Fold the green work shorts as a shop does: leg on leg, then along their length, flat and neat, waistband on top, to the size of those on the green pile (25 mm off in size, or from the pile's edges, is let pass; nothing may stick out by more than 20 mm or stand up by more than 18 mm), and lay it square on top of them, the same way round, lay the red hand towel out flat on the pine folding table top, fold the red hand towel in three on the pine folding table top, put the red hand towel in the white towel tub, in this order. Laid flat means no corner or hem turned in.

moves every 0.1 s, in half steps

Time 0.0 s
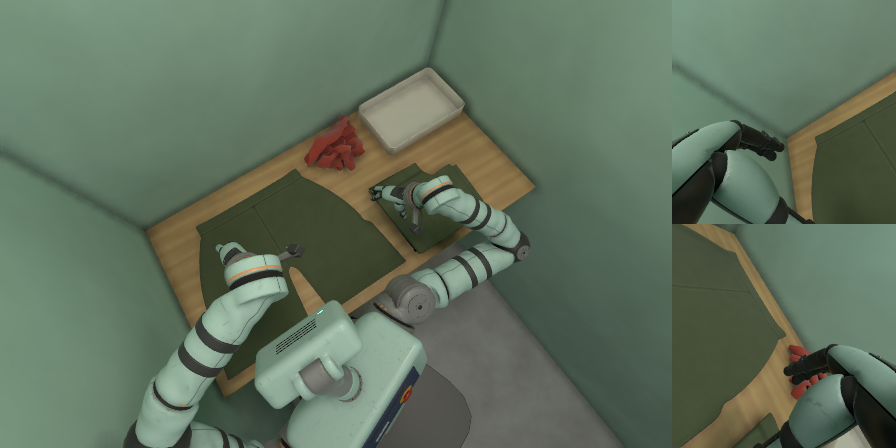C570 R527712337500600500420500560081t513490603i518589604m503590605e604711307 L449659286500600500580500440081t513510603i518411604m503410605e427641214

R500496497 L500498497
B498498504
B493494514
B487488527
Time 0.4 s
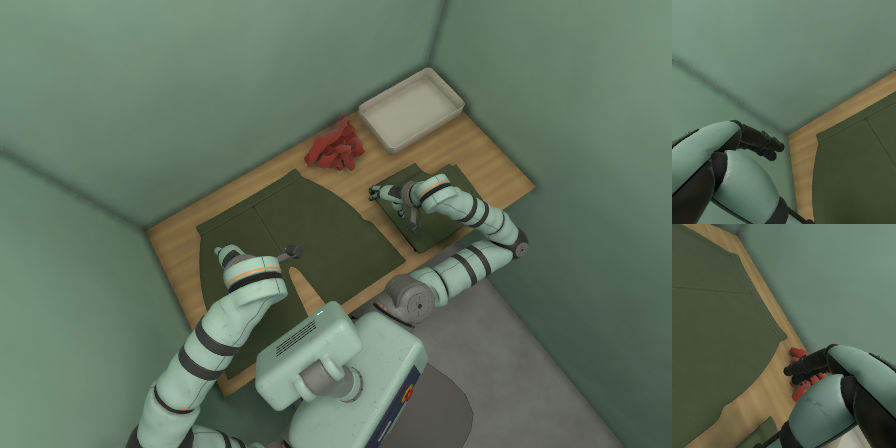C570 R525712337501600500418501558081t513490603i518589604m503590605e603711309 L448660284500600500582500442081t513510603i518411604m503410605e429641212

B481481540
B475475552
L506496498 B471471561
B469468567
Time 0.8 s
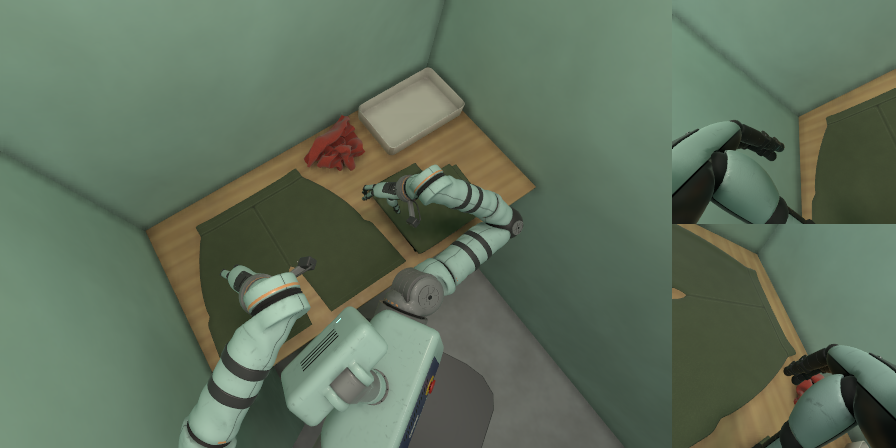C570 R521712339500600500410500543081t513490603i518589604m503590605e602711323 L455659274500600500590500457081t513510603i518411604m503410605e445641201

B467467571
B466466573
B468467570
B470469566
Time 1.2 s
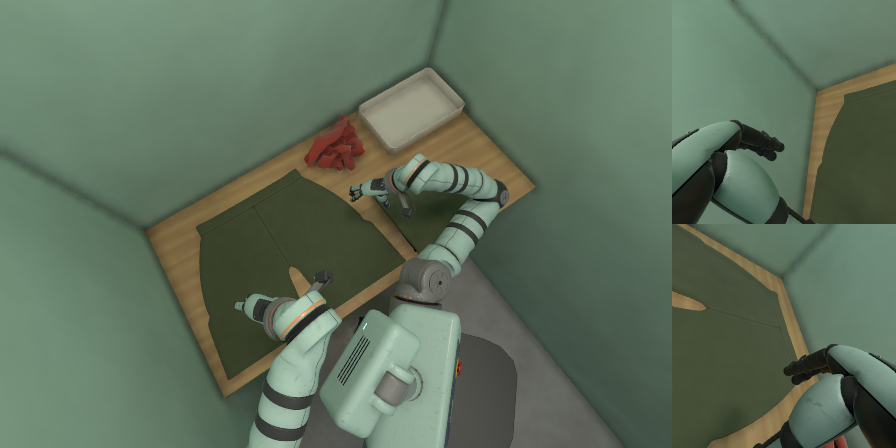C570 R514712341500600500403500522081t513490603i518589604m503590605e596711343 L463659262500600500597500478081t513510603i518411604m503411605e469641189

B472472558
B477477548
B483483537
B488489524
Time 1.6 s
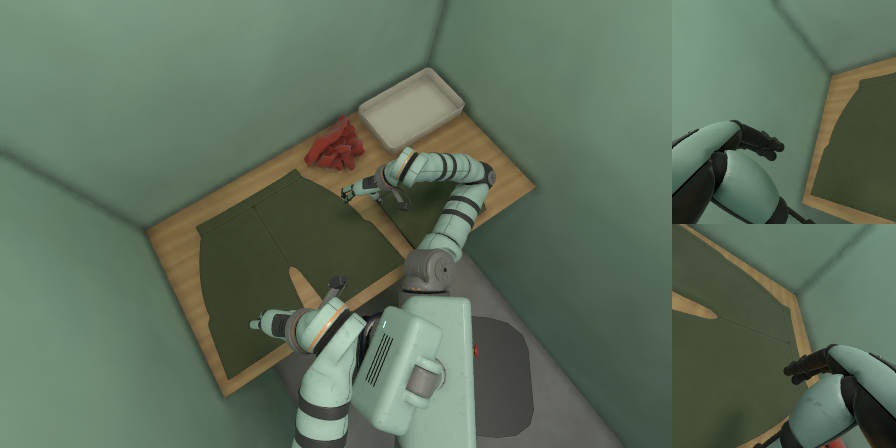C570 R509712341500600500400500509081t513490603i518589604m503590605e589711356 L469659257500600500600500491081t513510603i518411604m503410605e487641184

B495495511
hold
hold
hold
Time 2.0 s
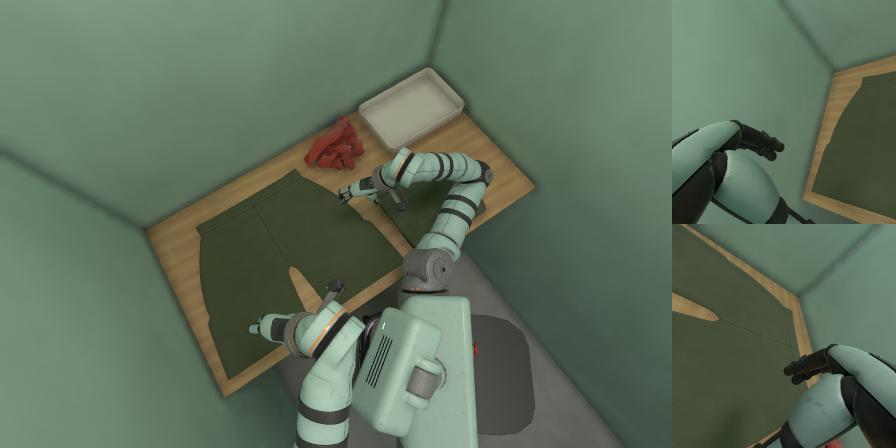C570 R508712341501600500400501508081t513490603i518589604m503590605e588711358 L469660256500600500600500492081t513510603i518411604m503410605e489641183

hold
hold
R502498499
R493500500497498502500
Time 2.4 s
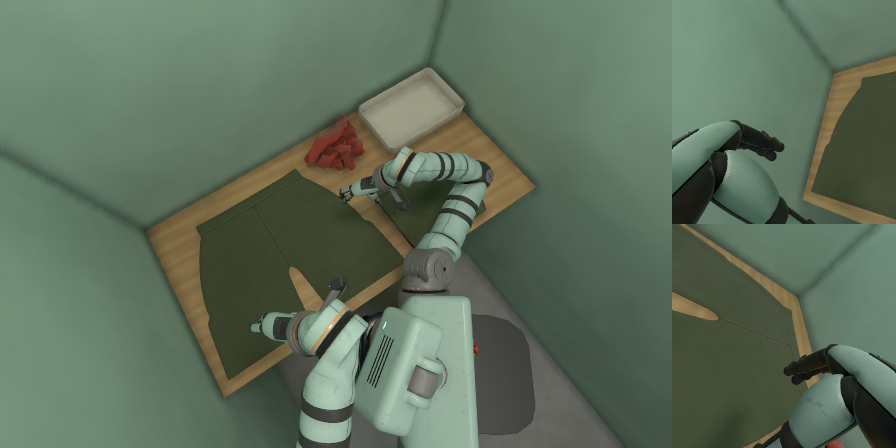C570 R508713341500600499400500508081t513490603i518589604m503590605e588711357 L470660256500600500600500492081t513510603i518411604m503410605e490641184

R484502502492496503500
R478506504491496505500e474524512
R470508508488496507500e467536516
R460512511485494509500e461536515
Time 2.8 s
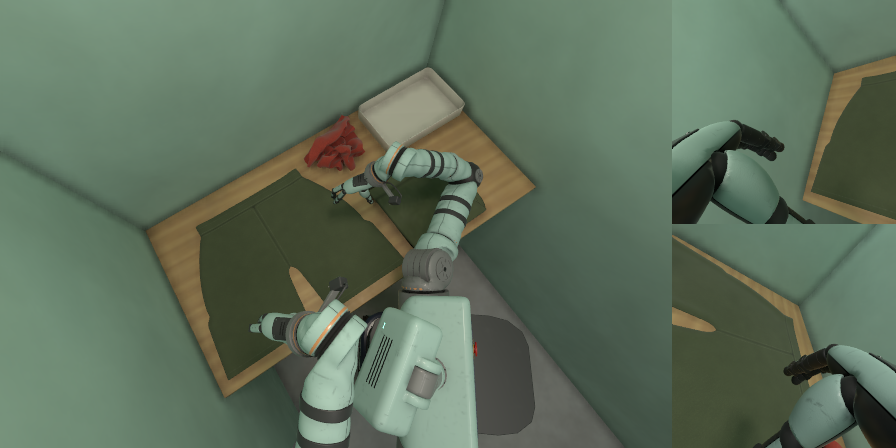C570 R502715343496599490400497504081t513490603i518589604m503590605e584716360 L469660256500600500600500492081t513510603i518411604m503410605e490641184

R449516509483490511500e452542517 Le497502502
R438520505482488509500e441546518
R427526503483488508500e428546518
R415528497485486509500e421544515
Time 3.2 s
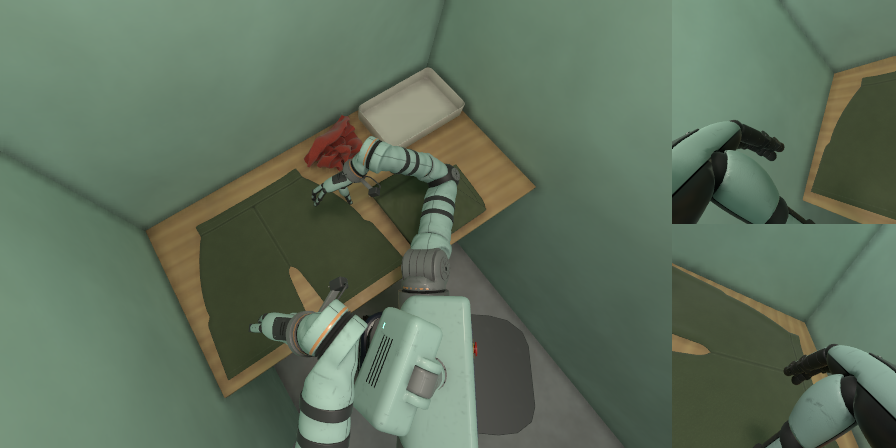C570 R486721344492597476401491496081t513490603i518589604m503590605e571725363 L469660256500600500600500492081t513510603i518411604m503410605e490641184

R407530491486484508500e416542512
R399530484490484507500e406534509
R392530475495484506500e401524506
R389530467499484506500e397516501 L502498496
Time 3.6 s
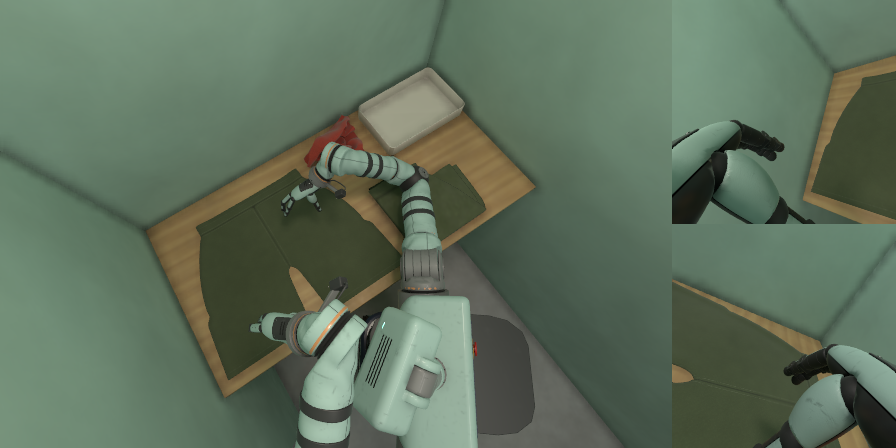C570 R463728340493594468402487483081t513490603i518589604m503590605e551731366 L469660256500600500600500492081t513510603i518411604m503410605e490641184

R390528461504484505500e395506495
R391526460509484505500e397498491
R395522459516484505500e400486488
R402518464521488504500e406476486
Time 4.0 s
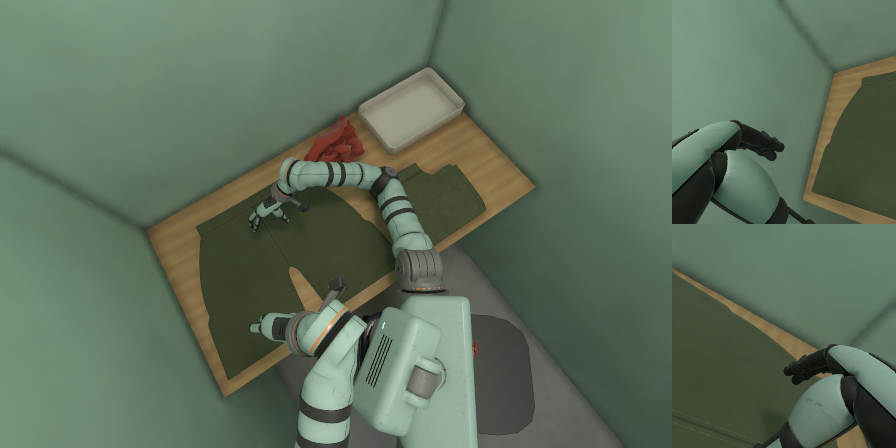C570 R438735332496597476405489470081t513490603i518589604m503590605e528729365 L469660256500600500600500492081t513510603i518411604m503410605e490641184

R408512472525490506500e417468483
R417506481528492506500e427462483
R425500492529494508500e437456483
R434494503532496508500e447454483
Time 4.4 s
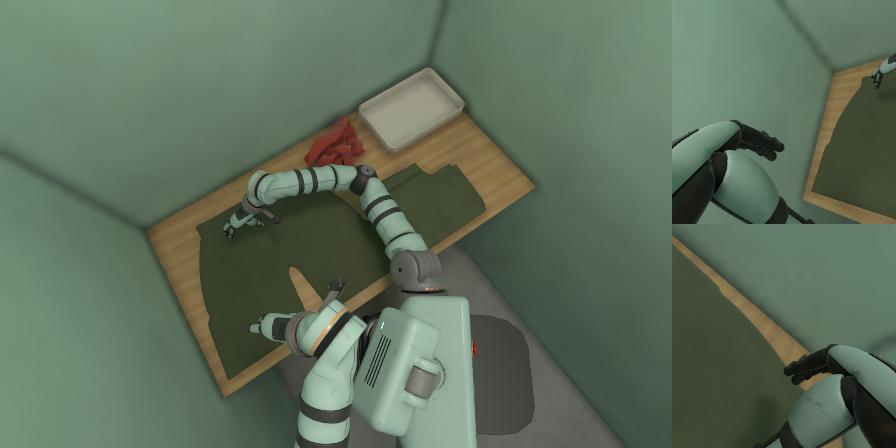C570 R420737330494600496408493462081t513490603i518589604m503590605e511720361 L469660256500600500600500492081t513510603i518411604m503410605e490641184

R443488511532498508500e454452483
R452484519532500508500e462456484
R458480525529500508500e472458486
R467478526526500508500e477464487
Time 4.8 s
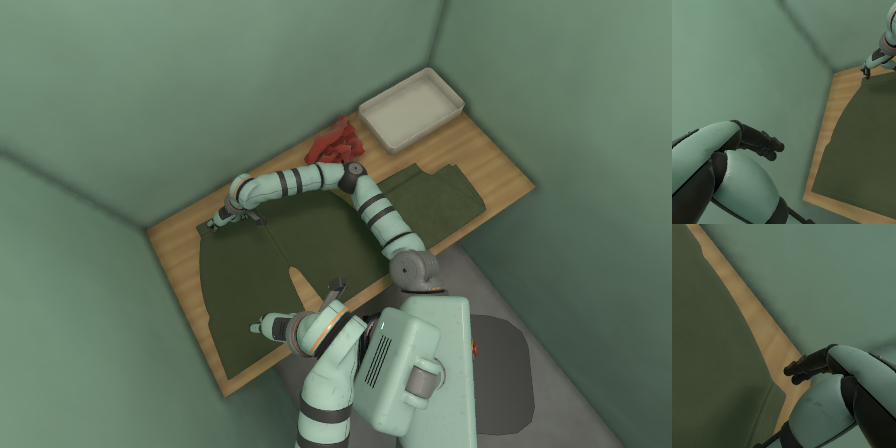C570 R409734336490598518408498460081t513490603i518589604m503590605e503709358 L469660256500600500600500492081t513510603i518411604m503410605e490641184

R476478524523502507500e481470489
R483478521518502507500e485476491
R489482516514502505500e490484493
R494486512510502503500e491490495
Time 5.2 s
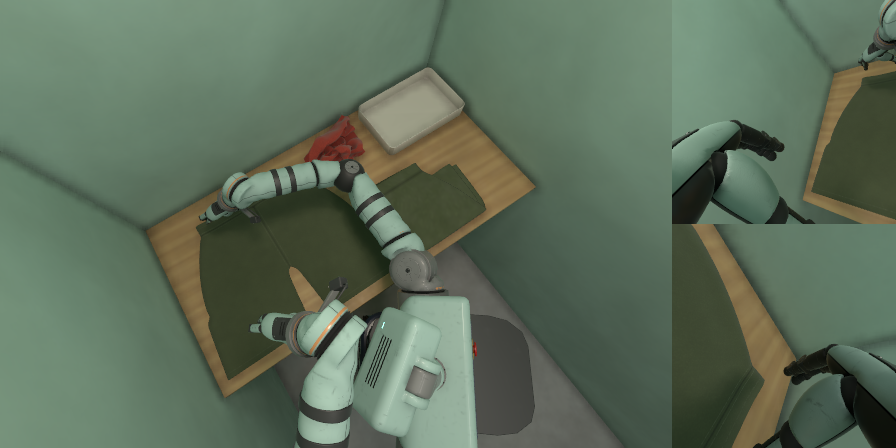C570 R405731341487594531408500461081t513490603i518589604m503590605e501703356 L469660256500600500600500492081t513510603i518411604m503410605e490641184

Re495498496
hold
hold
hold
hold
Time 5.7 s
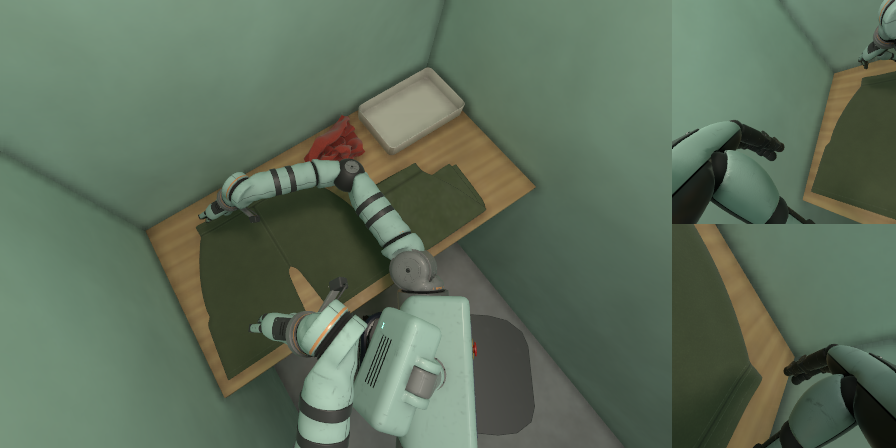C570 R405731341487594532408500461081t513490603i518589604m503590605e501703356 L469660256500600500600500492081t513510603i518411604m503410605e490641184

hold
hold
R504492495
hold
hold
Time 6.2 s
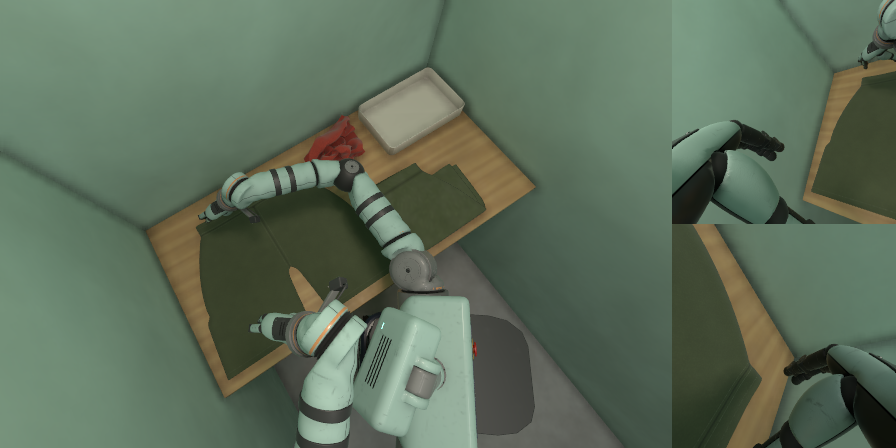C570 R405730341487594532408500461081t513490603i518589604m503590605e501703356 L469660256500600500600500492081t513510603i518411604m503410605e490641184

hold
R500496497t500505501i500495501m500495500 L495514496500496500500t500495501i500505501m500505500
R498496497500498500500t500510501i500490501m500489500 L489532496500494500500t500490501i500510501m500511500
R493498498t500511501i500488501m500488500 L482548493500492500500t500489501i500512501m500512500
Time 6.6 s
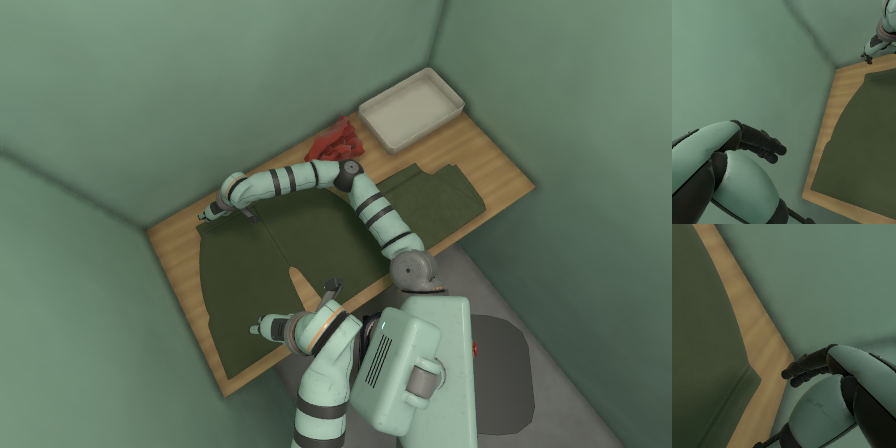C570 R404730341487594531408500461074t513496604i518582606m503583605e500703356 L467665256500600499600500495074t513504605i518418606m503417605e488642183

R492498499501498502500t500513500i500488500m500488500 L477558493500488500500t500487500i500512500m500512500
R492500499t500512500i500489500m500488500 L471564492500486500500t500488500i500511500m500512500
R492502499503498500500t500503500i500499500m500499500 L471568492501486502500t500497500i500501500m500501500
R490502497503498500500t500514499i500491499m500494499 L469570489500486500500t500486499i500509499m500506499e461536495
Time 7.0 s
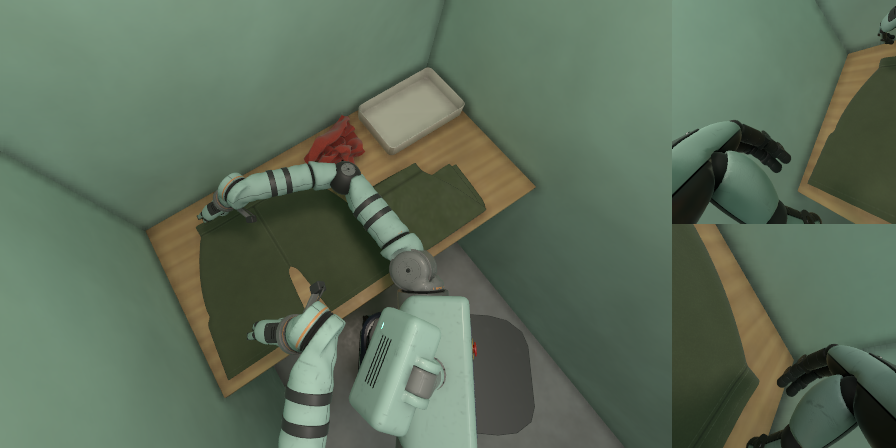C570 R402731341486594532409500459053t513507605i518572606m503573605e499704355 L461680254499600500600501506053t513493605i518428606m504427605e483646182

R489504499501498502500t500504500i500497500m500496500 L467570487502486499500t500496500i500503500m500504500
R488506497501498502500t500510500i500494500m500496500 L467570487500486500500t500490500i500506500m500504500
R488506497503498500500t501521496i500487498m500491499 L466568486500486500500t501480496i500513498m500509499
R489506499t500498500i501500500m500499500 L468566484500486500500t500502500i501500500m500501500
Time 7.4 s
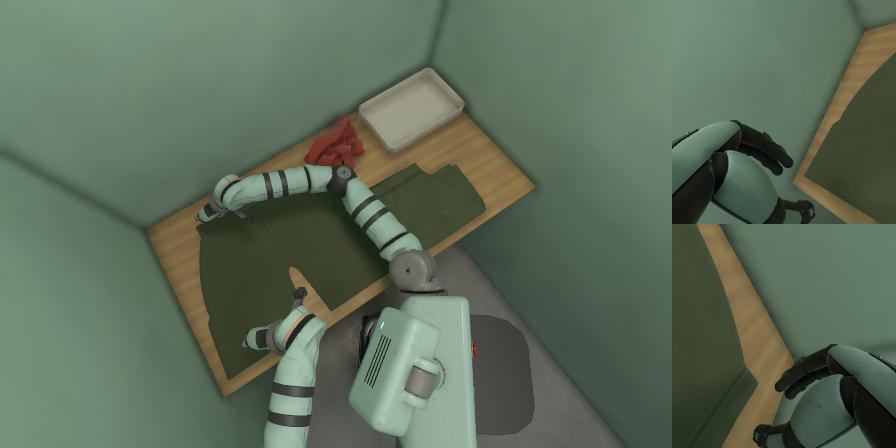C570 R398733341485593533409501458029t513522604i518561605m504566605e496705353 L452697252500600500599500517029t513478604i518439605m504434605e476653181

R486506498501498502500i500503500 L467564483501486502500i500497500e466540496
R485508497 L464564482501486502500
R486510498501498502500 L463564481500486500500
R486510498 L464564480500486500500
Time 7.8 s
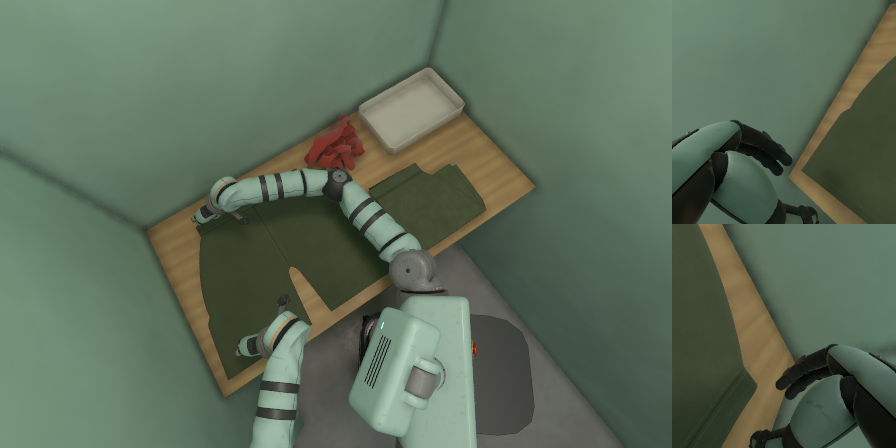C570 R395736341484593533410500457043t513512604i518568605m503568605e493707351 L444712248500600500596500527043t513488604i518432605m504432605e470661180

R484510499503498500500 L464564480500486500500
R483512498504498502500 L463562478500488500500e470550498
R485512497502498503500 L463562478501486502500
R485514497501496502500 L463562475501486502500
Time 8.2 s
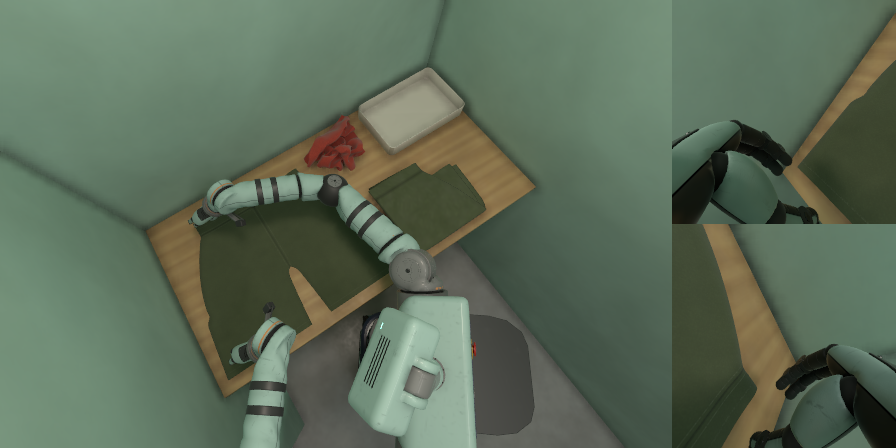C570 R390740341482592534411500455044t513511604i518568605m503568605e490709349 L435727244500600500593500538044t513489604i518432605m504432605e464669179

R484514499 L463560475500488500500
R483518498503498500500 L460558475500488500500
R480522497504496502500 L458556472501488502500
R479528499 L457556470501488502500
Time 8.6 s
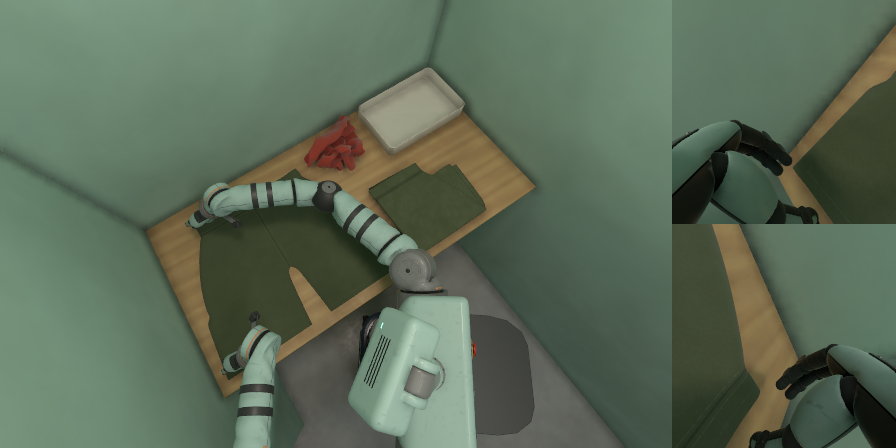C570 R386745342481592536412500453044t513511604i518568605m503568605e486712345 L426741238500600500589500546044t513489604i518432605m504432605e460678177

R479530499502496503500 L457554470500488500500
R483528498 L459548473500490500500e485552494
R486524498503498500500 L466538476500490503500
R490516497503498500500 L477528480
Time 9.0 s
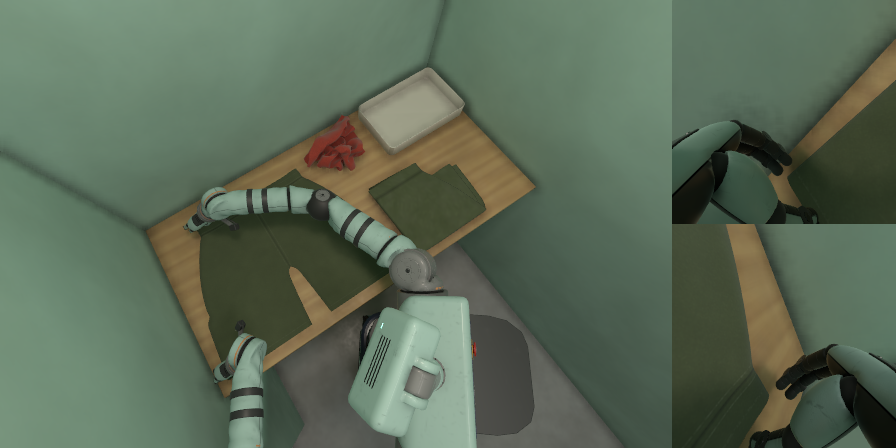C570 R381752342480591536413501451044t513511604i518568605m503568605e483715340 L417751233500600500585500553044t513489604i518432605m504432605e458688176

R495510496 L485520487501496502500
R499504498 L492508493
R502498499
L503496498
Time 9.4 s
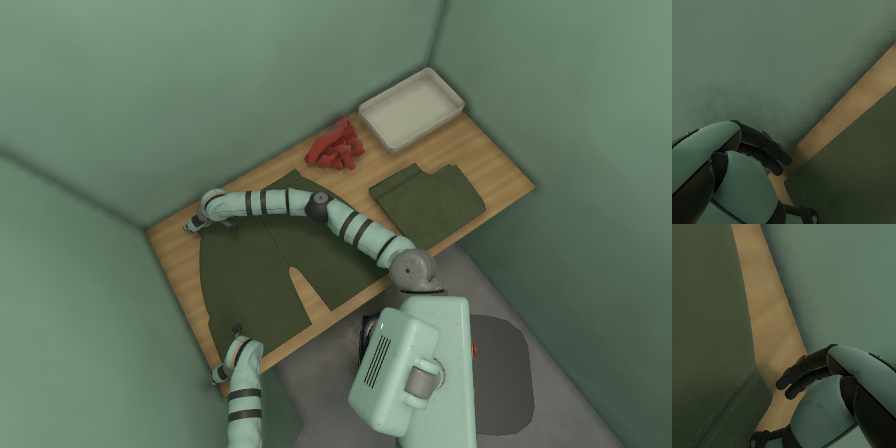C570 R380753342480591537413500450044t513511604i518568605m503568605e482716339 L415753232500600500584500554044t513489604i518432605m504432605e457690175

hold
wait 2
L503496498
L505494496
hold
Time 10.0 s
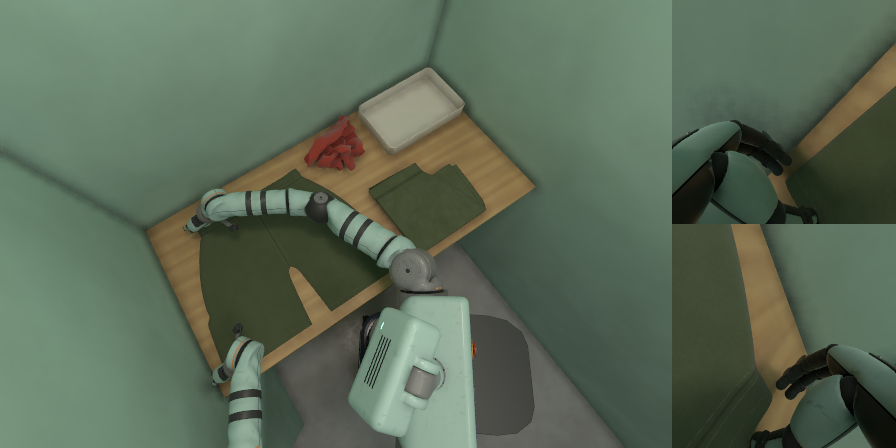C570 R380753342480591537413500450044t513511604i518568605m503568605e482716339 L415753232500600500584500554044t513489604i518432605m504432605e457690175

hold
hold
R503498498500500503500 L502498499
R505502496 L503502498
R506506498500500503500 L503508498498500501500
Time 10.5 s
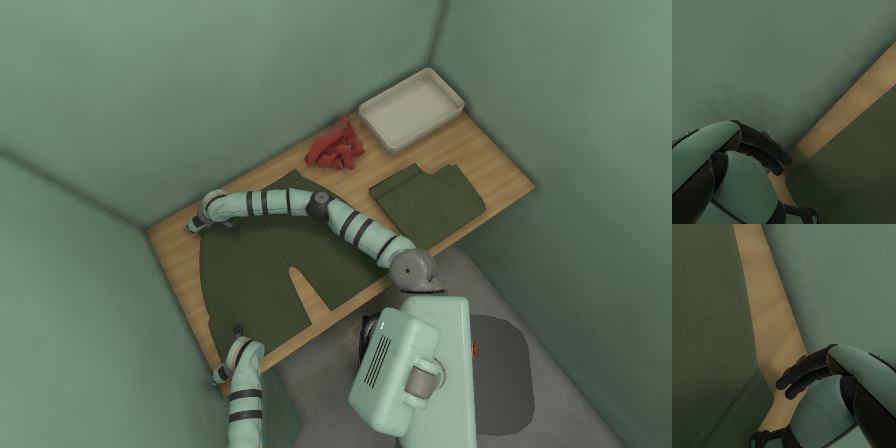C570 R380754342478591536413499450044t513511604i518568605m503568605e482717339 L415754232500600500584500554044t513489604i518432605m504432605e457690175

R506506498498500504500 L503510498
R504508499498500504500 L503512500498500501500
R504508499498500504500 L503512500
R505508496498500504500 L504512499500500503500
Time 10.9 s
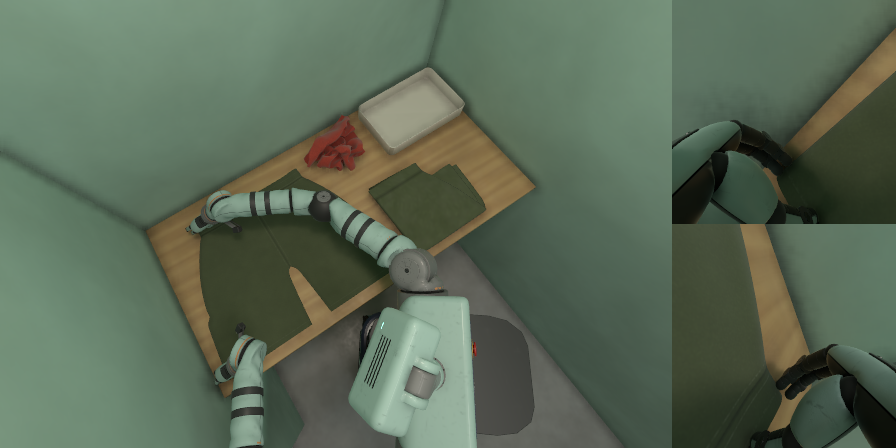C570 R380757342476591535413496450044t513511604i518568605m503568605e484718341 L415757232499600499584502554044t513489604i518432605m504432605e457692176

R505508496498500504500 L504510499
R506506498 L503506498
R504502499500500503500 L502502499
L502504499
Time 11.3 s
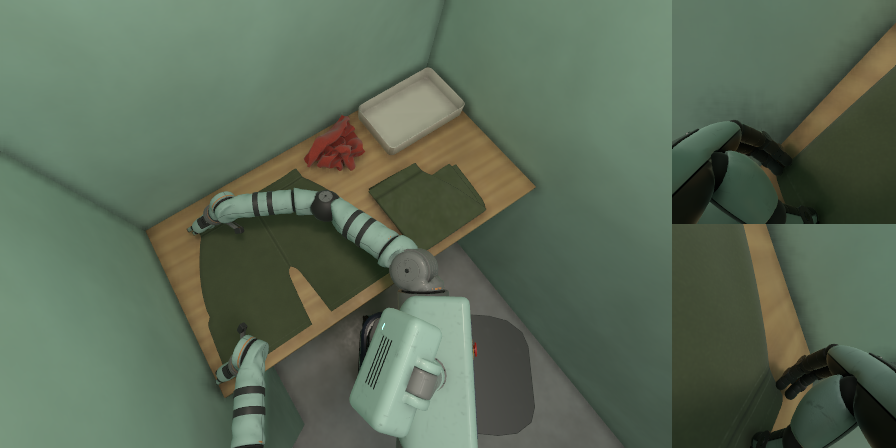C570 R381758342474590534413493450043t512512604i518568605m503568605e485720341 L416758232498600499584502554043t513488604i518432605m504432605e456693176

hold
hold
Rt501504500i500498500m500499500 Lt500496500i500502500m500501500
Rt502512498i500492499m500496499 Lt500487498i500508499m500504499
Rt502521496i500487498m500493499 Lt501479496i500513498m500507499
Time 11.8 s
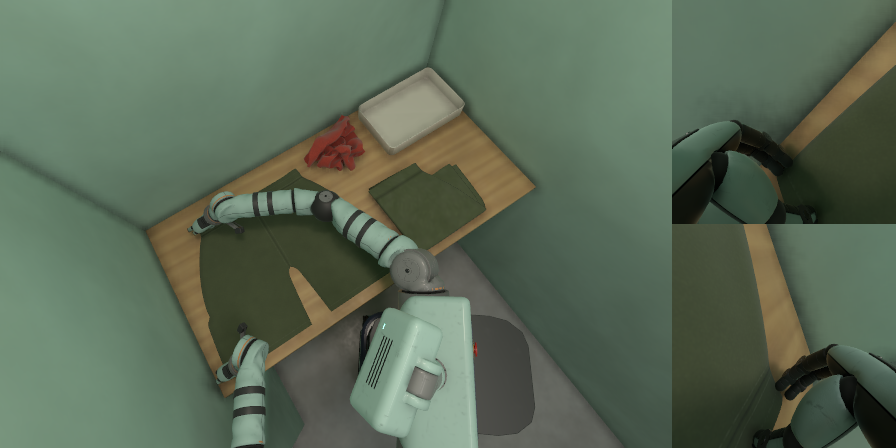C570 R381758342474590534413494451036t512516604i518564605m504566605e485720341 L416758232498600499584502554036t513484604i518436605m504434605e456693176

Rt503522496i500487498m500493499 L500502497t502477495i500514498m500508499
Rt503522494i500486497m500492499 Lt502477494i499514497m500509499
R502498496t501511497i500492498m500494499 Lt501489497i500508498
Rt500501501i500496500m500495500 Lt499498501i500503500m500504500
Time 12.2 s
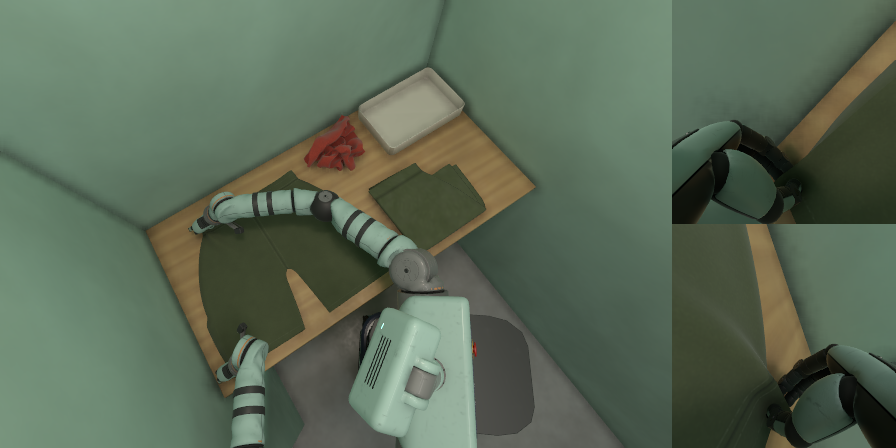C570 R380759342474590534413493450007t514536600i518553603m504557604e485720342 L416759232498600499584502554006t515464600i517449603m504444603e456693176

Rt499495503i500500501m500498501 Lt499504502i500500501
Rt499494503 Lt499506503i500499501m500501501
Rt500495502i500501501 Lt499506502i500498501m500500501
Rt500492502i500504501m500502501 Lt499509503i500495501m500498501
Rt500489502i500506502m500504501 Lt498513503i500493502m500496501
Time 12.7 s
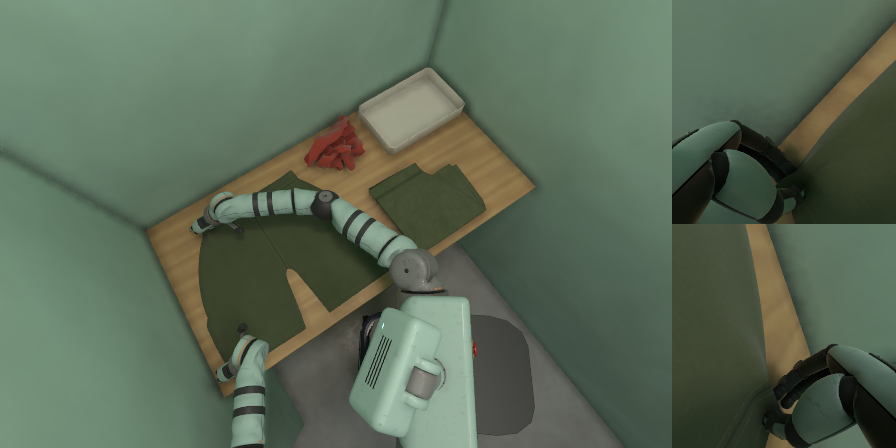C570 R381759342473590534413493450012t513530603i518554604m504556605e485720342 L416759232498600499584502554011t514469602i517447604m504444604e456693176

Rt500488502i500507501m500504501 Lt499513502i500493501m500495501
Rt500489501i500506501m500503500 Lt499513502i500494501m500495501
Rt501491501i500505500 Lt499511501i500495500
Rt501492501 Lt499510501
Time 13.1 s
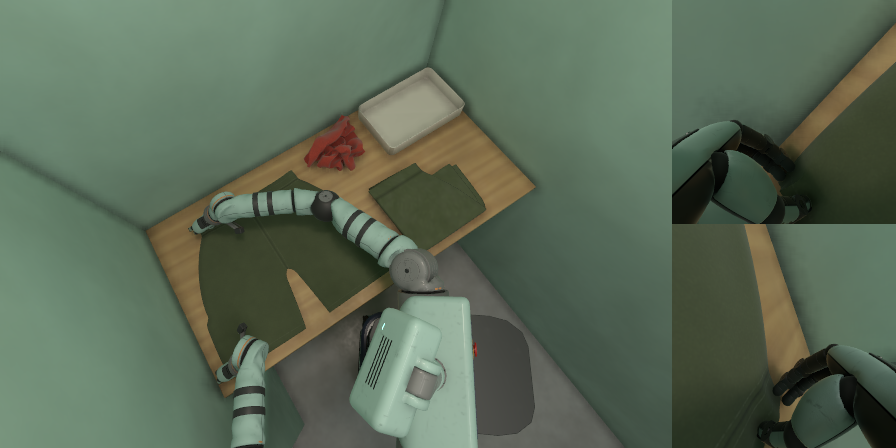C570 R381758342473590534413493450027t512521604i517560605m503560605e485720341 L416758232498600499584502554027t513479604i517440605m504439605e456693176

Rt502492501i500503500 Lt499509501i500499500
Rt501502500i500498500m500499500 Lt500499500i500502500m500501500
Rt502510498i500493499m500497499 Lt501489498i500508499m500504499
Rt503517496i500488498m500494499 Lt502479495i500513497m500507498
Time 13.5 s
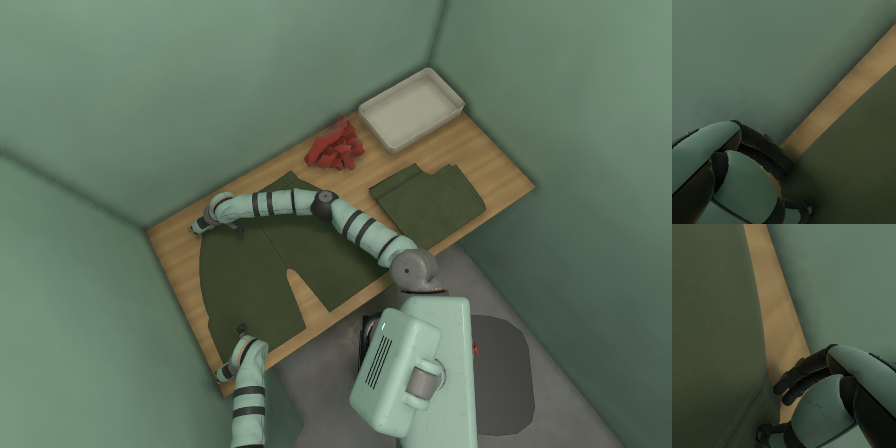C570 R381758342474590534413493450026t511521604i517560605m504559605e485720341 L416758232498600499584502554027t513480604i517440605m504440605e456693176

Rt503520494i500487497m500494498 Lt502475492i500515495m500508497
Rt503523491i500484495m500492497 Lt502476490i499515494m500509497
Rt502514494i500489496m500494498 Lt501487495i500509498m500506499
Rt502513495i499488496m500494499 Lt501487494i500510497m500505499
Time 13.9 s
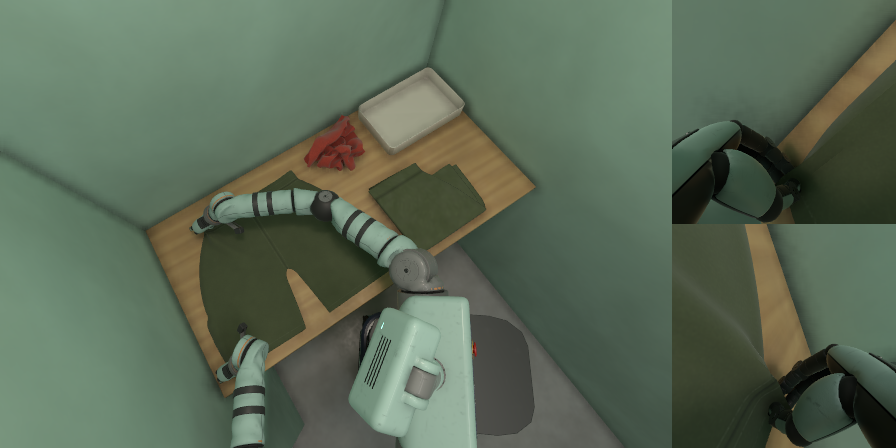C570 R380759342474590534413493450001t513538599i518551603m503552603e485720342 L416759232498600499584502554001t514463600i517450603m504448603e456693176

Rt502510496i499489496 Lt501488495i500510497
Rt502515493i499486494m500494498 Lt502484492i499513495m500506498
Rt502514493i499485494m500494498 Lt501486494i499512496m500505499
Rt503517491i499483493m500493497 Lt502481490i499515494m500507498
Rt503518491i499482493 Lt502480489i499517493
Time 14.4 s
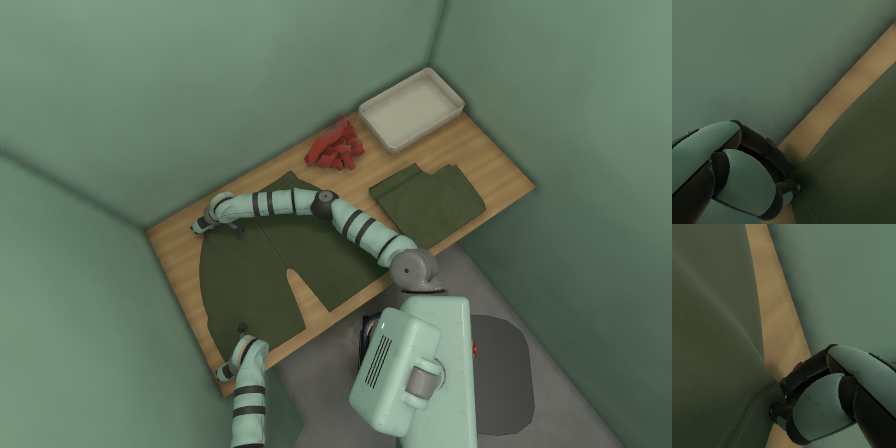C570 R381759342474590534413493450000t513539600i516551604m503549603e485720342 L416759232498600499584502554000t514462601i517450604m503451603e456693176

Rt504519490i501481492m501493497 Lt502479488i499518492m501507497
Rm501493497
Rm501492497
Rt505520489 Lt502478488m500506498
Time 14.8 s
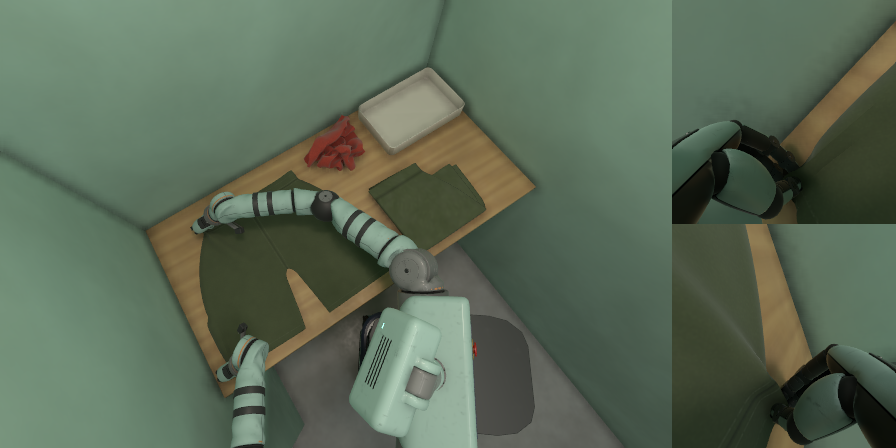C570 R381759342474590534413493450000t511539600i514551604m503549603e485720342 L416759232498600499584502554000t516462601i522452604m504453603e456693176

Ri503480491 Li495516493
Rt505520489 Lm500506498
Lt501478488i493517493
Rt504520489i500480491m501492496 Lt501477487m500507497
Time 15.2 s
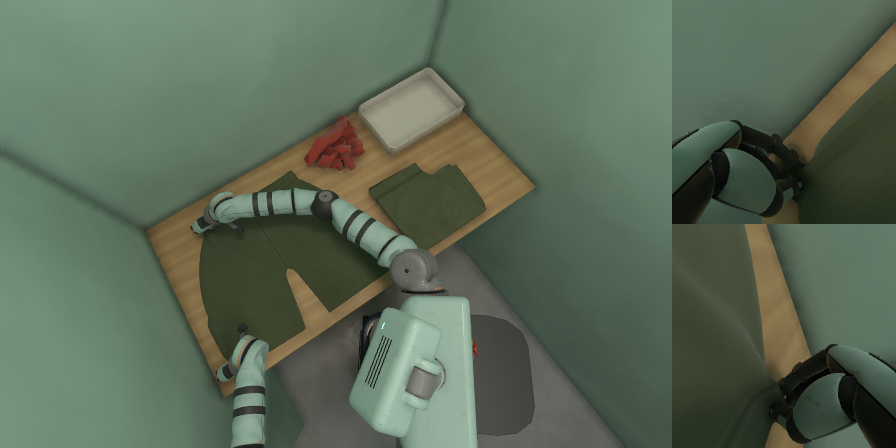C570 R381759342474590534413493450000t513539600i518550604m503548604e485720342 L416759232498600499584502554000t517462601i525453604m504453603e456693176

Lm500507497
Lt501476487m500508497
Rt505521489m500492497
Li491517492
R502496499m500491496 L503496500t501475486
R504492499498500501500t505521488i501479491 L506486501i492519491m500508496
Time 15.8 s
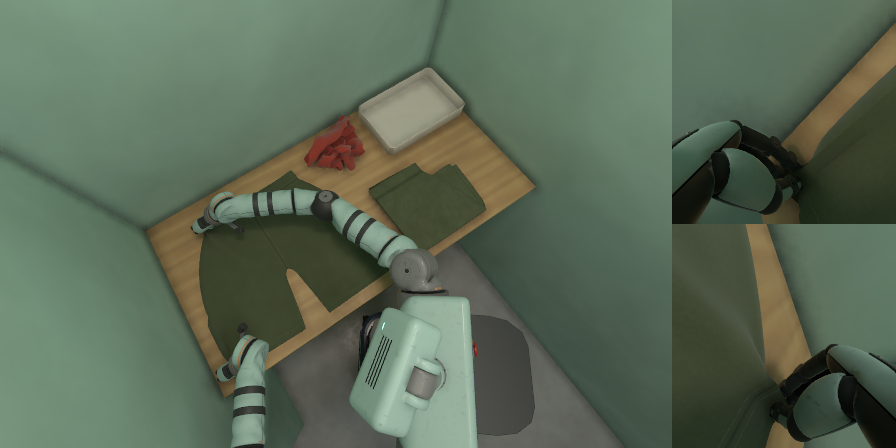C570 R381759342474590534413493450000t511539601i516550605m503548604e485720342 L416758232498600499584502554000t515461602i522451605m504455604e456693176

R507488500497500502500 L507474502500502500500t502476486i495521490
R508482501498500504500t505522488 L511462504500504500500
R508480501496500505500t505522487i501478490m502491496 L515456506500506500500i498522489
R510478500496498505500 L516452508502506499500
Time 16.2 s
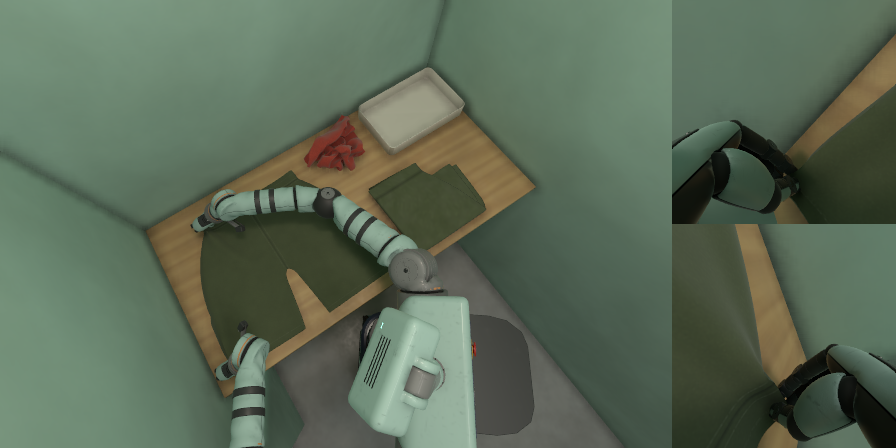C570 R381756342471590532414490450000t512539601i516550605m503548604e487720344 L418751233498600499586502552000t513460602i518451605m504455603e457688176

R510478500496500505500t505523487m501490496 L515452509500506497500
R507480500496500505500 L515452509500506497500
R508482501496500505500m500490495 L517454509
R508480501496500505500i500478489 L517456509502504499500
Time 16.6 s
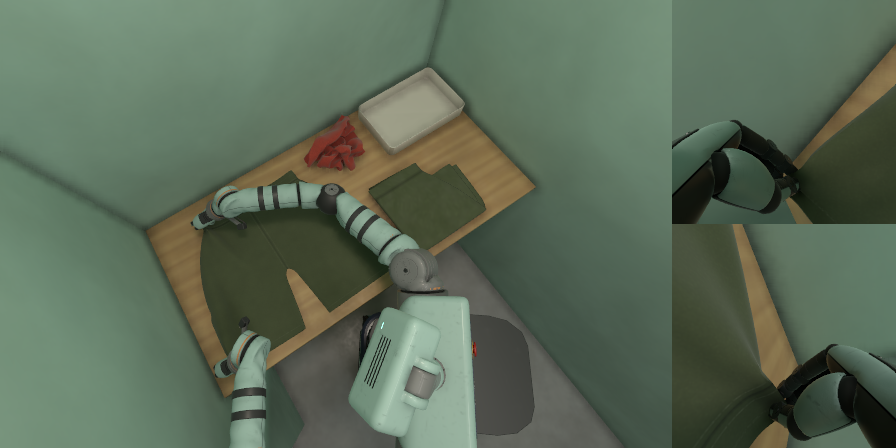C570 R383752342468590529414485451000t512539602i516550605m503547605e489719347 L421742236499600499588501548000t513460602i518451605m504455603e459682176

R508480501495500504500t505524486 L519456511500508500500
R507482500495500504500 L520456510500508500500
R508484501496500505500 L521456511502508499500
R508484501496500505500m501490495 L523458513502512499500
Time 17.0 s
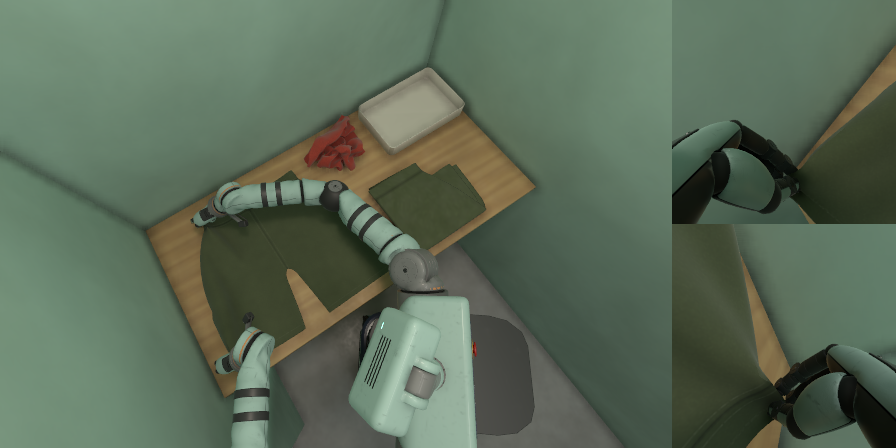C570 R384749343465590526415481451000t513539602i519549605m503547604e491718349 L425732239500600500590500543000t513460602i518451605m504455603e461676176

R508484501495498506500 L524460515499512498500
R508484501495498506500 L524458515500512500500e503492508
R508484501496500505500 L525460516500512500500
R507484500496500505500 L525462516500512500500
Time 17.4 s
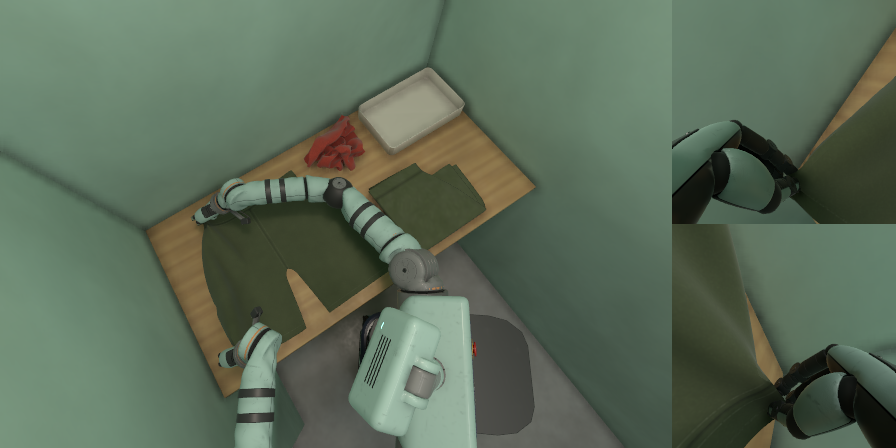C570 R385746344461589523416476451000t513539602i519549605m503546604e494718351 L430724243500600500594500534000t513460602i518451605m504455603e463672177

R507484500496500505500 L528460516500514500500
R508484501495500506500 L528462516500512500500
R508484501495500506500 L529462518500512500500
R508486501495500504500 L530462520500512500500
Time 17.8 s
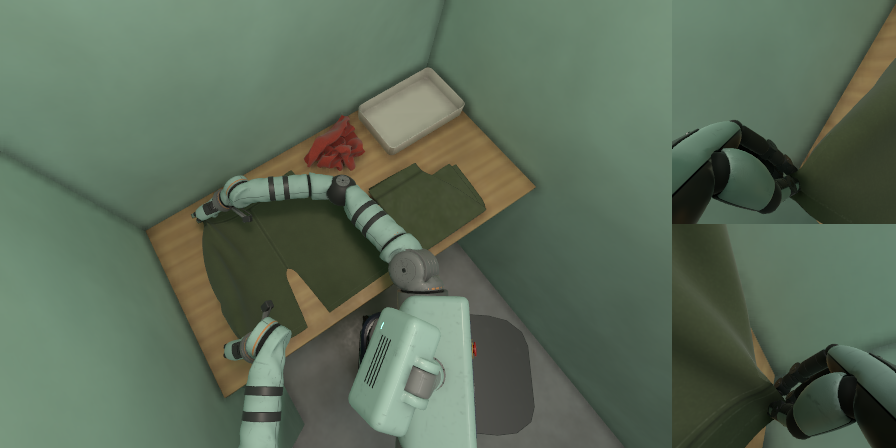C570 R386744344457588520417471452000t513539602i519549605m503546604e496718353 L435717246500600500597500526000t513460602i518451605m504455603e465667178

R507488500495498504500 L529466518502512499500
R506490501496498505500 L527470515502510499500
R506492501498500504500e501498502 L521476511500508500500
R504492499497500502500 L516482508500506500500
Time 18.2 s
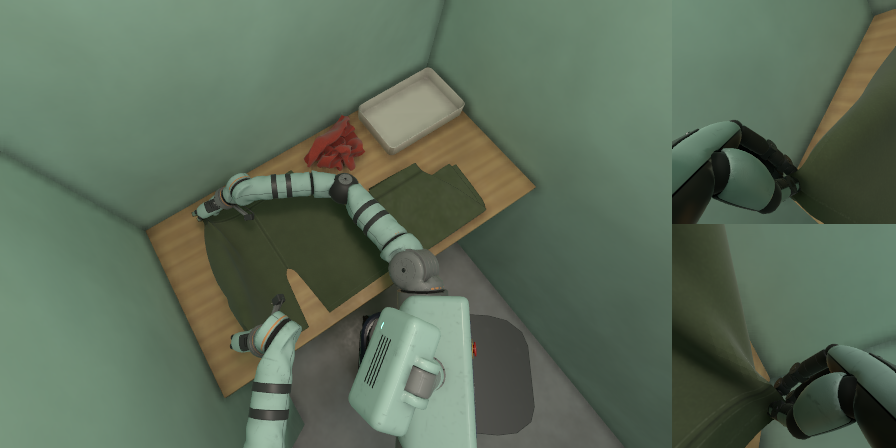C570 R387742345454587517419466453000t513539602i519548605m503546604e498718354 L441710251500600500599500517000t513460602i518451605m504455603e468664180

R503492498 L511488504500504500500
hold
hold
hold
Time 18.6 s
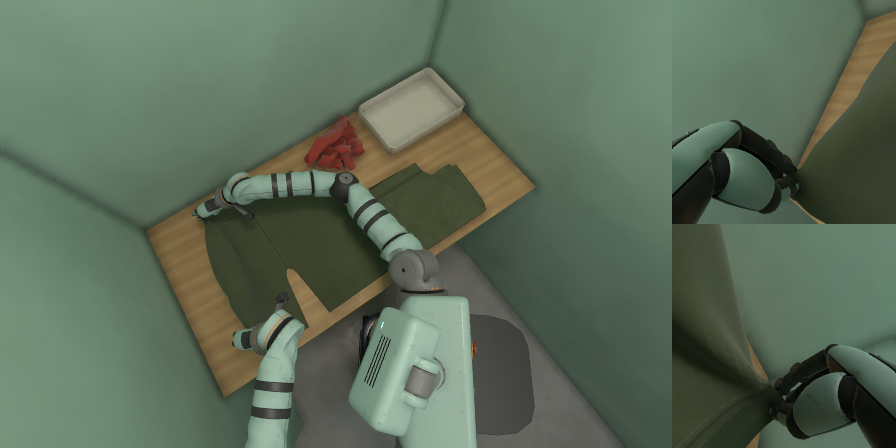C570 R387742345454587516419466453000t513539602i519548605m503546604e498718354 L442709252500600499599500515000t513460602i518451605m504455603e468663180

hold
hold
hold
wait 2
B497498500
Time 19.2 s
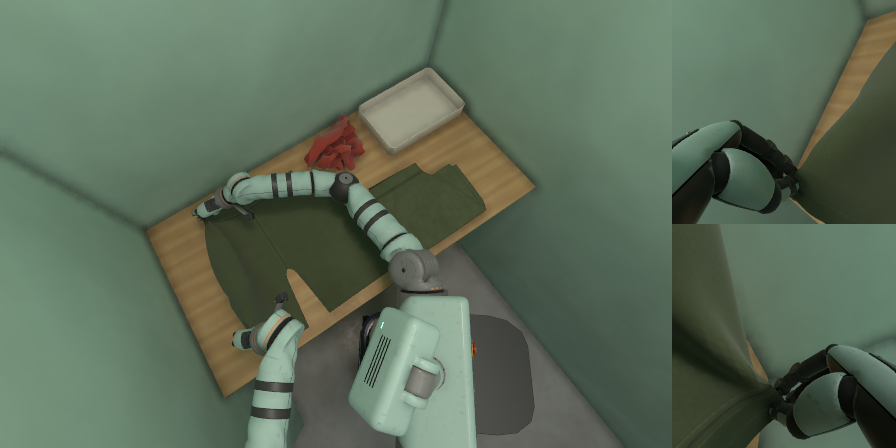C570 R387742345454587516419466453000t513539602i519548605m503546604e498718354 L442709252500600500599500515000t513460602i518451605m504455603e468663180

B490493501
B481485501
B471478500
B462472500
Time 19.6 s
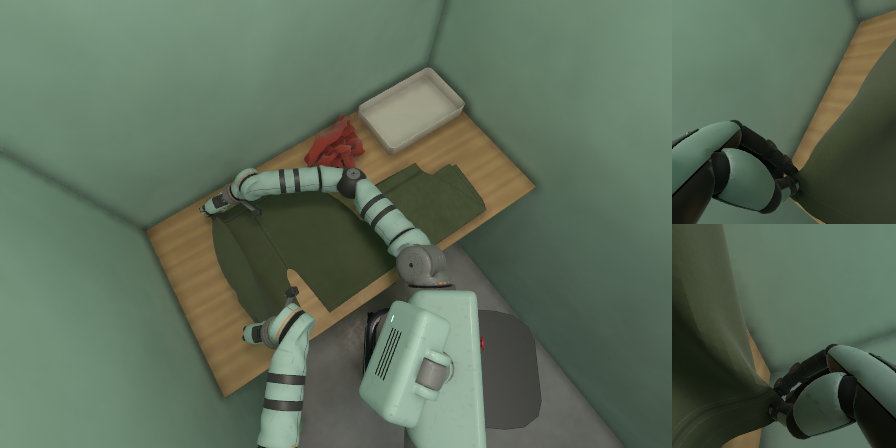C570 R395742349454587516419466453000t513539602i519548605m503546604e507717360 L450709257500600500599500516000t513460602i518450605m504455603e477663186

B456467501
B453464501
B451464500
R500498497 B452464500
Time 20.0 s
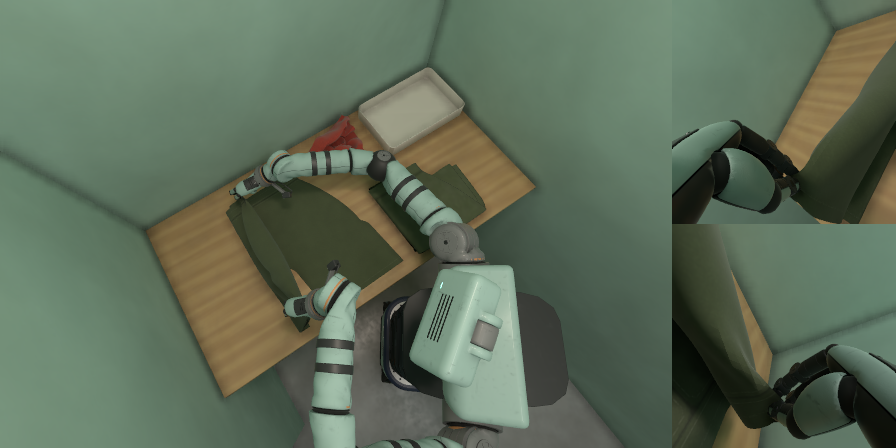C570 R417742364454587516419465453000t513539602i519548605m503546604e528717373 L472709271500600499599500516000t513460602i518450605m504455603e498663199

B456467501
B461471501
L498498494 B469476500
B478483500
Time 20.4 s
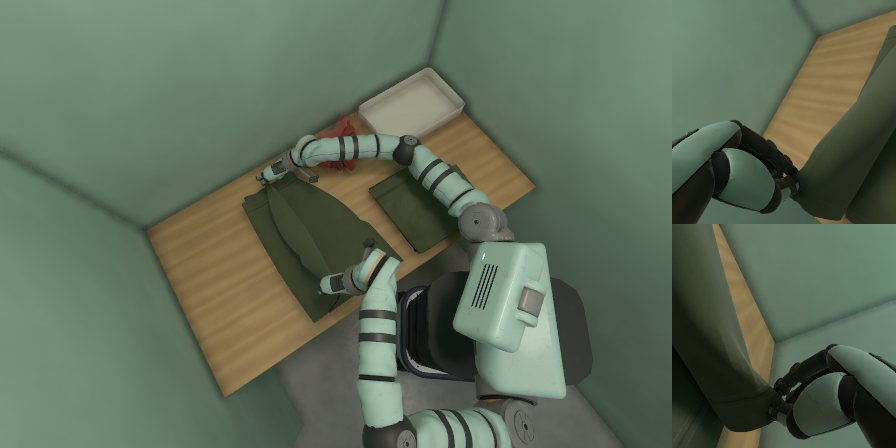C570 R435741375453587516419465452000t513539602i519548605m503546604e546718385 L491709282500600499599500516000t513460602i518450605m504455603e516664210

B488491500
hold
hold
hold
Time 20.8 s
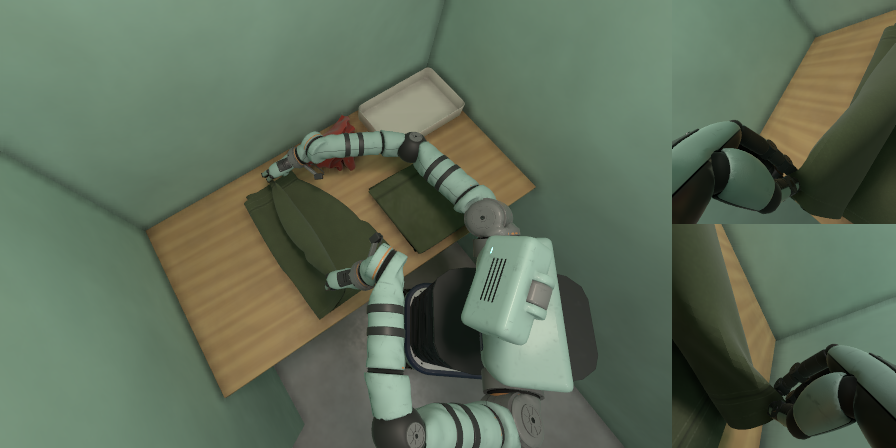C570 R438742376454587516419466452000t513539602i519548605m503546604e549718386 L493709284500600500599500516000t513460602i518450605m504455603e520664212

hold
hold
hold
hold
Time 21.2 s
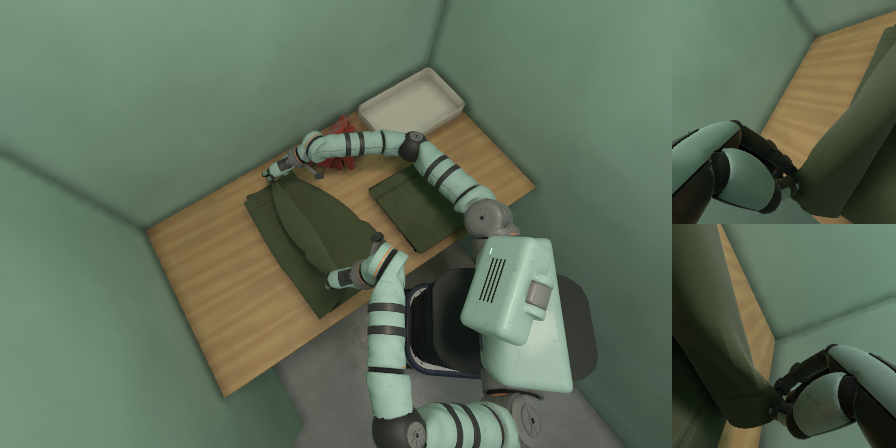C570 R438742377453587516419465453000t513539602i519548605m503546604e549717387 L494709284500600499599500516000t513460602i518450605m504455603e520663213

hold
hold
hold
hold
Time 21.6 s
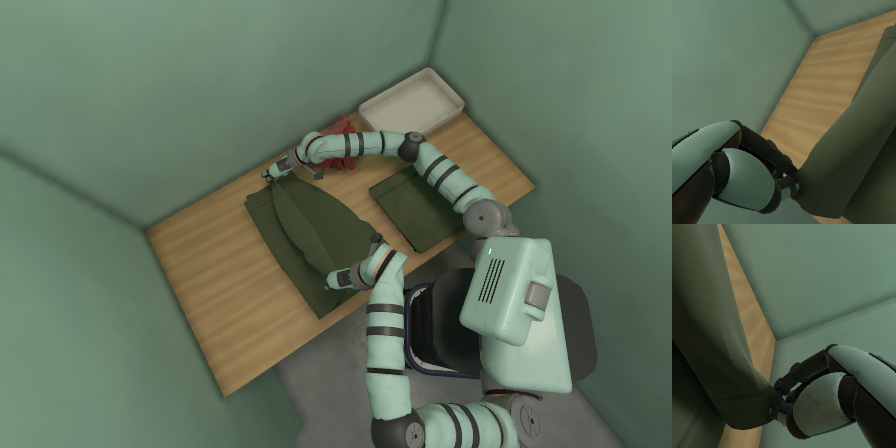C570 R438742377454587516419466452000t513539602i519548605m503546604e549718387 L493709284500600500599500516000t513460602i518450605m504455603e520663213

R501492494 L499492496
R497488492 L491486492500502500500
R493484490 L487478490500504500500
R491482489500500503500 L484474489500504500500
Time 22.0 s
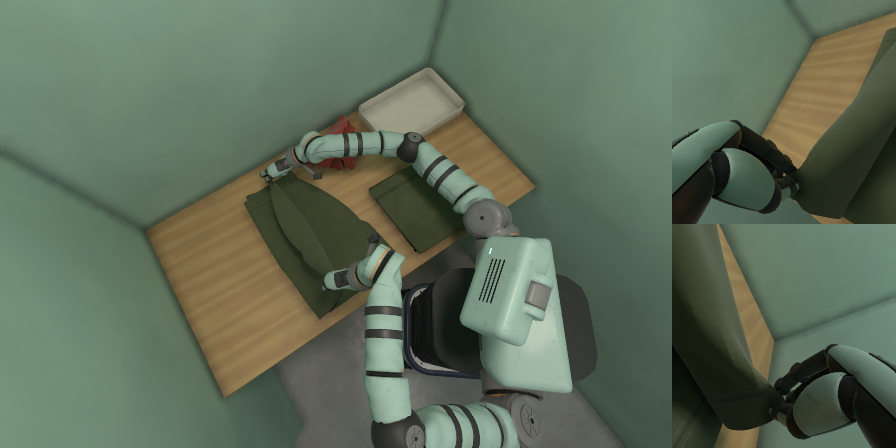C570 R437740376454587516419466452000t513539602i519548605m503546604e548717386 L491707283500600499599500515000t513460602i518450606m504455603e520663211

R489480489 L483472488501504502500
R489478489500502503500 L482470486501504502500
R489478489 L480468487500504500500
R490478487500500503500 L480470487500504500500
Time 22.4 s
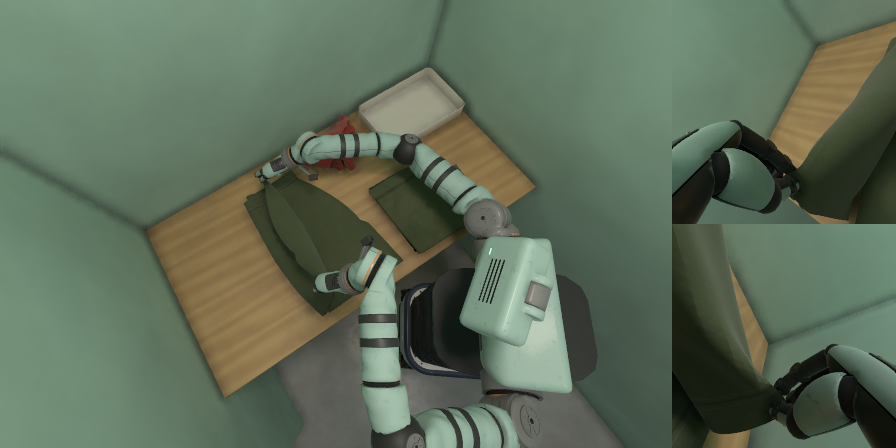C570 R433736374452586516419464453000t513539602i519548605m503546604e545716384 L487701281500600500599500512000t514460602i517450606m504455603e520663209

R490482487 L483474488501504502500
R493482490 L487476490501504502500
R495486491498502501500 L491482492
R498490494 L495486494500502500500
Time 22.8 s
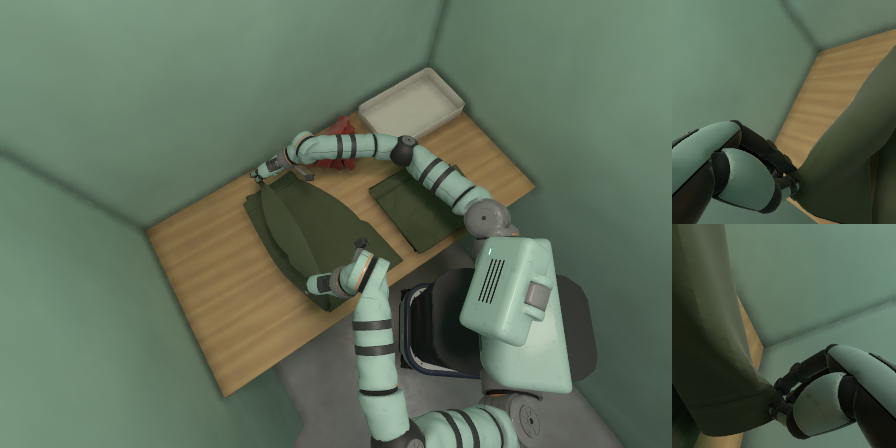C570 R431734372451586515419463454000t513539602i519548605m503546604e543715382 L483696279500600500600500509000t514460602i517450606m504455603e520664208

R500492497
hold
hold
L502496496i499524489
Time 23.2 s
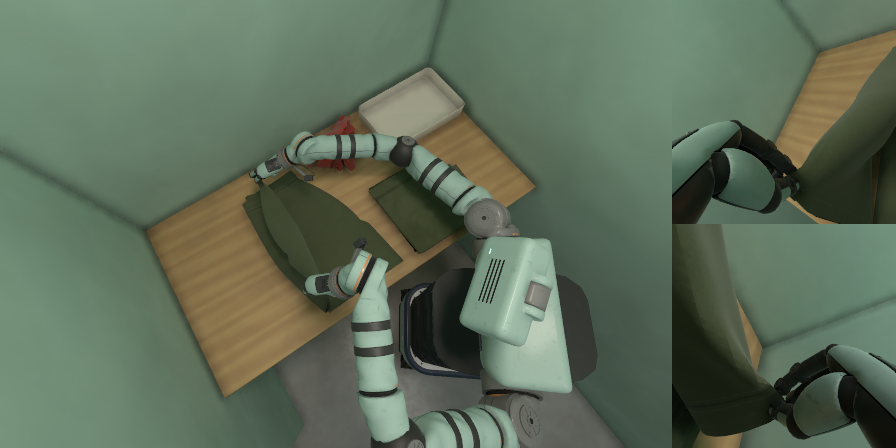C570 R431733372451586515419462454000t513539602i519548605m503546604e543715382 L483696279500600500600500508000t514460602i517450606m504455603e520664208

hold
hold
Lm500508496
Lt503475485
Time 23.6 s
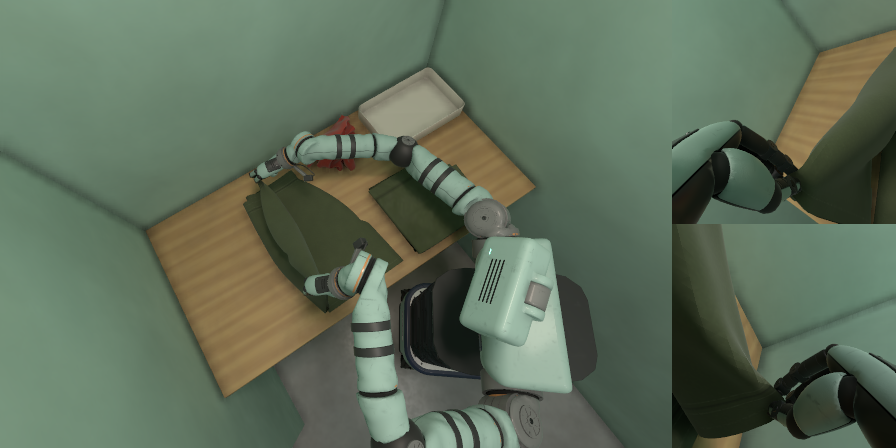C570 R431733372451586515419462454000t513539602i519548605m503546604e543715382 L482696279500600500600500508000t514461602i518450606m503455604e520664208

hold
hold
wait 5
R506496498 L511500501
R508498501 L520504507
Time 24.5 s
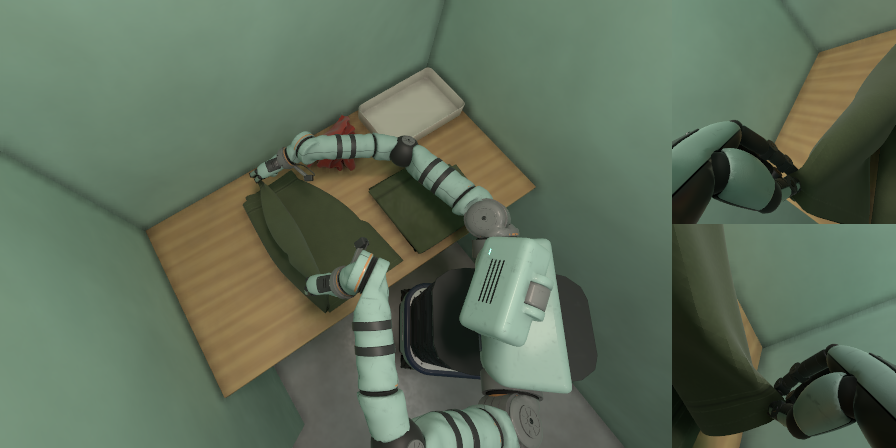C570 R431733372451586515419463454000t513539602i519548605m503546604e543715382 L484696280500600500600500508000t514461602i518450606m503455603e520663208

R510502503 L528508514500502500500
R510504503 L533512517i498524488
R508504504 L535516516500504500500
R508504504 L538518516
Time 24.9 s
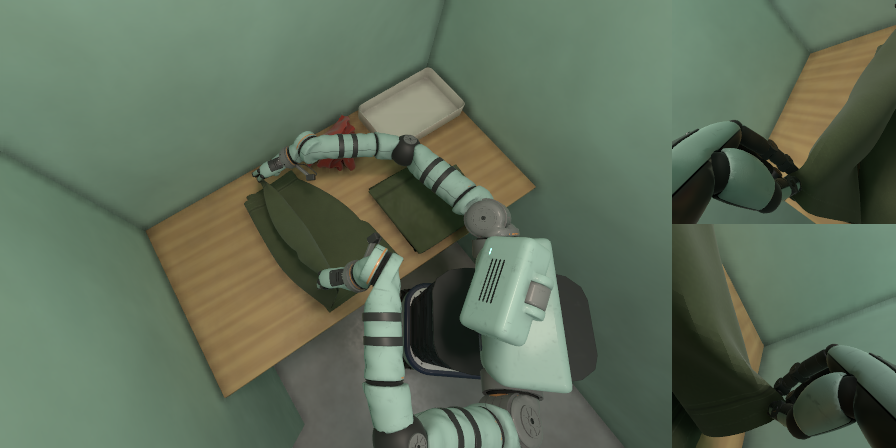C570 R432735373451586515419462454000t513539602i519548605m503546604e544716383 L490700284500600500600500506000t514461602i519450606m503455604e520662210

R510506503 L538518516500502500500
R510506503 L536520518500504500500e494510515
R510506503 L536522518e492514516
R510506503500498500500 L535522516502504499500
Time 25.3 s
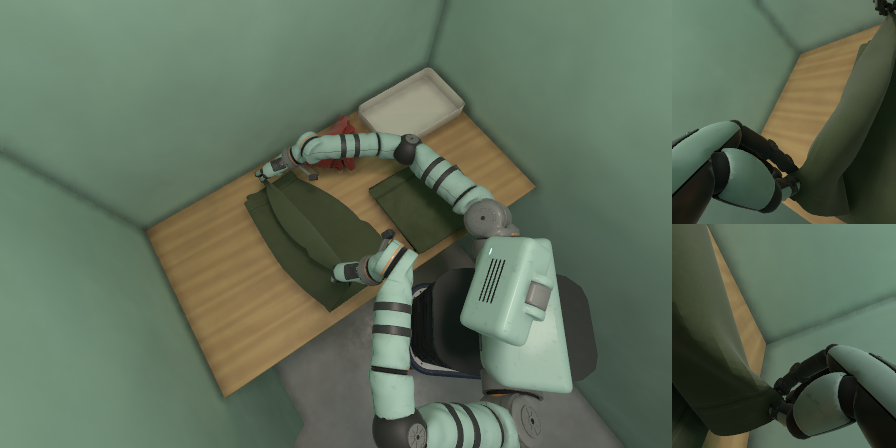C570 R434737374451586515419462454000t513539602i519548605m503546604e546717384 L497705287500600500600500504000t514461602i519450606m503455604e520663213

R510506503 L533524517500504500500
R508506504 L532524516500504500500
R510506503 L534526514502504499500
R510506503 L534528514502506499500
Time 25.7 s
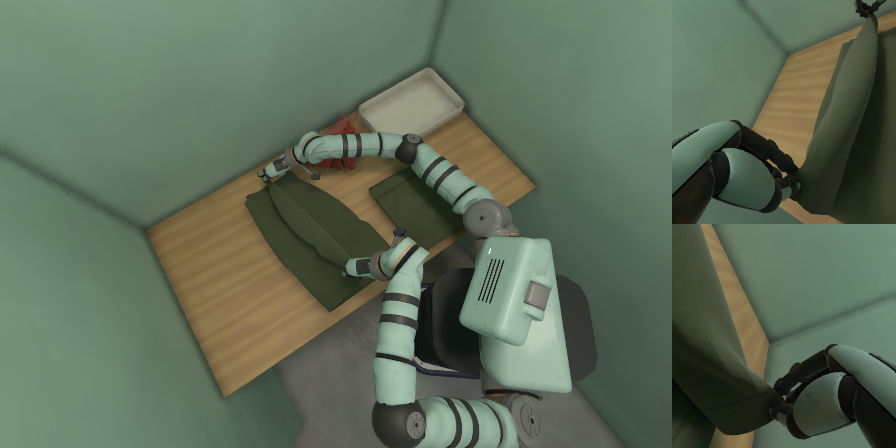C570 R435740376451586515420462453000t513539602i519548605m503546604e547718385 L505712292500600500600500501000t514461602i519450606m503455604e520663217

R510508503 L531530514500506500500
R507508502499500498500 L531530514500504500500
R507506502 L531530514500504500500
R508506501 L531530514500504500500
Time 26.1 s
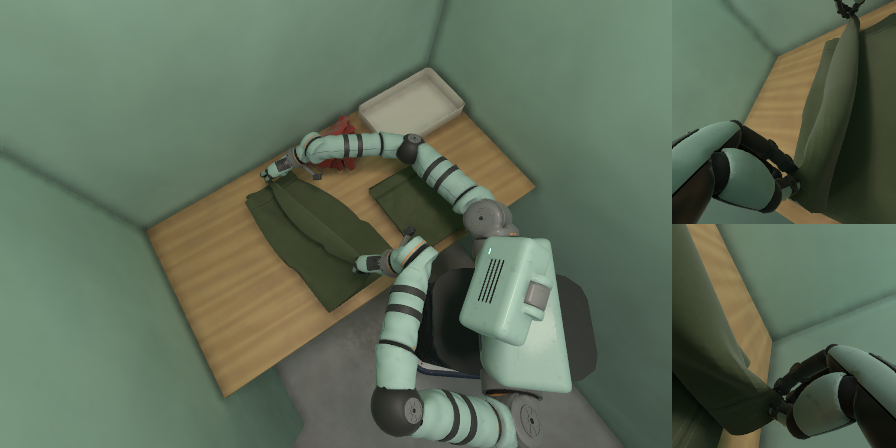C570 R437743377452586514420463454000t513539602i519548605m503546604e549719386 L511720296499600500600501497000t514461602i519450606m503455604e520665222

R510508503 L530530512502504499500
R510508503 L529532511502504499500
R507508502497500500500 L527532512500504500500e491524522
R507508502 L528532514500504500500
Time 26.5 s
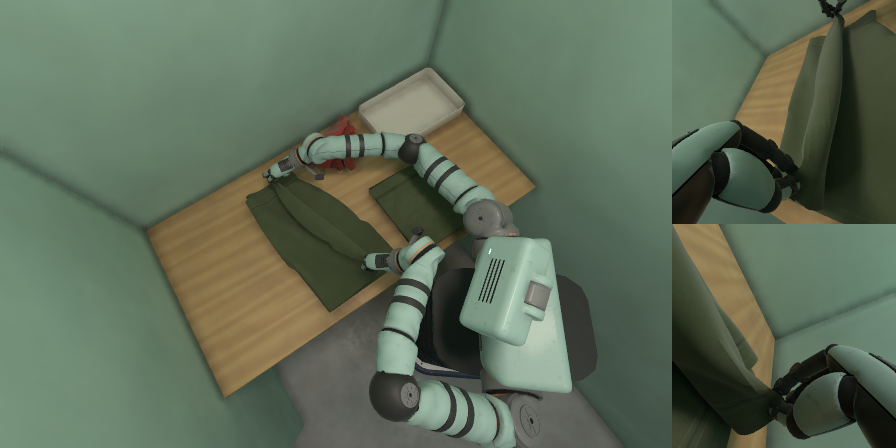C570 R438745378452587513420462454000t513539602i519548605m503546604e550720387 L517727299500600500600500495000t514461602i519450606m503455604e520668227

R507508502 L527534512500504500500
R507508502 L526534510500504500500
R507508502500498500500 L526534510500504500500
R507508502 L525536509500506500500
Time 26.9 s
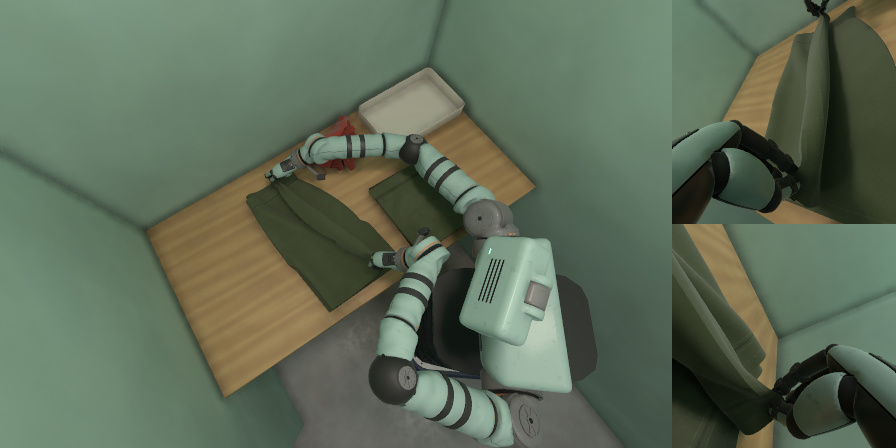C570 R439748379452587512420462453000t513539602i519548605m503546604e551722387 L523736302499600499600501491000t514461602i519450606m503455603e520671233

R507510502 L523536507
R506510501 L520538507502504499500e493532520
R506510501i497479490 L519538505e491534517
R506512501 L518538504e496534521
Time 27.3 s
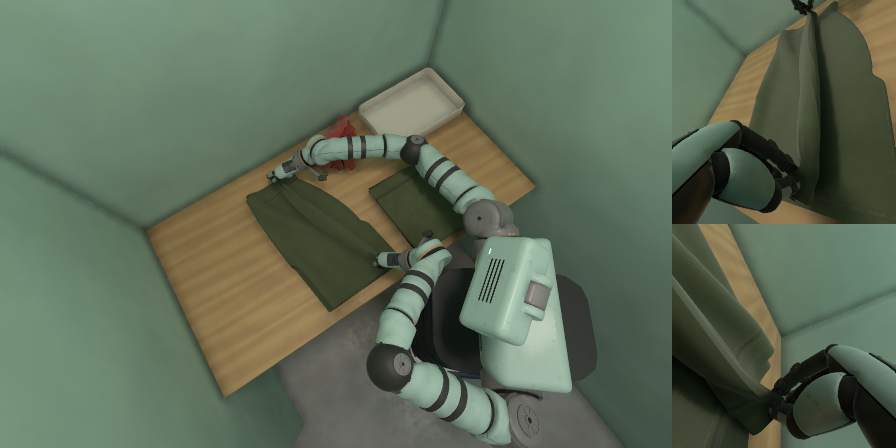C570 R440752380452587512420462453000t513539602i519548605m503546604e552723388 L527745304500600500599500489000t515460602i519450606m503455603e519676238

R506510501 L516534505500502500500
R506506501 L512528503
R504504499 L510522500
R502502499i498478489 L507514500
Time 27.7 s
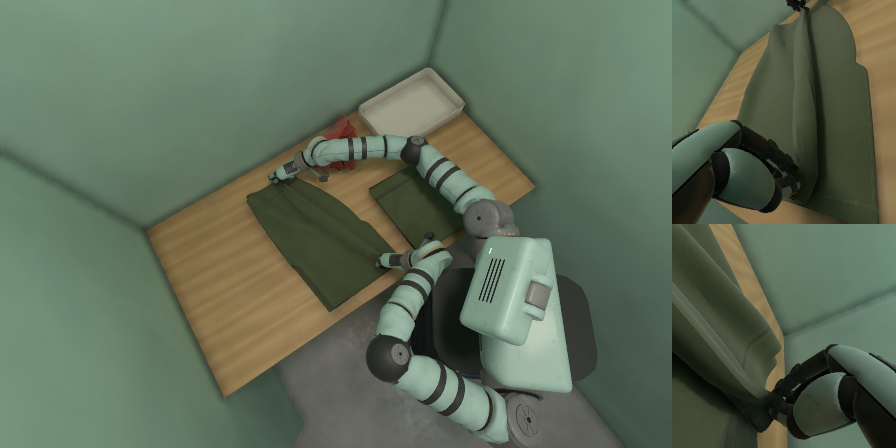C570 R440754380452587512420462453000t513539602i518548605m503546604e553724388 L529752305500600500599500488000t515460602i519450606m503455603e519680241

hold
hold
hold
R503498498500502497500 L504502495500502500500
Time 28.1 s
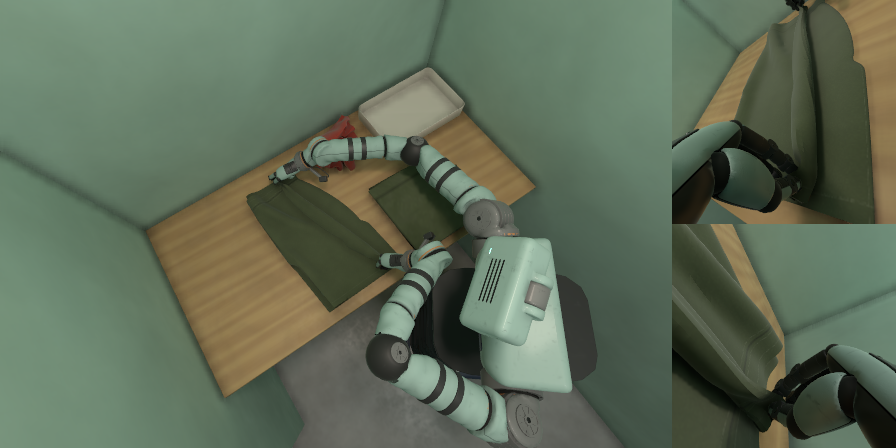C570 R440754380452587512420463453000t513539602i518548605m503546604e552725388 L529753305500600500599500488000t515460602i519450606m503455603e519681242

R504500499501502494500 L504508495
R506500501 L504508495
R506500501502500496500 L505506494
R506498501504500495500t503517492i498483493m501494497 L506504495t501483491i498519492m501505498
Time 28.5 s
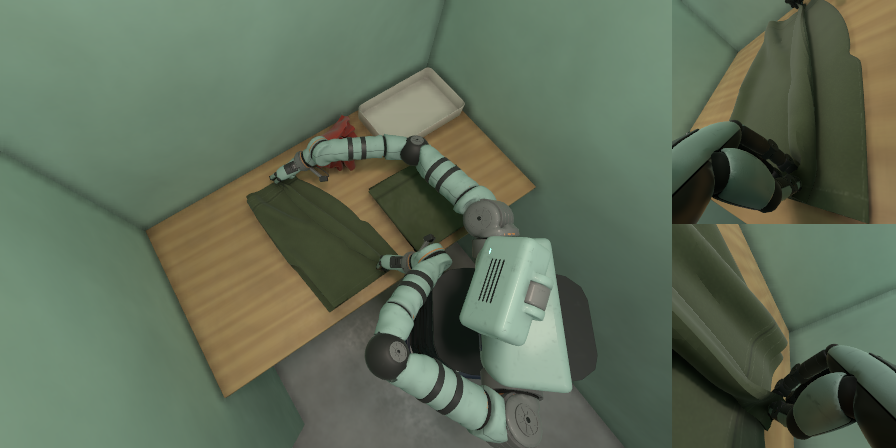C570 R441755381456589513418466453000t513539602i518548605m503546604e552724388 L529755305500600500599500487000t515460602i519450606m503455603e519682242

R506496501505500494500t501502499i499494497m501500499 L506500495t499498499i498509497m501500501
R506494501505500491500t500490503i500502500m501505501 L508496497t498511502i498500499m501494502
R506494501505500491500t501490503i502501500m501504501 L508496497t497510502i497501499m501496501
R506496501505500491500t501485502i501505500m501508500 L506496498t497515502i498497499m500490501
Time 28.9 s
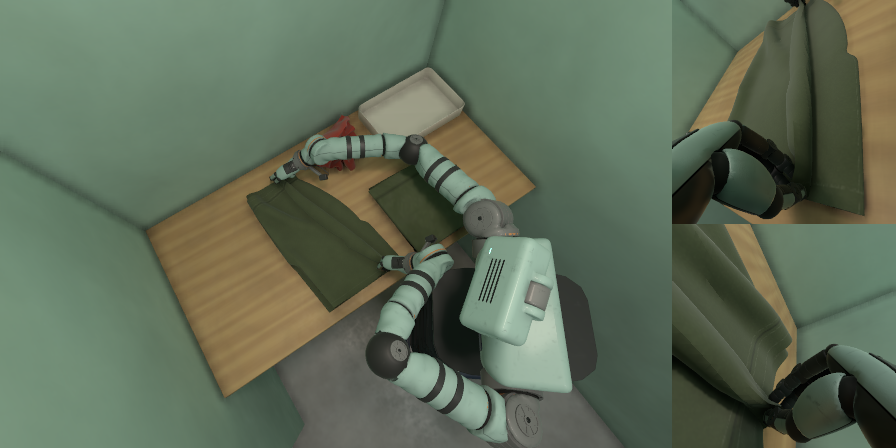C570 R442755382461591517416473452006t512531604i517550605m504550605e551722387 L531755304500600500599500487006t514469604i518449606m504451605e519682243

R507496502505500491500t501492501i501503500m500503500 L507496500502500499500t497509501i499500499m500497500
R507494500505500494500t500492500i500507500m500506500 L507496500t499509500i500494499m500493500
R507494500505500494500t500499500i500502500m500501500 L506498498t500501500i501498500m500499500
R507496500505500491500t500495500i500506500m500506500 L506498498t501504500i501493500m500494500
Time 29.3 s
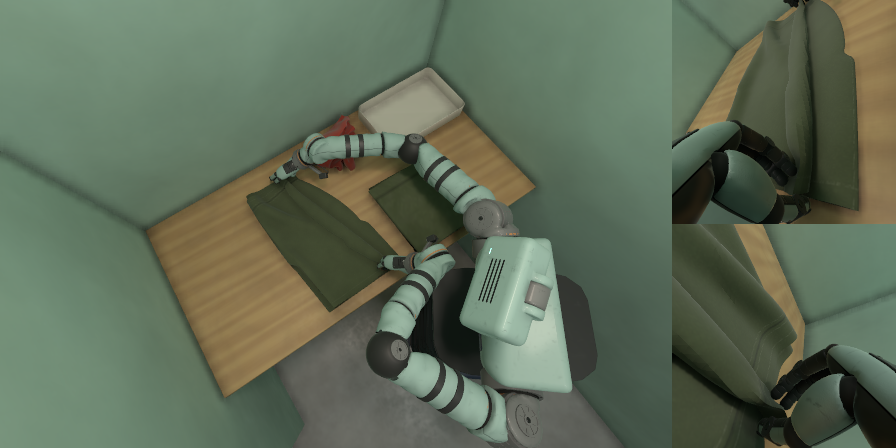C570 R443755382467592520415480451019t513523605i518555605m504555605e550720387 L532755304500600500599500487020t512477605i517445605m504445605e519682243

R507496500505500491500t500499500i500502500m500502500 L507498500t501501500i500497501m500498500
R507494500504500492500t500494500i500507500m500507500 L507496500t500506500i500493500m500493500
R506494501504500492500t500498500i500502500m500502500 L506496498t500502500i500498500m500498500
R506496501505500491500t500493500i500507500m500507500 L508498497t500507500i500494500m500493500
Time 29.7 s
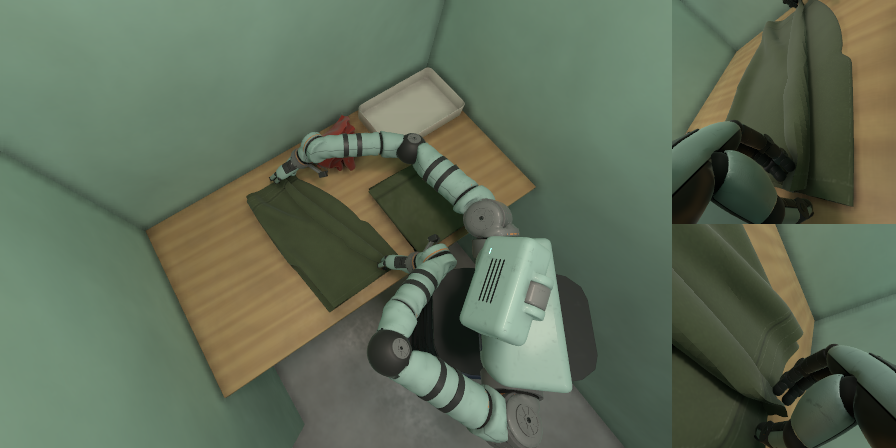C570 R444755383473594523414488451028t513519605i518560605m504560605e549719386 L533755305500600500599500487028t512481605i518440605m504440605e520682244

R507496500507500492500 L506498498
L504496499
Li500498500
hold
hold
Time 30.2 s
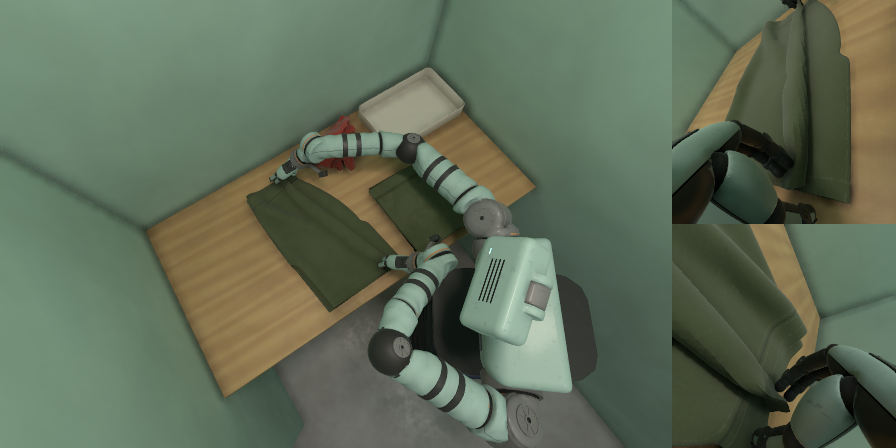C570 R445755383476594526414491450037t513515605i518565605m504565605e548718386 L533755305500600500599500487038t513486605i518436605m504435605e520681244

R506496501500500497500 L504498499500502500500
R508496501 L507498502500504500500
R511496504502500496500 L510496503500506500500
R514496505502500493500 L511496504500508500500
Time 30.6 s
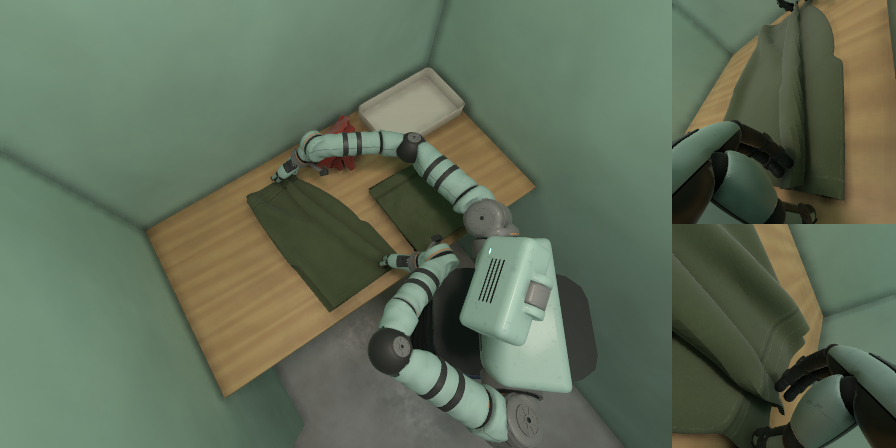C570 R447755385479594526413494450038t513515605i518565605m504565605e548718386 L535755306500600500599500484038t513486605i518436605m504435605e520682244

R514494505502502493500 L512498506499508498500e492522499
R515494506504500492500 L514498505499508498500e489532499
R516496508504500492500 L514498505500508500500
R518496507504500492500 L514498505502508499500
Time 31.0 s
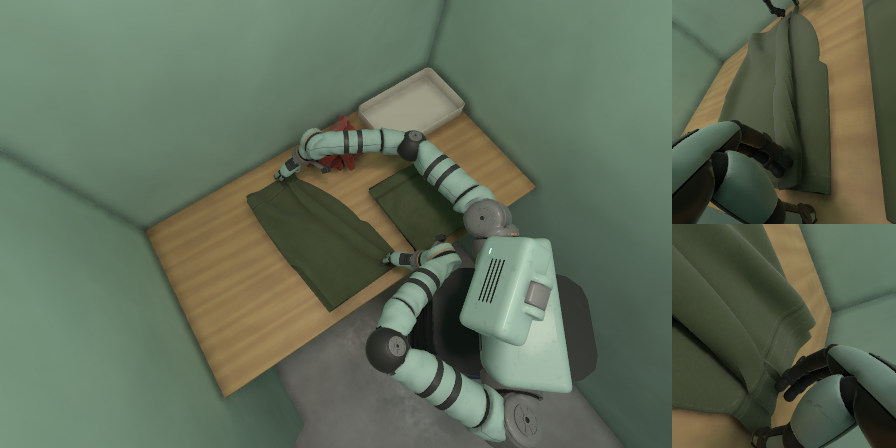C570 R450755386484595529413500451038t513515605i518565605m504565605e549716387 L537756307501600499597499478038t513486605i518436605m504435605e519685245

R518496507502500493500 L514496505502508499500
R516494505502500493500 L512496506499508498500
R516496505504500492500 L512498506499508498500e496520501
R515496506504500492500 L514498505500508500500e493528500
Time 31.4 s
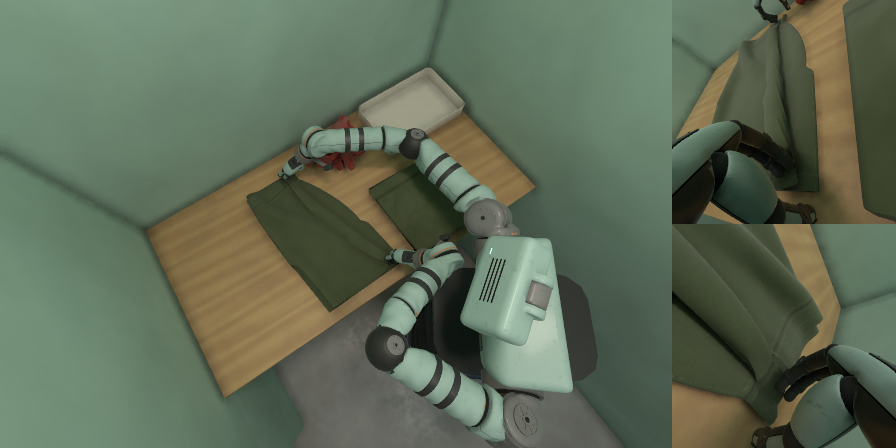C570 R453755388489595530413506450038t513515605i518565605m504565605e550715387 L539755309502600499596497472038t513486605i518436605m504435605e519687245

R515496506502500493500 L515498506500510500500e496520501
R515496506502500493500 L513498507502508499500e497516502
R515494506502500493500 L512496506502506499500e497512500
R512496503502500493500 L510498503499506498500
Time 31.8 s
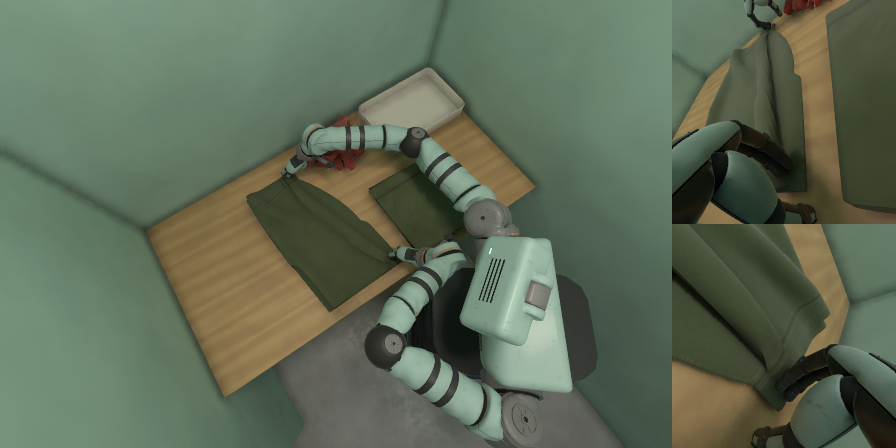C570 R456755390495594532414512451038t513515605i518565605m504565605e550714388 L542755310503600499594497466038t513486605i518436605m504435605e519690246

R510494503 L508496501500506500500
R508498501502500496500 L507498500
hold
hold
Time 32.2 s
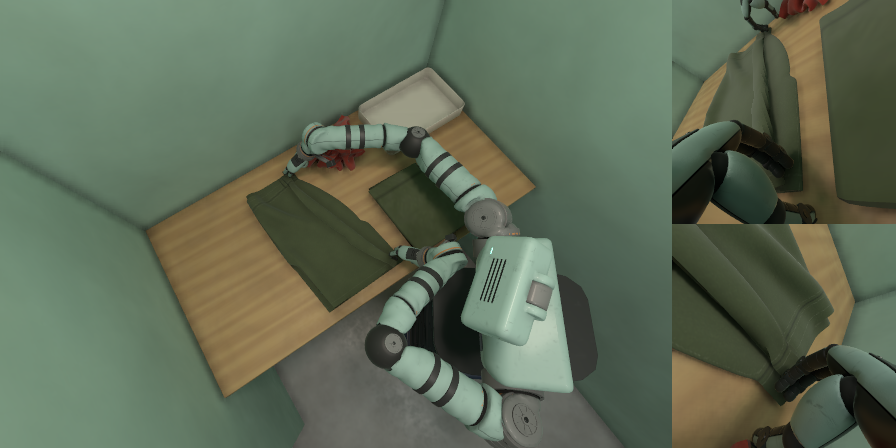C570 R457755391497594533414515451038t513515605i518565605m504565605e550713388 L543756311503600499593497464038t513486605i518436605m504435605e519691247

hold
R503484490497506502500t500498500i500502500m500502500
R501470484492512503500t500492500i500507500m500507500
R500460477490518503500t500487500i500513500m500513500
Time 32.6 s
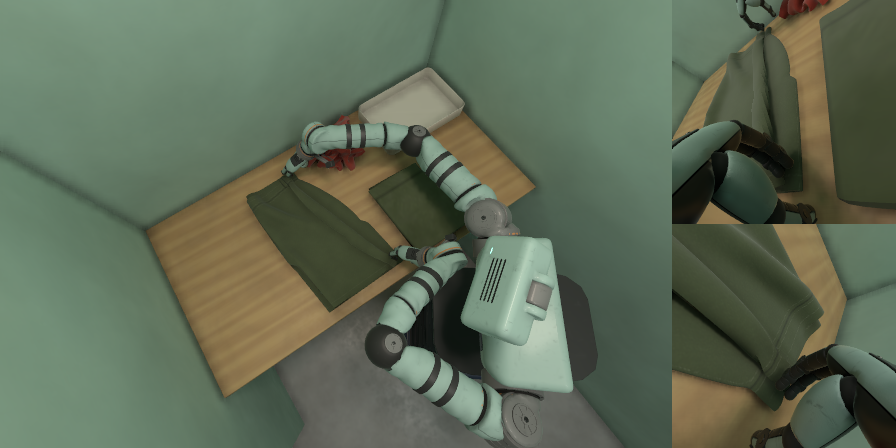C570 R457751389497595530411511456045t513511605i518569605m504568605e551712388 L543756311503600499593497464038t513486605i518436605m504435605e519691247

R501456472488522501500t500483500i500516500m500517500
R501456469487522503500t500481499i500514500m500518500
R502462466485524504500t500486498i500510500m500513500
R505476464488526504500i500507499
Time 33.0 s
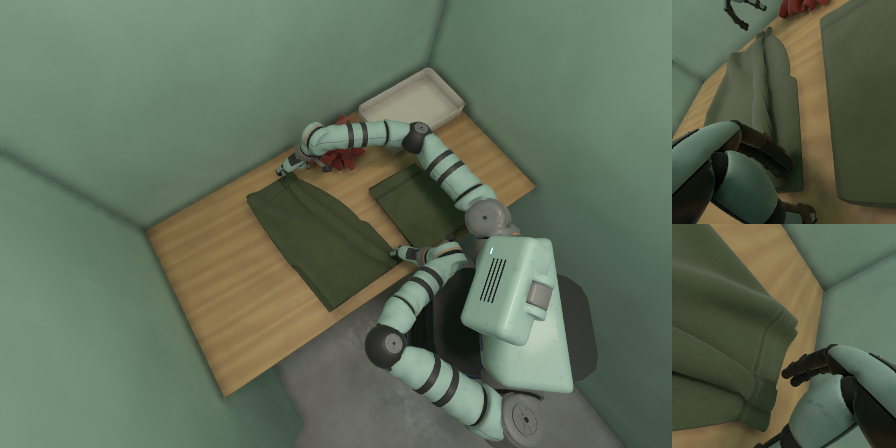C570 R457744381500598520404506472081t512492604i518586605m504588605e551708388 L543756311503600499593497464038t513486605i518436605m504435605e519691247

R504488462490528503500i500504499
R505494461491528505500m500501500
R505496458492528503500
R507496457494530502500i500501500
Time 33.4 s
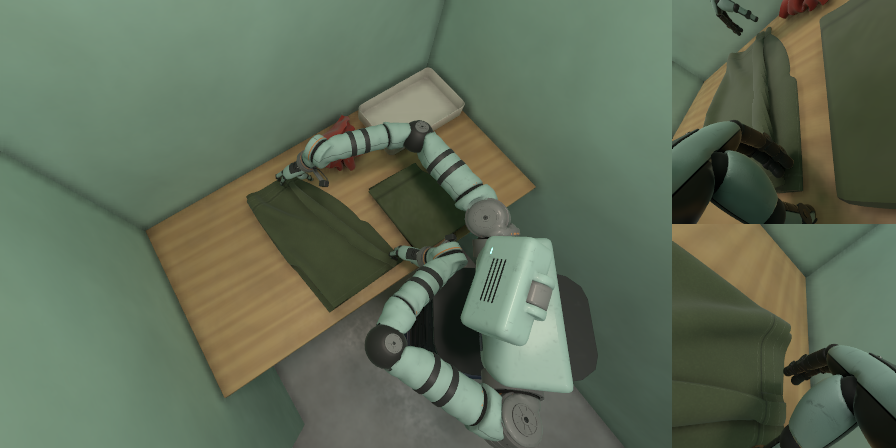C570 R458743373501599514400502494081t512490603i518589604m504589605e551707389 L543756311503600499593497464038t513486605i518436605m504435605e519691247

R507496454495530504500e490492493
R510498454495528504500
R510500454494528502500
R509502453494530502500
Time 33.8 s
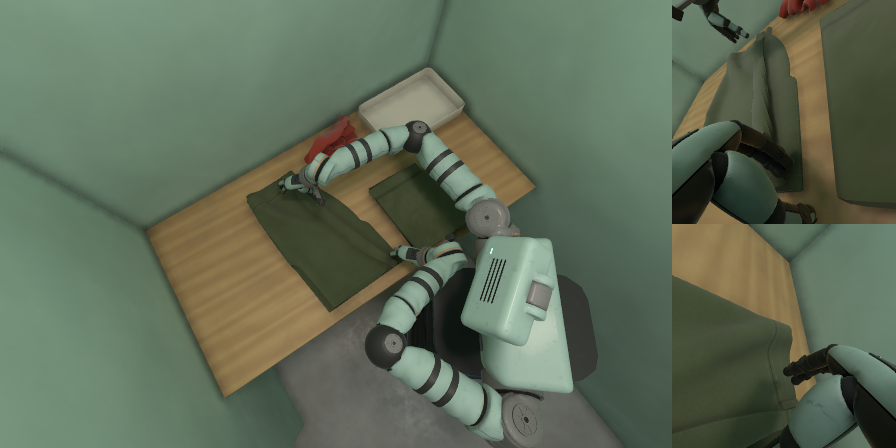C570 R459744363502600510401500517081t512490603i518588605m504589605e549705387 L543756311503600499593497464038t513486605i518436605m504435605e519691247

R509500450492530503500
R513504447492528503500
R514504449494528502500
R514506446494530502500
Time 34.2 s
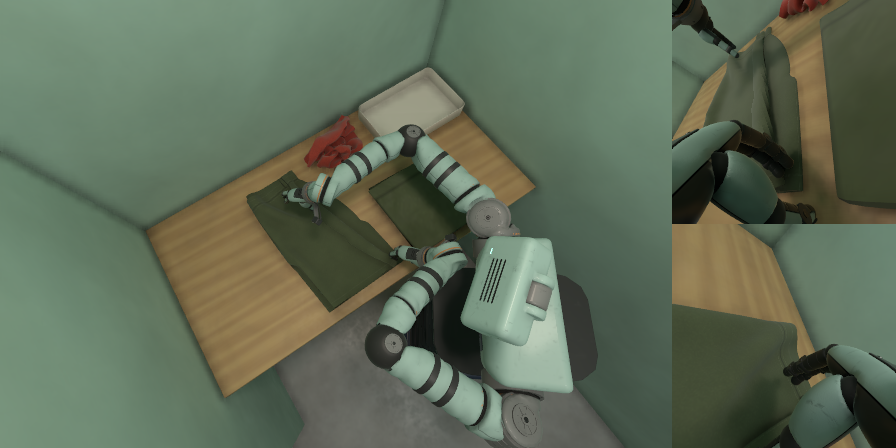C570 R462746352501600504408499538081t512490603i518588605m504589605e545705384 L543756311503600499593497464038t513486605i518436605m504435605e519691247

R516510445494530502500
R515510451494526502500
R513508457497520502500
R510506467498516501500
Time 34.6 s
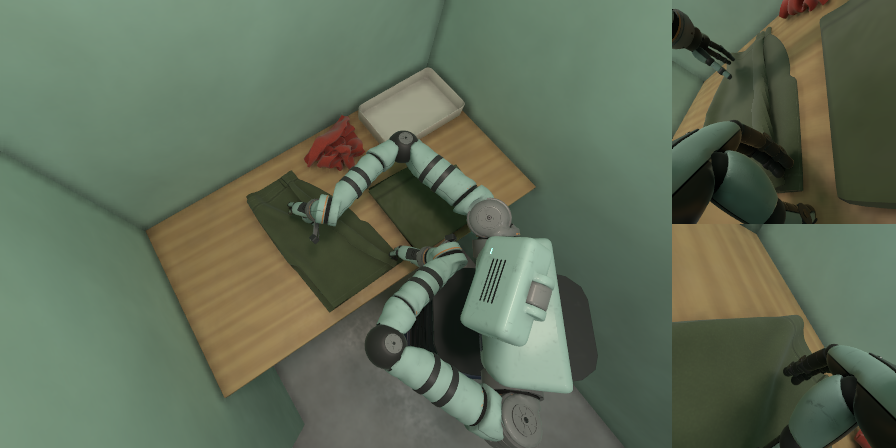C570 R464748342499600501416499555081t512490603i518588605m504589605e540706380 L543756311503600499593497464038t513486605i518436605m504435605e519691247

R507504477497512500500
R506500488
hold
R503496498
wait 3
R500496497
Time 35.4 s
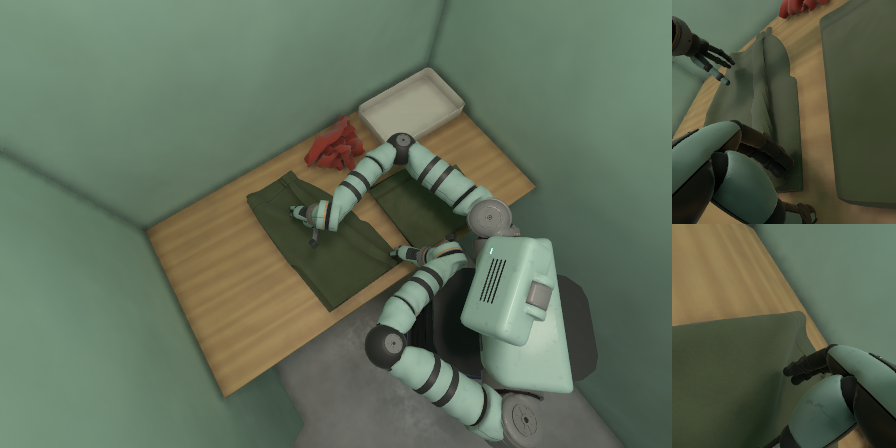C570 R465749340500600500418500558081t512490603i518588605m504589605e538706378 L543756311503600499593497464038t513486605i518436605m504435605e519691247

R500498497
hold
hold
hold
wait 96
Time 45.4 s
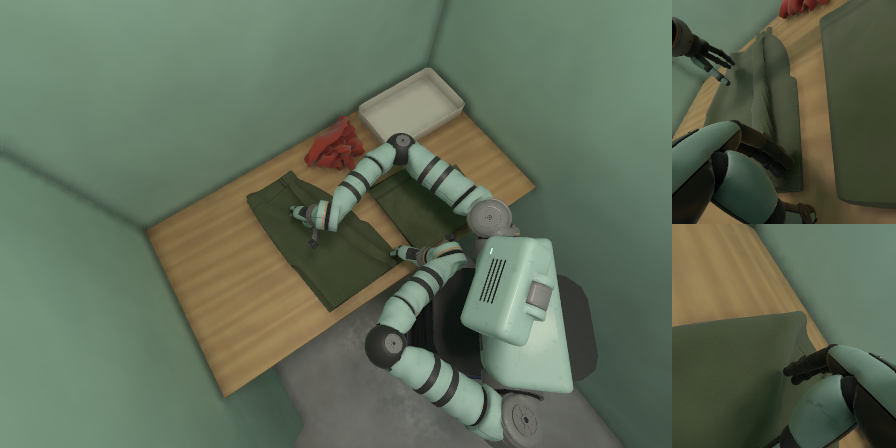C570 R465749339500600500418500558081t512490603i518588605m504589605e538706378 L543756311503600499593497464038t513486605i518436605m504435605e519691247

R503502498501502502500
R505508496
R508514497500502500500
R510516497501502502500
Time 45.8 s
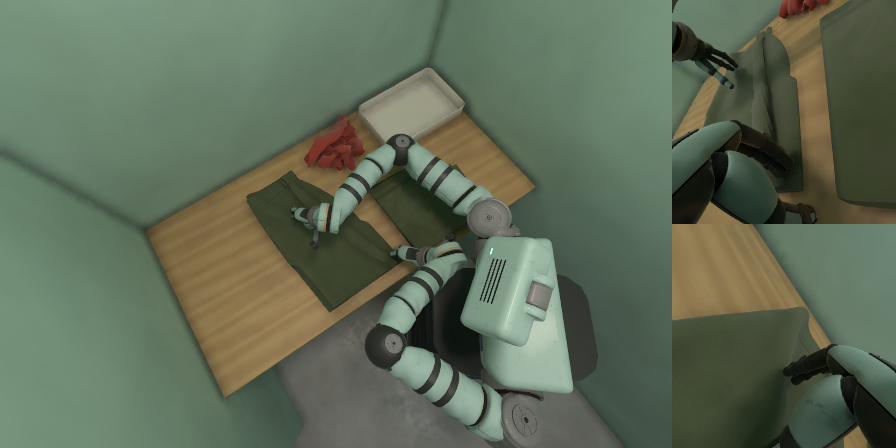C570 R465752339499600500419499559081t512490603i518588605m504589605e538707378 L543756311503600499593497464038t513486605i518436605m504435605e519691247

R512516499501504502500
R513514500
R514512505501502502500
R516508508
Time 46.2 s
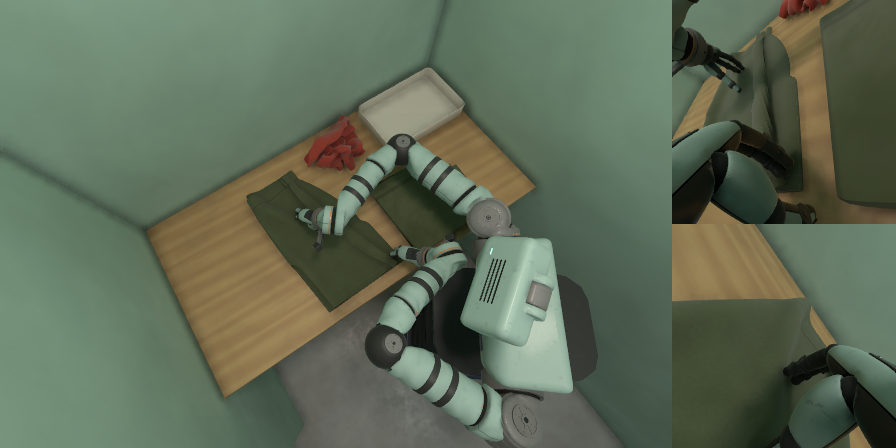C570 R468756340498600501420498561081t512490603i518588605m504589605e540709379 L543756311503600499593497464038t513486605i518436605m504435605e519691247

R520504510
R523502510
R523500510
R521498511
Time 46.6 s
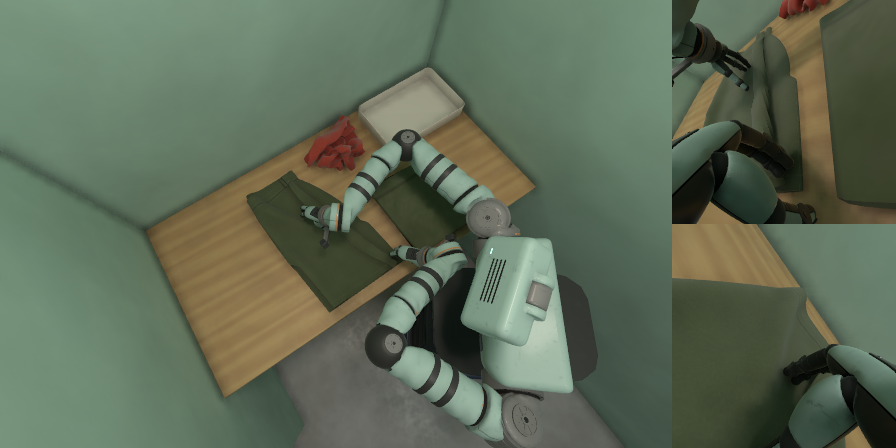C570 R472757343498600501420498561081t512490603i518588605m504589605e543709383 L543756311503600499593497464038t513486605i518436605m504435605e519691247

R520496510
R519494511
R520496513
R521496511
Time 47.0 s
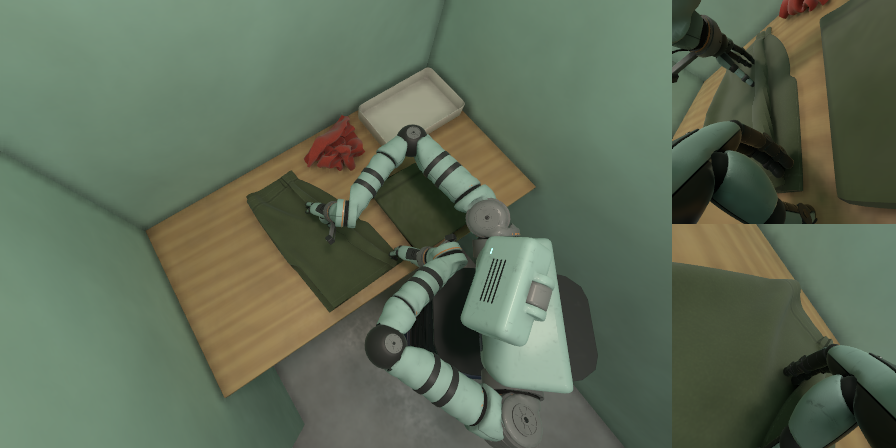C570 R477757346498600501420498561081t512490603i518588605m504589605e547707386 L543756311503600499593497464038t513486605i518436605m504435605e519691247

R521496511
R520496513
R520496513
R520496513
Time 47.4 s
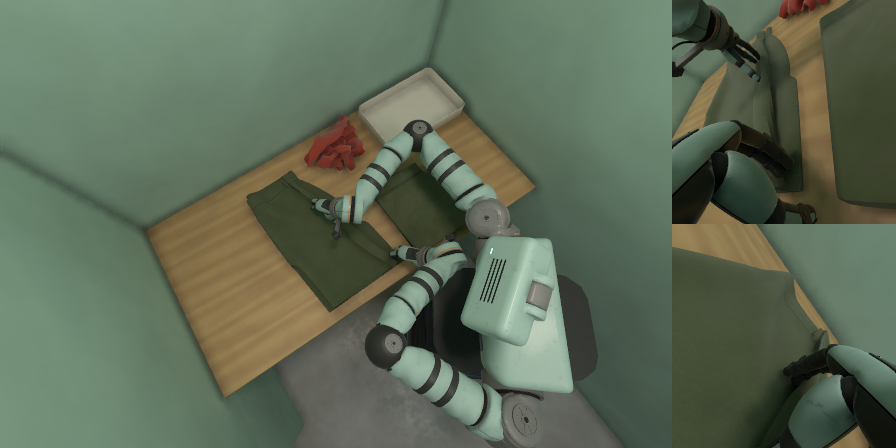C570 R481757349498600501420498561081t512490603i518588605m504589605e551706389 L543756311503600499593497464038t513486605i518436605m504435605e519691247

R520496513
R520496513
R520496513
R520496513
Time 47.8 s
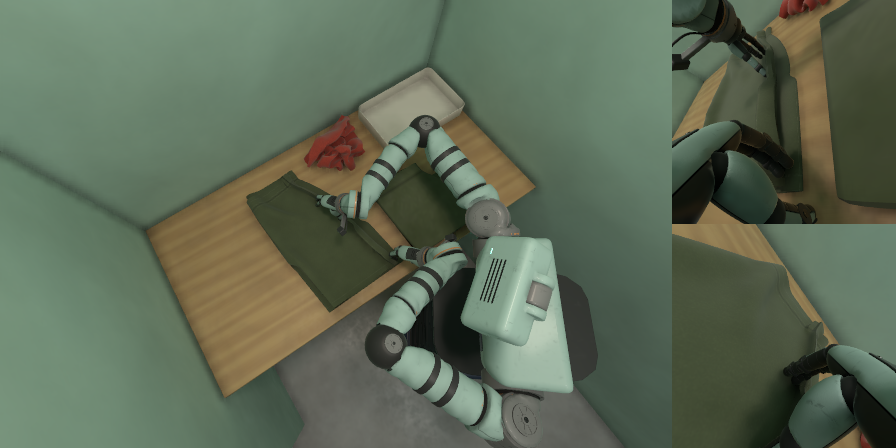C570 R485757352498600501420498561081t512490603i518588605m504589605e556704391 L543756311503600499593497464038t513486605i518436605m504435605e519691247

R521496514
R520496513
R520496513
R521498514
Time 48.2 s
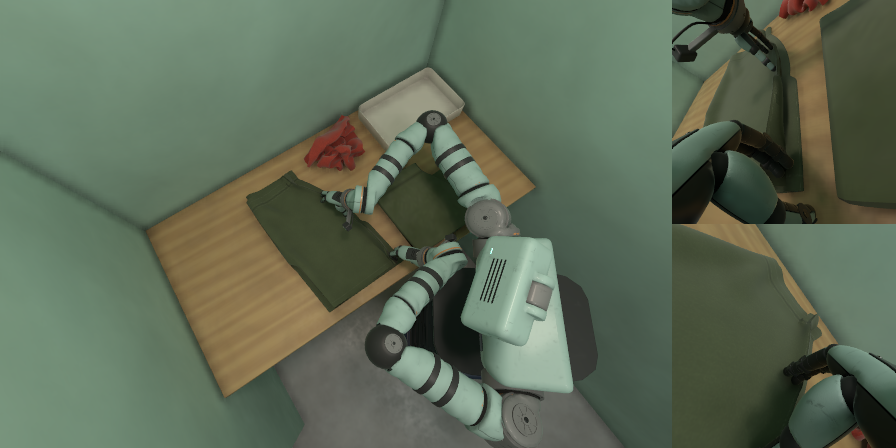C570 R489757356498600501420498561081t512490603i518588605m504589605e561703393 L543756311503600499593497464038t513486605i518436605m504435605e519691247

R521496514
R519496515
R518496514
R519496515
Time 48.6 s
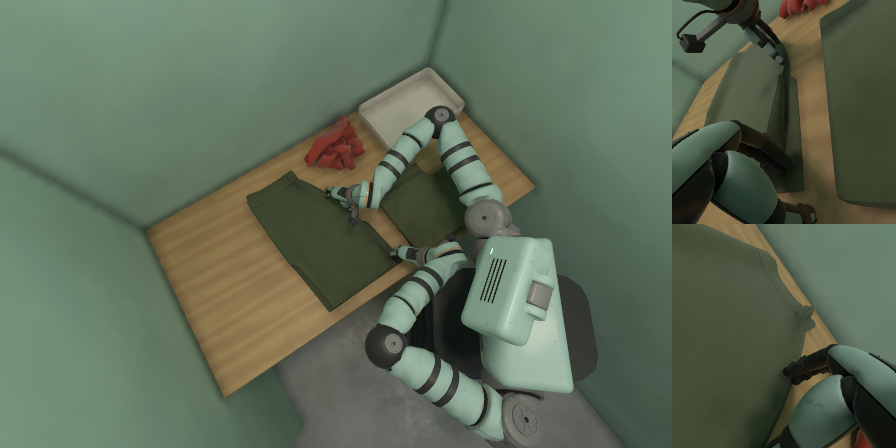C570 R493757359498600501420498561081t513490603i518588605m504589605e566700395 L543756311503600499593497464038t513486605i518436605m504435605e519691247

R519496515
R520496513
R517496512
R514496512
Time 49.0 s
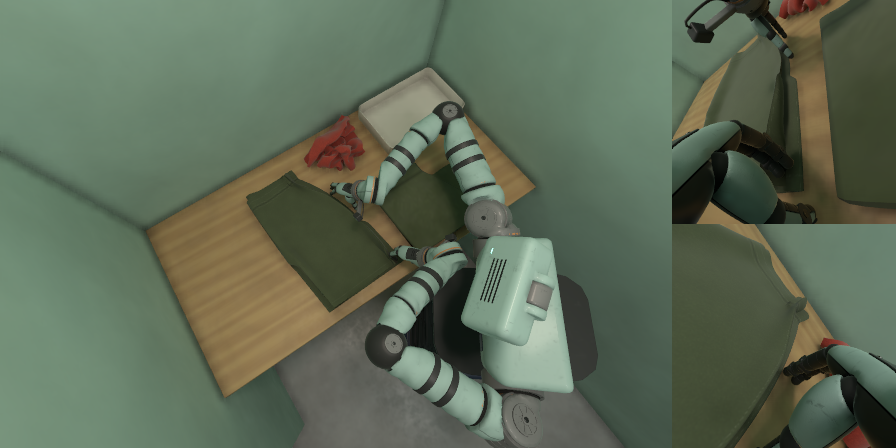C570 R497757363498600501420498561081t512490603i518588605m504589605e571698397 L543756311503600499593497464038t513486605i518436605m504435605e519691247

R512496509
R509496505
hold
hold
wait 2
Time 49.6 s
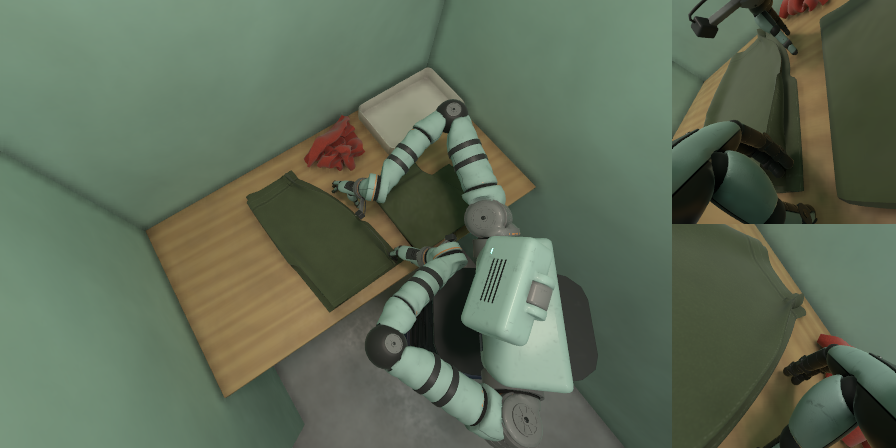C570 R498757364498600501420498561081t512490603i518588605m504589605e573696397 L543756311503600499593497464038t513486605i518436605m504435605e519691247

hold
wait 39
R503486500 L500478500500504500500t500503500i500497500m500497500
R507474502499498498500 L496460501501508502500t500508500i500492500m500492500
R505464504500496497500 L490452500502510503500t500514500i500486500m500487500
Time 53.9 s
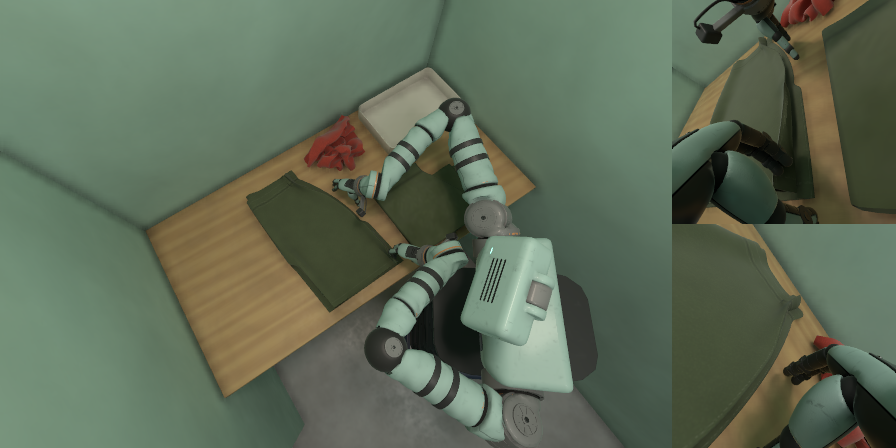C570 R499754365499600500420499560081t512490603i518588605m504589605e575695397 L542750311502600499592498460047t513490605i518431606m504431605e519689245

R504460505500494497500 L484450499502512503500t500514500i500486500m500486500
R499462506499494498500 L476464498500516503500
R498466507499494498500 L469484499500520503500
R492468506500492500500 L460496498501520502500e471550459
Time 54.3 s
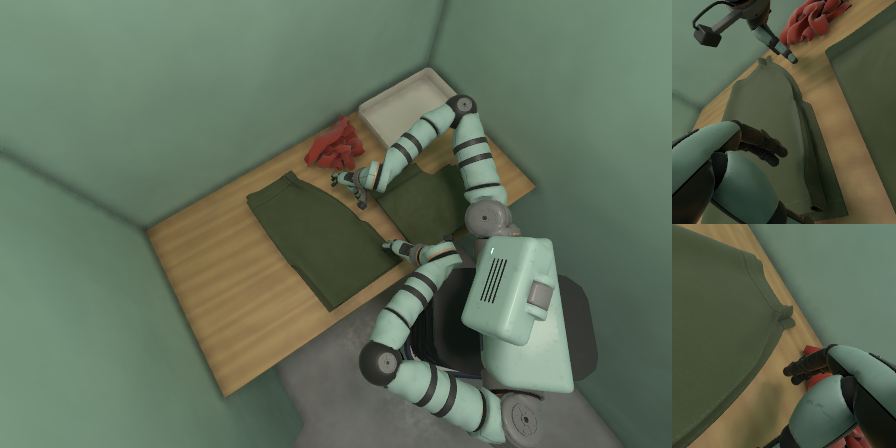C570 R498747366500600500417500556081t512490603i518588605m504589605e577692397 L536744311500600499586499448070t512502605i518419606m504419605e515689239

R488468507500490500500 L454500493503520500500
R486472508500490500500 L445506487502522503500
R483476508500490500500 L439510486502522503500
R482480506501492502500 L442514487501518502500
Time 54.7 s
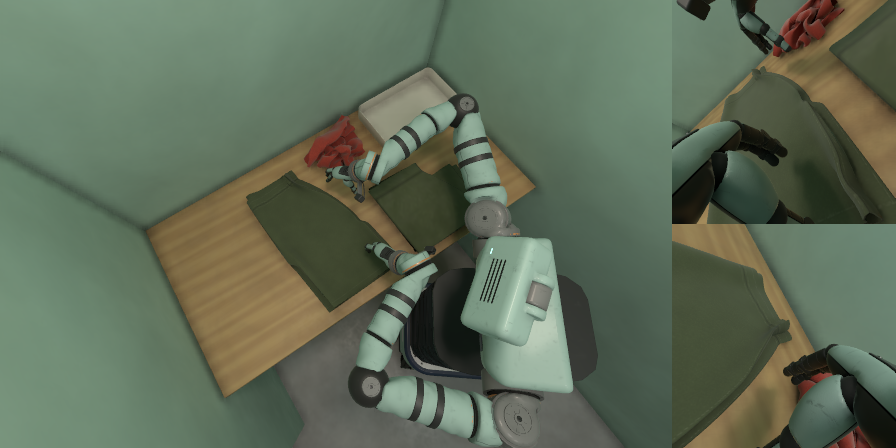C570 R494741369501600500413501549081t512490603i518588605m504589605e578690397 L523747309499600501576501435071t512502605i518419605m504419605e510701227

R482484506501492502500 L446516486501516502500
R485490504500494500500 L457514487501512502500
R491494502 L470510490500508500500
R497494500500498500500 L486504495500504500500
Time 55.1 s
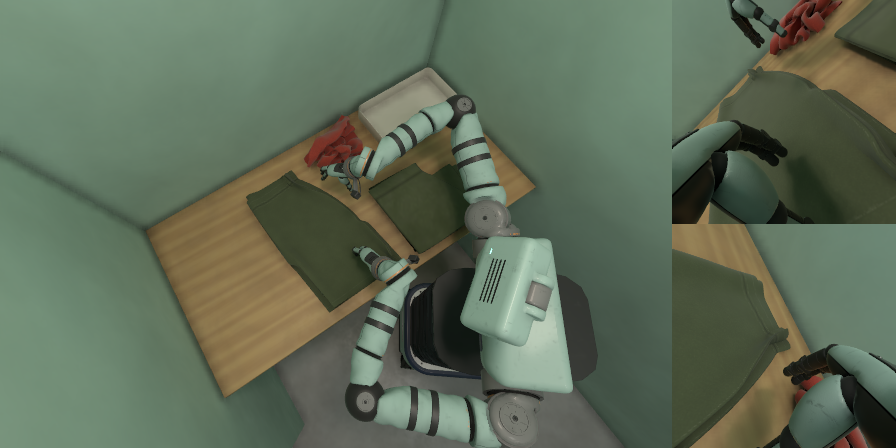C570 R491740370501600500411501546081t512490603i518588605m504589605e577691397 L514750307500600501571501429071t512502605i518419605m504419605e508708219

hold
R502496499
hold
hold
L500498497
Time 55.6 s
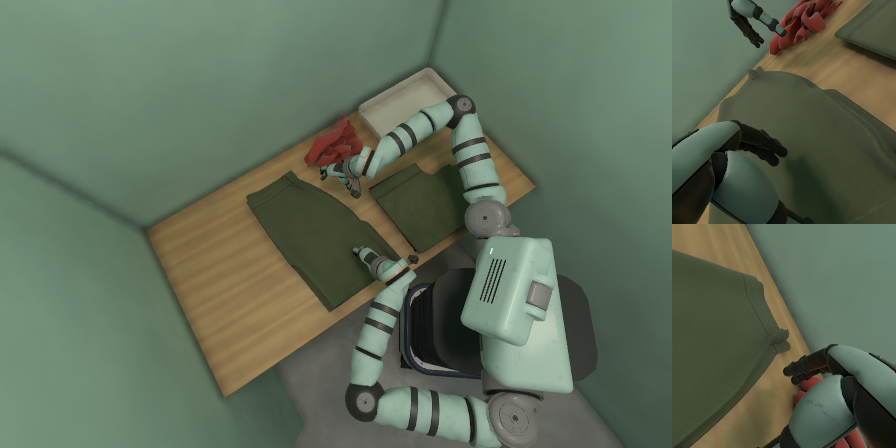C570 R491740370501600500411501546081t512490603i518588605m504589605e576691397 L514750307499600501570501429071t512502605i518419605m504419605e508709219

hold
hold
L503496498
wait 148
R484496499501498502500t500507502i500498501m500498500
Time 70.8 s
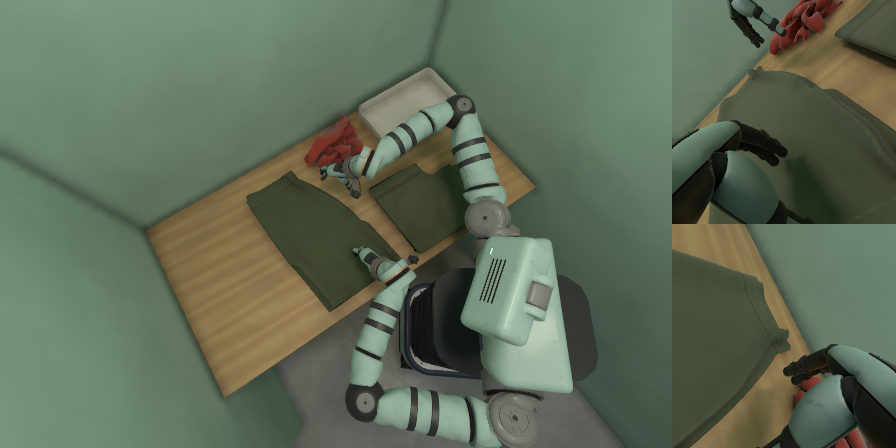C570 R490740370500600500411500545081t512490603i518588605m504589605e577691397 L514750307499600501570501429071t512502605i518419605m504419605e508709219

R466498501501496502500t500513502i500492501m500493500 L502496499500502500500
R450500503500492500500t500516501i500488501m500489500 L502498499
R438500505500490500500t500512500i500488500m500489500e447524490
R431502505501490502500t500509500i500490500m500489500e442524484 L503498498500502500500
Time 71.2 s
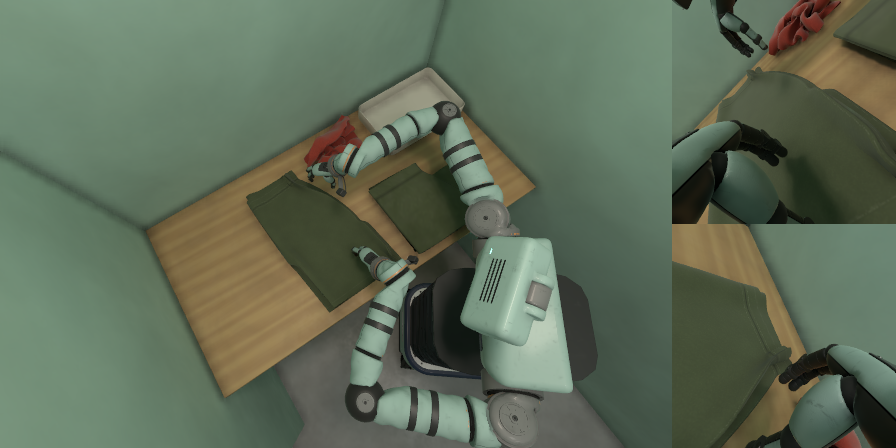C570 R478741371501600500408501540059t513505605i518575606m504578605e568696395 L514750307499600500570501428071t512502605i518419605m504419605e508709219

R428506505501488502500t500511500i500490500m500488500 L503498498
R426508506500488503500t500514500i500489500m500488500 L504498499501502502500
R426508509501488504500t500512500i500489500m500488500 L504500499
R427510511502488503500t500509500i500489500m500488500 L504502499500502500500
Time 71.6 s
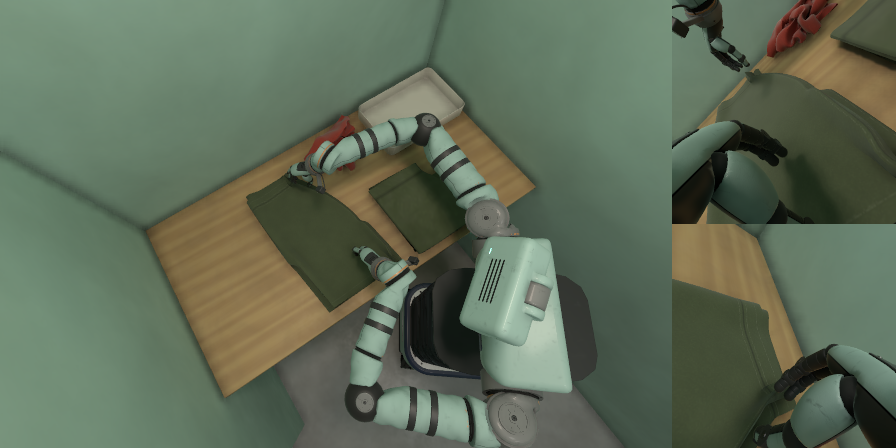C570 R461744373501600500405501531033t513518605i518563606m504564606e556702391 L514751308499600501569502427071t512502605i518419605m504419605e508709219

R429512509502488503500t500503499i500496499m500498499 L504500499
R430516511501490504500t501514496i500489497m500495498 L507502500502506499500
R431520512500492503500t500501500i500498500m500496500 L508504501500508500500
R440520511501494502500t501509498i500492499m500495500 L507506502500506500500
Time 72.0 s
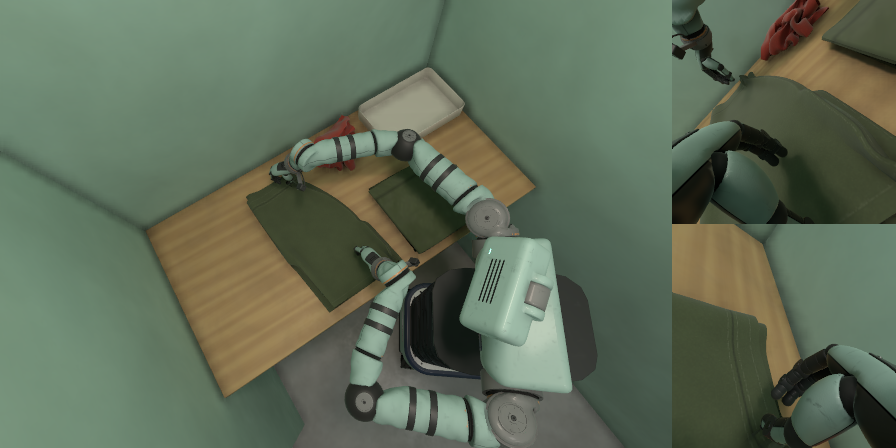C570 R445749376501600499403501524018t513526603i518555605m504558605e543708382 L515752308499600501565501424071t512502605i518419605m504419605e508711219

R452518509502496503500t500495502i500502501m500500501 L508506504500506500500
R465516507502496503500t500501500i500499500m500499500 L510504503500506500500
R476510505t500495501i500504501 L507502500500504500500
R488502501
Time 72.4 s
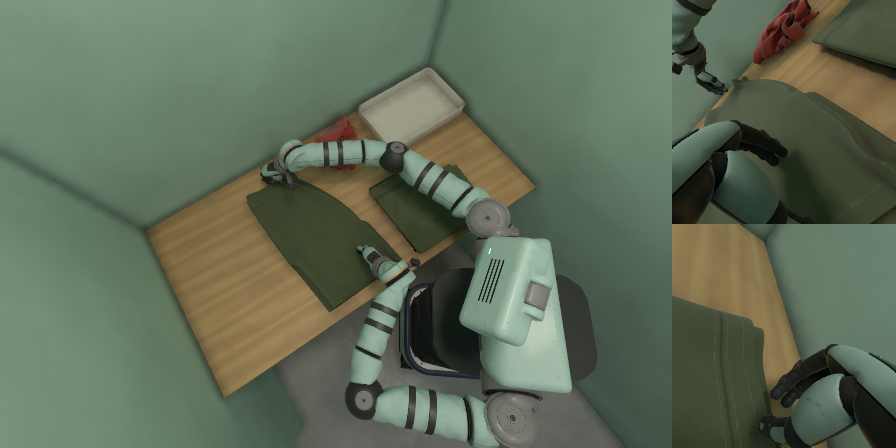C570 R437752378500600500402500521019t513525604i518555605m504557605e535711375 L516754309499600501563501422071t512502605i518419605m504419605e508712219

L503498498
R503496498
hold
hold
hold
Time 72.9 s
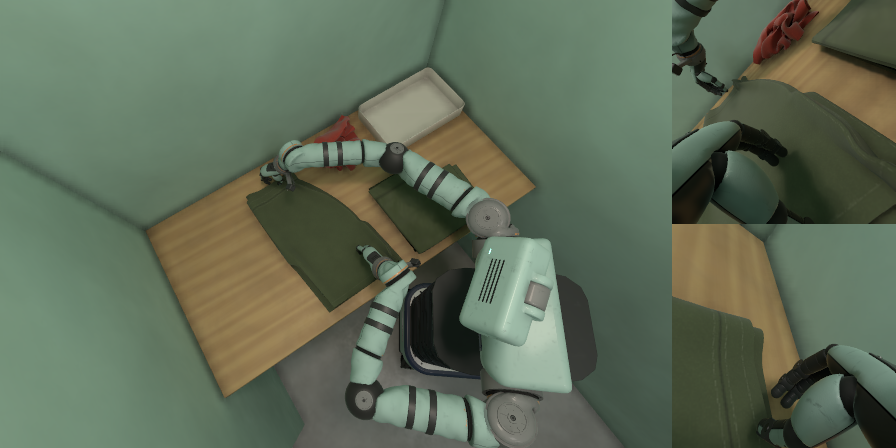C570 R437752378500600500402500522021t513523604i518557605m504556605e535711374 L517754309499600501563501422071t512502605i518419605m504419605e508713219

R506500498 L504500499
R507506500 L507504502500502500500
R508510501500498503500 L511508504
R510512500 L514510505500502500500
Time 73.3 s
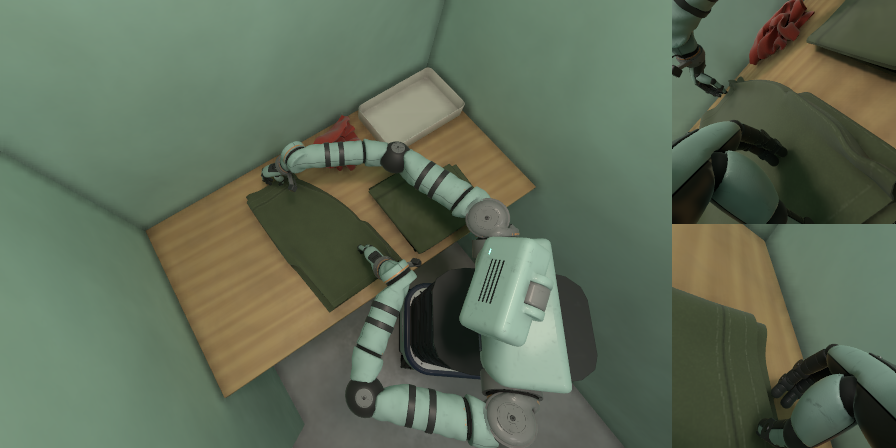C570 R438755378499600500402499521021t513523604i518557605m504556605e536713375 L518756310499600500562501422071t512502605i518419605m504419605e508714220

R511512501 L516508508
R512506503 L518504507500502500500
R516500505 L519500508
R518498507 L520498510
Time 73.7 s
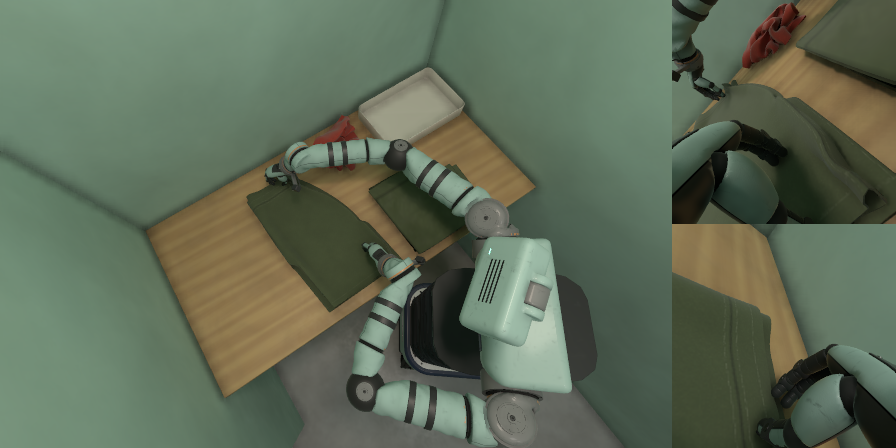C570 R441757380498600500402498521021t513523604i518557605m504556605e538714378 L522757312499600500561501421071t512502605i518419605m504419605e509714223

R519496508t499499500 L523496510
R520496510 L523496510
R521496511 L524498512
R524496512 L524498512
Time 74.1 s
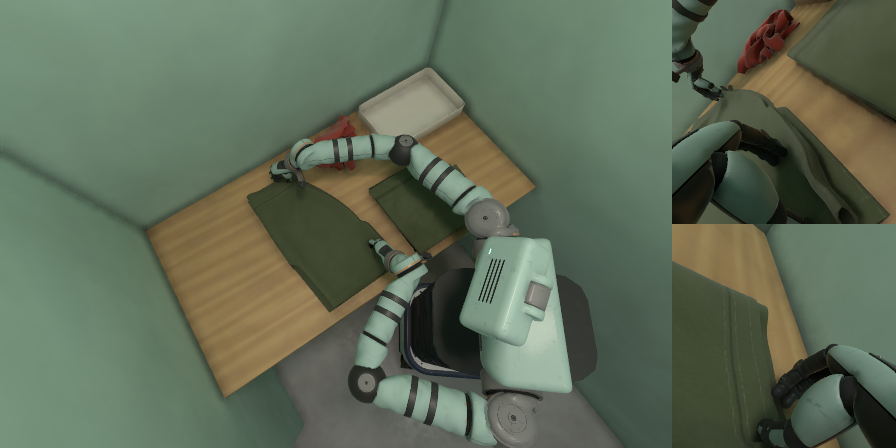C570 R444757382498600500402498521022t513523604i518557606m504556605e542713382 L526757315499600500561501421071t512502605i518419605m504419605e510714227

R526496510t499499501 L526496510
R527496512 L526496510
R525496513 L524496512
R523498513t499499500e516492511 L524496512
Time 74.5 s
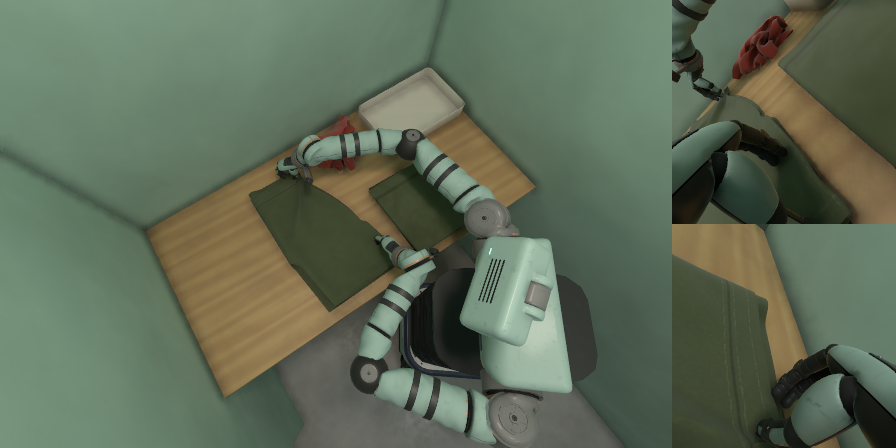C570 R450757385498600500402498521022t513522605i518557606m504556605e547713386 L531757318499600500561500421071t512502605i518419605m504419605e511713232

R523496513 L524496512
R523494513 L521496511
R523496510 L517498509
R519496508t499499500 L516498508
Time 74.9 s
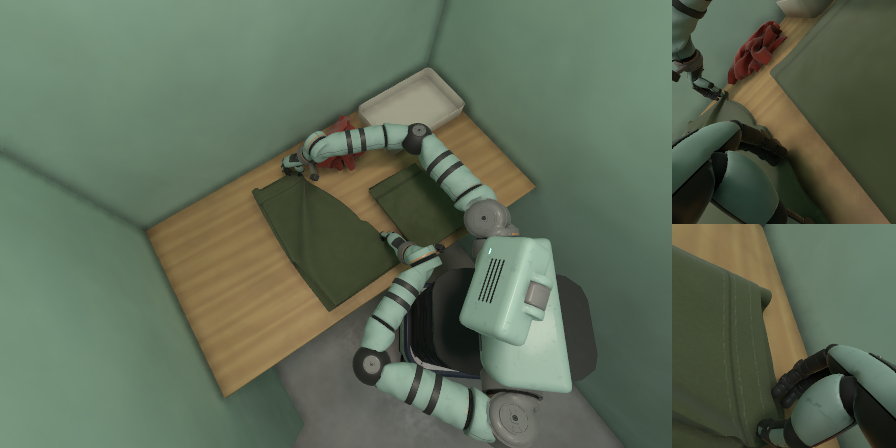C570 R454757388498600500402498521022t513522605i518557606m504556605e552710389 L535757321499600500561500421071t512502605i518419605m504419605e513713236

R516498508 L514496505
R515498506t499498500 L512496503
R511496504 L508496501
R510492503 L506492501
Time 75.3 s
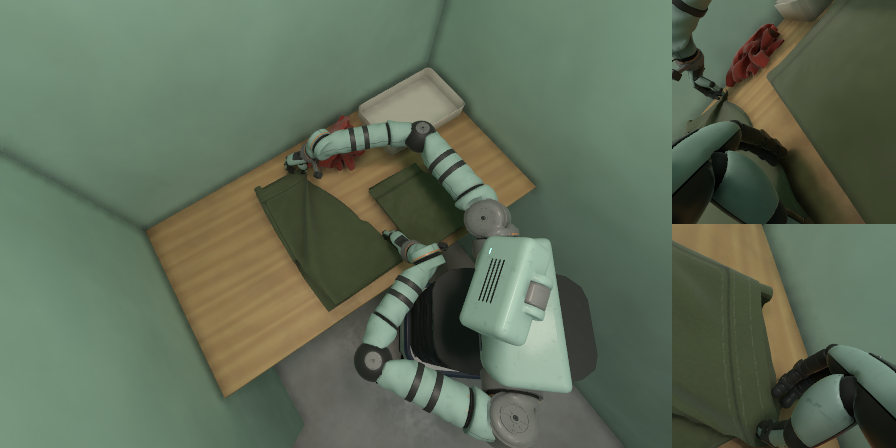C570 R456757390499600500402499521023t513521605i518557606m504556605e554710390 L537757322499600500561501421071t512502605i518419605m504419605e513712238

R508486501 L506486501
R509480498 L504480499
R508474497t500501500 L504474499
R508472497499500498500 L504472499
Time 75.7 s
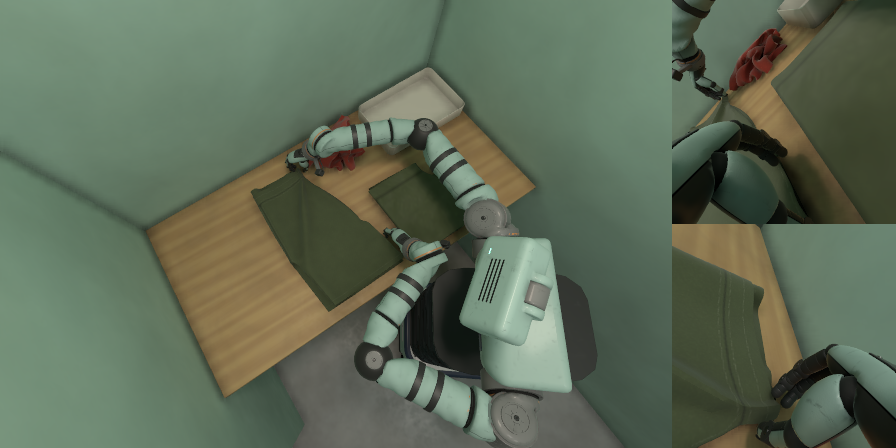C570 R458753390499600500402499521023t512521605i518557606m504556605e556708391 L538753322499600500561501421071t512502605i518419605m504419605e514709239

R508472497 L502474499499500498500
R505476496 L502476499
R503482498 L502480499
R503486498502500499500 L503486498
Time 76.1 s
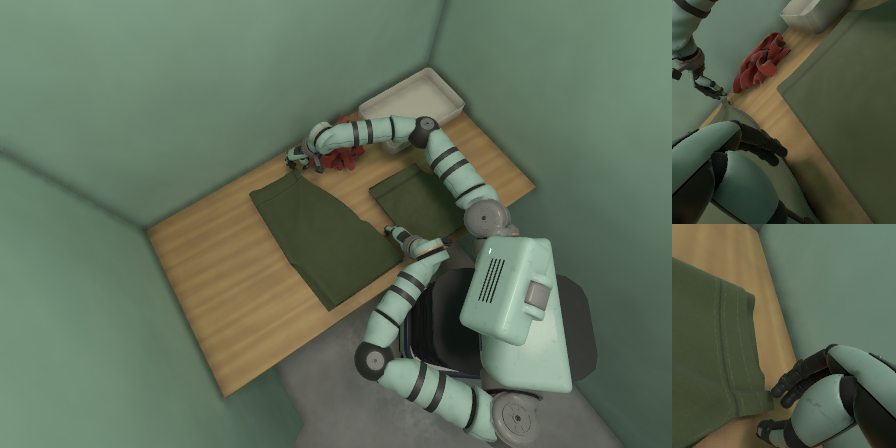C570 R458749390499600500402499521023t512522605i518557606m504556605e556706391 L538749322500600500561500421071t512502605i518419605m504419605e514706239

R503490498 L503492498
hold
hold
hold
R510488493500504500500t500498500i500502500m500503500 L484490492t500498500i500502500m500503500
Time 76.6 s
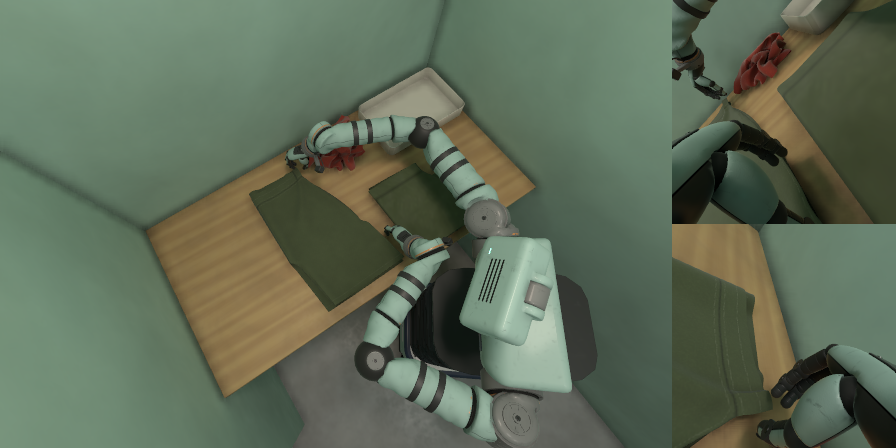C570 R459749390500600500402500521023t512522605i518557606m504556605e556706391 L538748322500600500561500421071t512502605i518419605m504419605e514706239

R517480487500508500500t500492500i500508500m500509500 L465482487t500496500i500504500m500505500
R525474480500512500500t500486500i500513500m500514500 L449478483i500504500e486512463
R532472476500514500500t500483500i500516500m500516500 L438476482t500498500i500501500m500500499
R535472470500516500500m500512500 L430474481t500492501i500505501m500503500
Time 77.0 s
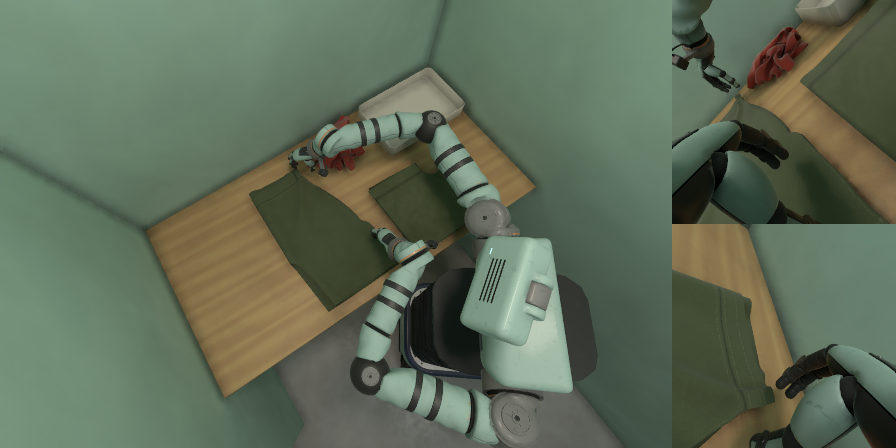C570 R464744386499600500405499531051t512508605i518571606m504571605e560702393 L525744319500600500561500421063t513499605i518423606m504423605e511706232

R538474468499518498500 L423476481501498502500t500499500i500501500m500501500
R542478463499520498500 L420480481t500493500i500505500m500503500
R544482459500520500500 L419484484t501485499i500510500m500506500
R545488457500520500500 L421490485t500502499i500499499m499500500
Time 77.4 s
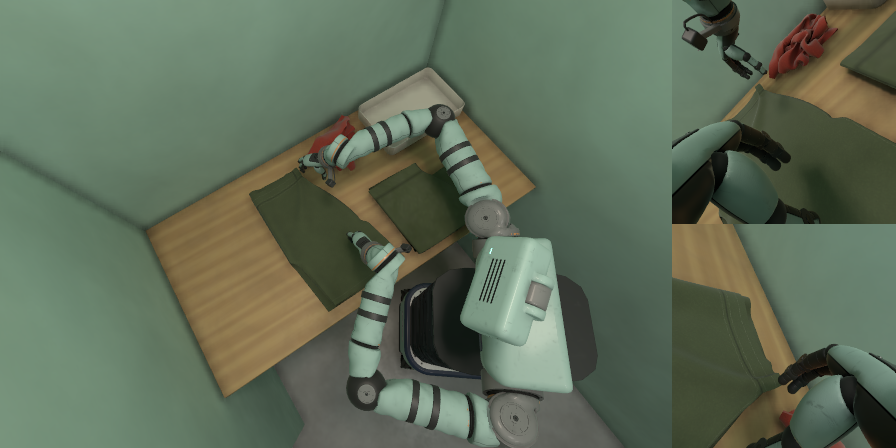C570 R473740378499600500411499545060t512503605i518575606m504576605e565698395 L507740315500600500561500421047t513488605i518430606m504427605e509707225

R546492455499522498500 L419494487501502502500m500499500
R548494451499524498500 L419496489m500497500
R550498447499524498500 L418498492t500505500i500497500
R554498443499526498500 L418498492
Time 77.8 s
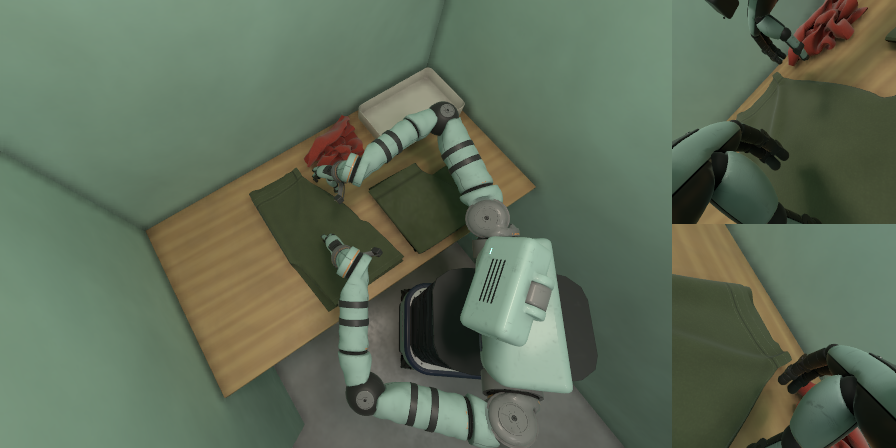C570 R484740367499600500420499560060t512503605i518575606m504576605e566695395 L488740314501600500560500420060t513497604i518424605m503425605e508710222

R556498439499526498500 L418498495501502502500
R558500435500526497500 L418500498
R557502433500526497500 L419502499500502503500
R551502438499522498500 L429502499
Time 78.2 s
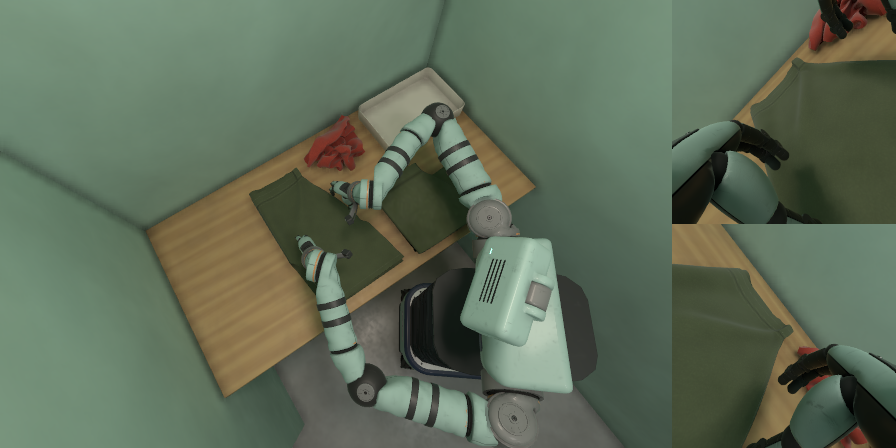C570 R496741353499600500434499575060t512503605i518575606m504576605e562694393 L469741313501600500559499419060t513497605i518424605m503425605e509711226

R546502445498518497500 L440502501
R537500456500514497500 L456500501501500502500
R527498469500510497500 L471498502
R514498482 L487496500
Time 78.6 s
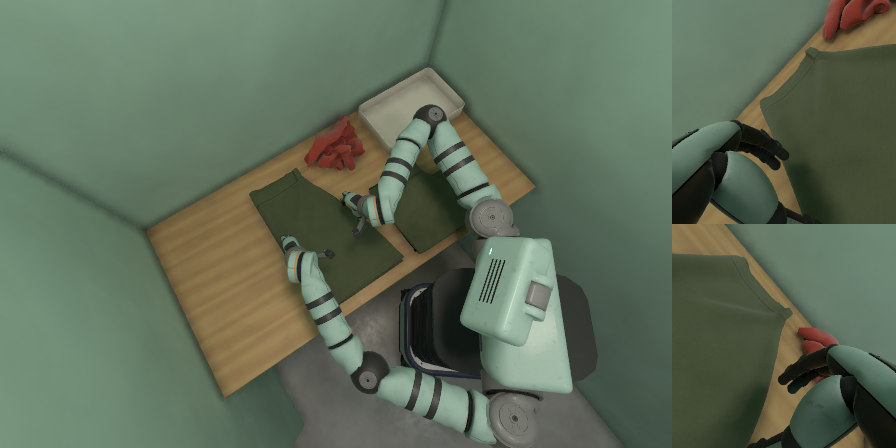C570 R503741345499600500441500581060t512503605i518575606m504576605e557692390 L460742314501600500559500419060t513497605i518424605m503425605e511710233

hold
L503498498
R503496498
L503496498
hold
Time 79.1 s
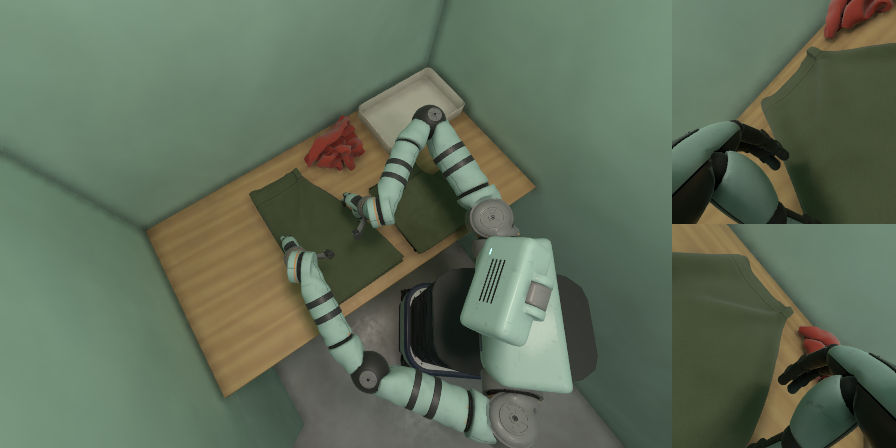C570 R503741345500600500441500581060t512503605i518575606m504576605e556692390 L460742314500600500559500419060t513497605i518424605m503425605e511710233

R500498497 L502496496 B500501499
R499498496 L501496494 B500501498
R498496494 L500496493 B499501497
R496496495500498500500 L501496494500498500500 B499502496
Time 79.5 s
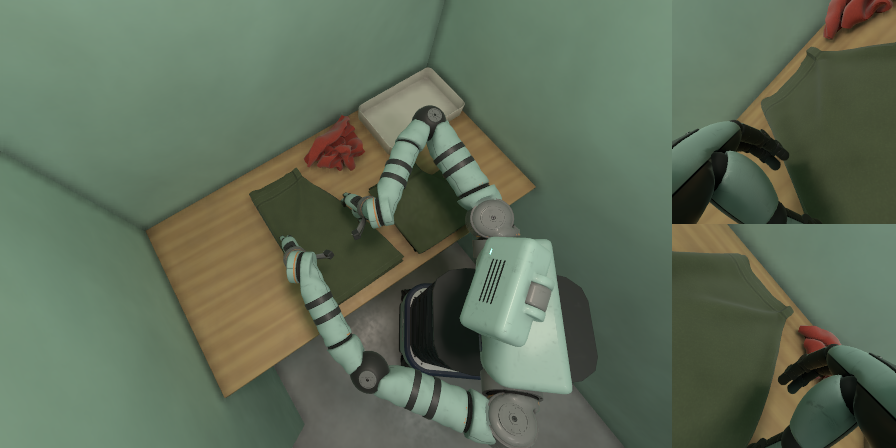C570 R503742345500600500442501581060t512503605i518575606m504576605e556692389 L459742314500600500559500419060t513497605i518424605m503425605e511710233

R496496495 L502496493 B500502495
R495496494500498500500 L500496490500498500500 B500503494
R494496495500496500500 L495498491500498500500 B499503494
R492496493 L496496488501496502500 B499503493
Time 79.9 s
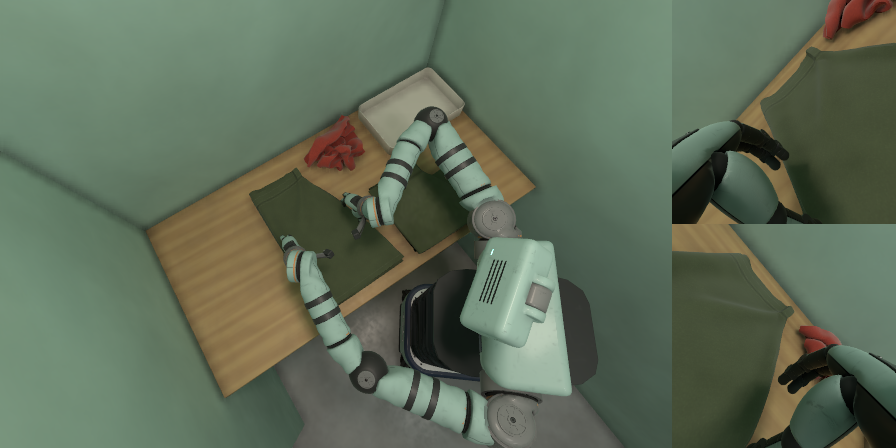C570 R503742345501600499441501581060t512503605i518575606m504576605e558692389 L459742314500600500559500419060t513497605i518424605m503425605e511710233

R492496493501498502500 L497494487 B499504492
R491496492501496502500 L495496486500496500500 B499505491
R490494490500496500500 L493498485 B499505491
R488496491500496500500 L495498484500496500500 B499505490
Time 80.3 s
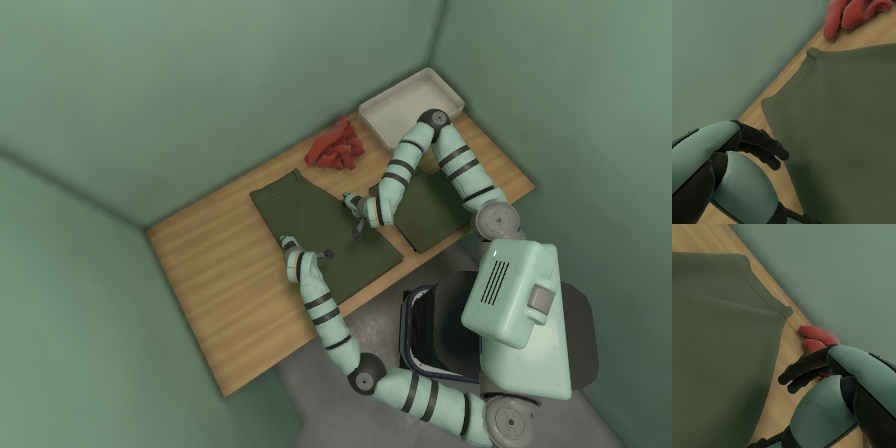C570 R503741345500600500441501581060t512503605i518575606m504576605e559693387 L459742314500600500559500419060t513497605i518424605m503425605e509710232

R488496491501496502500 L495496484500496500500 B498505489
R488496491500494500500 L493496485500496500500 B498506488
R487496490500494500500 L492496483500494500500 B499506487
R484496489500496500500 L491496479500494500500 B499506487
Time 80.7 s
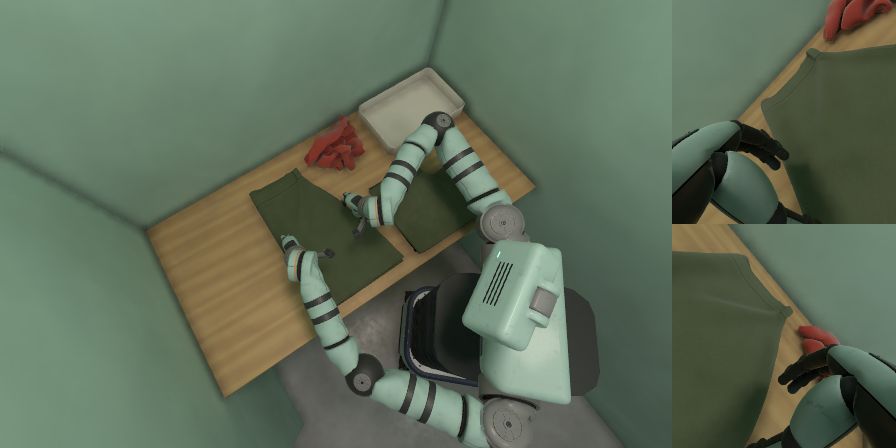C570 R503741345500600500441500581060t512503605i518575606m504576605e562694386 L460742314500600500559500419060t513497605i518424605m503425605e508710231

R483498491500496500500 L490498480500494500500 B498507486
R483496488501494502500 L491496482500494500500 B498508485
R485494487500494503500 L491494479500494500500 B498508485
R483496488498494501500 L490496477500494500500 B498508484
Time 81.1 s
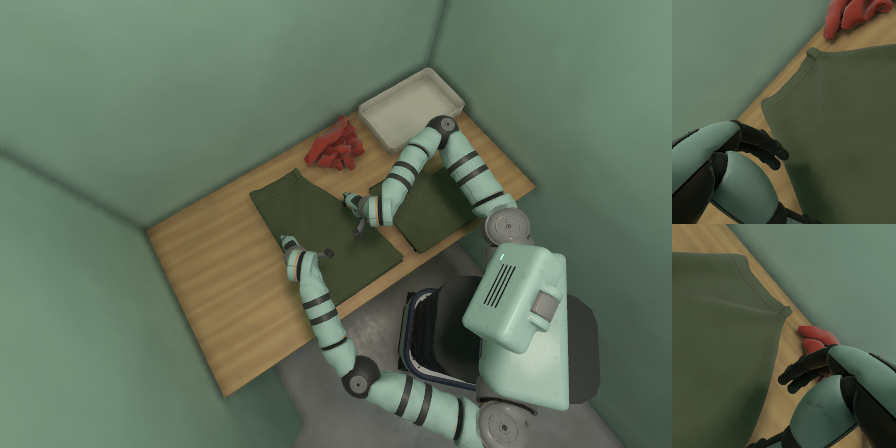C570 R503741345500600499442500581060t512503605i518575606m504576605e565696384 L460742314500600500559500419060t513497605i518424605m503425605e506710230

R481498489500492500500 L490498477500494500500 B498508483
R479496489501492502500 L487496477501494502500 B498508483
R479496486500494500500 L486496475501492502500 B498509482
R479496486500492500500 L488496474500492500500 B498509481
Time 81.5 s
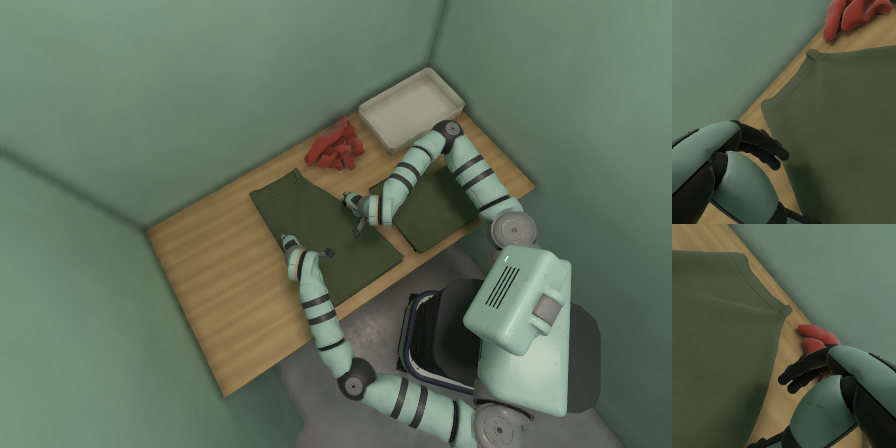C570 R503742346500600499442501581060t512503605i518575606m504576605e569697381 L460742315500600500559501419060t513497605i518424605m503425605e503711229

R479496486501492502500 L486496473500492500500 B498510481
R477496487501492502500 L486498475500494500500 B498510481
R476496485500492500500 L485498474500494500500 B498510480
R476496485500492500500 L485496474500492500500 B498510479
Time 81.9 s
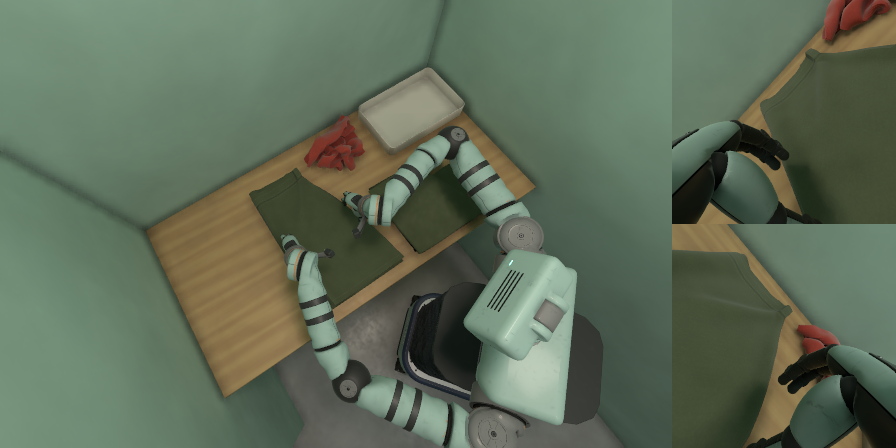C570 R504742346501600500442501581060t512503605i518575606m504576605e572699378 L460742315500600500558501419060t513497605i518424605m503425605e501711228

R475496484501492502500 L486496473500490500500 B497510479
R475496484501492502500 L485496471500490500500 B497511479
R475496484498492501500 L485496471500492500500 B498511478
R472496484498490501500 L482496471500492500500 B498511478
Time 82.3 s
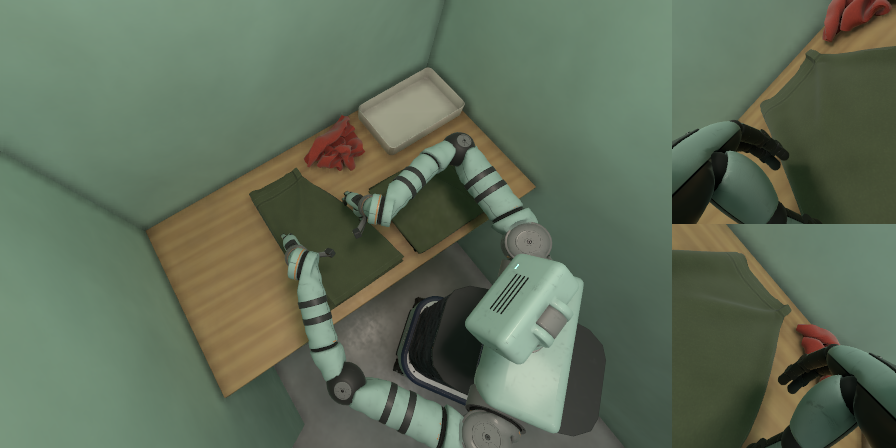C570 R504741346500600499442501581060t512503605i518575606m504576605e576701374 L460742315500600501558501419060t513497605i518424605m503425605e497711227

R472498486500490500500 L484498472500492500500 B497511478
R473496485501492502500 L482496471500492500500 B497511477
R474496482501492502500 L484494469500490500500 B497511476
R474496482500490500500 L483496468500490500500 B497512476
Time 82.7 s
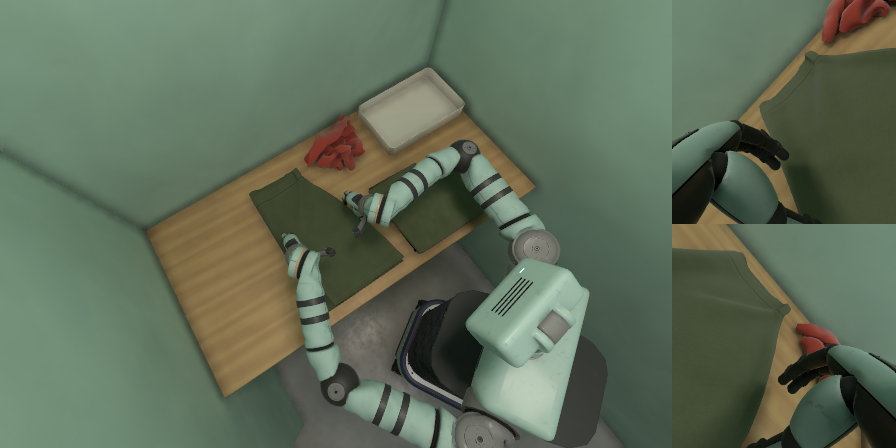C570 R504742346500600499442501582060t512503605i518575606m504576605e580703369 L460742316500600501558501419060t513497605i518424605m503425605e494712226

R472496484500490500500 L481498469500490500500 B498512477
R469496483501490502500 L481498469500490500500 B498512476
R469498483501490502500 L481498469500492500500 B497512476
R472496484501490502500 L481496469500492500500 B497512476
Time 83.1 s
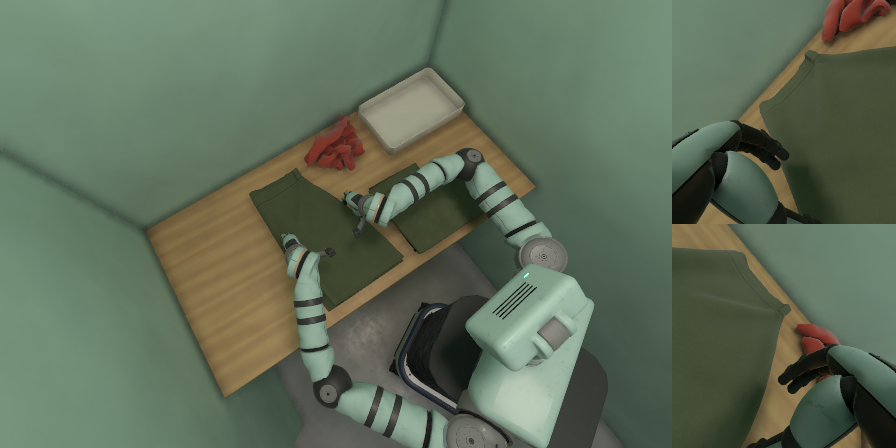C570 R504742346501600500442500581060t512503605i518575606m504576605e583705364 L460742316500600501558501418060t513497605i518424605m503425605e490712225

R474494482500490503500 L484496469500490500500 B497512475
R472496484498492501500 L481496469500490500500 B497512475
R471498485500492500500 L481496469500490500500 B497512475
R469498483501490502500 L481496469500490500500e493494480 B497513475
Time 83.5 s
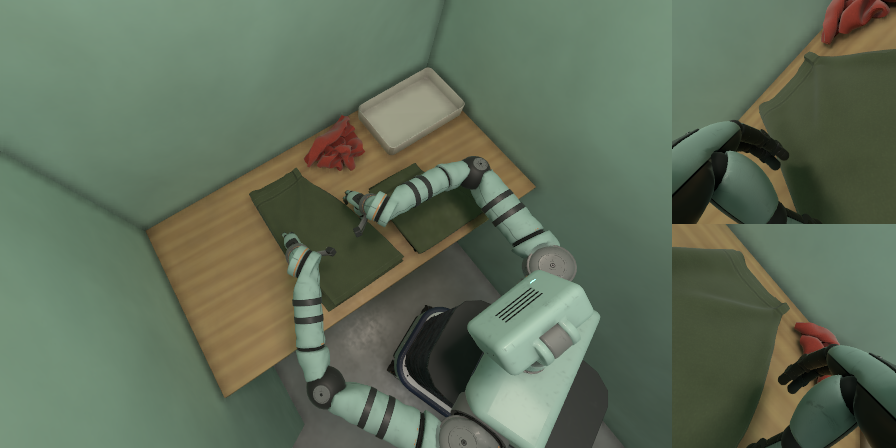C570 R504741347500600500443500582060t512503605i518575606m504576605e586707358 L461742316500600501558501418060t513497605i518424605m503425605e486712224

R471498482501490502500 L481498469500490500500 B497513476
R471496482500490500500 L480496467500490500500 B498512476
R471496485500490500500 L481496469500490500500 B498512475
R472498486500490500500 L481498472499490498500 B497512475
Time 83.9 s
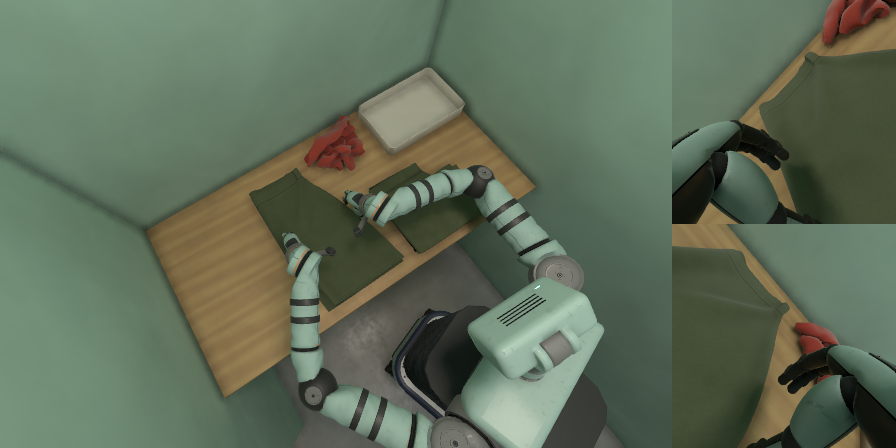C570 R504742347501600500442501582060t512503605i518575606m504576605e589708352 L461742316500600501558501419060t513497605i518424605m503425605e481711223

R472496484500490503500 L482496471499492498500 B497512476
R471494482501490502500 L483494468500492500500 B497512476
R471496485500490500500 L481496469500490500500 B497512475
R472498484500490500500 L481498469500490500500 B497512476
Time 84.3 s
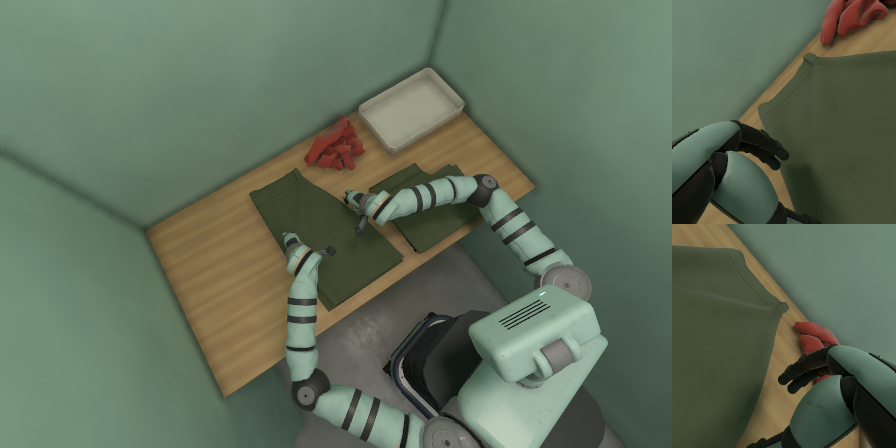C570 R505741347501600499442501582060t512503605i518575606m504576605e591709345 L461742317500600501558500418060t513497605i518424605m503425605e477711223

R472498484501492502500 L484498472498492501500 B497512477
R473496485501492502500 L482496471498490501500 B498512476
R475496487501490502500 L482496471500490500500 B498512476
R473498485498490501500 L482496473500492500500 B497511477
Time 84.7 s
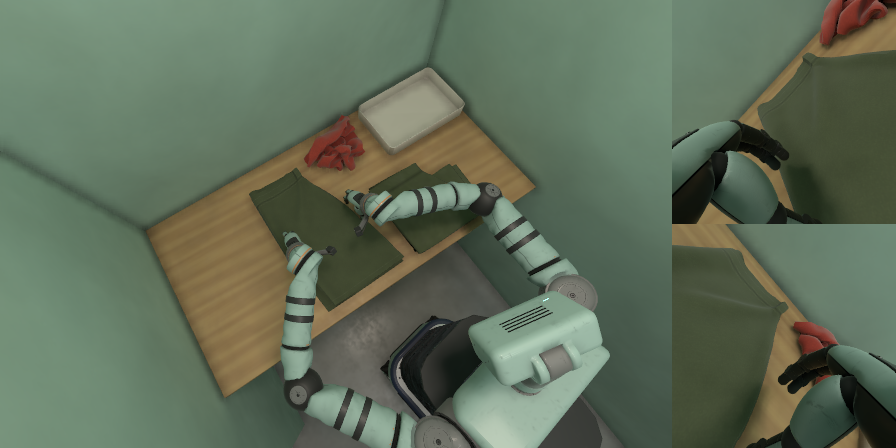C570 R505742347500600500443500582060t512503605i518575606m504576605e592709339 L461742317500600500557500418060t513497605i518424605m503425605e473711223

R473496485498492501500 L484496472500492500500 B497511478
R476496485501492502500 L486496473500492500500 B498511478
R473496485501492502500 L482498473500490500500 B498511478
R475498487500492500500 L483498475500492500500 B497511478
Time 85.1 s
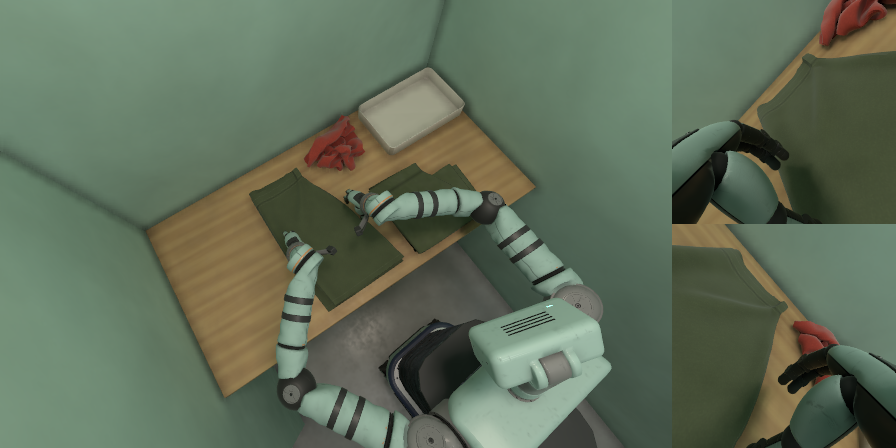C570 R505742347500600499443501582060t512503605i518575606m504576605e593710333 L461742317500600501557501418060t513497605i518424605m503425605e469711224

R476498485500490500500 L485496474500492500500 B497510479
R479496486501492502500 L486494473500492500500 B498510480
R479496489501492502500 L486496475498492501500 B498510480
R476498488500492500500 L486498478498492501500 B498510480
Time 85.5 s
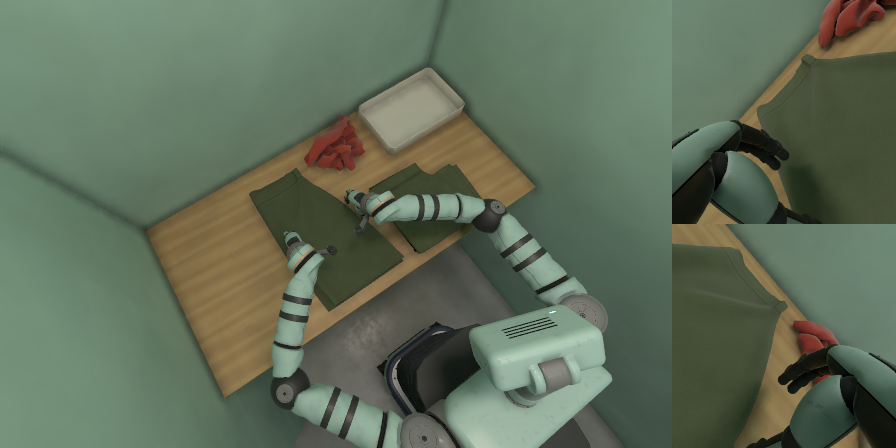C570 R505742348500600500443501582060t512503605i518575606m504576605e593710327 L462742317499600500557501418060t513497605i518424605m503425605e465710224

R477496487500492500500 L486496478500492500500 B498510481
R480494487501492502500 L486496478500492500500 B498509481
R481496489501494502500 L487496477500494500500 B498509482
R483498488498494501500 L489496479500494500500 B498509483
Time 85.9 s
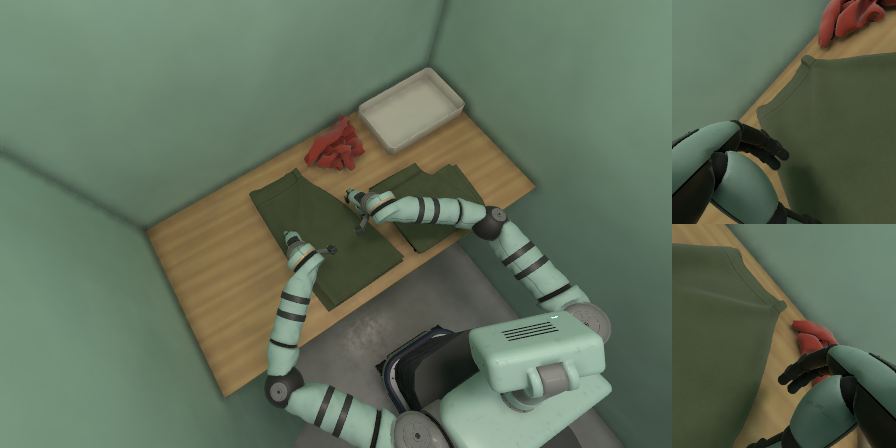C570 R506741348500600500443500582060t512503605i518575606m504576605e593709322 L462742318500600501557501418060t513497605i518424605m503425605e462709225

R481496489500494500500 L487496480500494500500 B498508483
R481496489501494502500 L490496480500494500500 B498508484
R484496489501494502500 L491496482500494500500 B498508485
R485496491500494500500 L491496482500494500500 B498507485
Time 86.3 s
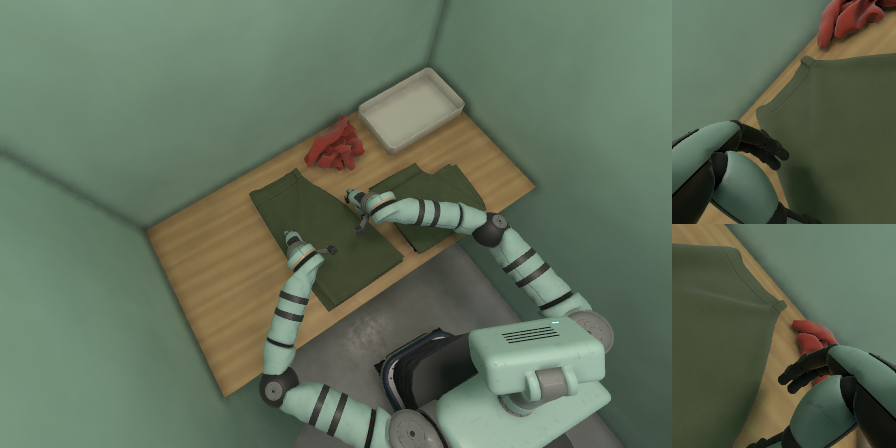C570 R506741348500600500443500582060t512503605i518575606m504576605e593709317 L462742318500600501557501418060t513497605i518424605m503425605e459709225

R487496490500494500500 L489496483498494501500 B498507486
R488498491501494502500 L491496485498494501500 B498507487
R487498490 L492496483500494500500 B499506487
R488496491500496500500 L493496485 B499505488
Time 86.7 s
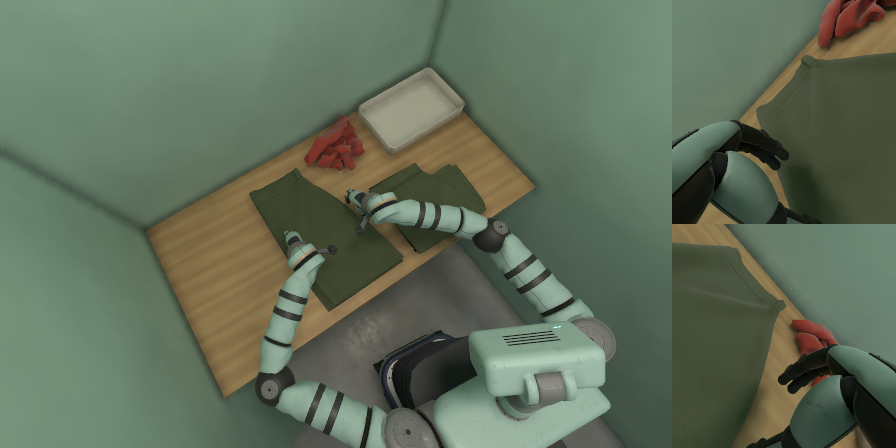C570 R506741348500600500444500583060t512503605i518575606m504576605e592709313 L462742318500600501557501418060t513497605i518424605m503425605e457708226

R490496493 L493496488500496500500 B499505489
R491496492500496500500 L495496486500496500500 B499505489
R492496493500496500500 L495496486500496500500 B499505490
R492496493501496502500 L494496489500496500500 B499505492
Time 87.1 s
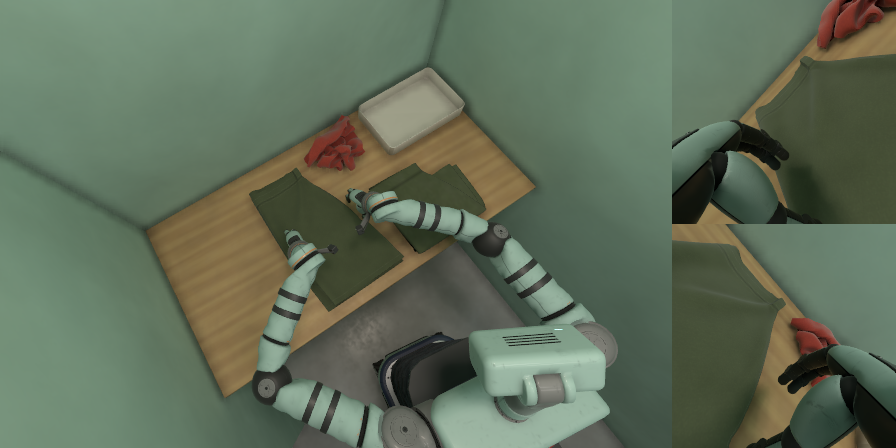C570 R506741348500600500444500583060t512503605i518575606m504576605e592708310 L462742318500600501557501418060t513497605i518424605m503425605e455708226

R492496493501496502500 L495496491 B499504492
R495498494 L497496490500498500500 B499503493
R496498495498498501500 L498496491500496500500 B499503494
R496496495 L500496493 B499503494
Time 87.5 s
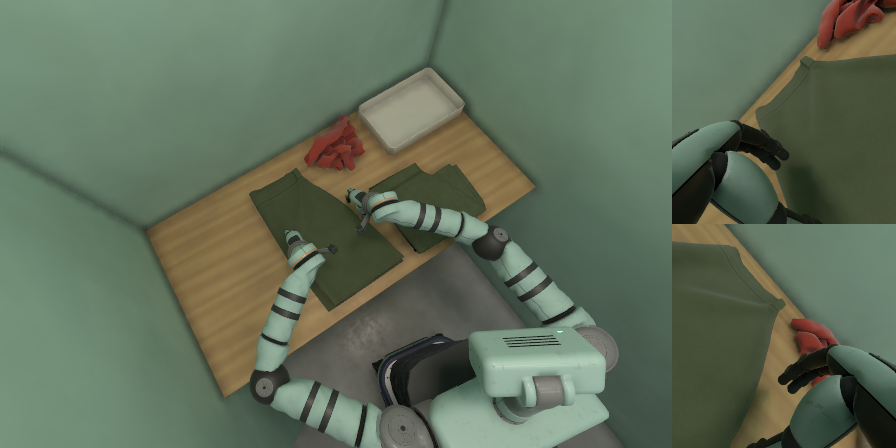C570 R506742348500600499444500583060t512503605i518575606m504576605e591708308 L462742318500600501557501418060t513497605i518424605m503425605e454707227

R498496494500498500500 L498496494 B499503495
R499496496 L498496494500498500500 B499502496
R499496496500498500500 L501496494 B500501497
B500501498
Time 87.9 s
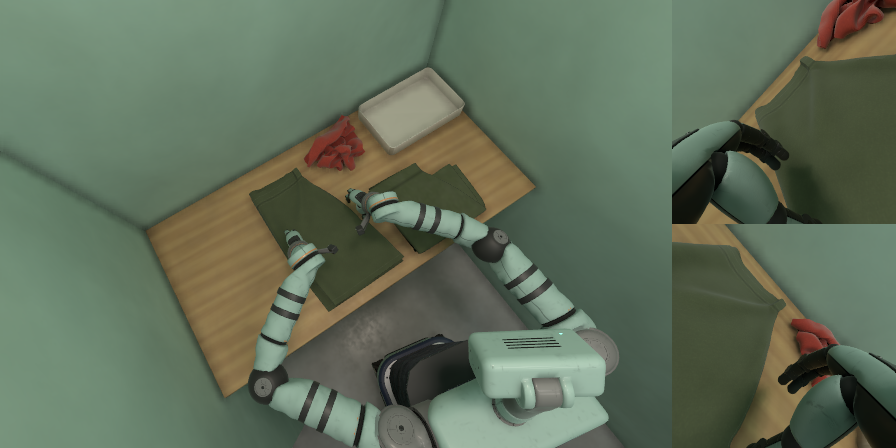C570 R506741348500600499443501582060t512503605i518575606m504576605e591708307 L462742318500600501557501418060t513497605i518424605m503425605e453707227

R503498498 L502496499
L500496497
hold
hold
hold
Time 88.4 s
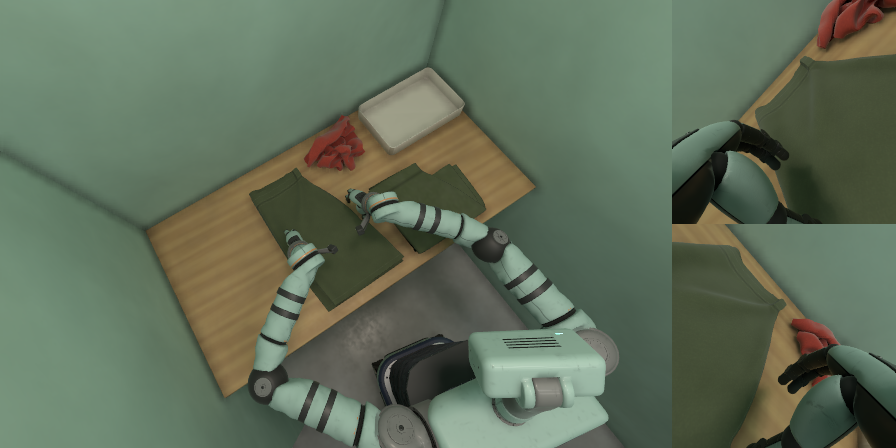C570 R506742348500600499443501582060t512503605i518575606m504576605e591708307 L462742318500600501557501418060t513497605i518424605m503425605e453707227

R501502494 L500502497
R498508491 L498508494
R496514488500502500500 L495512494500502500500
R495518486 L495516494
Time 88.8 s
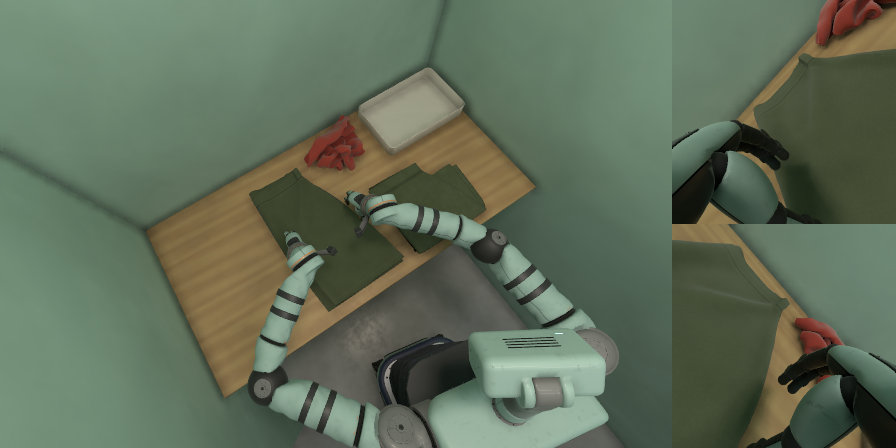C570 R505744347500600499444501583060t512503605i518575606m504576605e590709306 L461744317500600501556501417060t513497605i518424605m503425605e452708226

R493520488 L494520492
R493522488501502502500 L495522494500502500500
R496524488 L495524494
R498524491500502500500 L496524495498502501500
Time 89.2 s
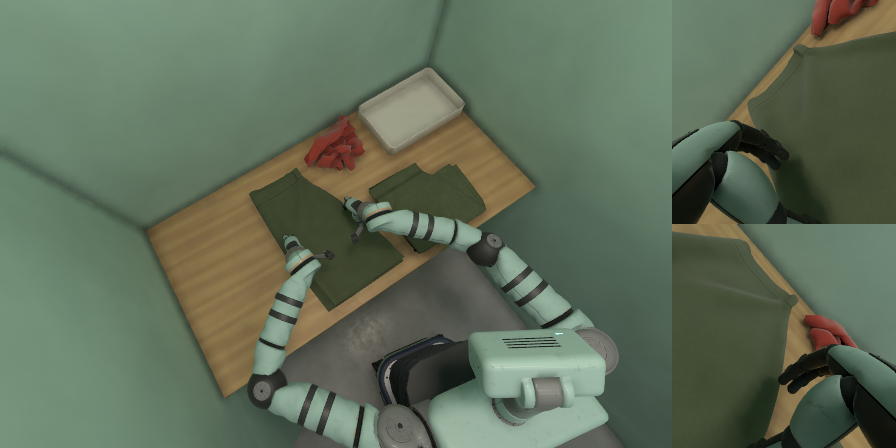C570 R503750345500600500445500584060t512503605i518575606m504576605e589712305 L460750316500600501555500417060t513497605i518424605m503425605e452710224

R500524493 L499524496
R499524496 L500524497
R500522497 L500522497
R503518498 L500518497
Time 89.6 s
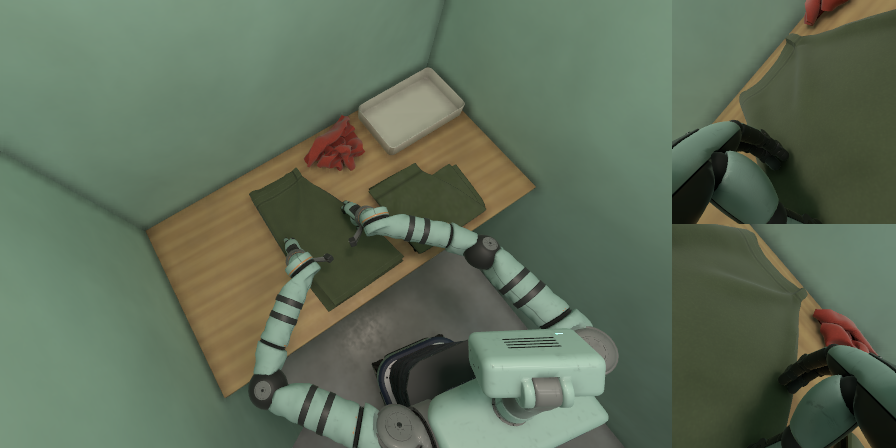C570 R502756344500600500446500584060t512503605i518575606m504576605e587715304 L459756316500600500554500416060t513497605i518424605m503425605e452713223

R505512496 L502512499
R505508496 L503508498
R503502498
Rt501500500
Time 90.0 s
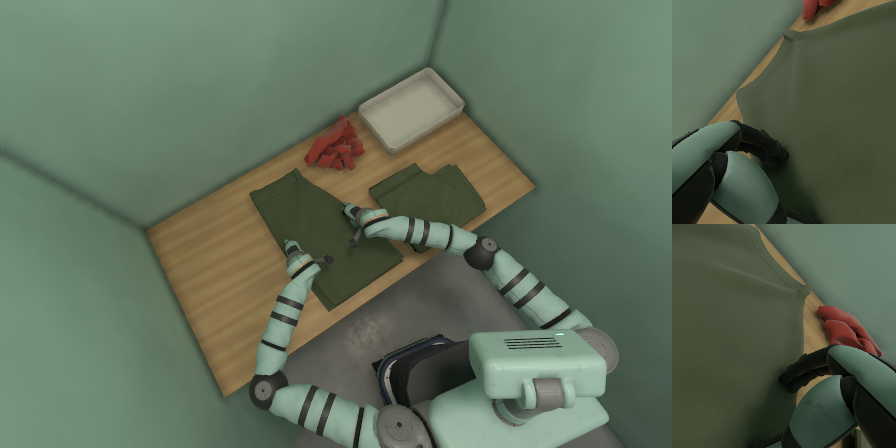C570 R502758344500600500446500584060t512503605i518575606m504576605e588717304 L459758316500600500554500416060t513497605i518424605m503424605e452714223

Li500501500
hold
R503500498
R503502498 L502502499
R503504498m499499501 L502504499
Lm500500501
hold
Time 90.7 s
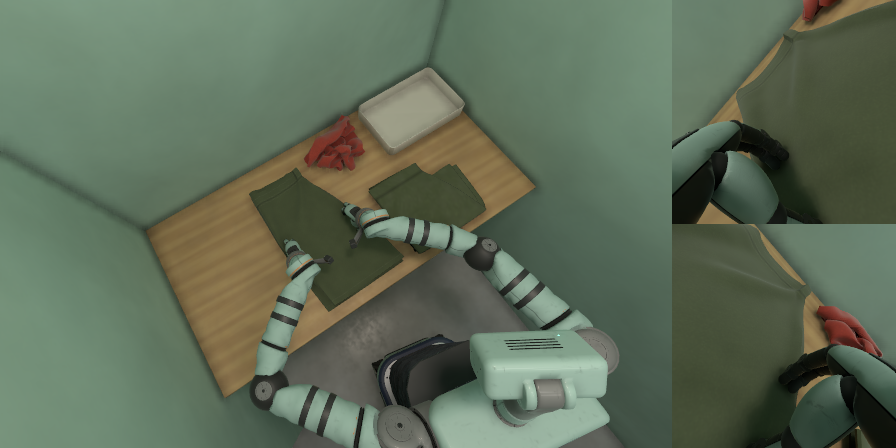C570 R502758344500600500445500584060t512503605i518576605m503576605e587717304 L459758316500600500554500416060t513497605i518424605m503424605e452714223

R502504499t501502500i500498500m500497500 Lt500498500i500503500m500502501
Rt501506500i500496500m500498500 Lt500491500i500506500m500503500
Rt501518499i500489500m500494499 Lt501481499i500513500m500507499
Rt502530496i499481499m500490499 Lt501475497i500516499m500509499
Rt502532494i499479498m500488499 Lt501477497i500515499m500510499
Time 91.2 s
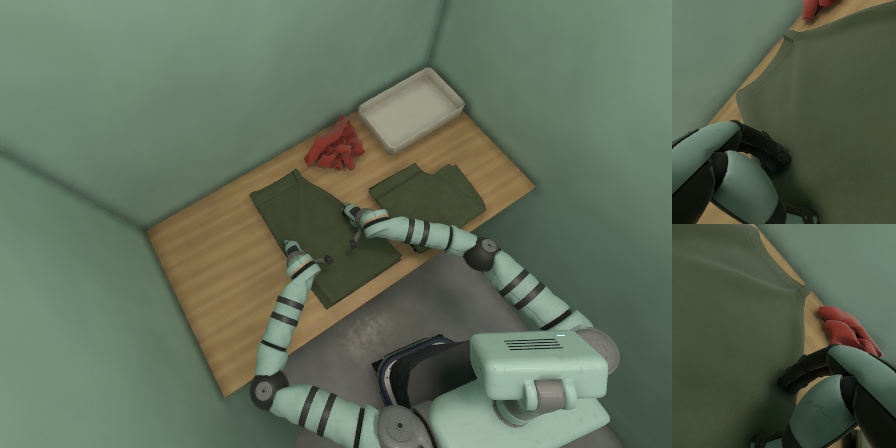C570 R502758344500600500445500584043t513514604i518569606m503572605e587717303 L459758315500600500554500416042t513485604i518433605m503429604e452714223

Rt502523495i500483497m500488499 Lt501486498m500509500
Rt501509497m500492499 Lt500495499i500507499m500507500
Rt500497501i500496499m500497500 Lt500503501i500502500m500503501
Rt499485503i500505501m500504501 Lt499511502i500495501m500497501
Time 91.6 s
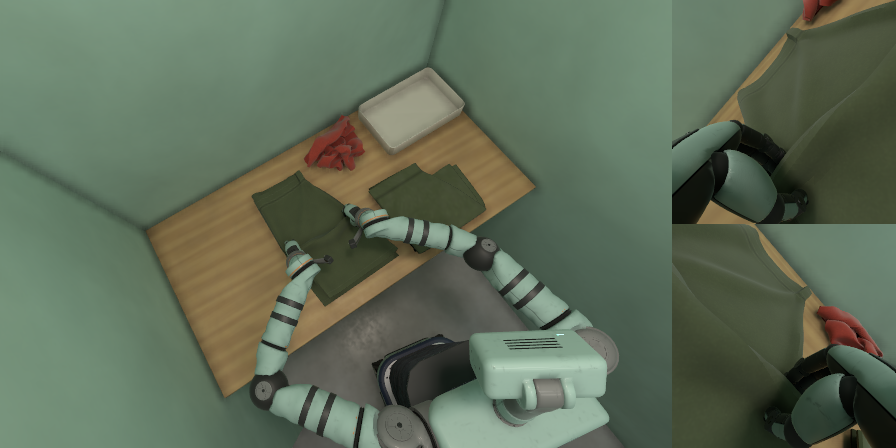C570 R502758344500600500446500584015t514532601i518558604m503561604e587717303 L459758316500600500554501416022t514473603i518441604m504437604e452714223

Rt498479504i500511502m500508502 Lt499516502i500491501m500494501
Rt499479503i500512502m500508502 Lt499516502i500490501m500494501
Rt499482501i500511500m500508501 Lt499515500i500491500m500495500
Rt500486500i500509500 Lt500512500i500493500m500496501
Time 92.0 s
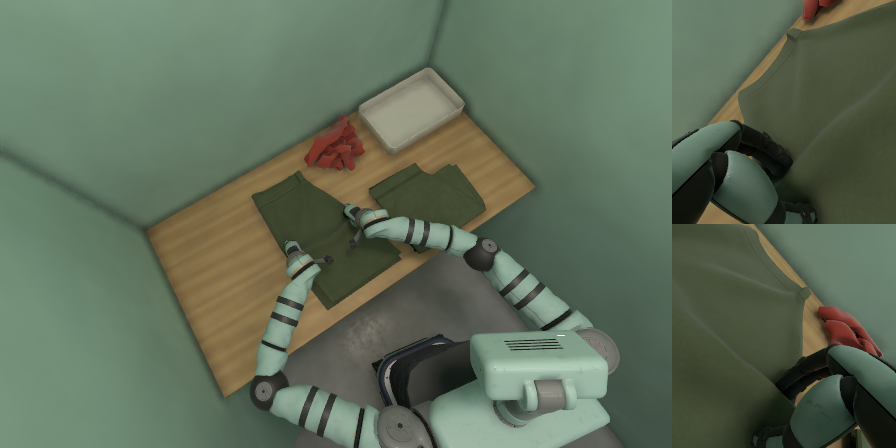C570 R502758343500600500445500584042t513512604i517567606m503568605e587717303 L459758315500600500554500416043t513487605i518433605m503432605e452714223

Rt500489499m500504500 Li500494500
Rt500493500i501505500 Lt500506500m500497501
hold
Rt500508500i500496500m500498500 Lt500496500i500502500m500501500
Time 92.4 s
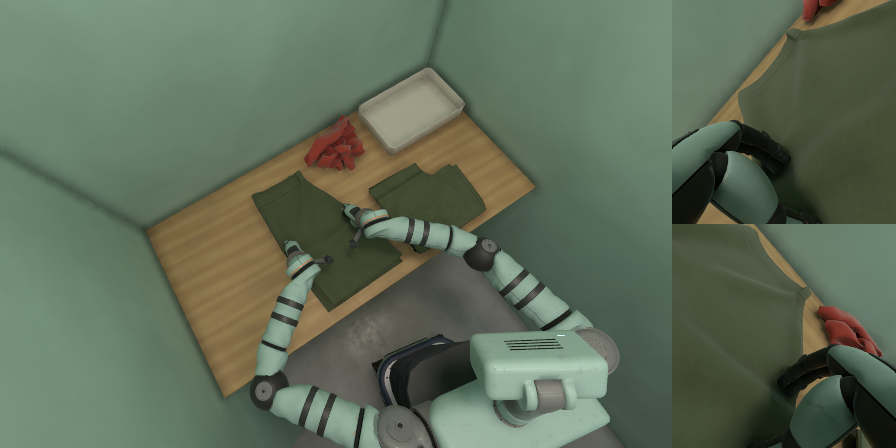C570 R502758344500600500445500584055t512503604i518571605m503570605e587717303 L459758315500600500554500416052t512494604i517429605m503430605e452714223

Rt501523498i500487499m500493499 Lt501486499i500508499m500504499
Rt502535494i499479497m500489499 Lt501477497i500514498m500507499
Rt503532492i499479496m500489498 Lt502475496i500516498m500508499
Rt502521494i500486497m500492499 Lt501483497m500507500
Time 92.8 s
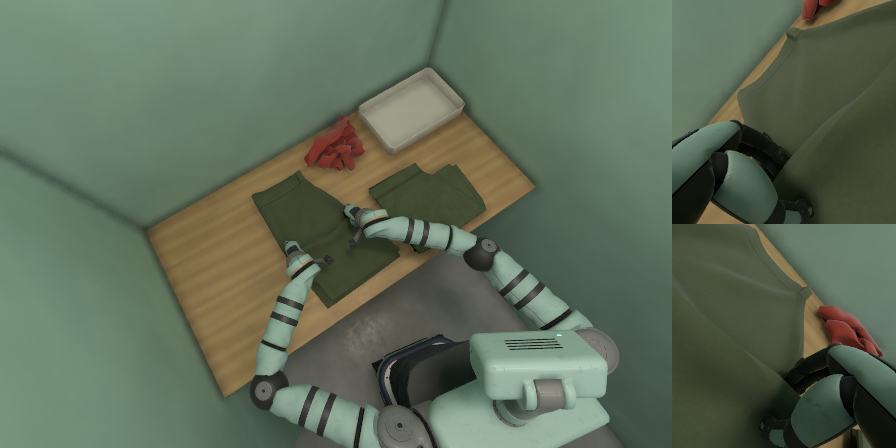C570 R502758344500600500446500584016t514530601i517556604m503561604e587717303 L459758316500600500554500416027t513478603i517440604m503436604e452714223

Rt501503499i500496499m500498500 Lt500494499i500506500m500506500
Rt499487504i501506502m500505502 Lt499501501
Rt498479505i500512502m500508502 Lt499503501i500501500
Rt498478504i500513502m500509502 Lt499504501
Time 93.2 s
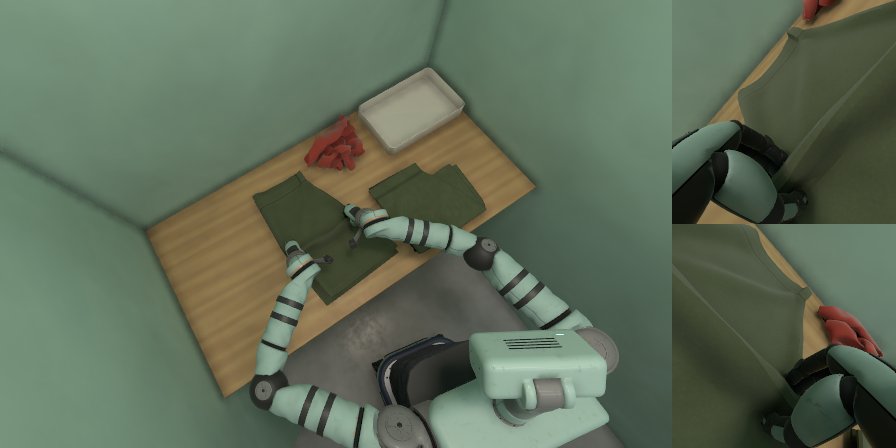C570 R502758344500600500446500584021t514526603i518557604m503561604e587717304 L459758316500600500554500416019t513473603i517444604m503440604e452714223

Rt499481502i500513501m500508501
Rt500485500i500510500m500506501 Lt500504501i500500501m500502501
Rt500488500m500505501 Li500499501
Ri501505500 Lt500504501
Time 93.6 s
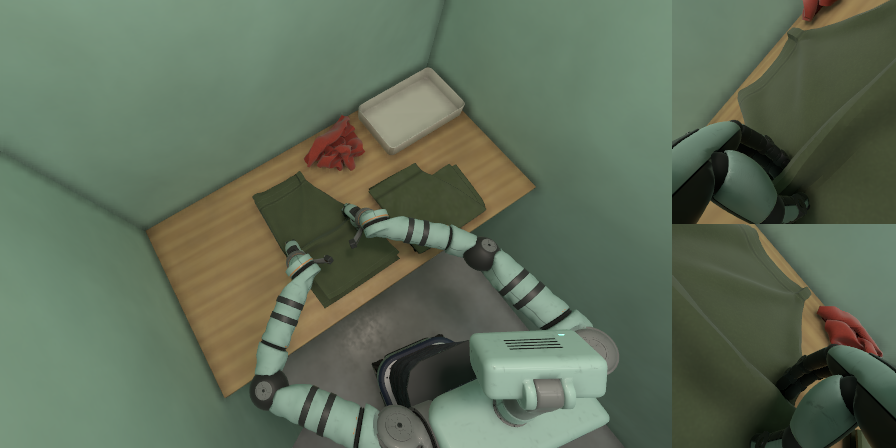C570 R502758344500600500446500584047t512509604i517569605m503568605e587717303 L459758316500600500554500416022t513476603i517443605m503441605e452714223

Rt500495500
Rt501508500i500497500m500499500
Rt501522497i500488499m500494499
R503504500500500500500t502534493i499480497m500490498
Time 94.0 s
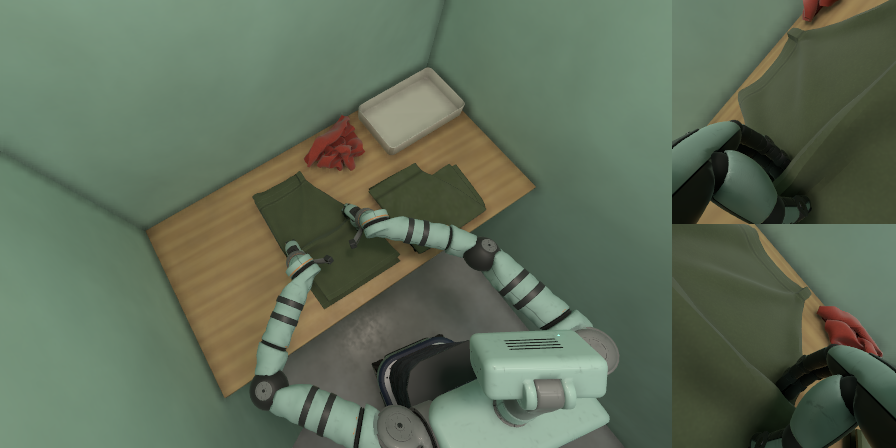C570 R502758344500600500446500584037t513515604i518564605m503566604e587717303 L459758316500600500554500416023t513478604i517443605m503441605e452714223

Rt503533491i499479496m500489498
Rt502519495i500487498m500492499
R503500498t500503500i500495499m500495500
Rt500498502i500497500m500497501 Lm500501500
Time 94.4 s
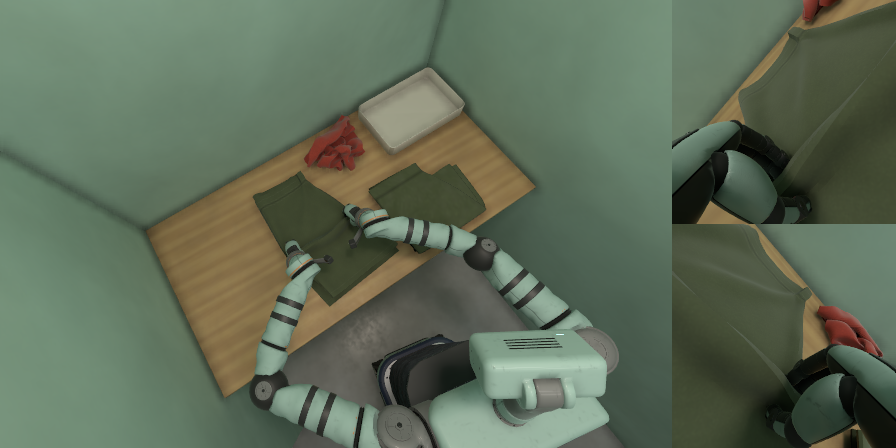C570 R502758344500600500446500584008t514534600i517554603m504556603e587717303 L459758316500600500554500416023t513478604i517444605m503441605e452714223

Rt499494502i500500501m500500501 Lt500503501i500497500m500499500
Rt499487503i500506501m500505501 Lt500506501i500494500m500496500
Rt499482503i500510501m500508501 Lt500507500i500492500m500495500
Rt499483502i501511501m500509501 Lt500507500m500495500
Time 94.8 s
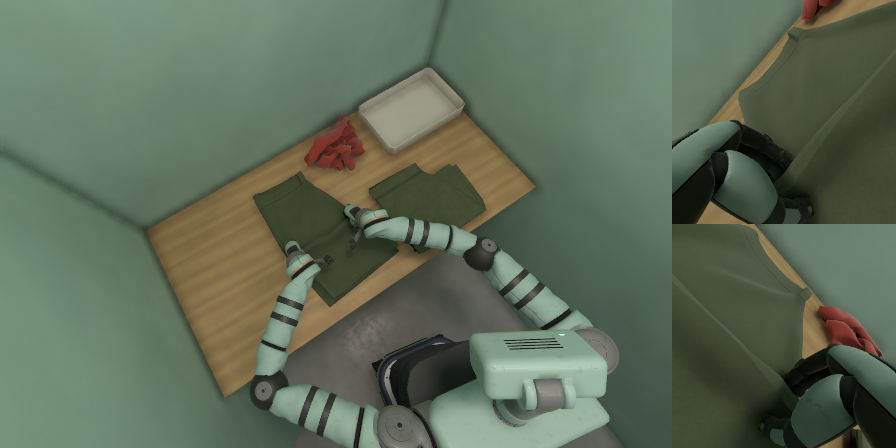C570 R502758344500600500446500584024t513523603i517559604m503560604e587717303 L459758315500600500554500416031t513482604i517439605m503438605e452714223

Rt499485501i501510501m500508501 Lt499507501i501494501m500495501
Rt500488501i501508501m500506501 Lt499506501i501495501
Rt500490501i500506501 Li501495501m500497501
Rt500499501i500500501m500499501 Lt499500500i500499500m500501500
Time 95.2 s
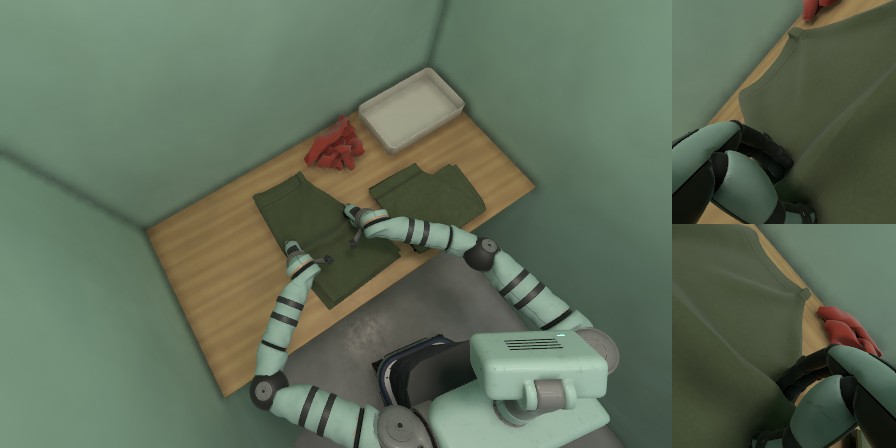C570 R502758344500600500446500584043t512511604i518566605m504566605e587717303 L459758315500600500554500416038t513486605i518436605m504435605e452714223

Rt500508500i500497500m500499500 Lt500494499i500503500
Rt501521497i500489498m500495499 Lt501487498i500508499m500504500
Rt503531492i499482496m500491498 Lt502480496i500511498m500506499
Rt504533488i499479494m500489497 Lt502477494i500514496m500507498
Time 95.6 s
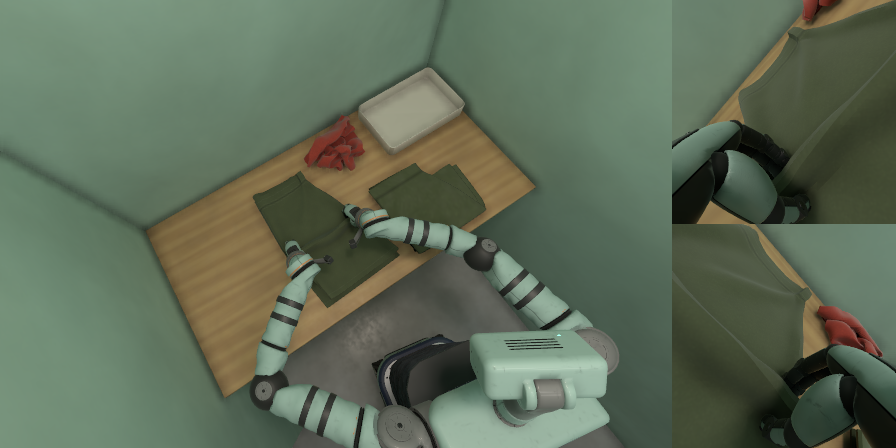C570 R502758344500600500446500584013t514531601i517555604m504559604e587717303 L459758316500600500554500416020t514474603i518443604m504440604e452714223

Rt503522491m500491498 Lt502479493i499514496m500508498
Rt501508498i500491498m500495500 Lt501487496
Rt500504500i500493499m500497501 Lt500493498i500508499m500504500
Rt500501501i500496500m500499501 Lt500497500i500506500m500502501
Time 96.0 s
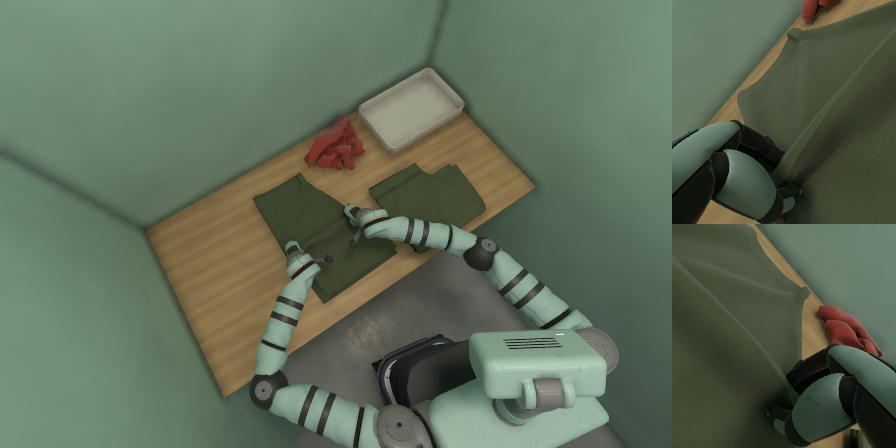C570 R502758344500600500446500584006t514535601i517553604m504555604e587717303 L459758316500600500554500416008t514466601i517447604m504445603e452714223

Ri500495499m500498500 Lt500494498i500508498m500503500
Rt499499501i500496500 Lt500495498i500507498m500503500
Rt500504499i500494499m500497500 Lt501490496i500510497m500505499
Lt501490497
Rt501513495i500489496m500494499 Lt502482492i499515495m500507498
Rt502518491i499485494m500492497 Lt502478489i499518493m500508497
Rt502522488i499482492m500491496 Li499519492m500508497
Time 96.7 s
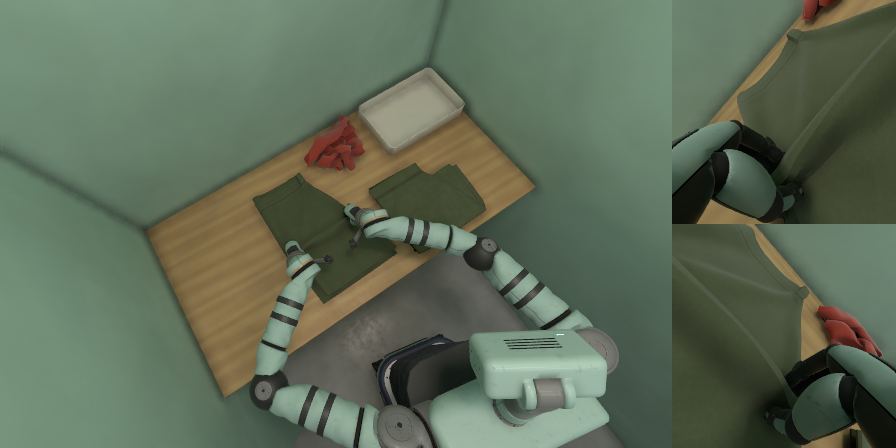C570 R502758344500600500446500584005t514535602i518552604m503553604e587717303 L459758316500600500554500416005t514466602i518448604m504448604e452714223

Rt502522488i499481492m500491496 Lt502478489m500508497
Li499520492
R504502499t503522488 Lt502477488m500509497
Rt503523488i500480492m501491497
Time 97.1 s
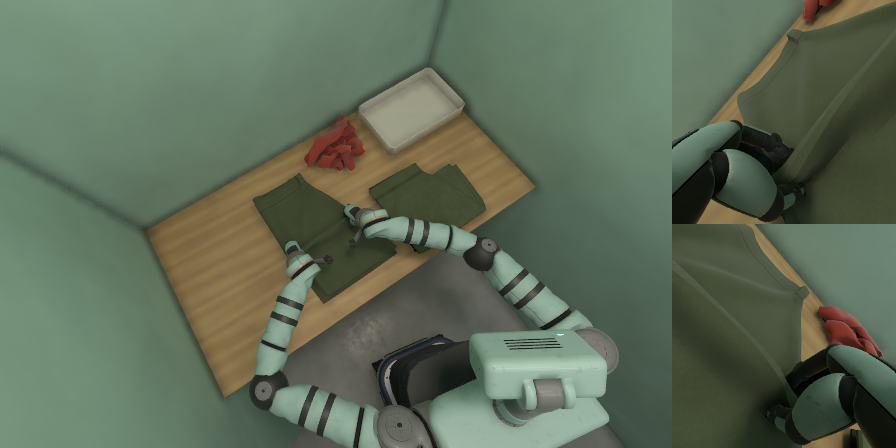C570 R502758344500600500445500584003t514536602i517552604m503552604e587717303 L459758316500600500555500416004t516467602i526452604m503448604e452714223

Lt501475487i492516493m500510497
hold
Rt502524487i497480491m501490496 Lm501510496
Lt502474486i492517493
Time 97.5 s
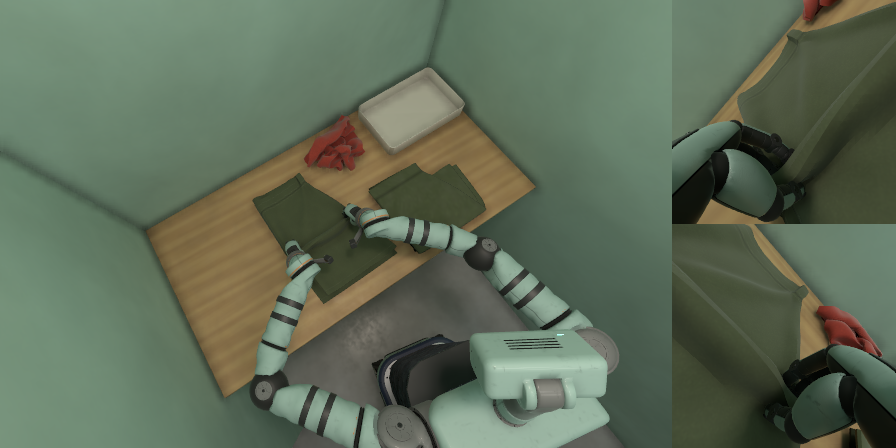C570 R502758344500600500446500584003t515535602i522550605m504551604e587717304 L459758316500600500555500416004t515467602i525451604m503448604e452714223

Lm501510496
Ri493482492
Lt501473486m500511496
hold
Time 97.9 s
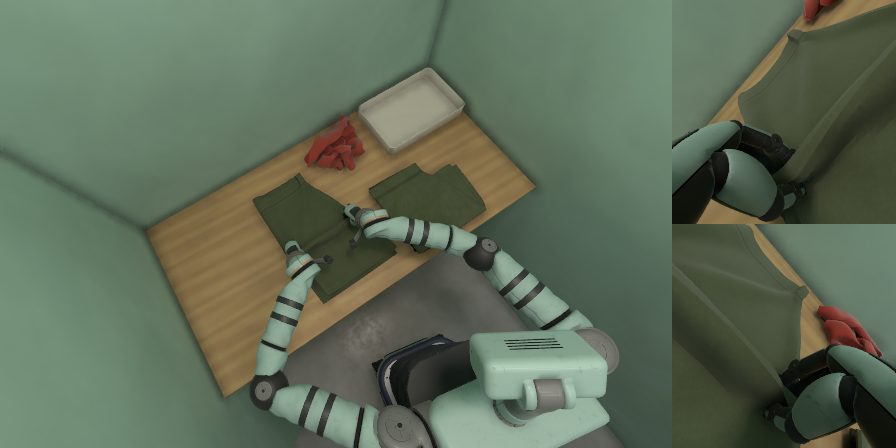C570 R502758344500600500446500584003t515535602i521550605m504551605e587717303 L458758316500600500555500416004t516467603i526452604m504449605e452714223

hold
Li491517492
R504498499 L503500500
R503490500i496481491 L503490500
R503476500 L503478500i493519491m500511495
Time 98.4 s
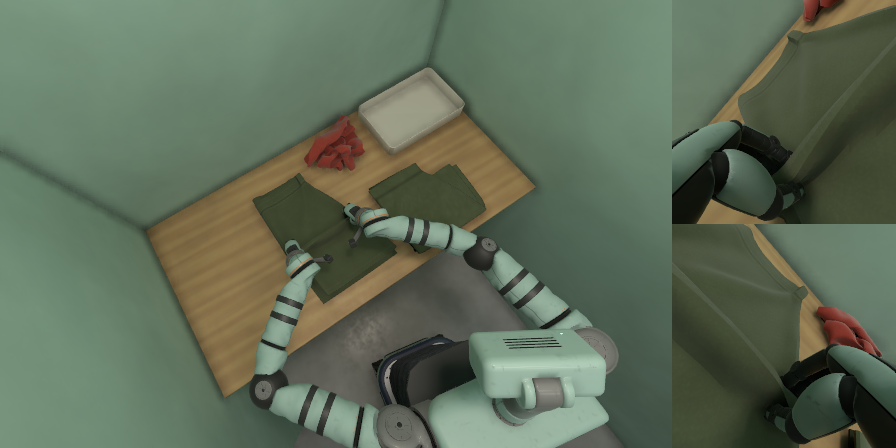C570 R502757344500600500445500584003t513535602i517550605m504551605e587717304 L459757316500600500555500416004t514466603i522450605m504449605e452714223

R503464498i497480491 L502466499t503473485i494520491
R503458498m500490496 L503458498
R504454499 L503454498500502500500
R504452499t505525486 L500454500501502502500i497521490m501511495
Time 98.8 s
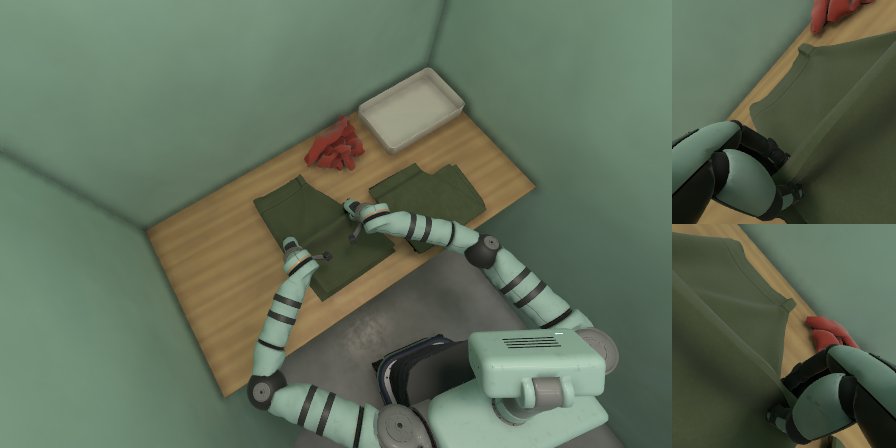C570 R502748344500600500445500584003t513535602i518550605m504551605e587712304 L458748316500600500554500416004t513466603i519450605m503449605e452710224

R504454499504500502500t504526486 L501454502504500502500
R503454498508500504500 L503454500505500504500
R504452499508502504500i499479490m500489495 L503452498506500505500
R504452499506502505500e501476502 L502452499509500505500
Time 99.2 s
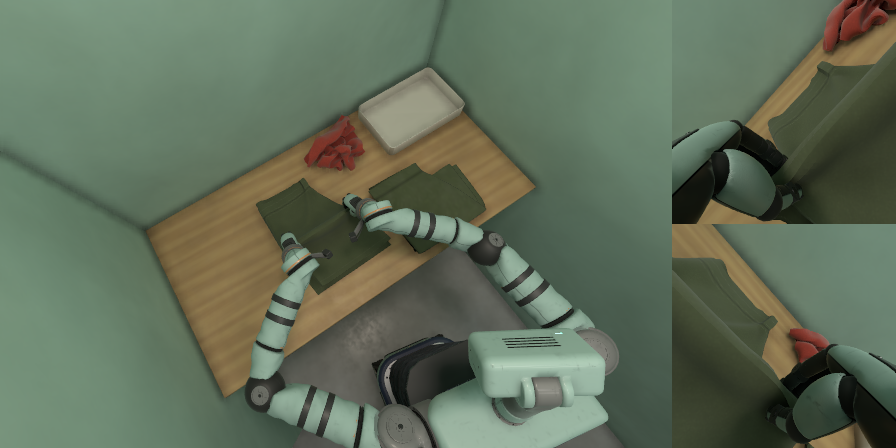C570 R502738345497600505446494584003t512535602i517550605m504551605e588708305 L458738316497600505554506416004t512466603i517450605m503450605e451706223

R503452498506500505500 L502452499509500505500
R503454498508500504500 L502452499506500505500
R504454499508500507500 L502454499506500505500
R504454499508500507500 L502454499506500505500
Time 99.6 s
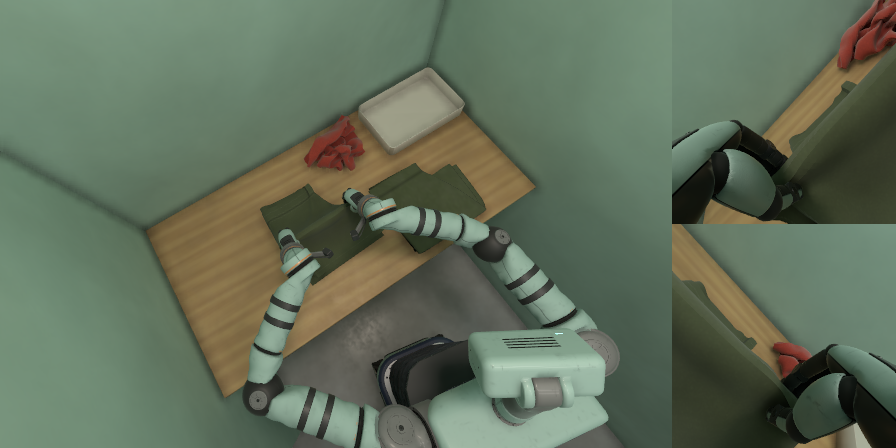C570 R501728345493599511446487583003t512535602i517550605m503551605e589703306 L458729317493599511553513416004t512466603i517450605m503450605e451703222

R504454499508500504500 L502454499506500505500
R503452498508500504500 L502452499508500504500
R503452498506500505500 L503452498509500505500
R504454499508500507500 L503452498508500507500
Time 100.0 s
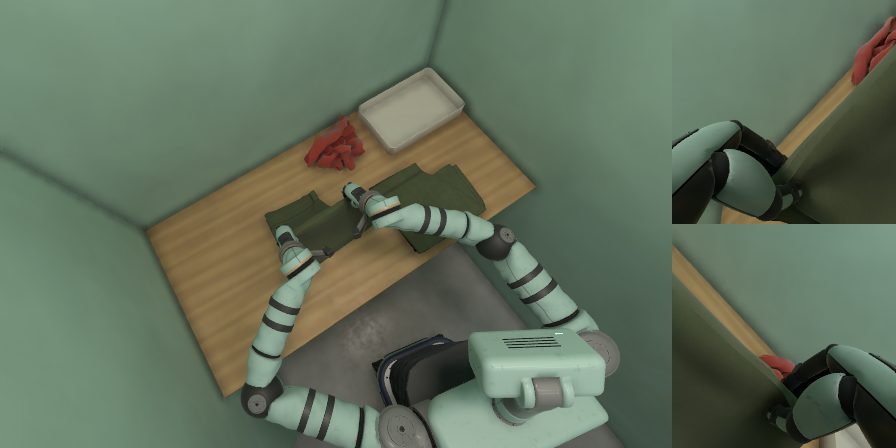C570 R501719345490598516447481582003t512536602i517551605m503551605e590699306 L458719317490598517553520417004t512466603i516450605m503450605e451700221

R504454499509500505500 L503452500508500507500
R503454500509500505500 L501454502510498507500
R503454500510500507500 L502454499510498507500
R503452498512500509500 L502452499510500507500
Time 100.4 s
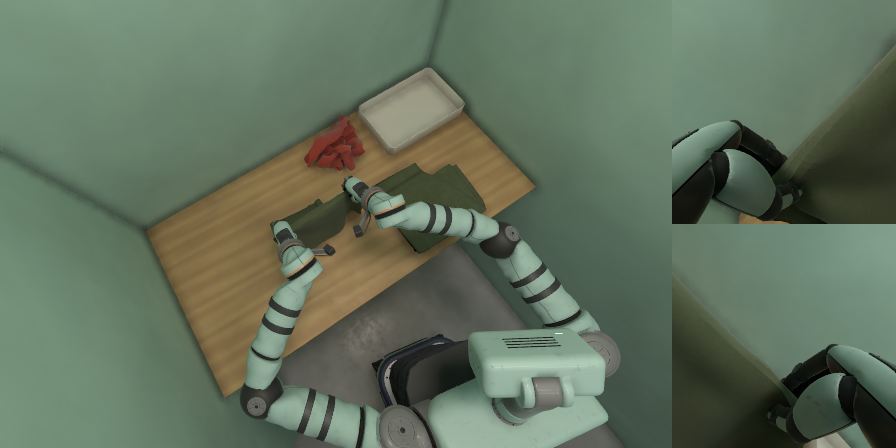C570 R501709346485596524448472581002t512536602i517551605m503551605e591696306 L457709318485596524552528419004t513466603i516450605m503450605e452697221

R503454498510500507500 L502452499510500507500
R503454500510500507500 L502452499510500507500
R503452500510500507500e502478496 L503454500510500507500
R503454500510500507500 L501454502510500507500
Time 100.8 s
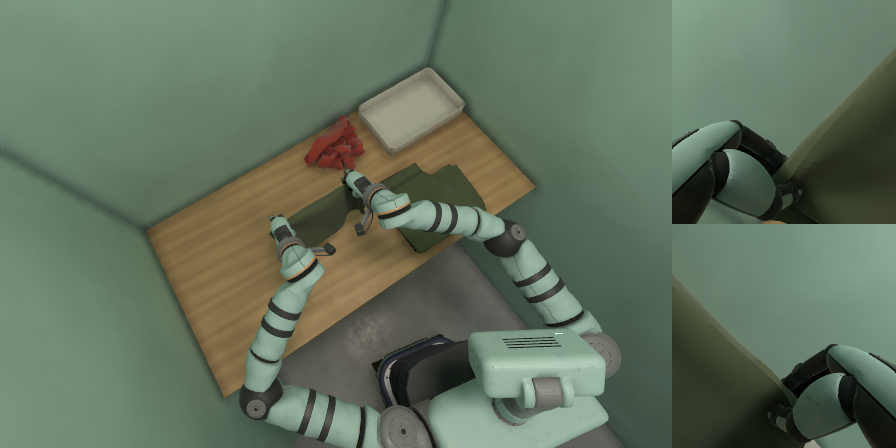C570 R500699346480593531449463578002t512536602i517551605m503551605e592691306 L457699318480593531550537422003t513466602i516449605m503450605e452695221

R503454500510500507500 L501452502510500507500
R503456500510500507500 L503456500510500507500
R503462500509500505500 L502462499509500505500
R503470500508500504500 L502468499506500505500
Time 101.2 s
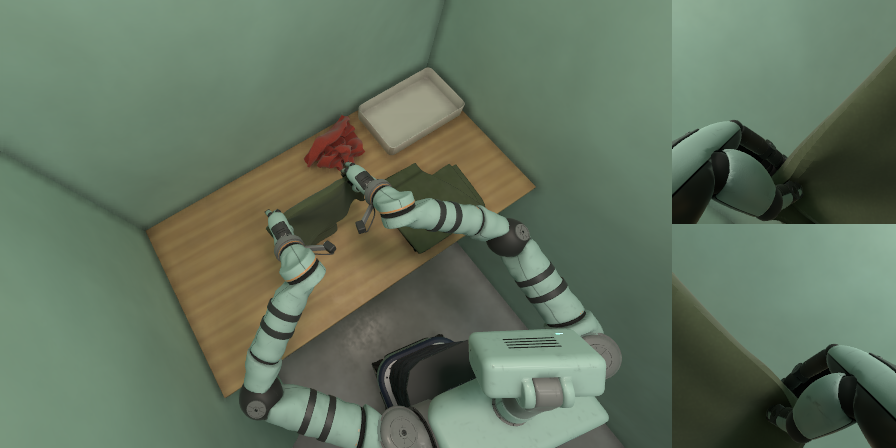C570 R500691347476590538451455575002t512536602i517551605m503551605e592688305 L456691319476590537548544425003t513466602i516449605m503450605e452693222

R503476498505500504500 L502474499505500504500
R504484499 L503484500504500502500
R504492499501500502500
L503494498
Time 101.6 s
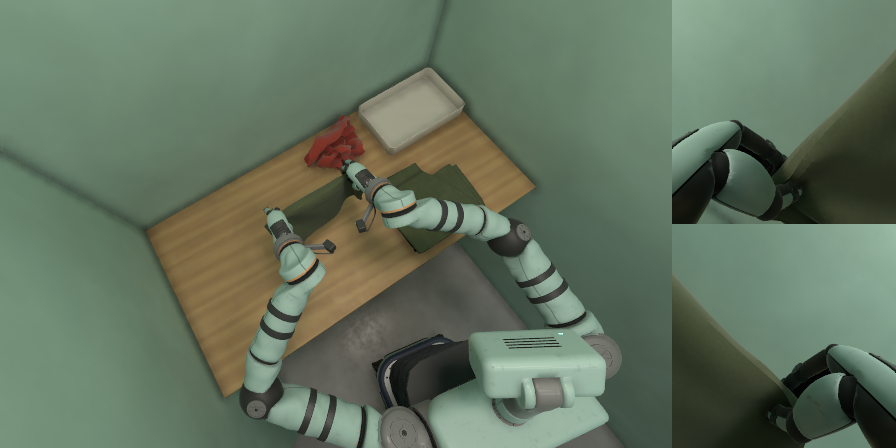C570 R500688347475589539452454574002t512536602i517551605m503551605e592687305 L456689319475589539548546425003t513466602i516449605m503450605e453693222

hold
hold
hold
hold
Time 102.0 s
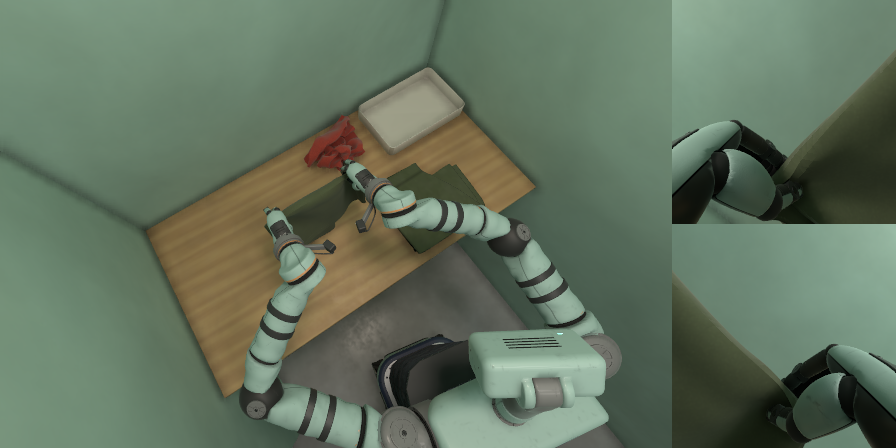C570 R500688347475589539452454574002t512536602i517551605m503551605e592687305 L456688319475589539548546425003t513465602i516449605m503450605e453693222

R509496498 L506496498
L507496500
R509496498
hold
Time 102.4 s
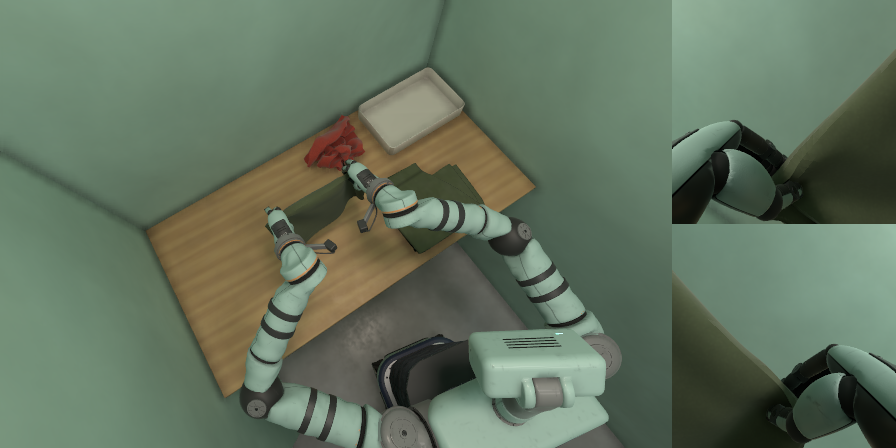C570 R501689347475589539452454574002t512536602i517551605m503551605e593687305 L457689320475589539548546425003t513465602i516449605m503450605e453693223

hold
hold
hold
L503494498
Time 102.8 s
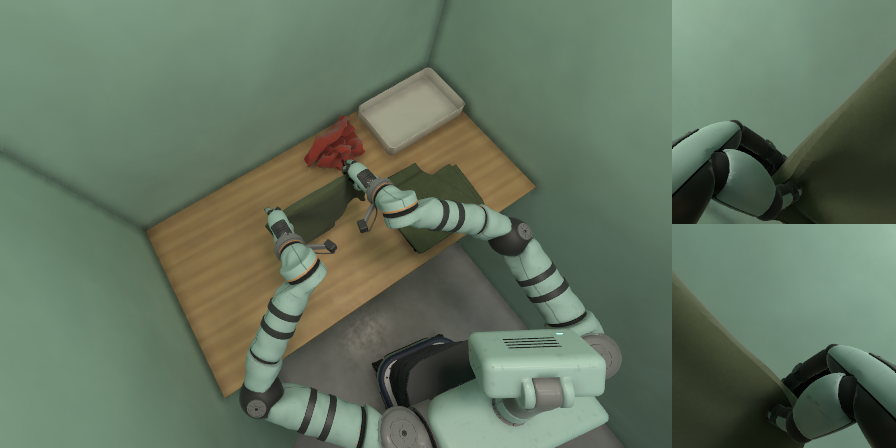C570 R500689347475589539452454574002t512536602i517551605m503551605e593687305 L457689319475589539548546425003t513465602i516449605m503450605e453693222

hold
hold
hold
hold
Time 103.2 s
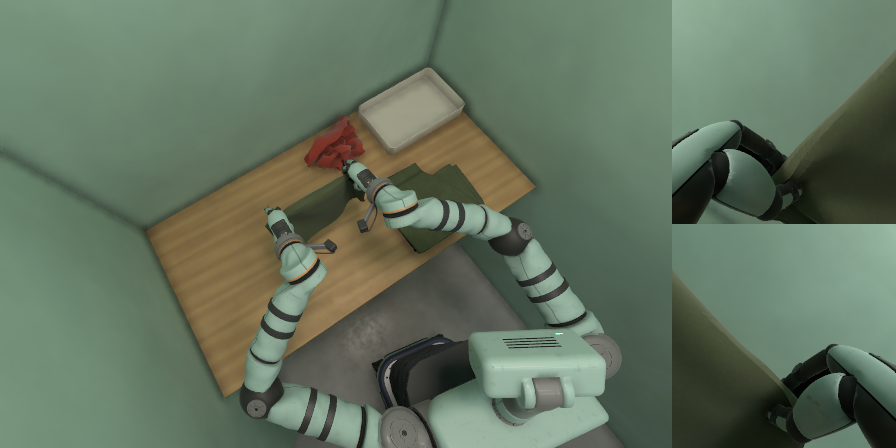C570 R501689347475589539452454574002t512536602i517551605m503551605e593687305 L457688320475589539548546425003t513465602i516449605m503450605e453693223

hold
hold
hold
hold
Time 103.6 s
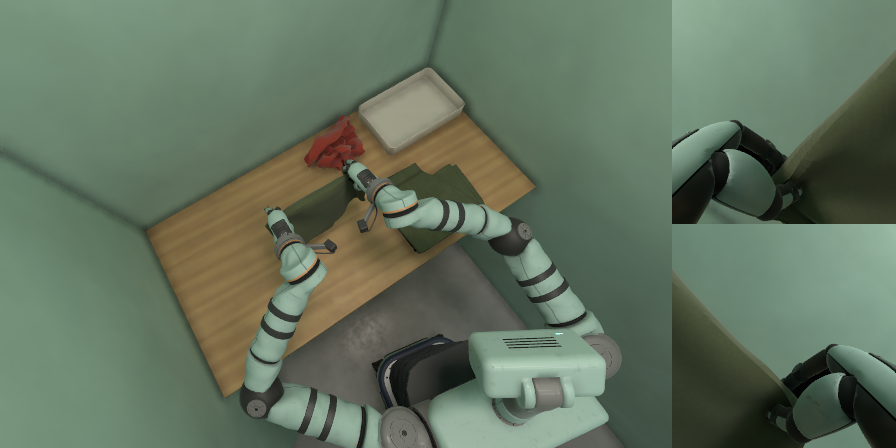C570 R501689347475589539452454574002t512536602i517551605m503551605e593687305 L457688319475589539548546425003t513465602i516449605m503450605e453693223

hold
hold
hold
hold
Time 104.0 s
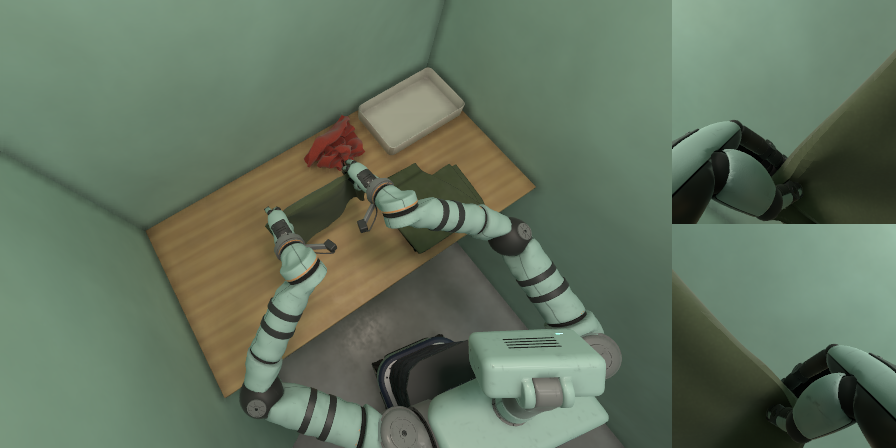C570 R501689347475589539452454574002t512536602i517551605m503551605e593687305 L457688319475589539548546425003t513465602i516449605m503450605e453693223

hold
hold
hold
hold
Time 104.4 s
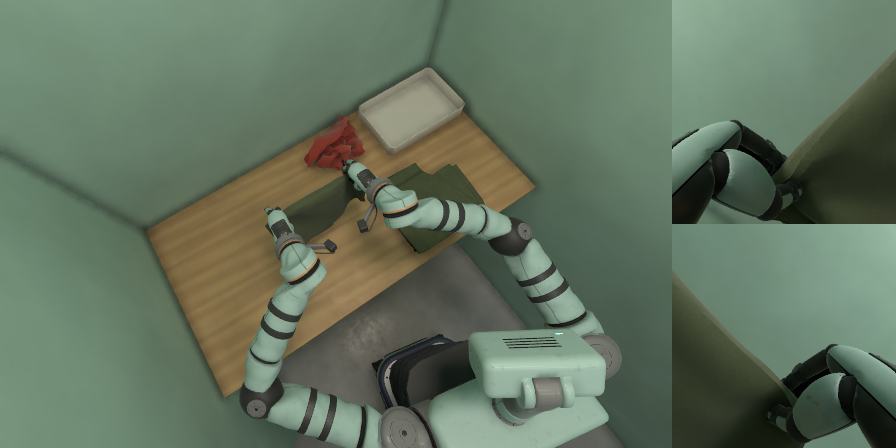C570 R501689347475589539452454574002t512536602i517551605m503551605e593687305 L457688319475589539548546425003t513465602i516449605m503450605e453693223

hold
hold
hold
hold
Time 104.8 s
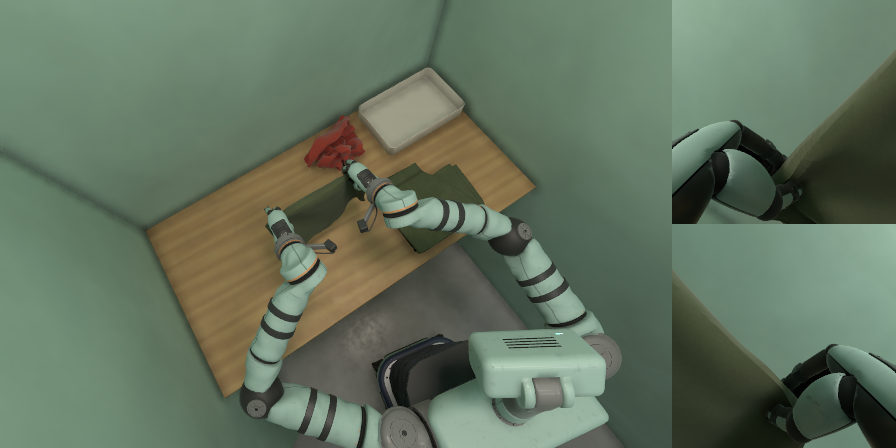C570 R501689347475589539452454574002t512536602i517551605m503551605e593687305 L457688320475589539548546425003t513465602i516449605m503450605e453693223

hold
hold
R512494506501502502500 L512494506501500502500
R521492514 L521492514502500503500
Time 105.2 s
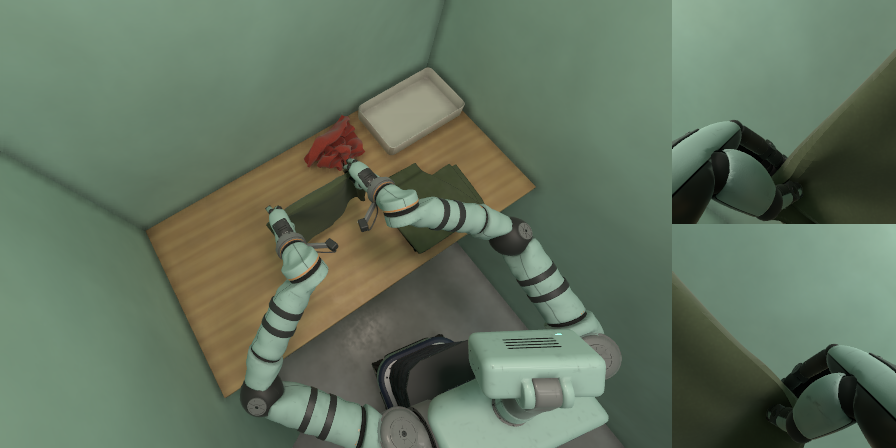C570 R502688349475588540452453574002t512536602i517551605m503551605e594687306 L458688321475588540548547426003t513465602i516449605m503450605e453693223

R530490522504500502500 L529490521
R535488526 L535488526504500502500
R540488529502500503500 L539488531504500502500
R540490532502500503500 L539488531504498505500
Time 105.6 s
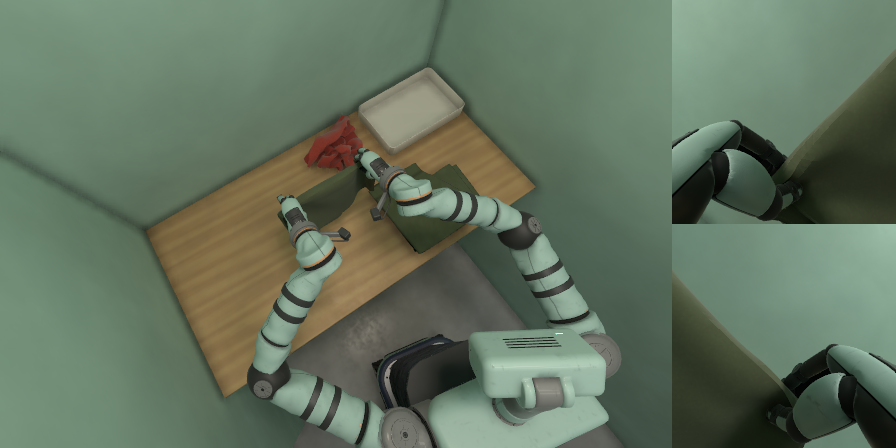C570 R509687355473587541453451573002t512536602i517551605m503551605e600688309 L465687327474587541547549427003t513465602i516449605m503450605e456693231

R541490534504500502500 L542490531505498504500e521496540
R543490533504500502500 L542490531504500502500
R543492533504500505500 L542492531504500502500
R543494533505500504500e534504514 L541494534505500504500
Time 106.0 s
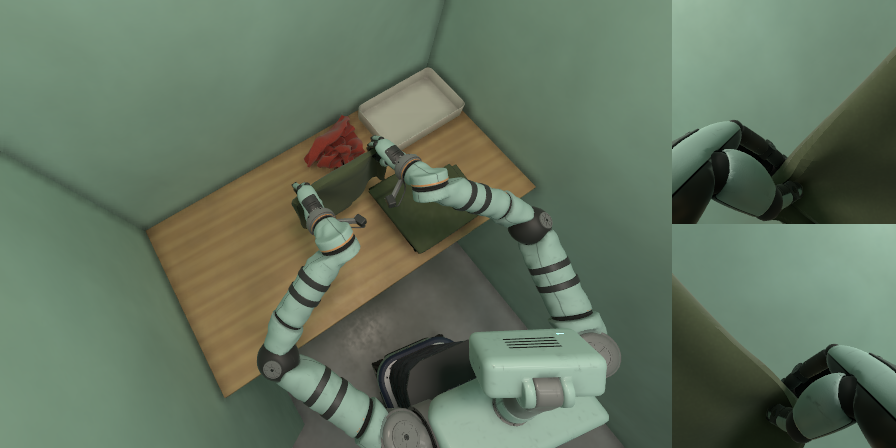C570 R517686363471585544454448572002t512536602i517551605m503551605e607690313 L474686335472585544547552428003t513465602i516449605m503450605e461692240

R542496535504502502500 L541494534
R543494533 L541496534502500503500
R544494534502500503500 L543494533505500504500
R544496534 L543496533
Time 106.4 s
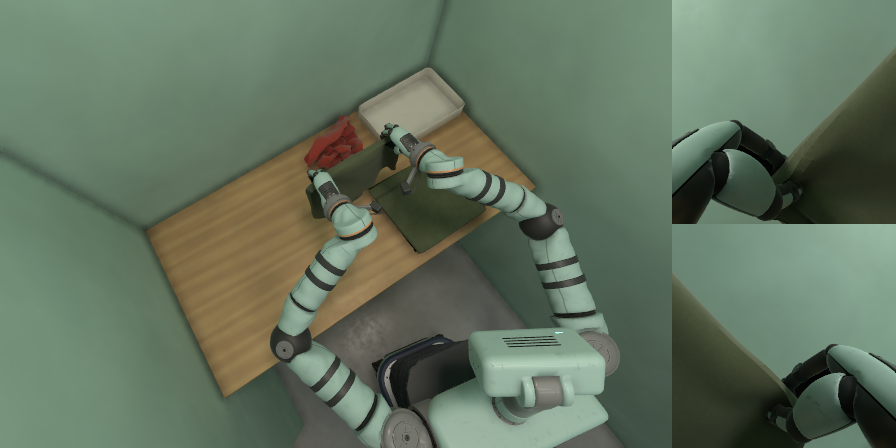C570 R526685372470584545455446571002t512536602i517551605m503551605e615691315 L482685343470584546546554430003t513465602i516449605m503450605e467692249

R545498536504500502500 L542498535
R544496537 L542496535504500502500
R544496537 L542496535
R544496537504500502500 L542496535504500502500
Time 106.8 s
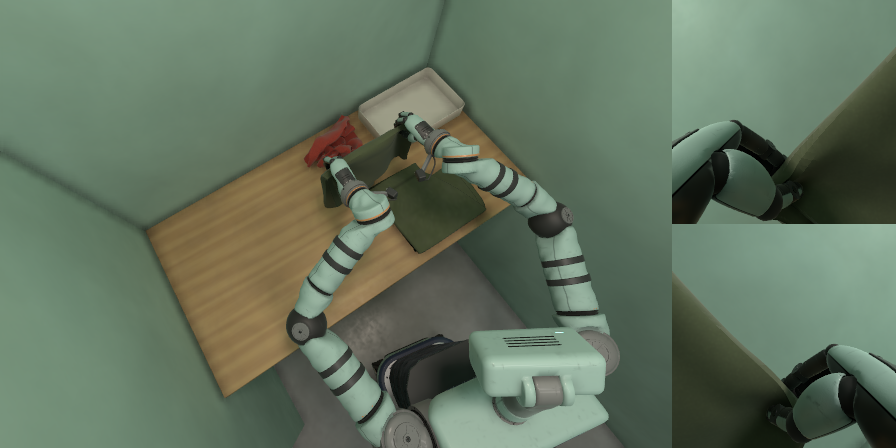C570 R535686380470583547455444570002t512536602i517551605m503551605e621692317 L492686352470583547545556430003t513465602i516449605m503450605e476692257

R545496536 L542496535
R544498534 L542498535502500503500e546492530
R544496534502502503500 L542496535505500504500
R543496533 L540496532
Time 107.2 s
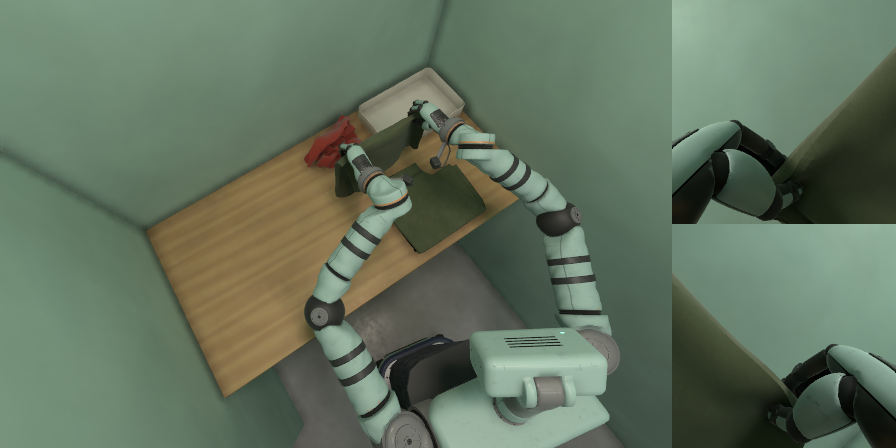C570 R545686389469582549456442569002t512536602i517551605m503551605e627694318 L501686361468581548544558432003t513465602i516449606m503450605e486690264

R541498534504500502500 L539498531504500502500i500523489
R540496532 L539498531
R540496529504500502500 L538498529504500502500
R539498528 L536496528
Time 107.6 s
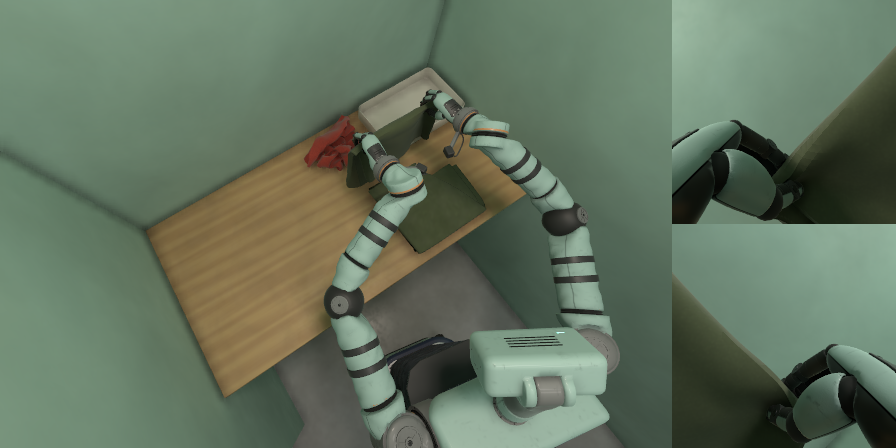C570 R553686397467580550457440567002t512536602i517551605m503551605e632695318 L510686369467580550544560433003t514465602i518449606m503450605e496689269

R537498525 L534498524504500502500
R534496522504502502500 L533498523505500504500
R531498521 L531498521
R530500520504500502500e508498501 L531500517
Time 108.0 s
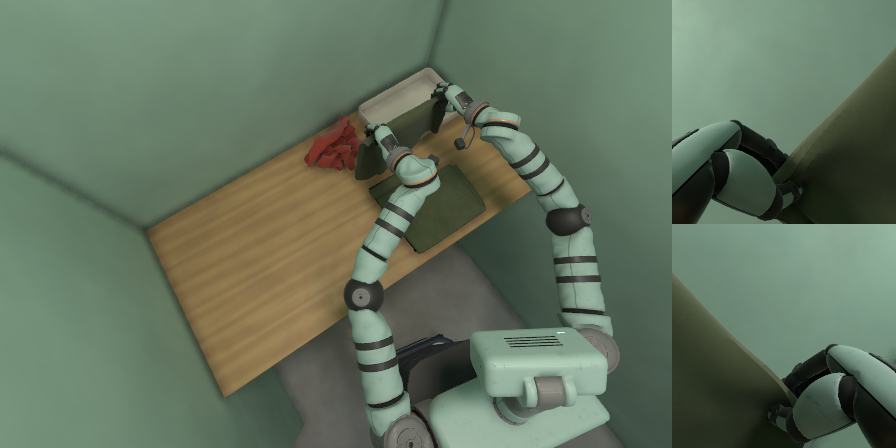C570 R561687403467579552458439567002t512536602i517551605m503551605e635696318 L517686375466579551543561434003t514465602i518449606m503450605e507688273

R531504517e510504500 L529506515504500502500
R529510515e506510501 L527510515
R522514509501500502500 L519514508
R513516500502500503500 L512518499503502500500
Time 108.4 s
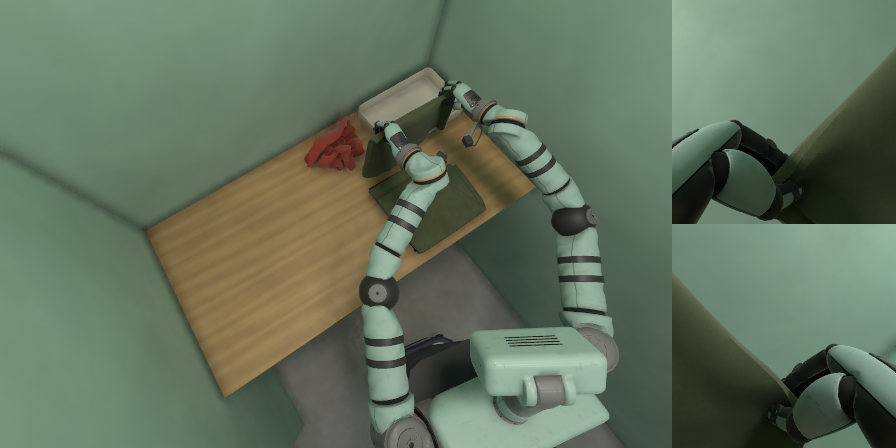C570 R567690407466578553458437566002t512536602i517551605m503551605e638697318 L523690379466578552542563435003t514465602i518449606m503450605e516689274

R509518488 L507520490504500502500
R508520481503500500500 L507520480
R512522476503500500500 L510522474503500500500e477516500
R514524472503500500500 L512524473
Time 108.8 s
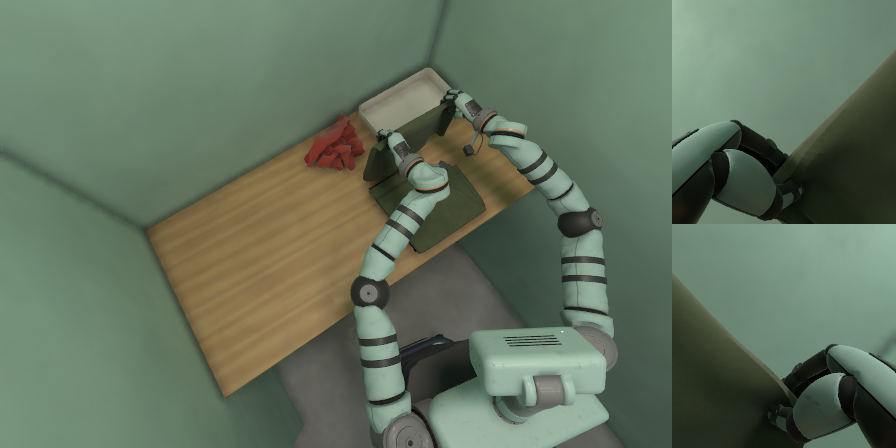C570 R569696404465576554459436564002t512536602i517551605m503551605e645701318 L525695376465576554541565436003t514465602i518449606m503450605e511693274

R515526471504500502500 L514528469501500502500
R518530468502500503500 L517532467502500503500
R519534465502500503500 L517536467504500502500
R519536463504500502500 L518536464504500502500
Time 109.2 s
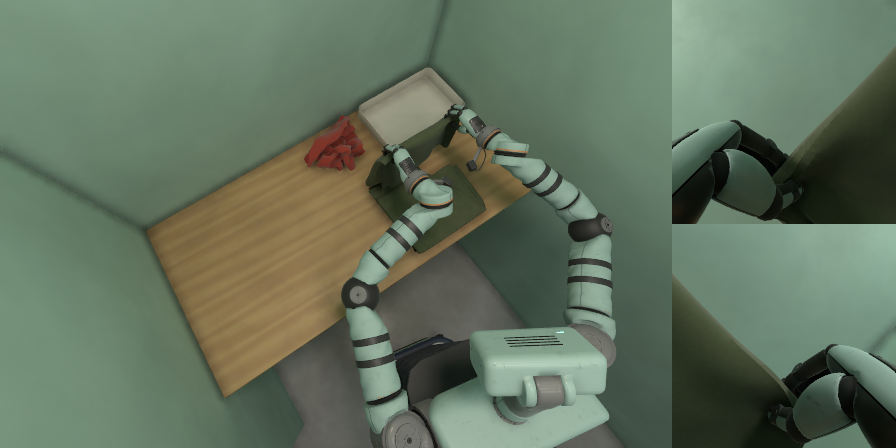C570 R573704397464574556460433563002t512536602i517551605m503551605e654707316 L529703369464574556540567438003t514465602i518449606m503450605e506699274

R521536461 L519536463
R522534463501500502500 L521536461501498502500
R522534463502500503500 L521534461502498503500e496528498
R522532463504500502500 L520532464504500502500
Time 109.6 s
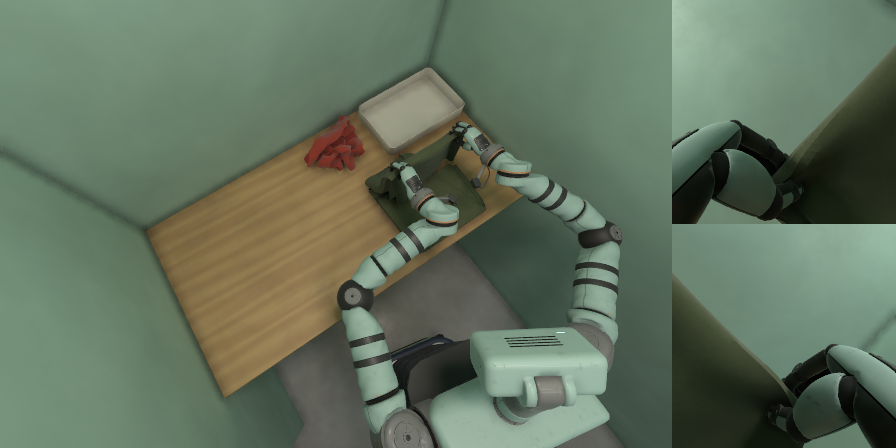C570 R578712390463572558461431561002t512536602i517551605m503551605e664714312 L534712362462572558539569439003t514465602i518449606m503450605e503706274

R521530461 L520530464
R519530463501500502500 L519530463501500502500t503474486
R518526468501500502500 L517526467
R516522472503500500500 L516522472501498502500
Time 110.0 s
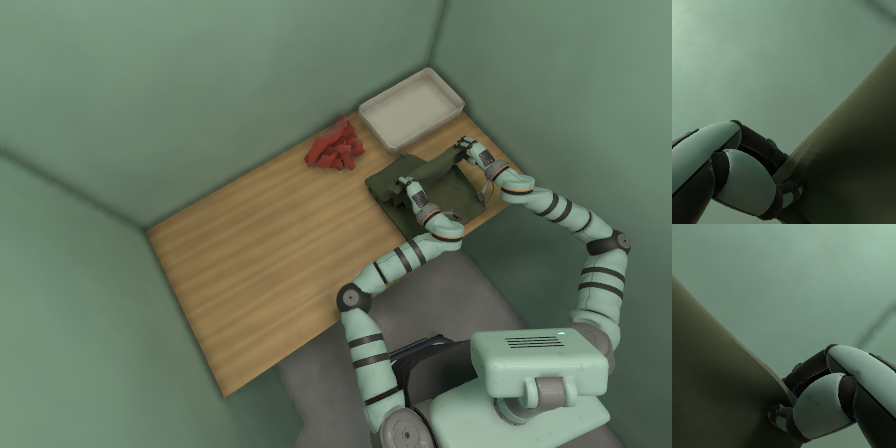C570 R583719383462571559462430560002t512536602i517551605m503551605e671719308 L539719355462571559538570440003t514465602i518449606m503450605e502714273

R513516477 L511516479
R508508484 L507508482
R503502490 L501502489501500502500
hold
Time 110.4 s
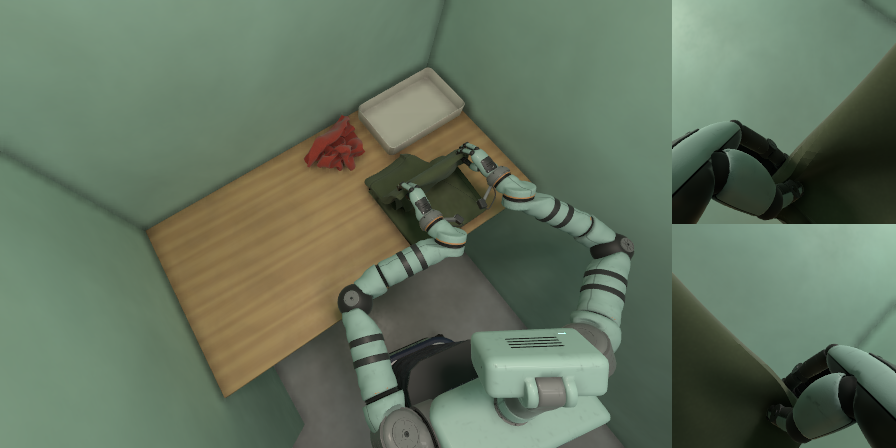C570 R584721380462571560462429560002t512536602i517551605m503551605e674721306 L540721352461570559538571441003t514465602i518449606m503450605e503718273

hold
R500494497501500502500
hold
R499496496 L499496496
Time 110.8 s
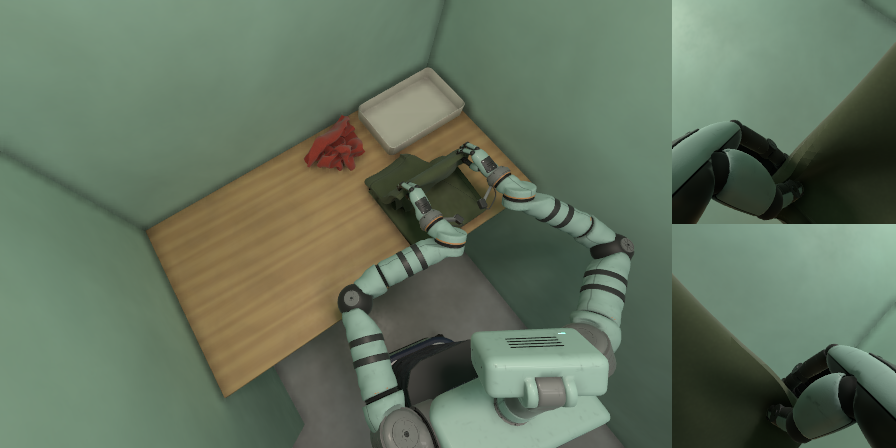C570 R584721380462570560462429559002t512536602i517551605m503551605e674721305 L540721352461570559538571441003t514465602i518449606m503450605e503718273

Le500492503
hold
hold
hold
hold
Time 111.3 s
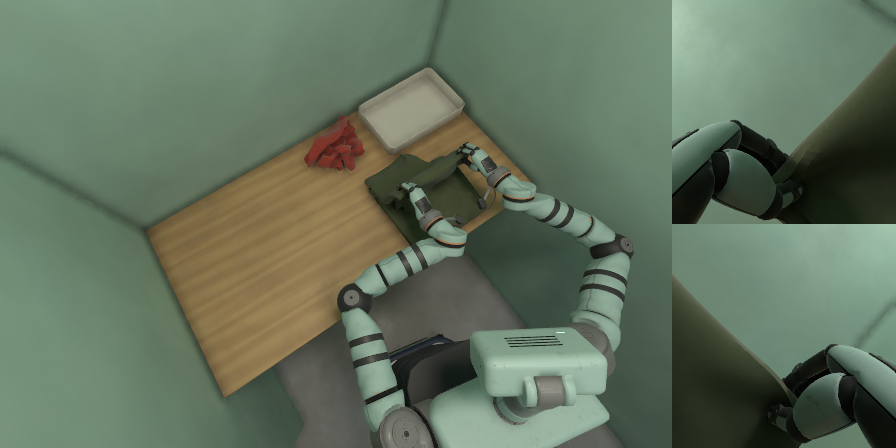C570 R584721380462570560462429559002t512536602i517551605m503551605e674721305 L540721352461570559538571441003t514465602i518449606m503450605e503717273

R501502492 L503502490
R506508485 L506508485
R511514481 L510514480503500500500
R511518479503500500500 L512518476
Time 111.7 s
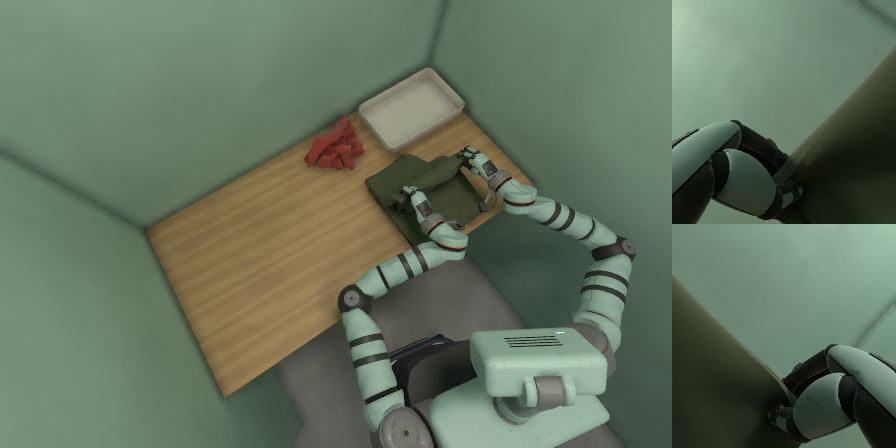C570 R585723378462570560462429559002t512536602i517551605m503551605e676722304 L542723350461570560538572441003t514465602i518449606m503450605e503720272

R513520475 L514522472503500500500
R514522472501498502500 L514522472
R514522472502498503500e518516481 L515524471503498500500
R515524473504500502500e518516481 L515524471
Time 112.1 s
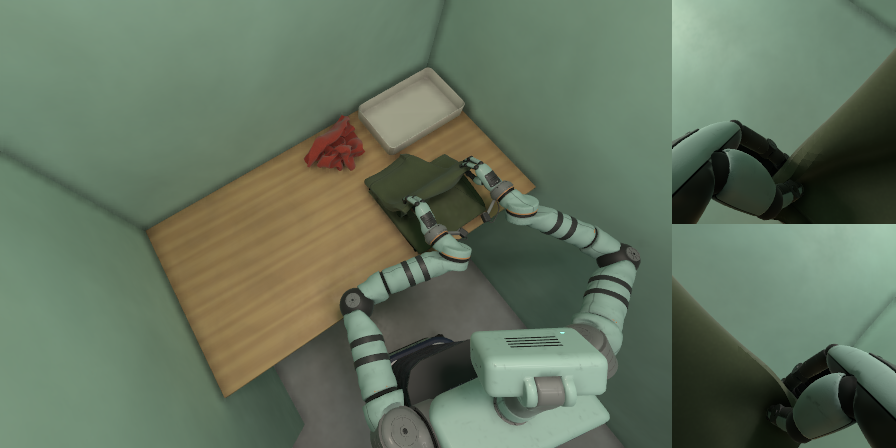C570 R589729372460569561463427558002t512536602i517551605m503551605e681726299 L545729344461569561538573442003t514465602i518449606m503450605e504727271

R515524473e515520481 L515524471502500503500
R514524472e514522479 L515524471502500503500
R516522472503500500500e516522478 L515524471
R516522472e516522478 L515524471503498500500
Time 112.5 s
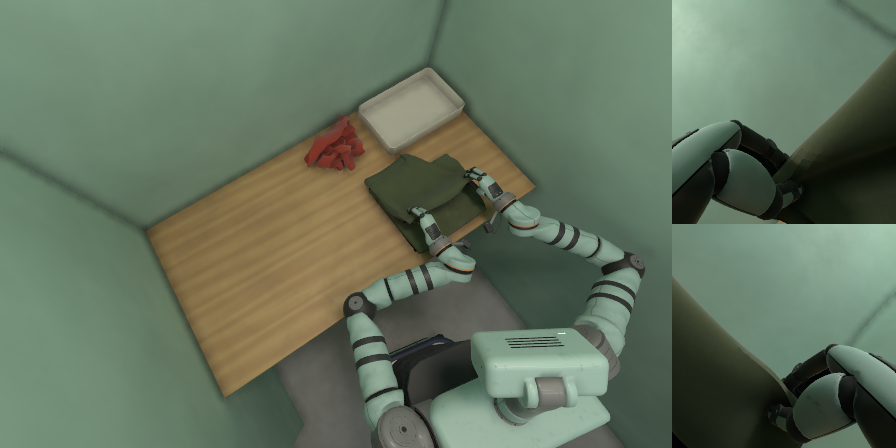C570 R592735367460567562463426556002t512536602i517551605m503551605e685730294 L549735338460567562537574443003t514465602i518449606m503450605e506734269

R515524473501500502500e515522476 L515524471
R515522473502500503500e513522475 L515522473501500502500
R515522471 L515522471502500503500
R516524472 L517524469
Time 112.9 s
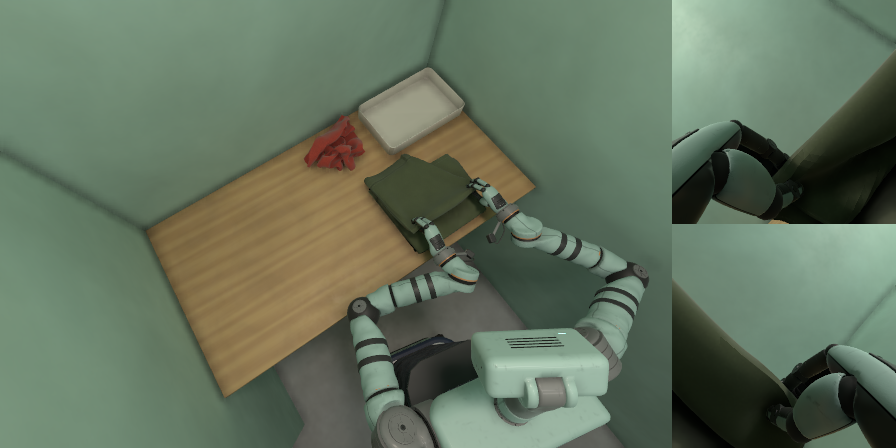C570 R596741361459566563464425556002t512536602i517551605m503551605e689734288 L553741333459566563536575445003t514465602i518449606m503449605e509741267

R516522472503500500500 L515522471503500500500
R516522472 L516522472503500500500e511520491
R515520473 L513520475
R511516479501500502500 L510516477501498502500
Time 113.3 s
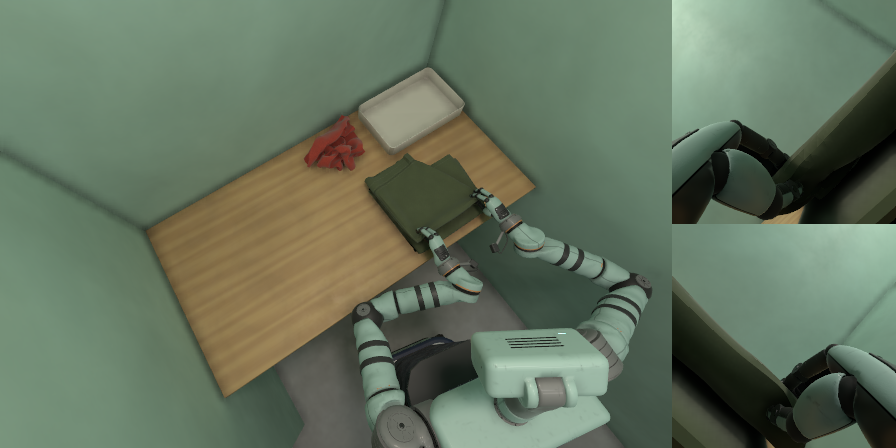C570 R600746355459565563464424555002t512536602i517551605m503551605e693738281 L556746327459565564536576446003t514465602i518449606m503449605e512747264

R508510484 L509510483
R506506488 L506506488
R504502492 L501502492
hold
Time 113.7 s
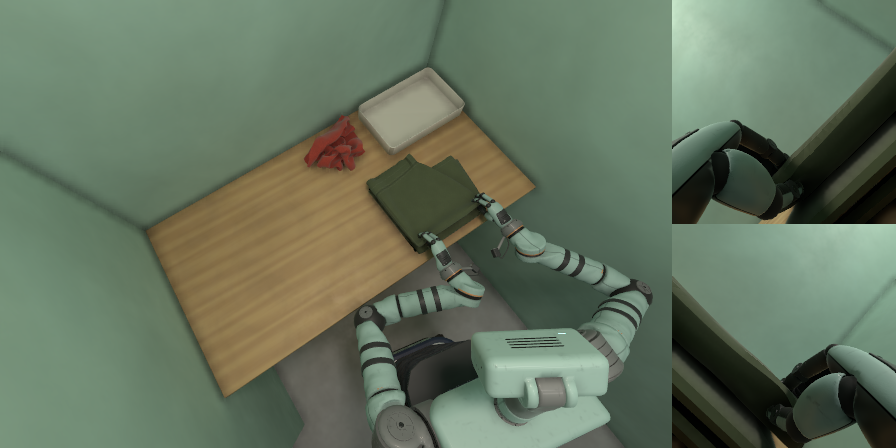C570 R601749353458565564465424554002t512536602i517551605m503551605e694741278 L558749325458565564535576446003t514465602i518449606m503449605e513749263

hold
hold
R501498494503500500500 L501498494503500500500
R503498490 L502498493
R504498489503502500500 L504500489501500502500e504510495
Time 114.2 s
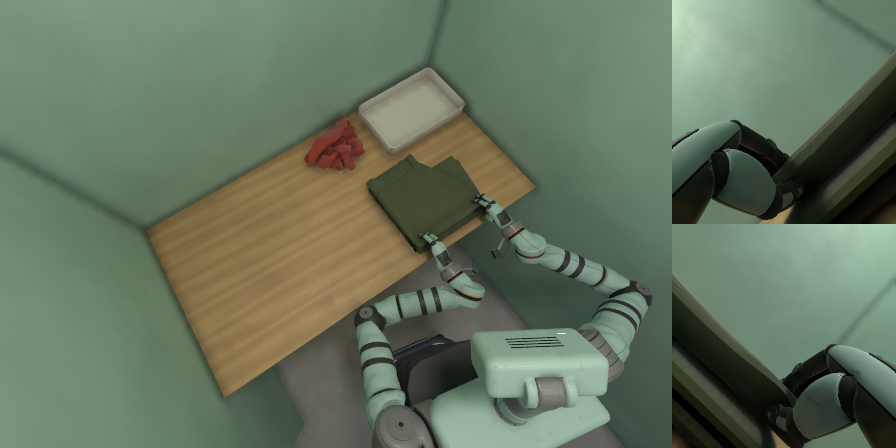C570 R601749352458564564465423554002t512536602i517551605m503551605e694742277 L558749324458564565535577447003t514465602i518449606m503449605e514750263

R506500488504502502500 L505502486502500503500e505514491
R507502487504500502500 L506502485504500502500
R507500487504500502500 L506502485504500502500
R507502487504500502500 L505502486504500502500
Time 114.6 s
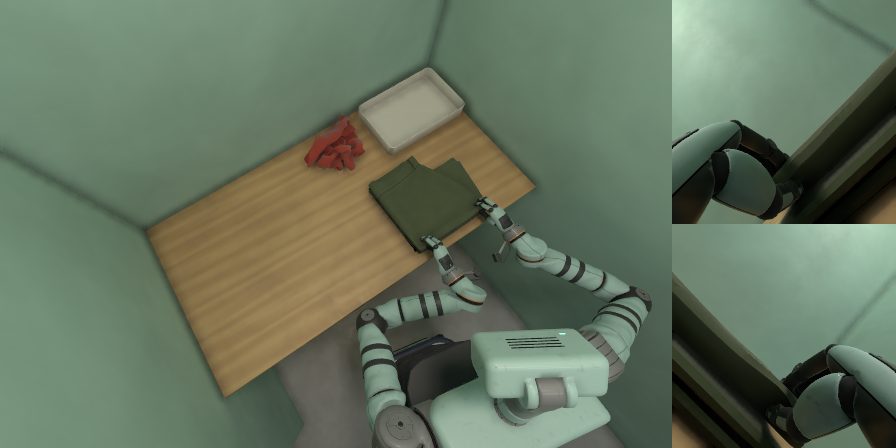C570 R603750351458562566466422552002t512536602i517551605m503551605e694745273 L559750322457562566534578448003t514465602i518449606m503449605e515753261

R507502487504502502500 L506502488504500502500
R504500489 L504502489e505512494
R502498493501500502500 L501500492501500502500e504512492
hold
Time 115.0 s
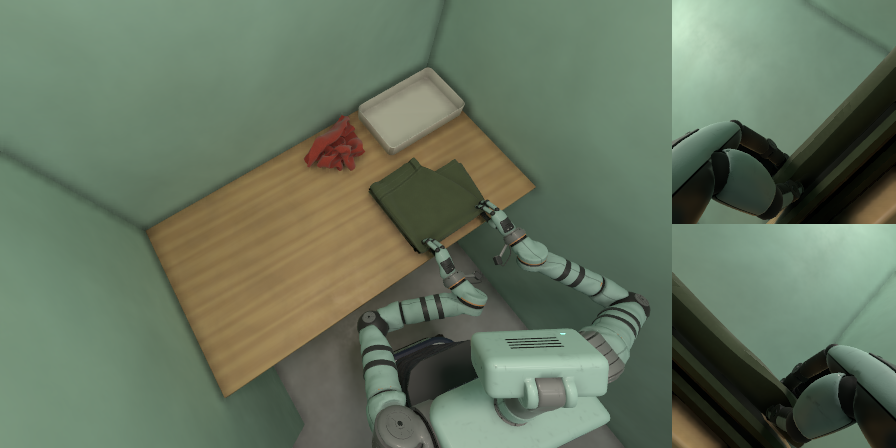C570 R604751349457560567468420550002t512536602i517551605m503551605e695747270 L560751320457560567533580450003t514465602i518449606m503449605e516755259

hold
hold
R502496496t504523488i500480491m501490495 L500496497t503477488i498521490
Rt502511495i500488495m500494497 L501494494499500498500t501488495i499513495m500506497
R501494494499500498500t501493501i501500499m500502499 Lt499505501i499500499m500498500
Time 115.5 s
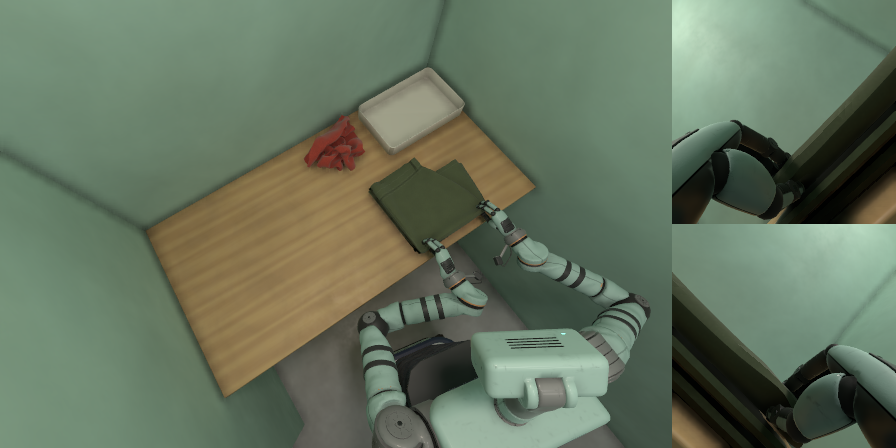C570 R604751348457560567468420550003t512535602i514551605m504551605e695747270 L561750320457560567533580450004t514466603i520449606m504449605e516755259

R502494493t501491502i503501500m500501500 L501496494t498508502i498499500m500499500
Rt500485502i502507500m500508500 L501496494t498515502i498493500m500493500
R501494494t500490502i502504501m500504501 L502496493t498511502i499498500m500498500
R504494489t500485500i501509500m500508500 L506496488t498517501i499493499m500493499
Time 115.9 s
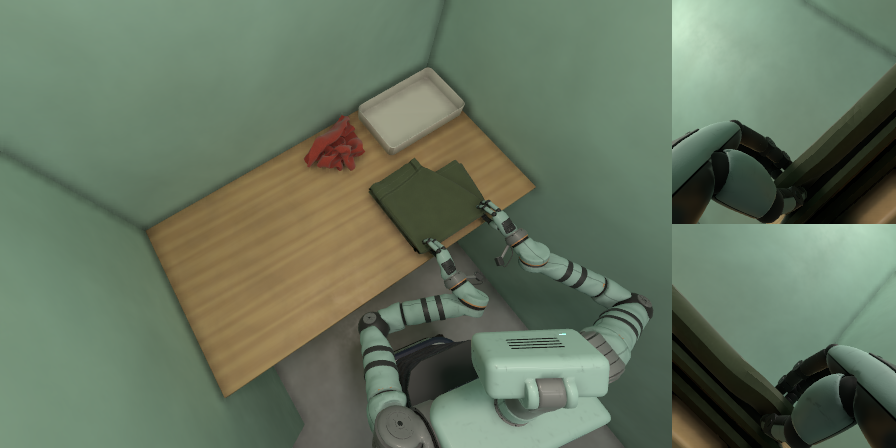C570 R605750347457560567467420551018t513526604i518556605m503556605e696746270 L561750319457560567533580450014t513471604i517444606m503444606e517756259

R509496483499500498500t500489500i500502500m500501500 L508498484497500500500t498514501i500499499m500500499
R511496481t500484500i499506500m500506500 L509498483t499519500i500495500m500495500
R510494480499500498500t500495500i499501500m500501500e513486490 L511494481499500498500t500503500i501498500m500499500
R510496480t500497500i500506500m500506500e513484490 L511494479499500498500t501503500i500493500m500493500
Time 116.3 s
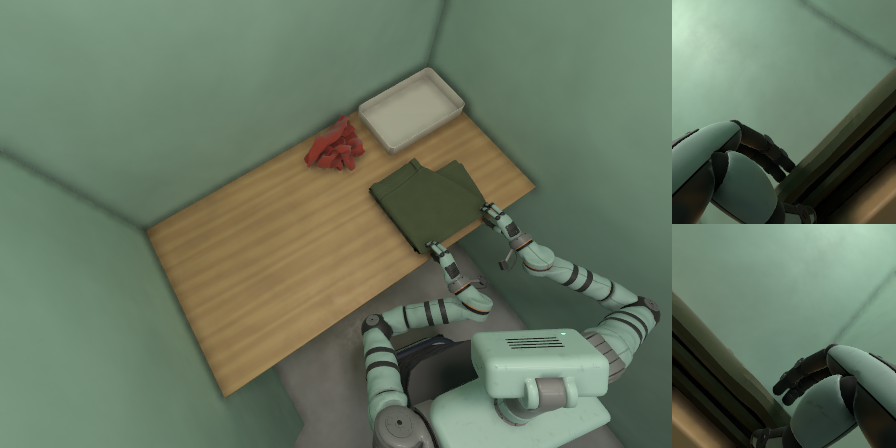C570 R607750344458562566466421552036t513512604i518561605m503561605e698744267 L563750316457562566533579448035t512488604i517440605m503440605e519758257

R510496480499500498500t500502500i500503500e511488489 L510496480499500498500t501497500i500496500m500496500e516518485
R511496481t500499500i500506500m500506500 L510496480499500498500t501502500i500494500m500493500e518518484
R511496481497500500500i500503500m500503500 L510496480499500498500t500501500i500498500m500497500e517514487
R510494480t500496500i500505500m500505500 L511496481499500498500t500505500i500495500m500494500e516512488
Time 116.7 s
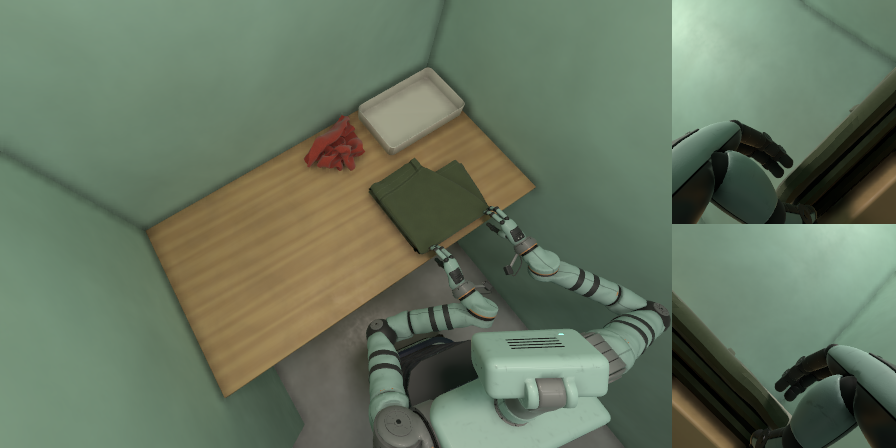C570 R610750340458563565466422553041t513512604i518566605m503566605e701741263 L566750312458563565534578447040t513487604i518435605m503434605e523762254

R510496480499500498500t500498500i500502500m500502500 L511496481497500500500t500502500i500498500m500498500e516512488
R510496480499500498500t500495500i500505500m500505500 L510496480t500506500i500494500m500494500e514508492
R509496483499500498500 L508498481499500498500e511504494
R504496489 L504498489e506502498
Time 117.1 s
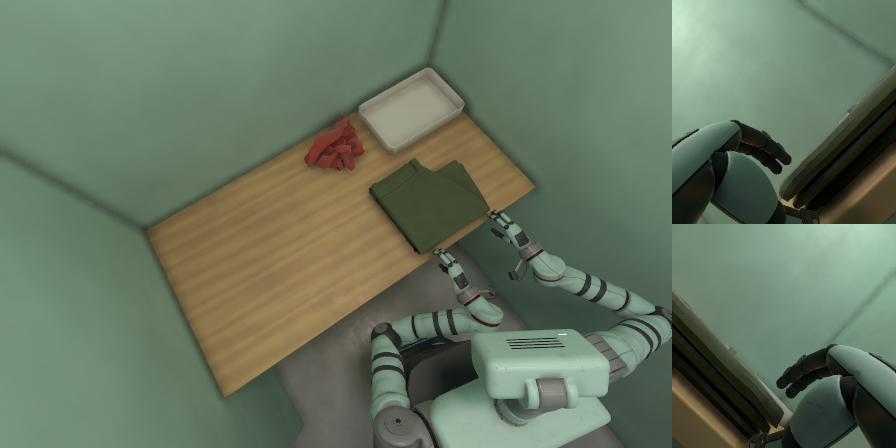C570 R612750336459564565465423554050t513508604i518570605m503571605e703739260 L568750308459564564535577446050t512492605i518430605m503429605e526764251

Le501500502
hold
hold
L500496497
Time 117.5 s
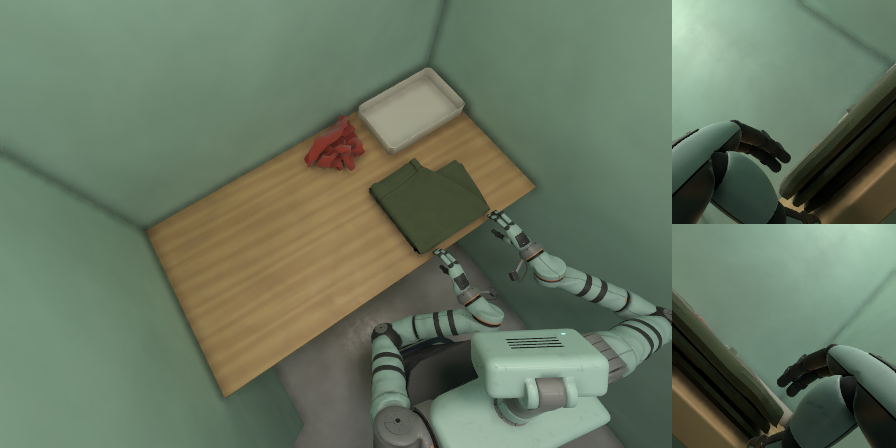C570 R612750336459564565465423554052t513507604i518572605m503572605e703738259 L568750308459564564535576446053t512493604i518428605m503428605e526764251

hold
R498496497
hold
R496498498
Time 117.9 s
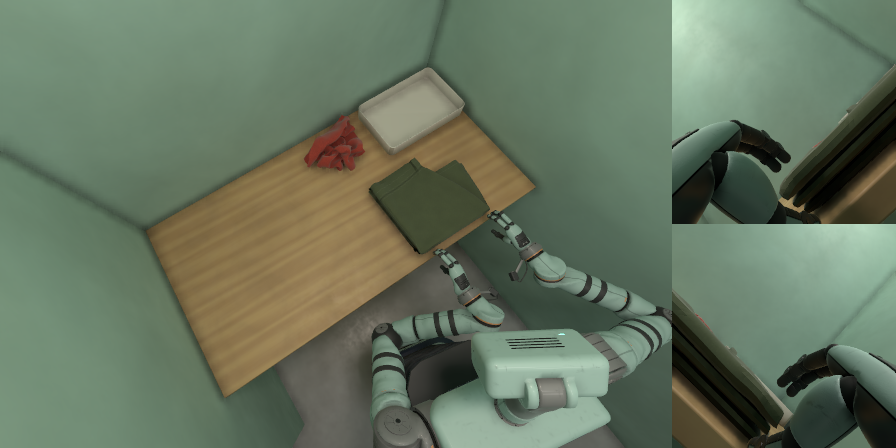C570 R612749336459564565465423554052t513507604i518572605m503572605e703739260 L569749308459564564535576446053t512493604i518428605m503428605e526764251

hold
hold
R489482496499500498500t500503500i500499500m500498500 L495474496497502500500t500497500i500502500m500502500e499488511
R478466494t500506500i500495500m500495500 L492450496495504496500t500494500i500505500m500505500e497480520
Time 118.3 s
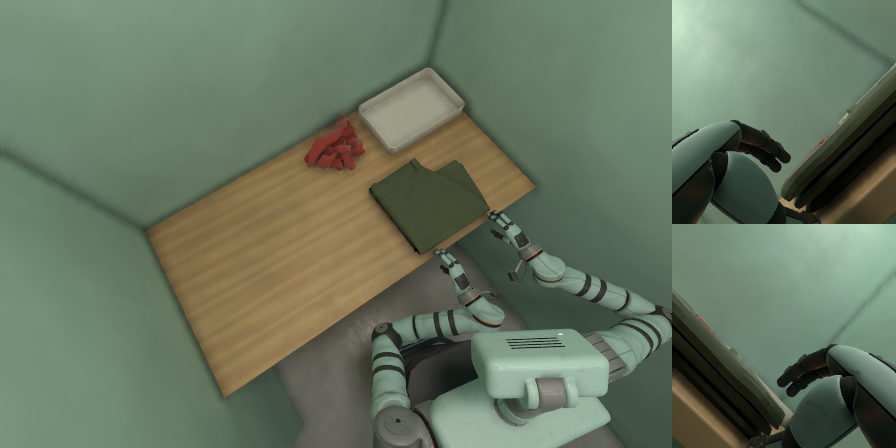C570 R611748336459565564465424554052t513507604i518572605m503572605e703738261 L568747308459565564535576445052t512493604i518429605m503428605e526764252

R465454497497500500500t500506500 L487434503492506493500e497474525
R457448500496500498500t500505500i500495500m500495500 L482426506490508493500t500495500i500505500m500505500e496466531
R456448509495500496500t500504500i500495500m500495500 L479430511488510494500t500496500i500505500m500505500e490464533
R455450517494500495500t500504500i500495500m500495500 L476442518488512494500t500496500i500505500m500505500e487470525
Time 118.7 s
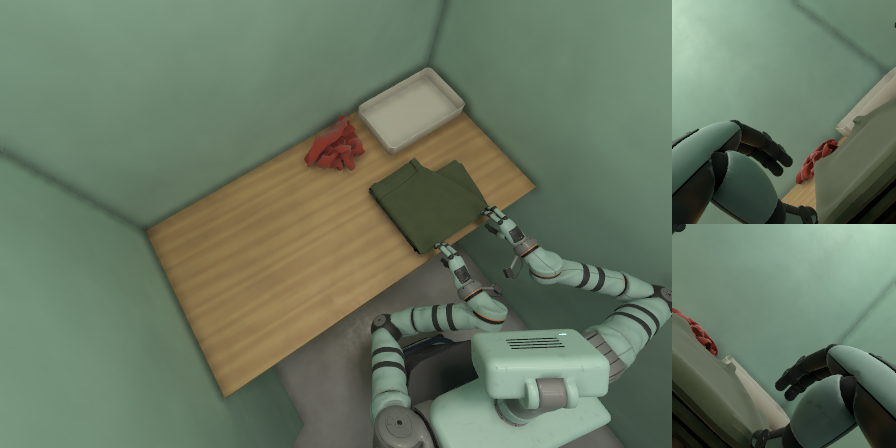C570 R602739337460567562464426557040t513513604i518566605m503566605e700731275 L565733309466572561535569437040t512487605i518434605m503434605e525757258

R454456528490500493500t500504500i500495500m500495500 L468454530488512494500t500496500i500505500m500505500e474472522
R453458541485502491500t500504500i500495500m500495500 L459462542485514494500t500496500i500505500m500505500e457462526
R451460551483504491500t500504500i500495500m500495500 L453468557485514494500t500496500i500505500m500505500e435448530
R447462556483504491500i500495500m500495500 L446472567486514495500t500496500i500505500m500505500e419436529
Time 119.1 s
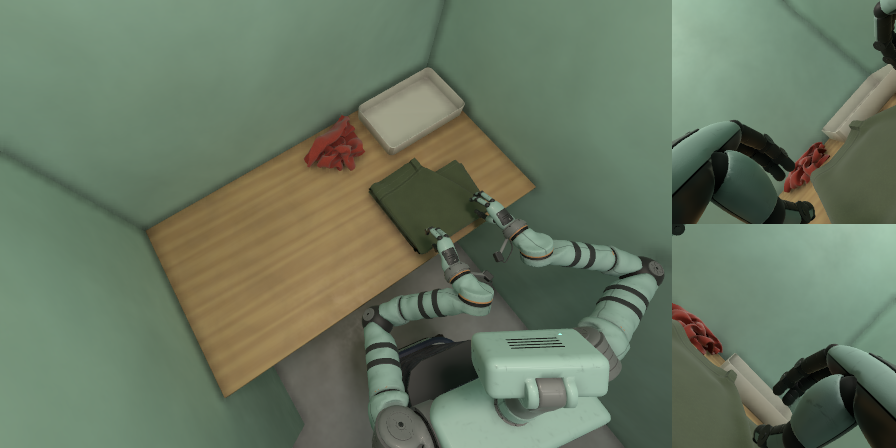C570 R592731346466576556461435565029t513518604i518560605m503559605e689724292 L557725319476580555531560426030t513483605i518441605m503440605e517749264

R445466560483502491500t500504500i500494500m500495500 L441476574485514494500t500496500i500505500m500505500e410428524
R445472563483502491500t500504500i500494500m500495500 L440480576487516493500t500496500i500505500m500505500
R445480563483502491500t500504500i500494500m500495500 L441484574487516493500t500495500i500505500m500505500
R444488561481502489500t500504500i500494500m500495500 L444490571484514492500t500495500i500505500m500505500
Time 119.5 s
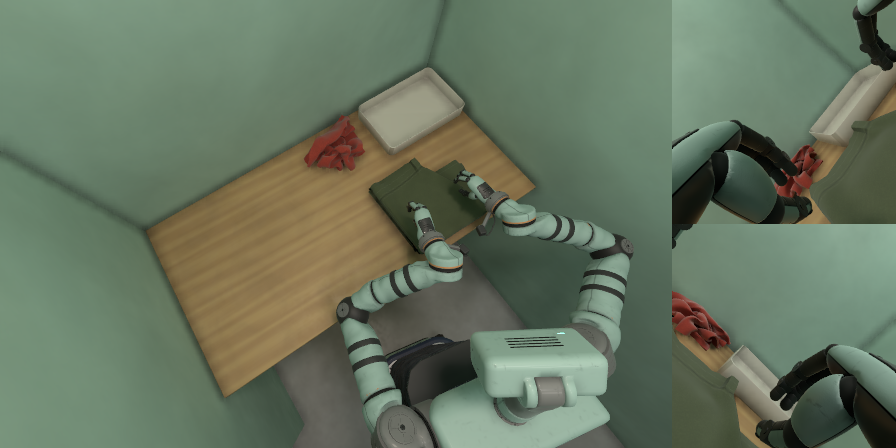C570 R580726360473585545457448574019t513522604i518553606m503554605e672721307 L545722336485587547524549416020t513478605i518446605m503446605e500734267

R444496561480502487500t500504500i500494500m500495500 L447500569480514493500t500495500i500505500m500505500
R445506563479502489500t500504500i500494500m500495500 L448510567478516494500t500495500i500505500m500505500
R443516564479502489500t500504500i500494500m500495500 L447522569478516494500t500495500i500505500m500505500
R443522564477504487500t500505500i500494500m500495500 L447532569478516494500t500495500i500505500m500505500
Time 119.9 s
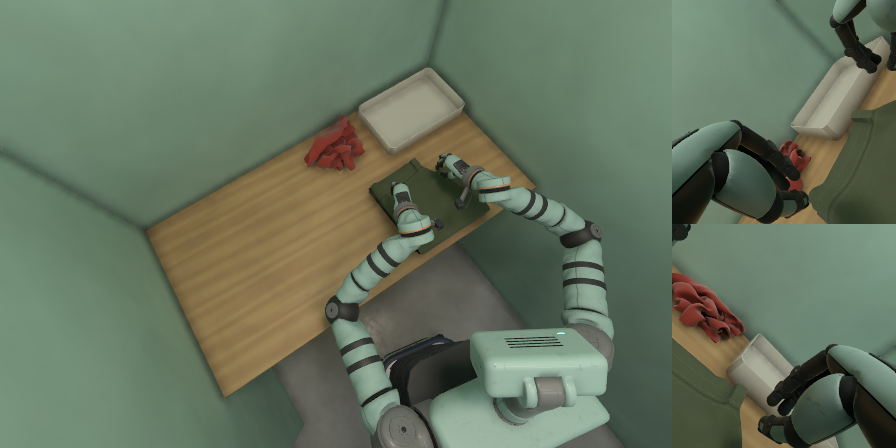C570 R568727374483594530454465582009t513526604i518546606m503548605e652719316 L534725352493594532516533407008t513473605i518452605m503452605e494725268

R446528561477504487500t500505500m500495500 L452540565478516497500t500495500i500506500m500505500
R451532555479502489500t500505500i500497499m500495500 L457544559478514497500t500495500i500505500m500505500
R463534544483502491500t500505500 L467544546482510496500t500495500
R473534531487502493500t500505500 L476540531486506498500t500495500
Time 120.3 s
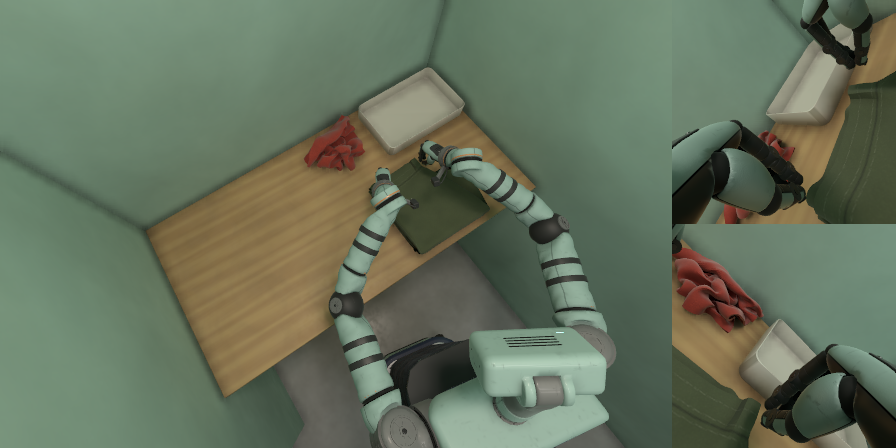C570 R558734386492599514453484587000t513531605i518542605m503542606e632715319 L525734365499599516507516401000t513467605i518457606m503457605e498720271

R482530519491502495500t500505500 L485536517490504500500t501492497i499506497m500503498
R490524510t500503499i500498499m500499499 L492528509t502482492i499513494m501506497
R495514504499500498500t501513494i499490496m501496497 L495516504498500501500t502481491i499514494m501507497
Rt502517493i499488495m501495497 Lt502487495i500510497m500504499
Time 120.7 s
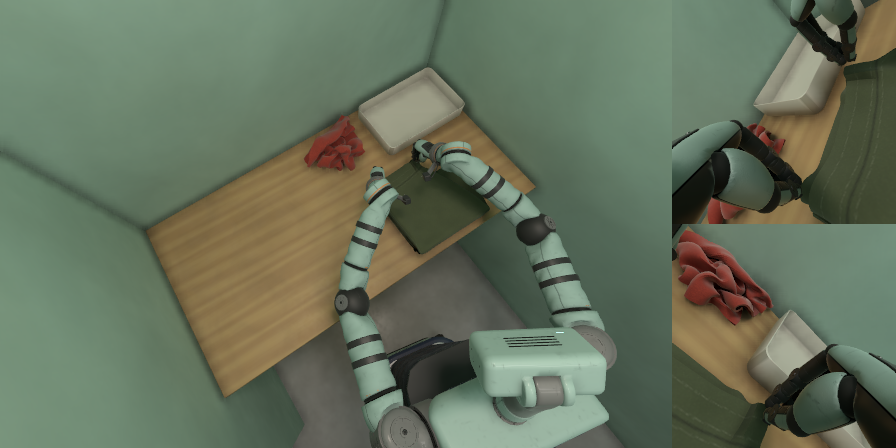C570 R556740390495600508453490588000t513535604i518542605m503541605e624715318 L522741368499599510505510401000t511464604i515458605m504460604e501719272

Rt501508497i499494498m500498499 Lt501496499i503504499m499500500
Rt500502499i499497499m500500501 Lt501498499i503503499
Rt500501499i498498499 Lt501499499i501500500m500499500
Rt500501499 L499498496
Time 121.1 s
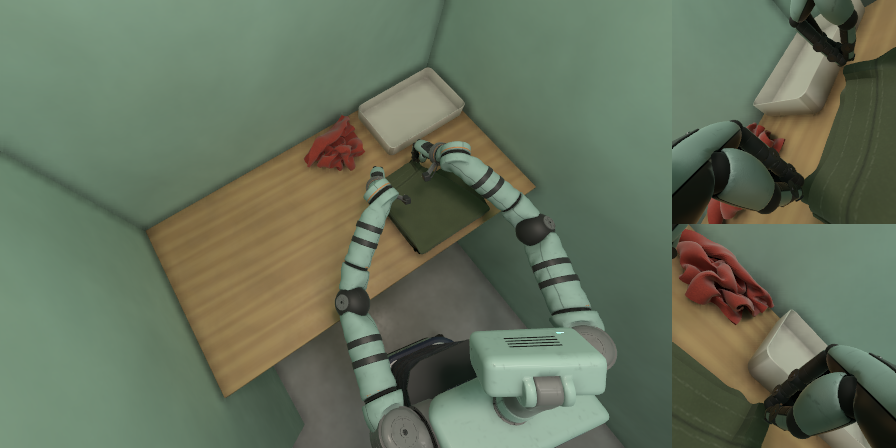C570 R556740390495600509453490588000t512535604i518542605m504541605e624715318 L522741368499599510505510401000t512466604i518459605m503459605e501719272

L498498494t501497499m501500500
L497498492i500501500
L498498494
Lm500501500
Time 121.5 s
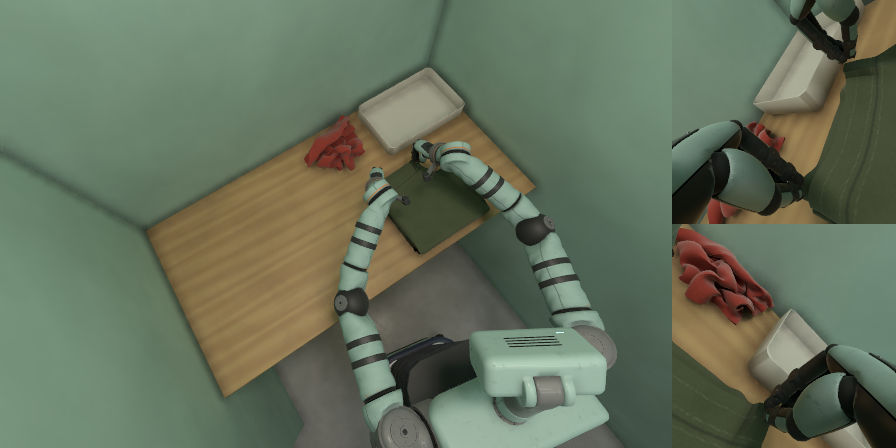C570 R556740390495600509453490588000t512534604i518542605m504540605e624715318 L522741368499599510505510401000t512466604i518458605m504459605e501719272

hold
Lt500497499
R502498496 L500498497
R500502497 L500502497
R499506496 L502506496499500498500
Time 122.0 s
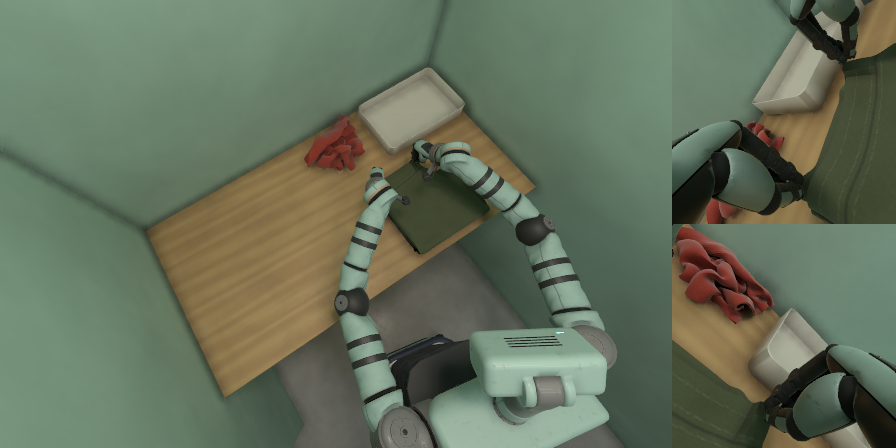C570 R556741390495600509453490588000t512534604i518541605m504540605e624715318 L522742368499599510505510401000t512466604i519458605m504459605e501720272

R499510496 L501510494
R502514496 L499512496
R502516496499502498500 L500512497
R500516497 L502514496497500500500i499502499
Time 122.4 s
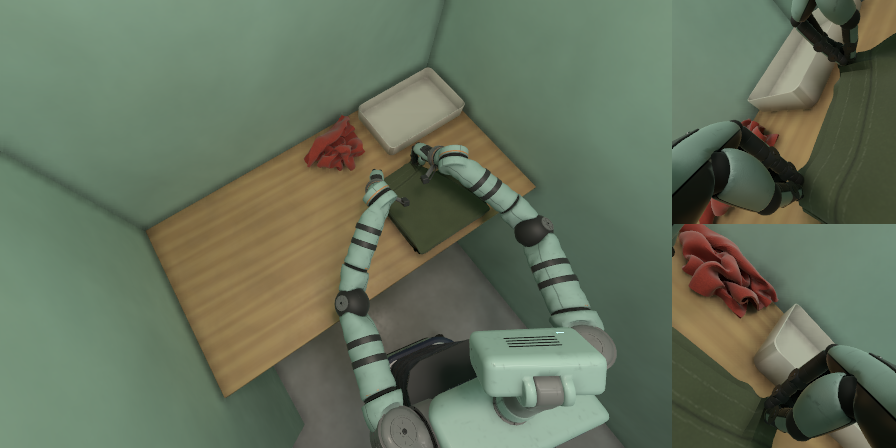C570 R556745390496600508454491588000t512534604i518542605m504540605e624717318 L522745368500600509505509401000t512466604i519458605m504459605e501721272

R500516497499500498500t501512496i499492497m500495498 L502516496t502488495i498510496m500504498
R502516496t503524489i498484492m500491495 L500516497t503476488i497518491m501508495
R502516496t505531483i497479488m501489493 L500516497t505469482i497523487m501510493
R499516496 L502514496497498500500t505470483m500510494
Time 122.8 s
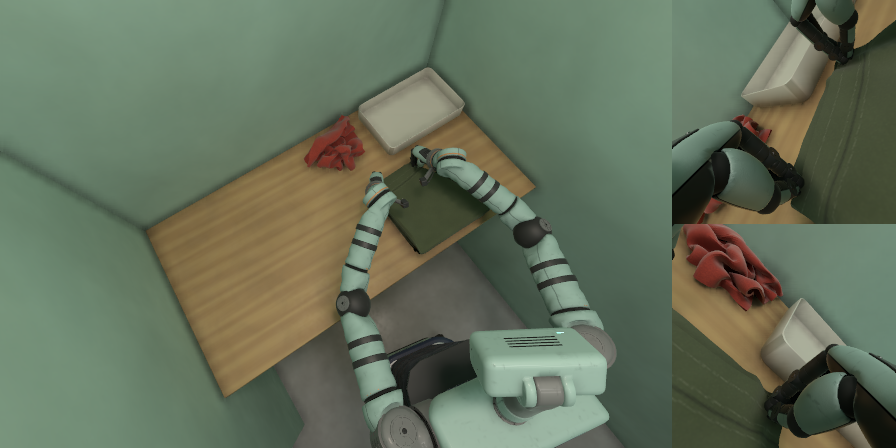C570 R556749390496600508454492588000t512539603i518540605m504538604e624719318 L523750368500600508505508400000t512461602i518461605m505461604e502723271

R499514496497500500500t505527484 L502512496t505472484
R500512497m501491495 L501510494
R500512497 L499512496
R500514497 L500514497m500510494
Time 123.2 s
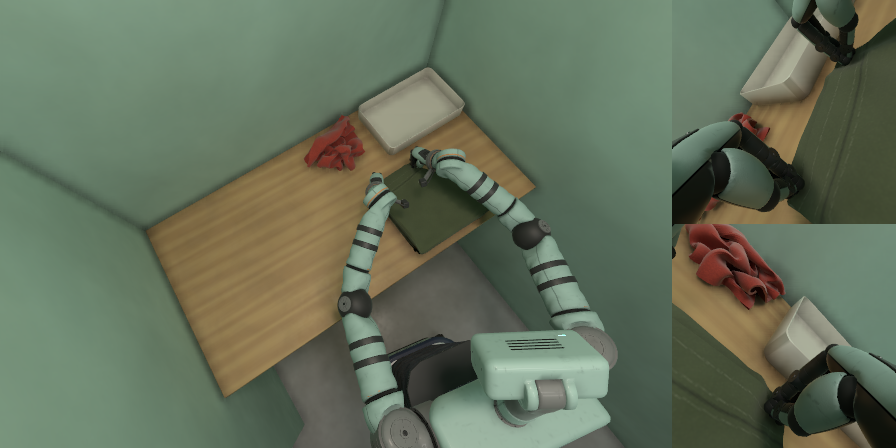C570 R556750390496600507454492588000t511540602i518539604m503538604e623720317 L523750368500600508506508400000t511460602i518462604m505460604e503723272

R502514499
hold
hold
R500504497 L499504498
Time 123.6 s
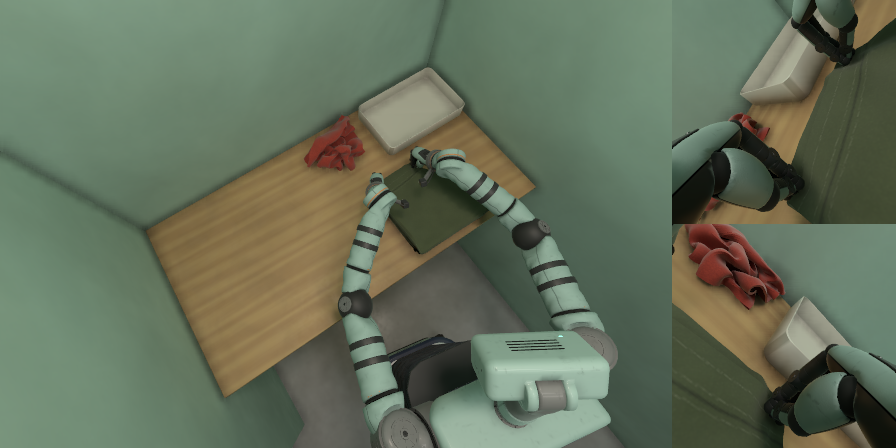C570 R556750390496600507454492588000t511540602i518539604m503538604e623720317 L523750368500600508506508400000t511460602i518462604m503460604e503723272

R500492497500500500500 L499492498
R502476496503500500500 L500476497503500500500
R502458496 L501458494
R502450493504500502500i498482490 L501452492503502500500e496474501
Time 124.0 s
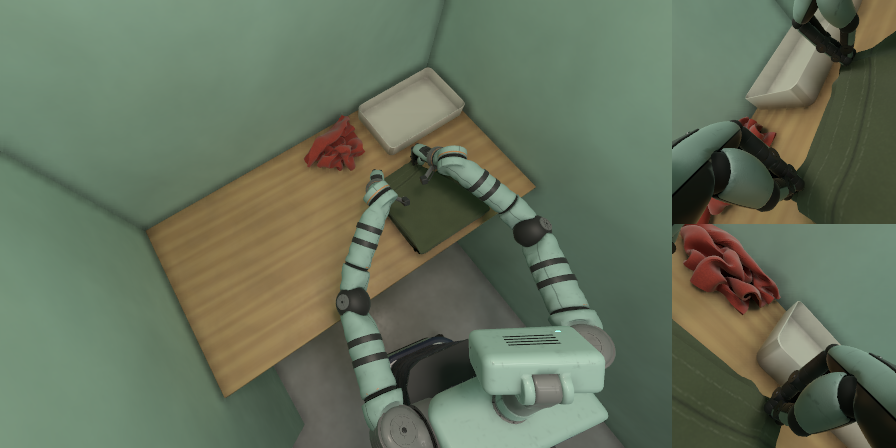C570 R556745390496600508454491588000t511540602i517538604m503539604e624718318 L523745368500600509506509401000t511459602i518462604m503460604e502722272

R503454490 L501454489503500500500
R507462487 L498460481503500500500
R509468483i498482489m501490494 L495468474
R508476481 L493478475t505479489i498514492m501507496
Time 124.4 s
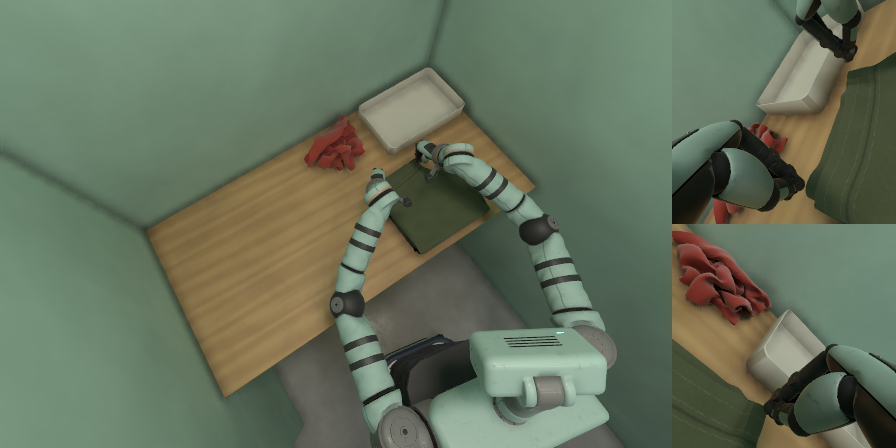C570 R557737387495599509454489588000t511540602i517538604m504539604e627715318 L522737364500599511505511401000t511459602i518462604m503460604e498719271

R509484485t505522488i498485492m501494495 L495486481
Rt506526484i498483490m501492494 L499492488
Rt505523487i498485491m500493495 Lt504486493i499510495m502505497
R499498496t503515492i499490495m500496498 Lt503491496i500506498m502503499
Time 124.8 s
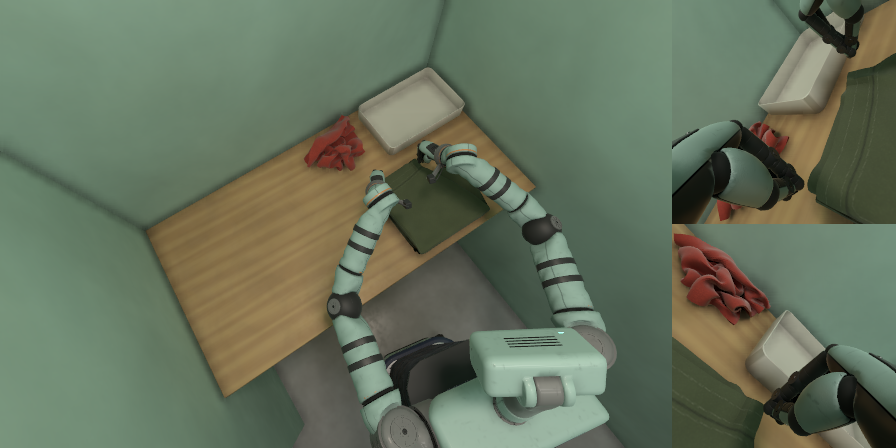C570 R558736386495599509454490588000t511540602i518538604m504540604e629715319 L522736363500599510505510401000t510459602i517461604m503460605e496720270

Rt502507496i500495498m500499499 Lt502498498i501502499m501501499
Rt500499499i502501500m498501501 Lt501503500i502499500m500499500
Rt500497500i503502501m499502501 Lt499504500i500498500
Rt500497500 Lt500502500
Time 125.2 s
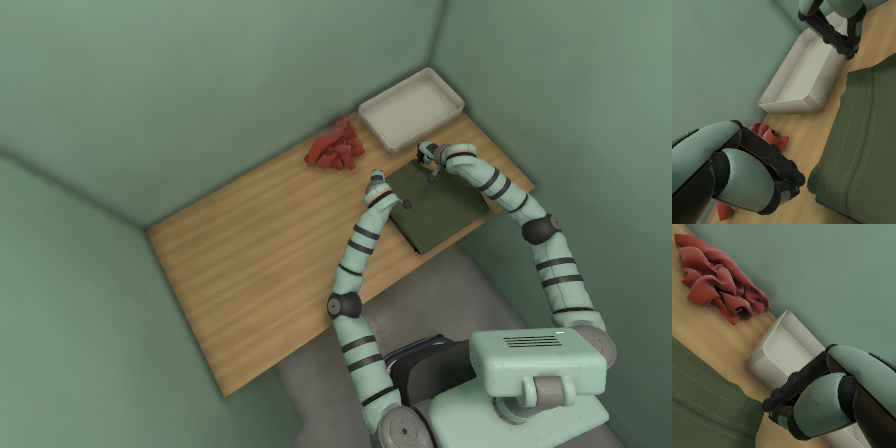C570 R558736386495599509454490588000t511538602i520539605m502541605e629715319 L522736363500599510505510401000t511462602i520459605m503458605e496719270

R501498494t500498500 L501498494t500501500
R509498483 L511498481500498500500i500501500
R519496465500498500500 L523498467500496500500
R529496450500496500500e552508498 L533496454500496500500i500501500
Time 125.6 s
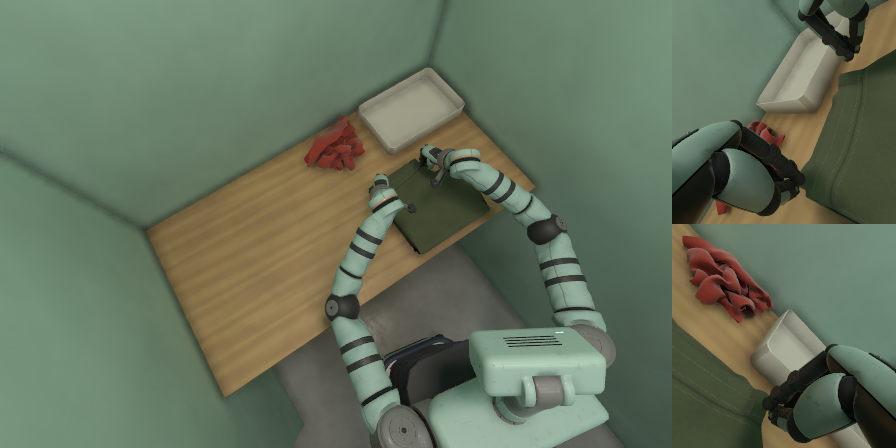C570 R561736381495599510453489588000t511537602i520541605m502542605e633716319 L525736358500599511507511401000t511461602i520459605m503458605e495721269

R535498440500496500500 L541496445499494498500
R539498432497496500500m500499500 L546498439497492500500
R542498430497494500500 L548500435497492500500
R542500430497494500500 L549500432497492500500
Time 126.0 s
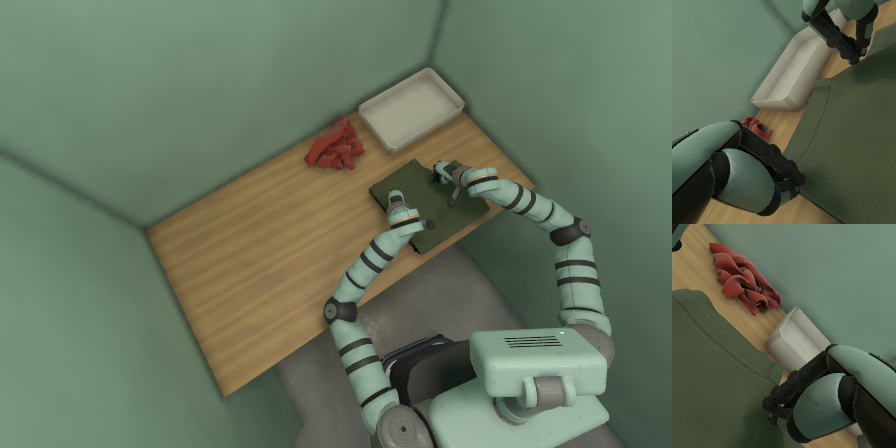C570 R570737367495599510450489586000t511537602i520541605m502542605e648718317 L536737345499599510513510401000t511462602i520459605m503458605e493726267

R539500430497494500500i499499500m501499500 L549500432497492500500
R539500430497494500500t500500501 L548500435497494500500
R541502428 L548502435497494500500
R540504431497496500500t500501500 L548506435497494500500
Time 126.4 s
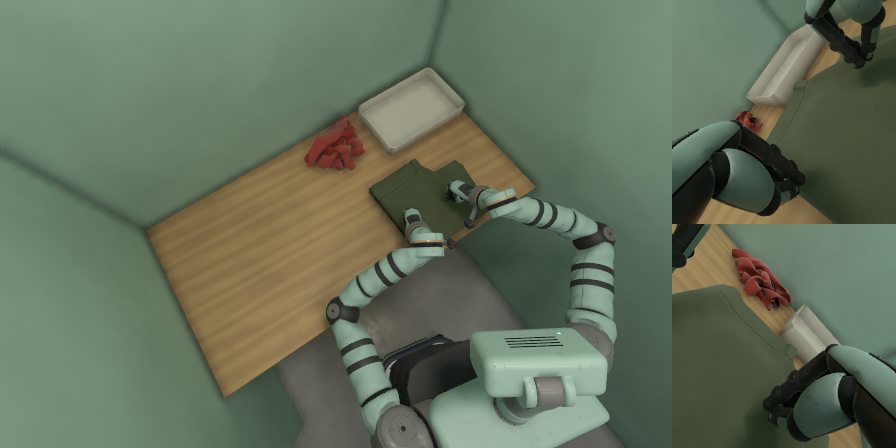C570 R579738352494599509447489584000t511537603i519541605m503542606e662717313 L546738331499600510518510402000t511462602i520459605m503458605e495729267

R539508432 L547510436
R534514439m500499499 L540514444
R528516451 L533516452
R519514463 L525514463
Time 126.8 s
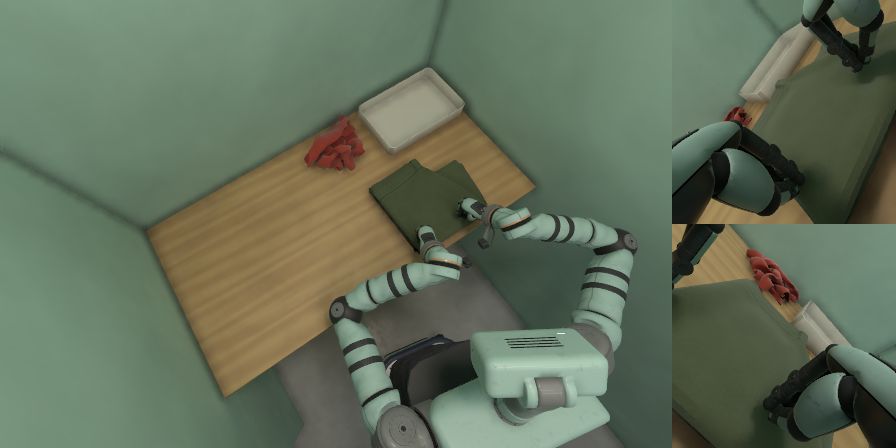C570 R586741340494599508446490584000t511537602i519541605m503542605e673716307 L555741320499600510519510402000t511462602i520459605m503458605e497731267

R514512472 L518512474
R508518484499500498500 L509518483
R504526492 L503526490
R501526494 L501526494
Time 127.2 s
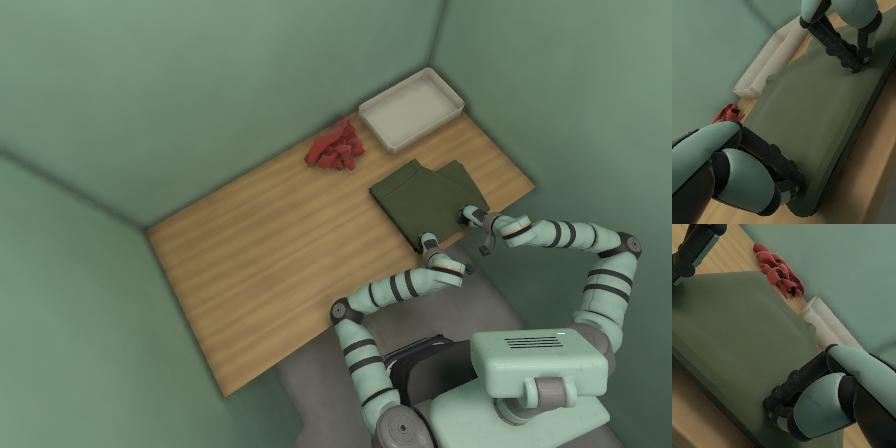C570 R588747337495600508446491584000t511537602i519541605m503542605e676717305 L557747317499600509518509402000t511462602i520459605m503458605e497734266

R500522497i499498499m501496499 L500522497t501496499i499506498m500503500
R499516498t502512496i498490496m501493497 L500516497t502484493i497514494m500507497
R499512498t504523489i497483492m501489495 L499514496t504474485i496520489m501511495
R499508498t505528484i496481489m501488493 Lt505474485i496519489
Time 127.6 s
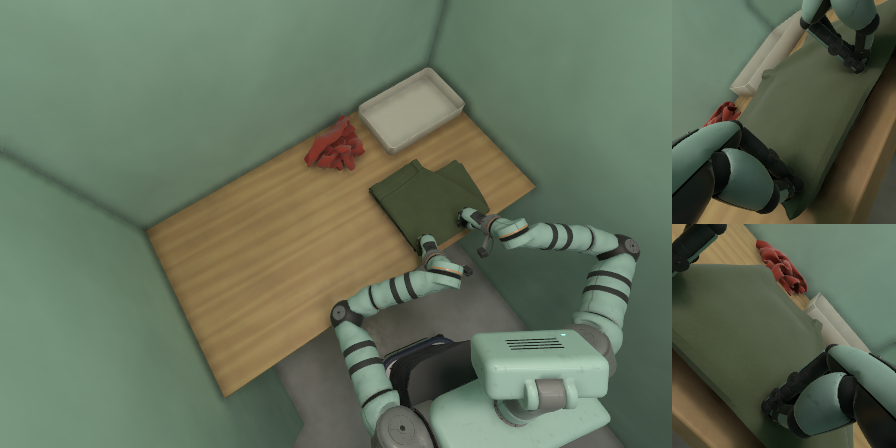C570 R588750337495600508446490584000t512540602i519536604m504540605e676719305 L557749317499600509518509402000t510459601i517463604m503460605e497736265

Rt505526485i496484491 Li499519488
Ri498484491 L500506500i498518489m500510494
Rm500489494 Lt506474485m500510494
Ri498484490
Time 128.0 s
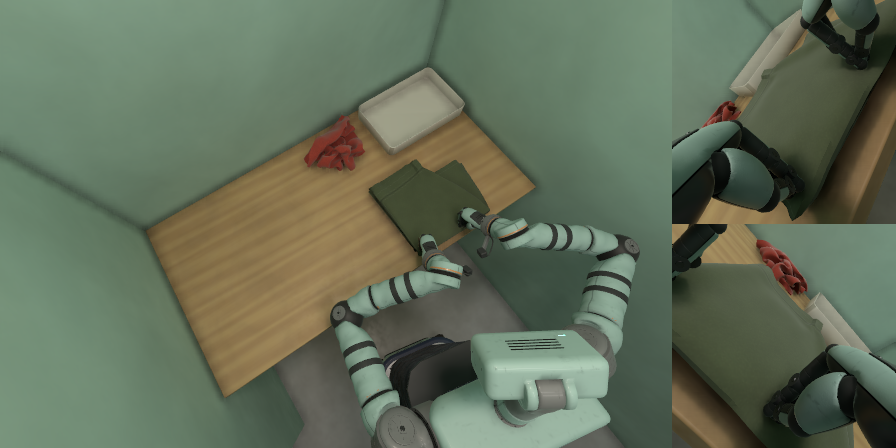C570 R588750337495600508446490584000t511540602i517536603m504539604e676719305 L557750317499600509519509402000t511459602i517464603m504461604e497737265

hold
hold
R499488498 L499490498
R499474498 L499476498
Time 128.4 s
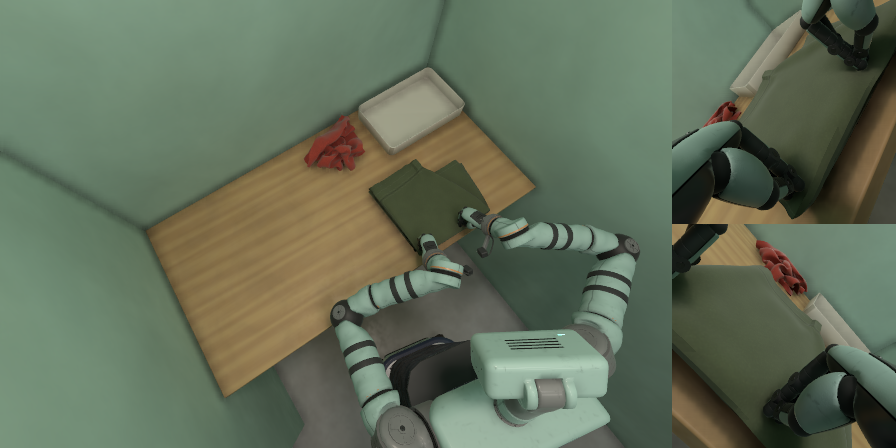C570 R588749337495600508446491584000t511540602i517536603m504540605e676719305 L557748317499600509518509402000t511458602i518463604m503460604e497736266

R500466497 L500468497i497518489
R505464496t506525485 L504464495
R521472504m501488493 L521472501
R537484515 L539484515
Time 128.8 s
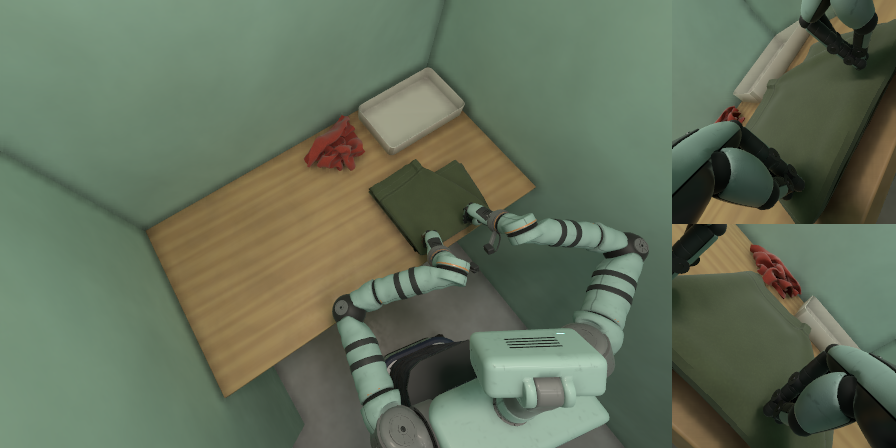C570 R591743338495600508446491584000t511540602i517536603m503540605e678714304 L560743318499600509519509402000t511458602i518463604m503460604e499731268

R544496524 L545496523
R541504524t505521488i498487492m501492494 L540504522
R524512515t504516492i499491495m500495496 L523510513500500500500t502497499i500502499m501501499
R504516502t502510495i500495498m500497497 L504516502t501500500i501500500m501500500
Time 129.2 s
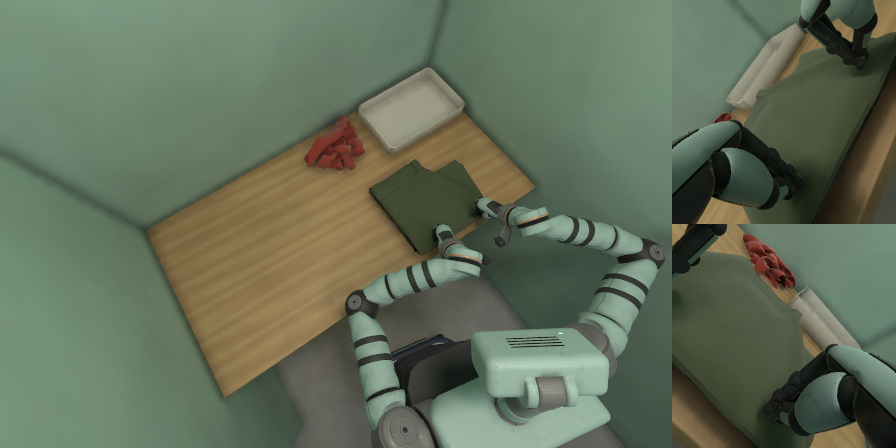C570 R598745342495600507446491584000t510541602i517537603m502540605e684712299 L567745323498600508519508402000t511458602i518462604m503459605e507730271

R498520497t502503498i501499500m501499499 L498522497t500503500i501498501m500499500
R498522497t501496501i502503502m501500501 L498522497t500505501i501497501m499500501
R500522497i499502500m501497500 L500520497t501491495i498509496m500506498
R500518497t502508497i498494498m501493498 L500516497t503480489i497517491m501510495
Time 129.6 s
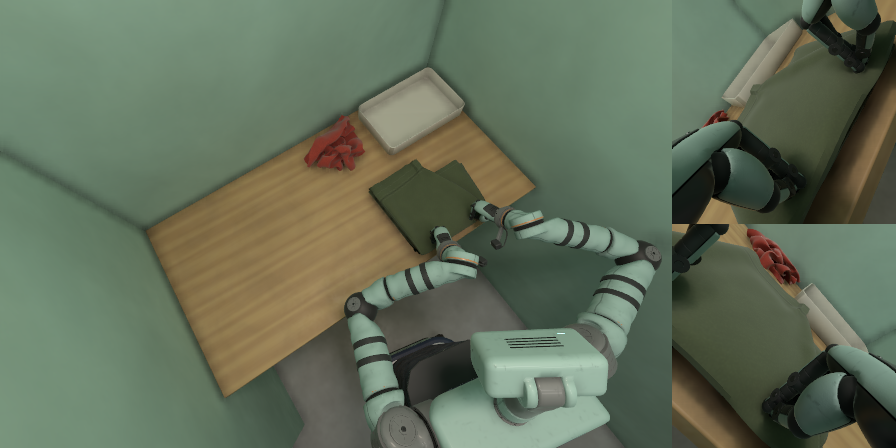C570 R598750342495600508446491584000t511539602i519538604m503540605e684715299 L567749323498600509519509402000t512459602i520464604m503460605e507733270

Rt504520490i497486493m501490495 L499510496t504474484i496519489m501511494
R499502498t505526485i497483490m502489494 L499506496t504476485i496515491
R499488498i496485491 L499490498i497517490
R499472498t505525485i497483490m500489494 L500476500t505477486i497517489m500510495
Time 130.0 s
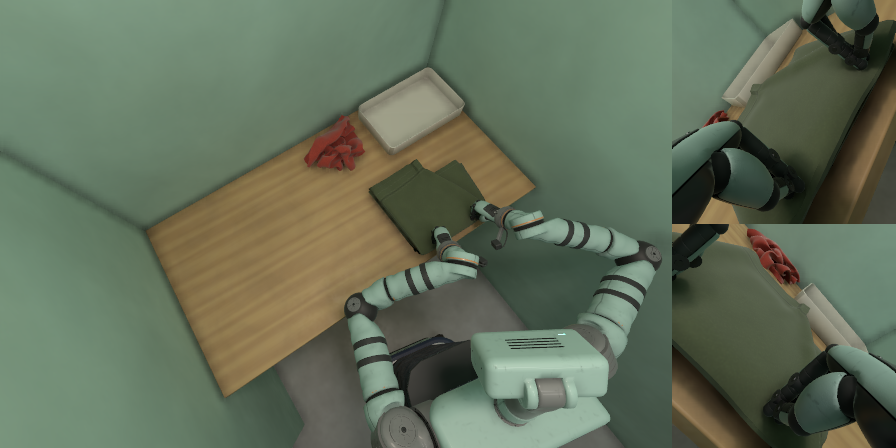C570 R598749342495600508446491584000t511541602i517536603m503539605e684715299 L567749323499600508519508402000t512457601i517464603m505461604e507733270

R499464498 L500466497
R502464499 L502464496
R519472508m502488493 L518472507i497515490m501510494
R536484520 L535484519e534476514
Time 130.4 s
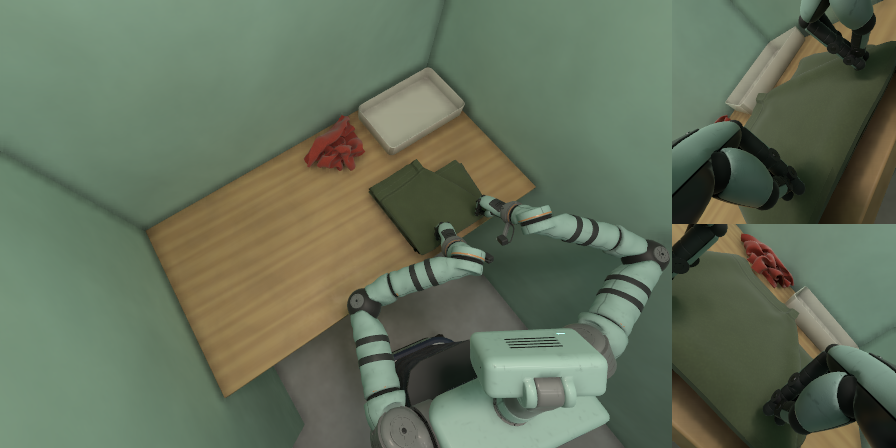C570 R601743344495600508446491584000t511543601i518536603m503539605e685711298 L570743324499600508519508402000t511456601i517467602m503461605e509729272

R546496527 L542496525e534470514
R542504525t502500500i500501500m501500499 L538504524t504481489i499510494m501507495e533480510
R524510515t501498501i501502501m500501500 L523510513t502488494i500506497m501505497
R505516504t500496501i501502501m500501500 L506516501t501496499i501501499m500502498
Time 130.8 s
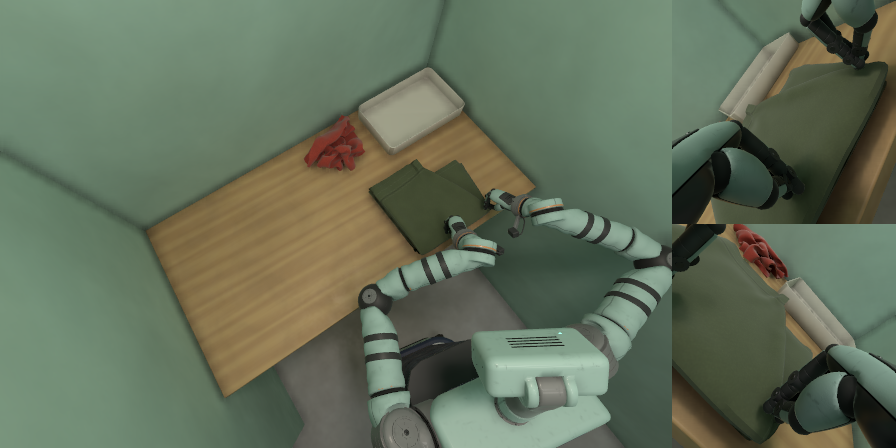C570 R608745349494600507446491584000t512542602i518539604m503541606e690708293 L577745329498600508519508402000t511455600i516466602m503459605e516725274

R499520498t500498500i501500500m500500499 L498522497t500504503i502496500m500501500
R498522497t499494501i501502501m500501500 L498522497t500506504i503495501m500501500
R499522496t499497501i501500500m500498500 L500520497t500501501i500502499m500503499
R500516497t501507497i499492497m501492498 L500516497t502489494i498510495m501508496
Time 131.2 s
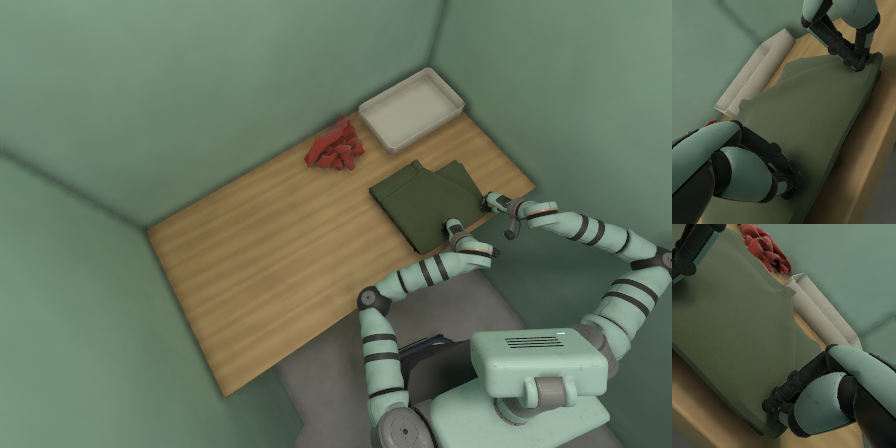C570 R608750349495600508446491584000t512541601i520539604m503540606e690711293 L577749329499600509519509402000t512455602i519463603m503460605e515728273

R499508498t503518490i497485492m501489494 L499510496t504479486i497517491m501511494
R499502498t504524486i496483491m502488493 L498506497t504479486i497516491
R499486498t504523486i496486492 L499490498i498516491m502509495
R500470500i497484490 L500472500
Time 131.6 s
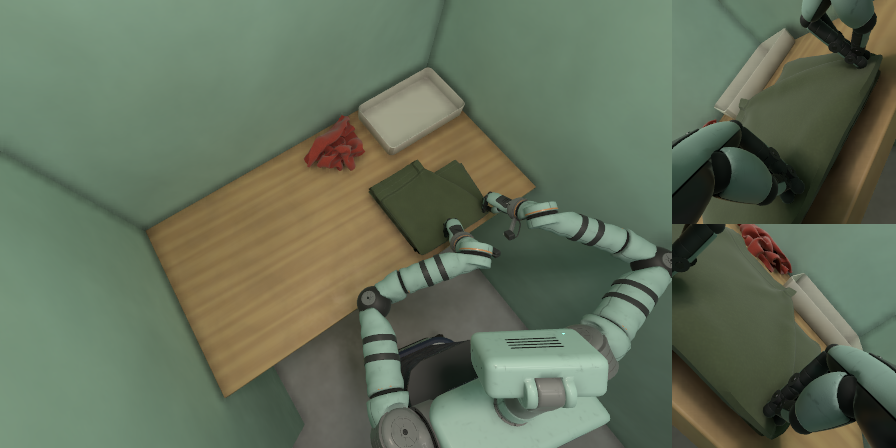C570 R608749349495600507446491584000t511545600i517535603m503538605e690711293 L577749329499600508519508402000t511453600i517465602m504465602e515728273

R500464497i498484490 L500464497t505481487
R499462496t505520488 L499464496
R499462496 L498462494
R500466497 L498466497e498468507
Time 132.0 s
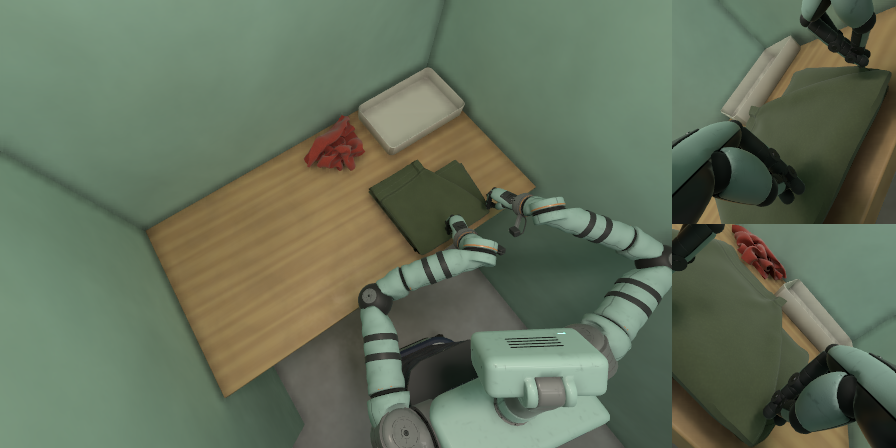C570 R608742349495600508446491584000t511545600i517534602m503538605e690707293 L577741329499600508519508402000t511452600i517466602m504465602e516724274

R499472498t505521487 L499472498e495462506
R499478498t503507498i500497498m501497497 L500478497t505486492i499510495m500502499e495470504
R499486496t502501501i501501499m500499498 L499486496
Rt500492505i501507501m500502500 Lt504493497i500506496m500499500
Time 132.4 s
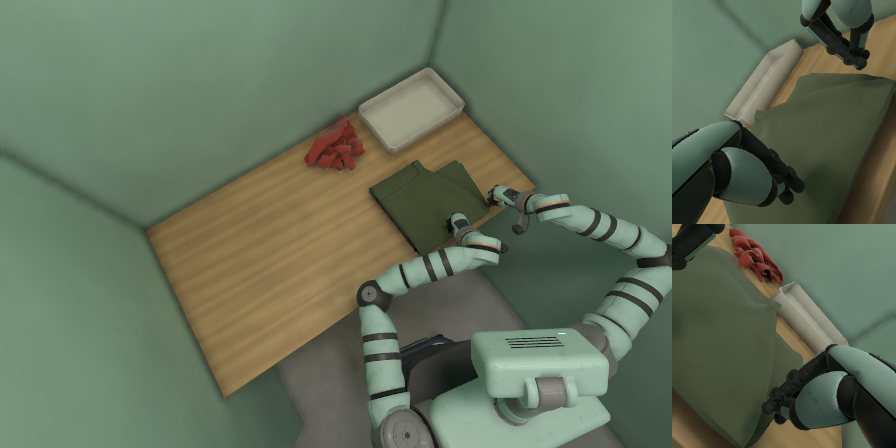C570 R608738349495600508446491584000t512545601i519536603m503540605e689705293 L577738329499600508519508402000t510452600i517464603m503465602e515717275

Rt499492504i500505501 Lt502504503i501499499m500495502
Rm500501500 L499496498t502505504i502499498
Rt499489503i501503501m500501500 Lt502506504i503497499m499494503
Rt498489503 Lt500509504i502496500m499494504
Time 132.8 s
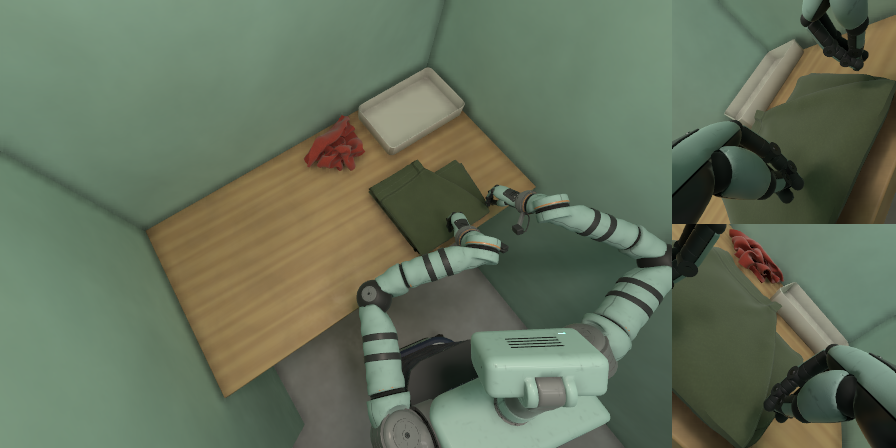C570 R608738349495600508446491584000t512545602i519540603m503542606e689705293 L577738329499600508519508402000t512453602i519463601m504464601e515717275

Ri502503501 Lt499508503i502497501
Rt498493502i502501501m500499500 Lt498511504i502496502
Lm499494504
Rt497493502
Rt497492502i501502501 Lt497511503i502497502
Lt496512503
hold
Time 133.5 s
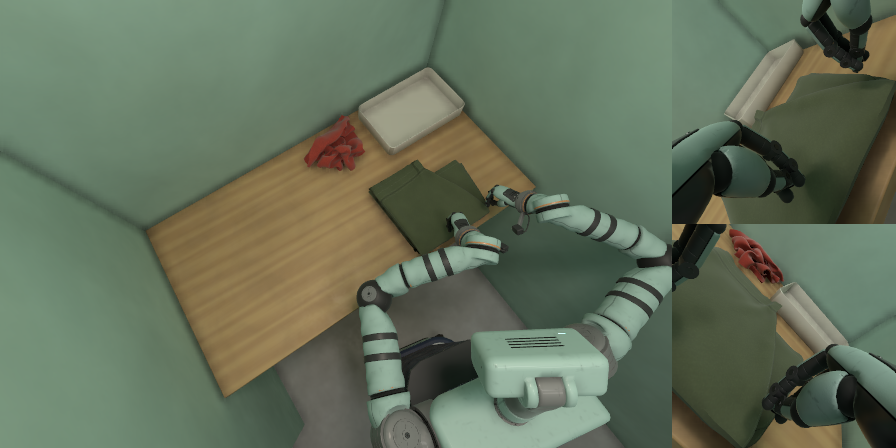C570 R608738349495600508446491584000t512544602i521540604m503541606e689705293 L577738329499600508519508402000t513453602i520461603m503463603e515717275

hold
Lt496508503i502499501m499496503
Ri501502501
Rt496493502
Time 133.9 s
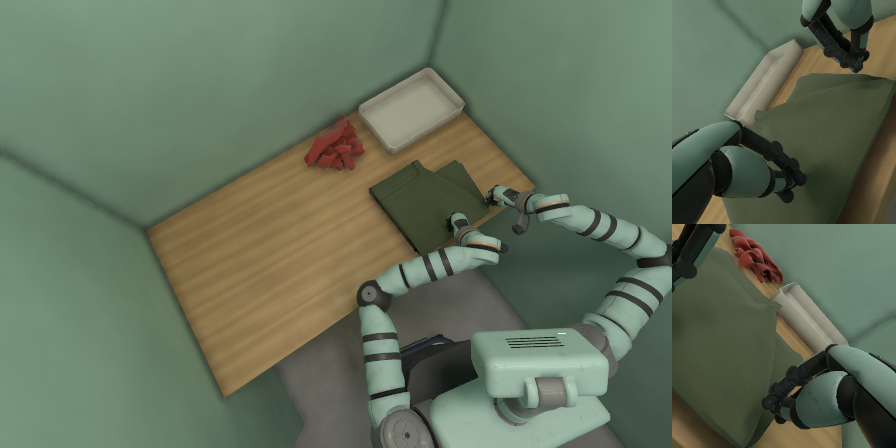C570 R608738349495600508446491584000t512544602i521540604m503541606e689705293 L577738329499600508519508402000t512455603i522460604m503463603e515717275

Lt495510503i501497501m500495502
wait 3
Lt495509502
hold
hold
Rm500501500
Lt495506502i500501500m500496502
hold
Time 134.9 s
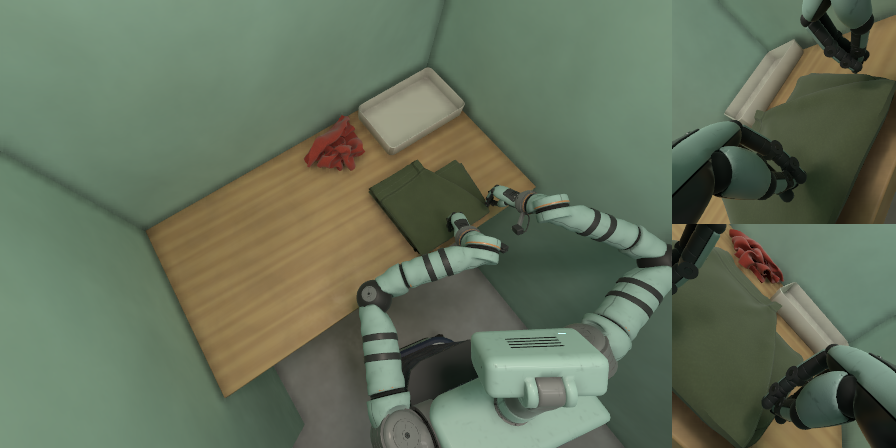C570 R608738349495600508446491584000t512543602i521540604m503541605e689705293 L577738329499600508519508402000t513455603i522459604m504463603e515717275

Lt495509502i500499500m500495502
hold
hold
Lt495505502i500501500m500497502
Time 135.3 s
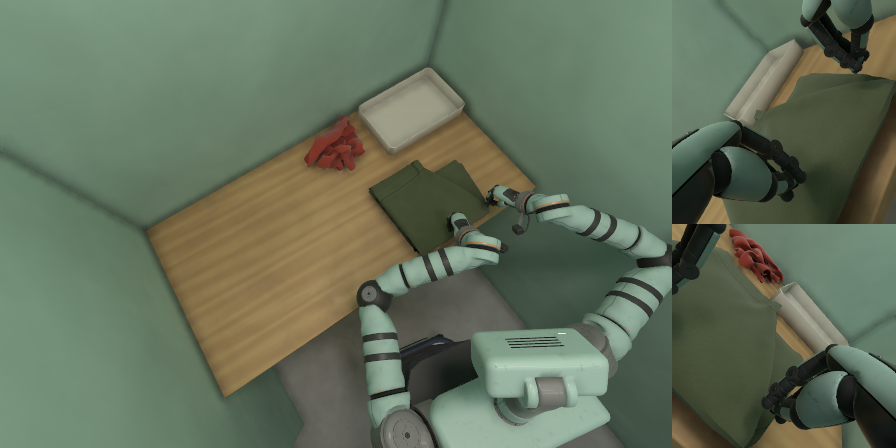C570 R608738349495600508446491584000t512543602i521540604m503541605e689705293 L577738329499600508519508402000t513455602i522458604m504463603e515717275

Lt495504502i500502500
hold
Lt494509502i500499500m500495502
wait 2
Ri501501501
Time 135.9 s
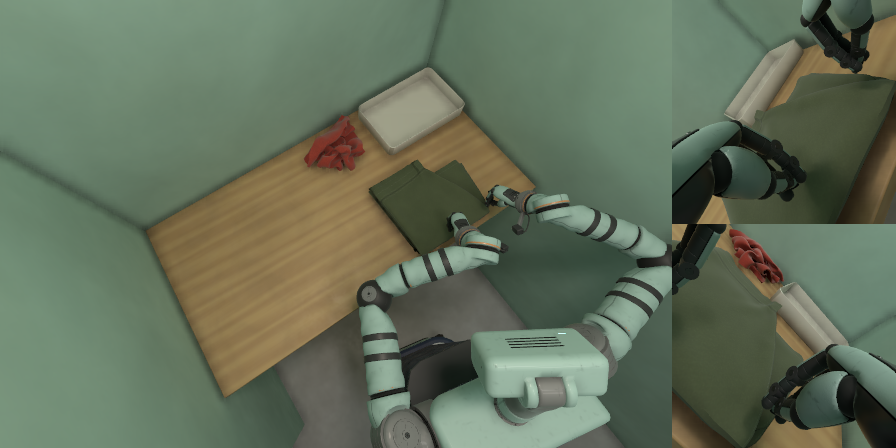C570 R608738349495600508446491584000t512543602i521540604m503541605e689705293 L577738329499600508519508402000t514455603i523458604m504462602e515717275

Lt494508502
Rt496493501 Lm499496502
Ri501501500
Rt496491502i501503500
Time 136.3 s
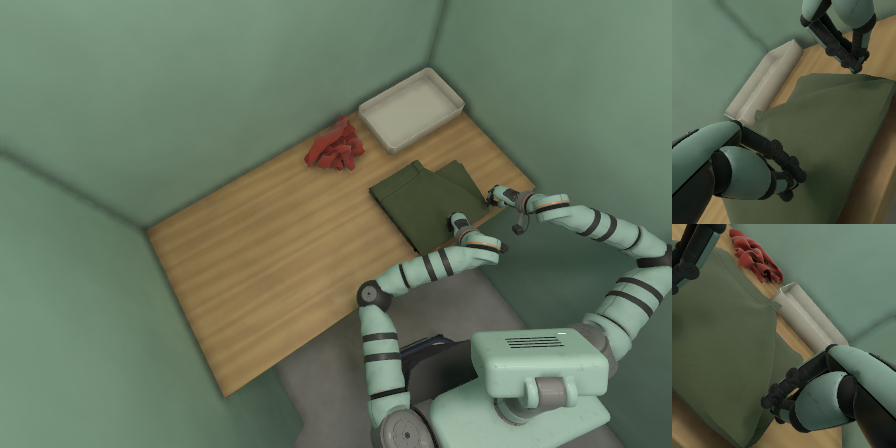C570 R608738349495600508446491584000t512543602i522540605m503541605e689705293 L577738329499600508519508402000t513455603i523458604m504462602e515717275

Rt496493502i500502500
Rt496496501i500501500m500501500
Ri500499500
Rm500501500
hold
hold
hold
Ri499499499
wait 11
Lm500496503
Ri499499500
Lt495508502
hold
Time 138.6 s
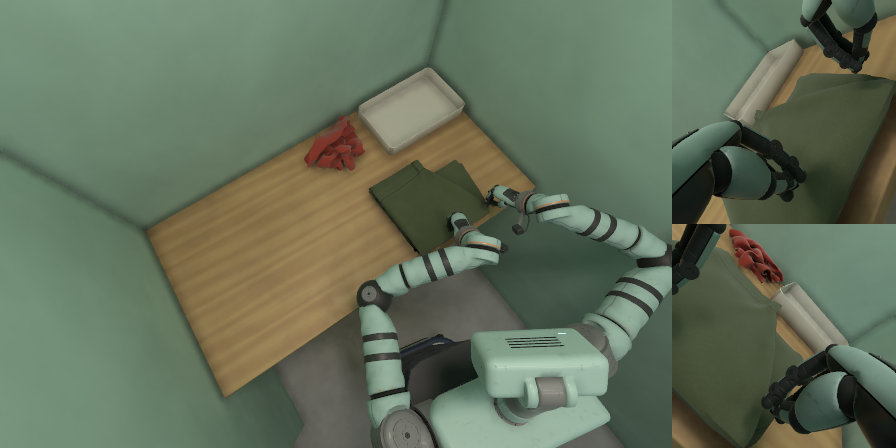C570 R608738349495600508446491584000t512543602i521540604m503540605e689705293 L577738329499600508519508402000t513456603i522459604m504462602e515717275

hold
hold
hold
hold
hold
hold
hold
hold
Lt495504501i499502499m500496501
hold
Lt495507502i500499500m500495502
Lt495507502i500499501m500496503
hold
hold
Lt495507502
Lm499496502
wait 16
Rm499501501
hold
Ri500499500
hold
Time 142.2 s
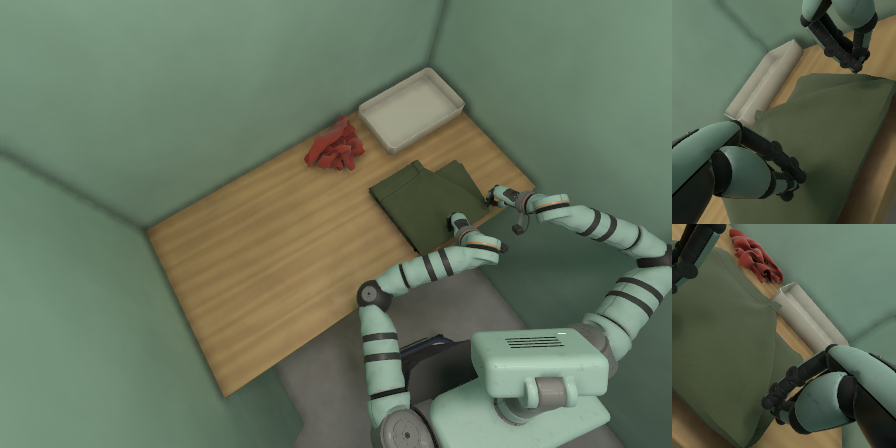C570 R608738349495600508446491584000t511542602i521540604m502540605e689705293 L577738329499600508519508402000t513457603i522458605m503462603e515717275

Rm500501500
Ri499500499
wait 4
Ri500499500
hold
hold
hold
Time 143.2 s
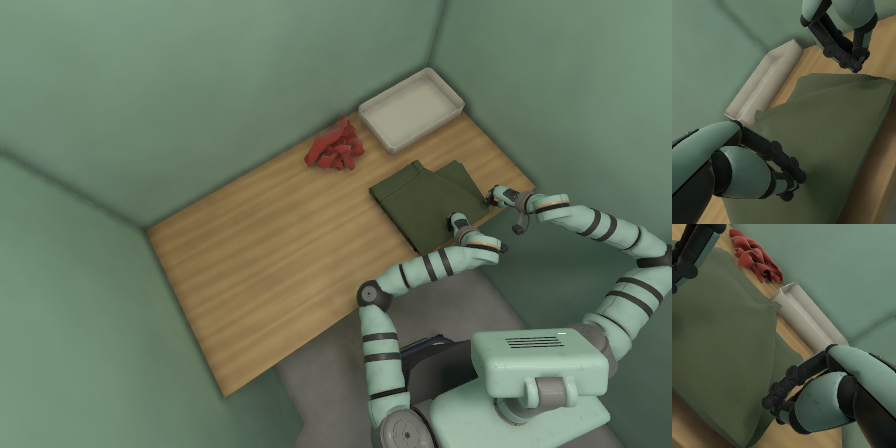C570 R608738349495600508446491584000t511542602i521540604m502540605e689705293 L577738329499600508519508402000t513457603i522458605m503462603e515717275

hold
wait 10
R489492511t496495501i499499499 L486492498t496508501m499495502
R474490525t496490502i500503501m500504501 L473486501500502500500t496516503i501494501m499489503
R460488536499500498500t496484502i500510501m499510501 L460482503t496525503i501483501m498481503
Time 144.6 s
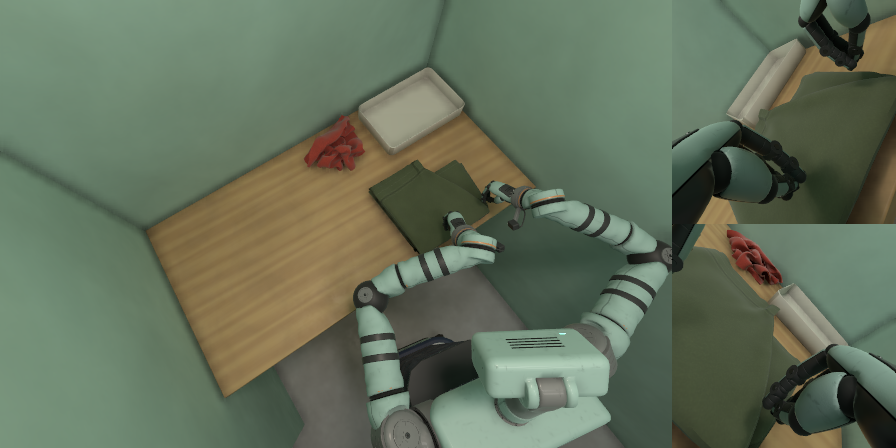C570 R604737353495600507446491584000t511542601i521541604m502541605e686708297 L573736329499600508518508402000t512460604i522456605m503458604e512717275

R453486544t496480503i501514501m500514501 L449480506501504502500t497528502i500474500m499471503
R447486549499500498500i500512500 L444480506t499522500i499481499m500480500
R443488551t500491501m501507500 L439480506500504500500t501514499i498487499m501487499
R441492551500500497500i499503500 L436486506500504500500t501508499i498495500
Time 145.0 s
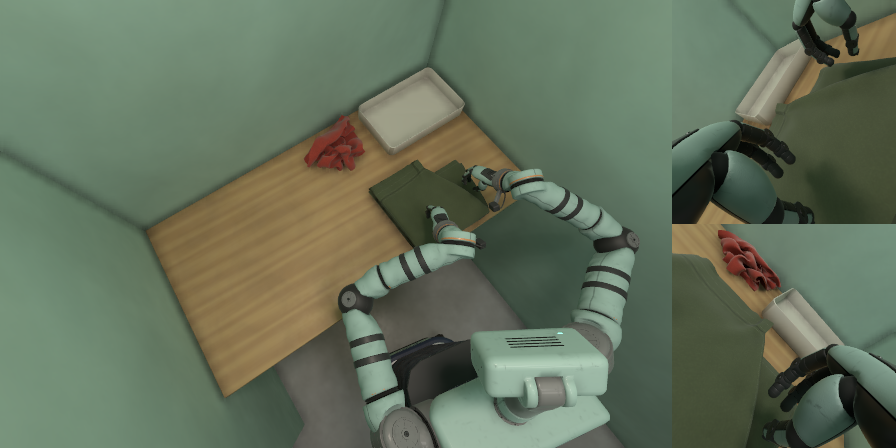C570 R592735364496600505446494584018t508523604i521554604m502554606e672713308 L560733331499600509515509401041t510487605i522434605m502434606e503717273

R437496553t502499500m501501500 L435492507500504500500t501504499i498498500
R431498555500500500500t502500500i498500501 L429496509500506500500i498499501
R426500557499500498500t502501500 L421498513500506500500t501501500i498500500
R421502555t502501500 L419500512500506500500t501500500
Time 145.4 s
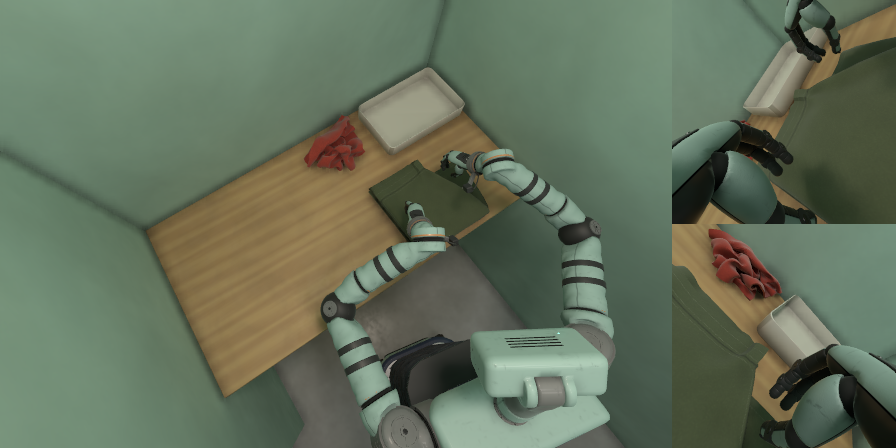C570 R577736377498600503445496584019t510523604i519555605m503555606e652715316 L544733334499600508510508401045t511489605i519432605m503432605e492720268

R423504551502500499500i499500500 L422502510500506500500
R431508545499500498500i499500500 L432500510501504502500t501500500i499500500m501500500
R442512540 L440498508501504502500t502500500
R461516525502502499500t501500500 L458498505500504500500
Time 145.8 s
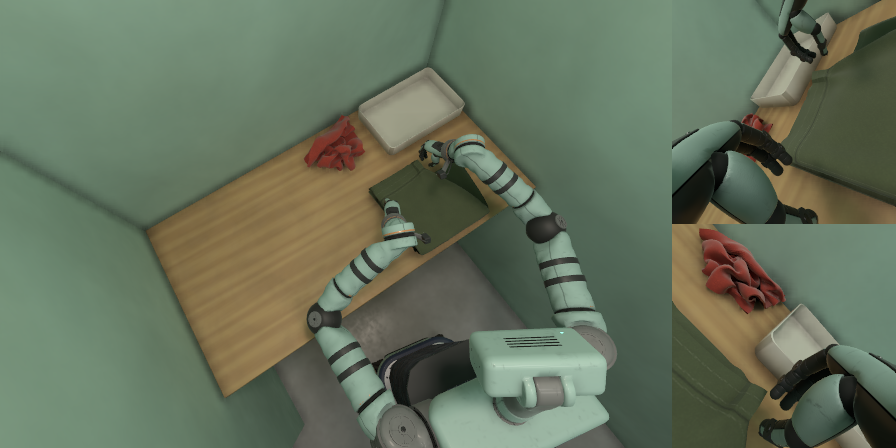C570 R562739387499600501445499583019t511524604i518555605m503555606e630713319 L529734337499600509506509401045t512489605i518432605m504432605e483722263

R477518513502502499500t502501500 L476496501502504499500t501500500
R489522506500500500500 L489498499
R497526500499500498500 L495498496500500500500
R500516497
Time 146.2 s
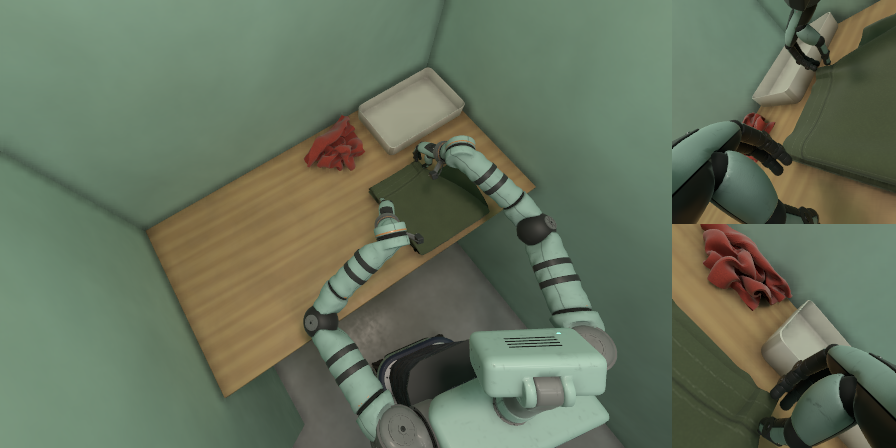C570 R560744389500600500445501584018t513524604i518555605m503555606e625714318 L527734337500600509505509401044t513489605i518432605m504432605e481723261

hold
hold
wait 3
L502496499
L502494499
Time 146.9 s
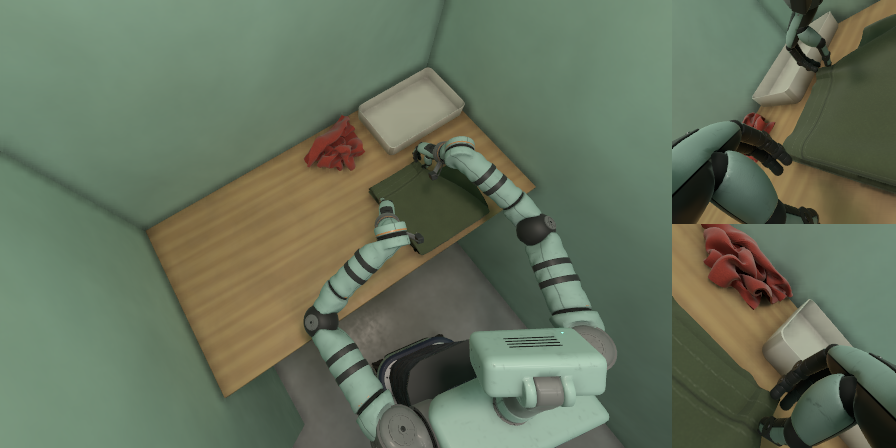C570 R560744389500600500445500584018t513524604i518555605m503555606e625715318 L527734337500600509505509401044t513489605i518432605m504432605e481723261

hold
hold
hold
R500500497
R500504497
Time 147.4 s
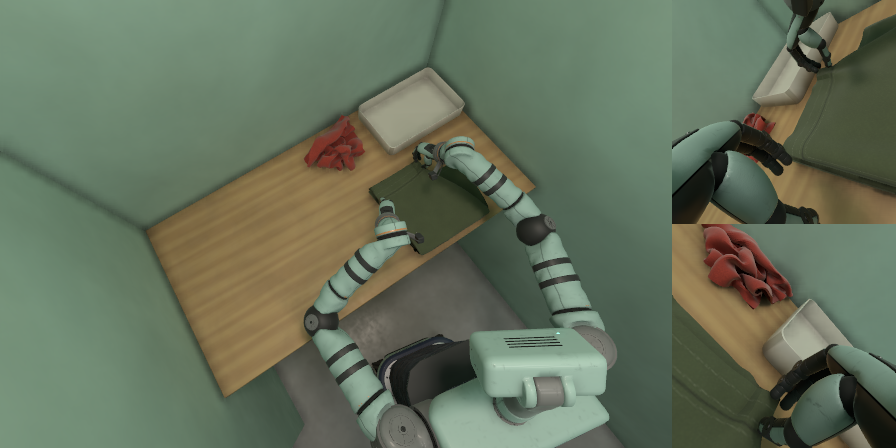C570 R560745389500600500445500584018t513524604i518555605m503555606e624715318 L527733337500600509505509401044t513489605i518432605m504432605e481722261

R502506496
R502508496
R502510496
R502512496
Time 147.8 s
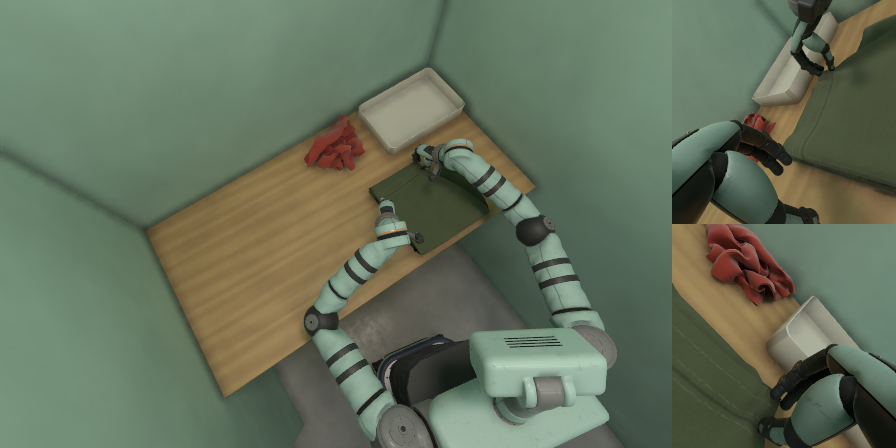C570 R560748389500600500445500584018t513524604i518555605m503555606e625716318 L527733337500600509505509401044t513489605i518432605m504432605e481722261

R502512496
R501510494
R501508494m500500499
R502508496500502500500
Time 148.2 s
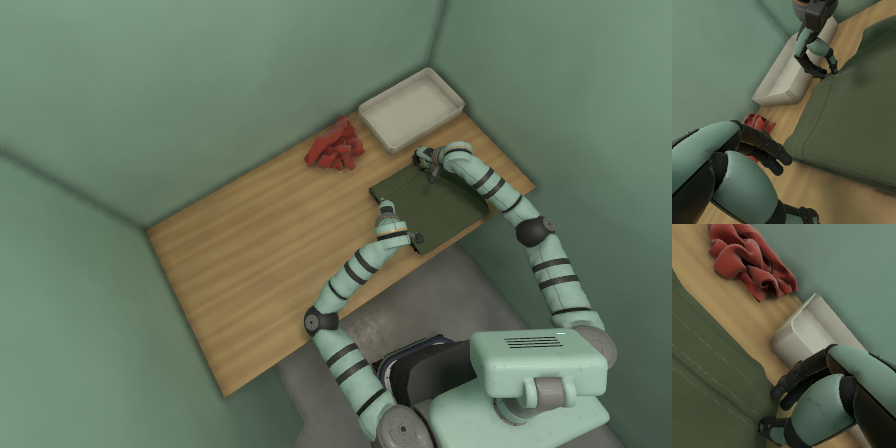C570 R560750389500600500446500584017t513525604i518555605m503554605e625718318 L527733337500600509505509401044t513489605i518432605m504432605e481722261

R500510497
R500510497500500500500
hold
Rt501499501
hold
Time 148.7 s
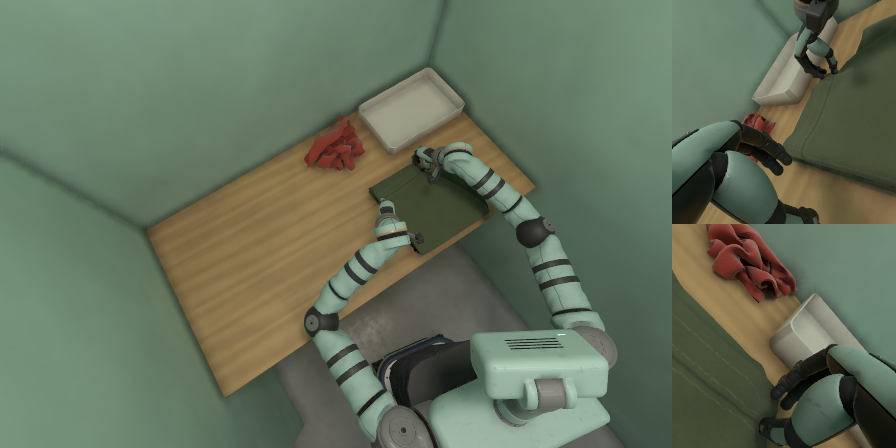C570 R560750389499600501446499584017t512525604i518555605m503555605e625718318 L527733337500600509505509401044t513489605i518432605m504432605e481723261

R502510496
hold
Ri500499500
hold
Rt501498500
hold
hold
hold
Rt502498501
hold
hold
hold
Rt502497501
Ri500498500
hold
hold
Rt502497500
Ri500498500
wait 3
Rt502497501
hold
R502508496t502494501i500502500m500503500
R502498496t503487500i500509500m500509500
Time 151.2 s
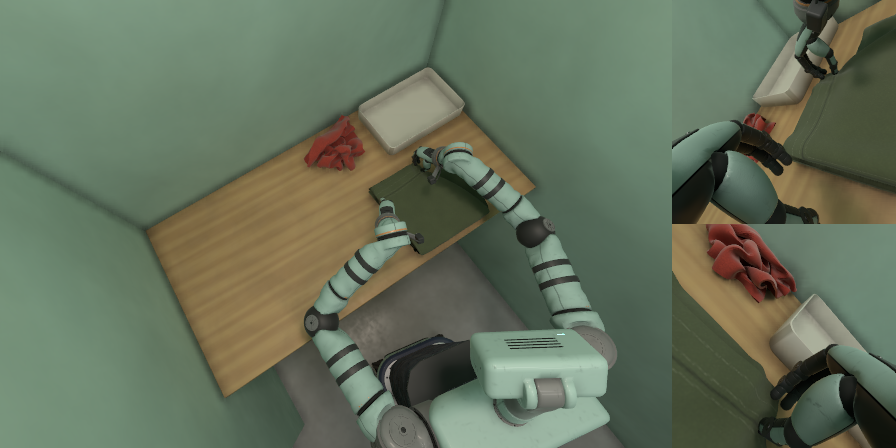C570 R560750389499600501446499584018t513524604i518555605m503555605e626718318 L527733337500600509505509401044t513489605i518432605m504432605e481723261

R502484496t503483500i501513500m500510500
R502468496t502483499i501514500
R499456496t500492500i500508500
R498454494t498501500i500501500
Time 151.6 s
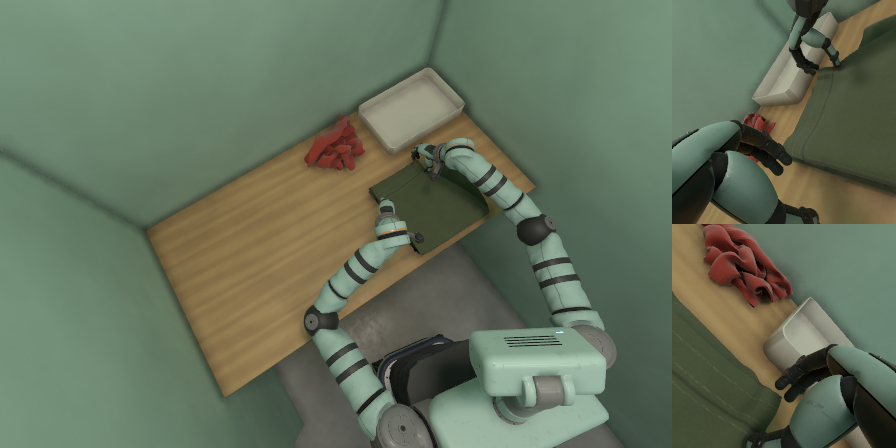C570 R560744389500600500446500584047t515507604i518568605m503565605e625715318 L527733337500600509505509401044t513489605i518432605m504432605e481722261

R495456494501500502500t497506500i499498500
R481460492504500502500i500497500
R469464489504500502500
R463472488504500502500
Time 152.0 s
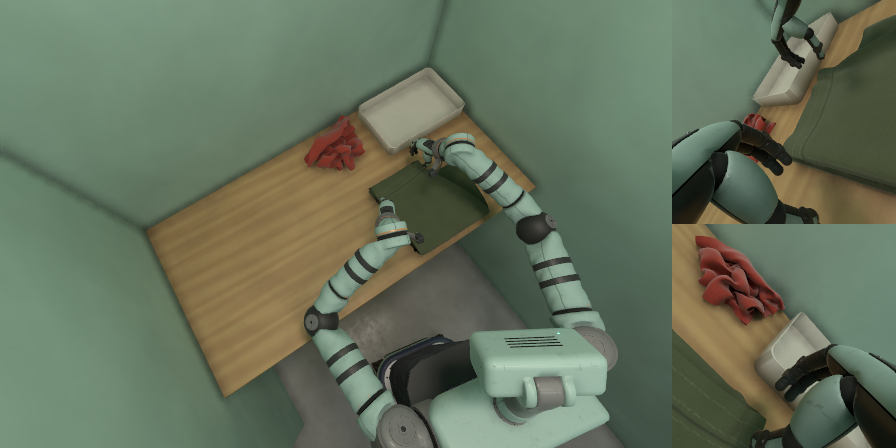C570 R557737388499600502446498584041t513512604i518566605m503565605e622711318 L527733337500600509505509401044t513489605i518432605m504432605e481722261

R463478488504500502500
R469484489
R478488491501500502500
R490494493
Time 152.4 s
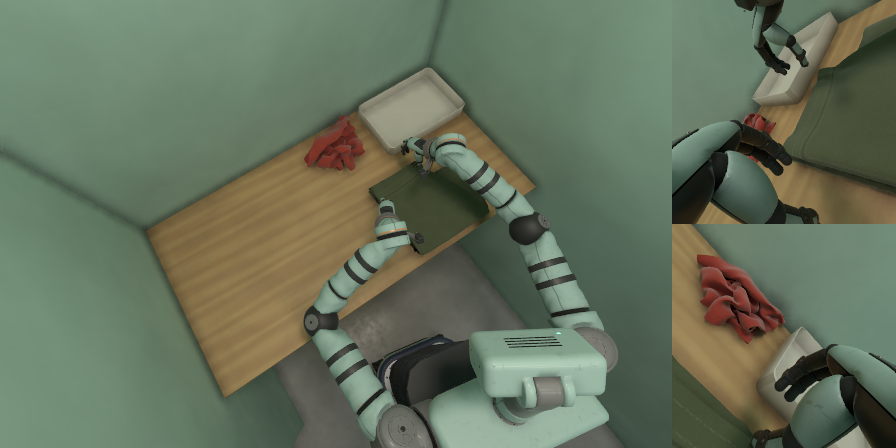C570 R549733386497600504446495584040t513513604i518565605m503565605e617709317 L527733337500600509505509401044t513489605i518432605m504432605e481722261

R499498496
hold
hold
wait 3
R504498495
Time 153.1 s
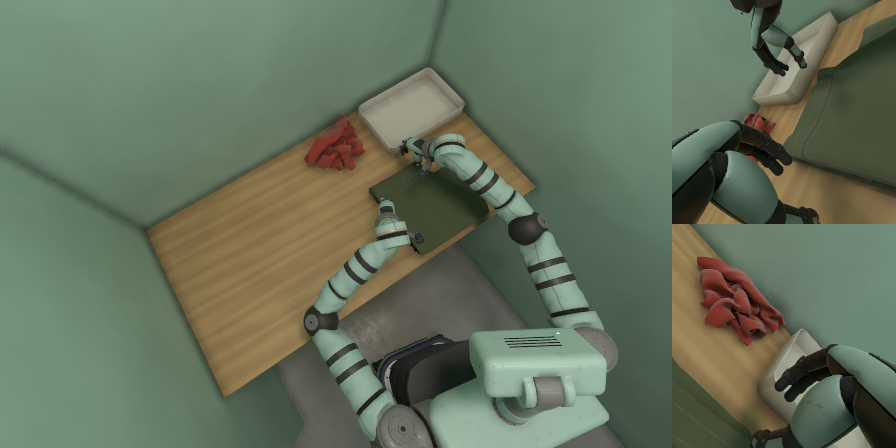C570 R548733386497600504446495584040t513513604i518565605m503565605e616709317 L527733337500600509505509401044t513489605i518432605m504432605e481722261

hold
hold
hold
R507498500t500505500i500494500m500495500
R514500502t500511500i500489500m500490500
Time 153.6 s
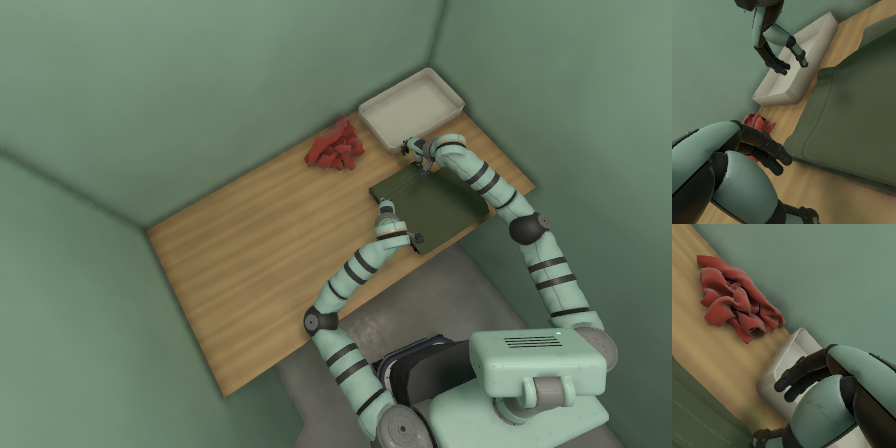C570 R550733386497600504446495584036t513515604i518563606m503563605e617709318 L527733337500600509505509401044t513489605i518432605m504432605e481722261

R521504504t500504500i500497500m500499500
R525506503499500498500t501514497i499491498m500496499
R525508503t500501500i500497500m500497500
R524510505496500498500t500502500i500496500
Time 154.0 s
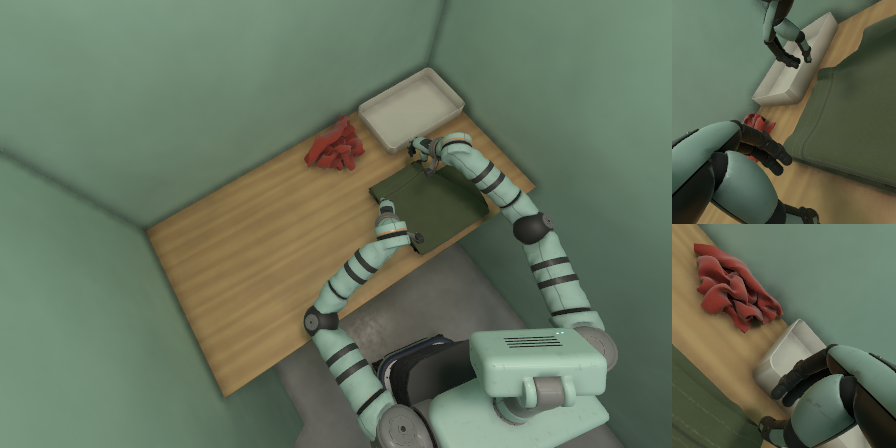C570 R555735388498600503446496584019t513524603i518555605m503557605e621711318 L527733337500600509505509401044t513489605i518432605m504432605e481722261

R521512504t500499502m500496501
R520514503499500498500t501507499i500495499m500498500
R516516501499500498500t502520494i499486496m501494498
R513518500498500497500t500503500i500499500m500499500
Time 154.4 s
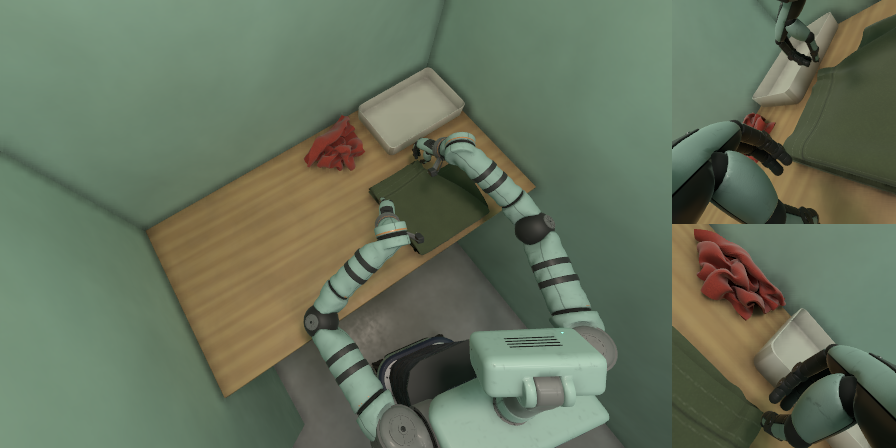C570 R558739389499600501446499584004t514533602i517547603m504553604e622712318 L527733337500600509505509401044t513489605i518432605m504432605e481722261

R512520499499500498500t499495501i500504501
R508524497
R505524496
R505524496i500502500m500501500
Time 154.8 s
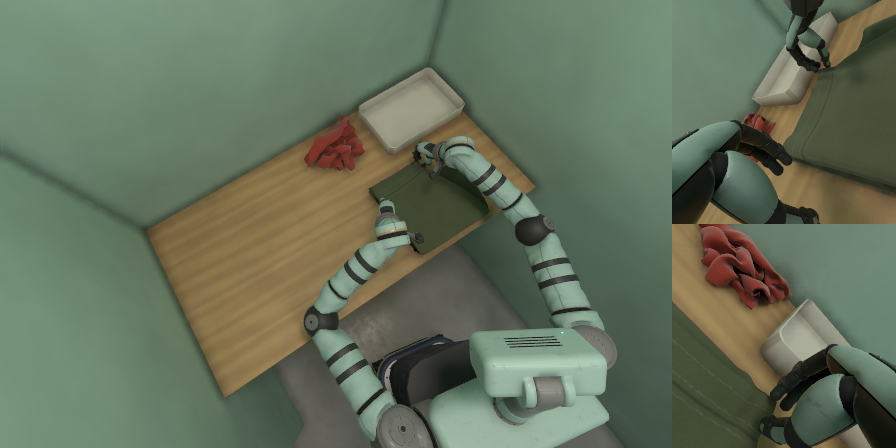C570 R560745390500600501446499584016t513525604i518554605m503554605e624715318 L527733337500600509505509401044t513489605i518432605m504432605e481722261

R505518496
R503516498
R503516498
R503514498
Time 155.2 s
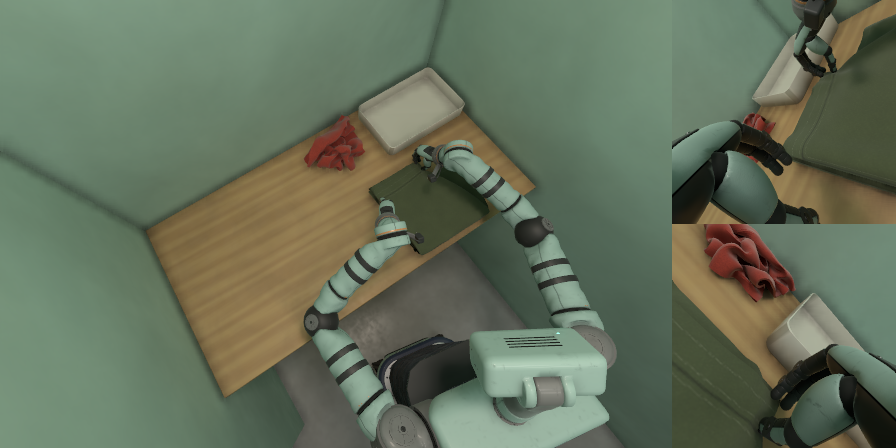C570 R561750390500600501446499584017t513524604i518554605m503554605e625718318 L527733337500600509505509401044t513489605i518432605m504432605e481722261

R503508498
R503508498
hold
R502510499i500501501
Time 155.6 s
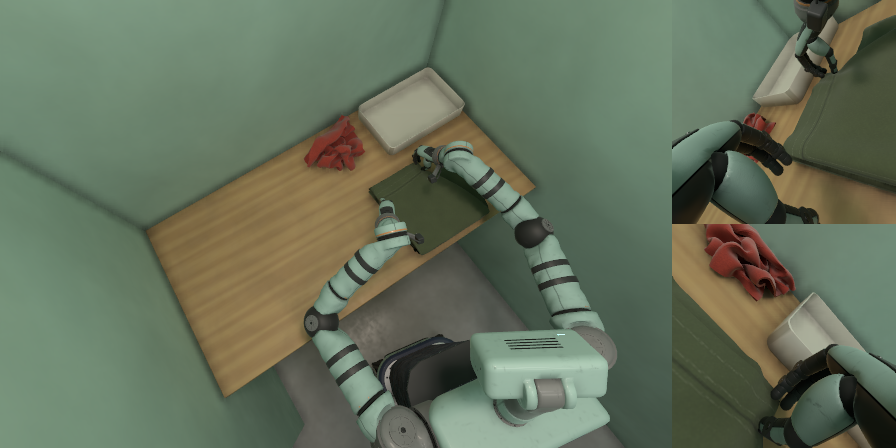C570 R561750390499600501446499584017t513525604i518554605m503554605e625718318 L527733337500600509505509401044t513489605i518432605m504432605e481723261

Rt500499501
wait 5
Ri501502501
hold
hold
hold
Ri500503500
L500498500
hold
Rt499499500i500503501
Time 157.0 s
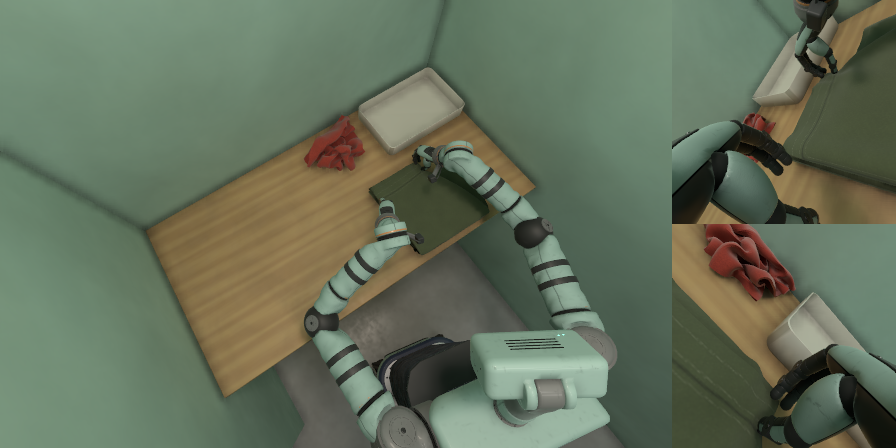C570 R560750390499600501446499584017t513524604i518554605m503554605e624718318 L527733337500600509505509401044t513489605i518432605m504432605e481723261

hold
hold
Rt499499500
Ri500503501
hold
hold
hold
hold
Ri500504501
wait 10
Ri500505501
R503508498t500496500i500508501m500503500
R503498498t500489500i500515500m500508500
R502484499t500484500i500519500m500511500
R500466497t500484499i500517499
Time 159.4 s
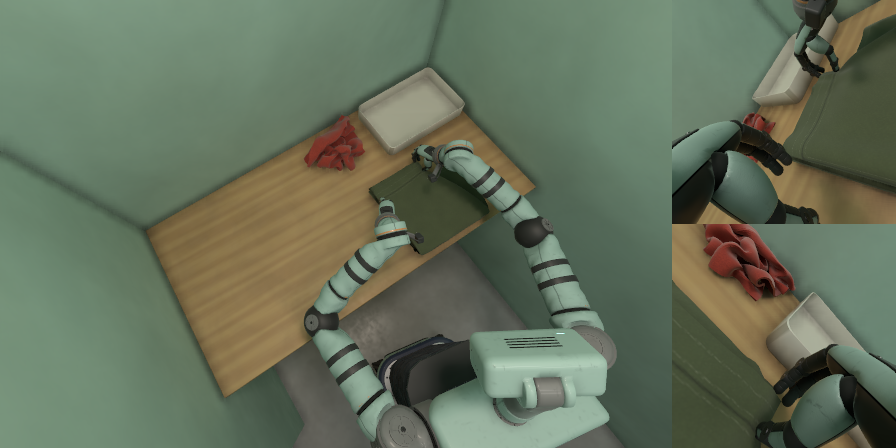C570 R561749390500600501446499584034t513517604i518566606m503561605e624718318 L527734338500600509505509401044t513489605i518432605m504432605e481723261

R501452494t500492499i500504499
R501452492t500501500i500495500
R497458492501500502500
R487464493i500495500
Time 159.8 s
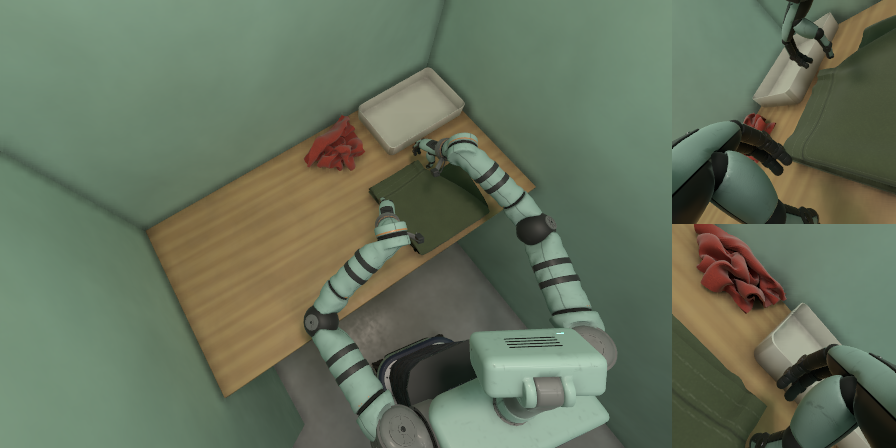C570 R560740390499600501446499584043t512511604i518568605m503566605e624713318 L527733337500600509505509401044t513489605i518432605m504432605e481722261

R475468491503500500500
R463470488504500502500
R452474484
R452480484504500502500
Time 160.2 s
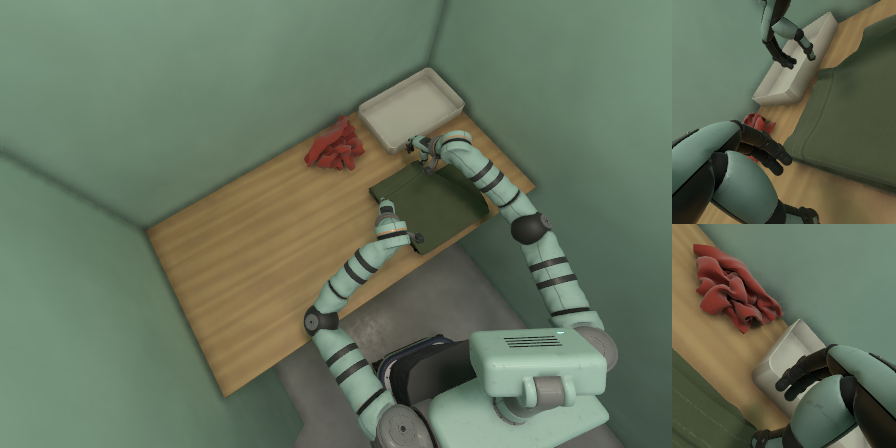C570 R552734388498600503446497584040t513513604i517566605m503566605e618709318 L527733337500600509505509401044t513489605i518432605m504432605e481722261

R455486484504500502500
R465492487
R474492490501500502500
R488496491
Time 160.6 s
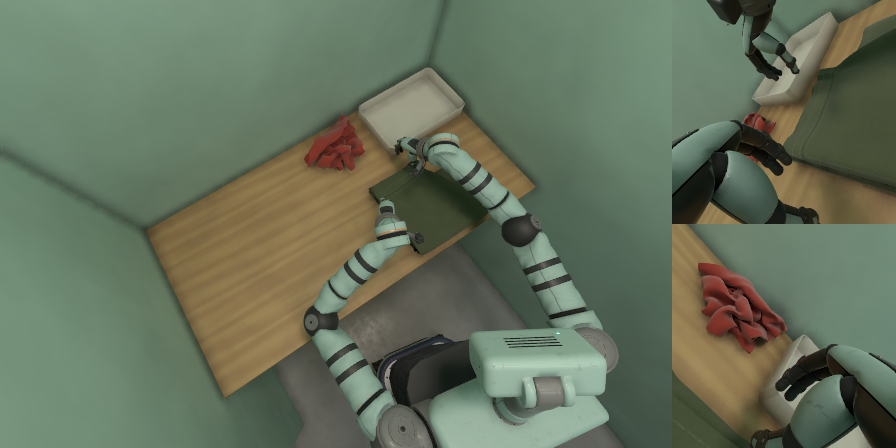C570 R544732386497600504446495584040t513513604i517566605m503566605e611707316 L527733337500600509505509401044t513489605i518432605m504432605e481722261

hold
R502498496
hold
R502496493t500497500i500503500m500503500 Lt500497500i500503500m500503500
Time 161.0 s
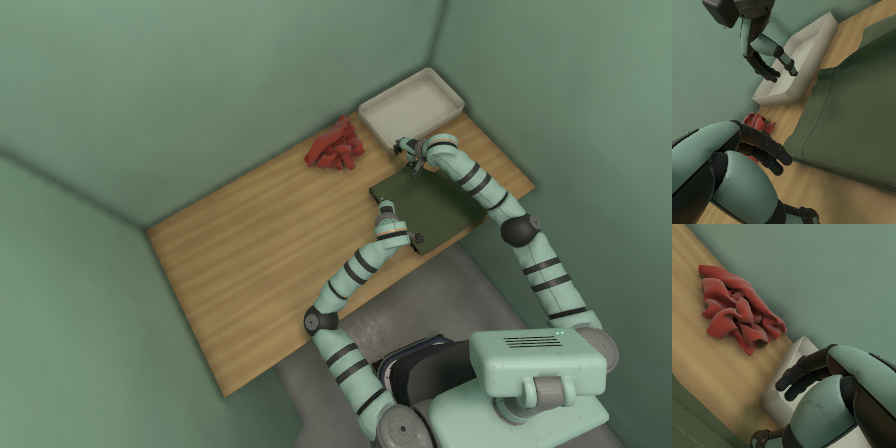C570 R543732386497600505446495584041t513513604i517566605m503566605e611707316 L527733337500600509505509401044t513489605i518432605m504432605e481722261

R507494487t500491500i500509500m500509500e512500503 L496498498500494500500t500496499m500502499
R513492477t500486500i500514500m500514500 L493498498500486500500t501485498i499509499m500505499
R520490467501502502500t500487500i500512500m500512500 L489498499497480500500t500498500i500501500m500501500
R524488459 L485498497497476500500t501488498i500508499m500505499
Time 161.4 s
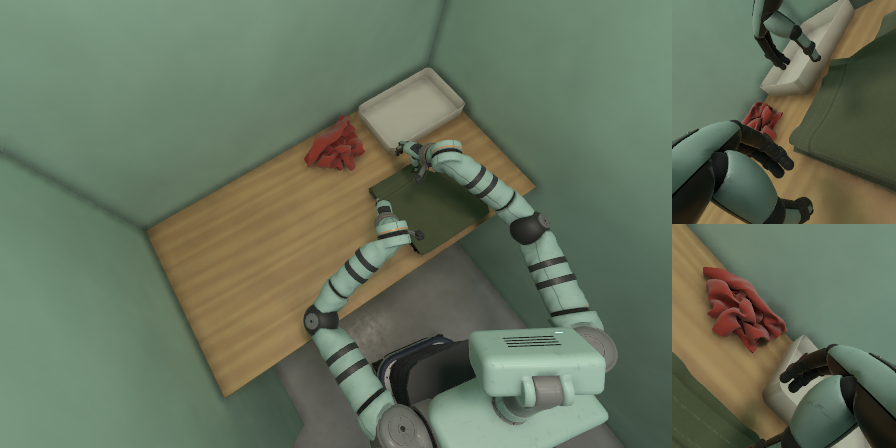C570 R546731381497600506447493584067t512500605i518579605m503579605e618709318 L525734337499600508517508402032t513481604i518438605m504436605e481722262

R526486455500502500500 L484498495497474500500t499505501i500498501m500500501
R525486453500502500500 L482498496497472500500
R525486450 L480498497497470500500i500496501
R528486451500502500500 L480500497498470497500
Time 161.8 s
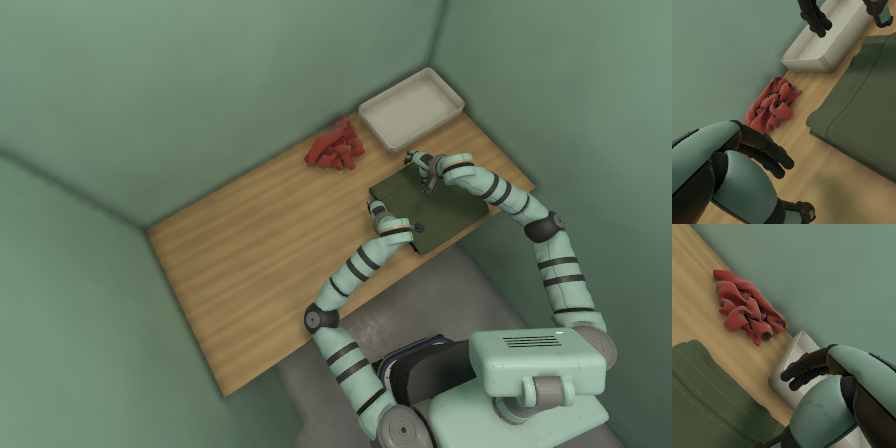C570 R552728371496600507448492585070t512497604i518580605m503580605e628711319 L520734337499600505538505408035t513484605i518437606m504436606e482719262

R528486451 L482498499499470498500
R526486452498502501500 L480498497497472500500
R525484450498502501500 L480500497497472500500
R525484450500502500500 L480498497497470500500
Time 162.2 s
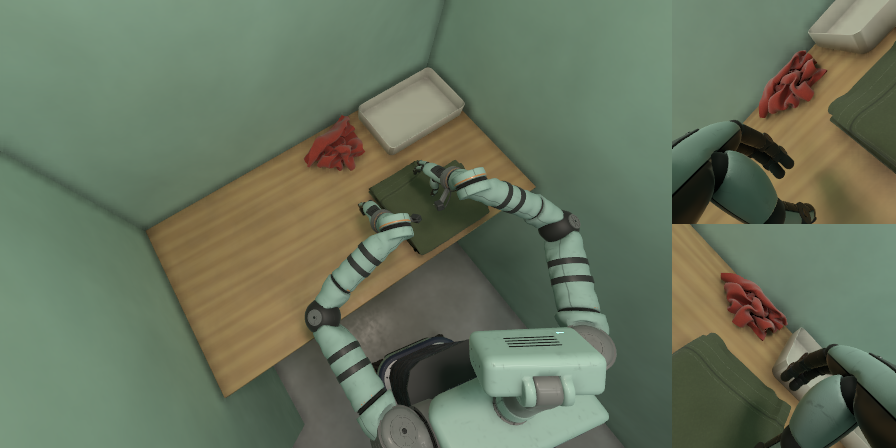C570 R557726360495600508449491586071t512497604i518580605m503580605e638711319 L516735337499600503558503419036t512485605i518436606m504436606e482717263

R526486452 L480498497496470498500
R525486453499502498500 L482498496496472498500
R521486459 L484498495497474500500
R518488464500502500500 L485498497498478501500
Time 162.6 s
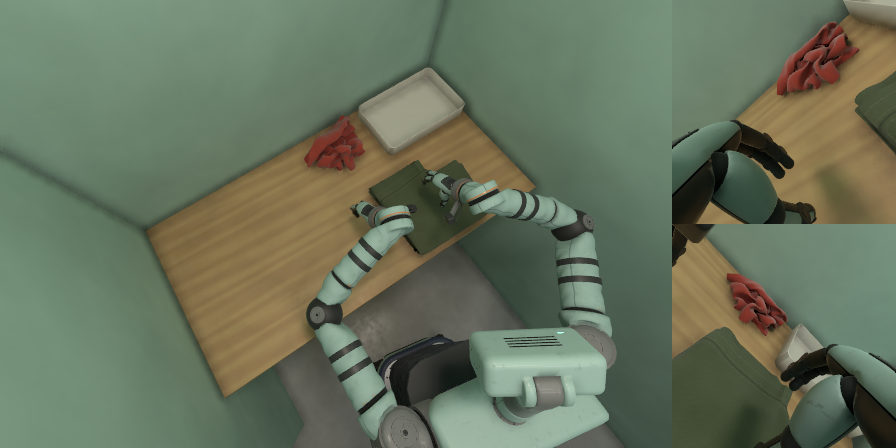C570 R563724351496600508450491586071t512497604i518580605m503580605e645709318 L512735337499600501574501432036t512485605i518436606m504436606e484713265

R514490472 L489498499500484500500
R510492480 L493498498499490498500e508506504
R506494488 L496498495500494500500
hold
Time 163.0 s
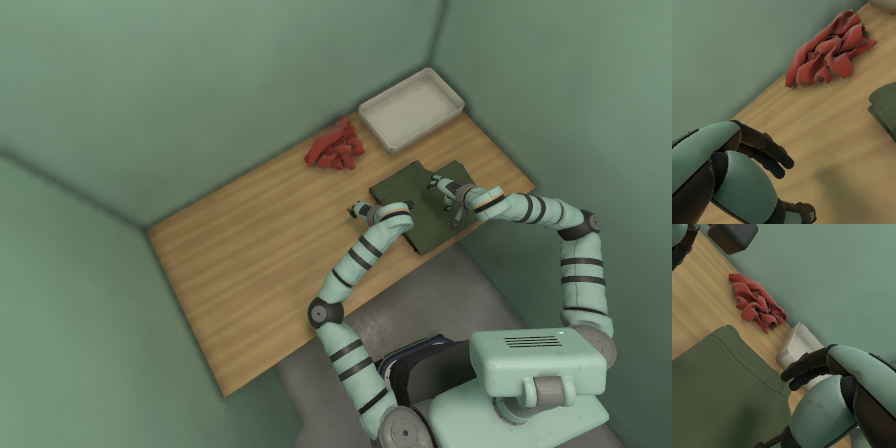C570 R564723348496600508451491587071t512497604i518580605m503580605e648708318 L511735337500600500578500438036t512485605i518436606m504436606e485712265

L499496496500500500500
hold
L500496497
hold
R499496498
hold
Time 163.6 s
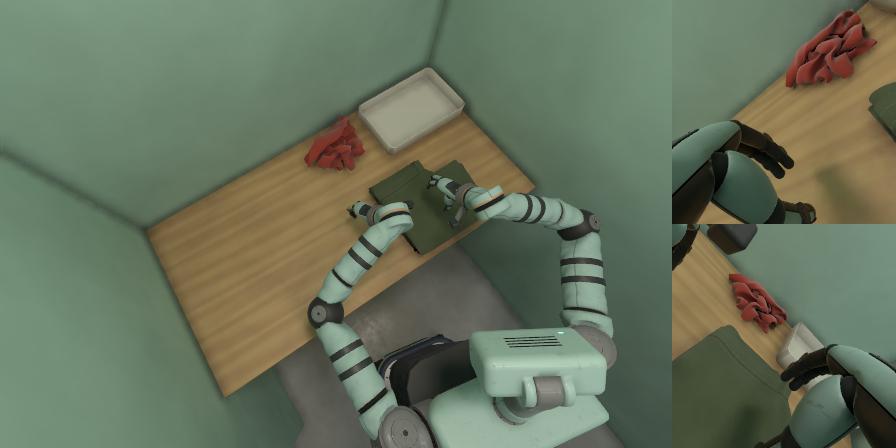C570 R564723348496600508451491587071t512497604i518580605m503580605e647708318 L510735337500600500578500438036t512485605i518436606m504436606e485712265

R499496498
hold
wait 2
B506500497
B516500493
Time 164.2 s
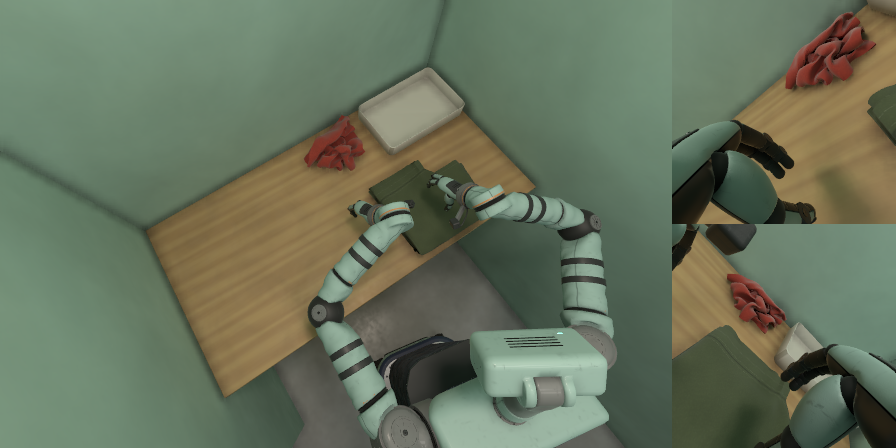C570 R565722349496600509451490587071t512497604i518580605m503580605e647708318 L511734339500600501578501437036t512485605i518436606m504436606e485712267

B527501489
B536501485
B544501482
B550501480
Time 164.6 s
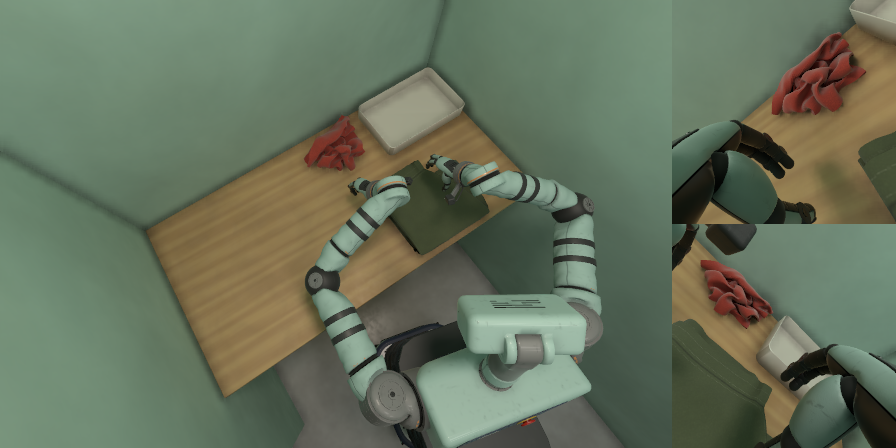C570 R565723367496600508456491589071t512497604i518580605m503580605e647708330 L511735359500600500575500434036t512485605i518436606m504436606e482713285

B553500478
B552500478
B550501480
B545501482
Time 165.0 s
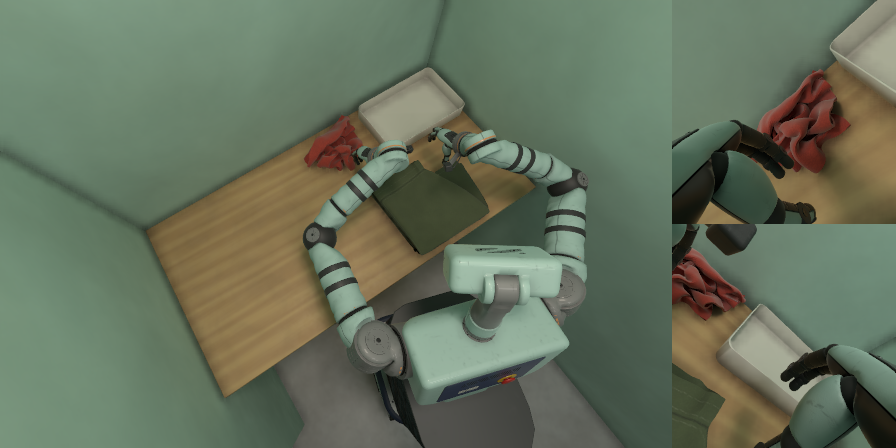C570 R569723389497600508462491592071t512497604i518580605m503580605e648708347 L514735385500600500570500429036t512485605i518436606m504436606e480712314

B538500484
B529500488
B519501492
hold
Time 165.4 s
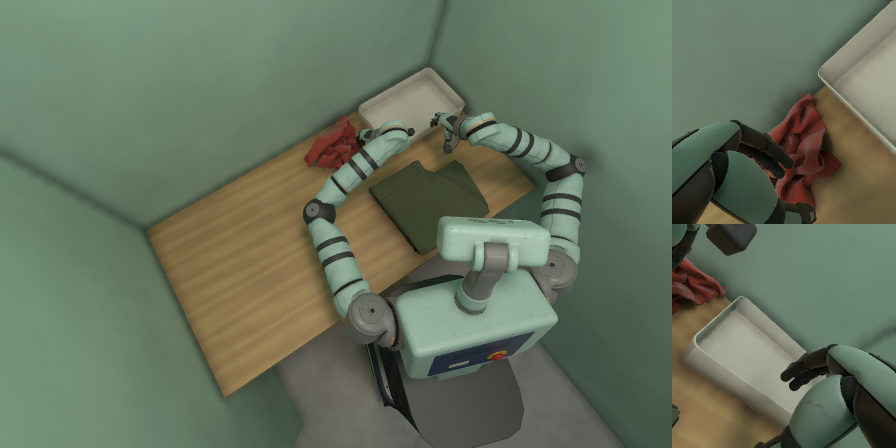C570 R571723401497600508465491593071t512497604i518580605m503580605e649707357 L516735398500600500568500427036t512485605i518436606m504436606e480712330

hold
hold
hold
hold
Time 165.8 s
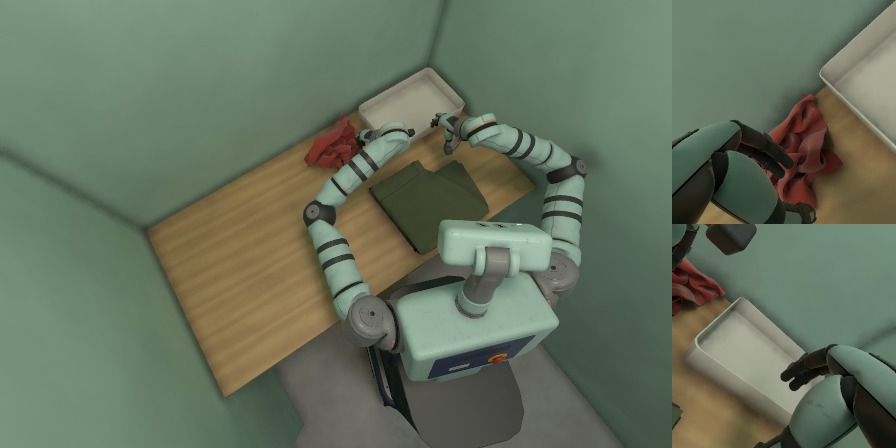C570 R571722399497600509465491593071t512497604i518580605m503580605e649707357 L516735397500600500568500427036t512485605i518436606m504436606e480712330

hold
hold
hold
hold
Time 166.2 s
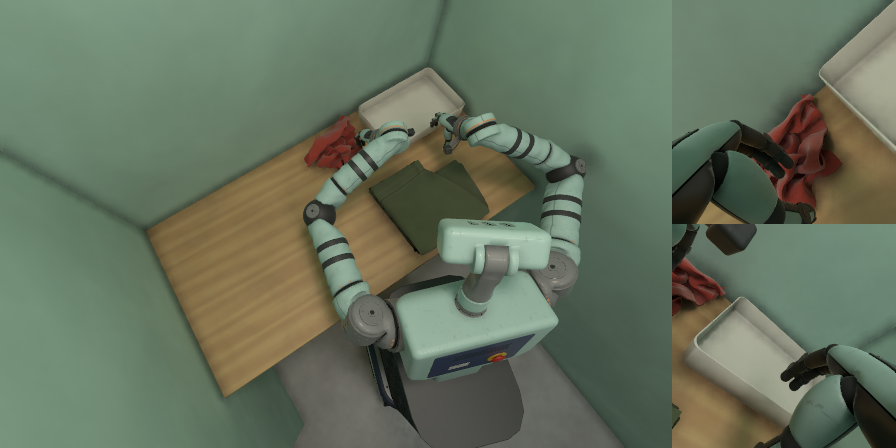C570 R571723400497600509465491593071t512497604i518580605m503580605e648708357 L516735397500600500568500427036t512485605i518436606m504436606e480712330

hold
L496502508505502504500
L495506519510506507500
L494512528513508510500
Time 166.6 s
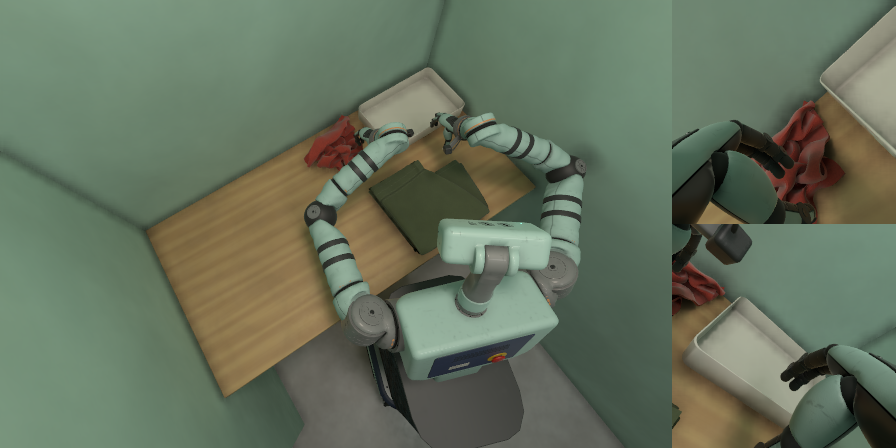C570 R571723400497600509465491593071t512497604i518580605m503580605e648708357 L515736401496600505566506425036t512485605i518436606m504436606e480714330

L492516532515510513500
L490524533518512514500
L490530533521512514500
L489534529522514516500
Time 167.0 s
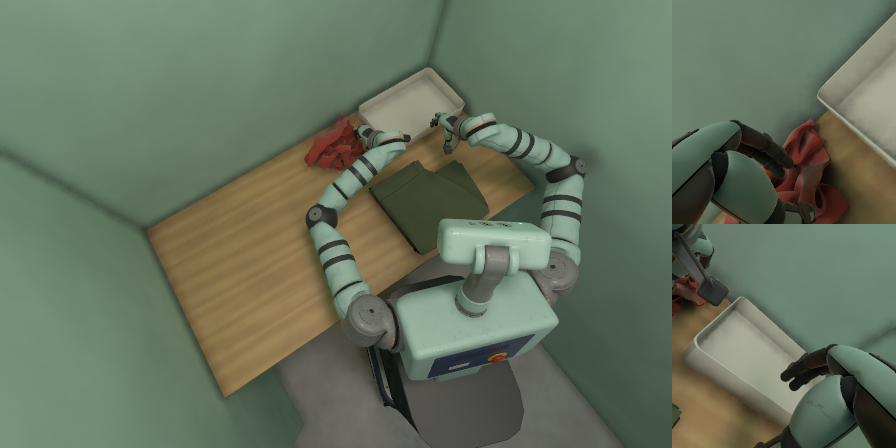C570 R571723400497600509465491593071t512497604i518580605m503580605e648708357 L513743409486597519558523422036t512485605i518436606m504436606e481719330

L490536526522514516500
L489544521520514513500
L489548516515512509500
L493540508509508505500
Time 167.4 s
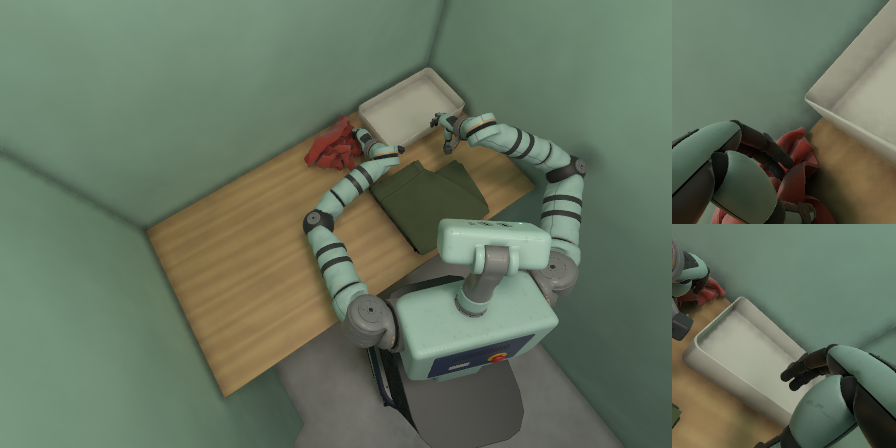C570 R571723400497600509465491593071t512497604i518580605m503580605e648708357 L511753415480593532547538420036t512485605i518436606m504436606e478724328

L497526502506506501500
L499514498
L499508498
hold
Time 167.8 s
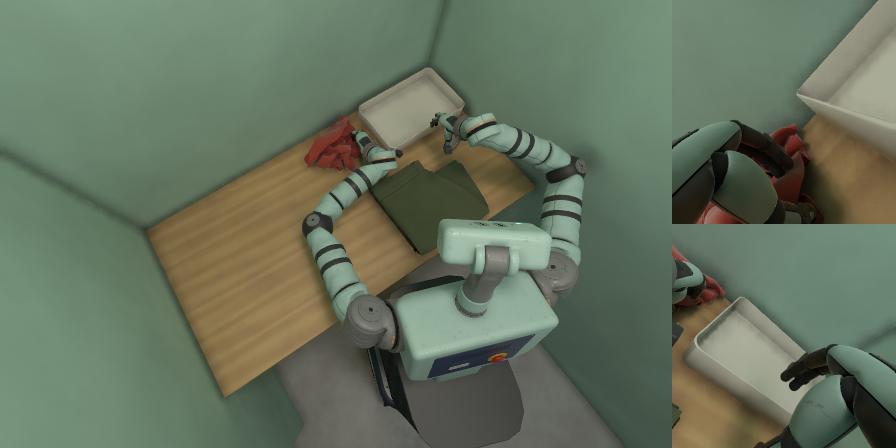C570 R571722400497600509465491593071t512497604i518580605m503580605e648708357 L510756415481592534546539420036t512485604i518436606m504436606e477726327

L500502497
Lt500501500
Lt501502500
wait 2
L499498498504500502500t501505501i500498500m500498500
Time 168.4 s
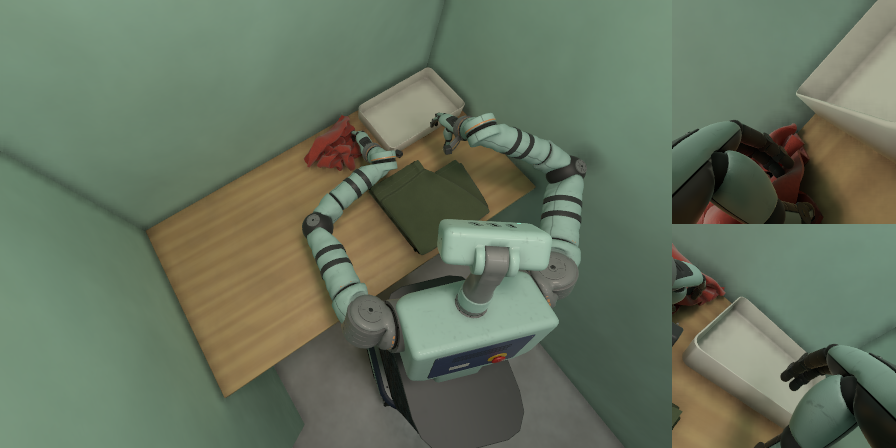C570 R571723400497600509465491593071t512497604i518580605m503580605e648708357 L510756415481592534546539420035t512484604i518436606m504436606e477727327

L500498497506500505500t501509501i500495500m500495500
L504496492509500505500t501509500
L506496488512498506500t501510500
L509498485510498507500
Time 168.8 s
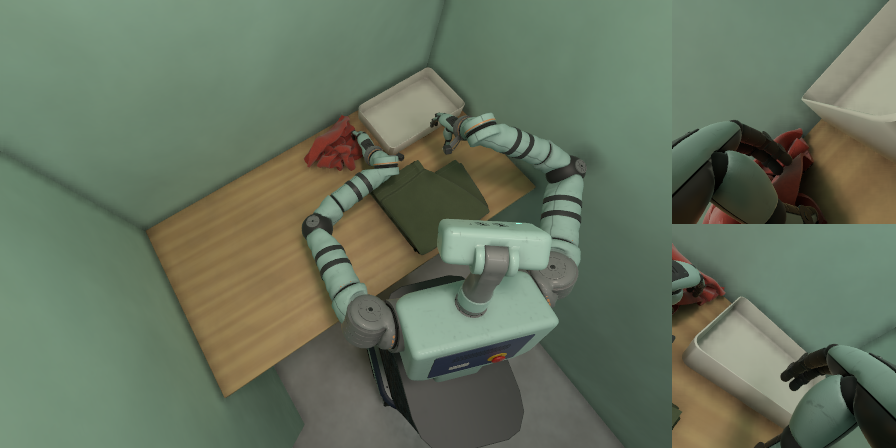C570 R571723400497600509465491593071t512497604i518580605m503580605e648708357 L511755414477588541544547424044t513488604i518432606m504432606e477728326

L512498483508498504500t500508500e503504500
L516500478504496502500t500508500
L516502475500494500500t500508500
L518502474495494496500
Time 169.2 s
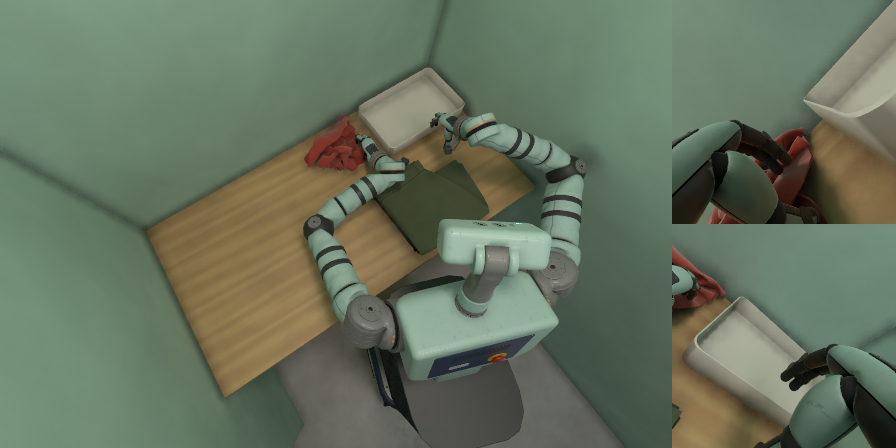C570 R571723400497600509465491593071t512497604i518580605m503580605e648708357 L514755410475587542546549426045t513489604i518432606m504431606e478730326

L519502475492492496500t500509500
L517502477491490495500
L516504478490490493500
L514504482490492493500
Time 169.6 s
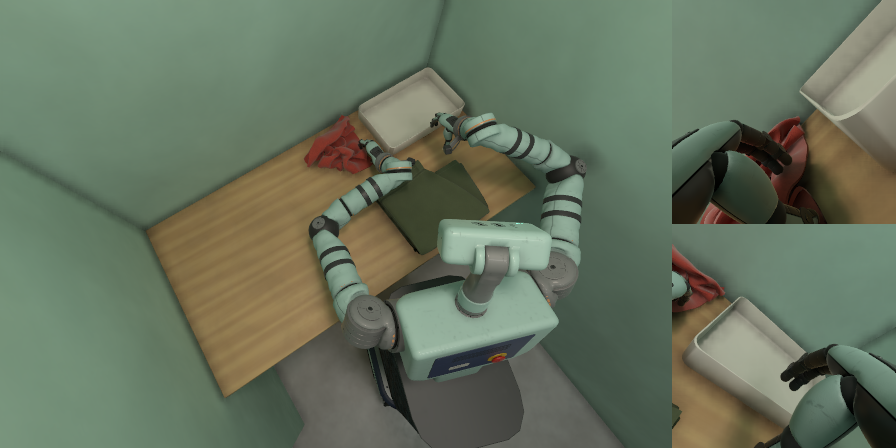C570 R571723400497600509465491593071t512497604i518580605m503580605e648708357 L518755405477591534553541426046t513490605i518432606m504431606e481733326

L511504484491492495500
L507504487495494496500
L507504490496496498500
hold
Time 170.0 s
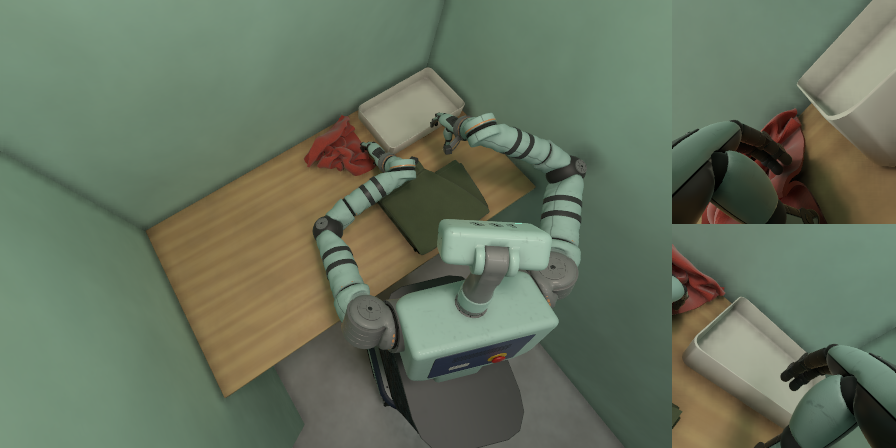C570 R571723400497600509465491593071t512497604i518580605m503580605e648708357 L520756403478593529557536426046t513490605i518432606m504431606e484735327

hold
hold
L502502496501500502500
L502500496505502504500
L502500493509502505500
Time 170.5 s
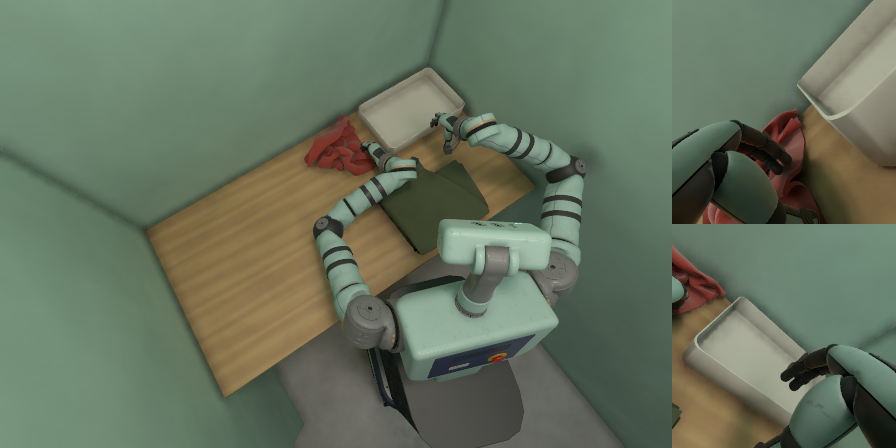C570 R571723400497600509465491593071t512497604i518580605m503580605e648708357 L520755403477592530556538427046t513490605i518432606m504431606e484735327

L504500492512502509500e496498498
L507500490513504510500
L509500488512504509500
L512502483506502505500
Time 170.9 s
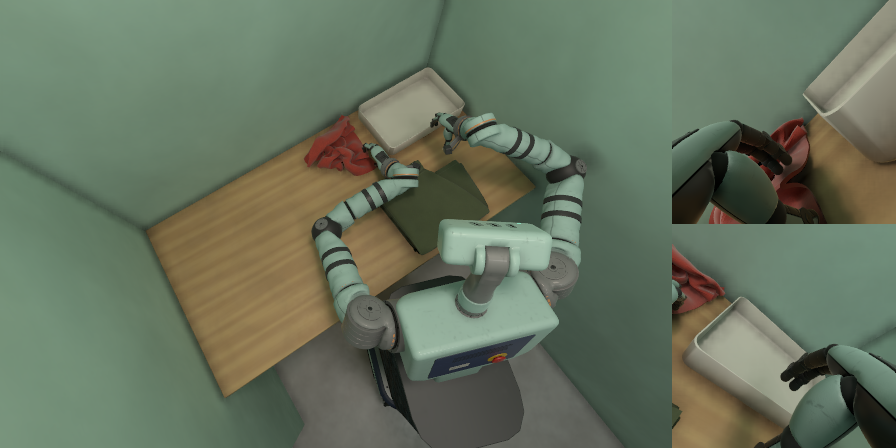C570 R571723400497600509465491593071t512497604i518580605m503580605e648708357 L521755402472588539552548429046t513490605i518432606m504431606e483735326

L517502479501500502500
L515502481495498496500
L512504483491498495500
L509504485488496491500
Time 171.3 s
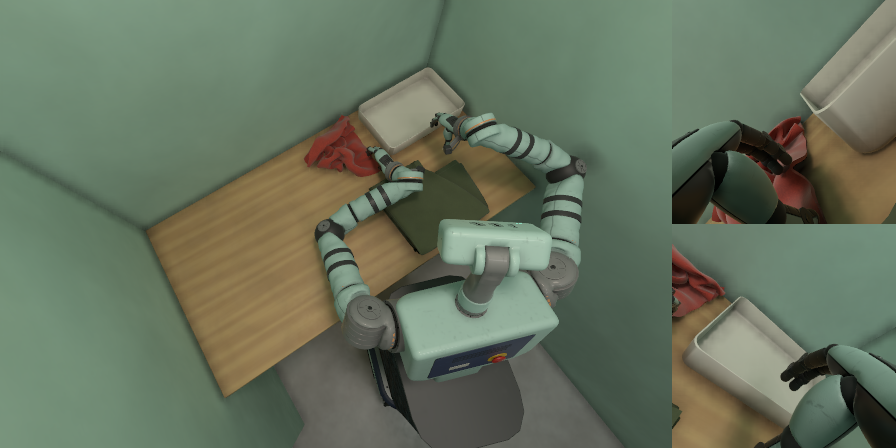C570 R571723400497600509465491593071t512497604i518580605m503580605e648708357 L524755398473589537553546428046t513490605i518432606m504431606e485739325

L506504488487494490500
L504504492488496491500
L502504493491496495500
L502504496494496495500
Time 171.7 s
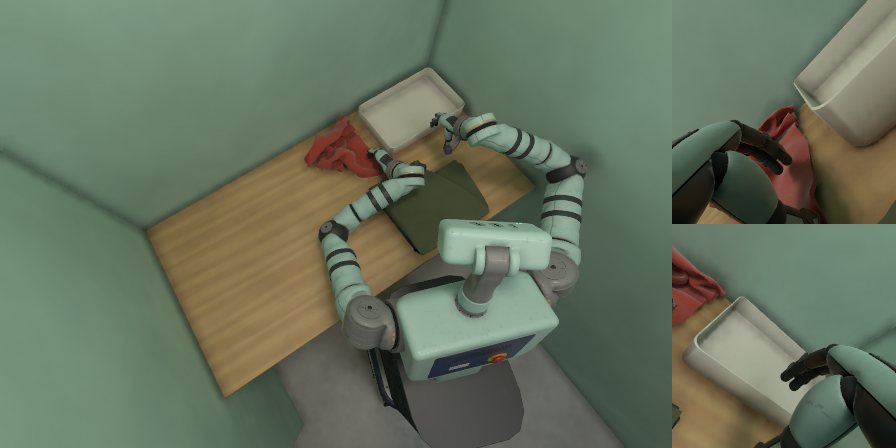C570 R571723400497600509465491593071t512497604i518580605m503580605e648708357 L525756396478594528558535427046t513490605i518432606m504431606e488741325

L500504497495498496500
Lt500507500e497492502
hold
hold
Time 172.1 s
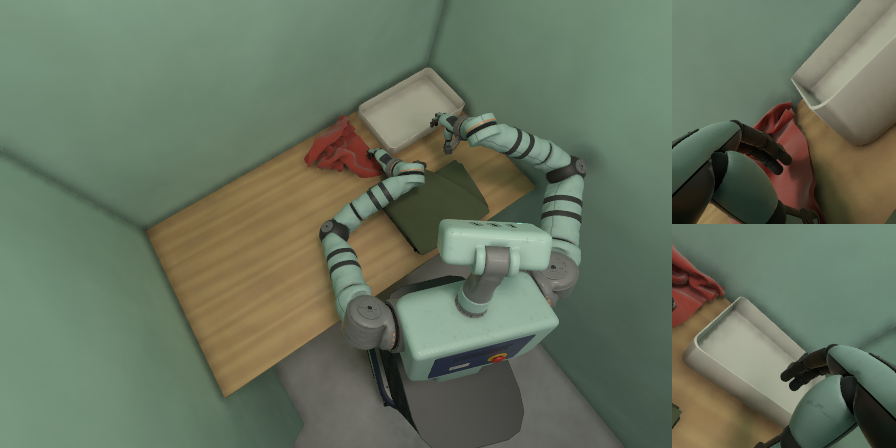C570 R571723400497600509465491593071t512497604i518580605m503580605e648708357 L525756396479595525559533426046t513490605i518432606m504431606e489740326

L500506497492498493500t500501500i500502500m500502500
L500508497486494488500t500497500i500503500
L499508496483492485500t501486498i500510499m500506499
L498508497482492483500t501497500i500504500m500504500
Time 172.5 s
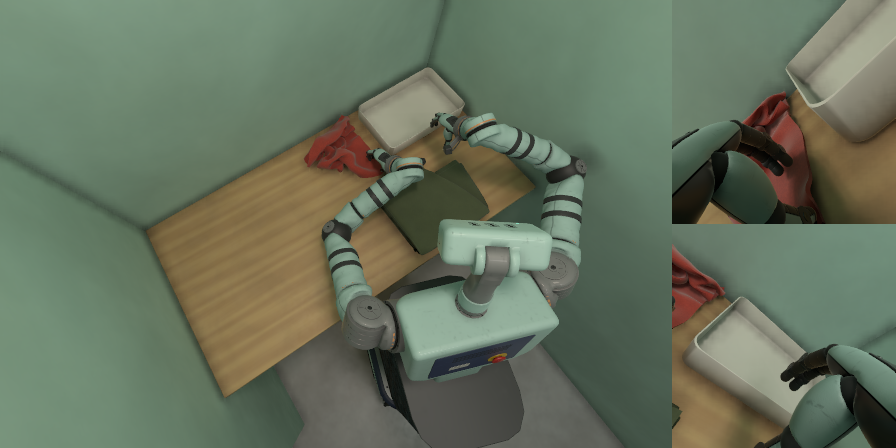C570 R571723400497600509465491593071t512497604i518580605m503580605e648708357 L526757396486598516564521426039t512486604i518435605m504434605e491741326

L496506498482492483500t501494499i500505499m500504499
L496504498483492485500t500504501i500498500m500501500
L498504497485494487500
L498504497489496489500t501506501m500499500
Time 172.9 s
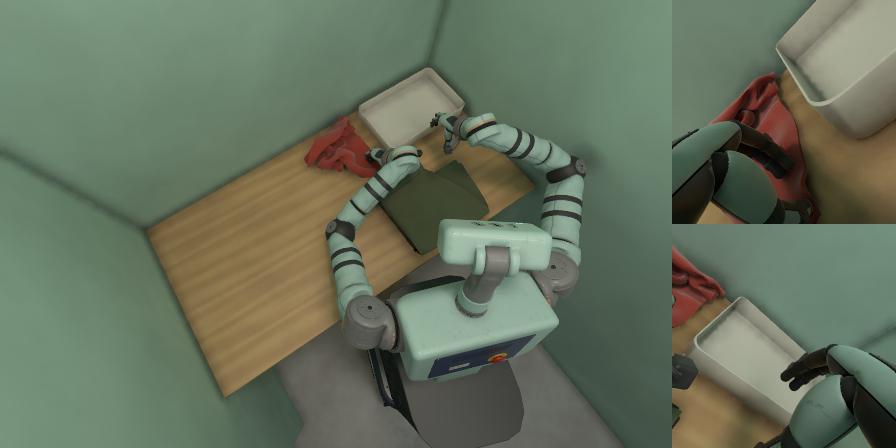C570 R571723400497600509465491593071t512497604i518580605m503580605e648708357 L525758396497600503569504428032t512482604i518438605m504437605e493740327

L498502497495496494500t501506501
Lt501506501
Li500498501
Lt500500501i500500501m500502501
Lt500491499i500504500m500502500
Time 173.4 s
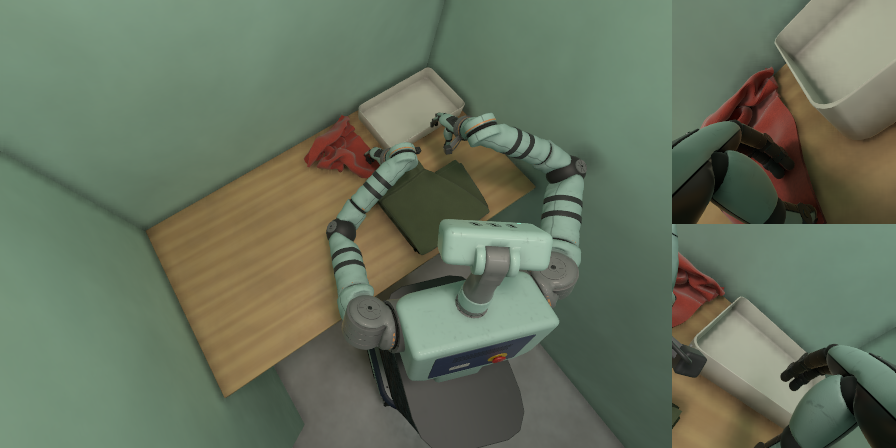C570 R571723400497600509465491593071t512497604i518580605m503580605e648708357 L525758396500600501571501429036t513486605i518438605m504437605e494740327

Lt501481496i500510498m500505499
L499504496t502476493i499514496m500507498
Lt502482495m500507499
Lt501492498i500506499
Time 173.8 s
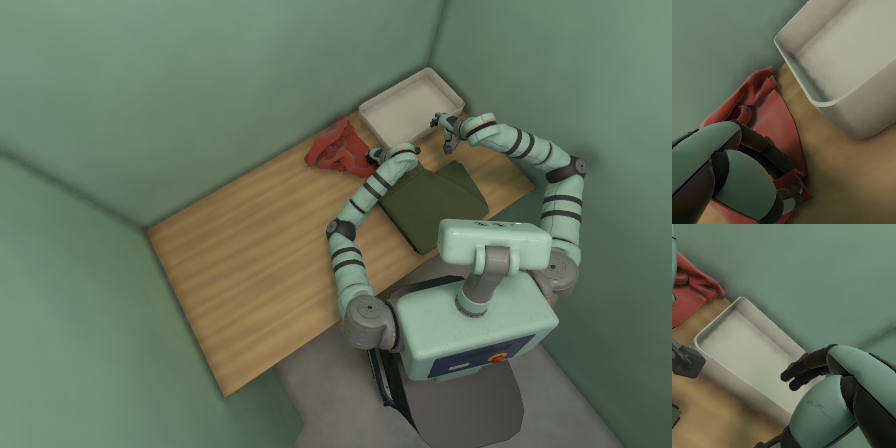C570 R571723400497600509465491593071t512497604i518580605m503580605e648708357 L525759396500600501571501429007t514466600i517449603m504444603e494740327

Lt500499500
Lt500499500m500502500
Lt500497500i500504500m500503501
Lt500494499i500506499m500504500
Lt500490497i499509498m500505500
Lt501486494i499512496m500506498
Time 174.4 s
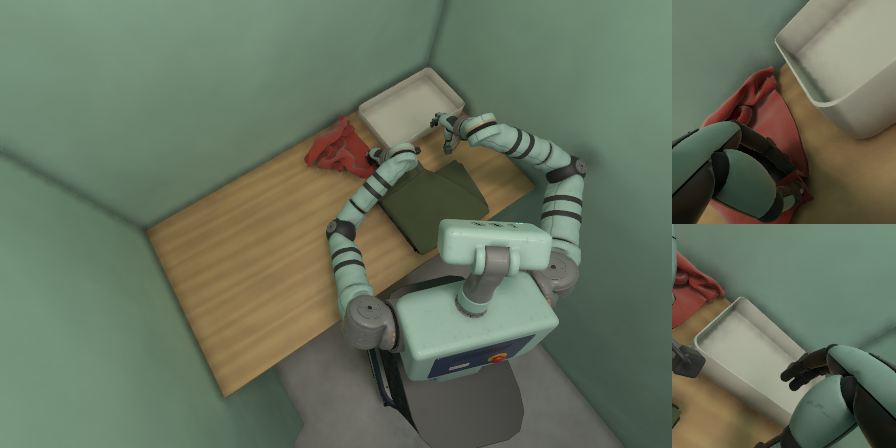C570 R571723400497600509465491593071t512497604i518580605m503580605e648708357 L525758396500600501571501429004t514466602i518450604m504448604e494740327

Lt501483492i499514495m500507498
Lt502481491i500515494m500507498
Lt502479490i500517493m500507498
Lt502477488i499518492m500508497
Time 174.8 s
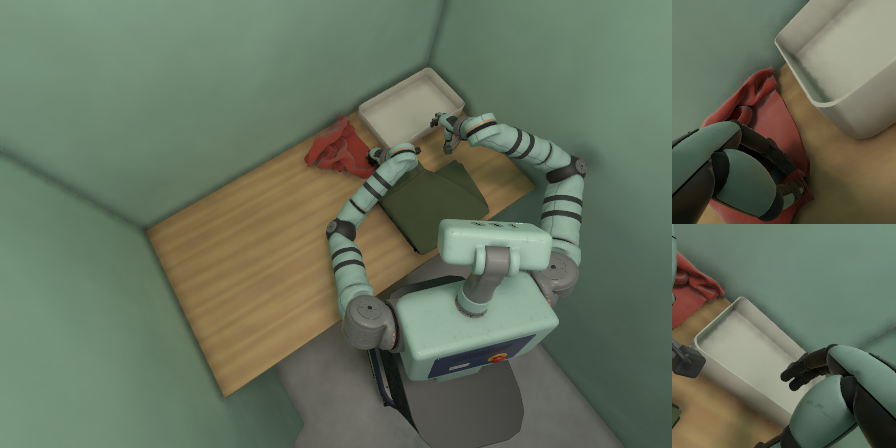C570 R571723400497600509465491593071t512497604i518580605m503580605e648708357 L525758396500600501571501429002t515465602i520451604m504451604e494740327

Lt501476487i497519492
Lt501475486i494517492m500509496
Li496518491
Li500519491
hold
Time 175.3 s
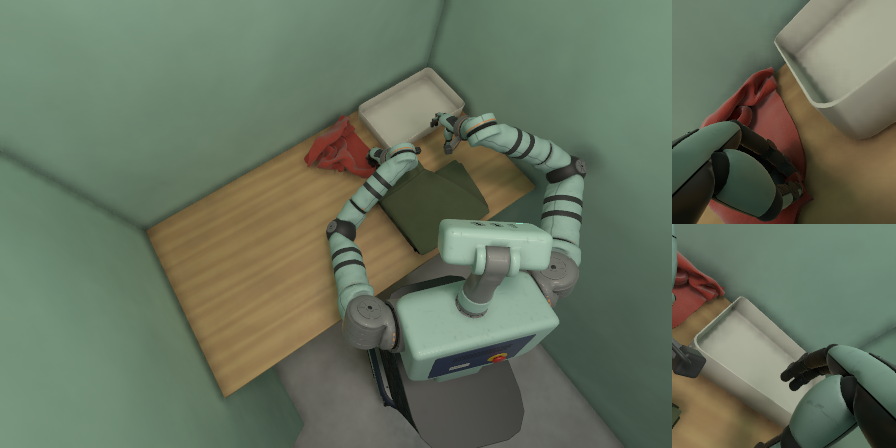C570 R571723400497600509465491593071t512497604i518580605m503580605e648708357 L525758396500600501571501429001t513465602i517452604m503452604e494740327

Lt504474486
hold
hold
L498492497501502502500i499520490
L498482497502506503500m501509496
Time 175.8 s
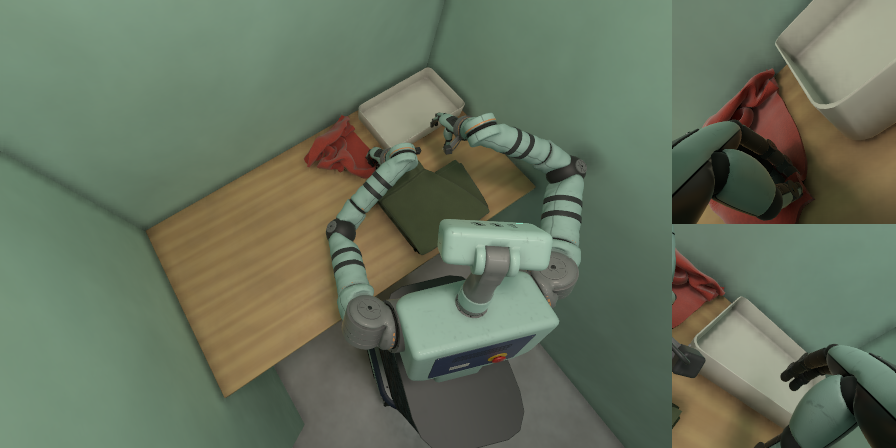C570 R571723400497600509465491593071t512497604i518580605m503580605e648708357 L525757396499600502570502428001t513465602i518452605m503452604e494740327

L498470497504508505500
L495458496506508505500e488480507
L494450495508508507500
L492446496509508508500
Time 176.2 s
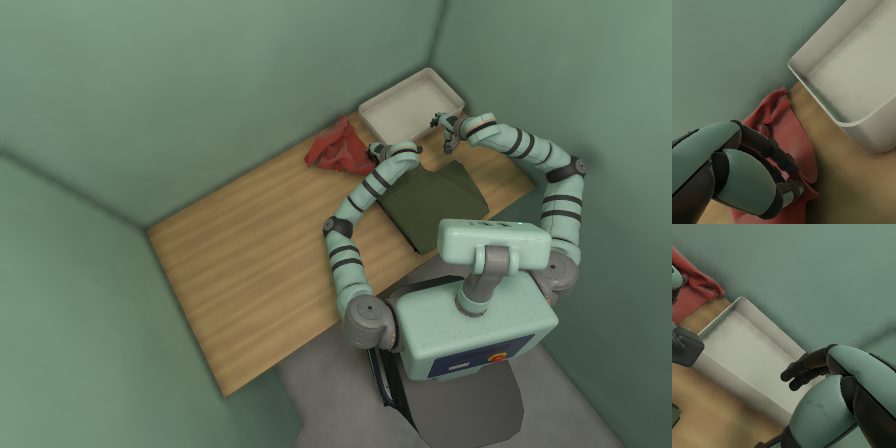C570 R571723400497600509465491593071t512497604i518580605m503580605e648708357 L524749396495600507565509424000t515465602i520452605m502453604e491737328

L493442498509510508500
L490440497509512508500
L489436496510514507500
L486430495512516506500
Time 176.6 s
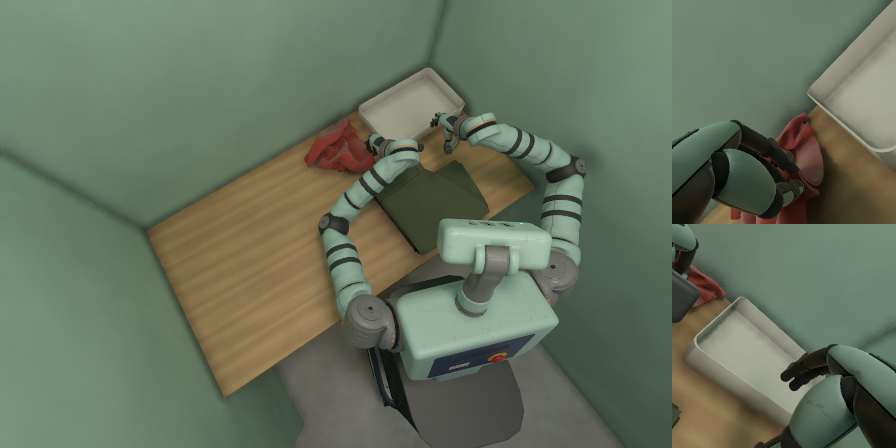C570 R571723400497600509465491593071t512497604i518580605m503580605e648708357 L521735397490598516556519419000t515465602i520452605m503454604e489733329

L484426495515518506500
L481424495513518507500e464462500
L481420495513518507500e466458498
L480418493513518507500i496521490e469462496
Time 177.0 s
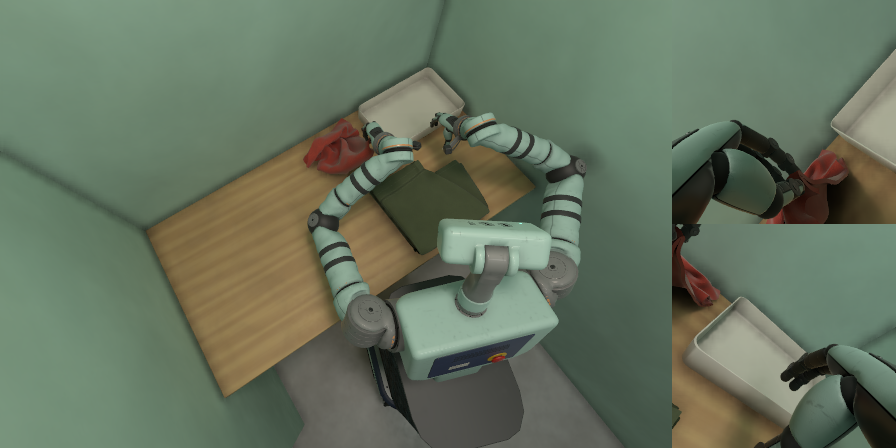C570 R571723400497600509465491593071t512497604i518580605m503580605e648708357 L517718397488595528543530415000t515464602i520452605m503454603e482725329

L480418493513518507500e471462495
L481418492515516506500t502474486
L481418492515516506500m501508497
L483420491512516506500
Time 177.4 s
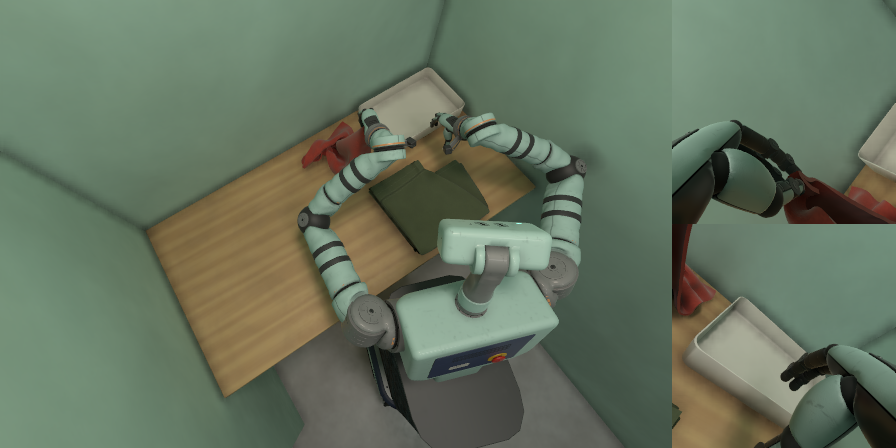C570 R571723400497600509465491593071t512497604i518580605m503580605e648708357 L513701396487591539530541414000t515464603i520451605m502455604e476716328

L484422489514516505500t502474485i497522489
L484422489515514503500t502473485
L483424488514512502500i497523489
L486422488514512502500m502508496
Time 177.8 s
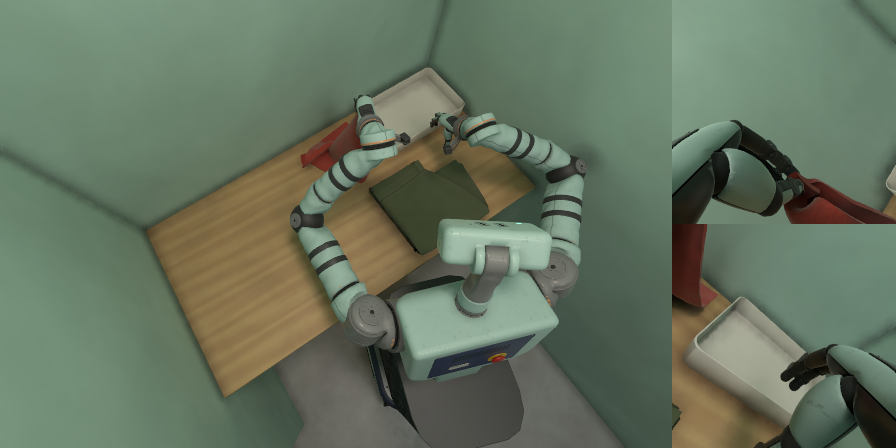C570 R571723400497600509465491593071t512497604i518580605m503580605e648708357 L510684394490586550519551416000t515464603i517451606m502455604e472709326

L486422488515512503500
L484422489515512503500i498524488
L486424488514512502500t502473484
L486422488516512501500
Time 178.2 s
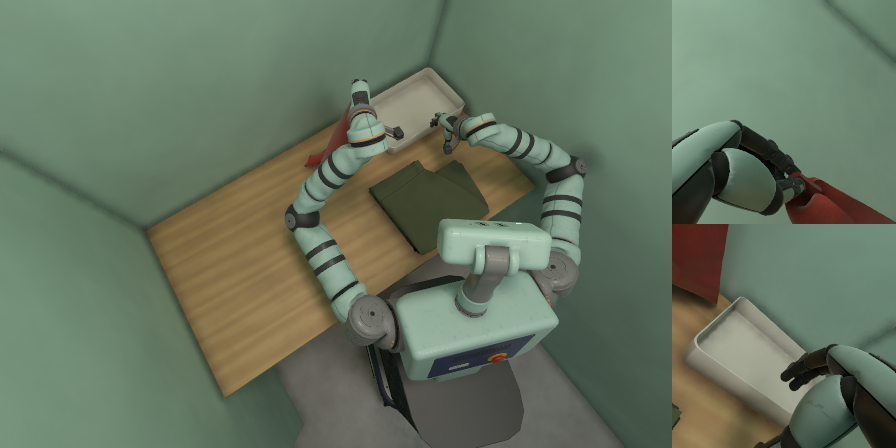C570 R571723400497600509465491593071t512497604i518580605m503580605e648708357 L506667393493580560511560421000t516464603i519451606m504455604e469702325

L489422489517514502500
L489422489515512503500
L489422489514510502500
L491422489510508500500
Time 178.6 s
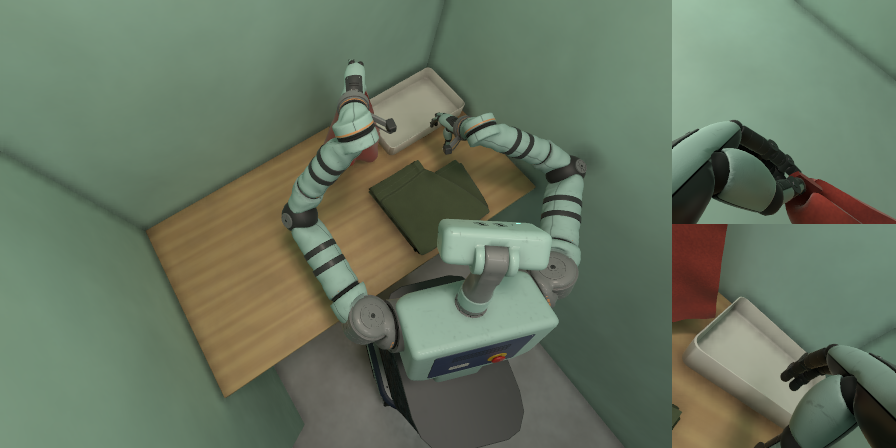C570 R571723400497600509465491593071t512497604i518580605m503580605e648708357 L504650391497573568503568427000t516464603i519451606m505455604e469695324

L493422488510504500500
L493422488510504500500
L494422489510504500500
L496422488510504500500
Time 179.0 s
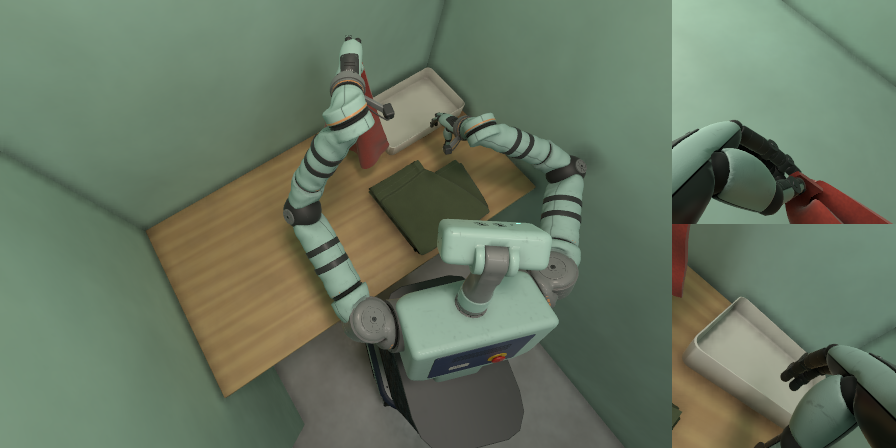C570 R571723400497600509465491593071t512497604i518580605m503580605e648708357 L502632390500569572501572431000t516464603i519451606m505455604e472685323

L496422485513504500500
L496424485513504500500
L497432487510504500500
L499442488507502500500
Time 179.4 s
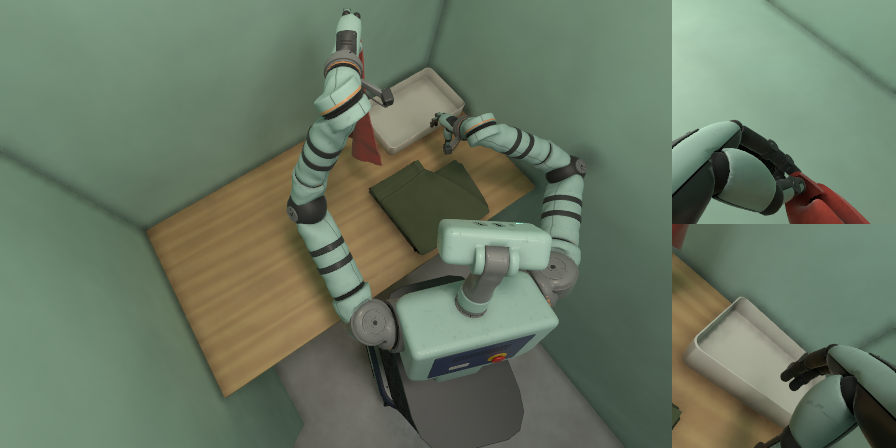C570 R571723400497600509465491593071t512497604i518580605m503580605e648708357 L502617387502564577498577436000t517463603i519451606m505455604e476675321

L498454491506502501500
L500468493506502501500
L501482494
hold
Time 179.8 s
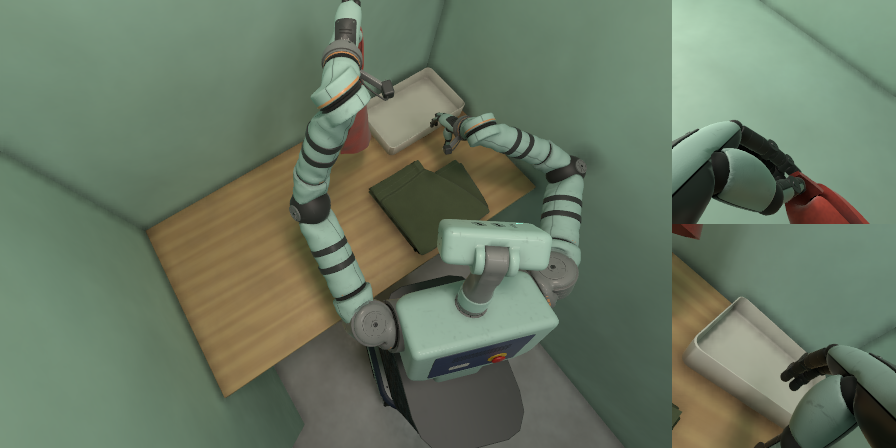C570 R571723400497600509465491593071t512497604i518580605m503580605e648708357 L502611387503562579498579438000t517463603i519451606m505455604e478670320

hold
hold
L499498496
hold
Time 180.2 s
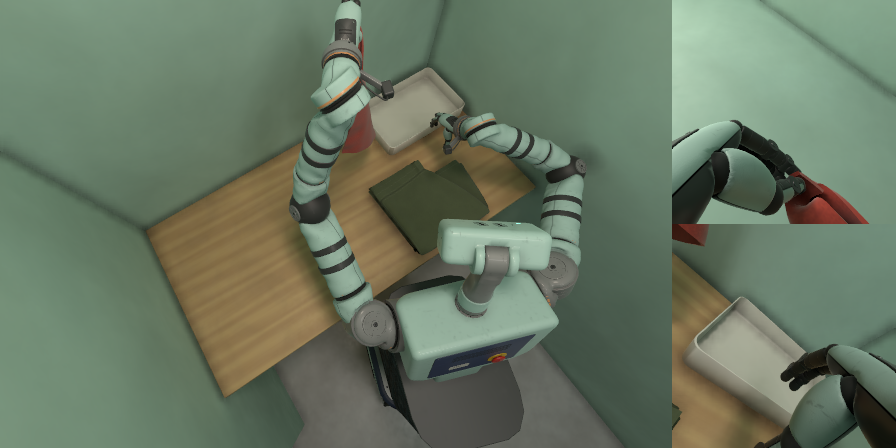C570 R571723400497600509465491593071t512497604i518580605m503580605e648708357 L502612387503562579498579438000t517463603i519451606m505455604e478670320

hold
hold
hold
hold
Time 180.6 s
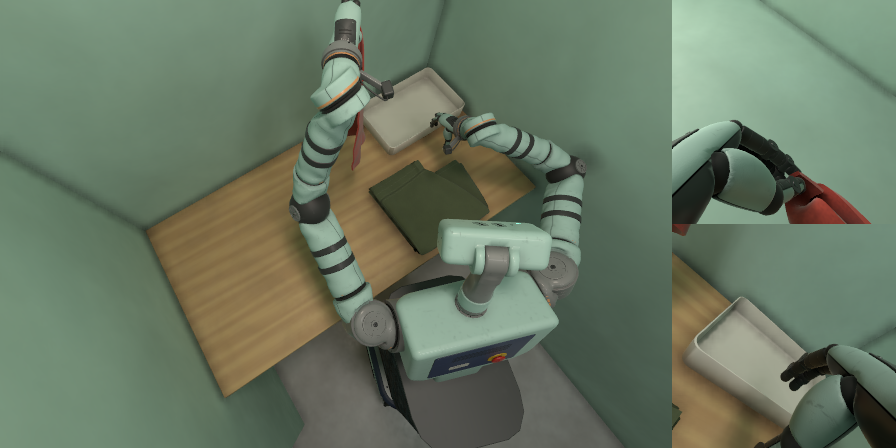C570 R571723400497600509465491593071t512497604i518580605m503580605e648708357 L502612387503562579498579438000t517463603i519451606m505455604e478670320

hold
hold
hold
hold
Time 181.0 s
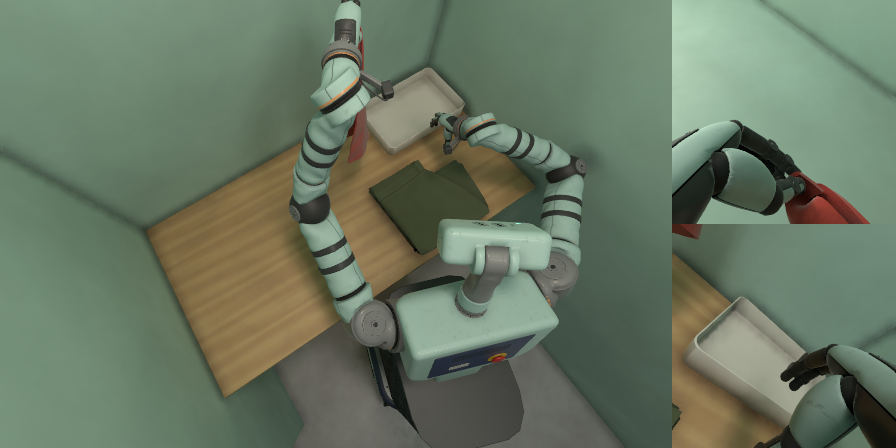C570 R571723400497600509465491593071t512497604i518580605m503580605e648708357 L502612387503562579498579438000t517463603i519451606m505455604e478670320

hold
hold
hold
hold
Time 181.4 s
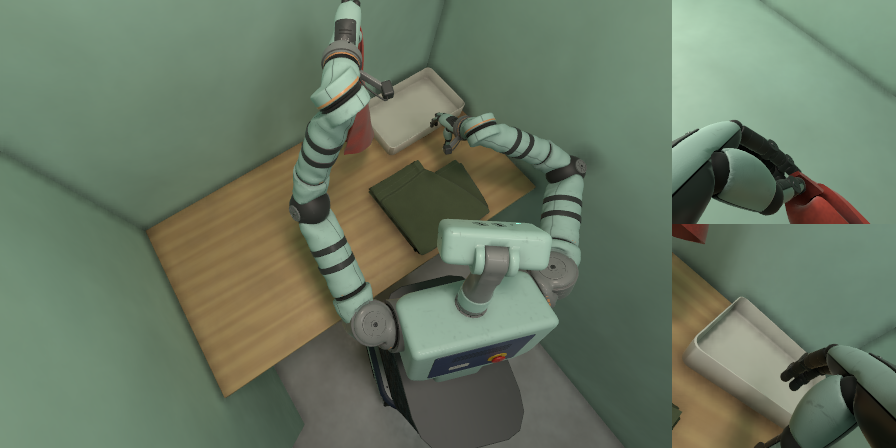C570 R571723400497600509465491593071t512497604i518580605m503580605e648708357 L502612387503562579498579438000t517463603i519451606m505455604e478670320

hold
hold
hold
hold
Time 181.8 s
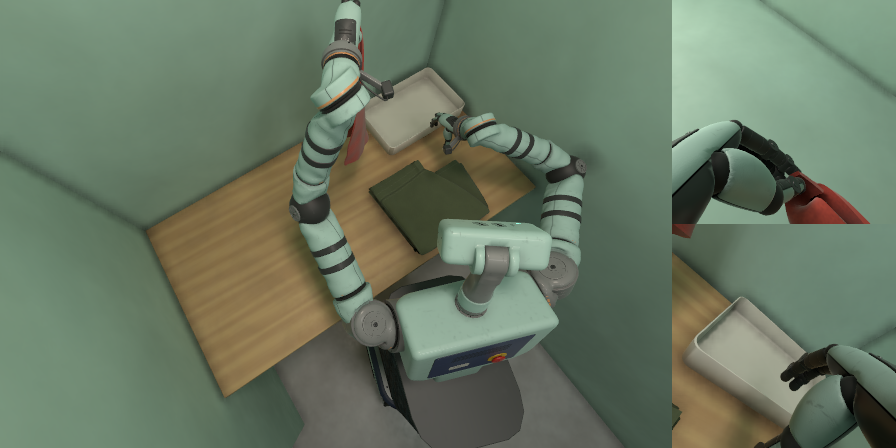C570 R571723400497600509465491593071t512497604i518580605m503580605e648708357 L502612387503562579498579438000t517463603i519451606m505455604e478670320

hold
hold
hold
hold
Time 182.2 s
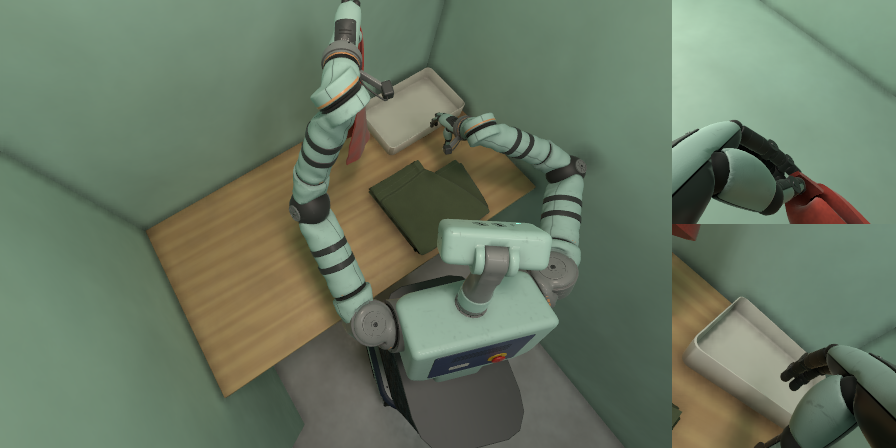C570 R571723400497600509465491593071t512497604i518580605m503580605e648708357 L502612387503562579498579438000t517463603i519451606m505455604e478670320

hold
hold
hold
hold
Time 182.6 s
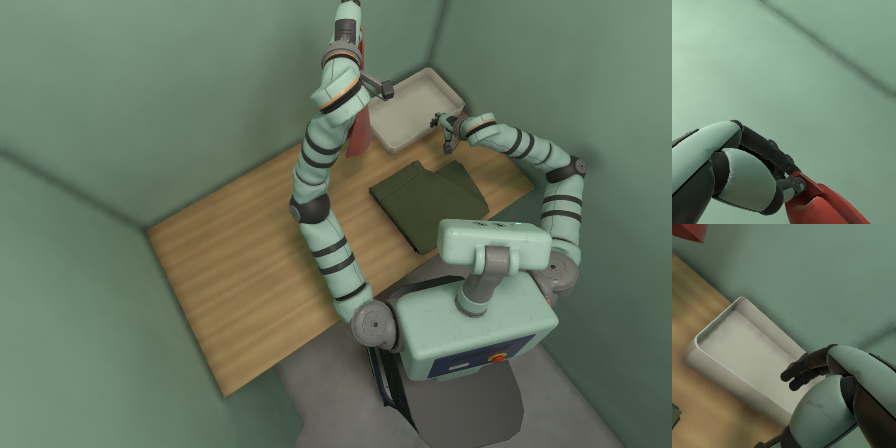C570 R571723400497600509465491593071t512497604i518580605m503580605e648708357 L502612387503562579498579438000t517463603i519451606m505455604e478670320

hold
hold
hold
hold
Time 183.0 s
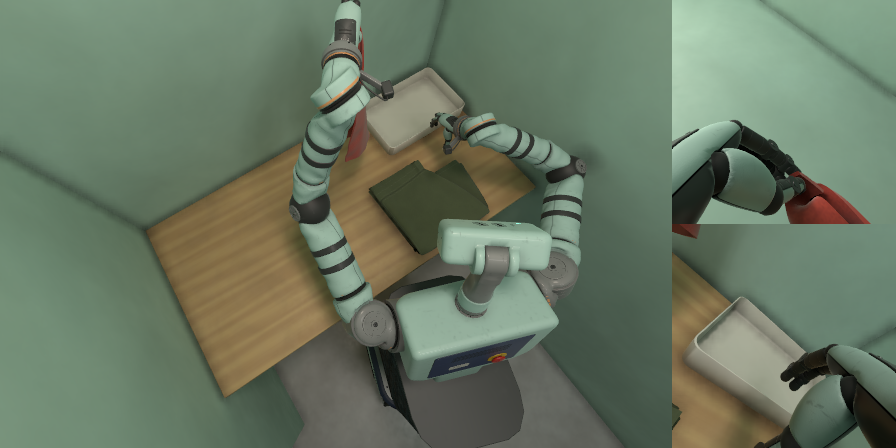C570 R571723400497600509465491593071t512497604i518580605m503580605e648708357 L502612387503562579498579438000t517463603i519451606m505455604e478670320

hold
hold
hold
hold
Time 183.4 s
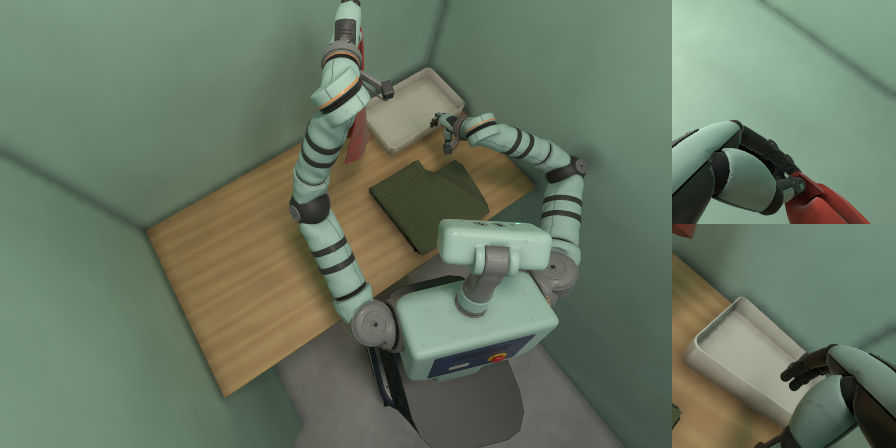C570 R571723400497600509465491593071t512497604i518580605m503580605e648708357 L502612387503562579498579438000t517463603i519451606m505455604e478670320

hold
hold
hold
hold
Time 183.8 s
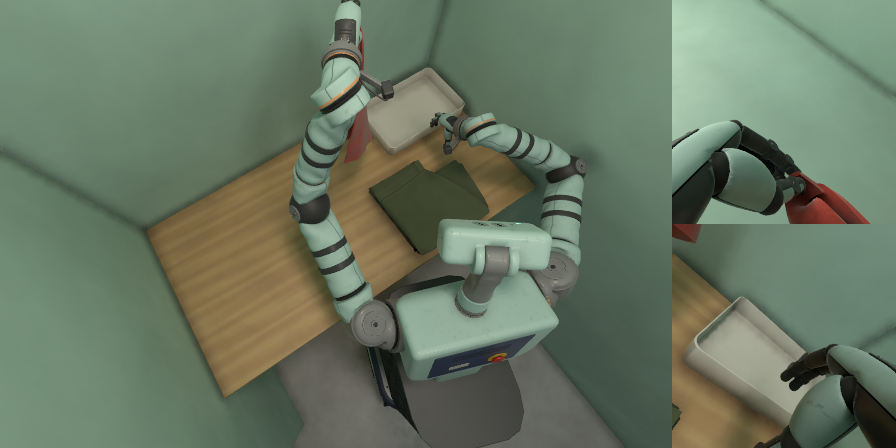C570 R571723400497600509465491593071t512497604i518580605m503580605e648708357 L502612387503562579498579438000t517463603i519451606m505455604e478670320

hold
hold
hold
hold
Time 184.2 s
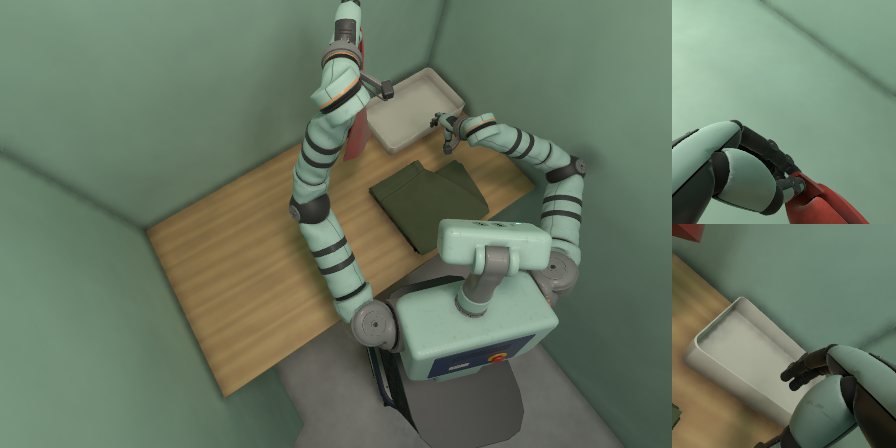C570 R571723400497600509465491593071t512497604i518580605m503580605e648708357 L502612387503562579498579438000t517463603i519451606m505455604e478670320

hold
hold
hold
hold
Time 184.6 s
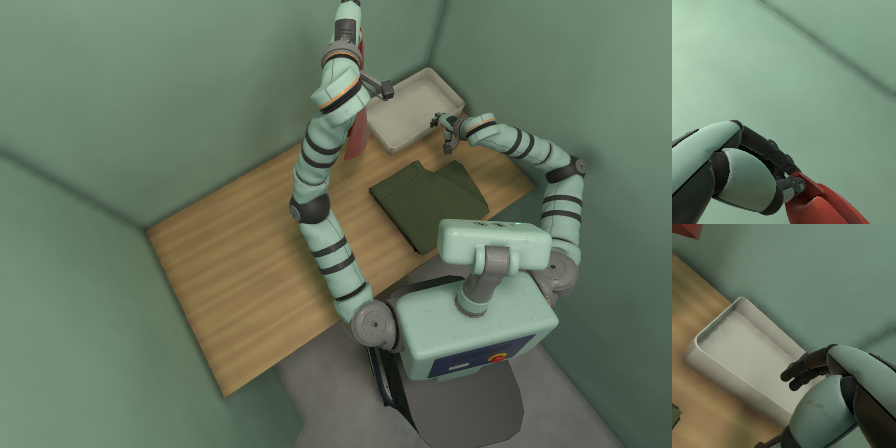C570 R571723400497600509465491593071t512497604i518580605m503580605e648708357 L502612387503562579498579438000t517463603i519451606m505455604e478670320

hold
hold
hold
hold
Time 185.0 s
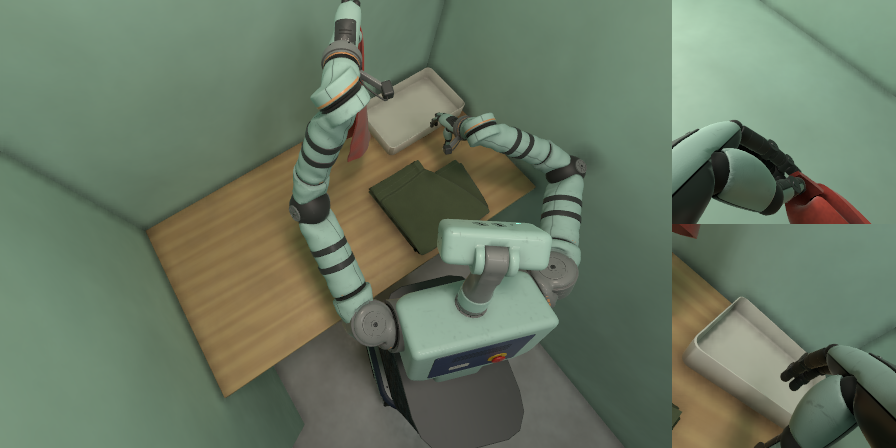C570 R571723400497600509465491593071t512497604i518580605m503580605e648708357 L502612387503562579498579438000t517463603i519451606m505455604e478670320

hold
hold
hold
hold
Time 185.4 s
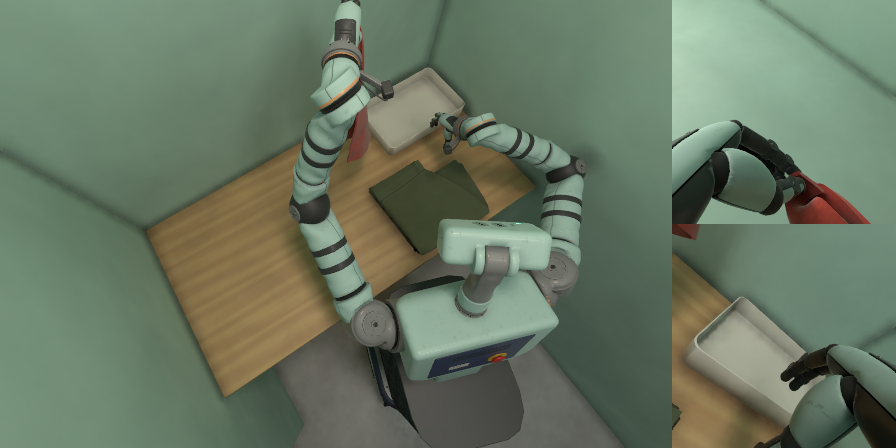C570 R571723400497600509465491593071t512497604i518580605m503580605e648708357 L502612387503562579498579438000t517463603i519451606m505455604e478670320

hold
hold
hold
hold
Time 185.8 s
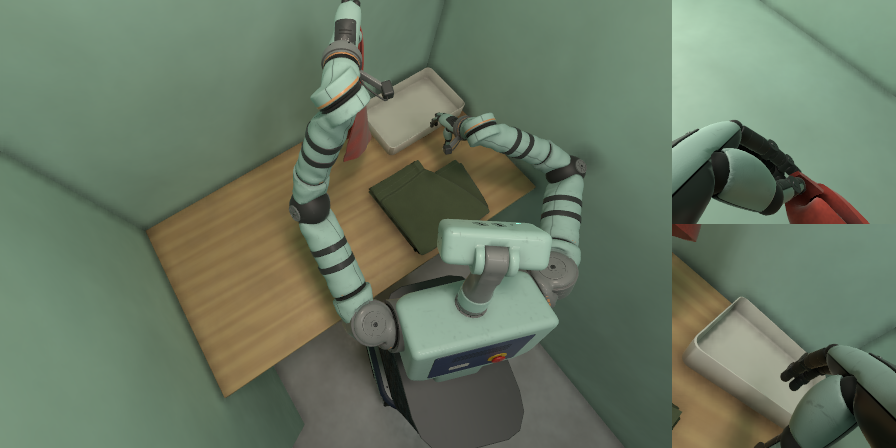C570 R571723400497600509465491593071t512497604i518580605m503580605e648708357 L502612387503562579498579438000t517463603i519451606m505455604e478670320

hold
hold
hold
hold
hold
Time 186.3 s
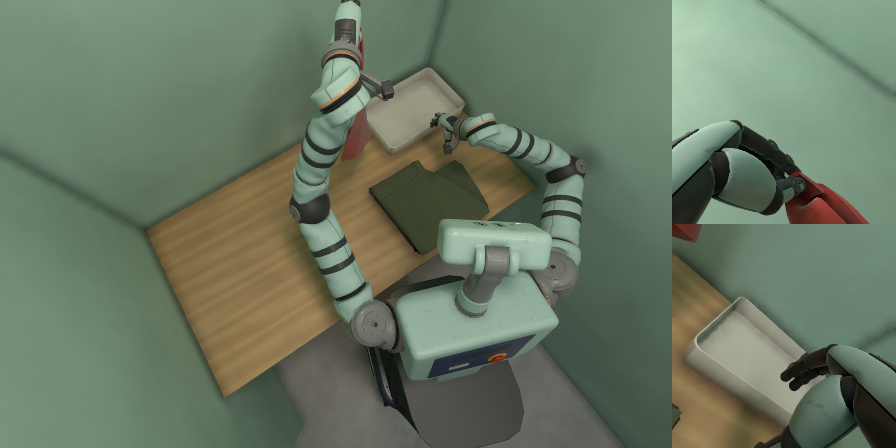C570 R571723400497600509465491593071t512497604i518580605m503580605e648708357 L502612387503562579498579438000t517463603i519451606m505455604e478670320

B495504500
B486512501
B475520502
B465528503
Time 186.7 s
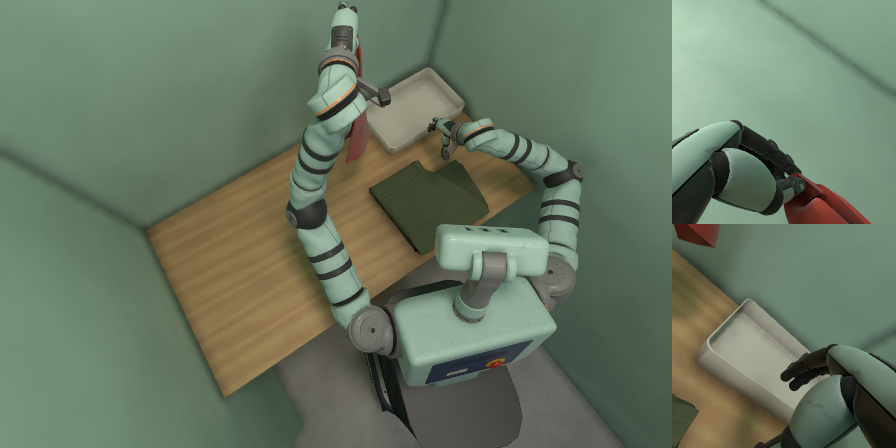C570 R568724394497600508464491593071t512497604i518580605m503580605e645707351 L499612382502562578498578438000t517463603i519451606m505455604e474670313

B459533504
B456535504
B456535504
B460532503
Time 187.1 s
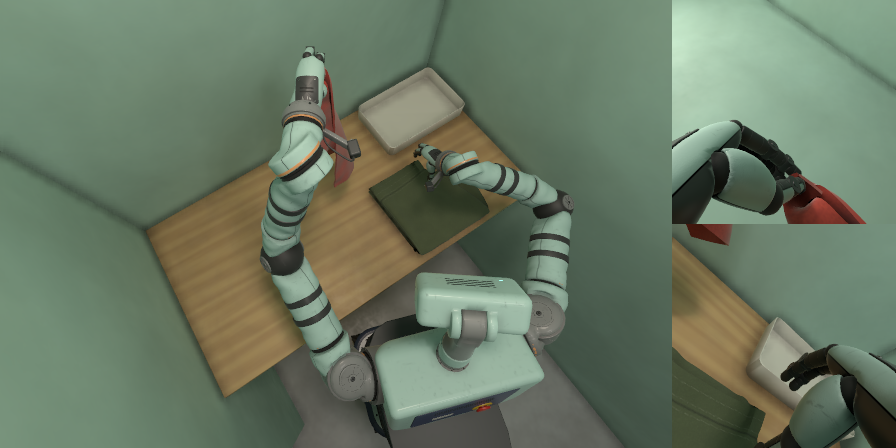C570 R554722370497600509463491592071t512497604i518580605m503580605e633707330 L485611356502561579499579439000t517463603i519451606m505455604e463670290

B468526502
B478518502
B489509501
hold
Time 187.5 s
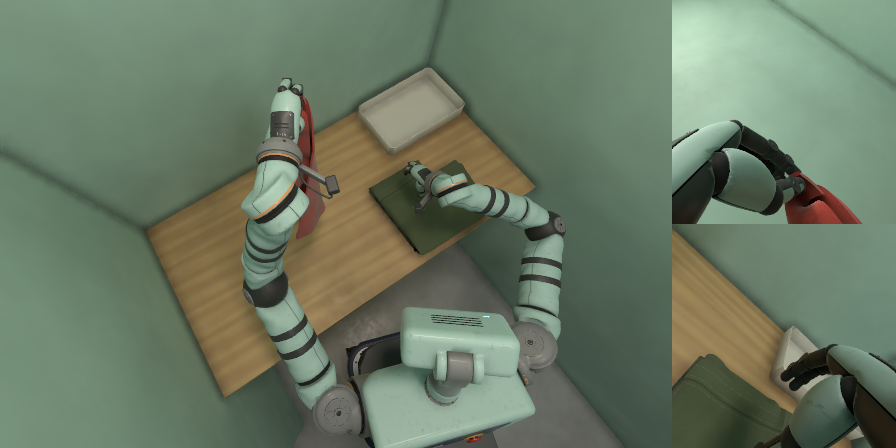C570 R547722358497600509463491592071t512497604i518580605m503580605e626708318 L478611343502561579499579439000t517463603i519451606m505455604e457671277

hold
hold
hold
hold
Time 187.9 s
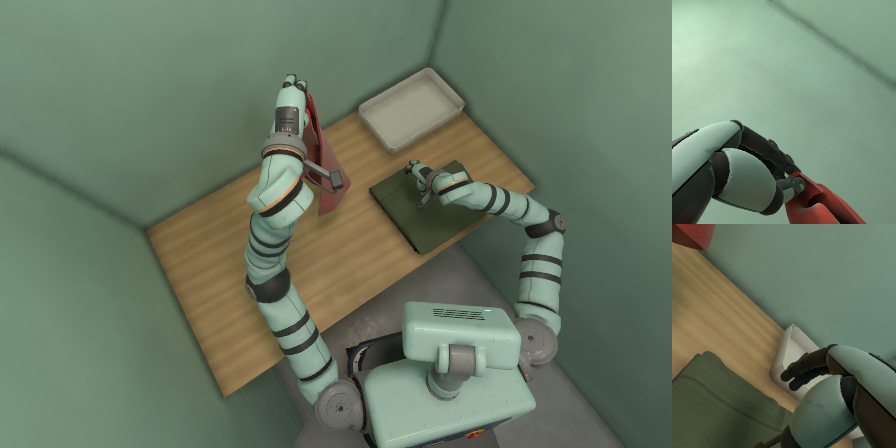C570 R548723359497600508463491592071t512497604i518580605m503580605e627708318 L479612345501562579499579438000t517463603i519451606m505455604e457670277

hold
hold
hold
hold
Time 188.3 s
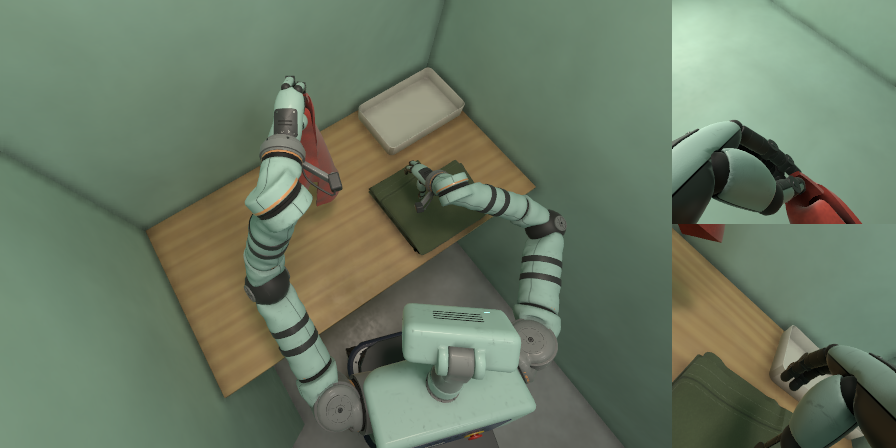C570 R548723359497600509463491592071t512497604i518580605m503580605e626708318 L479612345501562579499579438000t517463603i519451606m505455604e457670277

hold
hold
hold
hold
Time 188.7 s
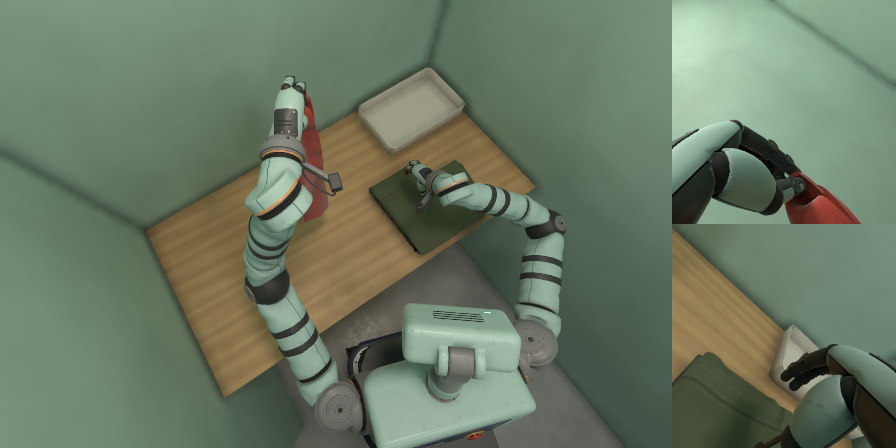C570 R548723359497600509463491592071t512497604i518580605m503580605e627708318 L479611344501562579499579439000t517463603i519451606m505455604e457670277

hold
hold
hold
hold
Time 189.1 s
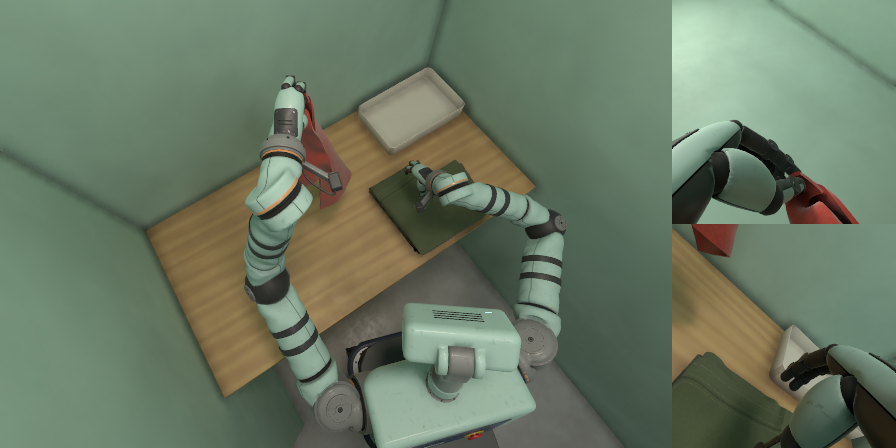C570 R548723359497600509463491592071t512497604i518580605m503580605e627708318 L479612345501562579499579438000t517463603i519451606m505455604e457670277

hold
hold
hold
hold
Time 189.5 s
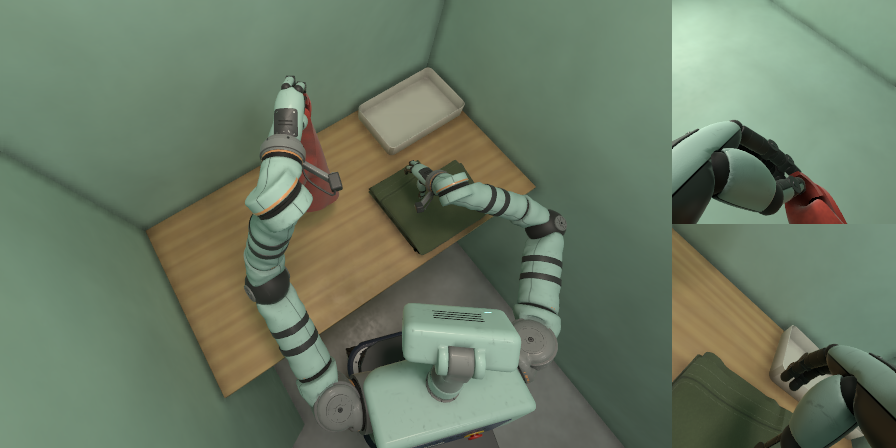C570 R548723359497600509463491592071t512497604i518580605m503580605e627708318 L479612345501562579499579438000t517463603i519451606m505455604e457670277

hold
hold
hold
hold
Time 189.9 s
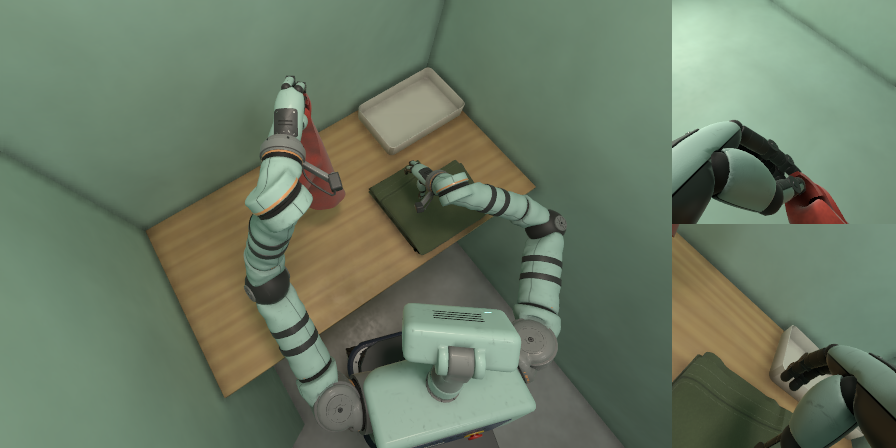C570 R548723359497600509463491592071t512497604i518580605m503580605e627708318 L479612345501562579499579438000t517463603i519451606m505455604e457670277

hold
hold
hold
hold
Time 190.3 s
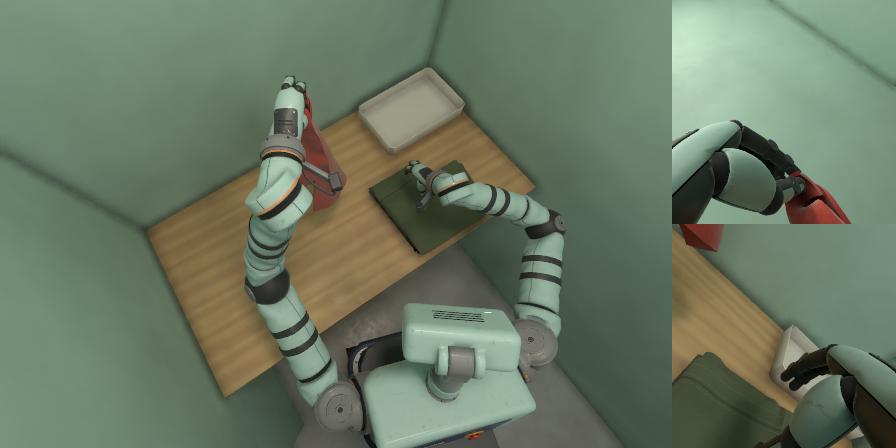C570 R548723359497600509463491592071t512497604i518580605m503580605e627708318 L479612345501562579499579438000t517463603i519451606m505455604e457670277

hold
hold
hold
hold
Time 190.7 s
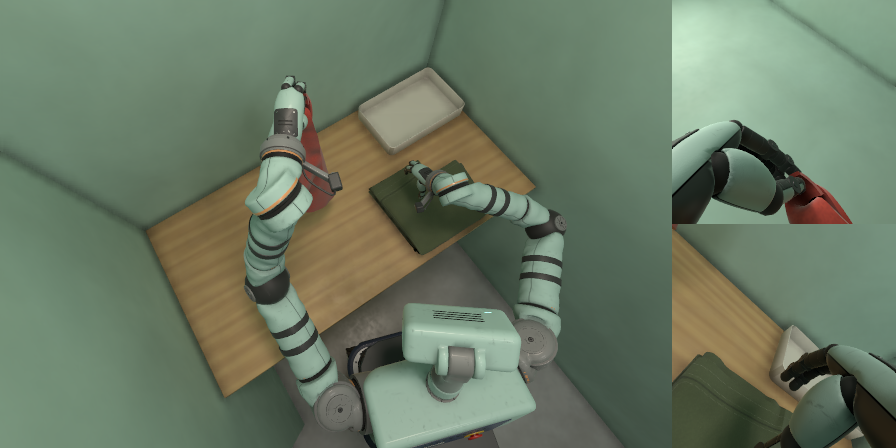C570 R548723359497600509463491592071t512497604i518580605m503580605e627708318 L479612345501562579499579438000t517463603i519451606m505455604e457670277

hold
hold
hold
hold
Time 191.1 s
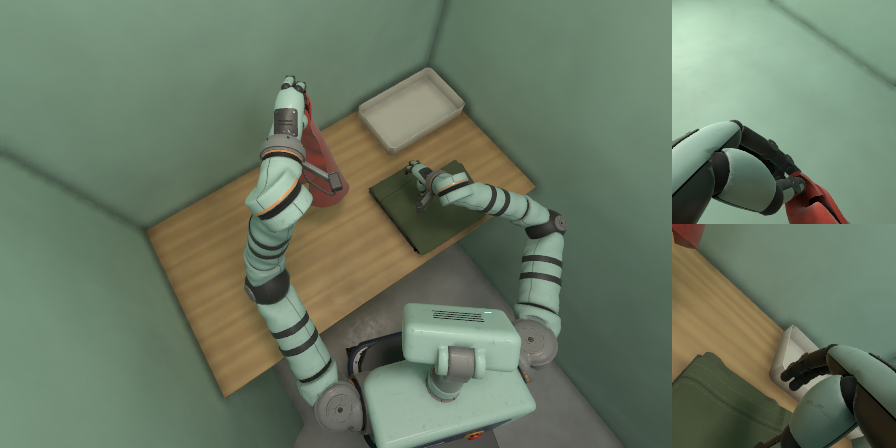C570 R548723359497600509463491592071t512497604i518580605m503580605e627708318 L479612345501562579499579438000t517463603i519451606m505455604e457670277

hold
hold
hold
hold
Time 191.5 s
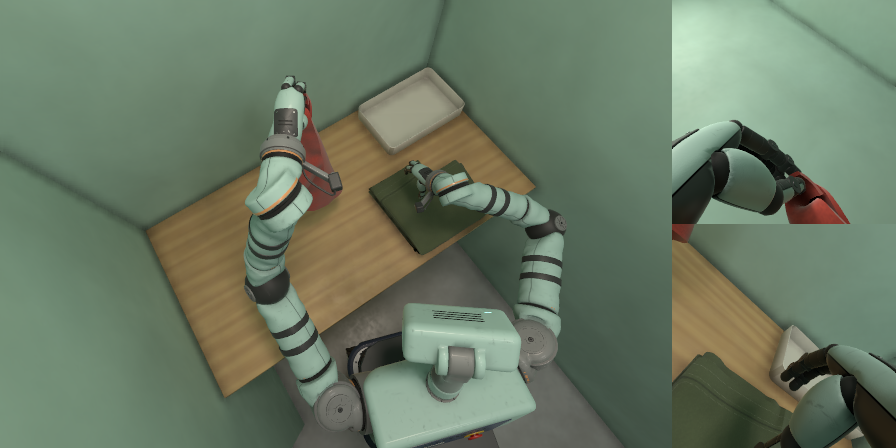C570 R548723359497600509463491592071t512497604i518580605m503580605e627708318 L479612345501562579499579438000t517463603i519451606m505455604e457670277

hold
hold
hold
hold
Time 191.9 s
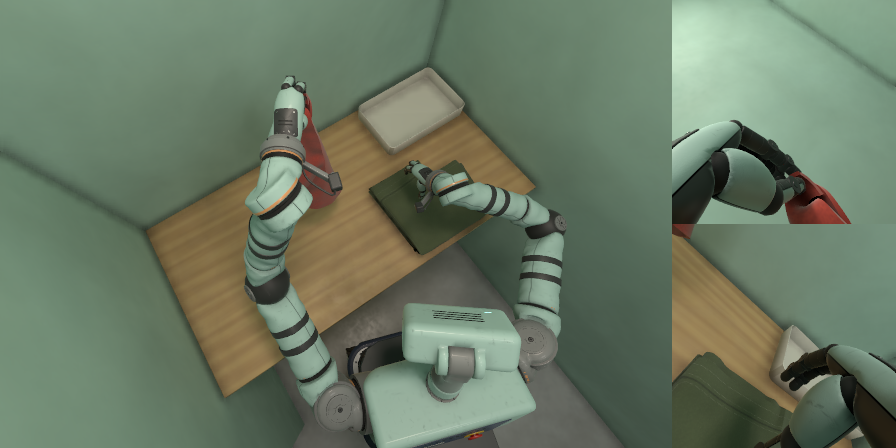C570 R548723359497600509463491592071t512497604i518580605m503580605e627708318 L479612345501562579499579438000t517463603i519451606m505455604e457670277

hold
hold
hold
hold
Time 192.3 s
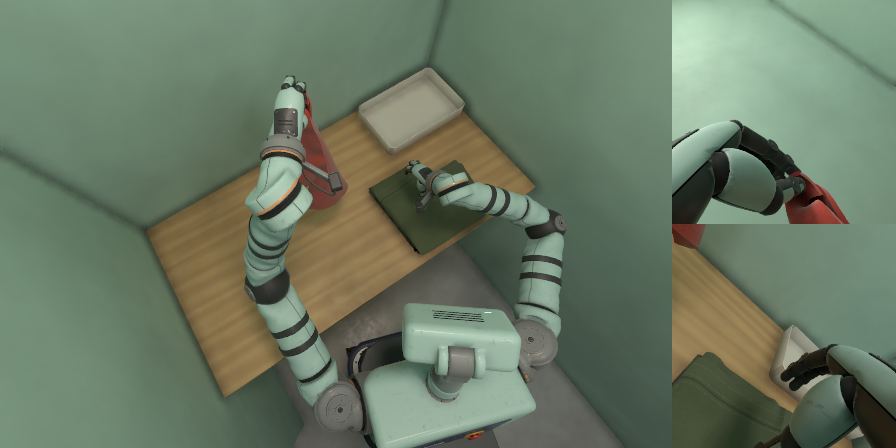C570 R548723359497600509463491592071t512497604i518580605m503580605e627708318 L479612345501562579499579438000t517463603i519451606m505455604e457670277

hold
hold
hold
hold
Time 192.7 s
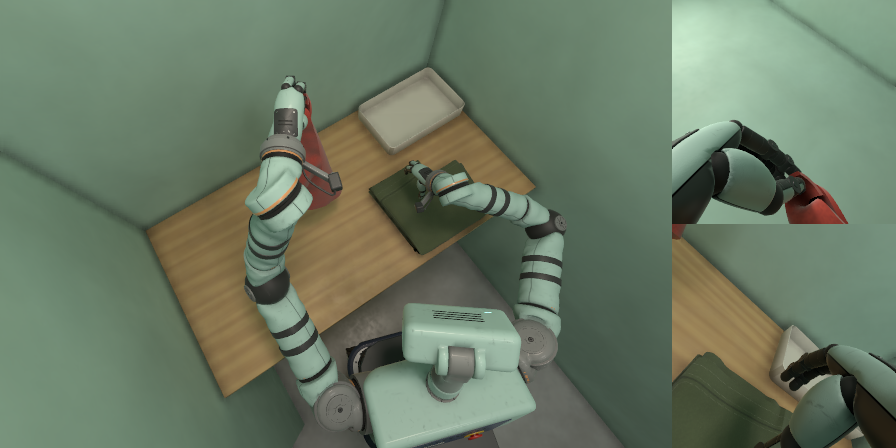C570 R548723359497600509463491592071t512497604i518580605m503580605e627708318 L479612345501562579499579438000t517463603i519451606m505455604e457670277

hold
hold
hold
hold
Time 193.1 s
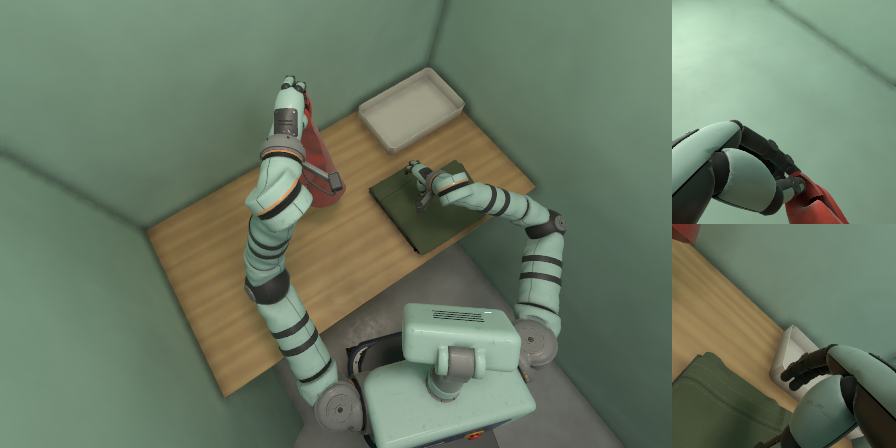C570 R548723359497600509463491592071t512497604i518580605m503580605e627708318 L479612345501562579499579438000t517463603i519451606m505455604e457670277

hold
hold
hold
hold
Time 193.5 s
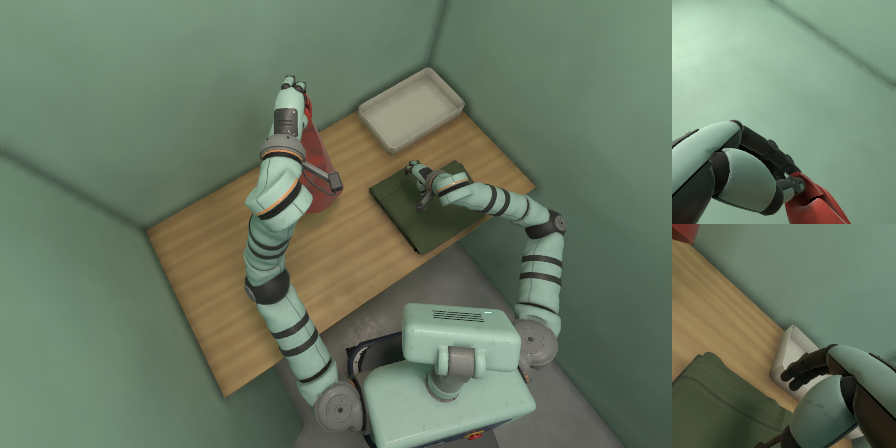C570 R548723359497600509463491592071t512497604i518580605m503580605e627708318 L479612345501562579499579438000t517463603i519451606m505455604e457670277

hold
hold
hold
hold
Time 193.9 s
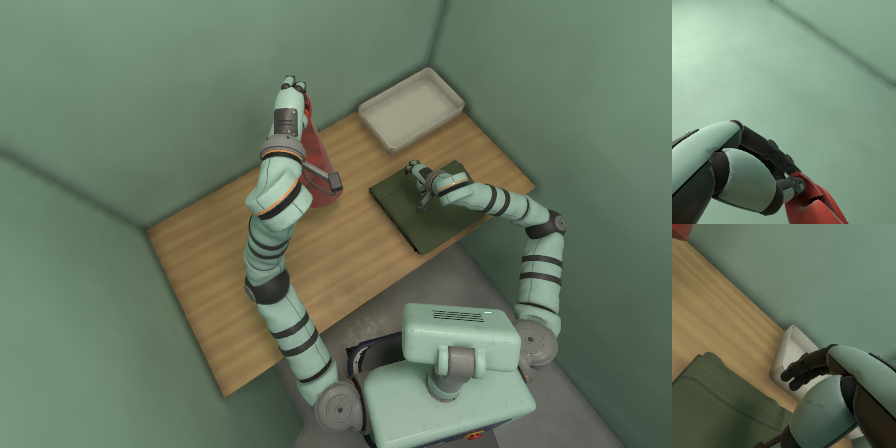C570 R548723359497600509463491592071t512497604i518580605m503580605e627708318 L479612345501562579499579438000t517463603i519451606m505455604e457670277

hold
hold
hold
hold
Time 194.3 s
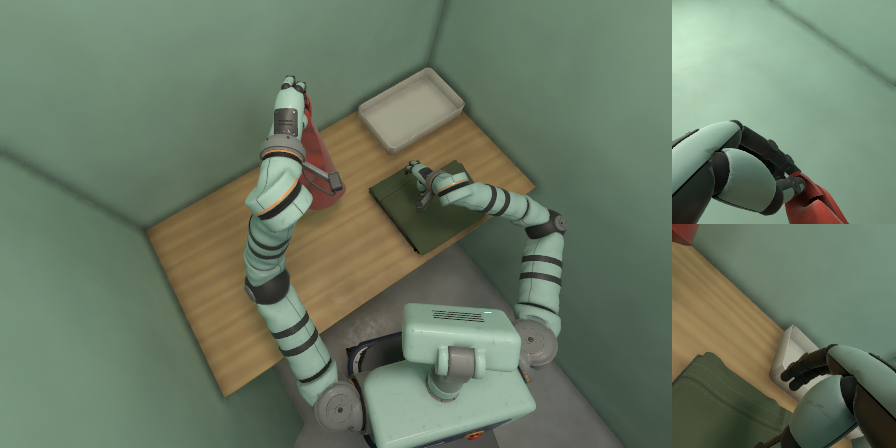C570 R548723359497600509463491592071t512497604i518580605m503580605e627708318 L479612345501562579499579438000t517463603i519451606m505455604e457670277

hold
hold
hold
hold
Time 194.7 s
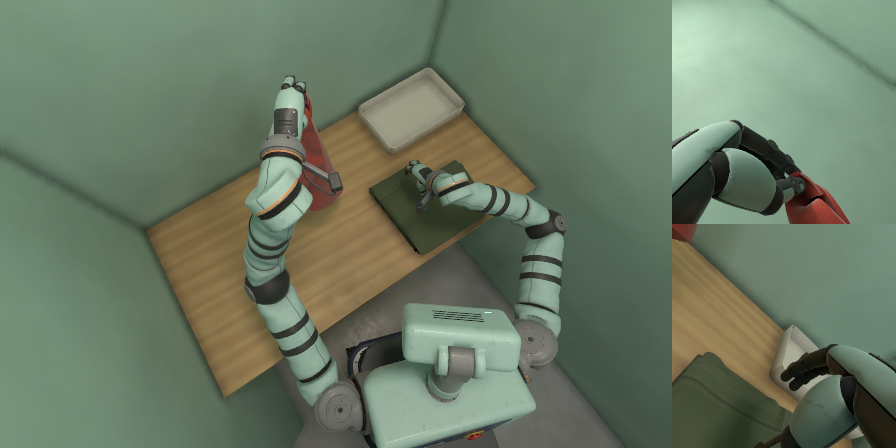C570 R548723359497600509463491592071t512497604i518580605m503580605e627708318 L479612345501562579499579438000t517463603i519451606m505455604e457670277

hold
hold
hold
hold
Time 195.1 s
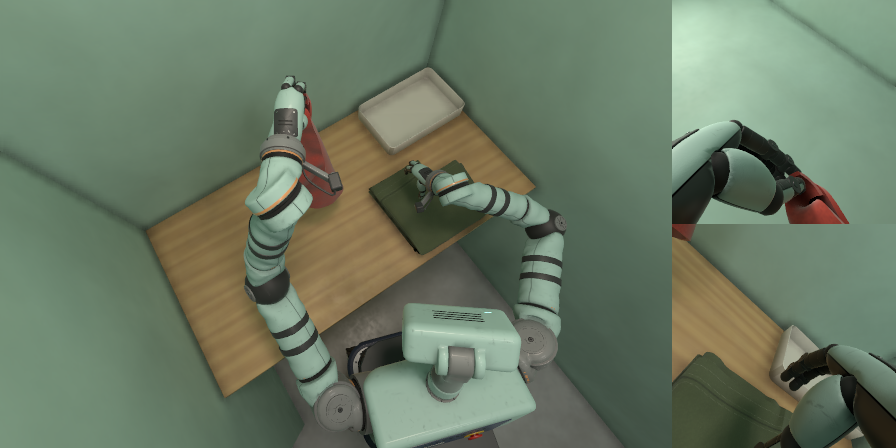C570 R548723359497600509463491592071t512497604i518580605m503580605e627708318 L479612345501562579499579438000t517463603i519451606m505455604e457670277

hold
hold
hold
hold
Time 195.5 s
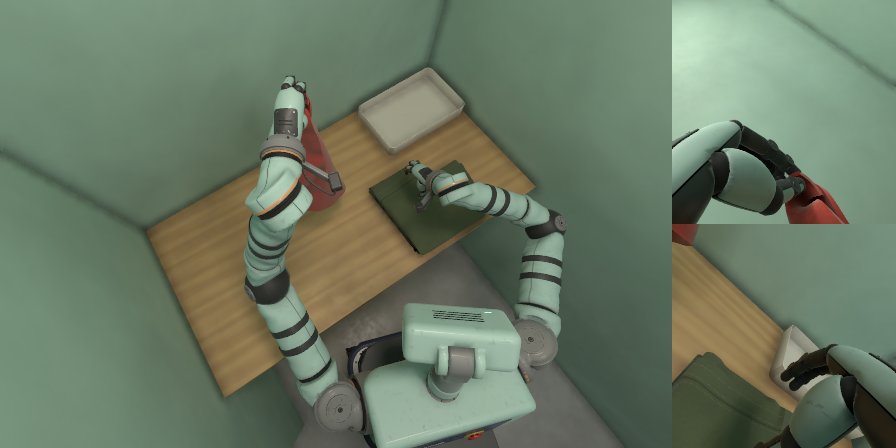C570 R548723359497600509463491592071t512497604i518580605m503580605e627708318 L479612345501562579499579438000t517463603i519451606m505455604e457670277

hold
hold
hold
hold
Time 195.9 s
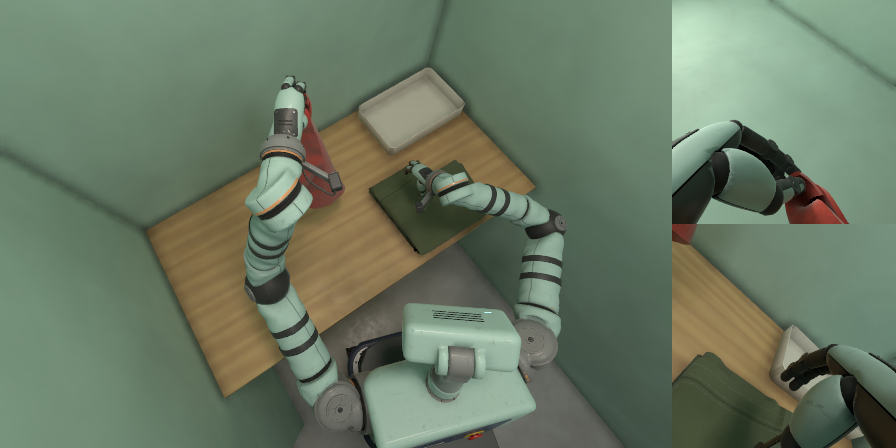C570 R548723359497600509463491592071t512497604i518580605m503580605e627708318 L479612345501562579499579438000t517463603i519451606m505455604e457670277

hold
hold
hold
hold
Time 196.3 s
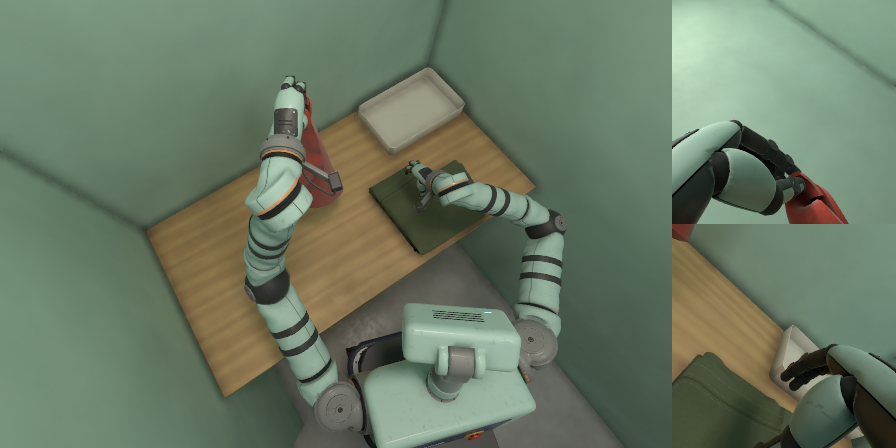C570 R548723359497600509463491592071t512497604i518580605m503580605e627708318 L479612345501562579499579438000t517463603i519451606m505455604e457670277

hold
hold
hold
hold
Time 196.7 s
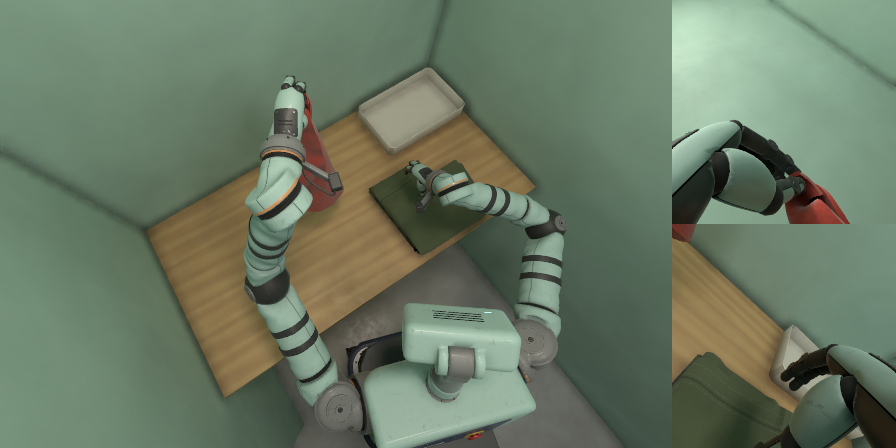C570 R548723359497600509463491592071t512497604i518580605m503580605e627708318 L479612345501562579499579438000t517463603i519451606m505455604e457670277

hold
hold
hold
hold
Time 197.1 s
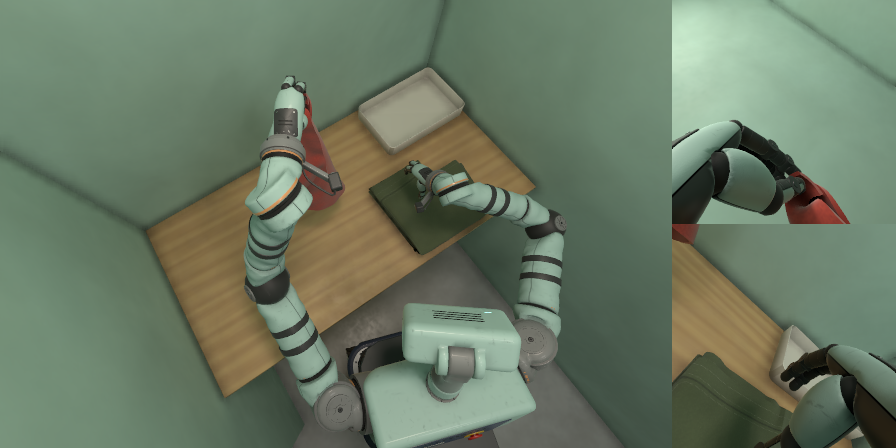C570 R548723359497600509463491592071t512497604i518580605m503580605e627708318 L479612345501562579499579438000t517463603i519451606m505455604e457670277

hold
hold
hold
hold
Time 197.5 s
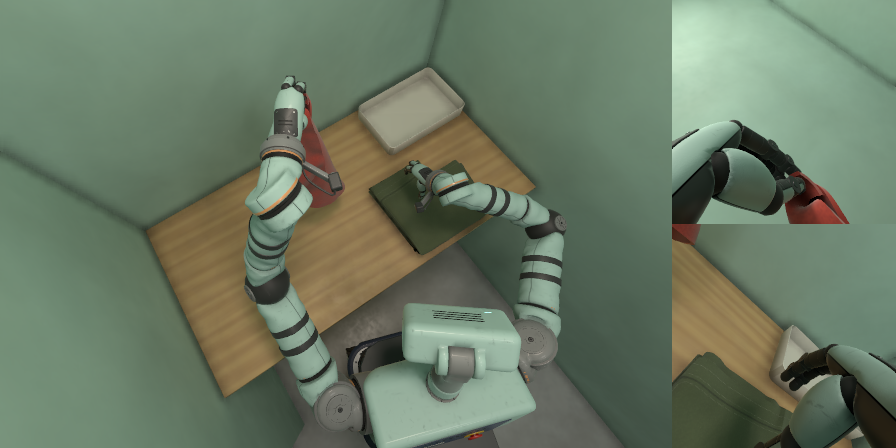C570 R548723359497600509463491592071t512497604i518580605m503580605e627708318 L479612345501562579499579438000t517463603i519451606m505455604e457670277

hold
hold
hold
hold
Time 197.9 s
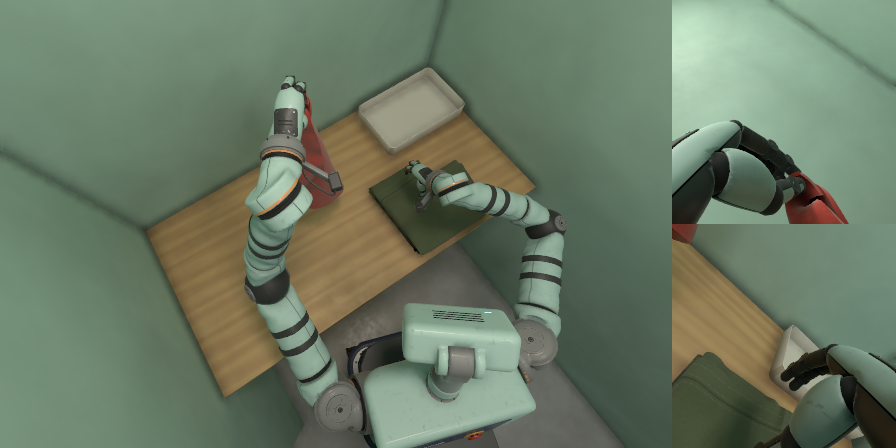C570 R548723359497600509463491592071t512497604i518580605m503580605e627708318 L479612345501562579499579438000t517463603i519451606m505455604e457670277

hold
hold
hold
hold
hold
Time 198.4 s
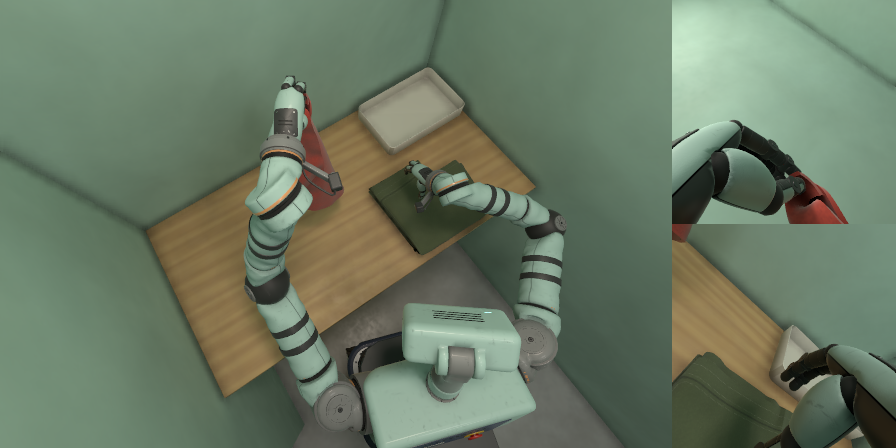C570 R548723359497600509463491592071t512497604i518580605m503580605e627708318 L479612345501562579499579438000t517463603i519451606m505455604e457670277

hold
hold
hold
hold
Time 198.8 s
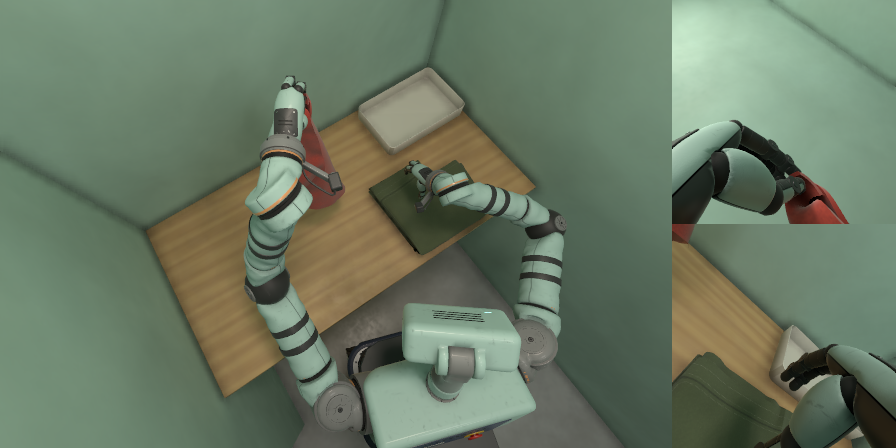C570 R548723359497600509463491592071t512497604i518580605m503580605e627708318 L479612345501562579499579438000t517463603i519451606m505455604e457670277

hold
hold
hold
hold
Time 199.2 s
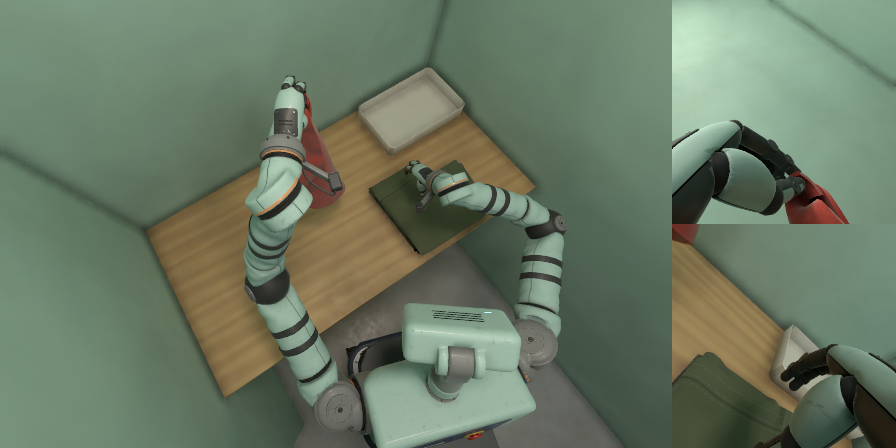C570 R548723359497600509463491592071t512497604i518580605m503580605e627708318 L479612345501562579499579438000t517463603i519451606m505455604e457670277

hold
hold
hold
hold
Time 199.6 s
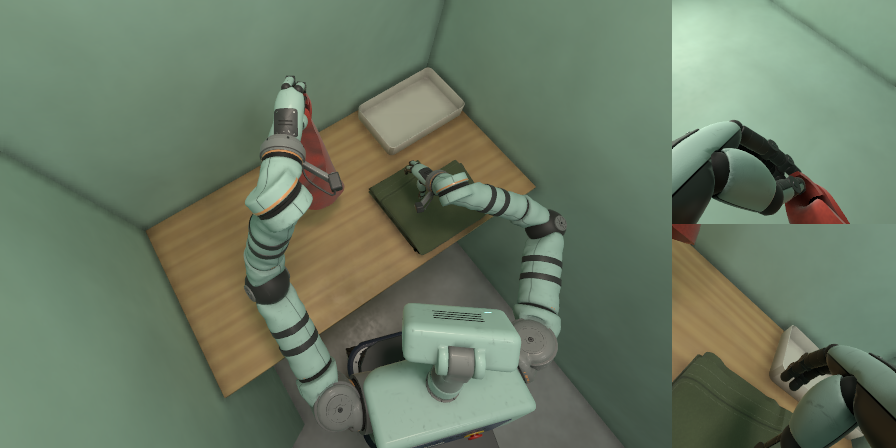C570 R548723359497600509463491592071t512497604i518580605m503580605e627708318 L479612345501562579499579438000t517463603i519451606m505455604e457670277

hold
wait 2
R498486497498500507500t500506500i500494500m500495500
R495472494495498514500t500511500i500488500m500489500
R494462492495496519500t500512500i500488500m500488500
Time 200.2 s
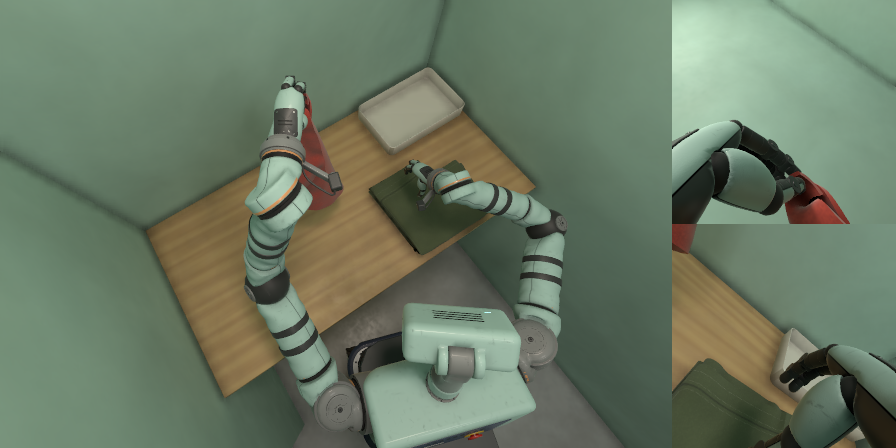C570 R547720359492599507463491592061t513502604i518575605m503576605e627707318 L479612345501562579499579438000t517463603i519451606m505455604e457670277

R491454492493496523500t500505500i500497500m500498500
R487450493491496527500t501515499i500490499m500495499
R484448492490496530500t500503500i500498500m500498500
R481448489490496530500t501510499i500492499m500495499
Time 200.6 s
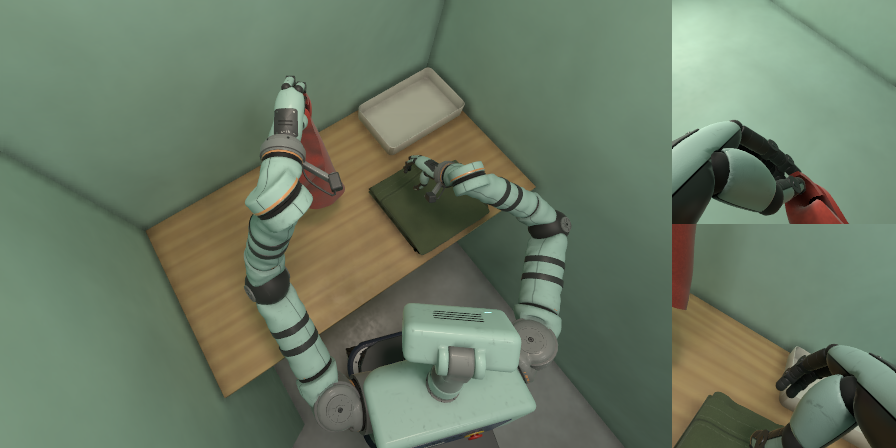C570 R544710357472596500462489592040t513514604i518565605m503569605e628706317 L479612345501562579499579438000t517463603i519451606m505455604e457670277

R481448489490496530500t500497500i500503500m500499500
R480448487490496530500
R479448489492496529500i500504501
R476448488492496529500
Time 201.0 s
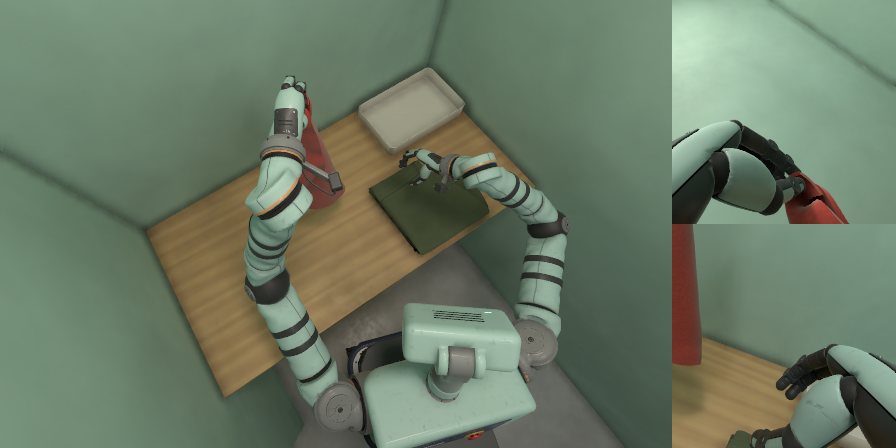C570 R539698355451587492462487591043t513512604i518567605m503568605e627706318 L479612345501562579499579438000t517463603i519451606m505455604e457670277

R475450487490496530500
R475452487490494530500
R472452486490494530500e473518508
R469452486489494529500
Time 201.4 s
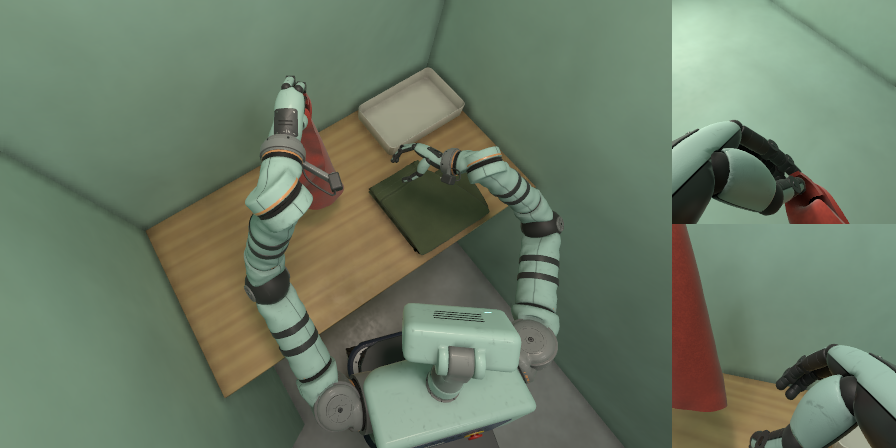C570 R532687352433573483461485591044t513512604i518568605m503568605e623708319 L479612345501562579499579438000t517463603i519451606m505455604e457670277

R466452486489494529500
R465452484490492530500
R463452485489492531500
R461454485488494530500
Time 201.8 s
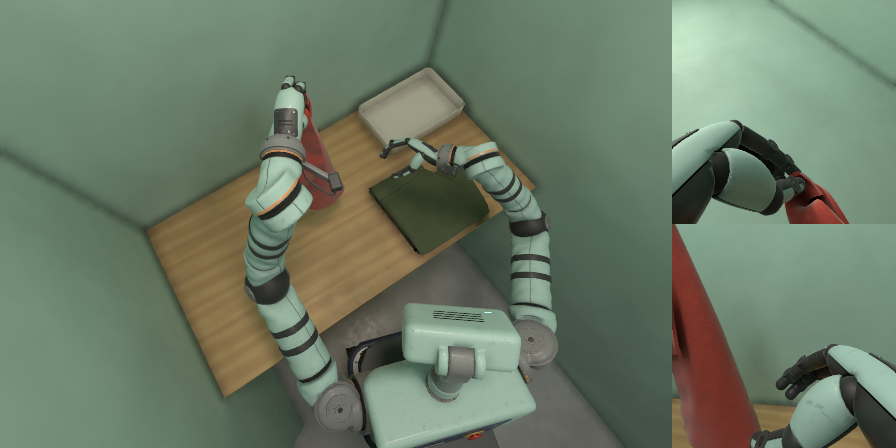C570 R524677349420554473459485590044t513512604i518568605m503568605e617709321 L479612345501562579499579438000t517463603i519451606m505455604e457670277

R459456483489494529500
R462460484492494526500
R466466486494496522500
R474474490493498518500
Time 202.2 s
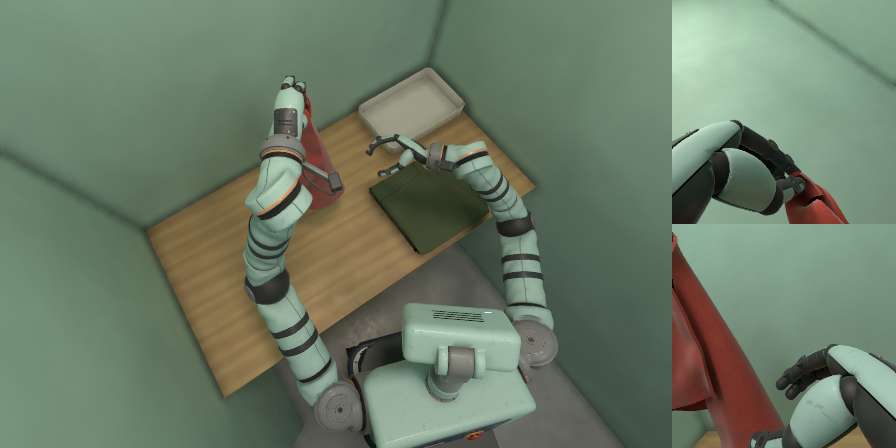C570 R515668346413536466458483589044t513512604i518568605m503568605e609711322 L479612345501562579499579438000t517463603i519451606m505455604e457670277

R484480492495498514500
R492488493
hold
hold
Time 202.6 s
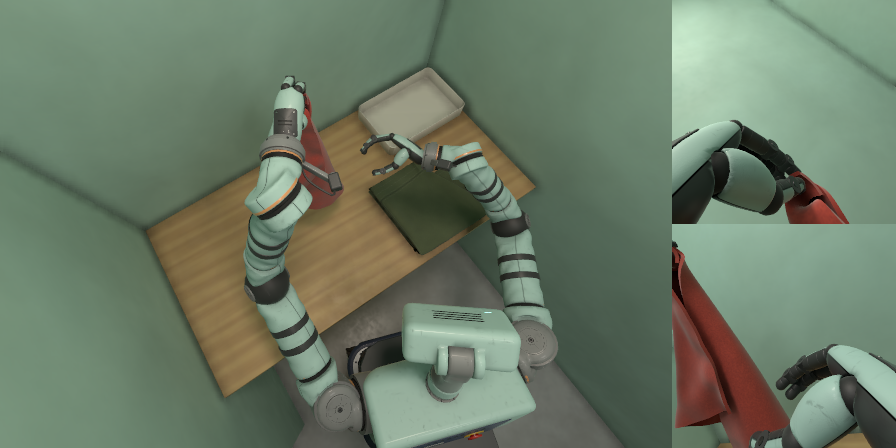C570 R512665345411530465459483589044t513512604i518568605m503568605e607712322 L479612345501562579499579438000t517463603i519451606m505455604e457670277

hold
hold
hold
hold
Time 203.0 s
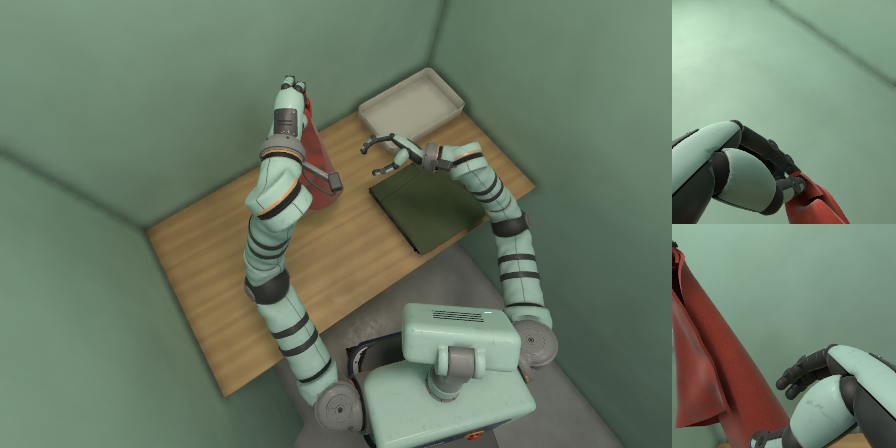C570 R512665345411530465459482589044t513512604i518568605m503568605e607712322 L479612345501562579499579438000t517463603i519451606m505455604e457670277

hold
hold
R490496493500504500500
R479498486499510498500
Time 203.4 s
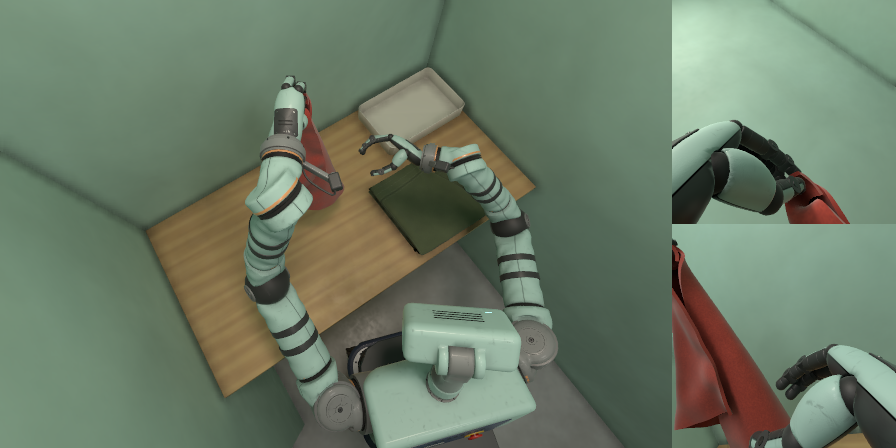C570 R511665345411531467461483590044t513512604i518568605m503568605e606712322 L479612345501562579499579438000t517463603i519451606m505455604e457670277

R470498480497514500500
R465498477497516500500
R460498478497518500500
R461498479499518498500
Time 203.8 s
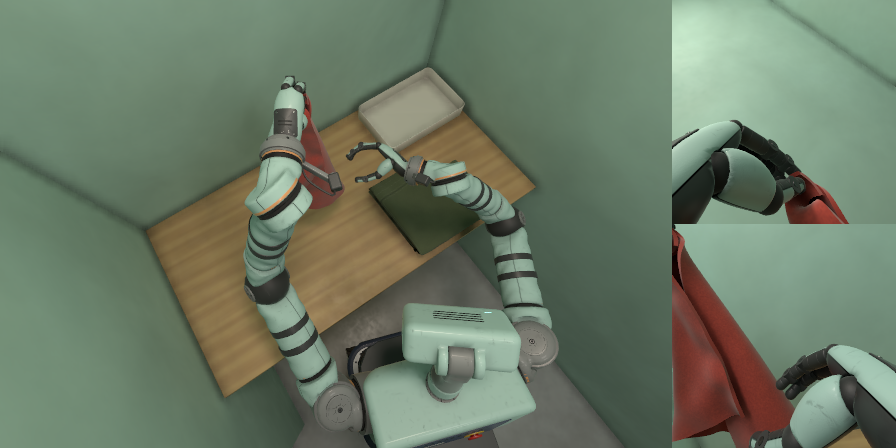C570 R502666341407530478472485595044t513512604i518568605m503568605e602709322 L479612345501562579499579438000t517463603i519451606m505455604e457670277

R463498481499518498500
R464498482497516500500
R465498484
R466498488500504500500
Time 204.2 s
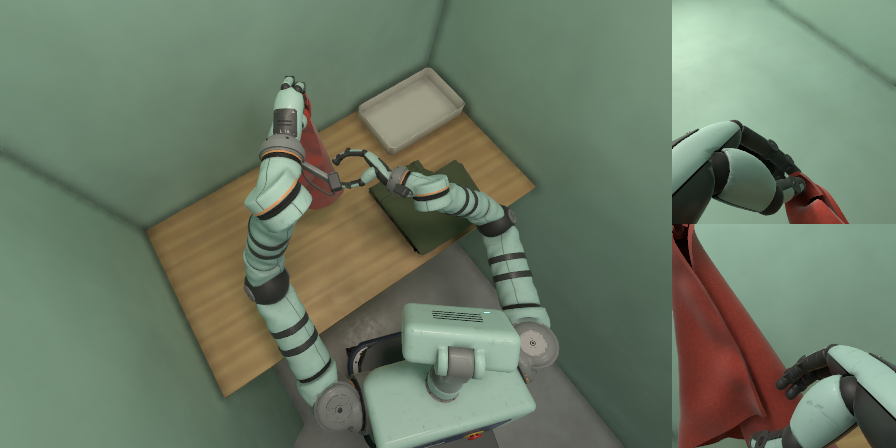C570 R494666338406531486481486597044t513512604i518568605m503568605e595706322 L479612344501562579499579438000t517463603i519451606m505455604e457670277

R468498492
R473498491
R474498490
R477496490
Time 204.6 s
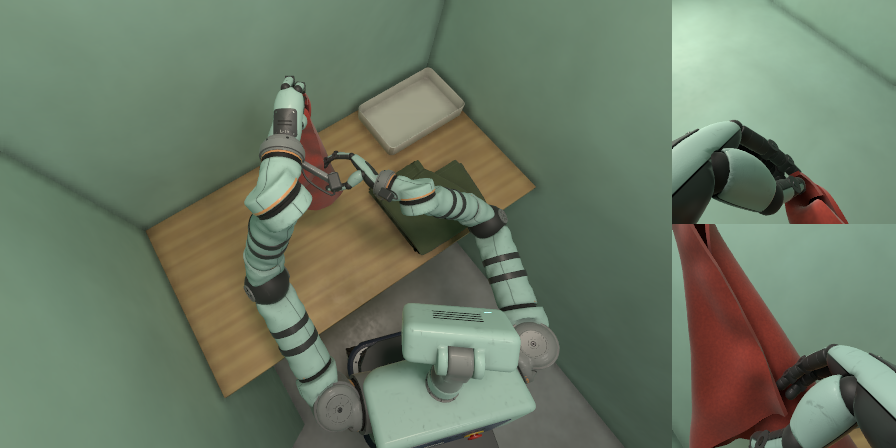C570 R487666337406531486482486597044t513512604i518568605m503568605e589705321 L479612345501562579499579438000t517463603i519451606m505455604e457670277

R483496491
R487496493
R492496493
R496496495
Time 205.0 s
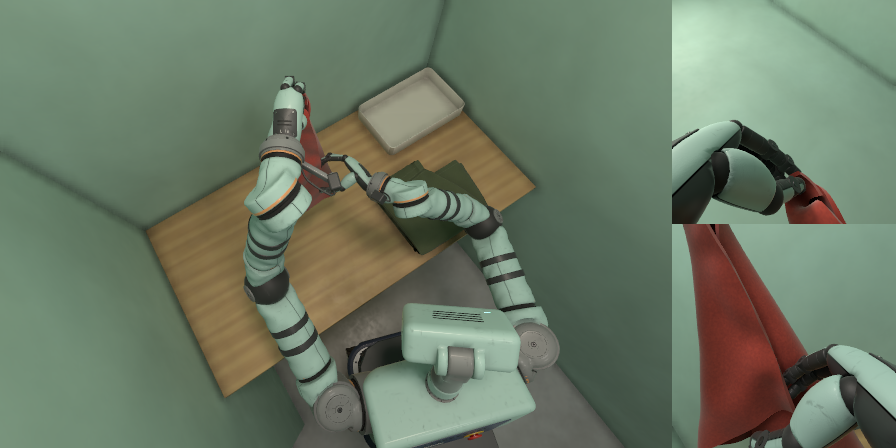C570 R484666336406531487482486597044t513512604i518568605m503568605e586705320 L479612345501562579499579438000t517463603i519451606m505455604e457670277

hold
hold
hold
hold
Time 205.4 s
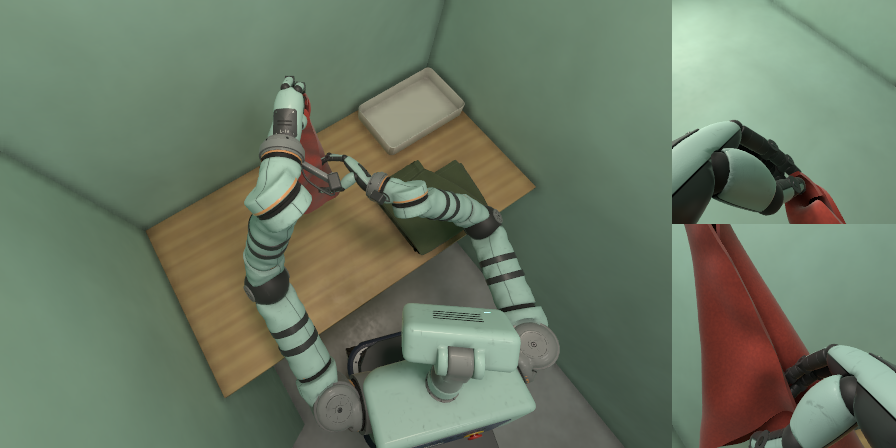C570 R484666336406531487482486597044t513512604i518568605m503568605e586705320 L479612345501562579499579438000t517463603i519451606m505455604e457670277

hold
R505498496
hold
hold
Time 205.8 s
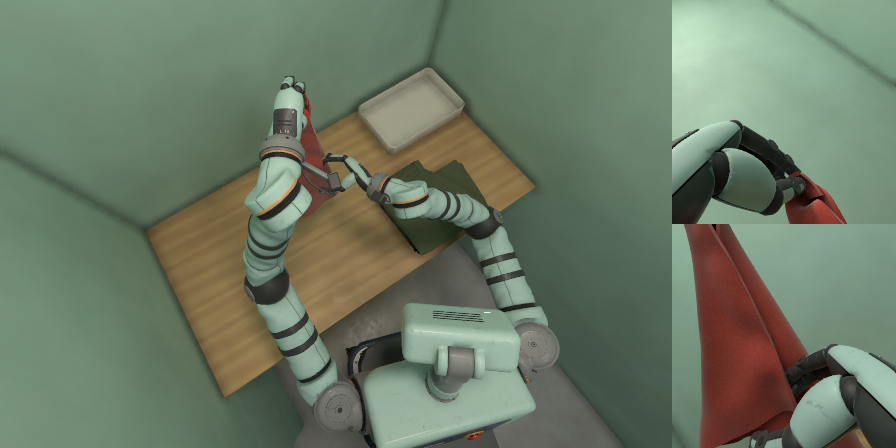C570 R484666336406531487482486597044t513512604i518568605m503568605e586705320 L479612345501562579499579438000t517463603i519451606m505455604e457670277

hold
hold
hold
hold
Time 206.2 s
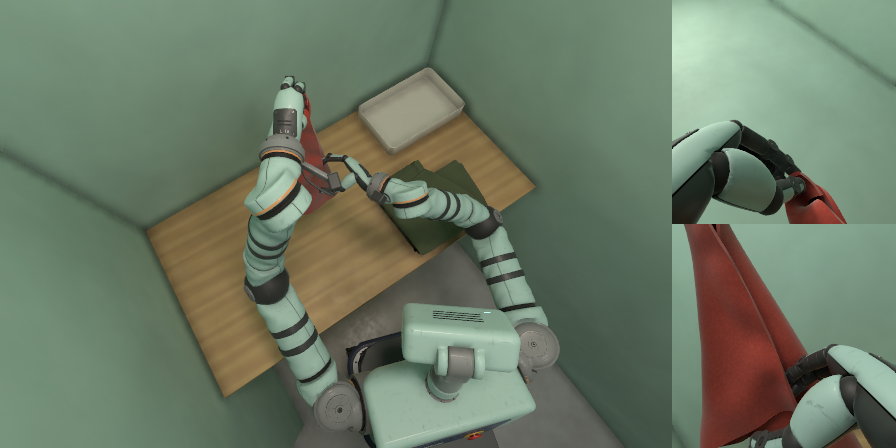C570 R484666336406531487482486597044t513512604i518568605m503568605e586705320 L479612345501562579499579438000t517463603i519451606m505455604e457670277

hold
hold
hold
hold
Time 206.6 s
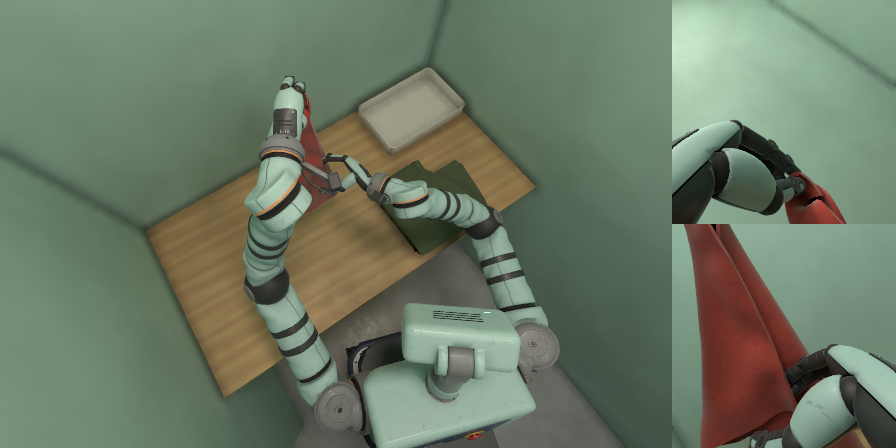C570 R484666336406531487482486597044t513512604i518568605m503568605e586705320 L479612345501562579499579438000t517463603i519451606m505455604e457670277

hold
hold
hold
hold
hold
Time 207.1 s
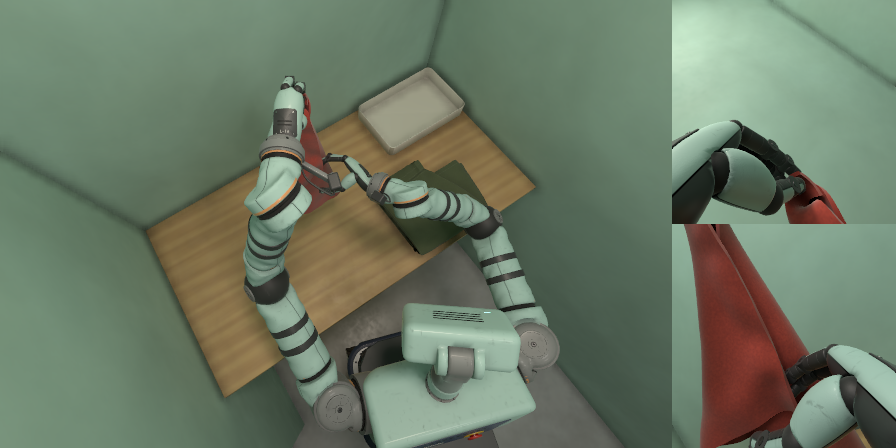C570 R484666336406531487482486597044t513512604i518568605m503568605e586705320 L479612345501562579499579438000t517463603i519451606m505455604e457670277

hold
hold
hold
hold
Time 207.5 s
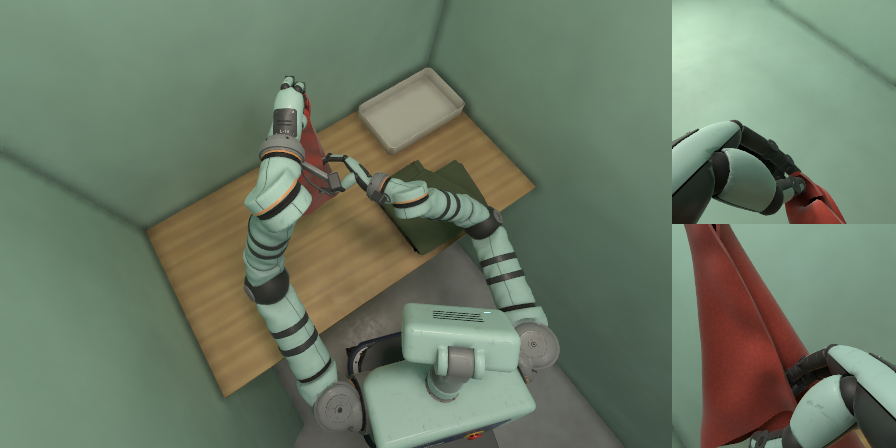C570 R484666336406531487482486597044t513512604i518568605m503568605e586705320 L479612345501562579499579438000t517463603i519451606m505455604e457670277

hold
hold
hold
hold
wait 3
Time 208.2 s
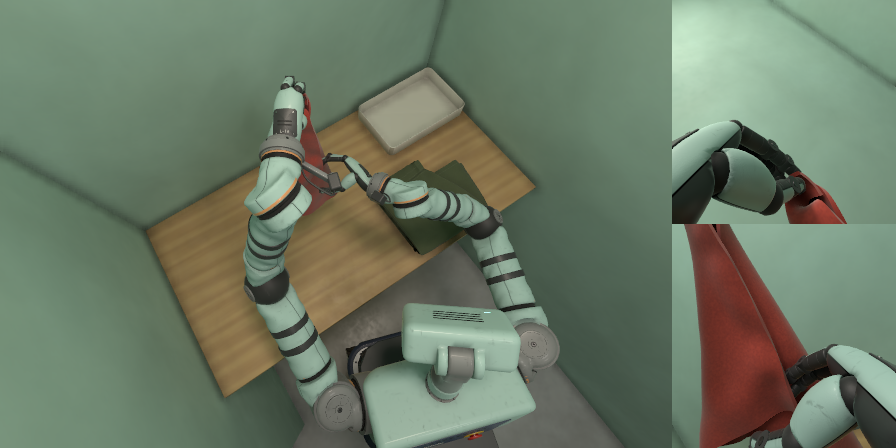C570 R484666336406531487482486597044t513512604i518568605m503568605e586705320 L479612345501562579499579438000t517463603i519451606m505455604e457670277

hold
hold
hold
hold
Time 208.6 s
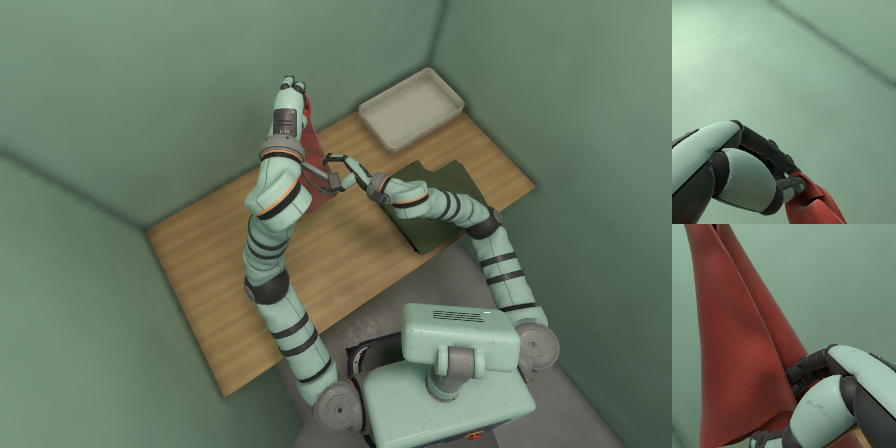C570 R484666336406531487482486597044t513512604i518568605m503568605e586705320 L479612345501562579499579438000t517463603i519451606m505455604e457670277

hold
hold
hold
hold
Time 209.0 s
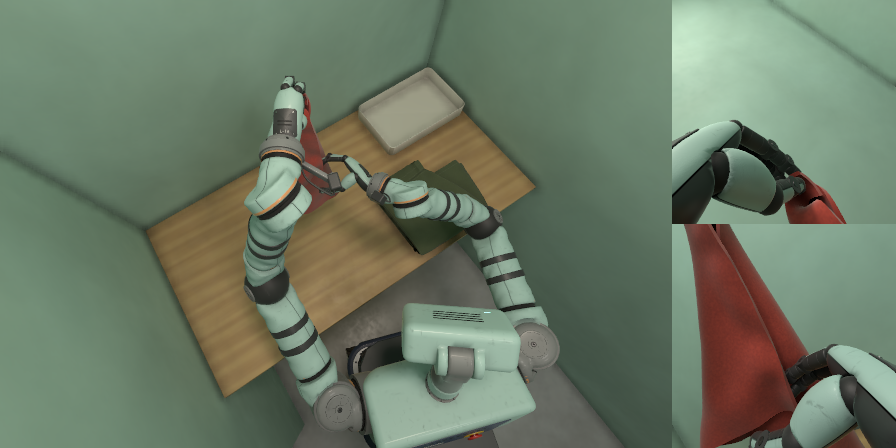C570 R484666336406531487482486597044t513512604i518568605m503568605e586705320 L479612345501562579499579438000t517463603i519451606m505455604e457670277

hold
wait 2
R495496496
R488496494t500502500i500498500m500498500
R485498491t500506500i500497500m500499500
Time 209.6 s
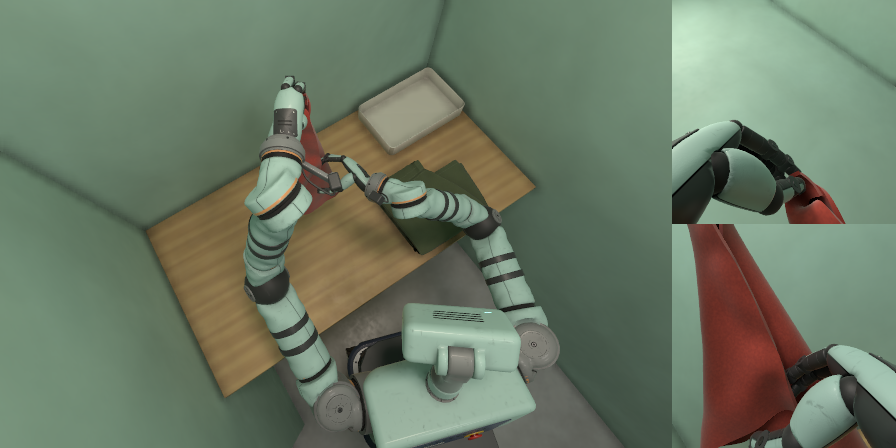C570 R483666335406531487482486597043t513512604i518568605m503568605e585704320 L479612345501562579499579438000t517463603i519451606m505455604e457670277

R487498493t500502500i500498500m500498500
Rt500506499i500496499
Rt500498500i500499500
R502496496t500501500i500497500m500498500
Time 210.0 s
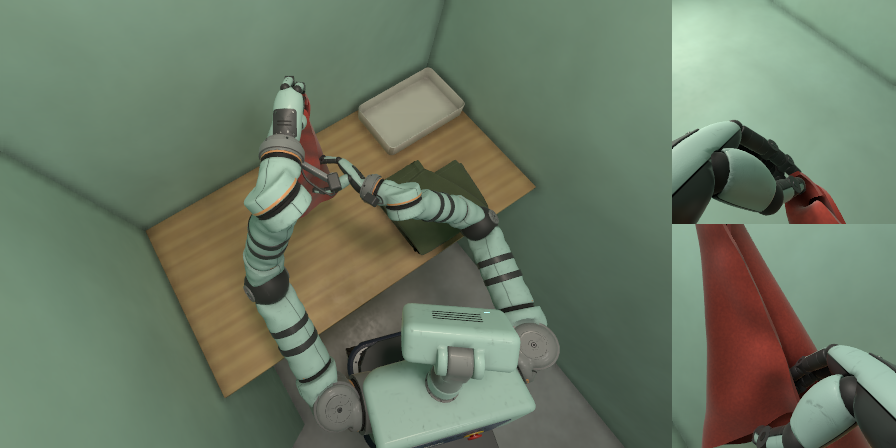C570 R481666335406531487482486597036t513516604i517564605m503566605e583704320 L479612345501562579499579438000t517463603i519451606m505455604e457670277

Rt500501500i500499500m500499500
Rt501511499i500493499m500497500
Rt500500501i500499500m500500501
Rt500507499i500494499m500497500
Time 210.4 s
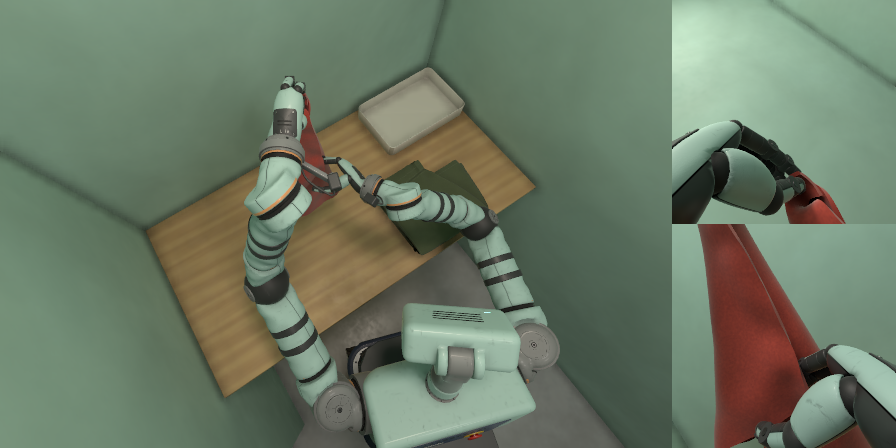C570 R481666334406531487482486597028t513521604i517560605m503564605e583704320 L479612345501562579499579438000t517463603i519451606m505455604e457670277

R503498500t499498501i500500501m500499501
R502498503t499503500i500497500m500495500
R502496503t500502501i500497501m500495500
R501496502t500504500i500495500m500494500
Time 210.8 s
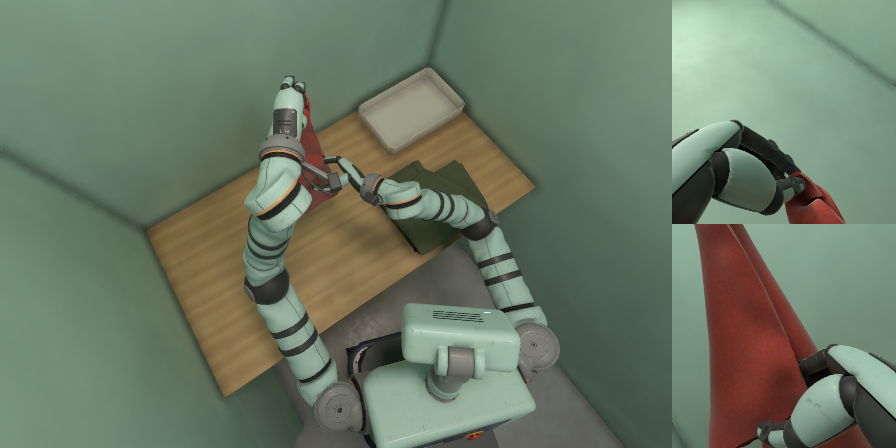C570 R481666335406531487482486597025t513522605i517558605m503560605e583704320 L479612345501562579499579438000t517463603i519451606m505455604e457670277

R501496502t500504500i500495500m500495500
R501496502t500504500i500496500m500495500
Rt500502500i500498500m500499500
Rt501510497i500493498m500496499
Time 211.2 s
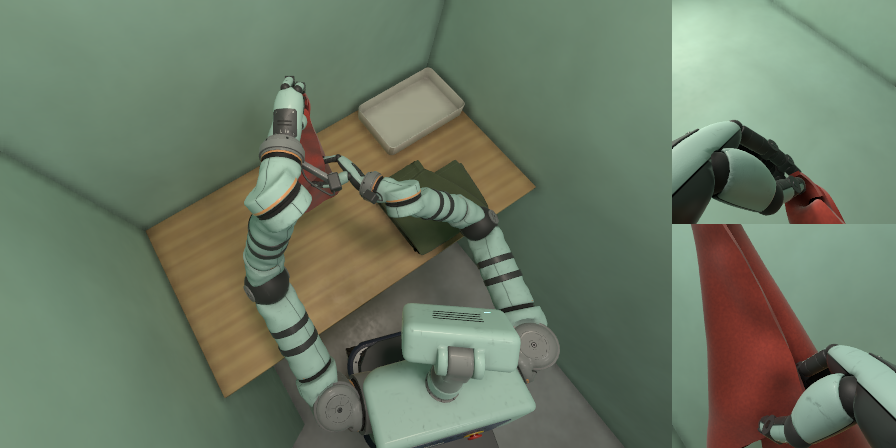C570 R481666336406531487482486597015t513526605i517553605m503555605e583704320 L479612345501562579499579438000t517463603i519451606m505455604e457670277

Rt500502500i500498500m500497500
Rt500503500i500497500m500495500
Rm500496500
Rt501509497i500494498m500496499
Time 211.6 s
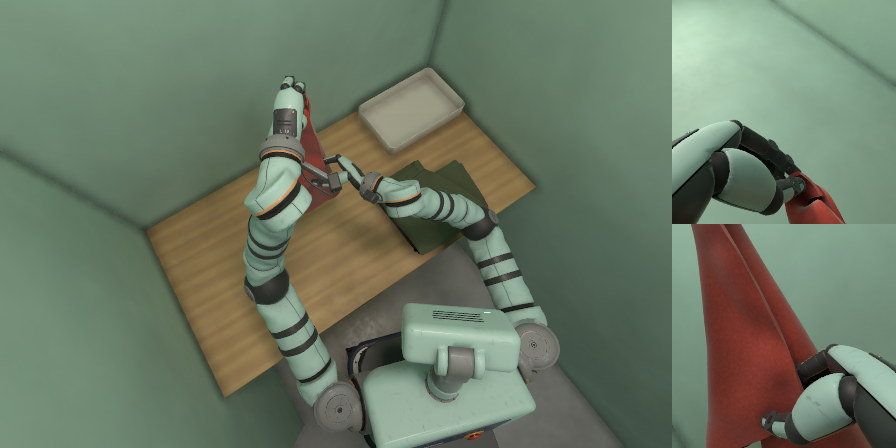C570 R481666336406531487482486597008t513529604i517549605m503550605e583704320 L479612345501562579499579438000t517463603i519451606m505455604e457670277

Rt502522491i499485494m501493497
Rt503526488i499483492m501492496
Rt503524487i499483492m500493496
Rt503526485i499482491m500493496
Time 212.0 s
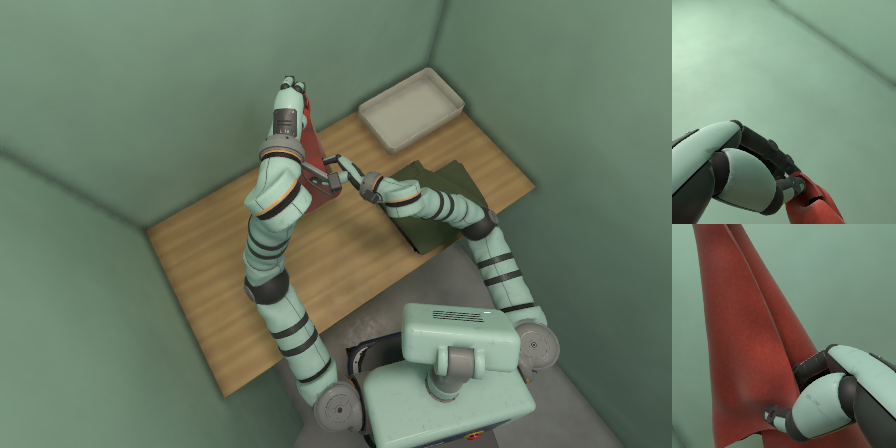C570 R481666336406531487482486597000t515534603i519547604m504546603e583704320 L479612345501562579499579438000t517463603i519451606m505455604e457670277

Rt502526485i498481491m500493497
Rt502526485
hold
Rt503527485i499480490m500494497
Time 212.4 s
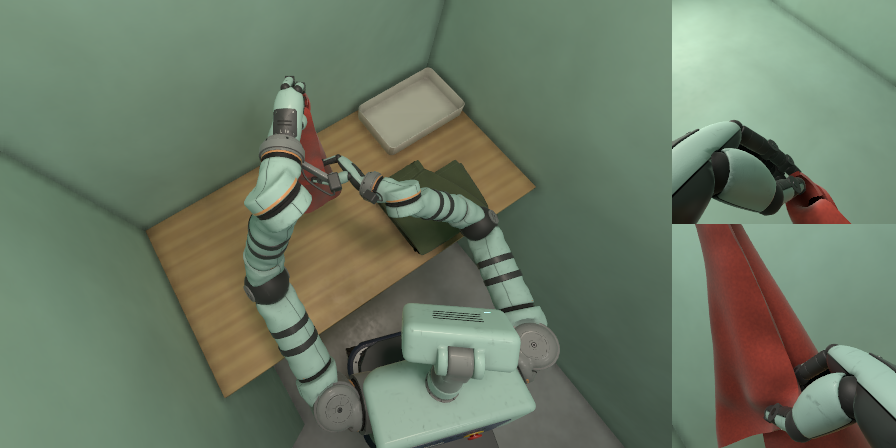C570 R481666336406531487482486597000t514535603i517547605m504544603e583704320 L479612345501562579499579438000t517463603i519451606m505455604e457670277

Ri499479490
hold
hold
Rt503528484m501494497
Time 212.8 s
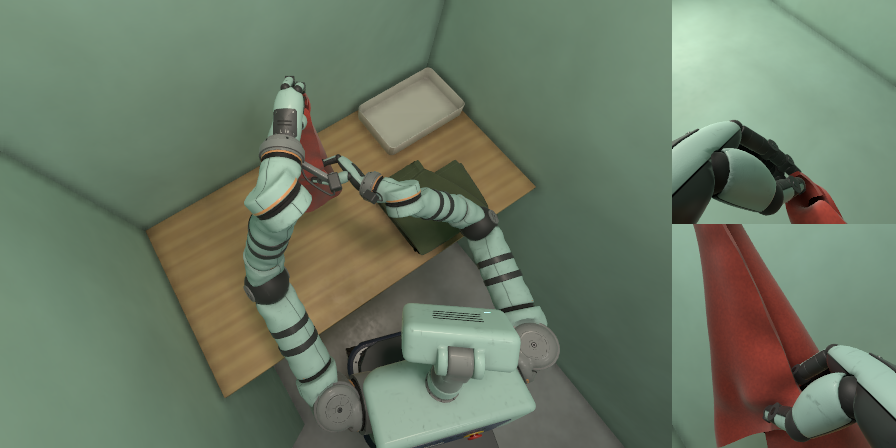C570 R481666336406531487482486597000t515534603i518546605m503543602e583704320 L479612345501562579499579438000t517463603i519451606m505455604e457670277

hold
hold
hold
hold
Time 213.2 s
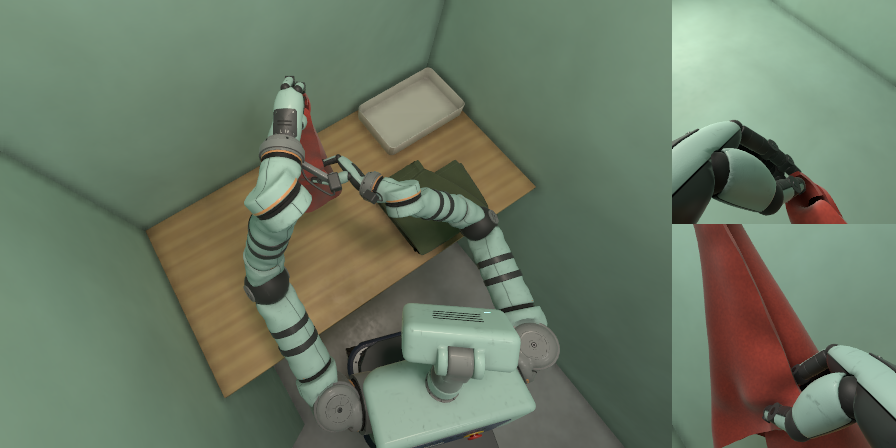C570 R481666336406531487482486597000t515534603i519546605m503543602e583704320 L479612345501562579499579438000t517463603i519451606m505455604e457670277

hold
hold
hold
hold
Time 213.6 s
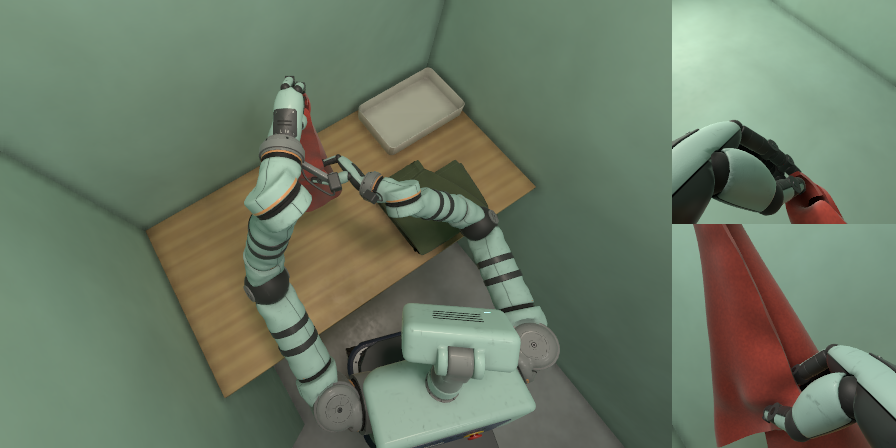C570 R481666336406531487482486597000t515534603i519546605m503543602e583704320 L479612345501562579499579438000t517463603i519451606m505455604e457670277

hold
hold
hold
hold
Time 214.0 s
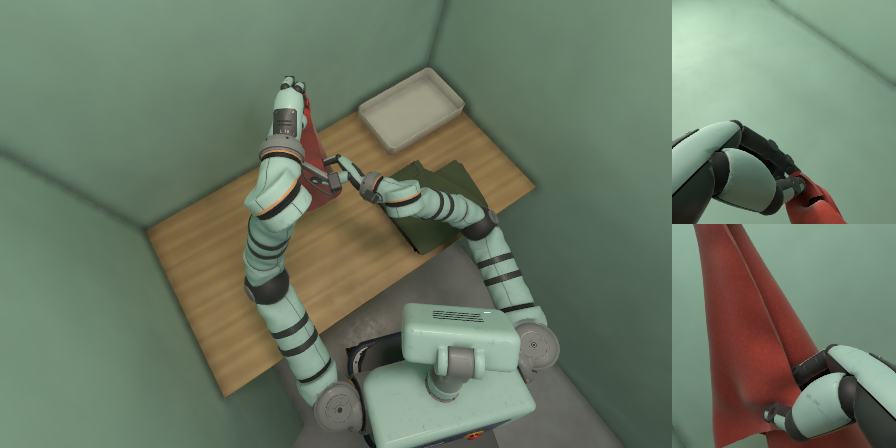C570 R481666336406531487482486597000t515534603i519546605m503543602e583704320 L479612345501562579499579438000t517463603i519451606m505455604e457670277

hold
hold
hold
hold
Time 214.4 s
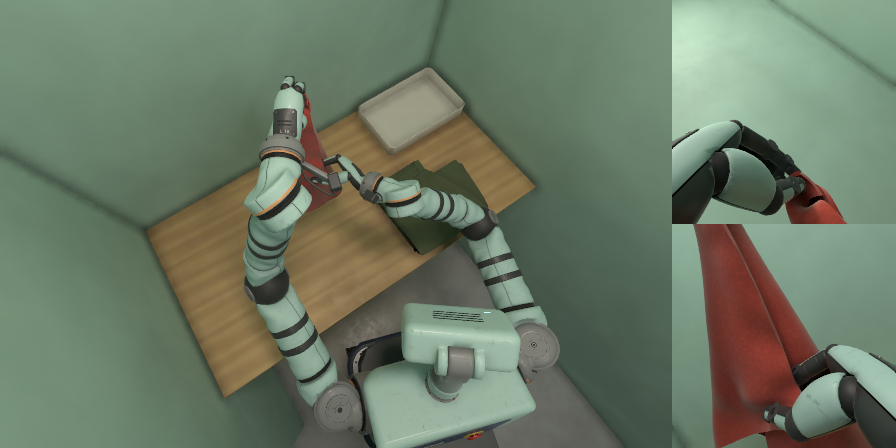C570 R481666336406531487482486597000t515534603i519546605m503543602e583704320 L479612345501562579499579438000t517463603i519451606m505455604e457670277

hold
hold
hold
hold
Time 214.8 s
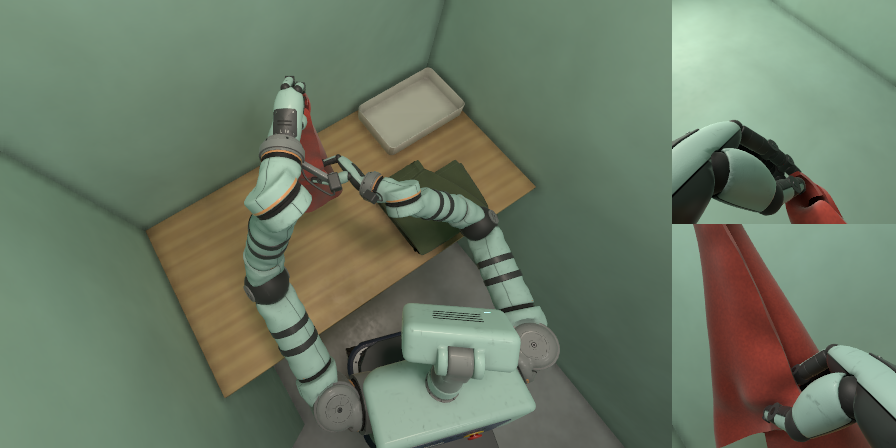C570 R481666336406531487482486597000t515534603i519546605m503543602e583704320 L479612345501562579499579438000t517463603i519451606m505455604e457670277

B501497507
B502492521
B504486537
R504498499 B506480550
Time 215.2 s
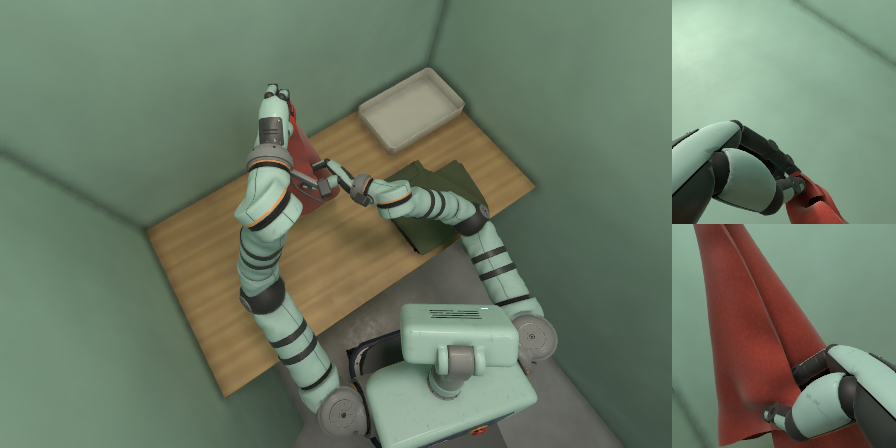C570 R473666332407531479474486595000t515534603i519546605m503543602e579704323 L471612340495561579504579439000t517463603i519451606m505455604e455670273

B507477559
B508475564
B508475564
B507477559
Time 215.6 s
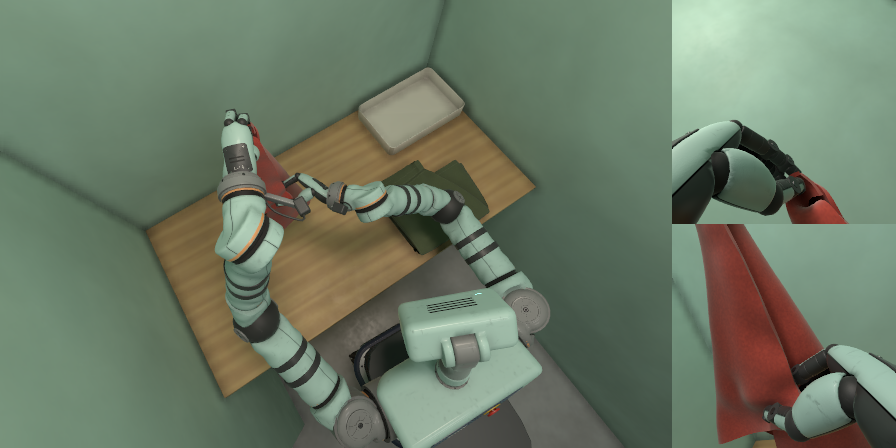C570 R460666321413531461456486589000t515534603i519546605m503542602e564704332 L456612329480562576516579440000t516464603i519451606m505455604e453670259

B506481548
B504487534
B502493518
hold
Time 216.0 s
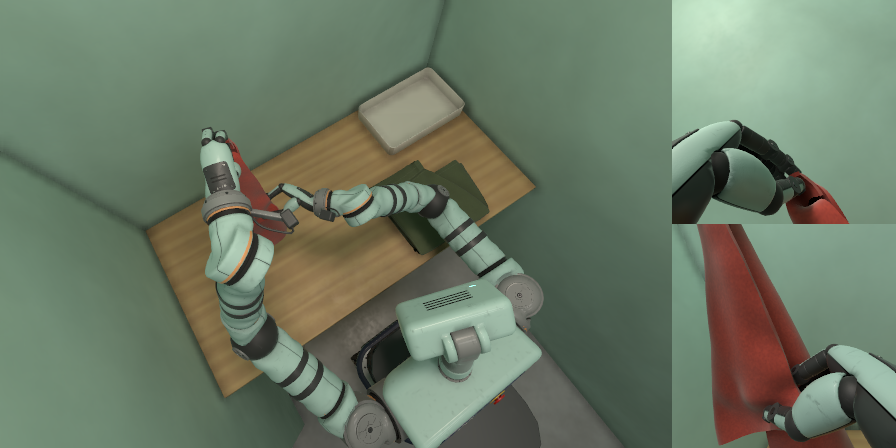C570 R454666315417531454448486584000t515534603i519546605m503542602e555704336 L449612322473562574521579442000t516464603i519451606m505454605e453670251

hold
hold
hold
hold
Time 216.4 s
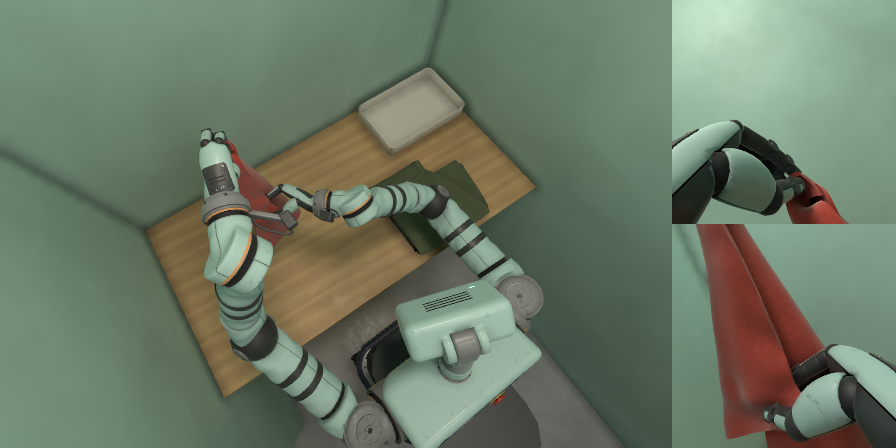C570 R454666315417531454448486584000t515534603i519546605m503542602e555704336 L449612322473562574521579442000t516464603i519451606m505454605e453670251

hold
hold
hold
hold
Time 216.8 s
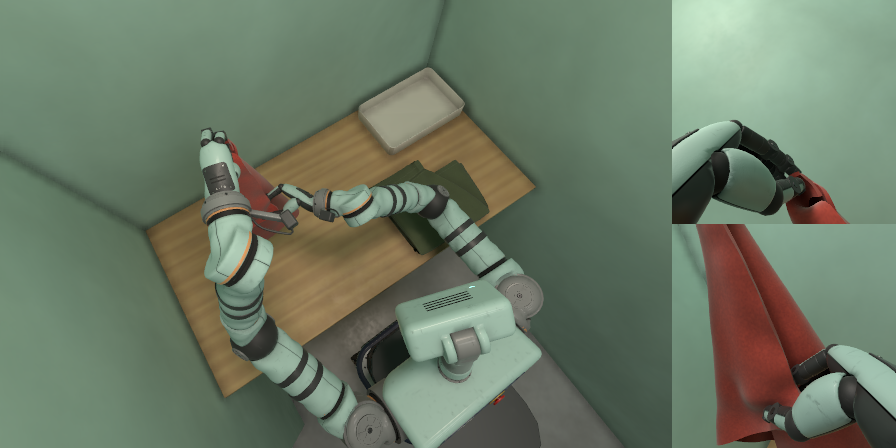C570 R454666315417531454448486584000t515534603i519546605m503542602e556704336 L449612322473562574521579442000t516464603i519451606m505454605e453670251

hold
hold
hold
hold
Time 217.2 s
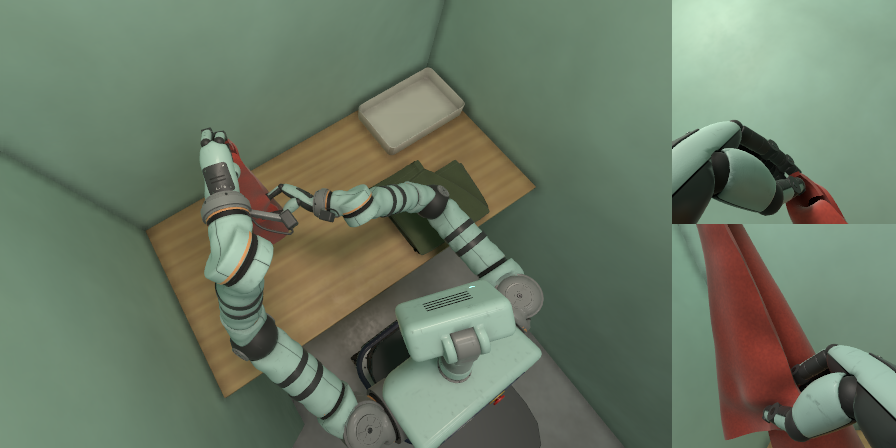C570 R454666315417531454448486584000t515534603i519546605m503542602e556704336 L449612322473562574521579442000t516464603i519451606m505454605e453670251

hold
hold
hold
hold
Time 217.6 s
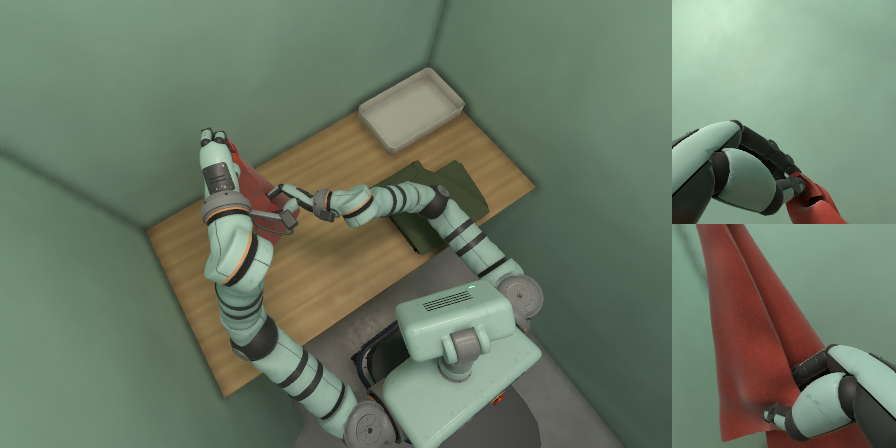C570 R454666315417531454448486584000t515534603i519546605m503542602e556704336 L449612322473562574521579442000t516464603i519451606m505454605e453670251

hold
hold
hold
hold
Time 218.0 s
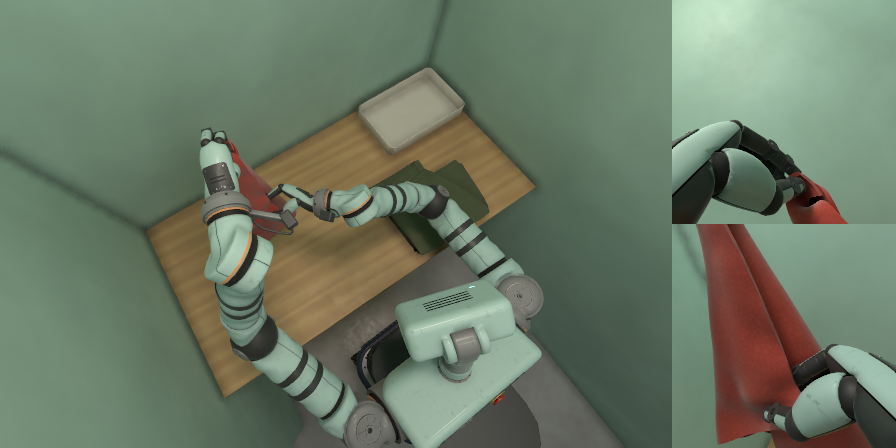C570 R454666315417531454448486584000t515534603i519546605m503542602e556704336 L449612322473562574521579442000t516464603i519451606m505454605e453670251

hold
R509496511506500498500 L500500503
R514494527510502497500 L496504508500498500500
R519492544514502495500 L494508515
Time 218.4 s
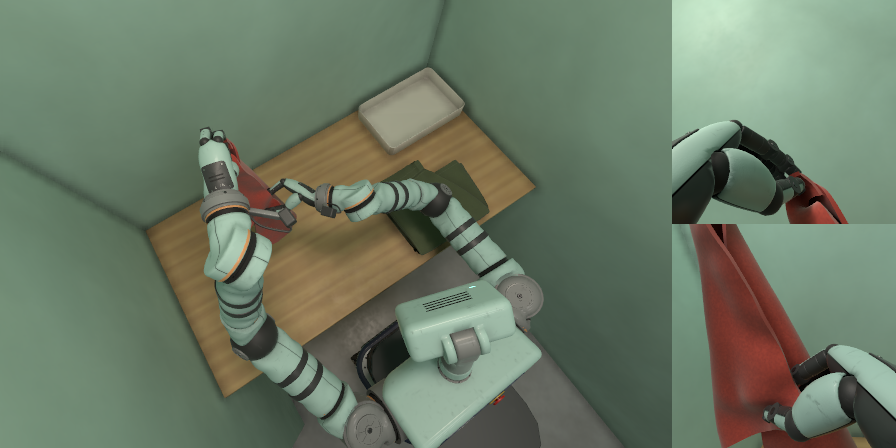C570 R455666319417535456449483584000t515534603i519546605m503542602e557703337 L448613323473562574521579442000t516464603i519451606m505454605e453671252

R522492551518502491500 L491510517500496500500
R524492557521504491500 L489512519497496500500
R525490559521504491500 L489514521497496500500
R524488557523504490500 L487514523500496500500
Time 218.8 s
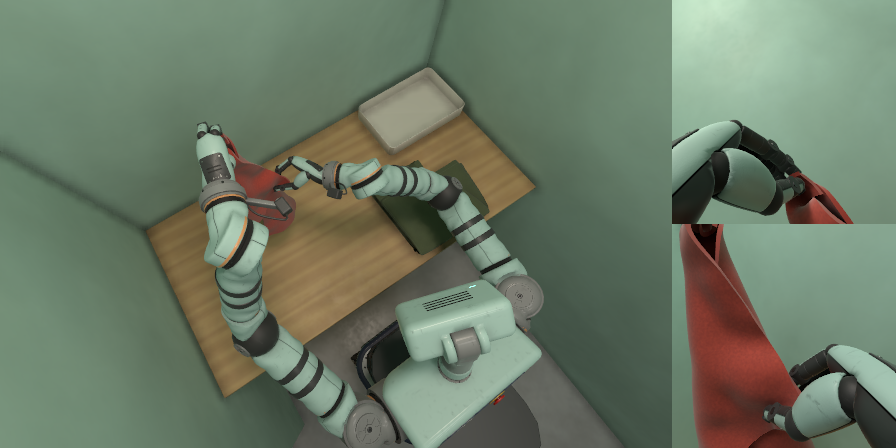C570 R460665333419547465449473582000t515534603i519546605m503542602e563700340 L445616329471563572523578442000t516464603i519451606m505454605e453672253

R521486557523504490500t502529484 L487516523500496500500
R521488557523504490500 L487516520499494498500
R521488554523504490500i497479489 L487516520
R520486553523504490500m501494497 L487516523498496501500m500509495
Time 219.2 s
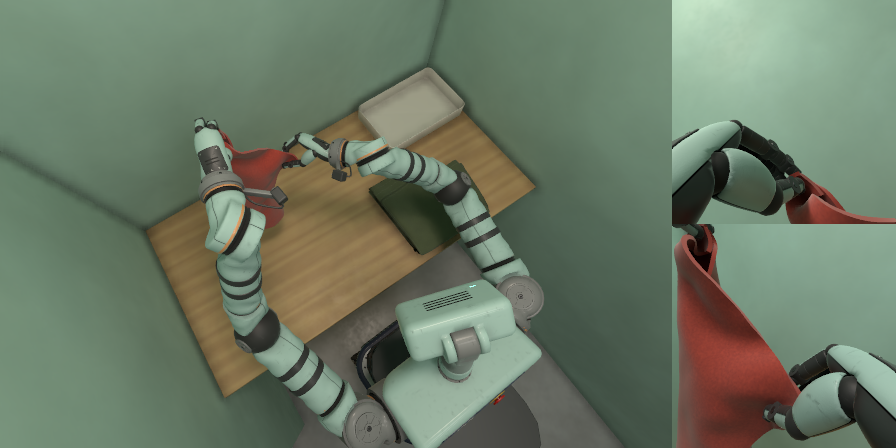C570 R465663346422558476449463578000t515535603i519546605m503543603e567696342 L441621334469564571526577442000t516464603i519451606m505454605e453675255

R517486552521504491500 L487518523498496501500
R516486551521506491500 L489518521500494500500
R517484548522510493500 L489518521500494500500
R517484545522512493500i497478489 L490518523500494500500
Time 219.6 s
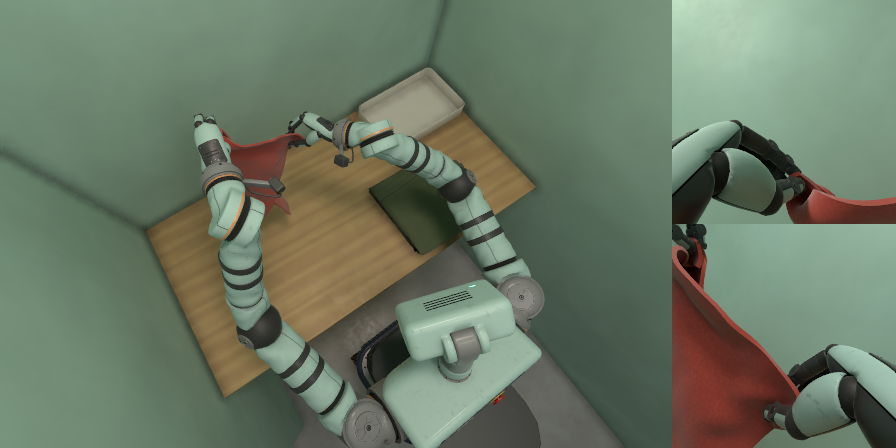C570 R468661358426566491450454573000t515535603i519546605m503543603e569692342 L438625339466564569528577442000t516464603i519451606m505454605e453677256

R517484545522512493500 L491518525500494500500
R515482546524512495500 L492520526500494500500
R514480545524512495500m501493497 L495520526500494500500
R513480543524512495500 L495520526500494500500
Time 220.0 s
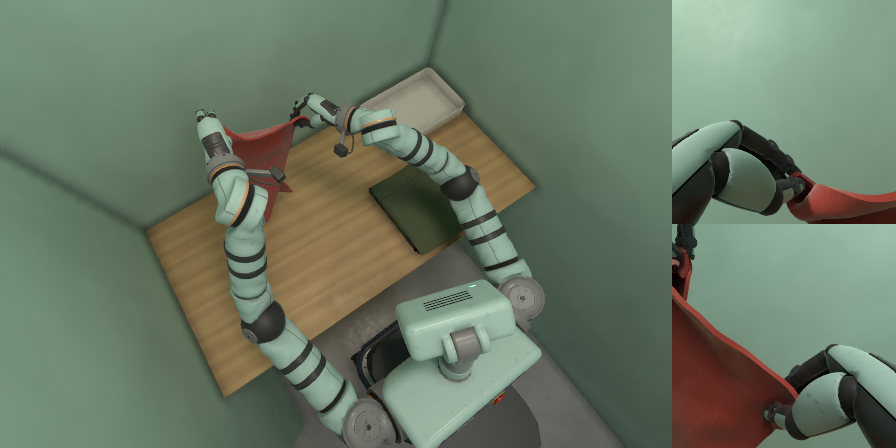C570 R471658370429570509454444569000t515535604i518546605m504542603e570689341 L436631346463565567531576443000t516464603i519451606m505454605e455679259

R513478540524512495500t502529483 L498520527501494502500
R512478539522512493500t502530483 L499522528501494502500
R512476539522512493500 L498522530500494500500
R512476539524512495500 L499522528500494500500
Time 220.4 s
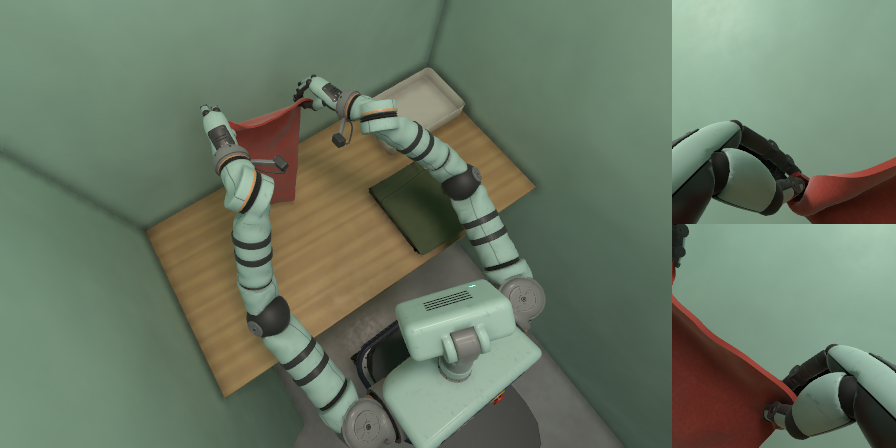C570 R473653380434570527456435562000t515535604i518546605m505542604e569685340 L435636353460564565533577445000t516464603i519451606m505454605e457680262

R511476537524512495500 L502524529500494500500
R510472535524512495500m499493496 L502526532500494500500
R510474535522512496500 L502524532500494500500
R508476530519512495500 L501520527
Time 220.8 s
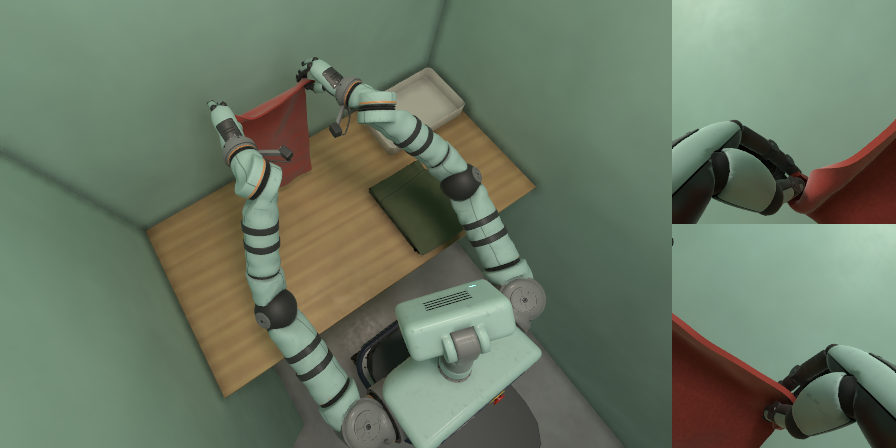C570 R475648389440567544458427554000t515535604i518546605m503542604e568681338 L435642361457565563536576446000t516464603i519451606m505454605e460682265

R507478525518510497500i497477488 L504516522501496502500
R505482516513508497500 L503512513
R505488509509506498500 L502508509500498500500
R502492503 L502502503
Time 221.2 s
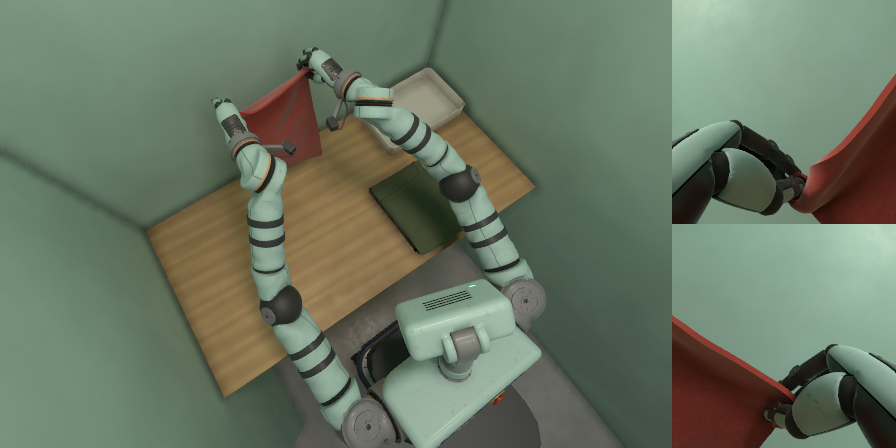C570 R476645393444564553459424550000t515535604i519546605m502542603e566679336 L435645365456564563537576447000t516464603i519451606m505454605e463682267

R503494498503500500500
hold
hold
L501498494
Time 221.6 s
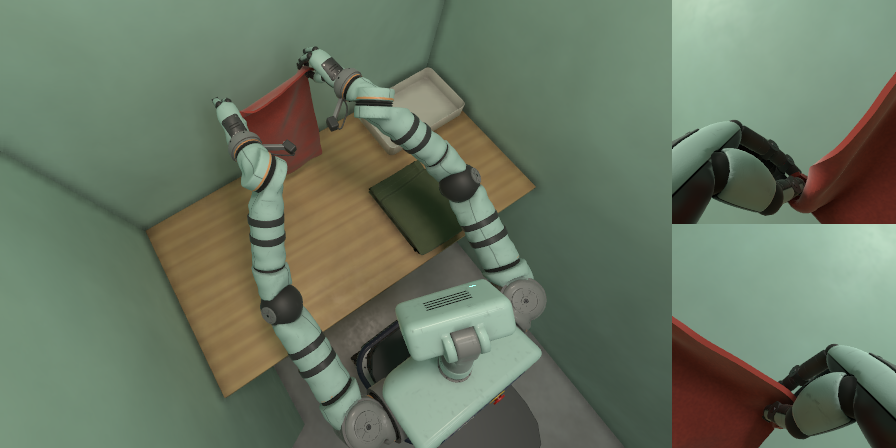C570 R476645393444564553459423549000t515535604i519546605m502542603e566679336 L435645365456564563537577447000t516464603i519451606m505454605e463682267

hold
R502498496
R501498494
hold
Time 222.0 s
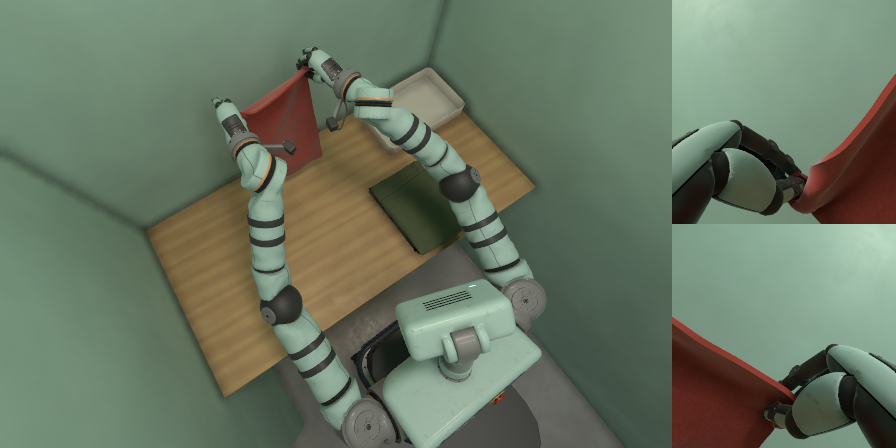C570 R476645393444564553459423549000t515535604i519546605m502542603e566679336 L435645365456564563537576447000t516464603i519451606m505454605e463682267

hold
hold
hold
hold
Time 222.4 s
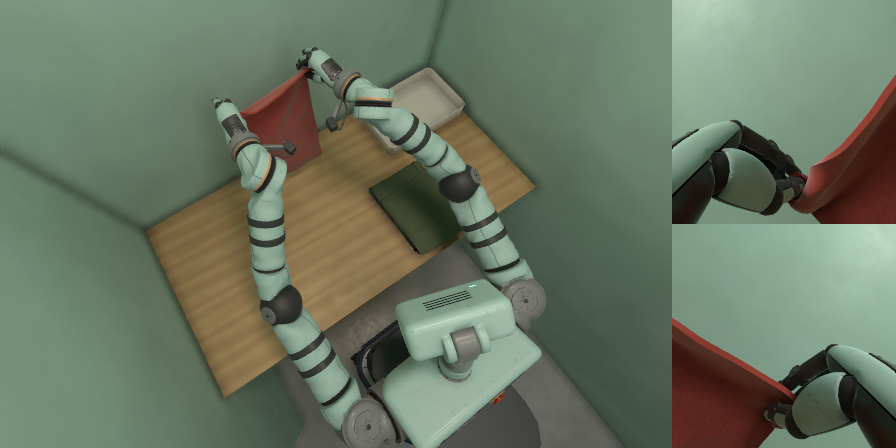C570 R476645393444564553459423549000t515535604i519546605m502542603e566679336 L435645365456564563537576447000t516464603i519451606m505454605e463682267

hold
hold
hold
hold
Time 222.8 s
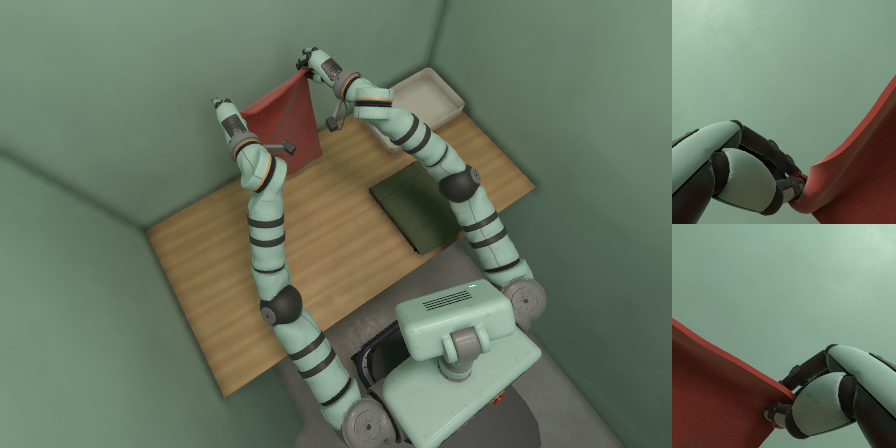C570 R476645393444564553459423549000t515535604i519546605m502542603e566679336 L435645365456564563537576447000t516464603i519451606m505454605e463682267

hold
hold
hold
hold
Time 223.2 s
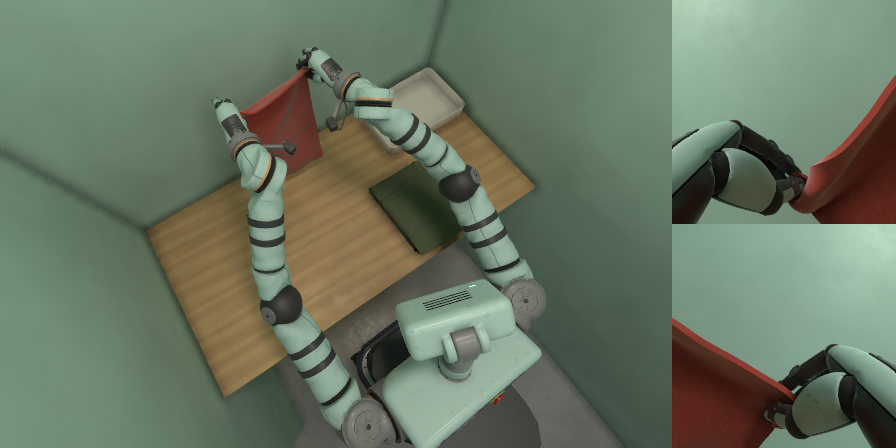C570 R476645393444564553459423549000t515535604i519546605m502542603e566679336 L435645365456564563537576447000t516463603i519451606m505454605e463682267

hold
hold
hold
hold
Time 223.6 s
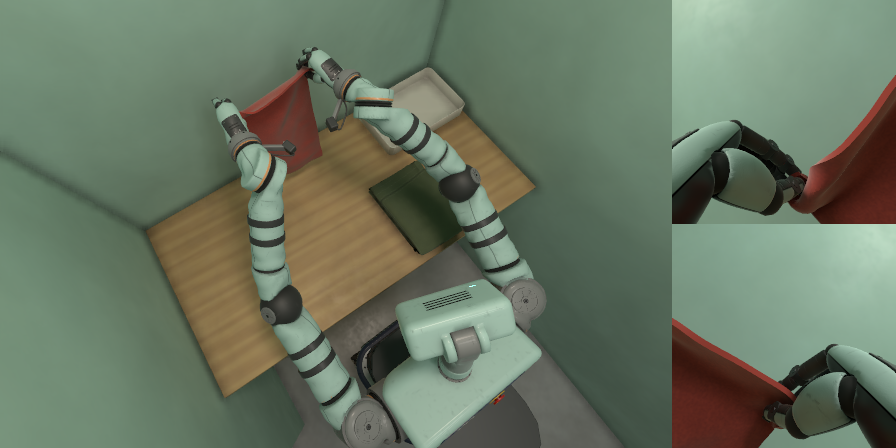C570 R476645393444564553459423549000t515535604i519546605m502542603e566679336 L435645365456564563537576447000t516463603i519451606m505454605e463682267

hold
hold
hold
hold
hold
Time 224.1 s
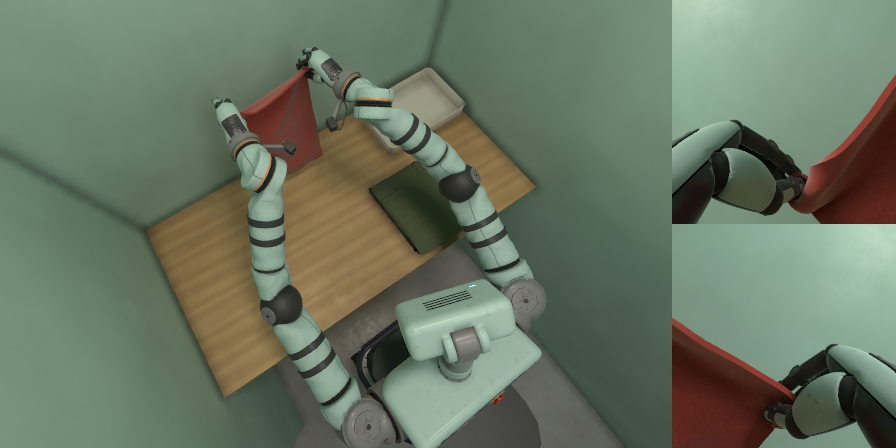C570 R476645393444564553459423549000t515535604i519546605m502542603e566679336 L435645365456564563537576447000t516463603i519451606m505454605e463682267

hold
hold
R496504505 L495504504501500502500
R490512513503502500500 L488512514
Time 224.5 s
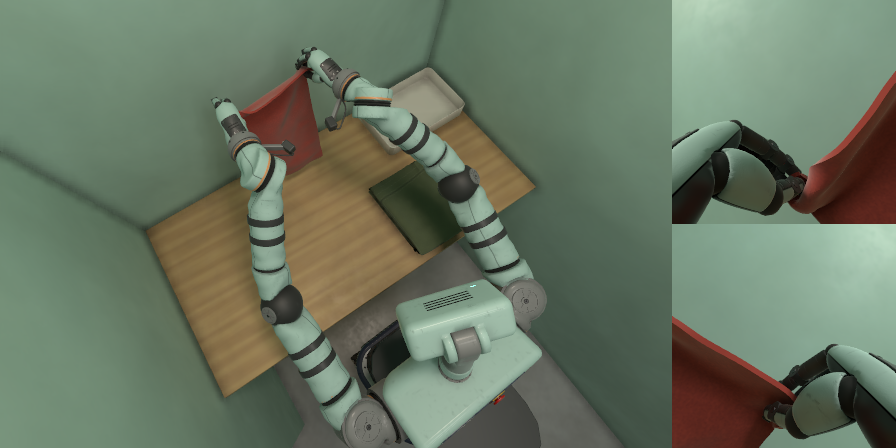C570 R475646394444564553459423549000t515535604i519546605m502542603e565679336 L434646366456564563536577447000t516463603i519451606m505454605e463682267

R487520520 L485520519504500502500
R486526521504502502500 L487524520
R488530517507504502500 L489530516504500502500
R493532510507504502500 L492534509505500504500
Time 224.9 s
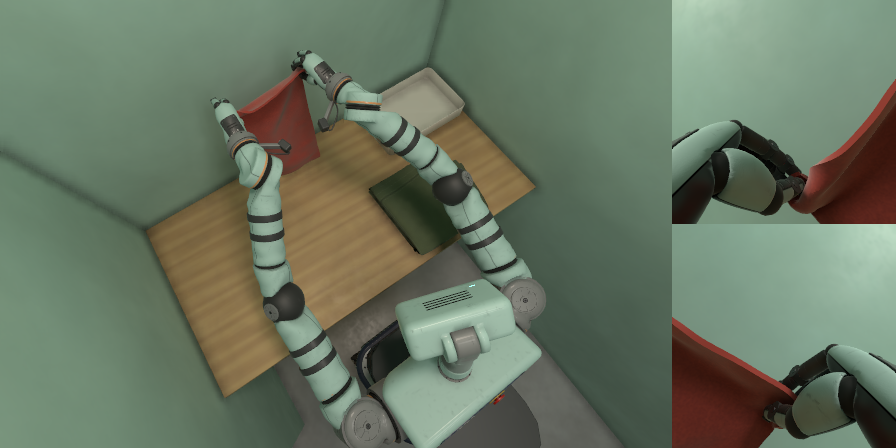C570 R471652399445561556461421547000t515535604i519546605m502541603e562681336 L431652371455562564535578449000t516463603i519451606m505454605e464684269

R498536501 L498536501
R505538494 L502538493
R510538490 L506538488
R511538484499500498500e521528517 L511538484499498498500e478534491
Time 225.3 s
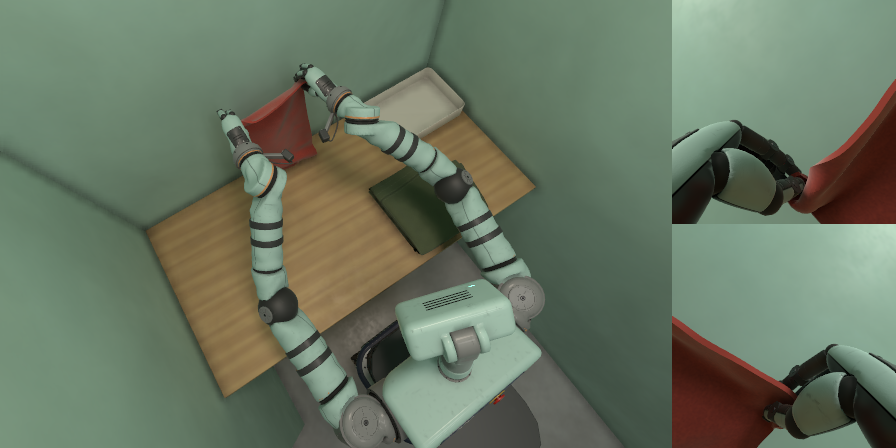C570 R472662399445560558462420546000t515535604i519546605m502541603e566689340 L431662370454561565535580450000t516463603i519451606m505454605e459693268

R516536478496500495500 L514536479495498494500
R521534471495500494500 L519536473493498490500
R524534466494500495500 L523534465490496490500
R526534462492502493500 L525534460489496489500
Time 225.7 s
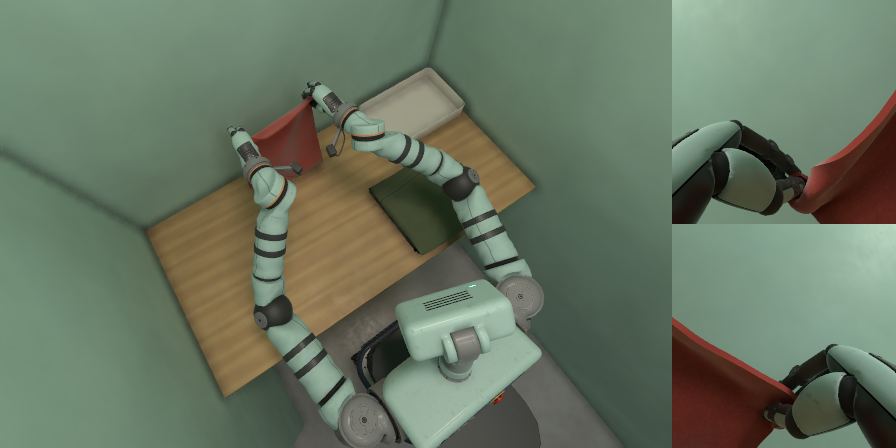C570 R476671392448564556459423550000t515535604i519546605m502541603e572695344 L435670364457567561541574447000t516463603i519451606m505454605e455701265

R528534458492502493500 L527532459489496489500
R528534458492500493500 L527532459489496489500
R528534461494500492500 L526534462490498487500
R525534463494500492500 L525536463492498486500
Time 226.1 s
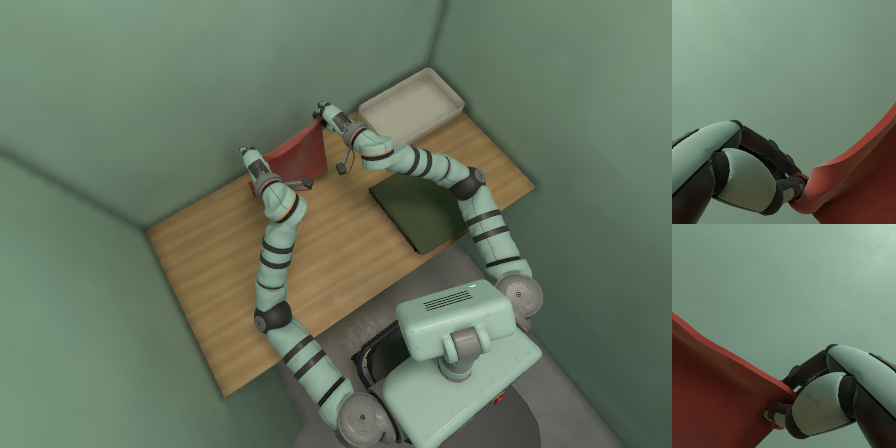C570 R482679384451569553456428553000t515535604i519546605m502541603e579701347 L441679355462575555548566443000t516464603i519452606m505454605e453709264

R523536465492502493500e520514507 L523536465493498485500
R524536466492502493500 L522536466494500482500
R522536466494500492500 L522538466494500482500
R523536467495500494500 L522536466494500482500e498532491
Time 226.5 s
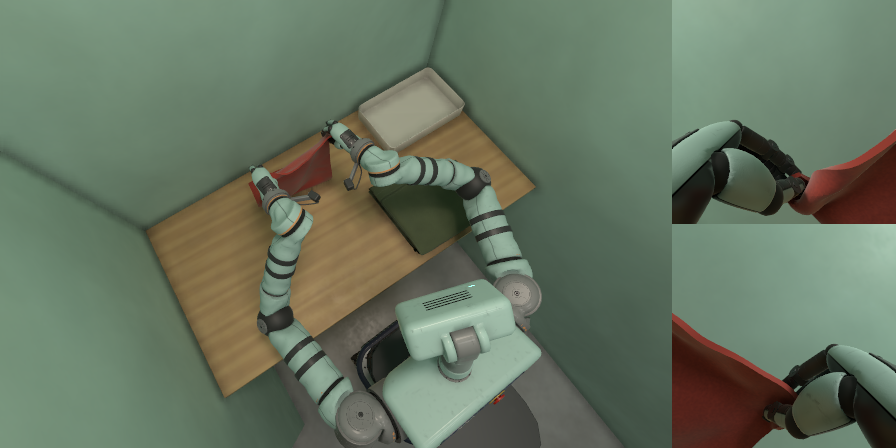C570 R487688377455573550453432556000t515535604i519546605m502541603e584705348 L446688348472581552556558441000t516464603i519452606m505454605e453718263

R523538465495500494500 L522536466494500482500
R523538467494502492500 L522536466495500484500
R521538469494502492500 L523538467493502485500
R521536469494500495500 L521540469492502483500
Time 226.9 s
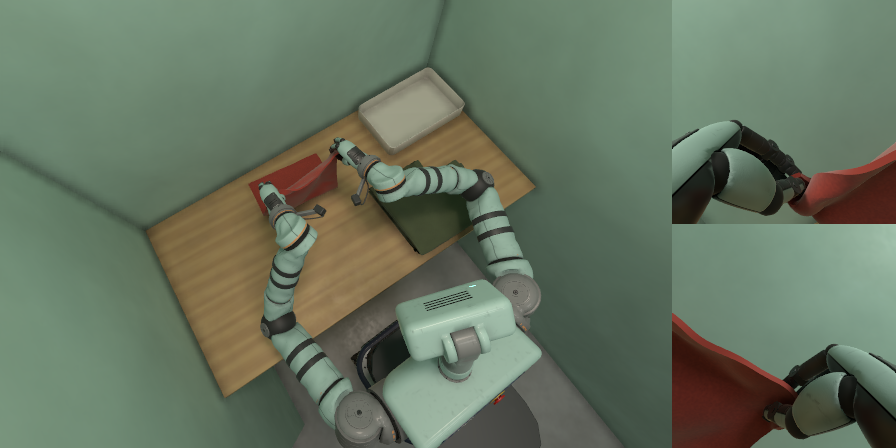C570 R492697370459577548451437559000t515535604i519546605m503541603e588709349 L451697341483585549562548438000t516464603i519452606m505454604e453726261

R523538467494500495500 L518540468494500482500
R521538469495502494500 L521538469495500484500
R518532471495502494500 L518532471495500486500
R515528476495500494500 L515526476495500486500
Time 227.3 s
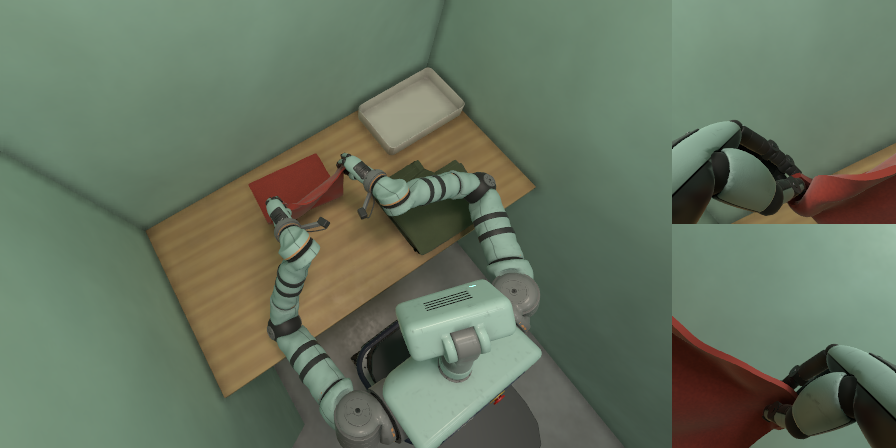C570 R496706363462581545448441562000t515535604i519546605m503541603e591713349 L455706335493588546567539437000t516464603i519452606m505455604e455735259

R512520483 L511520481497500490500m499509495
R510514487498500497500 L507514487498500494500
L505506494498500497500
R501498494
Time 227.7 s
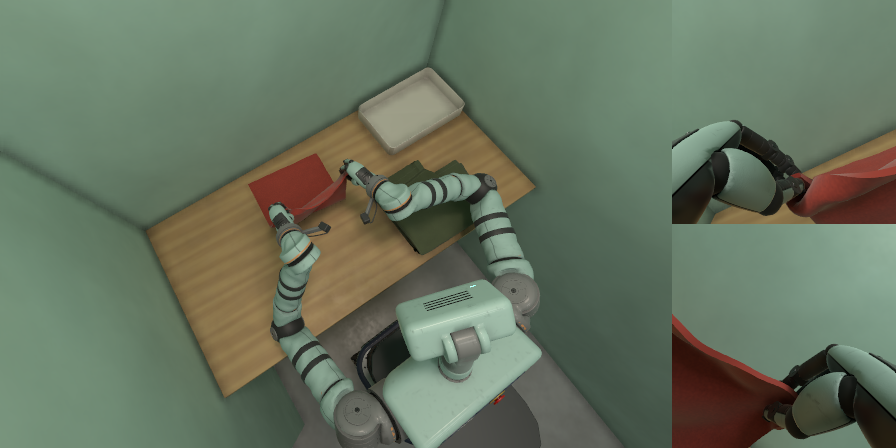C570 R498709361463582544447443563000t515535604i519546605m503541603e592715349 L456709333497589545569535436000t516464603i519452606m504455604e457738259

hold
R500496497
hold
L502496496
hold
R500496500
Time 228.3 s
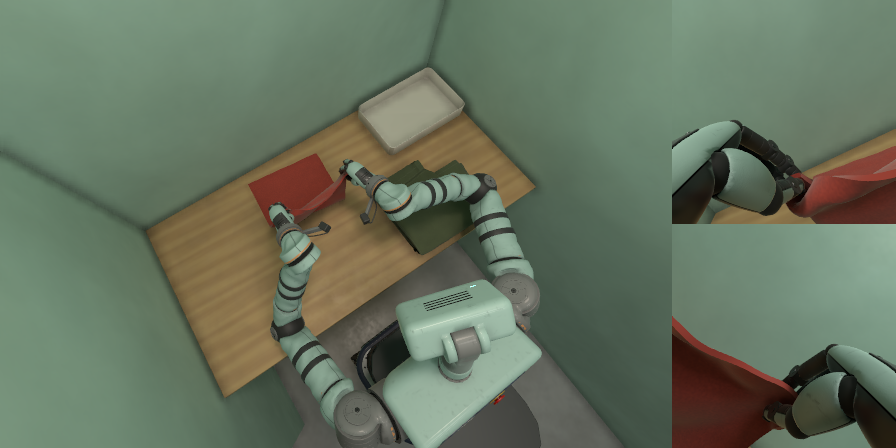C570 R498709361463582544447443563000t515535604i519546605m503541603e592715349 L456709333497589545569535436000t516464603i519452606m504455604e457738259

hold
hold
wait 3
B496500500
B484500500
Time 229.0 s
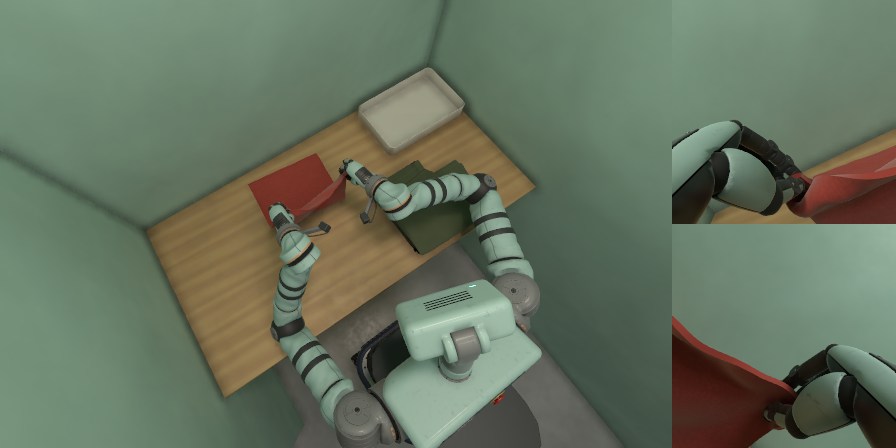C570 R498709362463582544447443563000t515535604i519546605m503541603e592715348 L456709333497589545569534436000t516464603i519452606m504455604e457738258

B468500500
R509486485 B456500500
B452500500
B455500500
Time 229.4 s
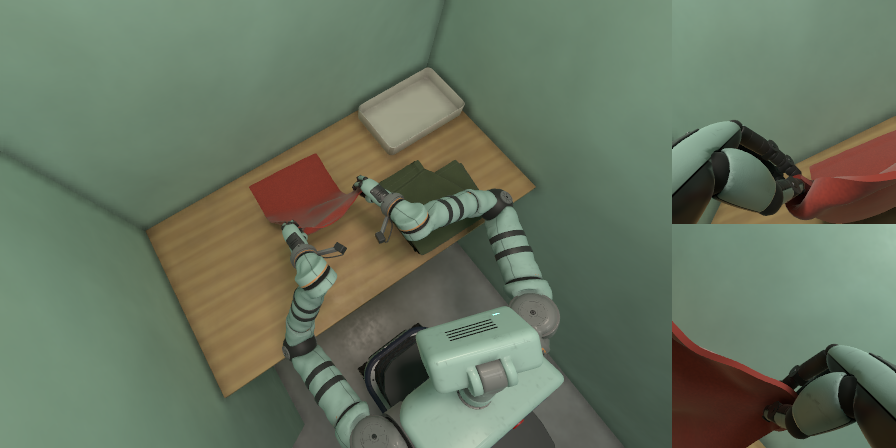C570 R509708346463582544447442562000t515535604i519546605m503541603e602715334 L467708317497589545569535436000t516464603i519452606m504455604e467738244

B465500500
B481500500
L493504508
hold
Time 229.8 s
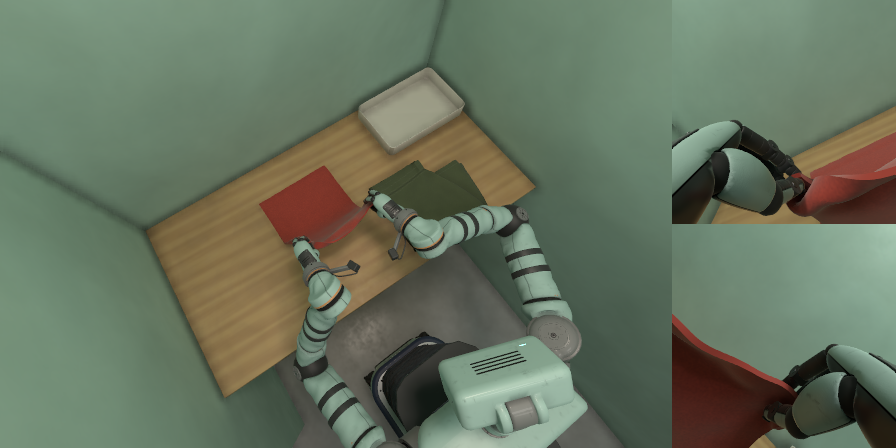C570 R513709338463582544447443563000t515535604i519546605m503541603e607715326 L472709310497589545569535436000t516464603i519452606m504455604e472738236

hold
hold
hold
hold
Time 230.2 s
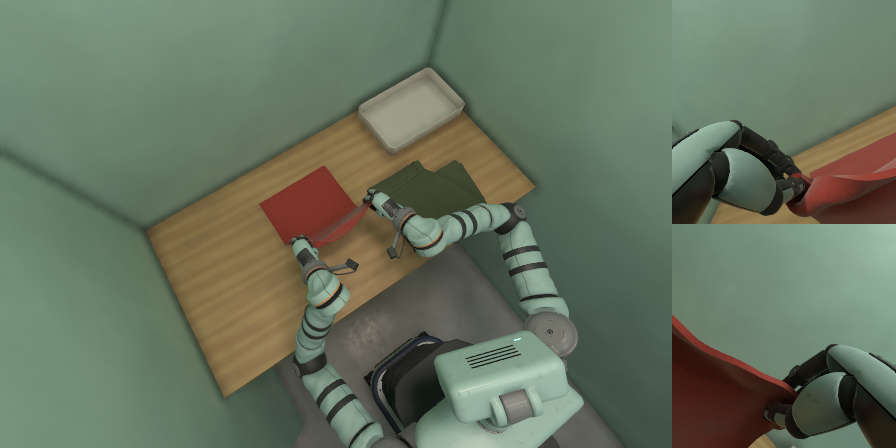C570 R513709339463582544447443563000t515535604i519546605m503541603e608715326 L472709310497589545569535436000t516464603i519452606m504455604e473738236

hold
hold
hold
hold
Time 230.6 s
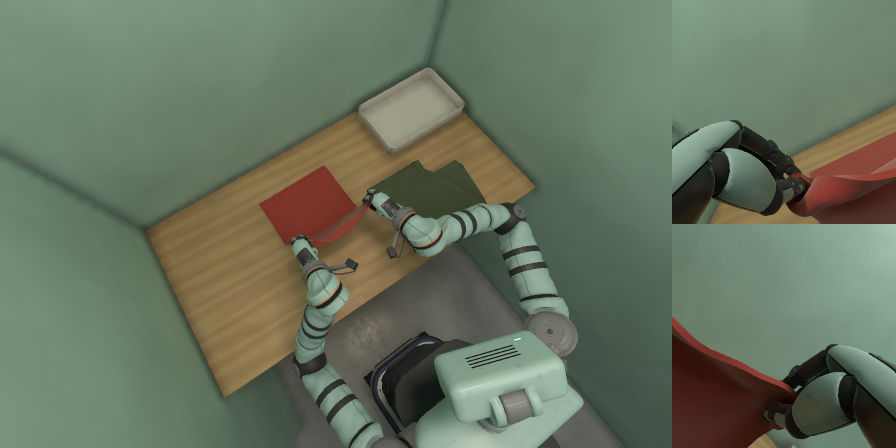C570 R513709339463582544447443563000t515535604i519546605m503541603e608715326 L472709310497589545569534436000t516464603i519452606m504455604e473738236

hold
hold
hold
hold
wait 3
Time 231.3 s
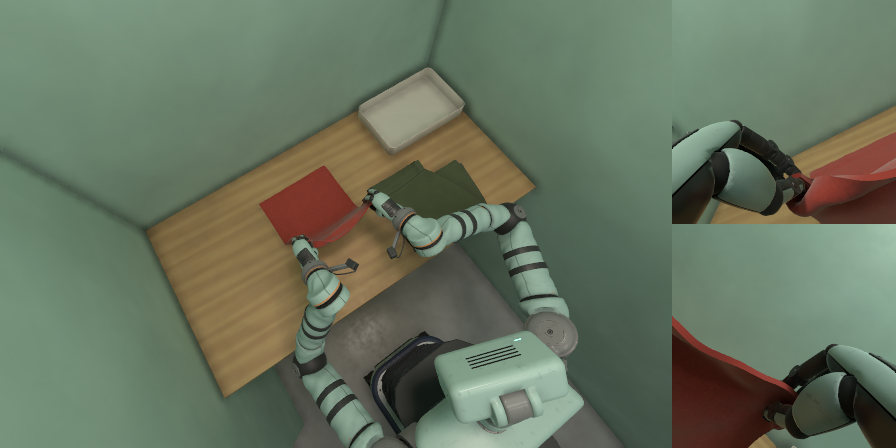C570 R513709339463582544447443563000t515535604i519546605m503541603e608715326 L472709310497589545569535436000t516464603i519452606m504455604e473738236

R504506492 L504506492502500496500
R506516488 L506518488502500493500
R509524483499502498500 L508526484505502491500
R513530480 L510532480506502488500
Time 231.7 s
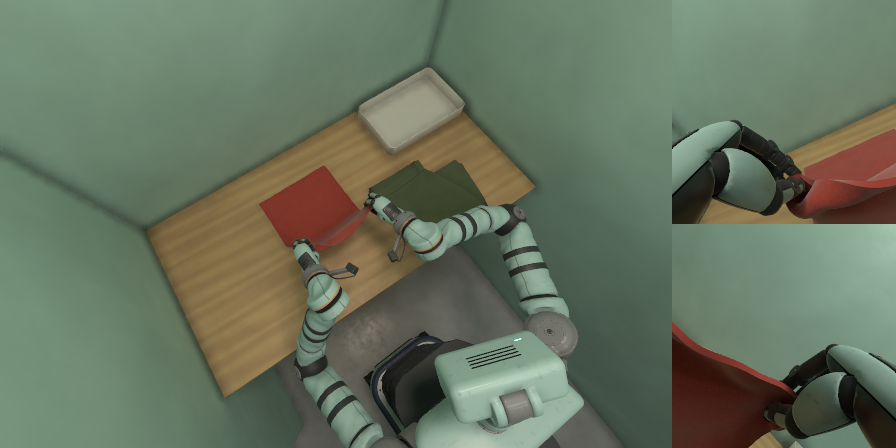C570 R514713337464582544447443563000t515535604i519546605m503541603e608717326 L473713308501588547570533437000t516464603i519452606m504455604e473743233

R513534477497502500500 L510536477506502485500
R515536476 L510540477506502485500
R513538475499502498500 L509540475506502485500
R513538475498502497500 L510538474506502485500
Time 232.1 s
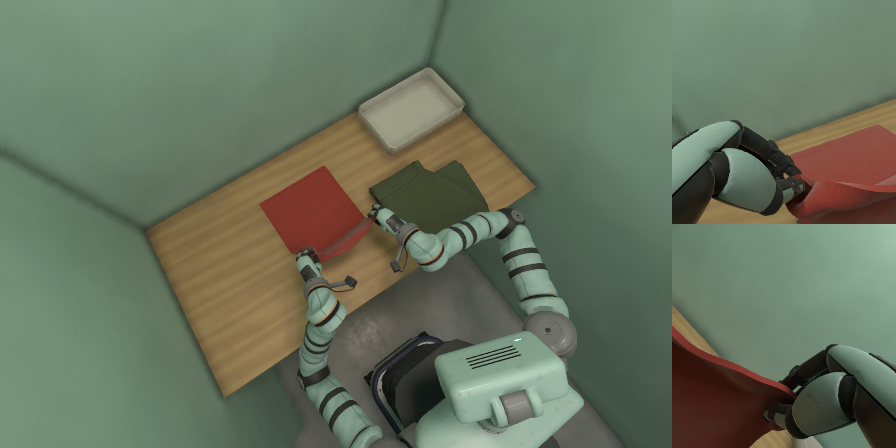C570 R517722332465583543448444565000t515535604i519546605m503541603e610723325 L476722304512585552572528437000t516464603i519452606m504455604e474753226

R513538475 L512538476506502485500
R513538475499502498500e508520497 L512538476508502484500
R515538476498502497500 L512536473508502484500
R515536473496502498500 L512534473506504485500
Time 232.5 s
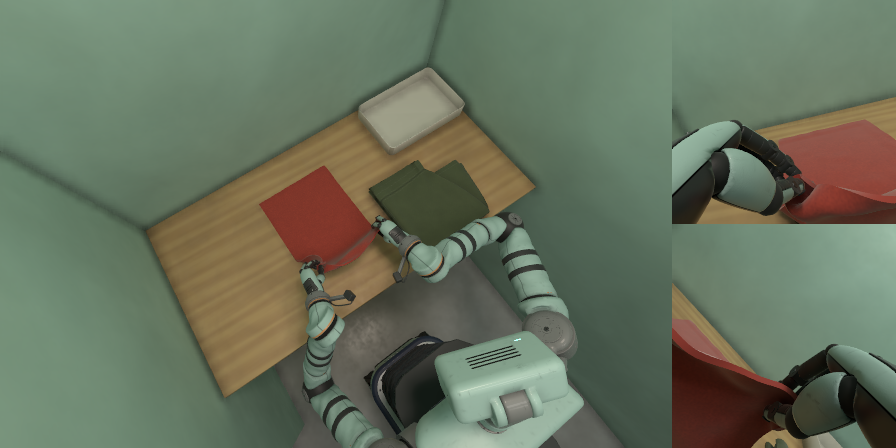C570 R520731327467584543448446566000t515535604i519546605m503541603e612728324 L478731299522580556575523438000t516464603i519452606m504455604e477763217

R515536473496502498500 L512534473506504485500
R513536475496502495500 L510534474506502485500
R515536473496502495500 L510534474505502486500
R515536473495502496500 L511532471503502485500
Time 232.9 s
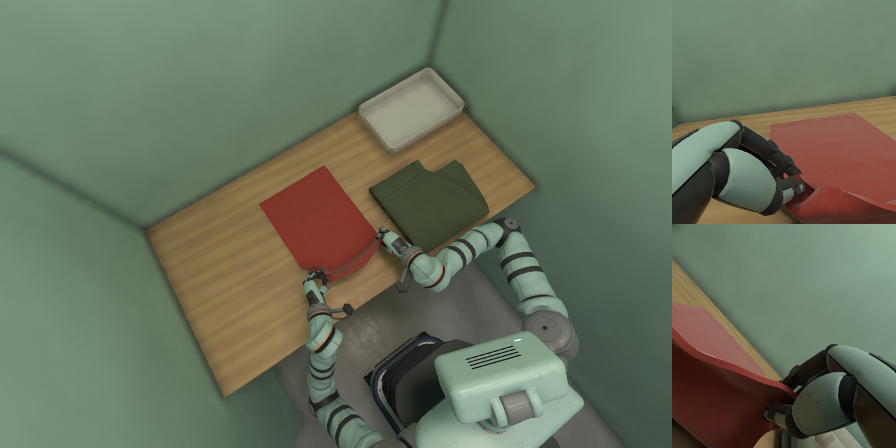C570 R524740321469586541448449568000t515535604i519546605m503541603e612734322 L481739293532574559575518437000t516464603i519452606m504456604e481771207

R515536473495502496500 L511532471503502485500
R516536475495502496500e504520492 L512530473505502486500
R515536473494502495500e504520492 L511530471503502485500
R515534473494502495500e501524489 L511530471503502485500
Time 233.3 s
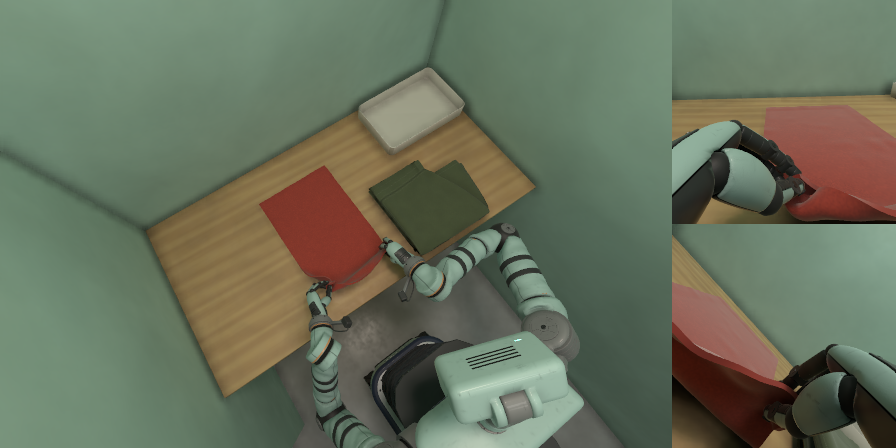C570 R527748316472589537447454571000t515535604i519546605m503541603e613740320 L484746287541568561576511436000t516464603i519452606m504456604e486777197

R513530475495502496500e501522489 L510526474505502486500
R513524480498502497500 L510520477504500489500
R509518485498502497500 L507514482501500492500
R506512488 L506508488501502494500
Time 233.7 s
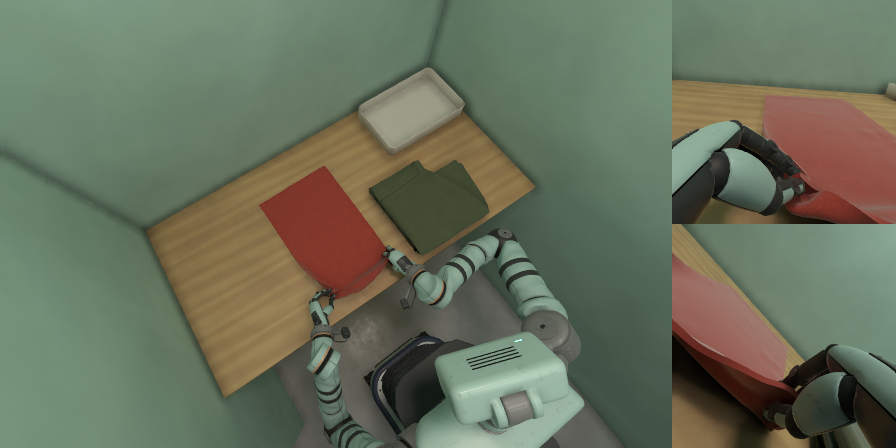C570 R529755311475590535447457573000t515535604i519546606m503541603e614745318 L486752282547562562577506436000t516464603i519452606m504456604e491780189

R504504492499500498500 L502502493
hold
L502498499
hold
hold
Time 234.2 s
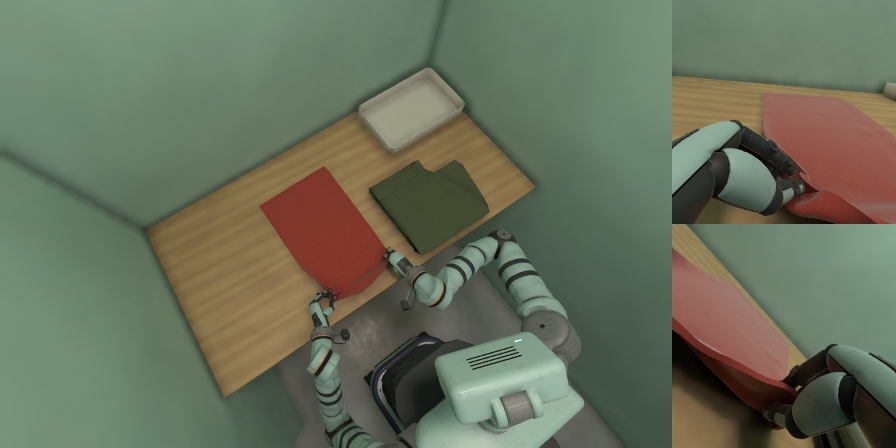C570 R530756311475591535447458573000t515535604i519546606m503541603e614746317 L486752282548562562576506435000t516464603i519452606m504456603e492781188

hold
hold
R502498499 L498498494505500496500
L494500489510500493500
R502498496 L491500489510500493500
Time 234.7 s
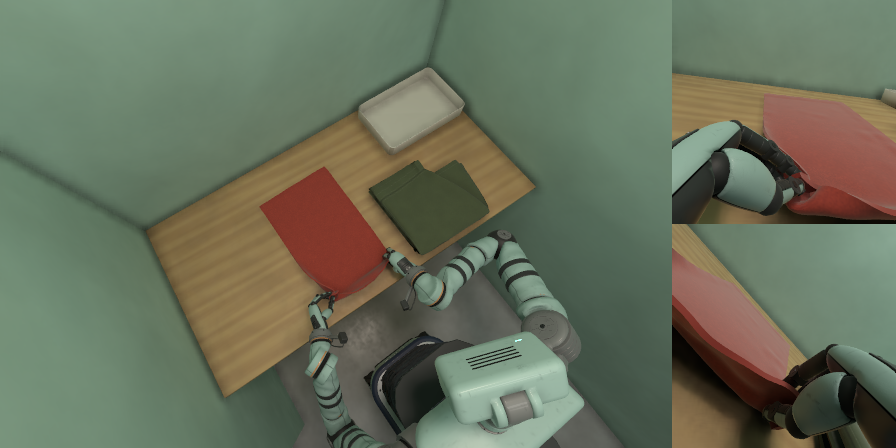C570 R530756311475591535447458573000t515535604i519546606m503541603e614745317 L485753281550557565576506436000t516464603i519452606m504456603e493781186

R502498496 L491500489508500491500
L491500489508500491500
R503498498 L493502490508500494500t501473485i497523489
R503498498496500498500t501521489i498484492m501498498 L497500492506500498500t500481490i498516492m500503498
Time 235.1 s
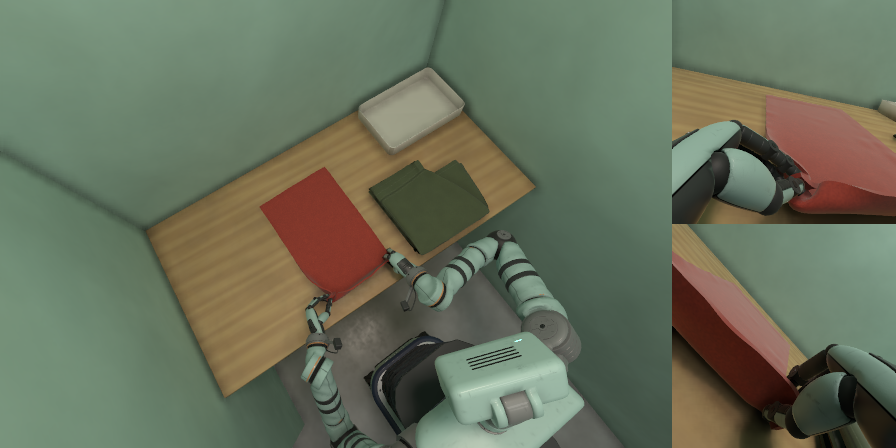C570 R530756310476591534447458573000t515535604i519546606m503541603e614746317 L484753279553550568577505436000t516464603i519452606m504456603e495782182

R502496496495500496500t499508497i499493497m501502500 L498498494t498495498i498507497m500499500
R502494496495500496500t498492501i500506500m501511502 Lt497511501i498494499m500490501
R504496495494500495500t498495501i501501500m501507502 Lt495507501i497499499m500494502
R504496495494500495500t498488501i500506499m501512502 Lt496514501i498494499m500488502
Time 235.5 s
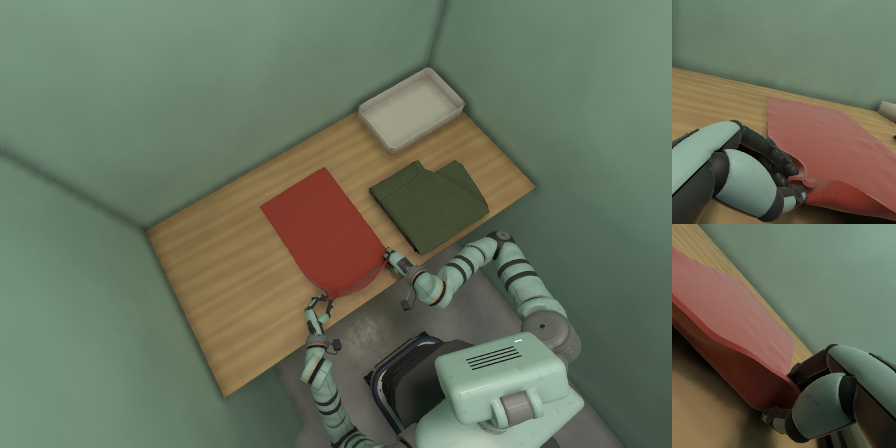C570 R530756310479593530445464575006t513531604i518550606m504548605e613746317 L483753279553550568577506436009t513471604i518449605m503450605e496783181

R502496496494500495500t499486500i499511499m501516501 L500496497t498514501i498489500m500485502
R502494496494500495500t500483500i499519499m501520500 Lt500516500i500485500m500485500
R504494495492500496500i500513500m500513500 L499496498t501511500i500489500m500490500
R505492494491500495500m499505500 L492490493495502504500i501495500
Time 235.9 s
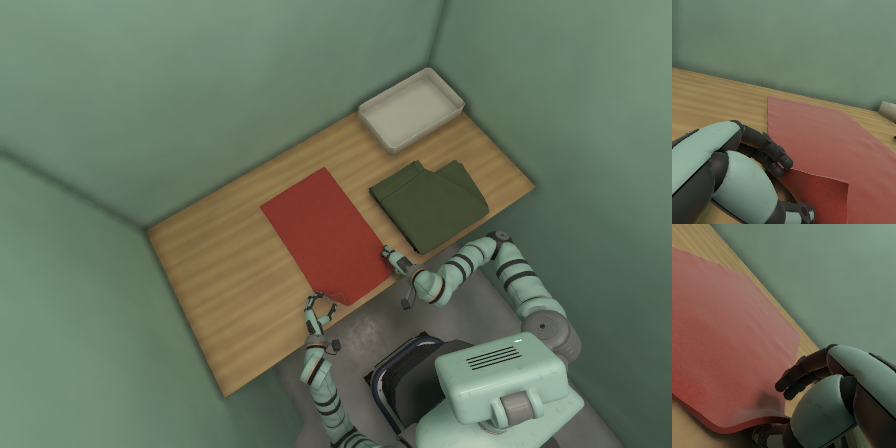C570 R531756309482595524444470577039t513515604i518566605m504567605e612746317 L483753278553551568576506436038t513486604i517435605m503435605e495782181

R507486492488500491500t500497500 L485482487490504507500t500502500m500499500
R505484491486500488500i500499500 L479480483489504509500
R504484489486500488500m500499500 L479482483489504509500
R506484488485500491500e488470514 L481482485489504511500
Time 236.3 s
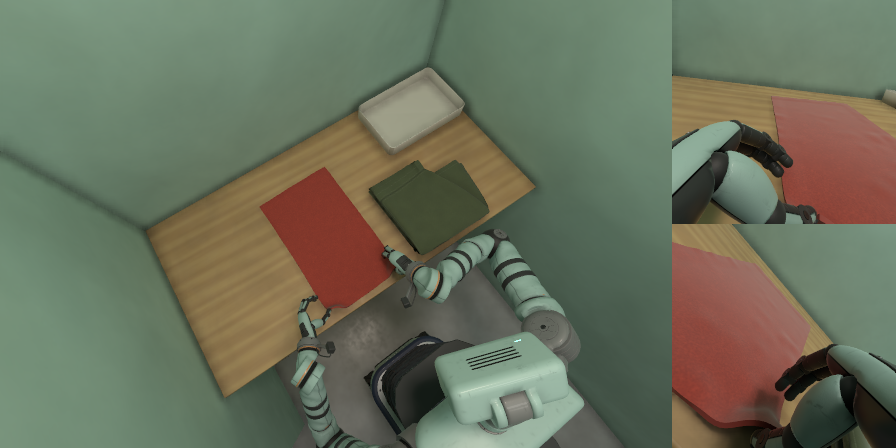C570 R532753307490599514442483580040t513513604i518565605m503566605e608744318 L478750275552560561574505433040t513487604i518435605m503434605e485778180

R507484490485500491500e492460519 L482480486489504511500
R504480495488500491500e492460516 L492478493485504514500
R500476500492500493500e494462515 L501476502481506517500
R500476503495500496500e495470509 L505474506477506520500
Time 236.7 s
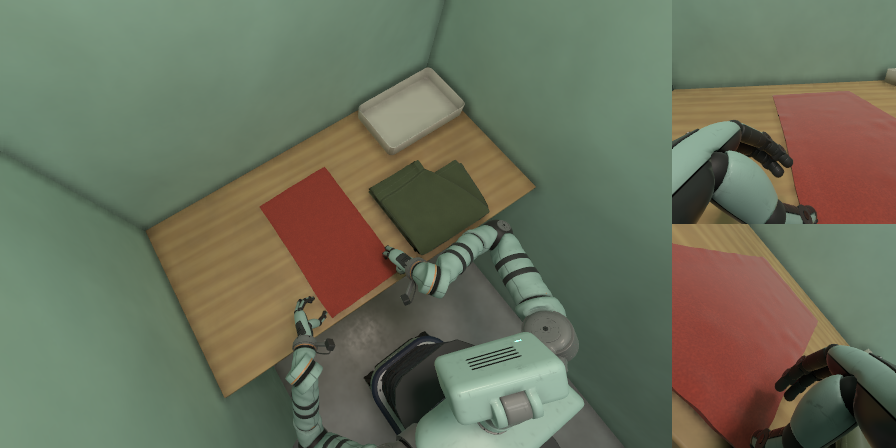C570 R533749306496600506441492581040t513513604i518565605m504566605e607735322 L476746274546573551571505430040t513487604i518435605m503434605e474771182

R498478504495500496500 L505476506477506520500
R498478504495500496500 L506476505479506519500
R498478501495500496500 L506474505480506520500
R498476501495500496500 L506474505479506521500
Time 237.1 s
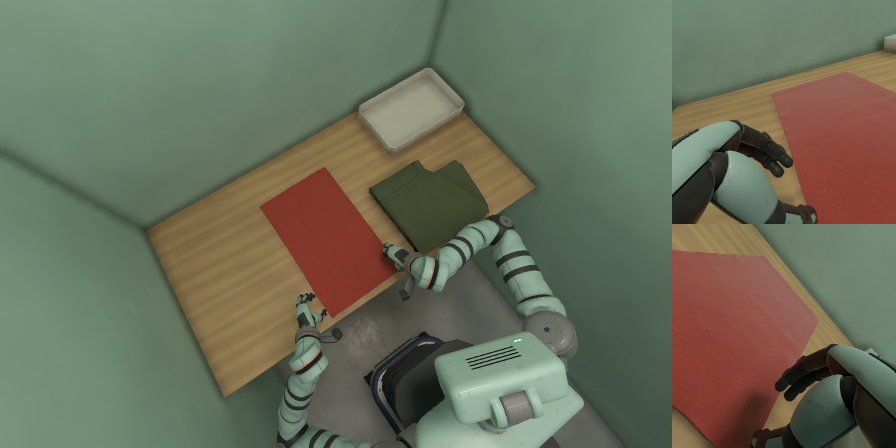C570 R532745307499600502441497581040t513513604i518565605m504566605e606729324 L477742275535586536567504426040t513487604i518435605m503434605e461758189

R500478503495500496500 L506476505480506520500
R501486502 L504484505489504511500
hold
L502496499500500500500
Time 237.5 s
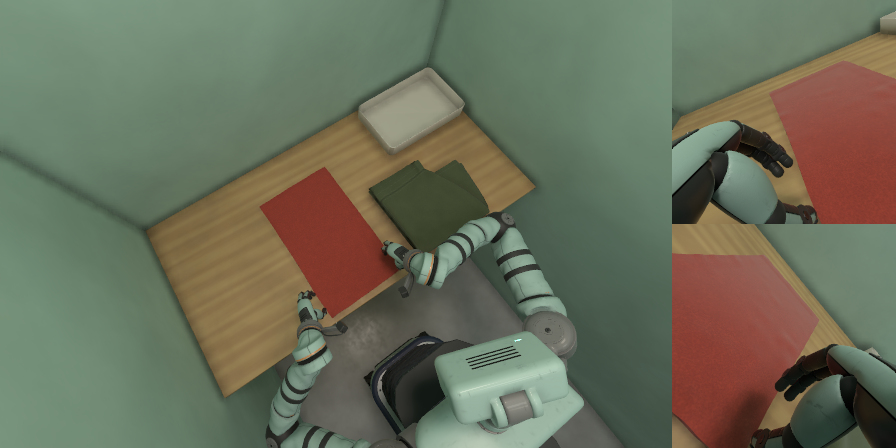C570 R532743307500600500441500581040t513513604i518565605m504566605e605726324 L477740276529591529565503424040t513487604i518435605m503434605e455749193

L502496496
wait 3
R503498498
hold
R502498499
hold
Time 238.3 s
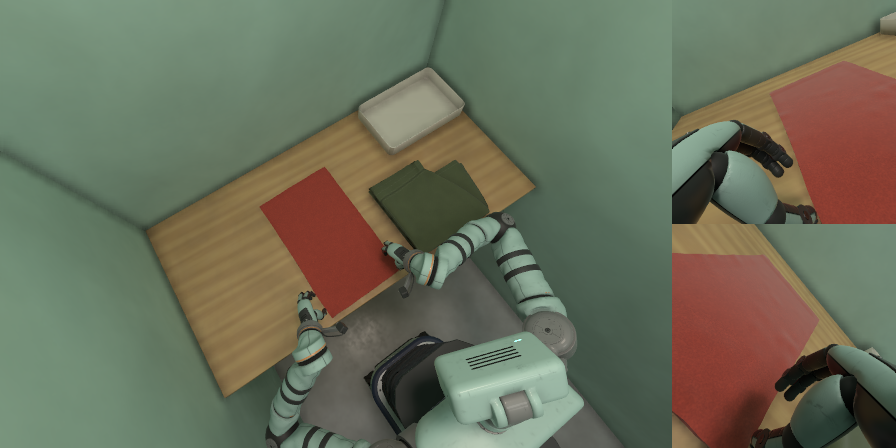C570 R532743307500600500441500581040t513513604i518565605m504566605e605726324 L477740275529591529565503424040t513487604i518435605m503434605e455749193

hold
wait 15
R502500499t500502500i500499500m500499500 L508502501496502505500t500498500i500501500m500501500
R500502497t500509499i500495500m500497499 L517508502493502510500t500492499i500505499m500503499
R500506497500502500500t500503500i500498500m500499500 L522510503490504513500t500497500i500501500m500501500e501494524
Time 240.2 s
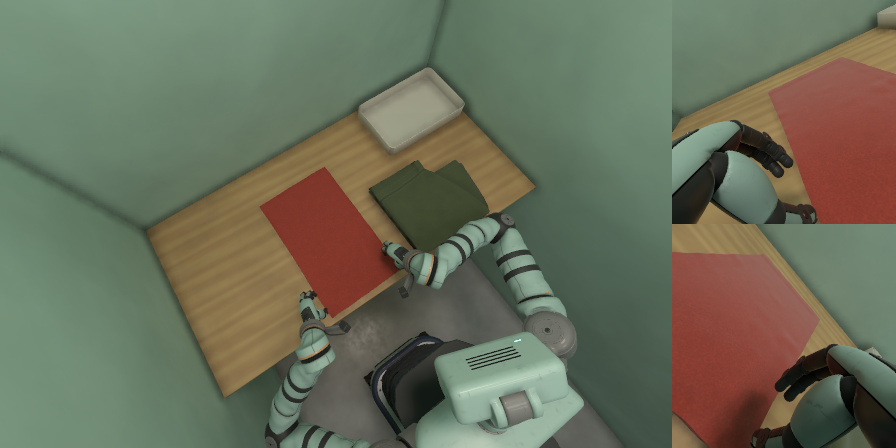C570 R532744307500600500441500581039t513514604i518565605m504565605e605727324 L478741276527592527565504424039t513486604i518435605m503435605e455748194

R499508498t500510498i500494499m500496499 L525514503487506515500t501491499i500505500m500503500
R499512498500502500500t500497500i500502500m500500501 L528518504485506517500t500503501i500499501m500500501
R500514497 L526520505483506518500
R500516497500502500500i500503501 L525520503483506518500m500499500
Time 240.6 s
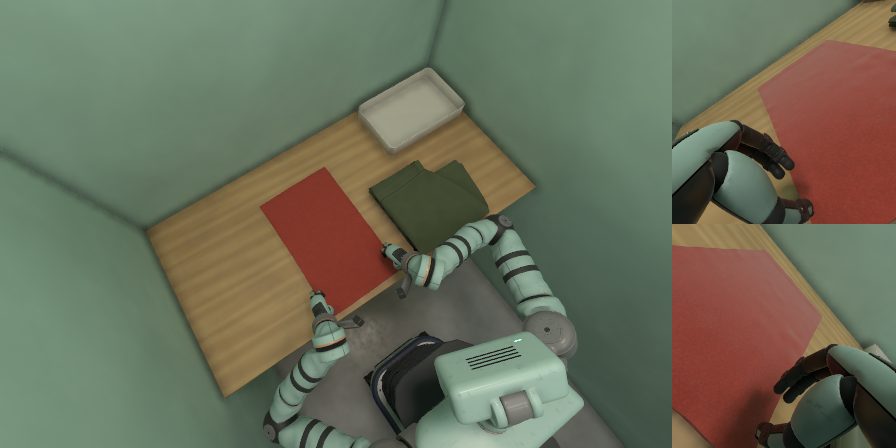C570 R531747307500600500443500582032t513518604i518562605m504563605e605729323 L483746277514598515561503421033t513483605i518438605m503437606e454744201

R499518498e497530490 L522520503483508518500
R499518496500502500500e497532490 L517522502483508518500
R500518497 L514522502485506517500
R500520497501502502500 L512522499490504510500
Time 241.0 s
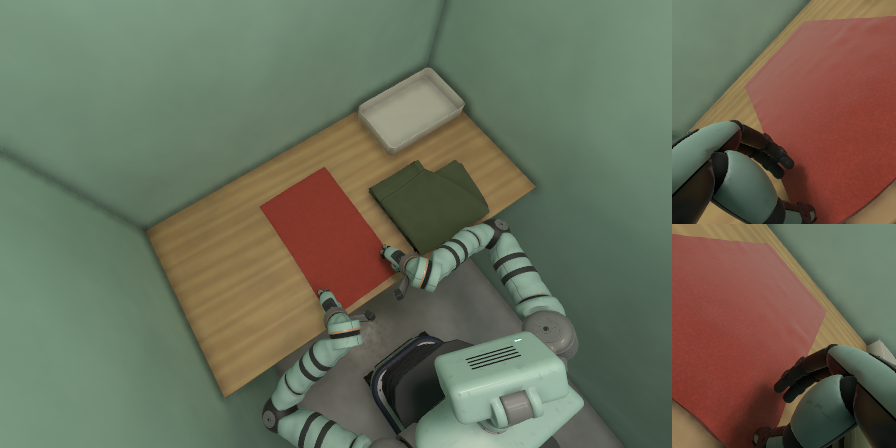C570 R531752307500600500444500583036t513515604i518564605m504564606e605734322 L486752277501600502556501417036t513485605i518437606m503436605e454740207

R500522497 L509522498
R500520497500500500500 L506520498
R500516497 L506516498e514528495
R500512497 L503512498
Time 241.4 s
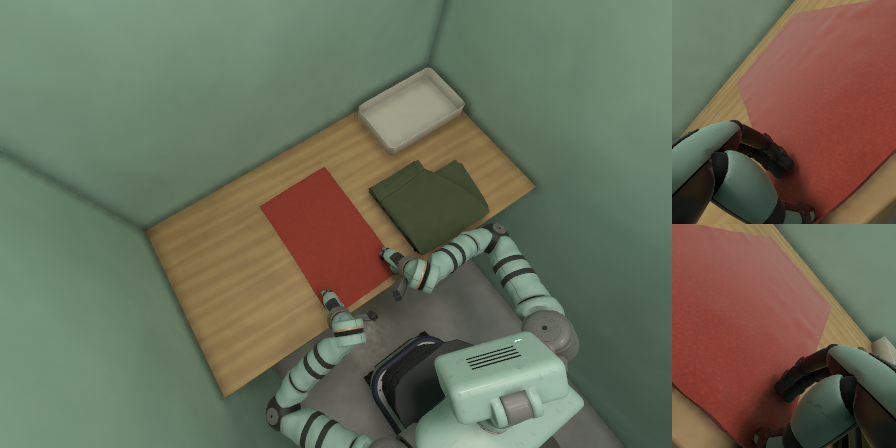C570 R530757307500600500444500583036t513515604i518563605m504564606e606739320 L488757277500600500556500417036t513485605i518437606m503436605e456744206

R502510499 L502508499
hold
Li500499500
Rt500499501
Rt500502501i500498500m500498500 Lt500498500i500502500m500503500
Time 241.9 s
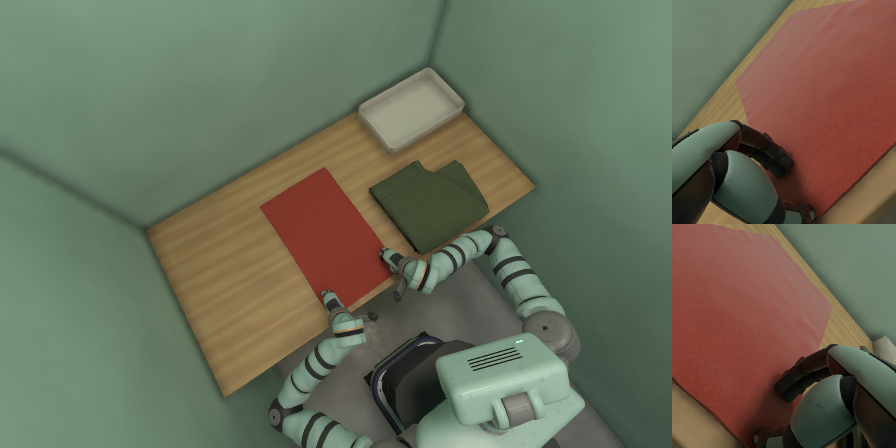C570 R530758307500600501444499583036t513515604i518563605m504564605e606740319 L488758277500600500556500417036t513485605i518437605m503436605e457746206

Rt500507499i500495499m500497499 Lt500494499i500504500m500502500
Rt501515497i499490498m500494499 Lt501487498i500507499m500503500
Rt501519495i499488497m500493498 Lt501482496i500511498m500505499
Rt502517496i499489498m500494499 Lt501483496i500511498m500506499
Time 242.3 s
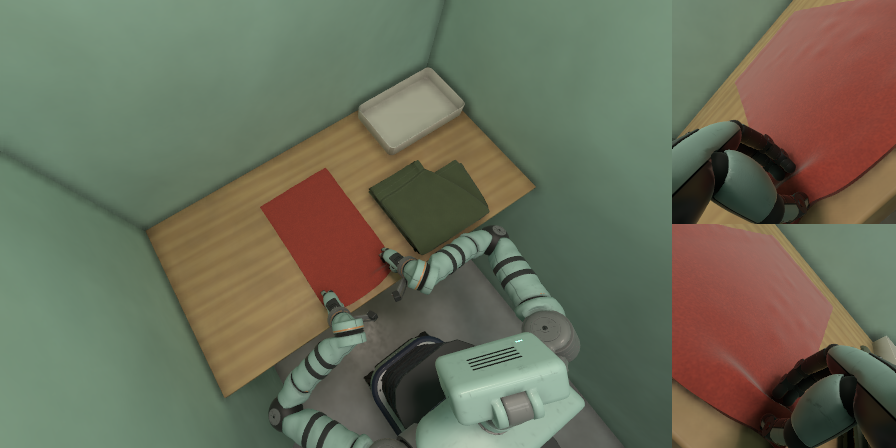C570 R530759307500600500444500583014t513530602i517554603m504558604e606740319 L488758277500600500556500417018t513472603i518444604m503440604e457746206

Rt501512496i500491498m500494499 Lt501486496i500511498m500506499
R502498496t501507498i500493499m500495500 Lt501492498m500505499
Rt500503499i500495499 Lt500497500m500503500
Rt500500501i500497500 Lt500501501i500502499
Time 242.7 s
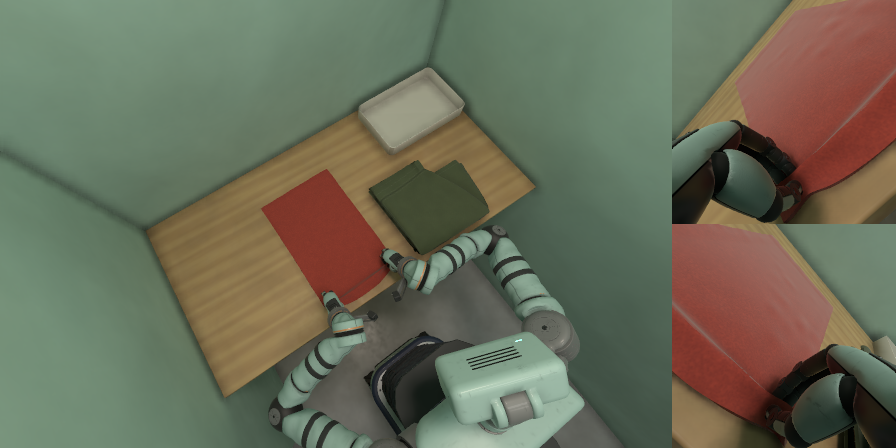C570 R530759307500600500444500583004t514534601i517550603m504553603e606740319 L488758277500600500556500417005t514465601i518449604m503446604e457746206

Rt499499501i500498500m500499501 Lt499502501i500502500
Rt499498502 Lt499503501i500501500
Rt500500501m500498501 Lt500501501
Rt500506498i500494498m500496499 Lt500494498i499506498m500503499
Rt501511495i500491497m500495498 Lt502486495i499511497m500506499
Rt502518491i500486494m500492497 Lt503478489i499516493m500509497
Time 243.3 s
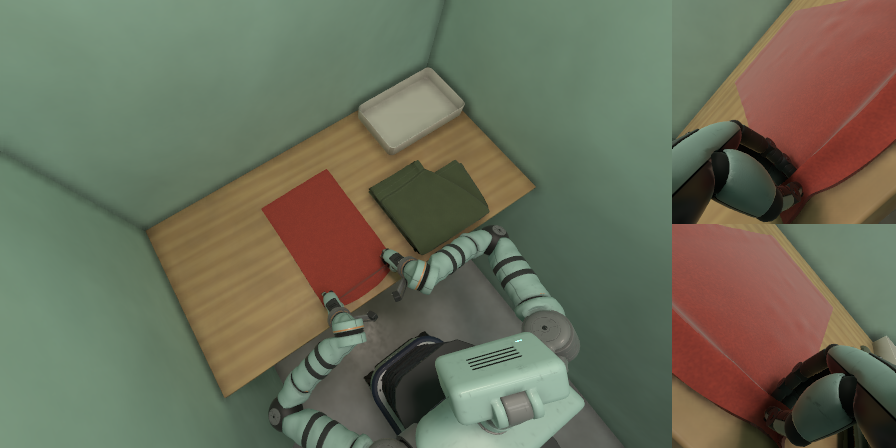C570 R530759307500600500444500583003t514534602i517549604m504551604e606740319 L488758277500600500556500417004t513465602i517450604m503448603e457746206

Rt502521490i499485494m500492497 Lt503478488i499517492m500509497
Rt503522489i499484493m500492497 Lt503477487i499518492
Rt503523488i499483493m500492497 Lm501508497
Rt504524487i501482492m501491496 Lt504477487
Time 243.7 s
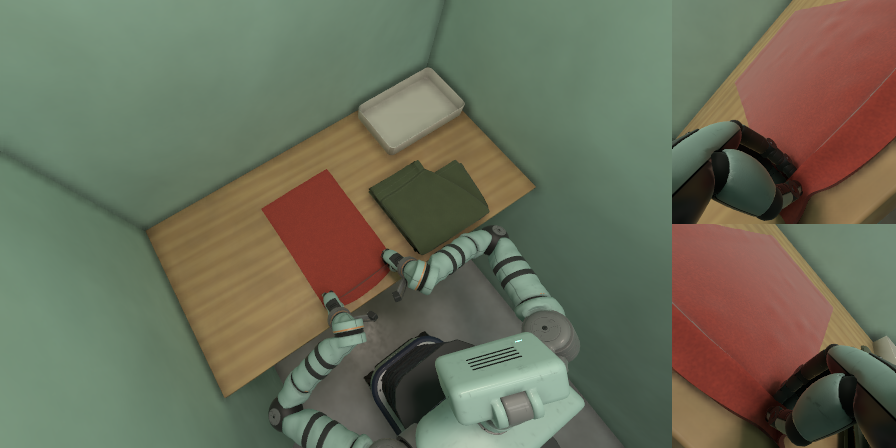C570 R530759307500600500444500583002t513535602i515548604m503549604e606740319 L488758277500600500556500417001t514464602i521452604m503450603e457746206

Lm501508497
Ri500481492 Lt503476487i493516493m500509497
Rt503525487
Rm500491496 Lt503475487
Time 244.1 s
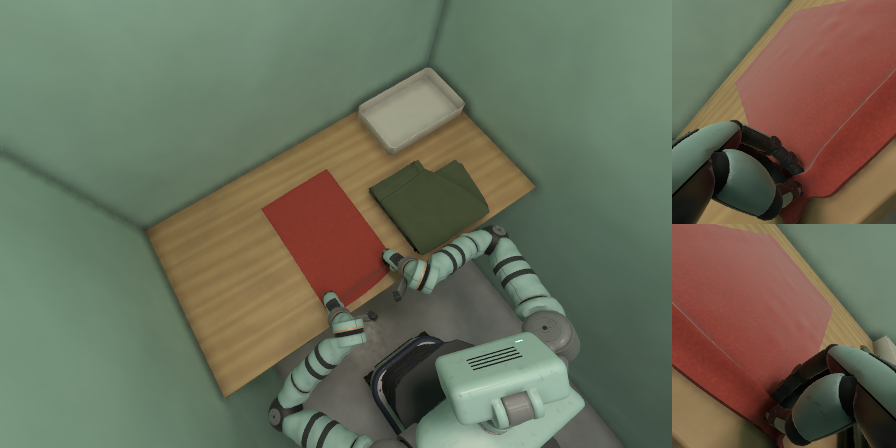C570 R530758307500600500444500583001t513534602i516548604m504548604e606740319 L488758277500600500556500417000t513464602i522453604m504450604e457746206

Ri501481491 Lt504475486i494517492m500510496
Rt504526486m500490496 Lt504474486i495518491
hold
Lm501510496
Ri501480491 Li497519491
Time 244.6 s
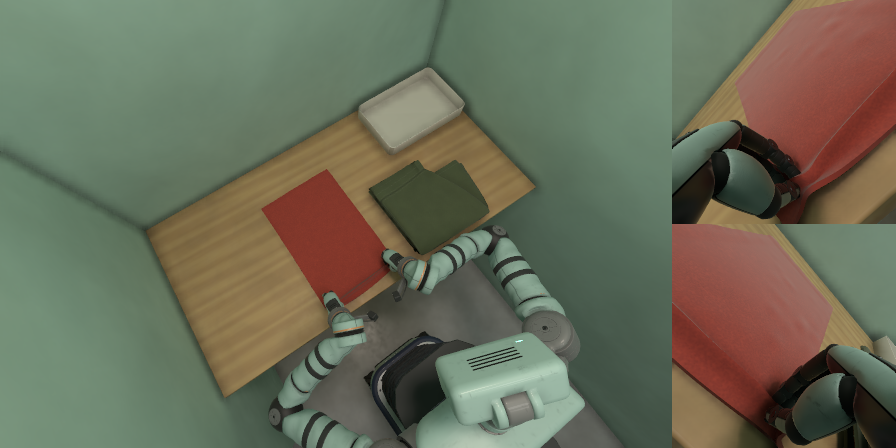C570 R530758307500600500444500583001t513534603i515547604m504548604e606740319 L488758277500600500556500417000t511464602i519453605m503451604e457746206

R502498499t504527486
R500490500 L500490500i498520490
R498480501i499480490 L498478501t506473485
R496466505t503528485m500489496 L496466505m501510495
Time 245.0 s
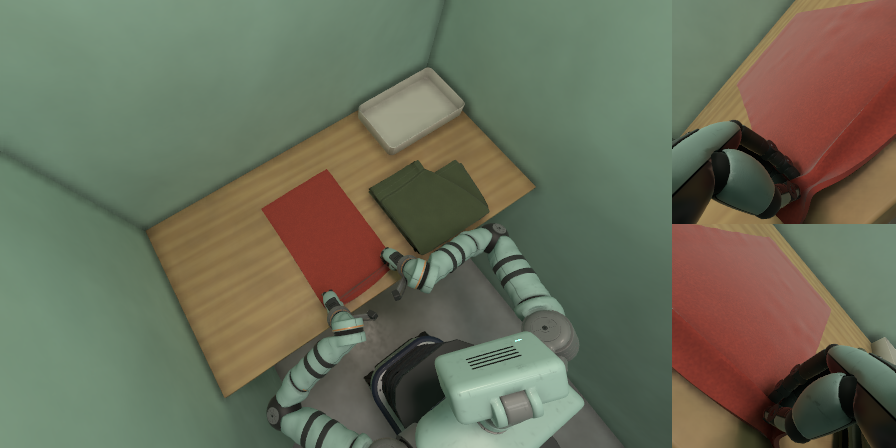C570 R530756307500600500444500583001t514534603i518547605m504548604e605738320 L487756278500600500556500417000t510464603i517453605m503451605e456744207

R495458506m500489495e489478509 L495458506
R493456510i498479489e488476507 L493456510499500498500
R489456516497500500500t503529484e486474508 L489456516498500497500
R486456521496500498500e484476505 L486456521496500498500
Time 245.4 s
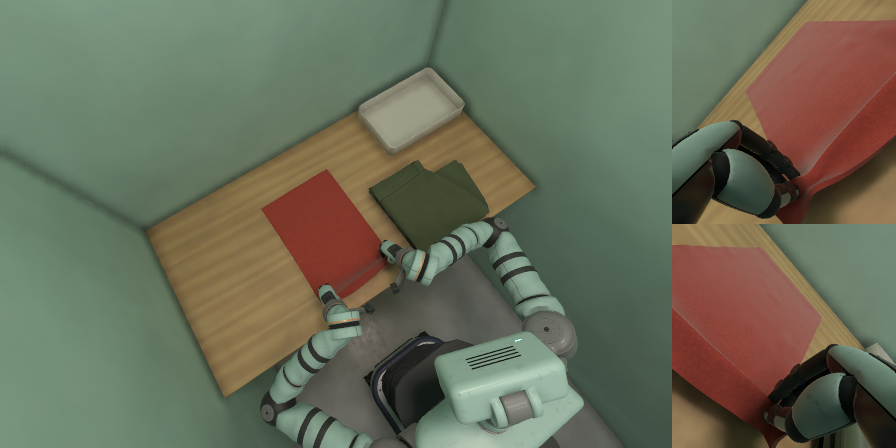C570 R528747311501600499444501583001t514534603i518547605m505547605e603731322 L485747281501600499556498417000t510464603i517453605m503451605e454736211

R484460525495500496500e482480503 L484458525496500498500
R484462528496500498500e482484499 L482462529498500497500
R482470529496500498500e480492497 L480470530498500497500
R479476531495500496500e476496495 L479476531495500496500
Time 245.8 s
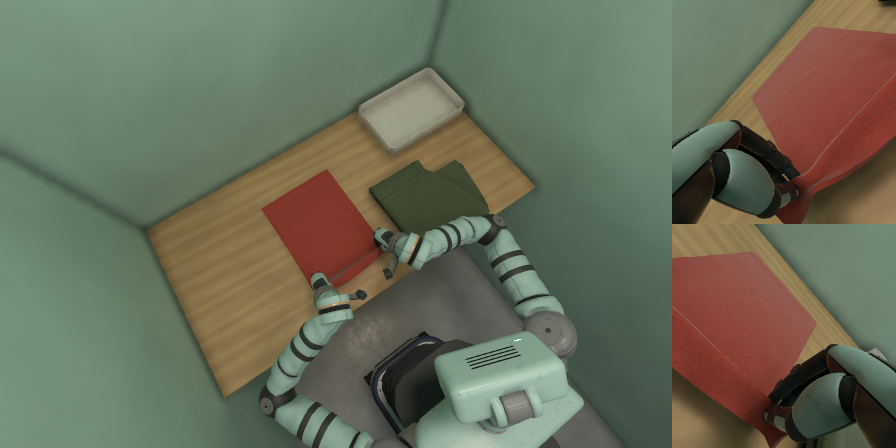C570 R523740318503600495444506583001t514534603i518547605m505547605e599726323 L480740288504600495556494417000t510464603i517453605m503451605e454730216

R477482535492500493500e472498494 L477482535491500495500
R475486540490500493500 L474484538491500495500
R473488541491500495500 L475488540491500495500
R474492538491500495500 L475492540491500495500e524500537
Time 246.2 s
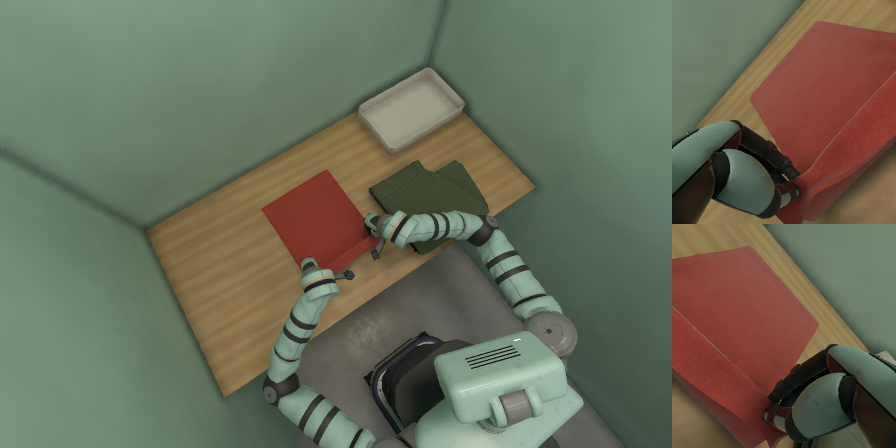C570 R517737327509599487445516582001t514534603i518547605m505547605e593724322 L475737297509599487555484418000t510464603i517453605m503451605e456727223

R475498537491500495500 L474498538491500495500e526504538
R475506537491500495500 L475508537490500493500e528504536
R475514537490500493500 L477514535490500493500e528504536
R477520535490500493500 L477520535491500495500
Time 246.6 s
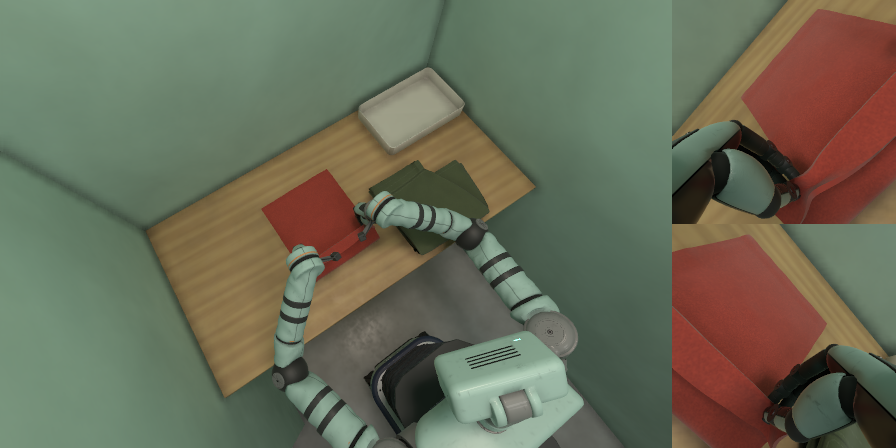C570 R511740335515596477446527580001t514533603i518547605m505547605e585724319 L469740305515596478554473420000t510464603i517453605m503451605e462726231

R480524533492500493500 L478524534491500495500
R480526530492500493500 L480524530491500495500m501511495
R482528529491500495500 L481528527491500495500
R484532525491500495500 L482532526491500495500
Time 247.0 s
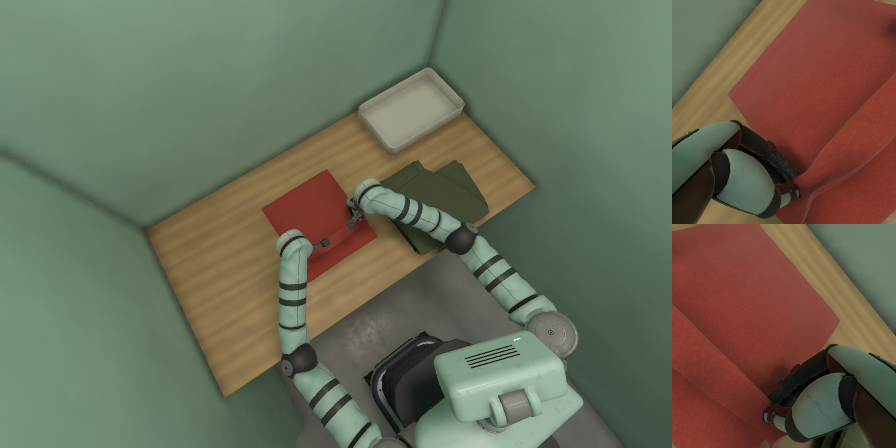C570 R507746342520593469448536577001t514533604i518547605m505547604e578722316 L464746312521593470552463423000t510464603i517453605m502452605e468725238

R484534522494500495500 L484536522494500495500
R487532520496500495500 L488532517495500496500i499521490
R492526516498500497500 L490526513496500498500
R497518510499500498500 L495518509497500500500
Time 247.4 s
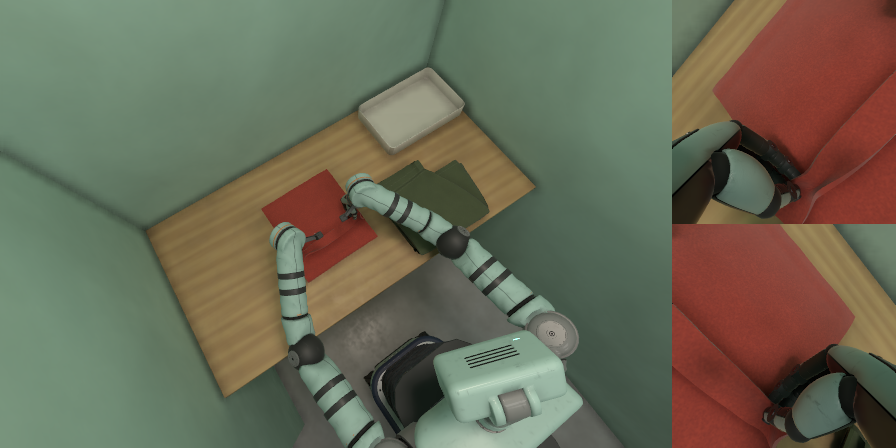C570 R504753347523591465449542575001t514533604i518547605m505547604e571720312 L461753317524591465550458424000t510465603i518453605m502452605e472723242

R498512504 L498512504t506472484
R500506500500500500500 L500506500
hold
hold
hold
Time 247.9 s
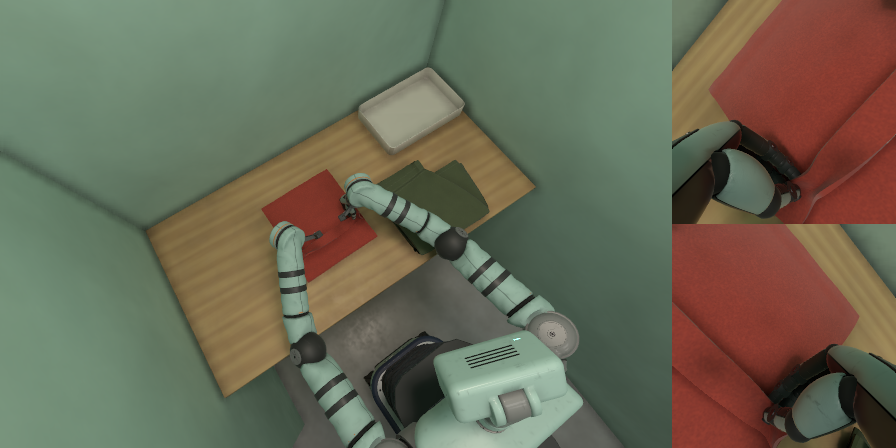C570 R503755347524591465449542575001t514533604i518547605m505547604e570719311 L460755317523591465550458425000t510465603i518453605m502452605e473723243

hold
hold
L504496495
R504494495
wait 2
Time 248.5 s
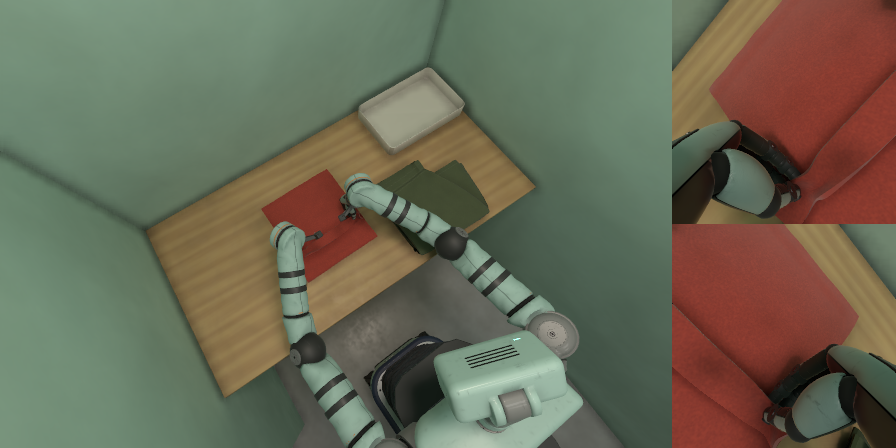C570 R503755347524591465449542575001t514533604i518547605m505547604e570719311 L461755317523591465550458425000t510465603i518453605m502452605e473723243

hold
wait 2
R503496498506500505500t502527486i498481491m499491496 L502496499506500505500t506474487i498518491m502509496
R501496502515500509500t501515494i499490496m499496498 L498496501515500509500t504486495i499510496m501505498
R499496506521500514500t499496500i499504500m499506500 L498494504521500514500t502506501i499496500m501495500
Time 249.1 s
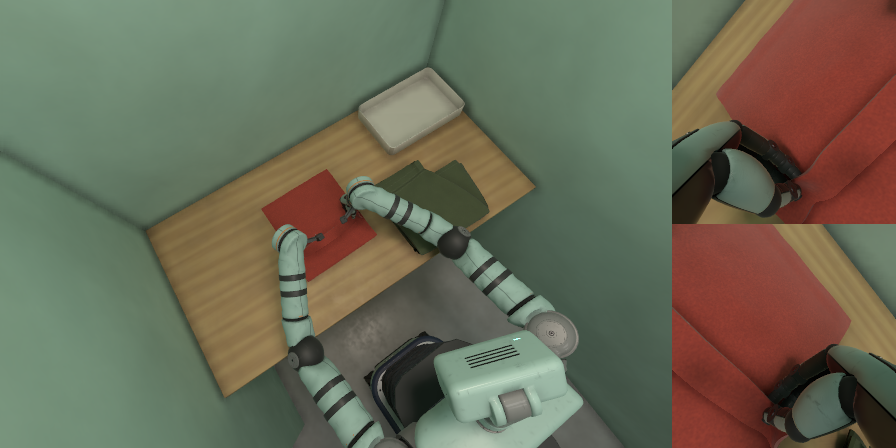C570 R503755348519594472447534578002t514533604i518547605m504547605e573722312 L460755318519594472552466422001t511465603i519453605m503451605e472725241

R498496507526500518500t499496501i499503501m500503501 L495494506526500518500i499497500m500499500
R496496508526500518500t498489501i500509500m500509501 L495496506526500518500t502513501i499491500m500493500
R495496509522500516500t499482501i500514500m500512501 L495496509524500515500t502519501i499485500m500489500
R491498512518500514500t499484500i500514500m500513500 L491498515520500513500t501516500i500486500m500487500
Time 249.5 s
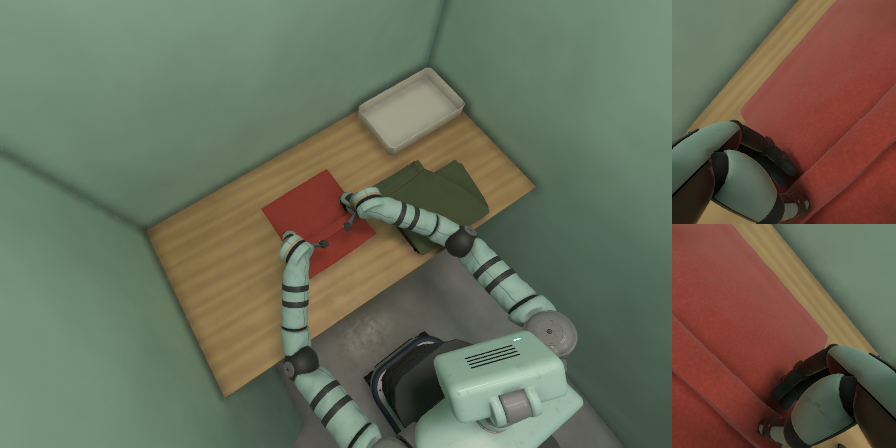C570 R500755351507599490444512582025t513521605i518558605m504558606e579728315 L458755321507599490555488417025t513479605i517442605m503443605e468731236

R489498519517500512500t500490500i500509500 L488498517516500511500t500510500
R487498523513500510500 L487496520515500509500
R486498521510500507500 L486498521512500509500i500499500
R486496521506500505500 L484498522
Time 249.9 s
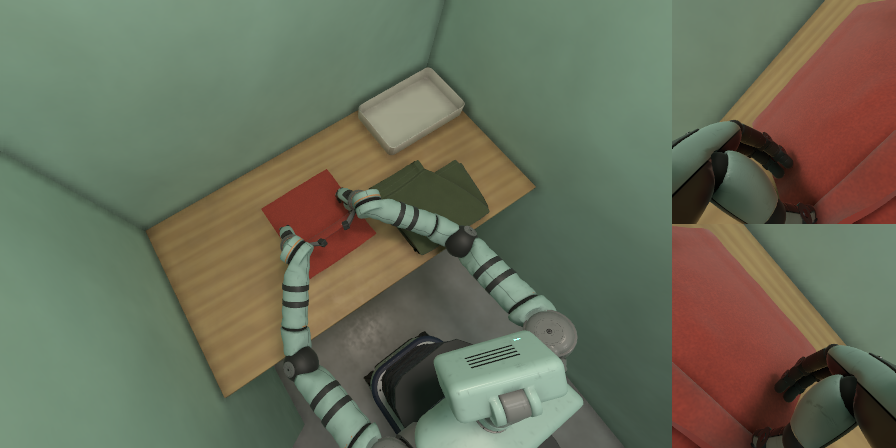C570 R497755357501600499444501583038t512514605i518564605m504564605e580728315 L454755327500600499556499417038t513486604i518436605m503436605e468732235

R485496524 L484496522503500500500
R485496524504500502500 L485494524503500500500
R486494521 L485494524505500504500
R487490520504500502500 L487492520505500504500
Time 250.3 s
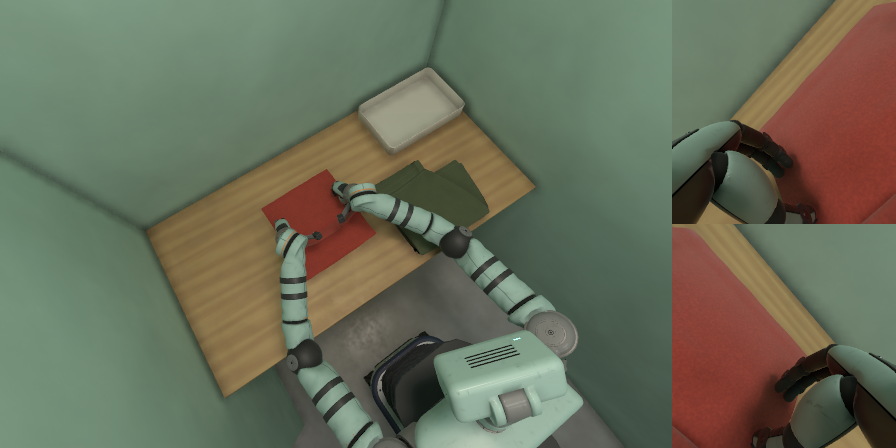C570 R493755363500600501444499583038t512514605i518564605m504564605e575724313 L450755333499600502556502417038t513486604i518436605m503436605e471728239

R489488516505500504500 L489486516505500504500
R491480512506500505500 L491478512506500505500
R495470506508500507500 L496472508508500504500
R501464502508500507500 L498466501508500504500
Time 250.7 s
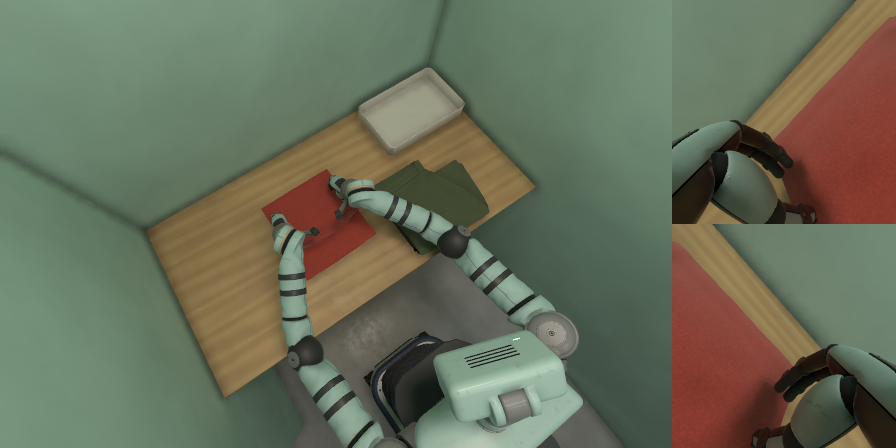C570 R491750366496600506444493583038t512514605i518564605m504564605e573721313 L448750336497600506555507417038t513486604i518436605m503436605e472725241

R503464498506500505500 L502462496508500507500
R505468494505500504500 L505466494506500505500
R507474490505502504500 L507474490504500502500
R507484492
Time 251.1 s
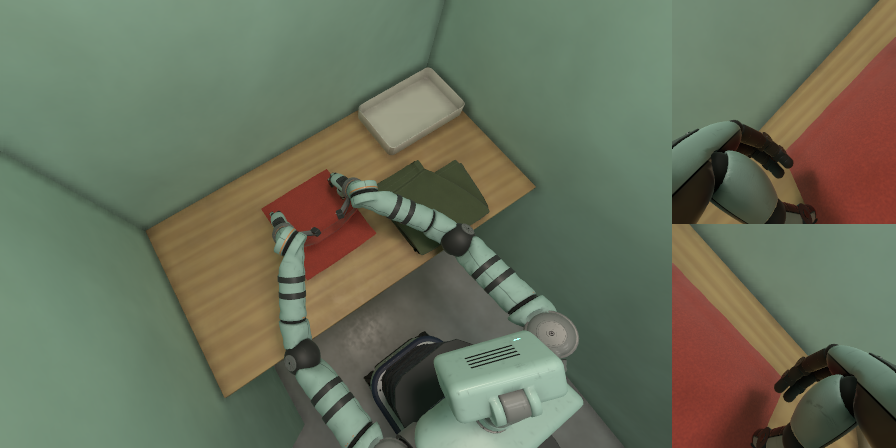C570 R491744365493599510445488583038t512514605i518564605m504564605e575721314 L449744335493599510555512417038t513486604i518436605m503436605e470725240

L502494496
hold
hold
hold
hold
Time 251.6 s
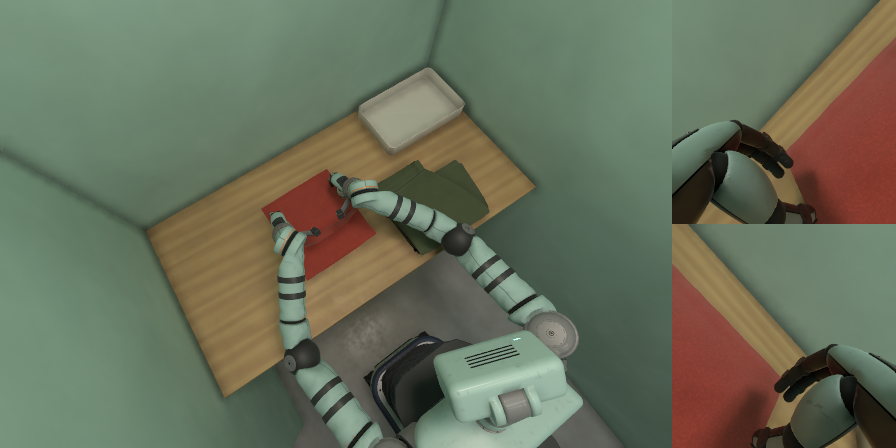C570 R491744365493599510445488583038t512514605i518564605m504564605e575721314 L449744335494599510555512417038t513486604i518436605m503436605e470724240

R504492482504494502500 L514492492504504502500
R504488469508488507500 L526490485509510505500
R507486460507484510500 L535488480512516506500
R507486454510480510500 L540486477515520506500
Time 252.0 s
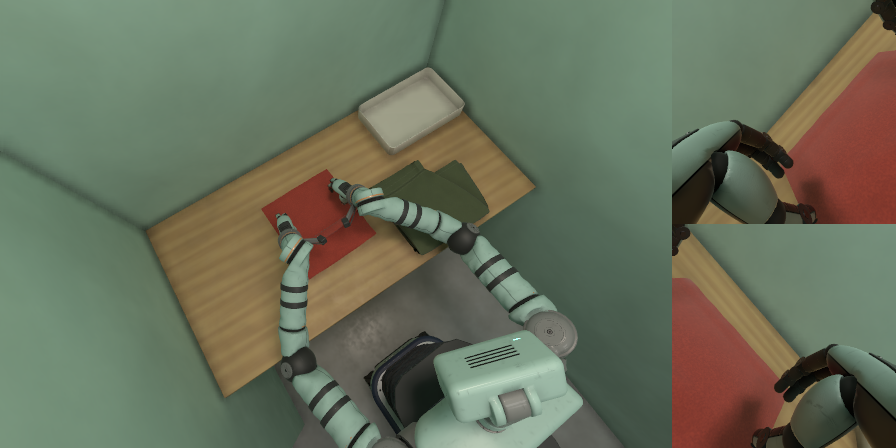C570 R492742358487598515438480576038t512514605i518564605m504564605e580725316 L454742332491598518547520414038t513486604i518436605m503436605e467729235

R508488448513478513500 L544488476516522505500
R509490445514476515500 L544492476518524507500
R508494448514476515500 L544494476518524507500
R508498451513476513500e539524505 L543494474518524507500
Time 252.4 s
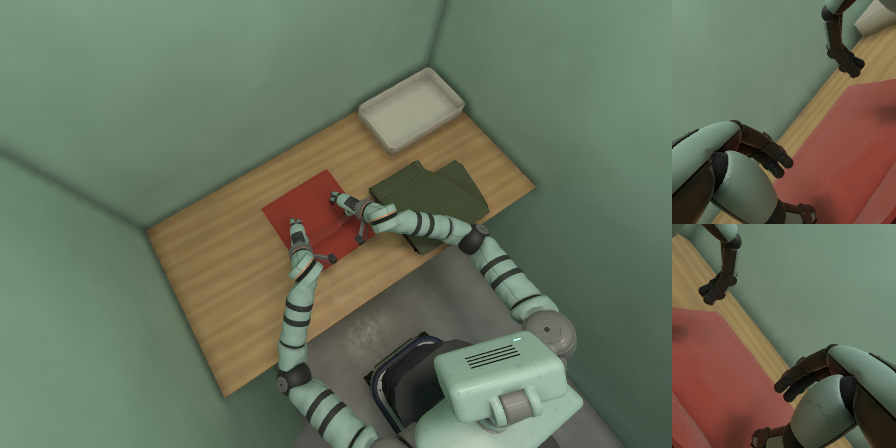C570 R493741347473594522429465561038t512514605i518564605m504564605e590733318 L464741328490594533530534411038t513486604i518436605m503436605e463737227

R508500451511478511500 L543498474516522505500
R509506453510482510500 L540504474514518505500
R506524455505490506500 L540526477508512504500
R505542461 L535544480
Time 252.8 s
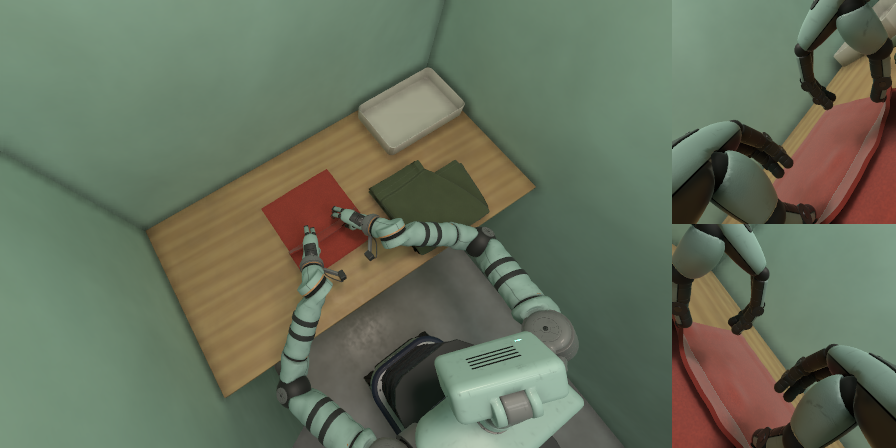C570 R494745337465590524425457551038t512514605i518564605m504564605e596739318 L473745323491590542518543411038t513486604i518436605m503436605e462744219

R503544475 L521544489
R500534490 L508532497
R497518502 L501518504
R493506510 L495506509
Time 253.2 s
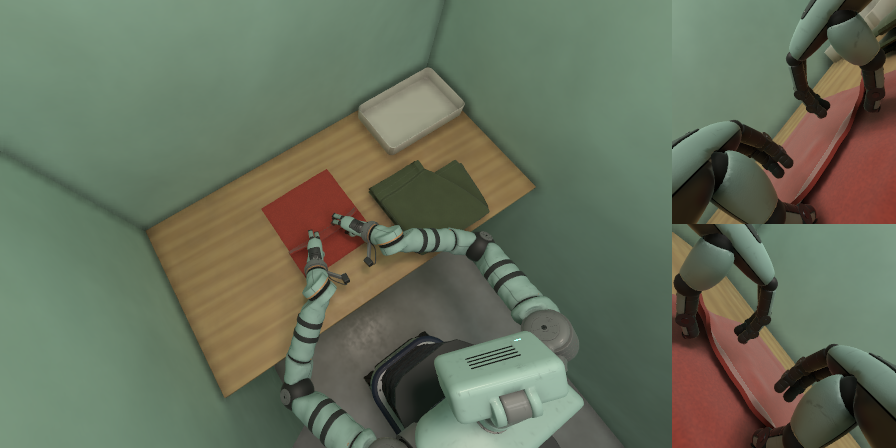C570 R493752336465591524425458551038t512514605i518564605m504564605e597744316 L474752323491590542518543411038t513486604i518436605m503436605e464749217

R488498517 L488498517
R485492524 L484494522
R484488525 L484488525
R485486524 L485484524
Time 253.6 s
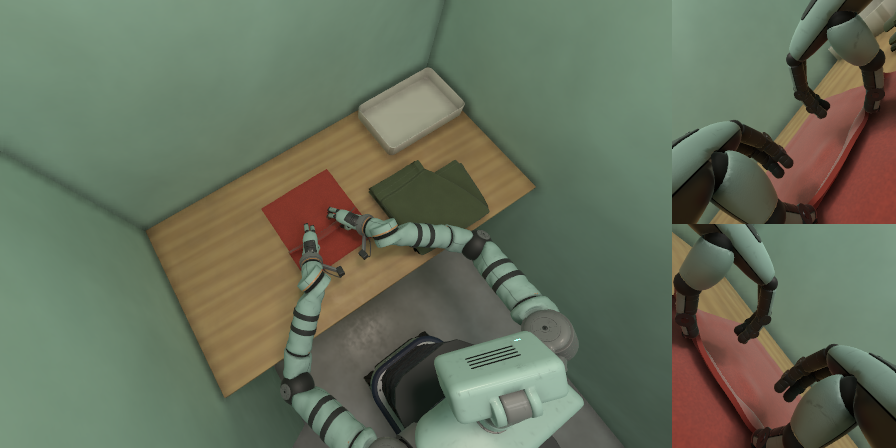C570 R489751342465591524425458551038t512514605i518564605m504564605e594741316 L470751328491591541518542411038t513486604i518436605m503436605e464746220

R486486521 L486488521
R486490521 L484492522
R485496524 L485494524
R485498524 L484498522
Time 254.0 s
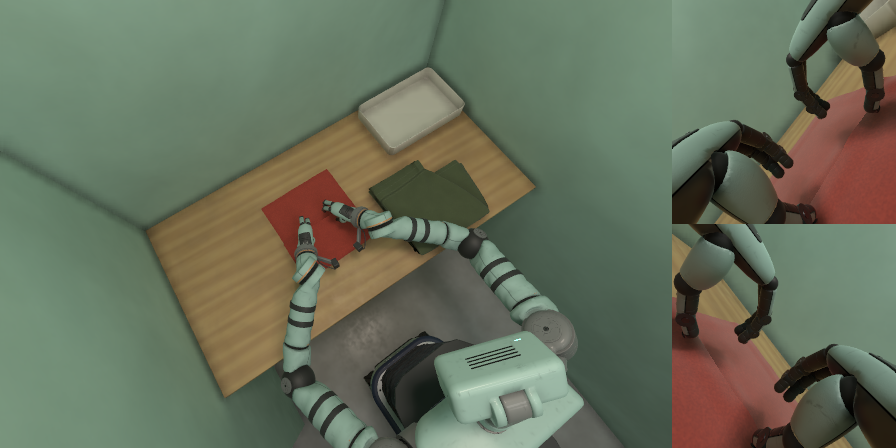C570 R486750347465591524425458551038t512514605i518564605m504564605e591738316 L467750334492591541518542411038t513486604i518436605m503436605e465743224

R487502520 L486502521
R486508518 L487506520
R487508520 L487508520
R487504520 L487504520
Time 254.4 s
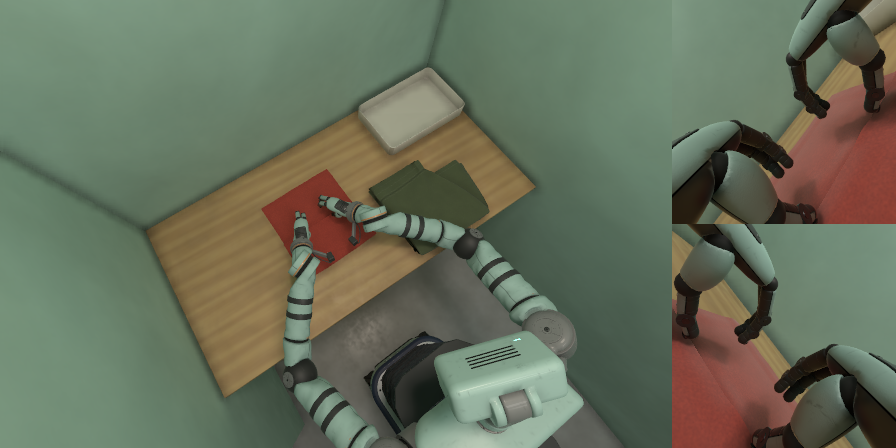C570 R482752352465591524425458551038t512514605i518564605m504564605e587736316 L463752339491591541518542411038t513486604i518436605m503436605e466741228

R489502519 L488502517
R491498515 L490500513
R493496510 L493496510
R495496506 L496496508
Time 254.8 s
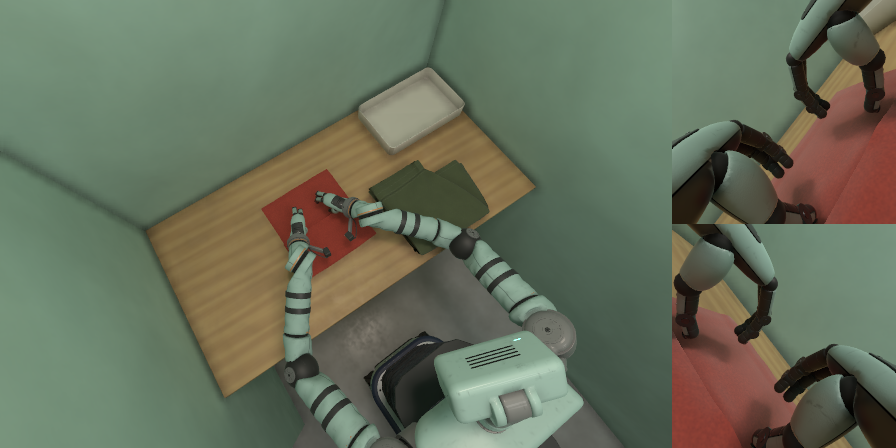C570 R480753356465591524425458551038t512514605i518564605m504564605e584734315 L461753342491591542518542411038t513486604i518436605m503436605e468739231

hold
R502496499
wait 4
R502496499 L500496500
R500496500
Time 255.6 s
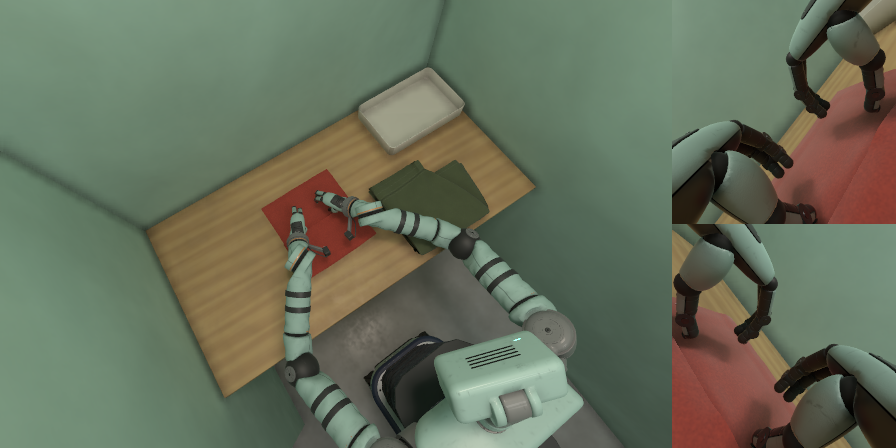C570 R480753356465591524425458551038t512514605i518564605m504564605e584734315 L460753343491591542518542411038t513486604i518436605m503436605e468738232

hold
hold
hold
R508494497496502495500t500501500m500499500 L500494493496496498500t500499500i500501500
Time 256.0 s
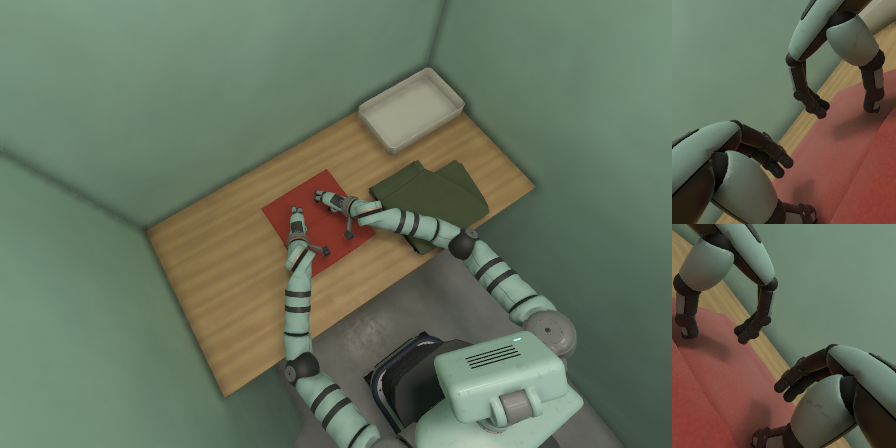C570 R480753356466591523425458552038t512514605i518564605m504564605e583734315 L460753343491591541519542411038t513486604i518436605m503436605e468738232

R513492500493506490500 L497492490489492496500
R517490502489512489500 L495488486484488495500
R521488501486514485500 L492488486480486493500
R522486503485516484500 L491486485478484491500m500501500
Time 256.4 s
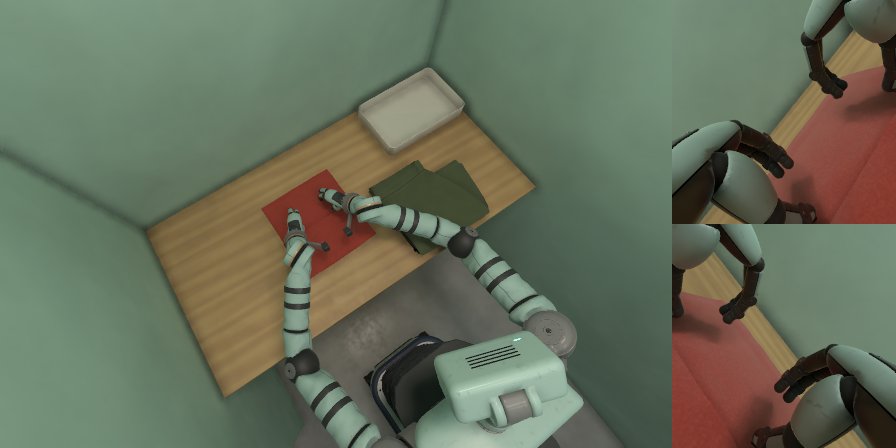C570 R484751357477596517427471561036t513515605i518564605m504563605e582731315 L458751340493596528529529409037t513485604i518436605m503436605e468735234

R524486505484516482500 L491486482477484490500e504464522
R525488503483516481500 L491486482475484491500
R524486502483518481500 L489486483477482493500
R521488501485516481500 L491486485480484493500
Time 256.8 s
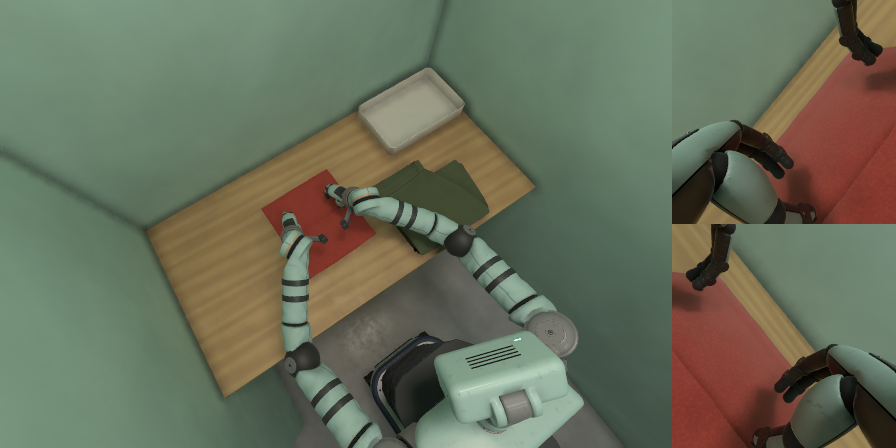C570 R489749358492599507433490573036t513515605i518564605m504563605e578725315 L456749336497599510542511410036t513485604i518436605m503437605e469728238

R520490503488512484500 L495488486482488493500
R514490502491510489500 L496490488486490495500
R510492500494506492500 L497492492490494497500
L500494493494496499500
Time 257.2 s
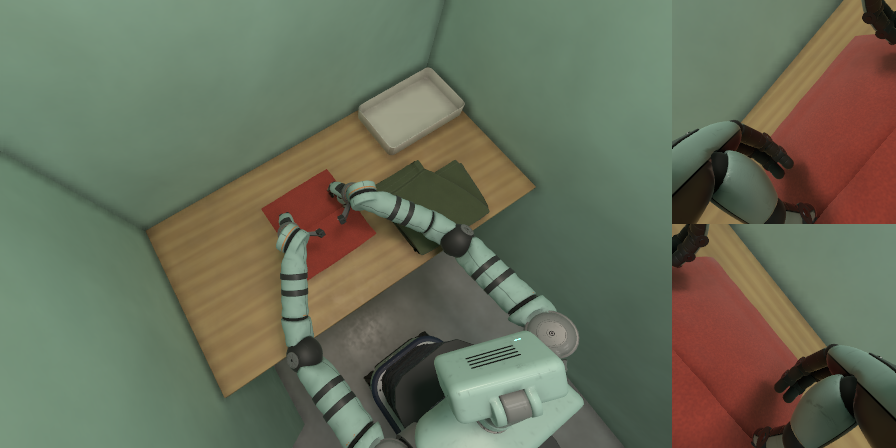C570 R492748359500600500437500577036t513515605i518564605m504563605e575721314 L455748334500600501548501412036t513485604i518436605m503437605e471724241

R503494498500502500500 L502494496
R503494498
R503496498500500500500
hold
hold
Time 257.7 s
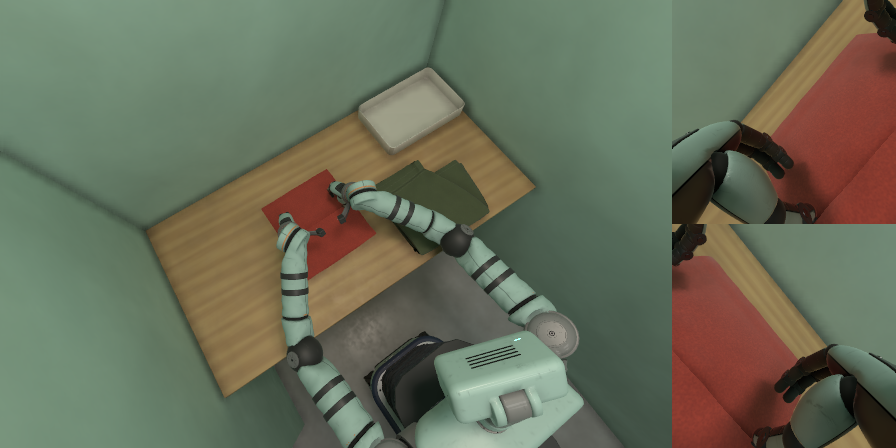C570 R492748359500600500437500578036t513515605i518564605m504563605e574721314 L455748334500600500549501413036t513485604i518436605m503437605e471723241

Re500490503
Re505476509
Re507464510
R503494498e506458508
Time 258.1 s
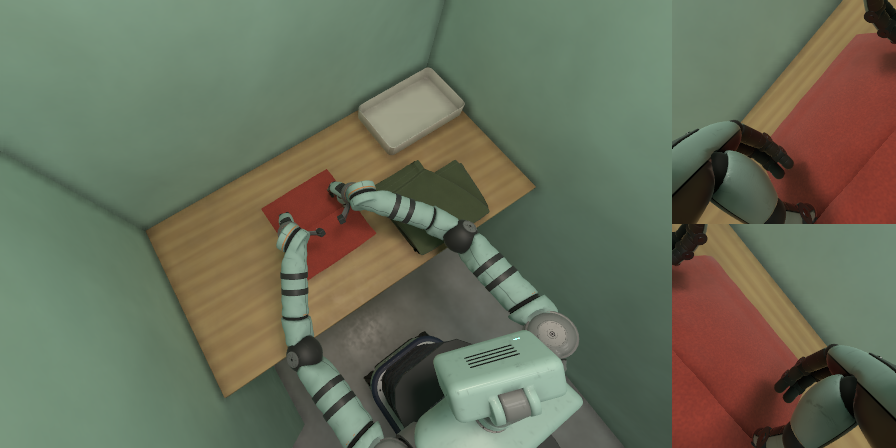C570 R492748359500600500437500578036t513515605i518564605m504563605e576716316 L455748334500600500549501413036t513485604i518436605m503437605e471723241

Re502458506
Re501458504
Re497458500
Re495458496
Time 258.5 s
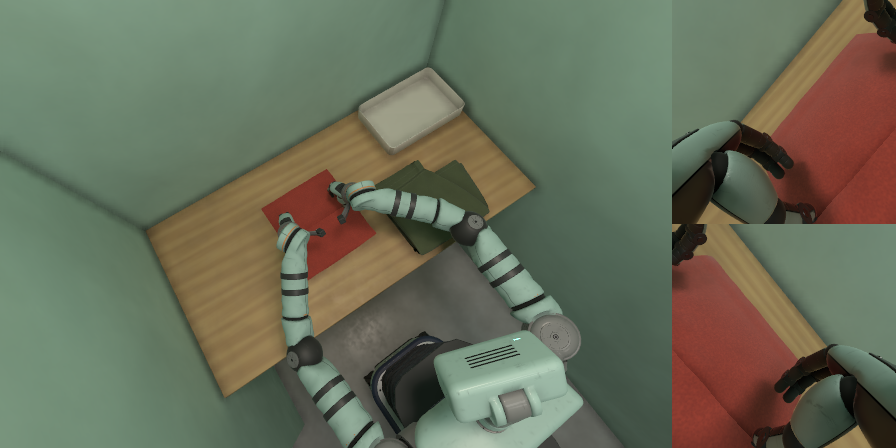C570 R492749359500600500437500578036t513515605i518564605m504563605e578706318 L455748334500600500549501413036t513485604i518436605m503437605e471723241

Re492464493
hold
hold
hold
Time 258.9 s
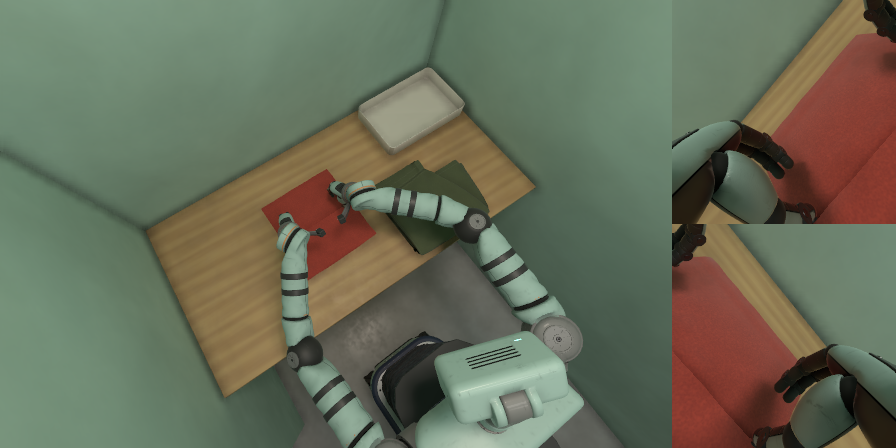C570 R492748359500600500437500578036t513515605i518564605m504563605e578701317 L455748334500600500549501413036t513485604i518436605m503437605e471723241

hold
hold
Le500490503
Le489474499
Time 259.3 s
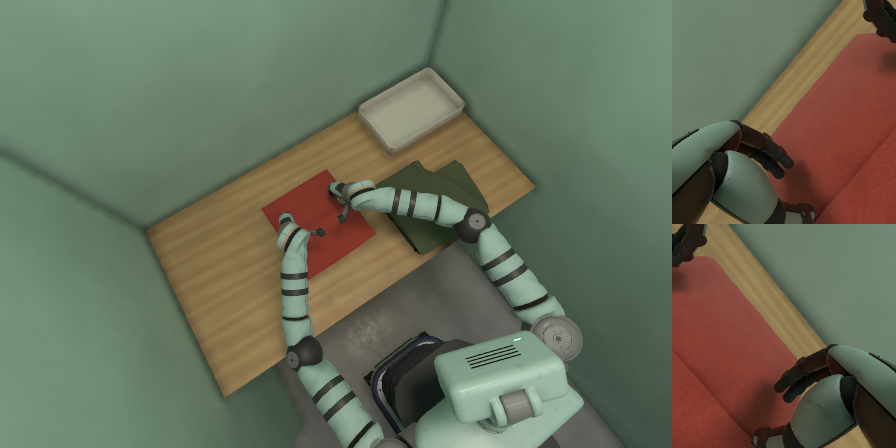C570 R492748359500600500437500578036t513515605i518564605m504563605e578701317 L455748334500600500549501413036t513485604i518436605m503437605e471722241

Le485462497
Le485456497
Le489456499
Le494456502
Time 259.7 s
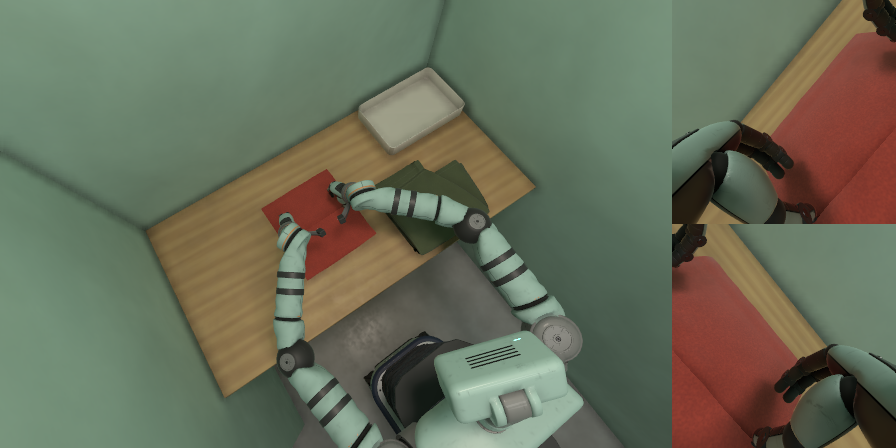C570 R492748359500600500437500578036t513515605i518564605m504563605e578701317 L455748334499600500549501413036t513485604i518436605m503437605e466714239

L503494498e500456503
Le504458505
Le505468506
hold
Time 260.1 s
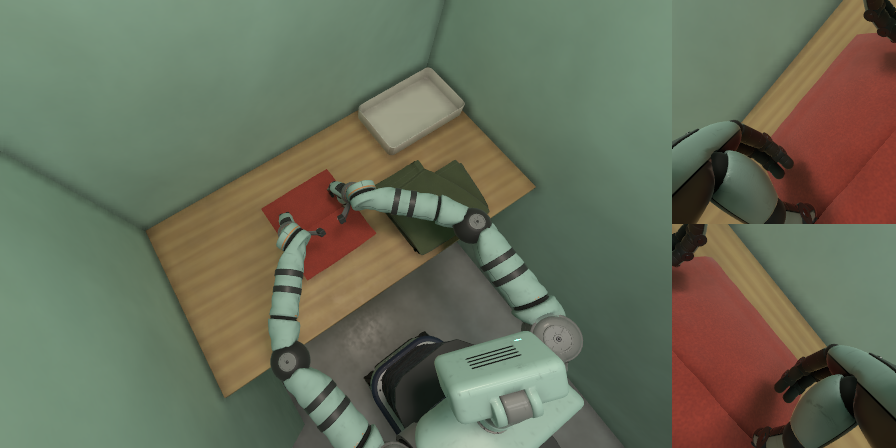C570 R492748359500600500437500578036t513515605i518564605m504563605e578701317 L455748334499600500549501413036t513485604i518436605m503437605e465704238

hold
hold
hold
hold
B505500500
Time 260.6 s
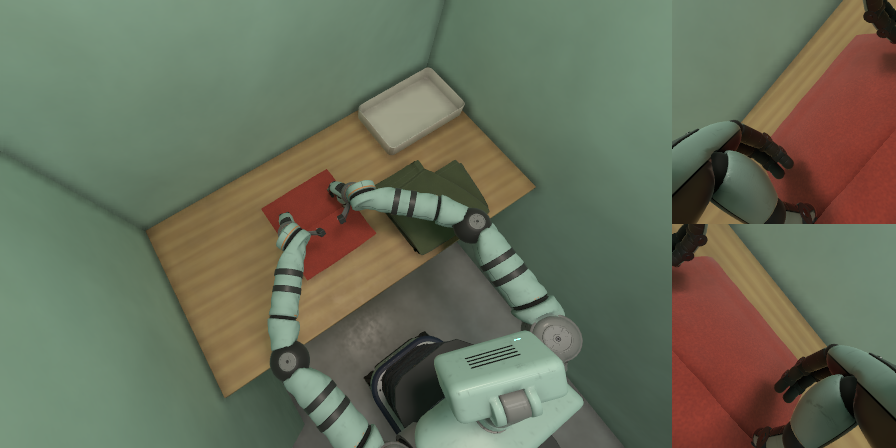C570 R492748359500600500437500578036t513515605i518564605m504563605e578701317 L455748334500600500549500413036t513485604i518436605m503437605e465704238

B517500500
L498502501 B529500500
B538500500
B542500500
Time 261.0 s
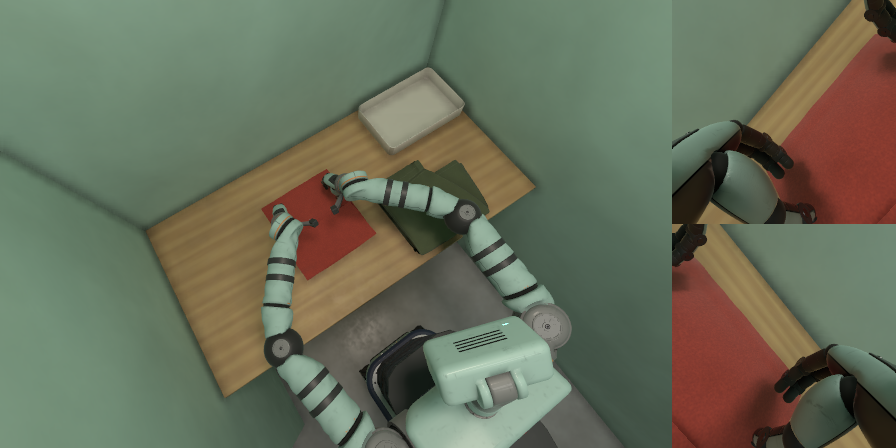C570 R485748368500600500437500578036t513515605i518564605m504563605e571702326 L448748343500600500549500413036t513485604i518436605m503437605e459704248

B541500500
B535500500
B525500500
B512500500
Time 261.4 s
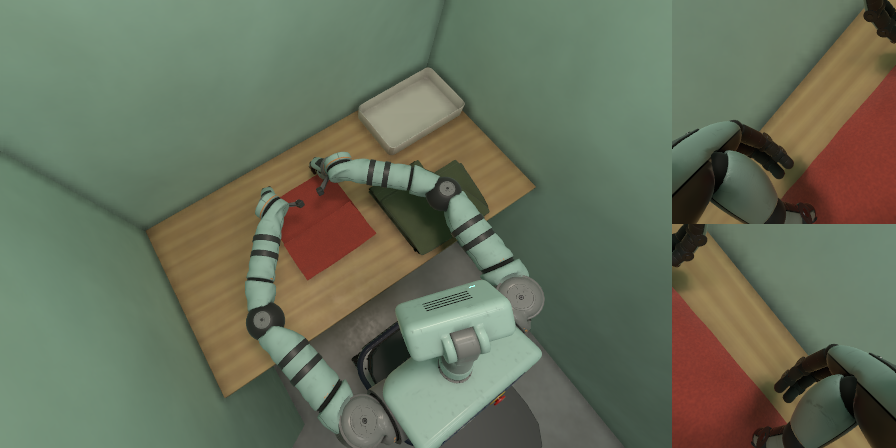C570 R476749381500600500437500578036t513515605i518564605m504563605e563701340 L439749357500600500549500413036t513485604i518436605m503437605e450703260

hold
hold
hold
hold
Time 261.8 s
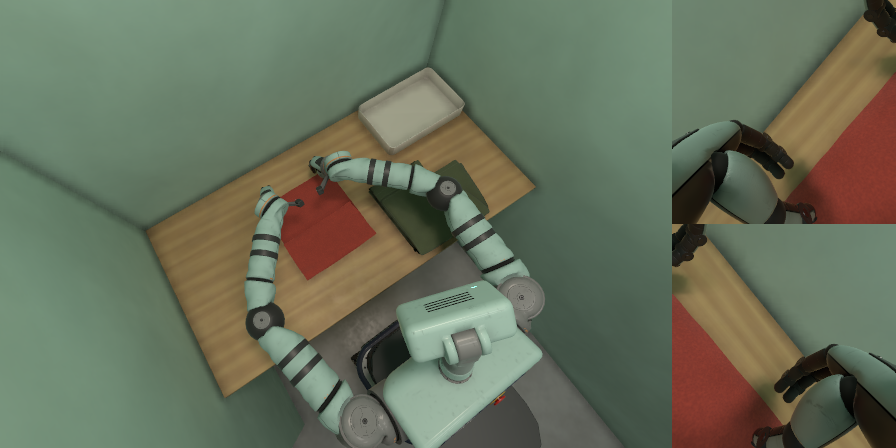C570 R477747381500600500437500578036t513515605i518564605m504563605e563701340 L439747356500600501549501413036t513485604i518436605m503437605e450704261

hold
hold
hold
R505500496 L504500495
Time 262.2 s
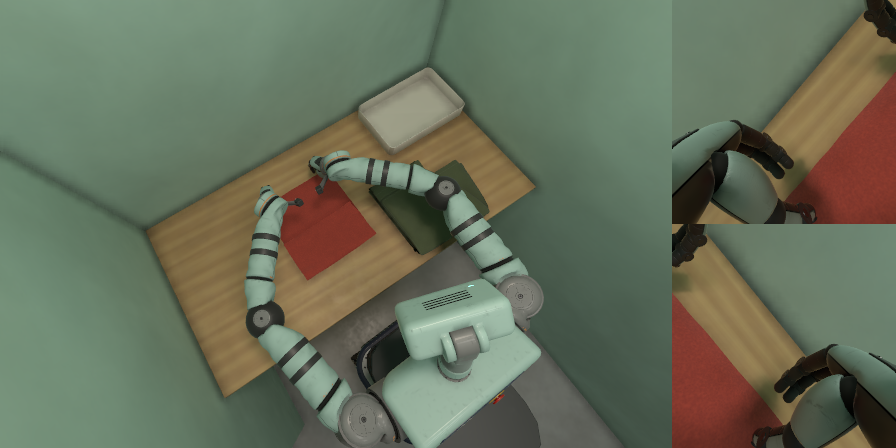C570 R476748381500600500437500578036t513515605i518564605m504563605e563701340 L439748357500600500549500413036t513485604i518436605m503437605e450704261

R503508498 L502508496
R502516499 L502516499
R500520500 L500520500
R500520500 L500520500
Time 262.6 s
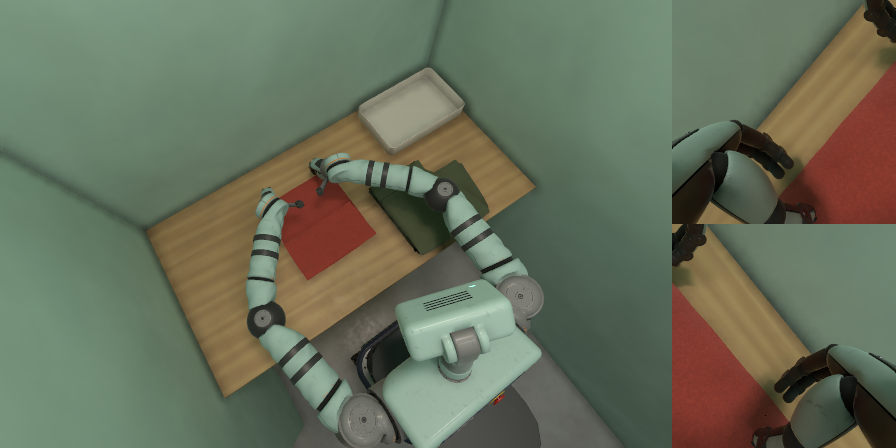C570 R476752382500600500437500578036t513515605i518564605m504563605e562703340 L439752357500600500549500413036t513485604i518436605m503437605e450706261

R502520499 L502520499
R503520498 L503520498
R502520499 L502520496
R502514499 L500514497
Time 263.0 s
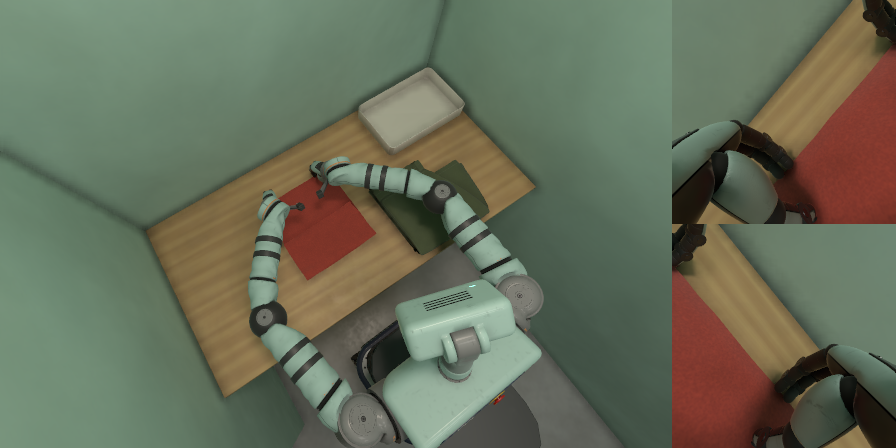C570 R476757382500600500437500578036t513515605i518564605m504563605e561706339 L439757357500600500549500413036t513485604i518436605m503437605e450709261

R503506498 L502506499
L503502498
Rm500501500 Lm500499500
hold
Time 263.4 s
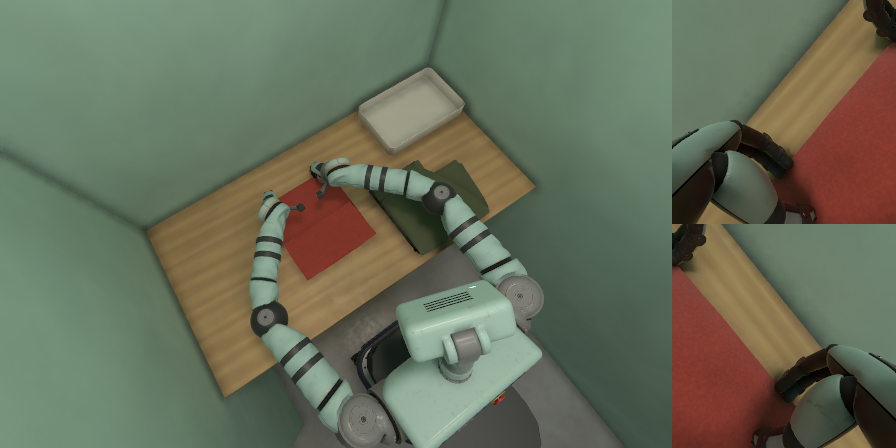C570 R476758382500600500437500578036t513515605i518564605m504563605e561707339 L439758357500600501549501413036t513485604i518437605m503437605e451709262

R500500497
Rt500504500i500497500m500499500 Lt500496500i500502500m500501500
Rt501512498i500492499m500496499 Lt501486498i500508499m500504500
Rt502520495i500487497m500493498 Lt502477494i500515497m500507498
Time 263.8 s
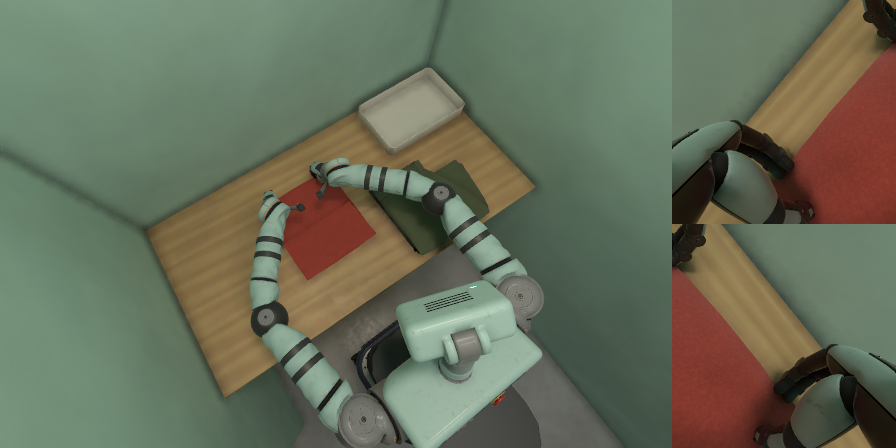C570 R476758382500600500437500578028t513520604i518560605m504562605e561707339 L439758357500600501549501413027t513479604i518440605m503439605e451709262

Rt502519495i500488497m500493498 Lt502476493i500516496m500509498
Rt501516495i500489497m500493499 L500500497t502481493i500513496m500509498
Rt500506499i500496499 Lt500494499i500505499m500505500
Rt500503500i500496500 Lt500498500
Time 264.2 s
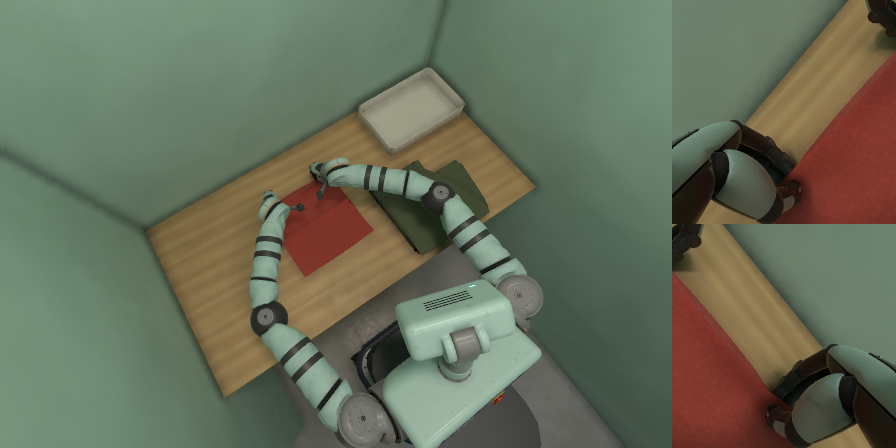C570 R475759382500600500437500578005t514535601i518551603m504554603e561707339 L439759357500600501549501413004t514465600i518450603m503447603e451709262

Rt500501500i500498500m500498500 Lt499501502i499502501
Rt500502500i500496500m500497500 Lt499502501
R503498498 Lt499503502i500501501m500501501
Rt500503499i499496499m500497500 Lt500500501i500502500m500502501
Rt500510496i499491497m500495499 Lt500496499i500505499m500503500
Rt501513495i499489496m500494498 Lt501491497i500507498m500505499
Rt502520490i499484493m500492497 Lt501485494i499512496m500507498
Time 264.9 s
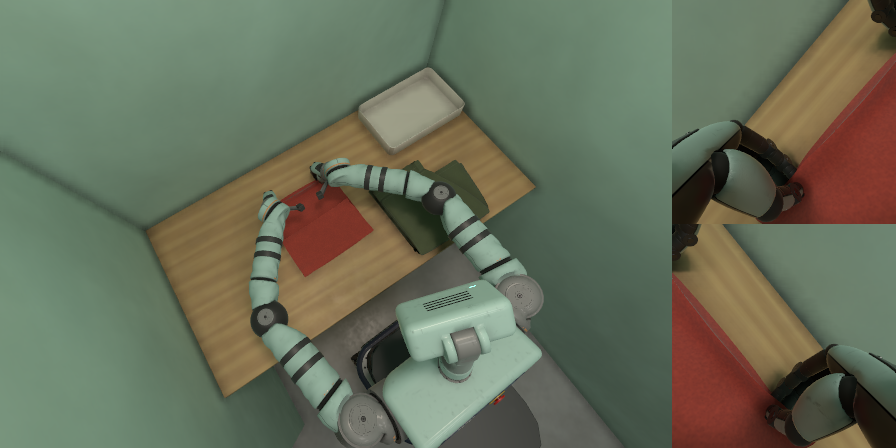C570 R476759382500600500437500578002t514535601i517549604m504550604e561707339 L439758357500600501549501413003t514466602i518451604m503450604e451709262

Rt503521489i499483493m500492497 Lt502482492i499513494m500508497
Rt503522489m500492497 Lt503477488i499517492m501509496
Rt504522488m500492497 Lt503476487i500518491m501509496
Rt505523488i503482492m501491497
Ri503481492 Lt503475486m500509496
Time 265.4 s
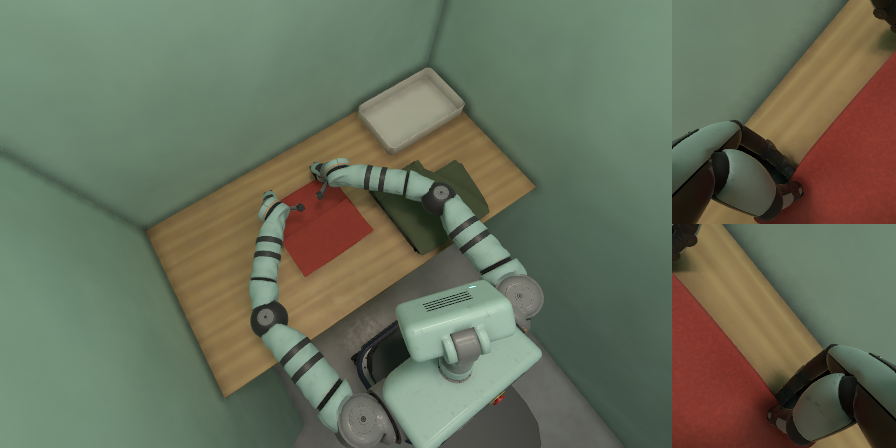C570 R476758382500600500437500578001t512536602i515550604m503549604e561707339 L439758357500600501549501413001t513465602i516452604m504452604e451709262

Li500519491
Rt502524487m500491496 Lm500509496
Ri497481491m500490496
hold
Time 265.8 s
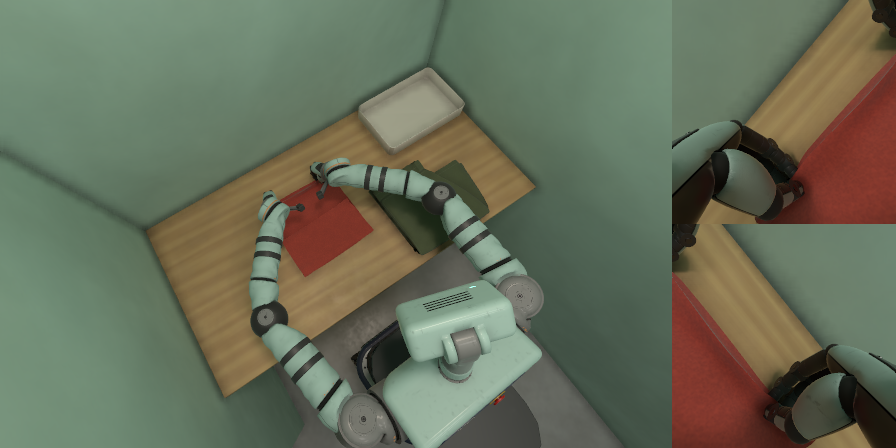C570 R476758382500600500437500578001t515535602i519549605m504548604e561707339 L438758357500600501549501413000t515465602i519452604m504452604e451709262

Ri497480491 Lm500510496
Rt503525486
Rm500491495 Li497519491
Rt502526486 Lt502474486
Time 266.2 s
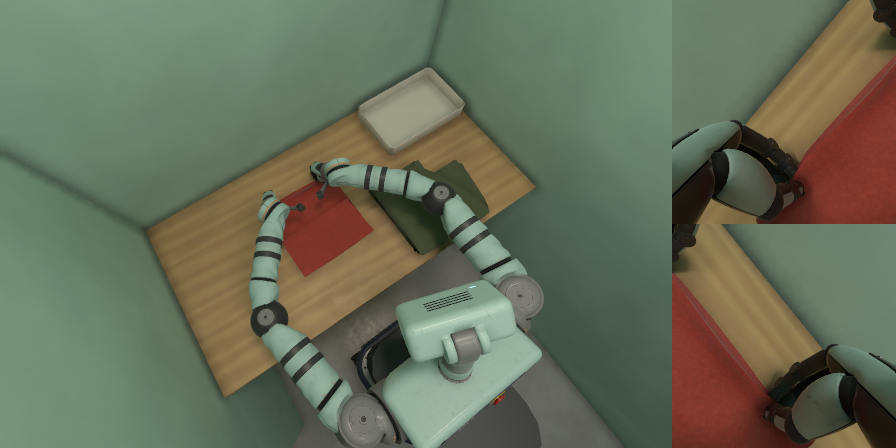C570 R476758382500600500437500578000t515535602i520548605m504547605e561707339 L439758357500600501549501413000t514465602i519452604m503453604e451709262

Rt502526486m500490495
Ri496480490 Li498520491
R502498496 L502498496i499520490m501510495
R504488495501500502500 L504490495t503473485
R505476494 L505478494501500502500i498521490
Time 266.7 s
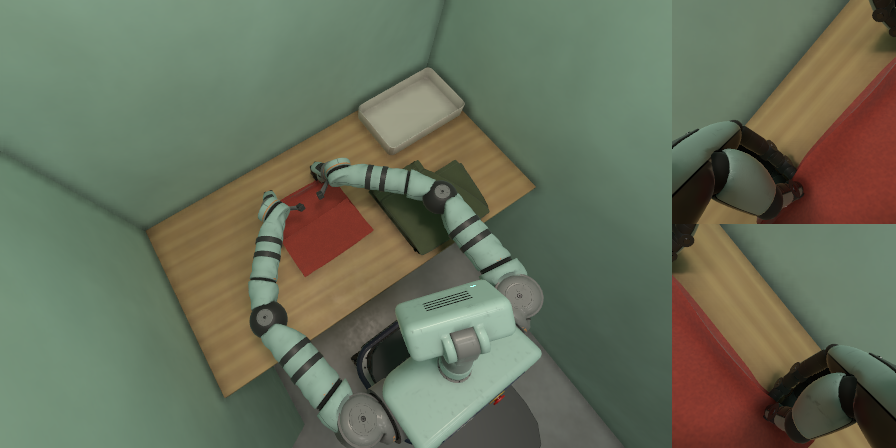C570 R476757382499600501437499578000t515535602i519549605m504547605e562707340 L439757357500600500549501413000t514465603i517452605m503453605e450709261

R507464490504500502500i497479490 L507464490504500502500
R510456487505500504500 L509456485504500502500
R514454482504500505500t502526486 L513454480505502504500m501510495
R516456478506500505500 L516454478508502504500
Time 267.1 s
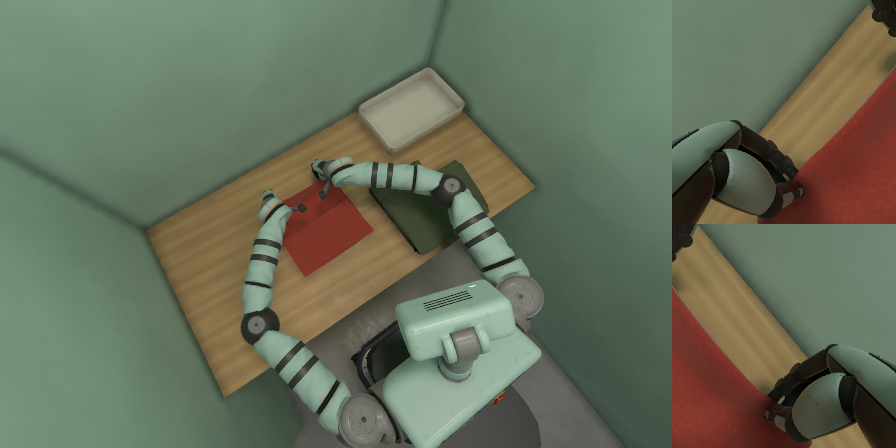C570 R478748379496600504438494578000t514535603i519549605m504547605e567702342 L441748354497600505548506412000t514466603i518453605m503453604e447705257

R518456474506500505500t503527485 L518456474508500504500
R522458470506500505500e530472510 L521460469508500504500
R524464466508500507500 L523464465508500504500e481478472
R525470463508500507500 L525470463508500504500
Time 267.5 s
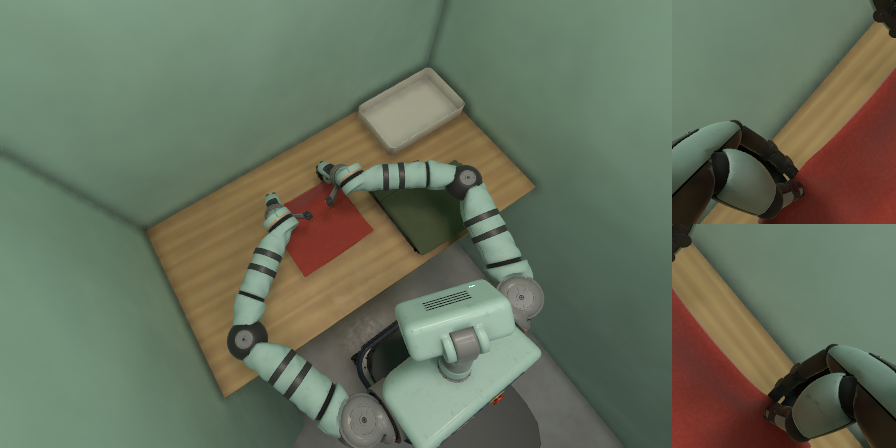C570 R482740372491599511438486577000t514536603i519549605m504547605e575695345 L445740348493599512548514413000t514466603i518453605m504453604e441700250

R528476461508500507500i498478489m500490495 L526476462509500505500
R528482458509500508500 L527480459510500507500
R528484458512500509500 L528484458512500506500
R530488457512500509500 L530488457512500506500
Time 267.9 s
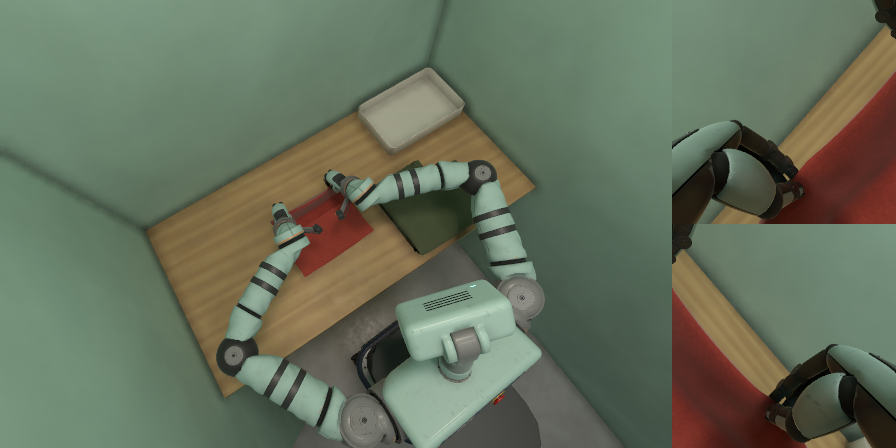C570 R488737364485597519439475576000t513536602i517550605m503547605e583692346 L451737339488597521547524415000t514465603i518452605m504453604e437697242

R530494457510500507500 L530496454512500506500
R530502457510500507500 L530502457512500506500
R530510457512500509500 L528510458512500509500
R529516460512500509500e516510505 L528516458512500509500
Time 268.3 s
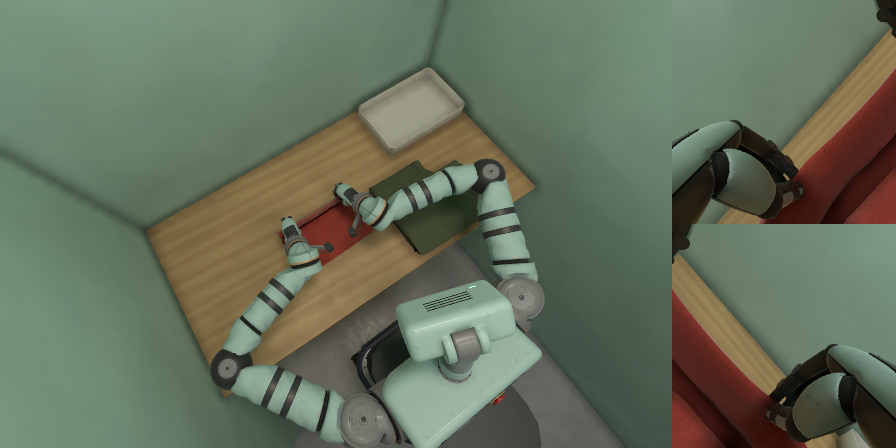C570 R493737356479594527441466573000t513536602i517550605m503547605e588693348 L456737331483594530545534418000t514465603i518452605m504453604e434699235

R528520461512500509500e508514504 L528520461513500507500
R526522462512500509500e505522504 L527522459513500507500e493518485
R523524465512500509500e501526504 L525524460513500507500
R523526467513500510500 L525524463513500507500
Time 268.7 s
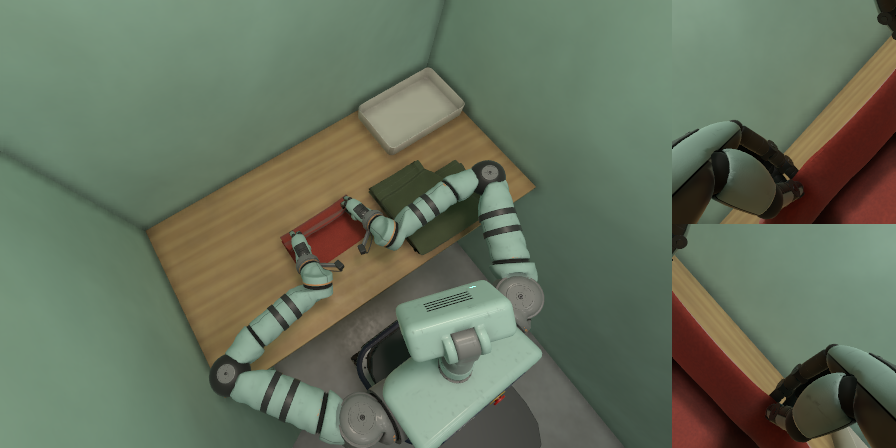C570 R499743347471589536444453569000t513536602i517550606m502547605e590696348 L462743322477588541543547423000t514465603i518452605m504453605e432703231

R521530469512500509500 L523530465512500506500
R518530471510500510500 L523530467512500506500
R516528475509500508500 L519530473510500507500
R515526481508500507500 L516526478508500504500e503528500
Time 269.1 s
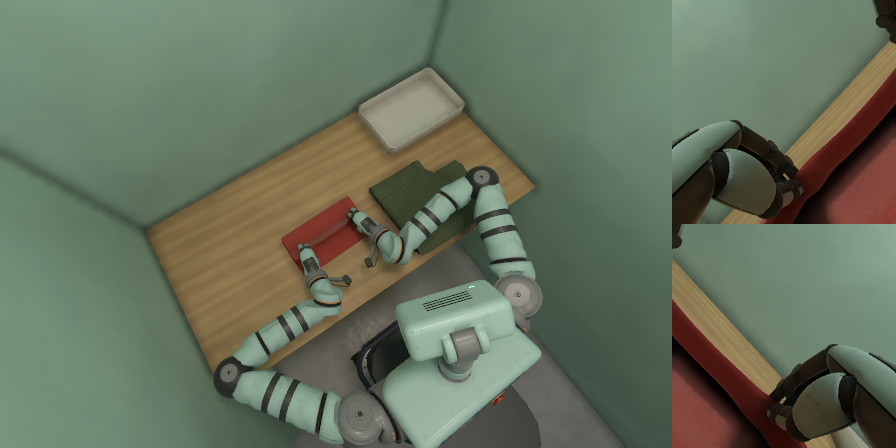C570 R503750342465583543448445565000t513536602i517550606m502548605e589705349 L466750316473583548540555427000t514465603i518452605m504453605e431711230

R512520486505500504500 L512520486505500504500
R507514490504500502500 L508514491
L505508494501500502500
R502500496
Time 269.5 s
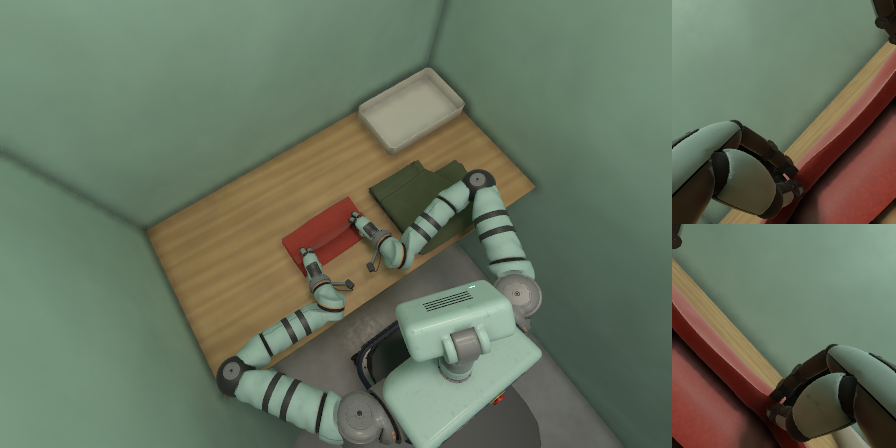C570 R504753340464582545448442563000t513536602i517550606m502548605e589709349 L468753314472582550539558428000t514465603i518452605m504453605e431715230

hold
hold
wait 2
R501498502 L500496500
L500498500
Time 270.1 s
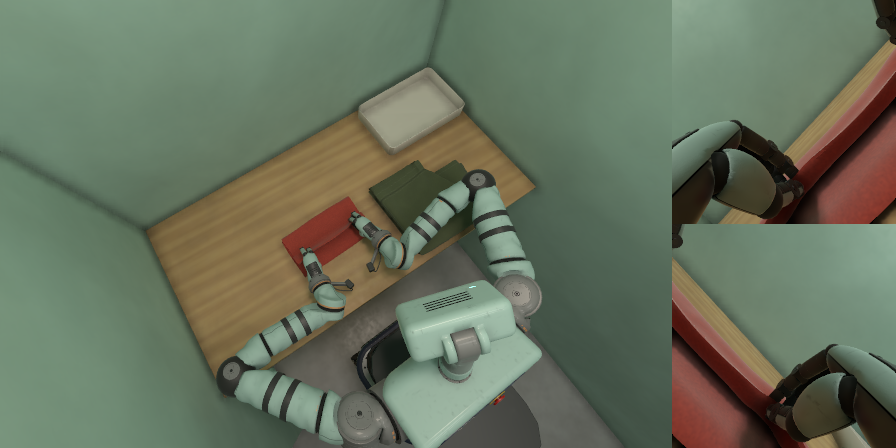C570 R504753340464582545448442563000t513536602i517550606m502548605e589709349 L468753314472582550539557428000t514465603i518452605m504453605e431715230

hold
hold
hold
R500496500495502496500t503523488i499479490m501491495 L500496500495500496500t502476488i498519491m500509496
R500496500491500492500t501511495i500487495m501495497e497480500 L500496500491500495500t501487495i499511495m500504498
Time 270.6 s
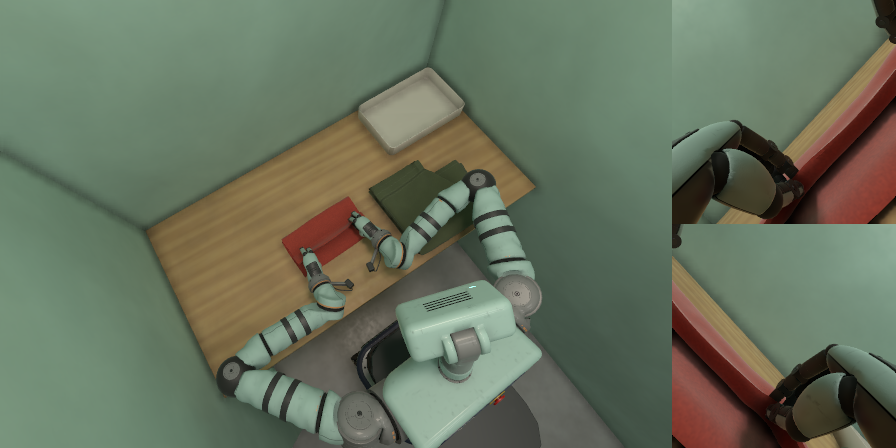C570 R504753340465583543448444565000t514536602i518550606m502548605e589709349 L467753314473583549540556427000t514465603i518452605m503453605e431714230

R500496500490500490500t499492501i500502499m501506500 L500494500488500494500t499506501i499496499m500494500
R500496500487500490500t498481502i499512500m501513500 L500494500484500492500t498518501i499486500m501487500
R500496500484500489500t498476502i499516499m501516500 L500496500483500491500t498523501i499482500m501482500
R502494499486500488500t499480501m500514500 L501494502485500491500m500486500
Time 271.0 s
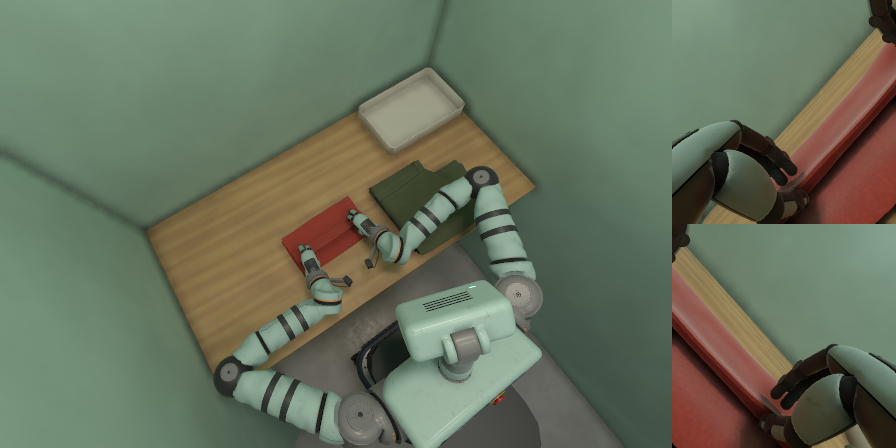C570 R504753341472589535444455570023t513522604i518558605m503558605e589704349 L467753314478589539543545422024t513478604i518442605m504442605e431710230

R502494499486500488500t500491500i500506500m500507500 L502494499485500491500t500509500i500494500m500493500
R500494497487500490500t500499500m500502500 L503494498484500492500t500501500m500499500
R500492497487500490500m500499500 L503494498484500492500e503476508
R502492496486500488500i500499500 L503492498485500491500i500501500m500501500
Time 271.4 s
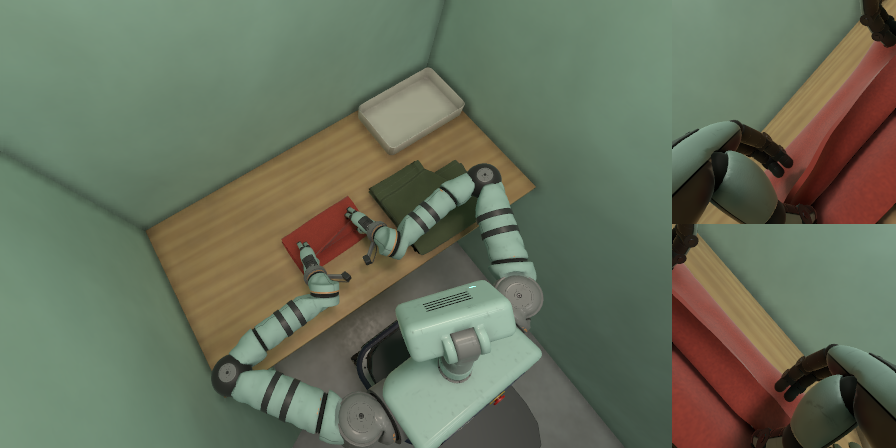C570 R504753340480595525441467574038t512514604i518565605m503565605e589700349 L468753314484595528546532417038t512486604i518435605m504435605e432706231

R505494494486500488500 L505492494484500492500
R507494490486500488500e499482498 L507494490483500491500
R511492484484500489500e498482497 L510492487484500489500
R513492480487500490500e502482499 L514490482485500491500
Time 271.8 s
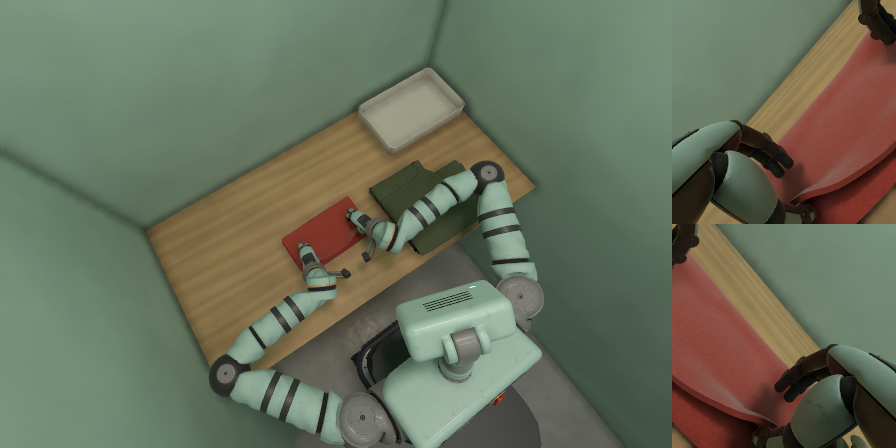C570 R505752338488598514438481577037t512515604i518564605m503564605e589696348 L469752312491598516547518414037t512485604i518436605m504436605e432702231

R516492478488500491500 L516492478485500494500
R517492477488500491500 L517492477488500494500
R516492478490500490500 L517492477488500494500
R515494476490500490500 L516494478488500494500
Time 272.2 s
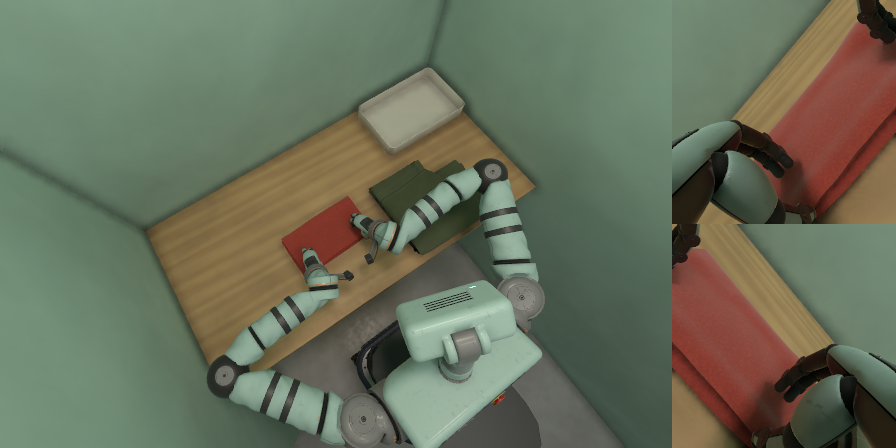C570 R509751333495600506437492578037t512515604i518564605m503564605e590693348 L473751307496600506548507413037t512485604i518436605m504436605e432698231

R515494476490500493500 L516494478490500493500
R514490479494500495500t500497500i500503500m500503500 L514490479491500495500t500503500i500497500m500497500
R511482484496500495500t500492500i500508500m500508500 L511482484t500508500i500492500m500492500
R507472492t500497500i500503500m500503500 L507472492t500503500i500497500m500497500
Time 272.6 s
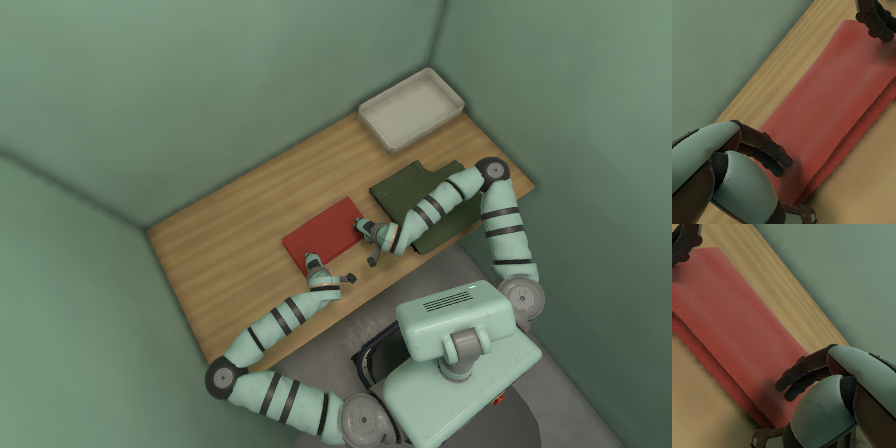C570 R512749328500600501437500578042t512512605i518567605m503567605e590690347 L475749302500600500548500412042t512488604i518433605m504433605e432695231

R498464504t500494500i500506500m500506500 L498464504t500507500i500494500m500494500
R490464513t500492500i500507500m500507500 L491464515t500508500i500493500m500493500
R487470520 L487470520
R487476523 L486478521
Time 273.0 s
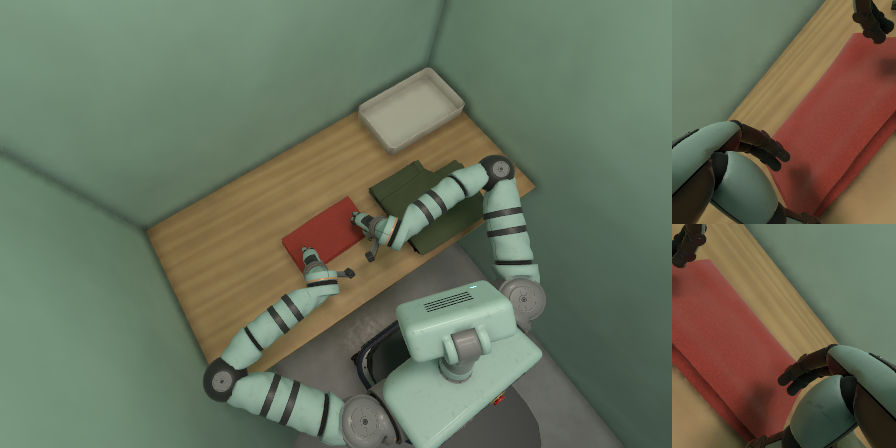C570 R510743331500600500437500578058t512504605i518575605m503574605e591686346 L474743305500600500548500412058t512496604i518425606m504425605e433692231

R493486513 L493486513
hold
L502496499
hold
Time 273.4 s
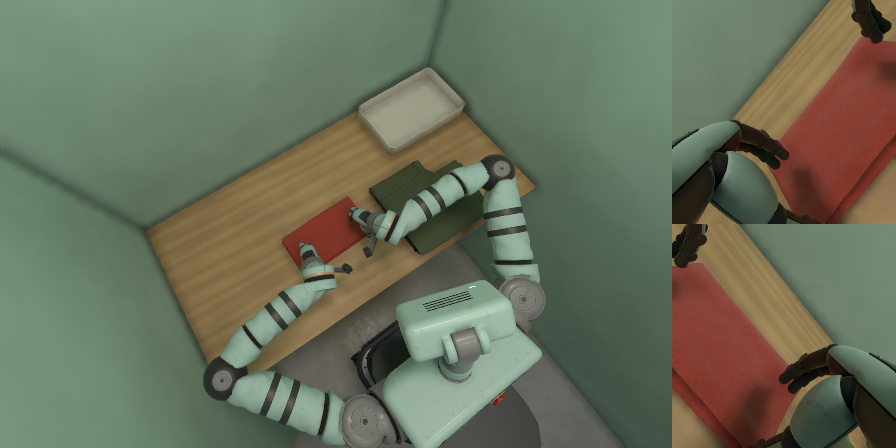C570 R509741333500600500437500578061t512502605i518576605m503576605e591686346 L472741307500600500548500412062t512498604i518424605m504424605e433692231

hold
R500498500
hold
hold
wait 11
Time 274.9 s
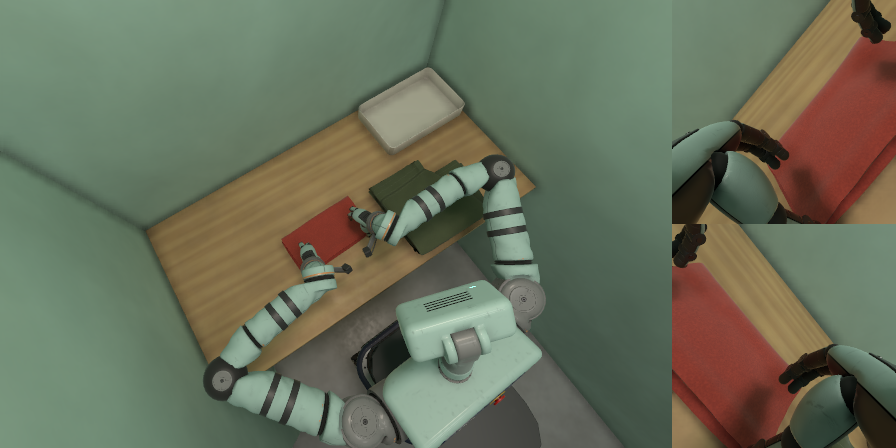C570 R509741333500600500437500578062t512502605i518576605m503576605e591686346 L472741307500600500548500412062t512498604i518424605m504424605e433692231

R503504498502504503500t500502500i500498500m500498500 L500504497503502500500t500498500i500502500m500502500
R503510498505510504500t501506500i500496500 L499512498507504502500t501494500
R502516499506514505500t500502500i500498500 L498518497508508504500t500498500
R502520499509518505500t500507500i500496500m500497500 L496520498509510505500
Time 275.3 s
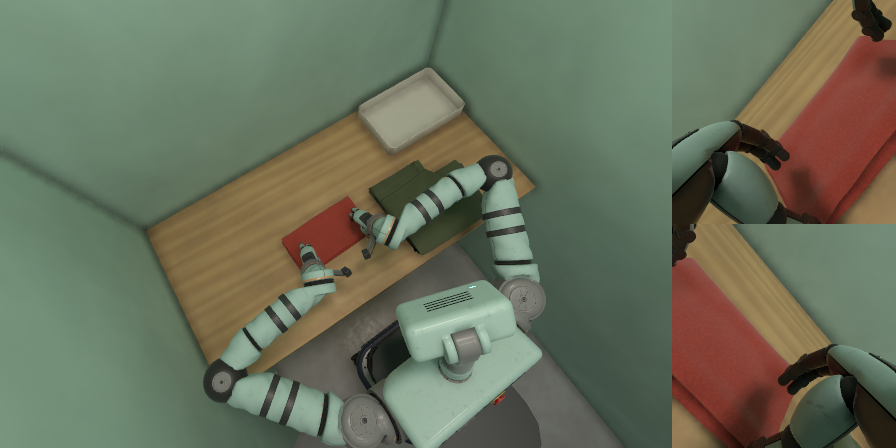C570 R509744333498600503443496582056t513505605i518573605m503574605e589687346 L472744307498600504545504411056t513494604i518425605m504425605e432694229

R502524499510520507500t500499500i500501500m500500501 L496522498511510504500t500501500
R502524499510520507500 L498524497511510504500
R502524499512518506500m500501500 L499524498509510505500
R502524499509516505500 L500524500509510505500
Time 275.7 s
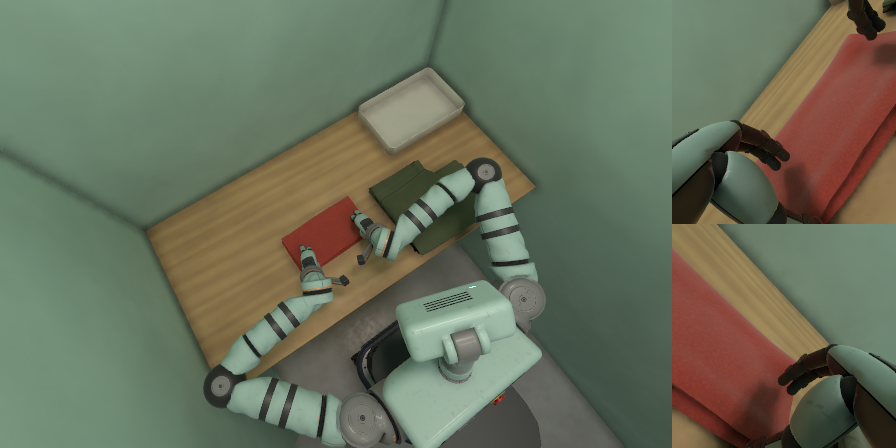C570 R509750334494599512456486589056t513505605i518574605m503574606e583688346 L471750307495599512538513408057t513495604i518426605m504426605e431700226

R502524499504510502500 L500524500
R502522499 L502522499
R502518499 L503518500
R501514502 L501516502
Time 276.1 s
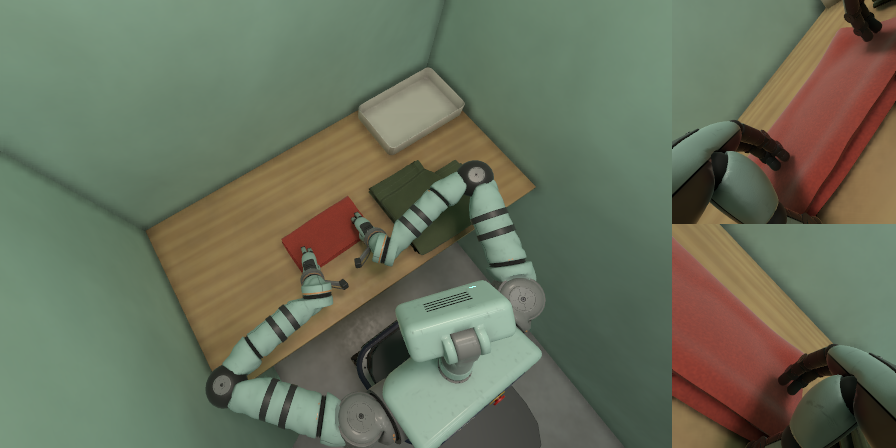C570 R508755334494599514460484590057t513505605i518574605m503574605e580691345 L471755308494599514535515408057t513495604i518426605m504426605e430705226

R501510502 L500510500
R502506499 L502506499
R502502499
hold
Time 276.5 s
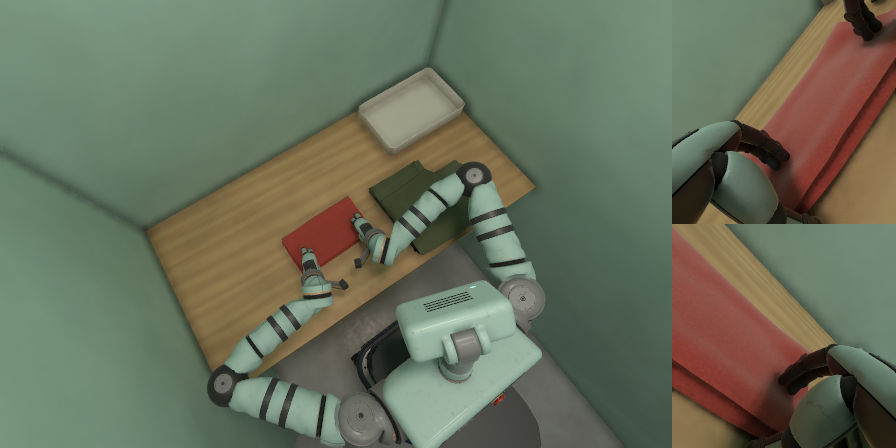C570 R508757334494599514460484590057t513505605i518574605m503574605e579693346 L470757308494599514535516408057t513495604i518426605m504426605e430706226

hold
Rt500502500i500497500m500498500 Lt500498500i500502500m500503500
Rt500506500i500496500 Lt500495500m500501500
Rt500502500i500498500m500498500 Lt501487500i500508500m500504500
Rt500507500i500495500m500497500 Lt500498500i500501500m500501500
Rt501513499i500490500m500494500 Lt501489499i500508500m500506500
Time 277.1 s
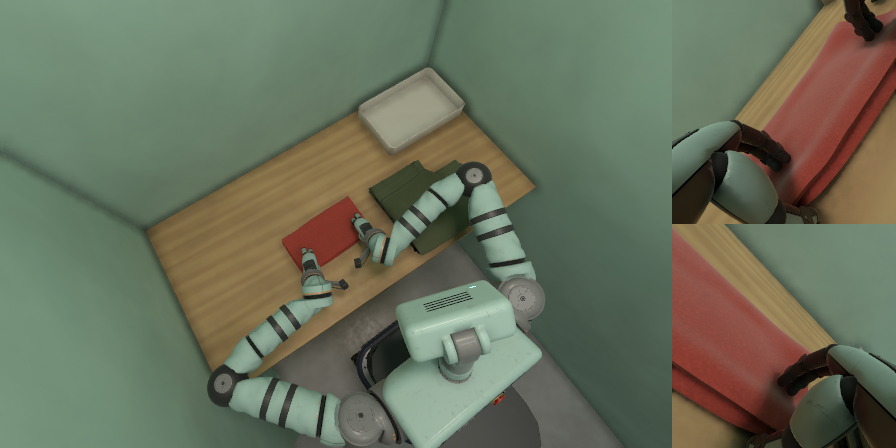C570 R508758334494599514460484590051t513508605i518572605m503572605e579693346 L470757308494599514535516408046t513487605i518429605m504428605e430706226

Rt501524496i499483498m500491499 Lt501479496i500516498m500510499
Rt502530492i499478496m500487498 Lt502471492i500521496m500513498
Rt502522493m500487498 Lt502475493i500519496m500513498
R502496499t501510497i500490498 L502496499t501487496m500509499
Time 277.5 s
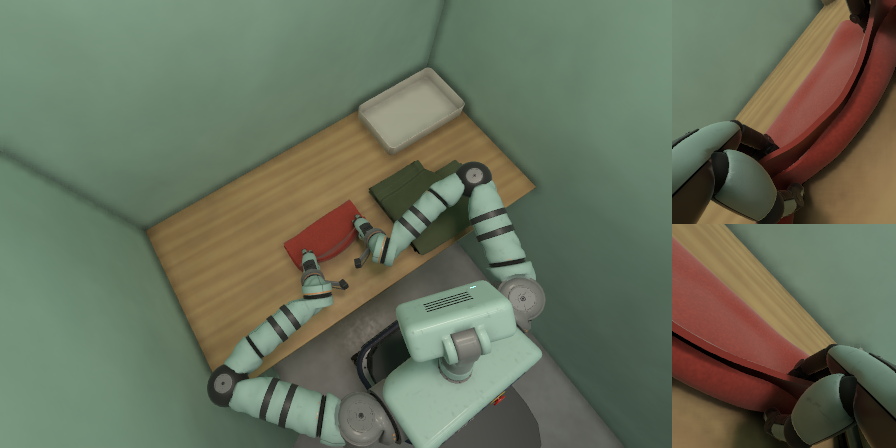C570 R508757334494599514460484590011t514533600i517555603m503560603e579693346 L470757308494599514535516408011t514466600i518445603m504440603e430706226

Rt500499500i500497499m500497500 Lt500499500i500504499m500503500
Rt499489503i501504501m500503501 Lt499511503i500497501m500497501
Rt498483504i501509502m500506502 Lt498519504i500492502m500494502
Rt499483503i501510502m500507502 Lt498519504i500491502m500494502
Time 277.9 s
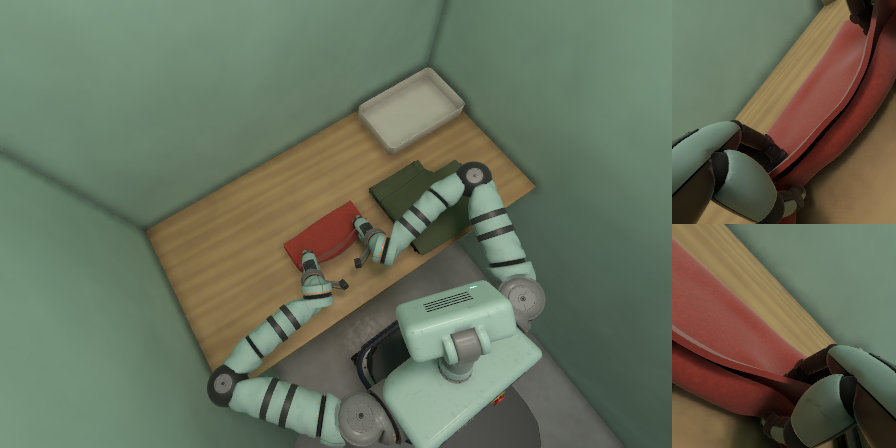C570 R508757334494599514460484590020t513525603i518557604m503560604e579693346 L470757308494599514535515408019t514473602i518443604m504440604e430706226

R502498499i500509502 Li500491501m500494501
Rt500495501i500507501m500504501 Lt500506501
Rt500499500i500505500 Lt500501500i500496500
Rt500503500i500499500m500498500 Lt500497499i500501500m500502500
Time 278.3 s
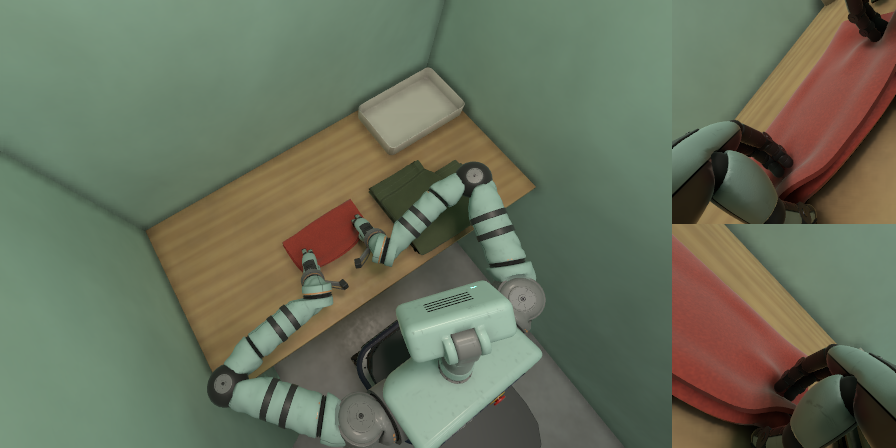C570 R508757334494599514460484590039t513514605i518565606m504565606e579693346 L470757308494599514535516408038t513486605i518435605m504435605e430706226

Rt500508499i500494499m500497499 Lt500492499i500503500m500501500
Rt501516497i500488498m500494498 Lt501483497i500509499m500504499
Rt502524494i500483496m500492498 Lt502475493i499515497m500507498
Rt503526490i499482494m500490497 Lt503471489i499519495m500510497
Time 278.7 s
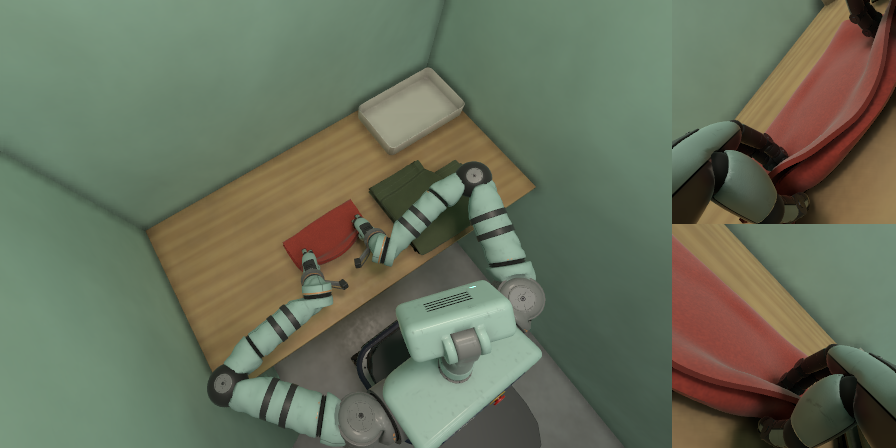C570 R508757334494599514460484590018t514528602i518556604m504560604e579693346 L470757308494599514535516408019t513471602i518441605m504439604e430706226

Rt502520492i499485495m500491498 Li499517495m500510498
R502496499m500493499 L502496499t502484493m500508499
Rt501516493i500487496 Li500514496
R502496499t501514494 Lt502486494i500513496
Rt502517493i500486496m500494499 Lt502485493i500514495m500507498
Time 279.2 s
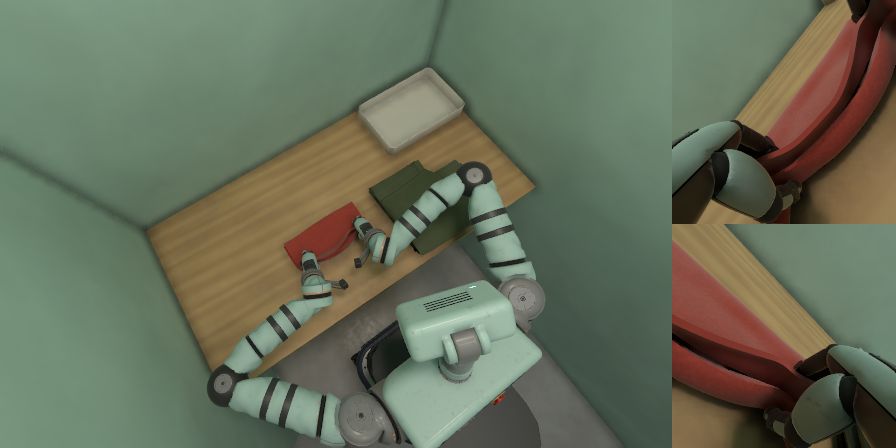C570 R508757334494599514460484590007t514533602i518552604m503554604e579693346 L470757308494599514535515408006t514464601i517446604m504444604e430706226

Ri500486495 Lt502485494
Rt502520491i499483494m500492498 L502496499t502482492i500516495m500509498
Rt502523488i499481492m500491496 Lt503480490i500518493m500510497
Rt502524488 Lt503479489i499519493
Ri500480492m501491497 Lt503478488i498520492m500511496
hold
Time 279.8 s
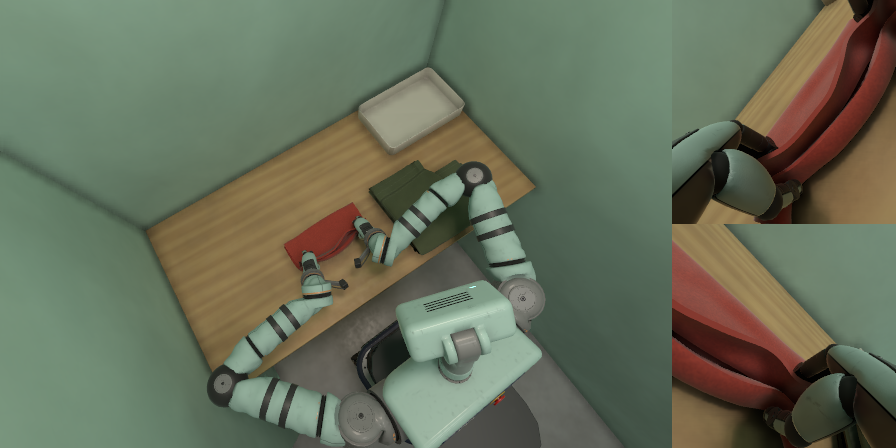C570 R508757334494599514460484590006t514533602i516551604m503552604e580693346 L470757308494599514535515408005t513464602i517447605m503445605e430706226

Rt503525487m501491497 Lt503477488
Rt503526487i500479491m500490496 Lt504477487m501511496
Rt503527486
Lt504476487i503520492
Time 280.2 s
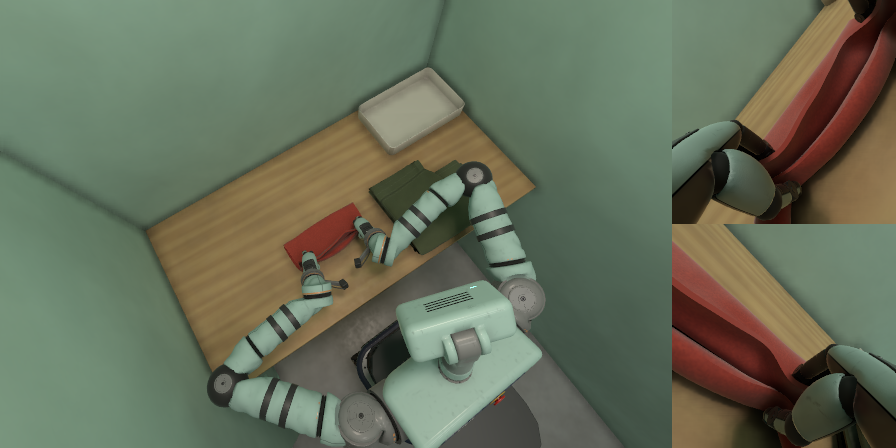C570 R508757334494599514460484590006t513533603i515551605m503551604e580693346 L470757308494599514535515408004t512464602i514447604m503446605e430706226

hold
Rm501490496 Lt504476487
Lm501511495
Li500521491m500512495
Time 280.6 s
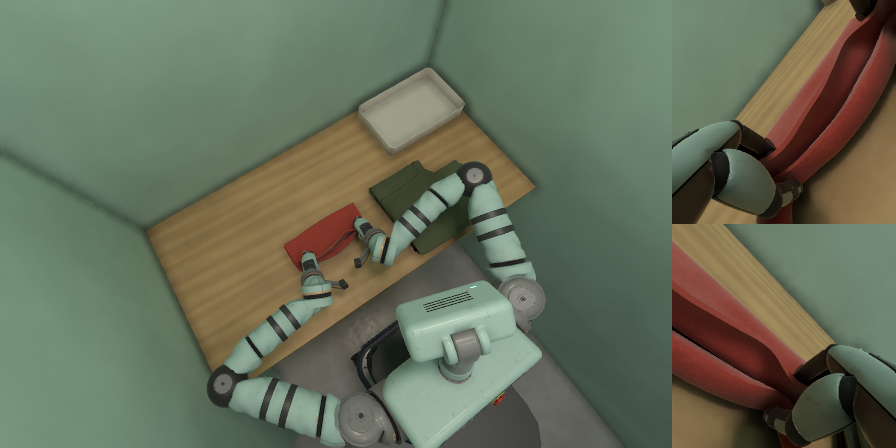C570 R508757334494599514460484590006t513533603i515551605m503551605e580693346 L470757308494599514535515408004t514464602i517447605m504446605e430706226

Ri502478490
Lt502475486
Lt500474485i493518492
Lm501511495
Li491516493
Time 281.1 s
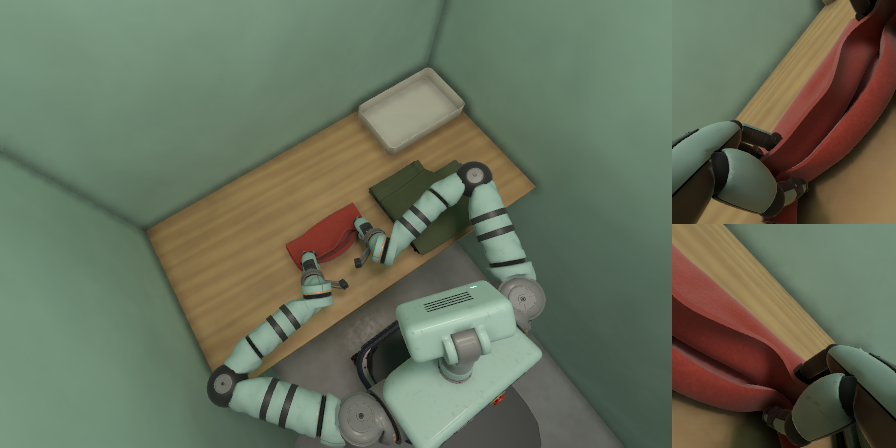C570 R508757334494599514460484590006t514533603i516550605m504551605e580693346 L470757308494599514535515408003t518465603i527451604m503448605e430706226

Lt499472485
Rt503528485
Li493519492
Li494520491
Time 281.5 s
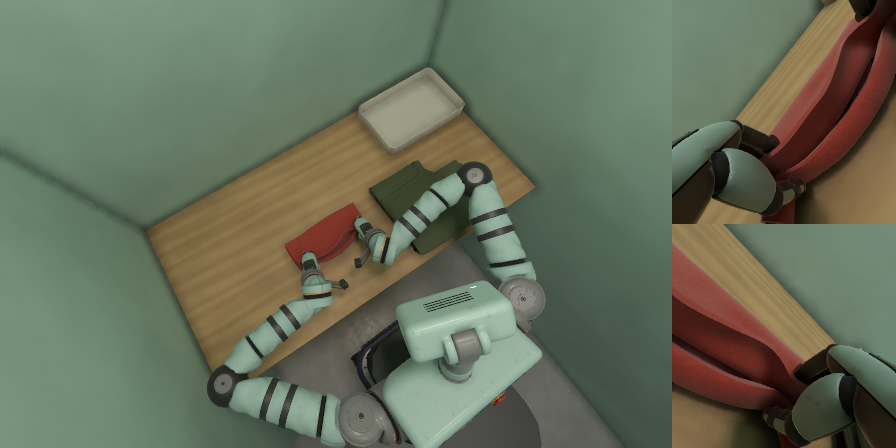C570 R508757334494599514460484590006t514533603i516551605m504551605e580693346 L470757308494599514535516408003t517465603i524450605m503448605e430706226

R502498499 Li494520491m501512495
Lt500472484
hold
Li496521490
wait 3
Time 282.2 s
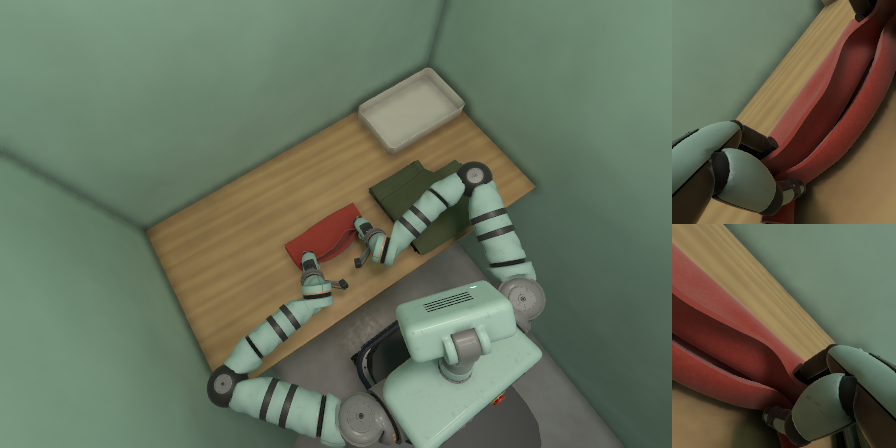C570 R508757334494599514460484590006t514533603i516551605m504551605e580692346 L470757308494599514535516408003t516465603i520449605m504448605e430706226

hold
R502490499501500502500 L502492499503500500500
R500482500 L500482500
R500474503504500502500 L498474504504500502500
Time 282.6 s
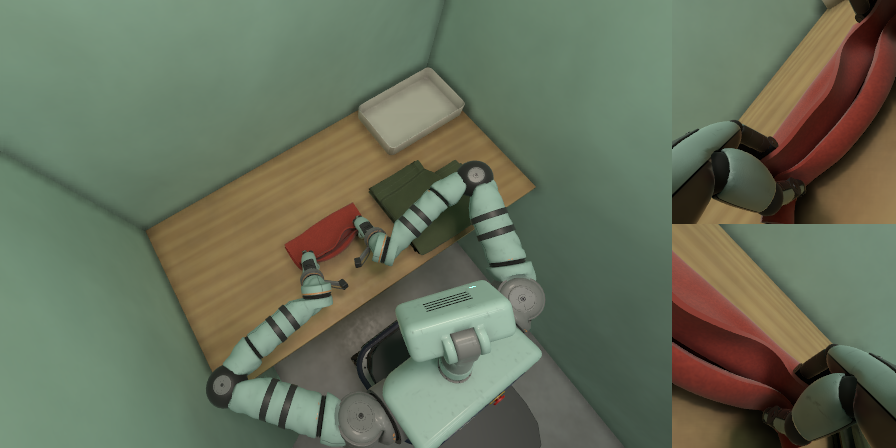C570 R508755335493599515460483590006t514533603i516551605m504551605e580692346 L470755308494599516535517408003t516465603i520449605m504448605e430705226

R498468504506500501500 L496468505
R496464505504500502500 L496464508504500502500
R495462509505500504500m500489495 L495462509507500502500
R494462512507500502500 L494462512507500502500
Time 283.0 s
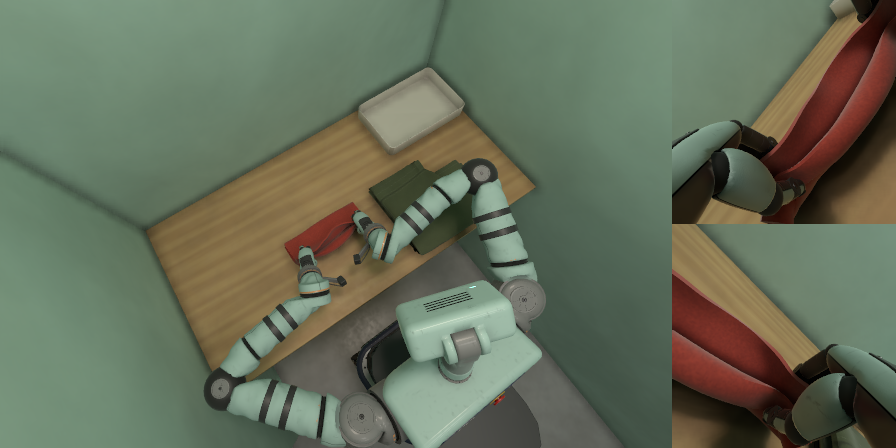C570 R507747337491598519460479589005t514533603i516551605m503551605e581688345 L469747311493598520535521409003t516464603i520449605m504448605e430702225

R493462513507500502500 L494460512505500504500e502480503
R492462519505498504500 L495460516507498502500e505480509
R492460526506496505500 L495458524508496504500
R491458535508494504500 L498458530508494504500
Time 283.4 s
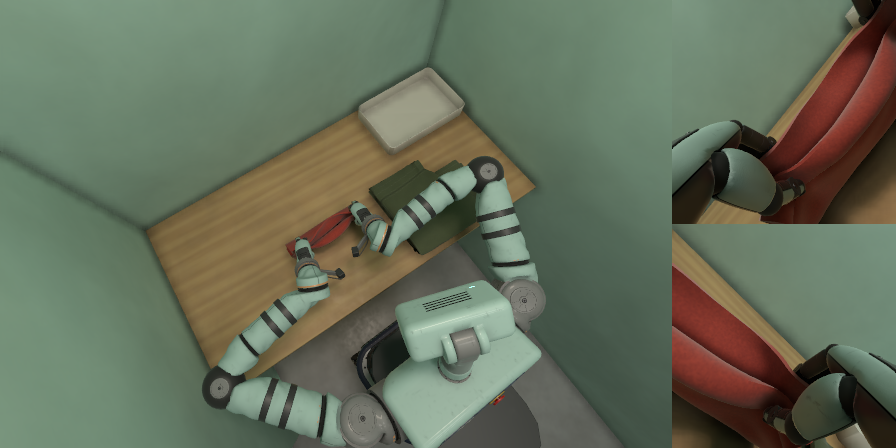C570 R504739342488596524459474587005t514533603i516551605m503551605e583685345 L467739315490596524536526411003t516464603i520449605m504448605e431698226

R492456542508494504500 L500458533508494504500
R493458546508496504500 L501458537508496504500
R493460550508496504500 L499458541508496504500
R490462553508494504500 L499462541508494504500
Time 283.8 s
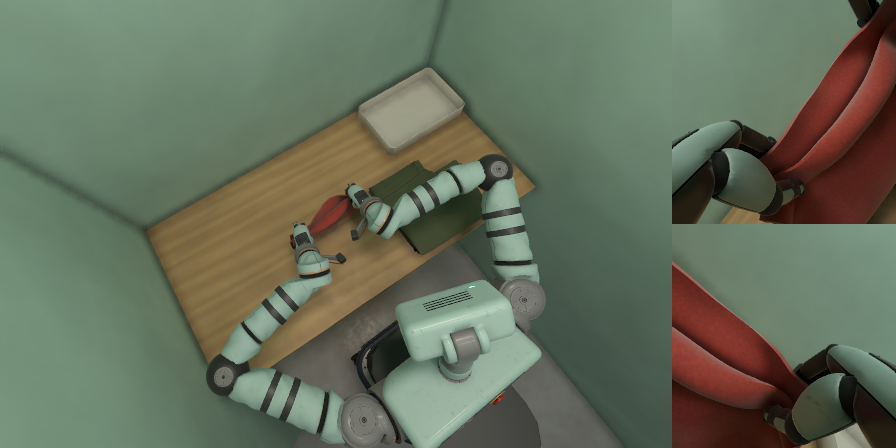C570 R502730353485595528456468584005t514533603i516551605m503551605e589684346 L466730325486595529539532414003t516464603i520449605m504448605e433695233

R490464553508494504500 L500464543508494504500
R489466551508496507500e508502501 L499468544508496504500
R489470551508496507500 L497470542508496504500
R489474549508494504500i500477489 L498472540508494504500
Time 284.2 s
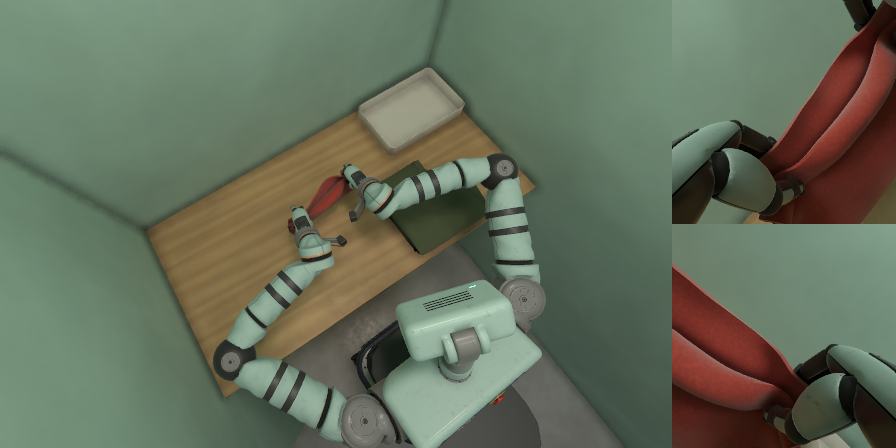C570 R499724366481593533454462580005t514534603i516551605m503551605e592684346 L465724335483593533542537417003t516464603i520449605m504448605e436694240

R489476549508494504500 L498476540508494504500
R488476550506496505500 L496478541508496504500
R488478550506496505500 L495476542508496504500
R487478548506494505500 L493478540507494502500
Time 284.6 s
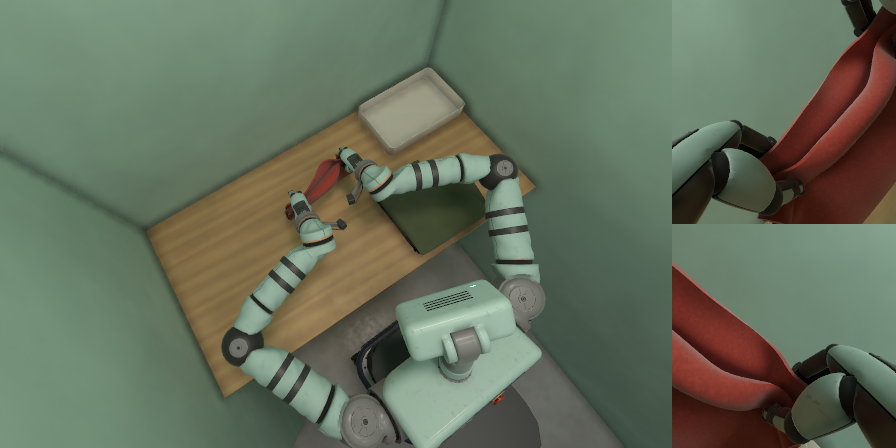C570 R496719377478591536452458577005t516534603i518551606m503551605e593686347 L464719345479591537544542421003t515464603i520449605m504448605e440694247

R487478548505494504500 L493478540505494504500
R488478550505494504500 L495478542506494505500
R486480551506494505500e487506500 L495480542508496504500
R485482552506496505500 L493482543508496504500
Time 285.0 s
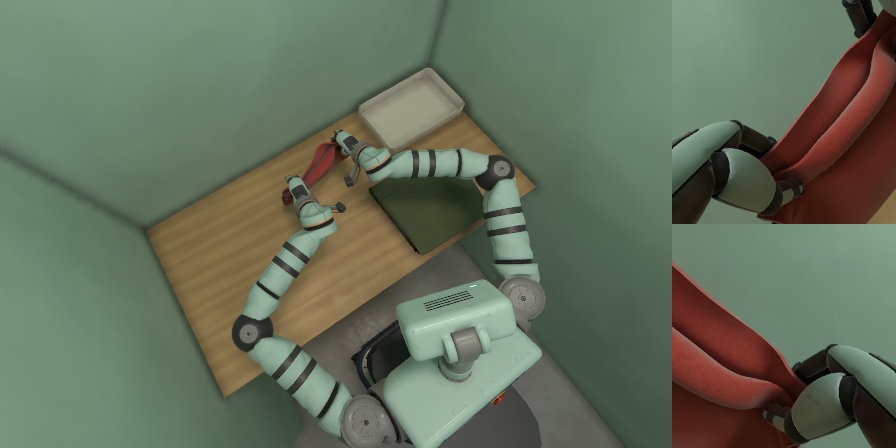C570 R492715389474589538450454573005t516534603i518551606m503551605e591687347 L462715355476589539546546424003t515464603i520449605m504448606e445694254

R485482549506496505500 L493484543506494505500
R485484552506494505500 L493486543506494505500
R484486555506494505500 L493484546508496504500e532496531
R483486553506494505500 L493486546508496504500e536498538
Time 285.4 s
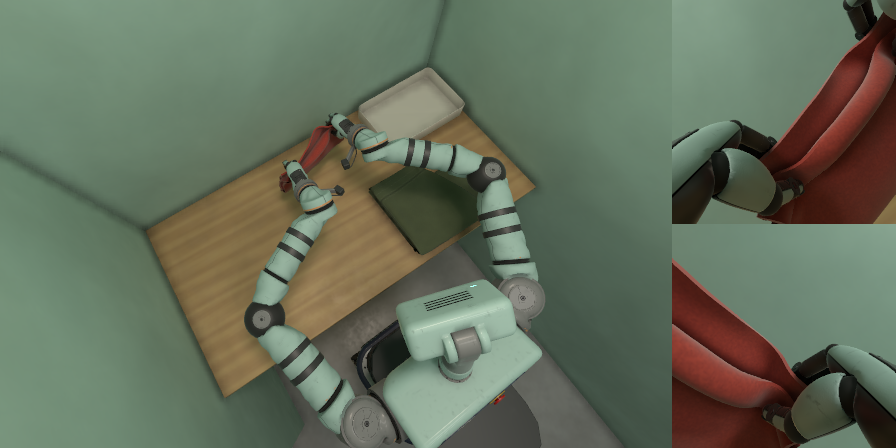C570 R488713402470587540448450569005t516534603i518551606m503551605e587689347 L460713366472586542548550428003t515464603i520449605m504448606e452693261

R483488551508496504500 L491488545506494505500
R485490547506496505500 L492490539507496502500
R488492540505496504500 L493492533507498502500
R491494527505498504500 L495494524504498502500
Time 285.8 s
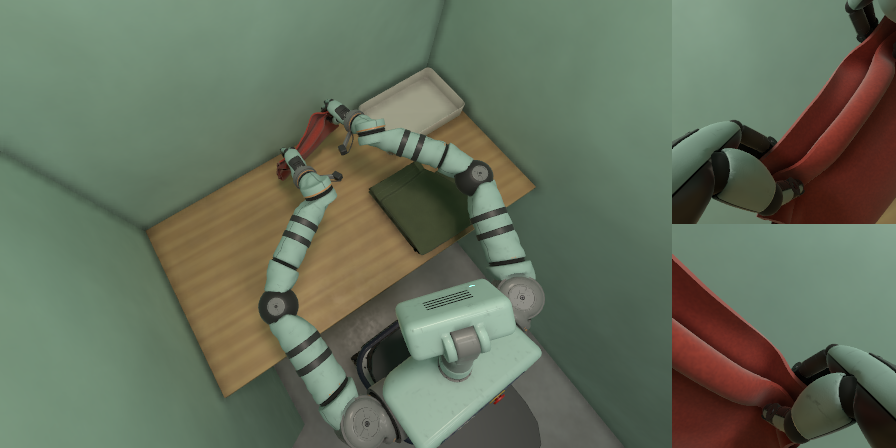C570 R485712413467585542447447566004t516534603i518551606m503551605e580692346 L458711375469585543549553431003t515464603i520449605m504448606e459694268

R493494518 L497496515504498502500
R498494507 L498496507
hold
R502496496503500500500
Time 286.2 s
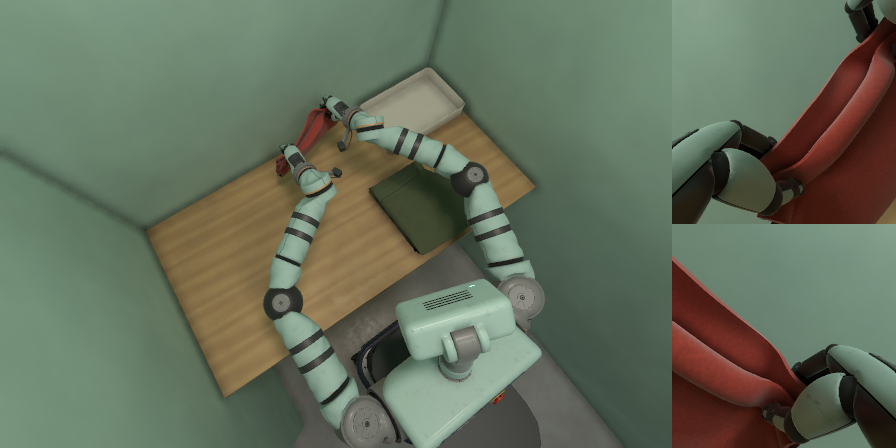C570 R484711415466584543448445565004t516534603i518551606m503551605e577692345 L458711377468584544549555432003t515464603i520449605m504448606e462694270

hold
hold
hold
hold
R500498493 L501496494
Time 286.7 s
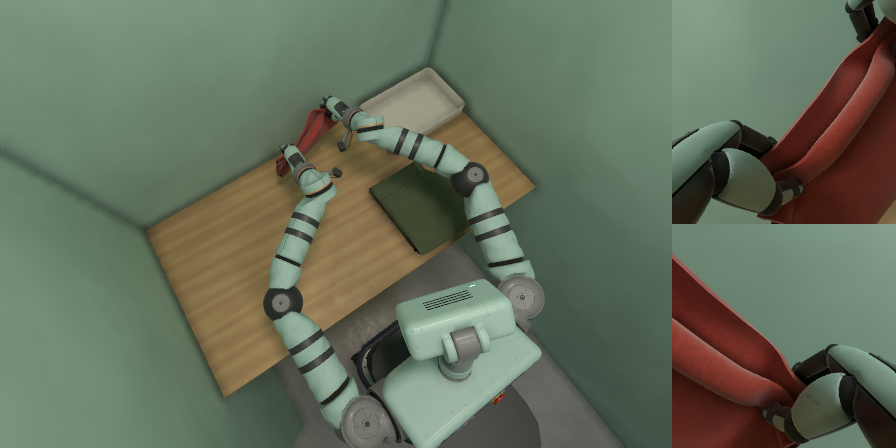C570 R484711415466584543448445565004t516534603i518552606m503551605e577692345 L458711377468584544549555432003t515464603i520448605m504448606e462694270

hold
R500496493500498500500 L501496494
R501496494
hold
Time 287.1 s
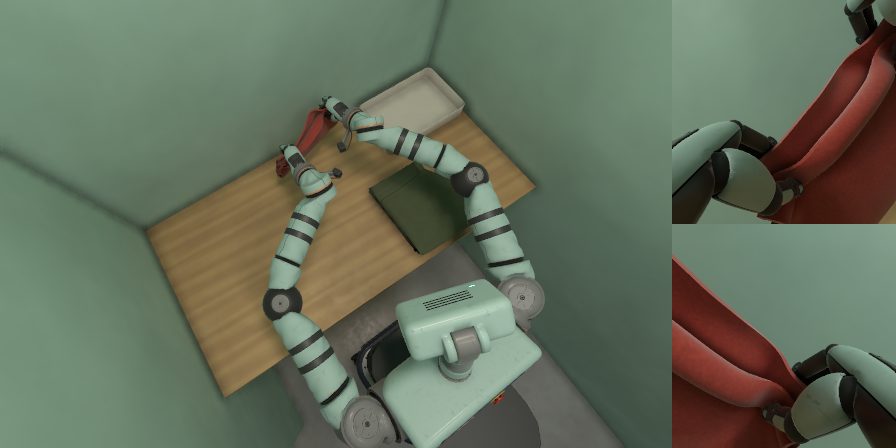C570 R484711415465584542447445565004t516534603i518552606m503551605e577692345 L458711377468584544549555432003t515464603i520449605m504448606e461694269

hold
hold
B502499496
B508494484
B516488469
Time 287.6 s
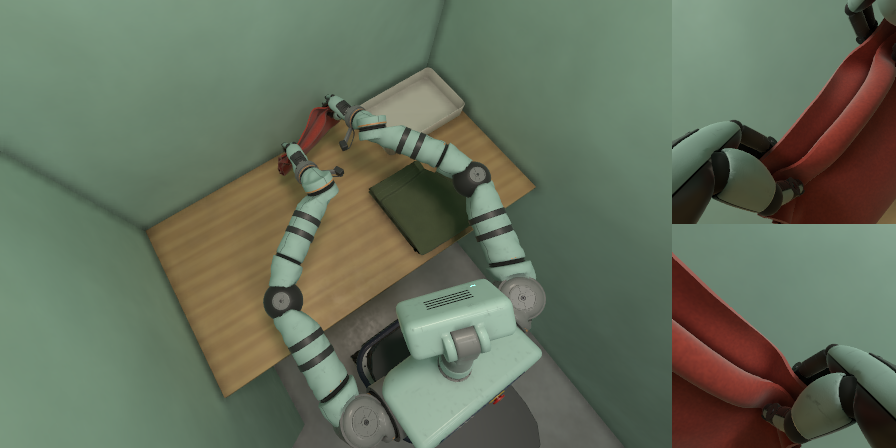C570 R488710417467584544448445566004t516534603i518552606m503551605e580693347 L461711380469584546548555432003t515464603i520449605m504448606e463694274

L505502506 B524482455
B529478443
B532475436
B533474434
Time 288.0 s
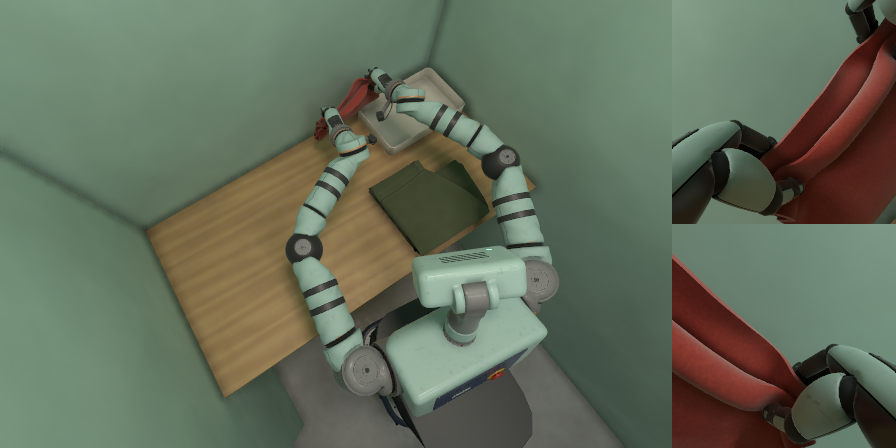C570 R524712445474584548460446574005t516534603i519552606m503551605e603693358 L491712413477584549536554424003t516464603i520448605m504448606e475695306

B532475436
B528478443
B523483455
B516488469
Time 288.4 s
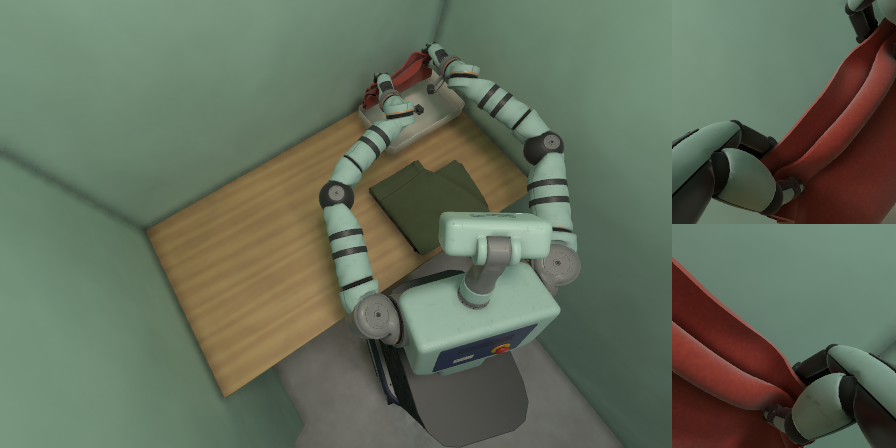C570 R567712465482584552473445579005t515534603i519551606m503552606e629692366 L529712439485584553522555419003t516464603i520448606m504448606e493694336

B507494485
hold
hold
R500496493500502500500
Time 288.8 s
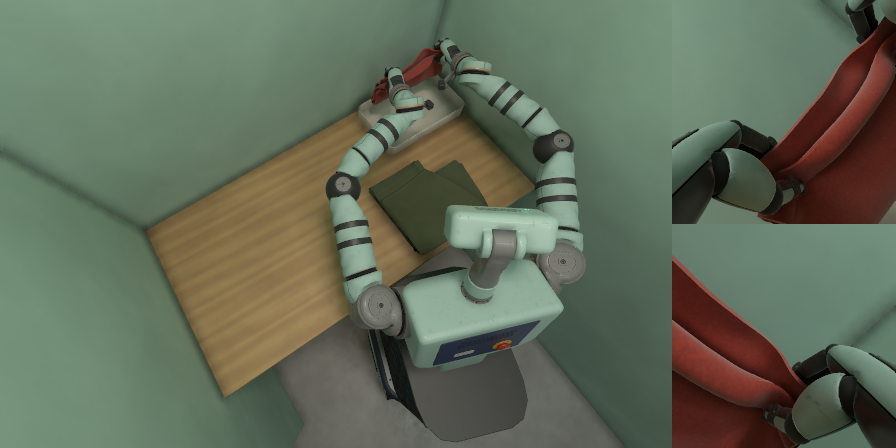C570 R573710466484583553475445580005t515534603i519551606m503552606e633692367 L534711441487584553520555419003t516464603i520448606m504448606e496694341

hold
hold
hold
R498494494
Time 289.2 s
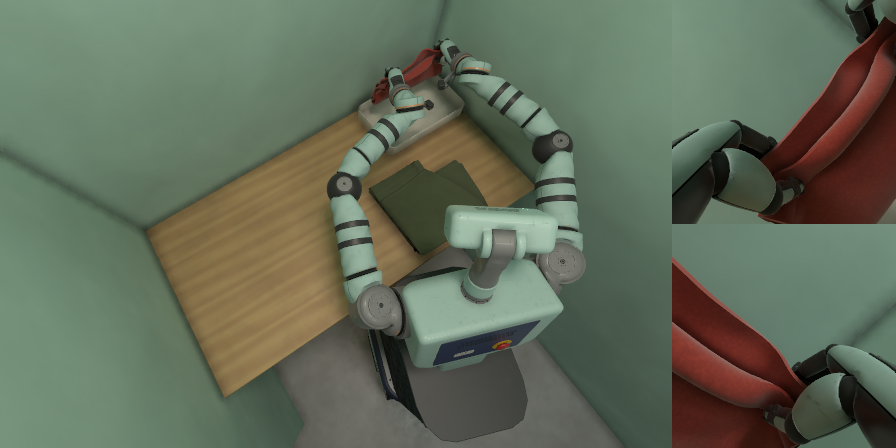C570 R573712467484584552476446580005t515534603i519551606m503552606e633692367 L534712442487584553520555419003t516464603i520448606m504448606e497694341

hold
hold
hold
hold
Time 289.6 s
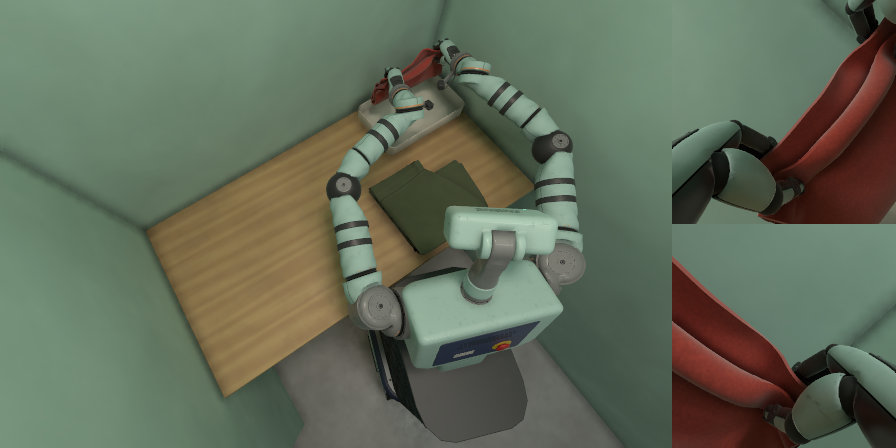C570 R573711466484584552476445580005t515534603i519551606m503552606e633692367 L534711441487584553520555419003t516464603i520448606m504448606e497694341

hold
hold
hold
R496504501 L497504500
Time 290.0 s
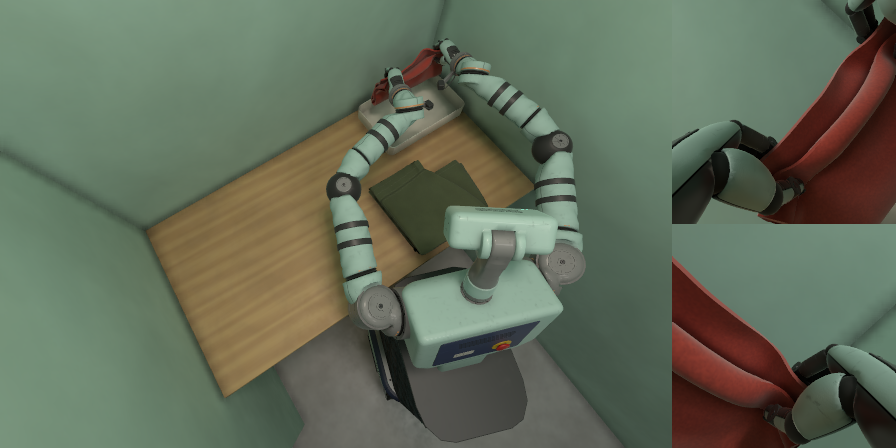C570 R573711466484584552476445580005t515534603i519551606m503552606e633692367 L534711441487584553520555419003t516464603i520448606m504448606e497694341

R492512506500498500500 L492514503500498500500
R489522511503498500500 L489522509501496502500
R487526513503498500500 L489526511503496500500
R485530514503496500500 L490530510503494500500
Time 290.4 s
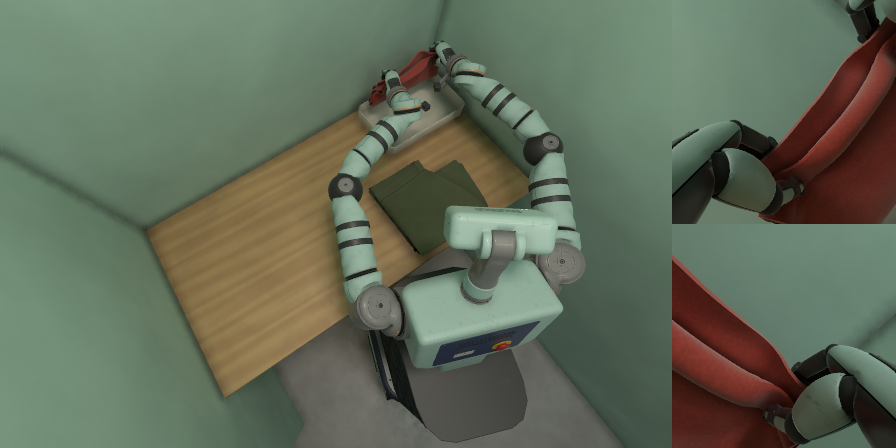C570 R571716470483584552475445580005t515534603i519551606m503552606e628696368 L532716444486583553522555420003t516464603i520448606m504448606e498697341

R487534513503496500500 L490534507501494502500
R490536507501496502500 L490538507501496502500
R494536505 L492538506502496499500
R495540504502498499500 L492538503500496500500
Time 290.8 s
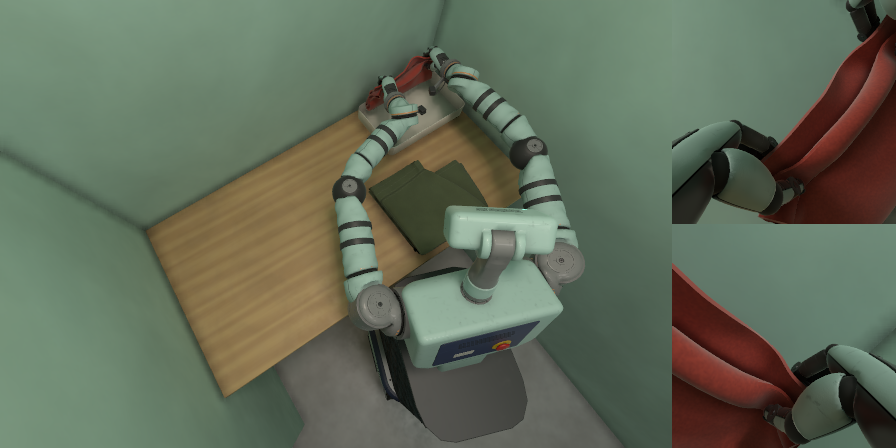C570 R568725473481583552472444578005t515534603i519551606m503552606e621702368 L530725447483583553525556421003t516464603i520448606m504448606e501702342

R494542499499500498500 L494540502
R498540497 L497538500497500500500
R501536492496500498500 L499536496495500496500e512514503
R509526478492500496500 L509528483492500496500
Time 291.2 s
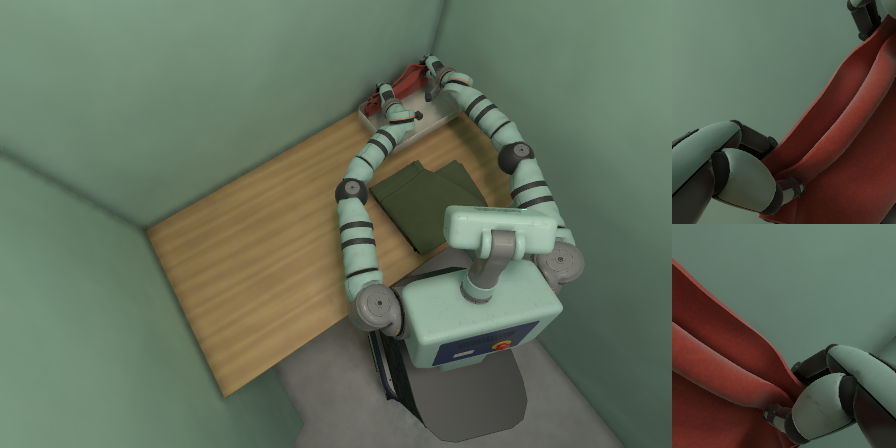C570 R567735475482584550471446579005t515534603i519551606m503552606e616707368 L530735447484585551526553420003t516464603i520448606m504448606e502706343

R518522464488500494500 L517522469488500497500
R524520459486500495500e547492502 L520520464486502495500
R524522459484500495500e538492501 L520522464485500494500
R521522461484500495500 L517522467484500495500
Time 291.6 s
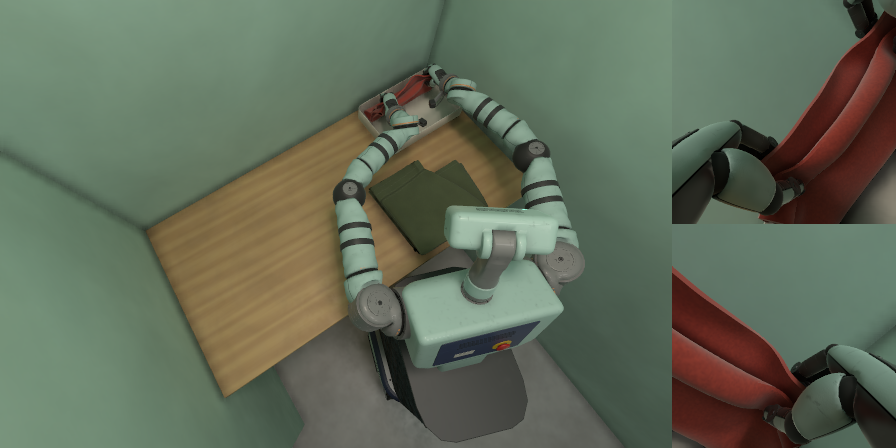C570 R572741468485590542470456584005t515534603i519551606m503551605e628705368 L534741441487590542528544415003t516464603i520448605m504448605e500708342

R519526465482500493500 L516526472482500496500
R518524468482500493500i498477489 L515524473482500493500
R517524467482500493500 L515524473482500493500
R517524467482500493500t502528485 L515524473482500493500
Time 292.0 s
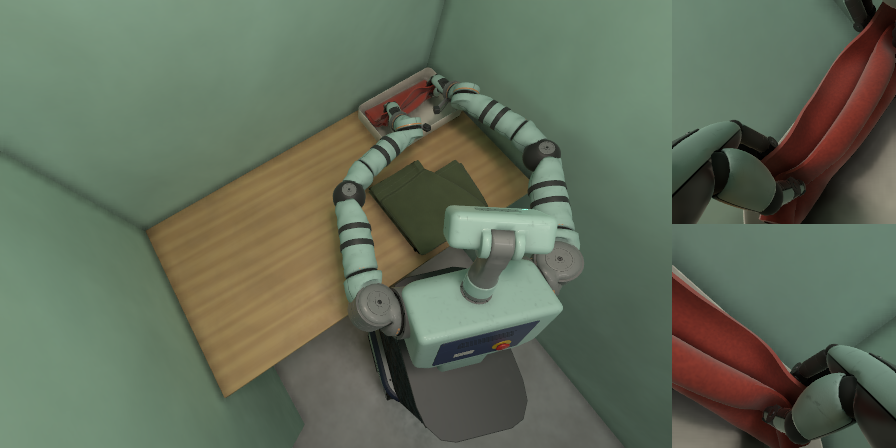C570 R576747461489595530468468589005t514533603i517551605m503551605e634705368 L538747435490595530529531410003t516464603i520449605m504448605e500710342

R517526469482500493500 L515526473482500493500
R515522473485500494500 L512524476484500495500
R511518479486500495500 L508518481488500497500
R508512481489500496500 L506512485490500497500
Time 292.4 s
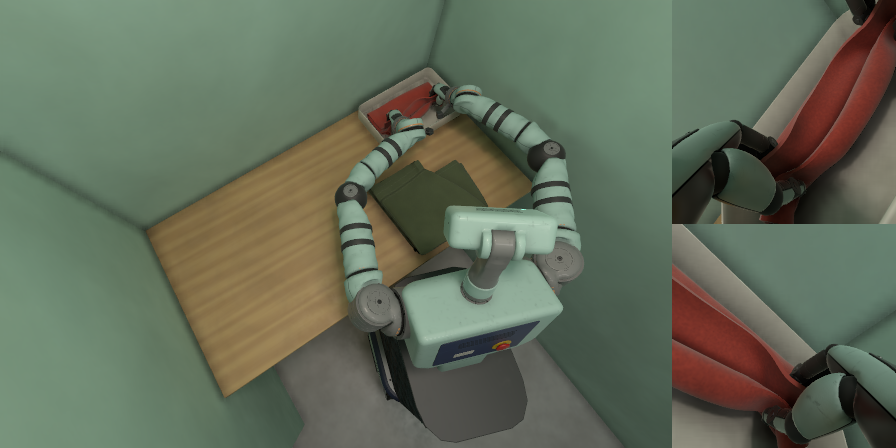C570 R579753456493598518467480592005t514532604i517550605m503550605e636706368 L541753430494598519530520407003t516465603i520449605m504449605e502712342

R506506485493500498500 L504508489493500498500
R503502490 L501502492496500498500
R501498494499500498500
hold
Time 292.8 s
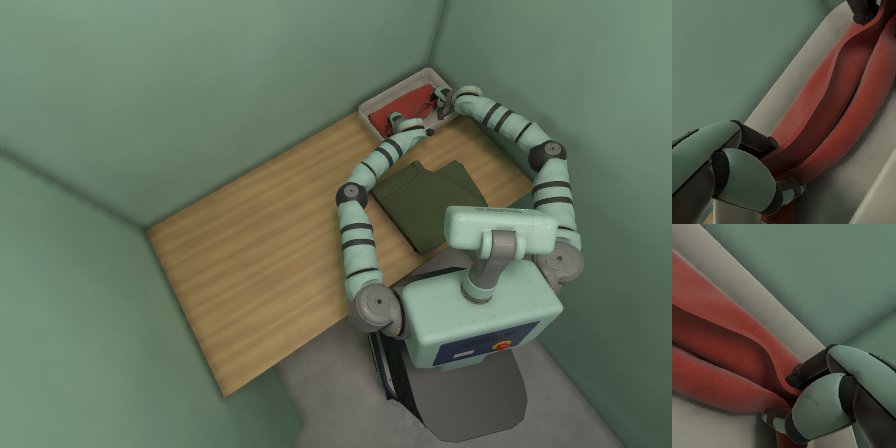C570 R580755454494599515466484593005t514532604i517550605m503550604e637706368 L542755429495599515531516406003t516465603i520449605m504449605e502712342

hold
hold
hold
hold
R500494497
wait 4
Rt502527486i500480491m501491496 Lt501475486i497519492m500510496
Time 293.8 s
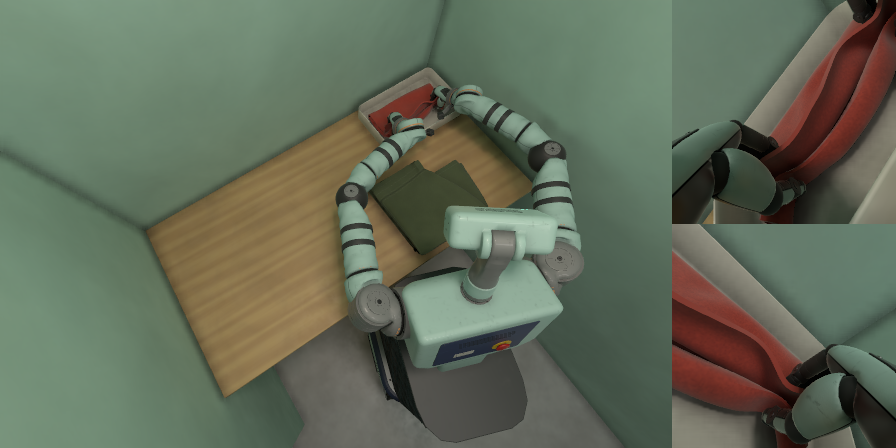C570 R581755454495599515466484593005t514532604i517550605m503550604e637706368 L542755429495599515531516406003t516465603i520449605m504449605e502712342

Rt501513494i500490496m501497498 Lt499489495i497509497m500504498
Rt499496500i501502500m501504501 Lt497507500i497499500m499497500
Rt499490501i502507500m501506501 Lt495512501i494493501m499495500
Rt498490501i502507500m500506501 Lt496513501i497494500m499495500
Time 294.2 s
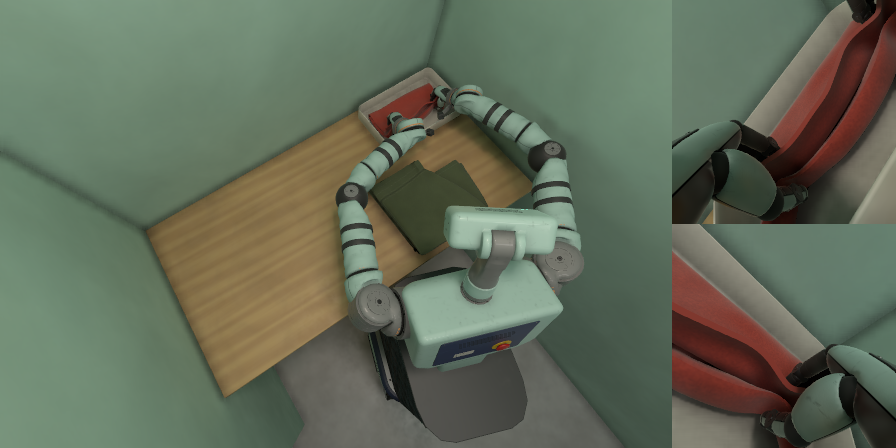C570 R581755454495599515466484593013t514528604i517552605m504554605e637706368 L542755429495599515531516406012t514471604i519447605m503446605e502712342

Rt499491500i501506500m500505500 Lt498510500i497494500m500495500
Rt499495500i501502500m500502500 Lt499505500i498497500m500498500
Rt500499500 Lt500501500i500499500
Rt500497500i500504500m500504500 Lt500503500i501496500m500496500
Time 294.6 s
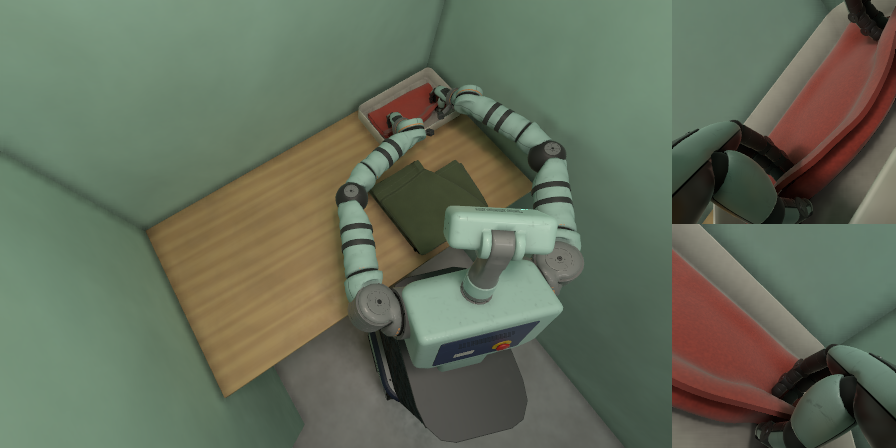C570 R581755454495599515466484593025t512520604i518557605m504558605e637706368 L542755429495599515531516406025t512480604i517442606m503442605e502712342

R499496496497500500500t500492500i499510500m500510500 L500496497497500500500t500508500i501491500m500491500
R499496496494500499500t500489500i499512500m500512500 L500496497496500498500t500511500i500488500m500488500
R499496496496500498500 L498496497496500498500i500491500
R499494496496500498500 L498494497496500498500
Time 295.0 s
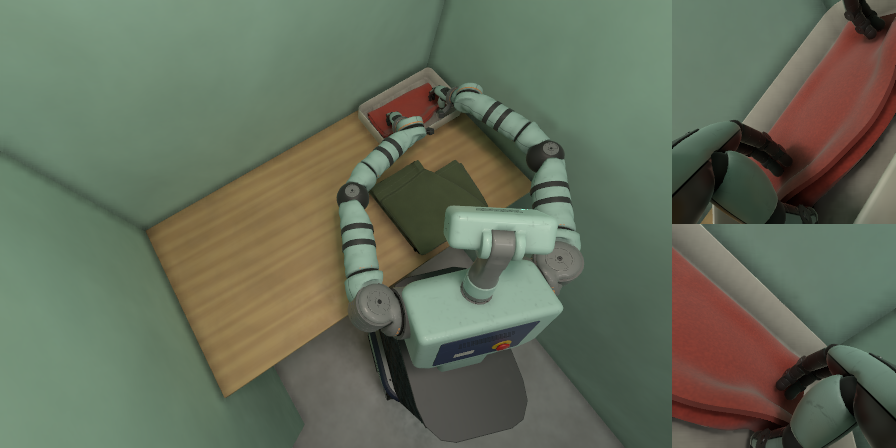C570 R581755454495599512466487593045t512511605i517568605m504568605e636706368 L542755429496599513531513406045t512489605i518432606m503432605e503712342

R498494497496500498500 L499494496496500498500
R499494496496500498500 L499494496496500498500
R501494494496500498500 L499494496496500498500
R501492494496500498500 L501492494496500498500
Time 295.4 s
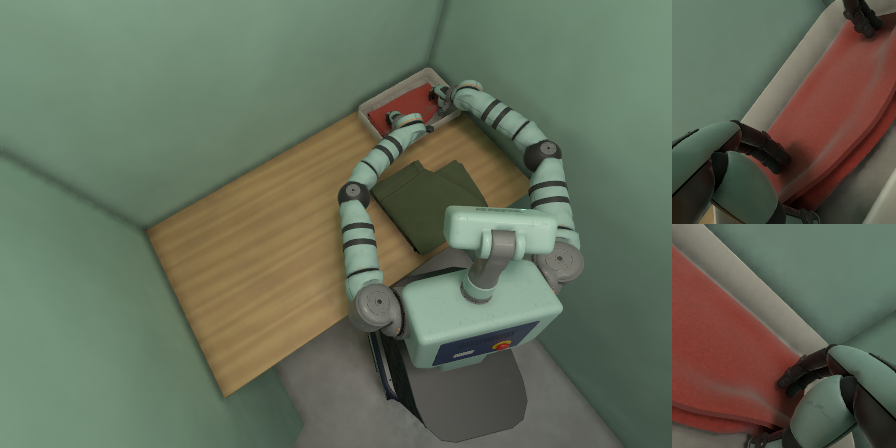C570 R581754454497600509466491594048t512509605i517570605m504570605e634706368 L542754429497600509531510405048t512491605i518430606m503430605e504712343

R501490494 L501490494496500498500
R500486493496500498500 L501486494494500499500
R501478492493500498500 L502480493493500498500
R503470490492500496500 L501470492493500498500
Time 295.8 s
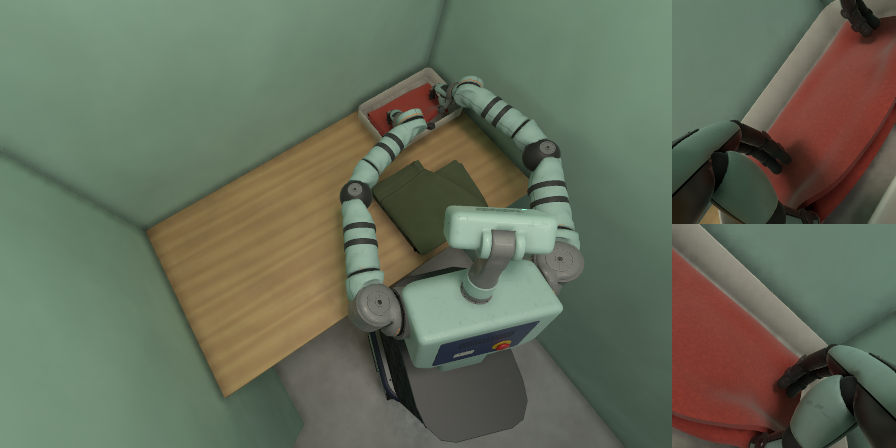C570 R581752453498600505466495594048t512509605i517570605m504570605e633704368 L542752428499600505531505405048t512491605i518430606m503430605e505710343

R503462490492500496500 L501462492490500497500
R503454490492500496500 L501454492490500497500
R502446493492500496500 L501448492493500498500
R502440493493500498500 L502440493493500498500
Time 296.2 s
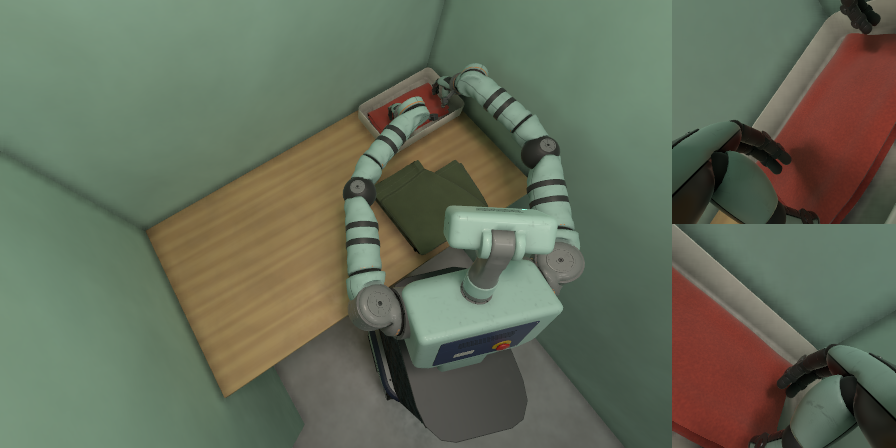C570 R582742453501600498466502594048t512509605i517570605m504570605e629700368 L543743427501600498531498405048t512491605i518430606m503430605e508705343

R501438492493500498500 L501438494493500498500
R500440493 L501440494e523464497
R498446494 L498446494
R500458493 L498456494
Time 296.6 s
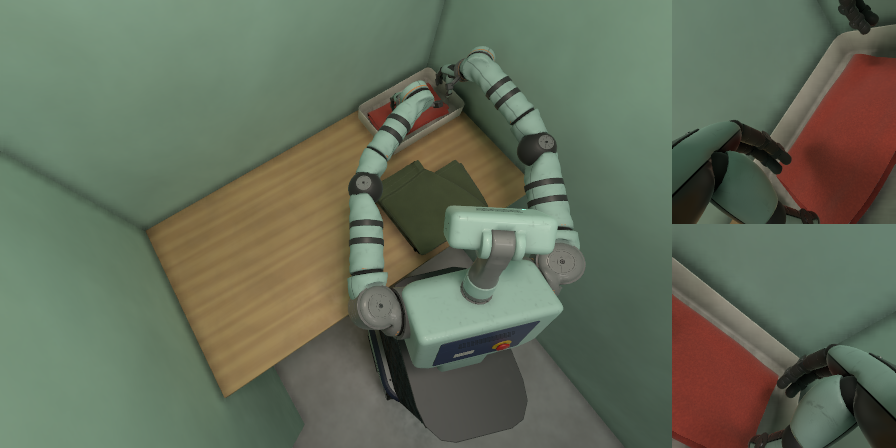C570 R582730452501600495466505594048t512509605i517570605m504570605e624694367 L543730427502600495531495405048t512491605i518430606m503430605e511697343

R501470494 L499470496
R501482494 L499482496
R500490493
hold
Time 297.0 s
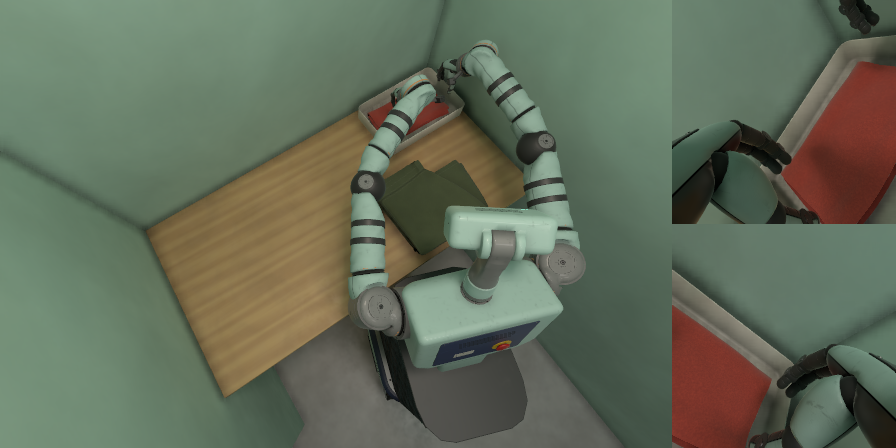C570 R582726452502600495466505594048t512509605i517570605m504570605e623693367 L543726427502600495531495405048t512491605i518430606m503430605e512695343

hold
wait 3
R501498492
L500498493
hold
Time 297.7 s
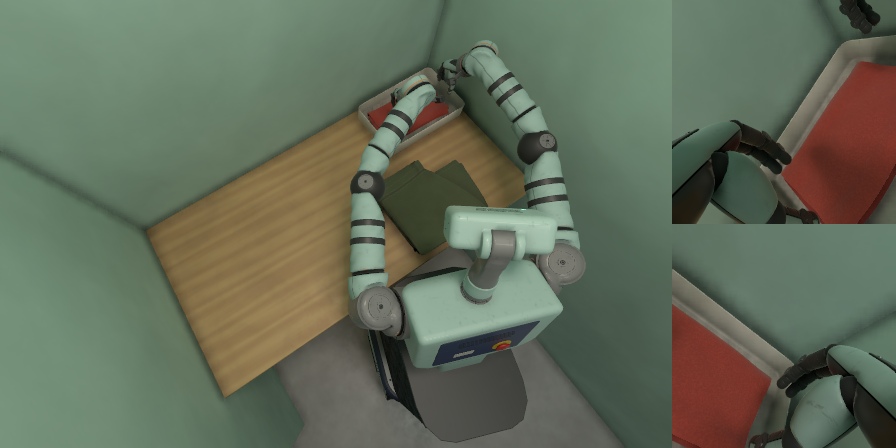C570 R582726452502600495466505594048t512509605i517570605m504570605e624693367 L543726427501600495531495405048t512491605i518430606m503430605e512695343

R500498493
hold
hold
B493500500
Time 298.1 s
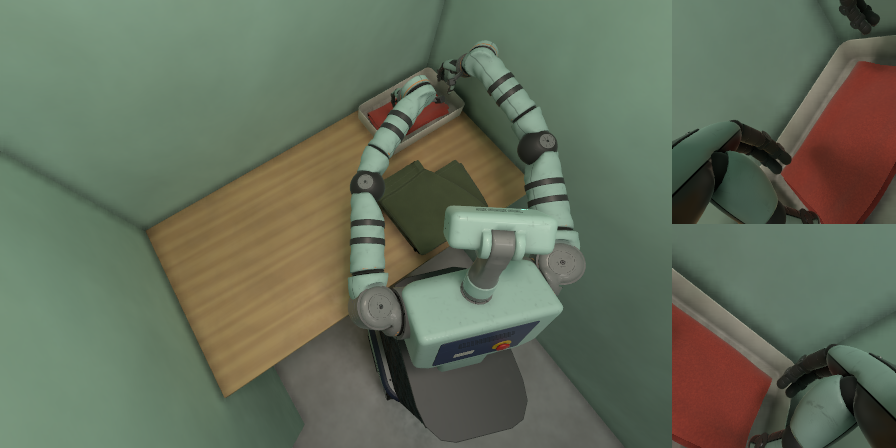C570 R582726452502600495466505594048t512509605i517570605m504570605e624693367 L543726427501600495531495405048t512491605i518430606m503430605e512695343

L498496494 B481500500
B468500500
B457500500
R503488480 B448500500
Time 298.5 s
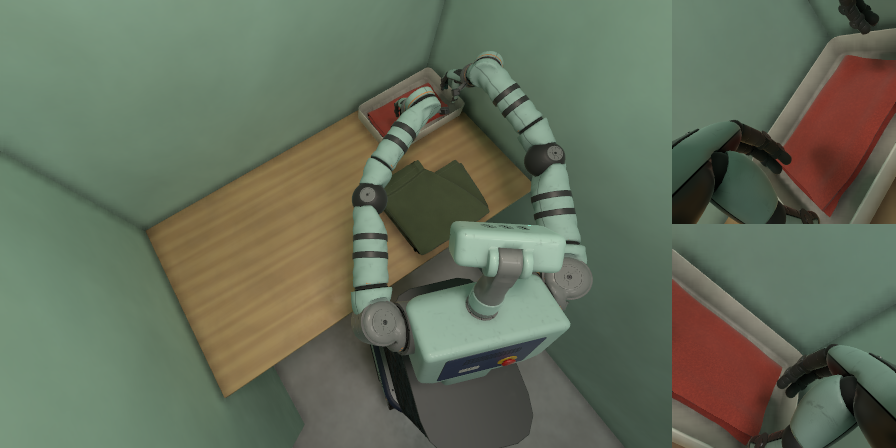C570 R585726440502600495466505594048t512509605i517570605m504570605e628692354 L546726414501600495531495405048t512491605i518430606m503430605e514695330

B442500500
B440500500
L496500495 B441500500
B445500500
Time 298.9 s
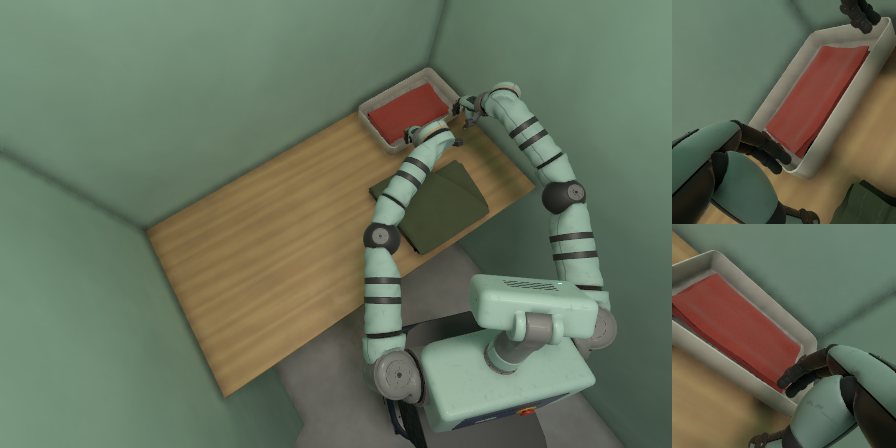C570 R591726413502600495466505594048t512509605i517570605m504570605e633692329 L552726388501600495531495405048t512491605i518430606m503430605e520695304

B452500500
R499500498 L498500501 B462500500
B474500500
B487500500
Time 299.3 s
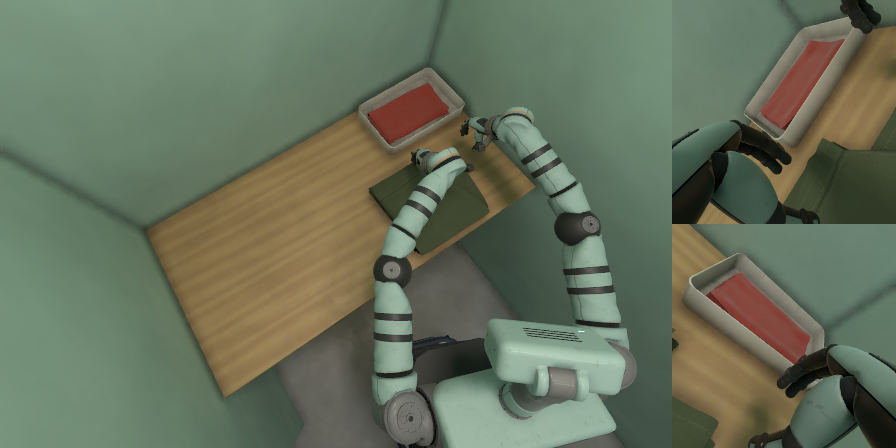C570 R594726396501600496466505594048t512509605i517570605m504570605e635693312 L556726371501600496531495405048t512491605i518430606m503430605e525695288

hold
hold
hold
hold
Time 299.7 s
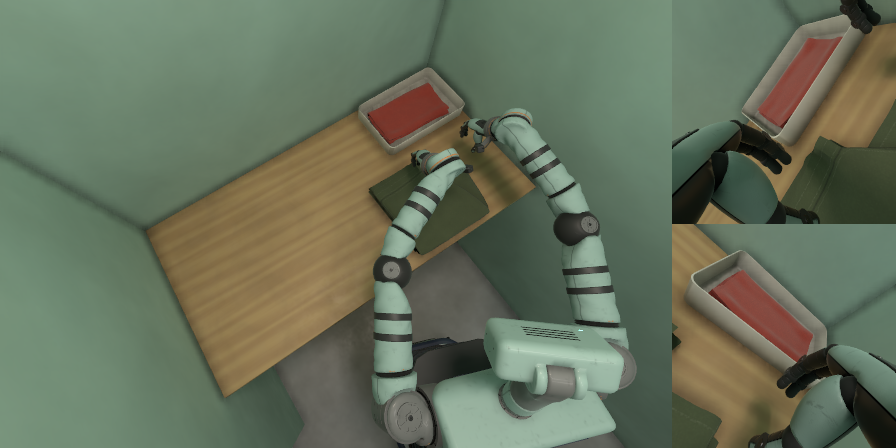C570 R594727397502600495466505594048t512509605i517570605m504570605e636693311 L555727372502600495531495405048t512491605i518430606m503430605e525695287

R501490489
hold
hold
hold
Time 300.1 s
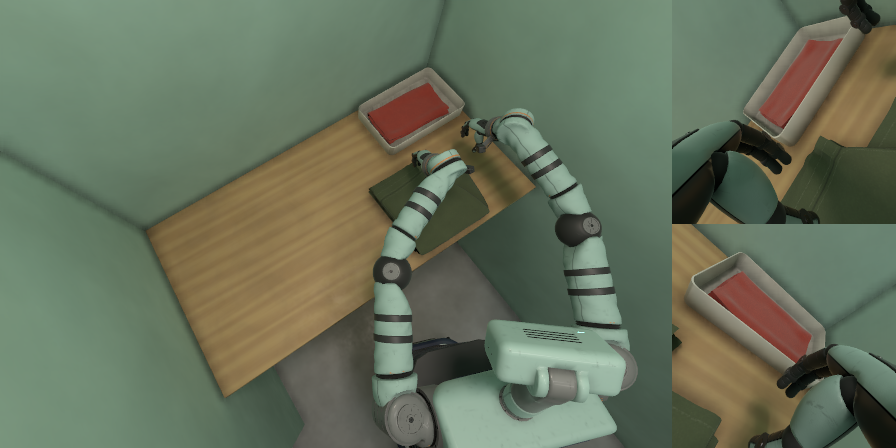C570 R594726396502600495466505594048t512509605i517570605m504570605e636693311 L556726371501600495531495405048t512491605i518430606m503430605e525695287

hold
hold
hold
L498496494
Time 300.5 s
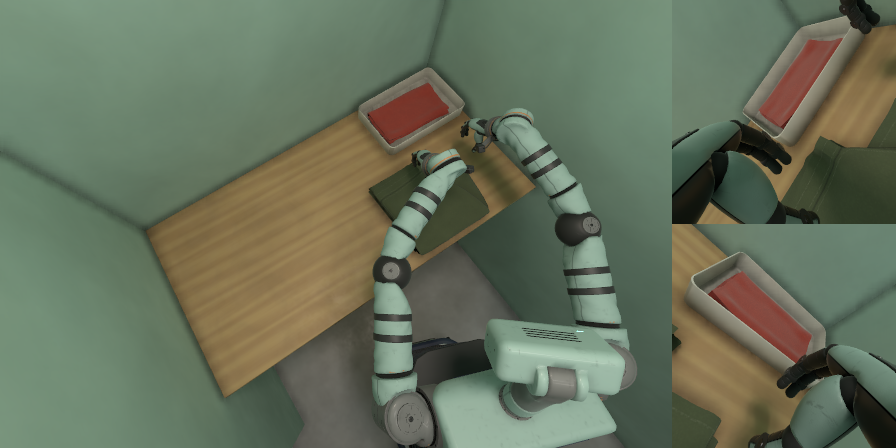C570 R594726396502600495466505594048t512509605i517570605m504570605e636693311 L556726371501600495531495405048t512491605i518430606m503430605e524695287

hold
hold
hold
hold
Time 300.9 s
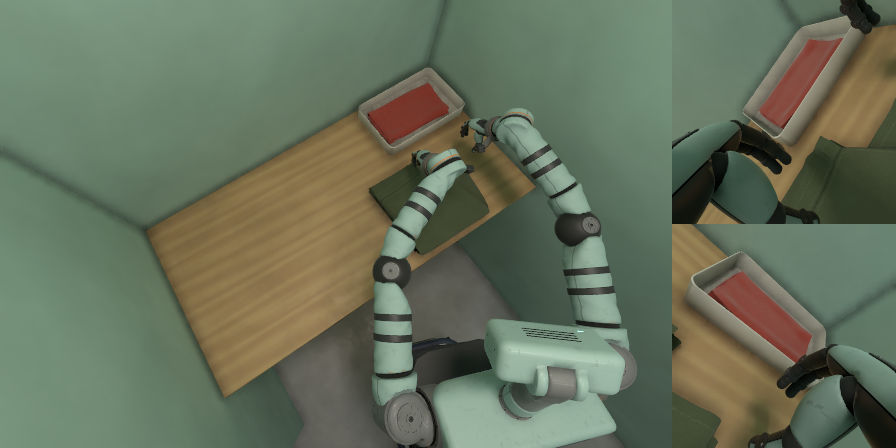C570 R594726396502600495466505594048t512509605i517570605m504570605e636693311 L556726371501600495531495405048t512491605i518430606m503430605e524695287

hold
hold
hold
hold
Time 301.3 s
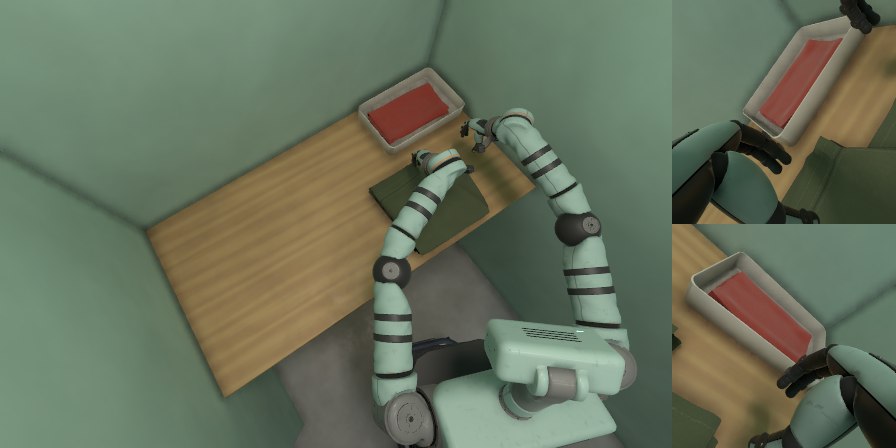C570 R594726396502600495466505594048t512509605i517570605m504570605e636693311 L556726371501600495531495405048t512491605i518430606m503430605e524695287

done
